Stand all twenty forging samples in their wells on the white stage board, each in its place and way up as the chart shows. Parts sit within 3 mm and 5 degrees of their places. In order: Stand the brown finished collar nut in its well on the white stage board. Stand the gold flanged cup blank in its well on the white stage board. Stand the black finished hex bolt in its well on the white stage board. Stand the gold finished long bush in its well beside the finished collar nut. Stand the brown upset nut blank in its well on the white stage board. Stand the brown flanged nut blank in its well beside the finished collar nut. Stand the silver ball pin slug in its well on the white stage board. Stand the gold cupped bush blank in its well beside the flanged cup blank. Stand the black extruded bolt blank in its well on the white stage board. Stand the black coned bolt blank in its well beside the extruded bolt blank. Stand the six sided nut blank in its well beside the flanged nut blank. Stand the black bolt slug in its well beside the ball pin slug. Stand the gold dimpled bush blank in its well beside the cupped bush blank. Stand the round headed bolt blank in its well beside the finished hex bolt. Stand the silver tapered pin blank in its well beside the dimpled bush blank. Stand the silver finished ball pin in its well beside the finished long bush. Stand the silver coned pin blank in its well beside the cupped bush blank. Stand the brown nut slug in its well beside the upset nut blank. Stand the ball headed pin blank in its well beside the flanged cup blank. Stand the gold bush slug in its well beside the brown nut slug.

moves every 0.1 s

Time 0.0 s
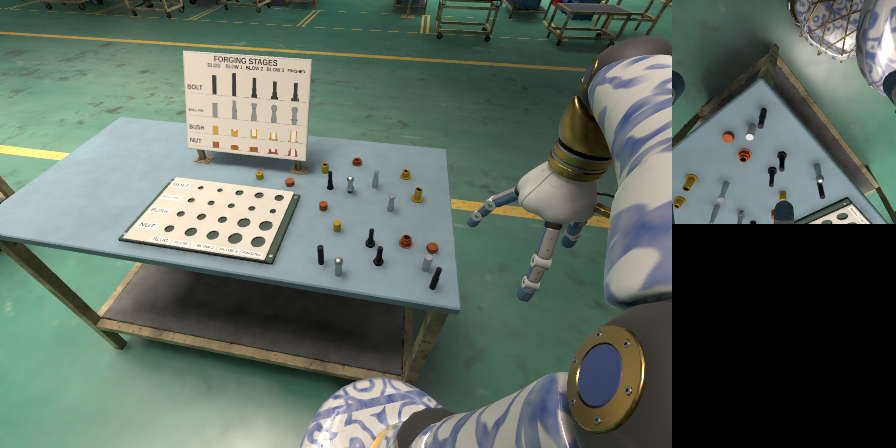C545 R571594333500600500402500479142t500418647i571541647m429541647e536534260

hold
R499503504t500506500i495497500m505497500
R497508510t500512500i490494500m510494500
R494514517500499500500t500511500i490494500m510494500
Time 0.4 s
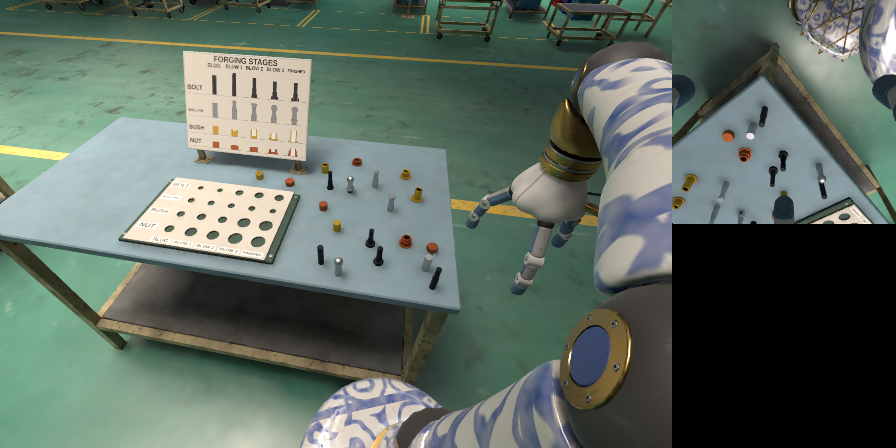C545 R570596335500600500402500479134t500425647i565538647m435538647e536533262

R493518522500498500500t500509499i491495499m509495499
R492520524500497500500t500506500i491495500m509495500
R492520525500496500500t500505500i490495500m510495500
R492520525501496500500t500506500i490494500m510494500
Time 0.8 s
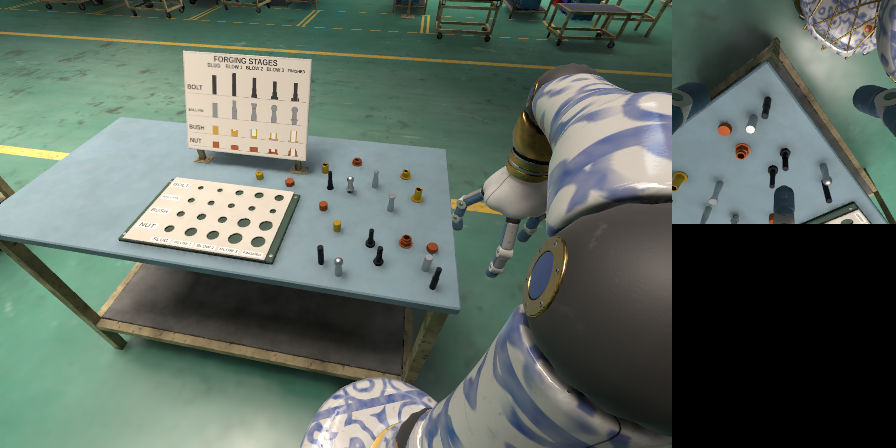C545 R566606347500600499404500474106t500436647i551530647m449530647e536533272

R492520525501495500500t500507500i490494500m510494500
R492520525501495500500t500508500i490494500m510494500
R492521525501495500500t500508500i490494500m510494500
R492521524501495500500t500508500i490494500m510494500
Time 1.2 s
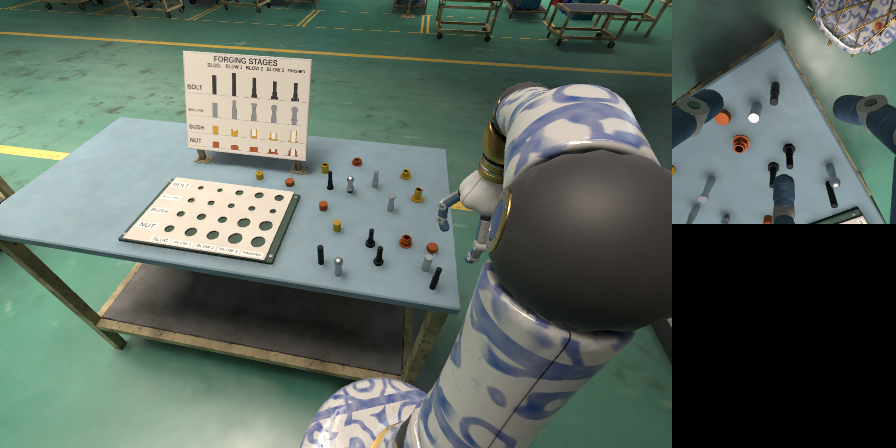C545 R562615358500600499406500466081t500446647i539523647m461523647e535534283

R492520524501495500500t500508500i490494500m510494500
R492520525501495500500t500508500i489494500m511494500
R492520525501494500500t500511500i495497500m505497500
R492520524501494500500t500512500i495497500m505497500
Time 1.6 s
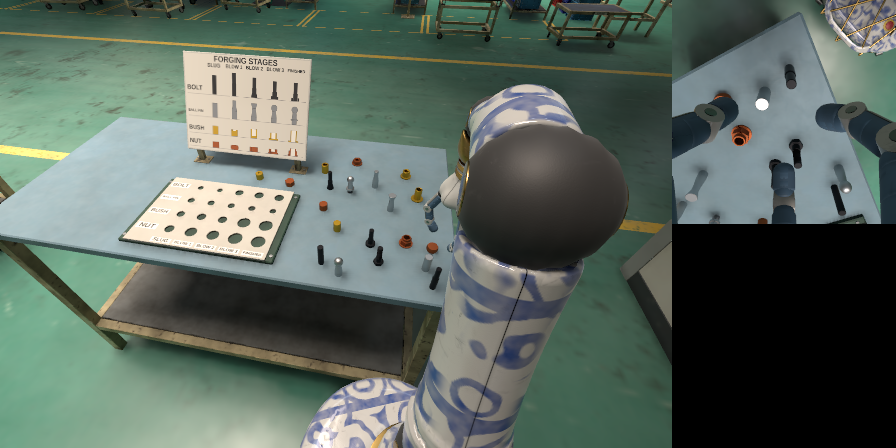C545 R559623367500600500409500459059t500455647i530517647m470517647e534537295

R492520524501495500500t500512500
R492520525500495500500t500503499i494496498m506496498
R492520525500495500500t500510497i485492495m515492495
R492521524501495500500t500502500i499499500m501499500
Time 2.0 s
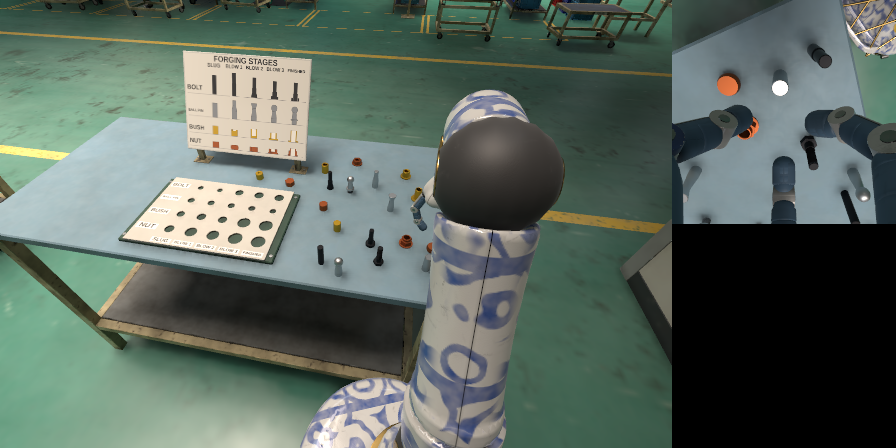C545 R555632378500600499412499452041t500466646i522513645m478513645e533541307

R492520524501495500500t500508499i494497498m506497498
R492520524501495500500t500499501i508505502m492505502
R492520524501495500500t500499501
R492520525501496500500i507504502m493504502
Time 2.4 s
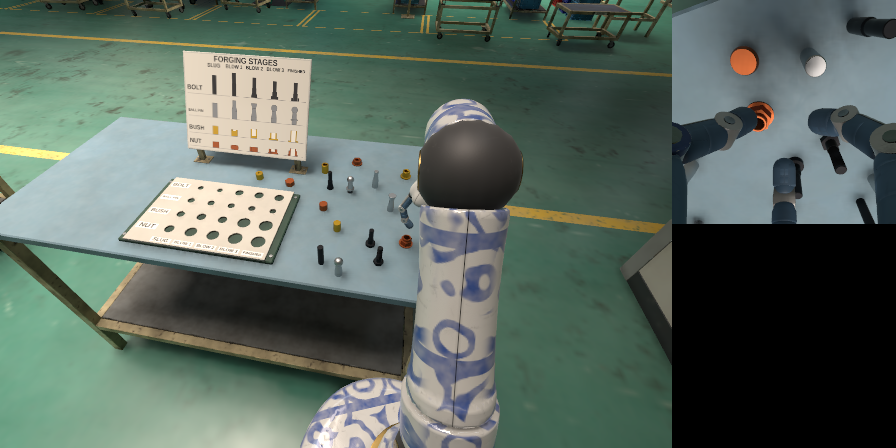C545 R551642391500600499417499445044t500469646i525515646m475515646e532548318

R492521525501497500500
R493519522
R494514517
R496509510
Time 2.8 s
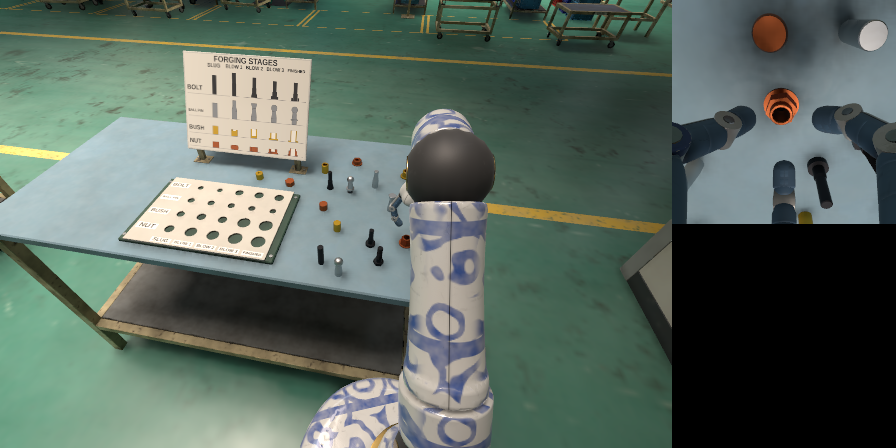C545 R548650400500600499418499443047t500469647i527516647m473516647e532555327

hold
R500500501
hold
Rt500501500
R500505499500499500500i499499500m501499500
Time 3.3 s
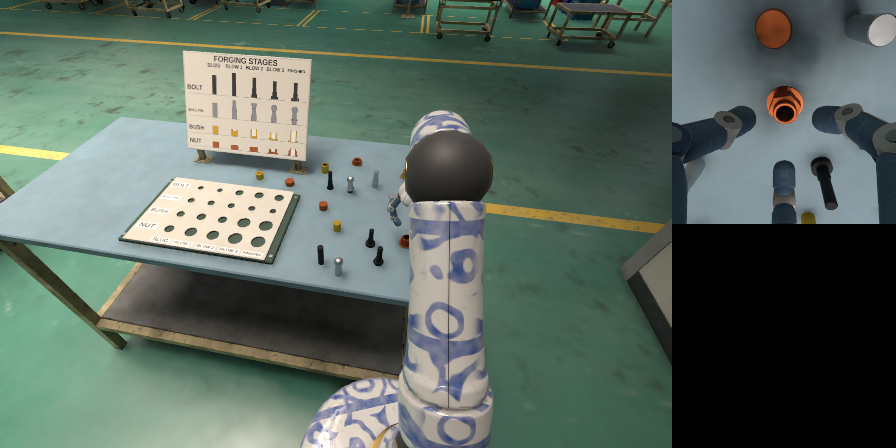C545 R548650400500600500418500443046t500469647i527516647m473516647e532556328

R500513499500497500500i500499500
R500520500500496500500t500505500i496497500m504498500
R500524500500495500500i496498500m504498500e498508508
R500522500500496500500t500505500i496498500m504498500
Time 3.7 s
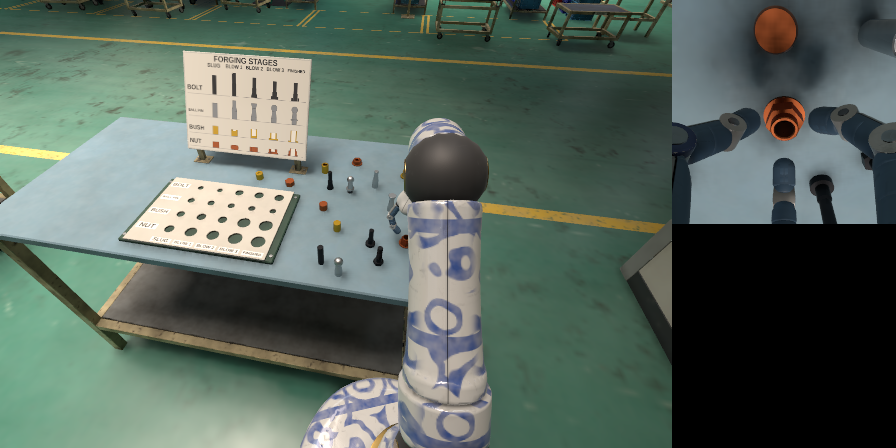C545 R547657400500600500421500439041t500472647i525514647m475514647e532559331

R499515500t500505500i496498500m504497500
R500508499t500505500i496498500m504497500
Rt500505500i496498500m504498500
R500500500t500505500i496498500m504498500
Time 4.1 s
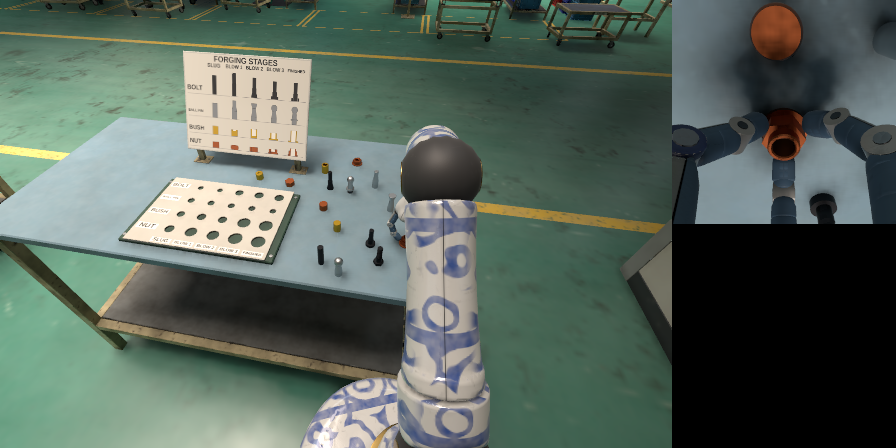C545 R547663400500600500422500437029t500479647i520511647m480511647e532560332

Rt500503500i496498500m501500500
Rt500499500i496497500m499500500
Rt500505498i494497497m507496497
Rt500512495i487493493m515491493
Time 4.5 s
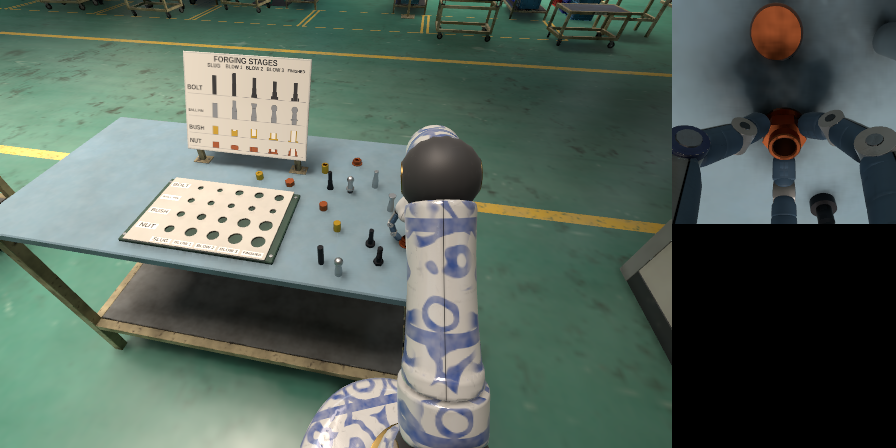C545 R547663400500600500422500437025t500480647i517510647m481511647e532560332

Rt500515493i485491491m518490491
hold
Rt500513494
Rm516490491
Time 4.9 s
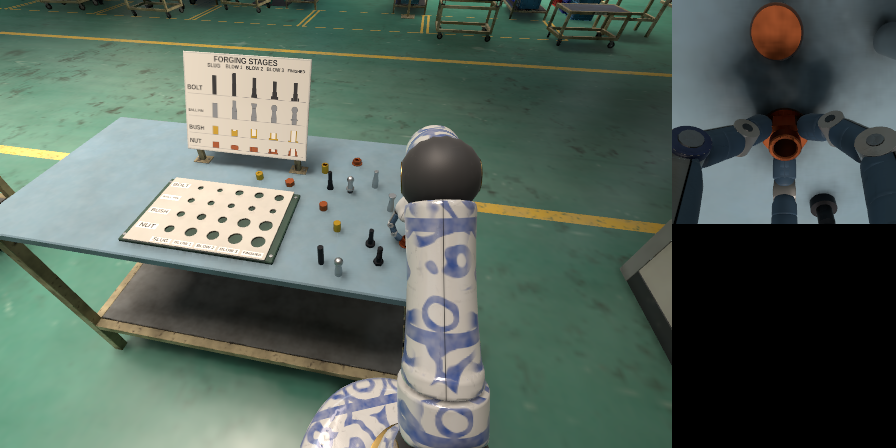C545 R547663400500600500422500437023t500482646i517510646m482511646e532560332

R500494500
R499485500
R493475500
R485467500
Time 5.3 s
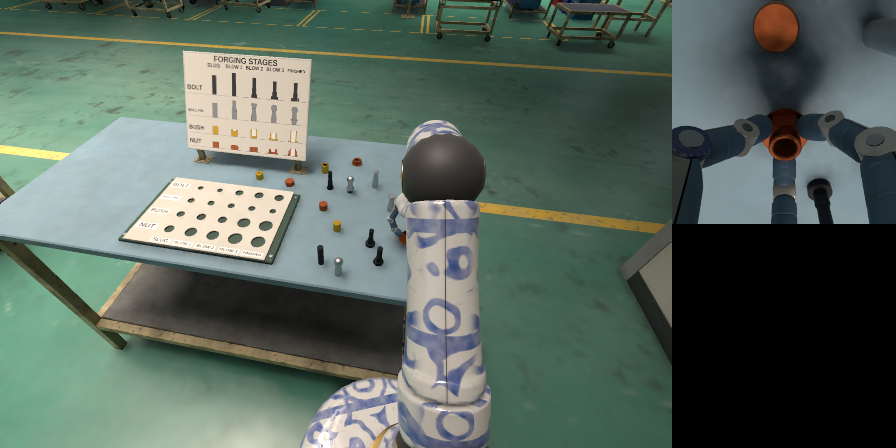C545 R546657400500600500422500437023t500482646i517510646m482511646e531558330

R474466500t500514493i484490490m518489490
R462472499500499500500t500516492i481489489m520487488
R453479499500498500500t500518491i480488487m522486486
R449485499500498500500
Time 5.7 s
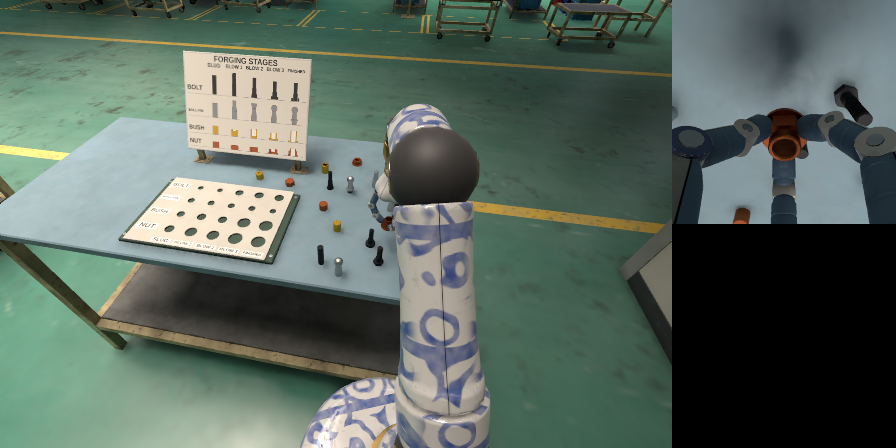C545 R530644400500600500423500436022t500482646i516510646m482510646e525553324

R448491500500498500500
R448495500499498500500i480488488e478503498
R447497499499498501500e477505500
R446498499500498501500
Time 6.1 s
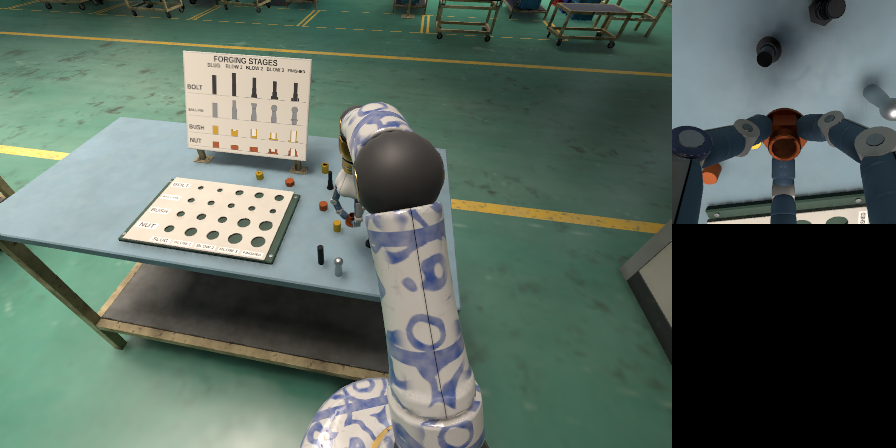C545 R507641399500600500425500434022t500482646i516510646m482510646e516554323

R447500499500497500500
R447500499500497500500
R447500499
R447500499500498501500
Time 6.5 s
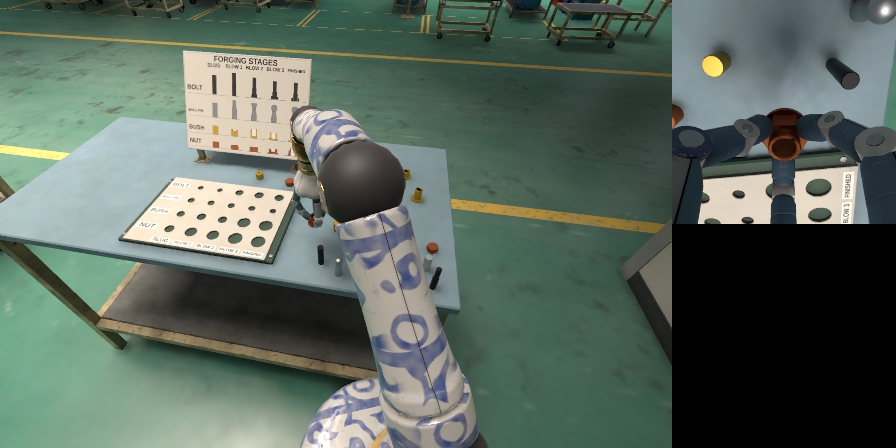C545 R483641398501600500427500431022t500482646i516510646m482510646e506558324

R447501499500497501500
R447502499
R448502499501498500500
R451503498
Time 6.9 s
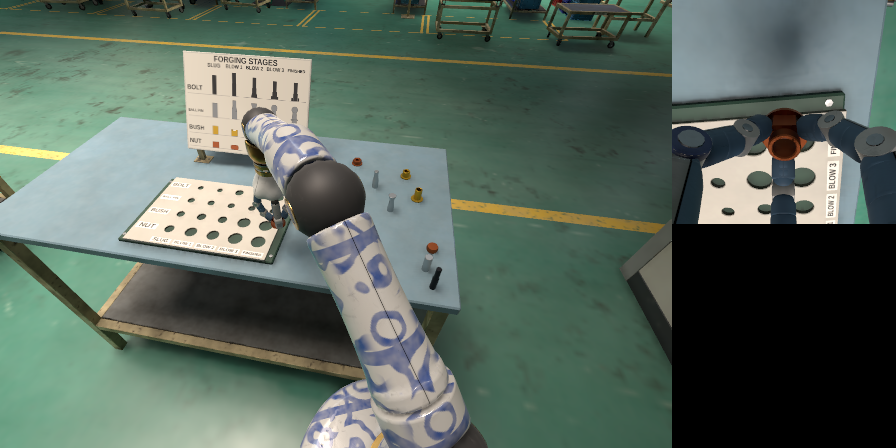C545 R460642398501600500430500429022t500482646i516510646m482510646e496566327

R461505498
R473506499500499501500m523488487
R485505500
R494502500
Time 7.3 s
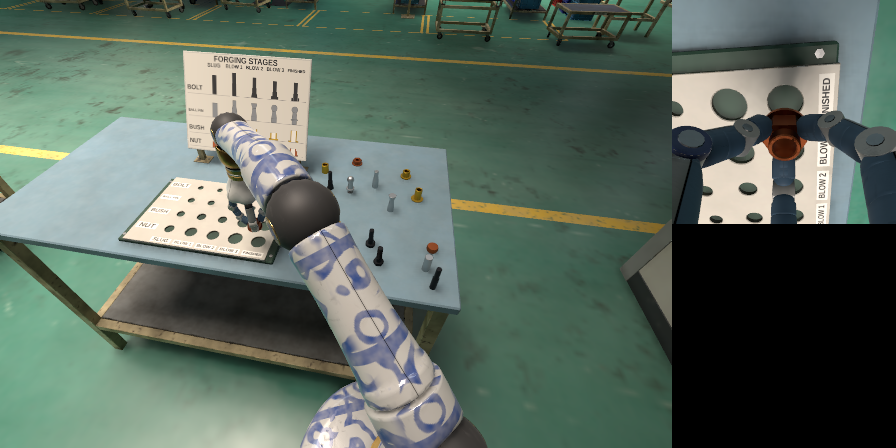C545 R447644397501600500431500428022t500482646i516510646m482510646e489574329

hold
hold
R500501500
R501509500500499500500
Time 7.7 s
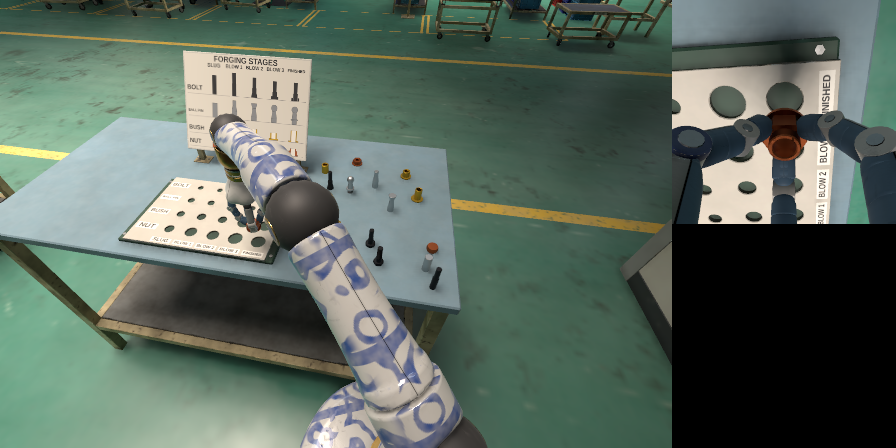C545 R446645397500600500431500428022t500482646i516510646m482510646e489574329

R501517500501498499500
R501523499501497498500e493505498
R501525499501496498500
R501520500
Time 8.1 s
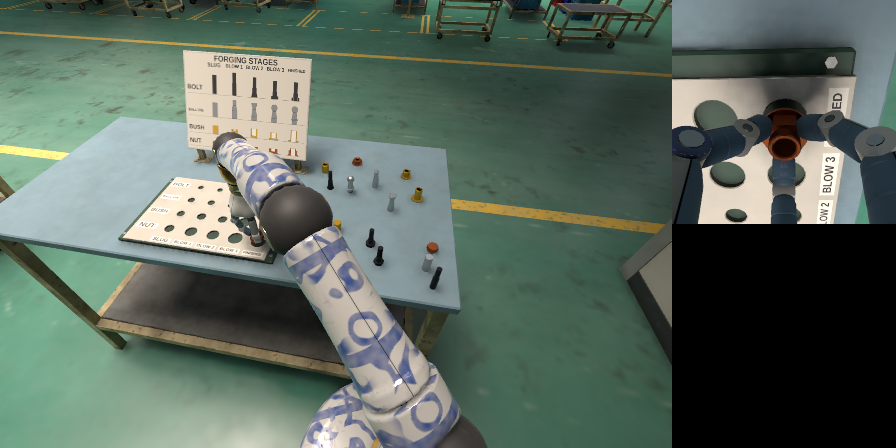C545 R447655397502600501434502425022t500482646i516510646m482510646e487576329

R501514500
R501509499
R500506500
R500504500
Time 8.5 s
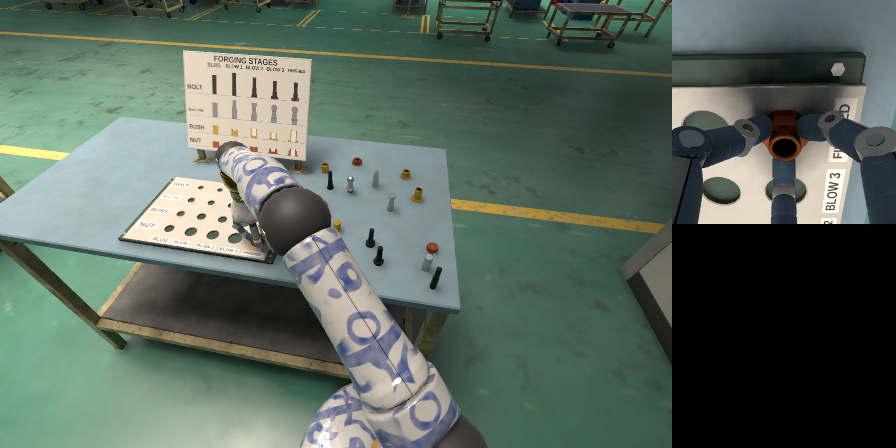C545 R447660397502600501434503425022t500482646i516510646m482510646e487578329

hold
hold
Rt500509496i490493495m512493495
Rt500501500i499500500m501500500
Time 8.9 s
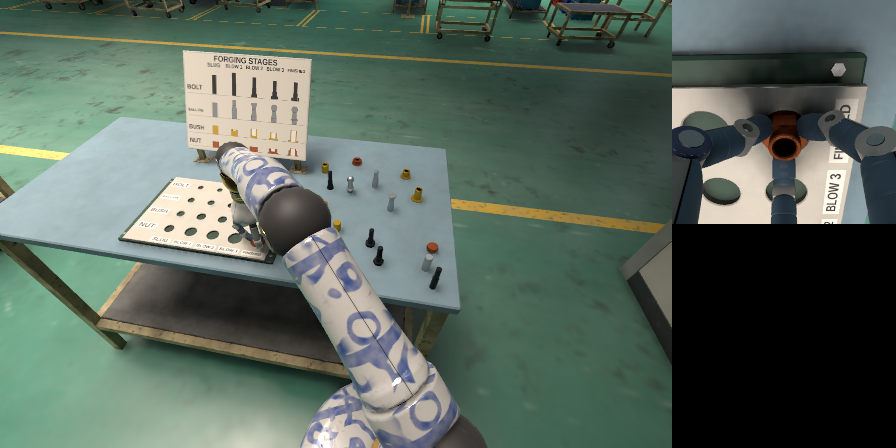C545 R447660397502600501434503425023t500482646i517510646m482510646e487578330

Rt500499500i501500500m499500500
Rt500499500i501501500m499501500
Rt500498499i501501499m499501499
Rt500498500i502501500m498501500
Rt500494500i504503500m495503500
Rm494503501
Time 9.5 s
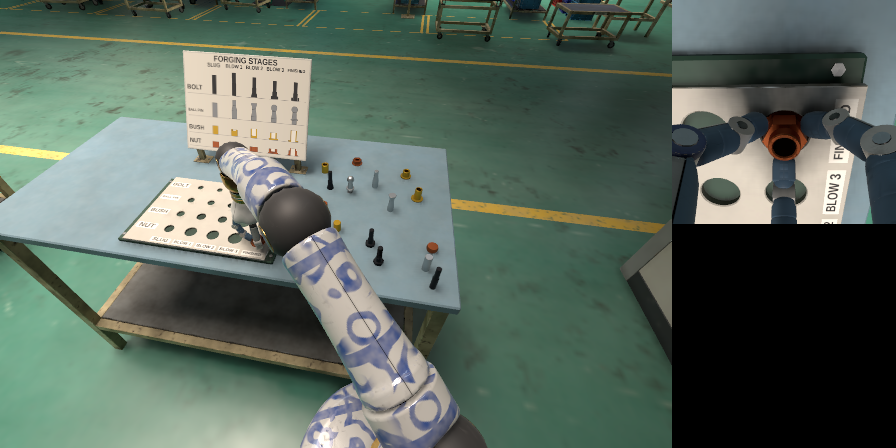C545 R447660397502600501434503425030t500477647i520512646m480512646e487578329

Ri503501501m494504501
Rm495503501
R500496500i501500500
R500488500m497502501
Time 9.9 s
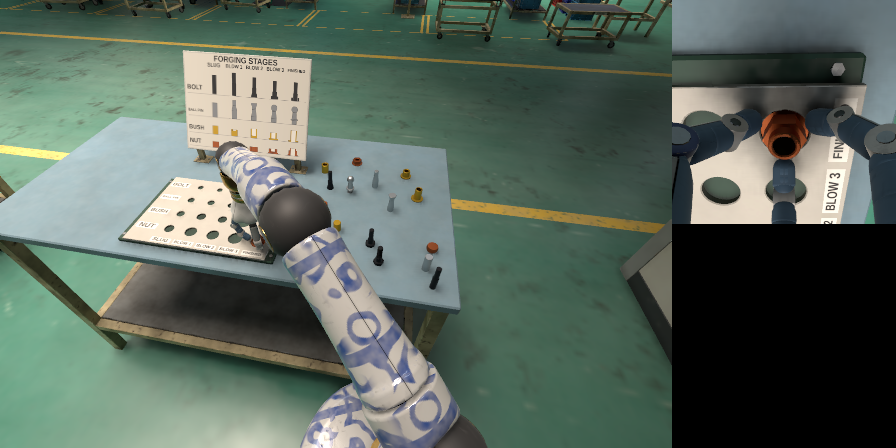C545 R447659397502600501434503425039t500473647i523513647m474515647e487577329

R497477497t500499500i501501500m500500501
R493469492m502499500
R486468484499499500500t500499500i501501500
R478472477499498500500
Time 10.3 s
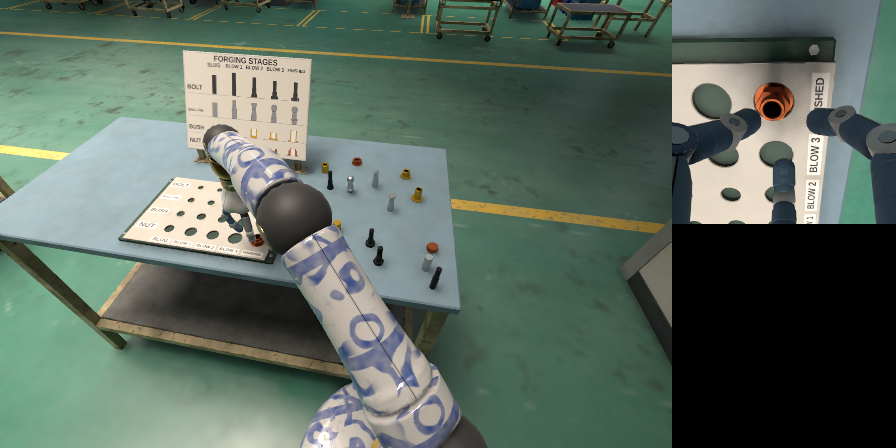C545 R444648394502600502435503424040t500473647i523513647m474515647e487573326

R471478471499497500500
R467485467499497501500
R466490465500497501500
R466494465500496501500
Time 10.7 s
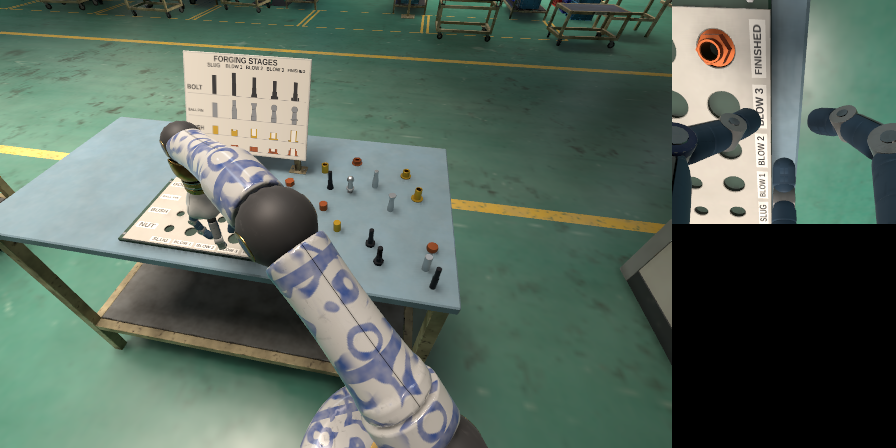C545 R429639379501600501438502421040t500472647i524514646m475514647e482569318

R467497466499496501500
R469499468499497501500
R474500473
R481500480
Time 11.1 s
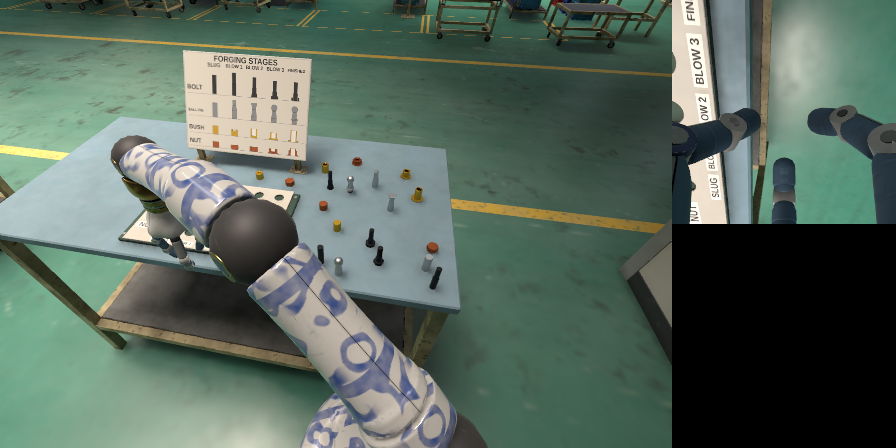C545 R416639365500600501442501419040t500472647i524514646m475514647e477569312

R489500488
R496500495
hold
R500499500
hold
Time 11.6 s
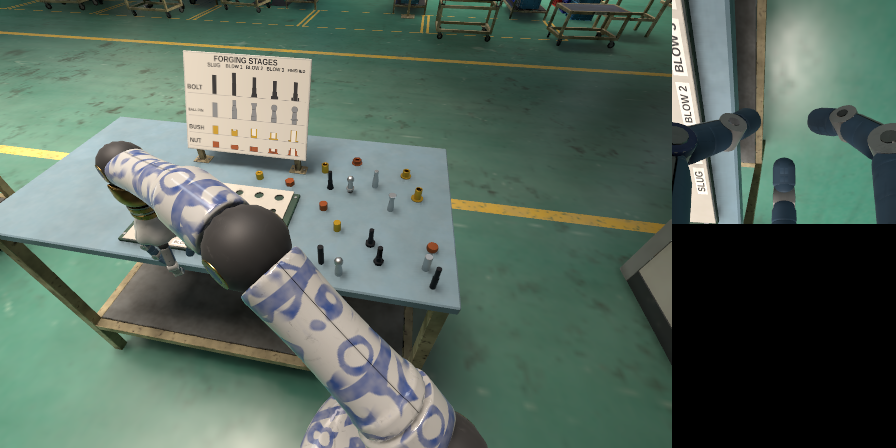C545 R413639361500600500442500419040t500472647i524514646m475514647e476569311

B500498499
R500500500 B502491495
B504482490
B506473485
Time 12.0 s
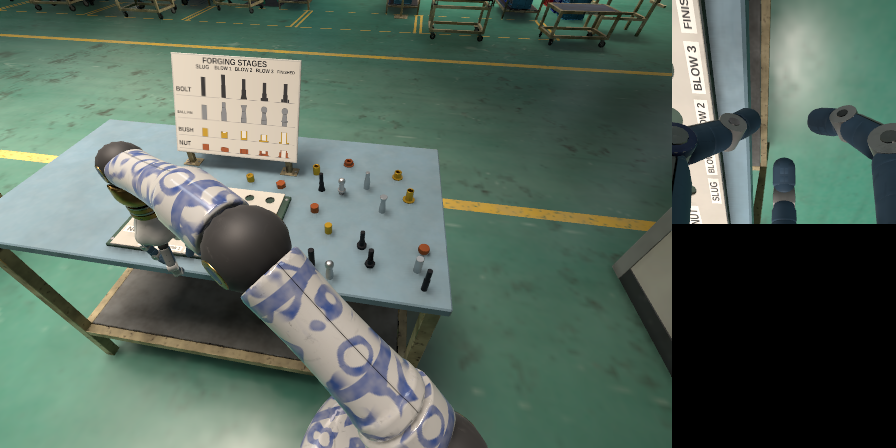C545 R413639361500600500442500419040t500472647i524514646m475514647e474569310

B508464480
B509456475
B510450471
B511444469
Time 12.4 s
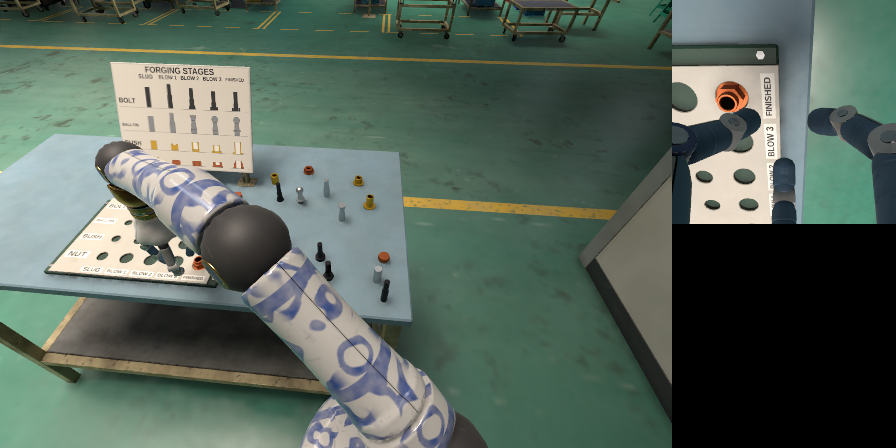C545 R413639361500600500442500419040t500472647i524514646m475514647e473569309

B511439467
B512436464
B513435463
B513434463
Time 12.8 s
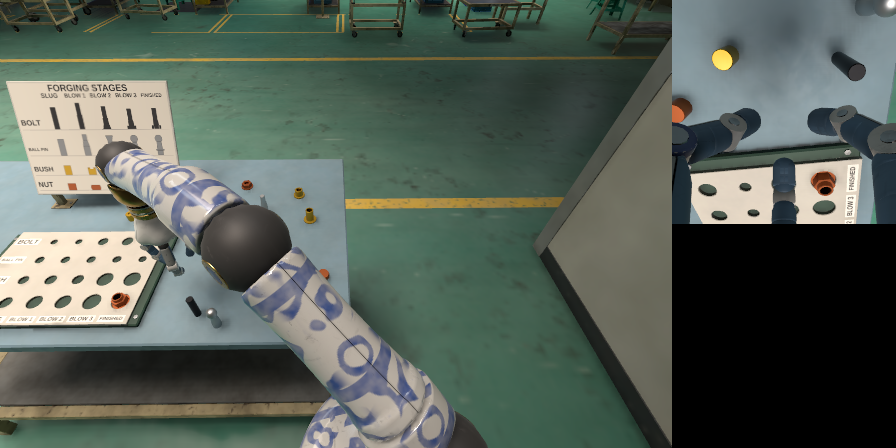C545 R413639361500600500442500419040t500472647i524514646m475514647e472569308

B512435464
B512438466
B511442468
B510448470
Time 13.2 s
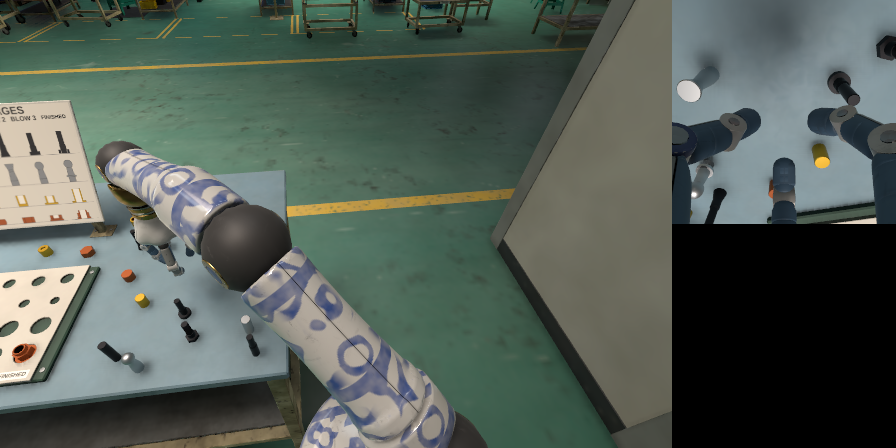C545 R413639361500600500442500419040t500472647i524514646m475514647e473569309

B509454474
B508461479
B507470483
B505479488
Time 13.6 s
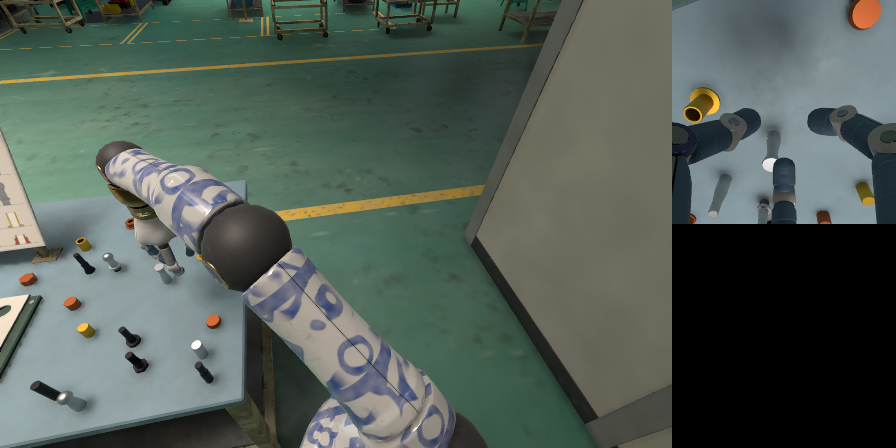C545 R413639361500600500442500419040t500472647i524514646m475514647e474569310

B502488493
B502497498
B506501500
B513502500
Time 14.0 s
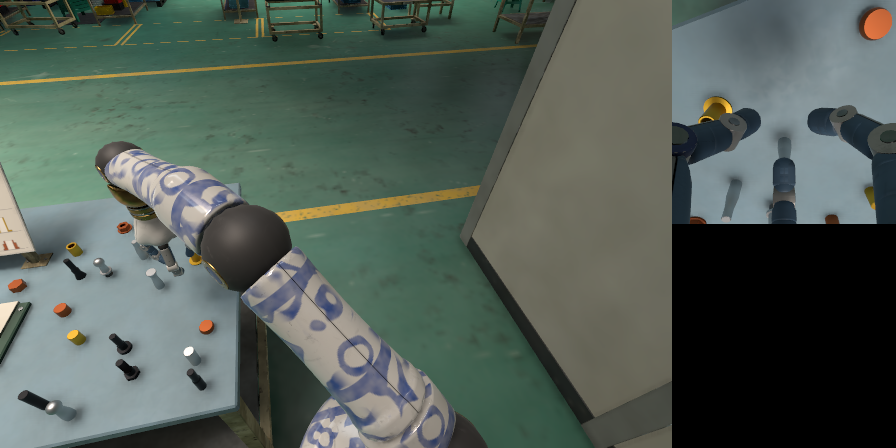C545 R413639361500600500442500419040t500472647i524514646m475514647e477569311

B520504500
B527505500
B532505501
B536506501
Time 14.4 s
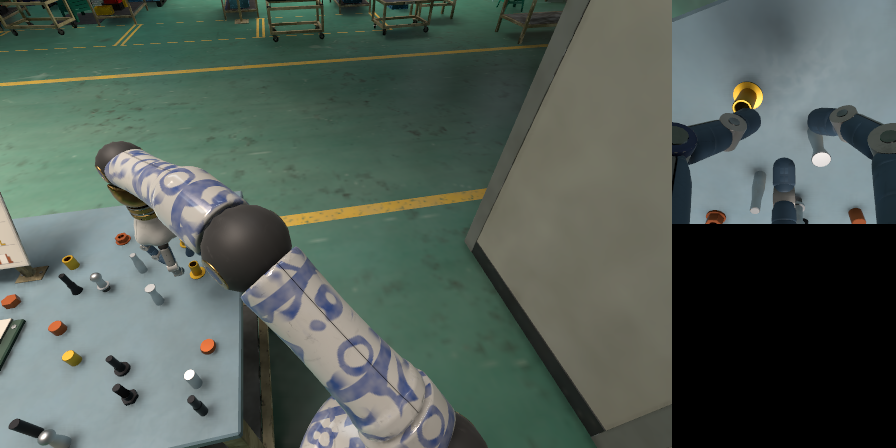C545 R413639361500600500442500419040t500472647i524514646m475514647e477569309

B540507500
B542507500
B541506500
B540506500
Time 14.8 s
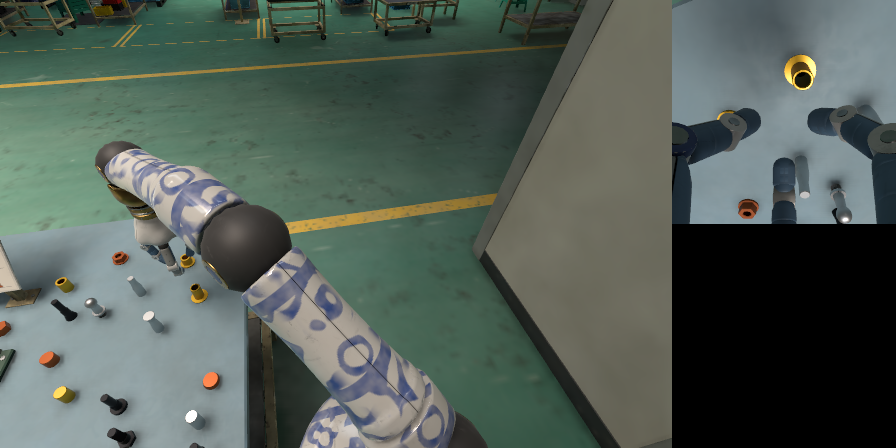C545 R413639361500600500442500419040t500472647i524514646m475514647e477569309

B538506500
B534506500
B529505500
B524503500
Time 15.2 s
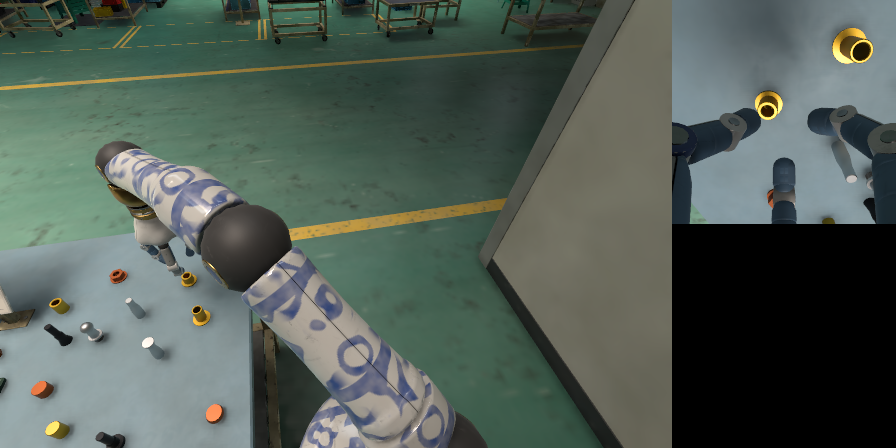C545 R413639361500600500442500419040t500472647i524514646m475514647e476569311

B517502500
B509502500
hold
hold
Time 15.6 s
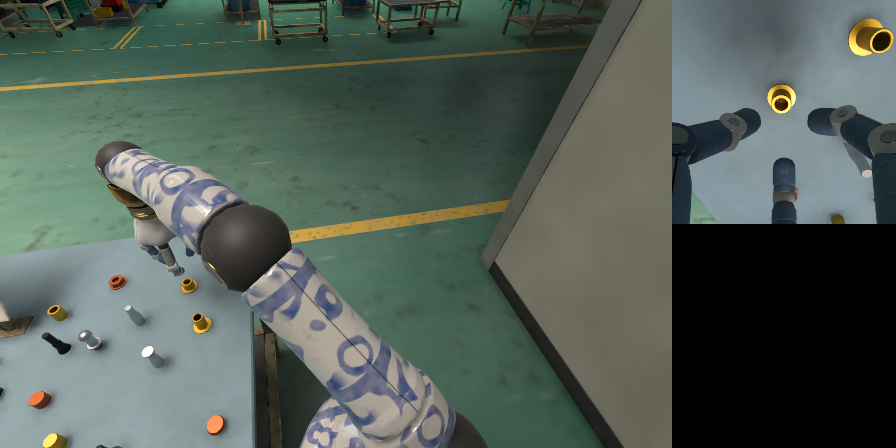C545 R413639361500600500442500419040t500472647i524514646m475514647e476569311

hold
hold
hold
hold
R499509500
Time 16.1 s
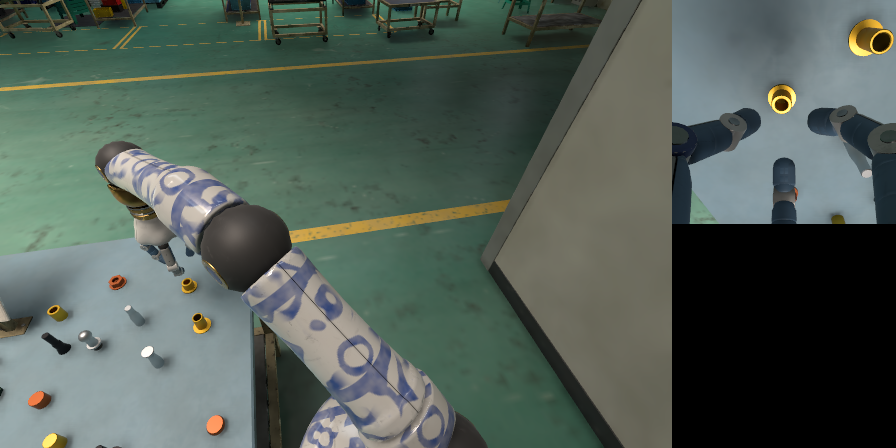C545 R413639361500600500442500419040t500472647i524514646m475514647e476569311

R497520501
R495530502
R493535503t500503500i498499500m503498500
R495534502t500505500i496498500m505497500
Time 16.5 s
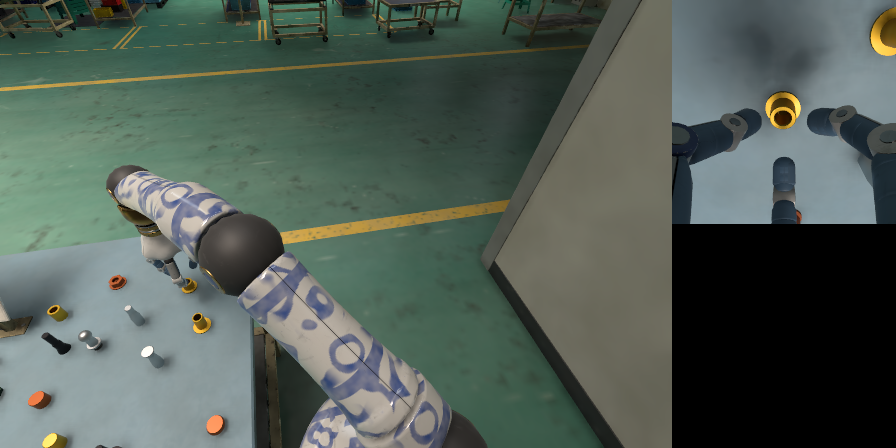C545 R410653362500600500442500419037t500474647i523514646m477514647e473574313

R498530501t500505500i496498500m505497500
R500522500t500505500i496498500m505497500
R501514500t500505500i496498500m505497500
R501506500t500505500i496497500m505497500
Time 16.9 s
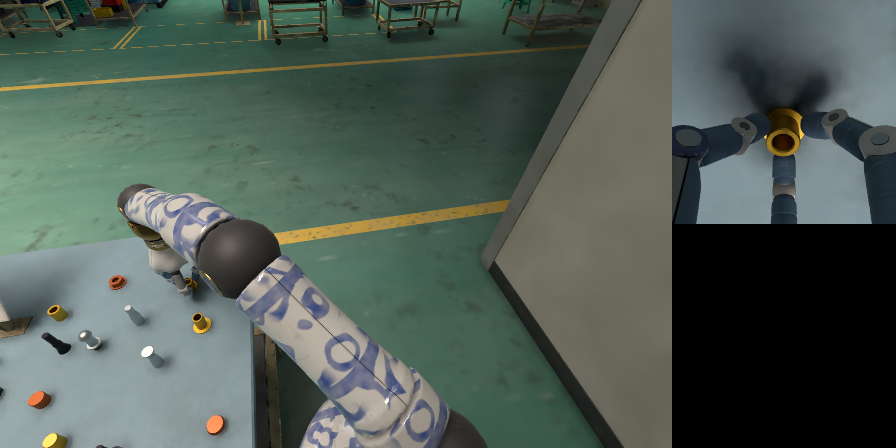C545 R410662362500600500442500419025t500480647i518511647m482510647e472578314

Rt500505500i496497500m501499500
Rt500501500i496497500
Rt500504498i496498498m506496497
Rt500510495i488493493m515491492
Rt500514493i484491491m519489490
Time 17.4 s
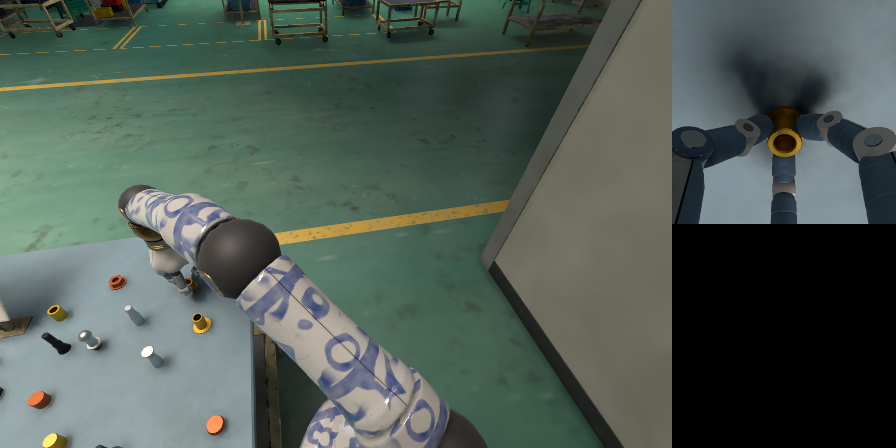C545 R410662362500600500442500419021t500482647i516510647m484509647e472578314

hold
Rm517491491
hold
Rm516490491
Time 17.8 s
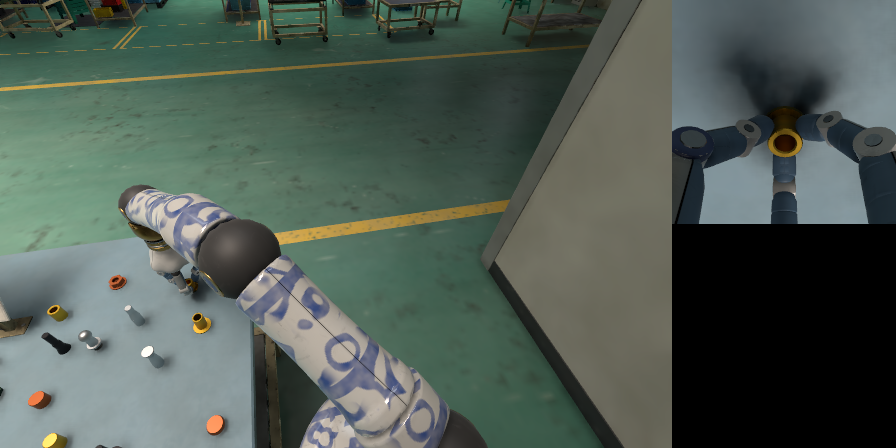C545 R410662362500600500442500419019t500483646i516509646m485509646e472578314

hold
R500499501
hold
R500499500
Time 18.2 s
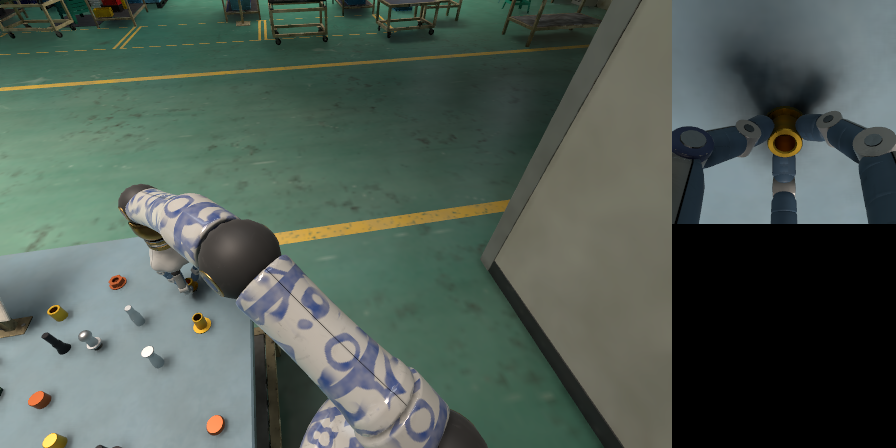C545 R410662363500600500442500419019t500483646i516509646m485509646e472578314

hold
hold
R500490500
R500479499
R501468497
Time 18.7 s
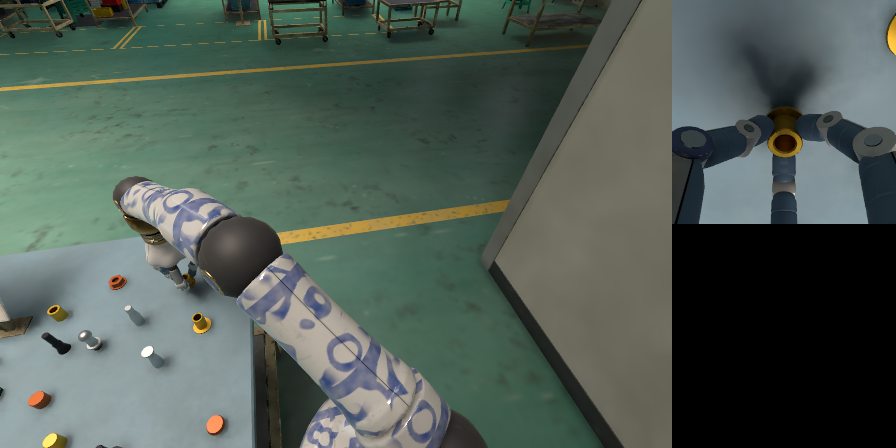C545 R410655362500600500442500419019t500483646i516509646m485509646e472576314

R502459493i484491490m517490490
R503457486t500515492i482490489m519488488
R505462477t500517491i480488487m521487486
R507473469t500518491i479488487m523487486
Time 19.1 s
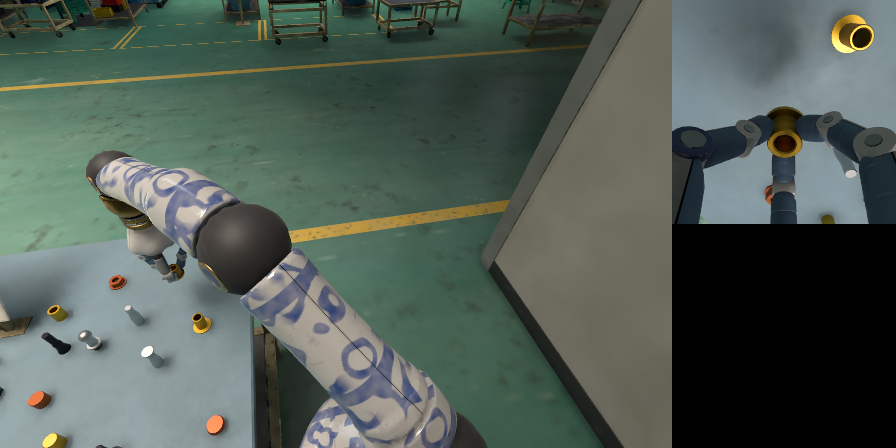C545 R412638354499600501442500419019t500483646i515509646m485509646e477566308

R509484466
R508493470e509479479
R506498477
R503499488
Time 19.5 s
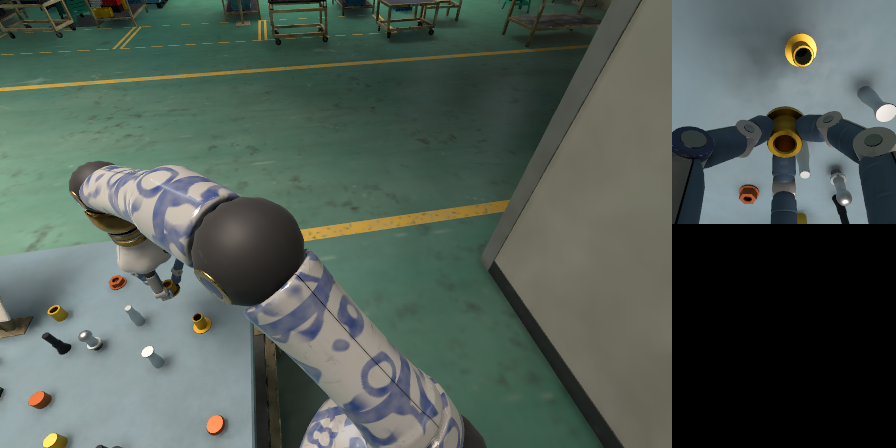C545 R415636343500600501442500419019t500483646i515509646m485509646e481556300

R501499497
hold
hold
hold
B492500500
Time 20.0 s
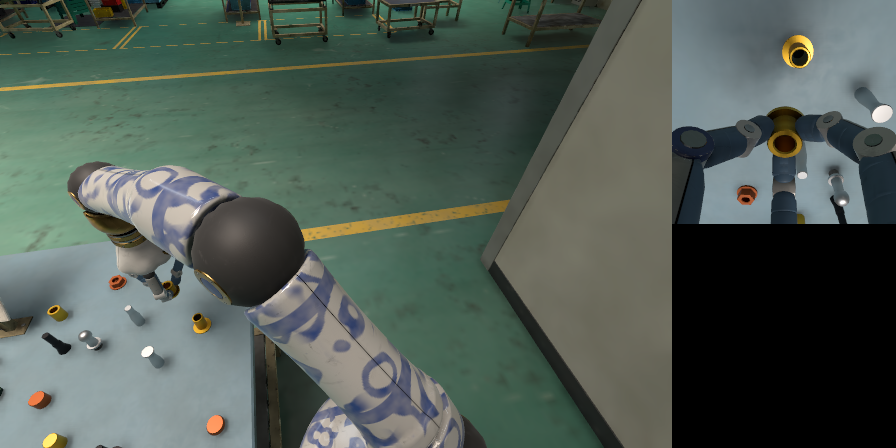C545 R415636342500600500442500419019t500483646i515509646m485509646e482556299

B478500500
B465499500
B454499501
B447499501
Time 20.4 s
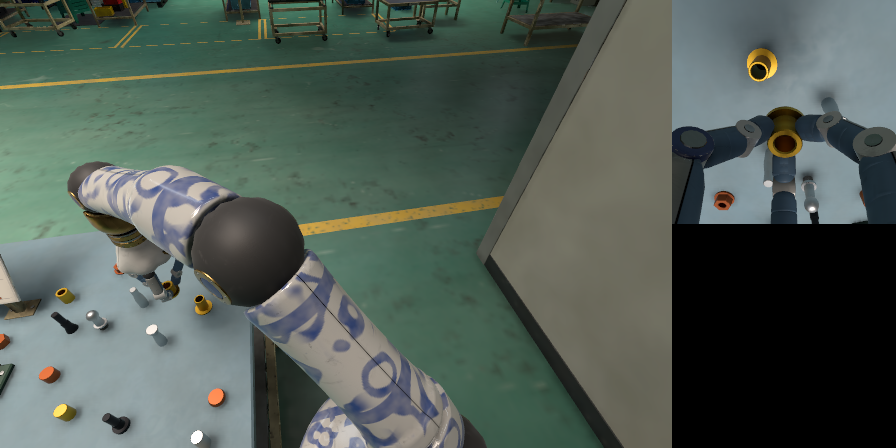C545 R415636342500600500442500419019t500483646i515509646m485509646e482556296

B444499501
B446499501
B452499500
B463499500
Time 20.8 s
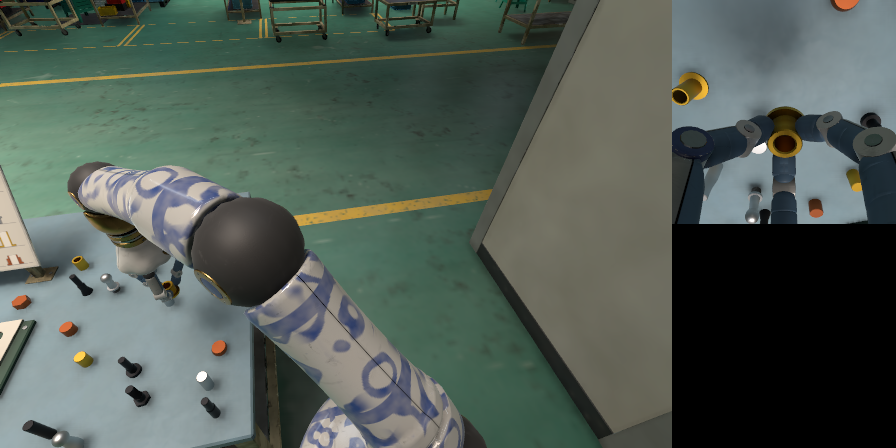C545 R415636343500600501442500419019t500483646i515509646m485509646e482556297

B476499500
B489500500
B496503500
B494508500
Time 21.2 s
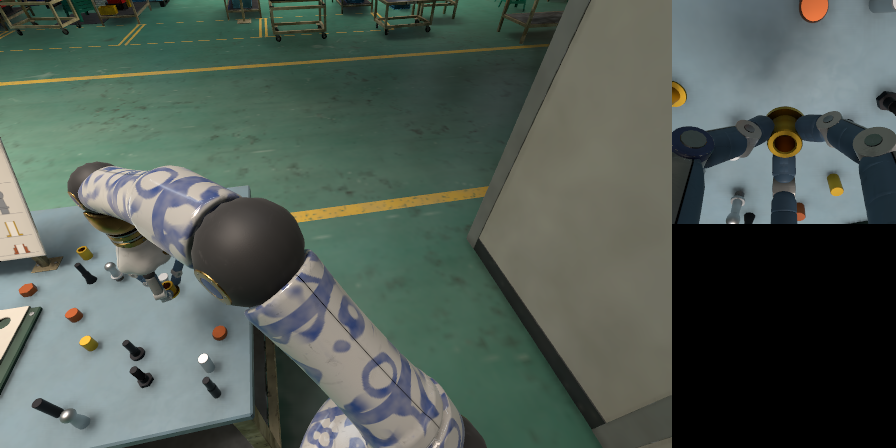C545 R415636342500600501442500419019t500483646i515509646m485509646e481556299

B489514500
B486519500
B483523500
B480526500
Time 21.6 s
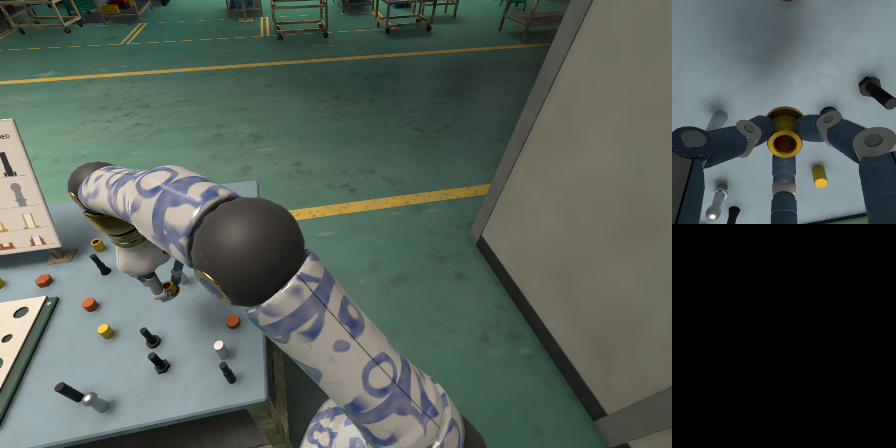C545 R415636342500600500442500419019t500483646i515509646m485509646e481556299

B477528500
B476530500
B476531500
B477530500
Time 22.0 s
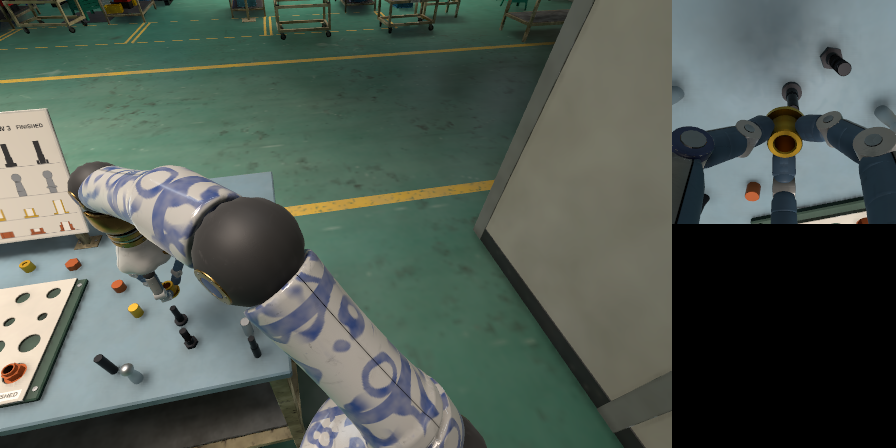C545 R415636342500600500442500419019t500483646i515509646m485509646e480556298

B478528500
B480525500
B483522500
B486517500
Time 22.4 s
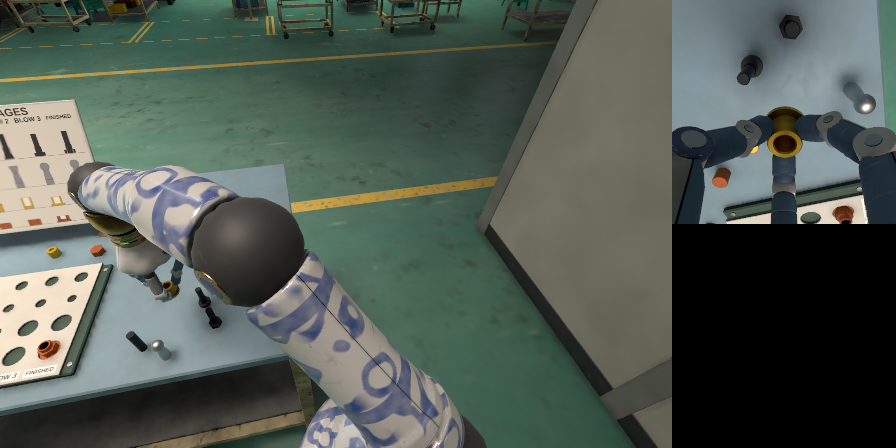C545 R415636342500600501442500419019t500483646i515509646m485509646e482556299

B490512500
B494507500
B498504500
B501506500
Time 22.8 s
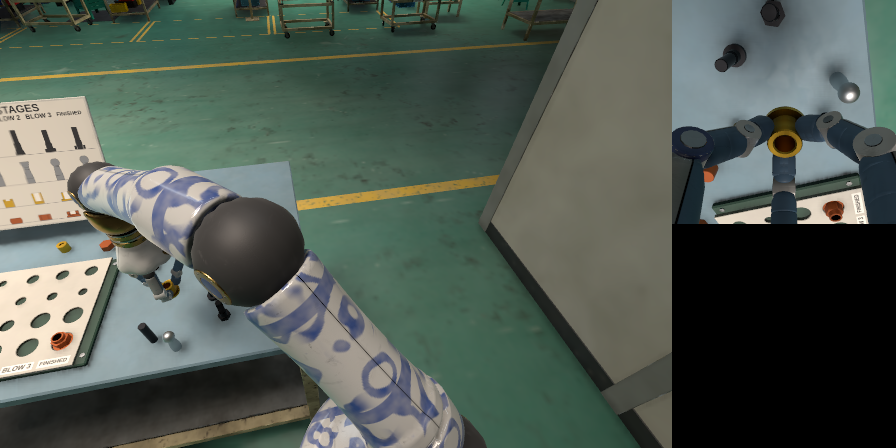C545 R415636342500600501442500419019t500483646i515509646m485509646e481556299

B502513500
B503520500
B505527500
B506533500
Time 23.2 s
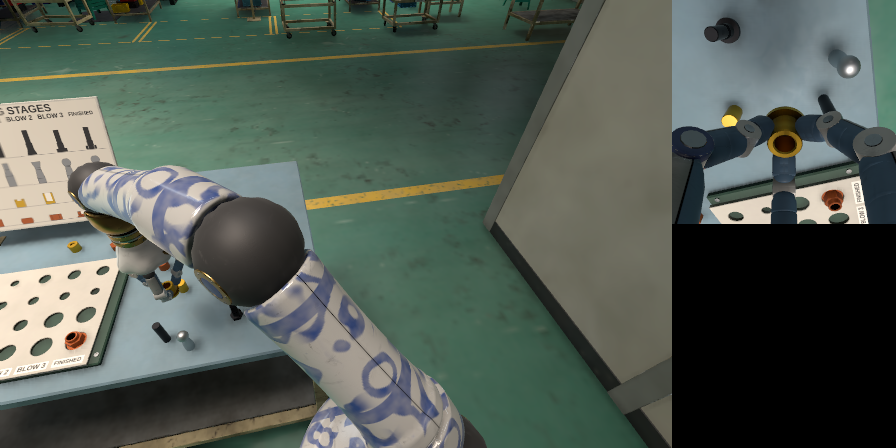C545 R415636342500600500442500419019t500483646i515509646m485509646e481556299

B506538500
B506542500
B507546500
B508549500
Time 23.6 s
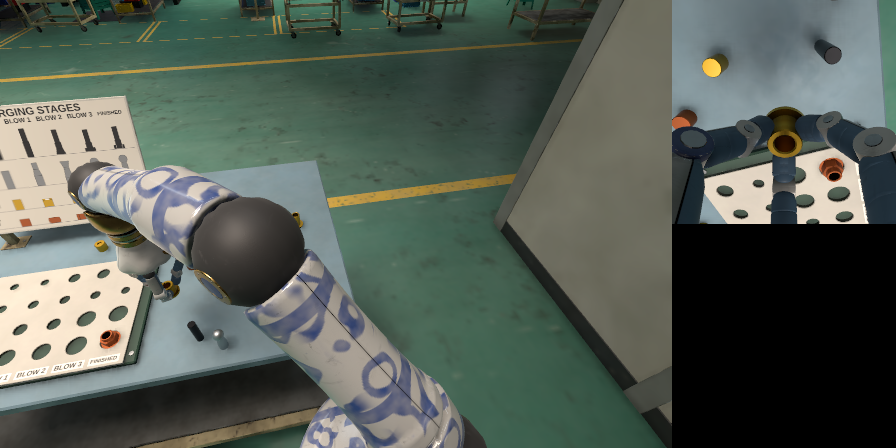C545 R415636342500600500442500419019t500483646i515509646m485509646e481556299

B508551500
Rm522486486 B507551500
B507551500
B508549499
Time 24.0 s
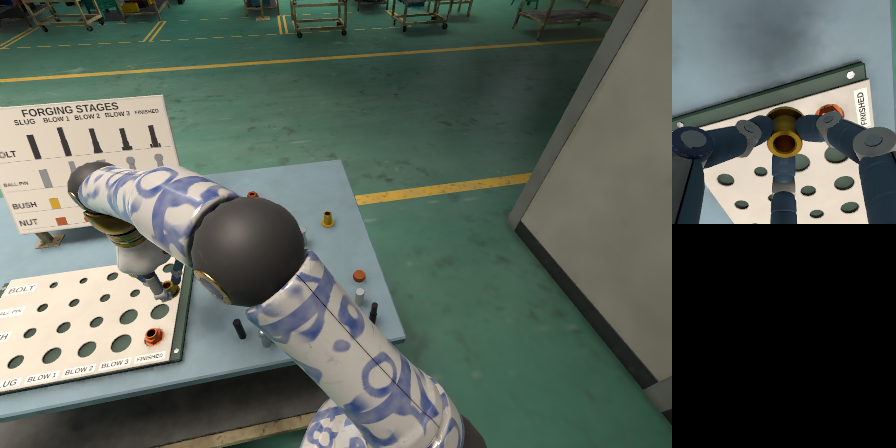C545 R415636342500600500442500419019t500483646i515509646m485509646e479556299

B507546499
B506542500
B506537500
B505532500
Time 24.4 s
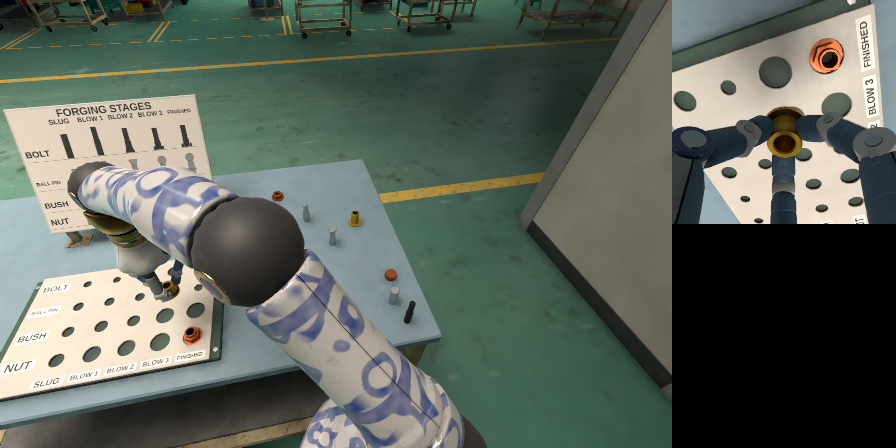C545 R415636342500600500442500419019t500483646i515509646m485508646e482556299

B504526500
B503519500
B502512500
hold
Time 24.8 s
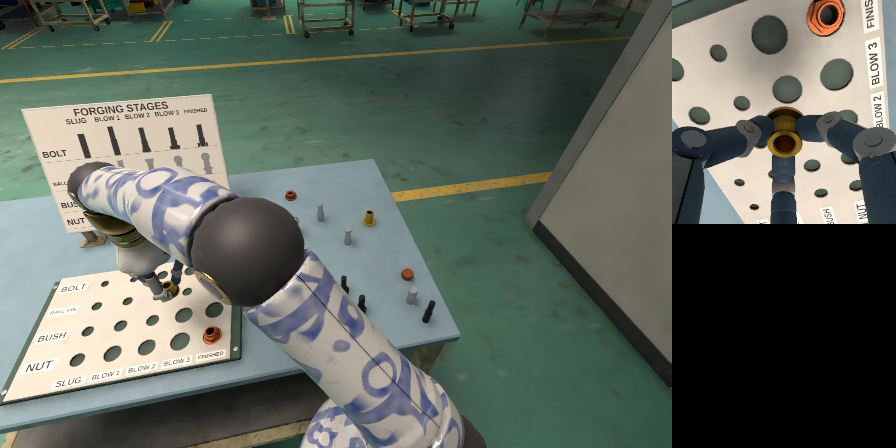C545 R415636342500600500442500419019t500483646i515509646m485508646e482556299

hold
hold
hold
hold
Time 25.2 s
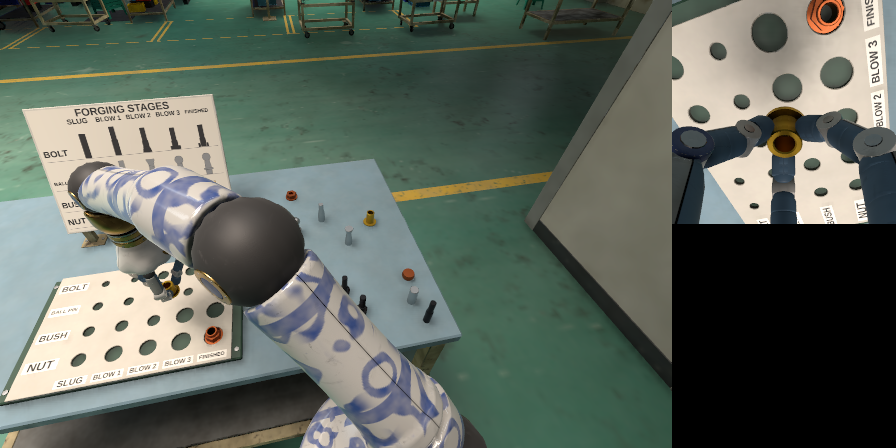C545 R415636342500600500442500419019t500483646i515509646m485508646e482556299

hold
R501509500
R501519499
R501527498
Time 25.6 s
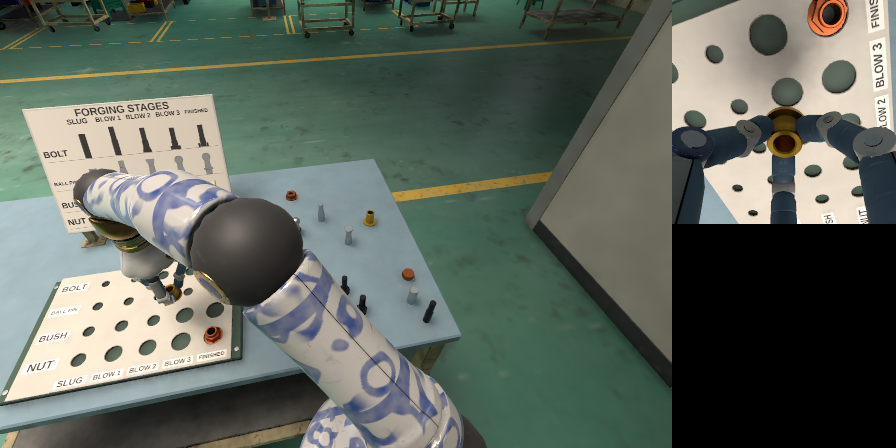C545 R416640342500600500442500419019t500483646i515509646m485508646e481557300

R501532498
R501532499
R501528500
R501520499
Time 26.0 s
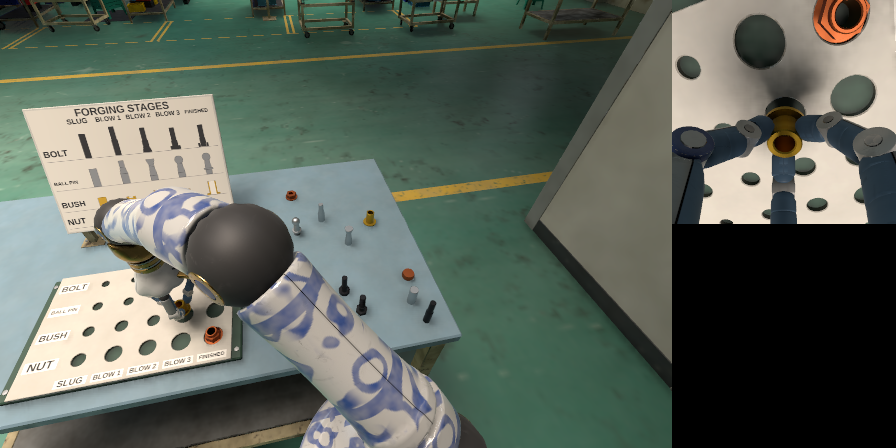C545 R416654342500600500442500419019t500483646i515509646m485508646e478560301

R501514499
R501509500
R500506500
R501505500t499517491i480486487m523487486
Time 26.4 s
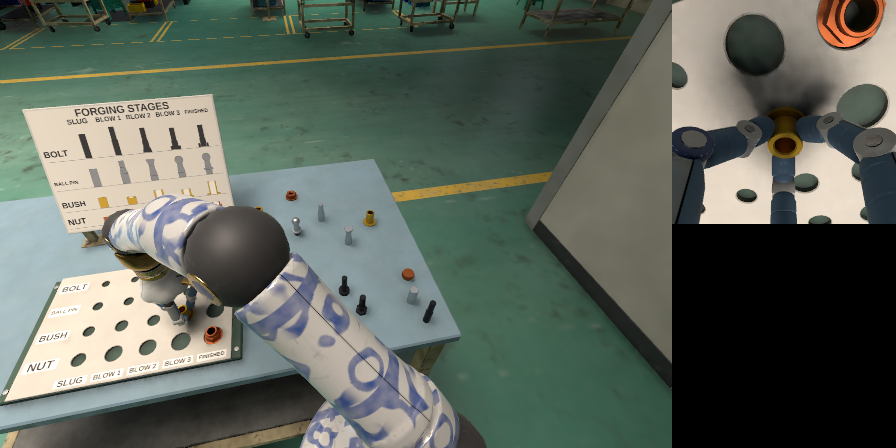C545 R416658342500600500442500419019t500484646i515510645m484509647e477561302

R501504500
hold
hold
Rt500509496i490493495m512493494
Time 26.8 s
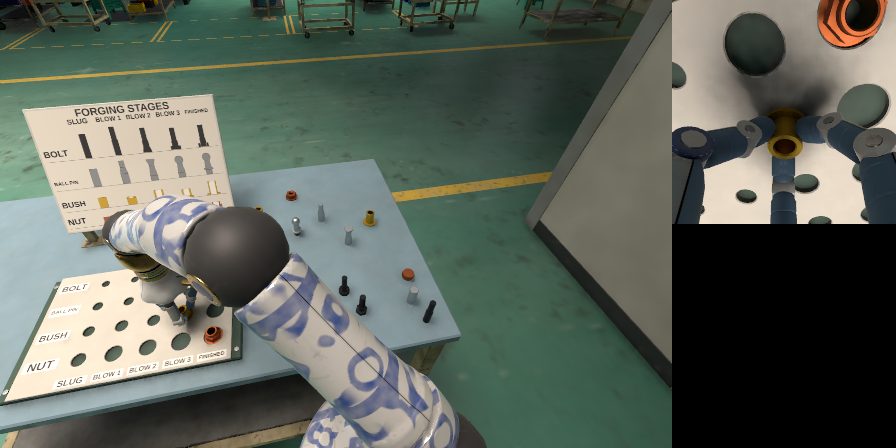C545 R416658342500600501442500418018t500484646i514510645m484509647e477561302

Rt500499500i499500500m501500500
Ri501500500m499500500
R501503500t500498500i502500500m500500499
Rt500498500i502500500m500500499
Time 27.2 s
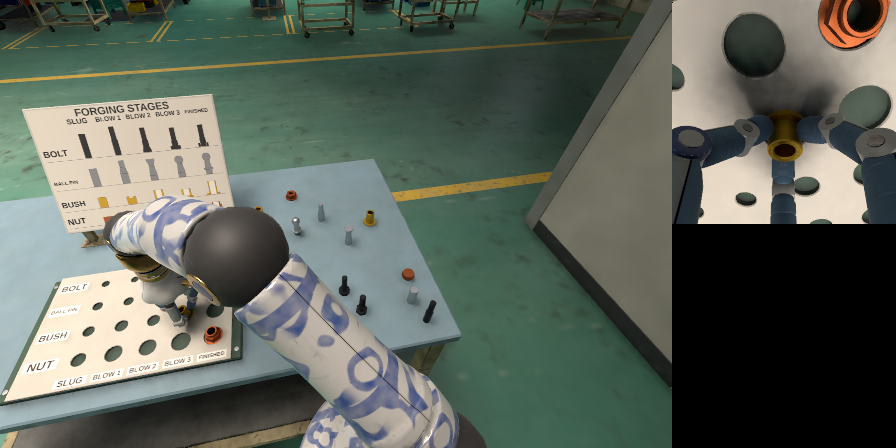C545 R416659342500600500442500419023t500482646i515511645m481510648e477562302

Rt500497500i503501500m499501499
Rt500495500i507502501m497502499
Rt500495501i509503502m497502499
hold
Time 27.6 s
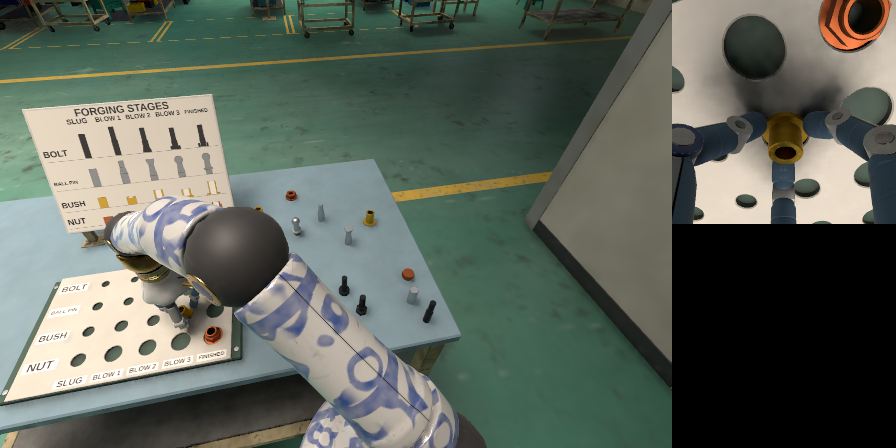C545 R416659342500600500442500419033t500477646i522513646m478512646e477562302

Ri502500501m500501500
R500495500t500501500i499499500m502500500
R501486500t500506498i493496498m507496498
R507479500t500501500i499500500m501499500
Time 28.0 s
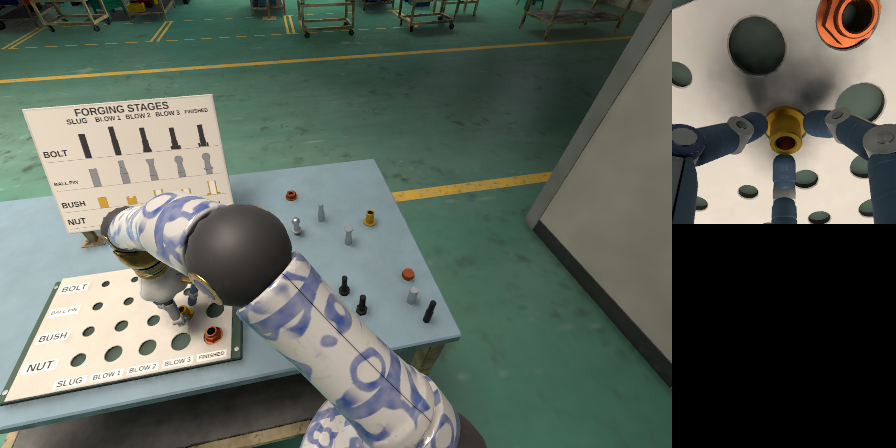C545 R416655342500600500442500418028t500479646i520511646m481511646e478561302

R516474501t500499500i499500500
R528474501500502500500t500497501m498501501
R540479502500503500500
R547484502500504500500e529476488
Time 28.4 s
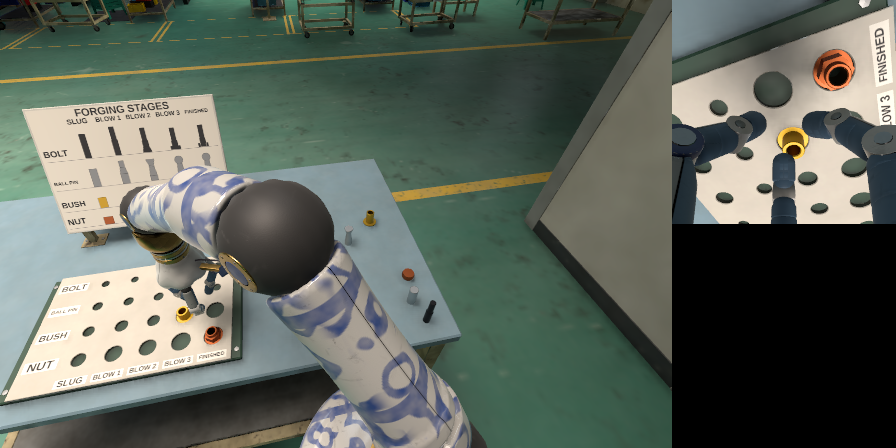C545 R431645342499600501440500420031t500477647i520512646m480512646e488551299

R550489502499506499500
R551493502499507499500
R552496503499507499500
R552497503500506499500
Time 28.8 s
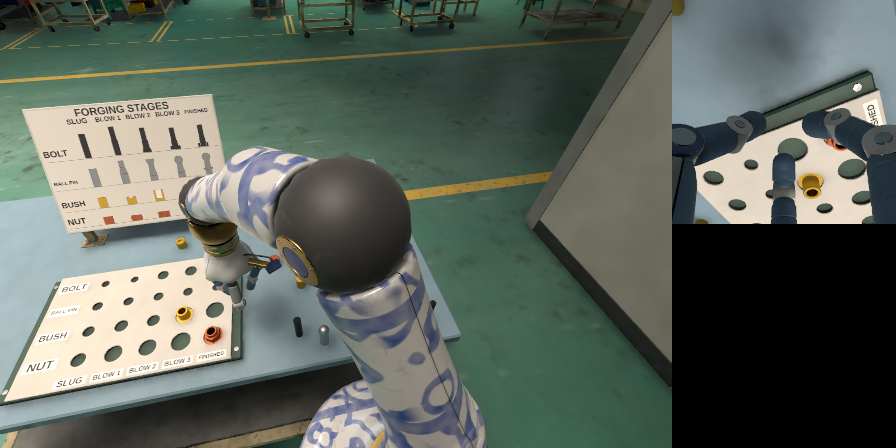C545 R453643344499600501432500427031t500477647i520512646m479512646e502542294

R552498503500506499500
R552499502499507499500
R551500502499507499500
R552500502500507499500
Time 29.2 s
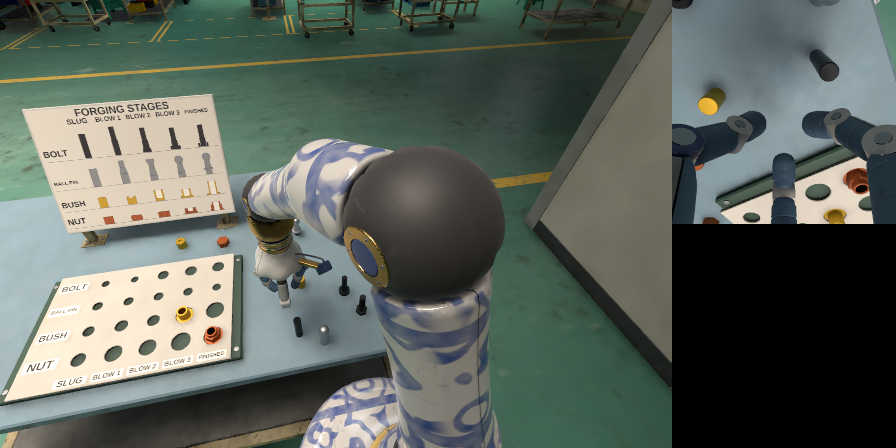C545 R476643345499600500425500434031t500477647i520512646m479512646e514537289

R552500502500507499500
R552500502500506499500
R551501503500506499500
R550501503500506499500
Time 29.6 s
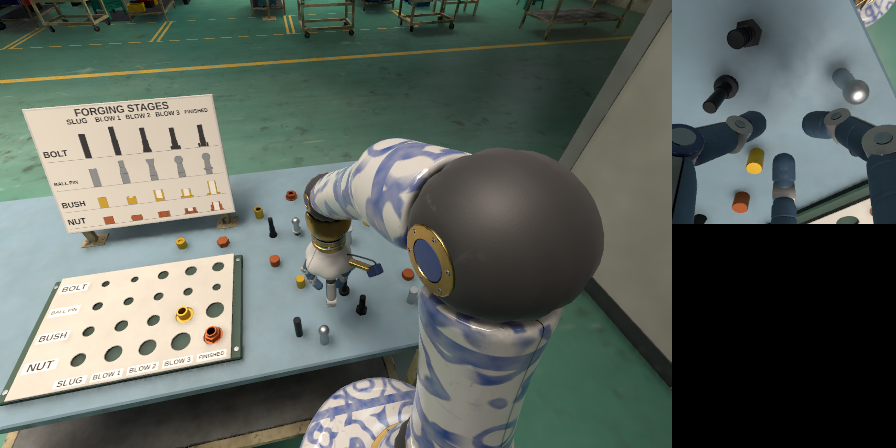C545 R499643346499600501419500442031t500477647i520512646m479512646e523535285

R547502502499504499500
R539504502499502499500
R527506502500501499500
R516505501
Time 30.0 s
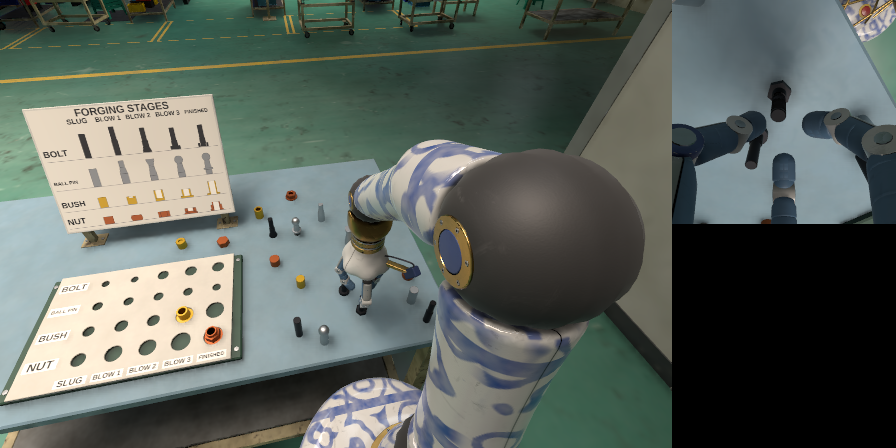C545 R513645347499600500417499444031t500477647i520512646m479512646e527534283

hold
hold
hold
hold
R500500500
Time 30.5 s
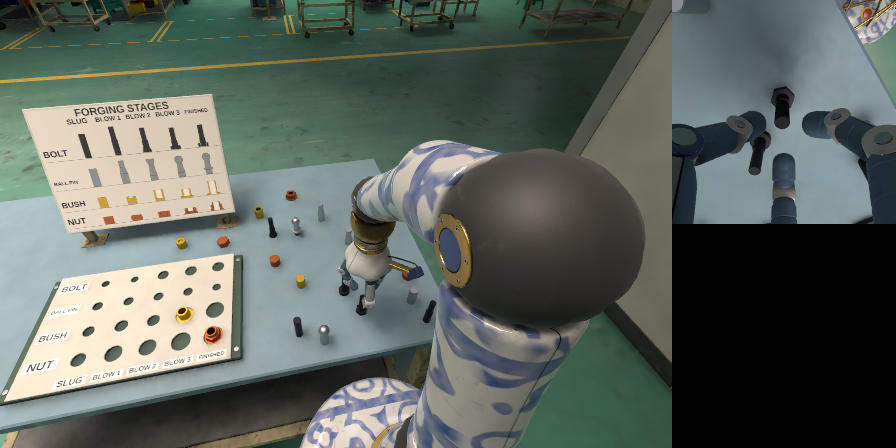C545 R515645347500600500417500444031t500477647i520512646m479512646e527534284

hold
hold
R499511501
R499523502t500503500i499499501m502499500
R500529502t500505500i497498501m504498500
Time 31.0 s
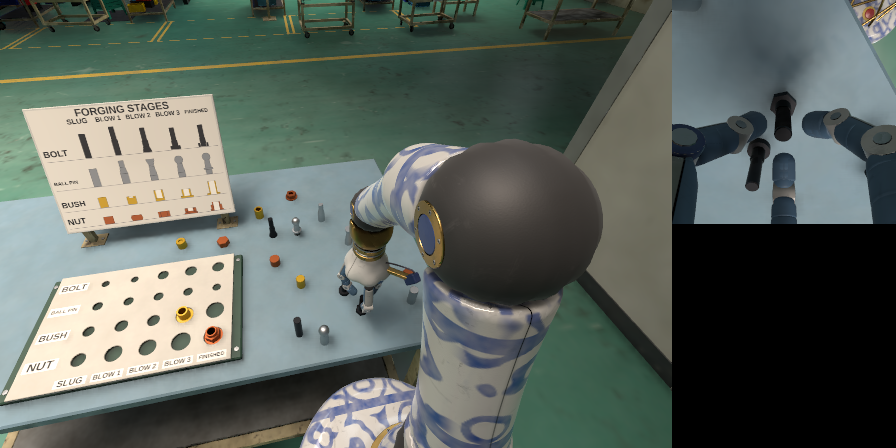C545 R515652347500600500417500444029t500478647i520512647m480511647e525535287

R501530500t500505500i496498500
R501524499t500505500i495497500m504498500e487506516
R500516500501500500500t500505500i495497500m504498500e490504510
R499508500t500505500i495497500m504497500
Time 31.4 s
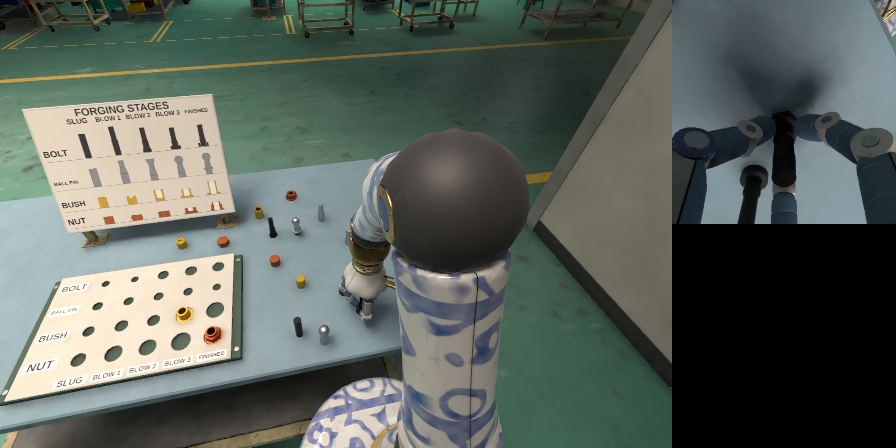C545 R515662348500600500417500444017t500485647i514509647m485509647e520538295

R500502500t500505500i495497500m504497500
Rt500505500i495497500m505497500
Rt500501499i499499499m501499499
Rt500507496i491494494m510494494
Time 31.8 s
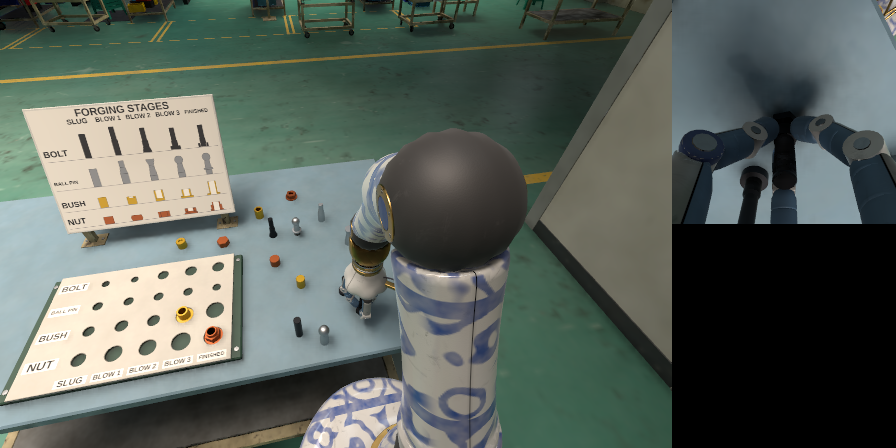C545 R515662348500600501417500444013t500487647i512507647m486508647e520538295

Rt500514492i482490488m518490488
Rt500519489i477487484m523487484
Rt500513493i484491490m516491490
R500498500m516491491
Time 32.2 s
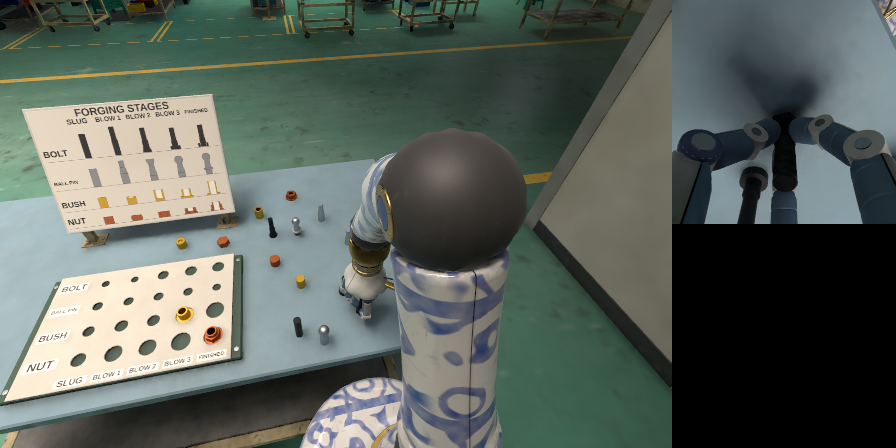C545 R515662347500600500417500444010t500488646i511506646m487507646e520538295

R499490500t500512494
R497480501
R489473504
R478470507500499500500t500513493i483491490m517490490
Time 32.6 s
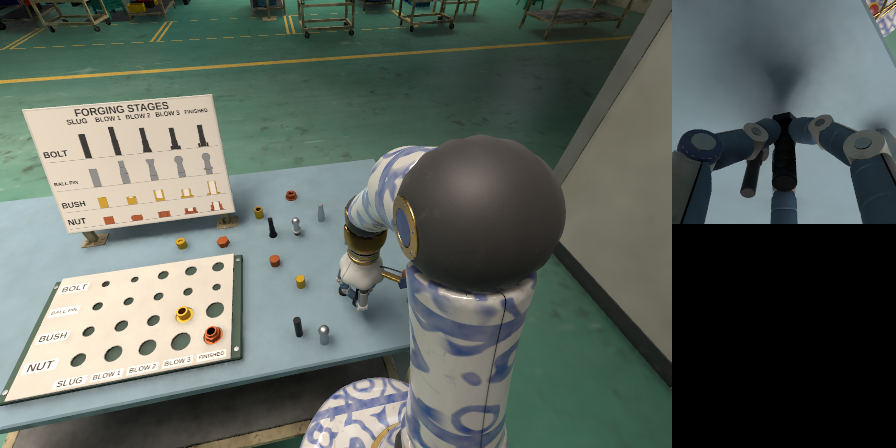C545 R511653349500600501417500444010t500488646i511506646m487507646e522536290

R465474511499497500500t500515492i481490488m519489488
R455480515500495500500t500517491i479488486m521488486
R450487517500494500500t500517490i478488485m522487485
R449492517500492500500
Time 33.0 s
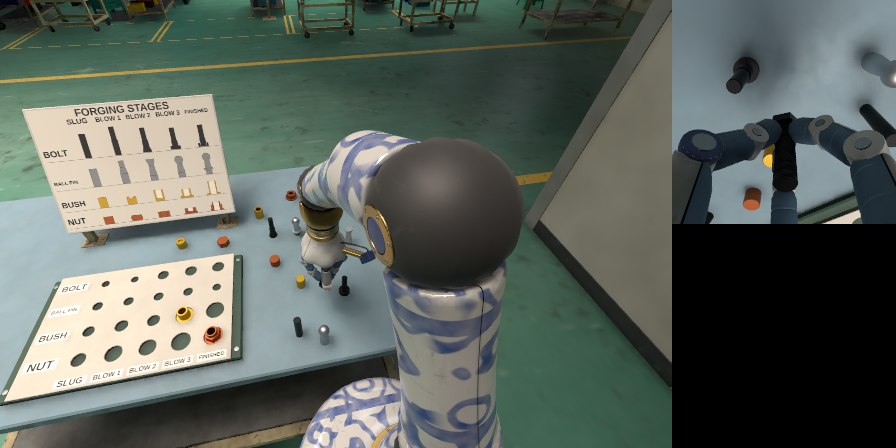C545 R491644355501600500422501437010t500489646i511507646m487507646e517537291

R449496517500491501500
R449498516500491501500
R449499516500491501500
R449500517500491501500
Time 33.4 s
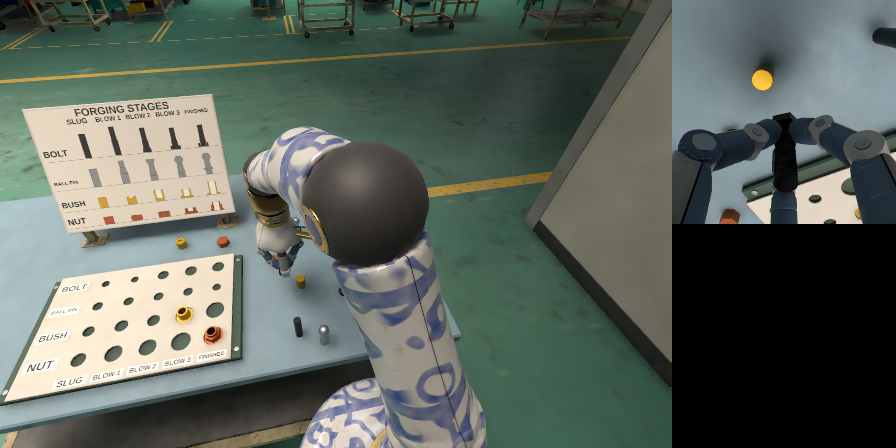C545 R468643362501600500431500427010t500489646i511507646m487507646e506543300

R449500517501491501500e471519517
R449500517501491501500
R449501517501492501500
R450501517500492501500
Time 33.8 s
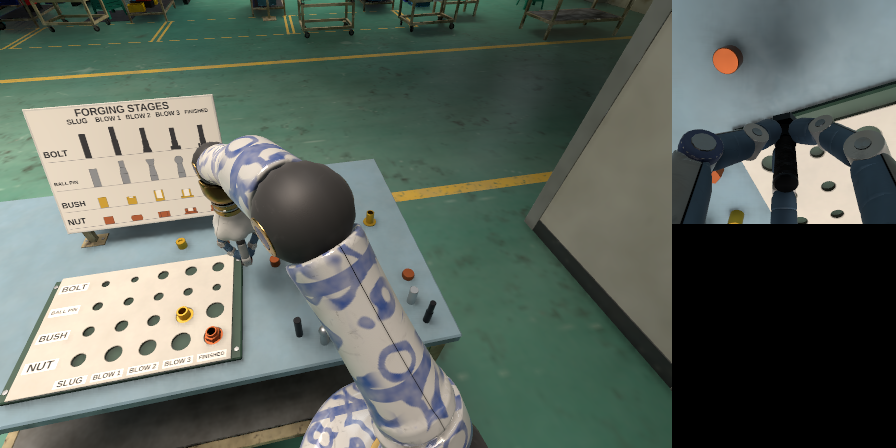C545 R445643369501600500442500419010t500489646i511507646m487507646e493553308

R451501516500493501500
R455501515501495501500
R465501511501497501500
R477500508
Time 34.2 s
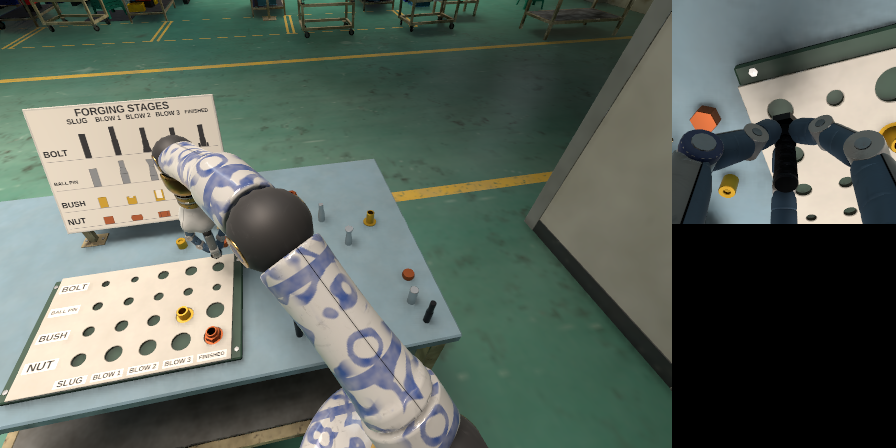C545 R427644374501600500447500415010t500489646i511507646m487507646e482567316

R489499505
hold
R500500500
hold
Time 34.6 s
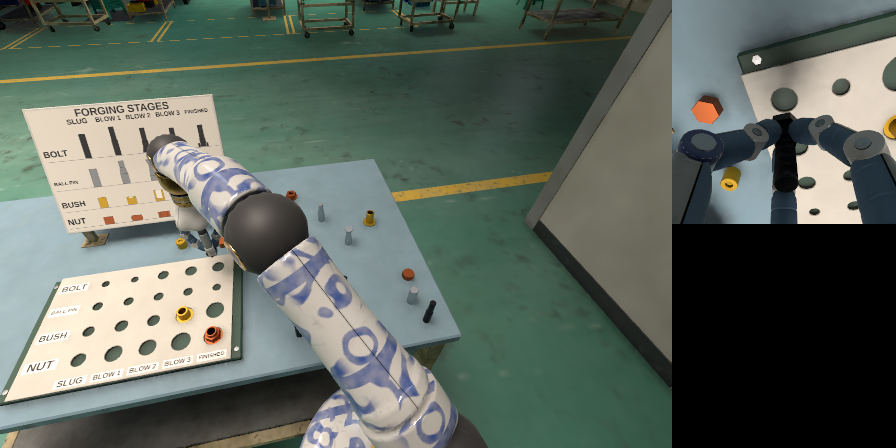C545 R425644375500600500447500415010t500489646i511507646m487507646e480570317

R500501500
R501509501
R501518501
R500523500
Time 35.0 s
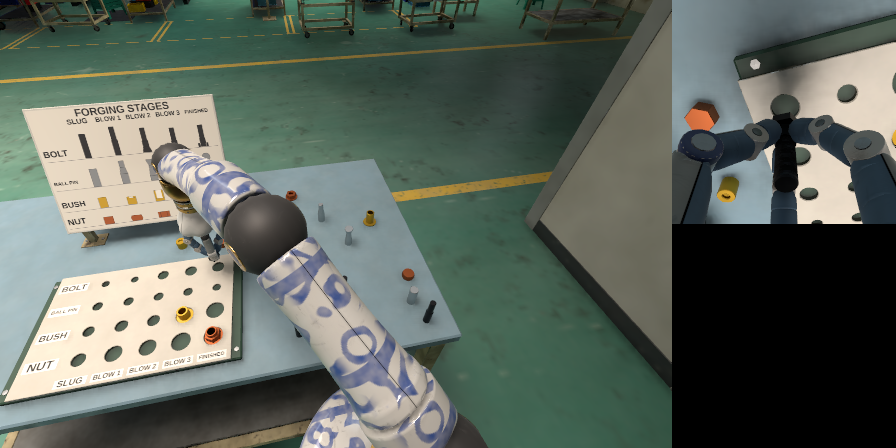C545 R425649376500600500447500415010t500489646i511507646m487507646e480571318

R500524500
R501520500
R501514500
R500509500
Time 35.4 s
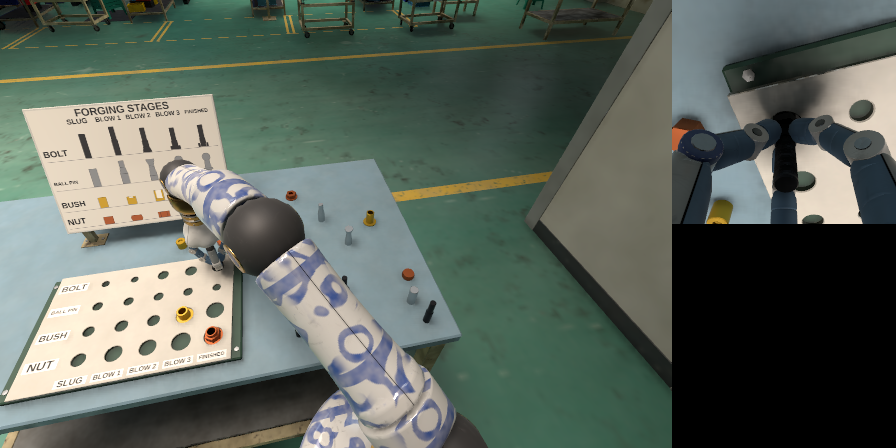C545 R425657376500600500447500415010t500489646i511507646m487507646e479573319

R500506500
R500504500e497502498
Re497501497
hold
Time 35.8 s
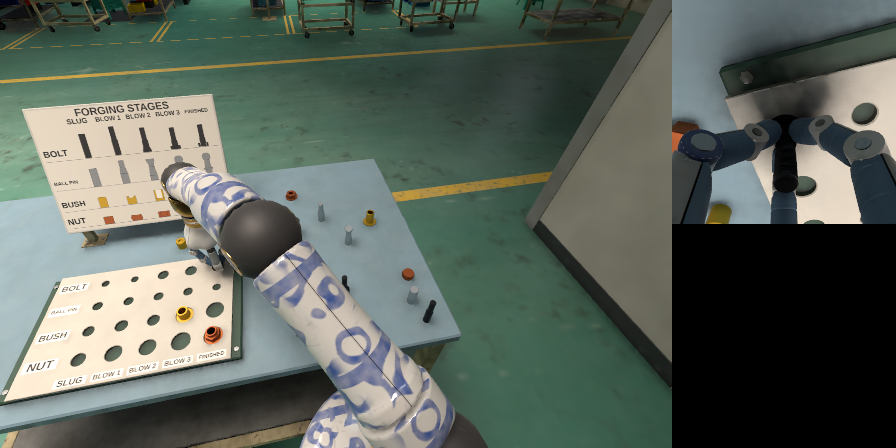C545 R425659376500600500447500415009t500489646i511507646m487507646e478574319

hold
R500501500t500508496i488493493m512493493
Rt500499500i499500500m501500500
Ri501500500m499500500
Rt500499500i501501500m499501500
Rt500498500i501501500m499501500
Rt500498500i502501500m498501500
Rt500494500i505503500m495503500
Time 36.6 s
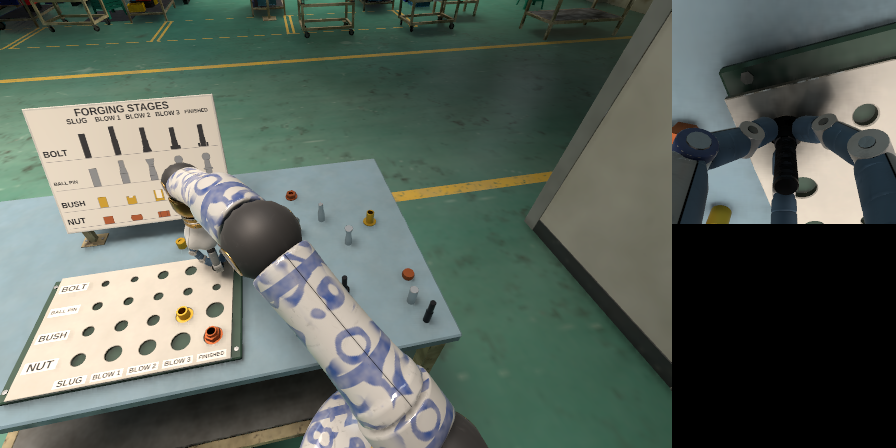C545 R425659376500600500447500415016t500486646i513508647m485509647e478574318

Ri504502500m496502500
Rt500496500m499501500
hold
R500495500t500499500
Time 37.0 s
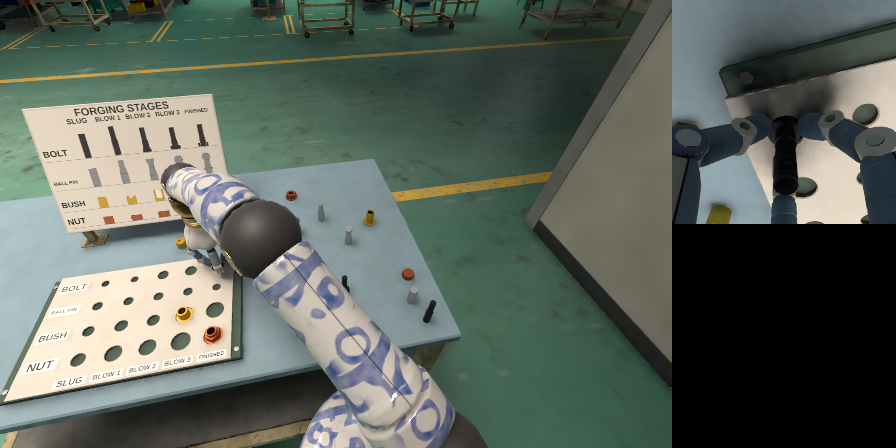C545 R425659376500600500447500415024t500481646i517510647m482511647e478574318

R500487500
R500478500
R501470500
R506471502t500494500i505503500m495503500
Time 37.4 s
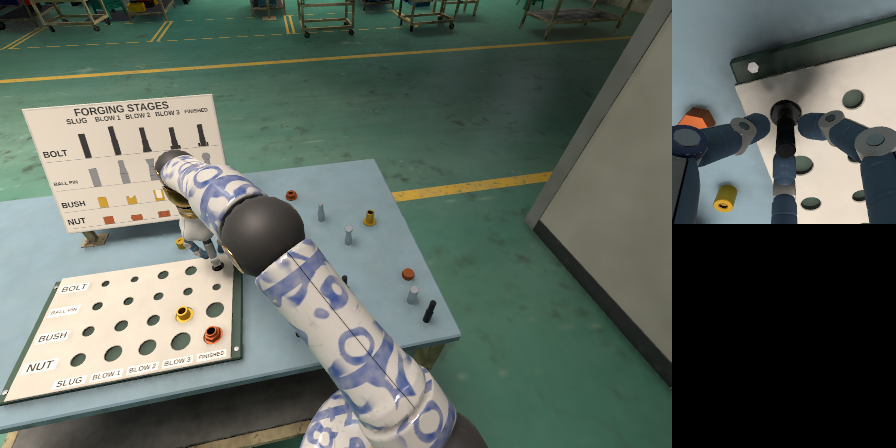C545 R425650376500600501447500415024t500480646i517510647m482511646e480571317

R514478506i506503500
R525487511500501500500
R536492516500502500500
R543496519500504500500
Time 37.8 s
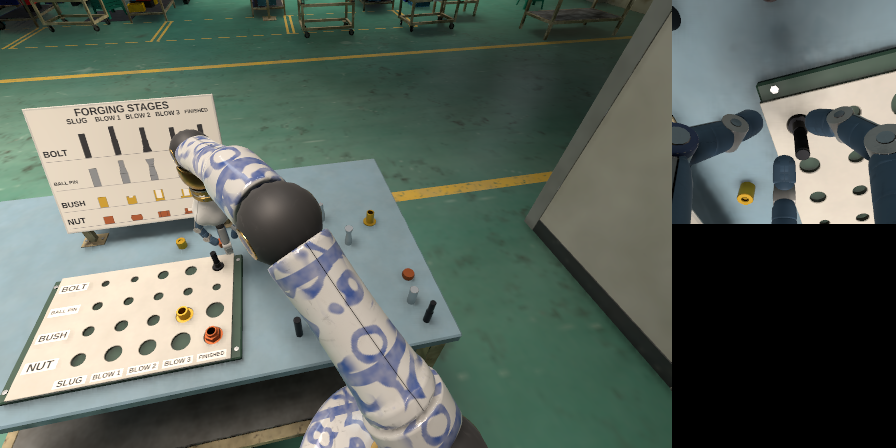C545 R436643380500600501446500416036t500474646i523513647m478513647e486565318

R546498520500507500500
R546499520500509499500
R547500520499510499500e515494506
R547500520499510500500e515495506
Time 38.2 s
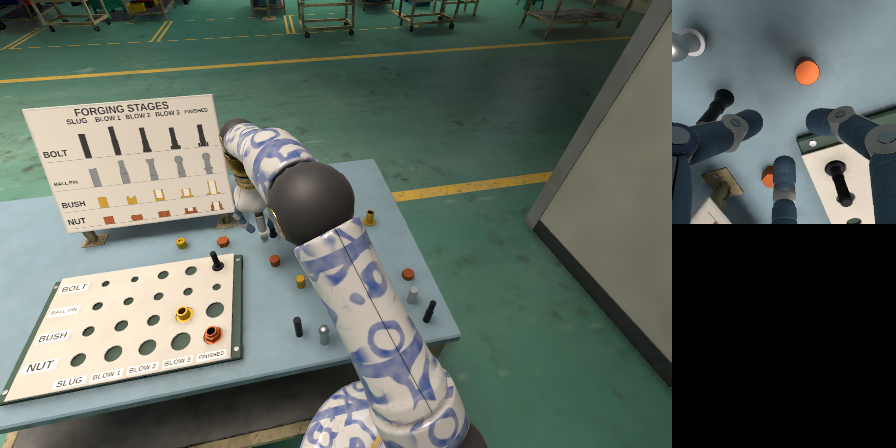C545 R457643390500600500435500424037t500474646i523513647m477513647e494561321

R547500520500510500500
R547499520500510500500
R547499520500510500500
R546499520500510499500
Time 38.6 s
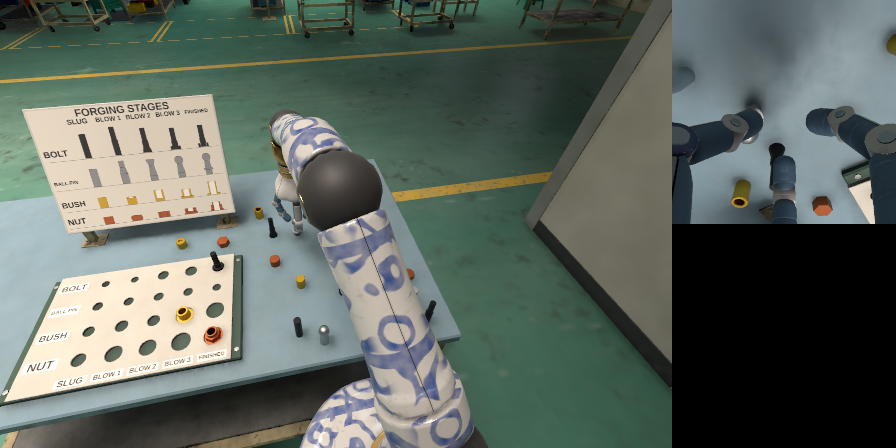C545 R475643398499600500426499433037t500474646i523513647m477513647e502560325

R546500520500510499500
R547501520500510500500
R547501520501509500500
R546502520501509500500
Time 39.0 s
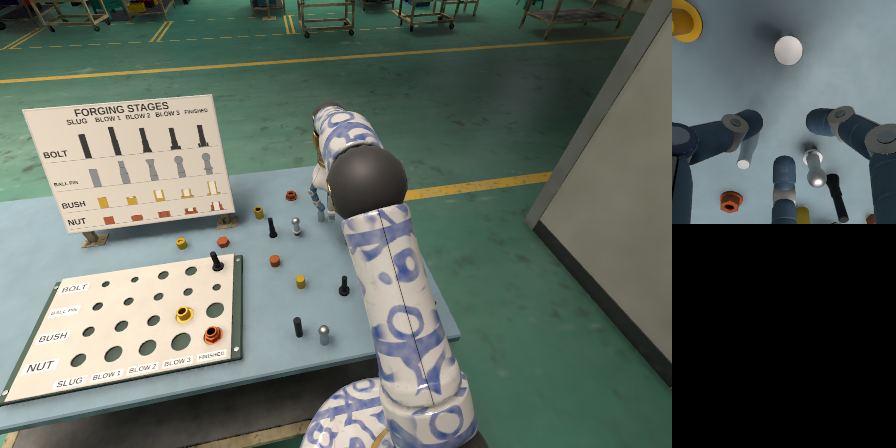C545 R498643408499600500415500447037t500474646i523513647m477513647e510562330

R546503520500509500500e515513515
R545505519500508500500
R541507518500506499500
R533509514
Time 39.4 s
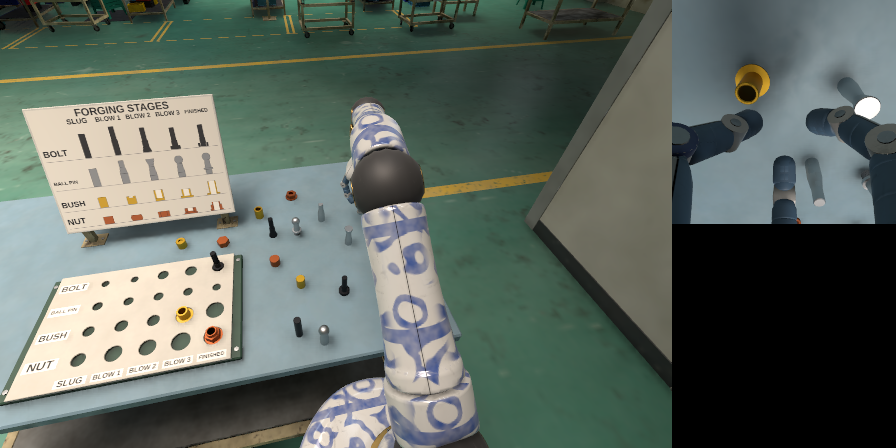C545 R518645417500600500410500457037t500474646i523513647m477513647e518569338

R522512509501501500500
R511509505501501500500
R504504502
hold
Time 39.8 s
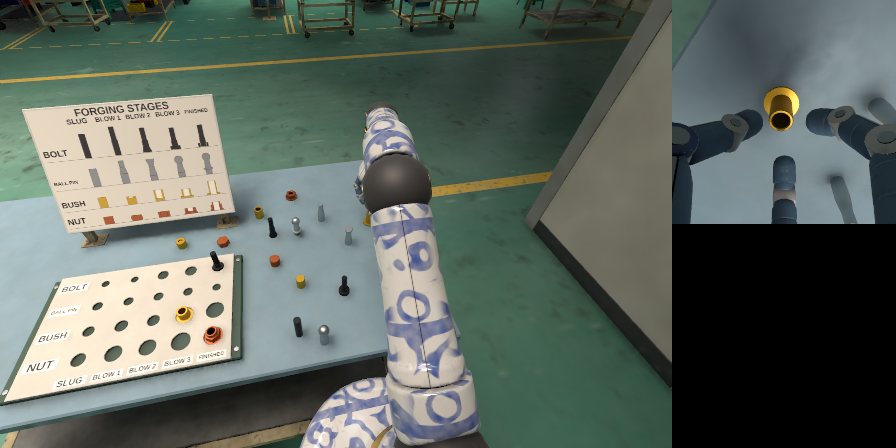C545 R524649420500600500409500459037t500474646i523513647m477513647e521572340

hold
hold
R499508501
R499516502t500502500i497498500m502498500
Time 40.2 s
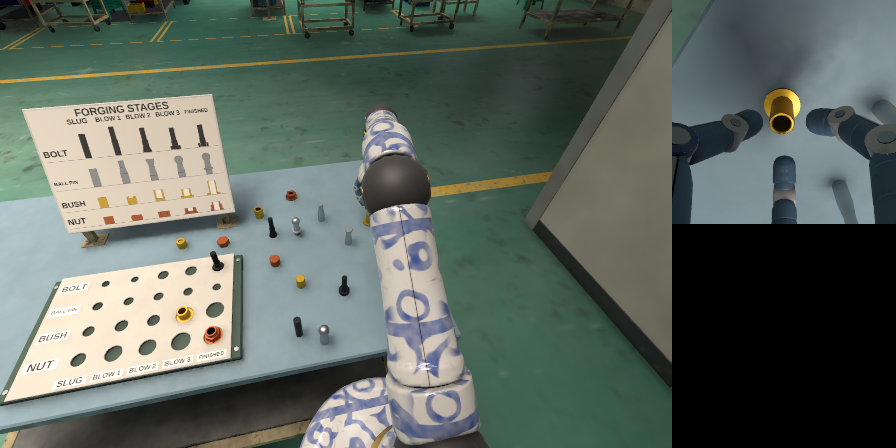C545 R524651420500600500409500458036t500474646i523513647m477513647e521572341

R499521502t500504500i495497500m504497500
R500522501
R500518500t500504501i495497500m504498500
R500511500t500504501i495497500m504498500
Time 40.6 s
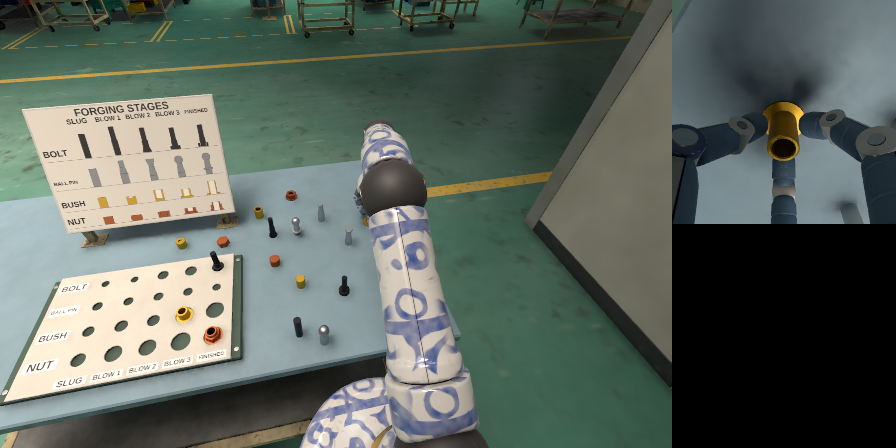C545 R524660421500600500409500458025t500479647i517510647m482510647e521576343

R500505500t500505500i495497500m504498500
Rt500506500i495497500m504498500
Rt500506500i497498500m501500500
Rt500506497i491495495m508495496
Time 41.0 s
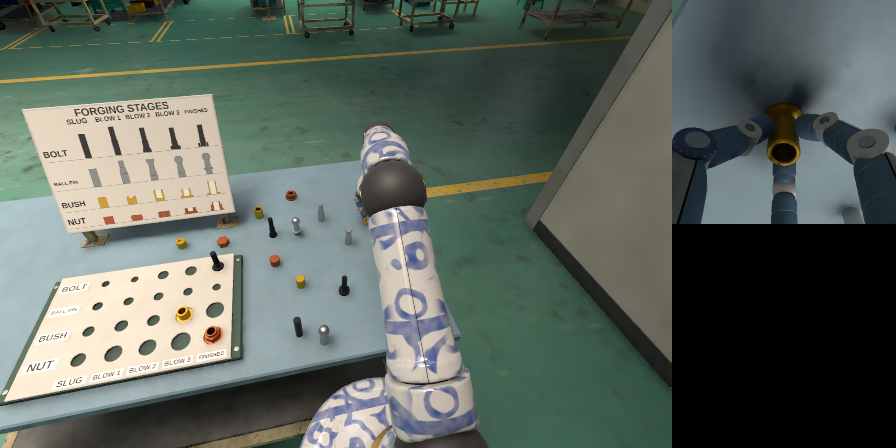C545 R524661421500600500409500459019t500483648i515509648m484510647e521576343

Rt500513493i482490489m517490490
Rt500518489i476486483m524486484
Rt500517490i478487484m523487485
Ri478487485
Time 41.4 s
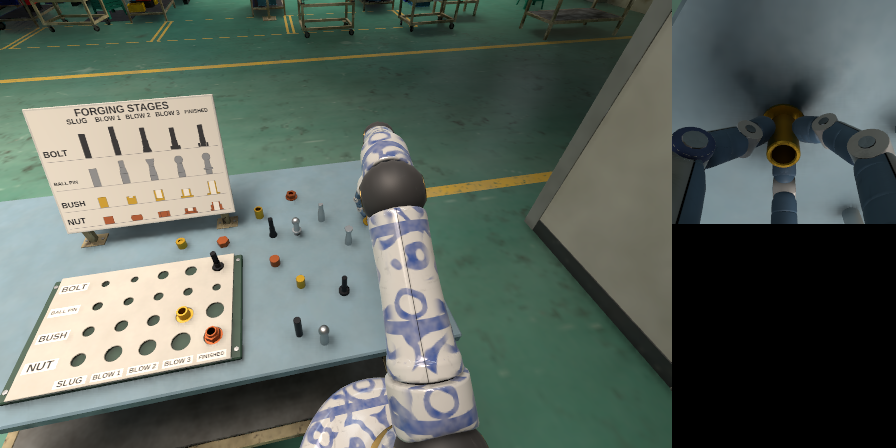C545 R524661421500600500409500458016t500484646i513508646m485509646e521576343

R500498499m522487486
R500490500
R500481500
R496471496
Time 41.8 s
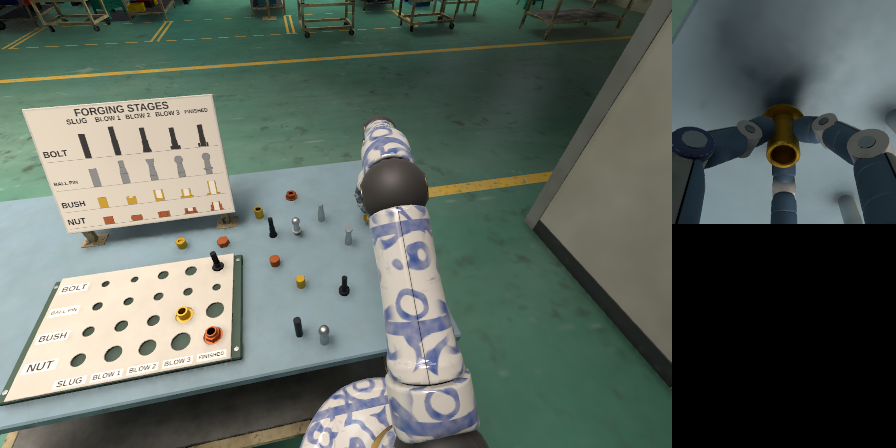C545 R523655420500600500409500459016t500484646i513508646m485509646e521575342

R490465492
R480466485
R471472478
R465480472500501500500e480474474
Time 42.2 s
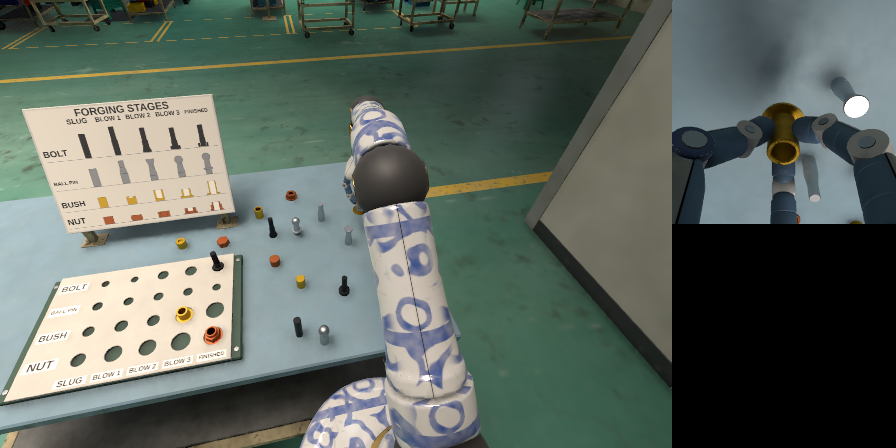C545 R513642412500600501409500459016t500484646i513508646m485508646e517564334

R462488469
R459493468499501500500
R459497468499501500500
R459499468499501500500
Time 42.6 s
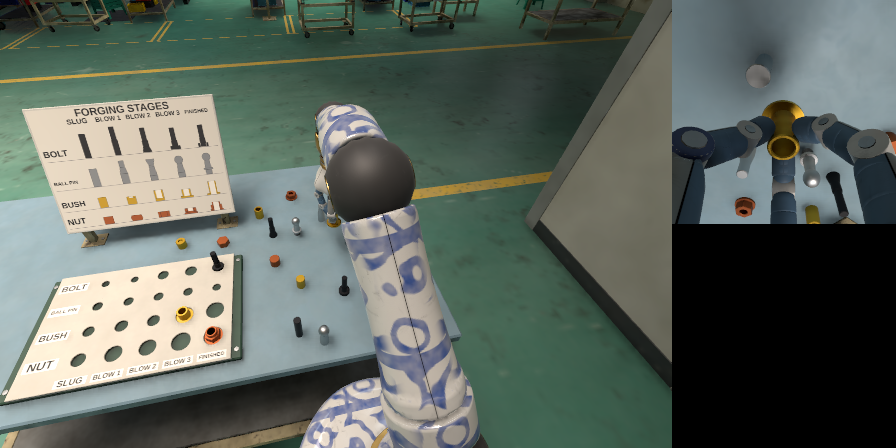C545 R495640398500600501408500460016t500484646i513508646m485508646e509555322

R459499468499502500500
R460499467
R460499468500501500500
R459499468500501500500
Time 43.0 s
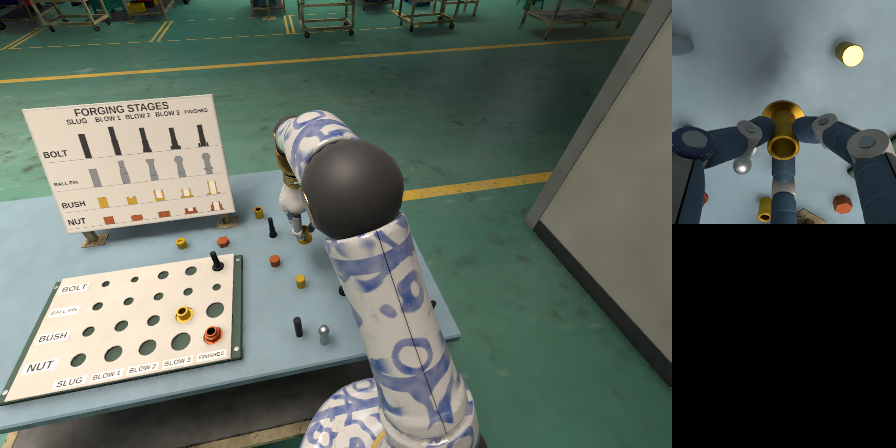C545 R478639383500600501407501462016t500484646i513508646m485508646e504550312

R459500468499501500500m523488486
R459500468499501501500e486496483
R459500468499502501500
R459499467
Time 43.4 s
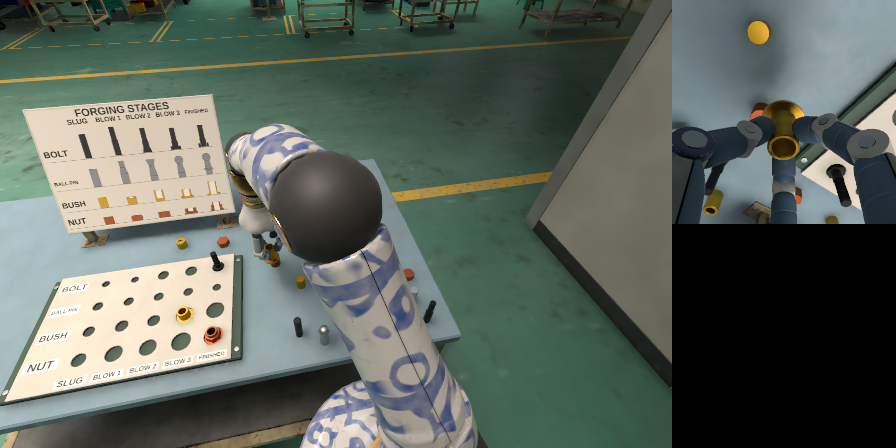C545 R462640370500600501407500464016t500484646i513508646m485509646e498548304

R460500468500501500500
R459501468500501500500
R459502468
R462502470
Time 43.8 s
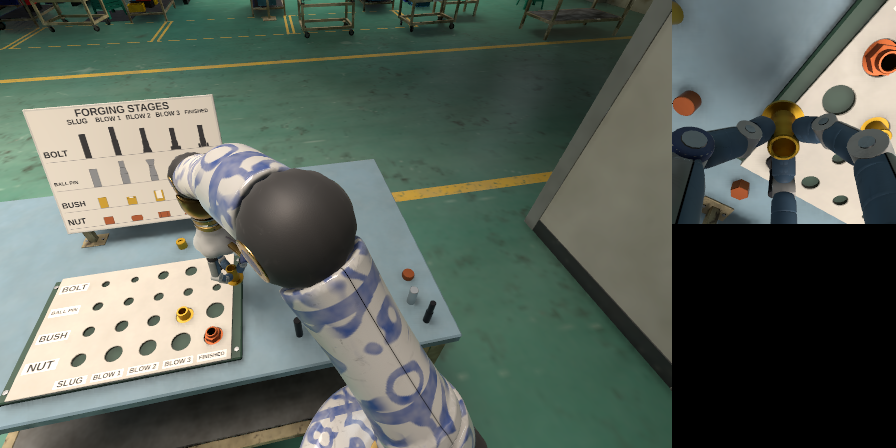C545 R441640354500600501406500465016t500484646i513508646m485509646e493548299

R466503472
R474505479500501501500
R483506486
R492503493
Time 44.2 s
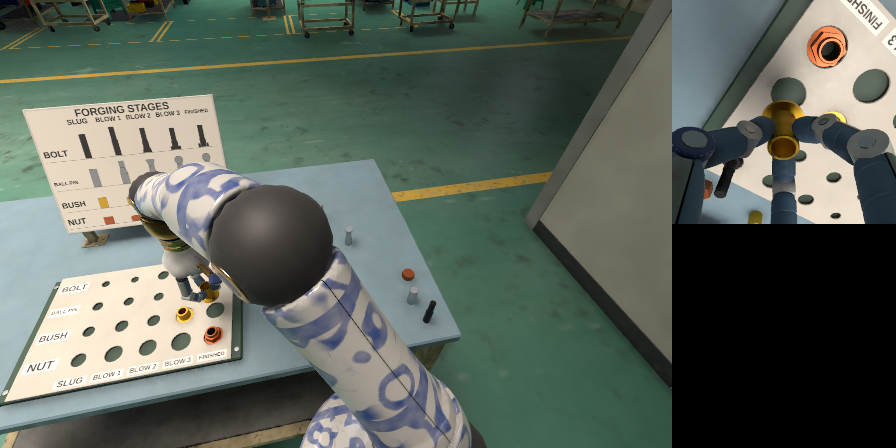C545 R432642346500600501406500466016t500484646i513508646m485509646e488550296

hold
R500500500
hold
R501501500t500516492m524489486
R501508499
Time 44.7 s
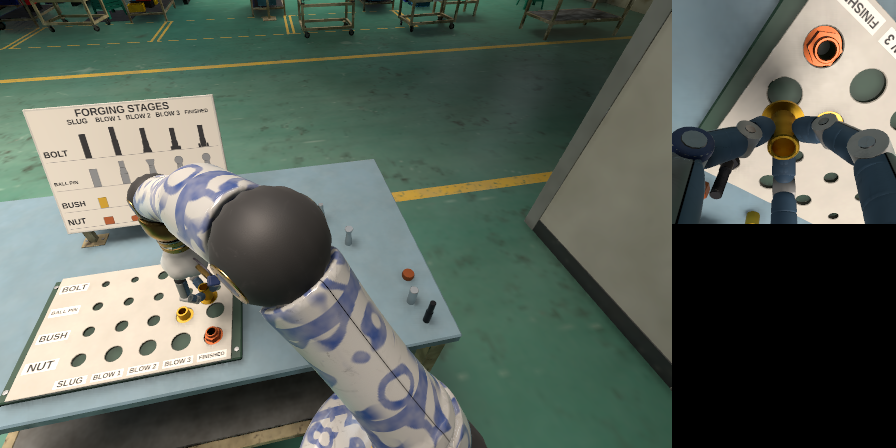C545 R431643345499600501406500466016t500484646i513508646m485509646e488550296

R501516498
R501522499
R502523499e491507501
R501519499
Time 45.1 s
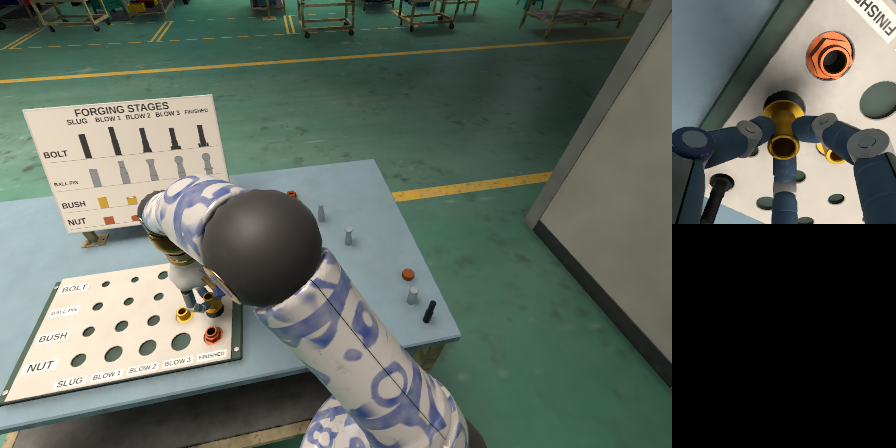C545 R432652345500600500406500466016t500484646i513507646m485509646e485552296

R500513499
R501508500500500500500
R501506500
hold
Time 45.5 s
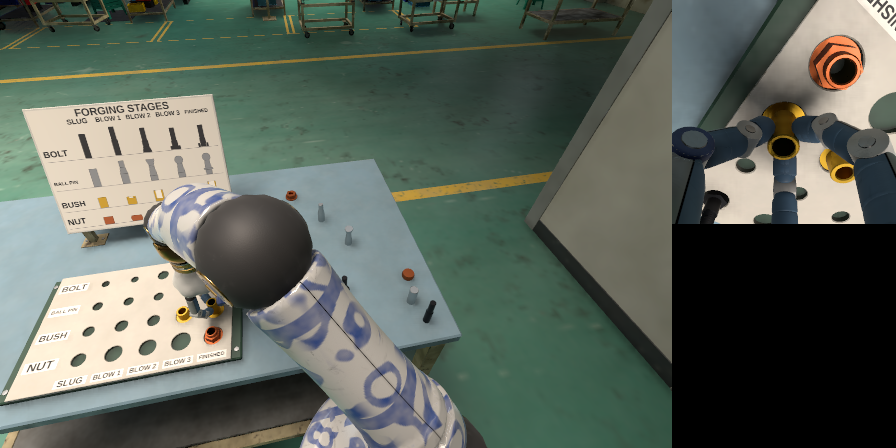C545 R432657345500600500406500466016t500484646i513507646m485509646e483554297

R500501500
Ri477488486m523488486
hold
R500502500t500512494i482491490m517490490
Rt500504498i494497497m506497497
Rt500499500i501500500m500501500
Rt500499500m499501500
Rt500498500i501501500m499501500
Rt500498500i501501500m498501500
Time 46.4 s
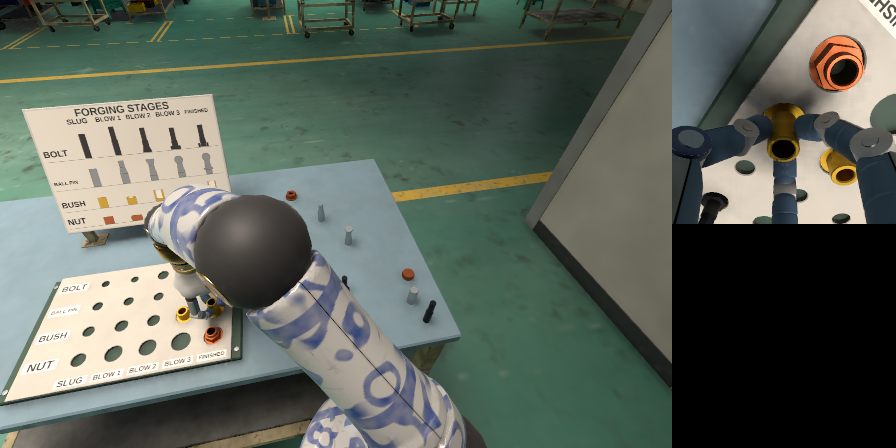C545 R432657345500600500406500466021t500482646i515508647m483510646e483554297

Rt500496500i505503500m496502500
Rt500496500
Rm498501500
Rm499500500
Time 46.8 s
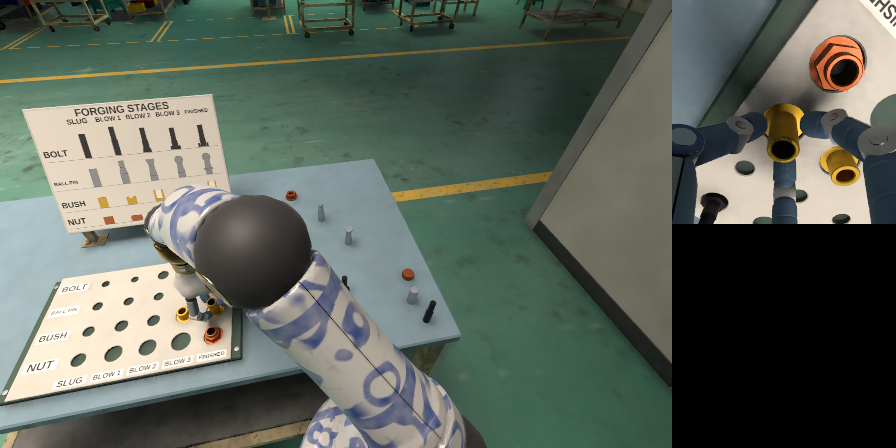C545 R432657345500600500406500466030t500477646i520511647m480512646e483554297

R500498500
R501490500
R504482501t500497500i503502500m497501500
R515478503t500493500i506504500m494503500
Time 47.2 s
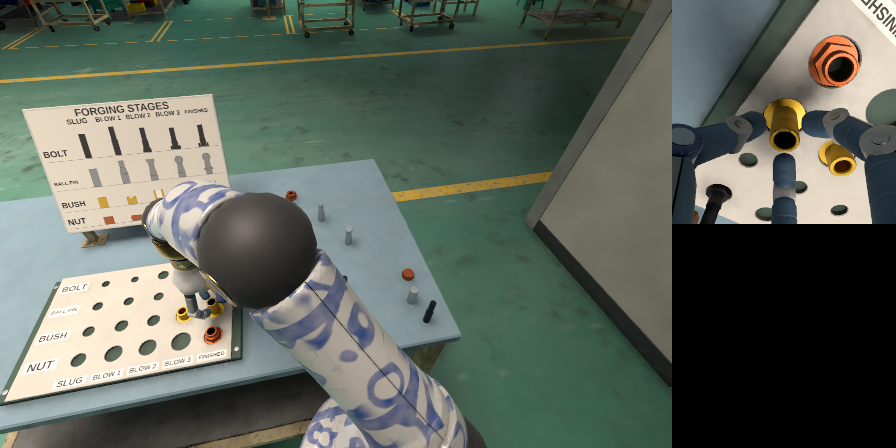C545 R432653345500600501406500466032t500476646i521512647m479512646e485552297

R527478506
R539481509500502500500
R547486511500503499500t500498500
R552491511499504499500
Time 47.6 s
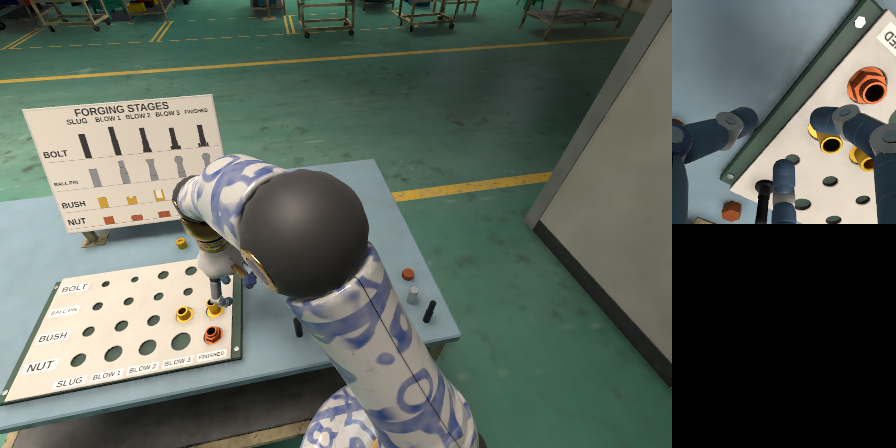C545 R448645349499600501405500468044t500470646i526515647m474515646e496545295

R552494512499505500500
R552496512500506500500
R553498512500506499500
R552499512500506499500
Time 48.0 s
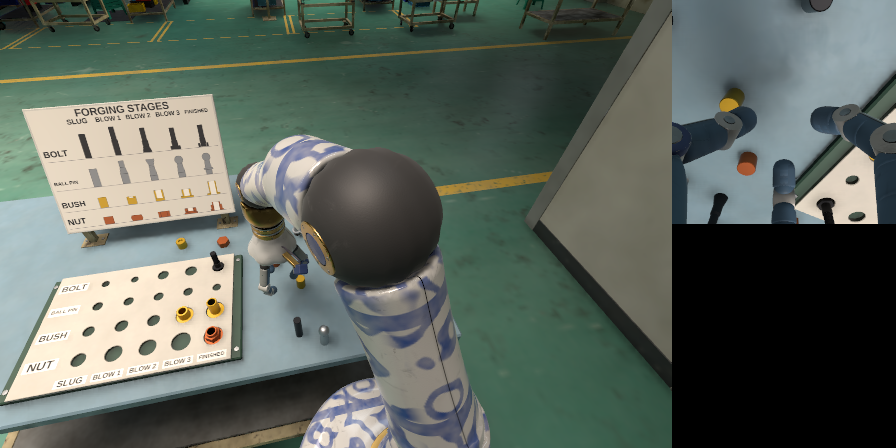C545 R472643354499600501403499477045t500469646i526515647m474515646e508540294

R552499512500506499500
R553499511499506499500e513497499
R553500511499506499500
R552500512500506499500
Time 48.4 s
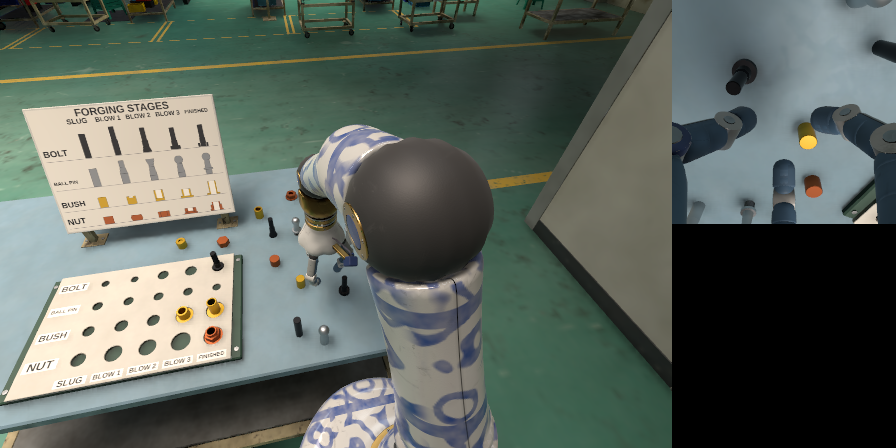C545 R495643359499600500401499486045t500469646i526515647m474515646e515538294

R552499512500506499500
R552500512500506499500
R552501512500506499500
R553502512500505499500
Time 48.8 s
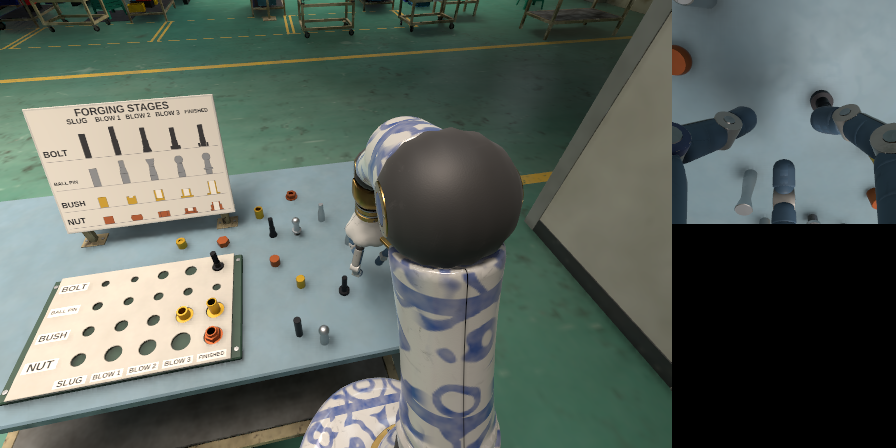C545 R518643365499600500400499495045t500469646i526515647m474515646e520538297

R552504511500505500500
R549506510500504499500
R544508510500502499500e504507518
R532511507e502507517
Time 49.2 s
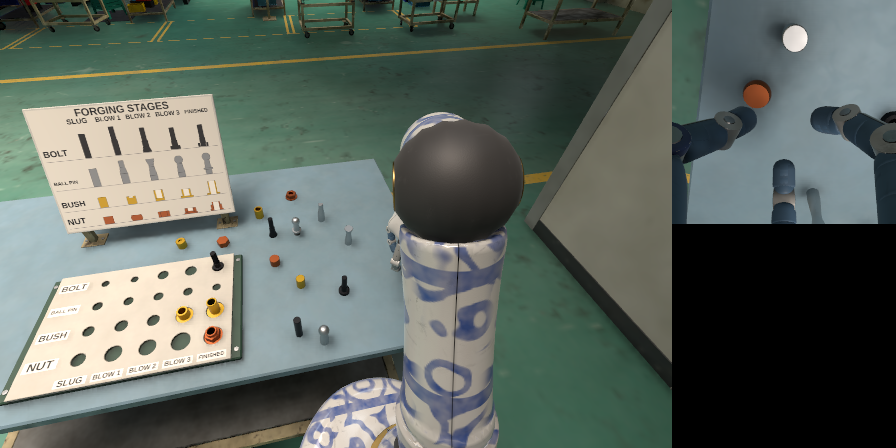C545 R540646370499600499400499500045t500469646i526515647m474515646e523541304

R519512504501501499500e502505512
R509507502
hold
R500500500
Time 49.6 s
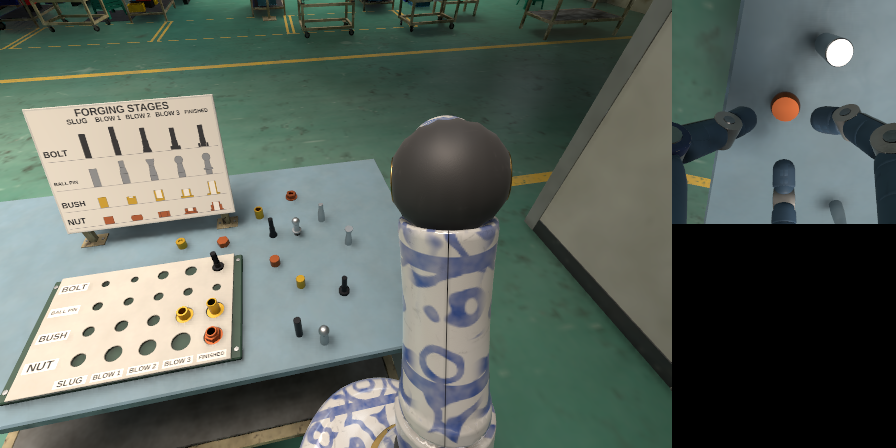C545 R545649372500600500400500501045t500469646i526515647m474515646e524542308

hold
R500501500
R499509500
R499519501t500502500i497498500m502499500
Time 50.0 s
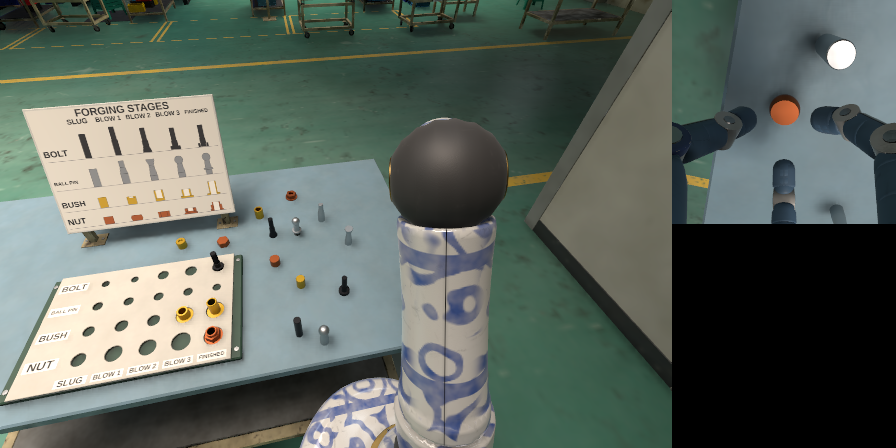C545 R545652372500600500400500501045t500469646i526515647m474515646e524543309

R499526502t500504500i495497500m504498500
R498528501t500504500
R499522500t500504500i495497499m504498500
R500515500t500504500i495497499m504498500
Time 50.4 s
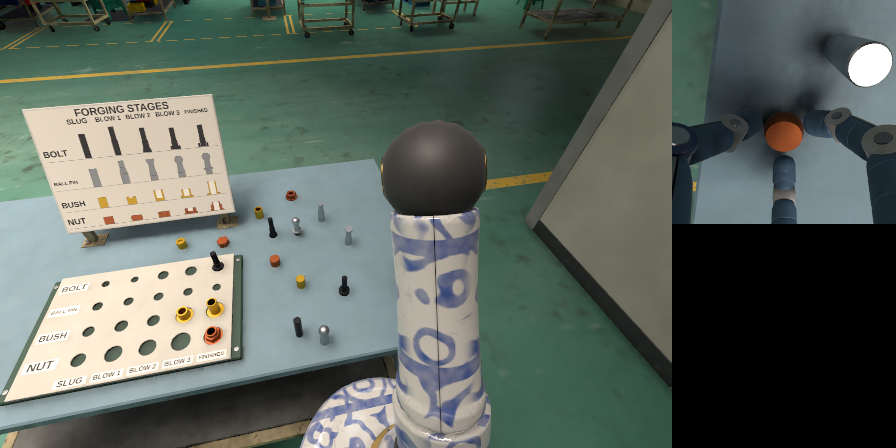C545 R544662372500600500400500501035t500474646i521512647m478513646e523547315

R500507500t500504500i496497500m504498500
Rt500504500i496498500m504497500
Rt500504500i501500500m499500500
Rt500504501i501501500m499501500
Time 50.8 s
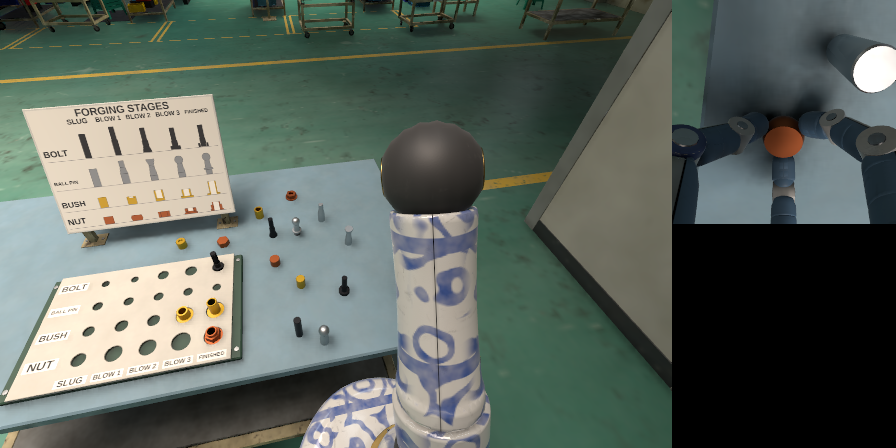C545 R544664372500600500400500501028t500479647i519510647m479512647e523547316

Rt500501500i498499499m503499499
Rt500506497i489494495m512493495
Rt500512494i480489490m521488490
Rt500514493i479489489m521488488
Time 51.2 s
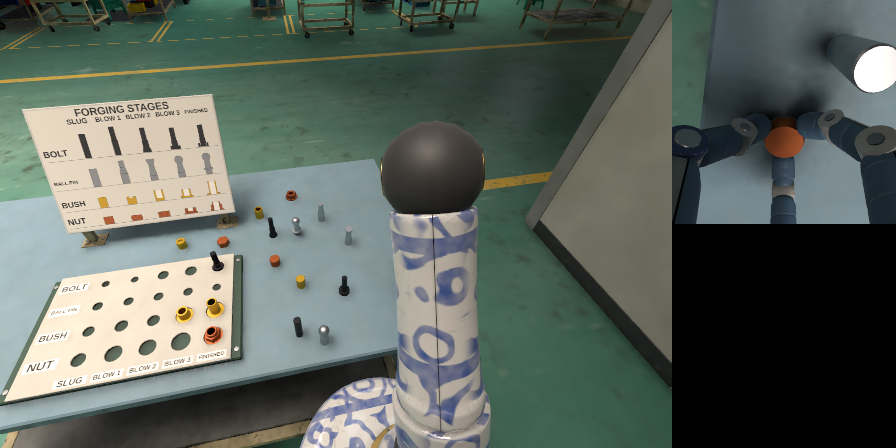C545 R544664372500600500400500501024t500481646i517509646m481510646e523547316

hold
Rt500514493m521489488
R500498500i479490489
R500491500m522489488
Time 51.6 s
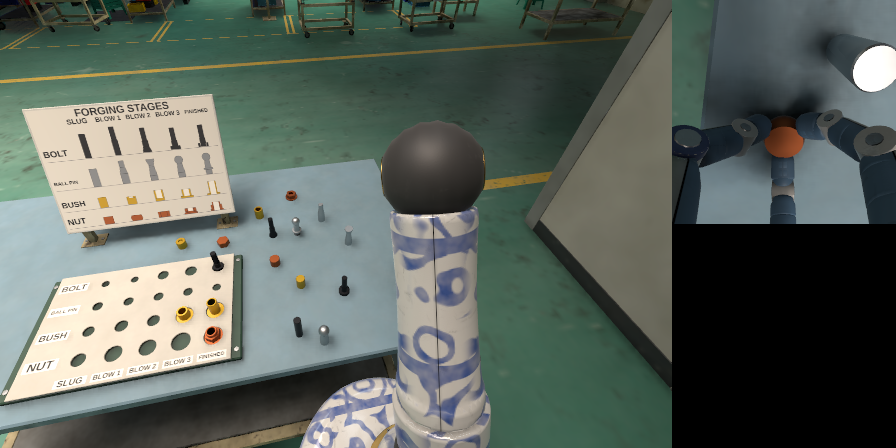C545 R544663372500600500400500501023t500481646i517509646m481510646e523547316

R498482499t500515493i478490488
R492473497t500515492i478490487m523488487
R483467495
R472469491500499500500
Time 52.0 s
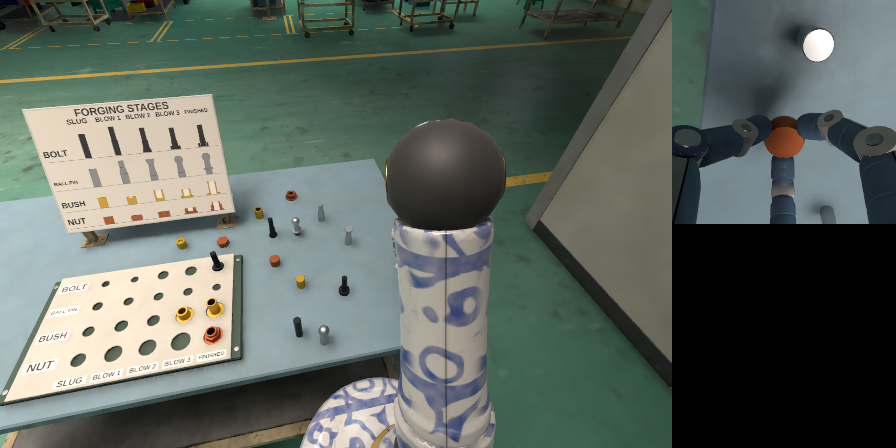C545 R539651370500600501400500501023t500481645i517509646m481510646e523542308

R462475488
R455481487499498500500
R452487486499497500500
R451492485500496501500
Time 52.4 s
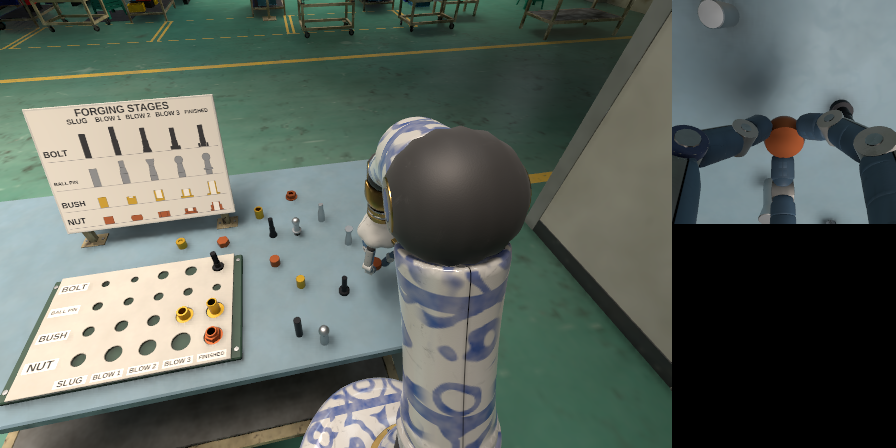C545 R519644364500600501400501497023t500482645i517509646m481510646e521538296

R451495484500496501500
R451498484499496501500e489499490
R450499485499495501500
R450499485500495500500
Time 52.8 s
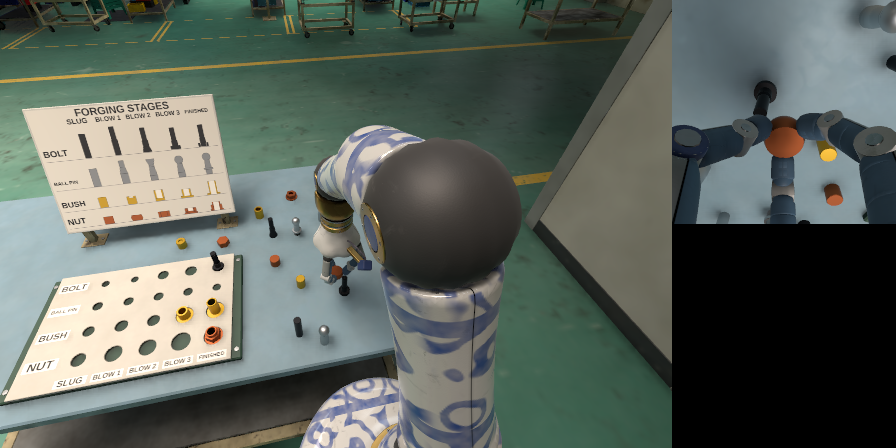C545 R497643356500600500400500490023t500482645i517509646m481510646e517537291

R451499485500496500500
R451500484500496501500
R450500484500495501500
R451500485500495501500i477489487m524489487
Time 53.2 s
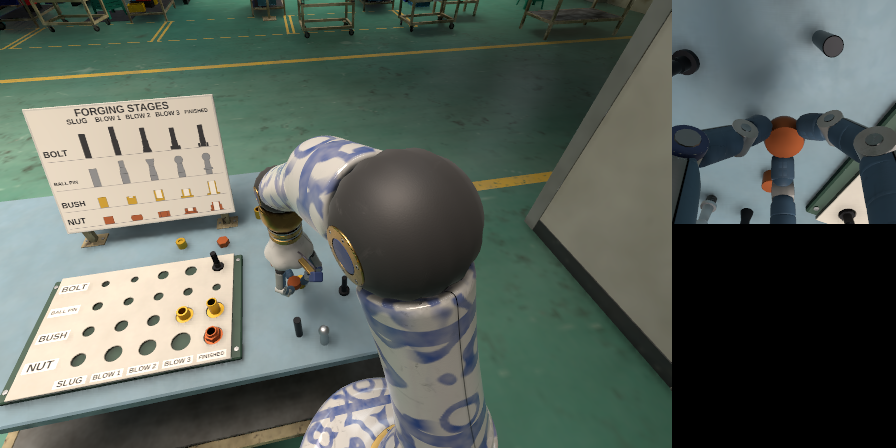C545 R475643349501600501401501484023t500482645i517509646m481510646e511538290

R451500485499495501500
R451500484499496501500
R451500484500496501500
R451500484500495501500
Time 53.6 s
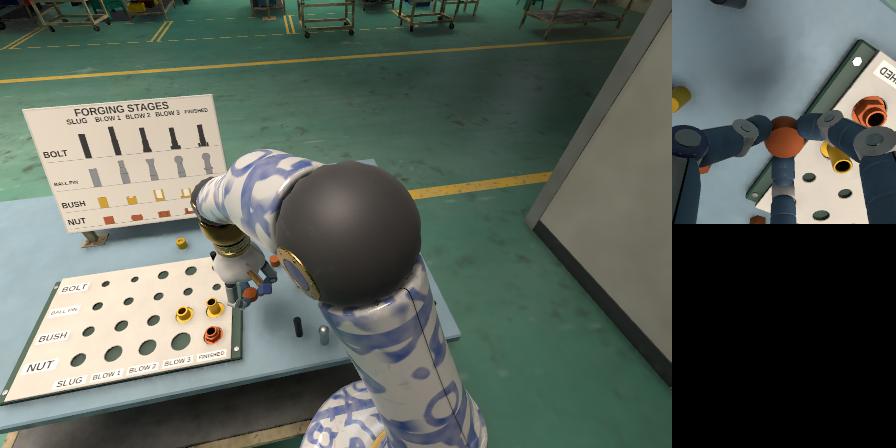C545 R453643342500600500403500477023t500482645i517509646m481510646e503541290

R451500485500495501500e475510499
R451500485500495501500
R451500484500495501500
R451500485500496500500
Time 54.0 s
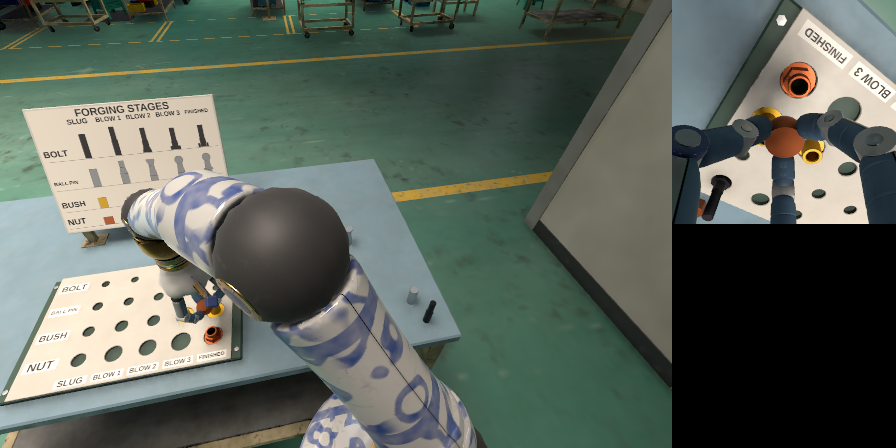C545 R431643335500600500405500470023t500482645i517509646m481510646e491546290

R450500485500496500500i477490486m524488486
R451501484500496501500
R452501484500496502500
R451501485501496501500
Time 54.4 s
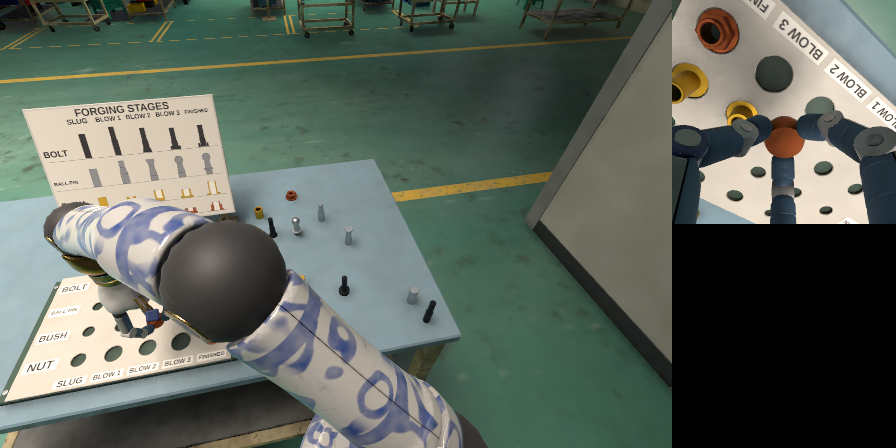C545 R412643328500600500406500465023t500482645i516509646m481510646e478555291

R451502485501497501500
R454503485500498501500
R459504487500498501500
R468506490
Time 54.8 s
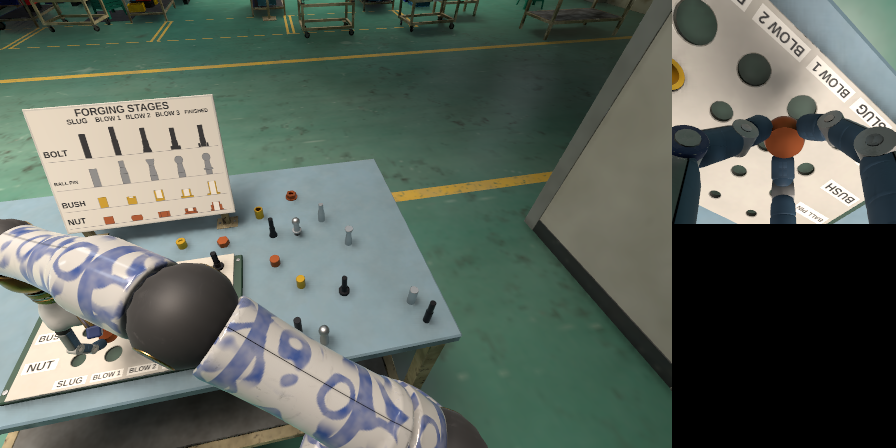C545 R390645321501600500408501461023t500482645i516509646m481510646e465570291

R479506493
R491503497
R498501500
hold
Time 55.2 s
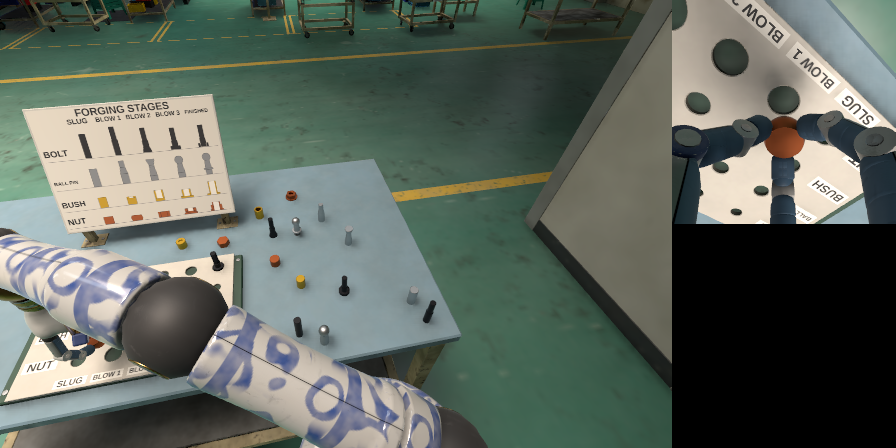C545 R386646320500600500408500461023t500482645i516509646m481510646e461576291

Rt499514493i477490486m525489486
R500501500
R501508500
R502516500e498502496
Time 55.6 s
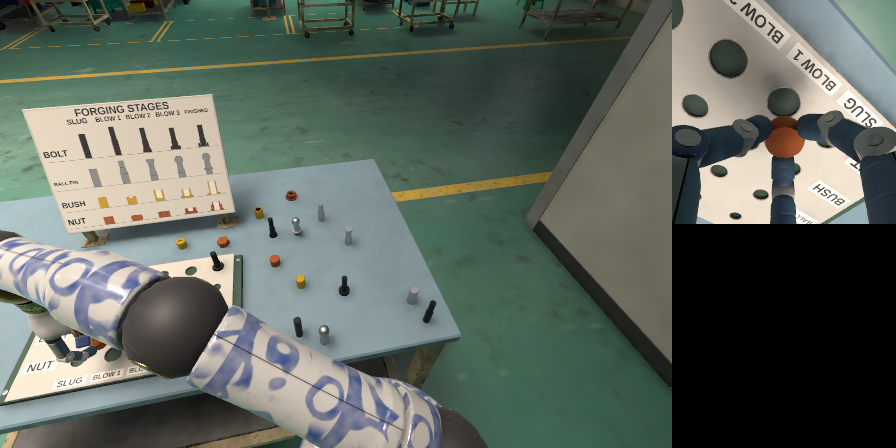C545 R386649320500600500408500461023t500482645i516509646m481510646e461576291

R502520499
R502521499
R501517500
R500512500
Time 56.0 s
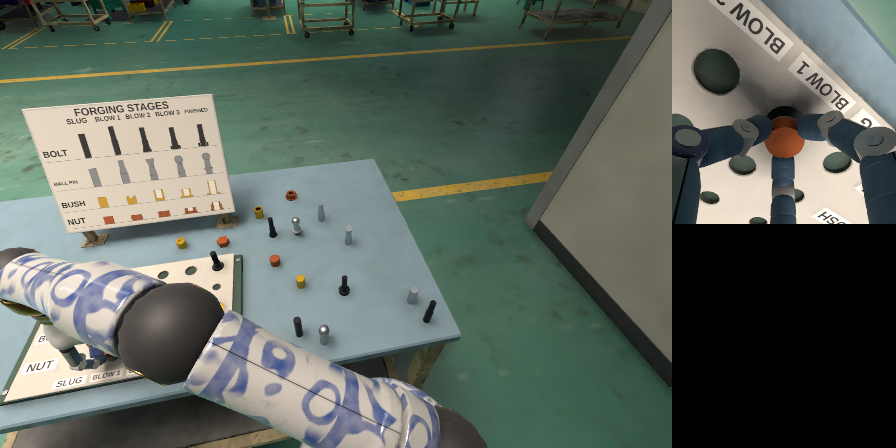C545 R386657319500600500408500461023t500482645i516509646m481510646e460577290

R500508500
R501506500
R501503500
hold
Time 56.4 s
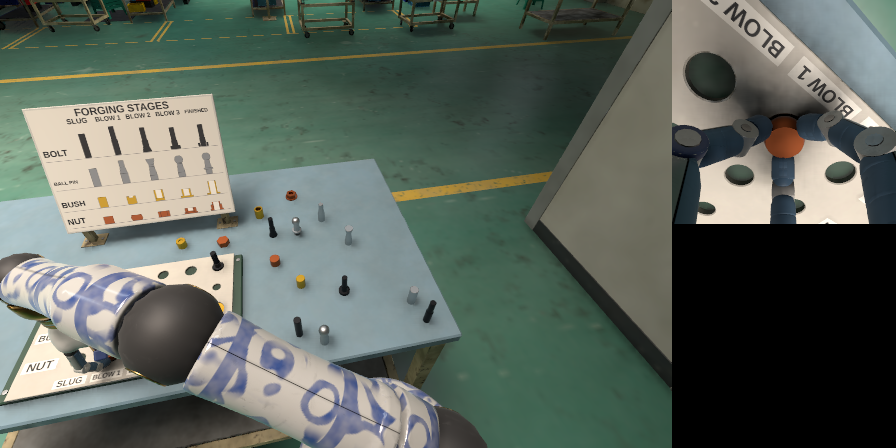C545 R386659319500600500408500461023t500482645i516509646m481510646e460578291

hold
Rt500507497i487495494m514494494
Rt500501500i499500500m501500500
Rt500499500i501500500m499500500
Rt500498500i501501500m499501500
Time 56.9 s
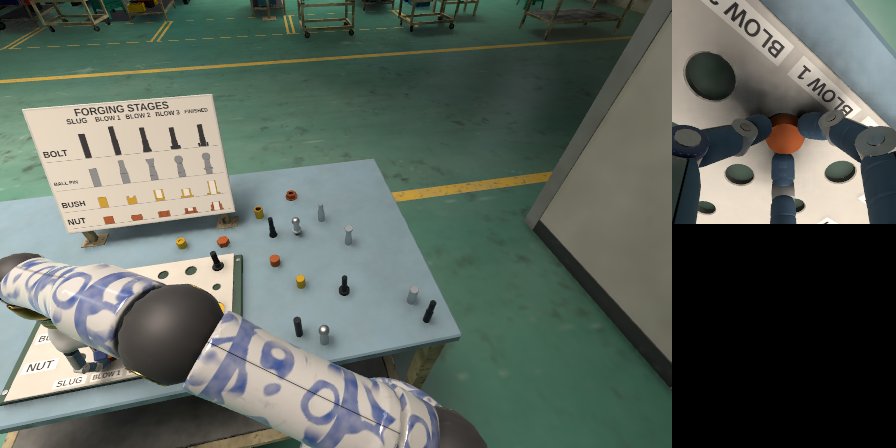C545 R386659320500600500408500461025t500481646i517510647m480510647e460578291

Rt500497500i502501500m498501500
Rt500497500i502501500m498502500
Rt500495501i505503500m497502500
Rt500495501m497502500
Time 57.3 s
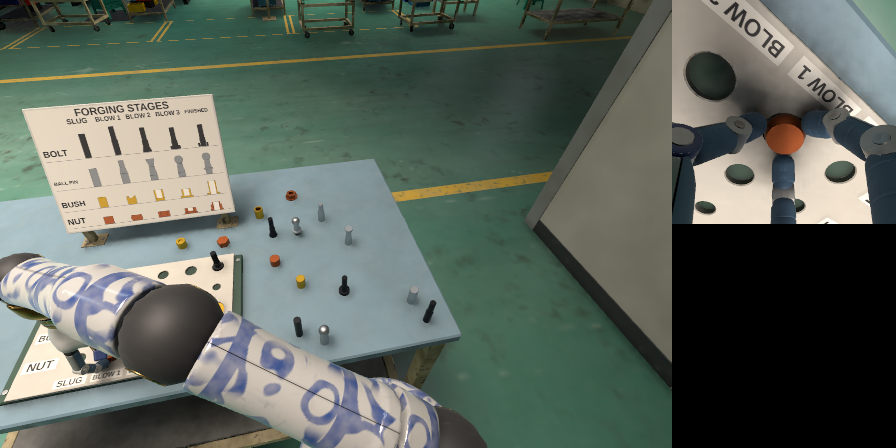C545 R386659320500600500408500461033t500476646i521512647m478512647e460578291

hold
Rt500498500m499501500
R500496500t500496500i504502500m497502500
R500488500t500496500i503502500
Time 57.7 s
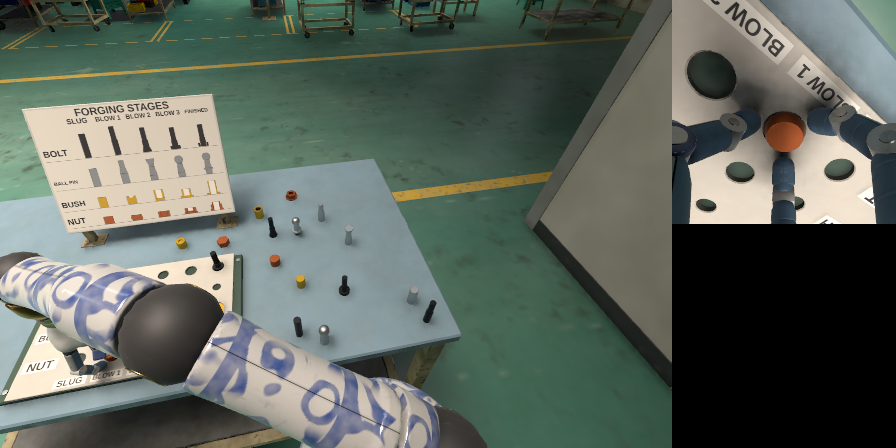C545 R386658319500600500408500461041t500472646i525514647m475514647e460578291

R500477498
R498468495
R497467491500497500500
R496472487500491500500
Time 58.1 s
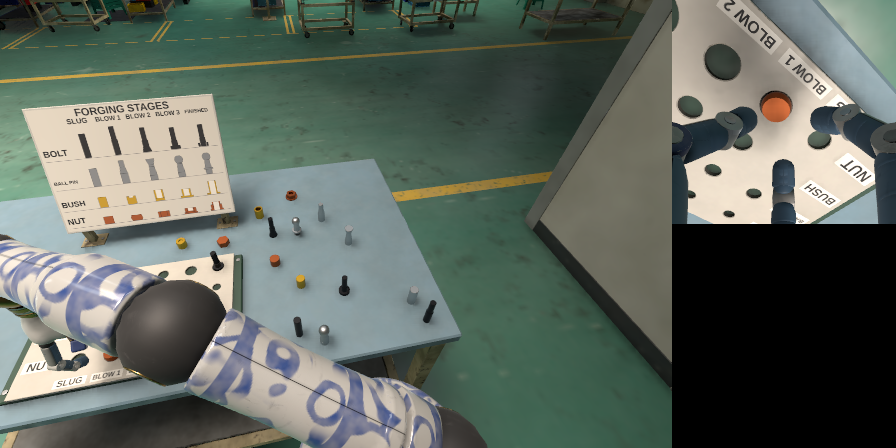C545 R386645317499600501409500458045t500470646i526515647m473515647e462575289

R495479484499486500500
R494486481499484499500
R494491479500484499500
R494495478500484500500
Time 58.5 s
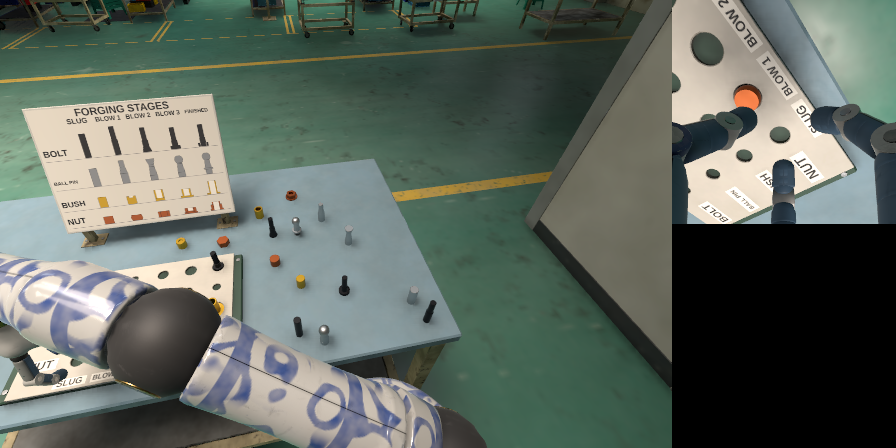C545 R383639308500600500422500437045t500470646i526515647m473515647e461574287

R494497479500486500500
R494499480500490500500
R496501485499494500500
R499500494
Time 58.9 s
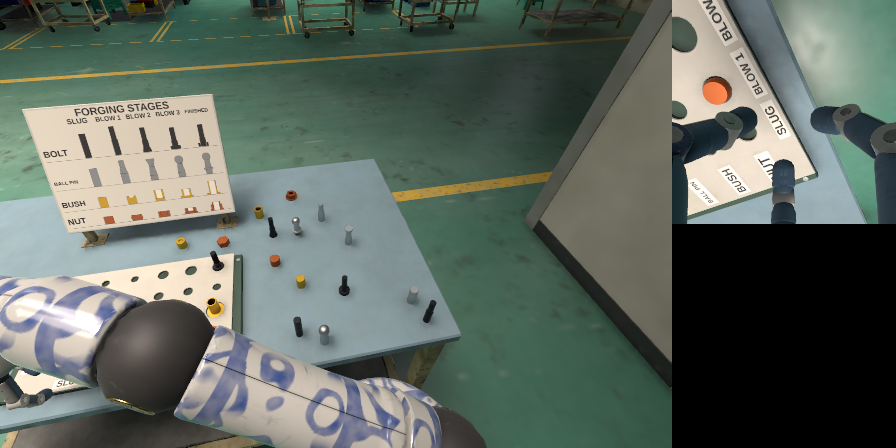C545 R381639301500600500431500427045t500470646i526515647m473515647e460575284

hold
hold
R500500500
B500498500
B500493500
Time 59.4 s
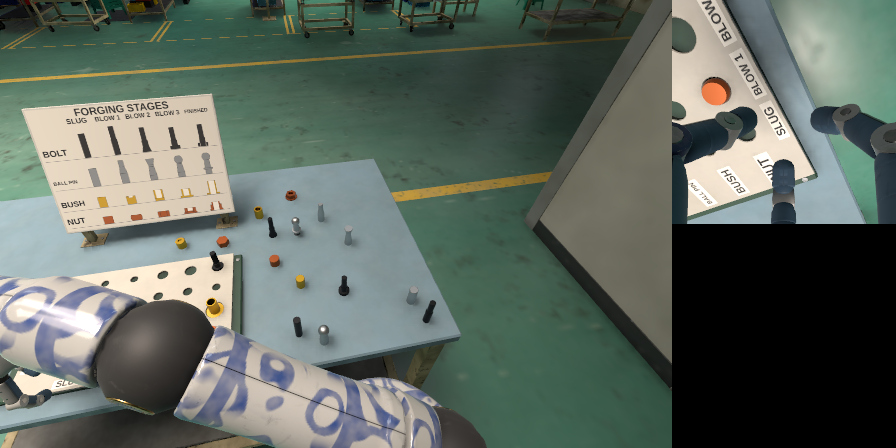C545 R381639301500600500431500427045t500470646i526515647m473515647e460575284

B499485500
B499476500
B499468500
B498461500
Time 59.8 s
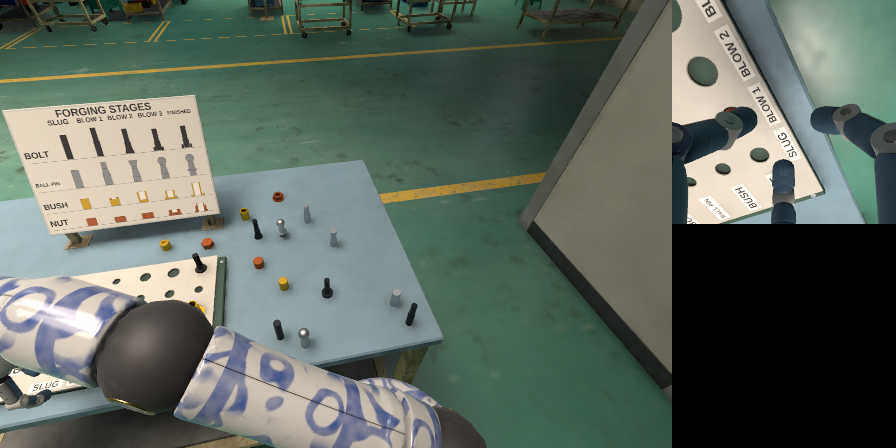C545 R381639301500600500431500427045t500470646i526515647m473515647e458575283

B498455500
B498449500
B498444500
B497440501
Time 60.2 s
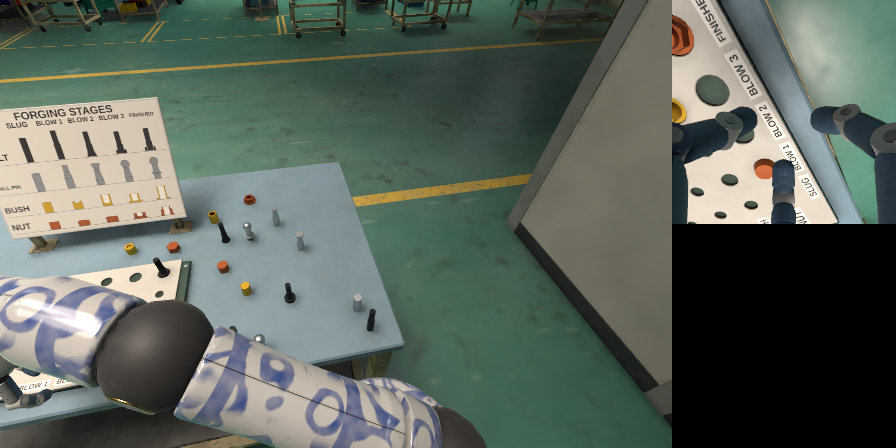C545 R381639301500600500431500427045t500470646i526515647m473515647e457575283

B497437501
B497436500
B497436500
B497436500
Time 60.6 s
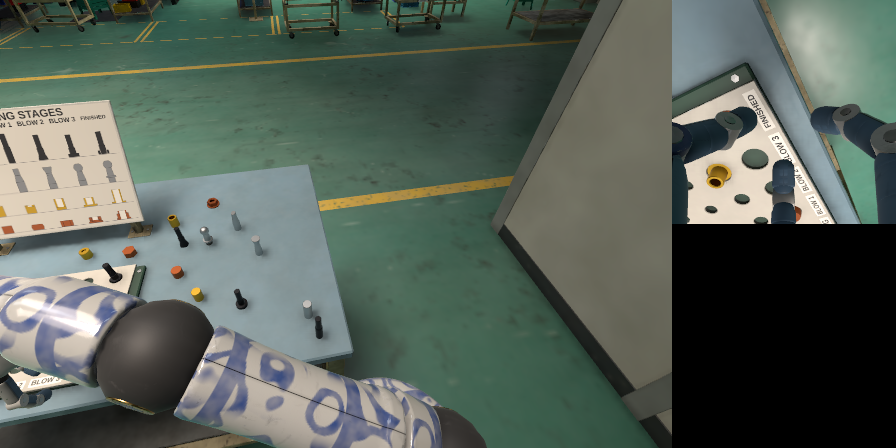C545 R381639301500600500431500427045t500470646i526515647m473515647e457575283

B498438500
B498441500
B498445500
B498450500
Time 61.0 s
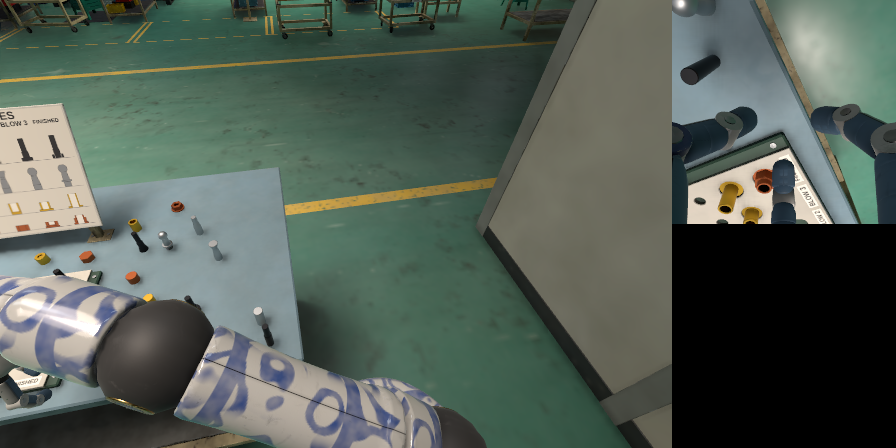C545 R381639301500600500431499427045t500470646i526515647m473515647e457575283

B498455500
B498462500
B498470501
B499477501
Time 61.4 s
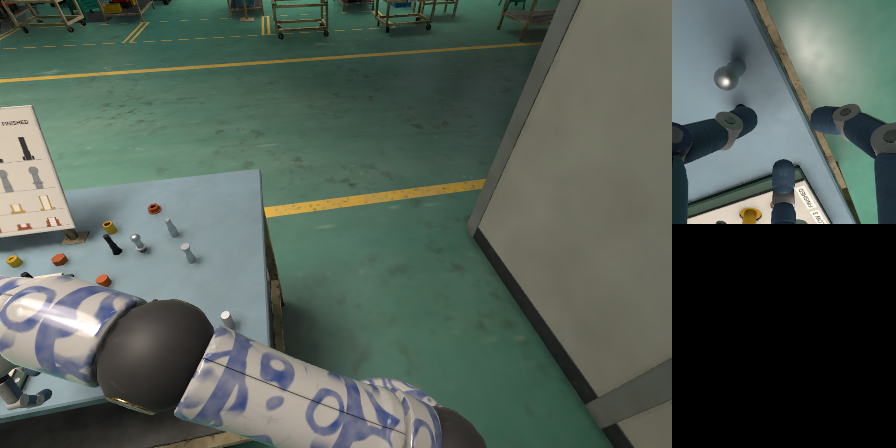C545 R381639301500600500431499427045t500470646i526515647m473515647e459575284

B500485500
hold
B504499500
B511498500
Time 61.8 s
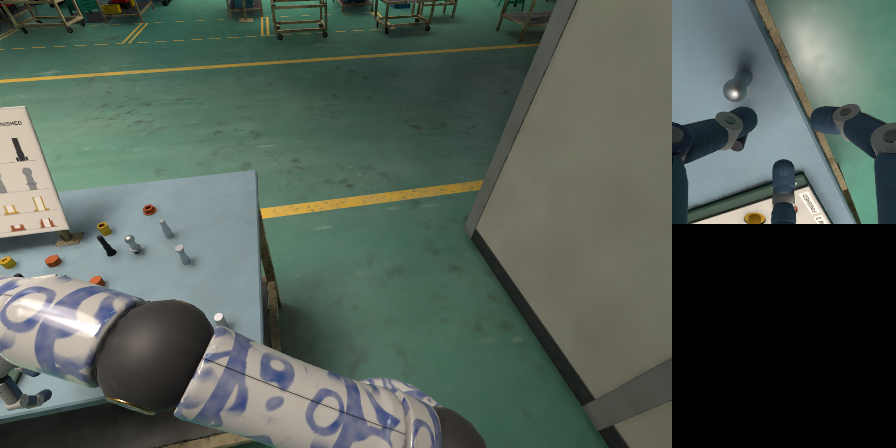C544 R381639301500600500431500427045t500470646i526515647m473515647e461575284

B519497500
B526496500
B532494500
B538493500
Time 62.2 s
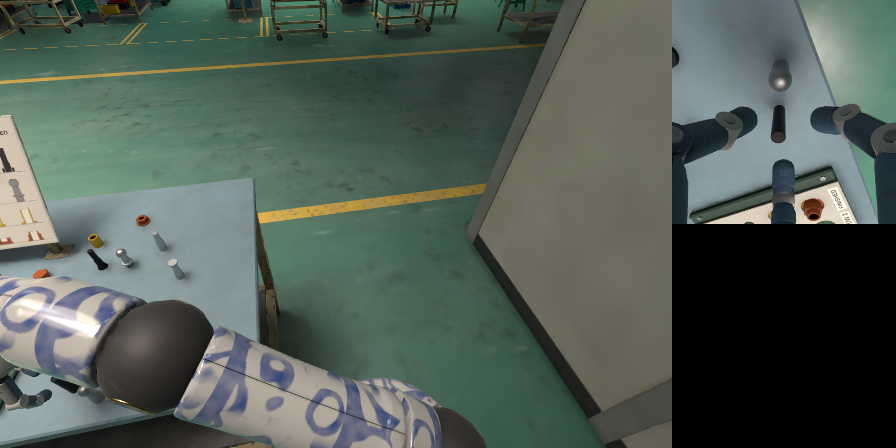C545 R381639301500600500431500427045t500470646i526515647m473515647e460575282

B542493501
B543493501
B543493500
B542492500
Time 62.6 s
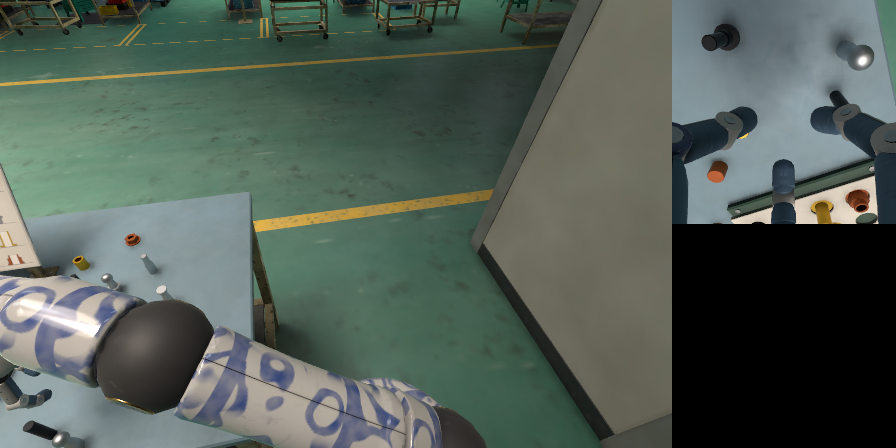C545 R381639301500600500431500427045t500470646i526515647m473515647e460575281

B540493500
B535494500
B528495500
B521496500
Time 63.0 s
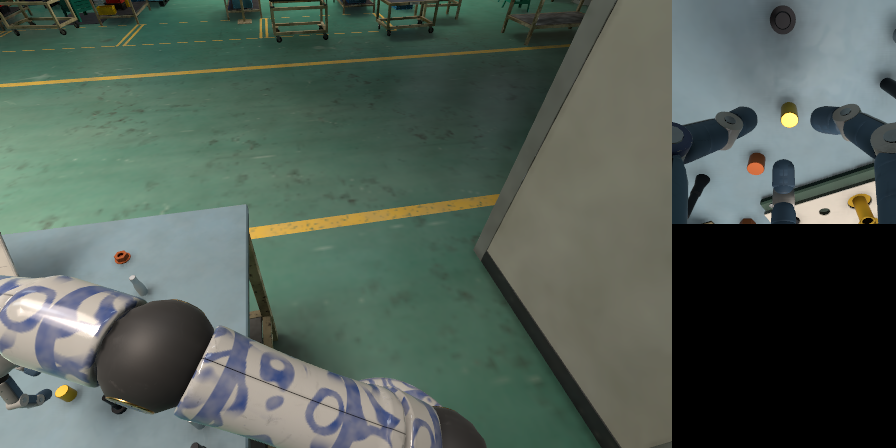C545 R381639301500600499431499427045t500470646i526515647m473515647e460575282

B513498500
B506499500
B504500500
B508500500
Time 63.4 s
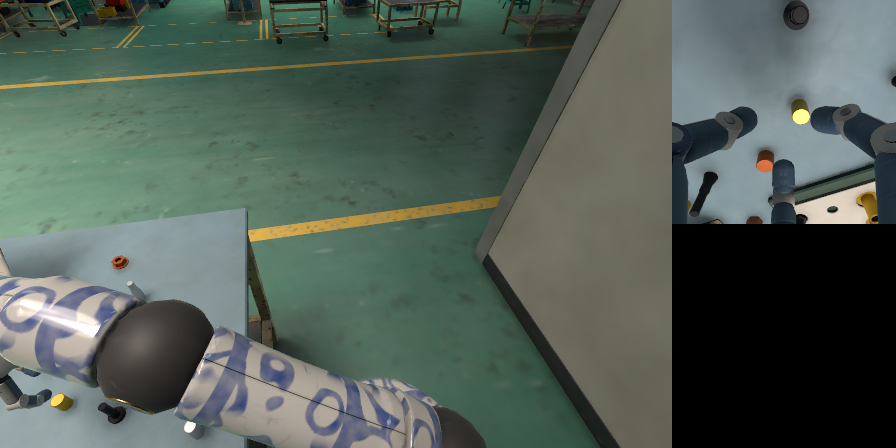C545 R381639301500600500431500427045t500470646i526515647m473515647e460575284

B515501500
B521501500
B525501500
B530501501
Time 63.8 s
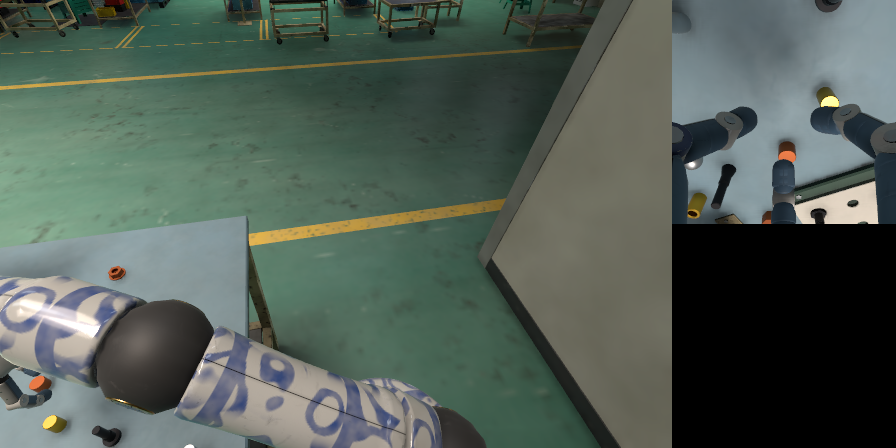C545 R381639301500600500431500427045t500470646i526515647m473515647e460575282

B535502500
B539502500
B542502500
B545502500
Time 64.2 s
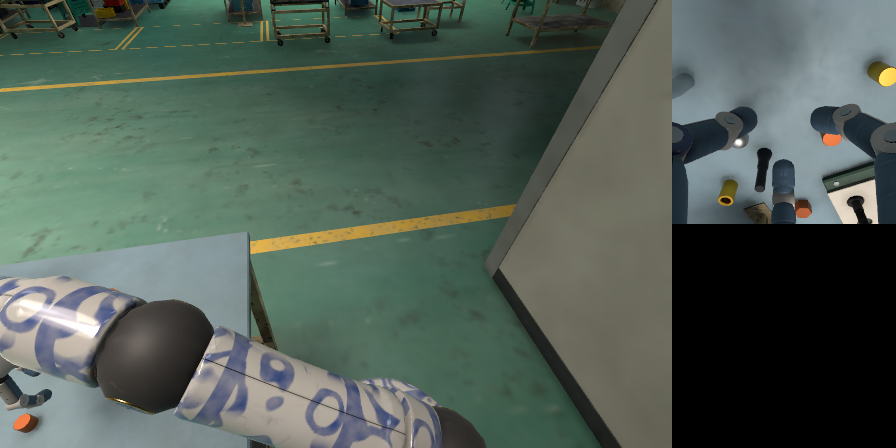C545 R381639301500600500431500427045t500470646i526515647m473515647e461575282

B547502500
B548502500
B547502500
B546502500
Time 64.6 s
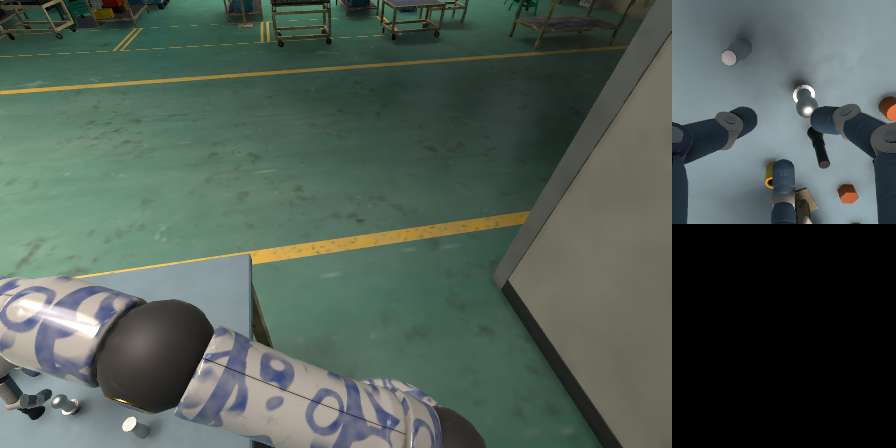C545 R381639301500600500431500427045t500470646i526515647m473515647e460575284

B545502500
B543502500
B540501500
B537501501
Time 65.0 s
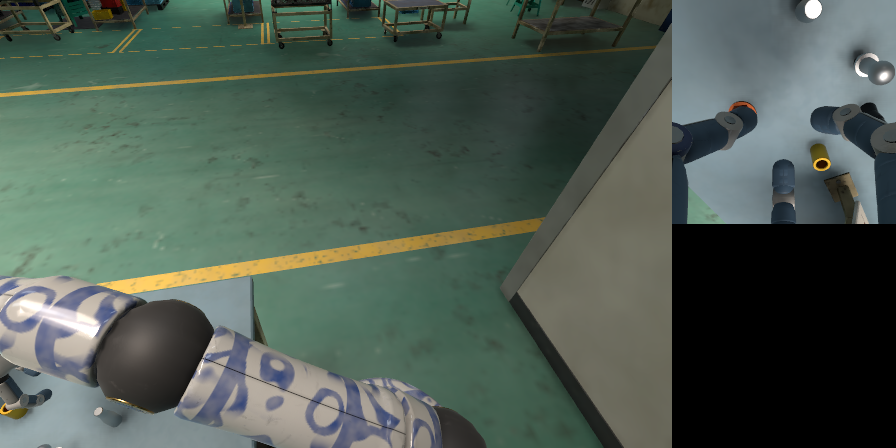C545 R381639301500600499431500427045t500470646i526515647m473515647e461575282

B532502500
B527501500
B522501500
B516501500
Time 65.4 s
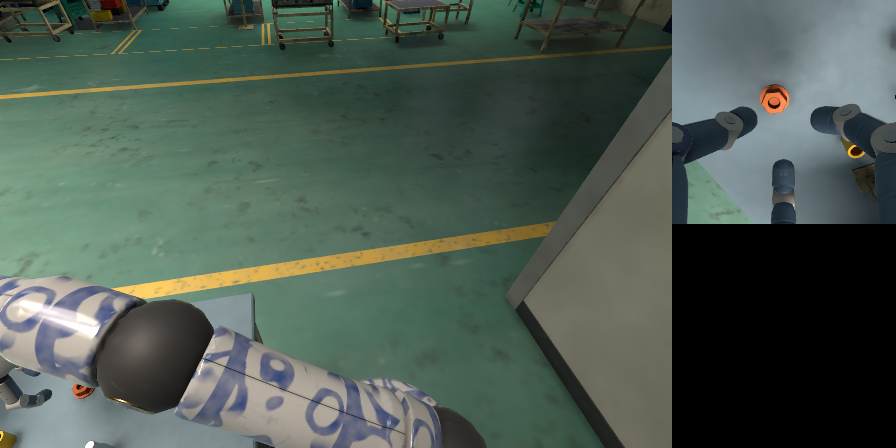C545 R381639301500600499431499427045t500470646i526515647m473515647e460575283

B510500500
hold
hold
hold
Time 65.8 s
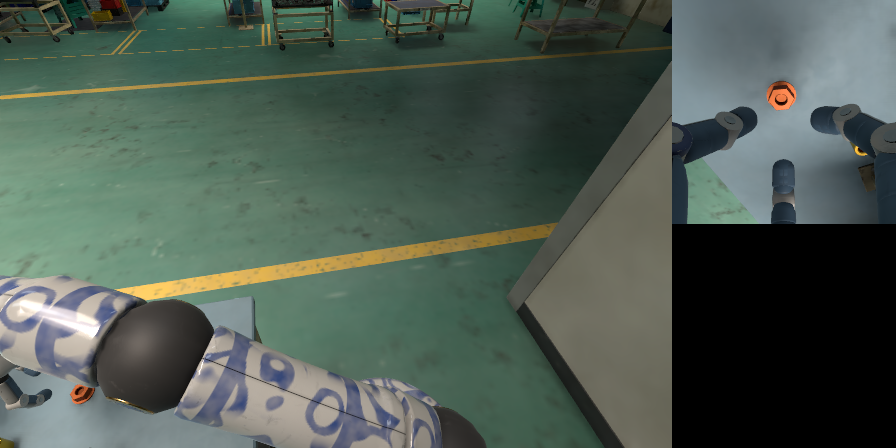C545 R381639301500600500431500427045t500470646i526515647m473515647e460575284

hold
hold
hold
R499510501
R499521501
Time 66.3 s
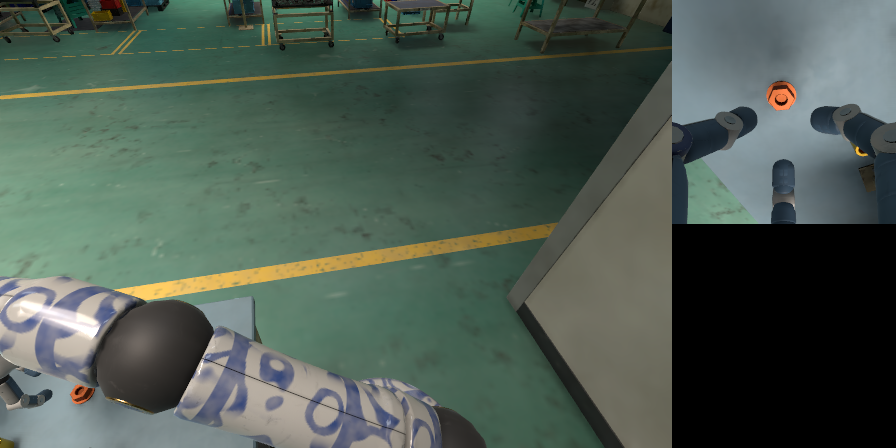C545 R381641301500600500431500427045t500470646i526515647m473515647e460575284

R497530502
R495535503t500502500i498498500m503499500
R497536503t500505500i496497500m505498500
R499531501i496497500m505497500
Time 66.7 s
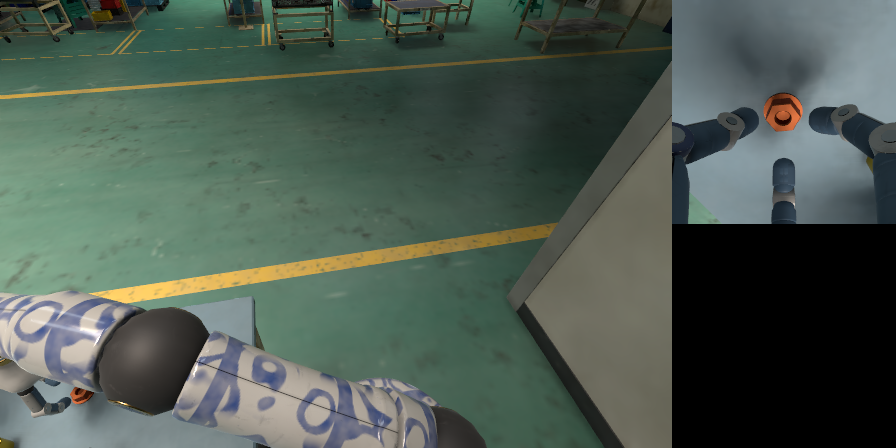C545 R379656302500600499431500427040t500472646i525514647m476514647e457580285

R500522500t500505500i495498500m505497500
R500515500t500505500i495498500m505497500
R500507500t500505500i495498500m505497500
Rt500505500i495497500m501500500
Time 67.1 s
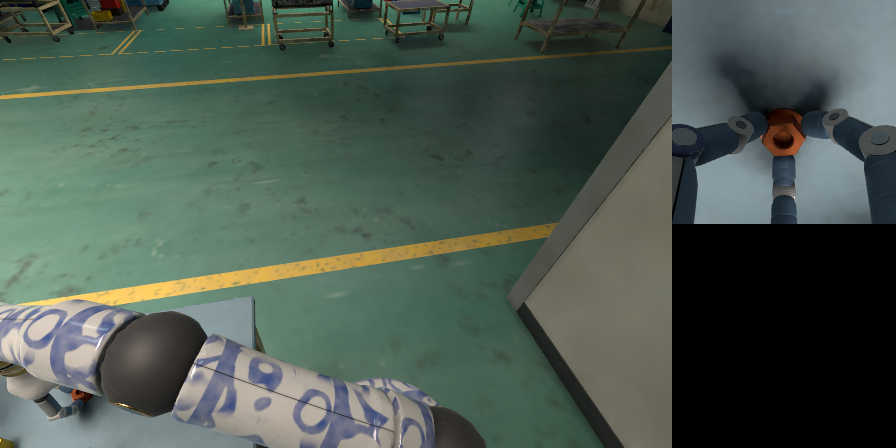C545 R379663302500600499431500427028t500478646i519511647m481511647e456583285

Rt500502500i496497500
Rt500503499i496498498m505497498
Rt500509496i488493494m515491493
Rt500513494i484491491m519489490
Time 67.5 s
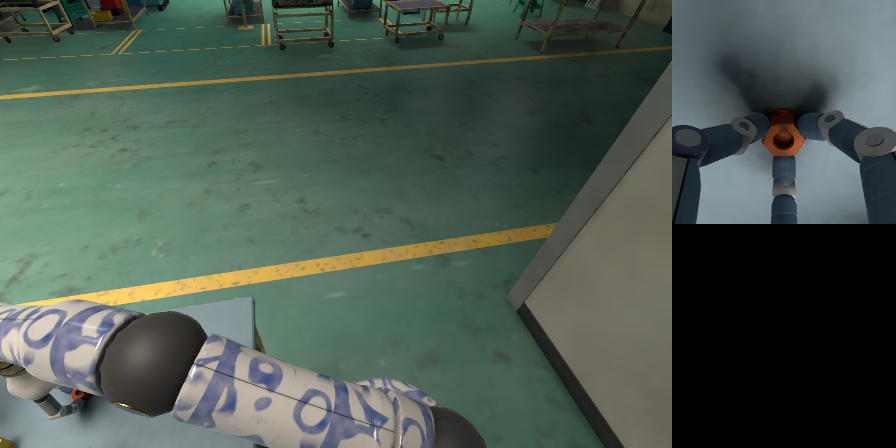C545 R379663302500600499431500427024t500480647i517510647m482510647e456583285

hold
Rm516490491
hold
hold
hold
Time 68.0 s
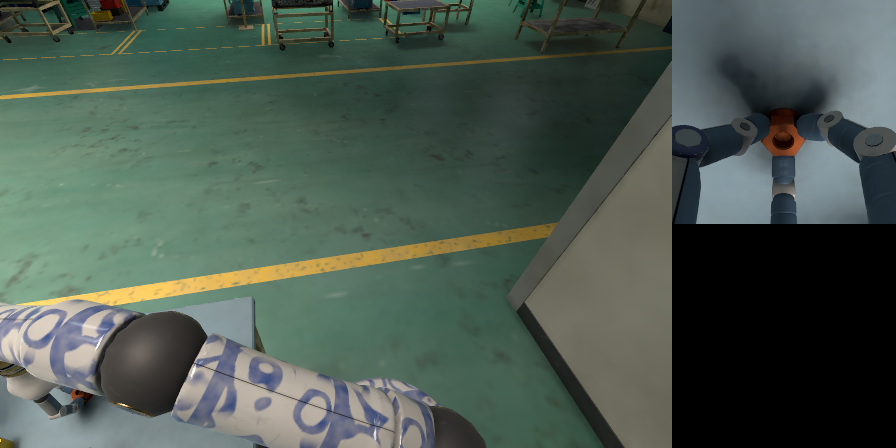C545 R379663302500600499431500427023t500480646i516510646m483510646e456583285

hold
R501499501
hold
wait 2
R501491500
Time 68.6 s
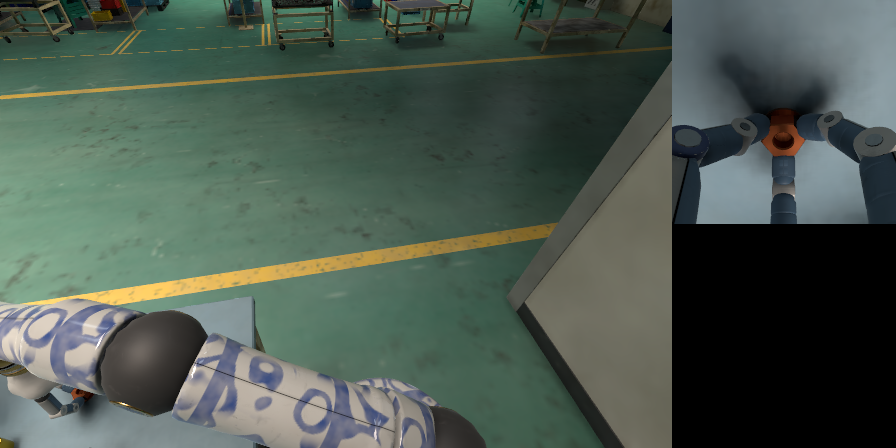C545 R379663302500600499431500427023t500480646i516510646m483510646e456582285

R501481500
R501470502
R501463504500499500500t500513494i484491491m517490491
R503463508500495500500t500515493i482489489m520489489
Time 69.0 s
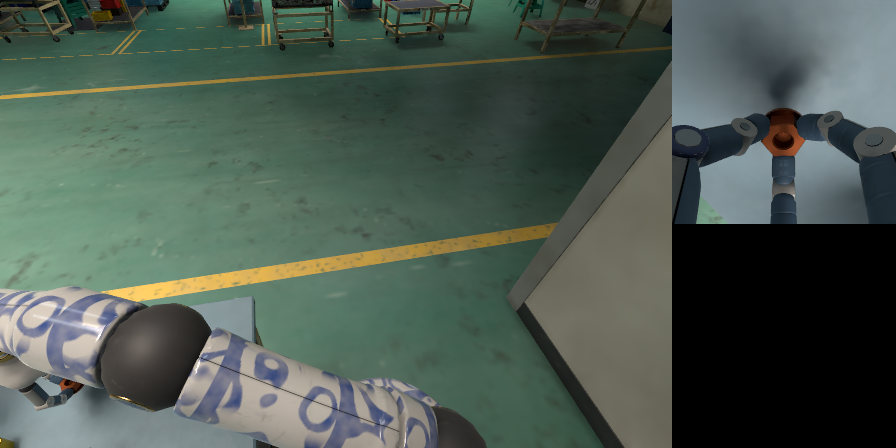C545 R380650303499600500432499427023t500480646i516510646m483510646e458578285

R505467512500491500500t500517491i480488487m522488487
R506473516500488500500t500518491i479488487m523487486
R508481519500485499500
R510488522500483499500
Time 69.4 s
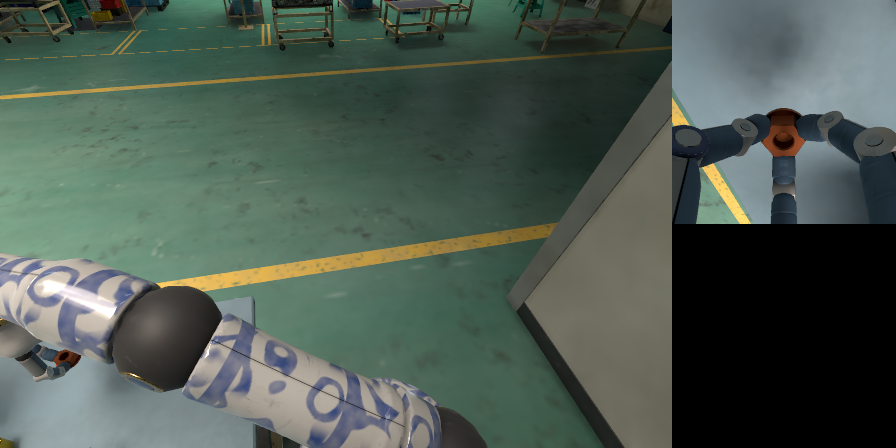C545 R382639310500600500446500416022t500481646i516510646m483510646e461576289

R511493525500484500500
R509496523500488500500
R507499518500493500500
R504500510500497500500
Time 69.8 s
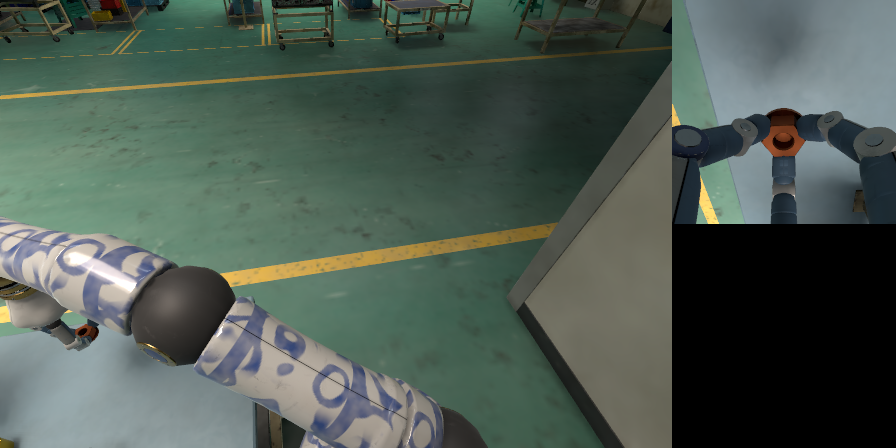C545 R386637319500600500462500407022t500481646i516510646m483510646e463575294

R502499503
hold
hold
B498500500
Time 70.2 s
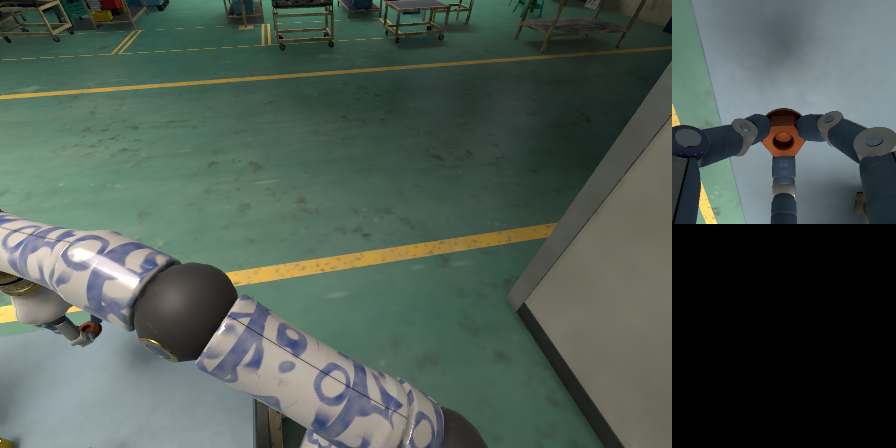C545 R386637320500600500464499407022t500481646i516510646m483510646e463574295

B490500500
B479499500
B468498500
B458498500
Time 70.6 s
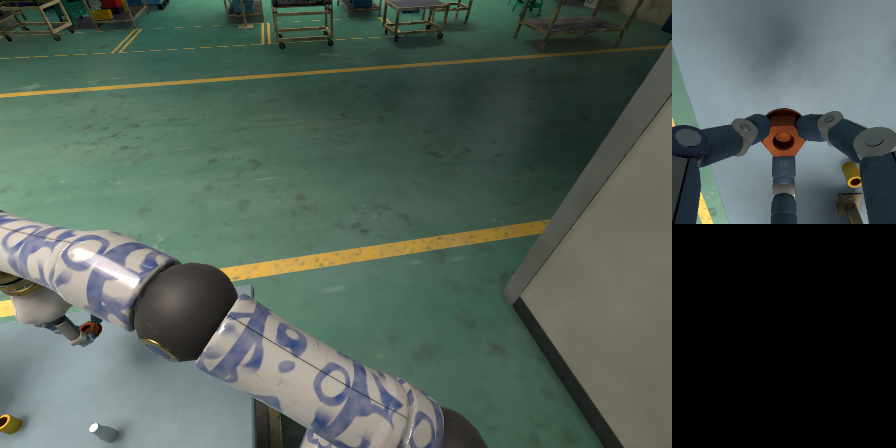C545 R386637320500600499464499407022t500481646i516510646m483510646e463575297

B450499499
B444498499
B439498500
B436498500
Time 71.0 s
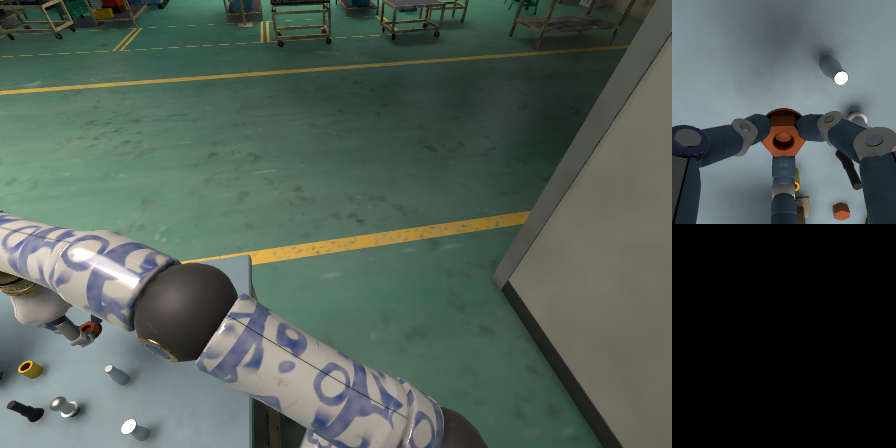C545 R386637320500600500463499407022t500481646i516510646m483510646e462575298

B436497499
B437497500
B440498500
B446498499
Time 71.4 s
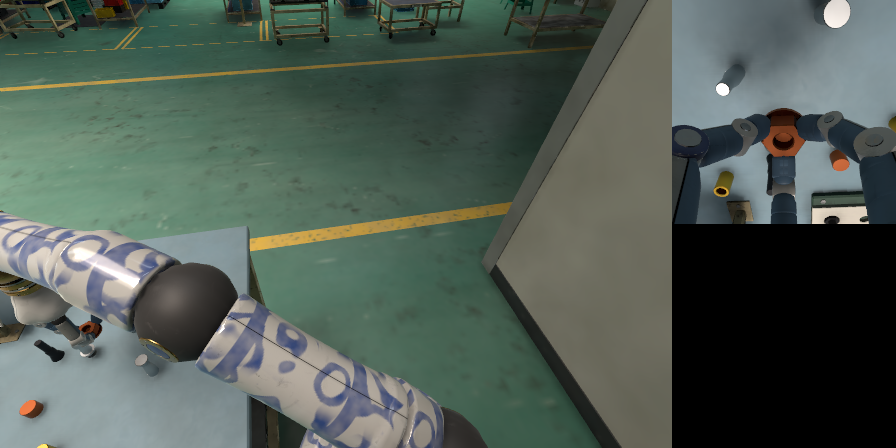C545 R386637320500600500463500407022t500481646i516510646m483510646e463574298

B453498500
B462499500
B472499500
B482499500
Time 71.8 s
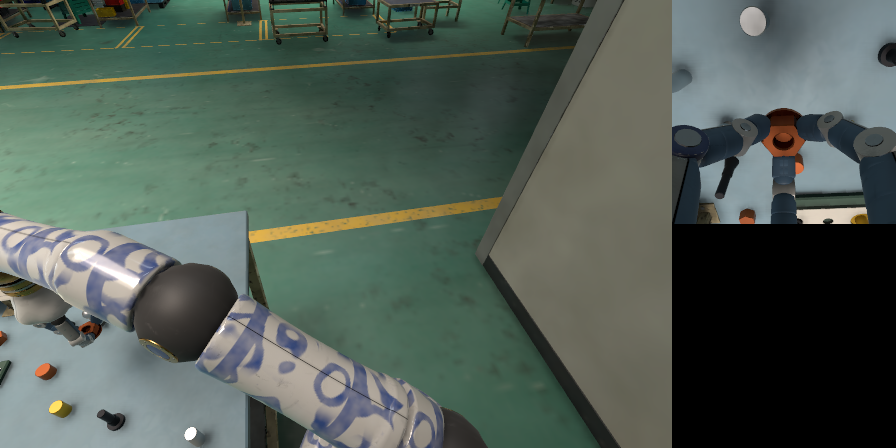C545 R386637320500600500463500407022t500481646i516510646m483510646e463574296

B492500500
B492501500
B483503500
B471505500
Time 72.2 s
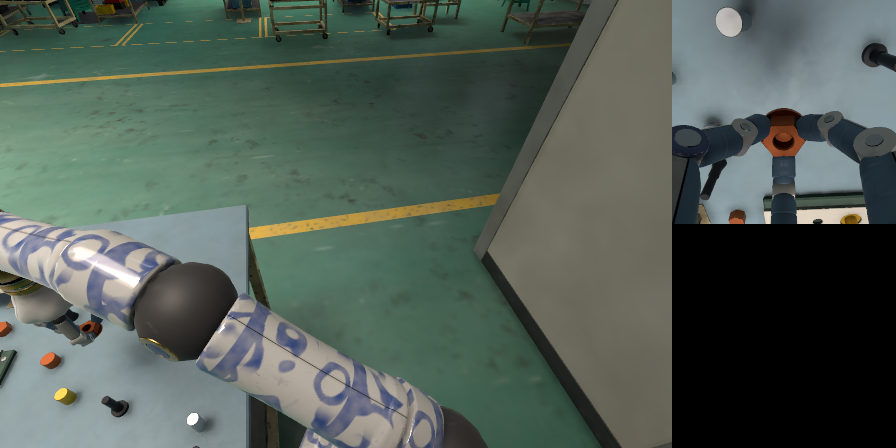C545 R386637320500600499463499407022t500481646i516510646m483510646e463575296

B461507500
B454508500
B450509500
B448509500
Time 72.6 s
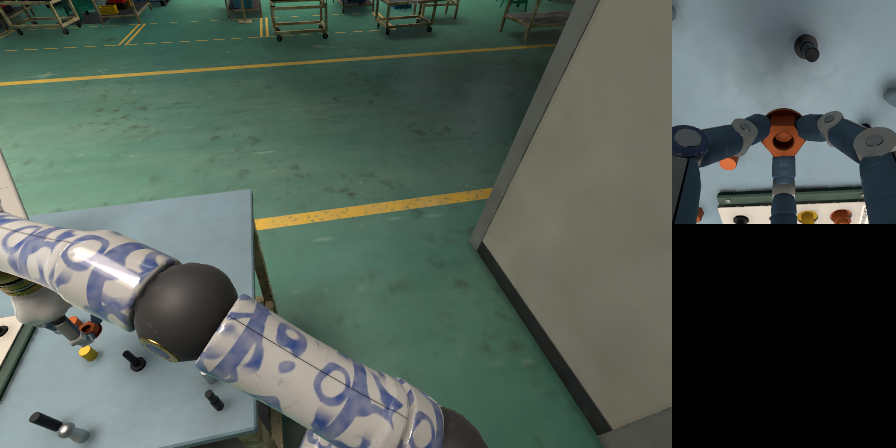C545 R386637320500600500463500407022t500481646i516510646m483510646e463575298

B448509500
B452509500
B459507500
B468505500
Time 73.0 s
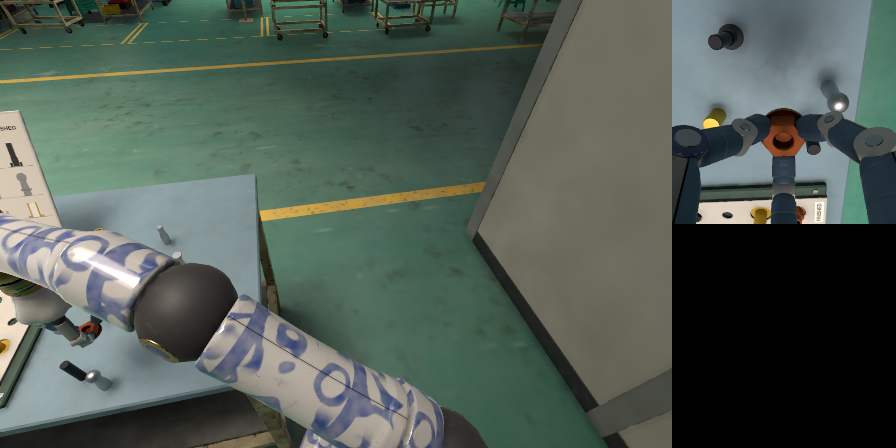C545 R386637320500600500463500407022t500481646i516510646m483510646e463574297

B479504500
B491502500
B498503500
B500508500
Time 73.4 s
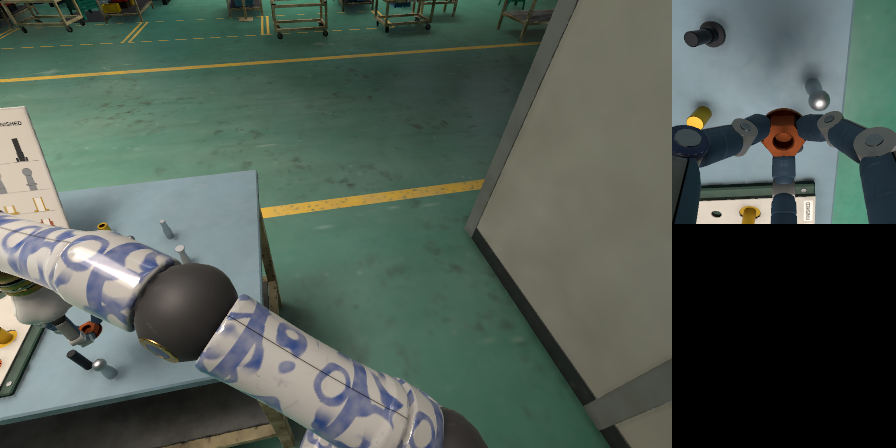C545 R386637320500600500463500407022t500481646i516510646m483510646e463575294

B501514501
B502520501
B502526500
B502531500
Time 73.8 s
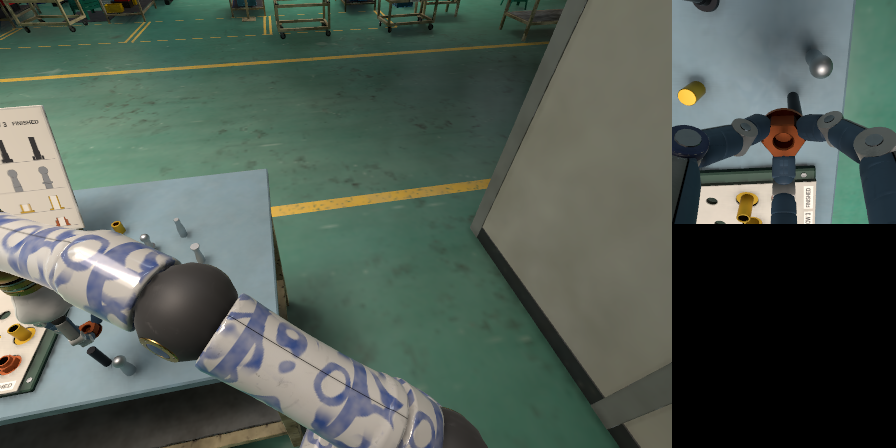C545 R386637320500600500463500407022t500481646i516510646m483510646e465574295

B502536500
B503539500
B503542500
B502545500
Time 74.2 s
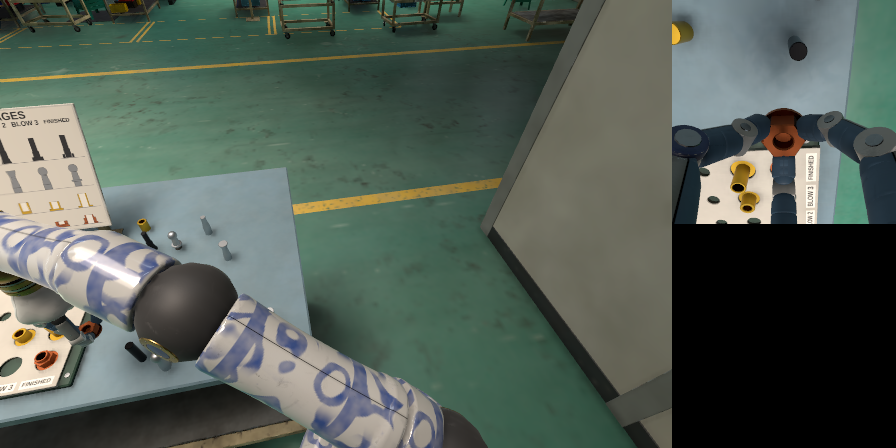C545 R386637320500600500463499407022t500481646i516510646m483510646e466575295

B502546500
B503546500
B503546500
B503545500
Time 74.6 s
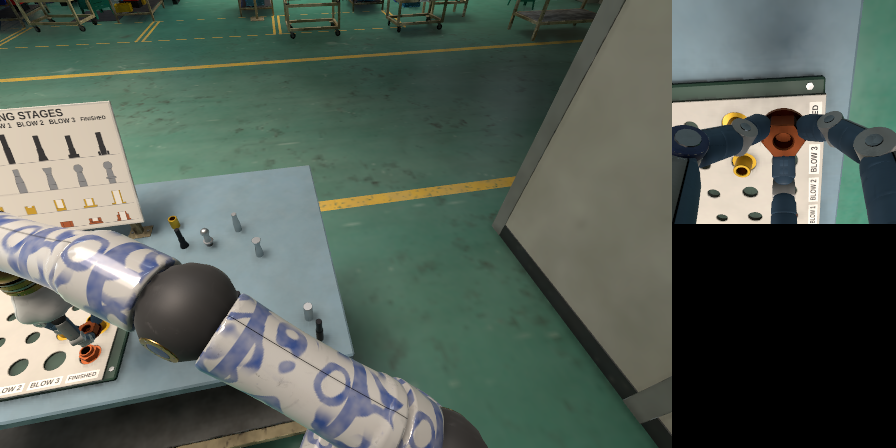C545 R386637320500600500463500407022t500481646i516510646m483510646e466574295

B502542500
B502539500
B502536500
B502531501
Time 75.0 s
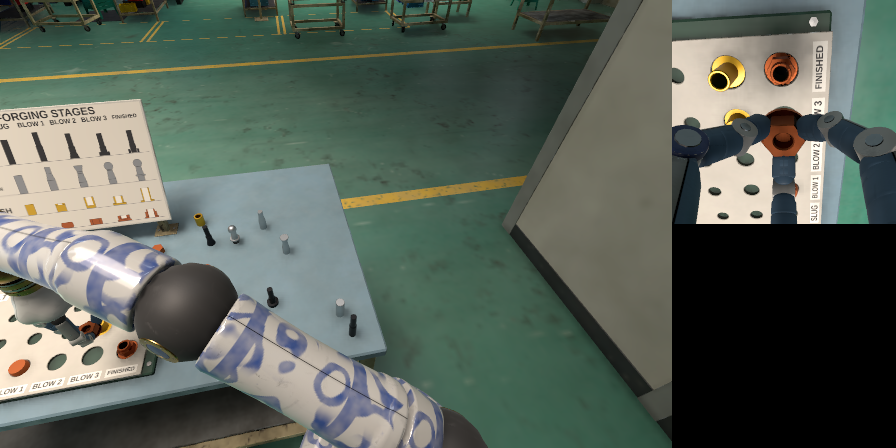C545 R387637320500600500463500407022t500481646i516510646m483510646e465574295

B502526501
B501520500
B501514500
B500508500
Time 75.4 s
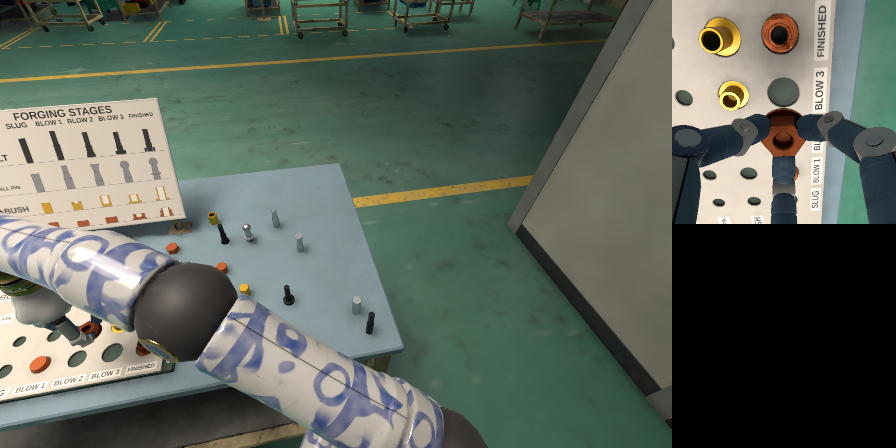C545 R387637320500600500463500407022t500481646i516510646m483510646e464575295

hold
hold
hold
hold
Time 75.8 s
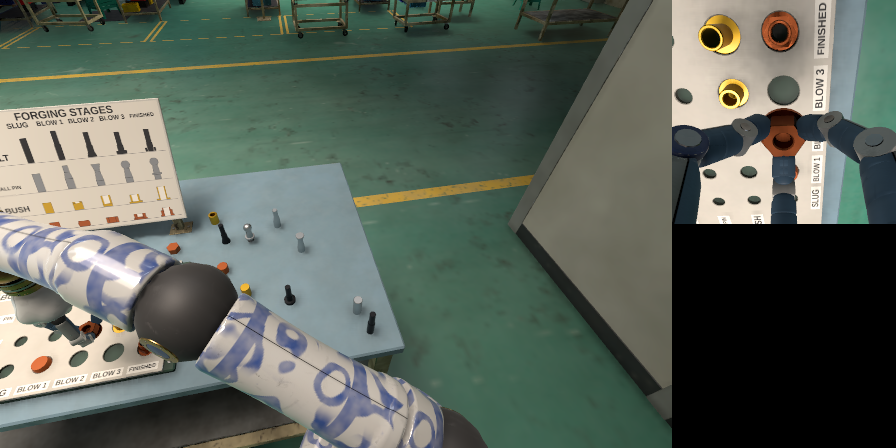C545 R386637320500600500463500407022t500481646i516510646m483510646e463575295

hold
R501508500
R500519500
R500527500
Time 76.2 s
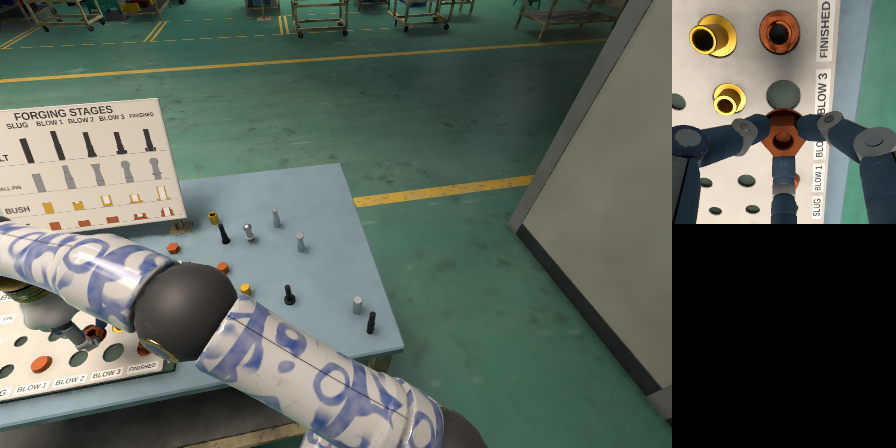C545 R386643320500600500464500407022t500481646i516510646m483510646e463575295

R501531500
R501530500
R501526500
R501520500
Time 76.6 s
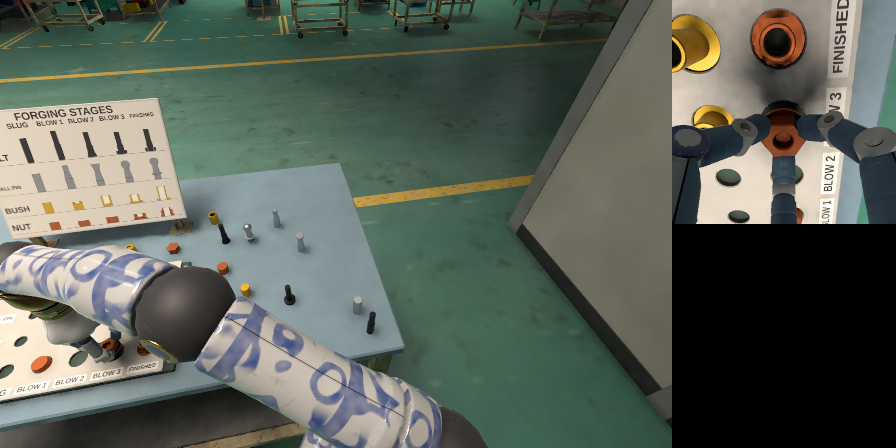C545 R387656320500600500464500407022t500481646i516510646m483510646e462577296

R500514500
R500509500
R500506500
hold
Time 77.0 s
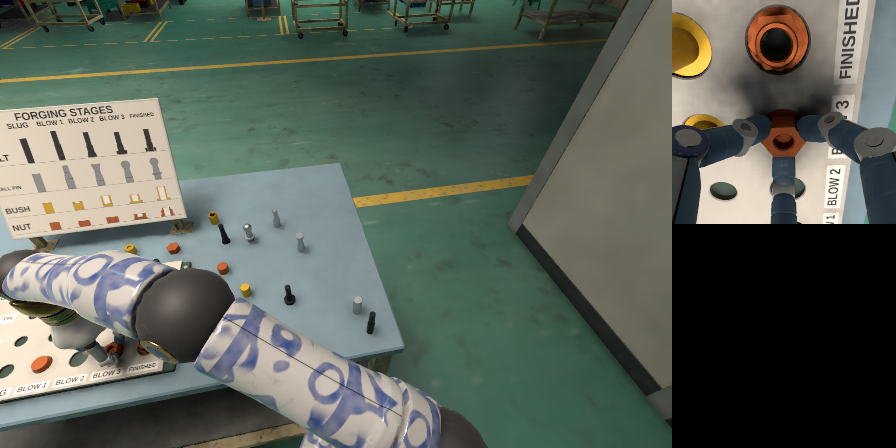C545 R386659320500600500464500407022t500481646i515510646m483510646e461578296

hold
R501502500
hold
Rt499513494i485490491m518489490
Rt500504498i495496497m506496497
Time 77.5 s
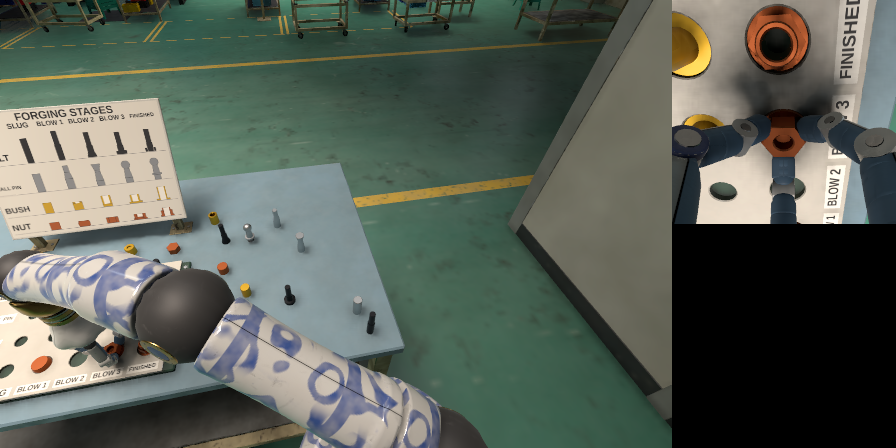C545 R386659320500600500464500407023t500481646i515510646m482510647e461578296

Rt500499500i501500500m500501500
Rt500499500i501500500m500501500
Rt500498500i501501500m499501500
Rt500498500i501501500m498501500
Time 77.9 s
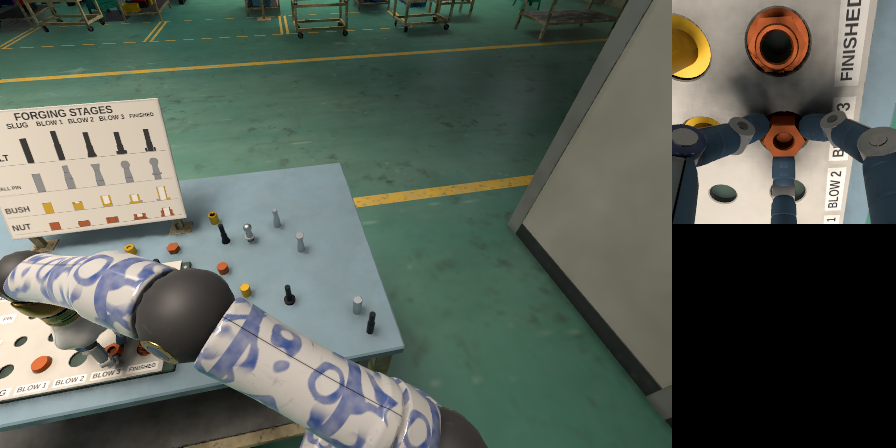C545 R386660320500600500464500407026t500479646i517511646m481511647e461578296

Rt500496500i503502500m496502500
Rt500496500i504502500m496502500
Rt500498500m496502500
Rm496502501
R500499500t500501500i499500500m497502501
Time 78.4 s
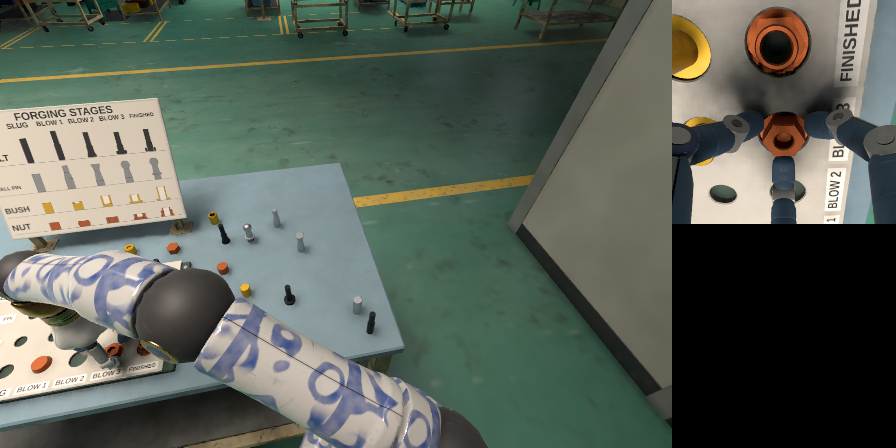C545 R386660320500600500464500407034t500475646i521513646m478512646e461578296

R501492500t500502500i499499500
R502483500
R509475502t500500501i501500500m501500500
R519471504500501500500t500498501
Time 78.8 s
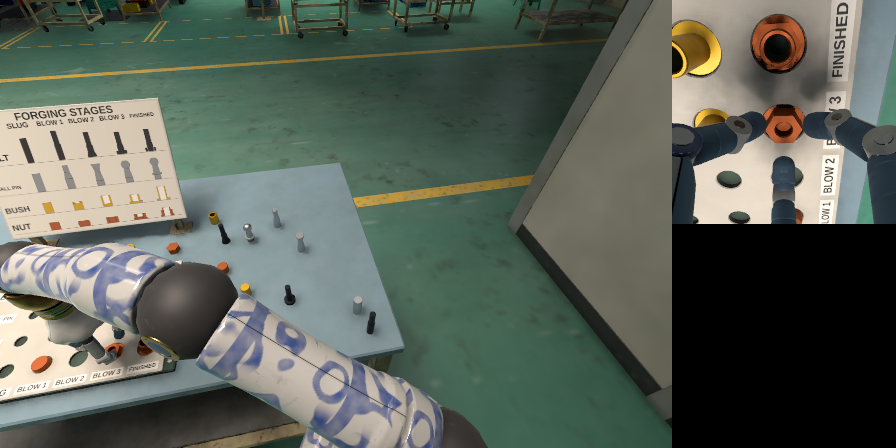C545 R387654320500600500464500407033t500477646i520513646m476513647e464574296

R531473506500502500500i502500501m501499500
R541478508500503500500
R546484510500506499500
R549489510499508499500
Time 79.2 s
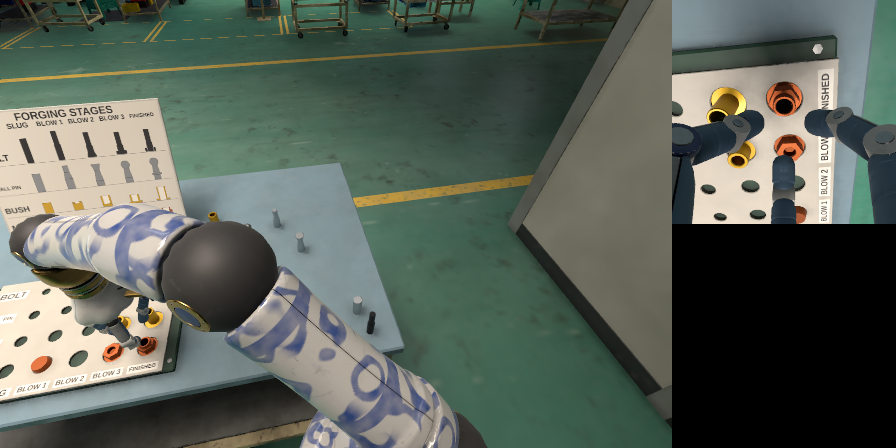C545 R405643324499600500458500409035t500475647i522513647m477513647e477558295

R549493510499509499500e531472493
R550496510500510499500
R550498509500510499500
R550498510500510499500
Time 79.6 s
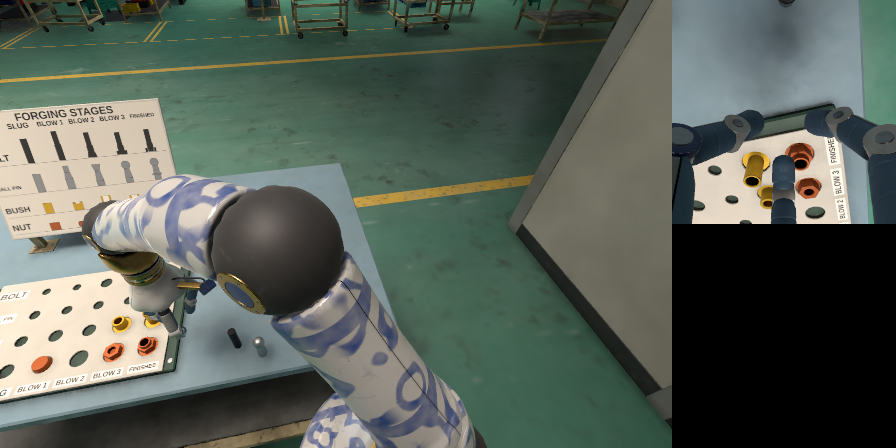C545 R427642329499600500446499416035t500475647i522513647m477513647e492546292

R550499511499511499500
R550500511499511499500
R550499510500510499500
R550499510500510499500
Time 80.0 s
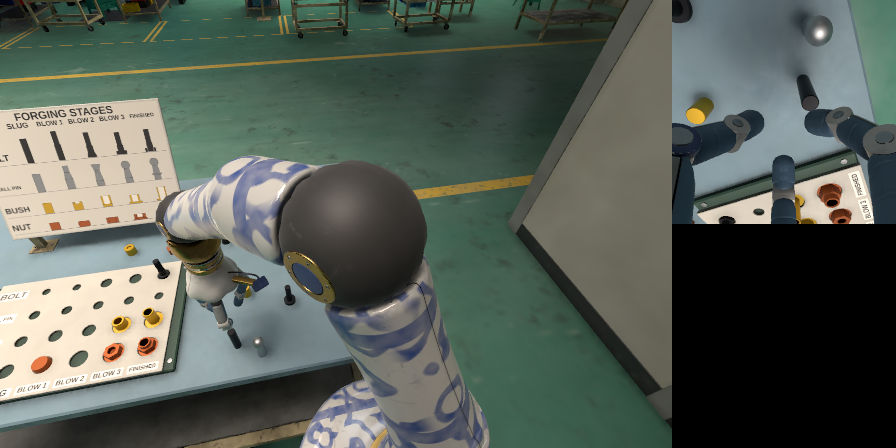C545 R449642333498600500433499426035t500475647i522513647m477513647e505540289

R550499510500511499500
R549500510500511499500
R550500510500510498500
R550500510500510499500
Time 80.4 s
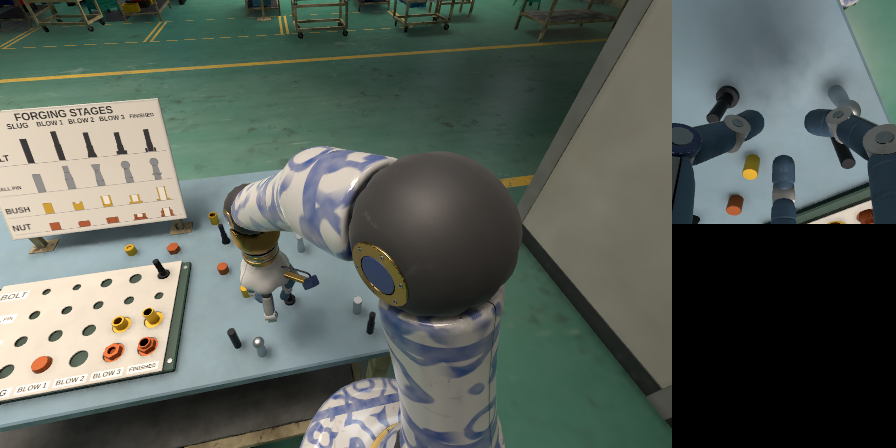C545 R471642338499600500422499438035t500475647i522513647m477513647e516536286

R549500510500510499500
R550501510499510499500
R549502510499509499500
R549503510500508499500
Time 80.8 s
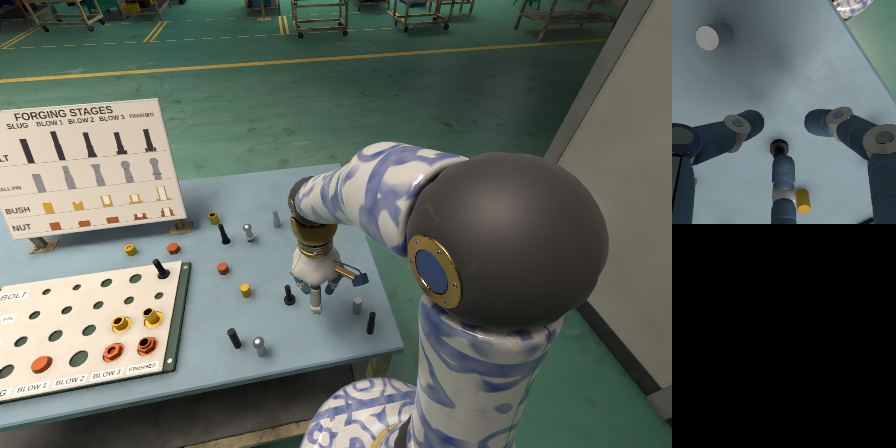C545 R493642342499600499413498450035t500475647i522513647m477513647e524534283

R546506509500506499500
R540508508500504499500
R529510506
R518511504
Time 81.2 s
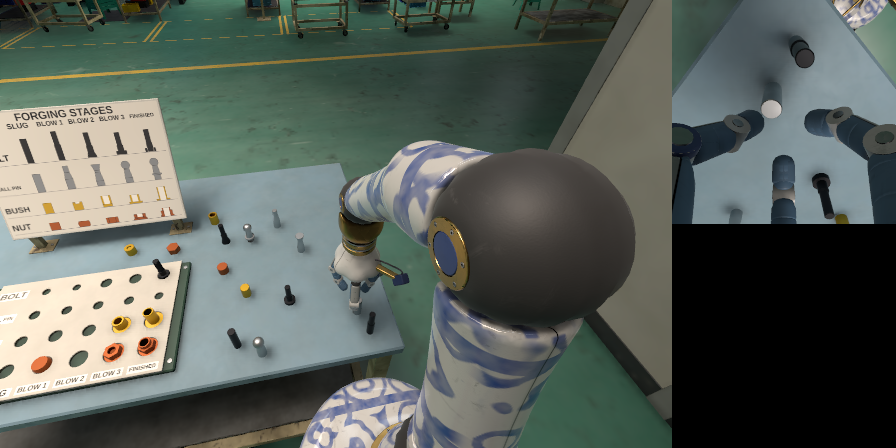C545 R509645346499600499410498456035t500475647i522513647m477513647e526534284

R508507501
R502502500501501499500
hold
hold
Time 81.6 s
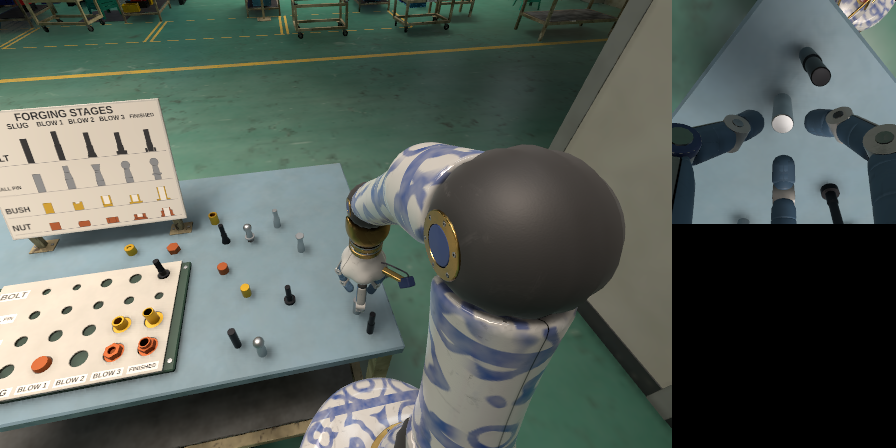C545 R513648346499600500410500457035t500475647i522513647m477513647e526534285

hold
hold
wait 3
R498509501
R497519503t500503500i497498500m503499500
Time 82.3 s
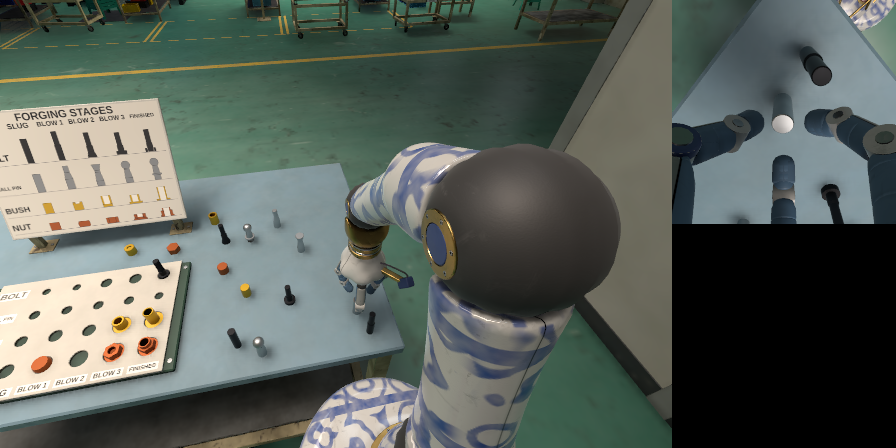C545 R512649347500600500410500457035t500475647i522513647m477513647e525535287

R498524503t500505500i495497500m505498500
R500525501t500505500i495497500m505498500e486506516
R500520500t500505500i495497500m505497500
R500513500t500505500i495497500m505497500
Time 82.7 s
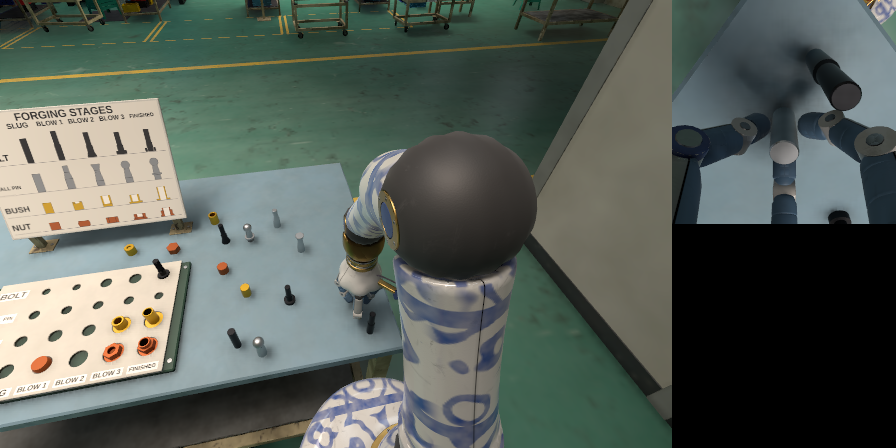C545 R512659347500600500410499457025t500480647i518510647m482511647e520537294

R501506500t500505500i495497500m505497500
Rt500505500i495497500m505497500
Rt500503499i495497498m504497498
Rt500510495i487492492m513492492
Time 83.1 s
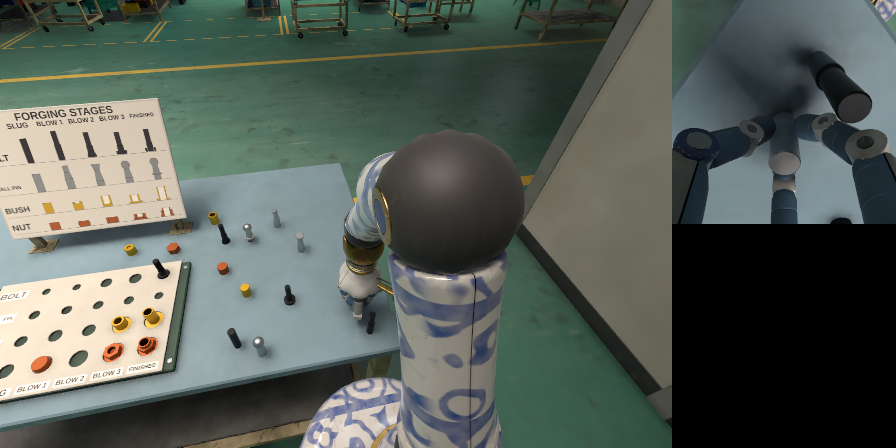C545 R512661347499600500410500457016t500484647i514508648m485509648e519538295

Rt500516491i479488486m521488486
Rt500518489i477487483m523487484
Ri478487484m522487485
Rt500517490
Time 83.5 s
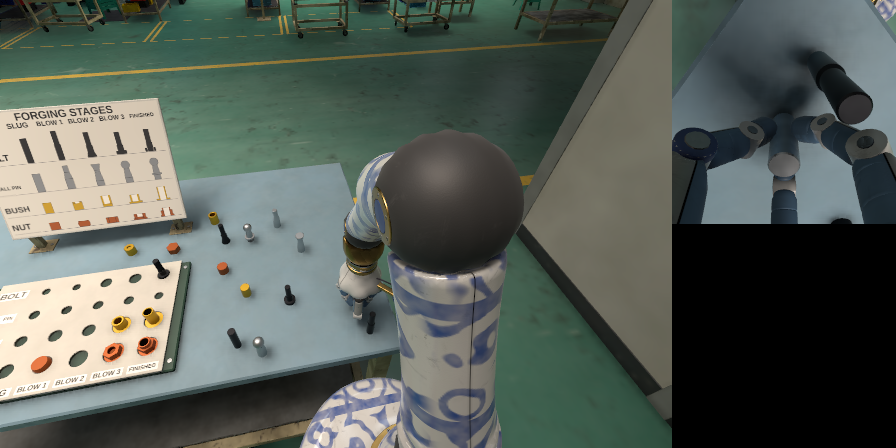C545 R512661347499600500410500457014t500486646i513507646m487508646e519538295

R500498500t500517491i478488485
R499491500
R498482500
R494472501
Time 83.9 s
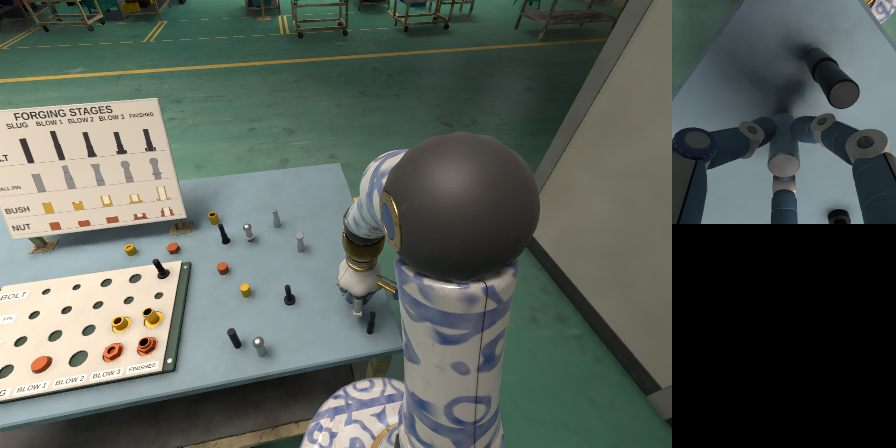C545 R511659347499600500410500457014t500485646i512507646m487508646e521537292

R487465502
R476465503500499499500
R466469505500498500500
R459476506499497500500
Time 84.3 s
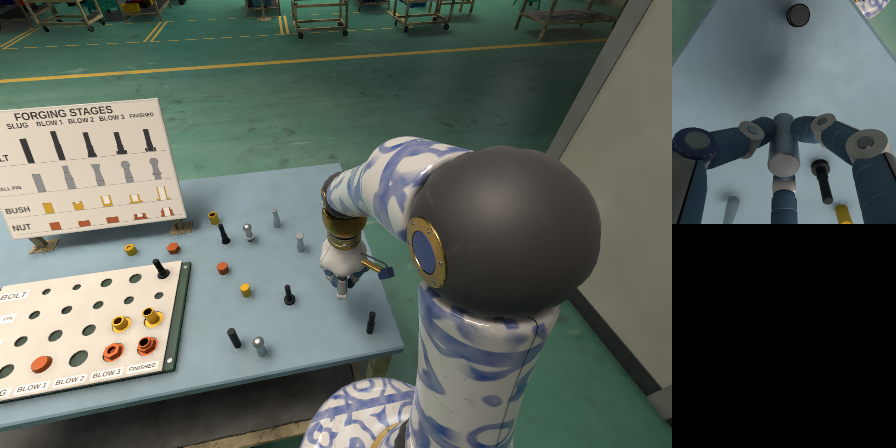C545 R501642349500600501410500456014t500485646i512507646m487508646e523535285

R454483507499496500500
R452489507500496500500
R451493507500496501500i480488487
R450496507500496501500
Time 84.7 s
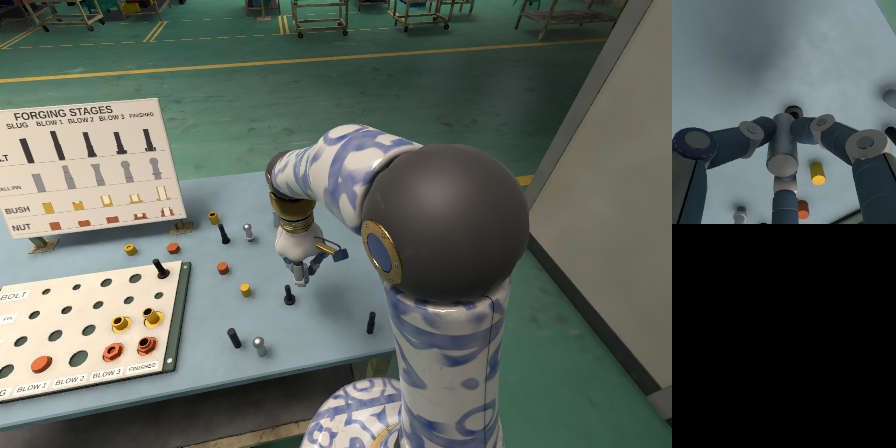C545 R480637352501600500413501450013t500485646i512507646m487509646e515537290

R450498507500496501500
R451499507500496501500i480489487m521485485
R451500507500496501500
R450501507501495501500
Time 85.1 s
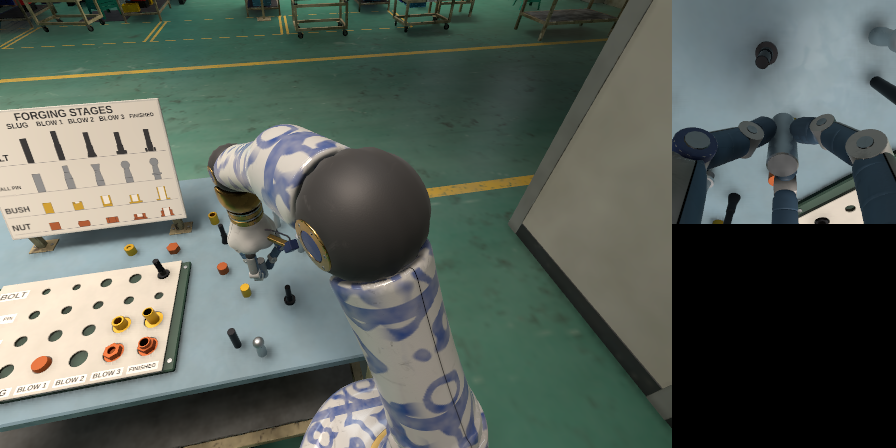C545 R458636354501600499416500445013t500485646i512507646m487509646e504542297

R450501507501495501500e469518512
R451500507500496501500
R451500508500496501500
R454500507501497501500m521484485
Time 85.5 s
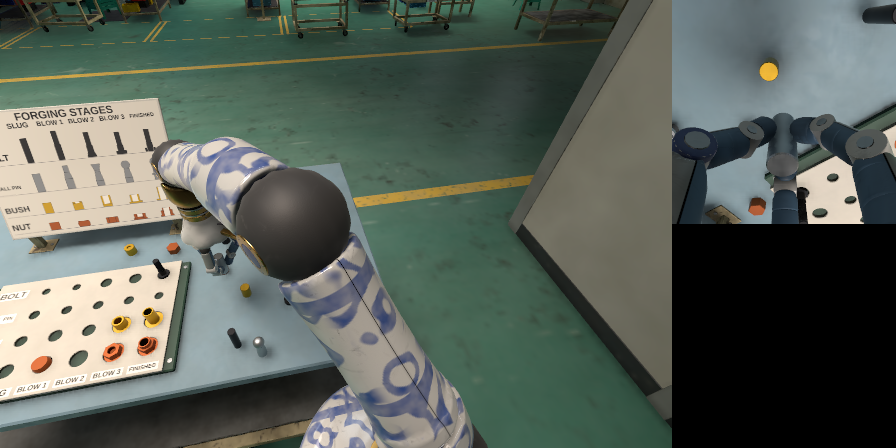C545 R436636357501600499420500440013t500485646i512507646m487509646e490552303

R458501506
R468500505501499501500
R478500503
R490500501
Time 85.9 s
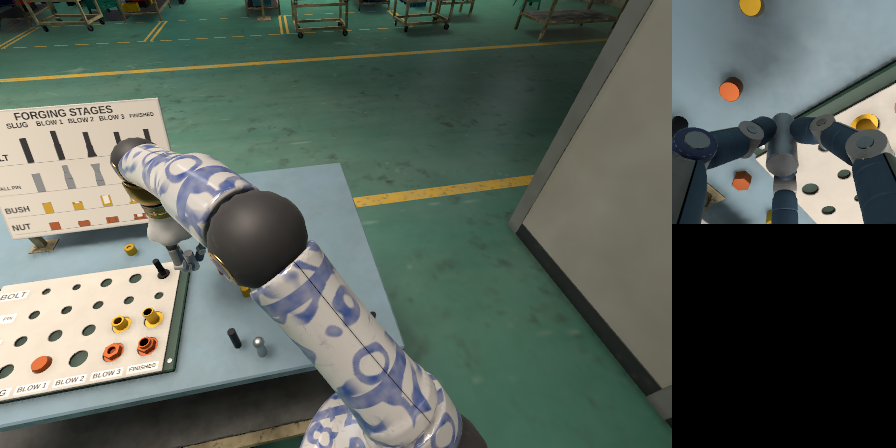C545 R421636359501600500421501438013t500485646i512507646m487509646e481561307

R497499501
Rm520483484
hold
R501500500
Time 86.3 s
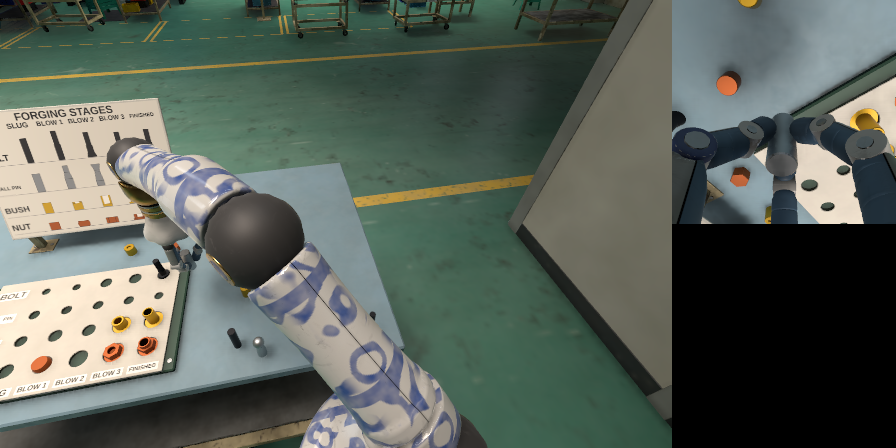C545 R420636359500600500421500438013t500485646i511507646m486508646e480561307

B500503500
B500508500
B500514500
B500520500
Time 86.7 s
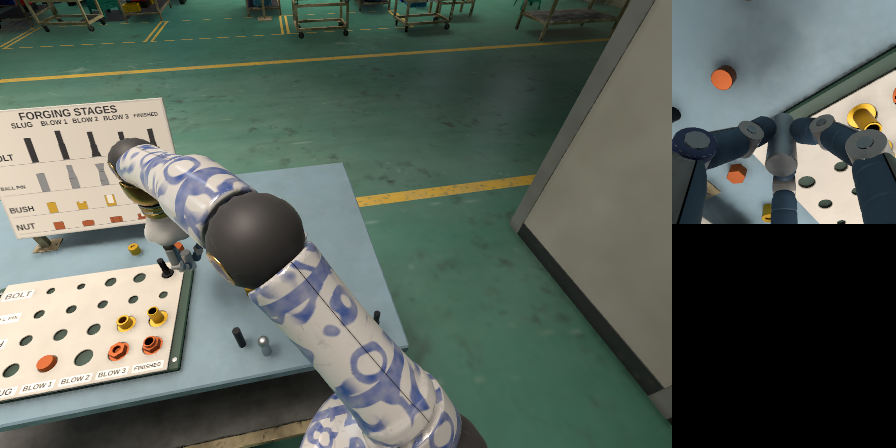C545 R420636359500600500421500438013t500485646i511507646m486508646e480561307

B500525500
Ri481489488 B500529500
B500533500
B500538499
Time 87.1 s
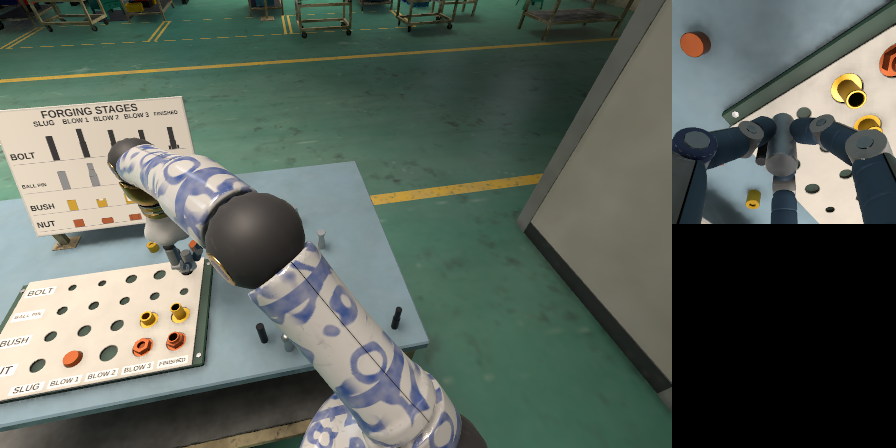C545 R420636359500600500421500438013t500485646i511507646m486508646e480561307

B500541499
B499544500
B499546500
B500548500
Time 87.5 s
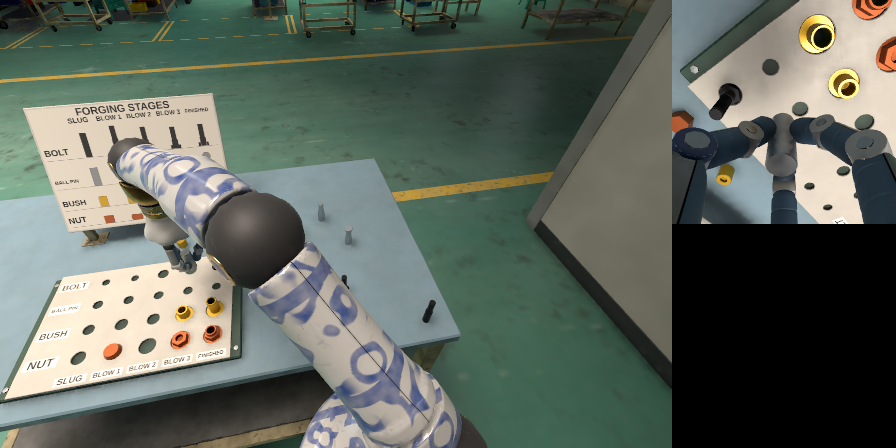C545 R420636360500600501421500438013t500485646i511507646m486508646e481561307

B500549500
B500549499
Rt499518490i482489488m520482484 B500548500
B500547500
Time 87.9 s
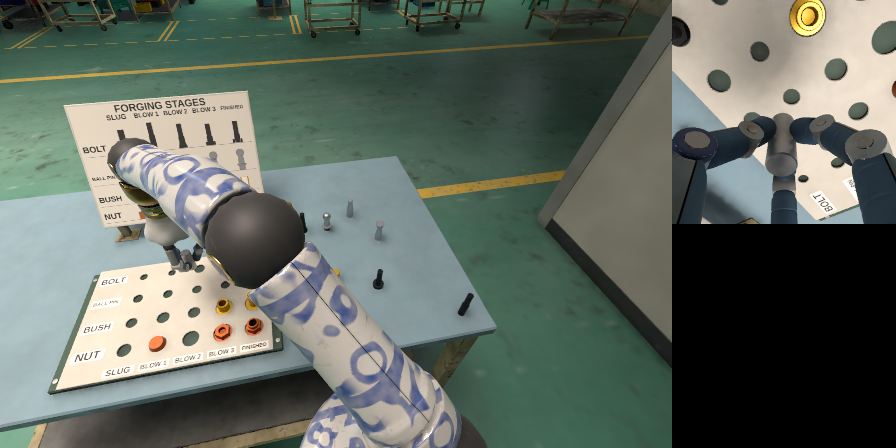C545 R420636359500600501421500438013t500485646i511507646m486508646e481561307

B500545499
B500543500
B500540500
B499536500
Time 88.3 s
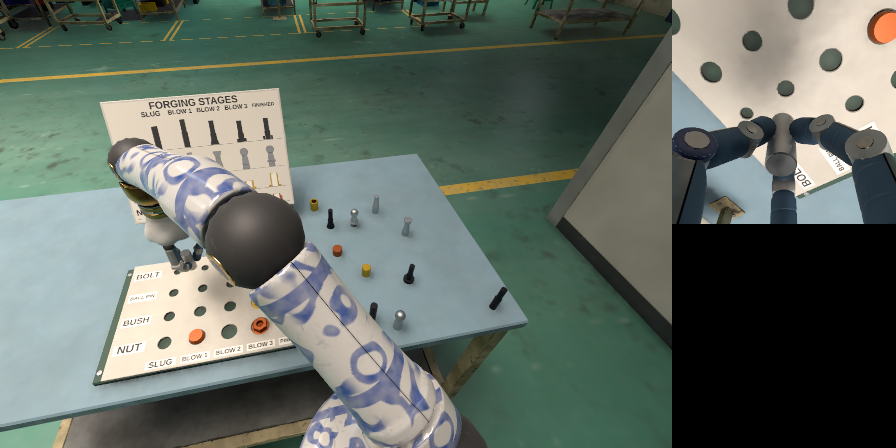C545 R420636359500600500421500438013t500485646i511507646m486508646e479561307

Rt499518490i482490489 B499531500
B500527500
B500522500
B500517500
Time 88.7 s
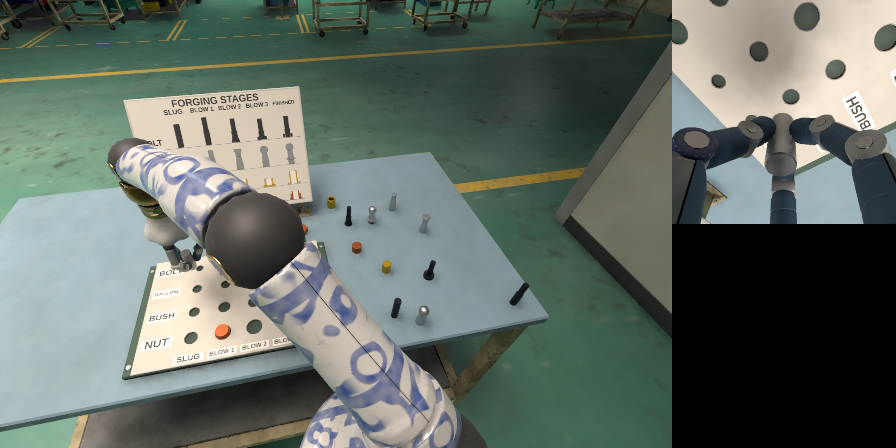C545 R420636359500600501421500438013t500485646i511507646m486507646e480561307

B500511500
Rt499519490i483490490 B500505500
hold
hold
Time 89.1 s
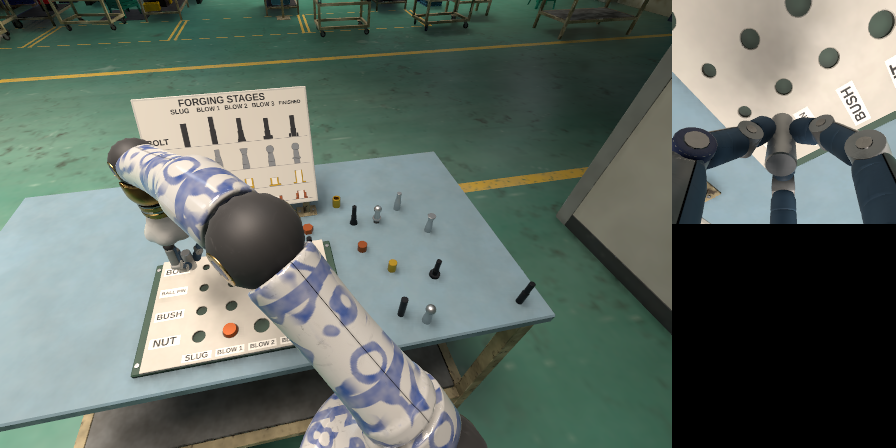C545 R420636359500600501421500438013t500485646i511507646m486507646e481561307

hold
R501508500
R501518499
R501526499
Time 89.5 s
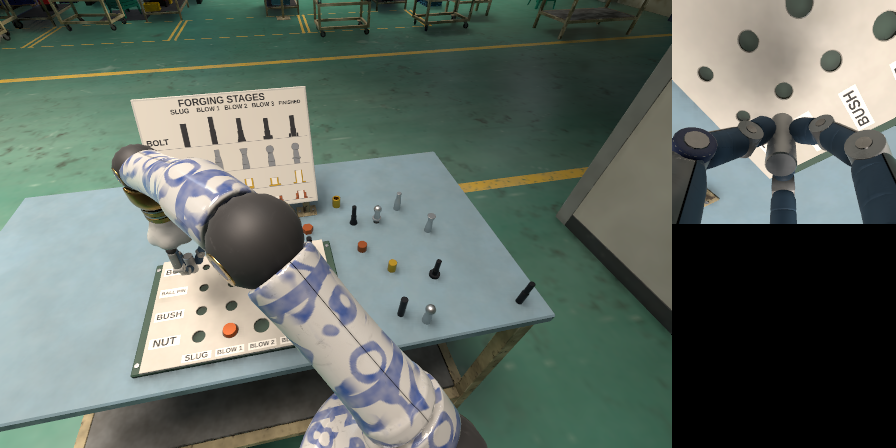C545 R420640359500600500421500438013t500485646i511507646m486507646e480562307

R502530499t499519489i484489490
R503529499
R502525499
R501518499
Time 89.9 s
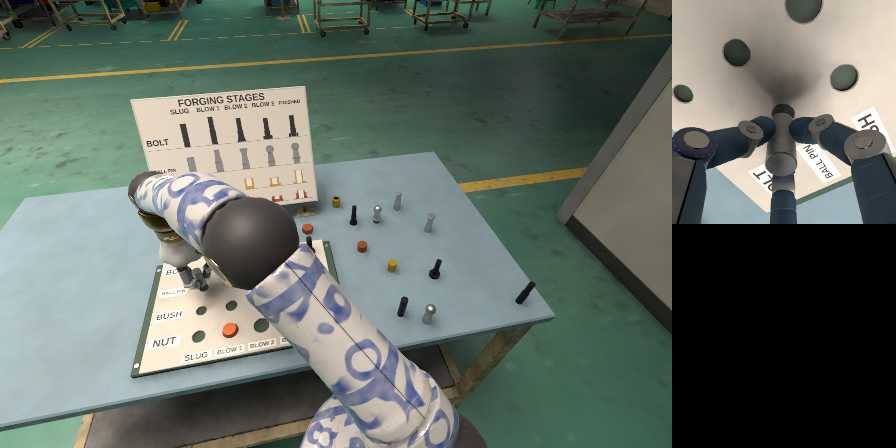C545 R421653359500600500421500438013t500485646i511506646m486507646e479564309

R500512500
R500508500
R500506500
R500503500
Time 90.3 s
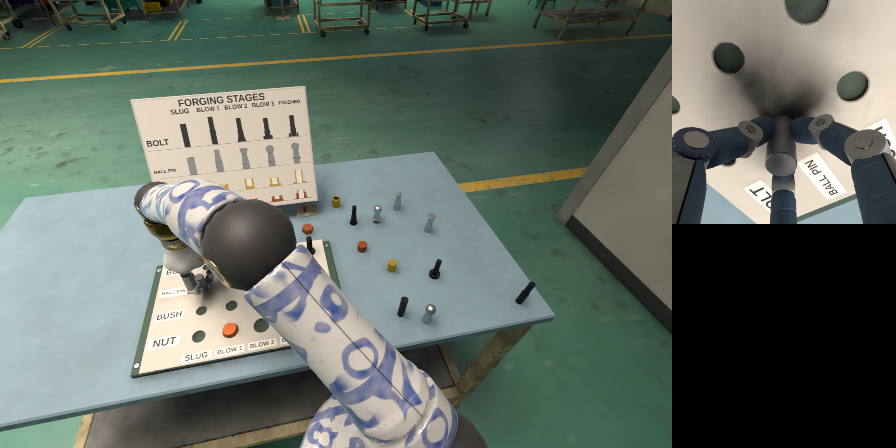C545 R421658359500600500421500438013t500485646i511506646m486507646e478566309

Rt499519489i485490490
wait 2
R501501500t499510495i492495496m511491493
Rt500500501i500500501m501500500
Rt500499500i501500500m499500500
R500502500t500499500i501501500m499500500
Rt500498499i502501499m499500499
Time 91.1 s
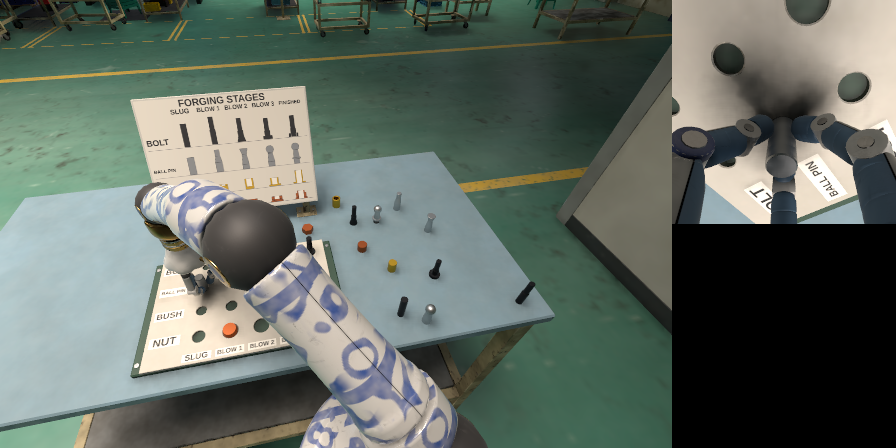C545 R421658359500600500421500438018t500483647i513507647m484509647e478566309

Rt500497499m498501499
Rt500495500i506503500m496502500
hold
hold
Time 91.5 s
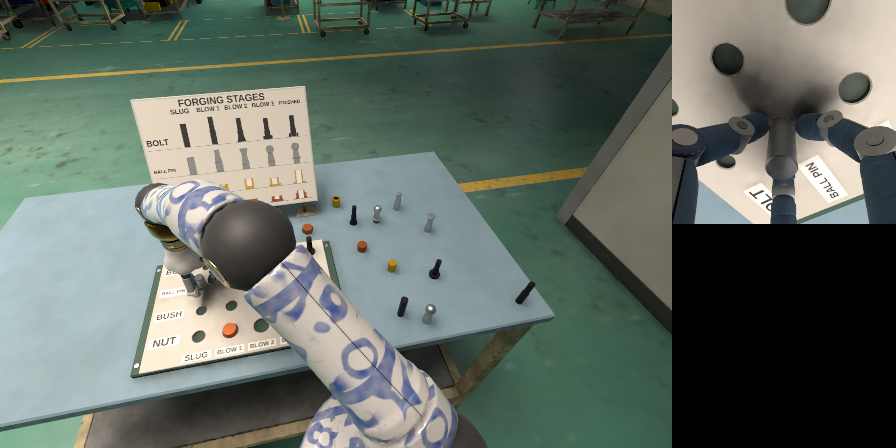C545 R421658359500600500421500438026t500478646i518510646m481510646e478566309

Rm499501500
R500494500i501501500
R500485500
R502477501t500494500i505503500m495503500
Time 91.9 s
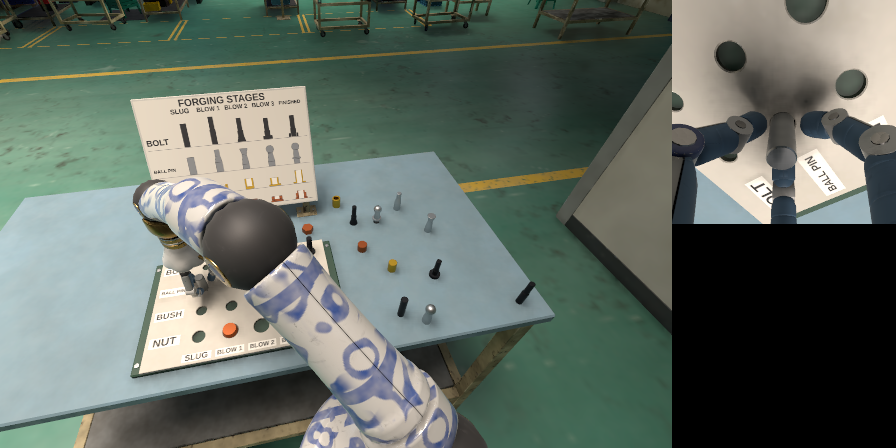C545 R421655359500600501421500438029t500477646i520511646m480511646e478565309

R505472503i506503500
R512472509t500495500i505503500
R524478517500501500500m498502500
R534486525501503500500m499501500
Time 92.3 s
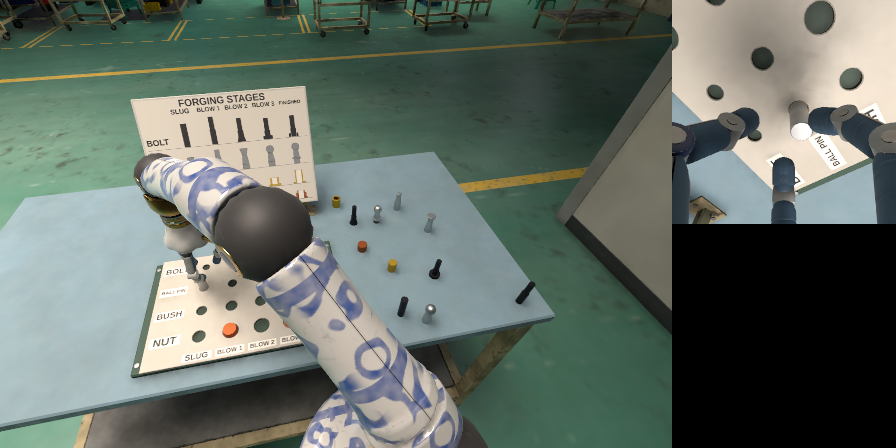C545 R427644363499600501421500439041t500471647i525514646m476514646e484560309

R540492529502504500500e516490505
R543497530502505500500e516492506
R544498531502507500500e517494508
R544499532503507501500e516496509
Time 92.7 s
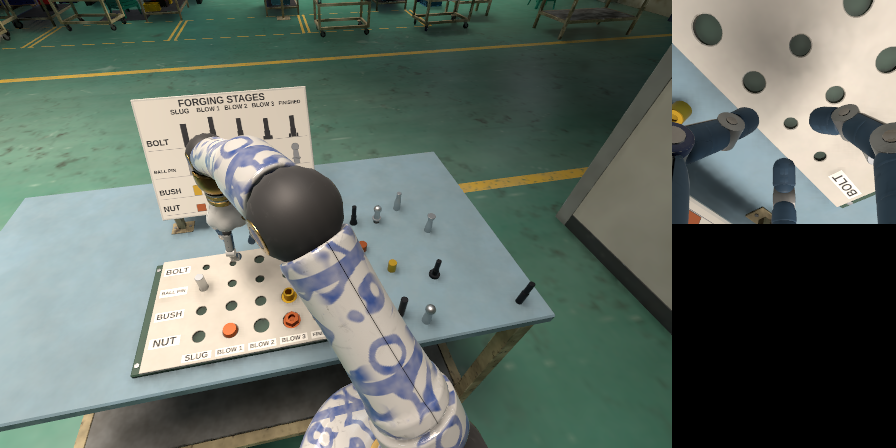C545 R445642377499600504416501446042t500471647i525515646m475515646e491556312

R543500532503507501500
R543500533503507500500
R542500533503507500500
R541500533503507501500
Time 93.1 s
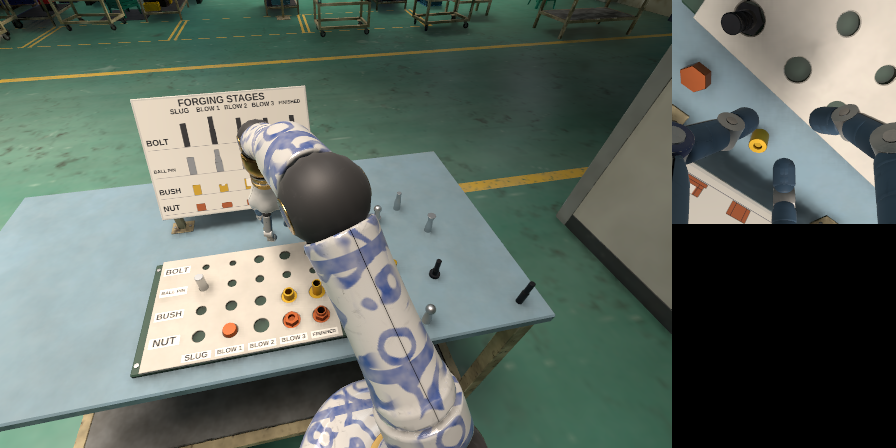C545 R464642392498600508411502455042t500471647i525515646m475515646e498556317

R541499533503507501500
R541499534503508501500
R541500535503508501500
R540501536503507501500
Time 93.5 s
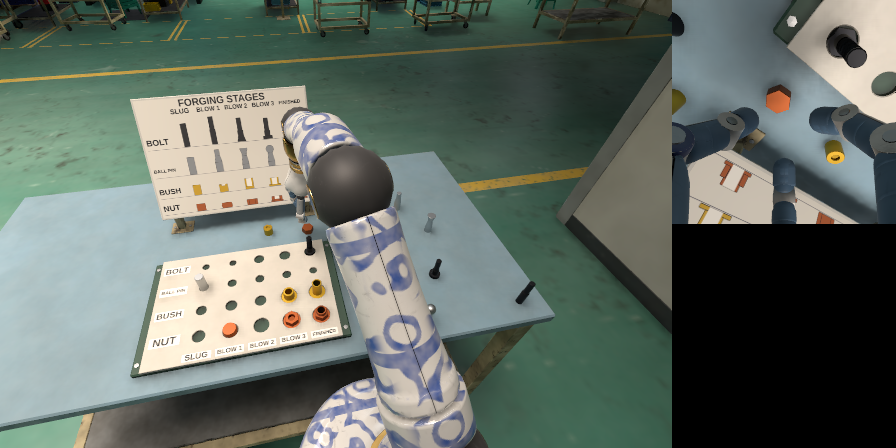C545 R482642408498599512406502466042t500471647i525515646m475515646e505559325

R538500537503507502500
R535501539503506502500
R532503541503505501500
R523505539502504501500
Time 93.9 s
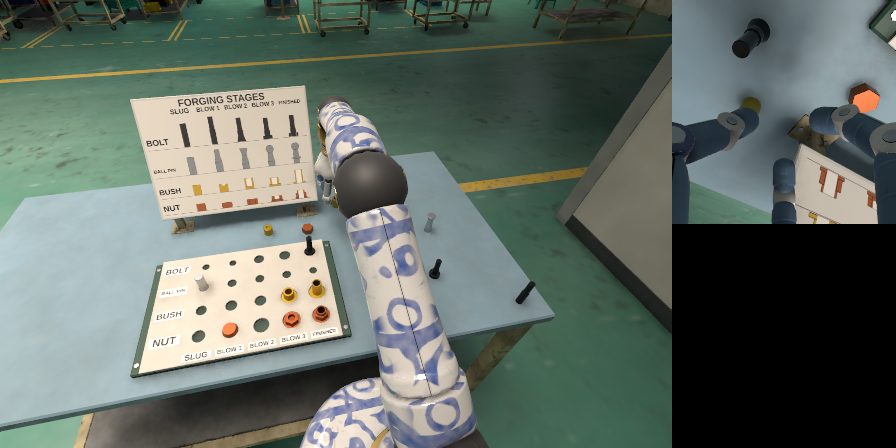C545 R498642425497599516403501475042t500471647i525515646m475515646e512569337

R511506534502503501500
R502510525
R497514514
R496512506
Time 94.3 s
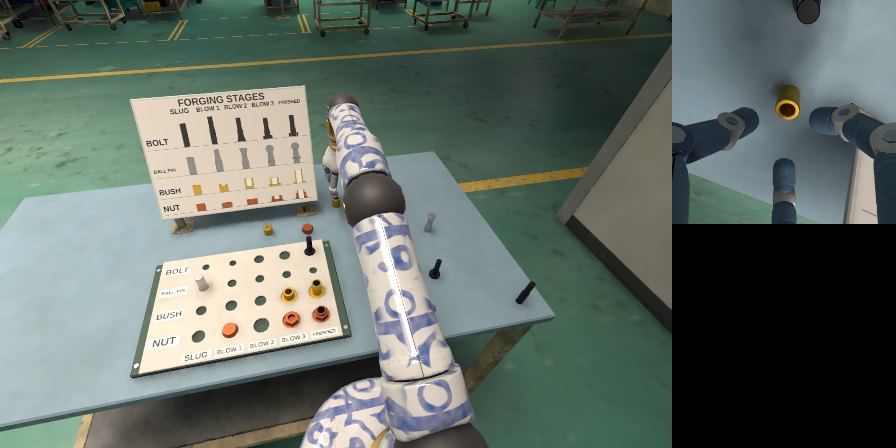C545 R500646437496599517403500478042t500471647i525515646m475515646e515585346

R498505502
hold
hold
R499508501
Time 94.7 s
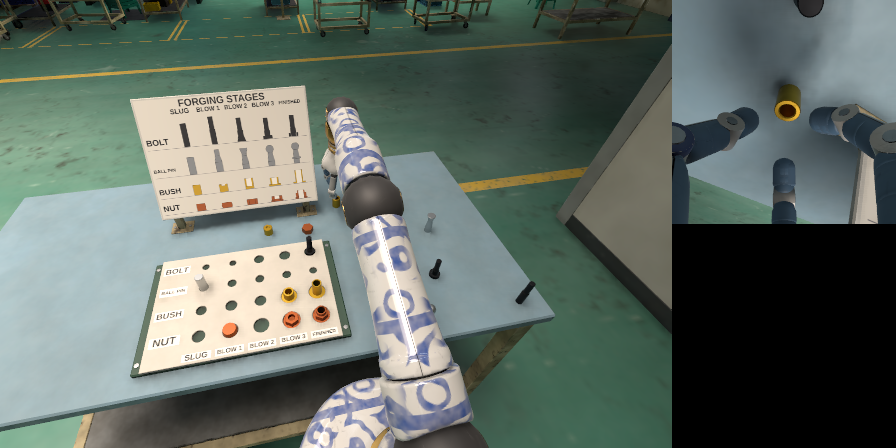C545 R500648437496598517403500478042t500471647i525515646m475515646e514585346

R499518502t500503500i498499500m502499500
R499523502t500505500i496498500m504498500
R499523502t500505500
R499519501t500505500i496498500m504497500
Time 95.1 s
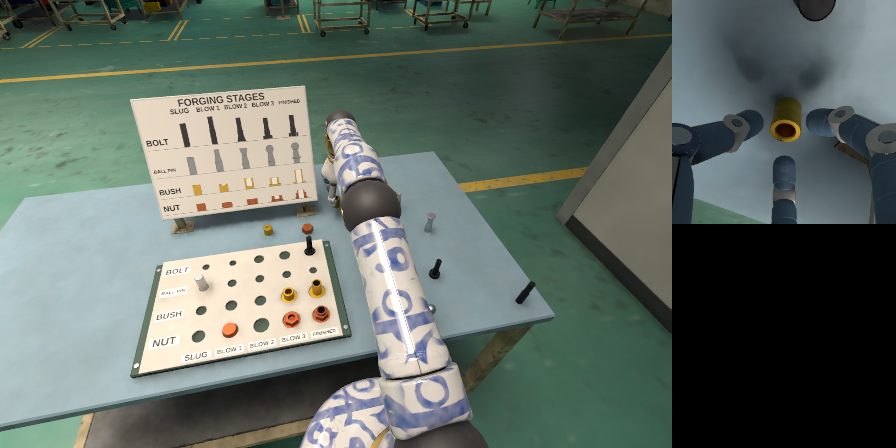C545 R499656438496598517403500478036t500475647i523513646m477513647e514589348

R500513500t500505500i496498500m504497500
R500506499t500505500i496498500m504497500
Rt500505500i496498500m504498500
Rt500505500i496498500m505498500
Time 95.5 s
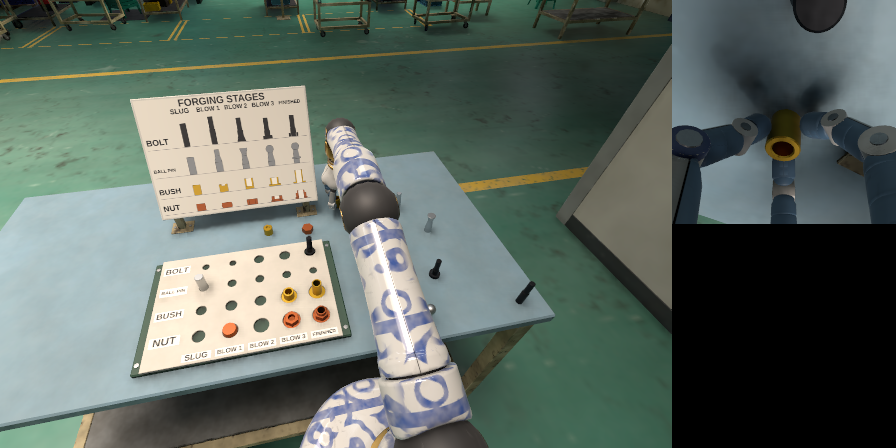C545 R499661438496598517403500478025t500481647i518511646m482510647e514590348

Rt500499500i496497500m501500500
Rt500501500i500499500m501499500
Rt500508497i492495496m510494495
Rt500514494i485492492m517490491
Rt500514493i484491491m517490490
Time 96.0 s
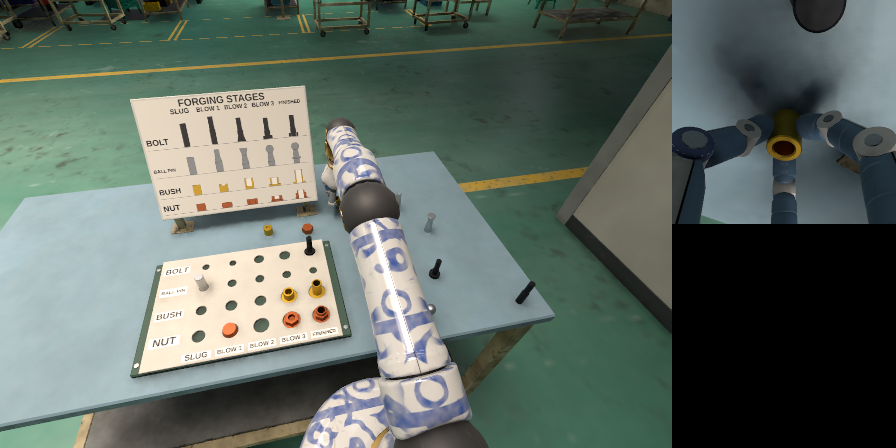C545 R499661438496598517403500478020t500483647i516509646m484510647e514589348

R500498500m516490491
R500490500
R500480498
R499469492e495479491
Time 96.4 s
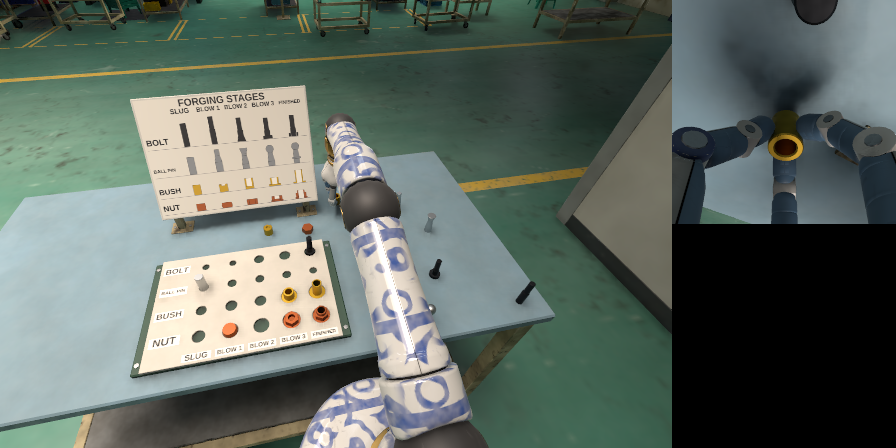C545 R499656438496598517403500478019t500484646i516509646m484510646e514588347

R498462484i483491490m516489490
R495463472t500515493i481489489m519488489
R493468462499498500500t500517491i479488487m521487487
R490476455499497499500m522487486
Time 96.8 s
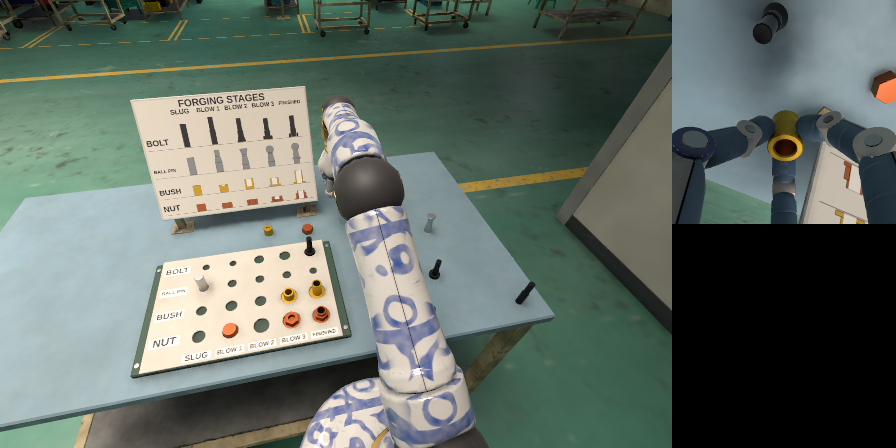C545 R497642426496598518403500476019t500484646i516509646m484509646e511569336

R488483451499497499500
R485489450498497500500
R482493450498496500500
R479496450498496499500
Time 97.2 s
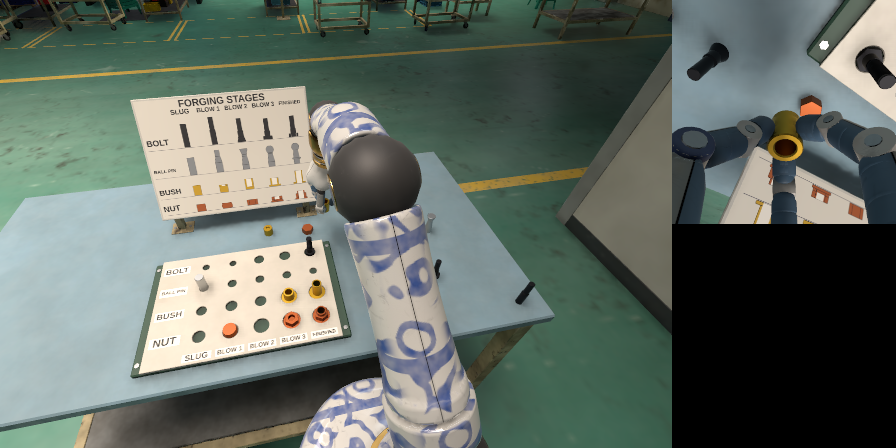C545 R491637404495598517404500471019t500484646i516509646m484509646e510551318

R478498450498496499500
R476499452498496500500
R474500454498496500500
R471500455498496499500
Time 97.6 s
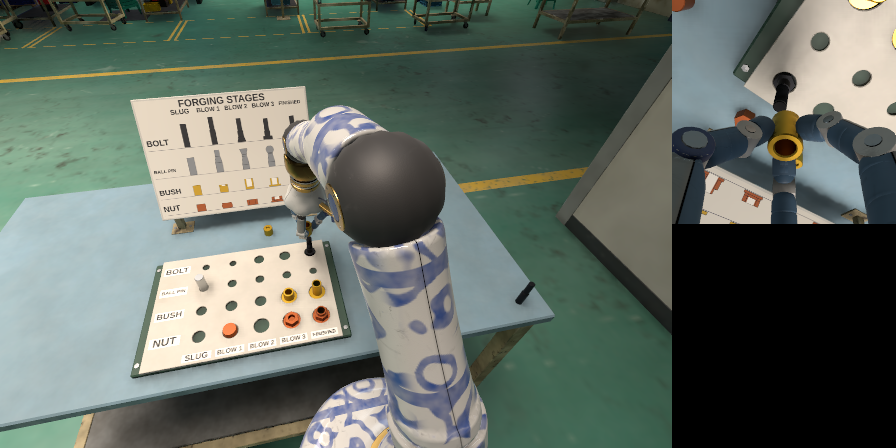C545 R481636382494599515406500465019t500484646i516509646m484509646e511543304

R469501455498496499500
R467502457498497500500
R466503459498497500500
R466506462
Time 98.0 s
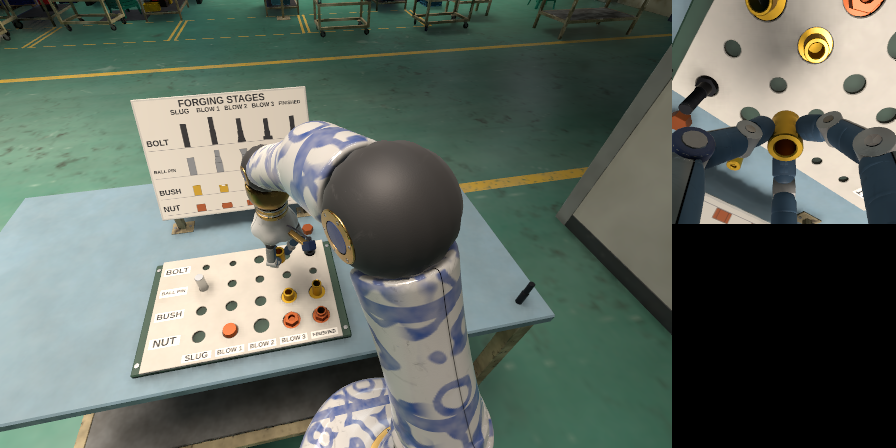C545 R468637365495599514408500461019t500484646i516509646m484509646e510539294

R469508467499498500500
R477510477
R486512486
R493507494
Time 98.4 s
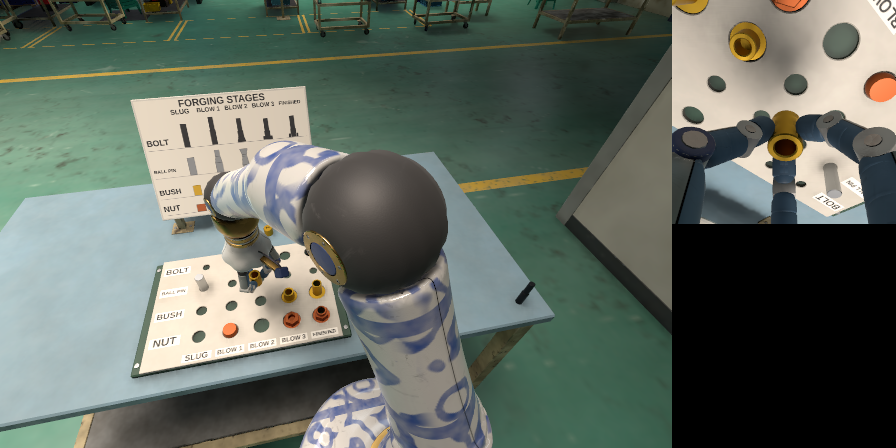C545 R456642352495599513409500459019t500484646i516509646m484509646e507540292

R498502498
hold
hold
R501509500498500499500i479487486
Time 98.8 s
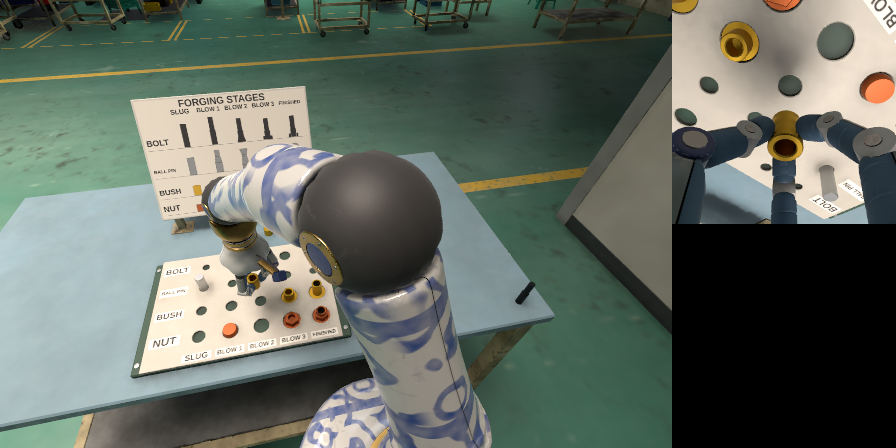C545 R456643351494599512409500459019t500484646i516509646m484509646e506540292

R502519500496499498500e488507508
R502525500495499498500
R502527499495500497500
R501522500
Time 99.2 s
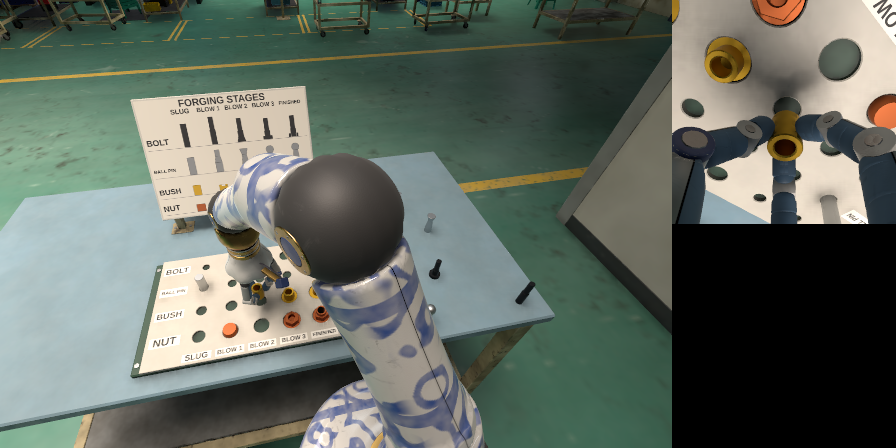C545 R457653351498600505409501458019t500484646i516509646m484509646e500544297

R500515500
R501510499
R501507500500500500500
R500504500
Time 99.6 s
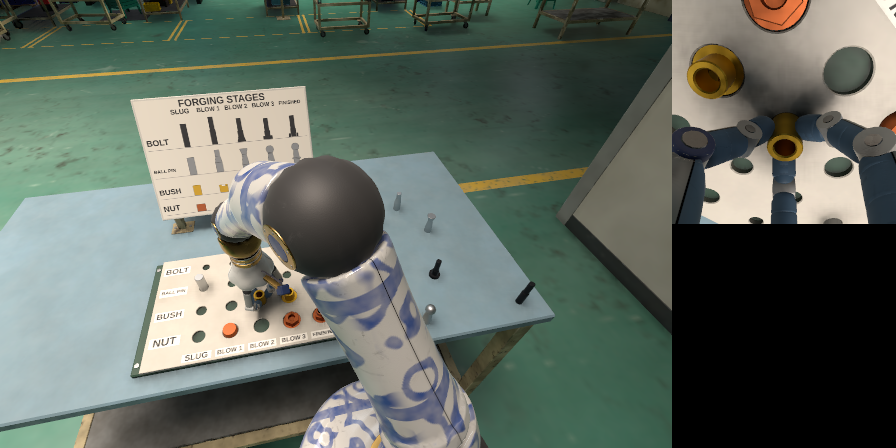C545 R457658351499600505409501458019t500484646i515509646m484509646e498546300

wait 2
Rt500509496i489494494m511493494
Rt500499500i499500500m501500500
Ri501500500m499500500
Rt500499500i501500500m499501500
Rt500499500i501501500m499501500
Rt500498500i502501500m498501500
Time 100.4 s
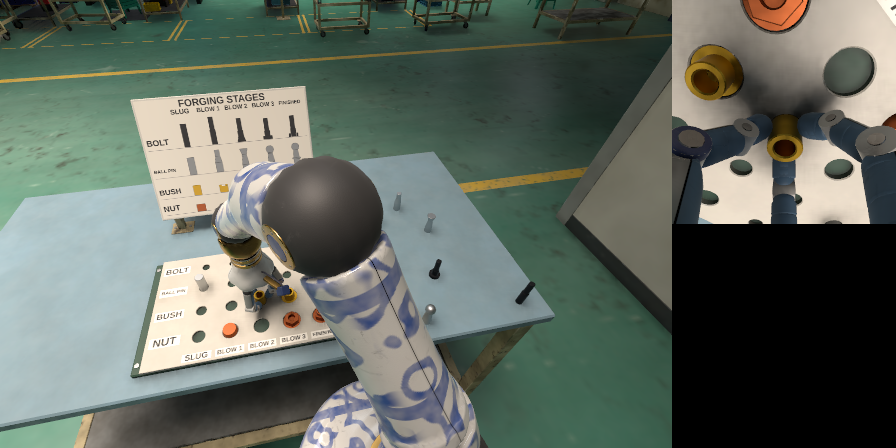C545 R456659351499600505409501458024t500481647i518510646m482510647e498546300

Rt500492500i506504500m495503500
Rt500493500i505503500
Ri503502500
hold
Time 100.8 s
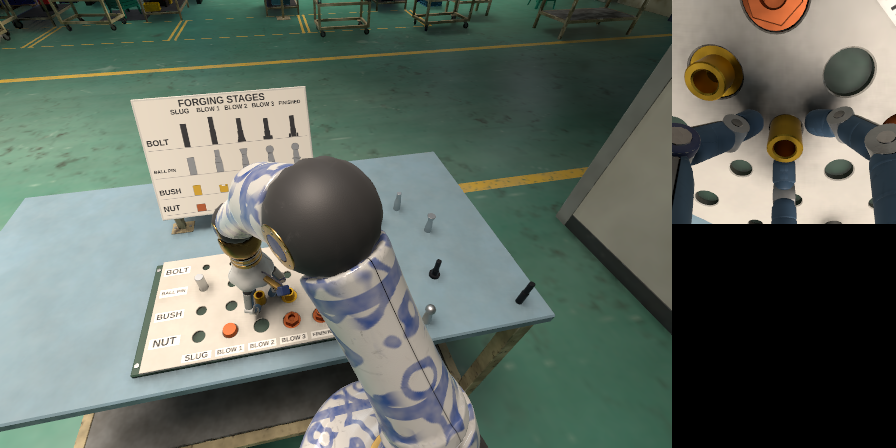C545 R456659351499600505409501458036t500474647i522513646m478513647e498546300

R501495500
R501486500
R504477500t500501500i499500500m501499500
R511472500t500506498i493496498m507496497
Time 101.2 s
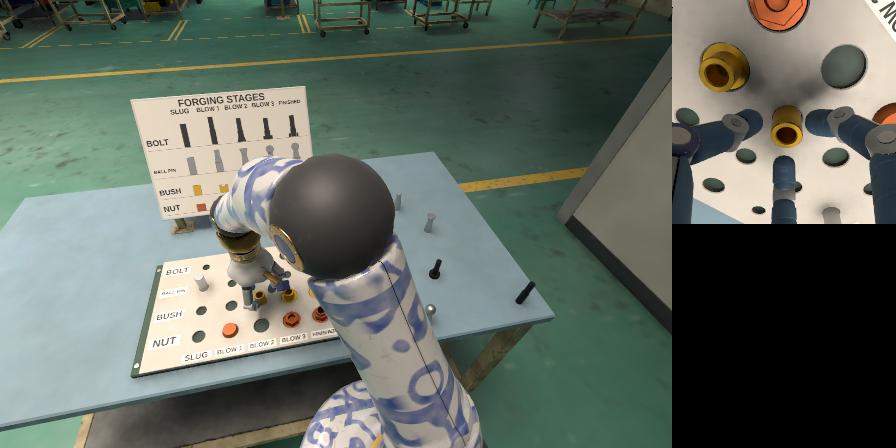C545 R457653351499600505409501458036t500474647i522513646m477513647e501544298

R523474501500501500500t500502500i499499500m502499500
R538478501499502500500t500504499i496497499m505497499
R548484500499504500500t500509497i489494495m511494495
R552489500500506500500t500499501i501501501m499501501
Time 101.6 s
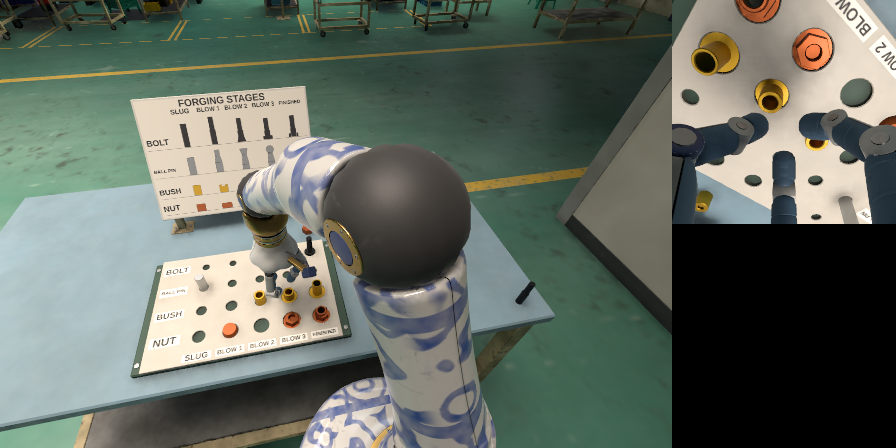C545 R473643351498600505408500462021t500481645i516509644m484509644e512538292

R554493500499507499500
R555496501499509499500
R555498501499510500500
R554499500499510500500
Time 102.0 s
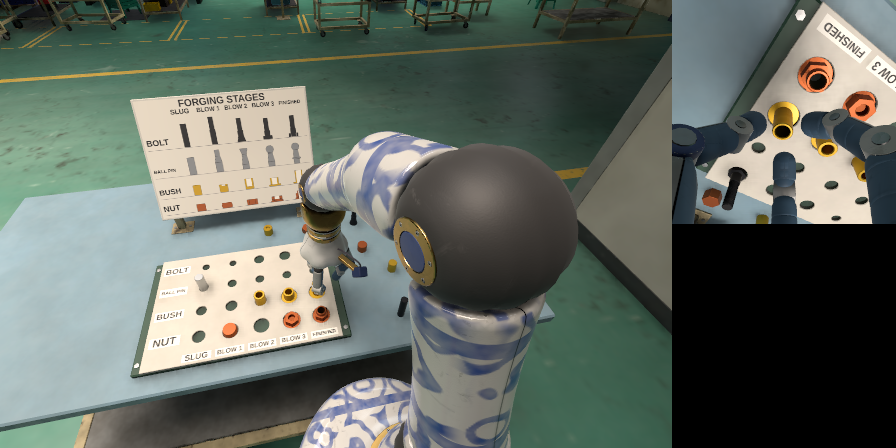C545 R497641352498600504403499474030t500477647i520512646m481512647e523535286

R554499500499510499500m499500500
R555500500499510499500
R556500500499510499500
R555500501499510499500
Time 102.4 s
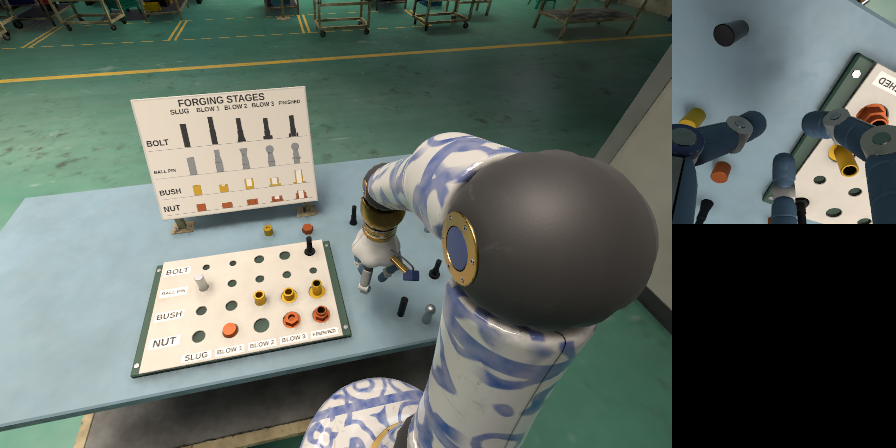C545 R521641352498600503401499489030t500477647i520512646m480512647e529534283

R555500501499510499500
R555500501499510499500
R555500501500510499500
R555500501500510499500
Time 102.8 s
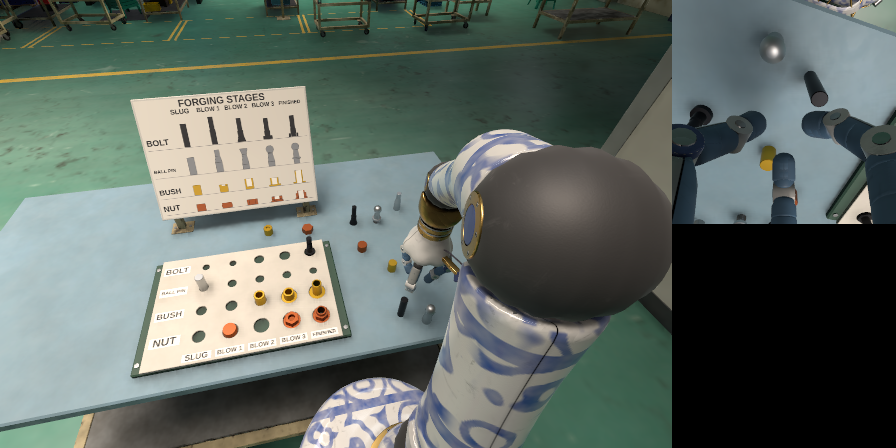C545 R545641352498600502400498504031t500477647i520512646m480512647e532534285

R555500500499510499500
R555500501499511499500e501505521
R556500501499510498500
R555500501499510498500
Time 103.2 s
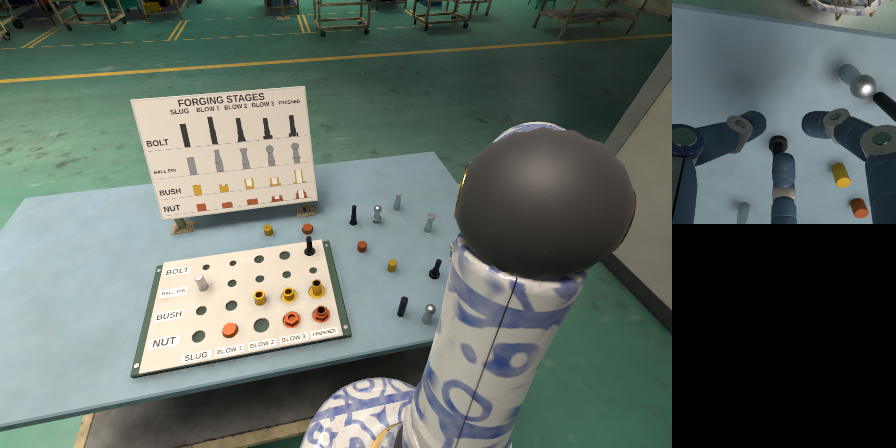C545 R570641353499600501402498520031t500477647i520512646m480512647e533536294

R555500500499510499500
R555500500500508499500
R553500501500506499500
R550500500500504499500
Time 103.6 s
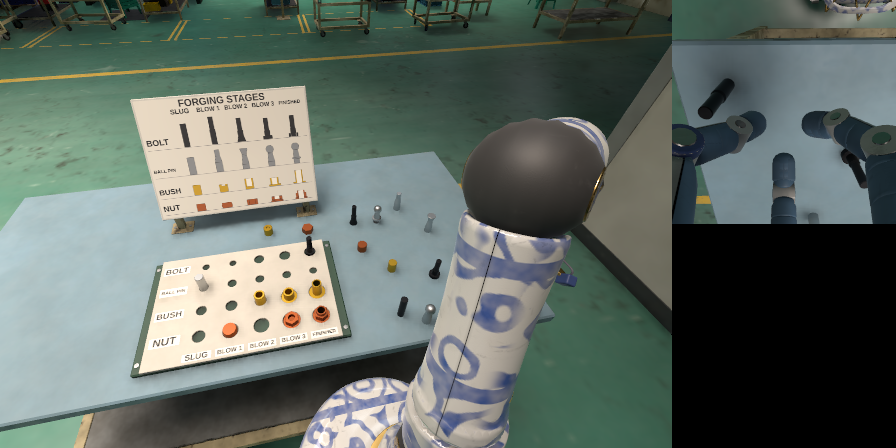C545 R594641353499600500405499532031t500477647i520512646m480512647e540542306

R542501500500502499500e517513521
R531500500500501499500
R519500501
R508500500
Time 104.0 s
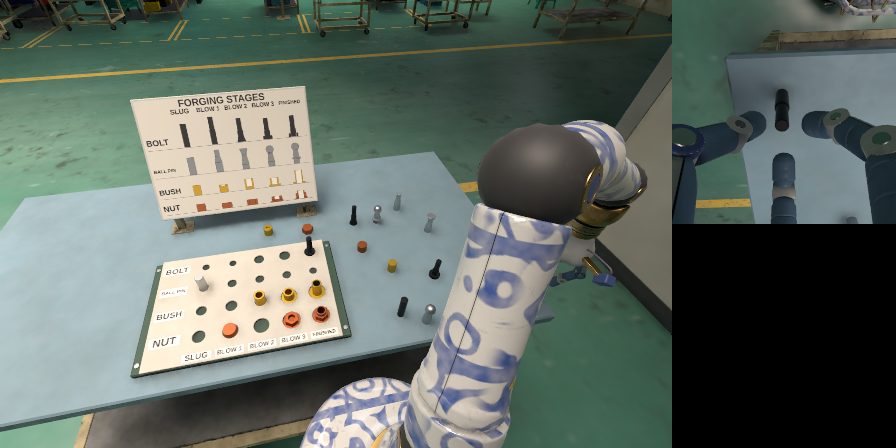C545 R608641354499600500406499534031t500477647i520512646m480512647e547546313

hold
hold
hold
R499508502
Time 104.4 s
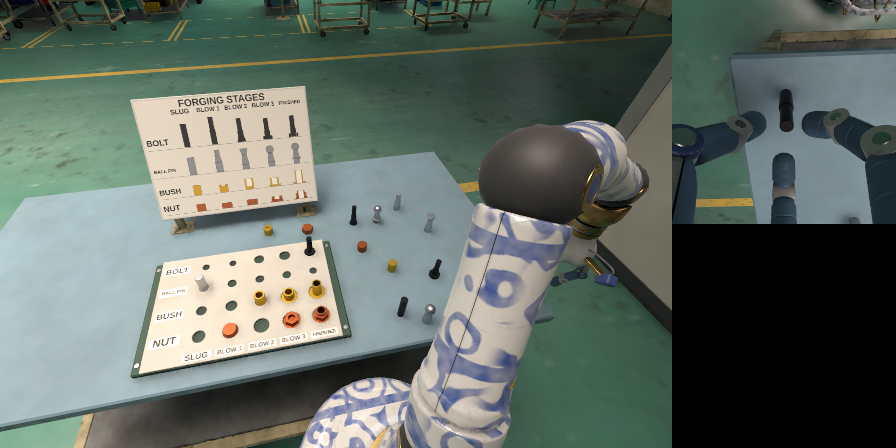C545 R608641353499600500406500534031t500477647i520512646m480512647e547546313

R498517504
R498525504
R498530502t500503500i498499500m502499500
R499529501t500506500i496497500m504498500
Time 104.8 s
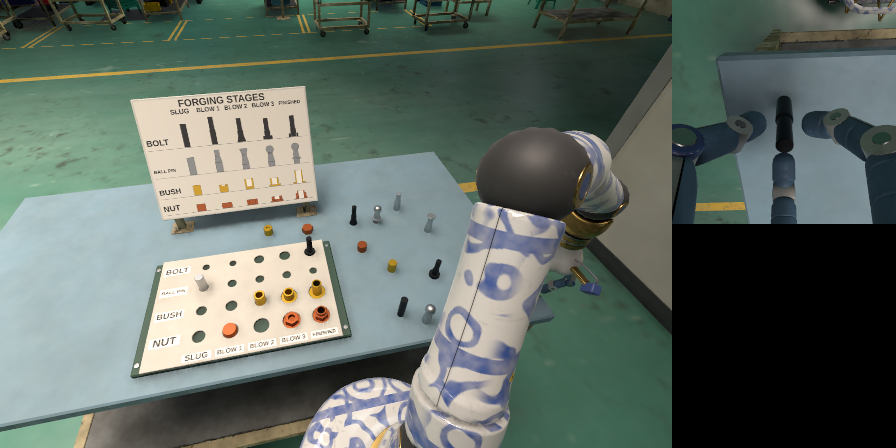C545 R608652355499600500406500534030t500477647i520512647m480511647e548550318

R499525500m504498500
R500518499t500506500i496497500m504498500
R500512500t500506500i496498500m504497500
R500506500t500506500i496498500m504497500
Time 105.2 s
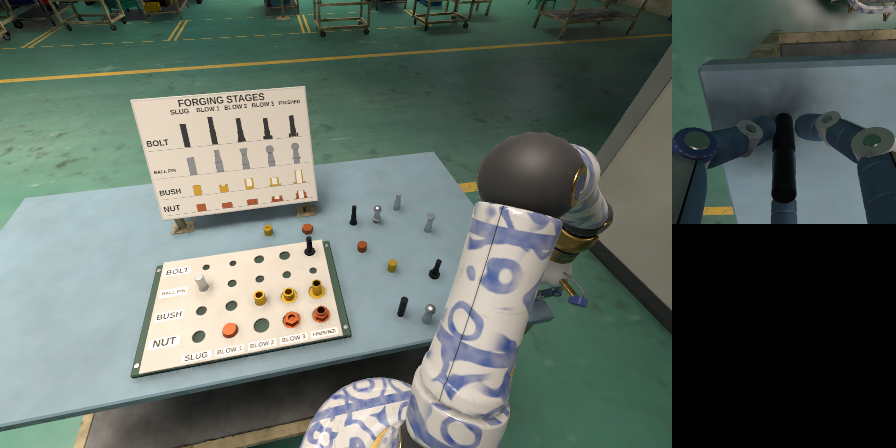C545 R607660355499600500406499534017t500485647i515508647m485509647e551553321

Rt500506500i495498500m505497500
Rt500501500i495497500m501500500
Rt500504497i495497497m506497497
Rt500511494i487492492m514492492
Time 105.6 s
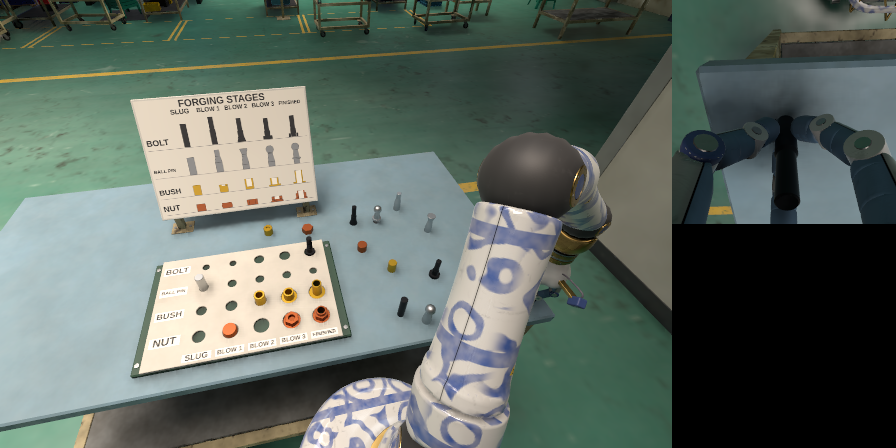C545 R607661355500600500406500534013t500488648i513507648m486508648e551553321

Rt500514492i484491489m518490489
Rt500513493
hold
R500498500
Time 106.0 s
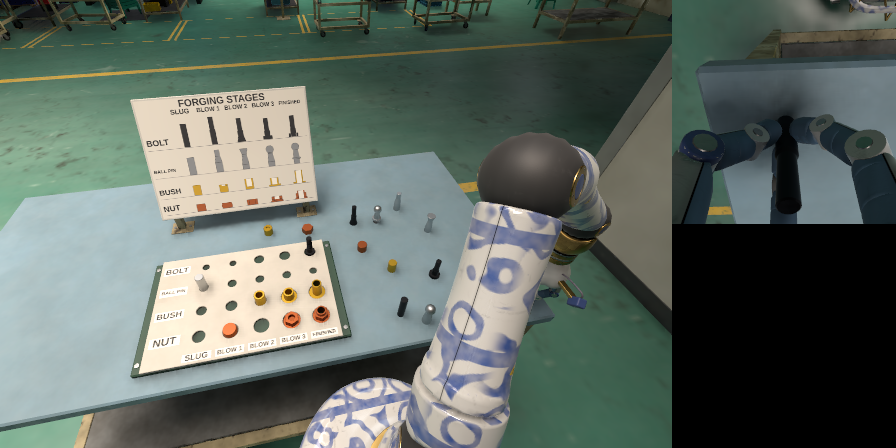C545 R607661355500600500406500534010t500489646i512507646m487507647e551553321

R499490500t500512494e495497498
R497481501e491493494
R488473503e486488488
R478470504t500513493i484491490m518490489e481484483
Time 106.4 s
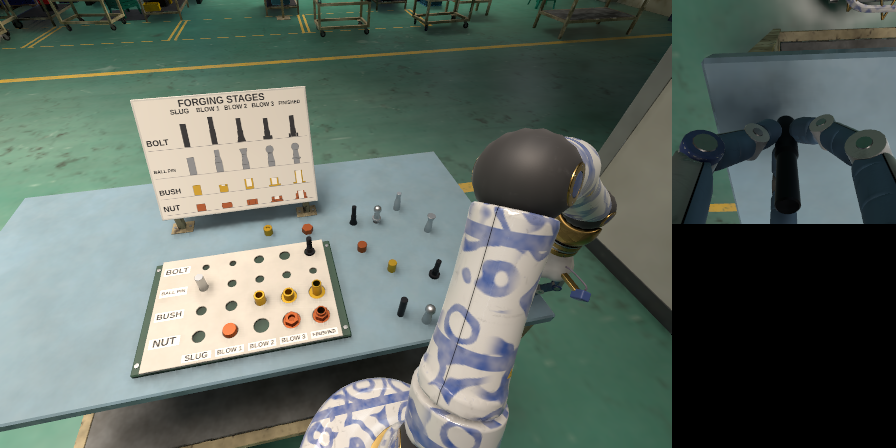C545 R605653355500600500406500534010t500489646i512507646m487507647e547549318

R465473506t500515492i482489488m520489487e476483480
R455479507500499500500t500516491i480488486m522488485e475484478
R449486508500498500500t500517490i479488485m523487484e476486478
R448491508500497501500
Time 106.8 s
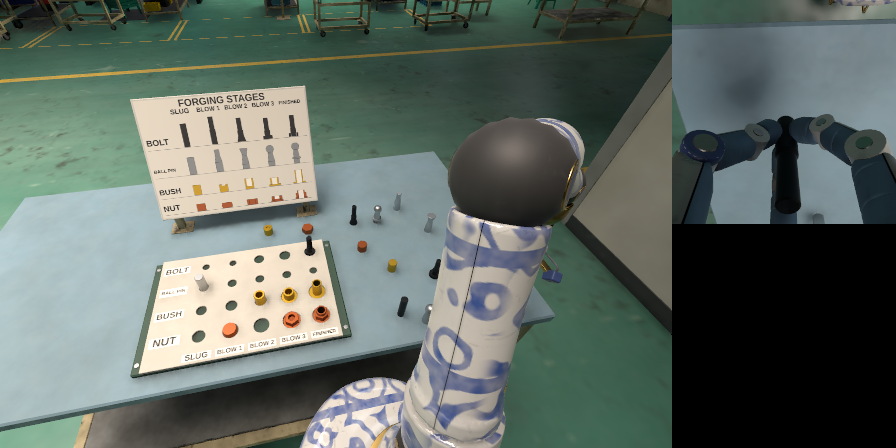C545 R587644358500600501406500533009t500490646i511507646m487507646e536542308

R447494509500496501500
R446497509500496501500
R446499508500496501500
R447499508499495501500
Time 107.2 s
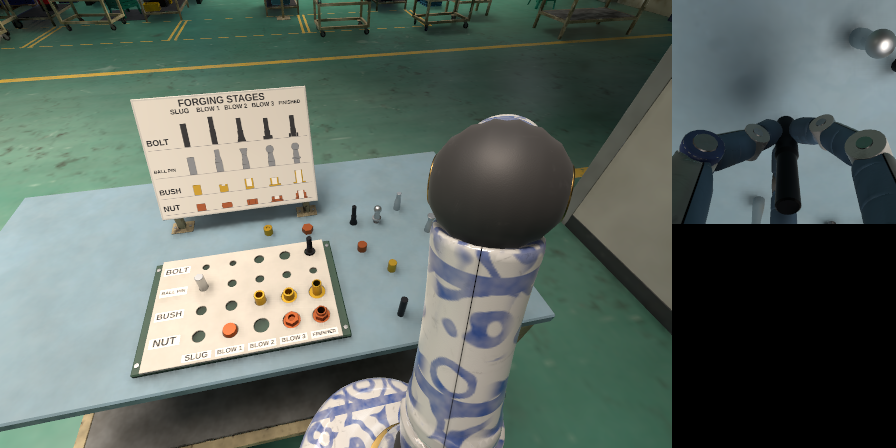C545 R563643361500600501404500527009t500490646i511507646m487507646e530538300

R447499508499495501500
R447500508500495500500
R447500508500496501500
R447499508500496501500
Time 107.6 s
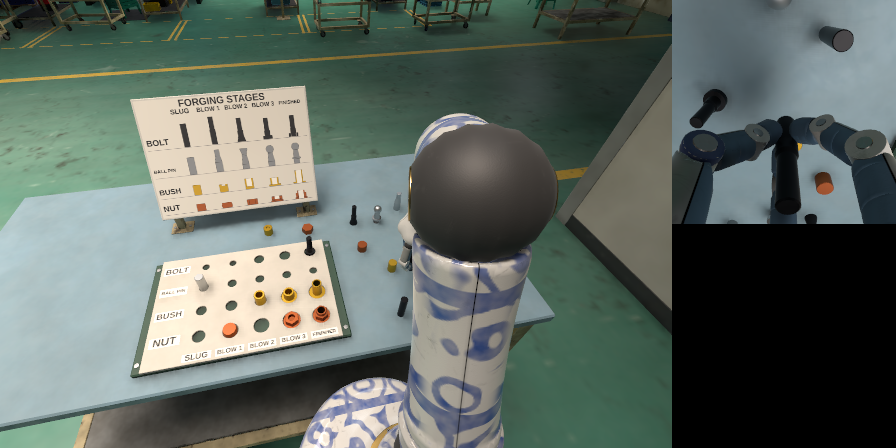C545 R539642365500600500402500520009t500490646i511507646m487507646e524538297

R447500509500495501500
R447500508500495501500e482503503
R447500508500495501500
R447500508501495501500
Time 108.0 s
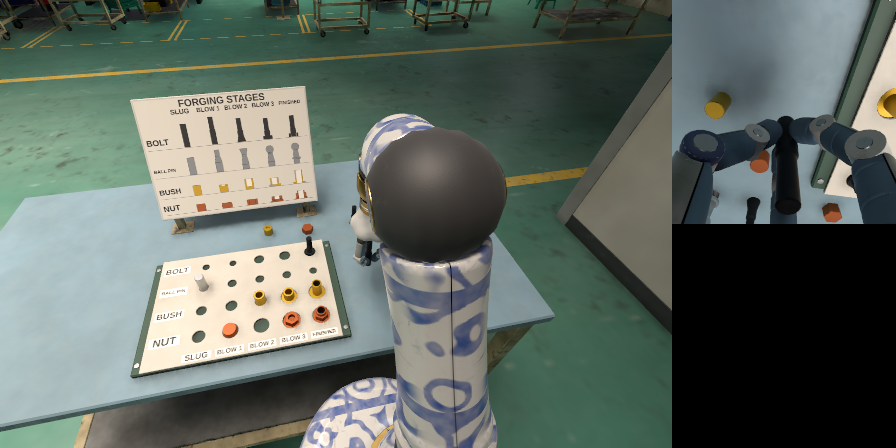C545 R515643368500600500401500513009t500490646i511507646m487507646e517539298

R448500508501496501500
R448500508500496500500
R447500508500495500500
R447500508500495501500
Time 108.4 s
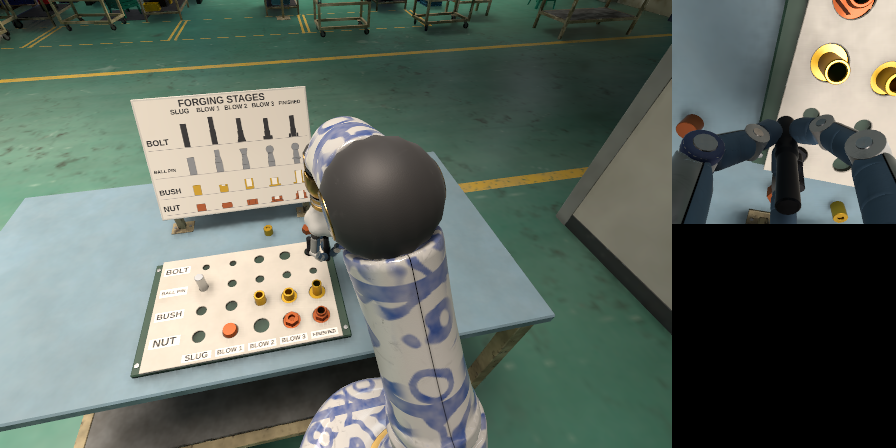C545 R492643371501600500400501506009t500490646i511507646m487507646e508543302

R448499508500495501500
R448500508500495501500
R447500508501496501500e474516508
R447500508501496501500
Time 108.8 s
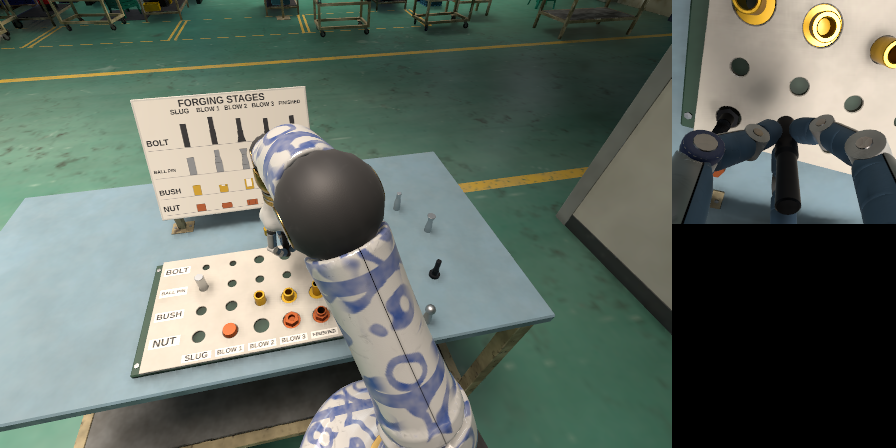C545 R468642374500600500400500499009t500490646i511507646m487507646e497549306

R447500507500496501500
R448500508500497501500
R451500508501498501500
R455500507501498501500
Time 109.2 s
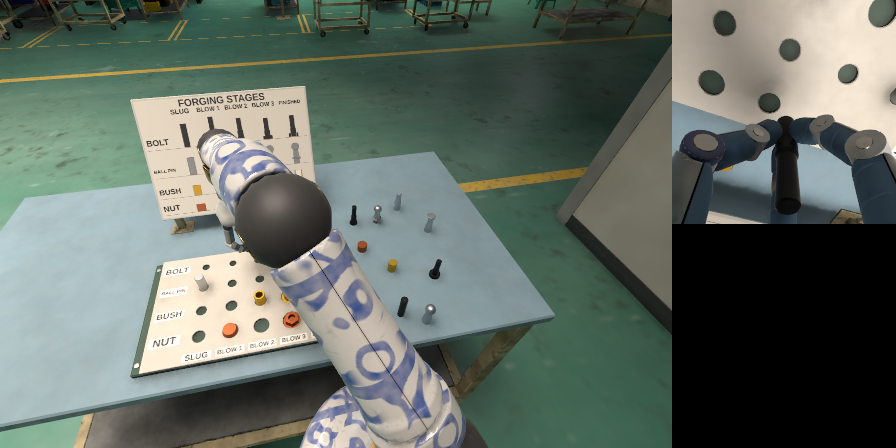C545 R445642378500600500400500494009t500490646i511507646m487507646e486560311

R465500505
R476501503
R488500502
hold
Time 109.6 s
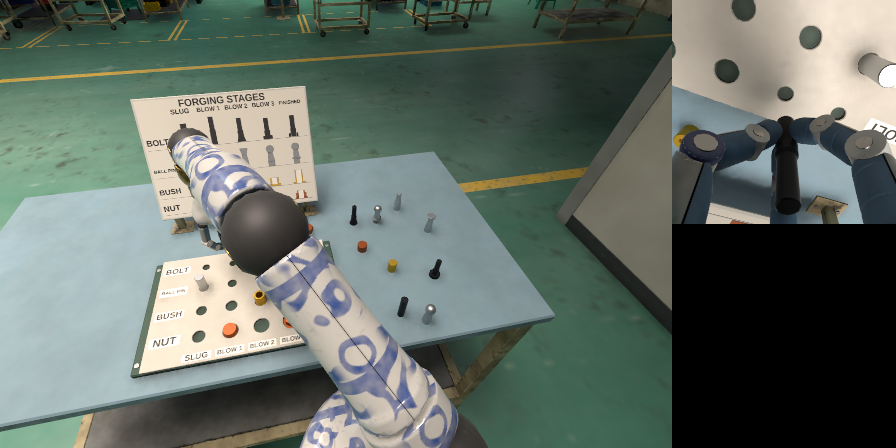C545 R433643379500600500400500493009t500490646i511507646m487507646e481567315

hold
R500499500
hold
R501501500
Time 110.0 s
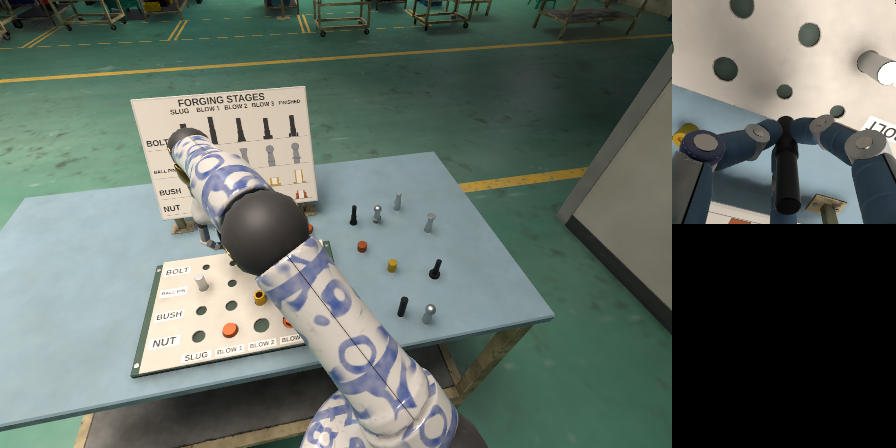C545 R433643379499600500400499493009t500490646i511507646m487507646e481567315

R502508498501500501500
R503517497
R504522496502500502500
R504524496503500502500e498496493
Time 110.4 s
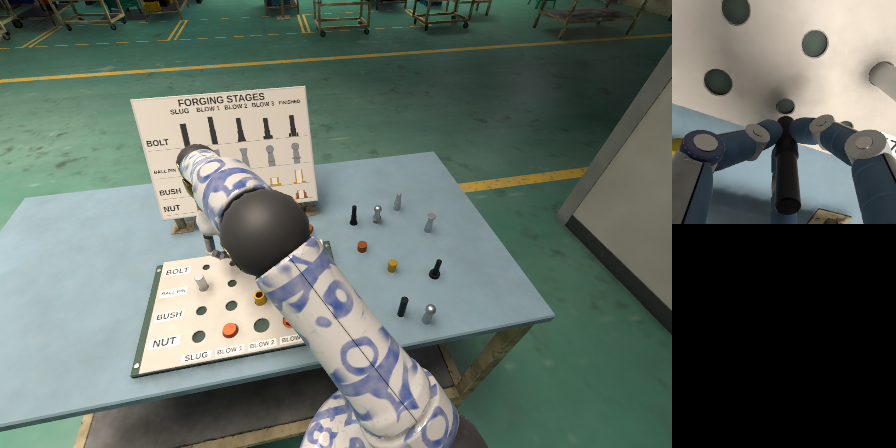C545 R434650378498600502400498493009t500490646i511507646m487507646e481566314

R503519497e496500496
R501514499t499516491i479487485m524488484
R500509500
R500506500
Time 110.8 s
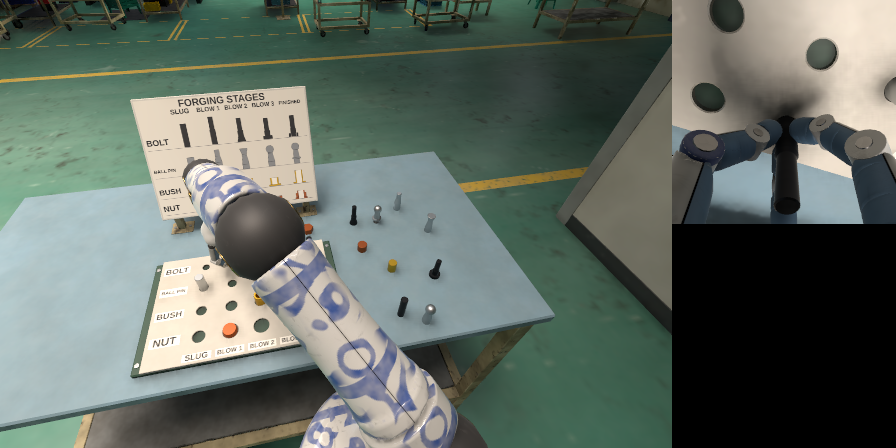C545 R435657378497600504400497493009t500490646i511507646m487507646e480566313

hold
R500501500
hold
hold
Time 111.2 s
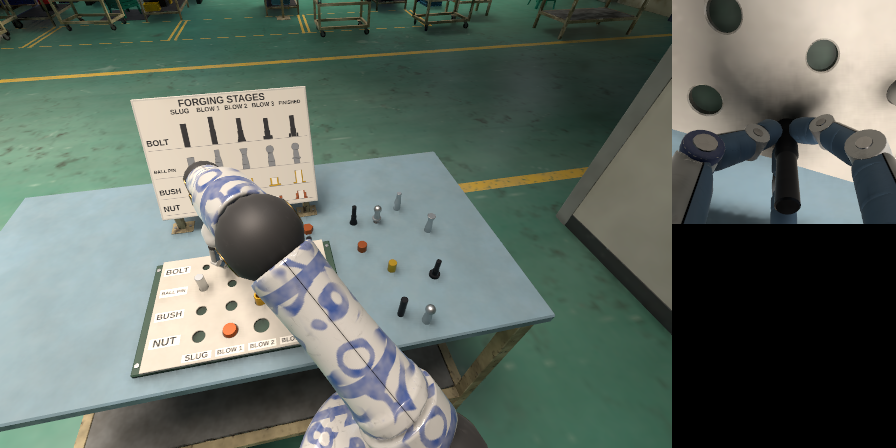C545 R434658378497600504400497493009t500490646i511507646m487507646e480567313

Rt499512494i484490490m518491489
Rt500504498i494497497m507497497
Rt500499500i501500500m499500500
Rt500499500i501501500m499501500
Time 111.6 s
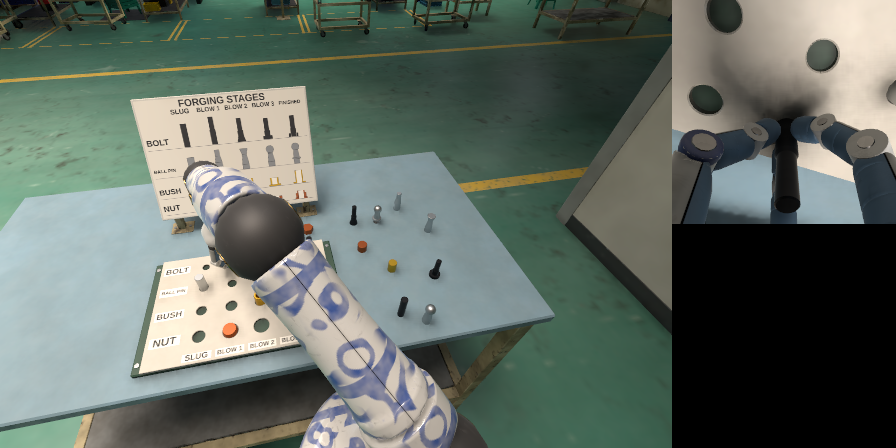C545 R434658378497600504400497493013t500488647i513507646m486508647e480567313

R501500500t500499500i501501500m499501500
Rt500498499i501501499m499501499
Rt500493500i505502500m496502500
Rt500493500i505503500m495503500
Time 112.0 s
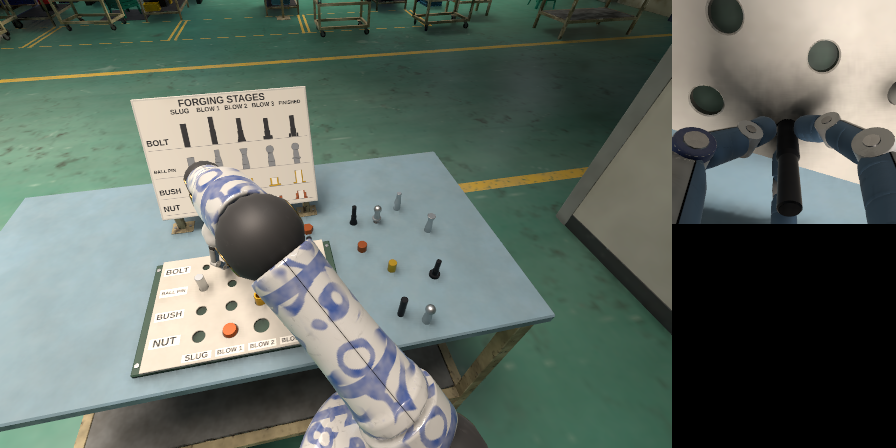C545 R435658378497600504400497493020t500483646i516509646m483510647e480567313

Ri503502500
Rt500498500i501501500m500501500
R500498500t500499500m501499500
R500491500
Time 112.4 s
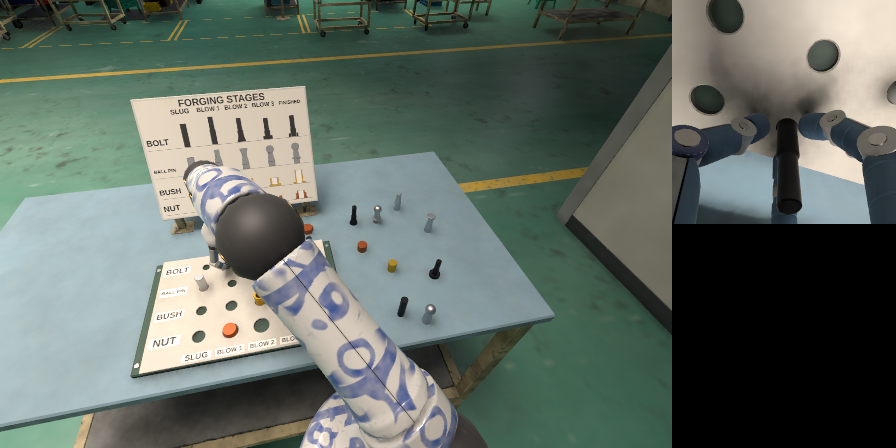C545 R435657378497600504400497493025t500480646i518510646m481511647e480567313

R500481500
R501470500
R502464501t500497500i503501500m498502500
R509467505
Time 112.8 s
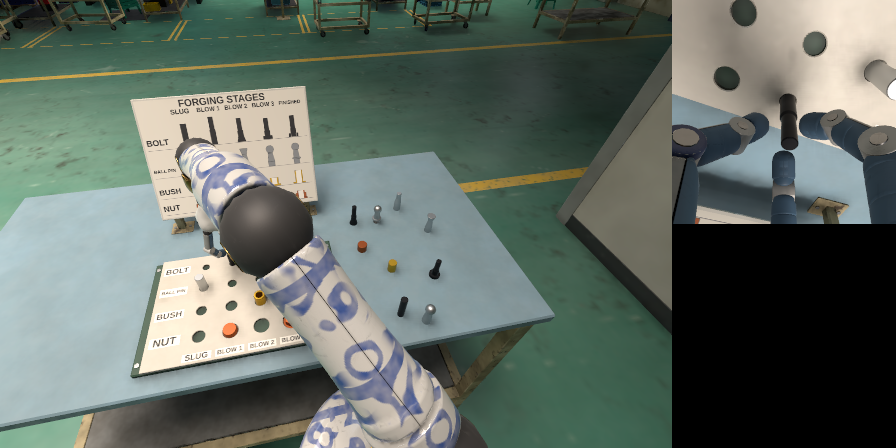C545 R436644378497600504400497493028t500478646i519511646m481511647e482563312

R518474510499501500500
R530483516499503500500
R540491520499506500500
R545496523499509500500e514496508
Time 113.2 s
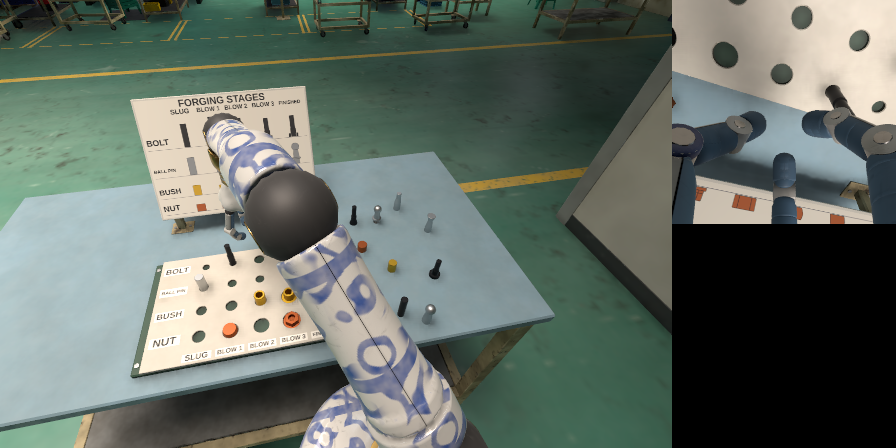C545 R448637384497600503400497498031t500477646i521511646m480512647e489559314

R546499524499512500500
R546500524499513499500
R547500524499513499500
R547500524499513499500
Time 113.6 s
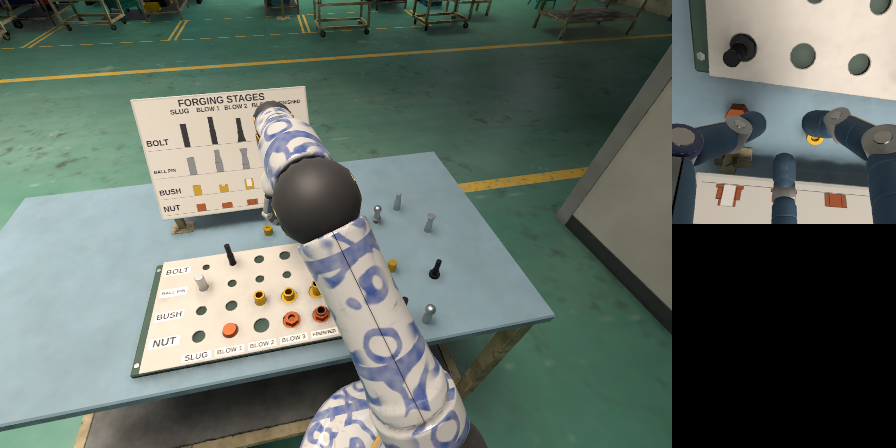C545 R471637397498600502402497520031t500477646i521512646m480512647e495559319

R547500524499513499500
R546501524500512499500
R546502524500512500500
R546502524499513500500
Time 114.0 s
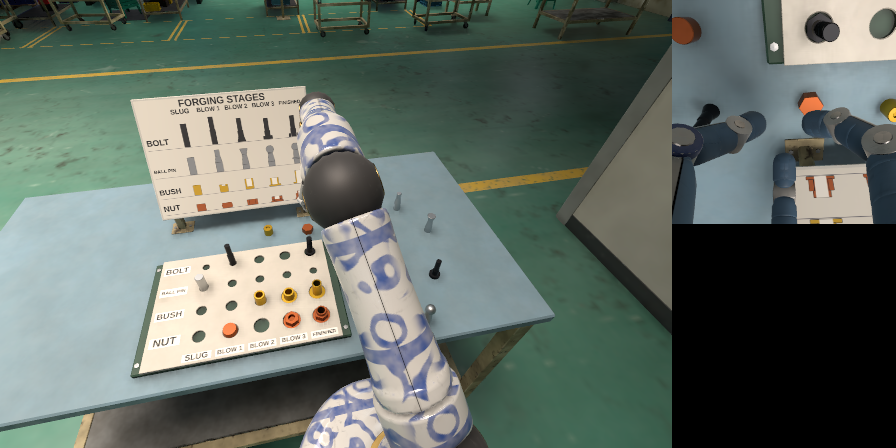C545 R491638408498600501408498538031t500477646i521512646m480512647e503562327

R546503524499513499500e514516520
R543506522500510499500
R539509519500506499500
R528511514500504500500
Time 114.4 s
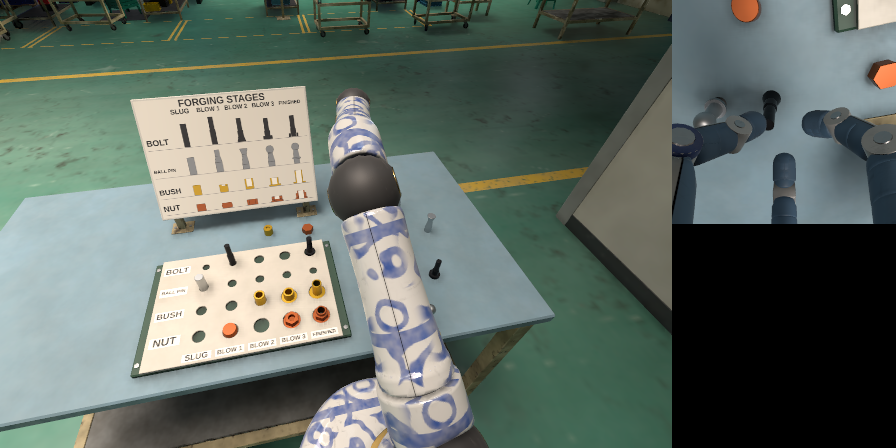C545 R509641417499600499414500550031t500477646i521511646m480512647e510570336

R517512509
R507507504
R502502501
hold
hold
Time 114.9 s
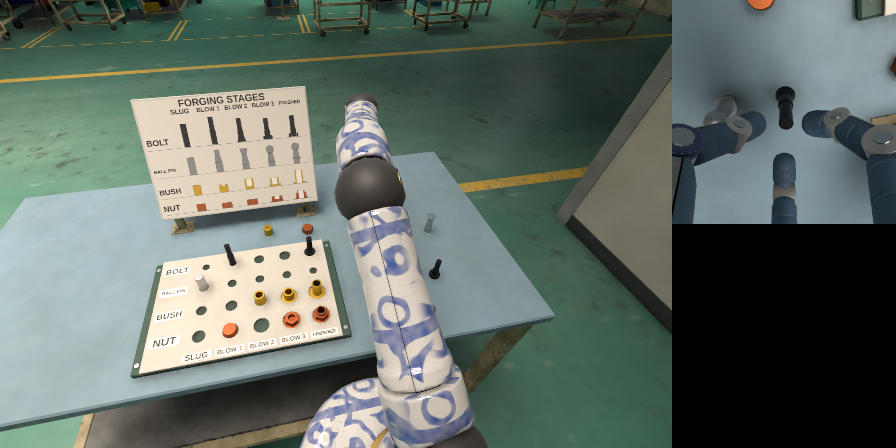C545 R512644419499600500414499551031t500477646i521511646m480512647e512572339

R499510501
R498522502t500502500i498499500m502498500
R499530502t500504500i496498500m504497500
R500532500t500504500m504497500
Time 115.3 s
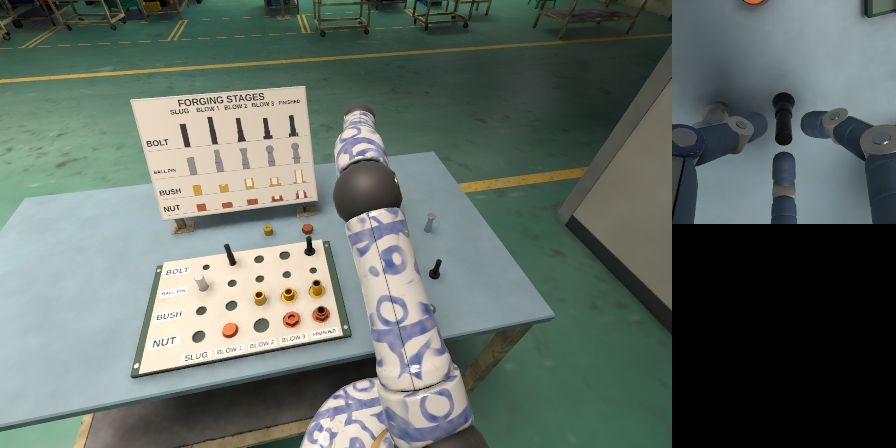C545 R512652419499600500414499551027t500479646i519511646m481511647e511575340

R500525500t500504500i496498500m505497500
R500517500t500504500i496498500m505498500
R500508500t500504500i496498500m505497500
Rt500504500i496498500m505497499
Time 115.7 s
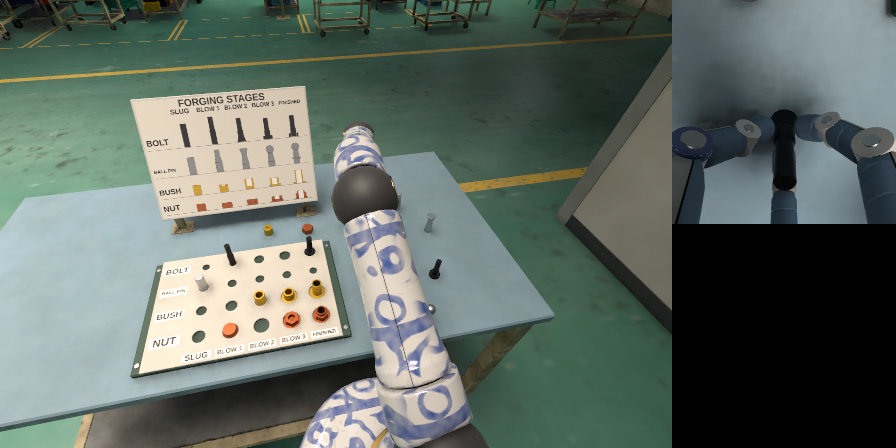C545 R512660420499600500414499551016t500484646i515508646m487508647e511577341

Rt500504500i496498500m505497499
Rt500499500i498499500m501500499
Rt500506497i492495496m509495495
Rt500513493i484491490m517490489
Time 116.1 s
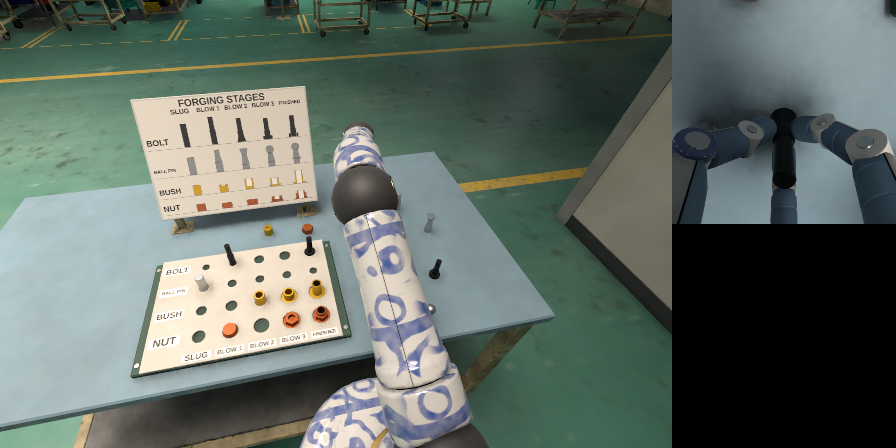C545 R512660419499600500414499551012t500486646i512507647m489506646e511577341

hold
hold
R500491500
R499482499m515491491
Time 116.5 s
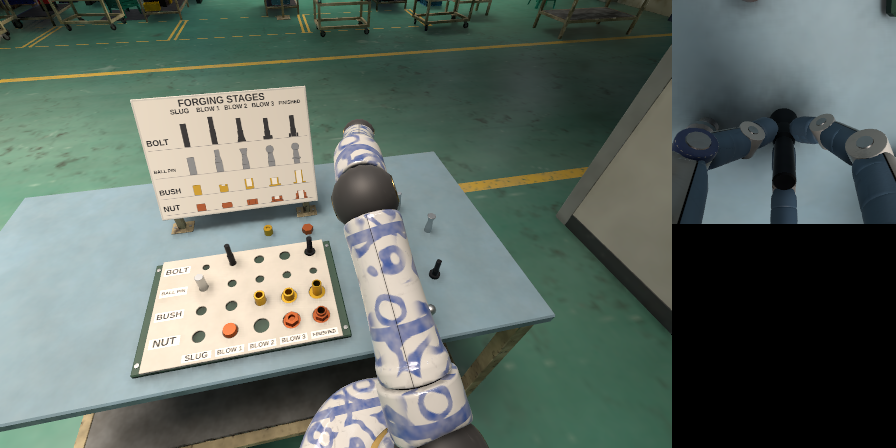C545 R512659419499600500414499551010t500486646i512507646m489506646e511577341

R492475495
R484471490t500512494i484492490m516490490e489486487
R473473484500499499500t500514492i482490488m518489488e484482483
R465478480500498499500t500516491i480489487m521488486e483481480
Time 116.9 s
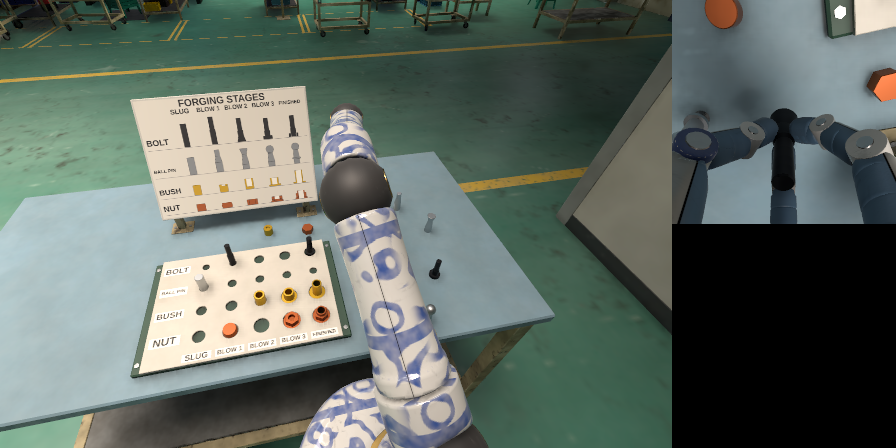C545 R503646414500600501414499550010t500486646i512506646m489506646e507570335

R460484477500497500500t500517491i480489486m522488485e482483479
R458489475500496500500t500516491
R458493475499496500500m521487485
R458496475499497500500
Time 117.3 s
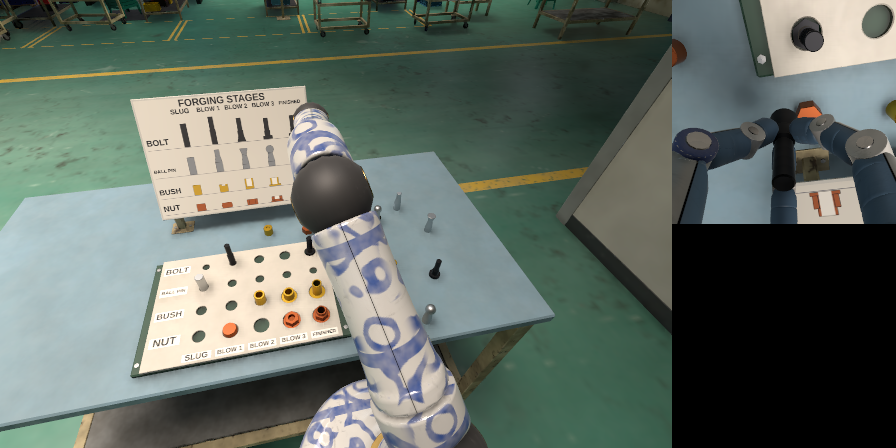C545 R484642403500600501411500546010t500487646i511506646m489506646e499563326

R457498475499497500500
R456498474500496500500
R457499474500496500500
R458500475499496500500
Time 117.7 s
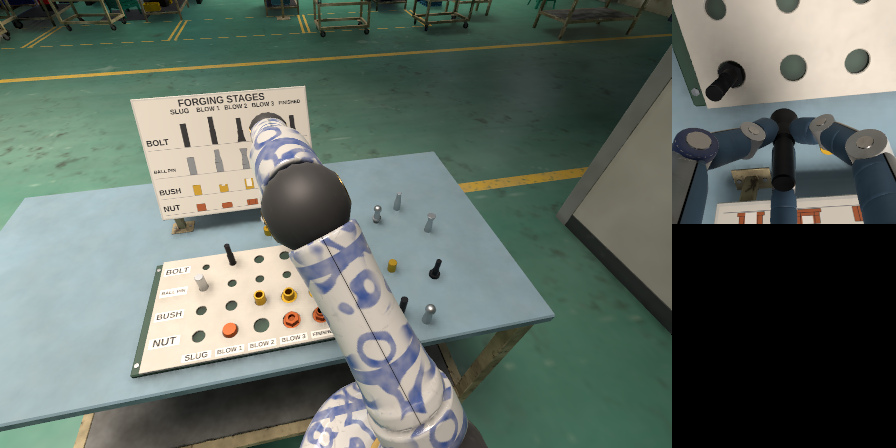C545 R465642391500600501408500540010t500487646i511506645m489506646e492560318

R460499477499497501500e484500486
R465499479500498501500
R473500483
R481500489
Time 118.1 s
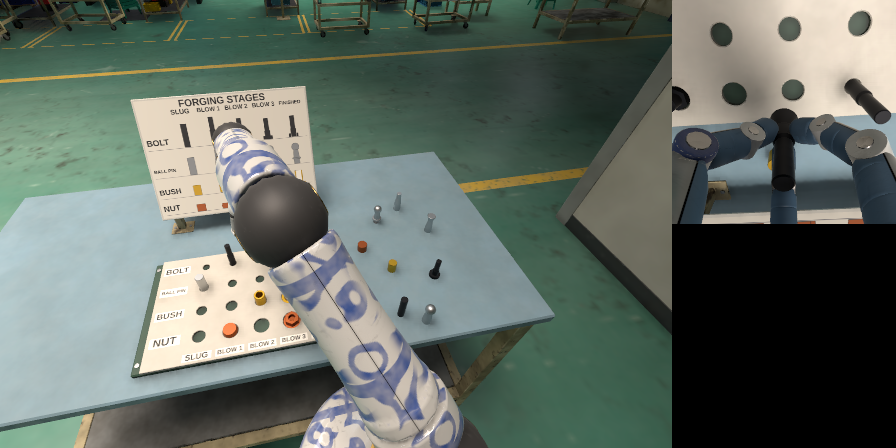C545 R451642383500600501407499538010t500487646i511506645m489506646e486560312

R490499495
R497499498
hold
hold
R501509500
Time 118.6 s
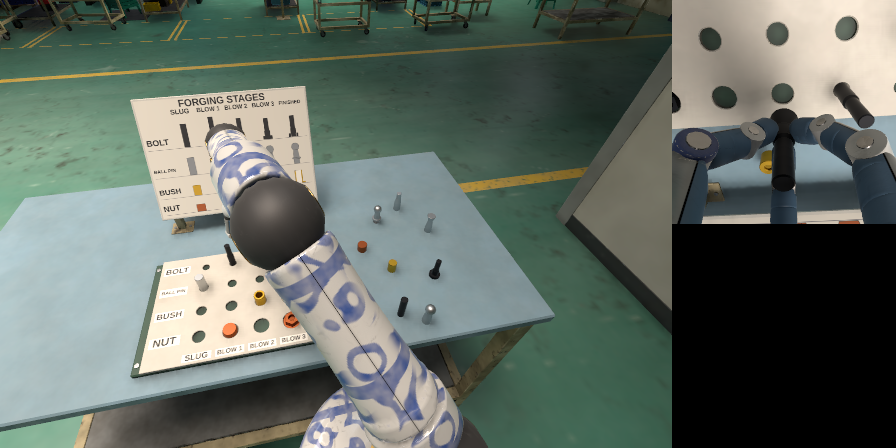C545 R449642382499600500407499538010t500487646i511506645m489506646e486560312

R502519499
R502525499
R502526499
R501521500
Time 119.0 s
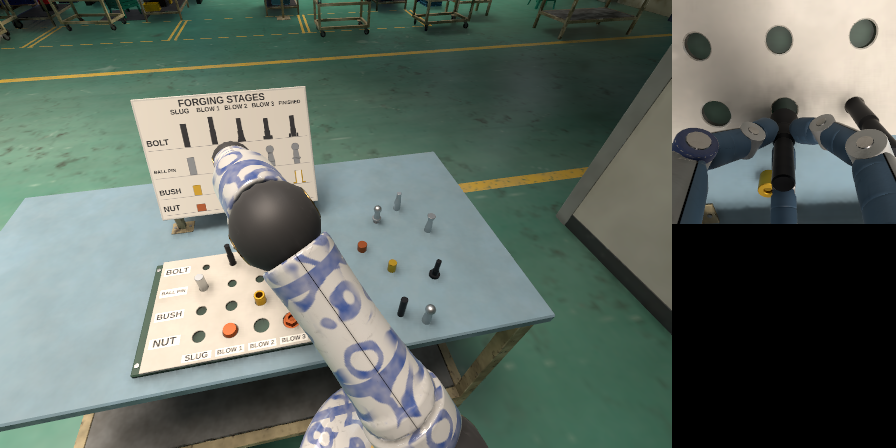C545 R450652381499600500407499538010t500487646i511506645m489506646e484563313

R501515500
R500510500
R500507500
hold
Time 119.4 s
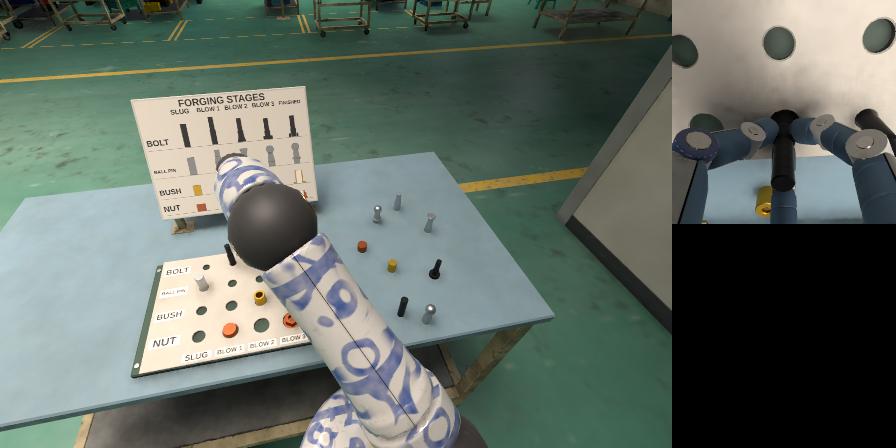C545 R450657382499600500407499538010t500487645i511507645m489506646e483564314

hold
R500501500t500512494i484491490m516490490
Rt500504498i494497497m506496497
Rt500499500i501500500m499500500
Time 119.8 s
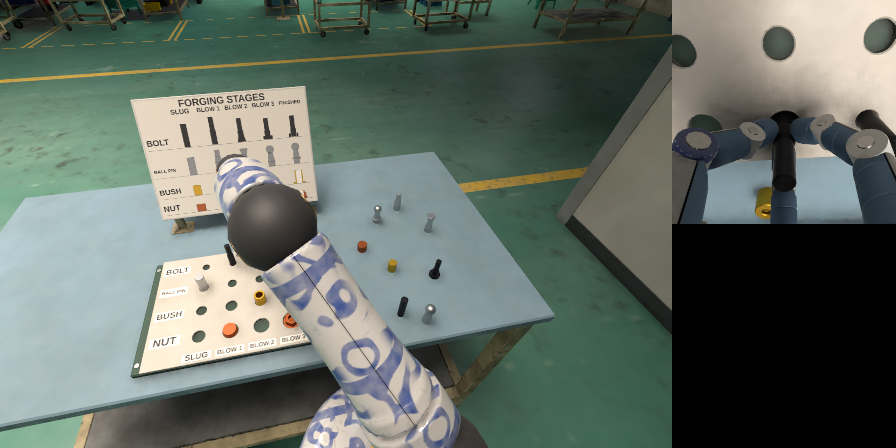C545 R450658382499600500407499538011t500486646i512507646m489506646e483564315

Rt500499500i501500500m499501500
Rt500498500i501501500m499501500
Rt500498500i501501500m498501500
Rt500497500i502502500m497501500
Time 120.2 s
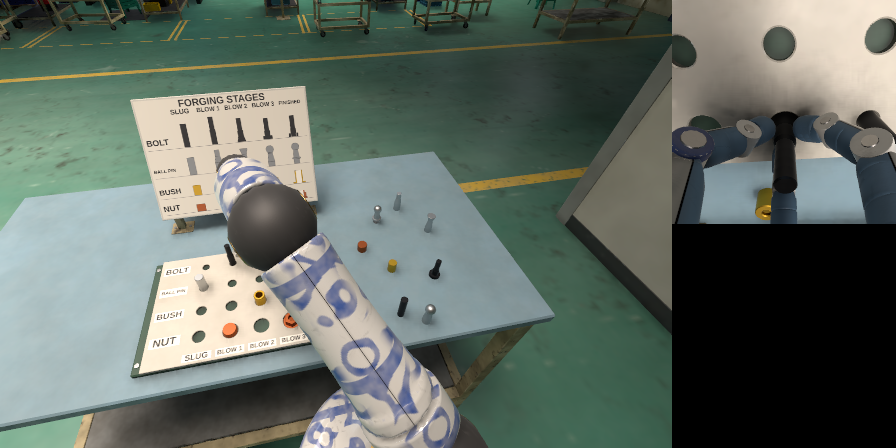C545 R450658381499600500407499538016t500484646i514508646m487508646e483564314

Rt500498500
Rm497502500
Rt500499500i502501500
R500498499t500498500m498502500
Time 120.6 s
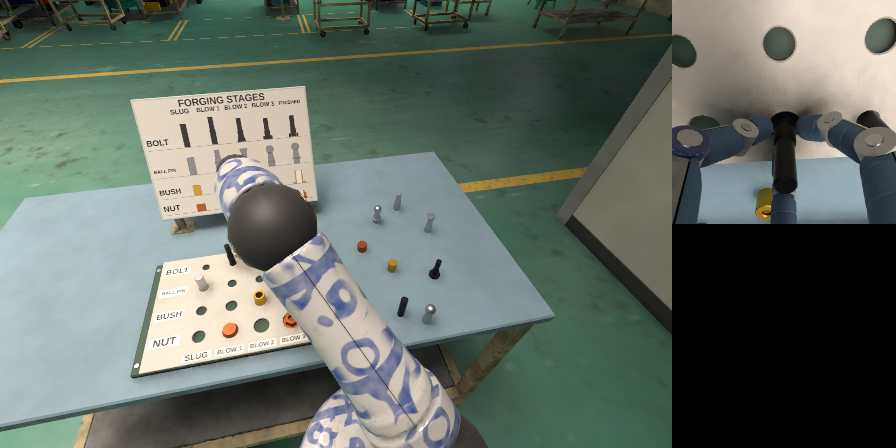C545 R450658381499600500407499538022t500482646i516510646m483509646e483564314

R500491500t500498501
R500482500
R500473500
R501467501t500497500i503501500m497502500
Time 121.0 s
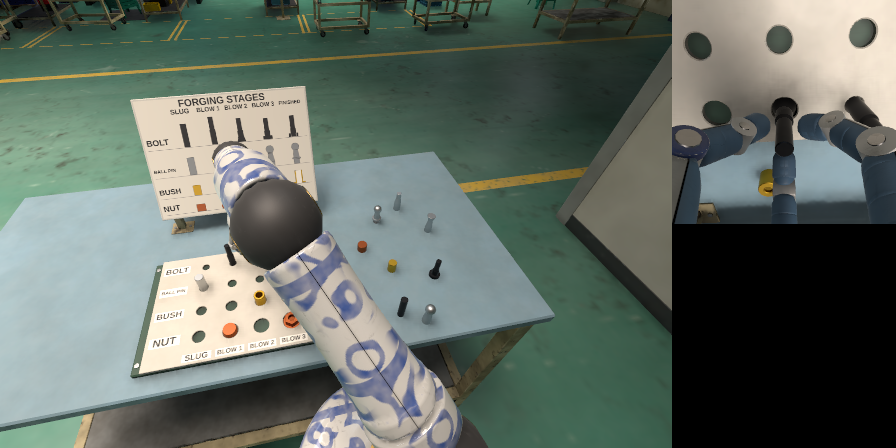C545 R450649381499600501407499538024t500480647i517510646m482510646e485562313

R506469506500501500500t500491500i508504500m492504500
R511477510500503500500t500490500i509505500m492505500
R515486515499508500500e502503506
R518492518500513500500m497502500
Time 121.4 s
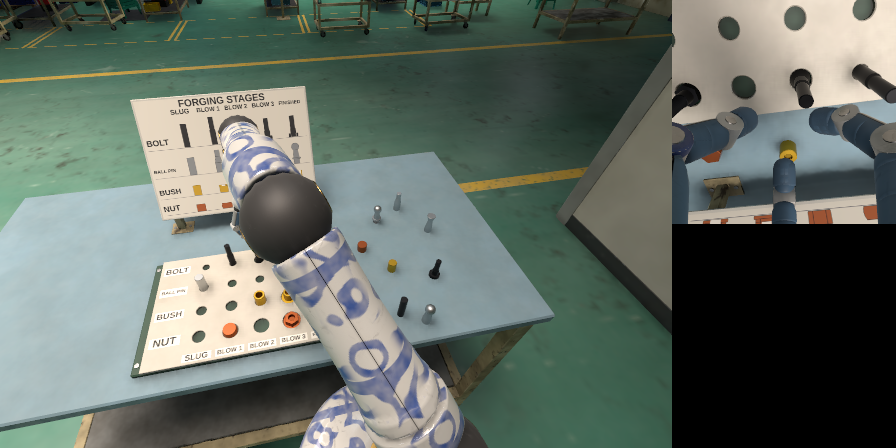C545 R455640387499600500411499546044t500470647i526515646m475515646e487560314

R518497518500515499500
R517499516500516500500
R516501516500517500500
R516501515500516500500
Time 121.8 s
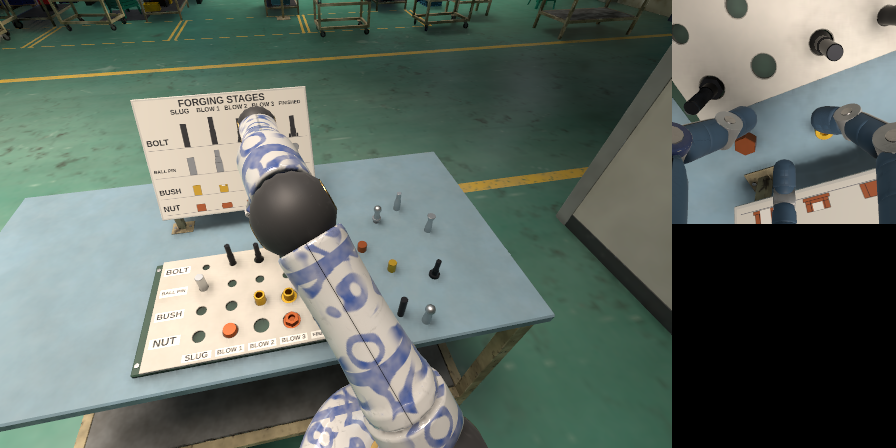C545 R463640394500600500426500567045t500469647i526515646m474515646e489563318

R516501515500516500500
R516502515500517500500
R516503515500517500500
R516503516501516500500
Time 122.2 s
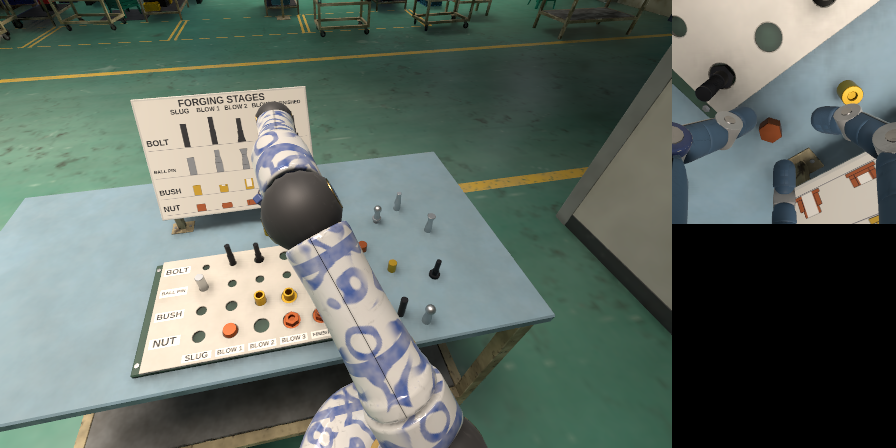C545 R469640400500600500443500582045t500469647i526515646m474515646e490567323

R516505515501516500500
R515506515500516500500
R515509515500516500500
R515513514500515500500
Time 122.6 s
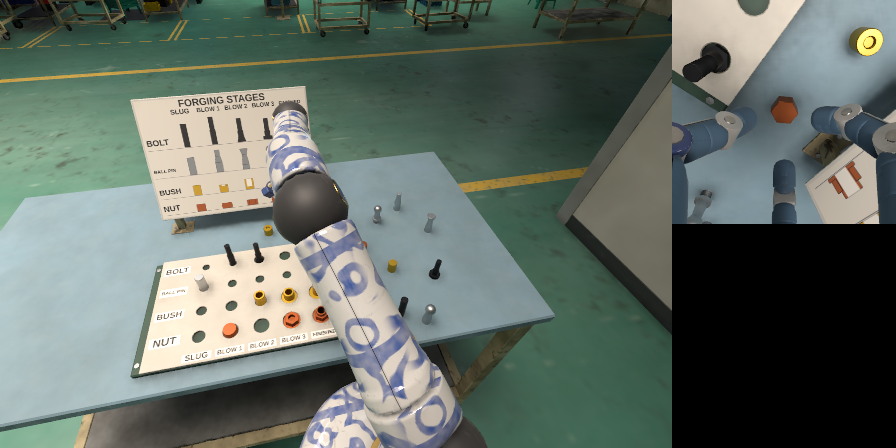C545 R476644408500600500468500595045t500469647i526515646m474515646e492571329

R511515510500510500500
R507515507500505500500
R503510503501502500500
hold
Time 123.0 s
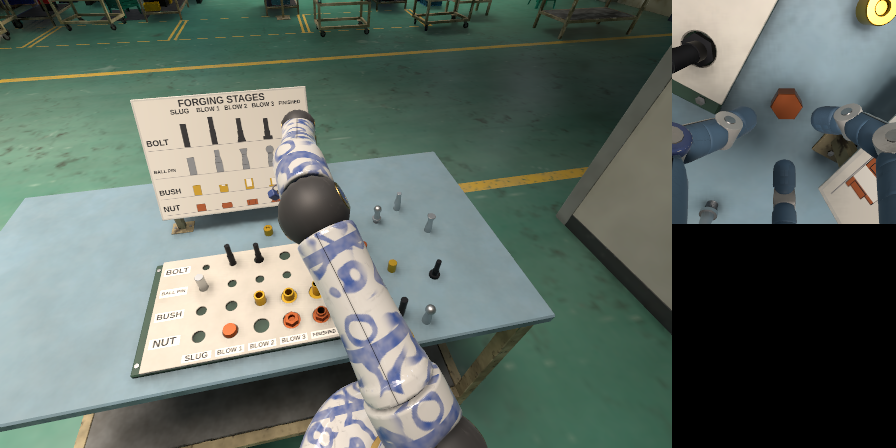C545 R479649410500600500475500597045t500469647i526515646m474515646e493575332

hold
R500509500
R499519501t500503500i498499500m502499500
R499524501t500505500i497498500m504497500
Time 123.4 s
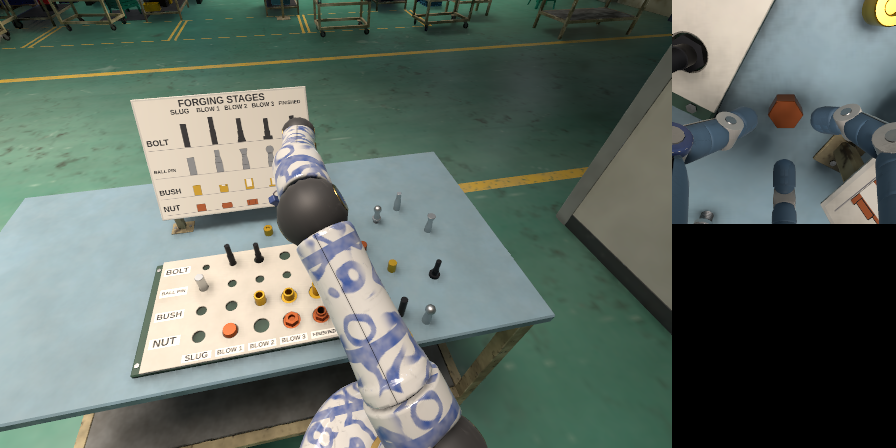C545 R479655411500600500475500597043t500471647i526515646m475515646e492576332

R500525501t500505500i497498500
R500520500t500505500i497498500m504497500
R500514500t500505500i497498500m504498500e496506501
R500507500t500505500i497498500m504498500e496504500
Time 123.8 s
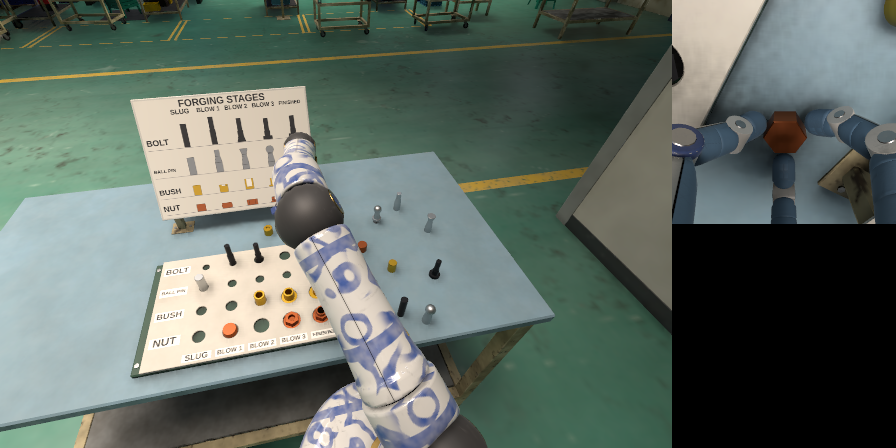C545 R479663411500600500475500597031t500478647i522513646m480512646e491580334

Rt500505500i497498500m504498500
Rt500505500i497498500m504498500
Rt500500499i496498501m504497500
Rt500499500m500500499
Rt500505498i496498498m505497497
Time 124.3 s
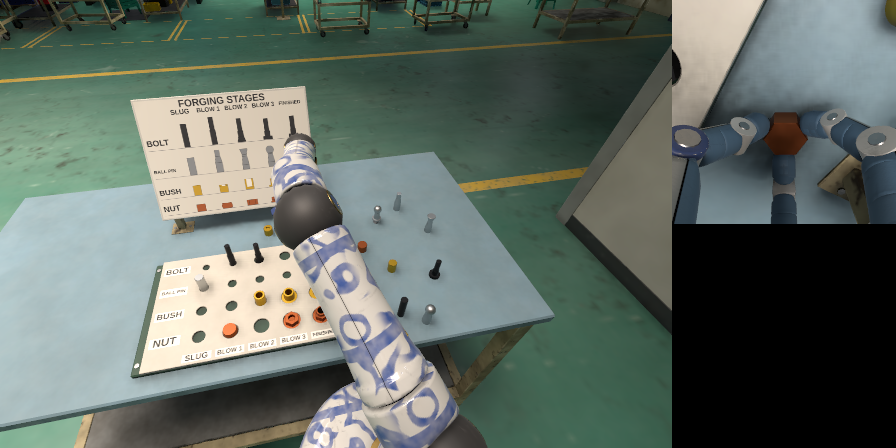C545 R479663411500600500475500597026t500479647i519511647m482511647e491580334

Rt500514495i488493493m514492493
Rt500516493i485491491m517490491
Rt500514494
Rt500513494
R500497500
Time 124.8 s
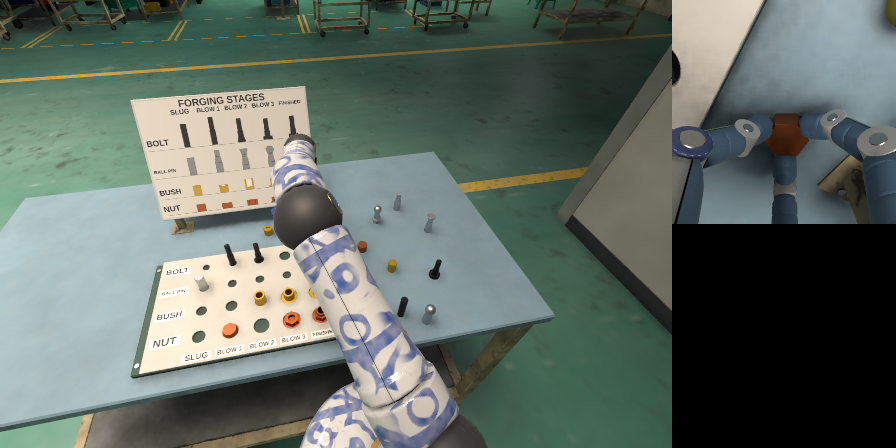C545 R479663411500600500475500597023t500482646i518510646m483510646e491580334

R500490499
R500480498
R498470494
R496464488500498500500t500514494i484490491m516489491
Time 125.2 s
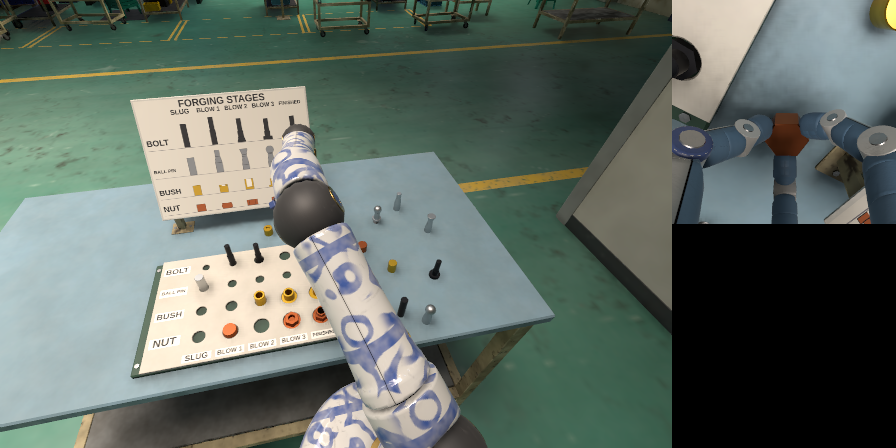C545 R478655410500600500475500597023t500482646i518510646m483510646e491576331

R494467478500493500500t500515492i482489489m518488489
R492475470499488500500t500517492i480488488m521487488
R492483470499485500500t500518491i479487487m522486487
R492489473499483500500
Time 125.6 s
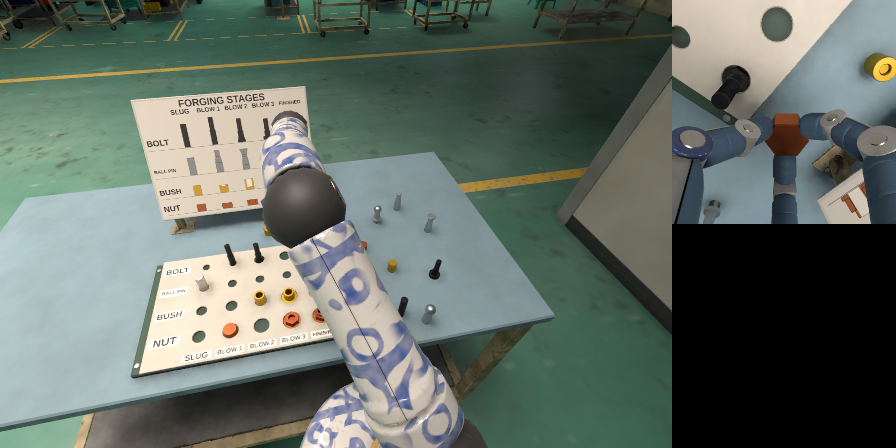C545 R475644398499600501459499591022t500483646i518510646m484510646e491563321

R493494474500482500500m521486487
R493496474500482500500
R493497474499482500500
R493498475499482499500e501488483
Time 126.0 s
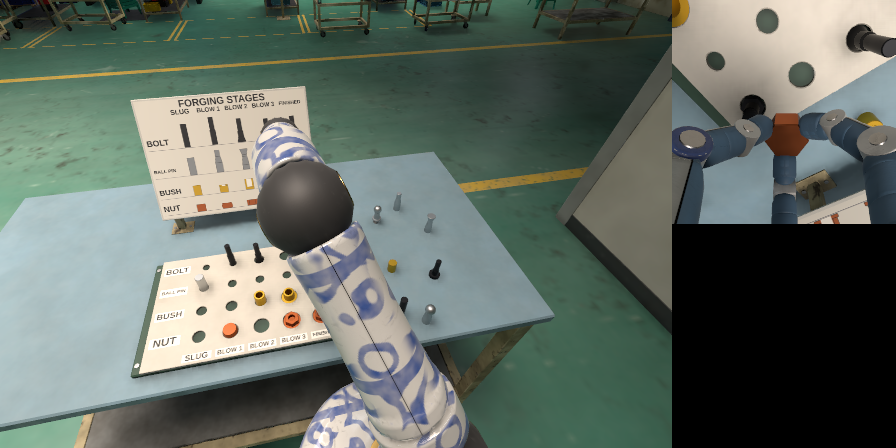C545 R472642387499600501436499577022t500483646i518510646m484510646e493555312

R493498475499482499500e501489482
R493498474499482500500
R493499475500482500500
R493500475500482500500
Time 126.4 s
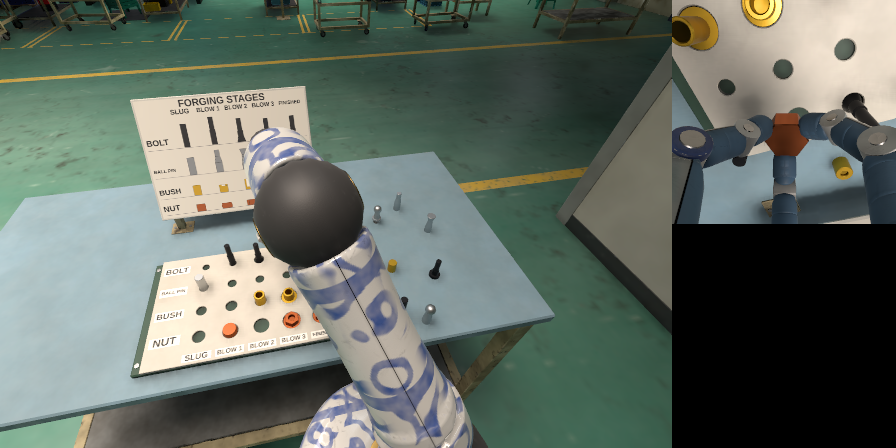C545 R469642375499600501417499555022t500483646i518510646m484510646e495549304

R493500474499482500500
R493499474499482500500
R493499475500483500500
R493500475500483500500
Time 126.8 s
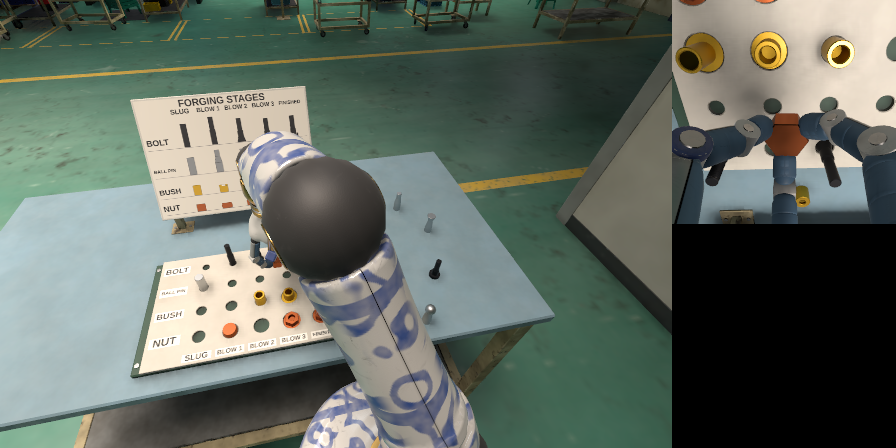C545 R466642364499600500405499530022t500483646i518510646m484510646e499545298

R493500475500482499500
R493500474499482499500
R493500474499482500500
R492501473499482500500
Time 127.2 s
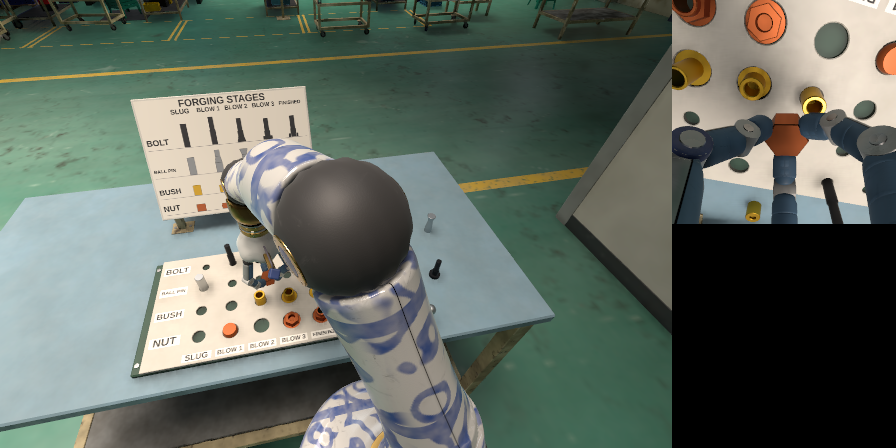C545 R464642354499600500400499506022t500483646i518510646m484510646e502541292

R491502469500484500500
R491503467500486500500
R492504471500490500500
R494505479499496500500
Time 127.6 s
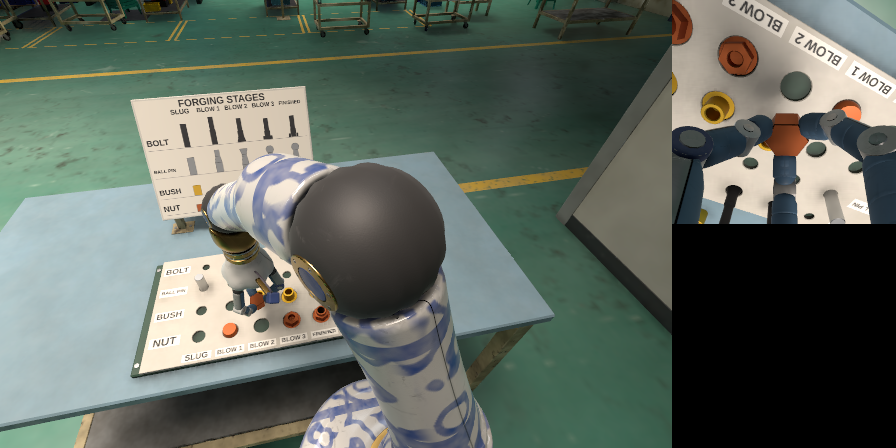C545 R460643340499600501402499482022t500483646i518510646m484510646e506539287

R497503489499499500500
hold
hold
hold
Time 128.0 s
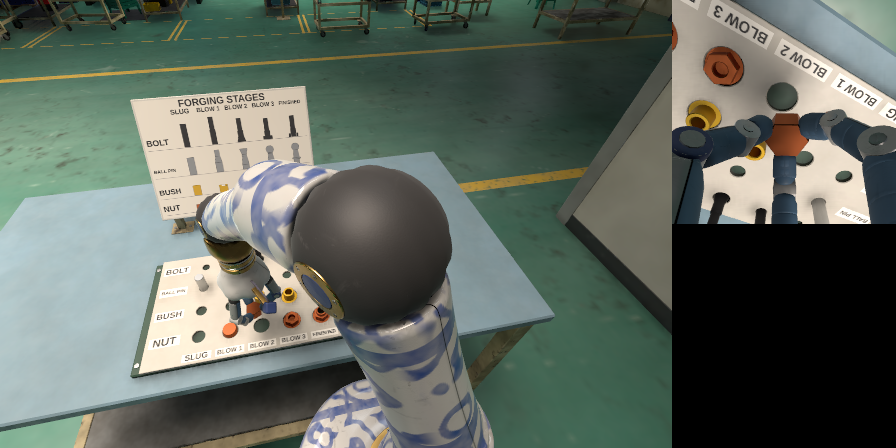C545 R459645336499600500402499480022t500483646i518510646m484510646e506539286

R501509500
R502519500
R503525501
R504525501e486507505
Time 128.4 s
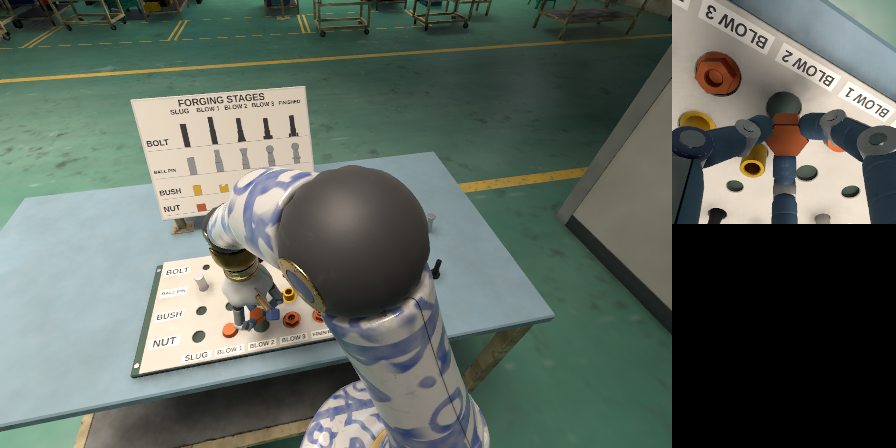C545 R459652336499600500402499480022t500483646i518510646m484510646e503540289

R502520500e488506503
R501514499m520485488
R501510500
R500507500
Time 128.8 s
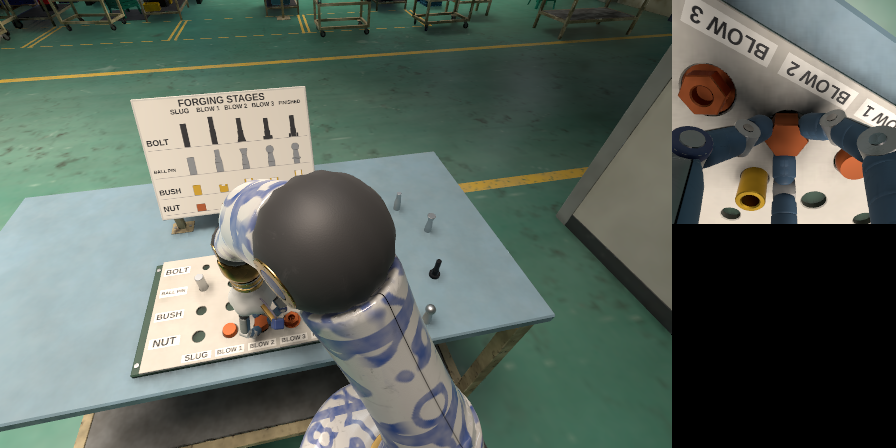C545 R460659336499600500402499480022t500483646i518510646m483510646e498542290

R500504500
hold
hold
Rt500509496i489493494m511492494
Rt500501500i499500500m501500500
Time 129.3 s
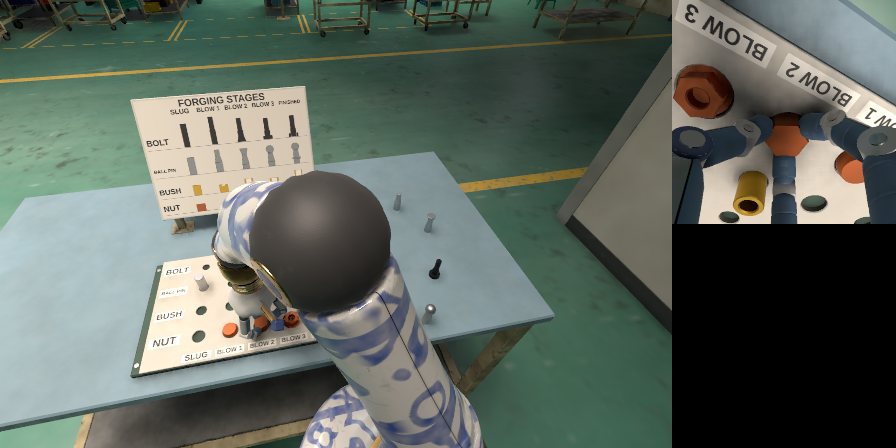C545 R460660336499600500402499480022t500483646i518510646m483510646e498543290

Rt500499500i501500500m499500500
Rt500498500i501500500m499500500
Rt500497500i501500500m498500500
Rt500497500i502501500m497501500
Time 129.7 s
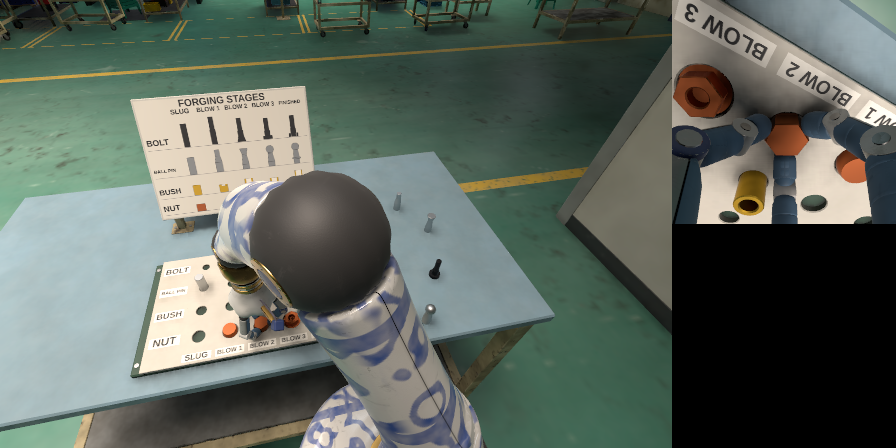C545 R460660336499600500402499480026t500481646i520512646m482511646e498543290

Rt500492500i505503500m495502500
Rt500491500i506503500m494503500
Rt500492501i507503501m494503501
Rt500495501i505503501
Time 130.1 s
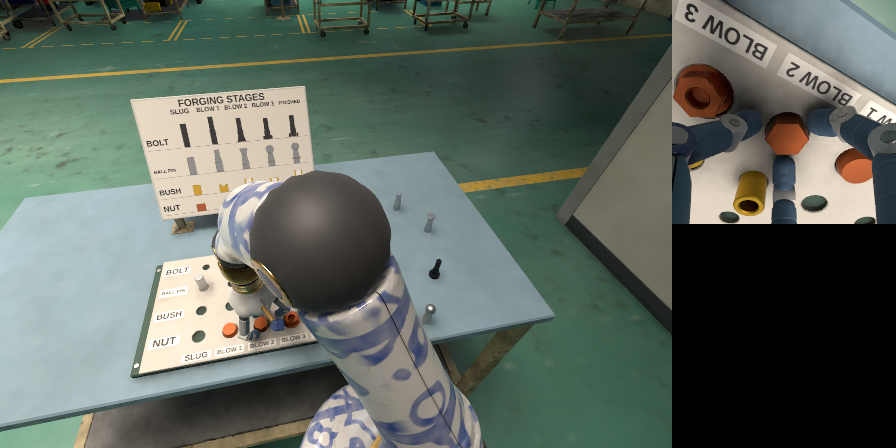C545 R460660336499600500402499480037t500474646i523514646m478513646e498543290

R501496500t500502501i498499501m502499501
R501487500t500504500
R507478500500501500500t500505500i496497500m504498500
R518473502500502500500t500504499i495497498m505497498
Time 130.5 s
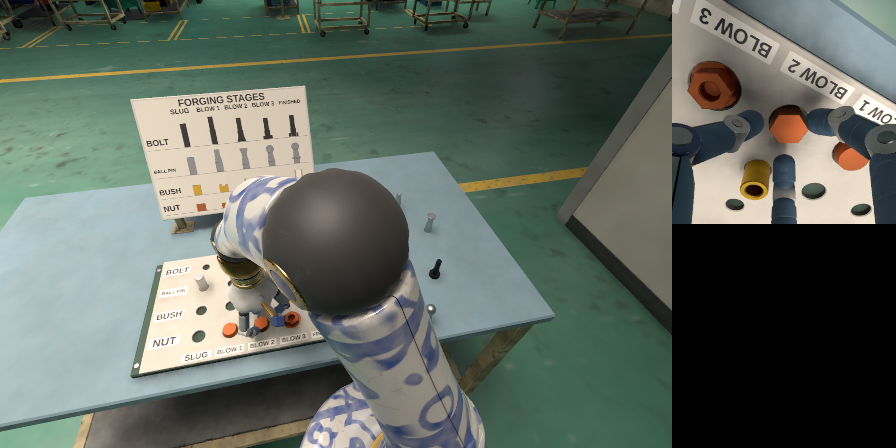C545 R461655336499600500402499481034t500476646i523513647m479512647e502541288

R529475503500506500500t500510496i487492494m514492494
R537482504500512499500t500500501i499499500m499500500
R539488504500516499500t500497502m496502502
R537492504499518500500t500495502i505503503
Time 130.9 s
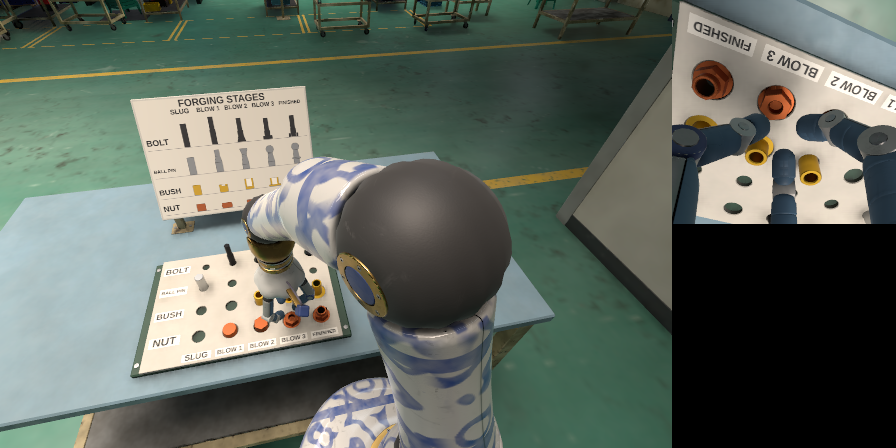C545 R474647338499600501400499494022t500480646i517509645m484509645e514536284

R535494504499518500500
R535496504500518499500
R535498504500518499500
R536499504500518499500
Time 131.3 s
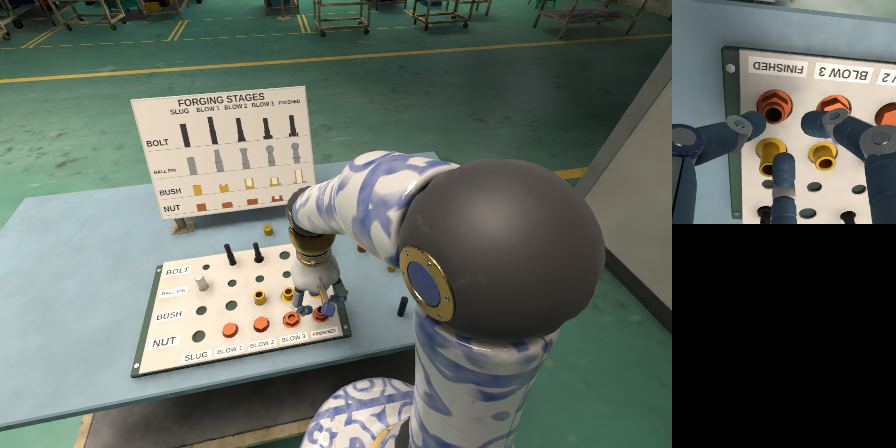C545 R492645340499600500403498525030t500477647i520511647m480511647e522534282

R536499504500518499500
R535499504500518499500
R535500504499518499500
R536500504499518499500
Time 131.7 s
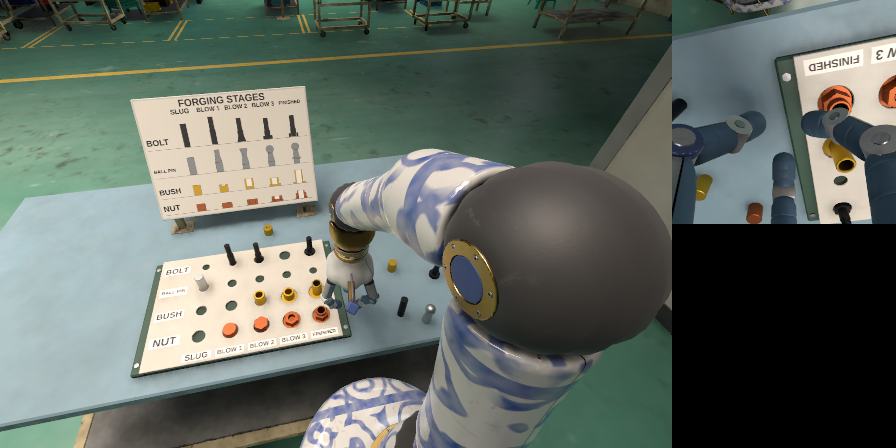C545 R506644342499600500412499548030t500477647i520511647m480511647e528534280

R536500504500518499500
R536500503500517499500
R537499504500516499500
R540499505500515499500
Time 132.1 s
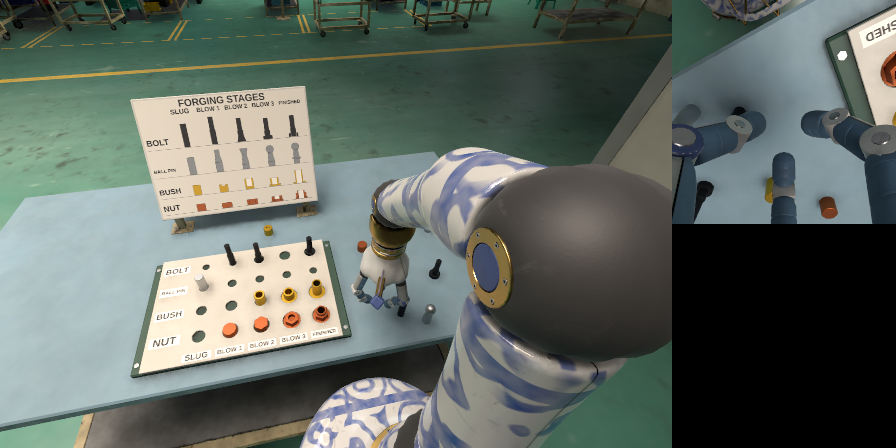C545 R524644343499600500430500572030t500477647i520511647m480511647e531533279

R537500504500511499500
R529500503500505499500
R518500502501502499500
R507500501
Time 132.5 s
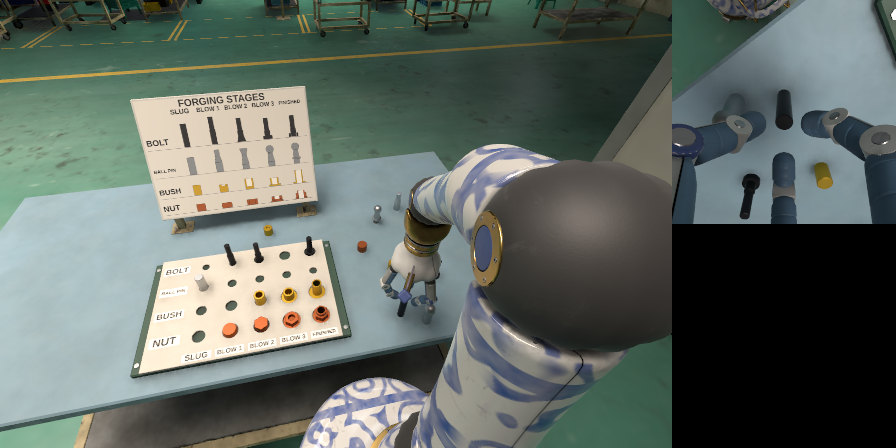C545 R537644345499600500439499579030t500477647i520511647m480511647e532534280

hold
hold
R499511501
R498523502t500503500i497499500m503499500
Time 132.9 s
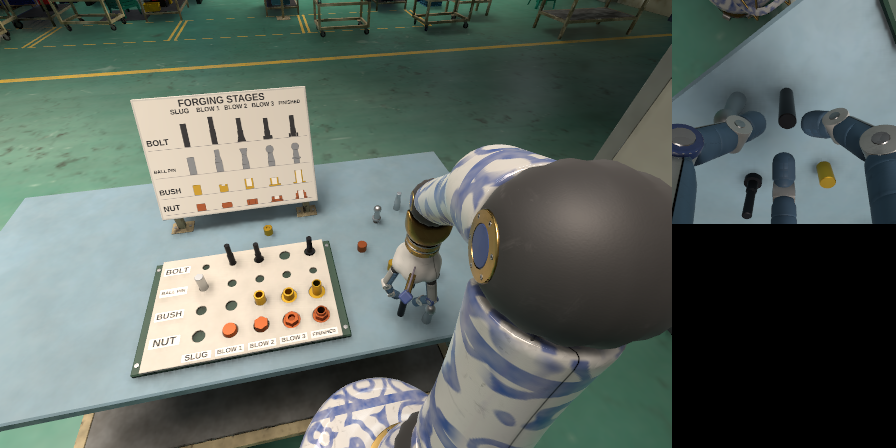C545 R537646345500600500439500579030t500477647i520511647m480511647e530534282

R498529503t500505500i496498500m505497500e478506526
R500531501t500505500i495498500
R500526499t500505500i496497500m505497500
R501517499t500505500i496497500m505497500
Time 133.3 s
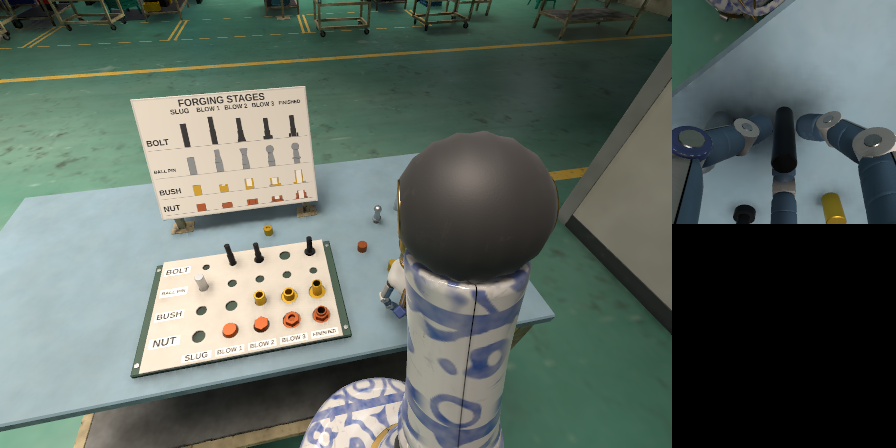C545 R537658346500600500439500579021t500482647i516510647m484509647e522537293

R500508500t500505500i495497500m505497500
R500502500t500505500i495497500m505497500
Rt500501500i498499499m502499499
Rt500507496i490495494m510494494
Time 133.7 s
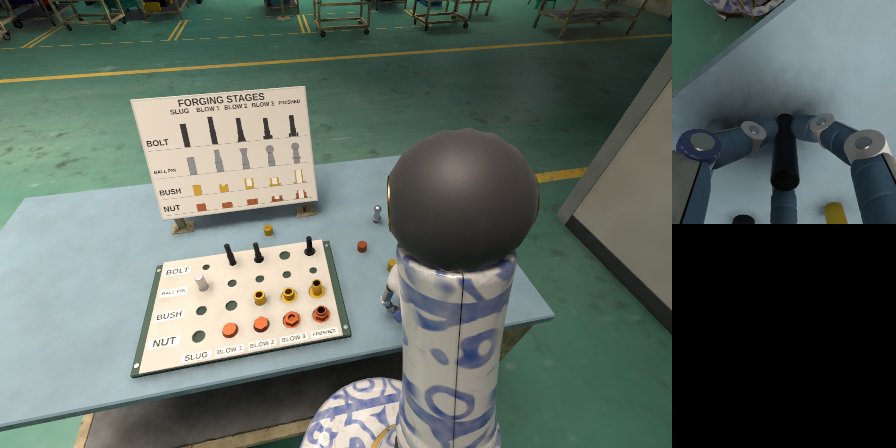C545 R537661346500600500439500579013t500486647i513507648m488507648e521537295

Rt500514492i482490488m519489487
Rt500518489i477487484m524487483
Rt500517490m523487484
hold
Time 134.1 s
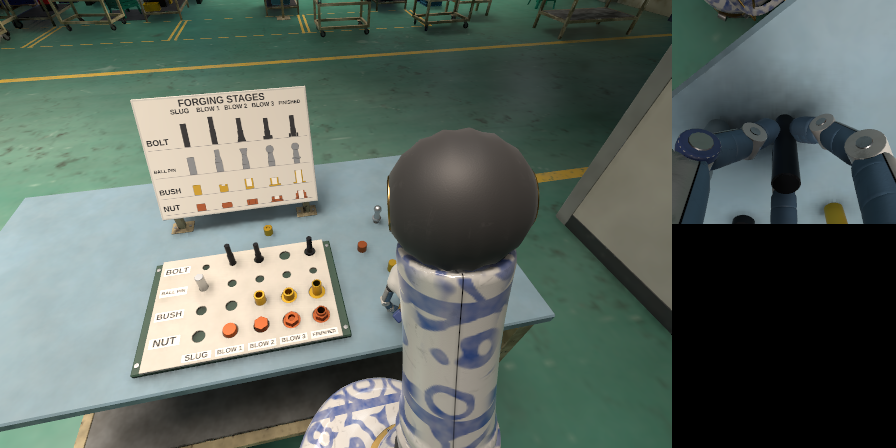C545 R537661346500600500439500579010t500488646i512507646m489506646e521537295

R500498500t500516491
R499490500
R498480501
R492470502
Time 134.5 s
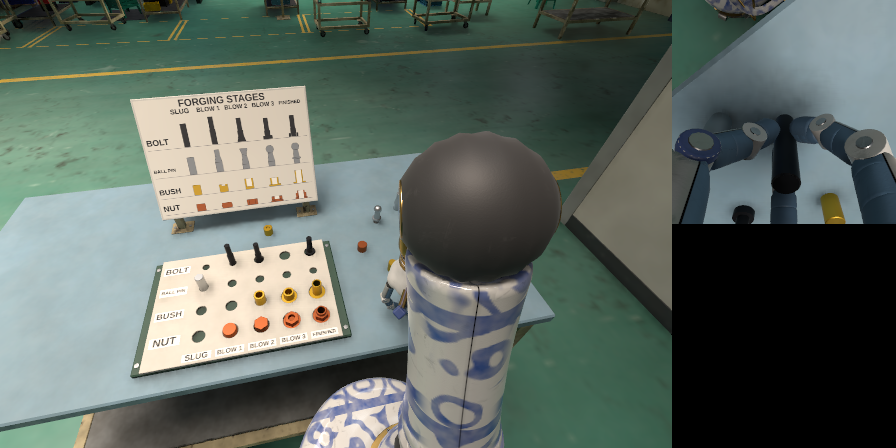C545 R536657346500600501439499579010t500488646i512507646m489506646e523536291

R483463504
R472464507499499500500
R462470510499498500500
R454479512500497500500
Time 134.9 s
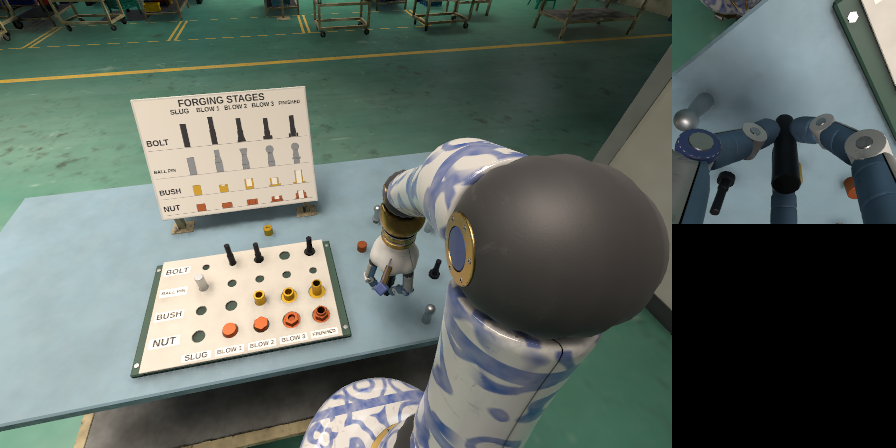C545 R525642349500600500438500578010t500488646i512506646m489506646e528534282

R450485513500496501500
R448490513500496501500
R448495514500496501500
R448498514500496501500
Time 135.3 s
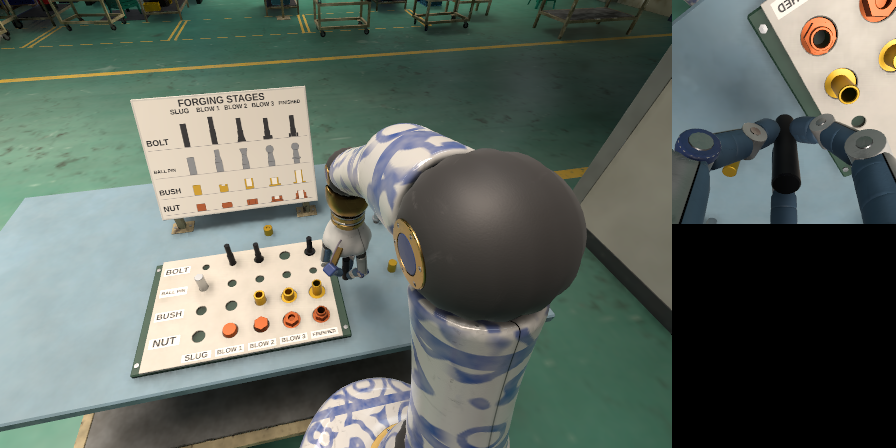C545 R505637353500600500434500575010t500488646i512507646m489506646e520535286

R448499514500495501500
R447500513500495501500
R447501513500496501500e467513513
R448501513500496501500
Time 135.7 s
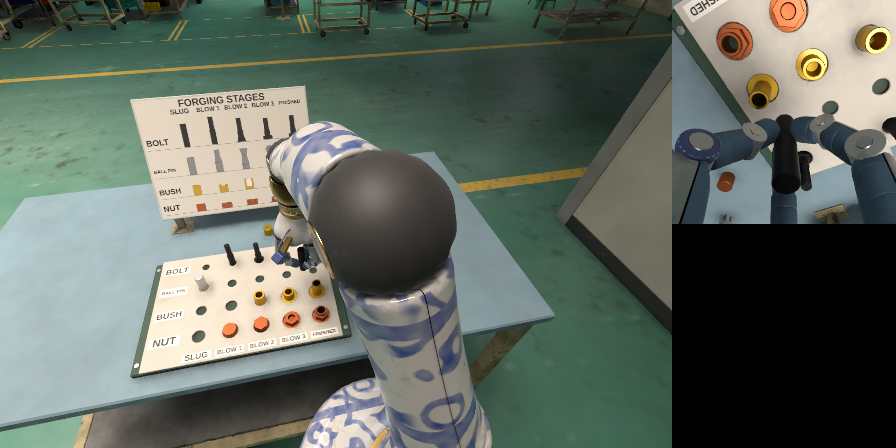C545 R479636360500600500428501570010t500488646i512506646m489506646e506540292

R448501514501495501500
R448501514501495501500
R447501514500495501500
R448502514500496501500
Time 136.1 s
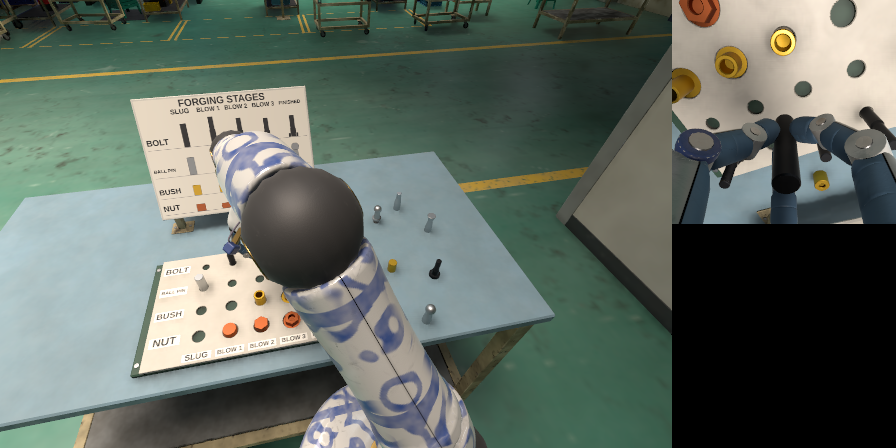C545 R455636365501600500423501564010t500488646i512506646m489506646e492548299

R448503514501496501500
R448504513501495501500
R449505513500496501500
R451507513500497502500
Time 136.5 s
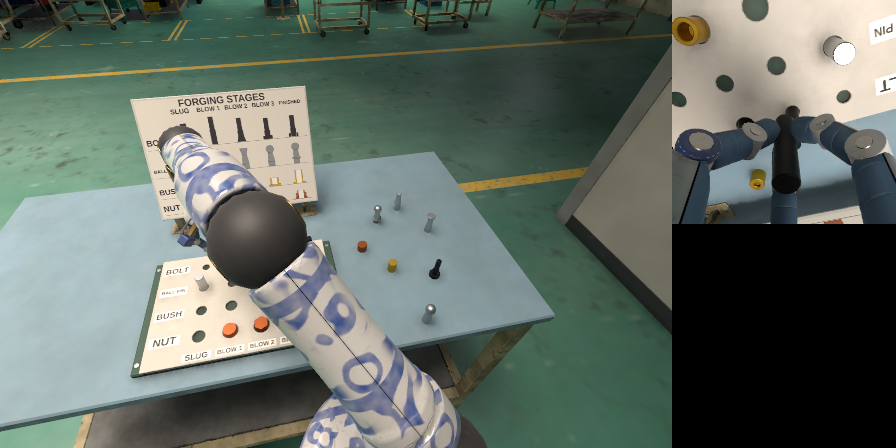C545 R433637371501600500420501560010t500488646i512506646m489506646e480562308

R456510512
R468513509501499501500
R480513506
R491508503
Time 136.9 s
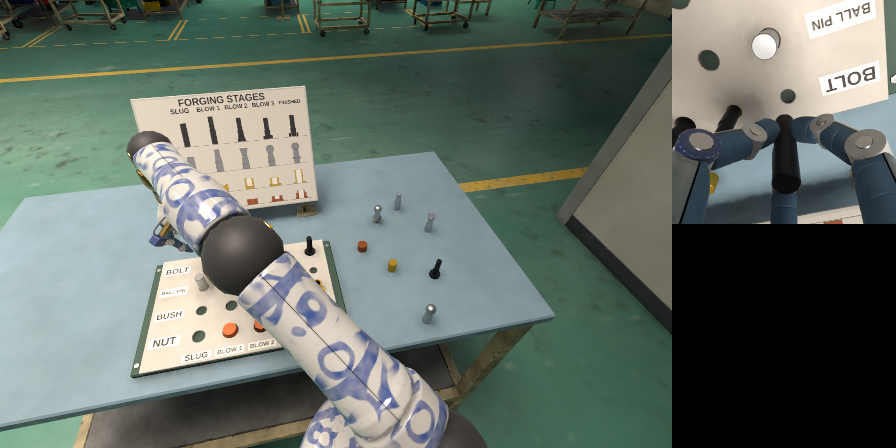C545 R418642375500600500419500558010t500488646i512506646m489506646e472578315

hold
hold
hold
R501509500
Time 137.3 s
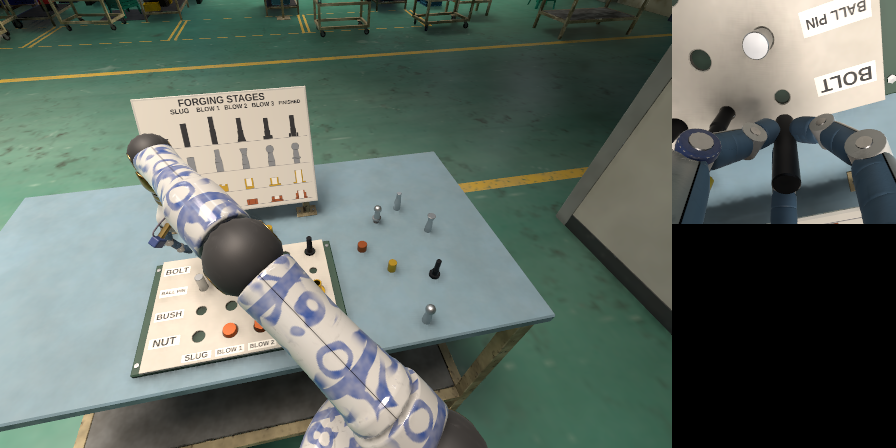C545 R417643375500600500419500558010t500488646i512506646m489506646e472578315

R502518500
R502523500
R502524500e495504497
R501520499
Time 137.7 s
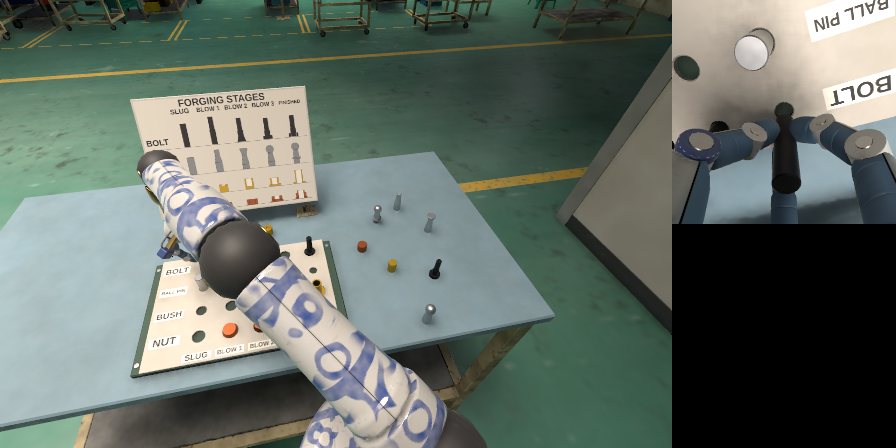C545 R418653375500600500419500558010t500488646i512506646m489506646e471580315

R500514499
R500509500
R500506500
R500503500
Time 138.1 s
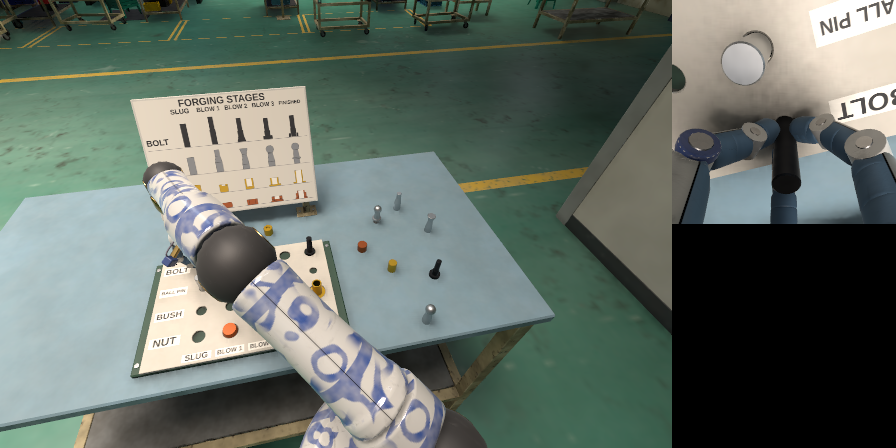C545 R418658375500600500419500558010t500488646i512506646m489506646e470581314

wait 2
Rt500508496i488494493m512493493
Rt500501500i499500500m501500500
Rt500499500i501500500m499500500
Rt500499500i501501500m499501500
Rt500498499i501501499m499501499
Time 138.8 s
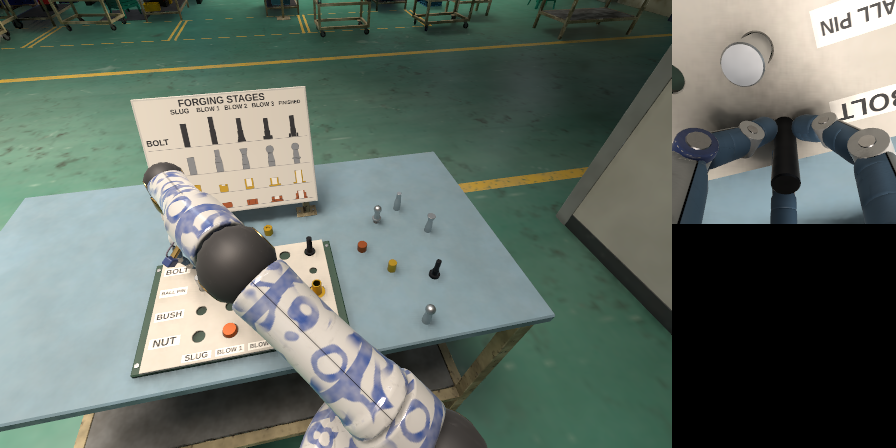C545 R418658375500600500419499558014t500486646i514508647m487507647e470581314

Rt500498499i502501499m498501499
Rt500494500i504503500m495503500
Rt500495501
hold
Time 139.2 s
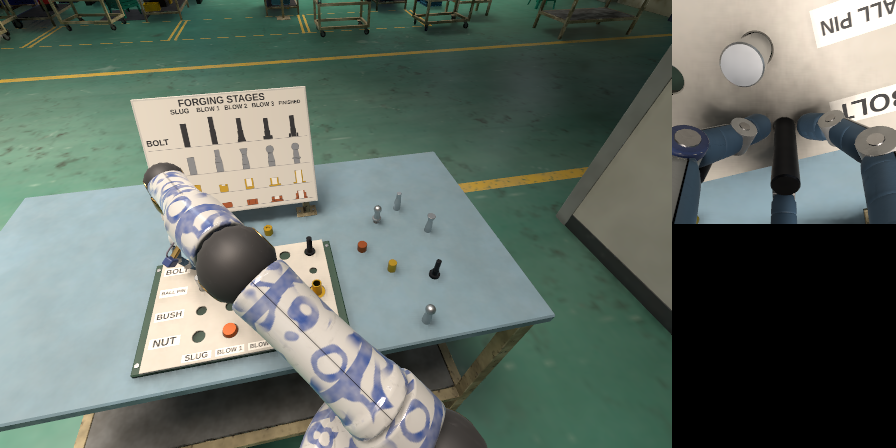C545 R418658375500600500419499558024t500480646i518510646m483510647e470581314

hold
R501495500
R500486500
R500475500t500494500i505503500m495503500
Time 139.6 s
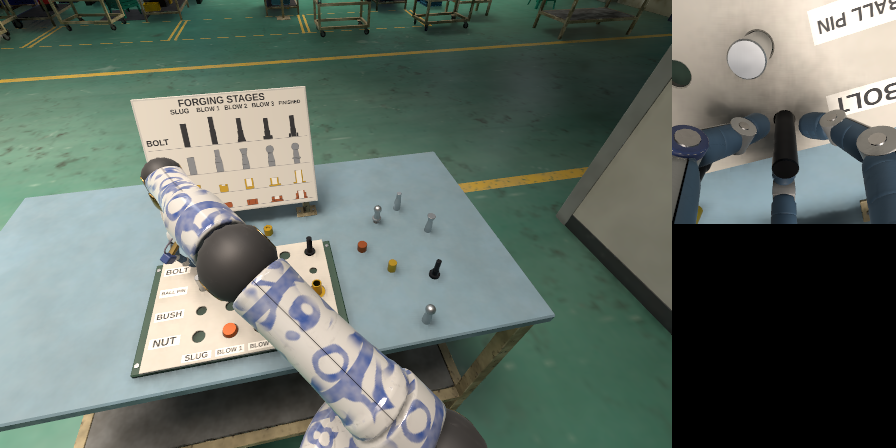C545 R418655375499600500419499558025t500480646i518511646m482510647e470580314

R501465501t500492500i507504500m493504500
R505465505500498500500t500493500
R512472511500495500500
R516481515500491500500
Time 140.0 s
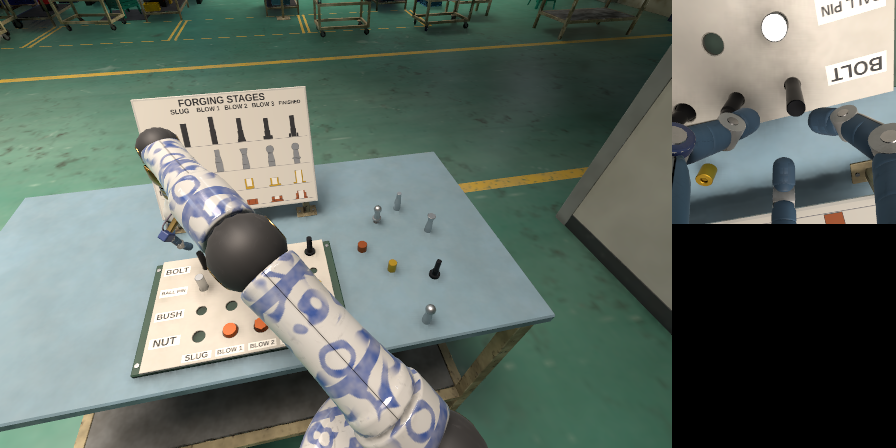C545 R421640378499600501416499554041t500472647i525514647m475514647e474577316

R517490515500486500500
R516497515501483500500
R515499514501482500500
R514499514501482500500
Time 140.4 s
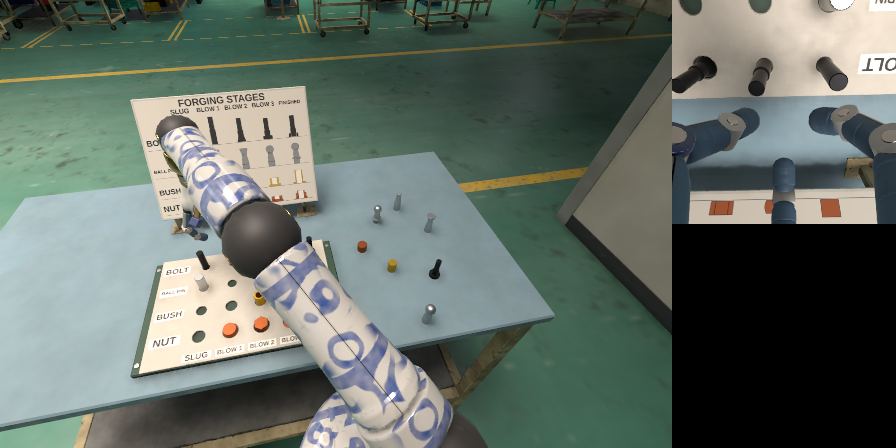C545 R428639385499600502405498530041t500471647i525514647m475514647e478575319

R514500513502483501500
R514501513502483501500
R514500513502482500500
R514501513501482499500
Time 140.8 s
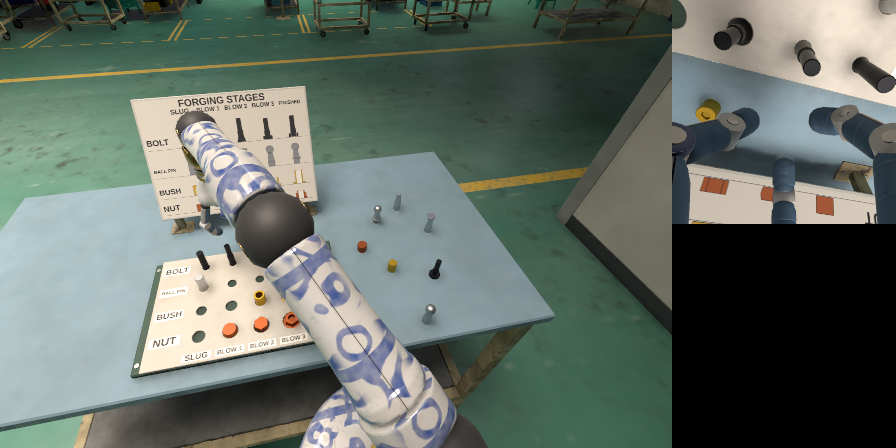C545 R434639391497600504400497503041t500471647i525514647m475514647e482573322

R514501513501482500500
R514501513502482500500
R514502513502483500500
R513502513502483500500
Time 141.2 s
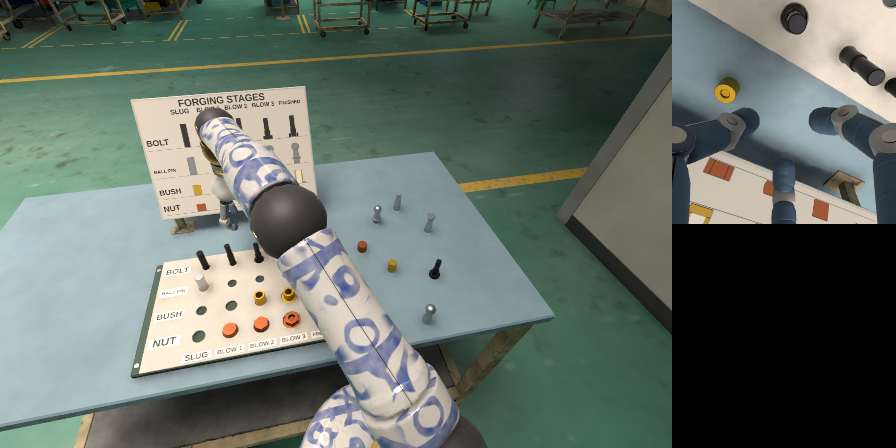C545 R439640396496600505402497478041t500471647i525514647m475514647e485573325

R514503513502482499500
R514503513502482499500
R514504513502482500500e505501505
R515506513502483500500
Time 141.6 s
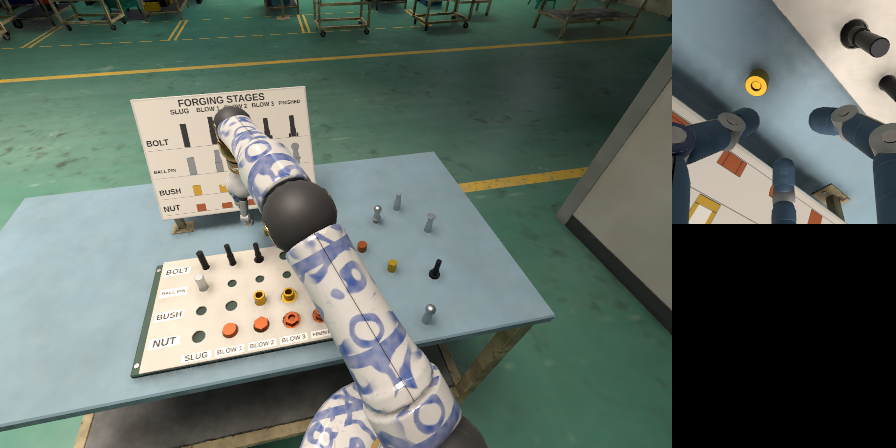C545 R446642403495600507414499449041t500471647i525514647m475514647e489574328

R515509513502483499500
R513513513502486499500
R510517510501491500500
R506514506501495500500
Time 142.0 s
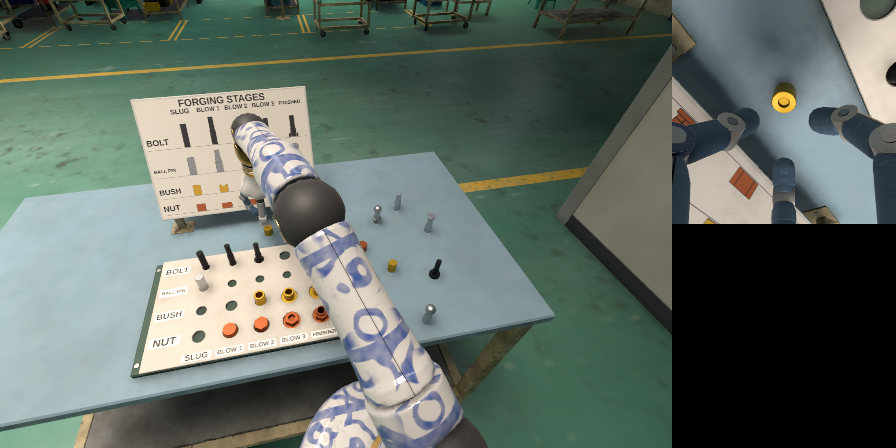C545 R451647408494600508424501435041t500471647i525514647m475514647e491576331

hold
hold
hold
hold
R500509500
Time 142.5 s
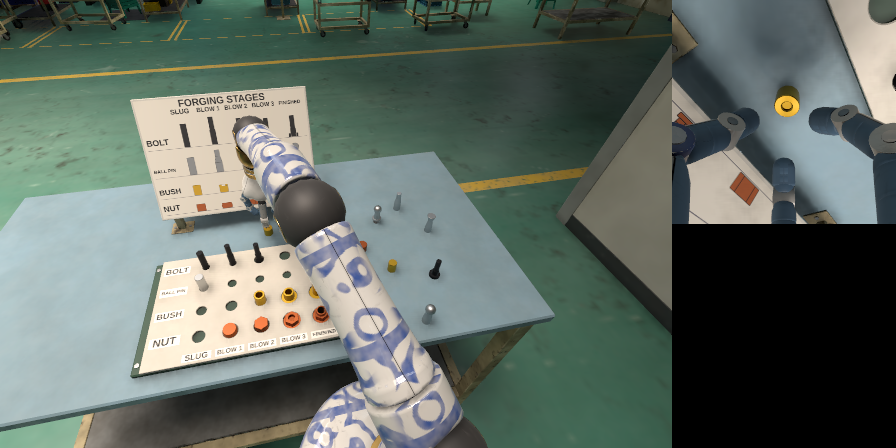C545 R451648408494599508425501433041t500471647i525514647m475514647e492576332

R500519500t500503500i498499500m503499500
R500524500t500505500i496498500m505497500
R500525500t500505500
R501520500t500505500i496497500m505497500
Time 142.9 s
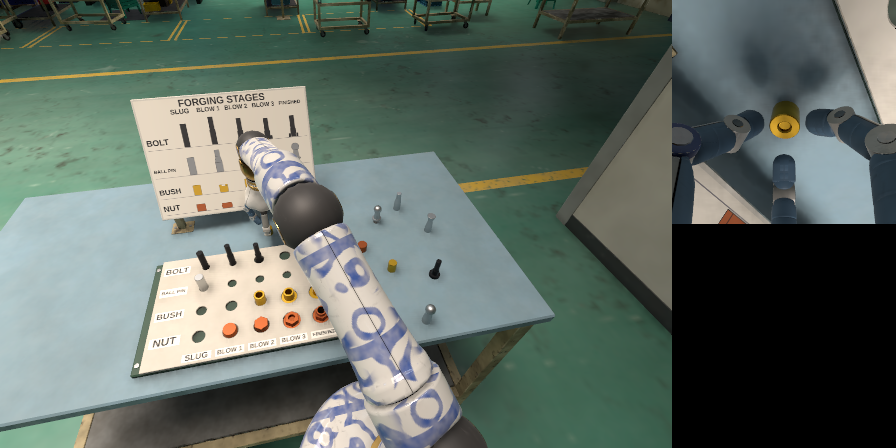C545 R451657408494599508425501433035t500475647i523513647m478513647e491579333

R501513500t500505500i496497500m505497500
R500506500t500505500i496497500m505497500
R500502500t500505500i496498500m505497500
Rt500501500i495498500m501499500
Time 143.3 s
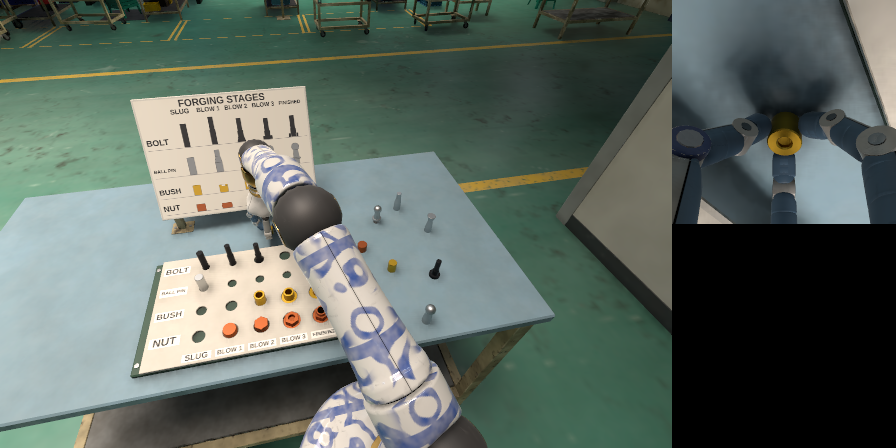C545 R451662409494599508425501433022t500482647i518510647m484509647e490580333

Rt500501500i499500500m502499499
Rt500507497i491495496m511494495
Rt500513494i485491491m518490490
Ri486492492m515491491
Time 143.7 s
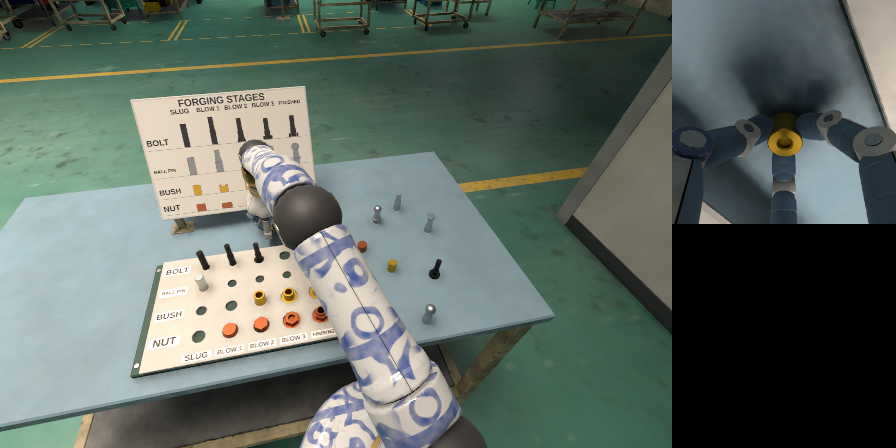C545 R451662408494599508425501433019t500483646i517509646m485508647e490580333

Rt500512494i484491491m516491491
R500497500
R500489500
R500480498
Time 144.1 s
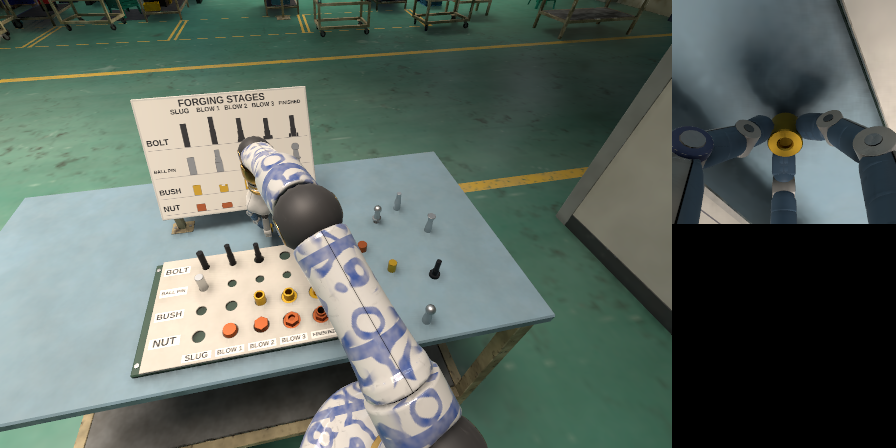C545 R451659408494599509425501434019t500483646i516509646m485508646e491579333

R499469493500499500500
R497460486500498500500t500514493i482490489m518490489
R494461475500495499500t500515492i480489488m520489488
R492467464499491499500t500517491i478488486m522487486
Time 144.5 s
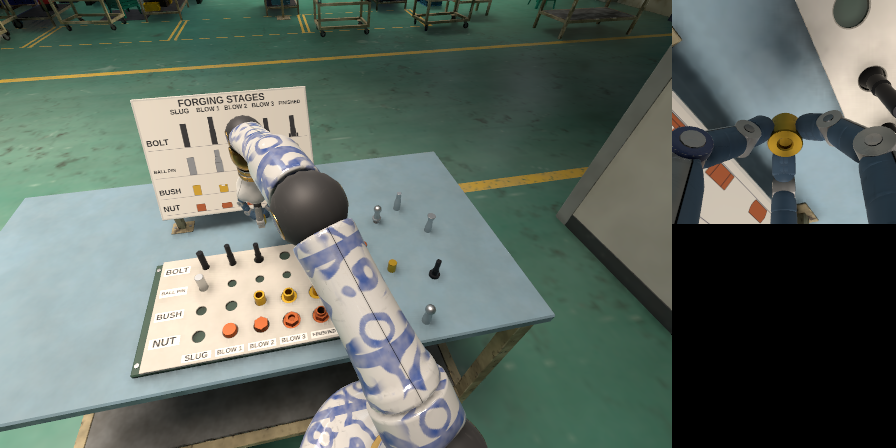C545 R450643400494599509429502429019t500483646i516509646m485508646e492569327

R491476456499488499500
R491484451499486499500
R490491448499486499500e504472467
R489497447499485499500
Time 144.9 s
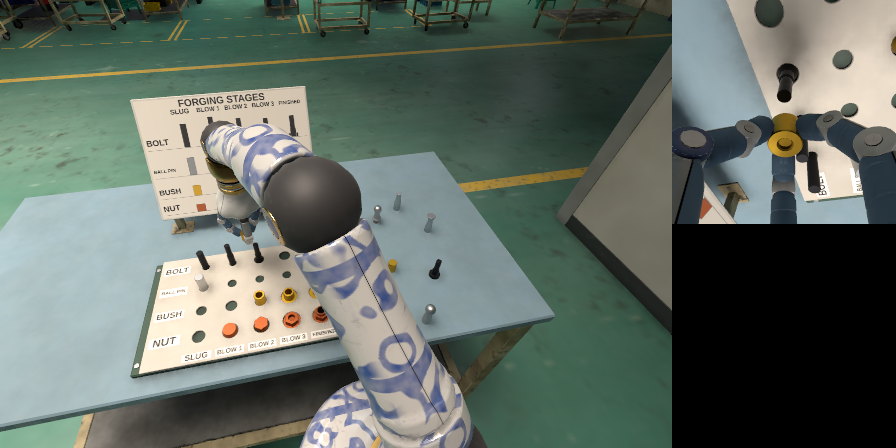C545 R446637378494600507446503416018t500484646i516509646m485508646e495554312

R489500446498485499500
R489502447498486499500
R490505451498487500500
R491508456498490500500
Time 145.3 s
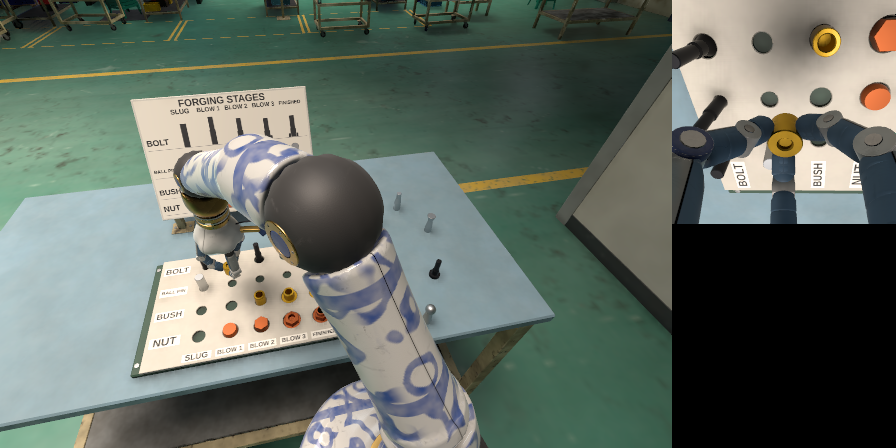C545 R441639355493600504464502407018t500484646i516509646m485508646e498546301

R494511468499494499500
R496513481
R498508492
hold
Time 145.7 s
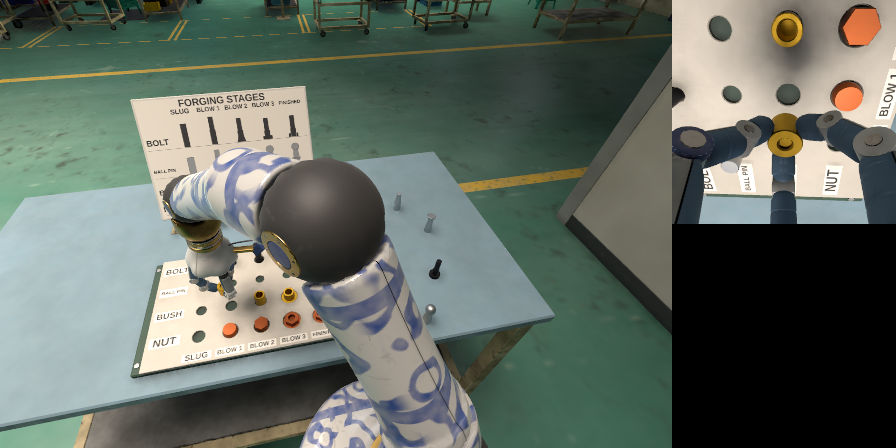C545 R440644348494600504468502405018t500484646i516509646m485508646e498545298

hold
hold
R500510501499499500500
R501520500
R501526500499500500500m523488486
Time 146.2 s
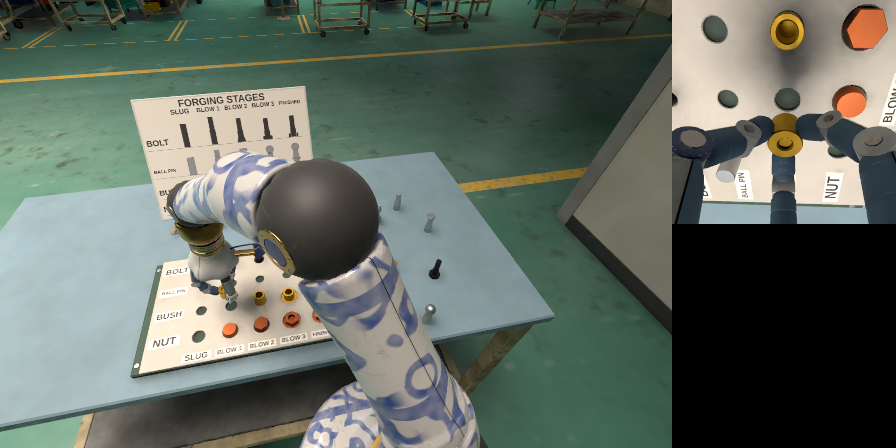C545 R440648348494600503469501405018t500484646i516509646m485508646e497546299

R501527500498500501500
R501522501e491507506
R501515501500500500500e493505502
R500510499
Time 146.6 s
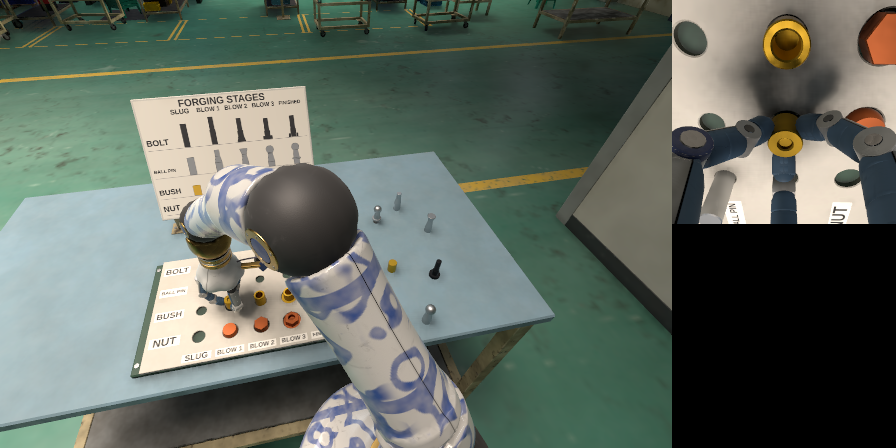C545 R440658348493600501469499405018t500484646i516509646m485508646e493550303

R500507500
R501504500
hold
hold
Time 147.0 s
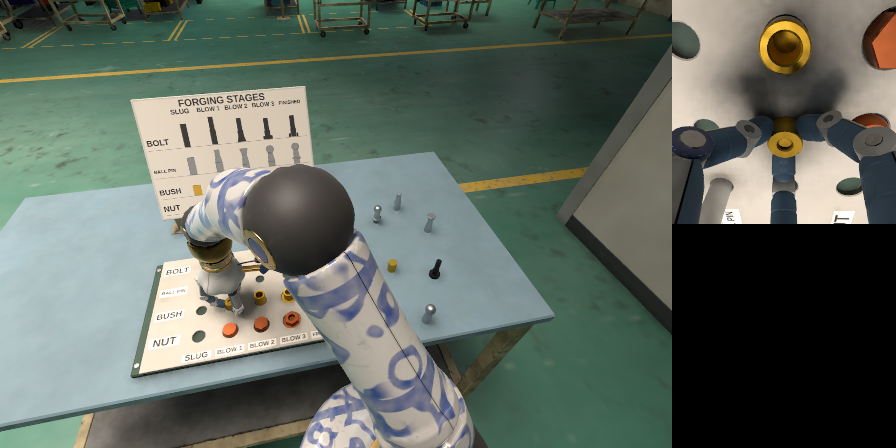C545 R440660348493600501469499405018t500484646i516509646m485508646e493550303

Rt500508496i489493494m512494494
Rt500501500i499500500m501500500
Rt500499500i501500500m499500500
Rt500499500i501501500m499501500
R500502500t500498499i502501500m499501499
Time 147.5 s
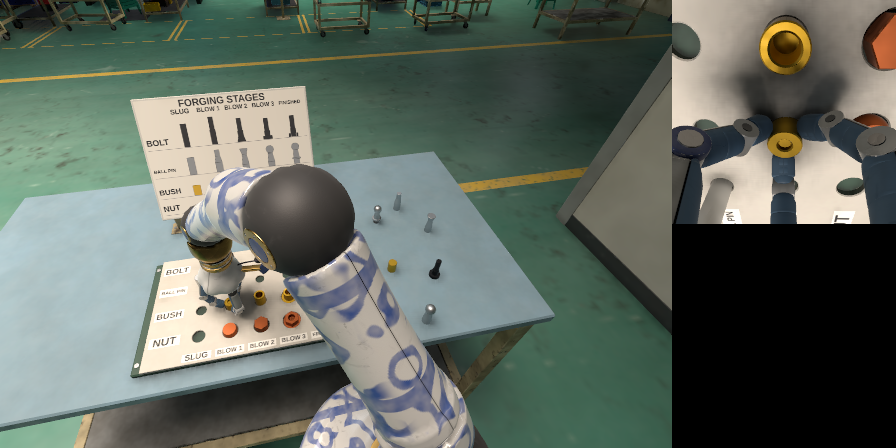C545 R440660348493600501469499405022t500482646i517510645m482510647e493550303

Rt500497500i503501500m499501499
Rt500493500i506503501m495503499
Rt500492501i508504502m495503500
Rt500492501i508505502m497502500
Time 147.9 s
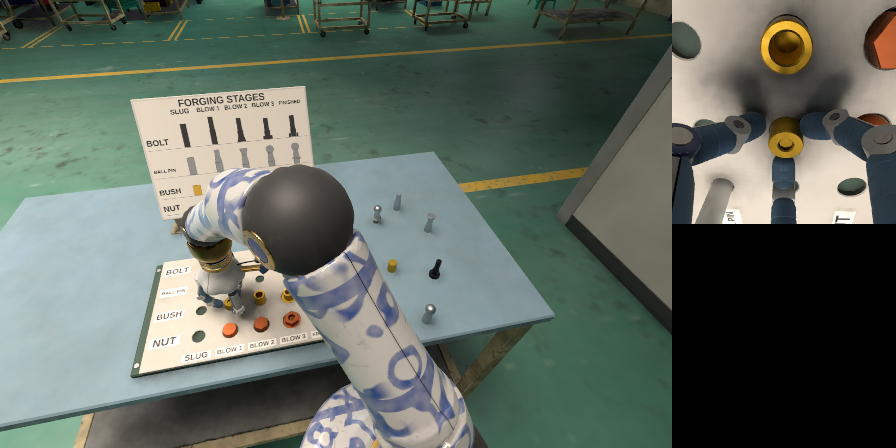C545 R440660348493600501469499405032t500476646i520511645m478512646e492550303

Rt500494501i508505502
R501497499t500495501i508505502
R502488500t500499500i502501501m502499499
R508480501t500508498i490494497m509495497
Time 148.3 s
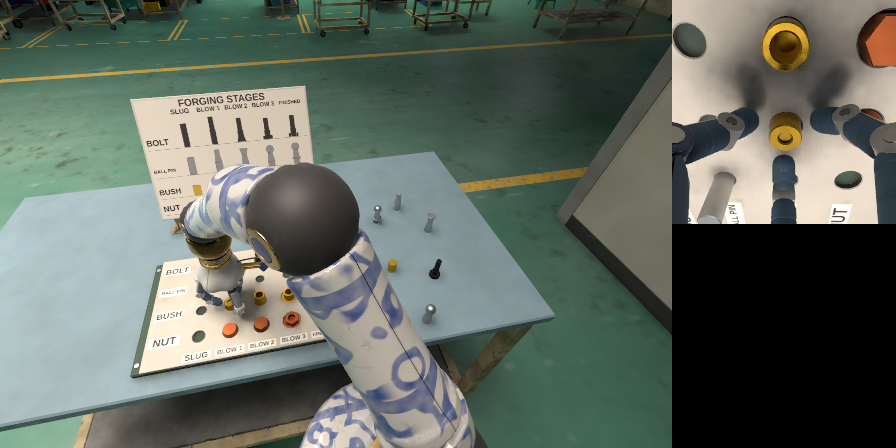C545 R441656348493600501469499405038t500472646i525514646m479512646e494549302

R518476503500501500500t500516495i480488492m517490492
R530478506500503500500t500500501i500500501m499501502
R541483508499506500500t500497502i503502502m496502503
R548488510499509500500t500495503i507504504m491505504
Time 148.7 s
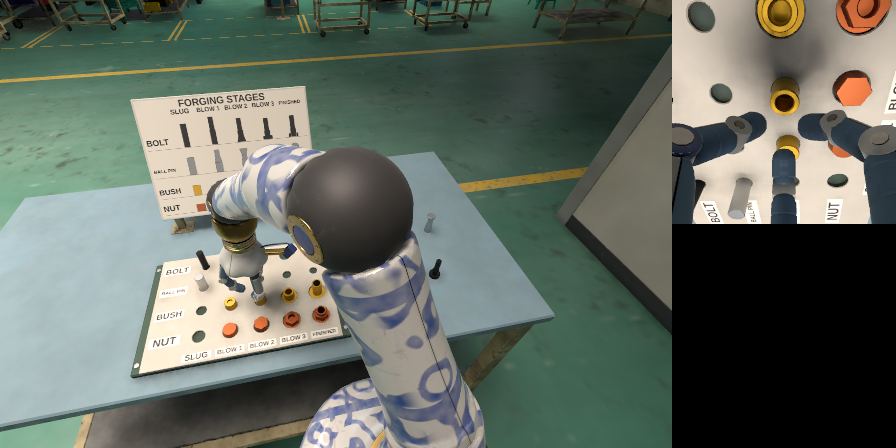C545 R456648351493600501462499407027t500477646i518511645m483510646e503543299

R550491510499513499500
R550494509499515499500
R550497510499516499500
R551498510499517499500
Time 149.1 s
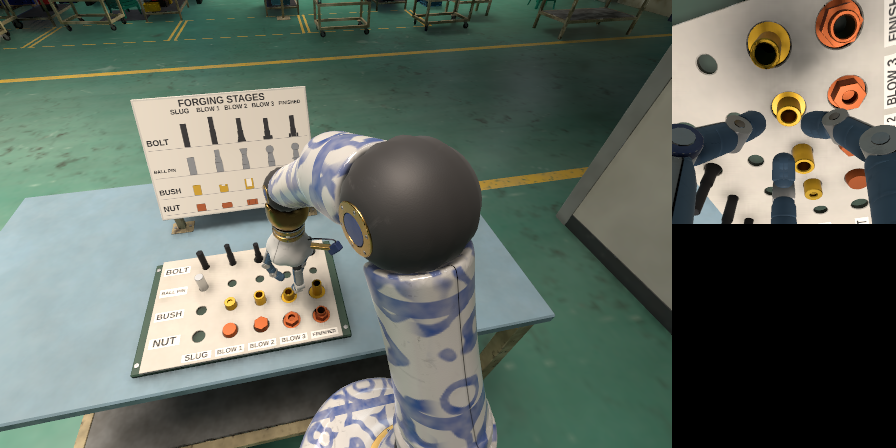C545 R475646355493600502444498417030t500476647i520511646m480511646e513539296

R551499510499518499500
R551500510499517498500
R550500510499517498500
R550500509499517499500e507499501
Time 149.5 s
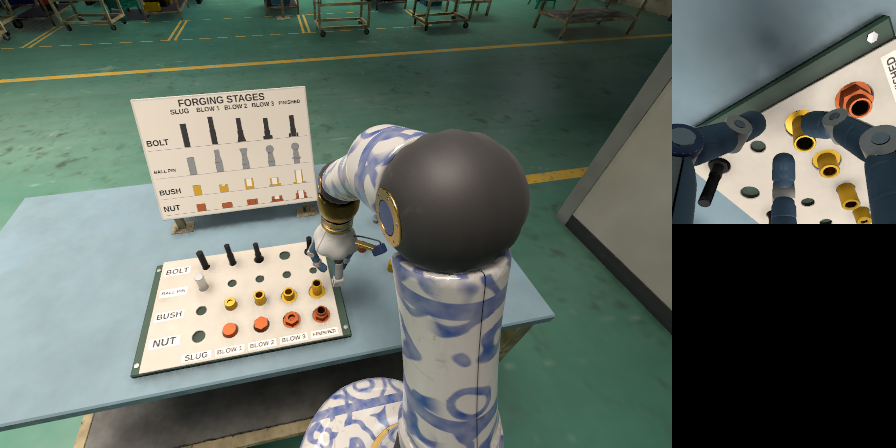C545 R501646360495600502422497438030t500476647i520511646m480511646e520538295

R551499510499517499500
R551500510499517498500
R551500510499517498500
R550500509499517498500
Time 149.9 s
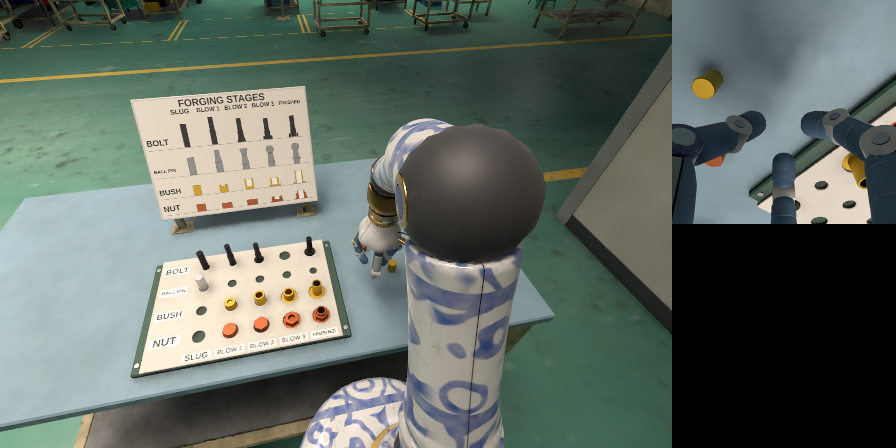C545 R524646365496600501408497460030t500476647i520511646m480511646e523538297

R550500509499517498500
R551500510499516498500
R551500510500515498500
R549500509500512498500
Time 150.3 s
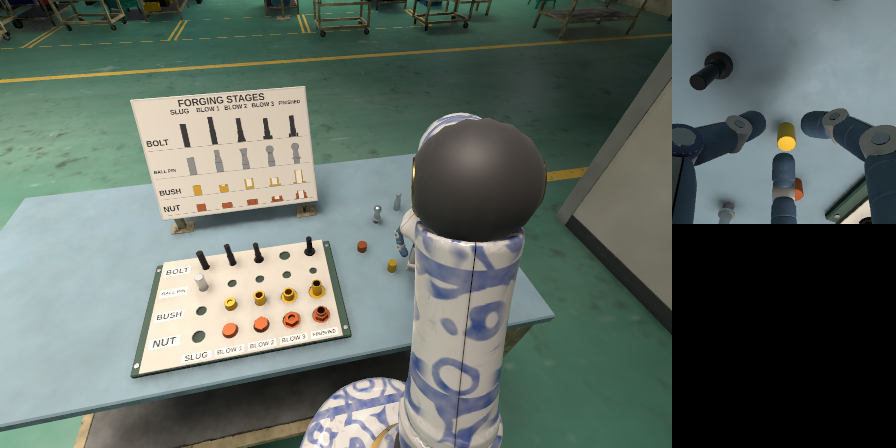C545 R546646369498600500401498483030t500476647i520511646m480511646e527540303

R546500508500508498500
R538500507500505499500e506507515
R528499506
R517499504
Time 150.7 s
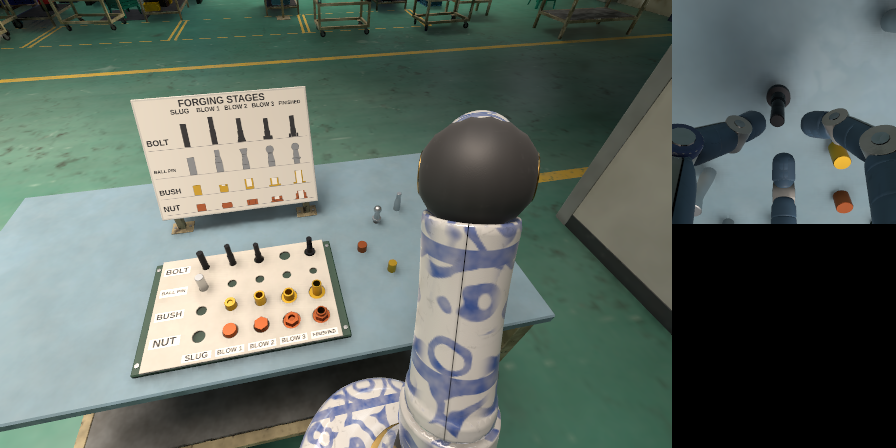C545 R561646373499600500401499490030t500476647i520511646m480511646e530543310

R507500501
hold
hold
hold
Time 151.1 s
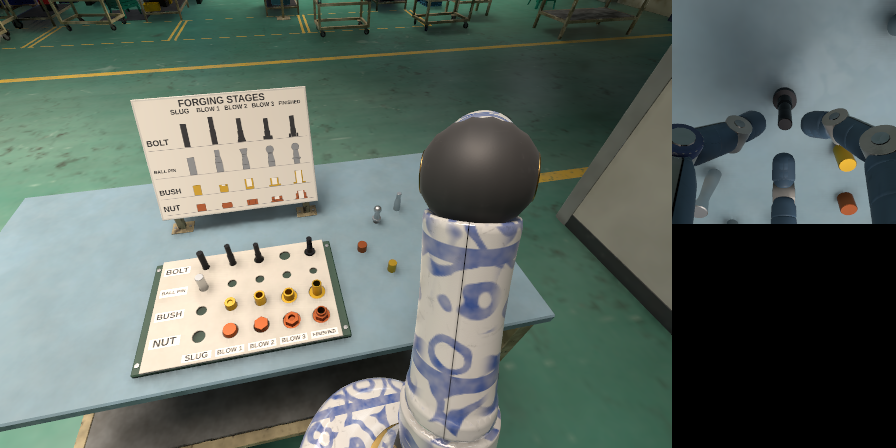C545 R562646373499600500401499490030t500476647i520511646m480511646e531543310

R498511501
R497522502t500503500i498499500m502499500
R498528502t500505500i496498500m504498500
R499530500t500505500
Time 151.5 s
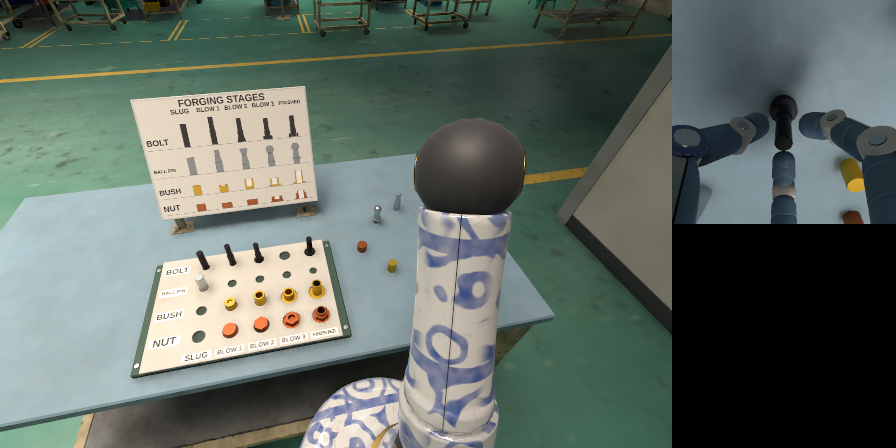C545 R561656373499600500401499490024t500480647i517510647m482510646e531546315

R500525499t500505500i496498500m504498500
R500516500t500505500i496497500m504498500
R500508500t500505500i496497500m504498500
Rt500505500i496497500m504498500
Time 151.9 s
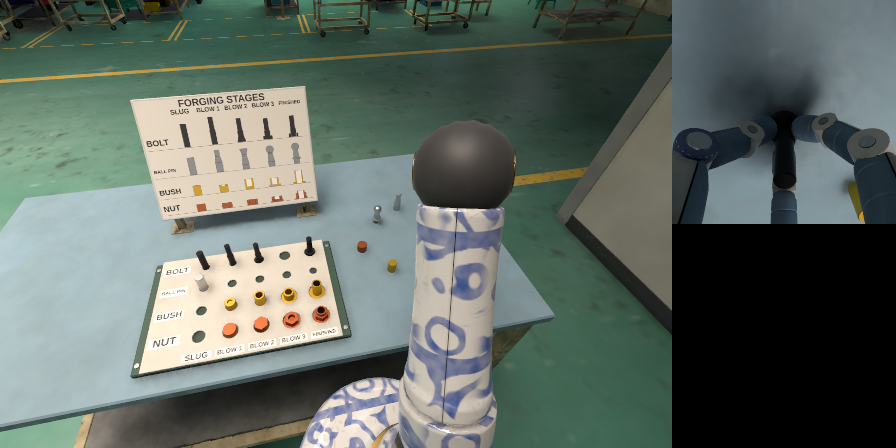C545 R561662373499600500401499490014t500486647i513507647m486508647e532548319

Rt500505500i495498500m504498500
Rt500504498i495498498m504497498
Rt500510494i487493492m513492492
Rt500516490i479488485m521488486
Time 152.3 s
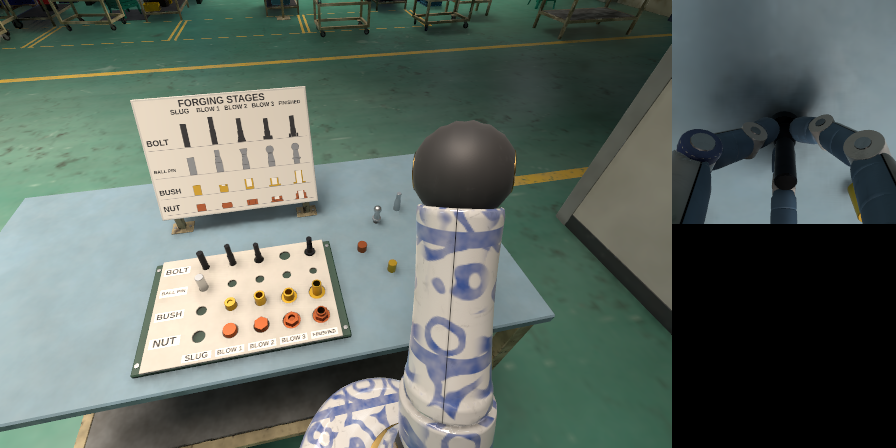C545 R561662373499600500401499490011t500488646i511507647m487507646e532548319

Rt500518490i478487484m522488485
Rt500517490
R500498500
R500490500
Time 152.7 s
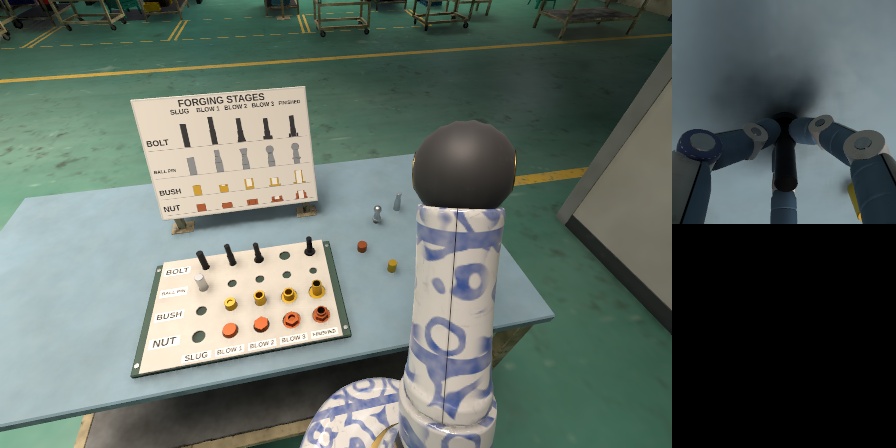C545 R561661373499600500401499490010t500488646i511506646m488507646e532548318

R498480500
R492470501
R484464502
R473465504500498500500
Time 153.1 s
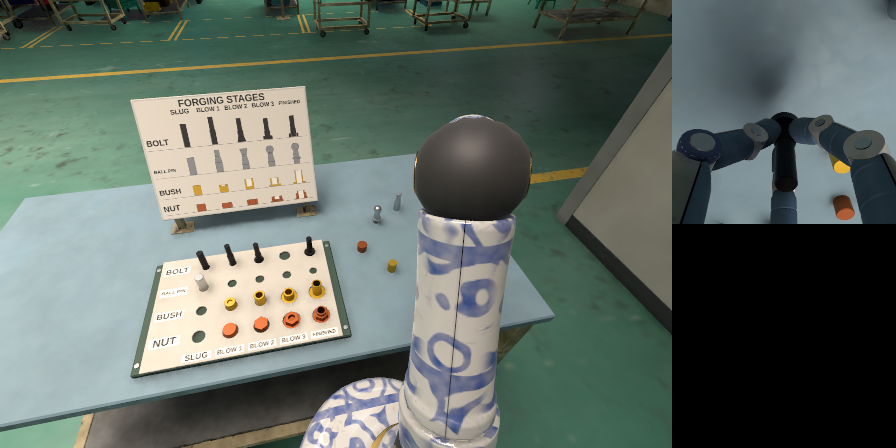C545 R556648374500600501401500489010t500488646i511506646m488507646e530544311

R463470506500495500500
R455477506499492500500e485495487
R451484507499491500500
R449490507500490500500
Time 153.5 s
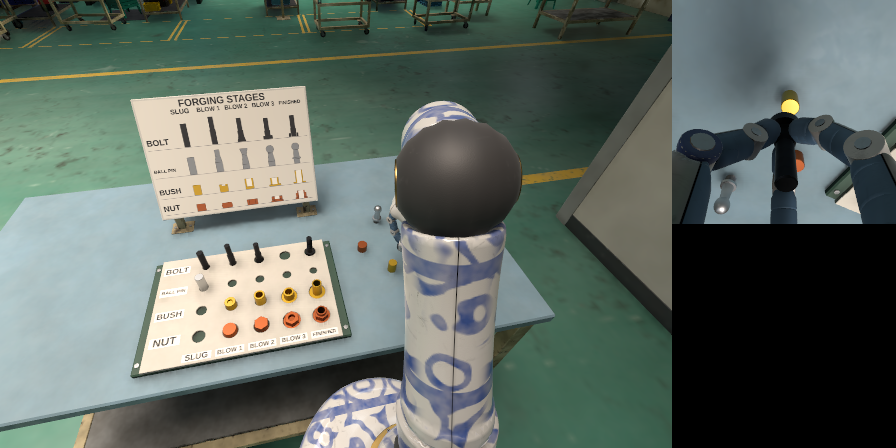C545 R536639376500600500403500477010t500488646i511506646m488507646e524541305

R448494507500490501500
R448496507500490501500
R448499507500490501500
R448500507500490501500
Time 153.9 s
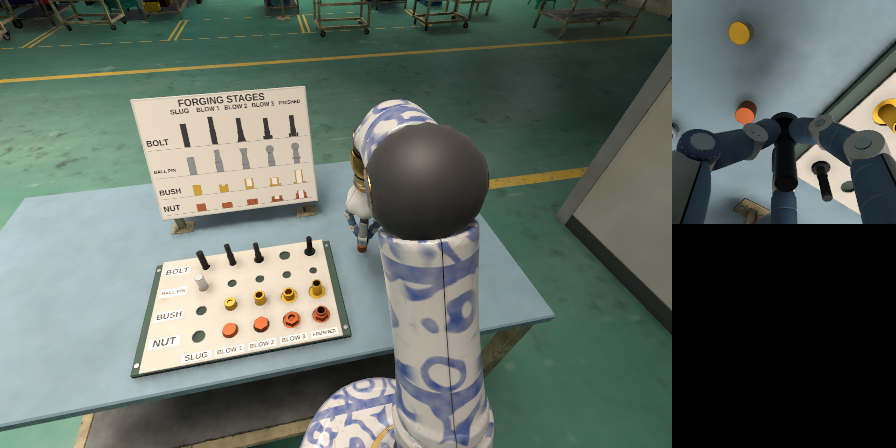C545 R512637379500600500407500462010t500488646i511506646m488507646e518542305

R448500507500490500500
R448500507500490500500
R448501507500491501500e479510509
R448503507500491501500e478512509
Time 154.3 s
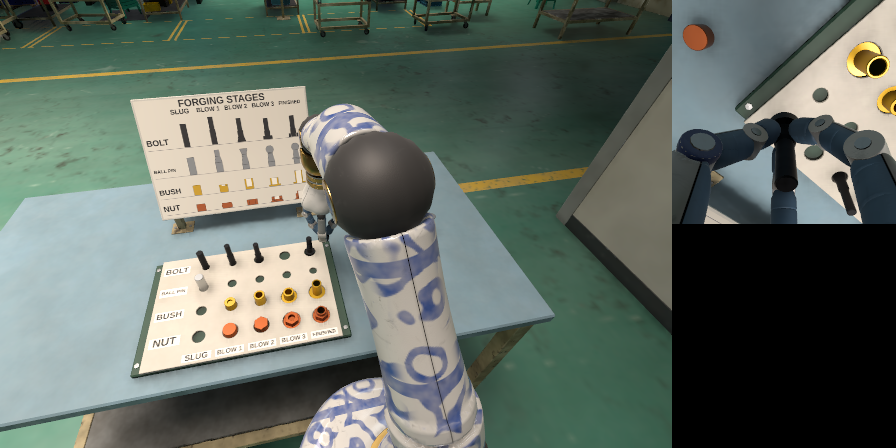C545 R489638382500600500414500449010t500488646i511506646m488507646e510546309

R449504507501491501500e479514510
R452506507501493501500e480515511
R457508505500495501500e480515511
R469511504500497500500t500516491i479487485m522489485e485512509
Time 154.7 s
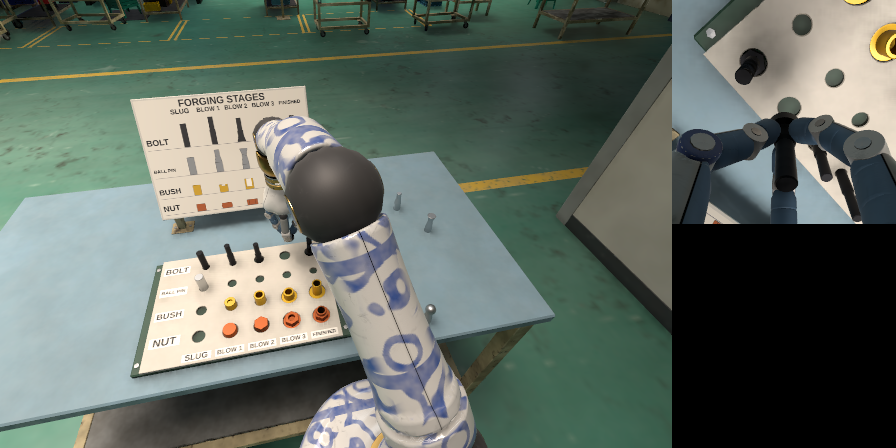C545 R469641384500600500419500441010t500488646i511506646m488507646e500553314

R482512502e490509506
R492507501
hold
hold
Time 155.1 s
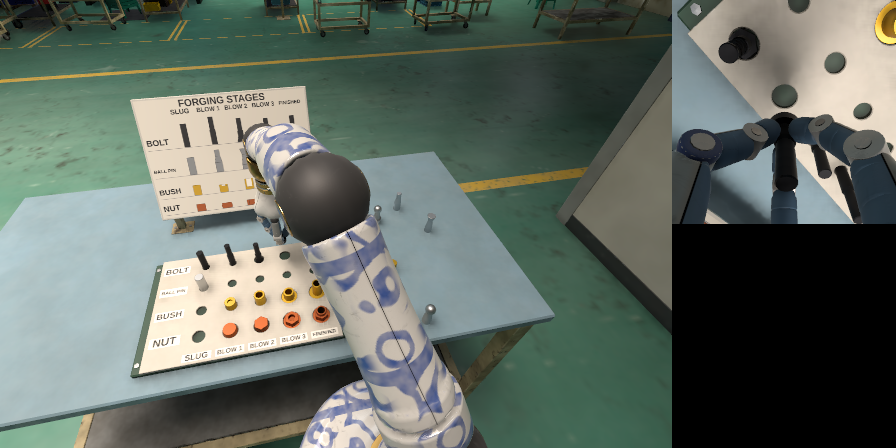C545 R465644385500600500420500440009t500488646i511506646m488507646e497555316

hold
hold
R502509500500498502500
R503519499500496503500
R504524499501494503500
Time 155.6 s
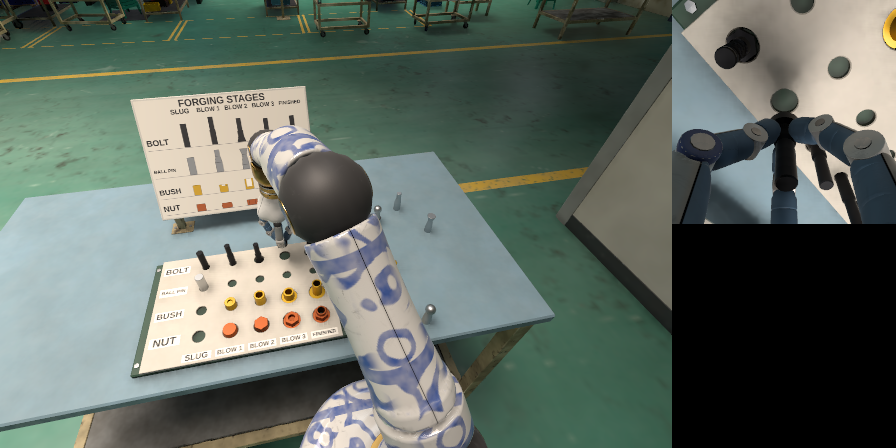C545 R466647385498600500421499439009t500488646i511506646m488507646e498556317

R503524499501494504500
R502519499500496503500
R501514500
R500509500
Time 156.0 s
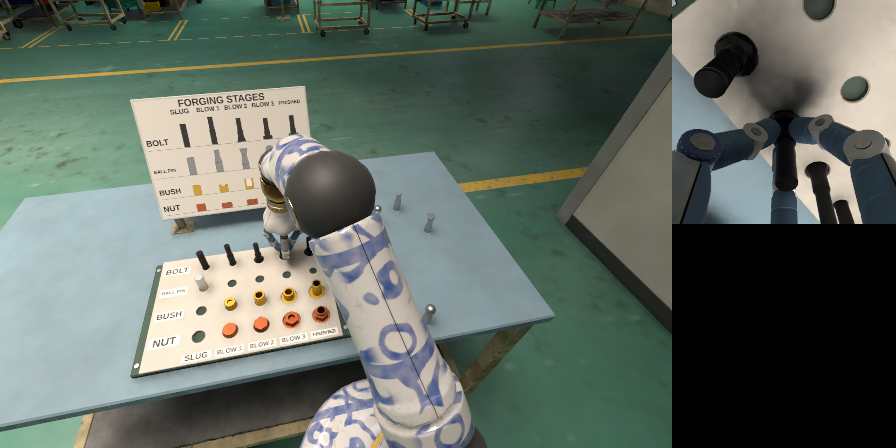C545 R466657385494600500426496433009t500488646i511506646m488507646e499557319

R501506500
R501504500
hold
hold
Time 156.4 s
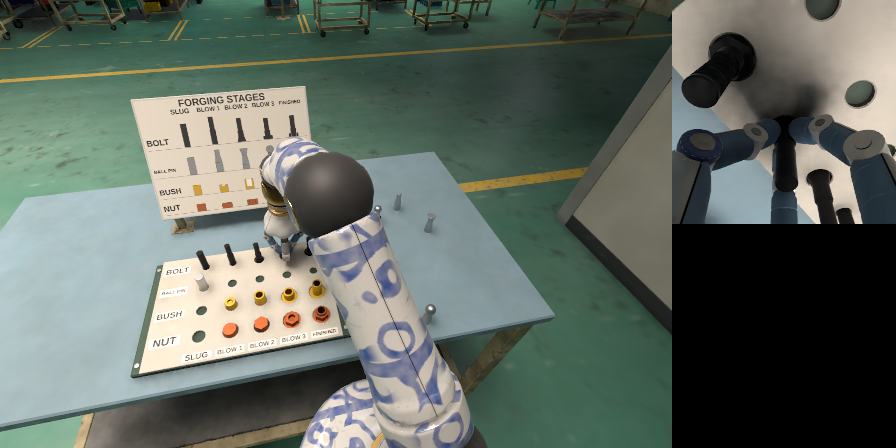C545 R466659385494600500426496433009t500488646i511506646m488507646e499558320

Rt500512494i483490489m517491490
Rt500504498i494496497m506497497
Rt500499500i501500500m499500500
Rt500499500i501500500m499500500
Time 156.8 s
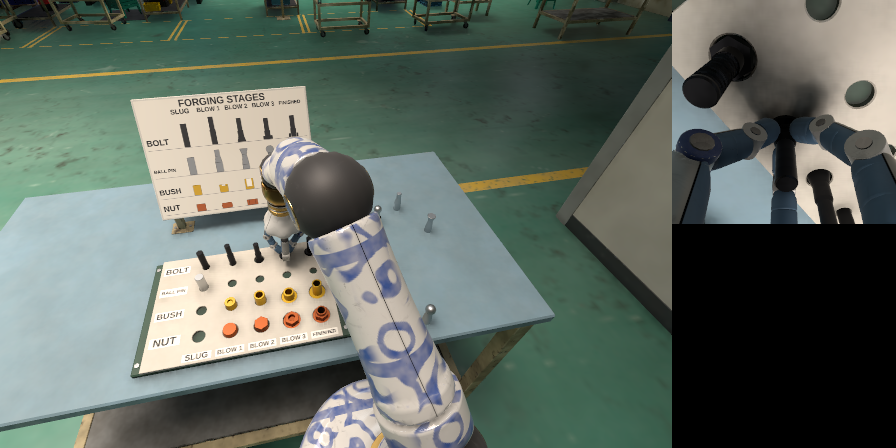C545 R467659385494600500426496433012t500487646i512507647m487508646e499558320

Rt500498500i501500500m499500500
Rt500498500i502501500m499501500
Rt500494500i505503500m497502499
Rm496502499
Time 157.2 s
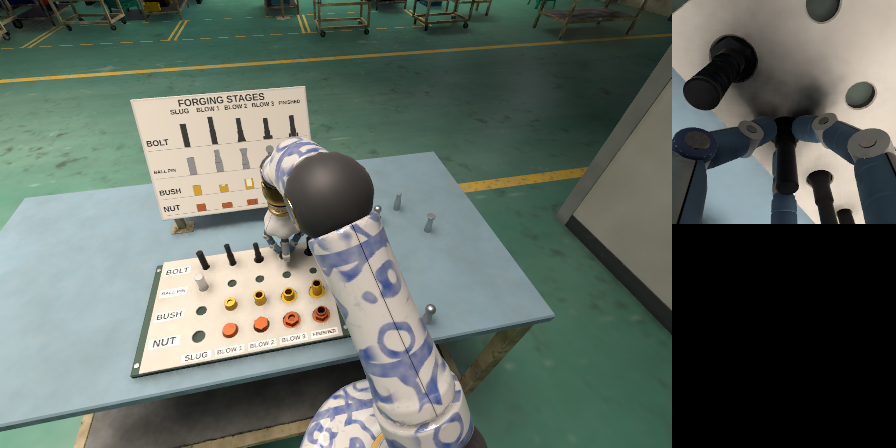C545 R467659385494600500426496433018t500484646i514508647m484509647e499558320

Rt500496500
Rt500498500m499500500
R500498500m500500501
R500490500
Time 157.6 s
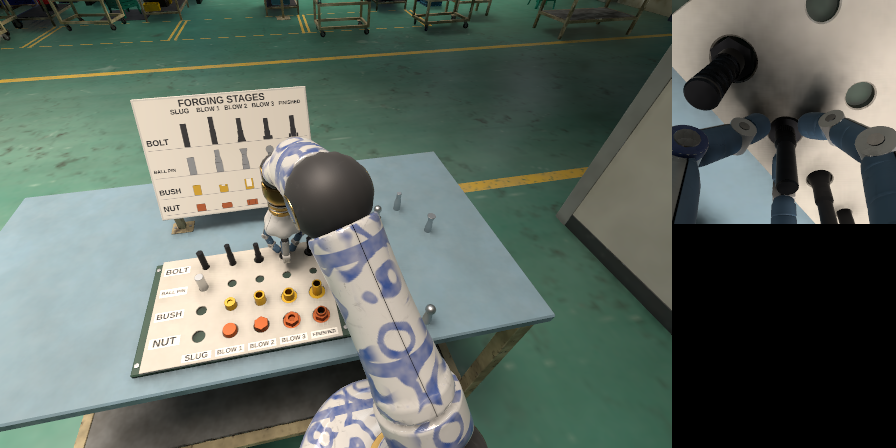C545 R467659385494600500426496433025t500480646i518510647m481510646e499558320

R500481500
R502473501
R507468504t500497500i503502500m498501500
R517471510t500494500i505503500m496503500
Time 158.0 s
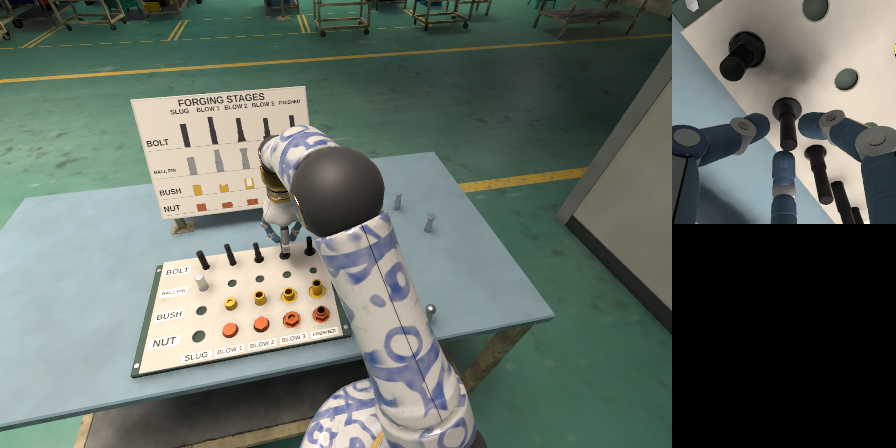C545 R468648386494600501426496433026t500479646i518511647m481511647e501554317

R526477516500501500500
R535486522500503499500e510501507
R542493526501505499500e510504511
R544497527502506499500e512506513
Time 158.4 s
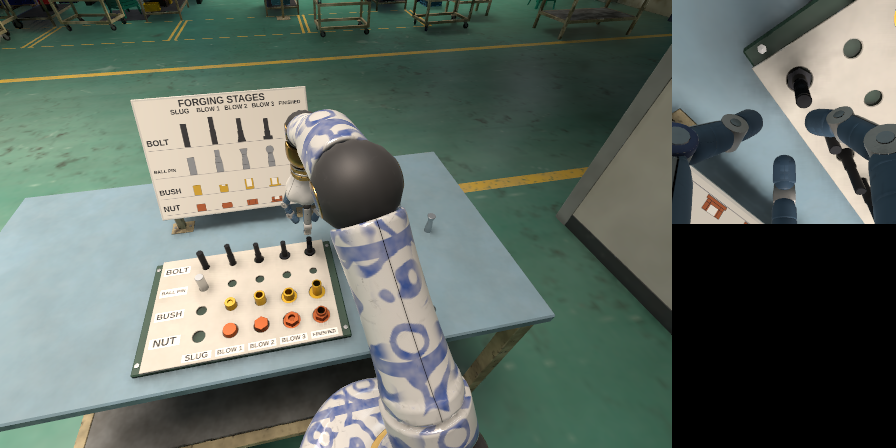C545 R483641395495600501423497437036t500474646i522513647m478513647e507554320

R545499527502507499500e513507514
R544500527502507499500
R544501527502507499500
R545500527502507498500
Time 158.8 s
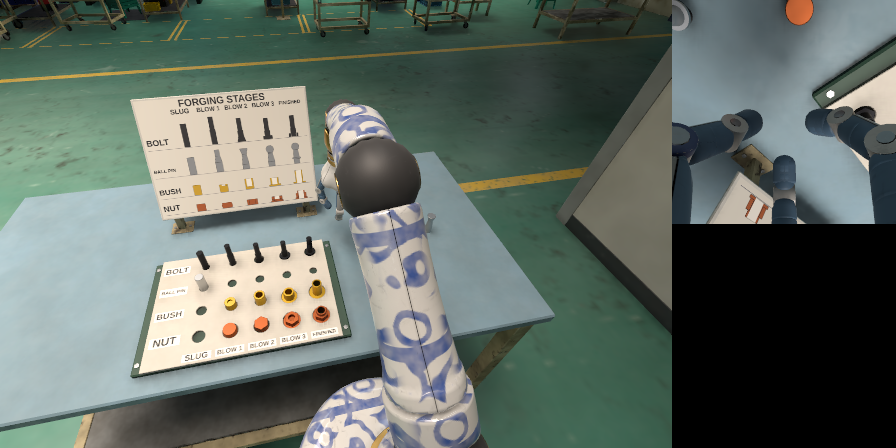C545 R500640406496600504417499444036t500474646i523513647m478513647e513558327

R545500526502507498500
R544501526502507499500
R544501526502507499500
R544501527503507499500
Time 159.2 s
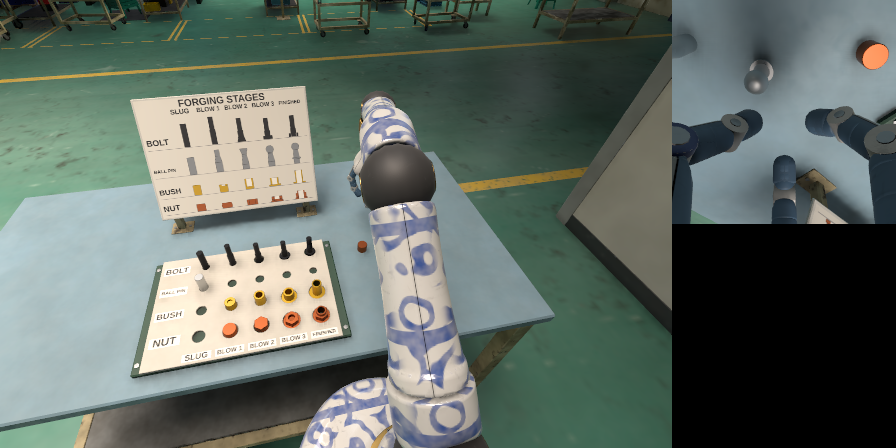C545 R522640420499600507411502455036t500474646i523513647m478513647e521566336

R543502527503506499500
R541503525502505499500
R537504523502503500500
R528506517501502500500
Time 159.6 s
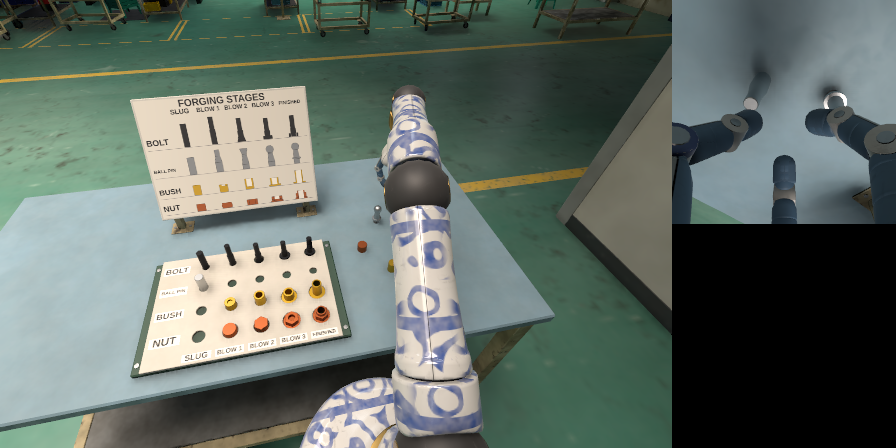C545 R541642431500600509408504462036t500474646i523513647m478513647e531578345

R518507511
R509504506
R503501502501500500500
hold
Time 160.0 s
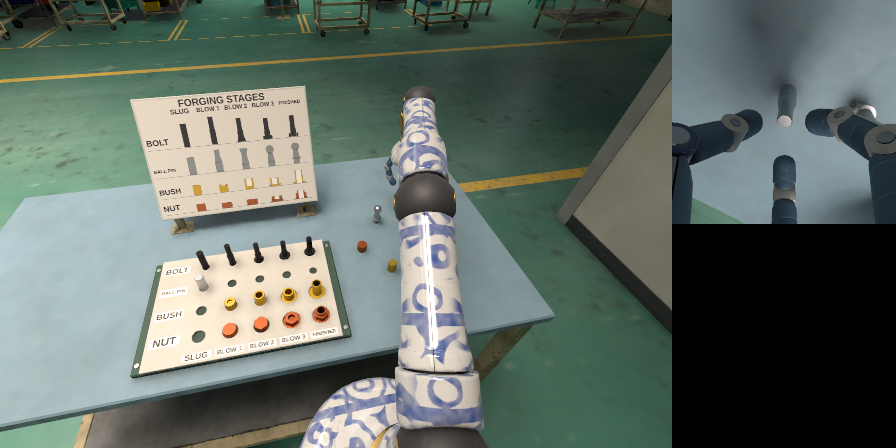C545 R546643434500600510407504463036t500474646i523513647m478513647e535585348

hold
R499511502
R498523503t500502501i497498500m503498500
R499531502t500504501i495497500m505497500
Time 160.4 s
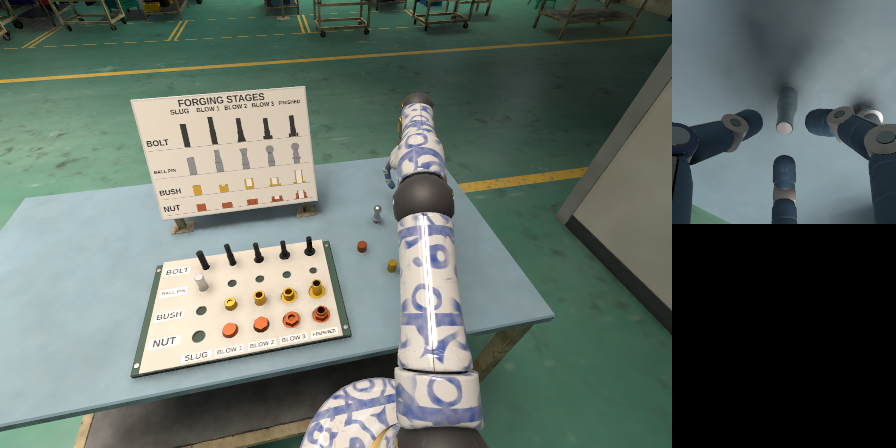C545 R545649435500600510407504463035t500474647i522513647m478513647e535587349

R500532500t500505500
R500526500t500506500i495497500m505497500
R500518500t500506500i495497500m505497500e494503500
R500509500t500506500i495497500m505497500
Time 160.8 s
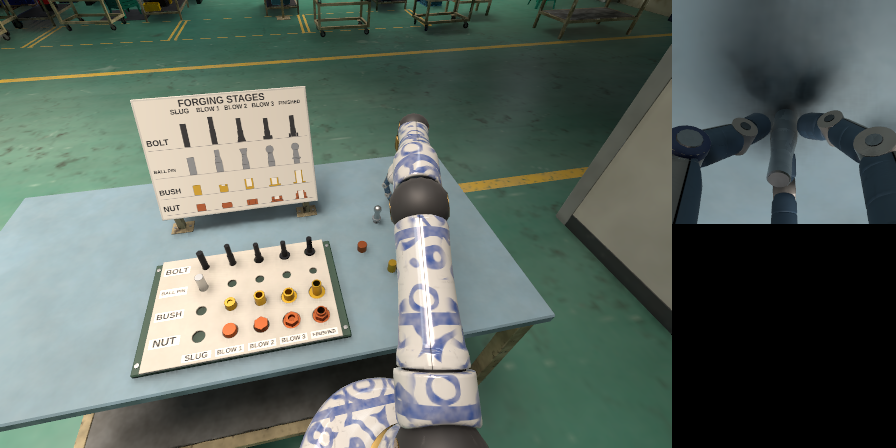C545 R545660435500600510407504463021t500481647i516509647m484510647e533589350

Rt500506500i495497500m505497500
Rt500501499i495497499m500499499
Rt500505497i494496496m507496496
Rt500512494i486492491m516491491
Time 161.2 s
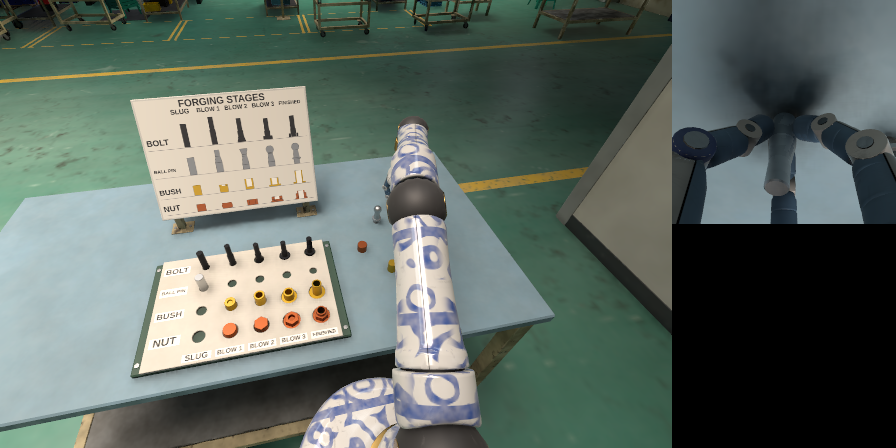C545 R545661435500600510407504463016t500483647i513508647m485508647e533589350

Rt500515493i484491490m518490489
Rm517490490
Rt500513494
R500497500
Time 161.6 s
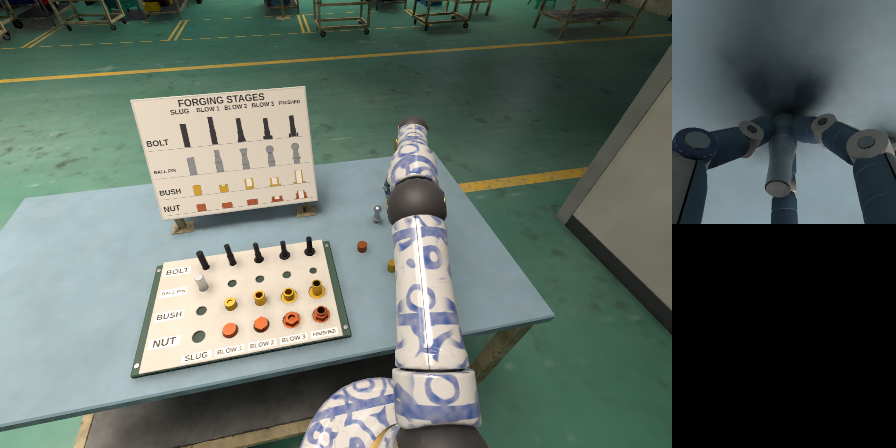C545 R545661435500600510407504463014t500485646i513507646m487508646e533589350

R500490500
R499481499
R493471495
R487463491t500514493i484490490m518489489
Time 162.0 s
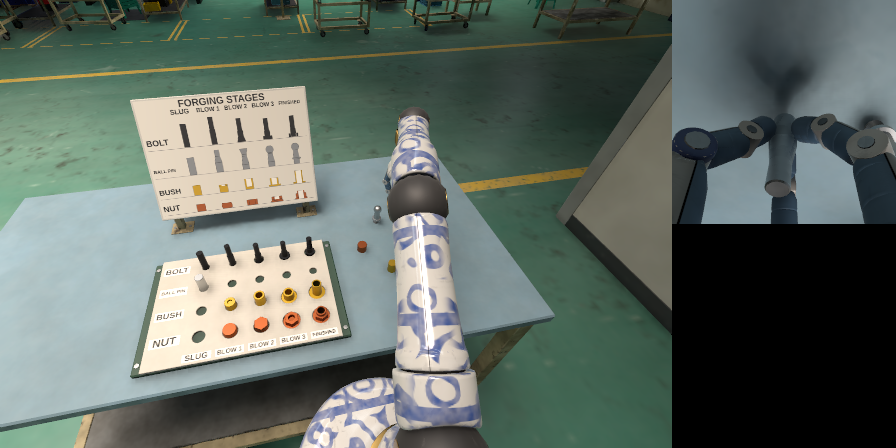C545 R544653434500599510407504463014t500485646i513507646m487508646e532585348

R478463485t500515492i481489488m520488488
R469469480t500517491i479488486m522487486
R462476476500501500500t500518490i478487485m523486485
R459483474
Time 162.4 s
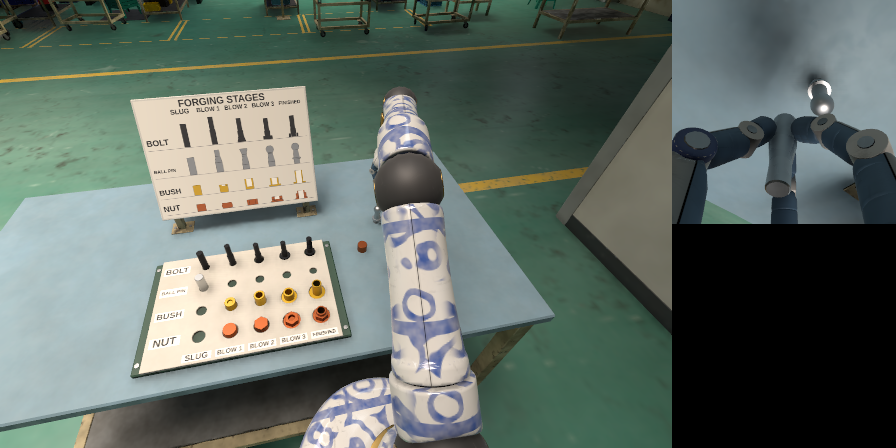C545 R531640426500599511407504463014t500485646i512507646m487508646e524569339

R458489473499501500500
R457493472
R456495472499501500500
R456497472499502500500e478485478
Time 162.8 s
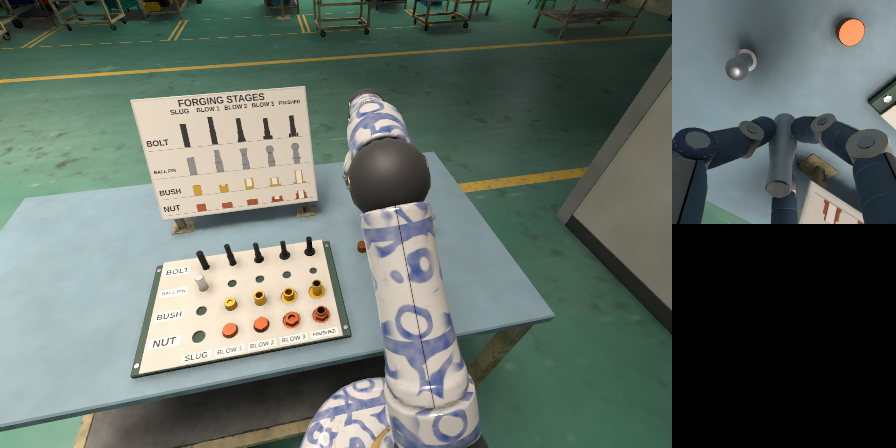C545 R512636414501599511407504465014t500485646i512507646m487508646e515558328

R456499472
R456499472498501500500
R457499472498501500500
R456500472499501500500
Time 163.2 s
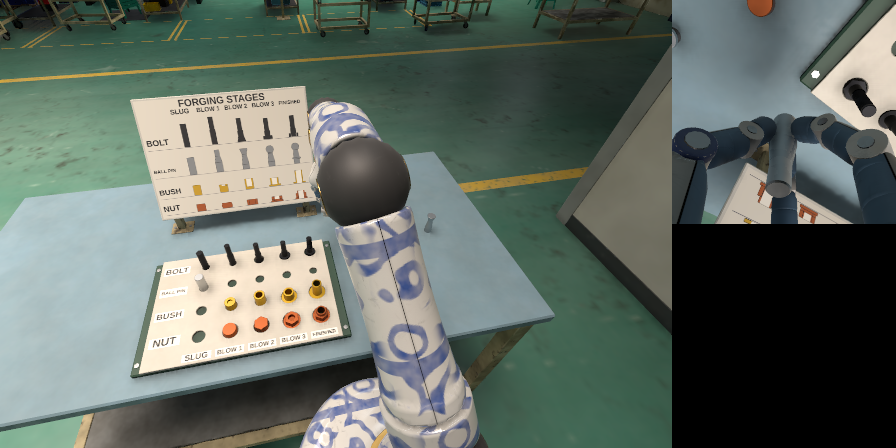C545 R493636401501600509406504466014t500485646i512507646m487508646e507553318

R456500471
R456499471499501501500
R456499473499502501500
R457500473e483499485
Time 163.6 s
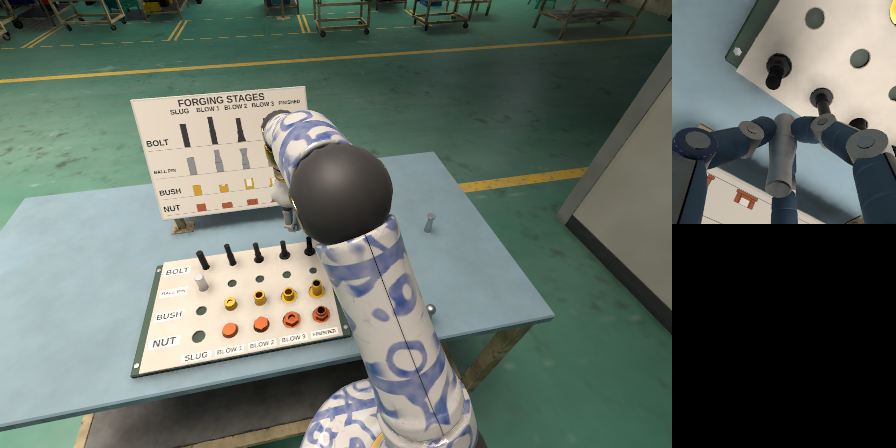C545 R473636388500600509405503468014t500485646i512507646m487508646e501550311

R456500472499501500500
R456501471
R457502472499501500500
R457504472
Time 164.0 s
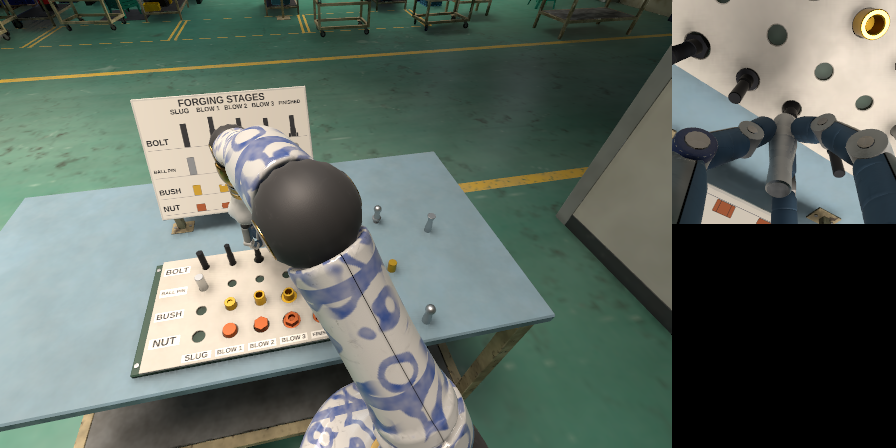C545 R454637375501600508405503470014t500485646i512507646m487508646e493550304

R459506474
R464508477
R474510483
R484511489
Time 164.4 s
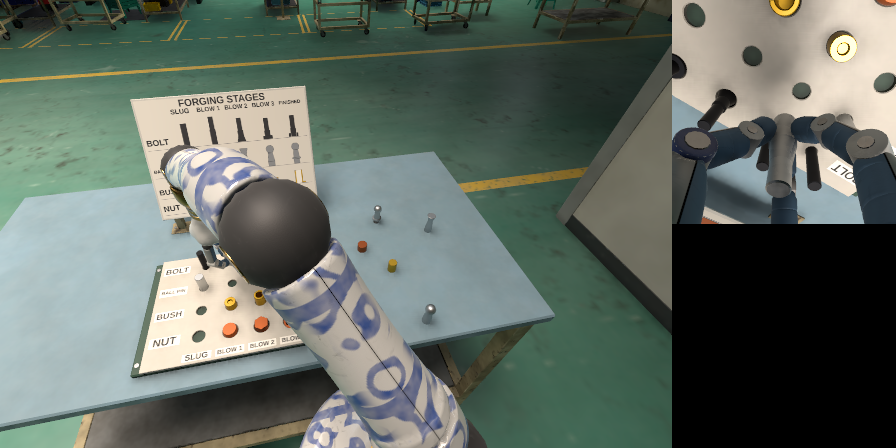C545 R438641365501600507405504470014t500485646i512507646m487508646e487553302

R493506495
hold
hold
hold
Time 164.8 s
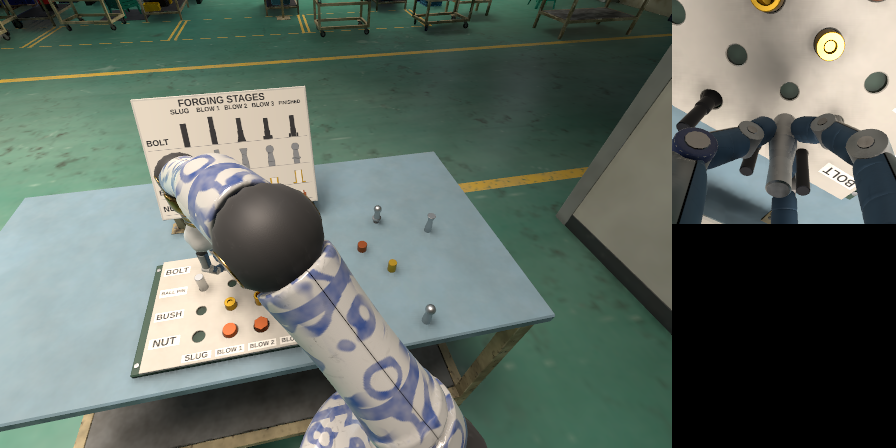C545 R436643363501600507405503470014t500485646i512507646m487508646e486554301

R500500500
R500501500
R501509499
R502519498
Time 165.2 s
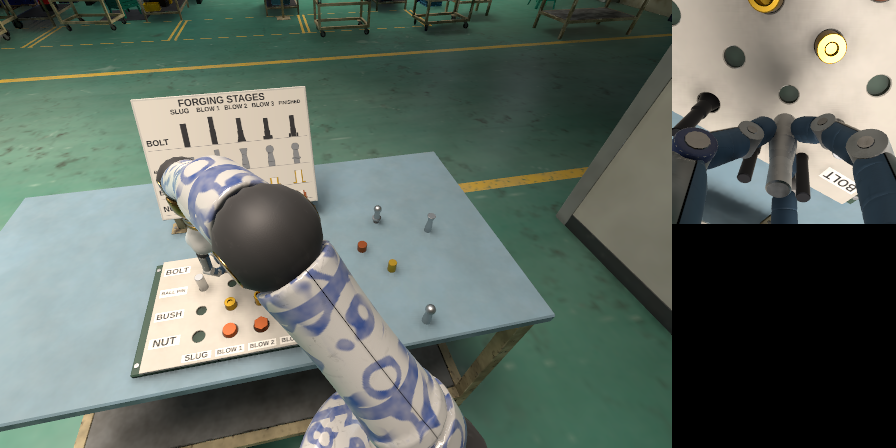C545 R437646363501600507405503470014t500485646i512507646m487508646e485554302

R502525498
R501526498e492507501
R501522498
R500515499
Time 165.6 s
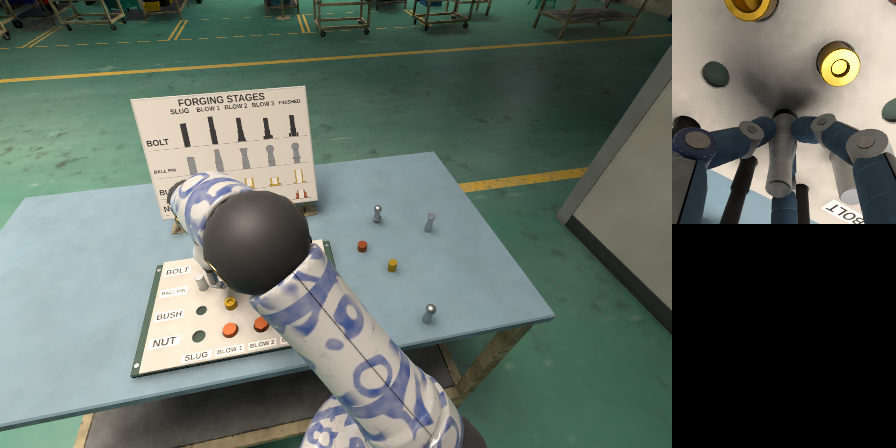C545 R437656362501600507405503470014t500485646i512507646m487508646e483557303

R501510501
R501507500
R500503500
hold
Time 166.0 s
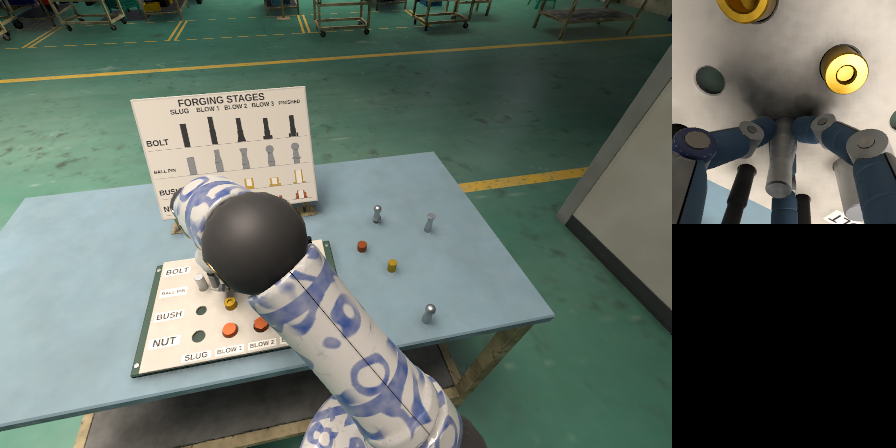C545 R437659363501600507405503470014t500485646i512507646m487508646e482558303

R500501500500501500500
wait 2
Rt500513494i483491490m517489490
Rt500505498i494497497m506496497
Rt500499500i501500500m499500500
Rt500499500i501500500m499501500
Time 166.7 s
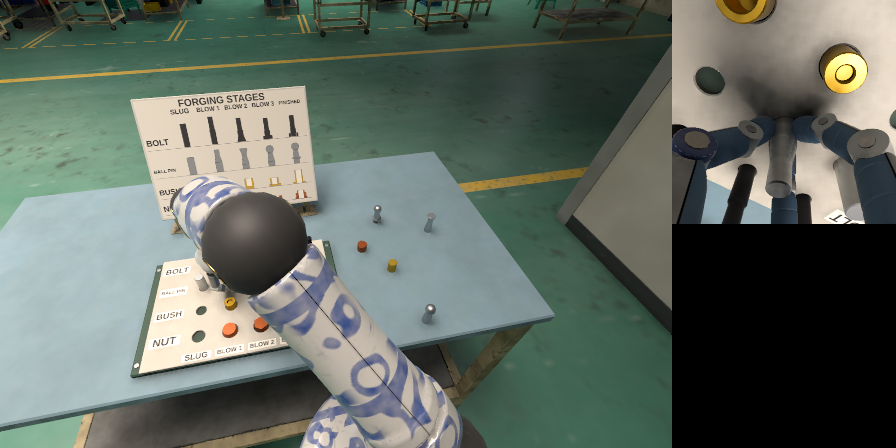C545 R437659363501600507404503471016t500484647i513508646m486509647e482558303

Rt500498500i501501500m499501500
Rt500498500i502501500m499501500
Rt500495500i505503500m496503500
Rt500495500i505503500m496502500
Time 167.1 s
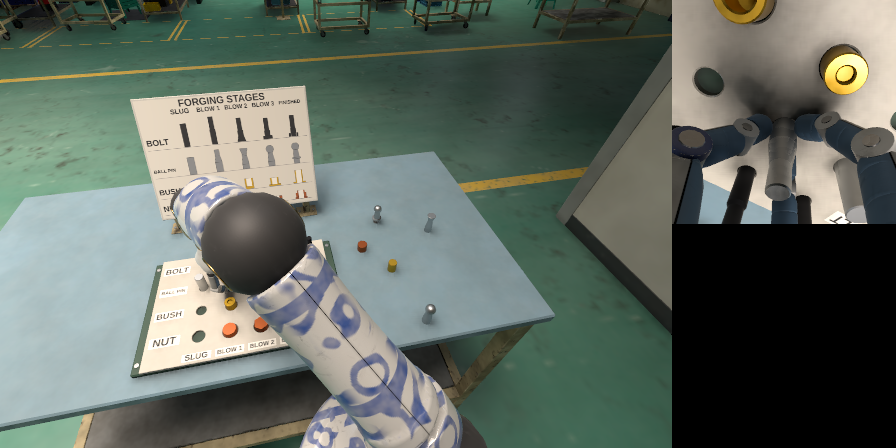C545 R437659362501600507404503471022t500481647i516509646m484510647e482558303

hold
hold
R500498500
R500490500
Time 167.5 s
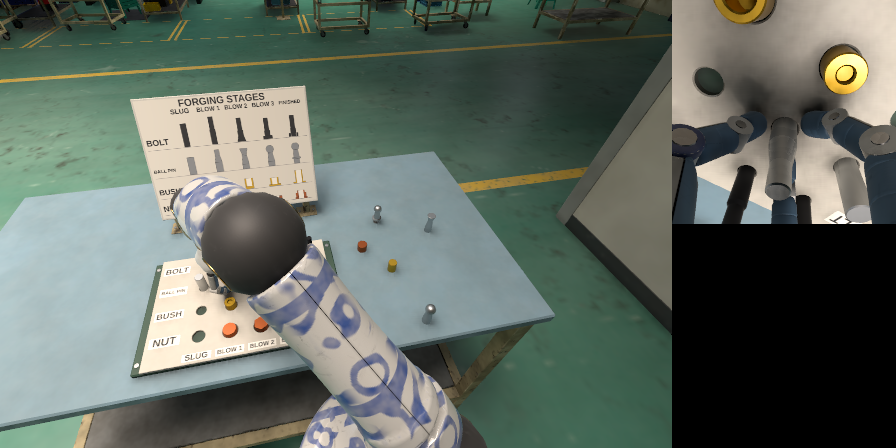C545 R437659362501600507404503471029t500477647i520511647m481512647e482558303

R501481500
R503471502
R507465505t500498500i502501500m498501500
R518468511t500496500i504502500m496502500
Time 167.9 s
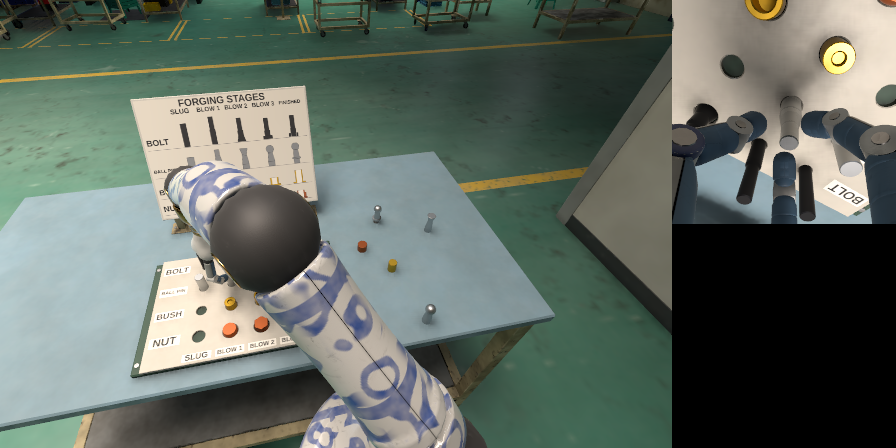C545 R438649363501600508404503471030t500477647i520511647m481512647e486554302

R528475517499501500500
R538485523499502500500
R544492527499503500500
R546496528499503500500e513498511
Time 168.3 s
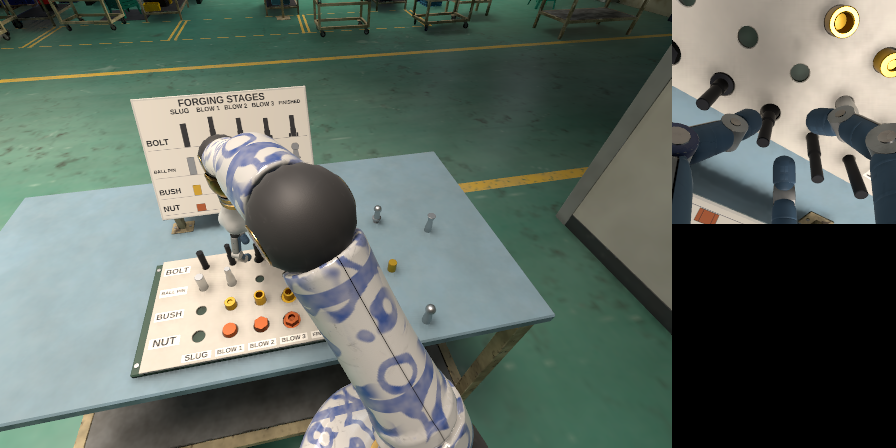C545 R454639373500600506404502474038t500473647i523513647m477514647e494550305

R546499528499504500500
R546501528499505500500
R547500529499504500500
R546500529499504500500
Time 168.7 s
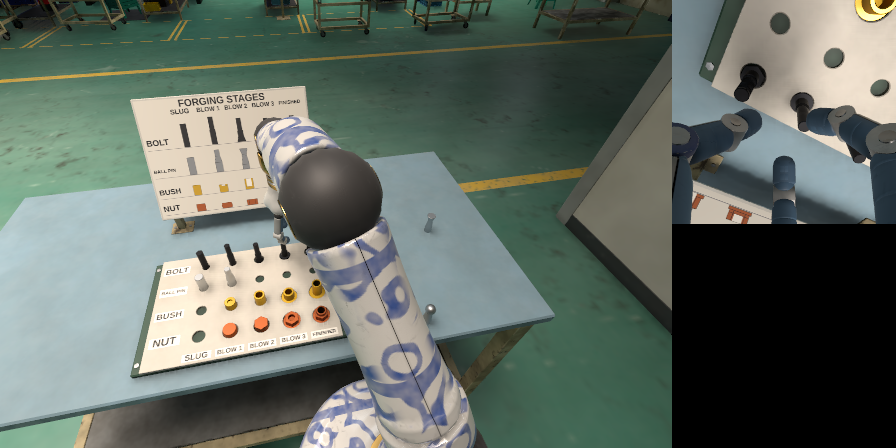C545 R475639386500600504402501479038t500473647i524513647m477514647e500551311

R546500528499505500500
R547500528499505500500
R547500528499504500500
R546501528499504500500e513513522
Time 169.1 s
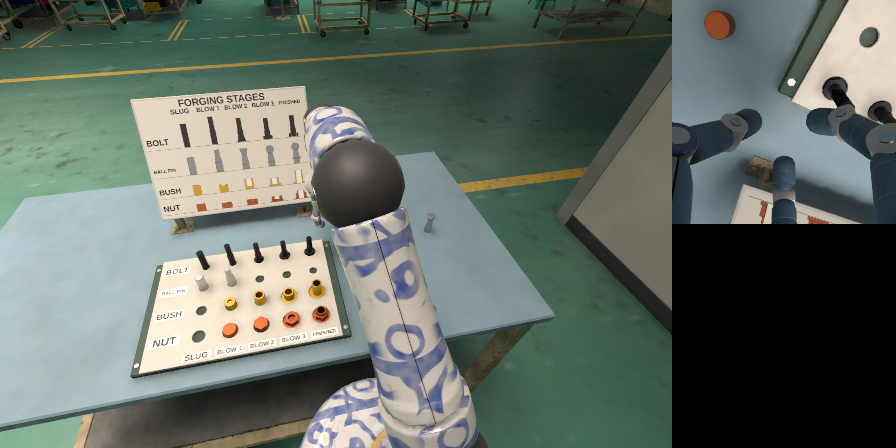C545 R495639399500600502401500486038t500473647i524513647m477514647e507555321

R546501528499504500500e513516523
R545502528499504500500
R546504528499504500500
R544507526500503500500
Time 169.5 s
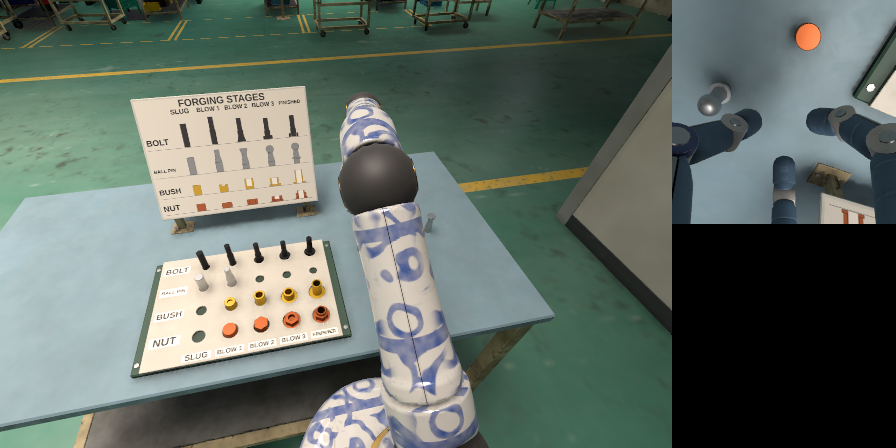C545 R516640412500600500400500493038t500473647i524513647m477514647e514564333

R539509523500502500500
R528511517
R517512511501501500500
R507507505
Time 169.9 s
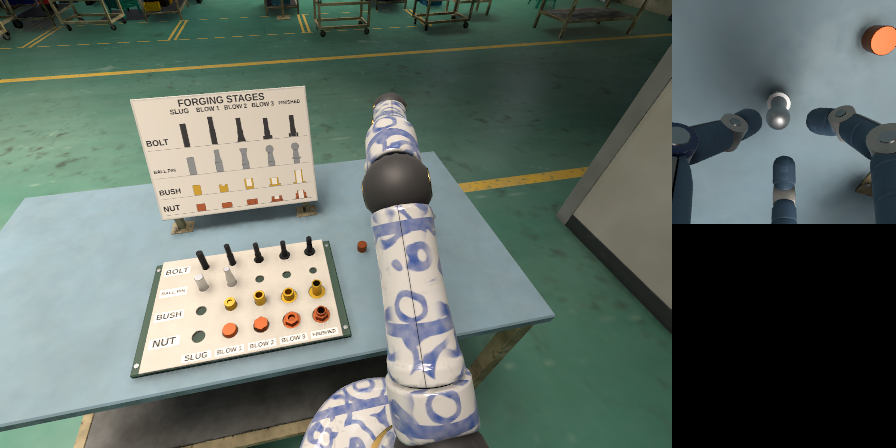C545 R529645420500600499400500495038t500473647i524513647m477514647e522572341

R502502501
hold
hold
R499509502
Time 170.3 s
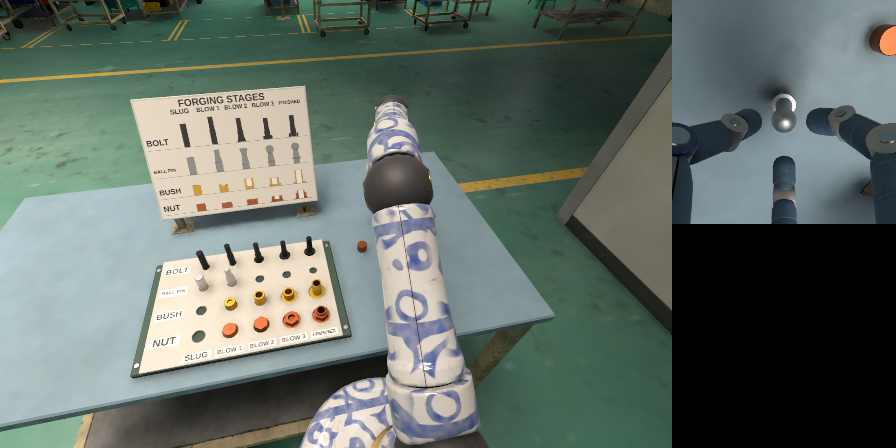C545 R529645420500600500400500495038t500473647i524513647m477514647e522572341

R498519503t500503500i497499500m503498500
R499524502t500505500i495498500m505497500
R500526500t500505500m505497500
R500521499t500505500i496497500m505497500
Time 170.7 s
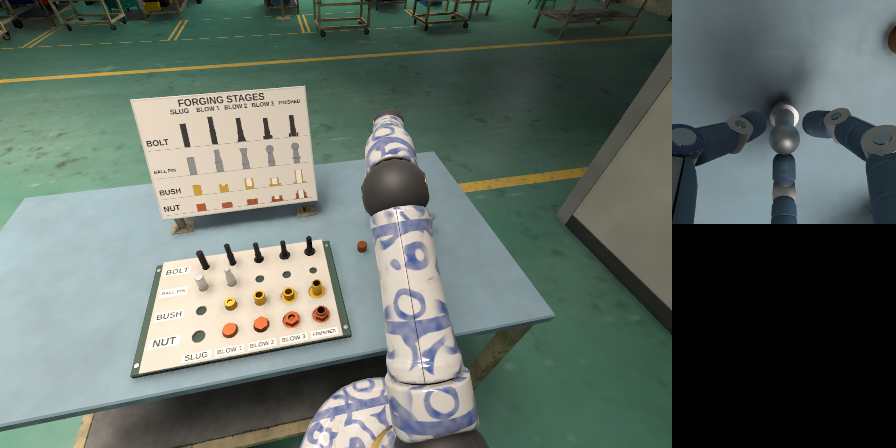C545 R529655421500600500400500495029t500478647i520512647m481511647e521576343

R500514500t500505500i496497500m505497500
R500507500t500505500i496497500m505497500
Rt500505500i495497500m505497500
Rt500505500i495497500m505497500
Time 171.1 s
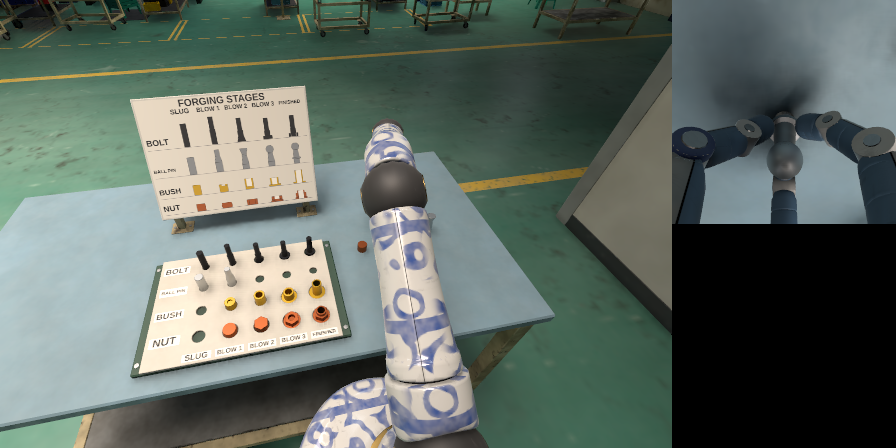C545 R529659421500600500400500495019t500483647i516509647m485508647e521577343

Rt500505500i495497500m503498499
Rt500501500i495497500m501499499
Rt500507496i491495495m510494494
Rt500512493i485492490m517490490
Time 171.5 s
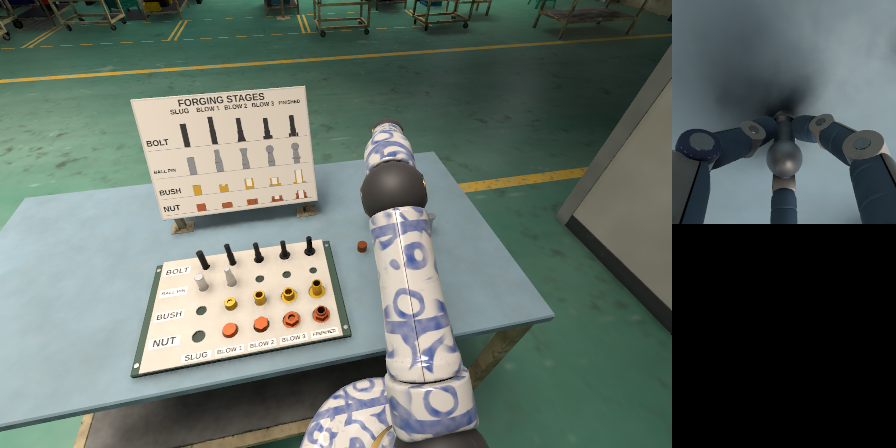C545 R529659421500600500400500495012t500486647i512507648m487507647e521577343

Rt500514493i484491489m519490489
R500498500
R499490500t500512494m517490490
R498481498
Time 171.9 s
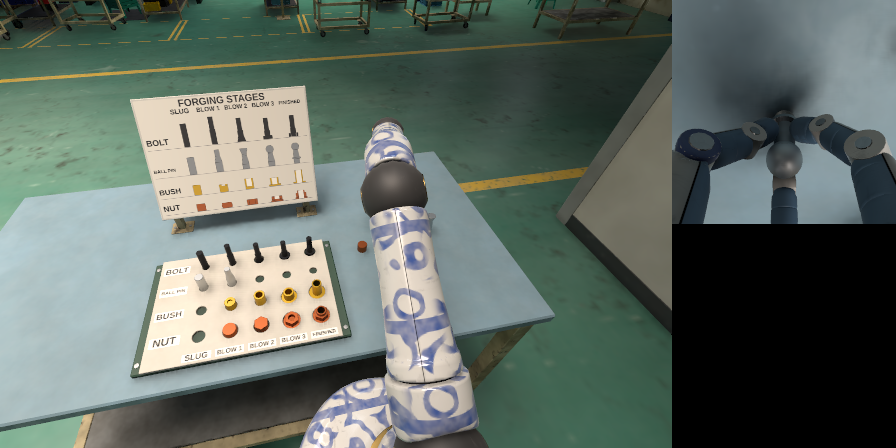C545 R528658421500600500400500495010t500487646i512507646m489507647e521576343

R493474492e492485489
R486470485t500513493i484491490m518489489
R477472476500498500500t500515492i482489488m520488487
R472477469500497500500t500517491i479488486m522487485
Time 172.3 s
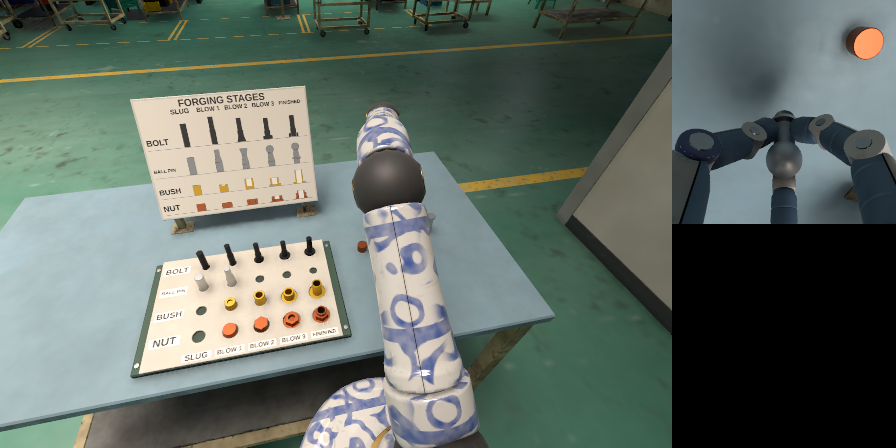C545 R522646415499600501400500494010t500487646i512506646m489507647e517566335

R468484465500497500500t500518490i478488485m523486484
R465490463499496500500
R464494462499496500500t500517490
R465496462499496500500
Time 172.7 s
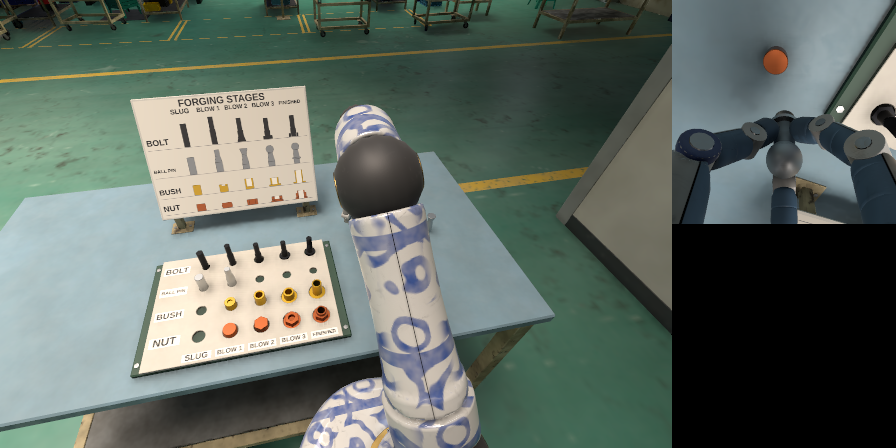C545 R508641398499600501401500488010t500487646i511507646m489507647e511553321

R465497462499496500500
R465499463499496500500
R466499464499497500500
R470499467499498500500
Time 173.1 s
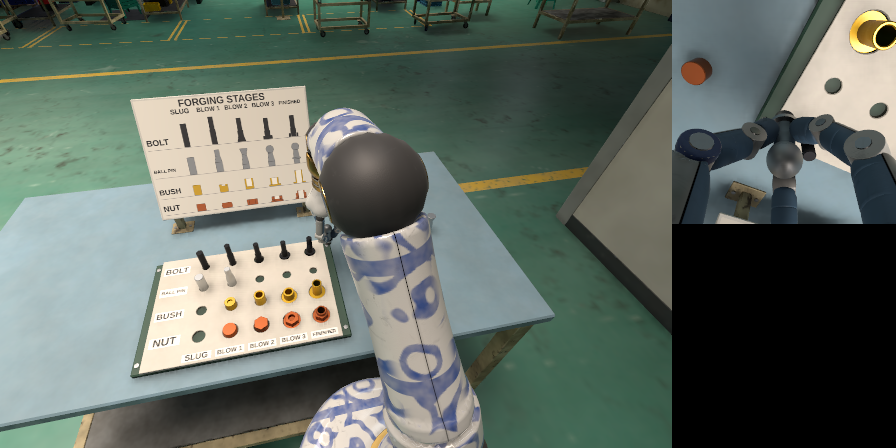C545 R492641381500600501402500483010t500487646i511507646m489507647e508546309

R477499475500498500500
R484499483
R491500492e495499495
R497500498
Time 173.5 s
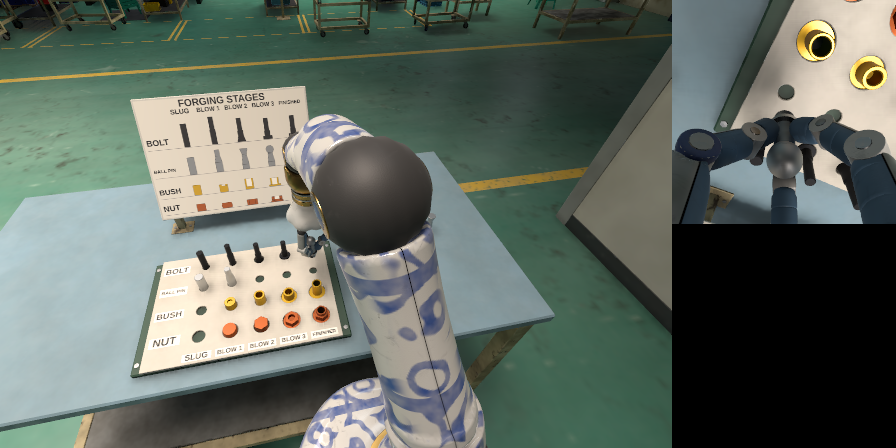C545 R485641373500600501402500481010t500487646i511507646m489507647e507544303

hold
R501499500
hold
hold
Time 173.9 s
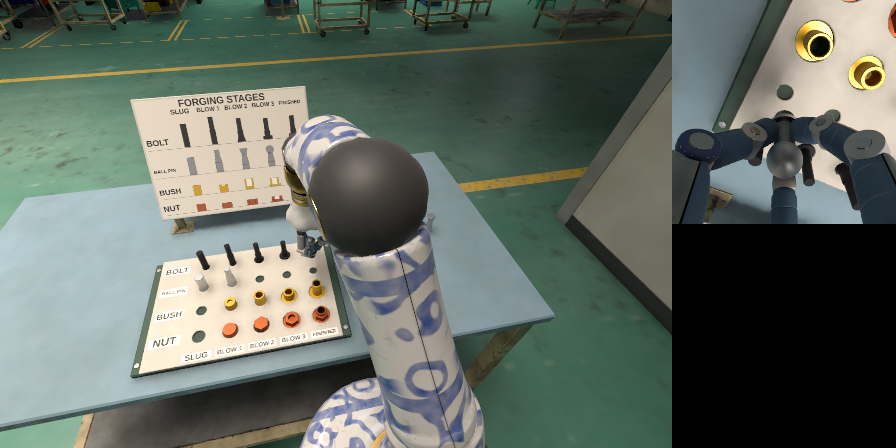C545 R485641373500600501402500481010t500487646i511507646m489507647e507544303

R500509500
R501519499
R501525499
R501526499
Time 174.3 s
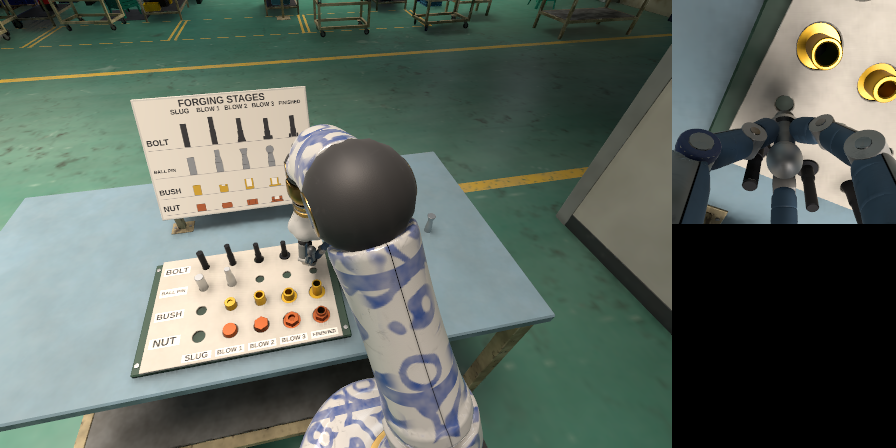C545 R485650373500600500402500481010t500487646i511507646m489507647e505546306

R501522499
R500515499
R500510499
R500507500i478487484m522486485
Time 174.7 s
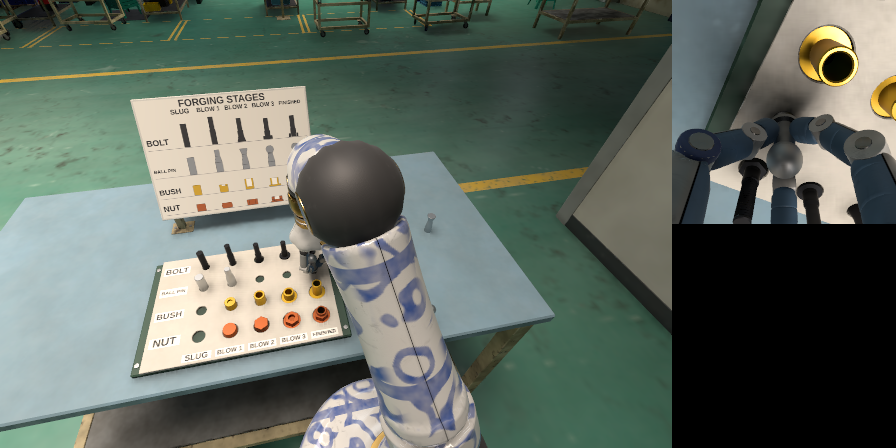C545 R485657373500600501402500481010t500487646i511507646m489507647e504548309

R500503500
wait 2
Rt500513493i483490489m517489489
Rt500505498i494497497m506496497
Rt500499500i501500500m499500500
R501501500t500499500i501501500m499501500
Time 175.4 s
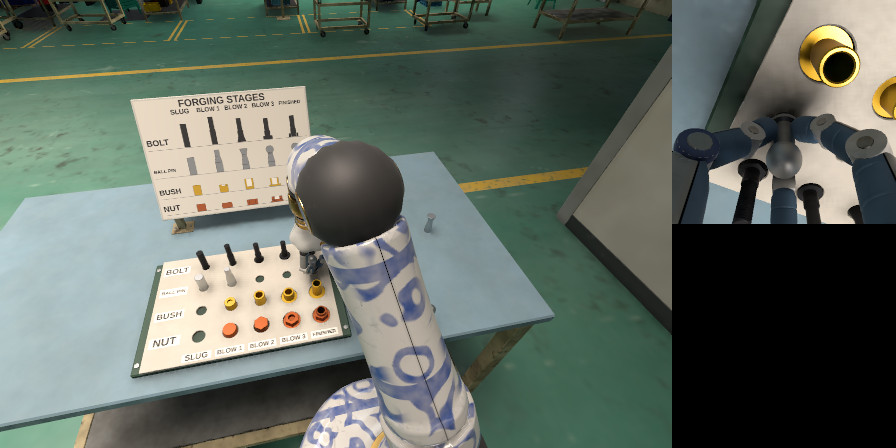C545 R485657373499600501402500481013t500486647i513507647m487507647e503548309

Rt500498500i501501500m499501500
Rt500498500i501501500m499501500
R500500500t500494500i504502500m495503500
Rt500492500i508504500m491505499
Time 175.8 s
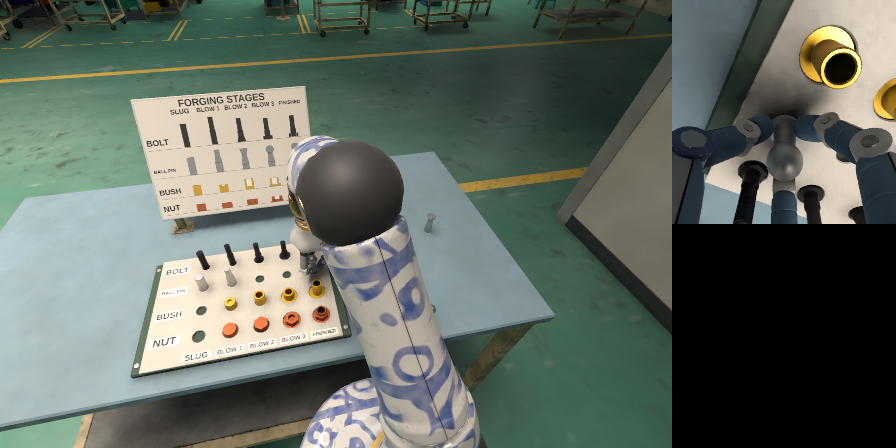C545 R485657373500600501402500481018t500483647i515508647m485509647e503548309

Ri506504500m494503500
hold
R500498500
R500491500
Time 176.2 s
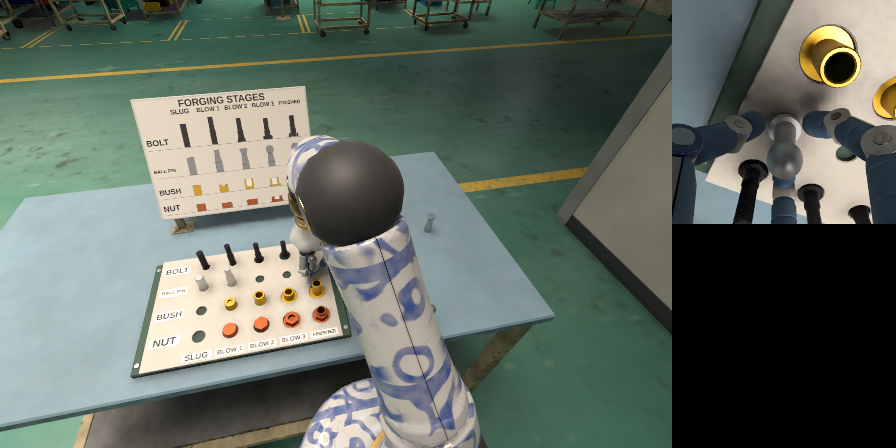C545 R485656373500600501402500481032t500476647i520512647m479512647e504548309

R500482500t500497500i502501500m498501500
R501476500i503501500m497502500
R503474501t500497500
R512479506
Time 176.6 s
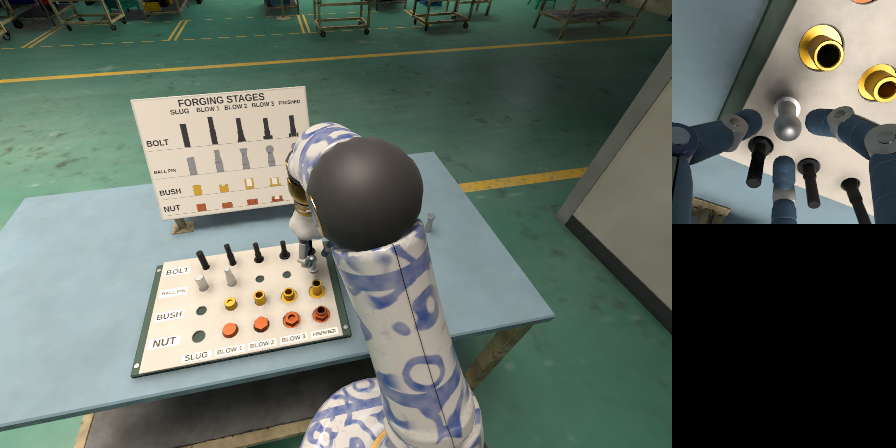C545 R486646373499600501402500481037t500473647i523513647m477514647e506545305

R522486511
R533492516499501500500
R542494519499503500500e508503510
R546496522500504500500
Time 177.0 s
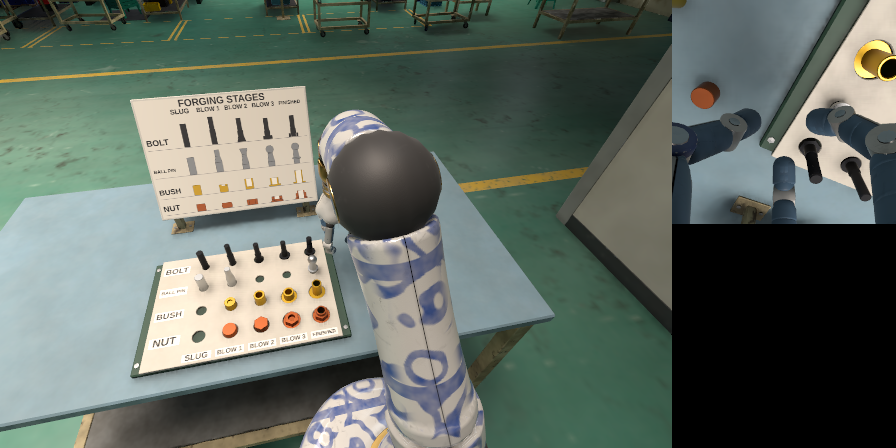C545 R502642381499600500401499484038t500473647i523513647m476514647e511545308

R546498522500504500500
R547499522500504500500
R547499521501504499500
R547499521501505499500
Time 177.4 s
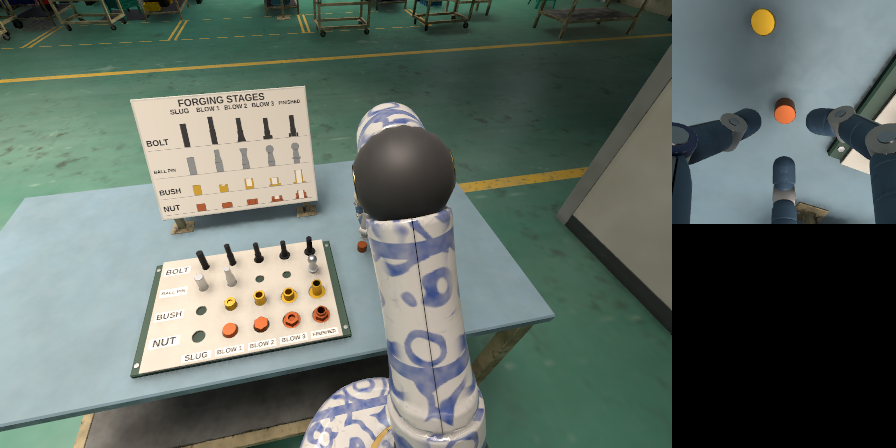C545 R520642390499600500401499489038t500473647i523513647m476514647e516548316

R546500522500505500500
R546501522500504500500
R547501522500504499500e514516522
R547501521501504499500e515518523
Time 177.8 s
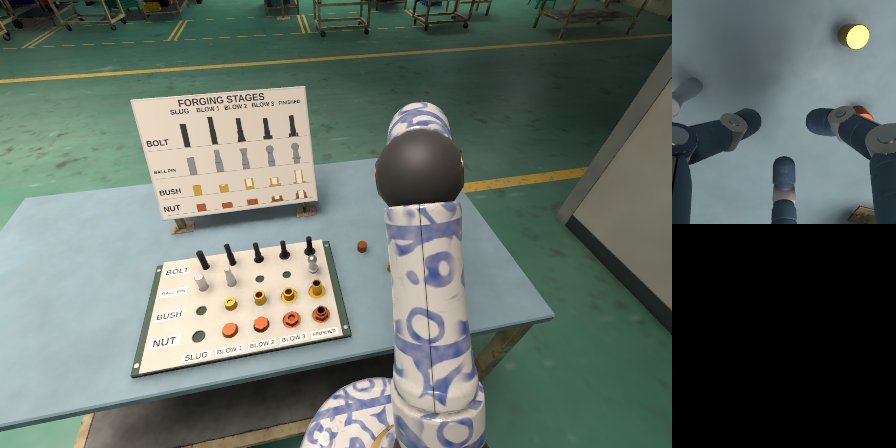C545 R544642401499600499400499497038t500473647i523513647m476514647e523555326

R545503521501504500500
R543504520501504500500
R539505519
R529507514
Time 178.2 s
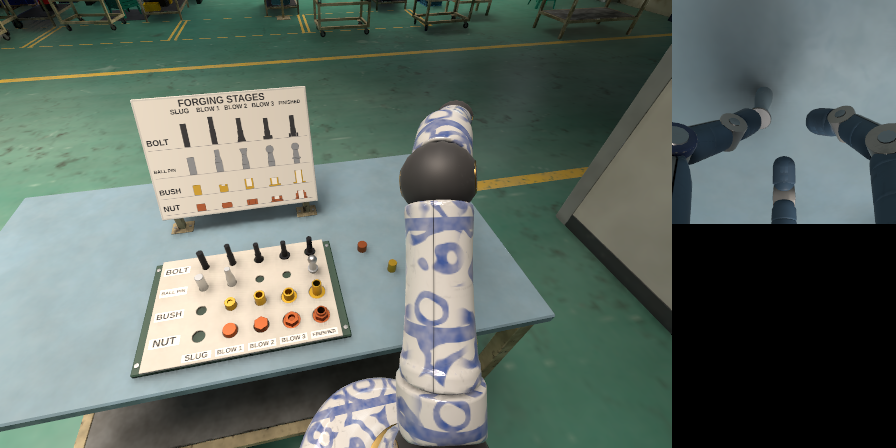C545 R562644410499600500400499501038t500473647i523513647m476514647e533564335

R519508508500501500500
R509504504
hold
hold
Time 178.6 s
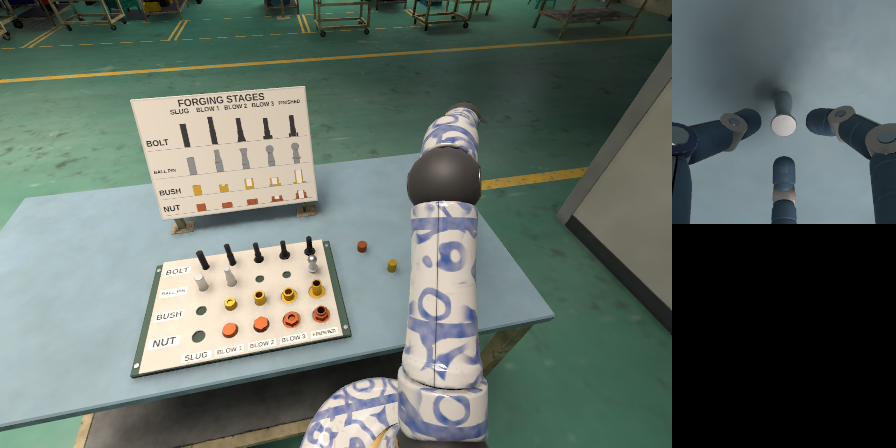C545 R565646412499600499400499502038t500473647i523513647m476514647e536568338

R499510501
R499521503501500499500t500503500i497499500m503498500
R499527503t500505500i495498500m505497500
R499528500t500505500i495497500m505497500
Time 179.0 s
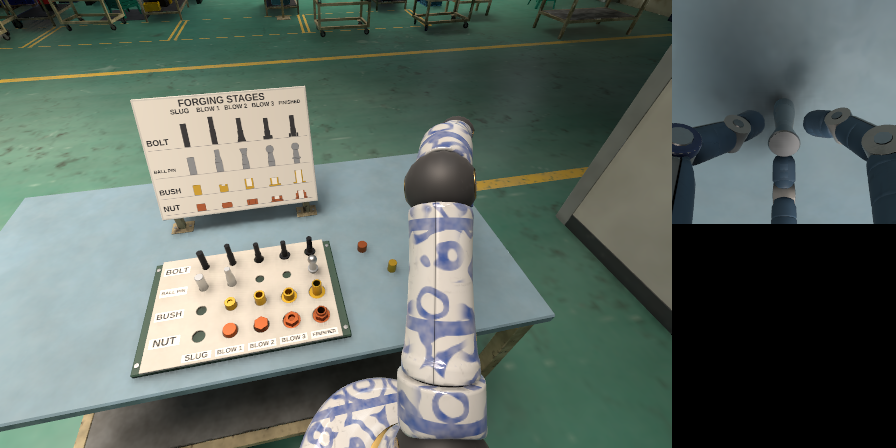C545 R565655413500600500400500502031t500476647i520512647m479512647e536570340

R500523499t500505500i495497500m505497500
R500516500t500505500i495497500m505497500
R500508500t500505500i495497500m505497500
Rt500505500i495497500m506497499
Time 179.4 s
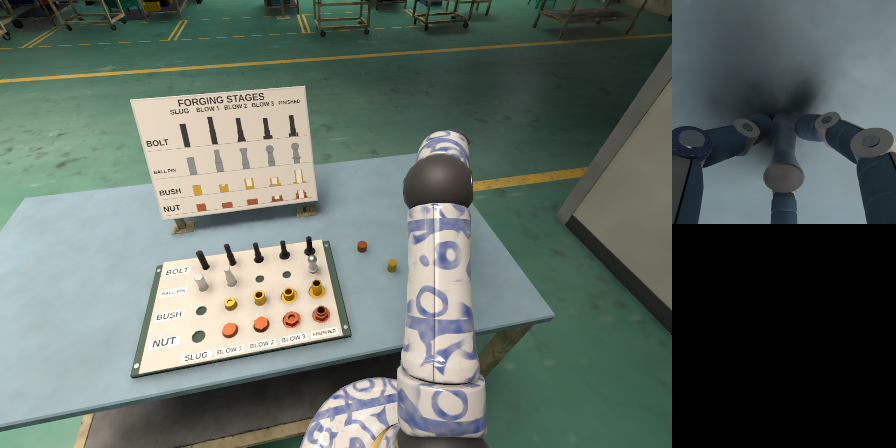C545 R565661413500600500400500502018t500483647i515509647m485509647e536573341

Rt500505500i495497500m506497499
Rt500505500i495497499m501499499
Rt500503498i495497497m505497497
Rt500510494i486492491m514492491
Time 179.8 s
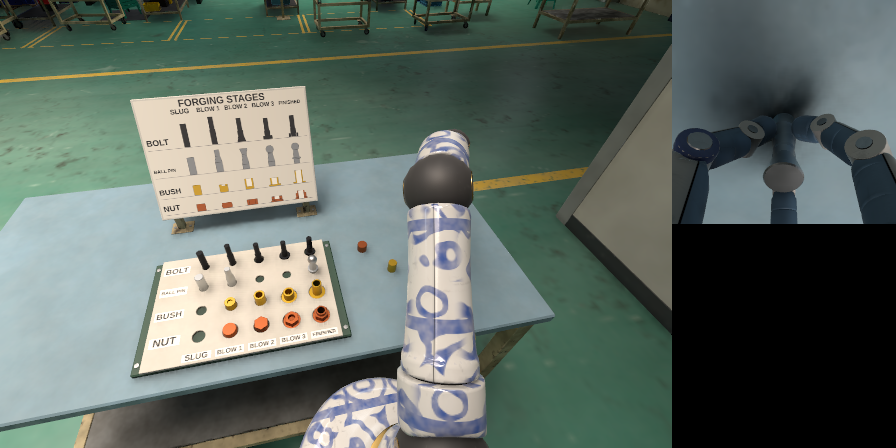C545 R565661413500600500400500502014t500485647i513508647m486508647e536572341

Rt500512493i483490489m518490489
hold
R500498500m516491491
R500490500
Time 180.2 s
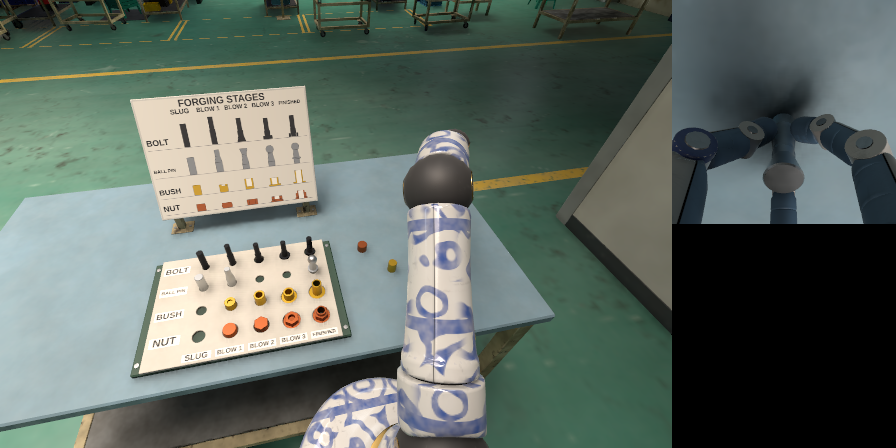C545 R565660413500600500400500502012t500486646i512507646m487507646e536572341

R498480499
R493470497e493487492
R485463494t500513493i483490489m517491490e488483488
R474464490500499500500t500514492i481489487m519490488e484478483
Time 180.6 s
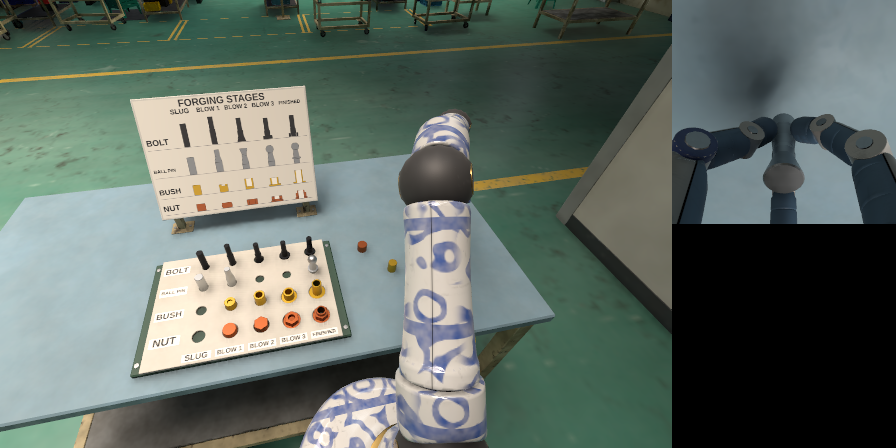C545 R560647411500600501400500502010t500487645i511507646m489506645e533566337

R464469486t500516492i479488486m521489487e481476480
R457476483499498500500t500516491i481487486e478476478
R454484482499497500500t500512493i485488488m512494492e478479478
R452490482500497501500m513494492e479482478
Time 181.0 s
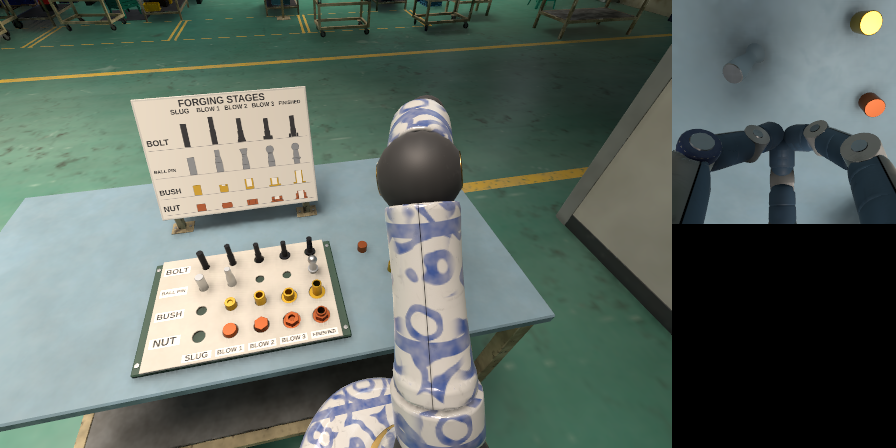C545 R541638403500600501400500498000t500491643i505505643m496501641e524556327

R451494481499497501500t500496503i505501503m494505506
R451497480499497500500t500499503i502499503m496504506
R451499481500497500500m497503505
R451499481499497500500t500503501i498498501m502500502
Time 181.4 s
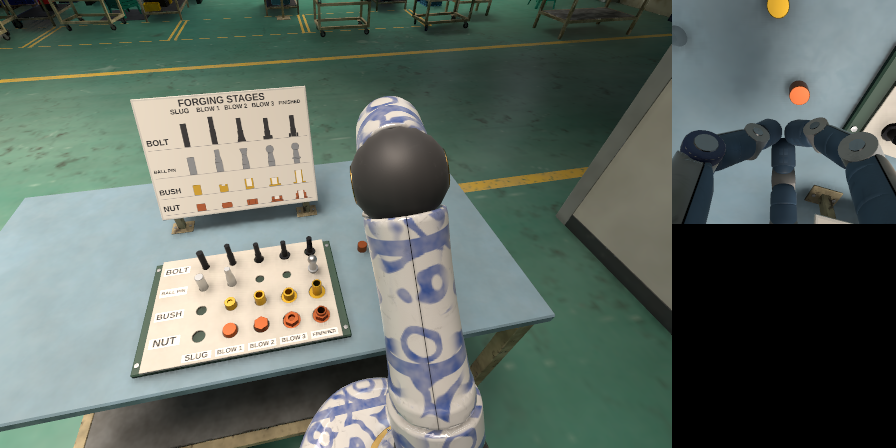C545 R519636394500600501400500494003t500490647i508505646m492504647e516549318

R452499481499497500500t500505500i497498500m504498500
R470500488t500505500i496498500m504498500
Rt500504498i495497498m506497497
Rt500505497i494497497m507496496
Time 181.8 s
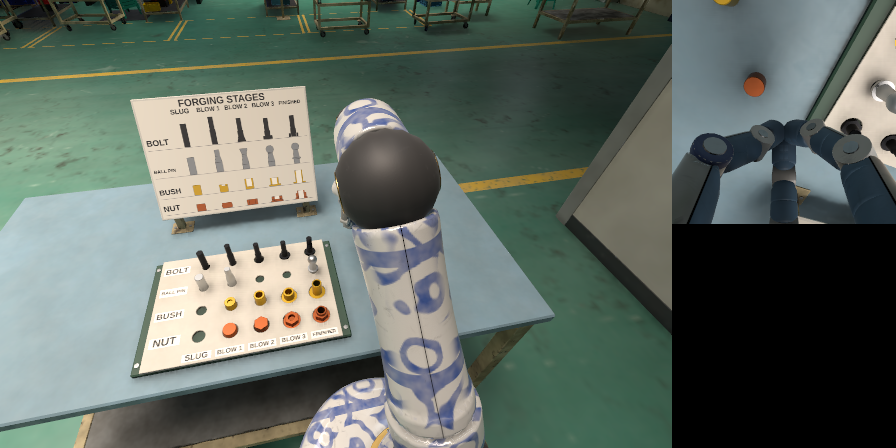C545 R509636390500600501400500492000t500492647i507504647m494504648e512547313

Ri494496497m507496496
Rt500505498
hold
R503500500t500504498i495498497m506497497
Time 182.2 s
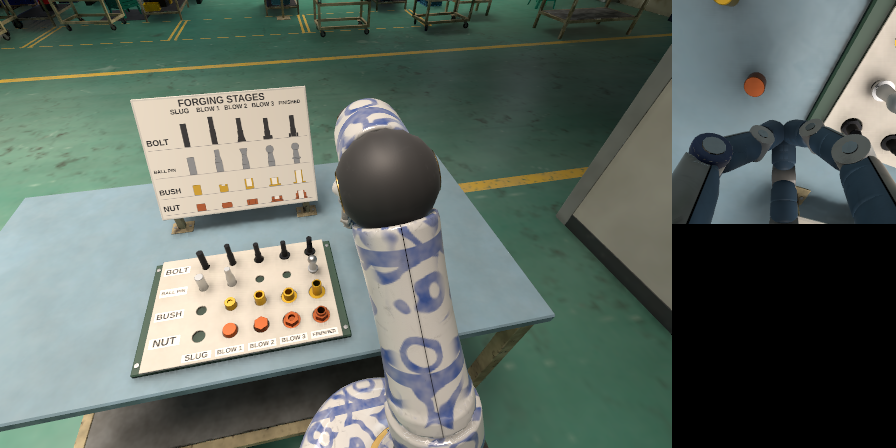C545 R509636390500600501400500492000t500492647i507503647m494503648e512547313

R510502502t500496499i502502498m498501498
R521503504500501500500t500488499i512507499m488507499
R532505506500503500500t500483500i516509500m483510499
R539507507500504500500t500485501i514508501
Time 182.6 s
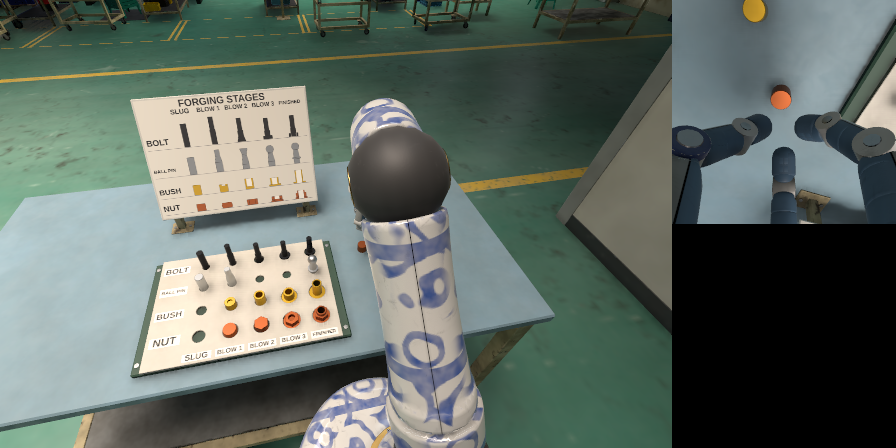C545 R520638392500600500400500495026t500478647i518510646m482510646e515548315

R545508508500504500500t500492500
R548509509500505500500t500497500
R548508509500506500500
R547508508500505500500
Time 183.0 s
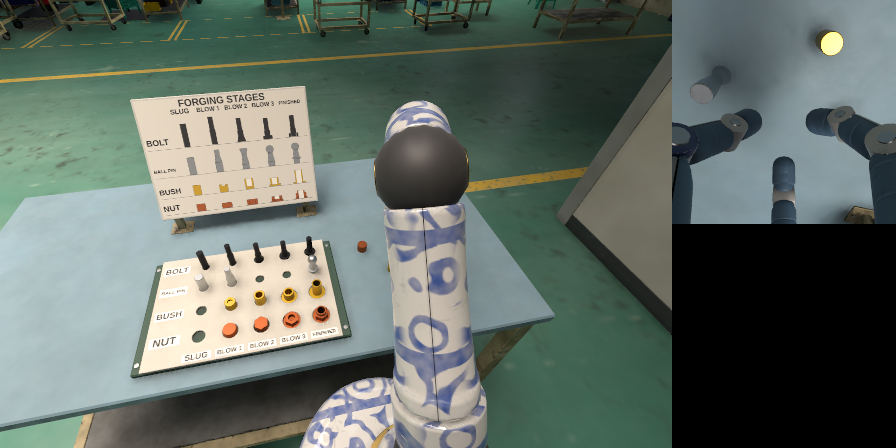C545 R540642396499600500400499502038t500473647i523513647m477513646e522551322

R544508508500504500500e513511515
R537507507500504500500
R527505505
R518503503
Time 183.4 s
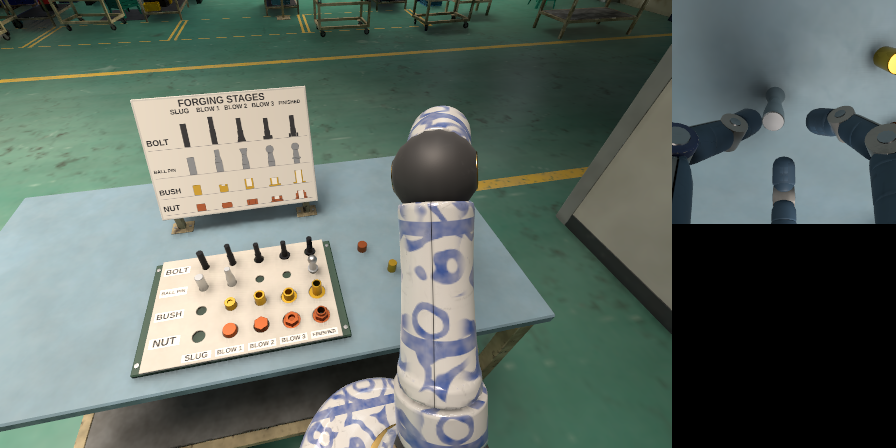C545 R555645399499600499400499507038t500473647i523513647m476513646e528556328

R508501501501500499500
R502500500
hold
hold
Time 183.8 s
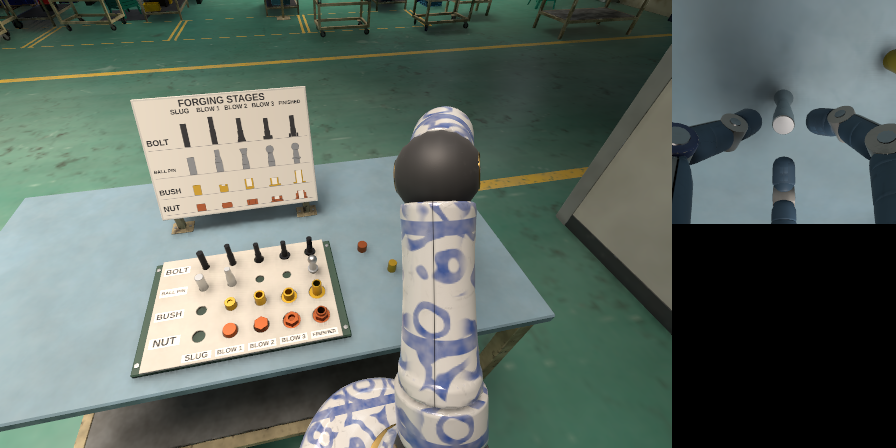C545 R556645399500600500400500507038t500473647i523513647m476513646e529556328

R499510502
R499521504
R500528503
R500530500
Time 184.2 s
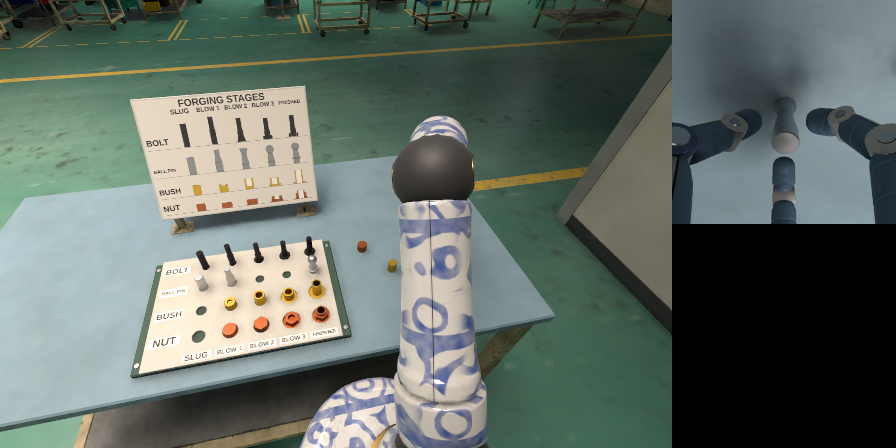C545 R556655400500600500400500507038t500473647i523513647m476513646e529559331

R499524499
R500516500
R500508500
R500502500
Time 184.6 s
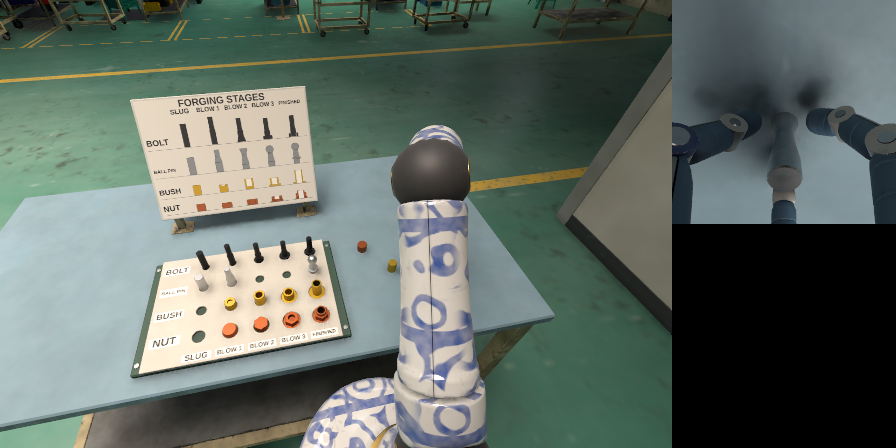C545 R556661400500600500400500507038t500473647i523513647m476513646e530562334

hold
Rt500503500i497498500m502499501
Rt500505500i495497500m504498501
Rt500505500i495497500m504498500
Rt500505500i495497500m505497500
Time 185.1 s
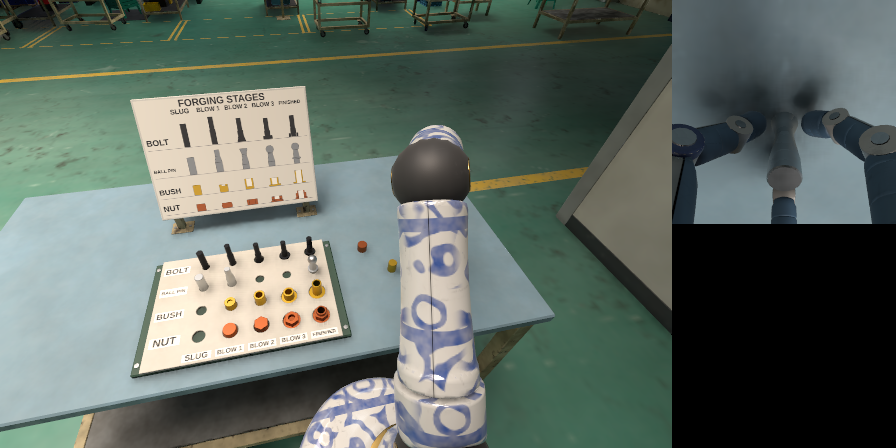C545 R556661400500600500400500507030t500478647i519511647m479512647e530562334

Rt500505500i495497500m505497500
Rt500505500i495497500m505497500
Rt500505500i495497500m505497500
Rt500505500i495497500m505497500
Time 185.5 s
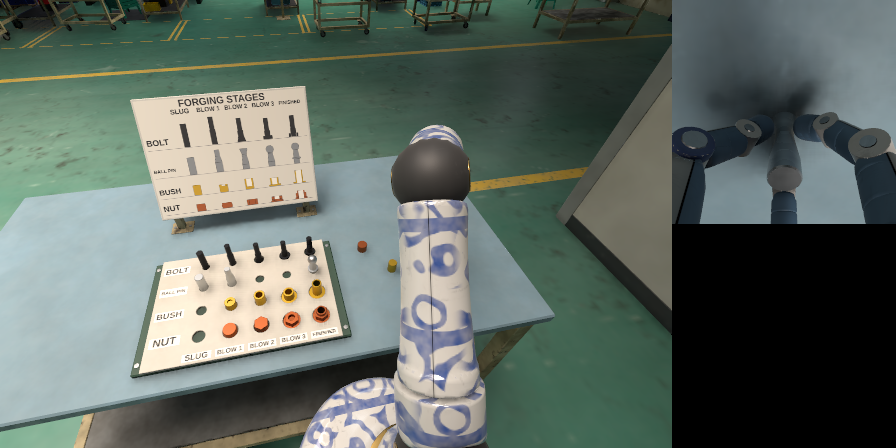C545 R556661400500600500400500507017t500484647i514508647m485509647e530562334

Rt500505500i495497500m505497500
Rt500505500i494497500m506497500
Rt500503498i495497497m505497497
Rt500510494i486492491m514492491
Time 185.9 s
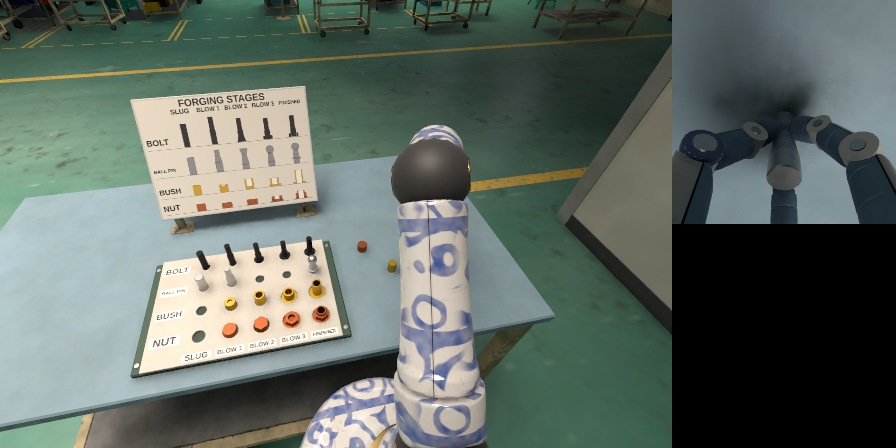C545 R556661400500600500400500507010t500487647i511506648m488507648e530562334

Rt500516490i479488484m521488484
Rt500518490i477487483m523487484
hold
hold
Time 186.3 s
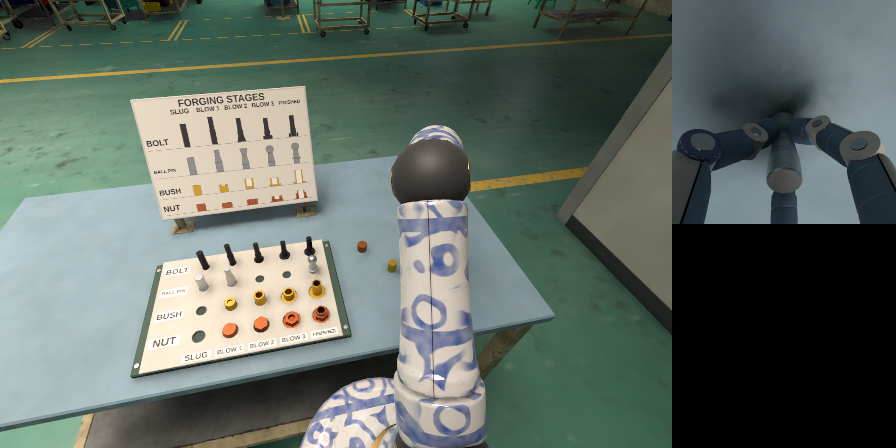C545 R556661400500600500400500507008t500488646i510505646m489506646e530562334

R500497500
R500495500
R500495500499500497500
R500495500499500494500
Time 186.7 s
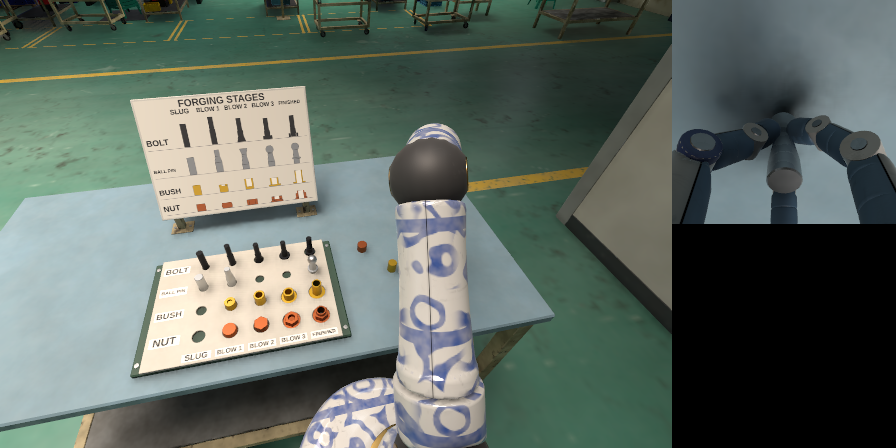C545 R556660400502600500400502507008t500488646i510505646m489506646e529561333

R499496500498501490500
R499496499497502486500
R499498500497502484500
R500499500497502483500
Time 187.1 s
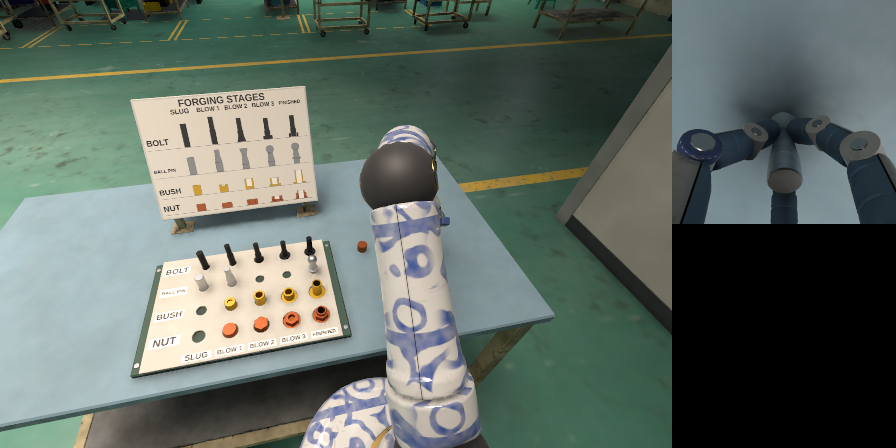C545 R557659400523597496403524509008t500488646i510505646m489507646e520563334

R500499500497502483500e469514504
R499499500497501483500
R499500500498501483500
R500501501498502483500
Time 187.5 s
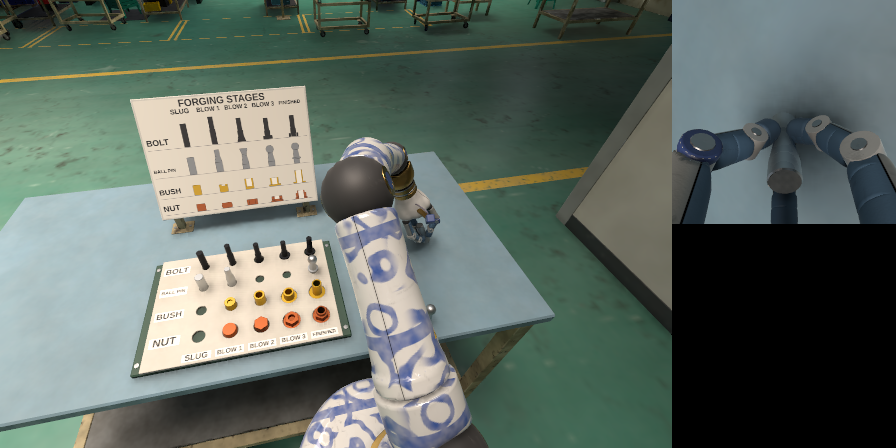C545 R558658400547588491413547510008t500488646i510505646m489507646e507569335

R500502500497502483500
R500503500498501482500
R500503500498501482500i478488484m521486484
R499503500498501483500
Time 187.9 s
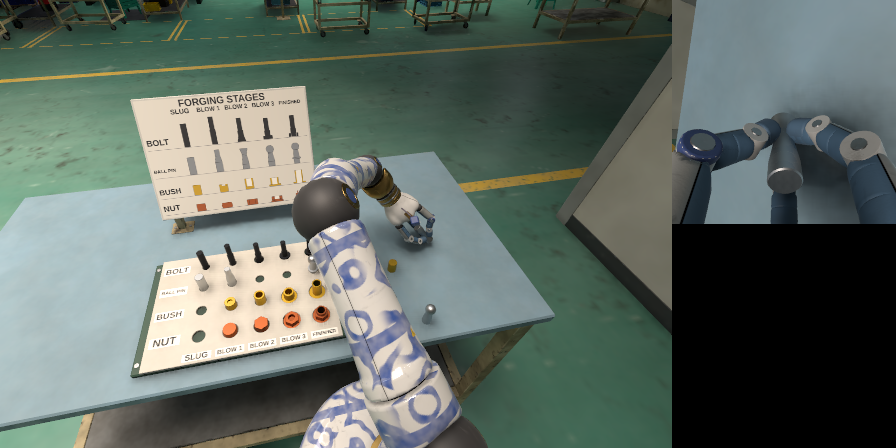C545 R558659400568572487428569510008t500488646i510505646m489506646e497579337

R500504500498501484500
R500504500498501484500
R500504500499501486500
R500504500499501487500
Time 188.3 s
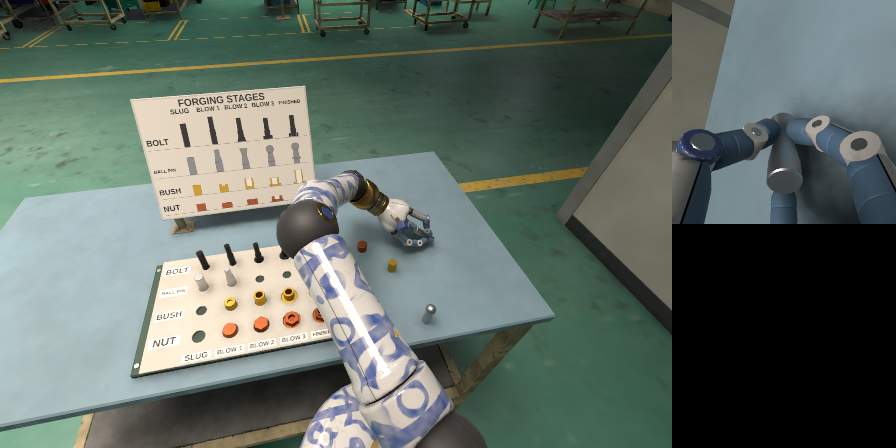C545 R559660400581557485444582510008t500488646i510505646m489506646e490591338

R500505499499501490500
R501505499499500494500
R501503499500500497500
R500501500500500499500
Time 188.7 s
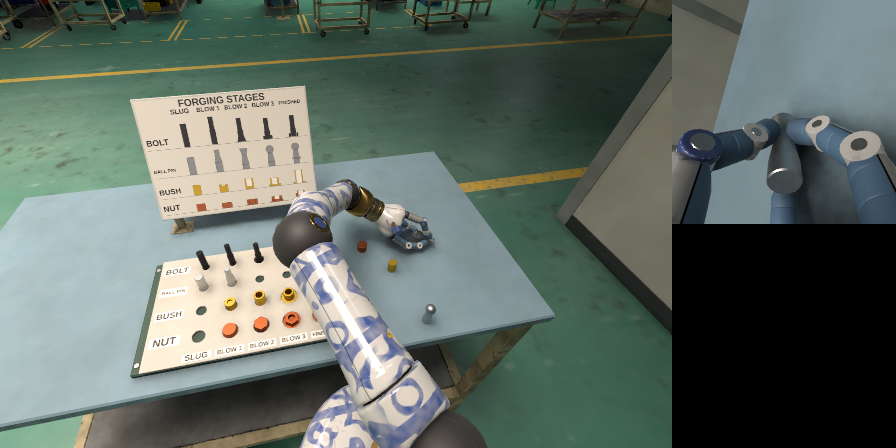C545 R559662400586548484453588509008t500488646i510505646m489506646e487598339

hold
hold
R500500500
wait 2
R501500500
hold
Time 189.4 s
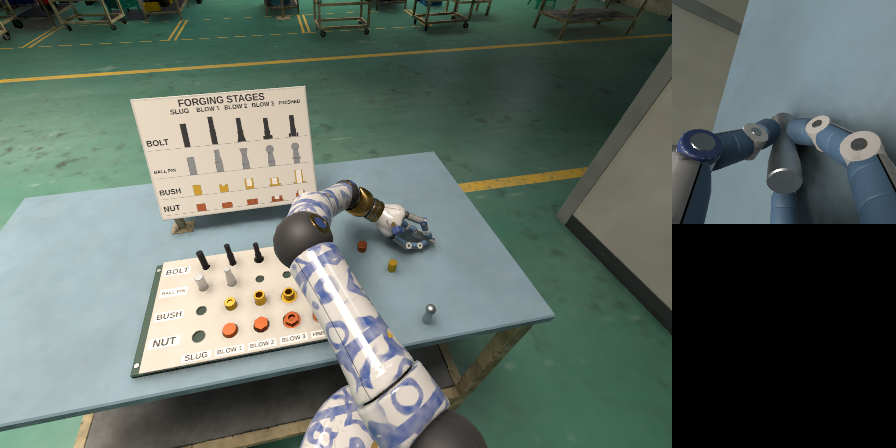C545 R559662400586548484453588509008t500488646i510505646m489506646e487598339

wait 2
Rt500509495i488494493m512492493
Rt500501500i499500500m501500500
Rt500499500i501500500m499500500
Rt500498500i501500500m499500500
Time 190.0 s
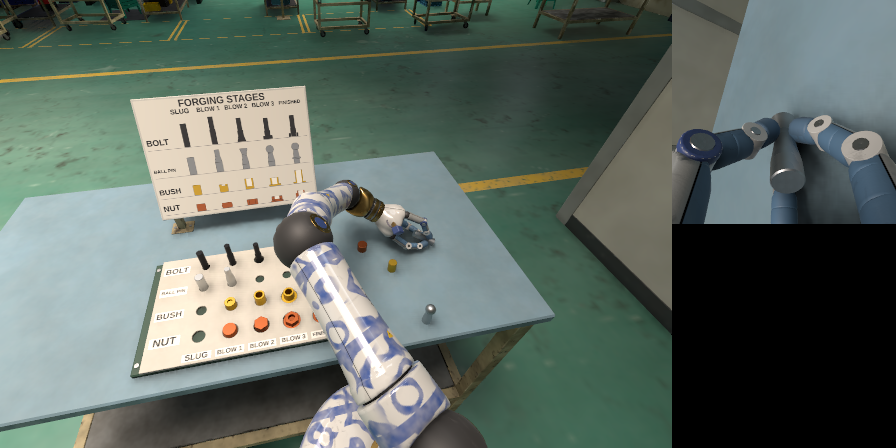C545 R559662400586548484453588509011t500488646i511507647m487508647e487598339

Rt500498500i501500499m499500499
Rt500497500i501501499m499501499
Rt500496500i502501499m498501499
Rt500498500i502501499m498501499
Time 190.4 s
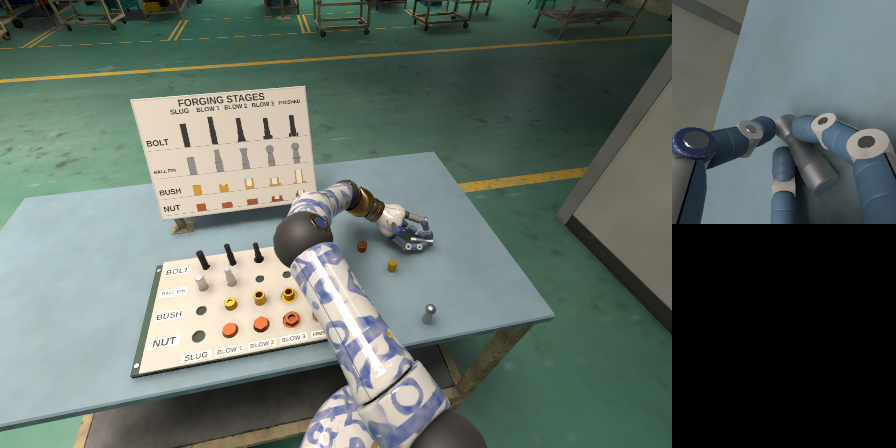C545 R559662400586548484453588509016t500485646i513508647m485509647e487598339

Rm499501500
Ri501500500
Rt500494500i505503500m496502500
R500499500t500491500i508505500m493504500
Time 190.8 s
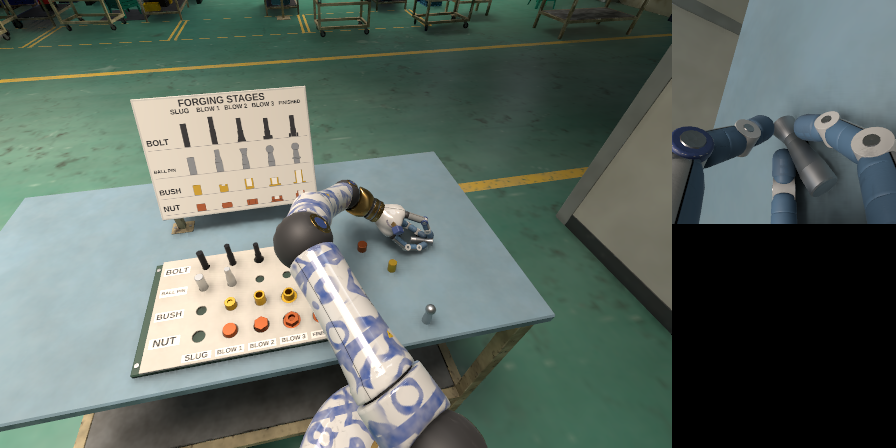C545 R559662400586548484453588509021t500482646i516509646m483510647e487598339

Rt500495500i505503500m497502500
Rt500493500i506504500m495503500
hold
hold
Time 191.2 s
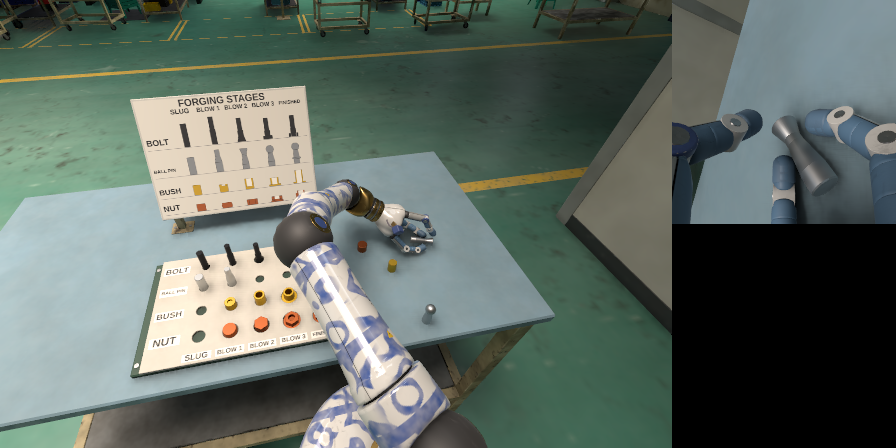C545 R559662400586548484453588509038t500473646i523513646m477513647e487598339

hold
hold
R498498500
R493494501
R487490502
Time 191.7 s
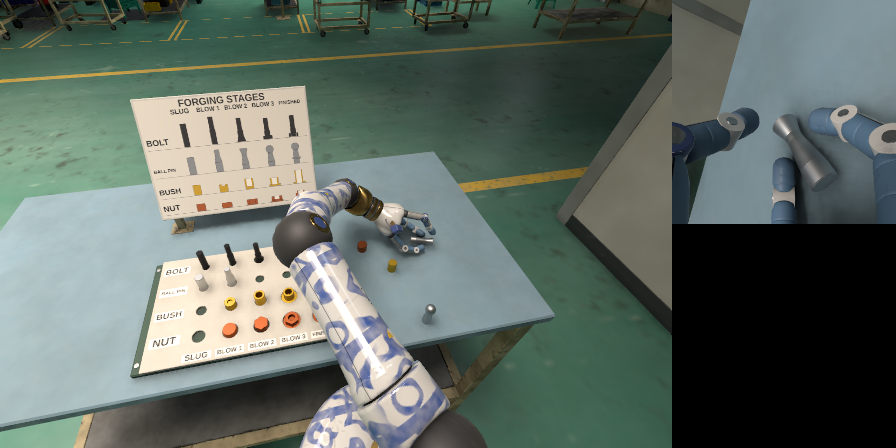C545 R558662400586548484453588509041t500471646i525514646m476514647e487597339

R481485503e494498496
R477482505
R476482505
R480484504
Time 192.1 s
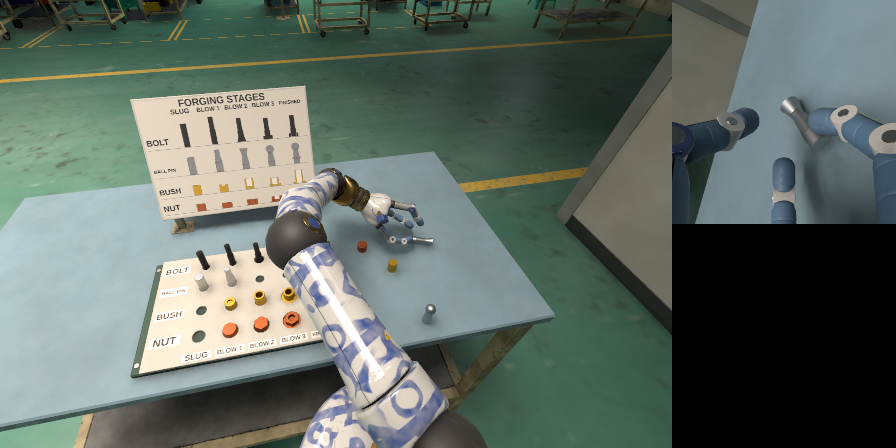C545 R548654402586548484453588509041t500471646i525514646m475514647e485596337

R486488503
R492493502
hold
hold
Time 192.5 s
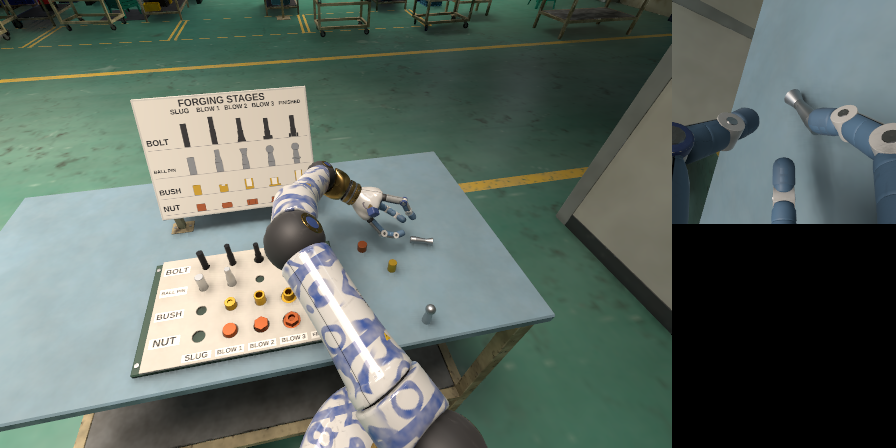C545 R544650403586548484453588509041t500471646i525514646m475514647e484595336

hold
R502503494506503499500t500504500i497498500m504498500
R503505489512506499500
R503505489512510499500t500504500i497498500m504498500
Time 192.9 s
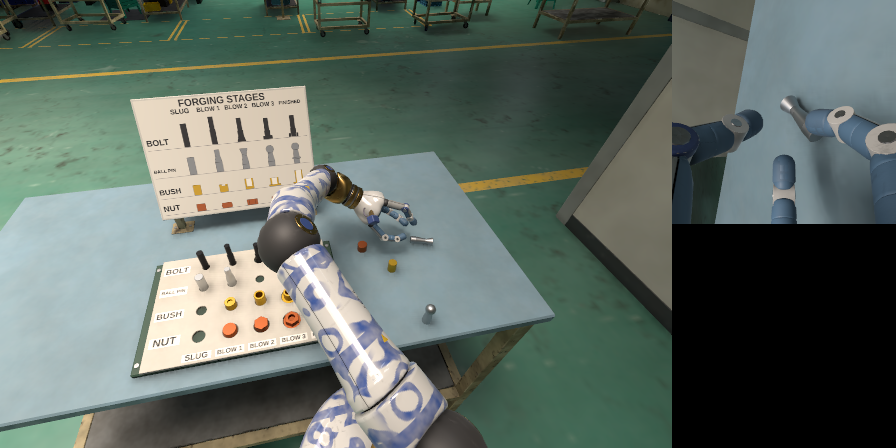C545 R545652400586549484455587522035t500475646i522513646m479512647e482594335

R503504491510513500500t500501500m502499499
R503504493508515501500t500507498i491495497m509495496
R503503494507516502500t500501500i499500500m501499500
R504502495507517502500t500506498i492496497m508495497
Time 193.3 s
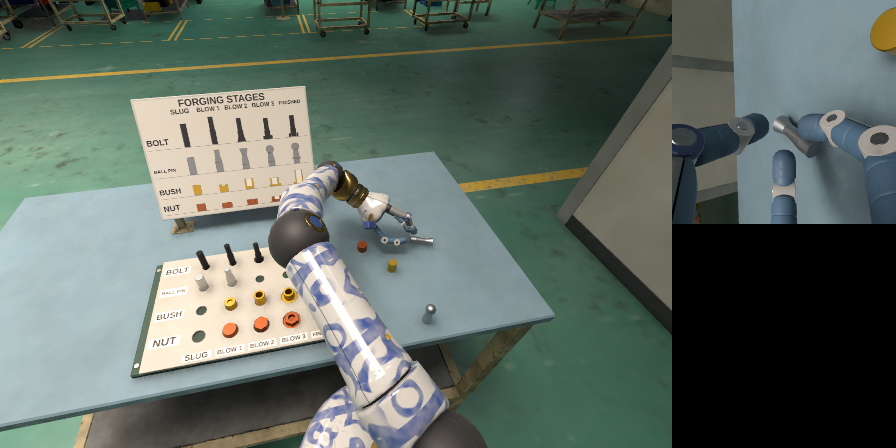C545 R546654396580553470461582543025t500479645i518510645m483510645e486596338

R504502495506517502500t500498501i503501501m497502502
R504502495506517503500i503501502
R504502496506517504500i504502502m495503502
R505501496506516504500
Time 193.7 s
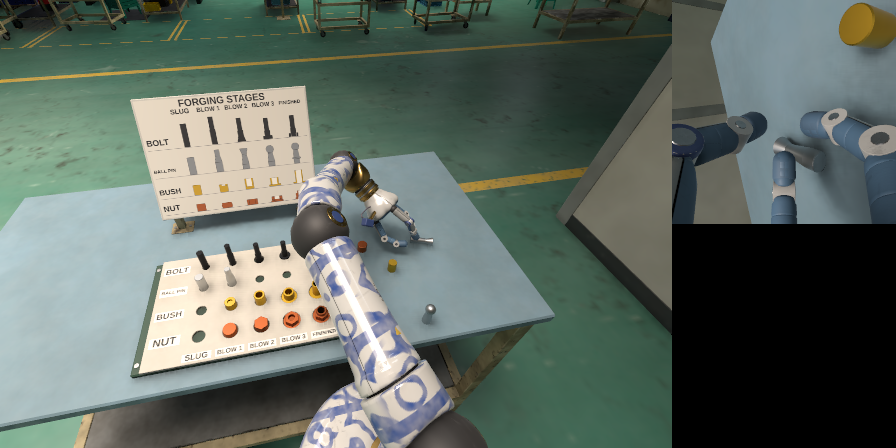C545 R547654394567560456471576559029t500477646i519511646m481511646e494598343

R505501496505516504500
R505501496505517504500e519504509
R506501496505517504500
R506501495505516505500
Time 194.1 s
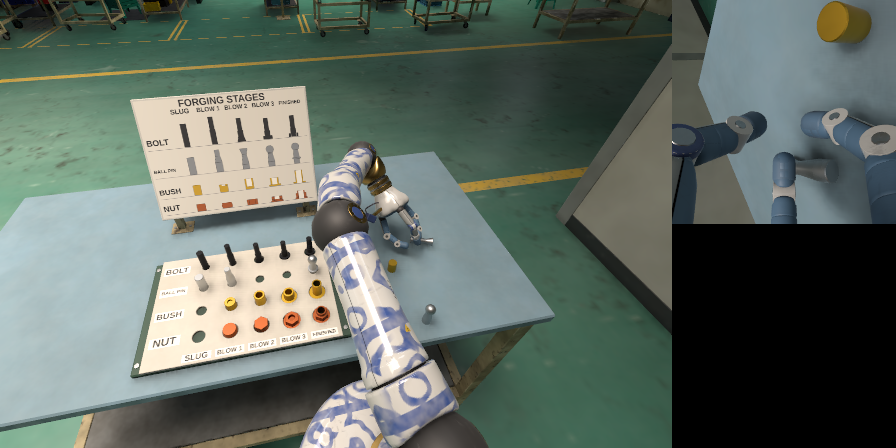C545 R549655392551567446484569571029t500477646i520511646m480511646e502599347

R506500496506516505500
R506500497505517505500
R507500497505517506500
R508500497505516506500
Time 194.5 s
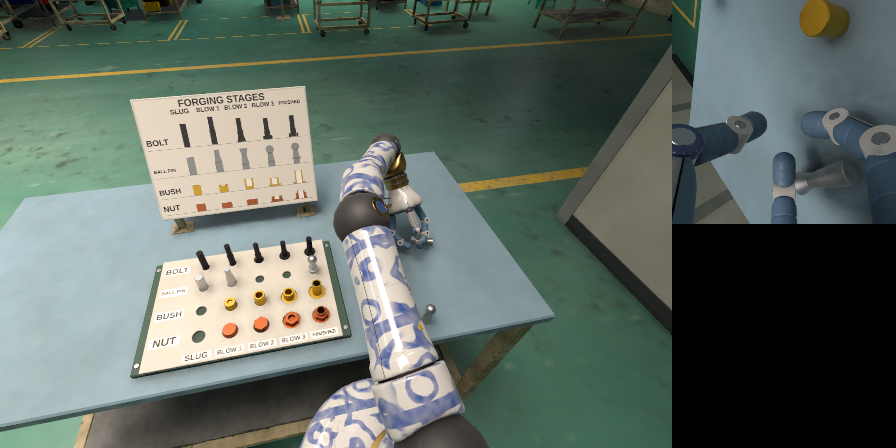C545 R551656390531575441498562578029t500477646i520511646m480511646e511596349

R507499497504516506500
R507500497504517506500
R508500498503517506500
R508499498503516506500
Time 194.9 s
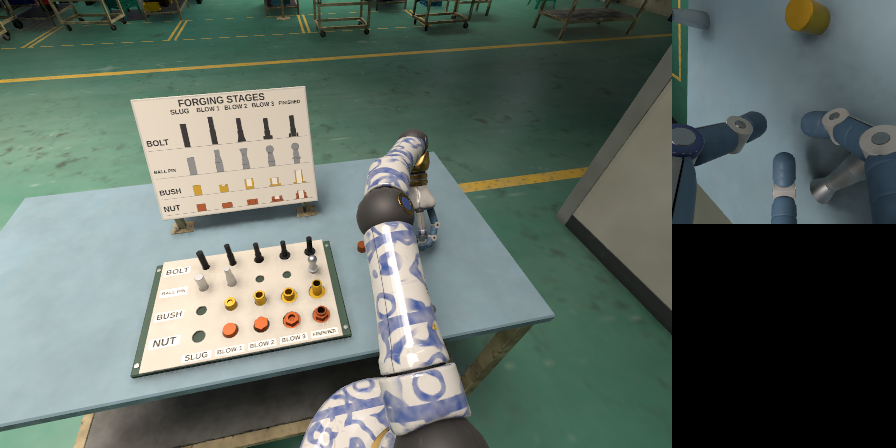C545 R554656389511579440511559580029t500477646i520511646m480511646e521595351

R508499498503516506500
R507499499503517506500
R507499500502517506500
R508499500502517506500
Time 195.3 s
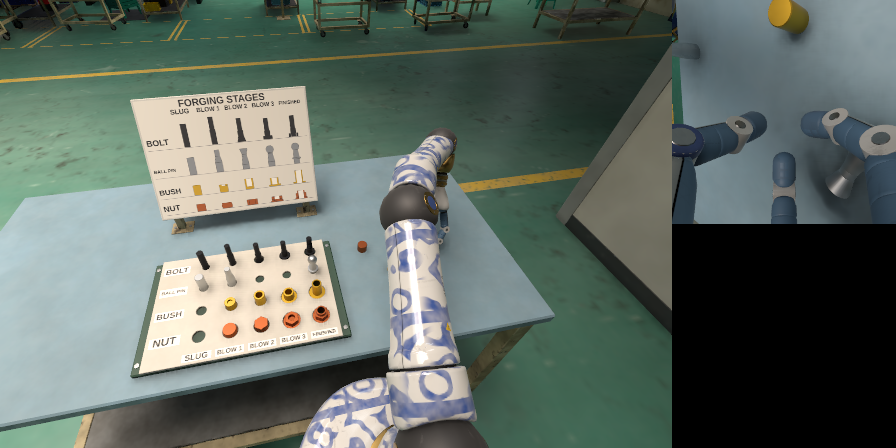C545 R556655389489582443526557578029t500477646i520511646m480511646e531594351

R508499499502517506500
R507499499502517506500
R507499500502517506500
R508499501502517506500
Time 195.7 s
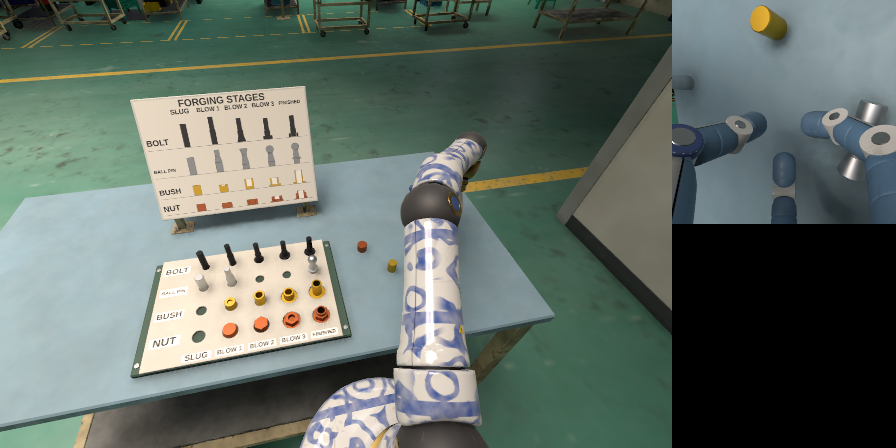C545 R559655389466581452542559569029t500477646i520511646m480511646e539592350

R508499501501517505500e521493494
R507499501501517505500e521491493
R506498501501518505500
R506498502501518505500
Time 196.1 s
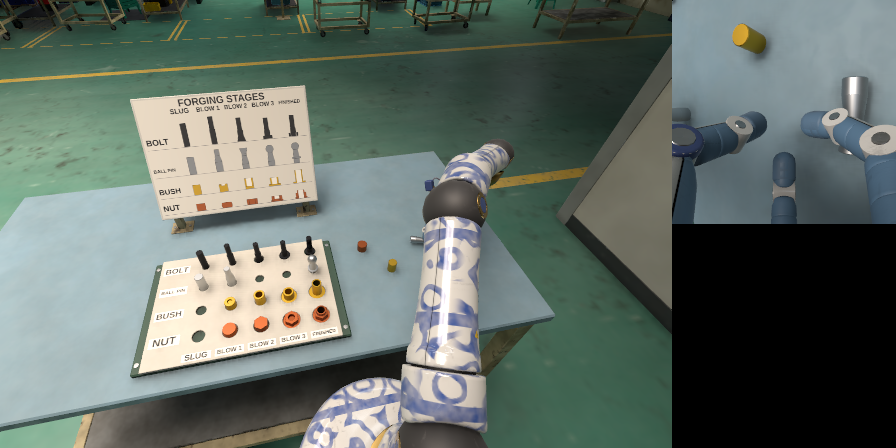C545 R561654390450579463553561558029t500477646i520511646m480511646e548589348

R506499502501517505500
R507499502501517505500
R506498502501518504500
R505498502501518503500
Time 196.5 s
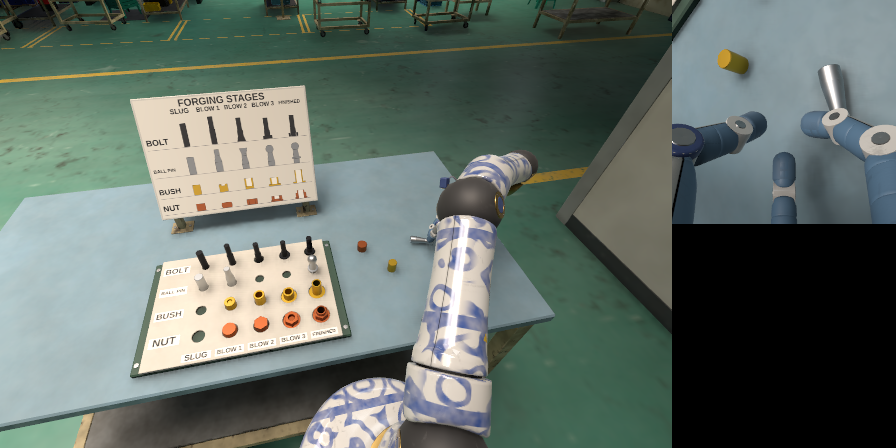C545 R563653392436574482564565541029t500477646i520511646m480511646e552585346

R506499502501517503500
R506499503501517503500
R505498503501518503500
R505499503500518503500
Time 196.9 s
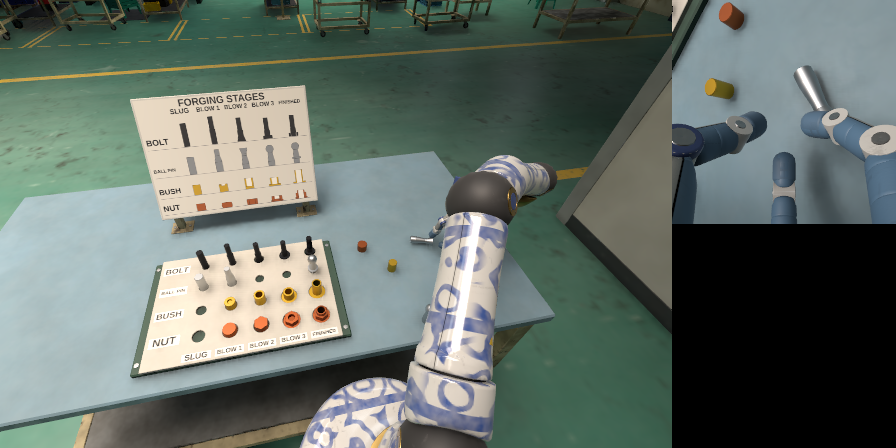C545 R566653394430571501569568523029t500477646i520511646m480511646e554580343

R506499505499517503500
R507499506497517502500
R507499506495516502500e499498500
R507500507491513502500
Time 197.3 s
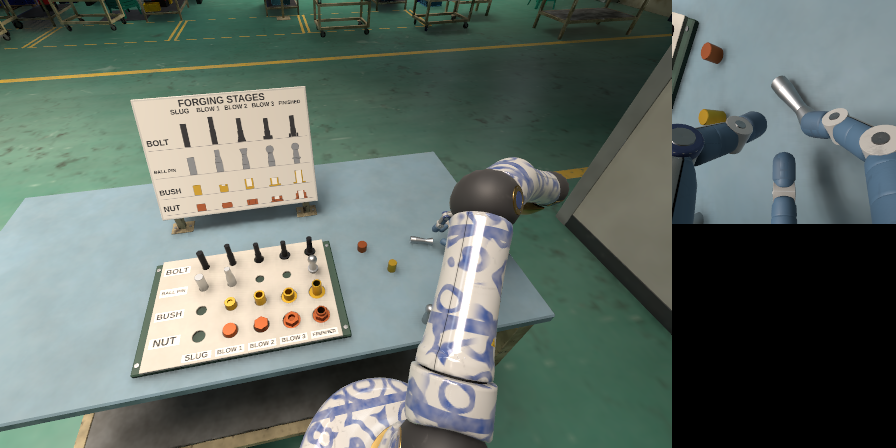C545 R569653397429569514570572501029t500477646i520511646m480511646e555579342

R506501506488510502500
R504501503492505501500
R501500501
hold
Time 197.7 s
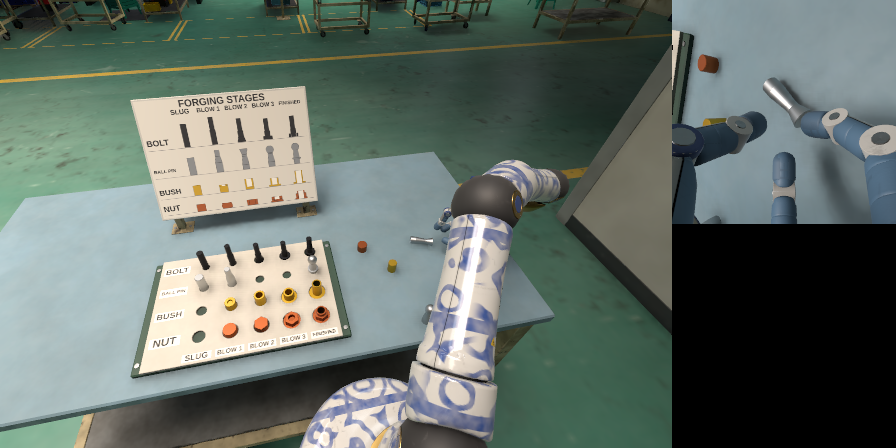C545 R570653398429569511568572489029t500477646i520511646m480511646e556582343

R500500500500500500500
hold
R499500500
R494504501
R489508503
R485511504
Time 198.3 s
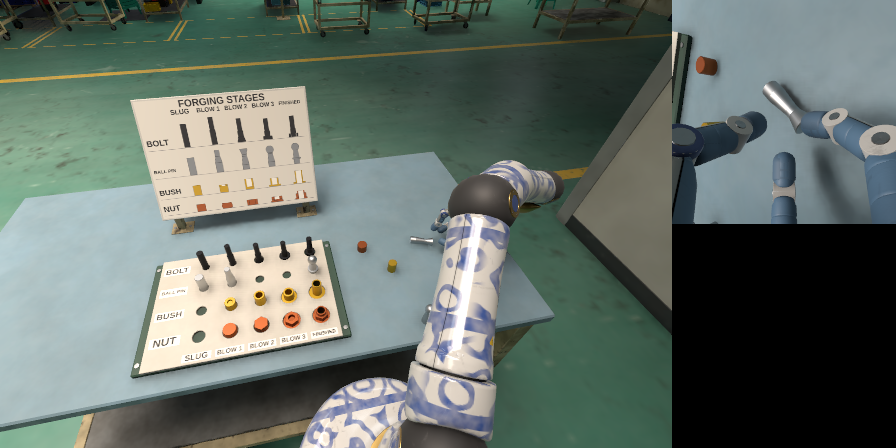C545 R567655399429569511568572489029t500477646i520511646m480511646e555582343

R484514503
R486514503
R489514502
R492511501
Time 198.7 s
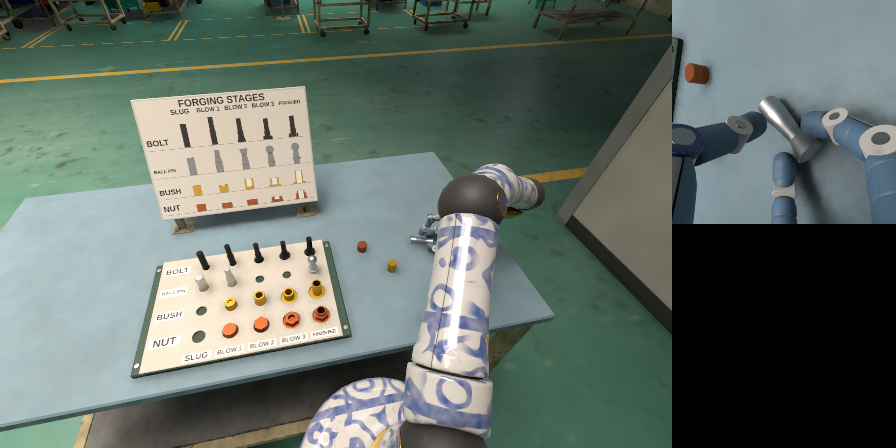C545 R561661400429569511568572489029t500477646i520511646m480511646e552583345

R495507501t500502500i498499500m502499500
R497504501t500504500i496498500m504498500
R499502500500500499500t500504500m504498500
Rt500504500i496499500m504499500
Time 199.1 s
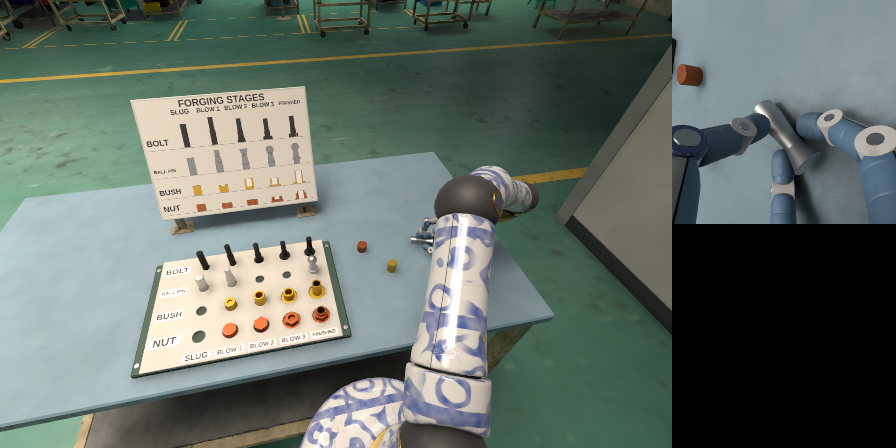C545 R560664400429570511569572489022t500481646i517509646m484509646e551584345

Rt500504500i496499500m504499500
Rt500504500i496499500m504499500
Rt500504500i496498500m503498500
Rt500501499i498500499m501499499
Rt500504498i494497497m505497497
Rt500507496i491495494m510495494
Ri490494494m511495494
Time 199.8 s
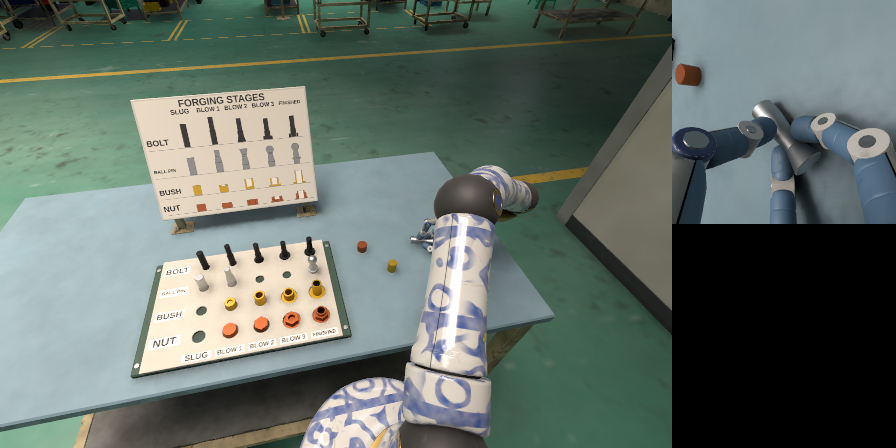C545 R560664400429570511569572489014t500485646i513507646m487507646e551584345

Rt500506497i490495495m510496495
hold
Ri490497495
Rm510496495
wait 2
R500498501
R500495501
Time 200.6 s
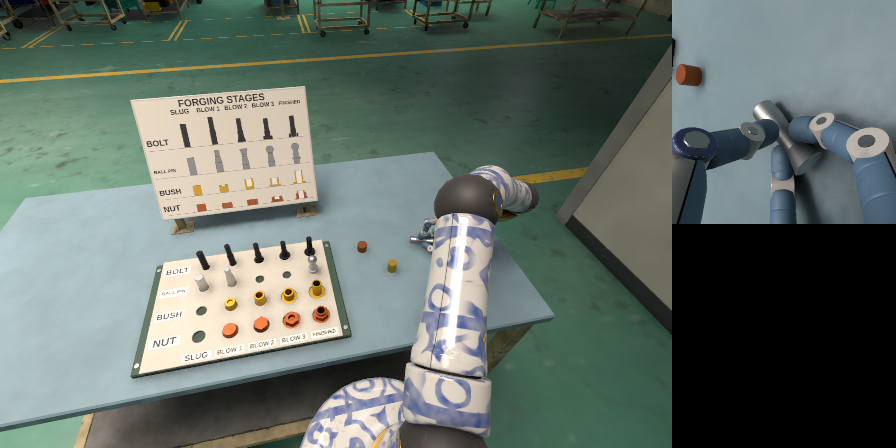C545 R560663401429570511569572489011t500488644i512506645m487506645e551584345

R500493500
R500492500t500501500i489498495m511497495
R500491500499500498500m512497494
R499491500499500496500
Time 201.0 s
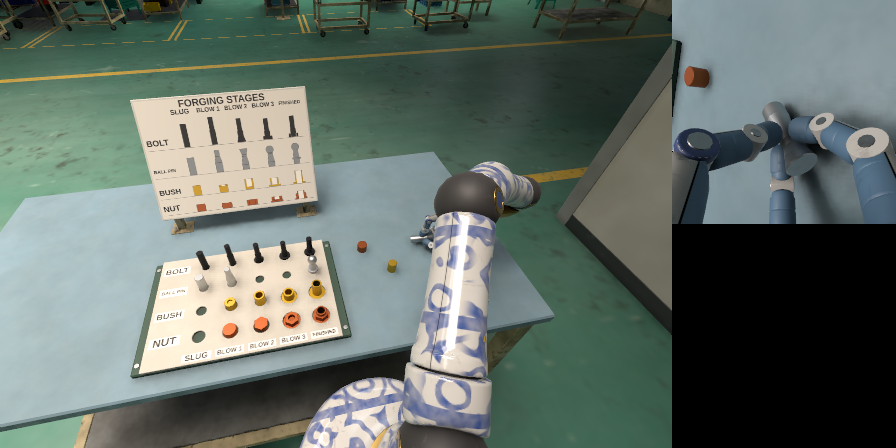C545 R560660401430571511570571489009t500490644i512506645m487506645e550581344

R498491500499500493500t500502499i491496496m509496496
R497490501498500489500e478487497
R494490501497500486500e472486496
R492489502497500484500m510497495e469484494
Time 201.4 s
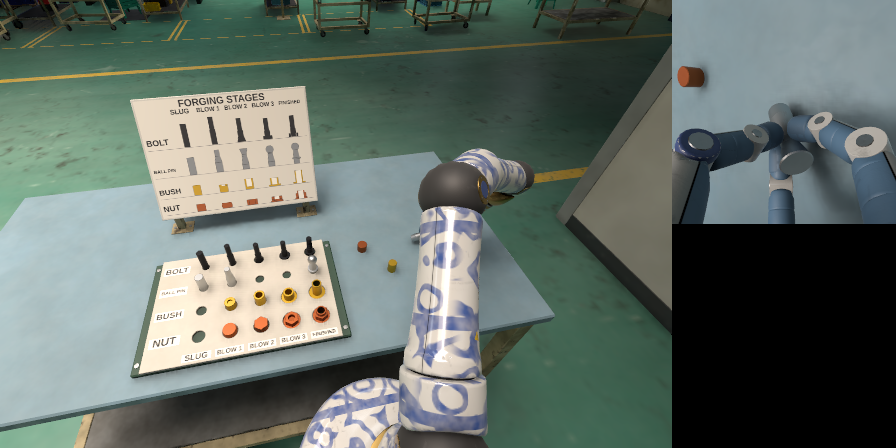C545 R559656401442581509580559487008t500491643i512504645m487504645e541576343

R491488502497500483500i490498495m510498495e466484493
R489488502497500482500
R487490502497500481500
R486491502497500481500i490499496
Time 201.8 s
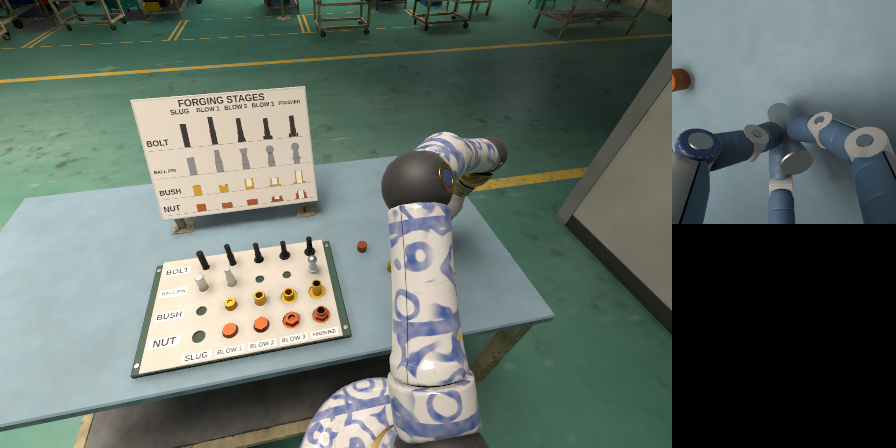C545 R555652401466594506593535485008t500491643i512504645m487504645e526569339

R486493503497500482500
R487496503497500483500
R489497502497499485500
R491497501498500487500i490498495
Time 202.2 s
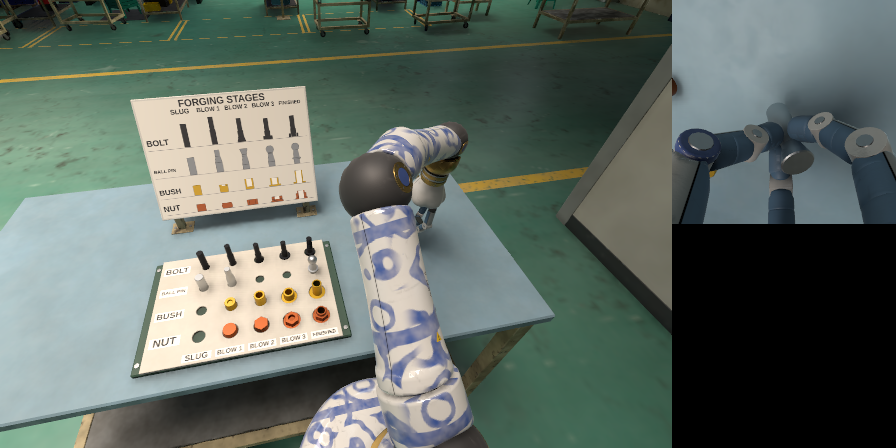C545 R550650402490600502598510484008t500491643i512505645m487504645e512569336

R493499501498500491500m510499495
R495500501499500494500
Ri490499495
hold
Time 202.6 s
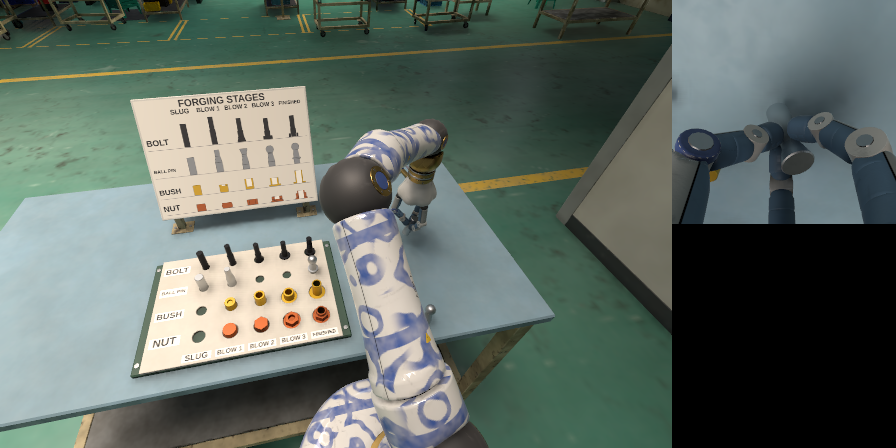C545 R548650403500600501599500484008t500491643i512505645m487505645e507570335

Rm511499495
hold
R498499499t500500501
R492497497500499500500i489499495
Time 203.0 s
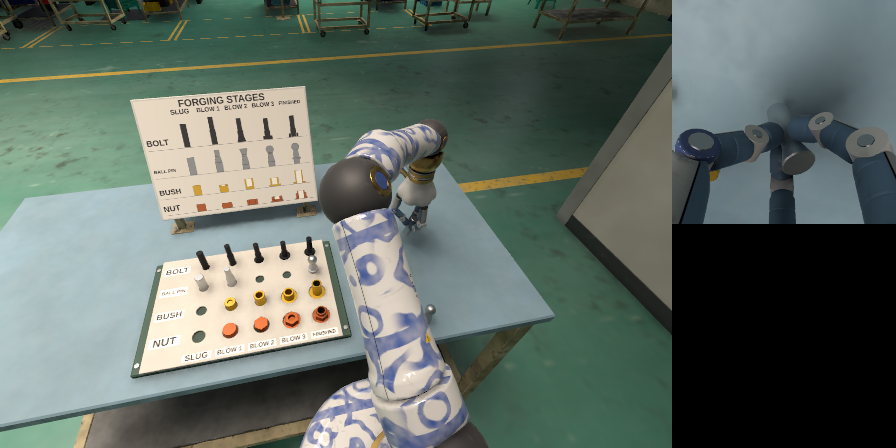C545 R548650403500600500599500484008t500491643i513505645m488505645e506570335

R483494494500497500500
R474492490500493501500t500500499
R468491487500489501500e483488481
R469491488501485501500
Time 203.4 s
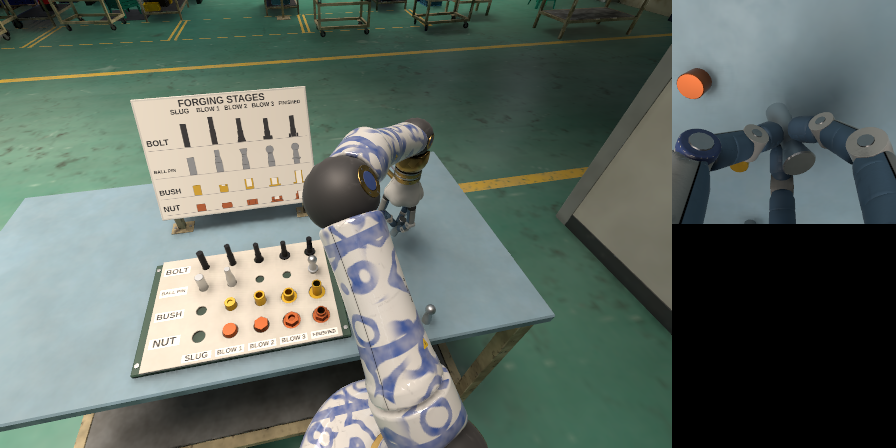C545 R539648399499600501600501492008t500491644i512505645m488505645e501565328

R473492490501483501500t500501500i491497496m509497496
R478493491501483501500
R480494493501483501500
R480494493501483502500t500501499
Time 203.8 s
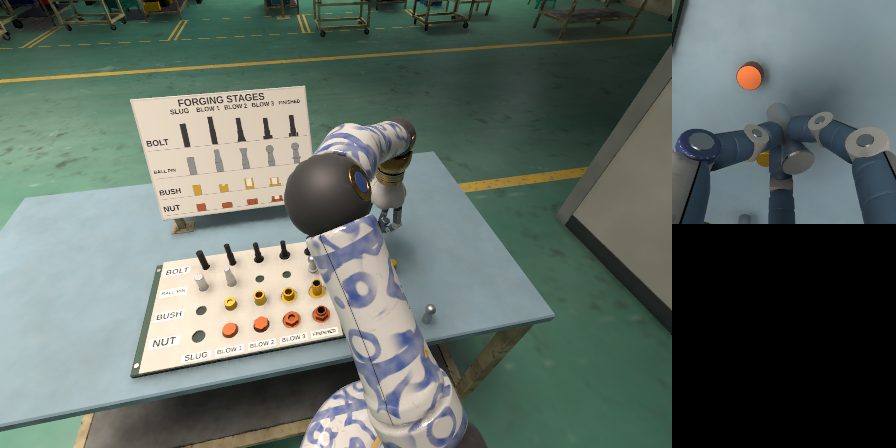C545 R526644394498600503598502521008t500491644i513504645m487505645e498559321

R481494493502482502500
R482494492502482501500
R481494492502483501500
R481494493502483501500
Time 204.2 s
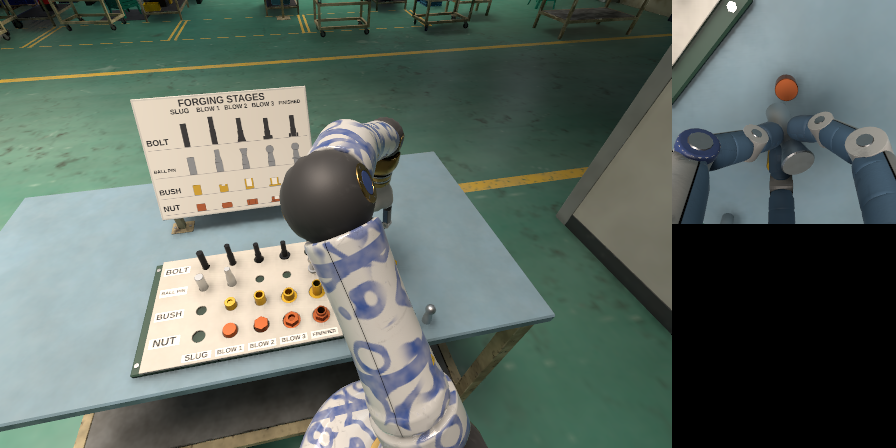C545 R518642391494600505588502547008t500491643i513504645m487505645e498554314

R481494493502483501500
R481494493502483500500e498493488
R482494493502483500500
R481494493502483501500i490498496
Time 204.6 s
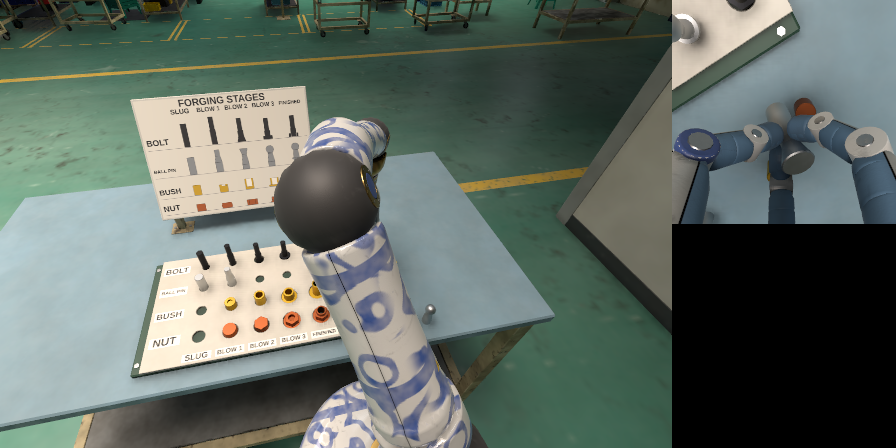C545 R509640388492599507573501569008t500491643i513504645m487505645e499550309

R481494493502483501500
R481494492503483500500m510498496
R481494492503483500500
R481494493503483500500
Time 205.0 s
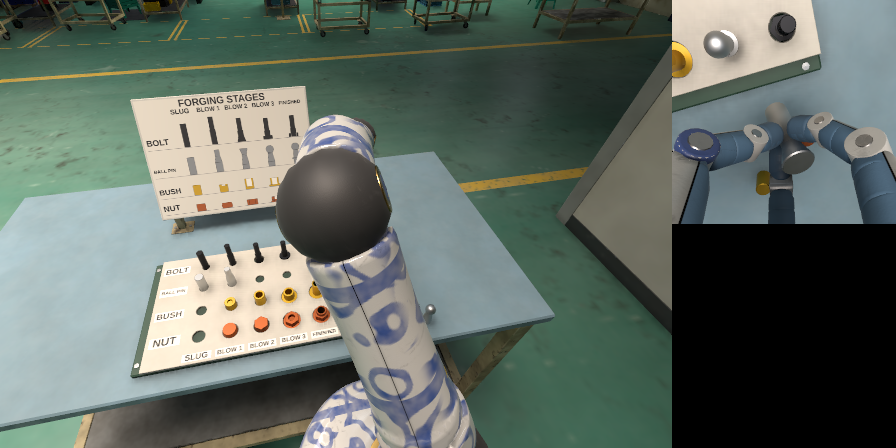C545 R501637384490599509552497585008t500491643i512504645m487505645e500546303

R481495493503483500500i490499495m510498495
R481495493503483500500
R481494493503483500500
R481494493503483499500
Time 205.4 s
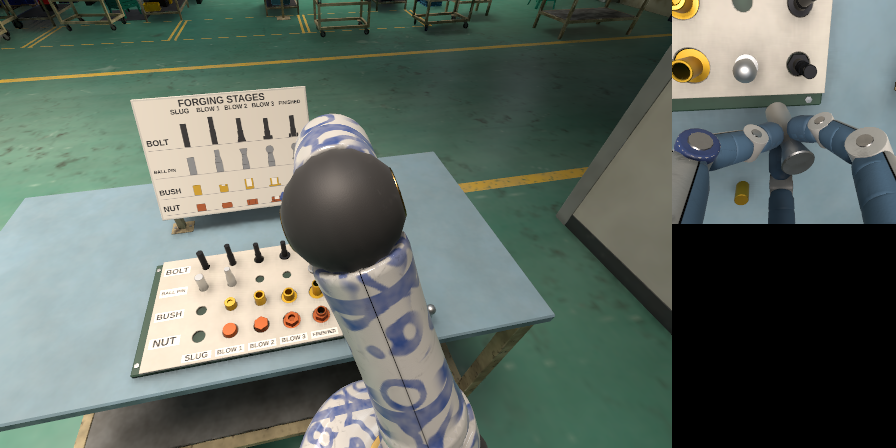C545 R492635381487598511528492596008t500491643i512504645m487505645e502544299

R481494492503483499500
R481494492503483500500
R481494493504483500500
R481494493504483499500
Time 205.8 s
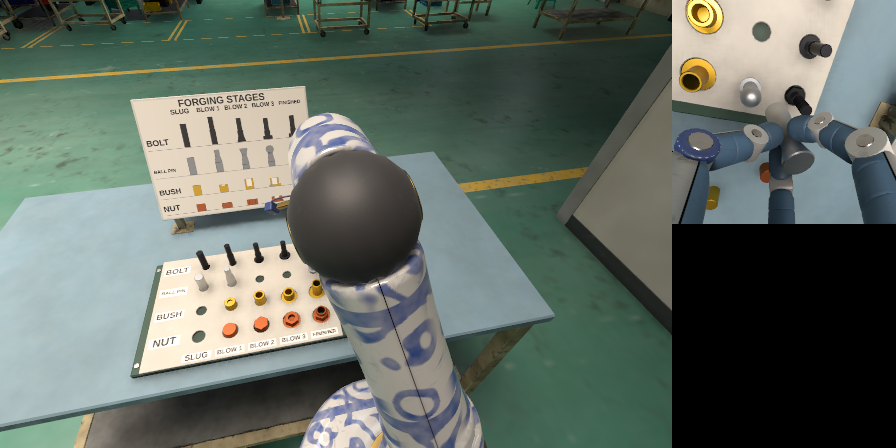C545 R483633378485598514501487599008t500491643i512504645m487505645e504542295

R481494492504483499500e500498492
R481495493504483499500
R481495493504483499500
R481495493504483499500
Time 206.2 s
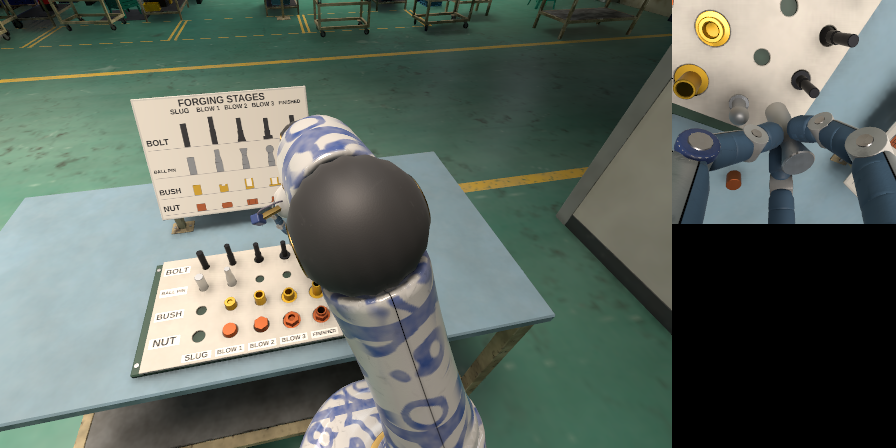C545 R475630375483597515475480595008t500491643i512504645m487505645e505540292

R480496492504483499500
R480497492504483499500
R479498492505483499500
R477500491505483499500m511499495
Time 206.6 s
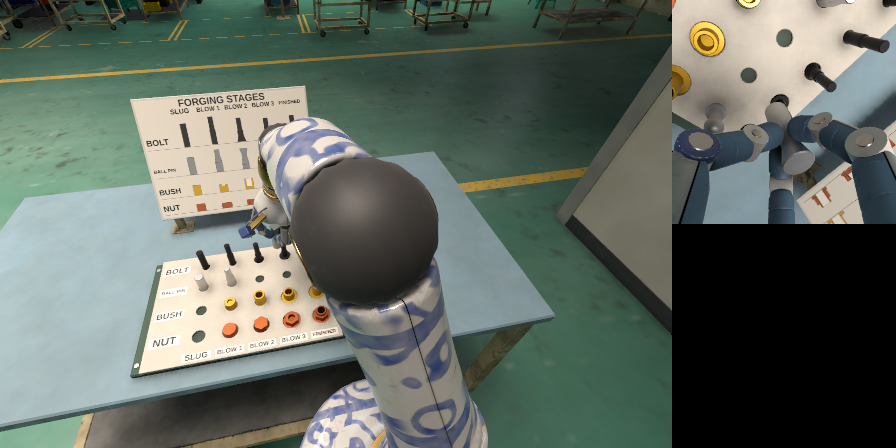C545 R466629371480596517450475583008t500491643i512504645m487505645e505540290

R475503490505484499500
R475510490504487499500
R479516492503490499500
R487520495502493499500
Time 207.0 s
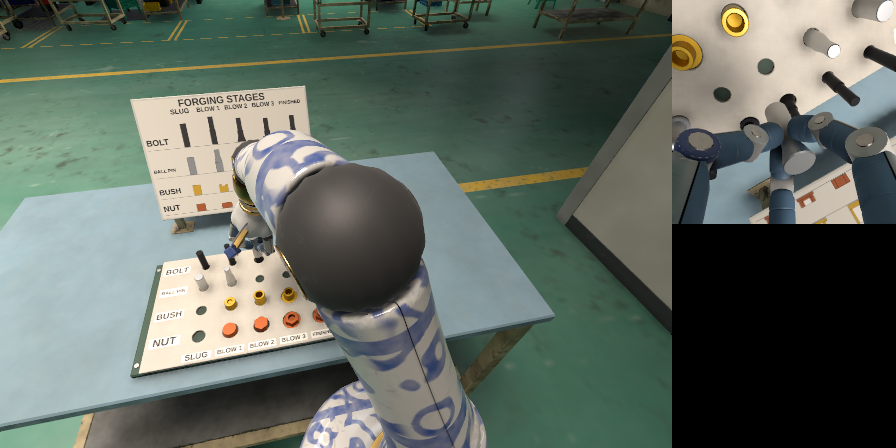C545 R455633367479596519434471569008t500491643i513504645m488505645e502541289

R495519497
R499511499500499501500
hold
R501500500500500500500
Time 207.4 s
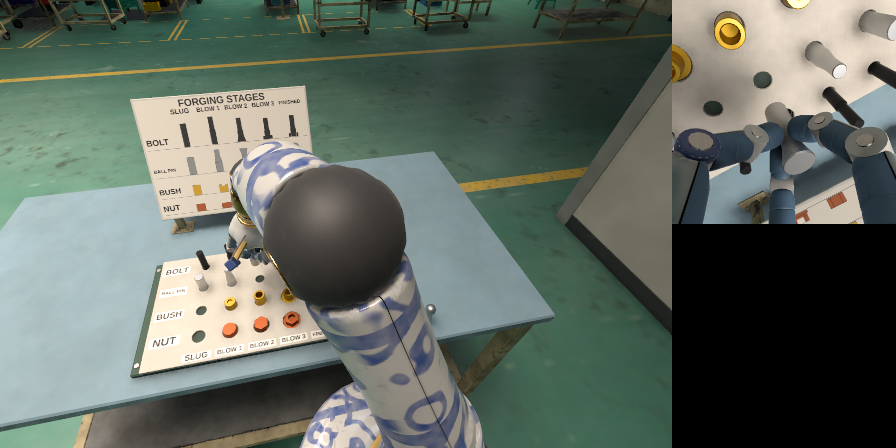C545 R453639366478596519432471567008t500491643i513504645m488505645e500542291

R501499500
R501501500
R501509499
R501518498501500501500
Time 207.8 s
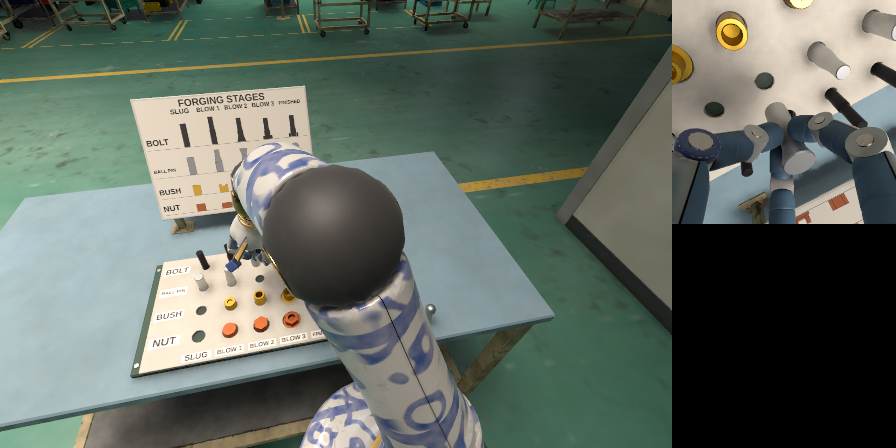C545 R454641366478596519432471567008t500491643i513504645m488505645e500542291

R501525498501499502500
R502527498501499503500i489499495e494505508
R502522499
R501515499
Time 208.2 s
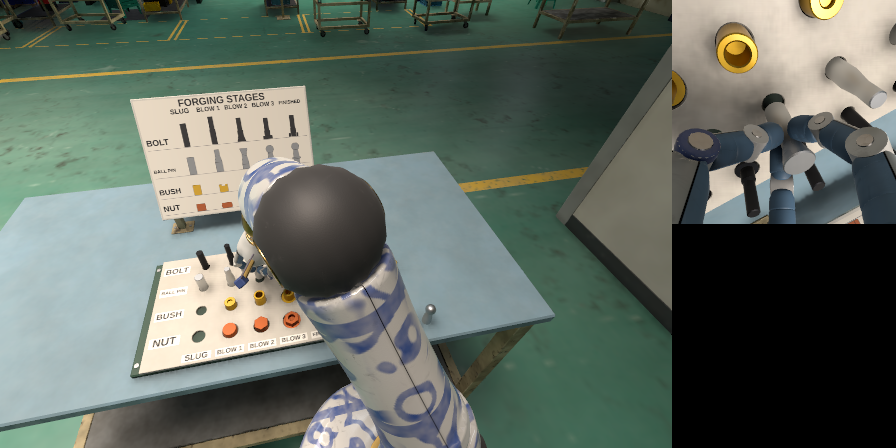C545 R454652365475595520432468566008t500491643i512505645m488505645e498544294

R501511499
R501507500
R500503500
hold
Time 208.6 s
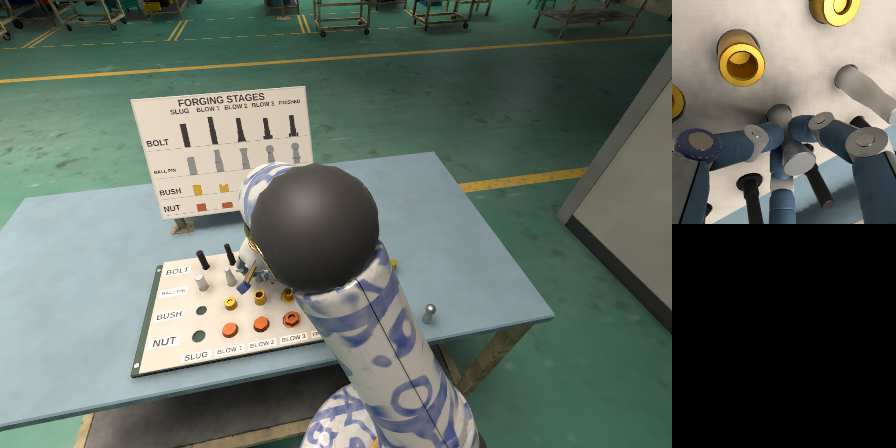C545 R454655365475595520432468566008t500491643i513505645m488505645e497545296

Rt500500501
hold
Ri492499497m508499497
Rt500500499i497500499m503499499
Ri501500500m499500500
Rt500499499i501501500m499501500
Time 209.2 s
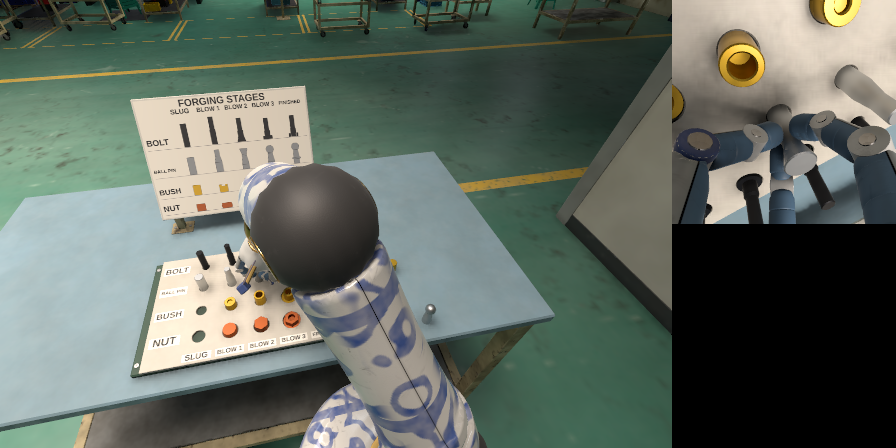C545 R454655365475595520432468566010t500490643i514505646m487505645e497545296

Rt500498500i501501500m498501500
Rt500497500i501501500m498502500
Rt500493501i504504500m495504500
Rt500489502i508507500m493506501
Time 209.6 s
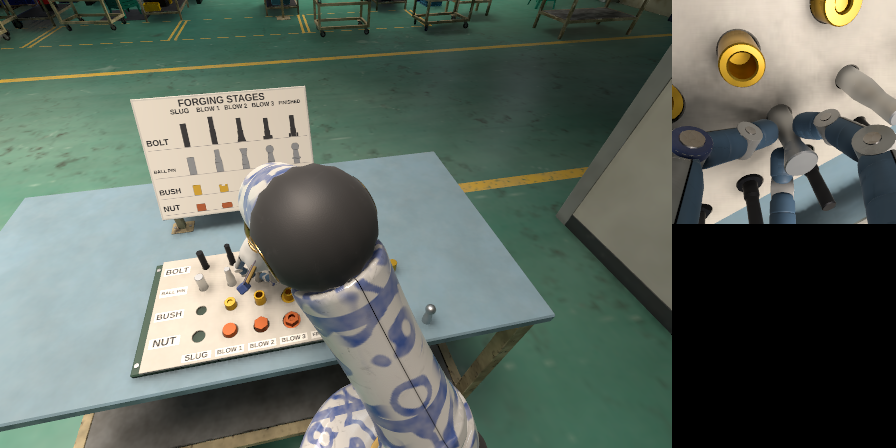C545 R454655365475595520432468566019t500485644i517508646m484508645e497545296

Rt500489503i506506501m493505501
Rt500492502
R500499500m497502501
R500492500t500498501
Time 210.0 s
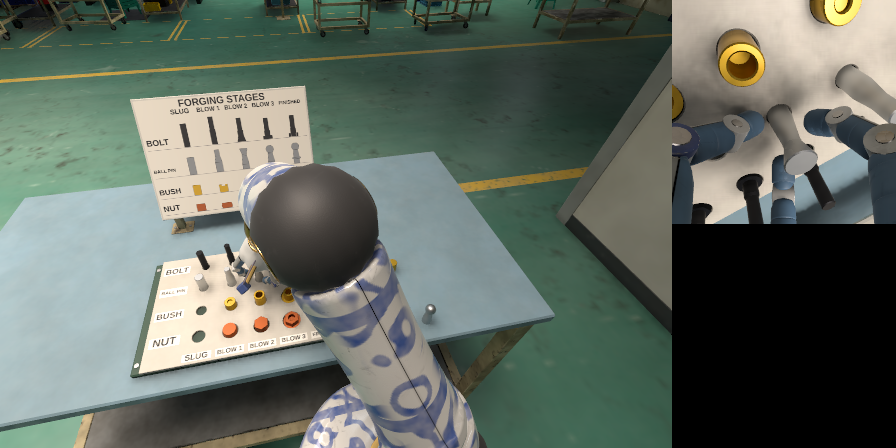C545 R454655365475595520432468566034t500475646i522512646m478512646e497545296

R500483500i501501500
R500476500
R502474501t500497500i502502500m498502500
R510479504
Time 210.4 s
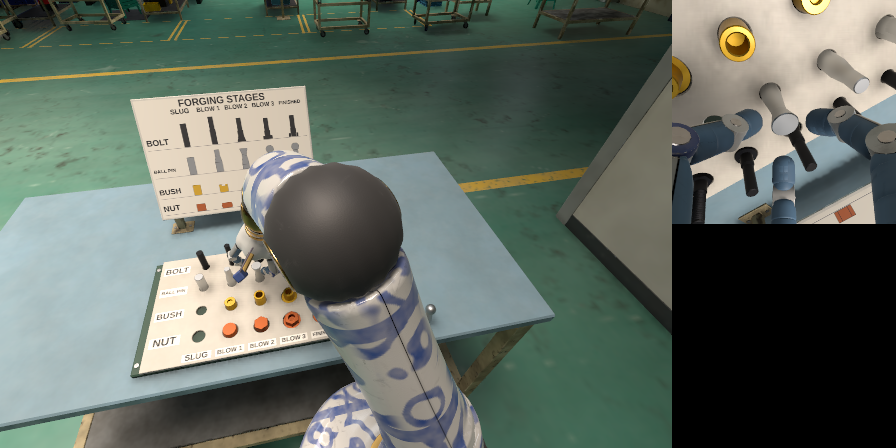C545 R455645366475595520432468566038t500473647i523514647m476514647e500542292

R519486508499500500500
R529490514498501498500
R538493518497502497500
R543495519495503496500
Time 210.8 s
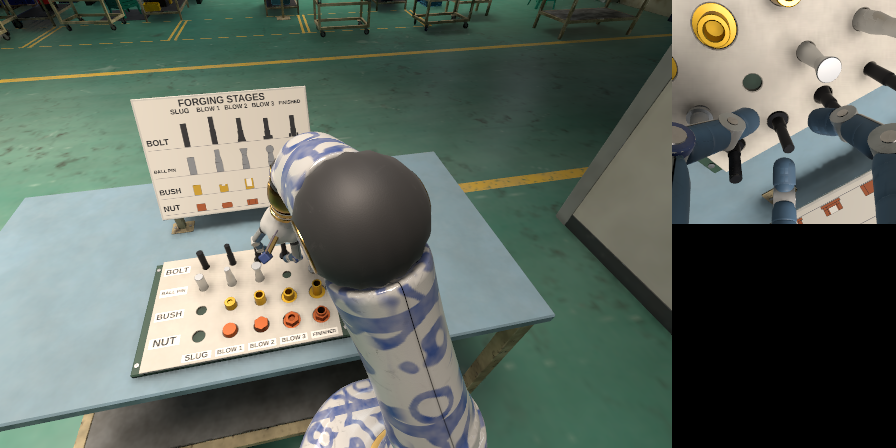C545 R469641372478596517433472568041t500471647i524514647m475514647e505541294

R545497520494503494500
R544499520494503494500e496507517
R544500520494503494500
R544501520495503494500
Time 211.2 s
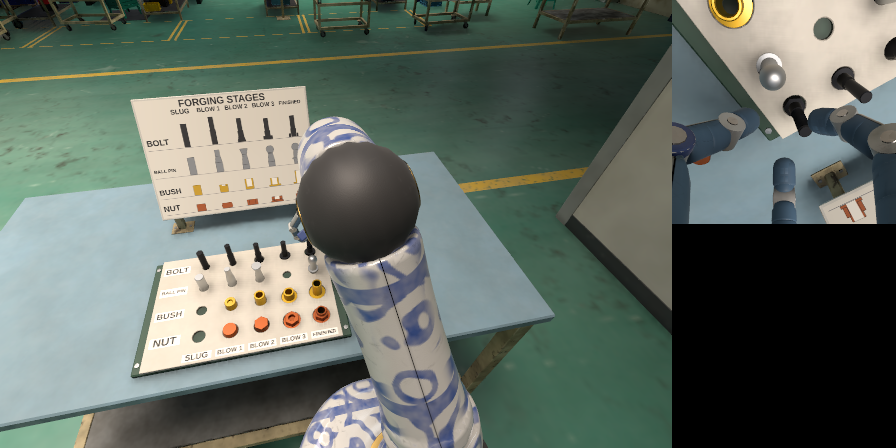C545 R489640381487599509434484573041t500471647i524514647m475514647e505544301

R544502520495503493500
R544504520495503493500
R543507520495503494500
R539511517496503495500
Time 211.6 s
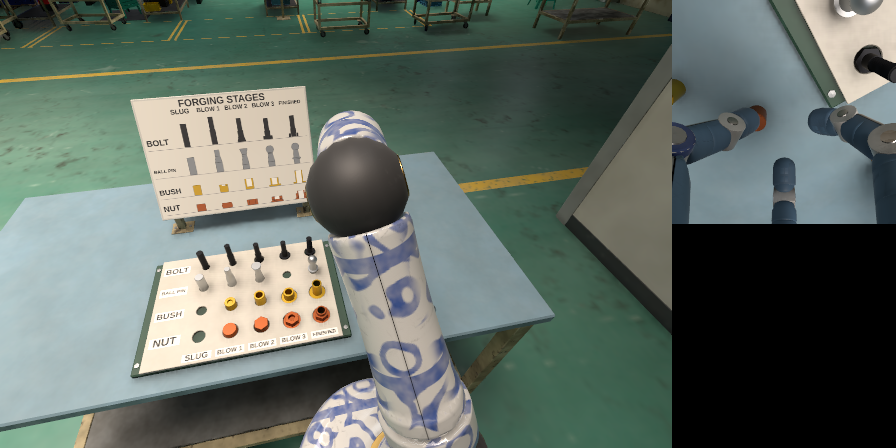C545 R509643390496600502436496577041t500471647i524514647m475514647e505549313

R532515514497502496500
R521516509e499513516
R511515505
R504509502
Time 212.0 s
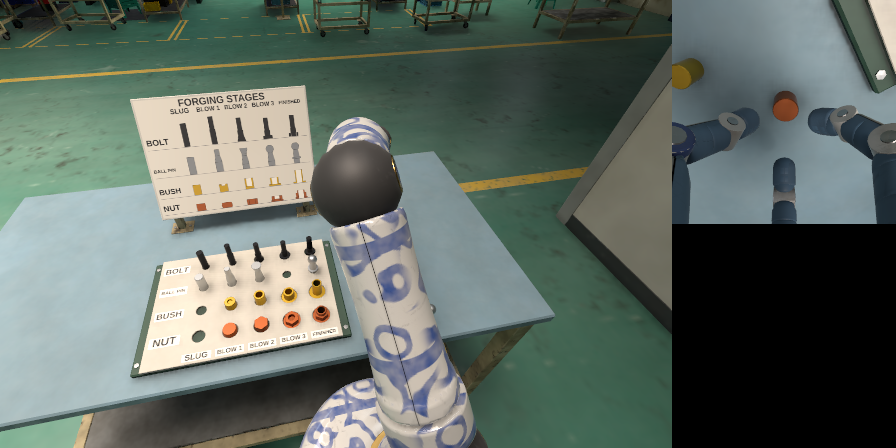C545 R517649394499600500437500578041t500471647i524514647m475514647e506555320

hold
R500500500500500499500
hold
R500501500
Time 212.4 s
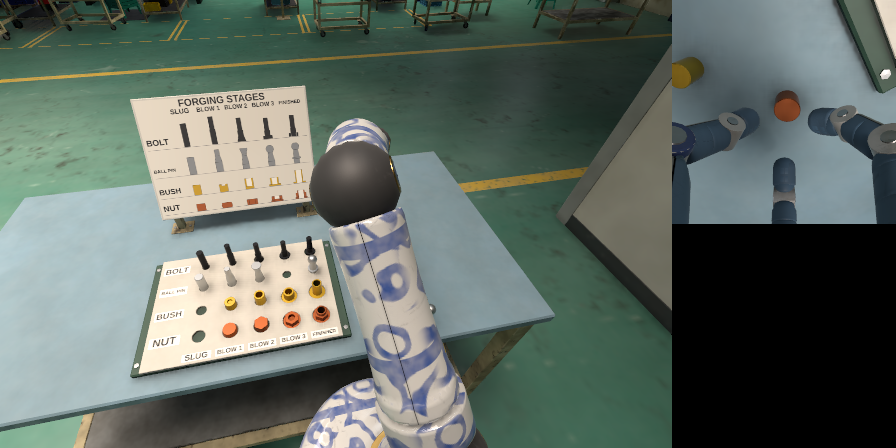C545 R517650394500600500437500578041t500471647i524514647m475514647e506555321

R499508500
R499517500t500503500i498498500m503498500
R499522501t500505500i496497500m505497500
R500524501t500505500
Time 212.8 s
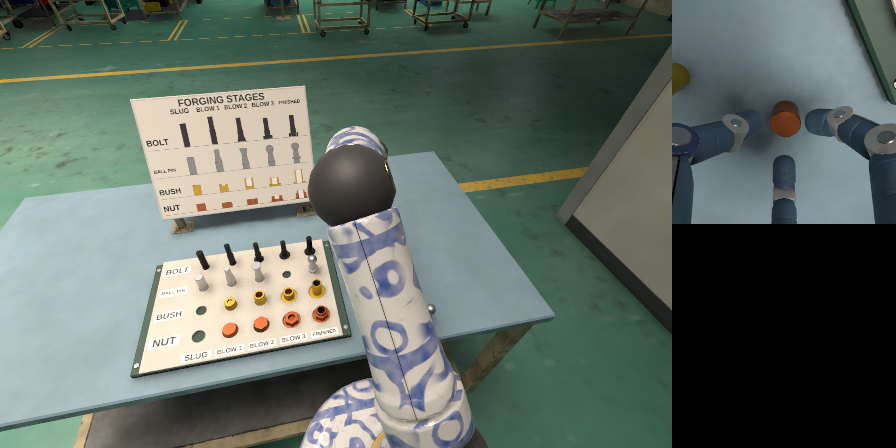C545 R517658394500600499437500578034t500475647i522512647m479513647e505557323

R500519500t500505500i496498500m505497500
R500513500t500505500i496498500m505497500
R500506500t500505500i496498500m505497500
Rt500505500i496498500m505497500
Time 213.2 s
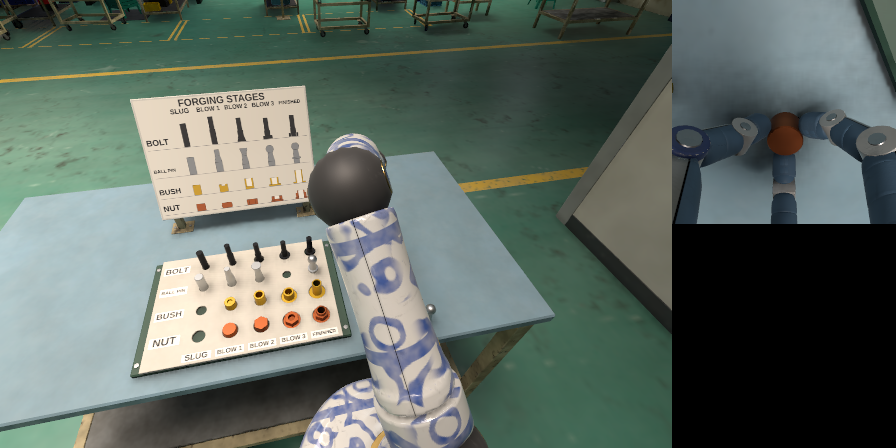C545 R517662394500600500437500578023t500481647i518510647m483510647e504560326

Rt500505500i499500500m501499500
Rt500506497i492495496m509495495
Rt500512493i483490490m518490489
Rt500517490i476486485m524486484
hold
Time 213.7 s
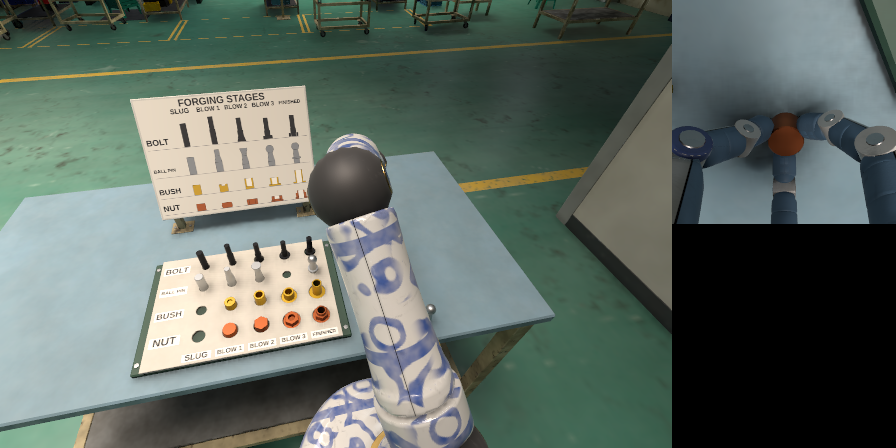C545 R517663394500600500437500578020t500483646i517509646m485509646e504560325

Ri477488487m522487486
Rt500511495i484492492m516491491
hold
hold
hold
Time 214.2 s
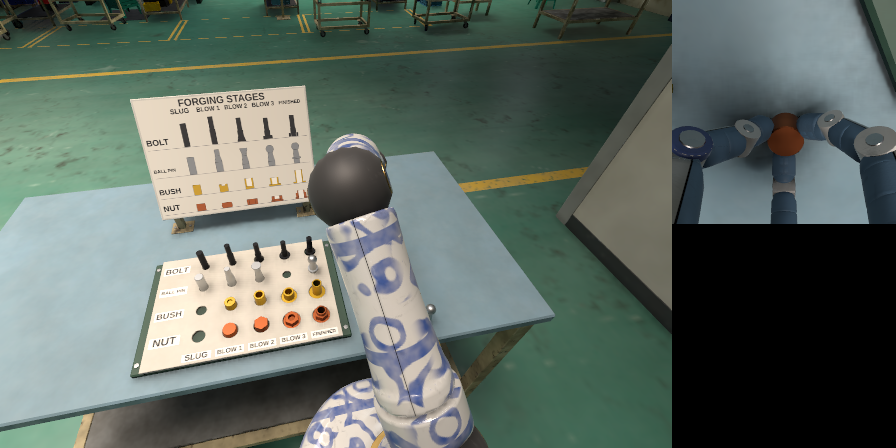C545 R517663394500600500437500578020t500483646i517509646m485509646e504560325

R499490499
R498479499
R494469495
R487463491t500512494i483491490m517491490
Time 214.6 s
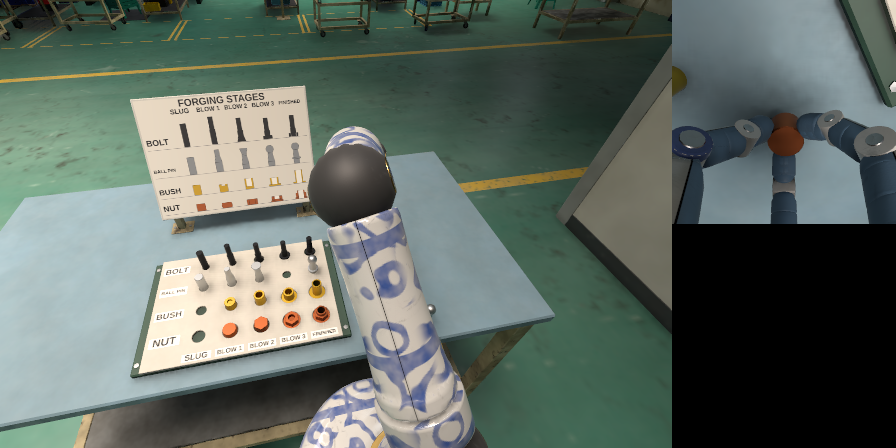C545 R516656394500600500437500578020t500483646i517509646m485509646e505556322

R476464484500498500500t500514493i480490489m520489489e494482474
R467470477500496500500t500515492i478489487m522488487e492482470
R461478473500494500500t500516492m523488486
R459484471499493500500
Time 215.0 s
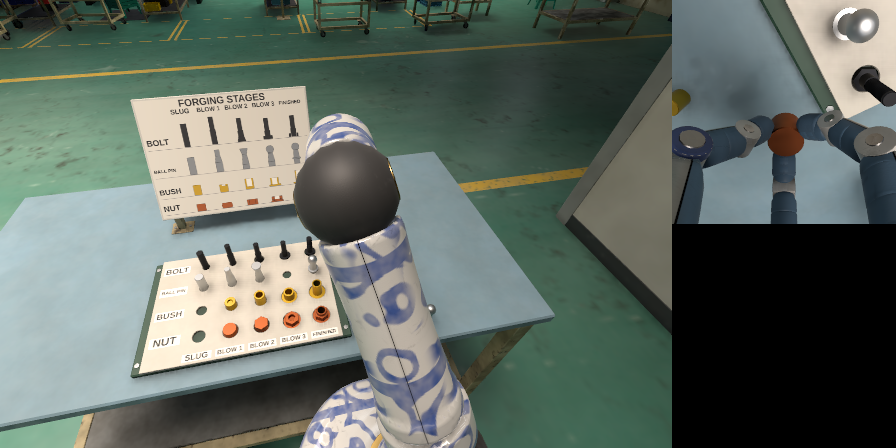C545 R502641384500600501433499574020t500483646i517509646m485509646e503548309

R457490470499493500500
R456494470499492500500i477488486
R456496469499491500500
R456498469500492501500
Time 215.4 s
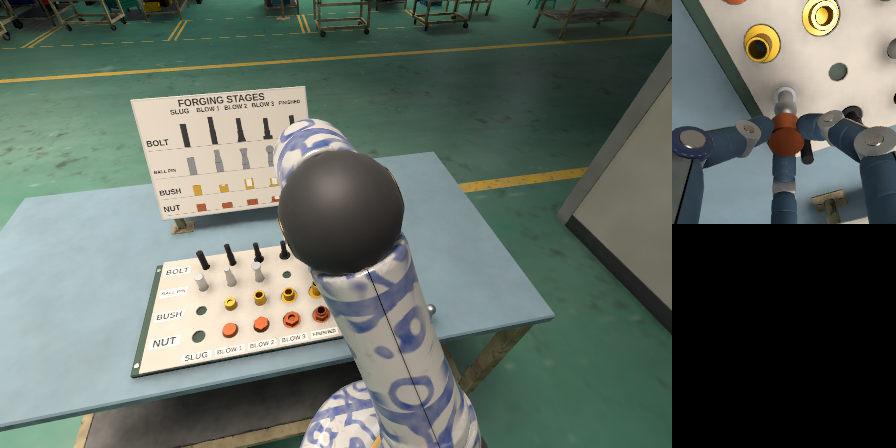C545 R483638370500600500424500565019t500483646i517509646m485509646e501544298

R456500469500492501500
R456500470499492500500e490500485
R456500470499492500500e488501486
R456500469500492501500
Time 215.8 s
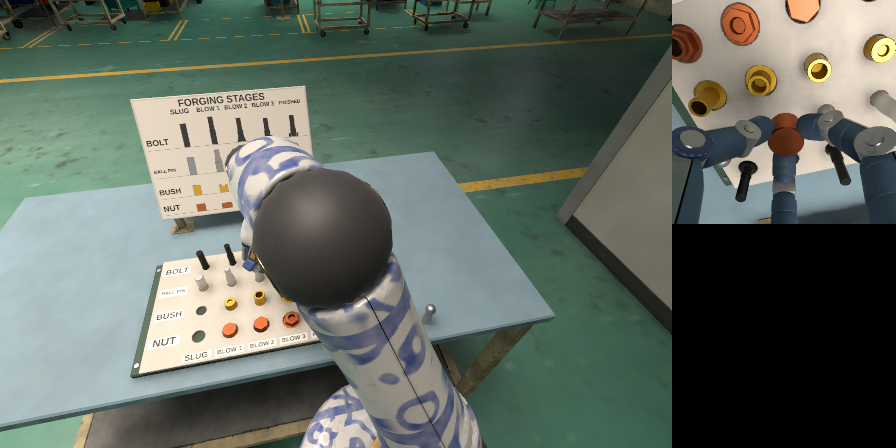C545 R466638358500600500418500557019t500483646i517509646m485509646e498543290

R456500469500492501500
R456501470499492500500
R456502470499492500500
R457503470500493501500
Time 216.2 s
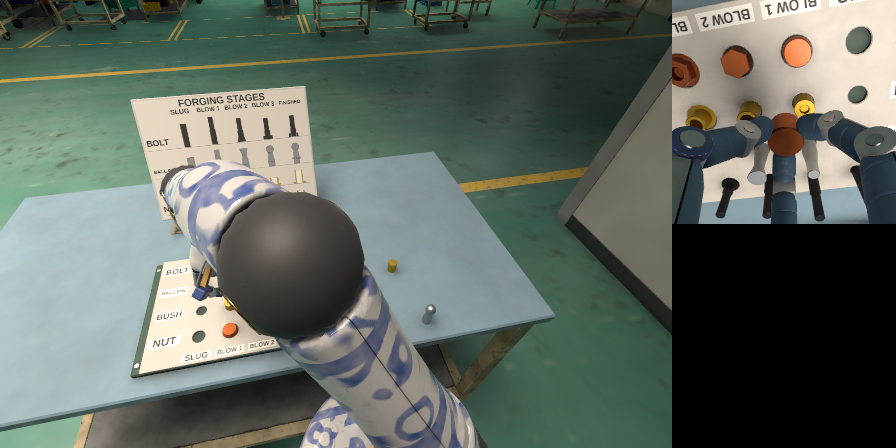C545 R444639342500600500411500545019t500483646i517509646m485509646e493544286

R460506471500494501500
R463509474500496501500
R473511481e483510493
R484511488500499500500
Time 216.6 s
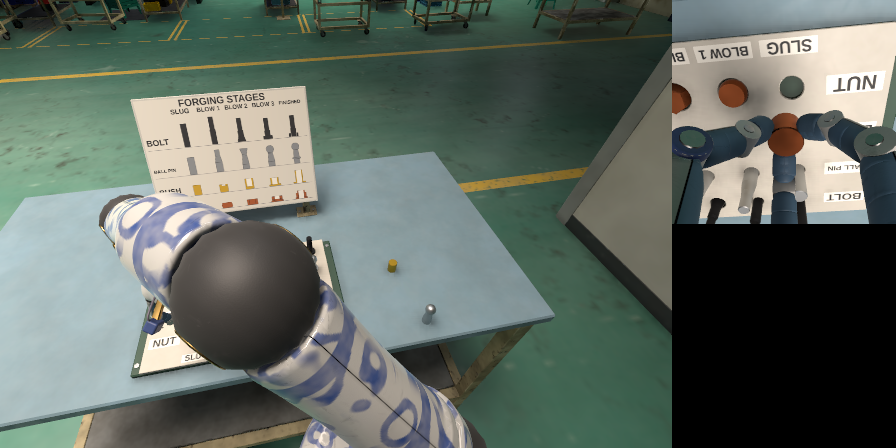C545 R428642331500600500408500539019t500483646i517509646m485509646e485548283

R493507495
hold
hold
hold
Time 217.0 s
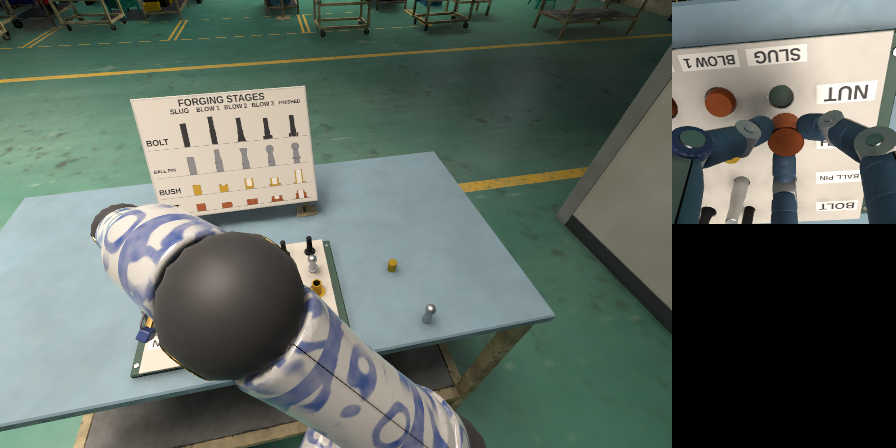C545 R426644329500600500408500539019t500483646i517509646m485509646e483549282

hold
hold
R501509499
R503519499
R504524499
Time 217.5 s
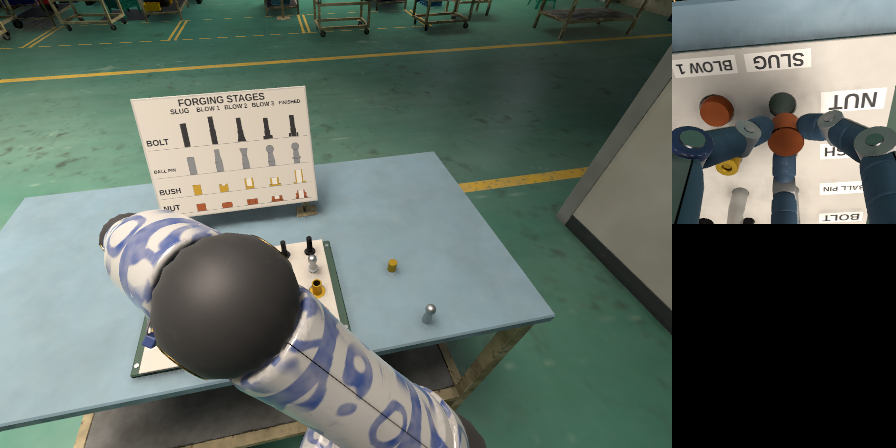C545 R427650329500600500408500539019t500483646i517509646m485509646e482550283

R503525499
R502520499
R501514500
R501510500i477489486
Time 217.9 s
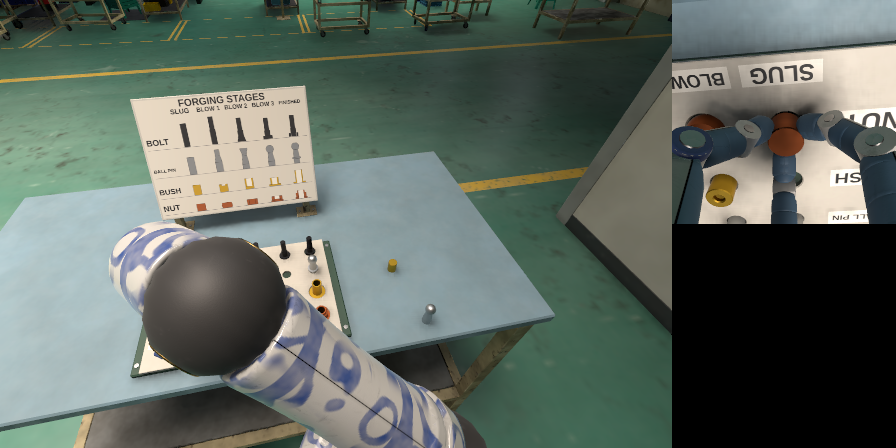C545 R428658329500600500408500539019t500483646i517509646m485509646e479553284

R500507500
R500503500
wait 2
Rt500508496i488494494m512494494
Rt500501500i499500500m501500500
Rt500499500i501500500m499500500
R500501500t500498500i501501500m499501500
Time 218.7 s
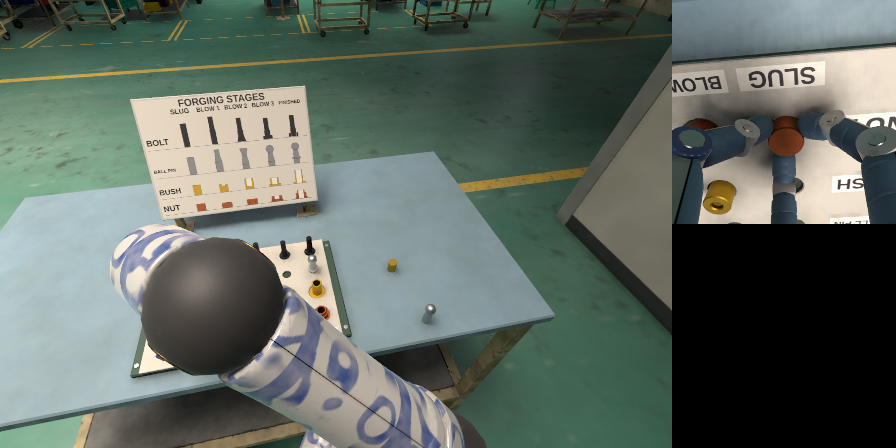C545 R428660329500600500408500539023t500482646i518510646m483510647e479553284

R500501500t500498499i501501499m499501499
Rt500498500i502501500m498501500
Rt500495500i504503500m495503500
Ri504502500m494503500
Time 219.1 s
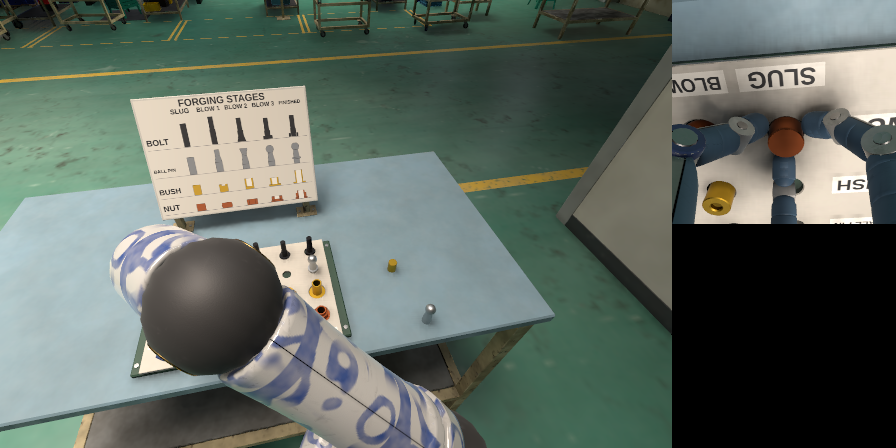C545 R428660329500600500408500539030t500478646i521512646m480511646e479553284

Rt500496500m494503500
Rt500498501i501501501m498501501
R501495500t500497501i502501501m499501501
R501487500
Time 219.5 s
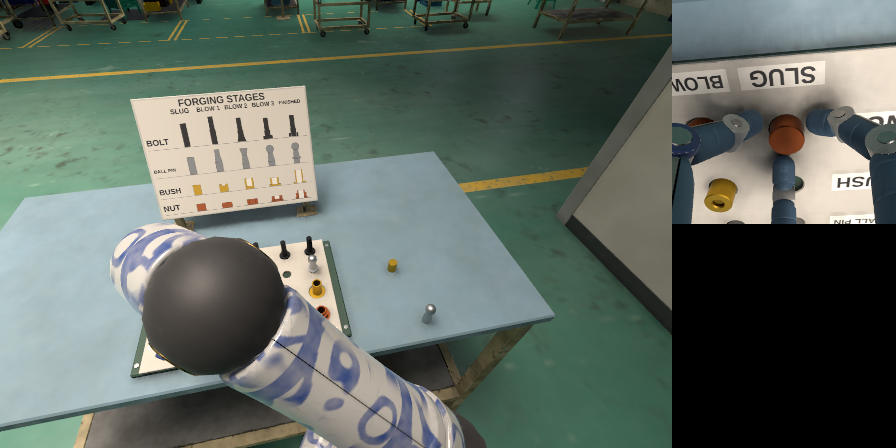C545 R428658329500600500408500539037t500474647i523513647m477513647e479553284

R507480501i501500500
R518476502
R530477502500501500500
R540482503499503500500
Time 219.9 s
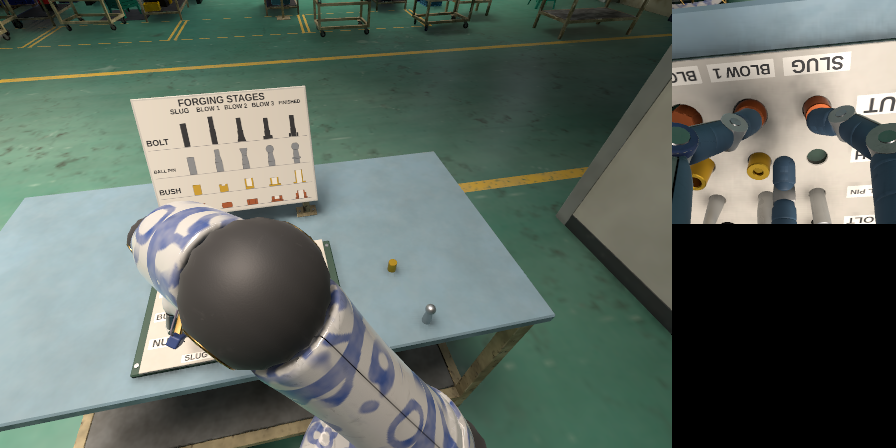C545 R438649330499600500408499540038t500473647i524513647m477514647e488546283

R547487504499504500500
R550491505500505499500
R552494504500505499500
R552497504500506499500
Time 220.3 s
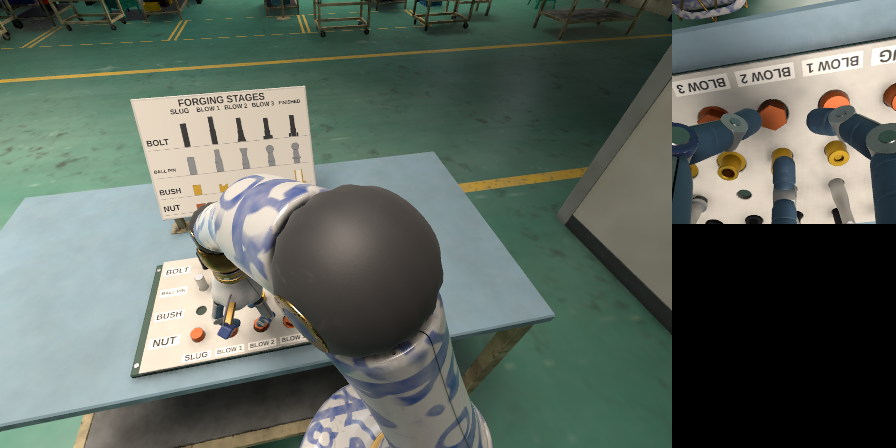C545 R457645332498600500411498545038t500473647i524513647m477514647e504539282

R552498504499507499500
R551499505499507499500
R551500505500506499500
R552500504500506499500
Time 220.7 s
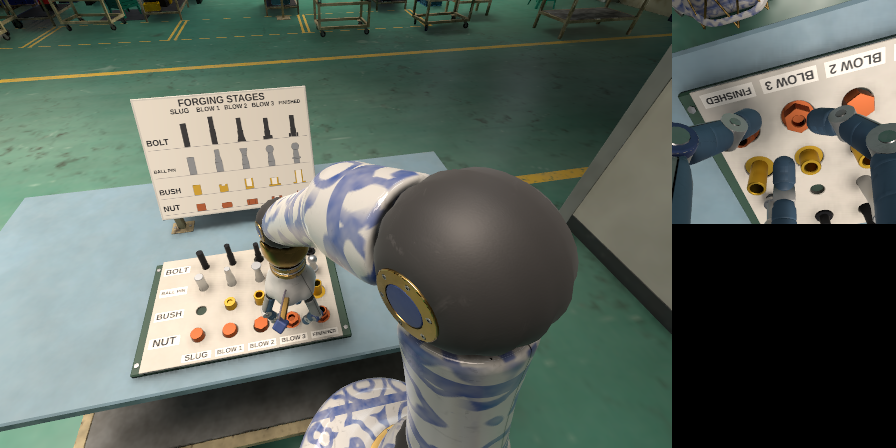C545 R482645334498600500416498555038t500473647i524513647m477514647e518535280

R552499504500507498500
R552499505500507498500
R552500505499506499500
R552500505499506499500
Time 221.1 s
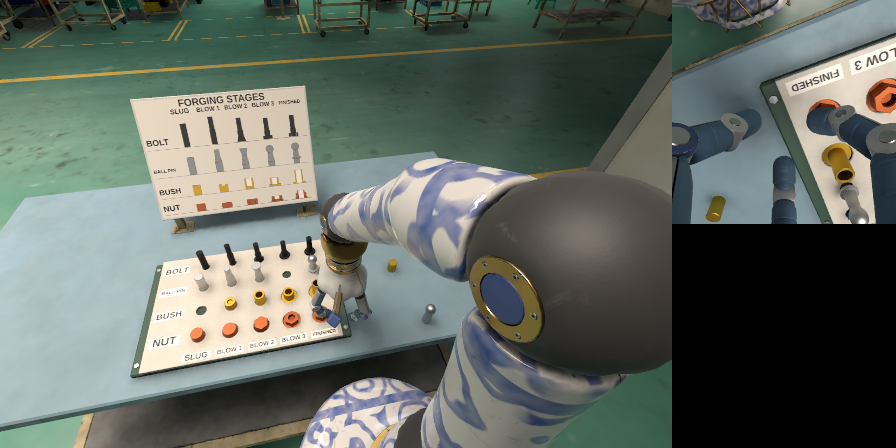C545 R505645336498600499422499563038t500473647i524513647m477514647e530533278

R552500505500507498500
R552500504500507498500e518500495
R552500504500506499500
R552500504500505499500
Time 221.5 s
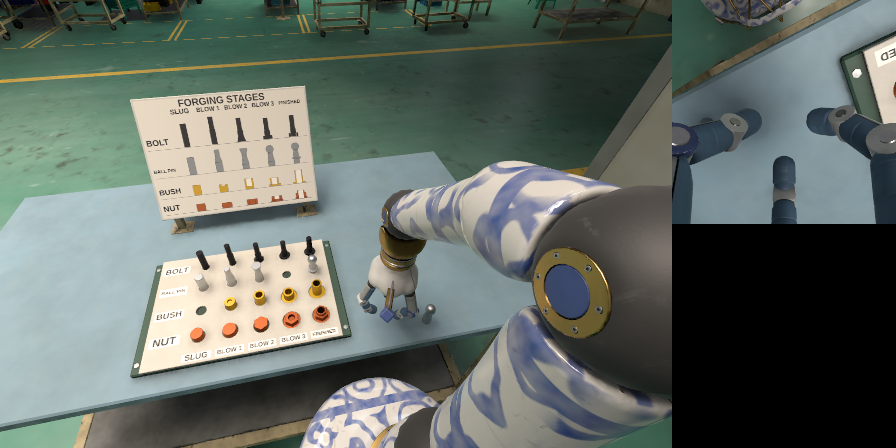C545 R528645338498600500429499570038t500473647i524513647m477514647e538533275

R550499505500505498500
R547499505500504498500
R540500504
R530500503
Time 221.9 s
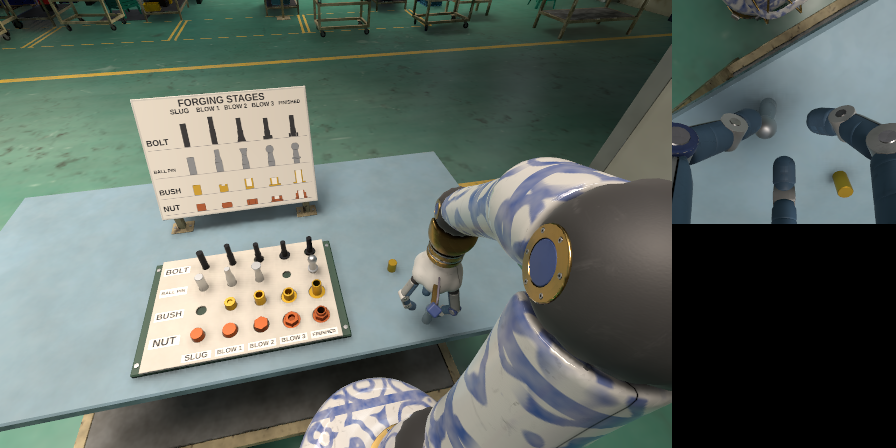C545 R546645340498600500432499573038t500473647i524513647m477514647e537533276

R518500502
R508500502
hold
hold
hold
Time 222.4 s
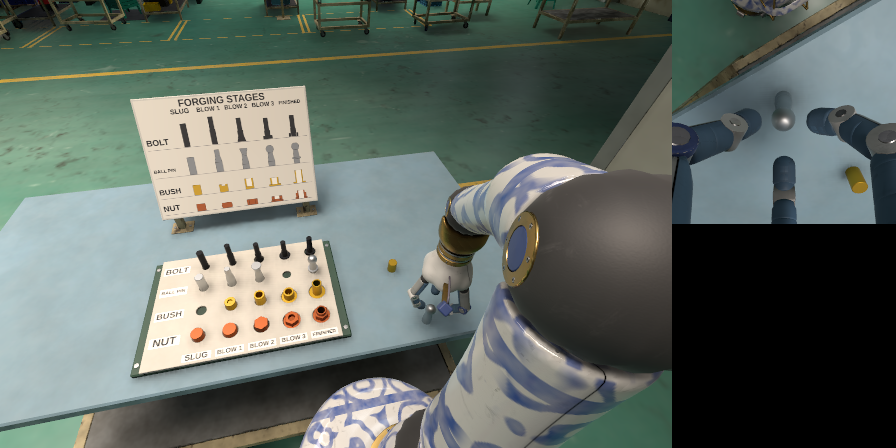C545 R550645340499600500432500573038t500473647i524513647m477514647e535533278

R501510502
R502522505t500503500i497499500m503498500e460505534
R502529505t500506500i495498500m505497500e460510540
R502532502i495498500m505497500e474511536
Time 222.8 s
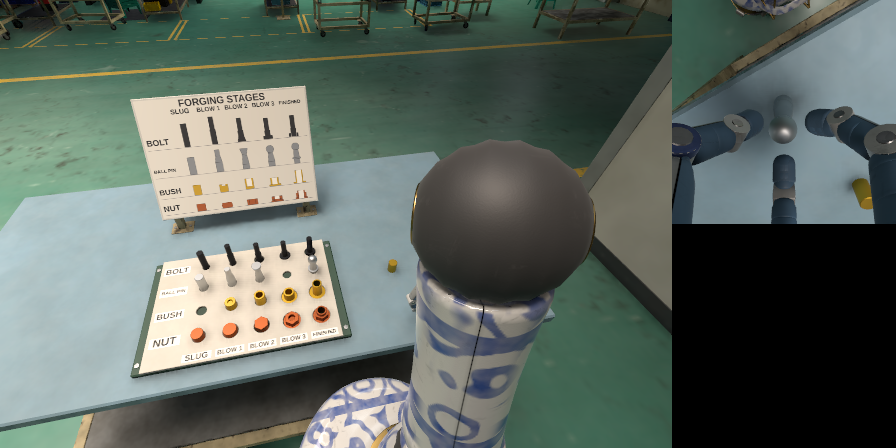C545 R550654342499600499432500573033t500476647i522513647m479512647e523536290

R502526499t500506500i495497500m506497500e488509527
R501517499t500506500i496497500m506497500e495506516
R500509500t500506500i496497500m506497500
Rt500506500i495497500m506496500
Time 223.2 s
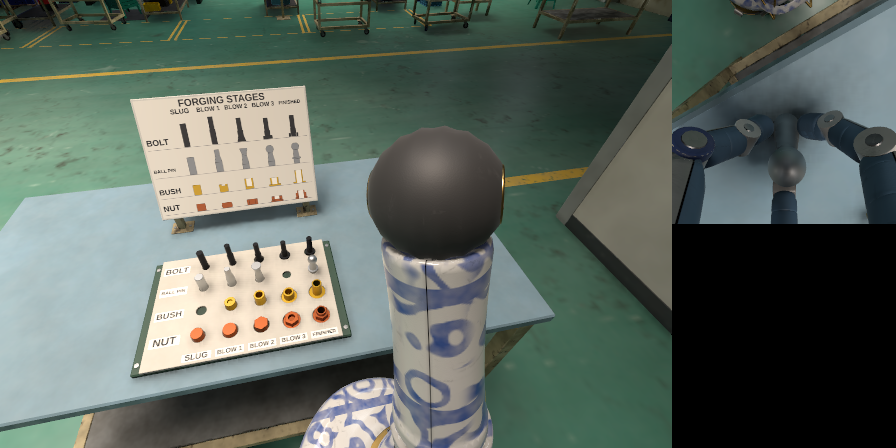C545 R550662342499600499432500573019t500484647i516509647m485509647e518539299

Rt500506500i495497500m506496499
Rt500502500i499499500m502498499
Rt500507496i490495495m511494494
Rt500514491i482490488m519489487
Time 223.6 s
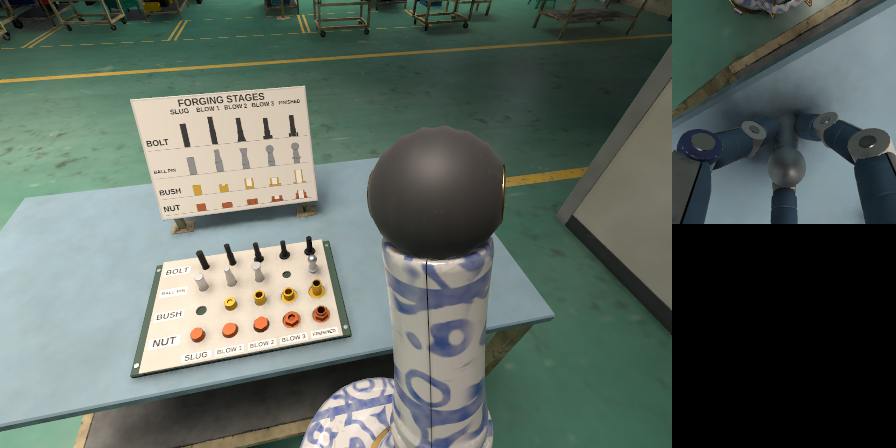C545 R550662342499600500432500573014t500486647i515508647m487508648e519539299

Rt500518489i476487484m525486483
Rm524486483
Rt500514492i481489487m521488486
Rt500511494i484491490m517490489
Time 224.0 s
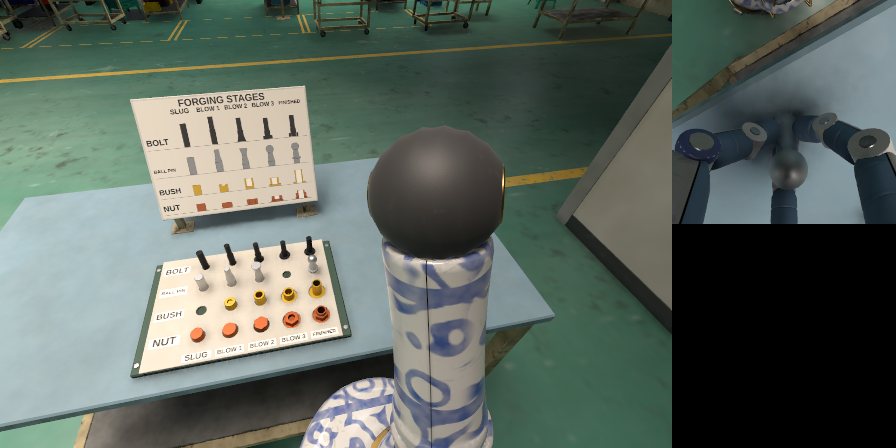C545 R550662342499600500432500573012t500488646i514508646m488507647e519539299

R500499500
R500498500i484491491
hold
hold
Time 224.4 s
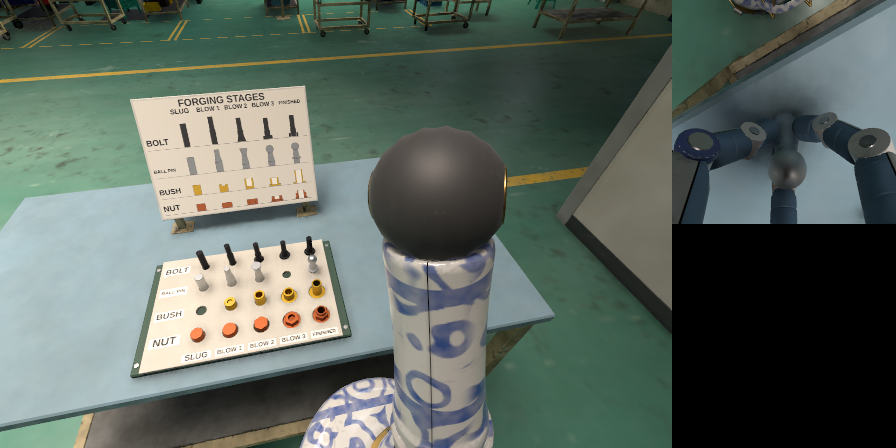C545 R550662342499600500432500573012t500487646i514508646m488507647e519539298

hold
R500491500
R498480501
R490472503
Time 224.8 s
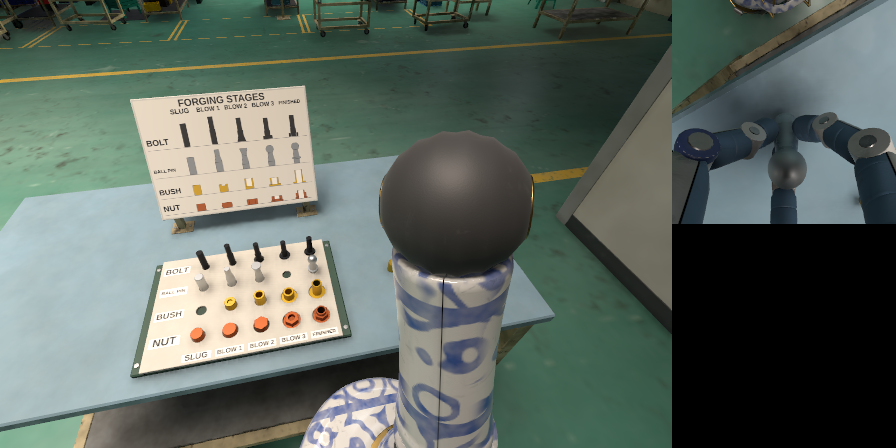C545 R550656342499600500432500573012t500487646i514507646m488507647e520537294

R482467507500501500500t500513494i483491490m519491489
R472469510500503500500t500515492i480490488m521489487
R462475513500506500500t500516491i478489486m523488485
R455482516500508500500t500517491i477488485m524487484
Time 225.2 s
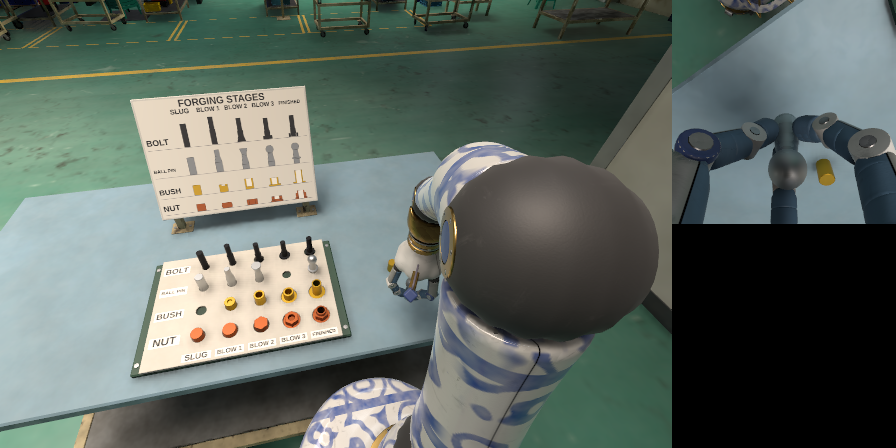C545 R536644347500600500437500578012t500487646i514508646m488507647e527534282

R452488517500509501500
R451493517500510501500
R450495517500511501500
R450498518500511501500
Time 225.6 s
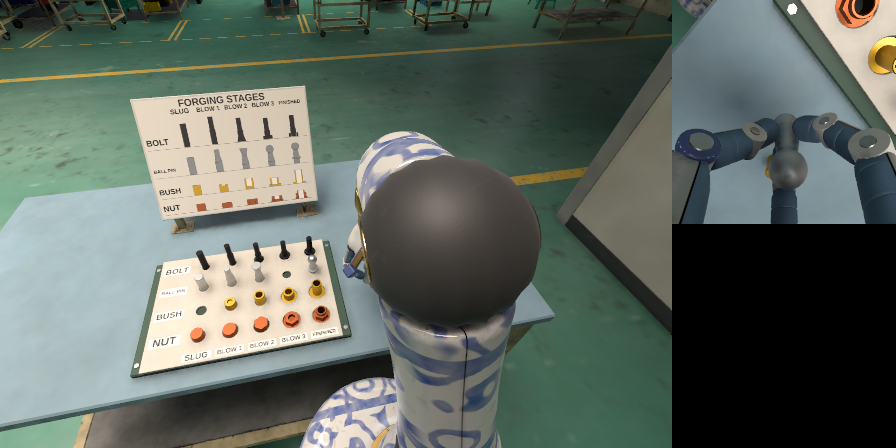C545 R514640354500600500450500587012t500488646i514508646m488507647e516536284

R450500518500510501500e460512510
R450501518501510501500e461514510
R450501517501510501500e465515509
R451502517500510501500e467517510
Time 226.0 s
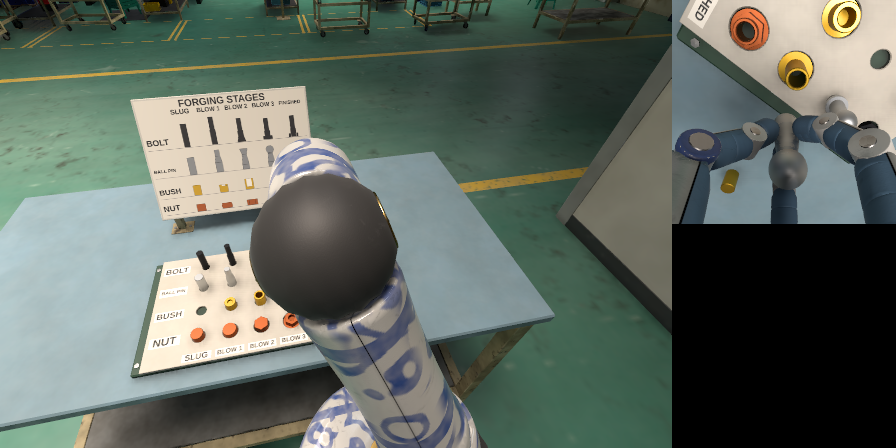C545 R492641362501600500465501593012t500488646i514508646m488507647e499542289

R451503518500510502500e469519511
R453504517501508502500e472520511
R458505515501505501500
R468506511500503501500
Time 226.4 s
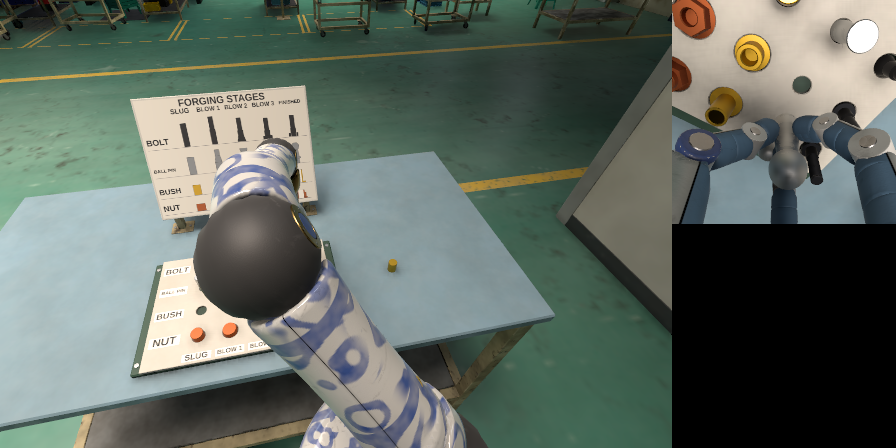C545 R473642368500600500475500597012t500488646i514508646m488507647e486550293

R479507508
R491505504
R497501501
R500500500
hold
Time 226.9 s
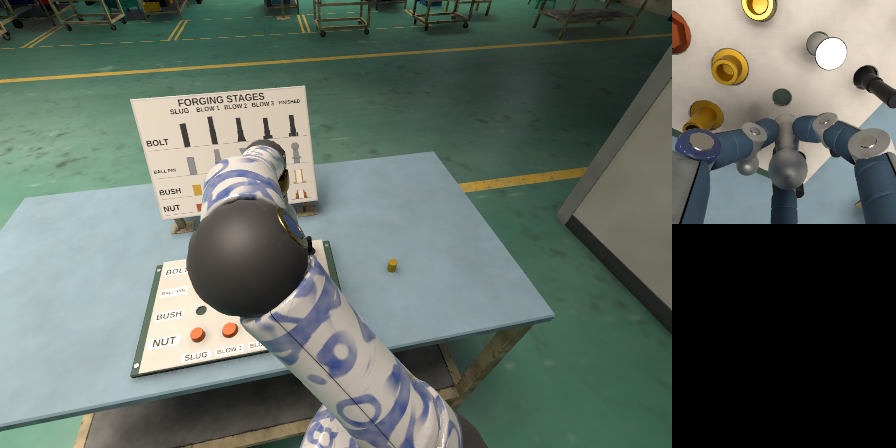C545 R469644370499600500476500597012t500488646i514508646m488507647e483553295

hold
hold
R501509499501500500500
R502519499
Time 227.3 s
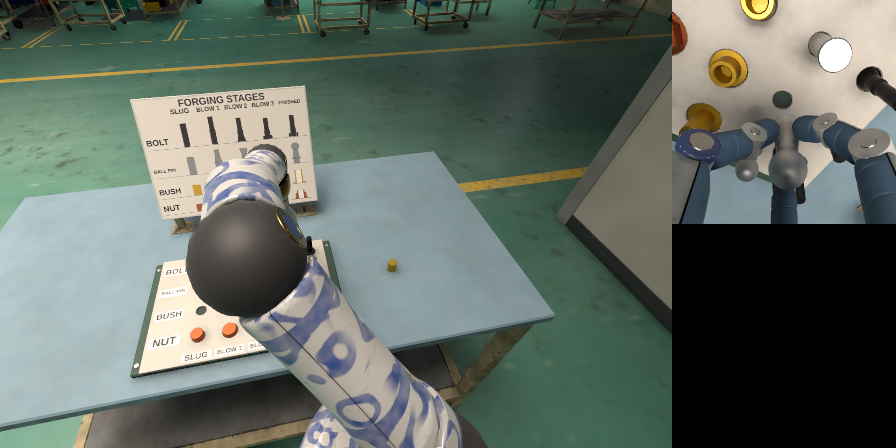C545 R469647370499600500476499597012t500488646i514508646m488507647e482554295

R502524499501500500500
R502525498502500500500
R501520498
R501514500e493506502
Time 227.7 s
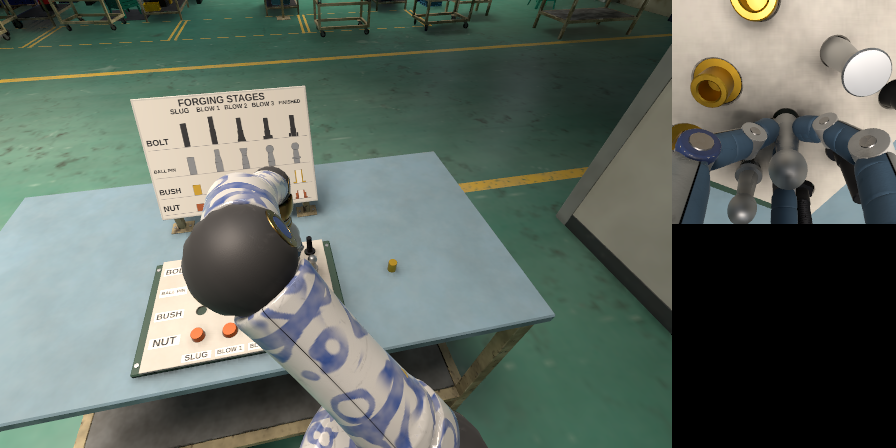C545 R469656369500600502476498597012t500488646i514508646m488507647e480556297

R501510500
R500507500
hold
Rt500516491m524488484
R500501500
hold
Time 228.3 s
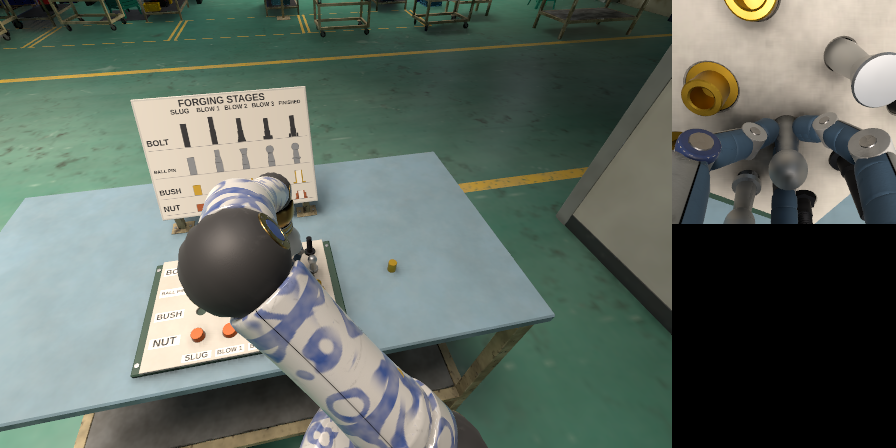C545 R469659369499600502476498597013t500487646i514508647m488508647e478558298

Rt500512494i482491490m519491489
Rt500504498i493497497m507497497
Rt500499500i501500500m499500500
Rt500499500i501500500m499500500
Rt500498500i501501500m499501500
Rt500498500i501501500m499501500
Rt500494500i504503500m494503500
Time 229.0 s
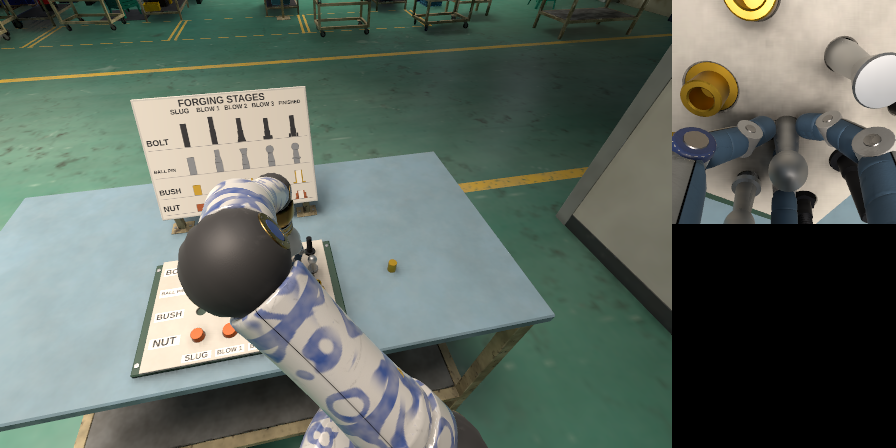C545 R470660369499600502476498597018t500484646i517509647m486509647e478558298

Rt500492500i507505499m492504499
Ri505503499m494503499
Ri502501500
R500498500
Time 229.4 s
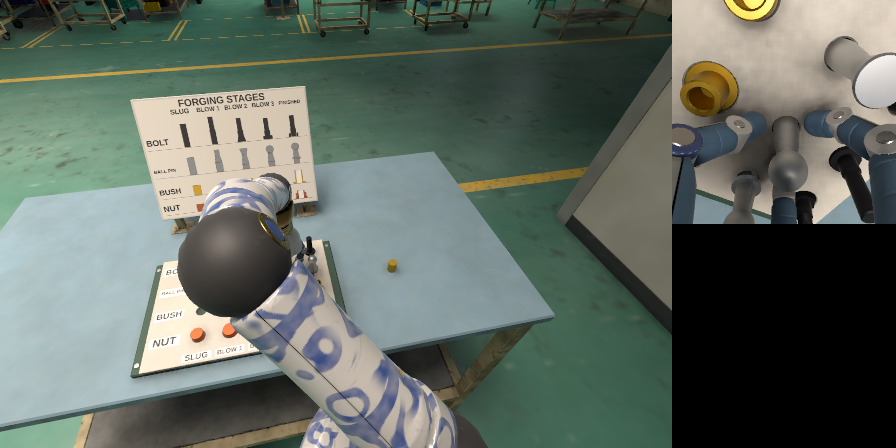C545 R470659369499600502476498597032t500477646i522512646m479512646e478558298

R500490500
R500481500
R501473500
R503469500t500497500i502501500m498501500
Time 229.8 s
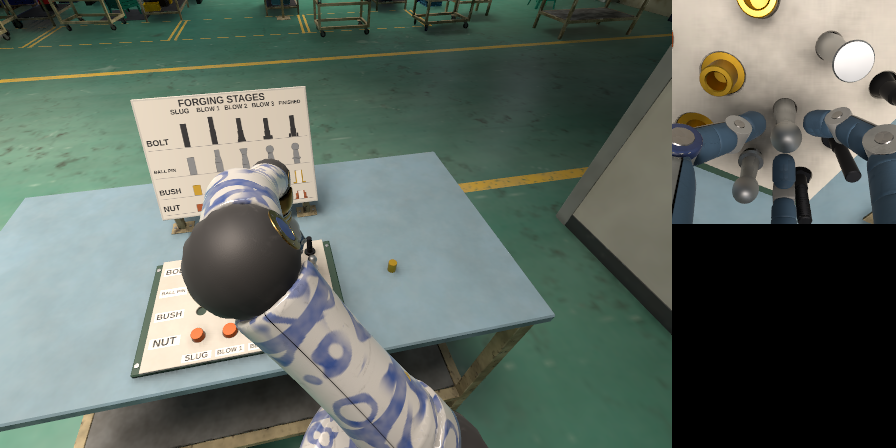C545 R470650369499600502476498597032t500476646i521512646m479512646e481555295

R511475501
R522483503
R536489504499501500500
R546493505499503500500e515492505
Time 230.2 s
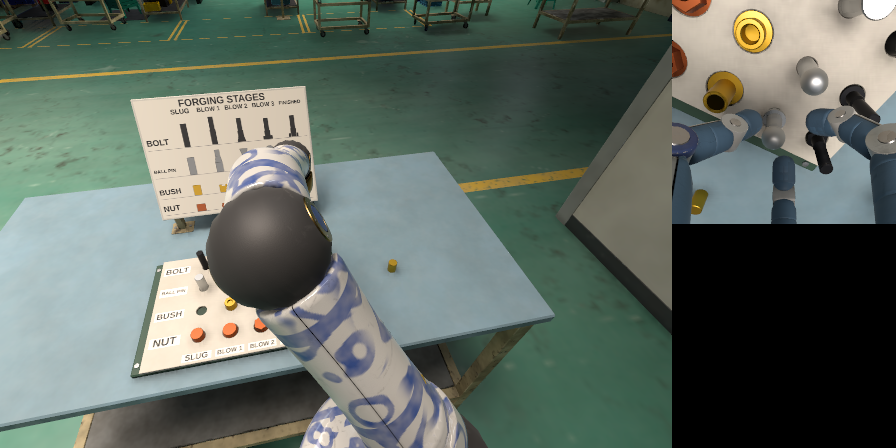C545 R479643370499600502476498597037t500474646i523513647m477513646e488550295

R552495506499504499500e514494507
R553497506499505499500e515495509
R554499505499505500500e515496511
R554500506499505500500
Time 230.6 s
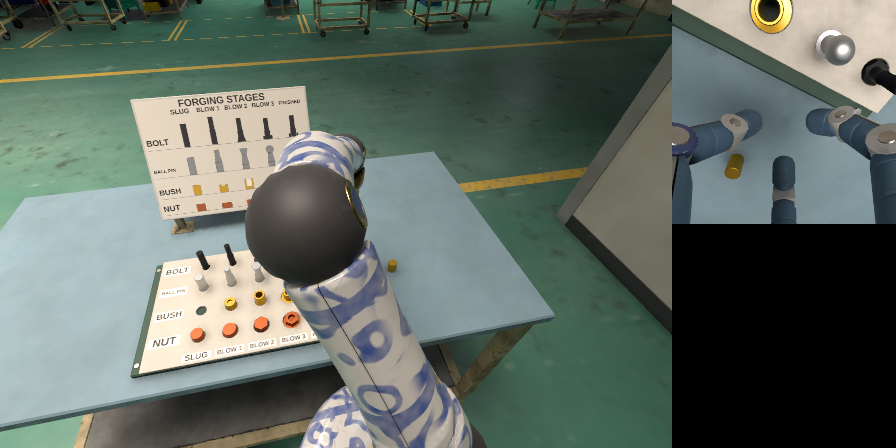C545 R506642373499600501484499599037t500474646i523513647m477513646e495547299

R554502506499505499500
R553504506499504499500
R550508505500504499500
R544512504500504499500e509507520
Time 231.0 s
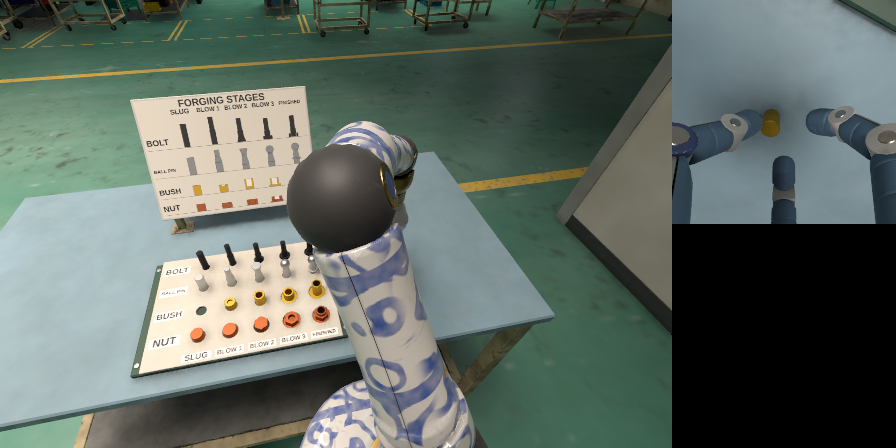C545 R528645376499600500490500600037t500474646i523513647m477513646e502548307

R531514503e504509518
R517515502
R507509501
R502502500
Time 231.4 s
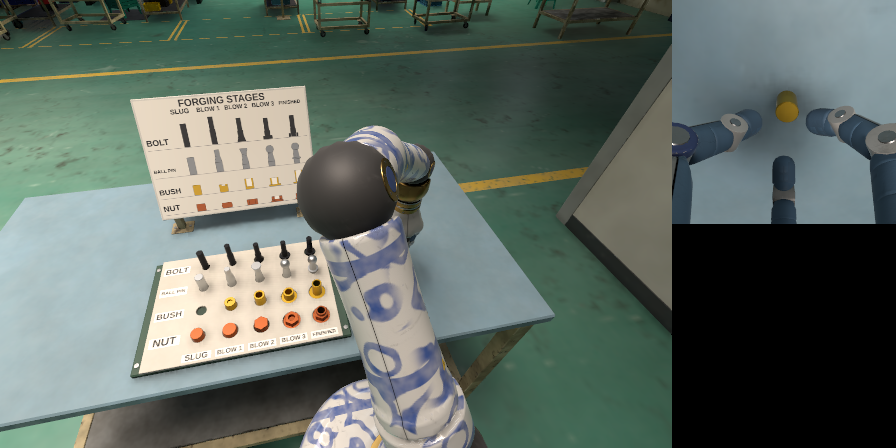C545 R535650377499600499491501600037t500474646i523513647m477513646e503550313

hold
hold
R499509501
R499518501t500502500i498499500m502499500
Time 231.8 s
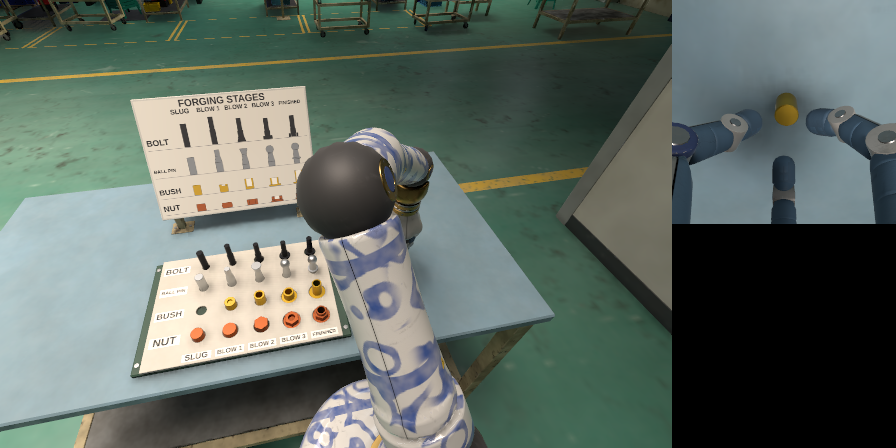C545 R535653377500600500492500600037t500474646i523513647m477513646e503551314

R499522501t500504500i496498500m504498500
R499523501t500504500
R500518501t500504500i496498500m504498500
R500512500t500504500i496497500m504498500
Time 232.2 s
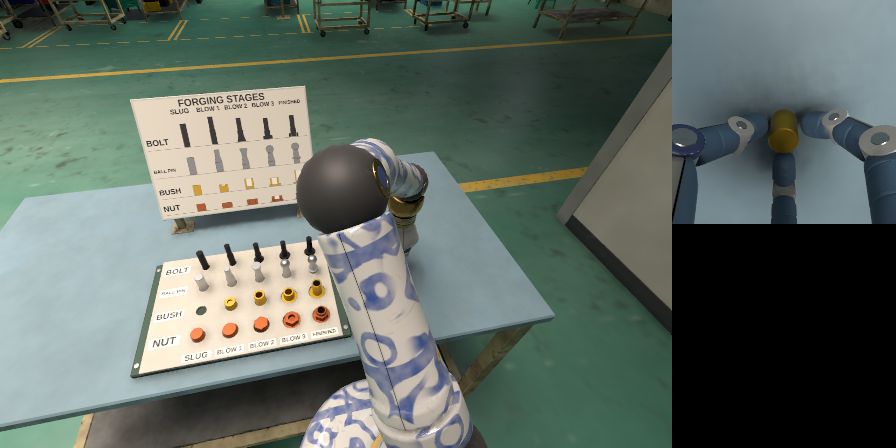C545 R535661377500600499491501600027t500479646i519511647m481511646e502555318

R500506499501500501500t500504500i496497500m504498500
Rt500504500i496497500m504498500
Rt500504500i495498500m504498500
Rt500504500i495498500m500499500
Rt500503499i495497498m505497498
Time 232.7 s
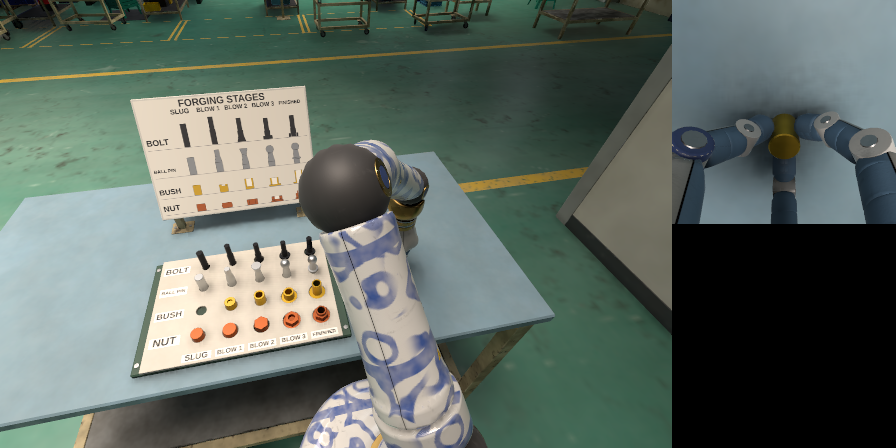C545 R535662377499600500491500600019t500483647i515509647m484509647e503555319

Rt500509495i487492492m514492492
Rt500512493i484490489m518490489
Ri484491490m517491490
R500498500
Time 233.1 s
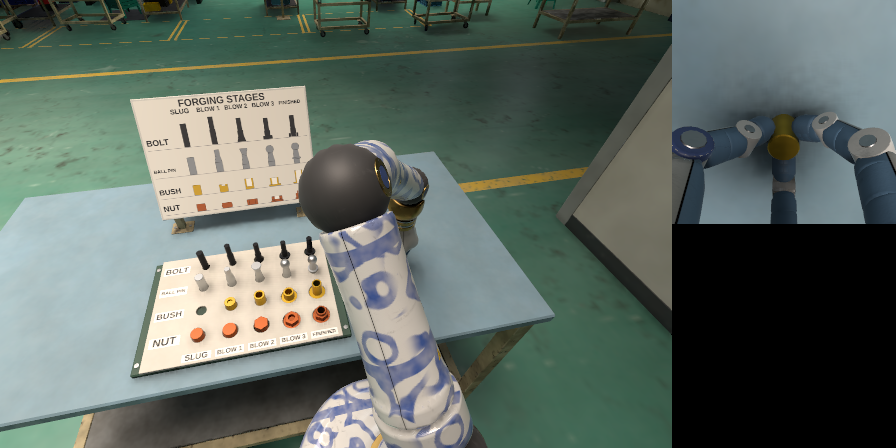C545 R535662377499600500491500600016t500484646i514507646m486508646e503555319

R500490500
R497481500t500512494i483491490m517490490e497494491
R488473497t500513494
R478470494t500514493i482491489m518490489
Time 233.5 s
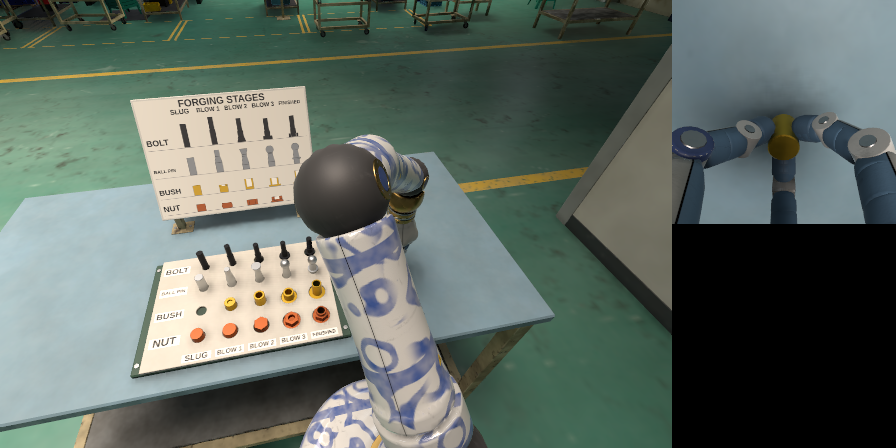C545 R532655377499600500491500600016t500484646i514507646m486508646e502552314

R466473490500498500500t500515492i480489487m521488487
R456479488499496500500t500516491i479488486m522488486
R451486487499494500500e489493473
R449491486500492500500e489495475
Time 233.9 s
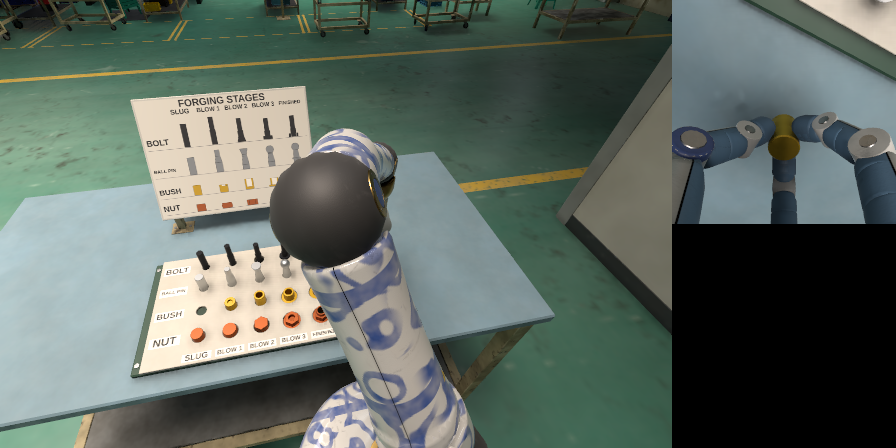C545 R514645372499600500486500599016t500484645i514507646m486508646e498546301

R448495485500491500500t500516492e490496478
R449497485500490501500e490498482
R449499486499490501500e490500485
R448499486499491500500e489502487
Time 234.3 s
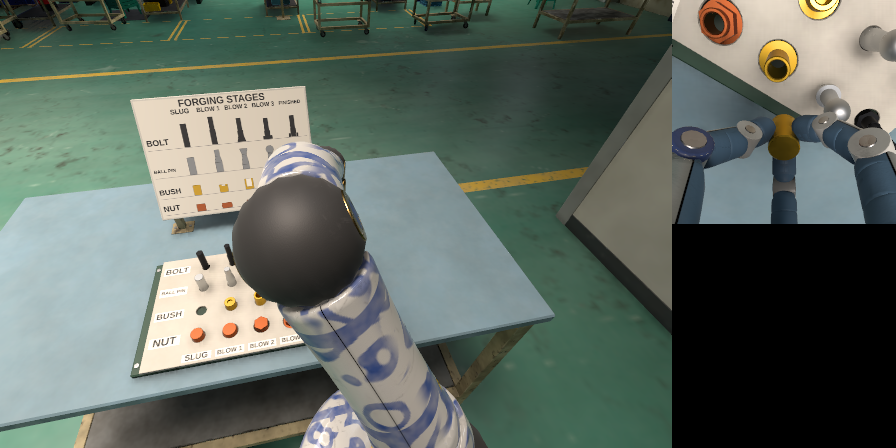C545 R491644365499600500471500596016t500484645i514507646m486508646e493545292

R448500486500491500500e488503487
R448500485500491501500e487504489
R449500485500491501500e487506490
R448500485500490501500e486507491
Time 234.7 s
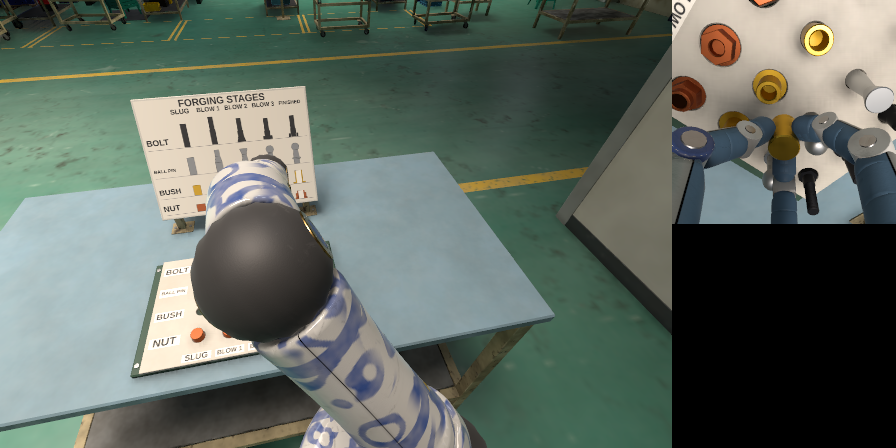C545 R468644358500600500458500591016t500484645i514507646m486508646e487548287

R448500485500490501500i478490486m521487486e485509493
R449500486500491501500e483510494
R449500486500492501500
R449500485500492501500
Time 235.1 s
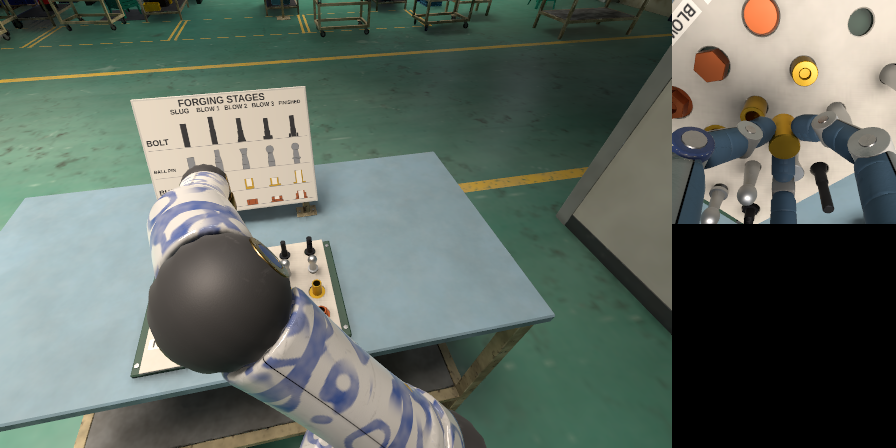C545 R445644351500600500446500584015t500485645i514507646m485508646e480552284

R452500486500493501500
R456500487500495501500
R465500490
R476500493e489511498
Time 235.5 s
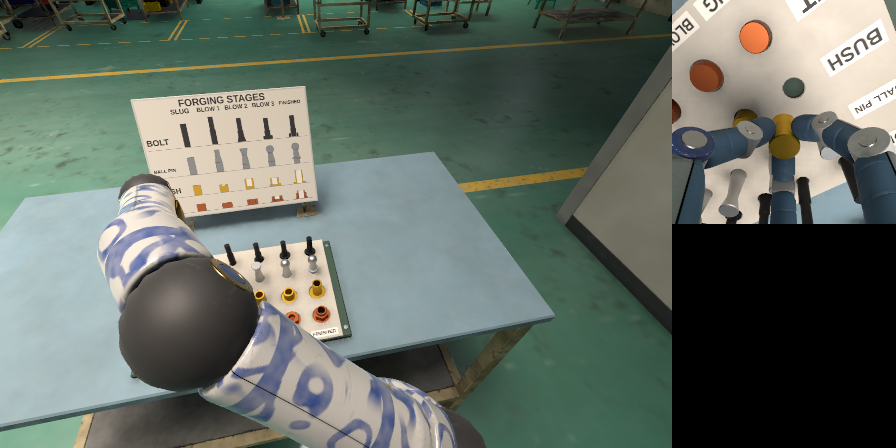C545 R426644345499600500440500580015t500485645i514507646m485508646e473558283

R489500497
hold
R500499501
Ri477491486m522488486
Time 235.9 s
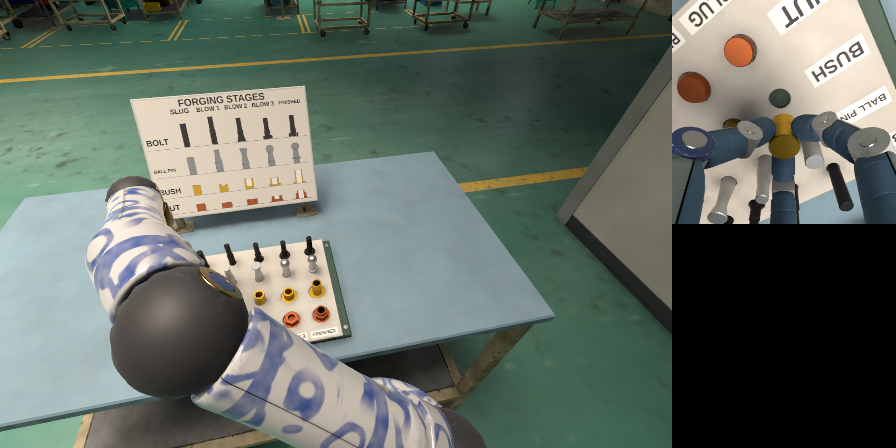C545 R423644344499600500440499580015t500485645i514507646m485508646e471560283

R500501500
R502508500
R503517499
R502523499
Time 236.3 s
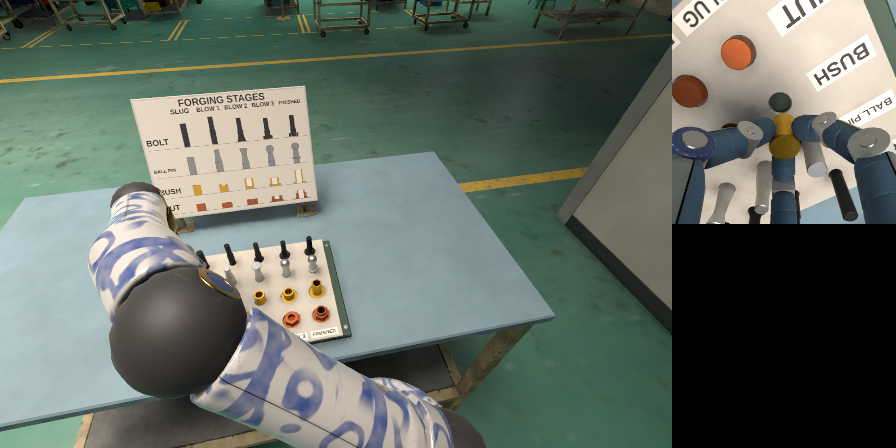C545 R423648344499600500440499580015t500485645i514507646m485508646e470561283

R502525499
R502521500
R501514500
R500509500
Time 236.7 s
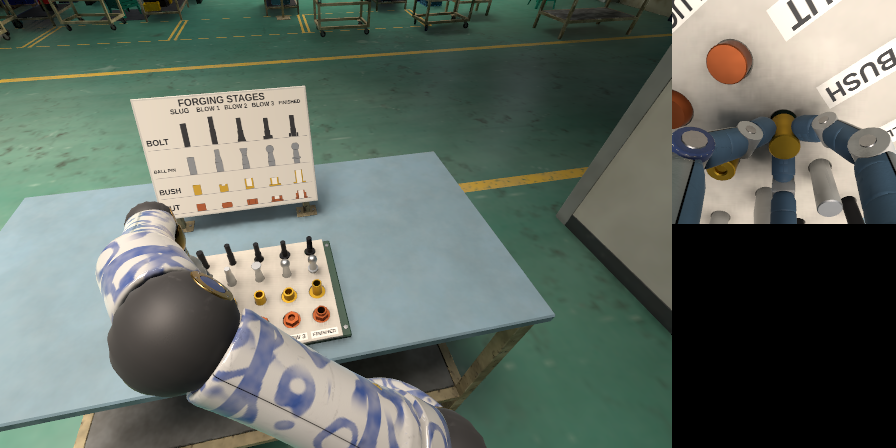C545 R424657344499600500440499580015t500485645i514507646m485508646e468563284

R500507500
hold
hold
R500501500
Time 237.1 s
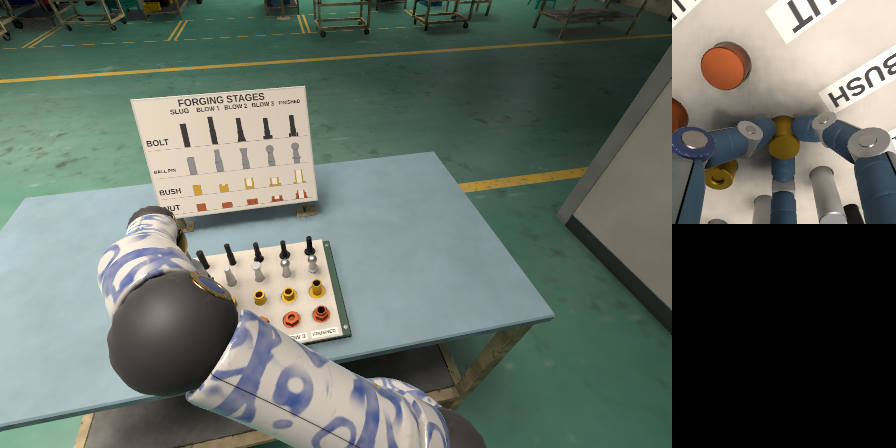C545 R424659344499600500440499580015t500485645i514507646m485508646e468564284

hold
Rt500512494i482493490m518492490
Rt500504498i494498497m506497497
Rt500499500i501500500m499500500
Rt500499500i501500500m499500500
Rt500498500i501501500m499501500
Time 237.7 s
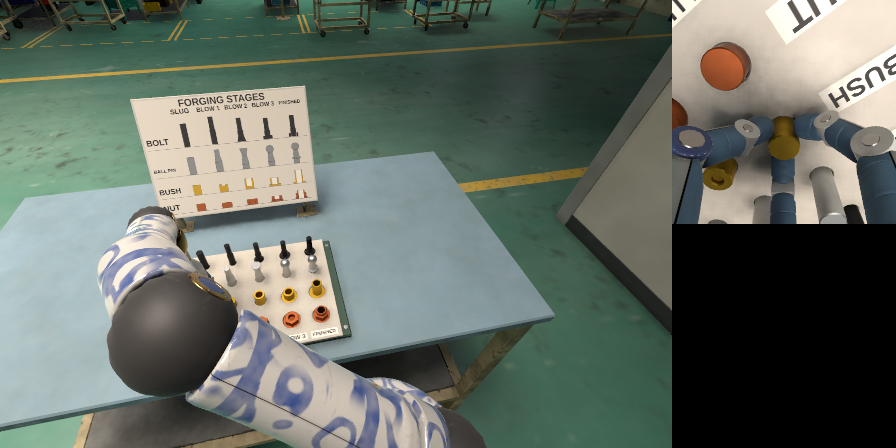C545 R424659344499600500440499580020t500483646i516508646m483509646e468564284

Rt500498500i501501500m499501500
Rt500496500i503502500m497502500
Rt500497500
Ri503502500
Rt500498500i502502500m499501500
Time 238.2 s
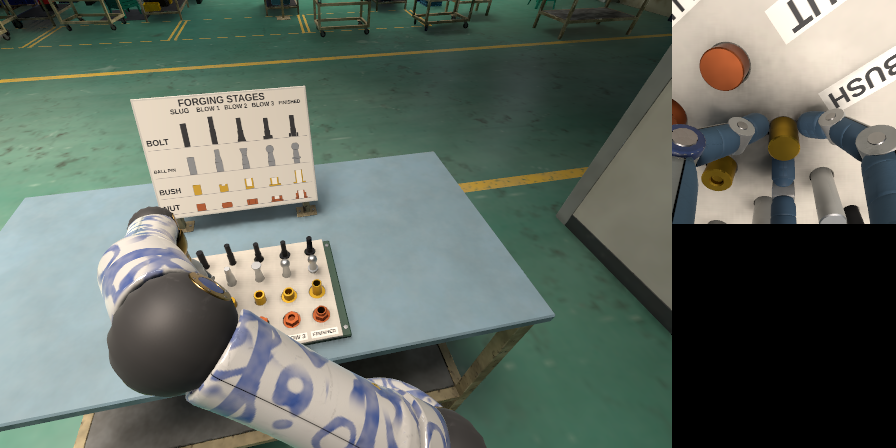C545 R424659344499600500440499580027t500479646i519510646m480511646e468564284

R501499500t500498501
R501492500
R500483500i501501500
R500473500e505493495
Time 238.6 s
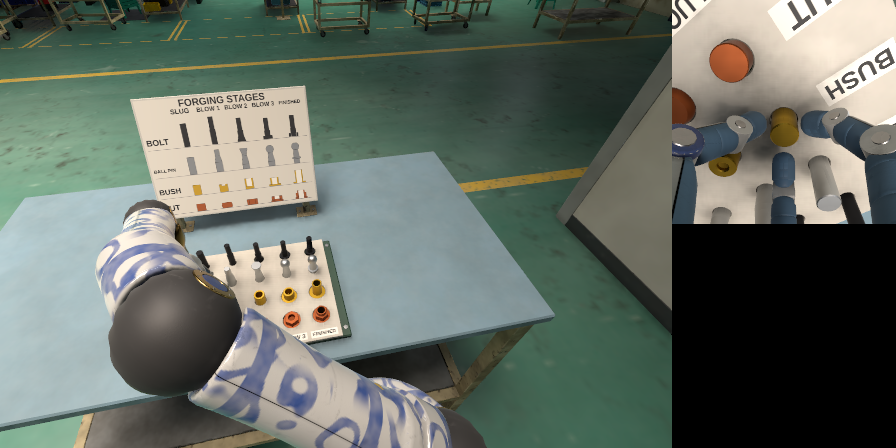C545 R424654344499600500440499580030t500477647i520511646m480511646e469562284

R501464499t500497500i502502500m497502500
R502457497t500492500i507504500m493505500
R505454497t500487500i511507500m488507500
R508454495t500489500i510506500
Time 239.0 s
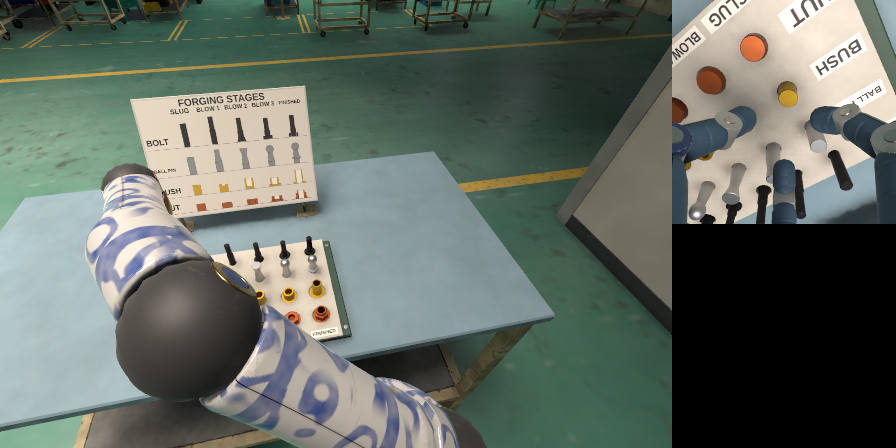C545 R426635343498600500440499580049t500467647i528516646m472516646e475556281

R511456492t500493500i507504500m493504500
R516461488
R520468485e521482487
R524479483
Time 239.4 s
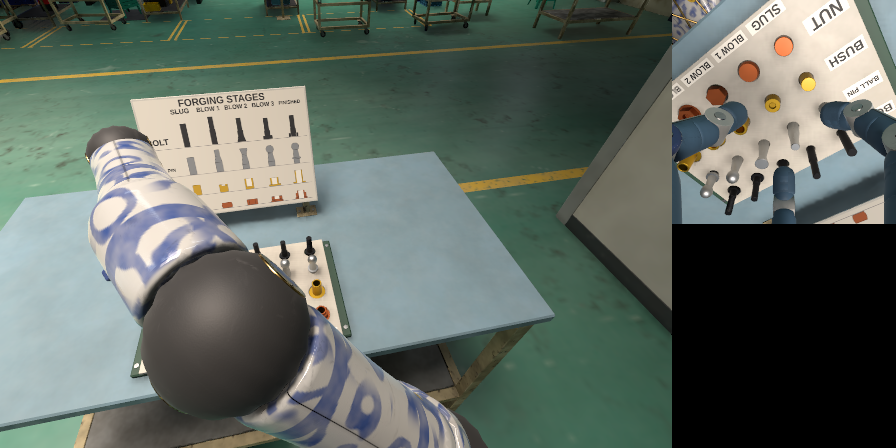C545 R432620338498600500440499580060t500462647i533519646m467519646e485548277

R525489482
R522496484
R517499488
R509500494
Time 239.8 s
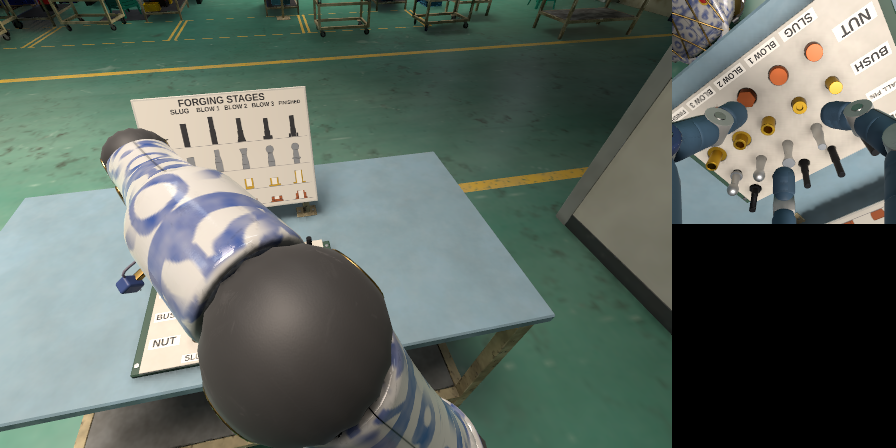C545 R442617331498600500440499580060t500462647i533519646m467519646e496541272

hold
hold
hold
hold
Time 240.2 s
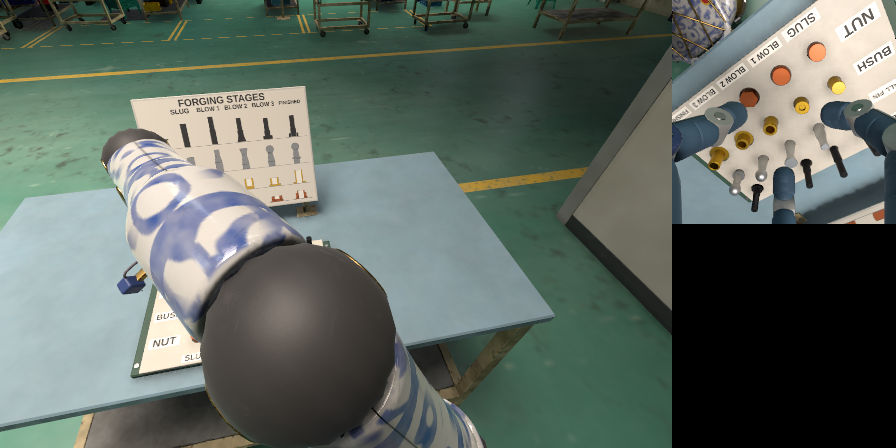C545 R442617331499600500440499580060t500462647i533519646m467519646e496541272

hold
hold
hold
hold
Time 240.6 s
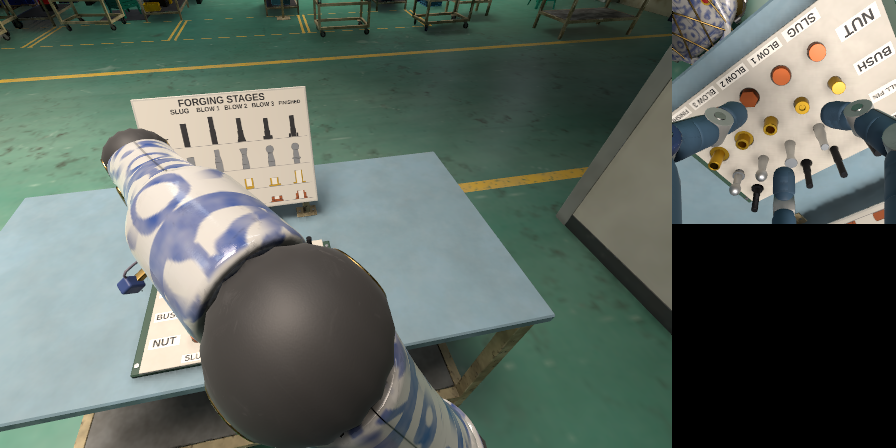C545 R442618331499600500440499580060t500462647i533519646m467519646e496541272

hold
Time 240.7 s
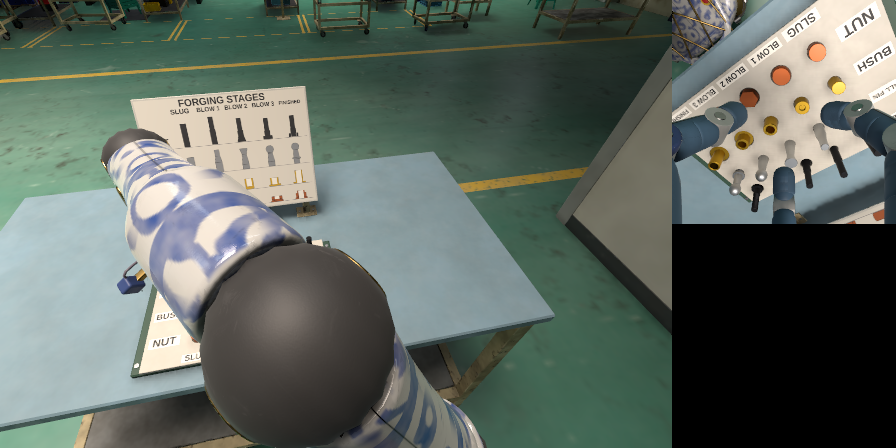C545 R442618331499600500440499580060t500462647i533519646m467519646e496541272

hold
hold
hold
hold
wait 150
done
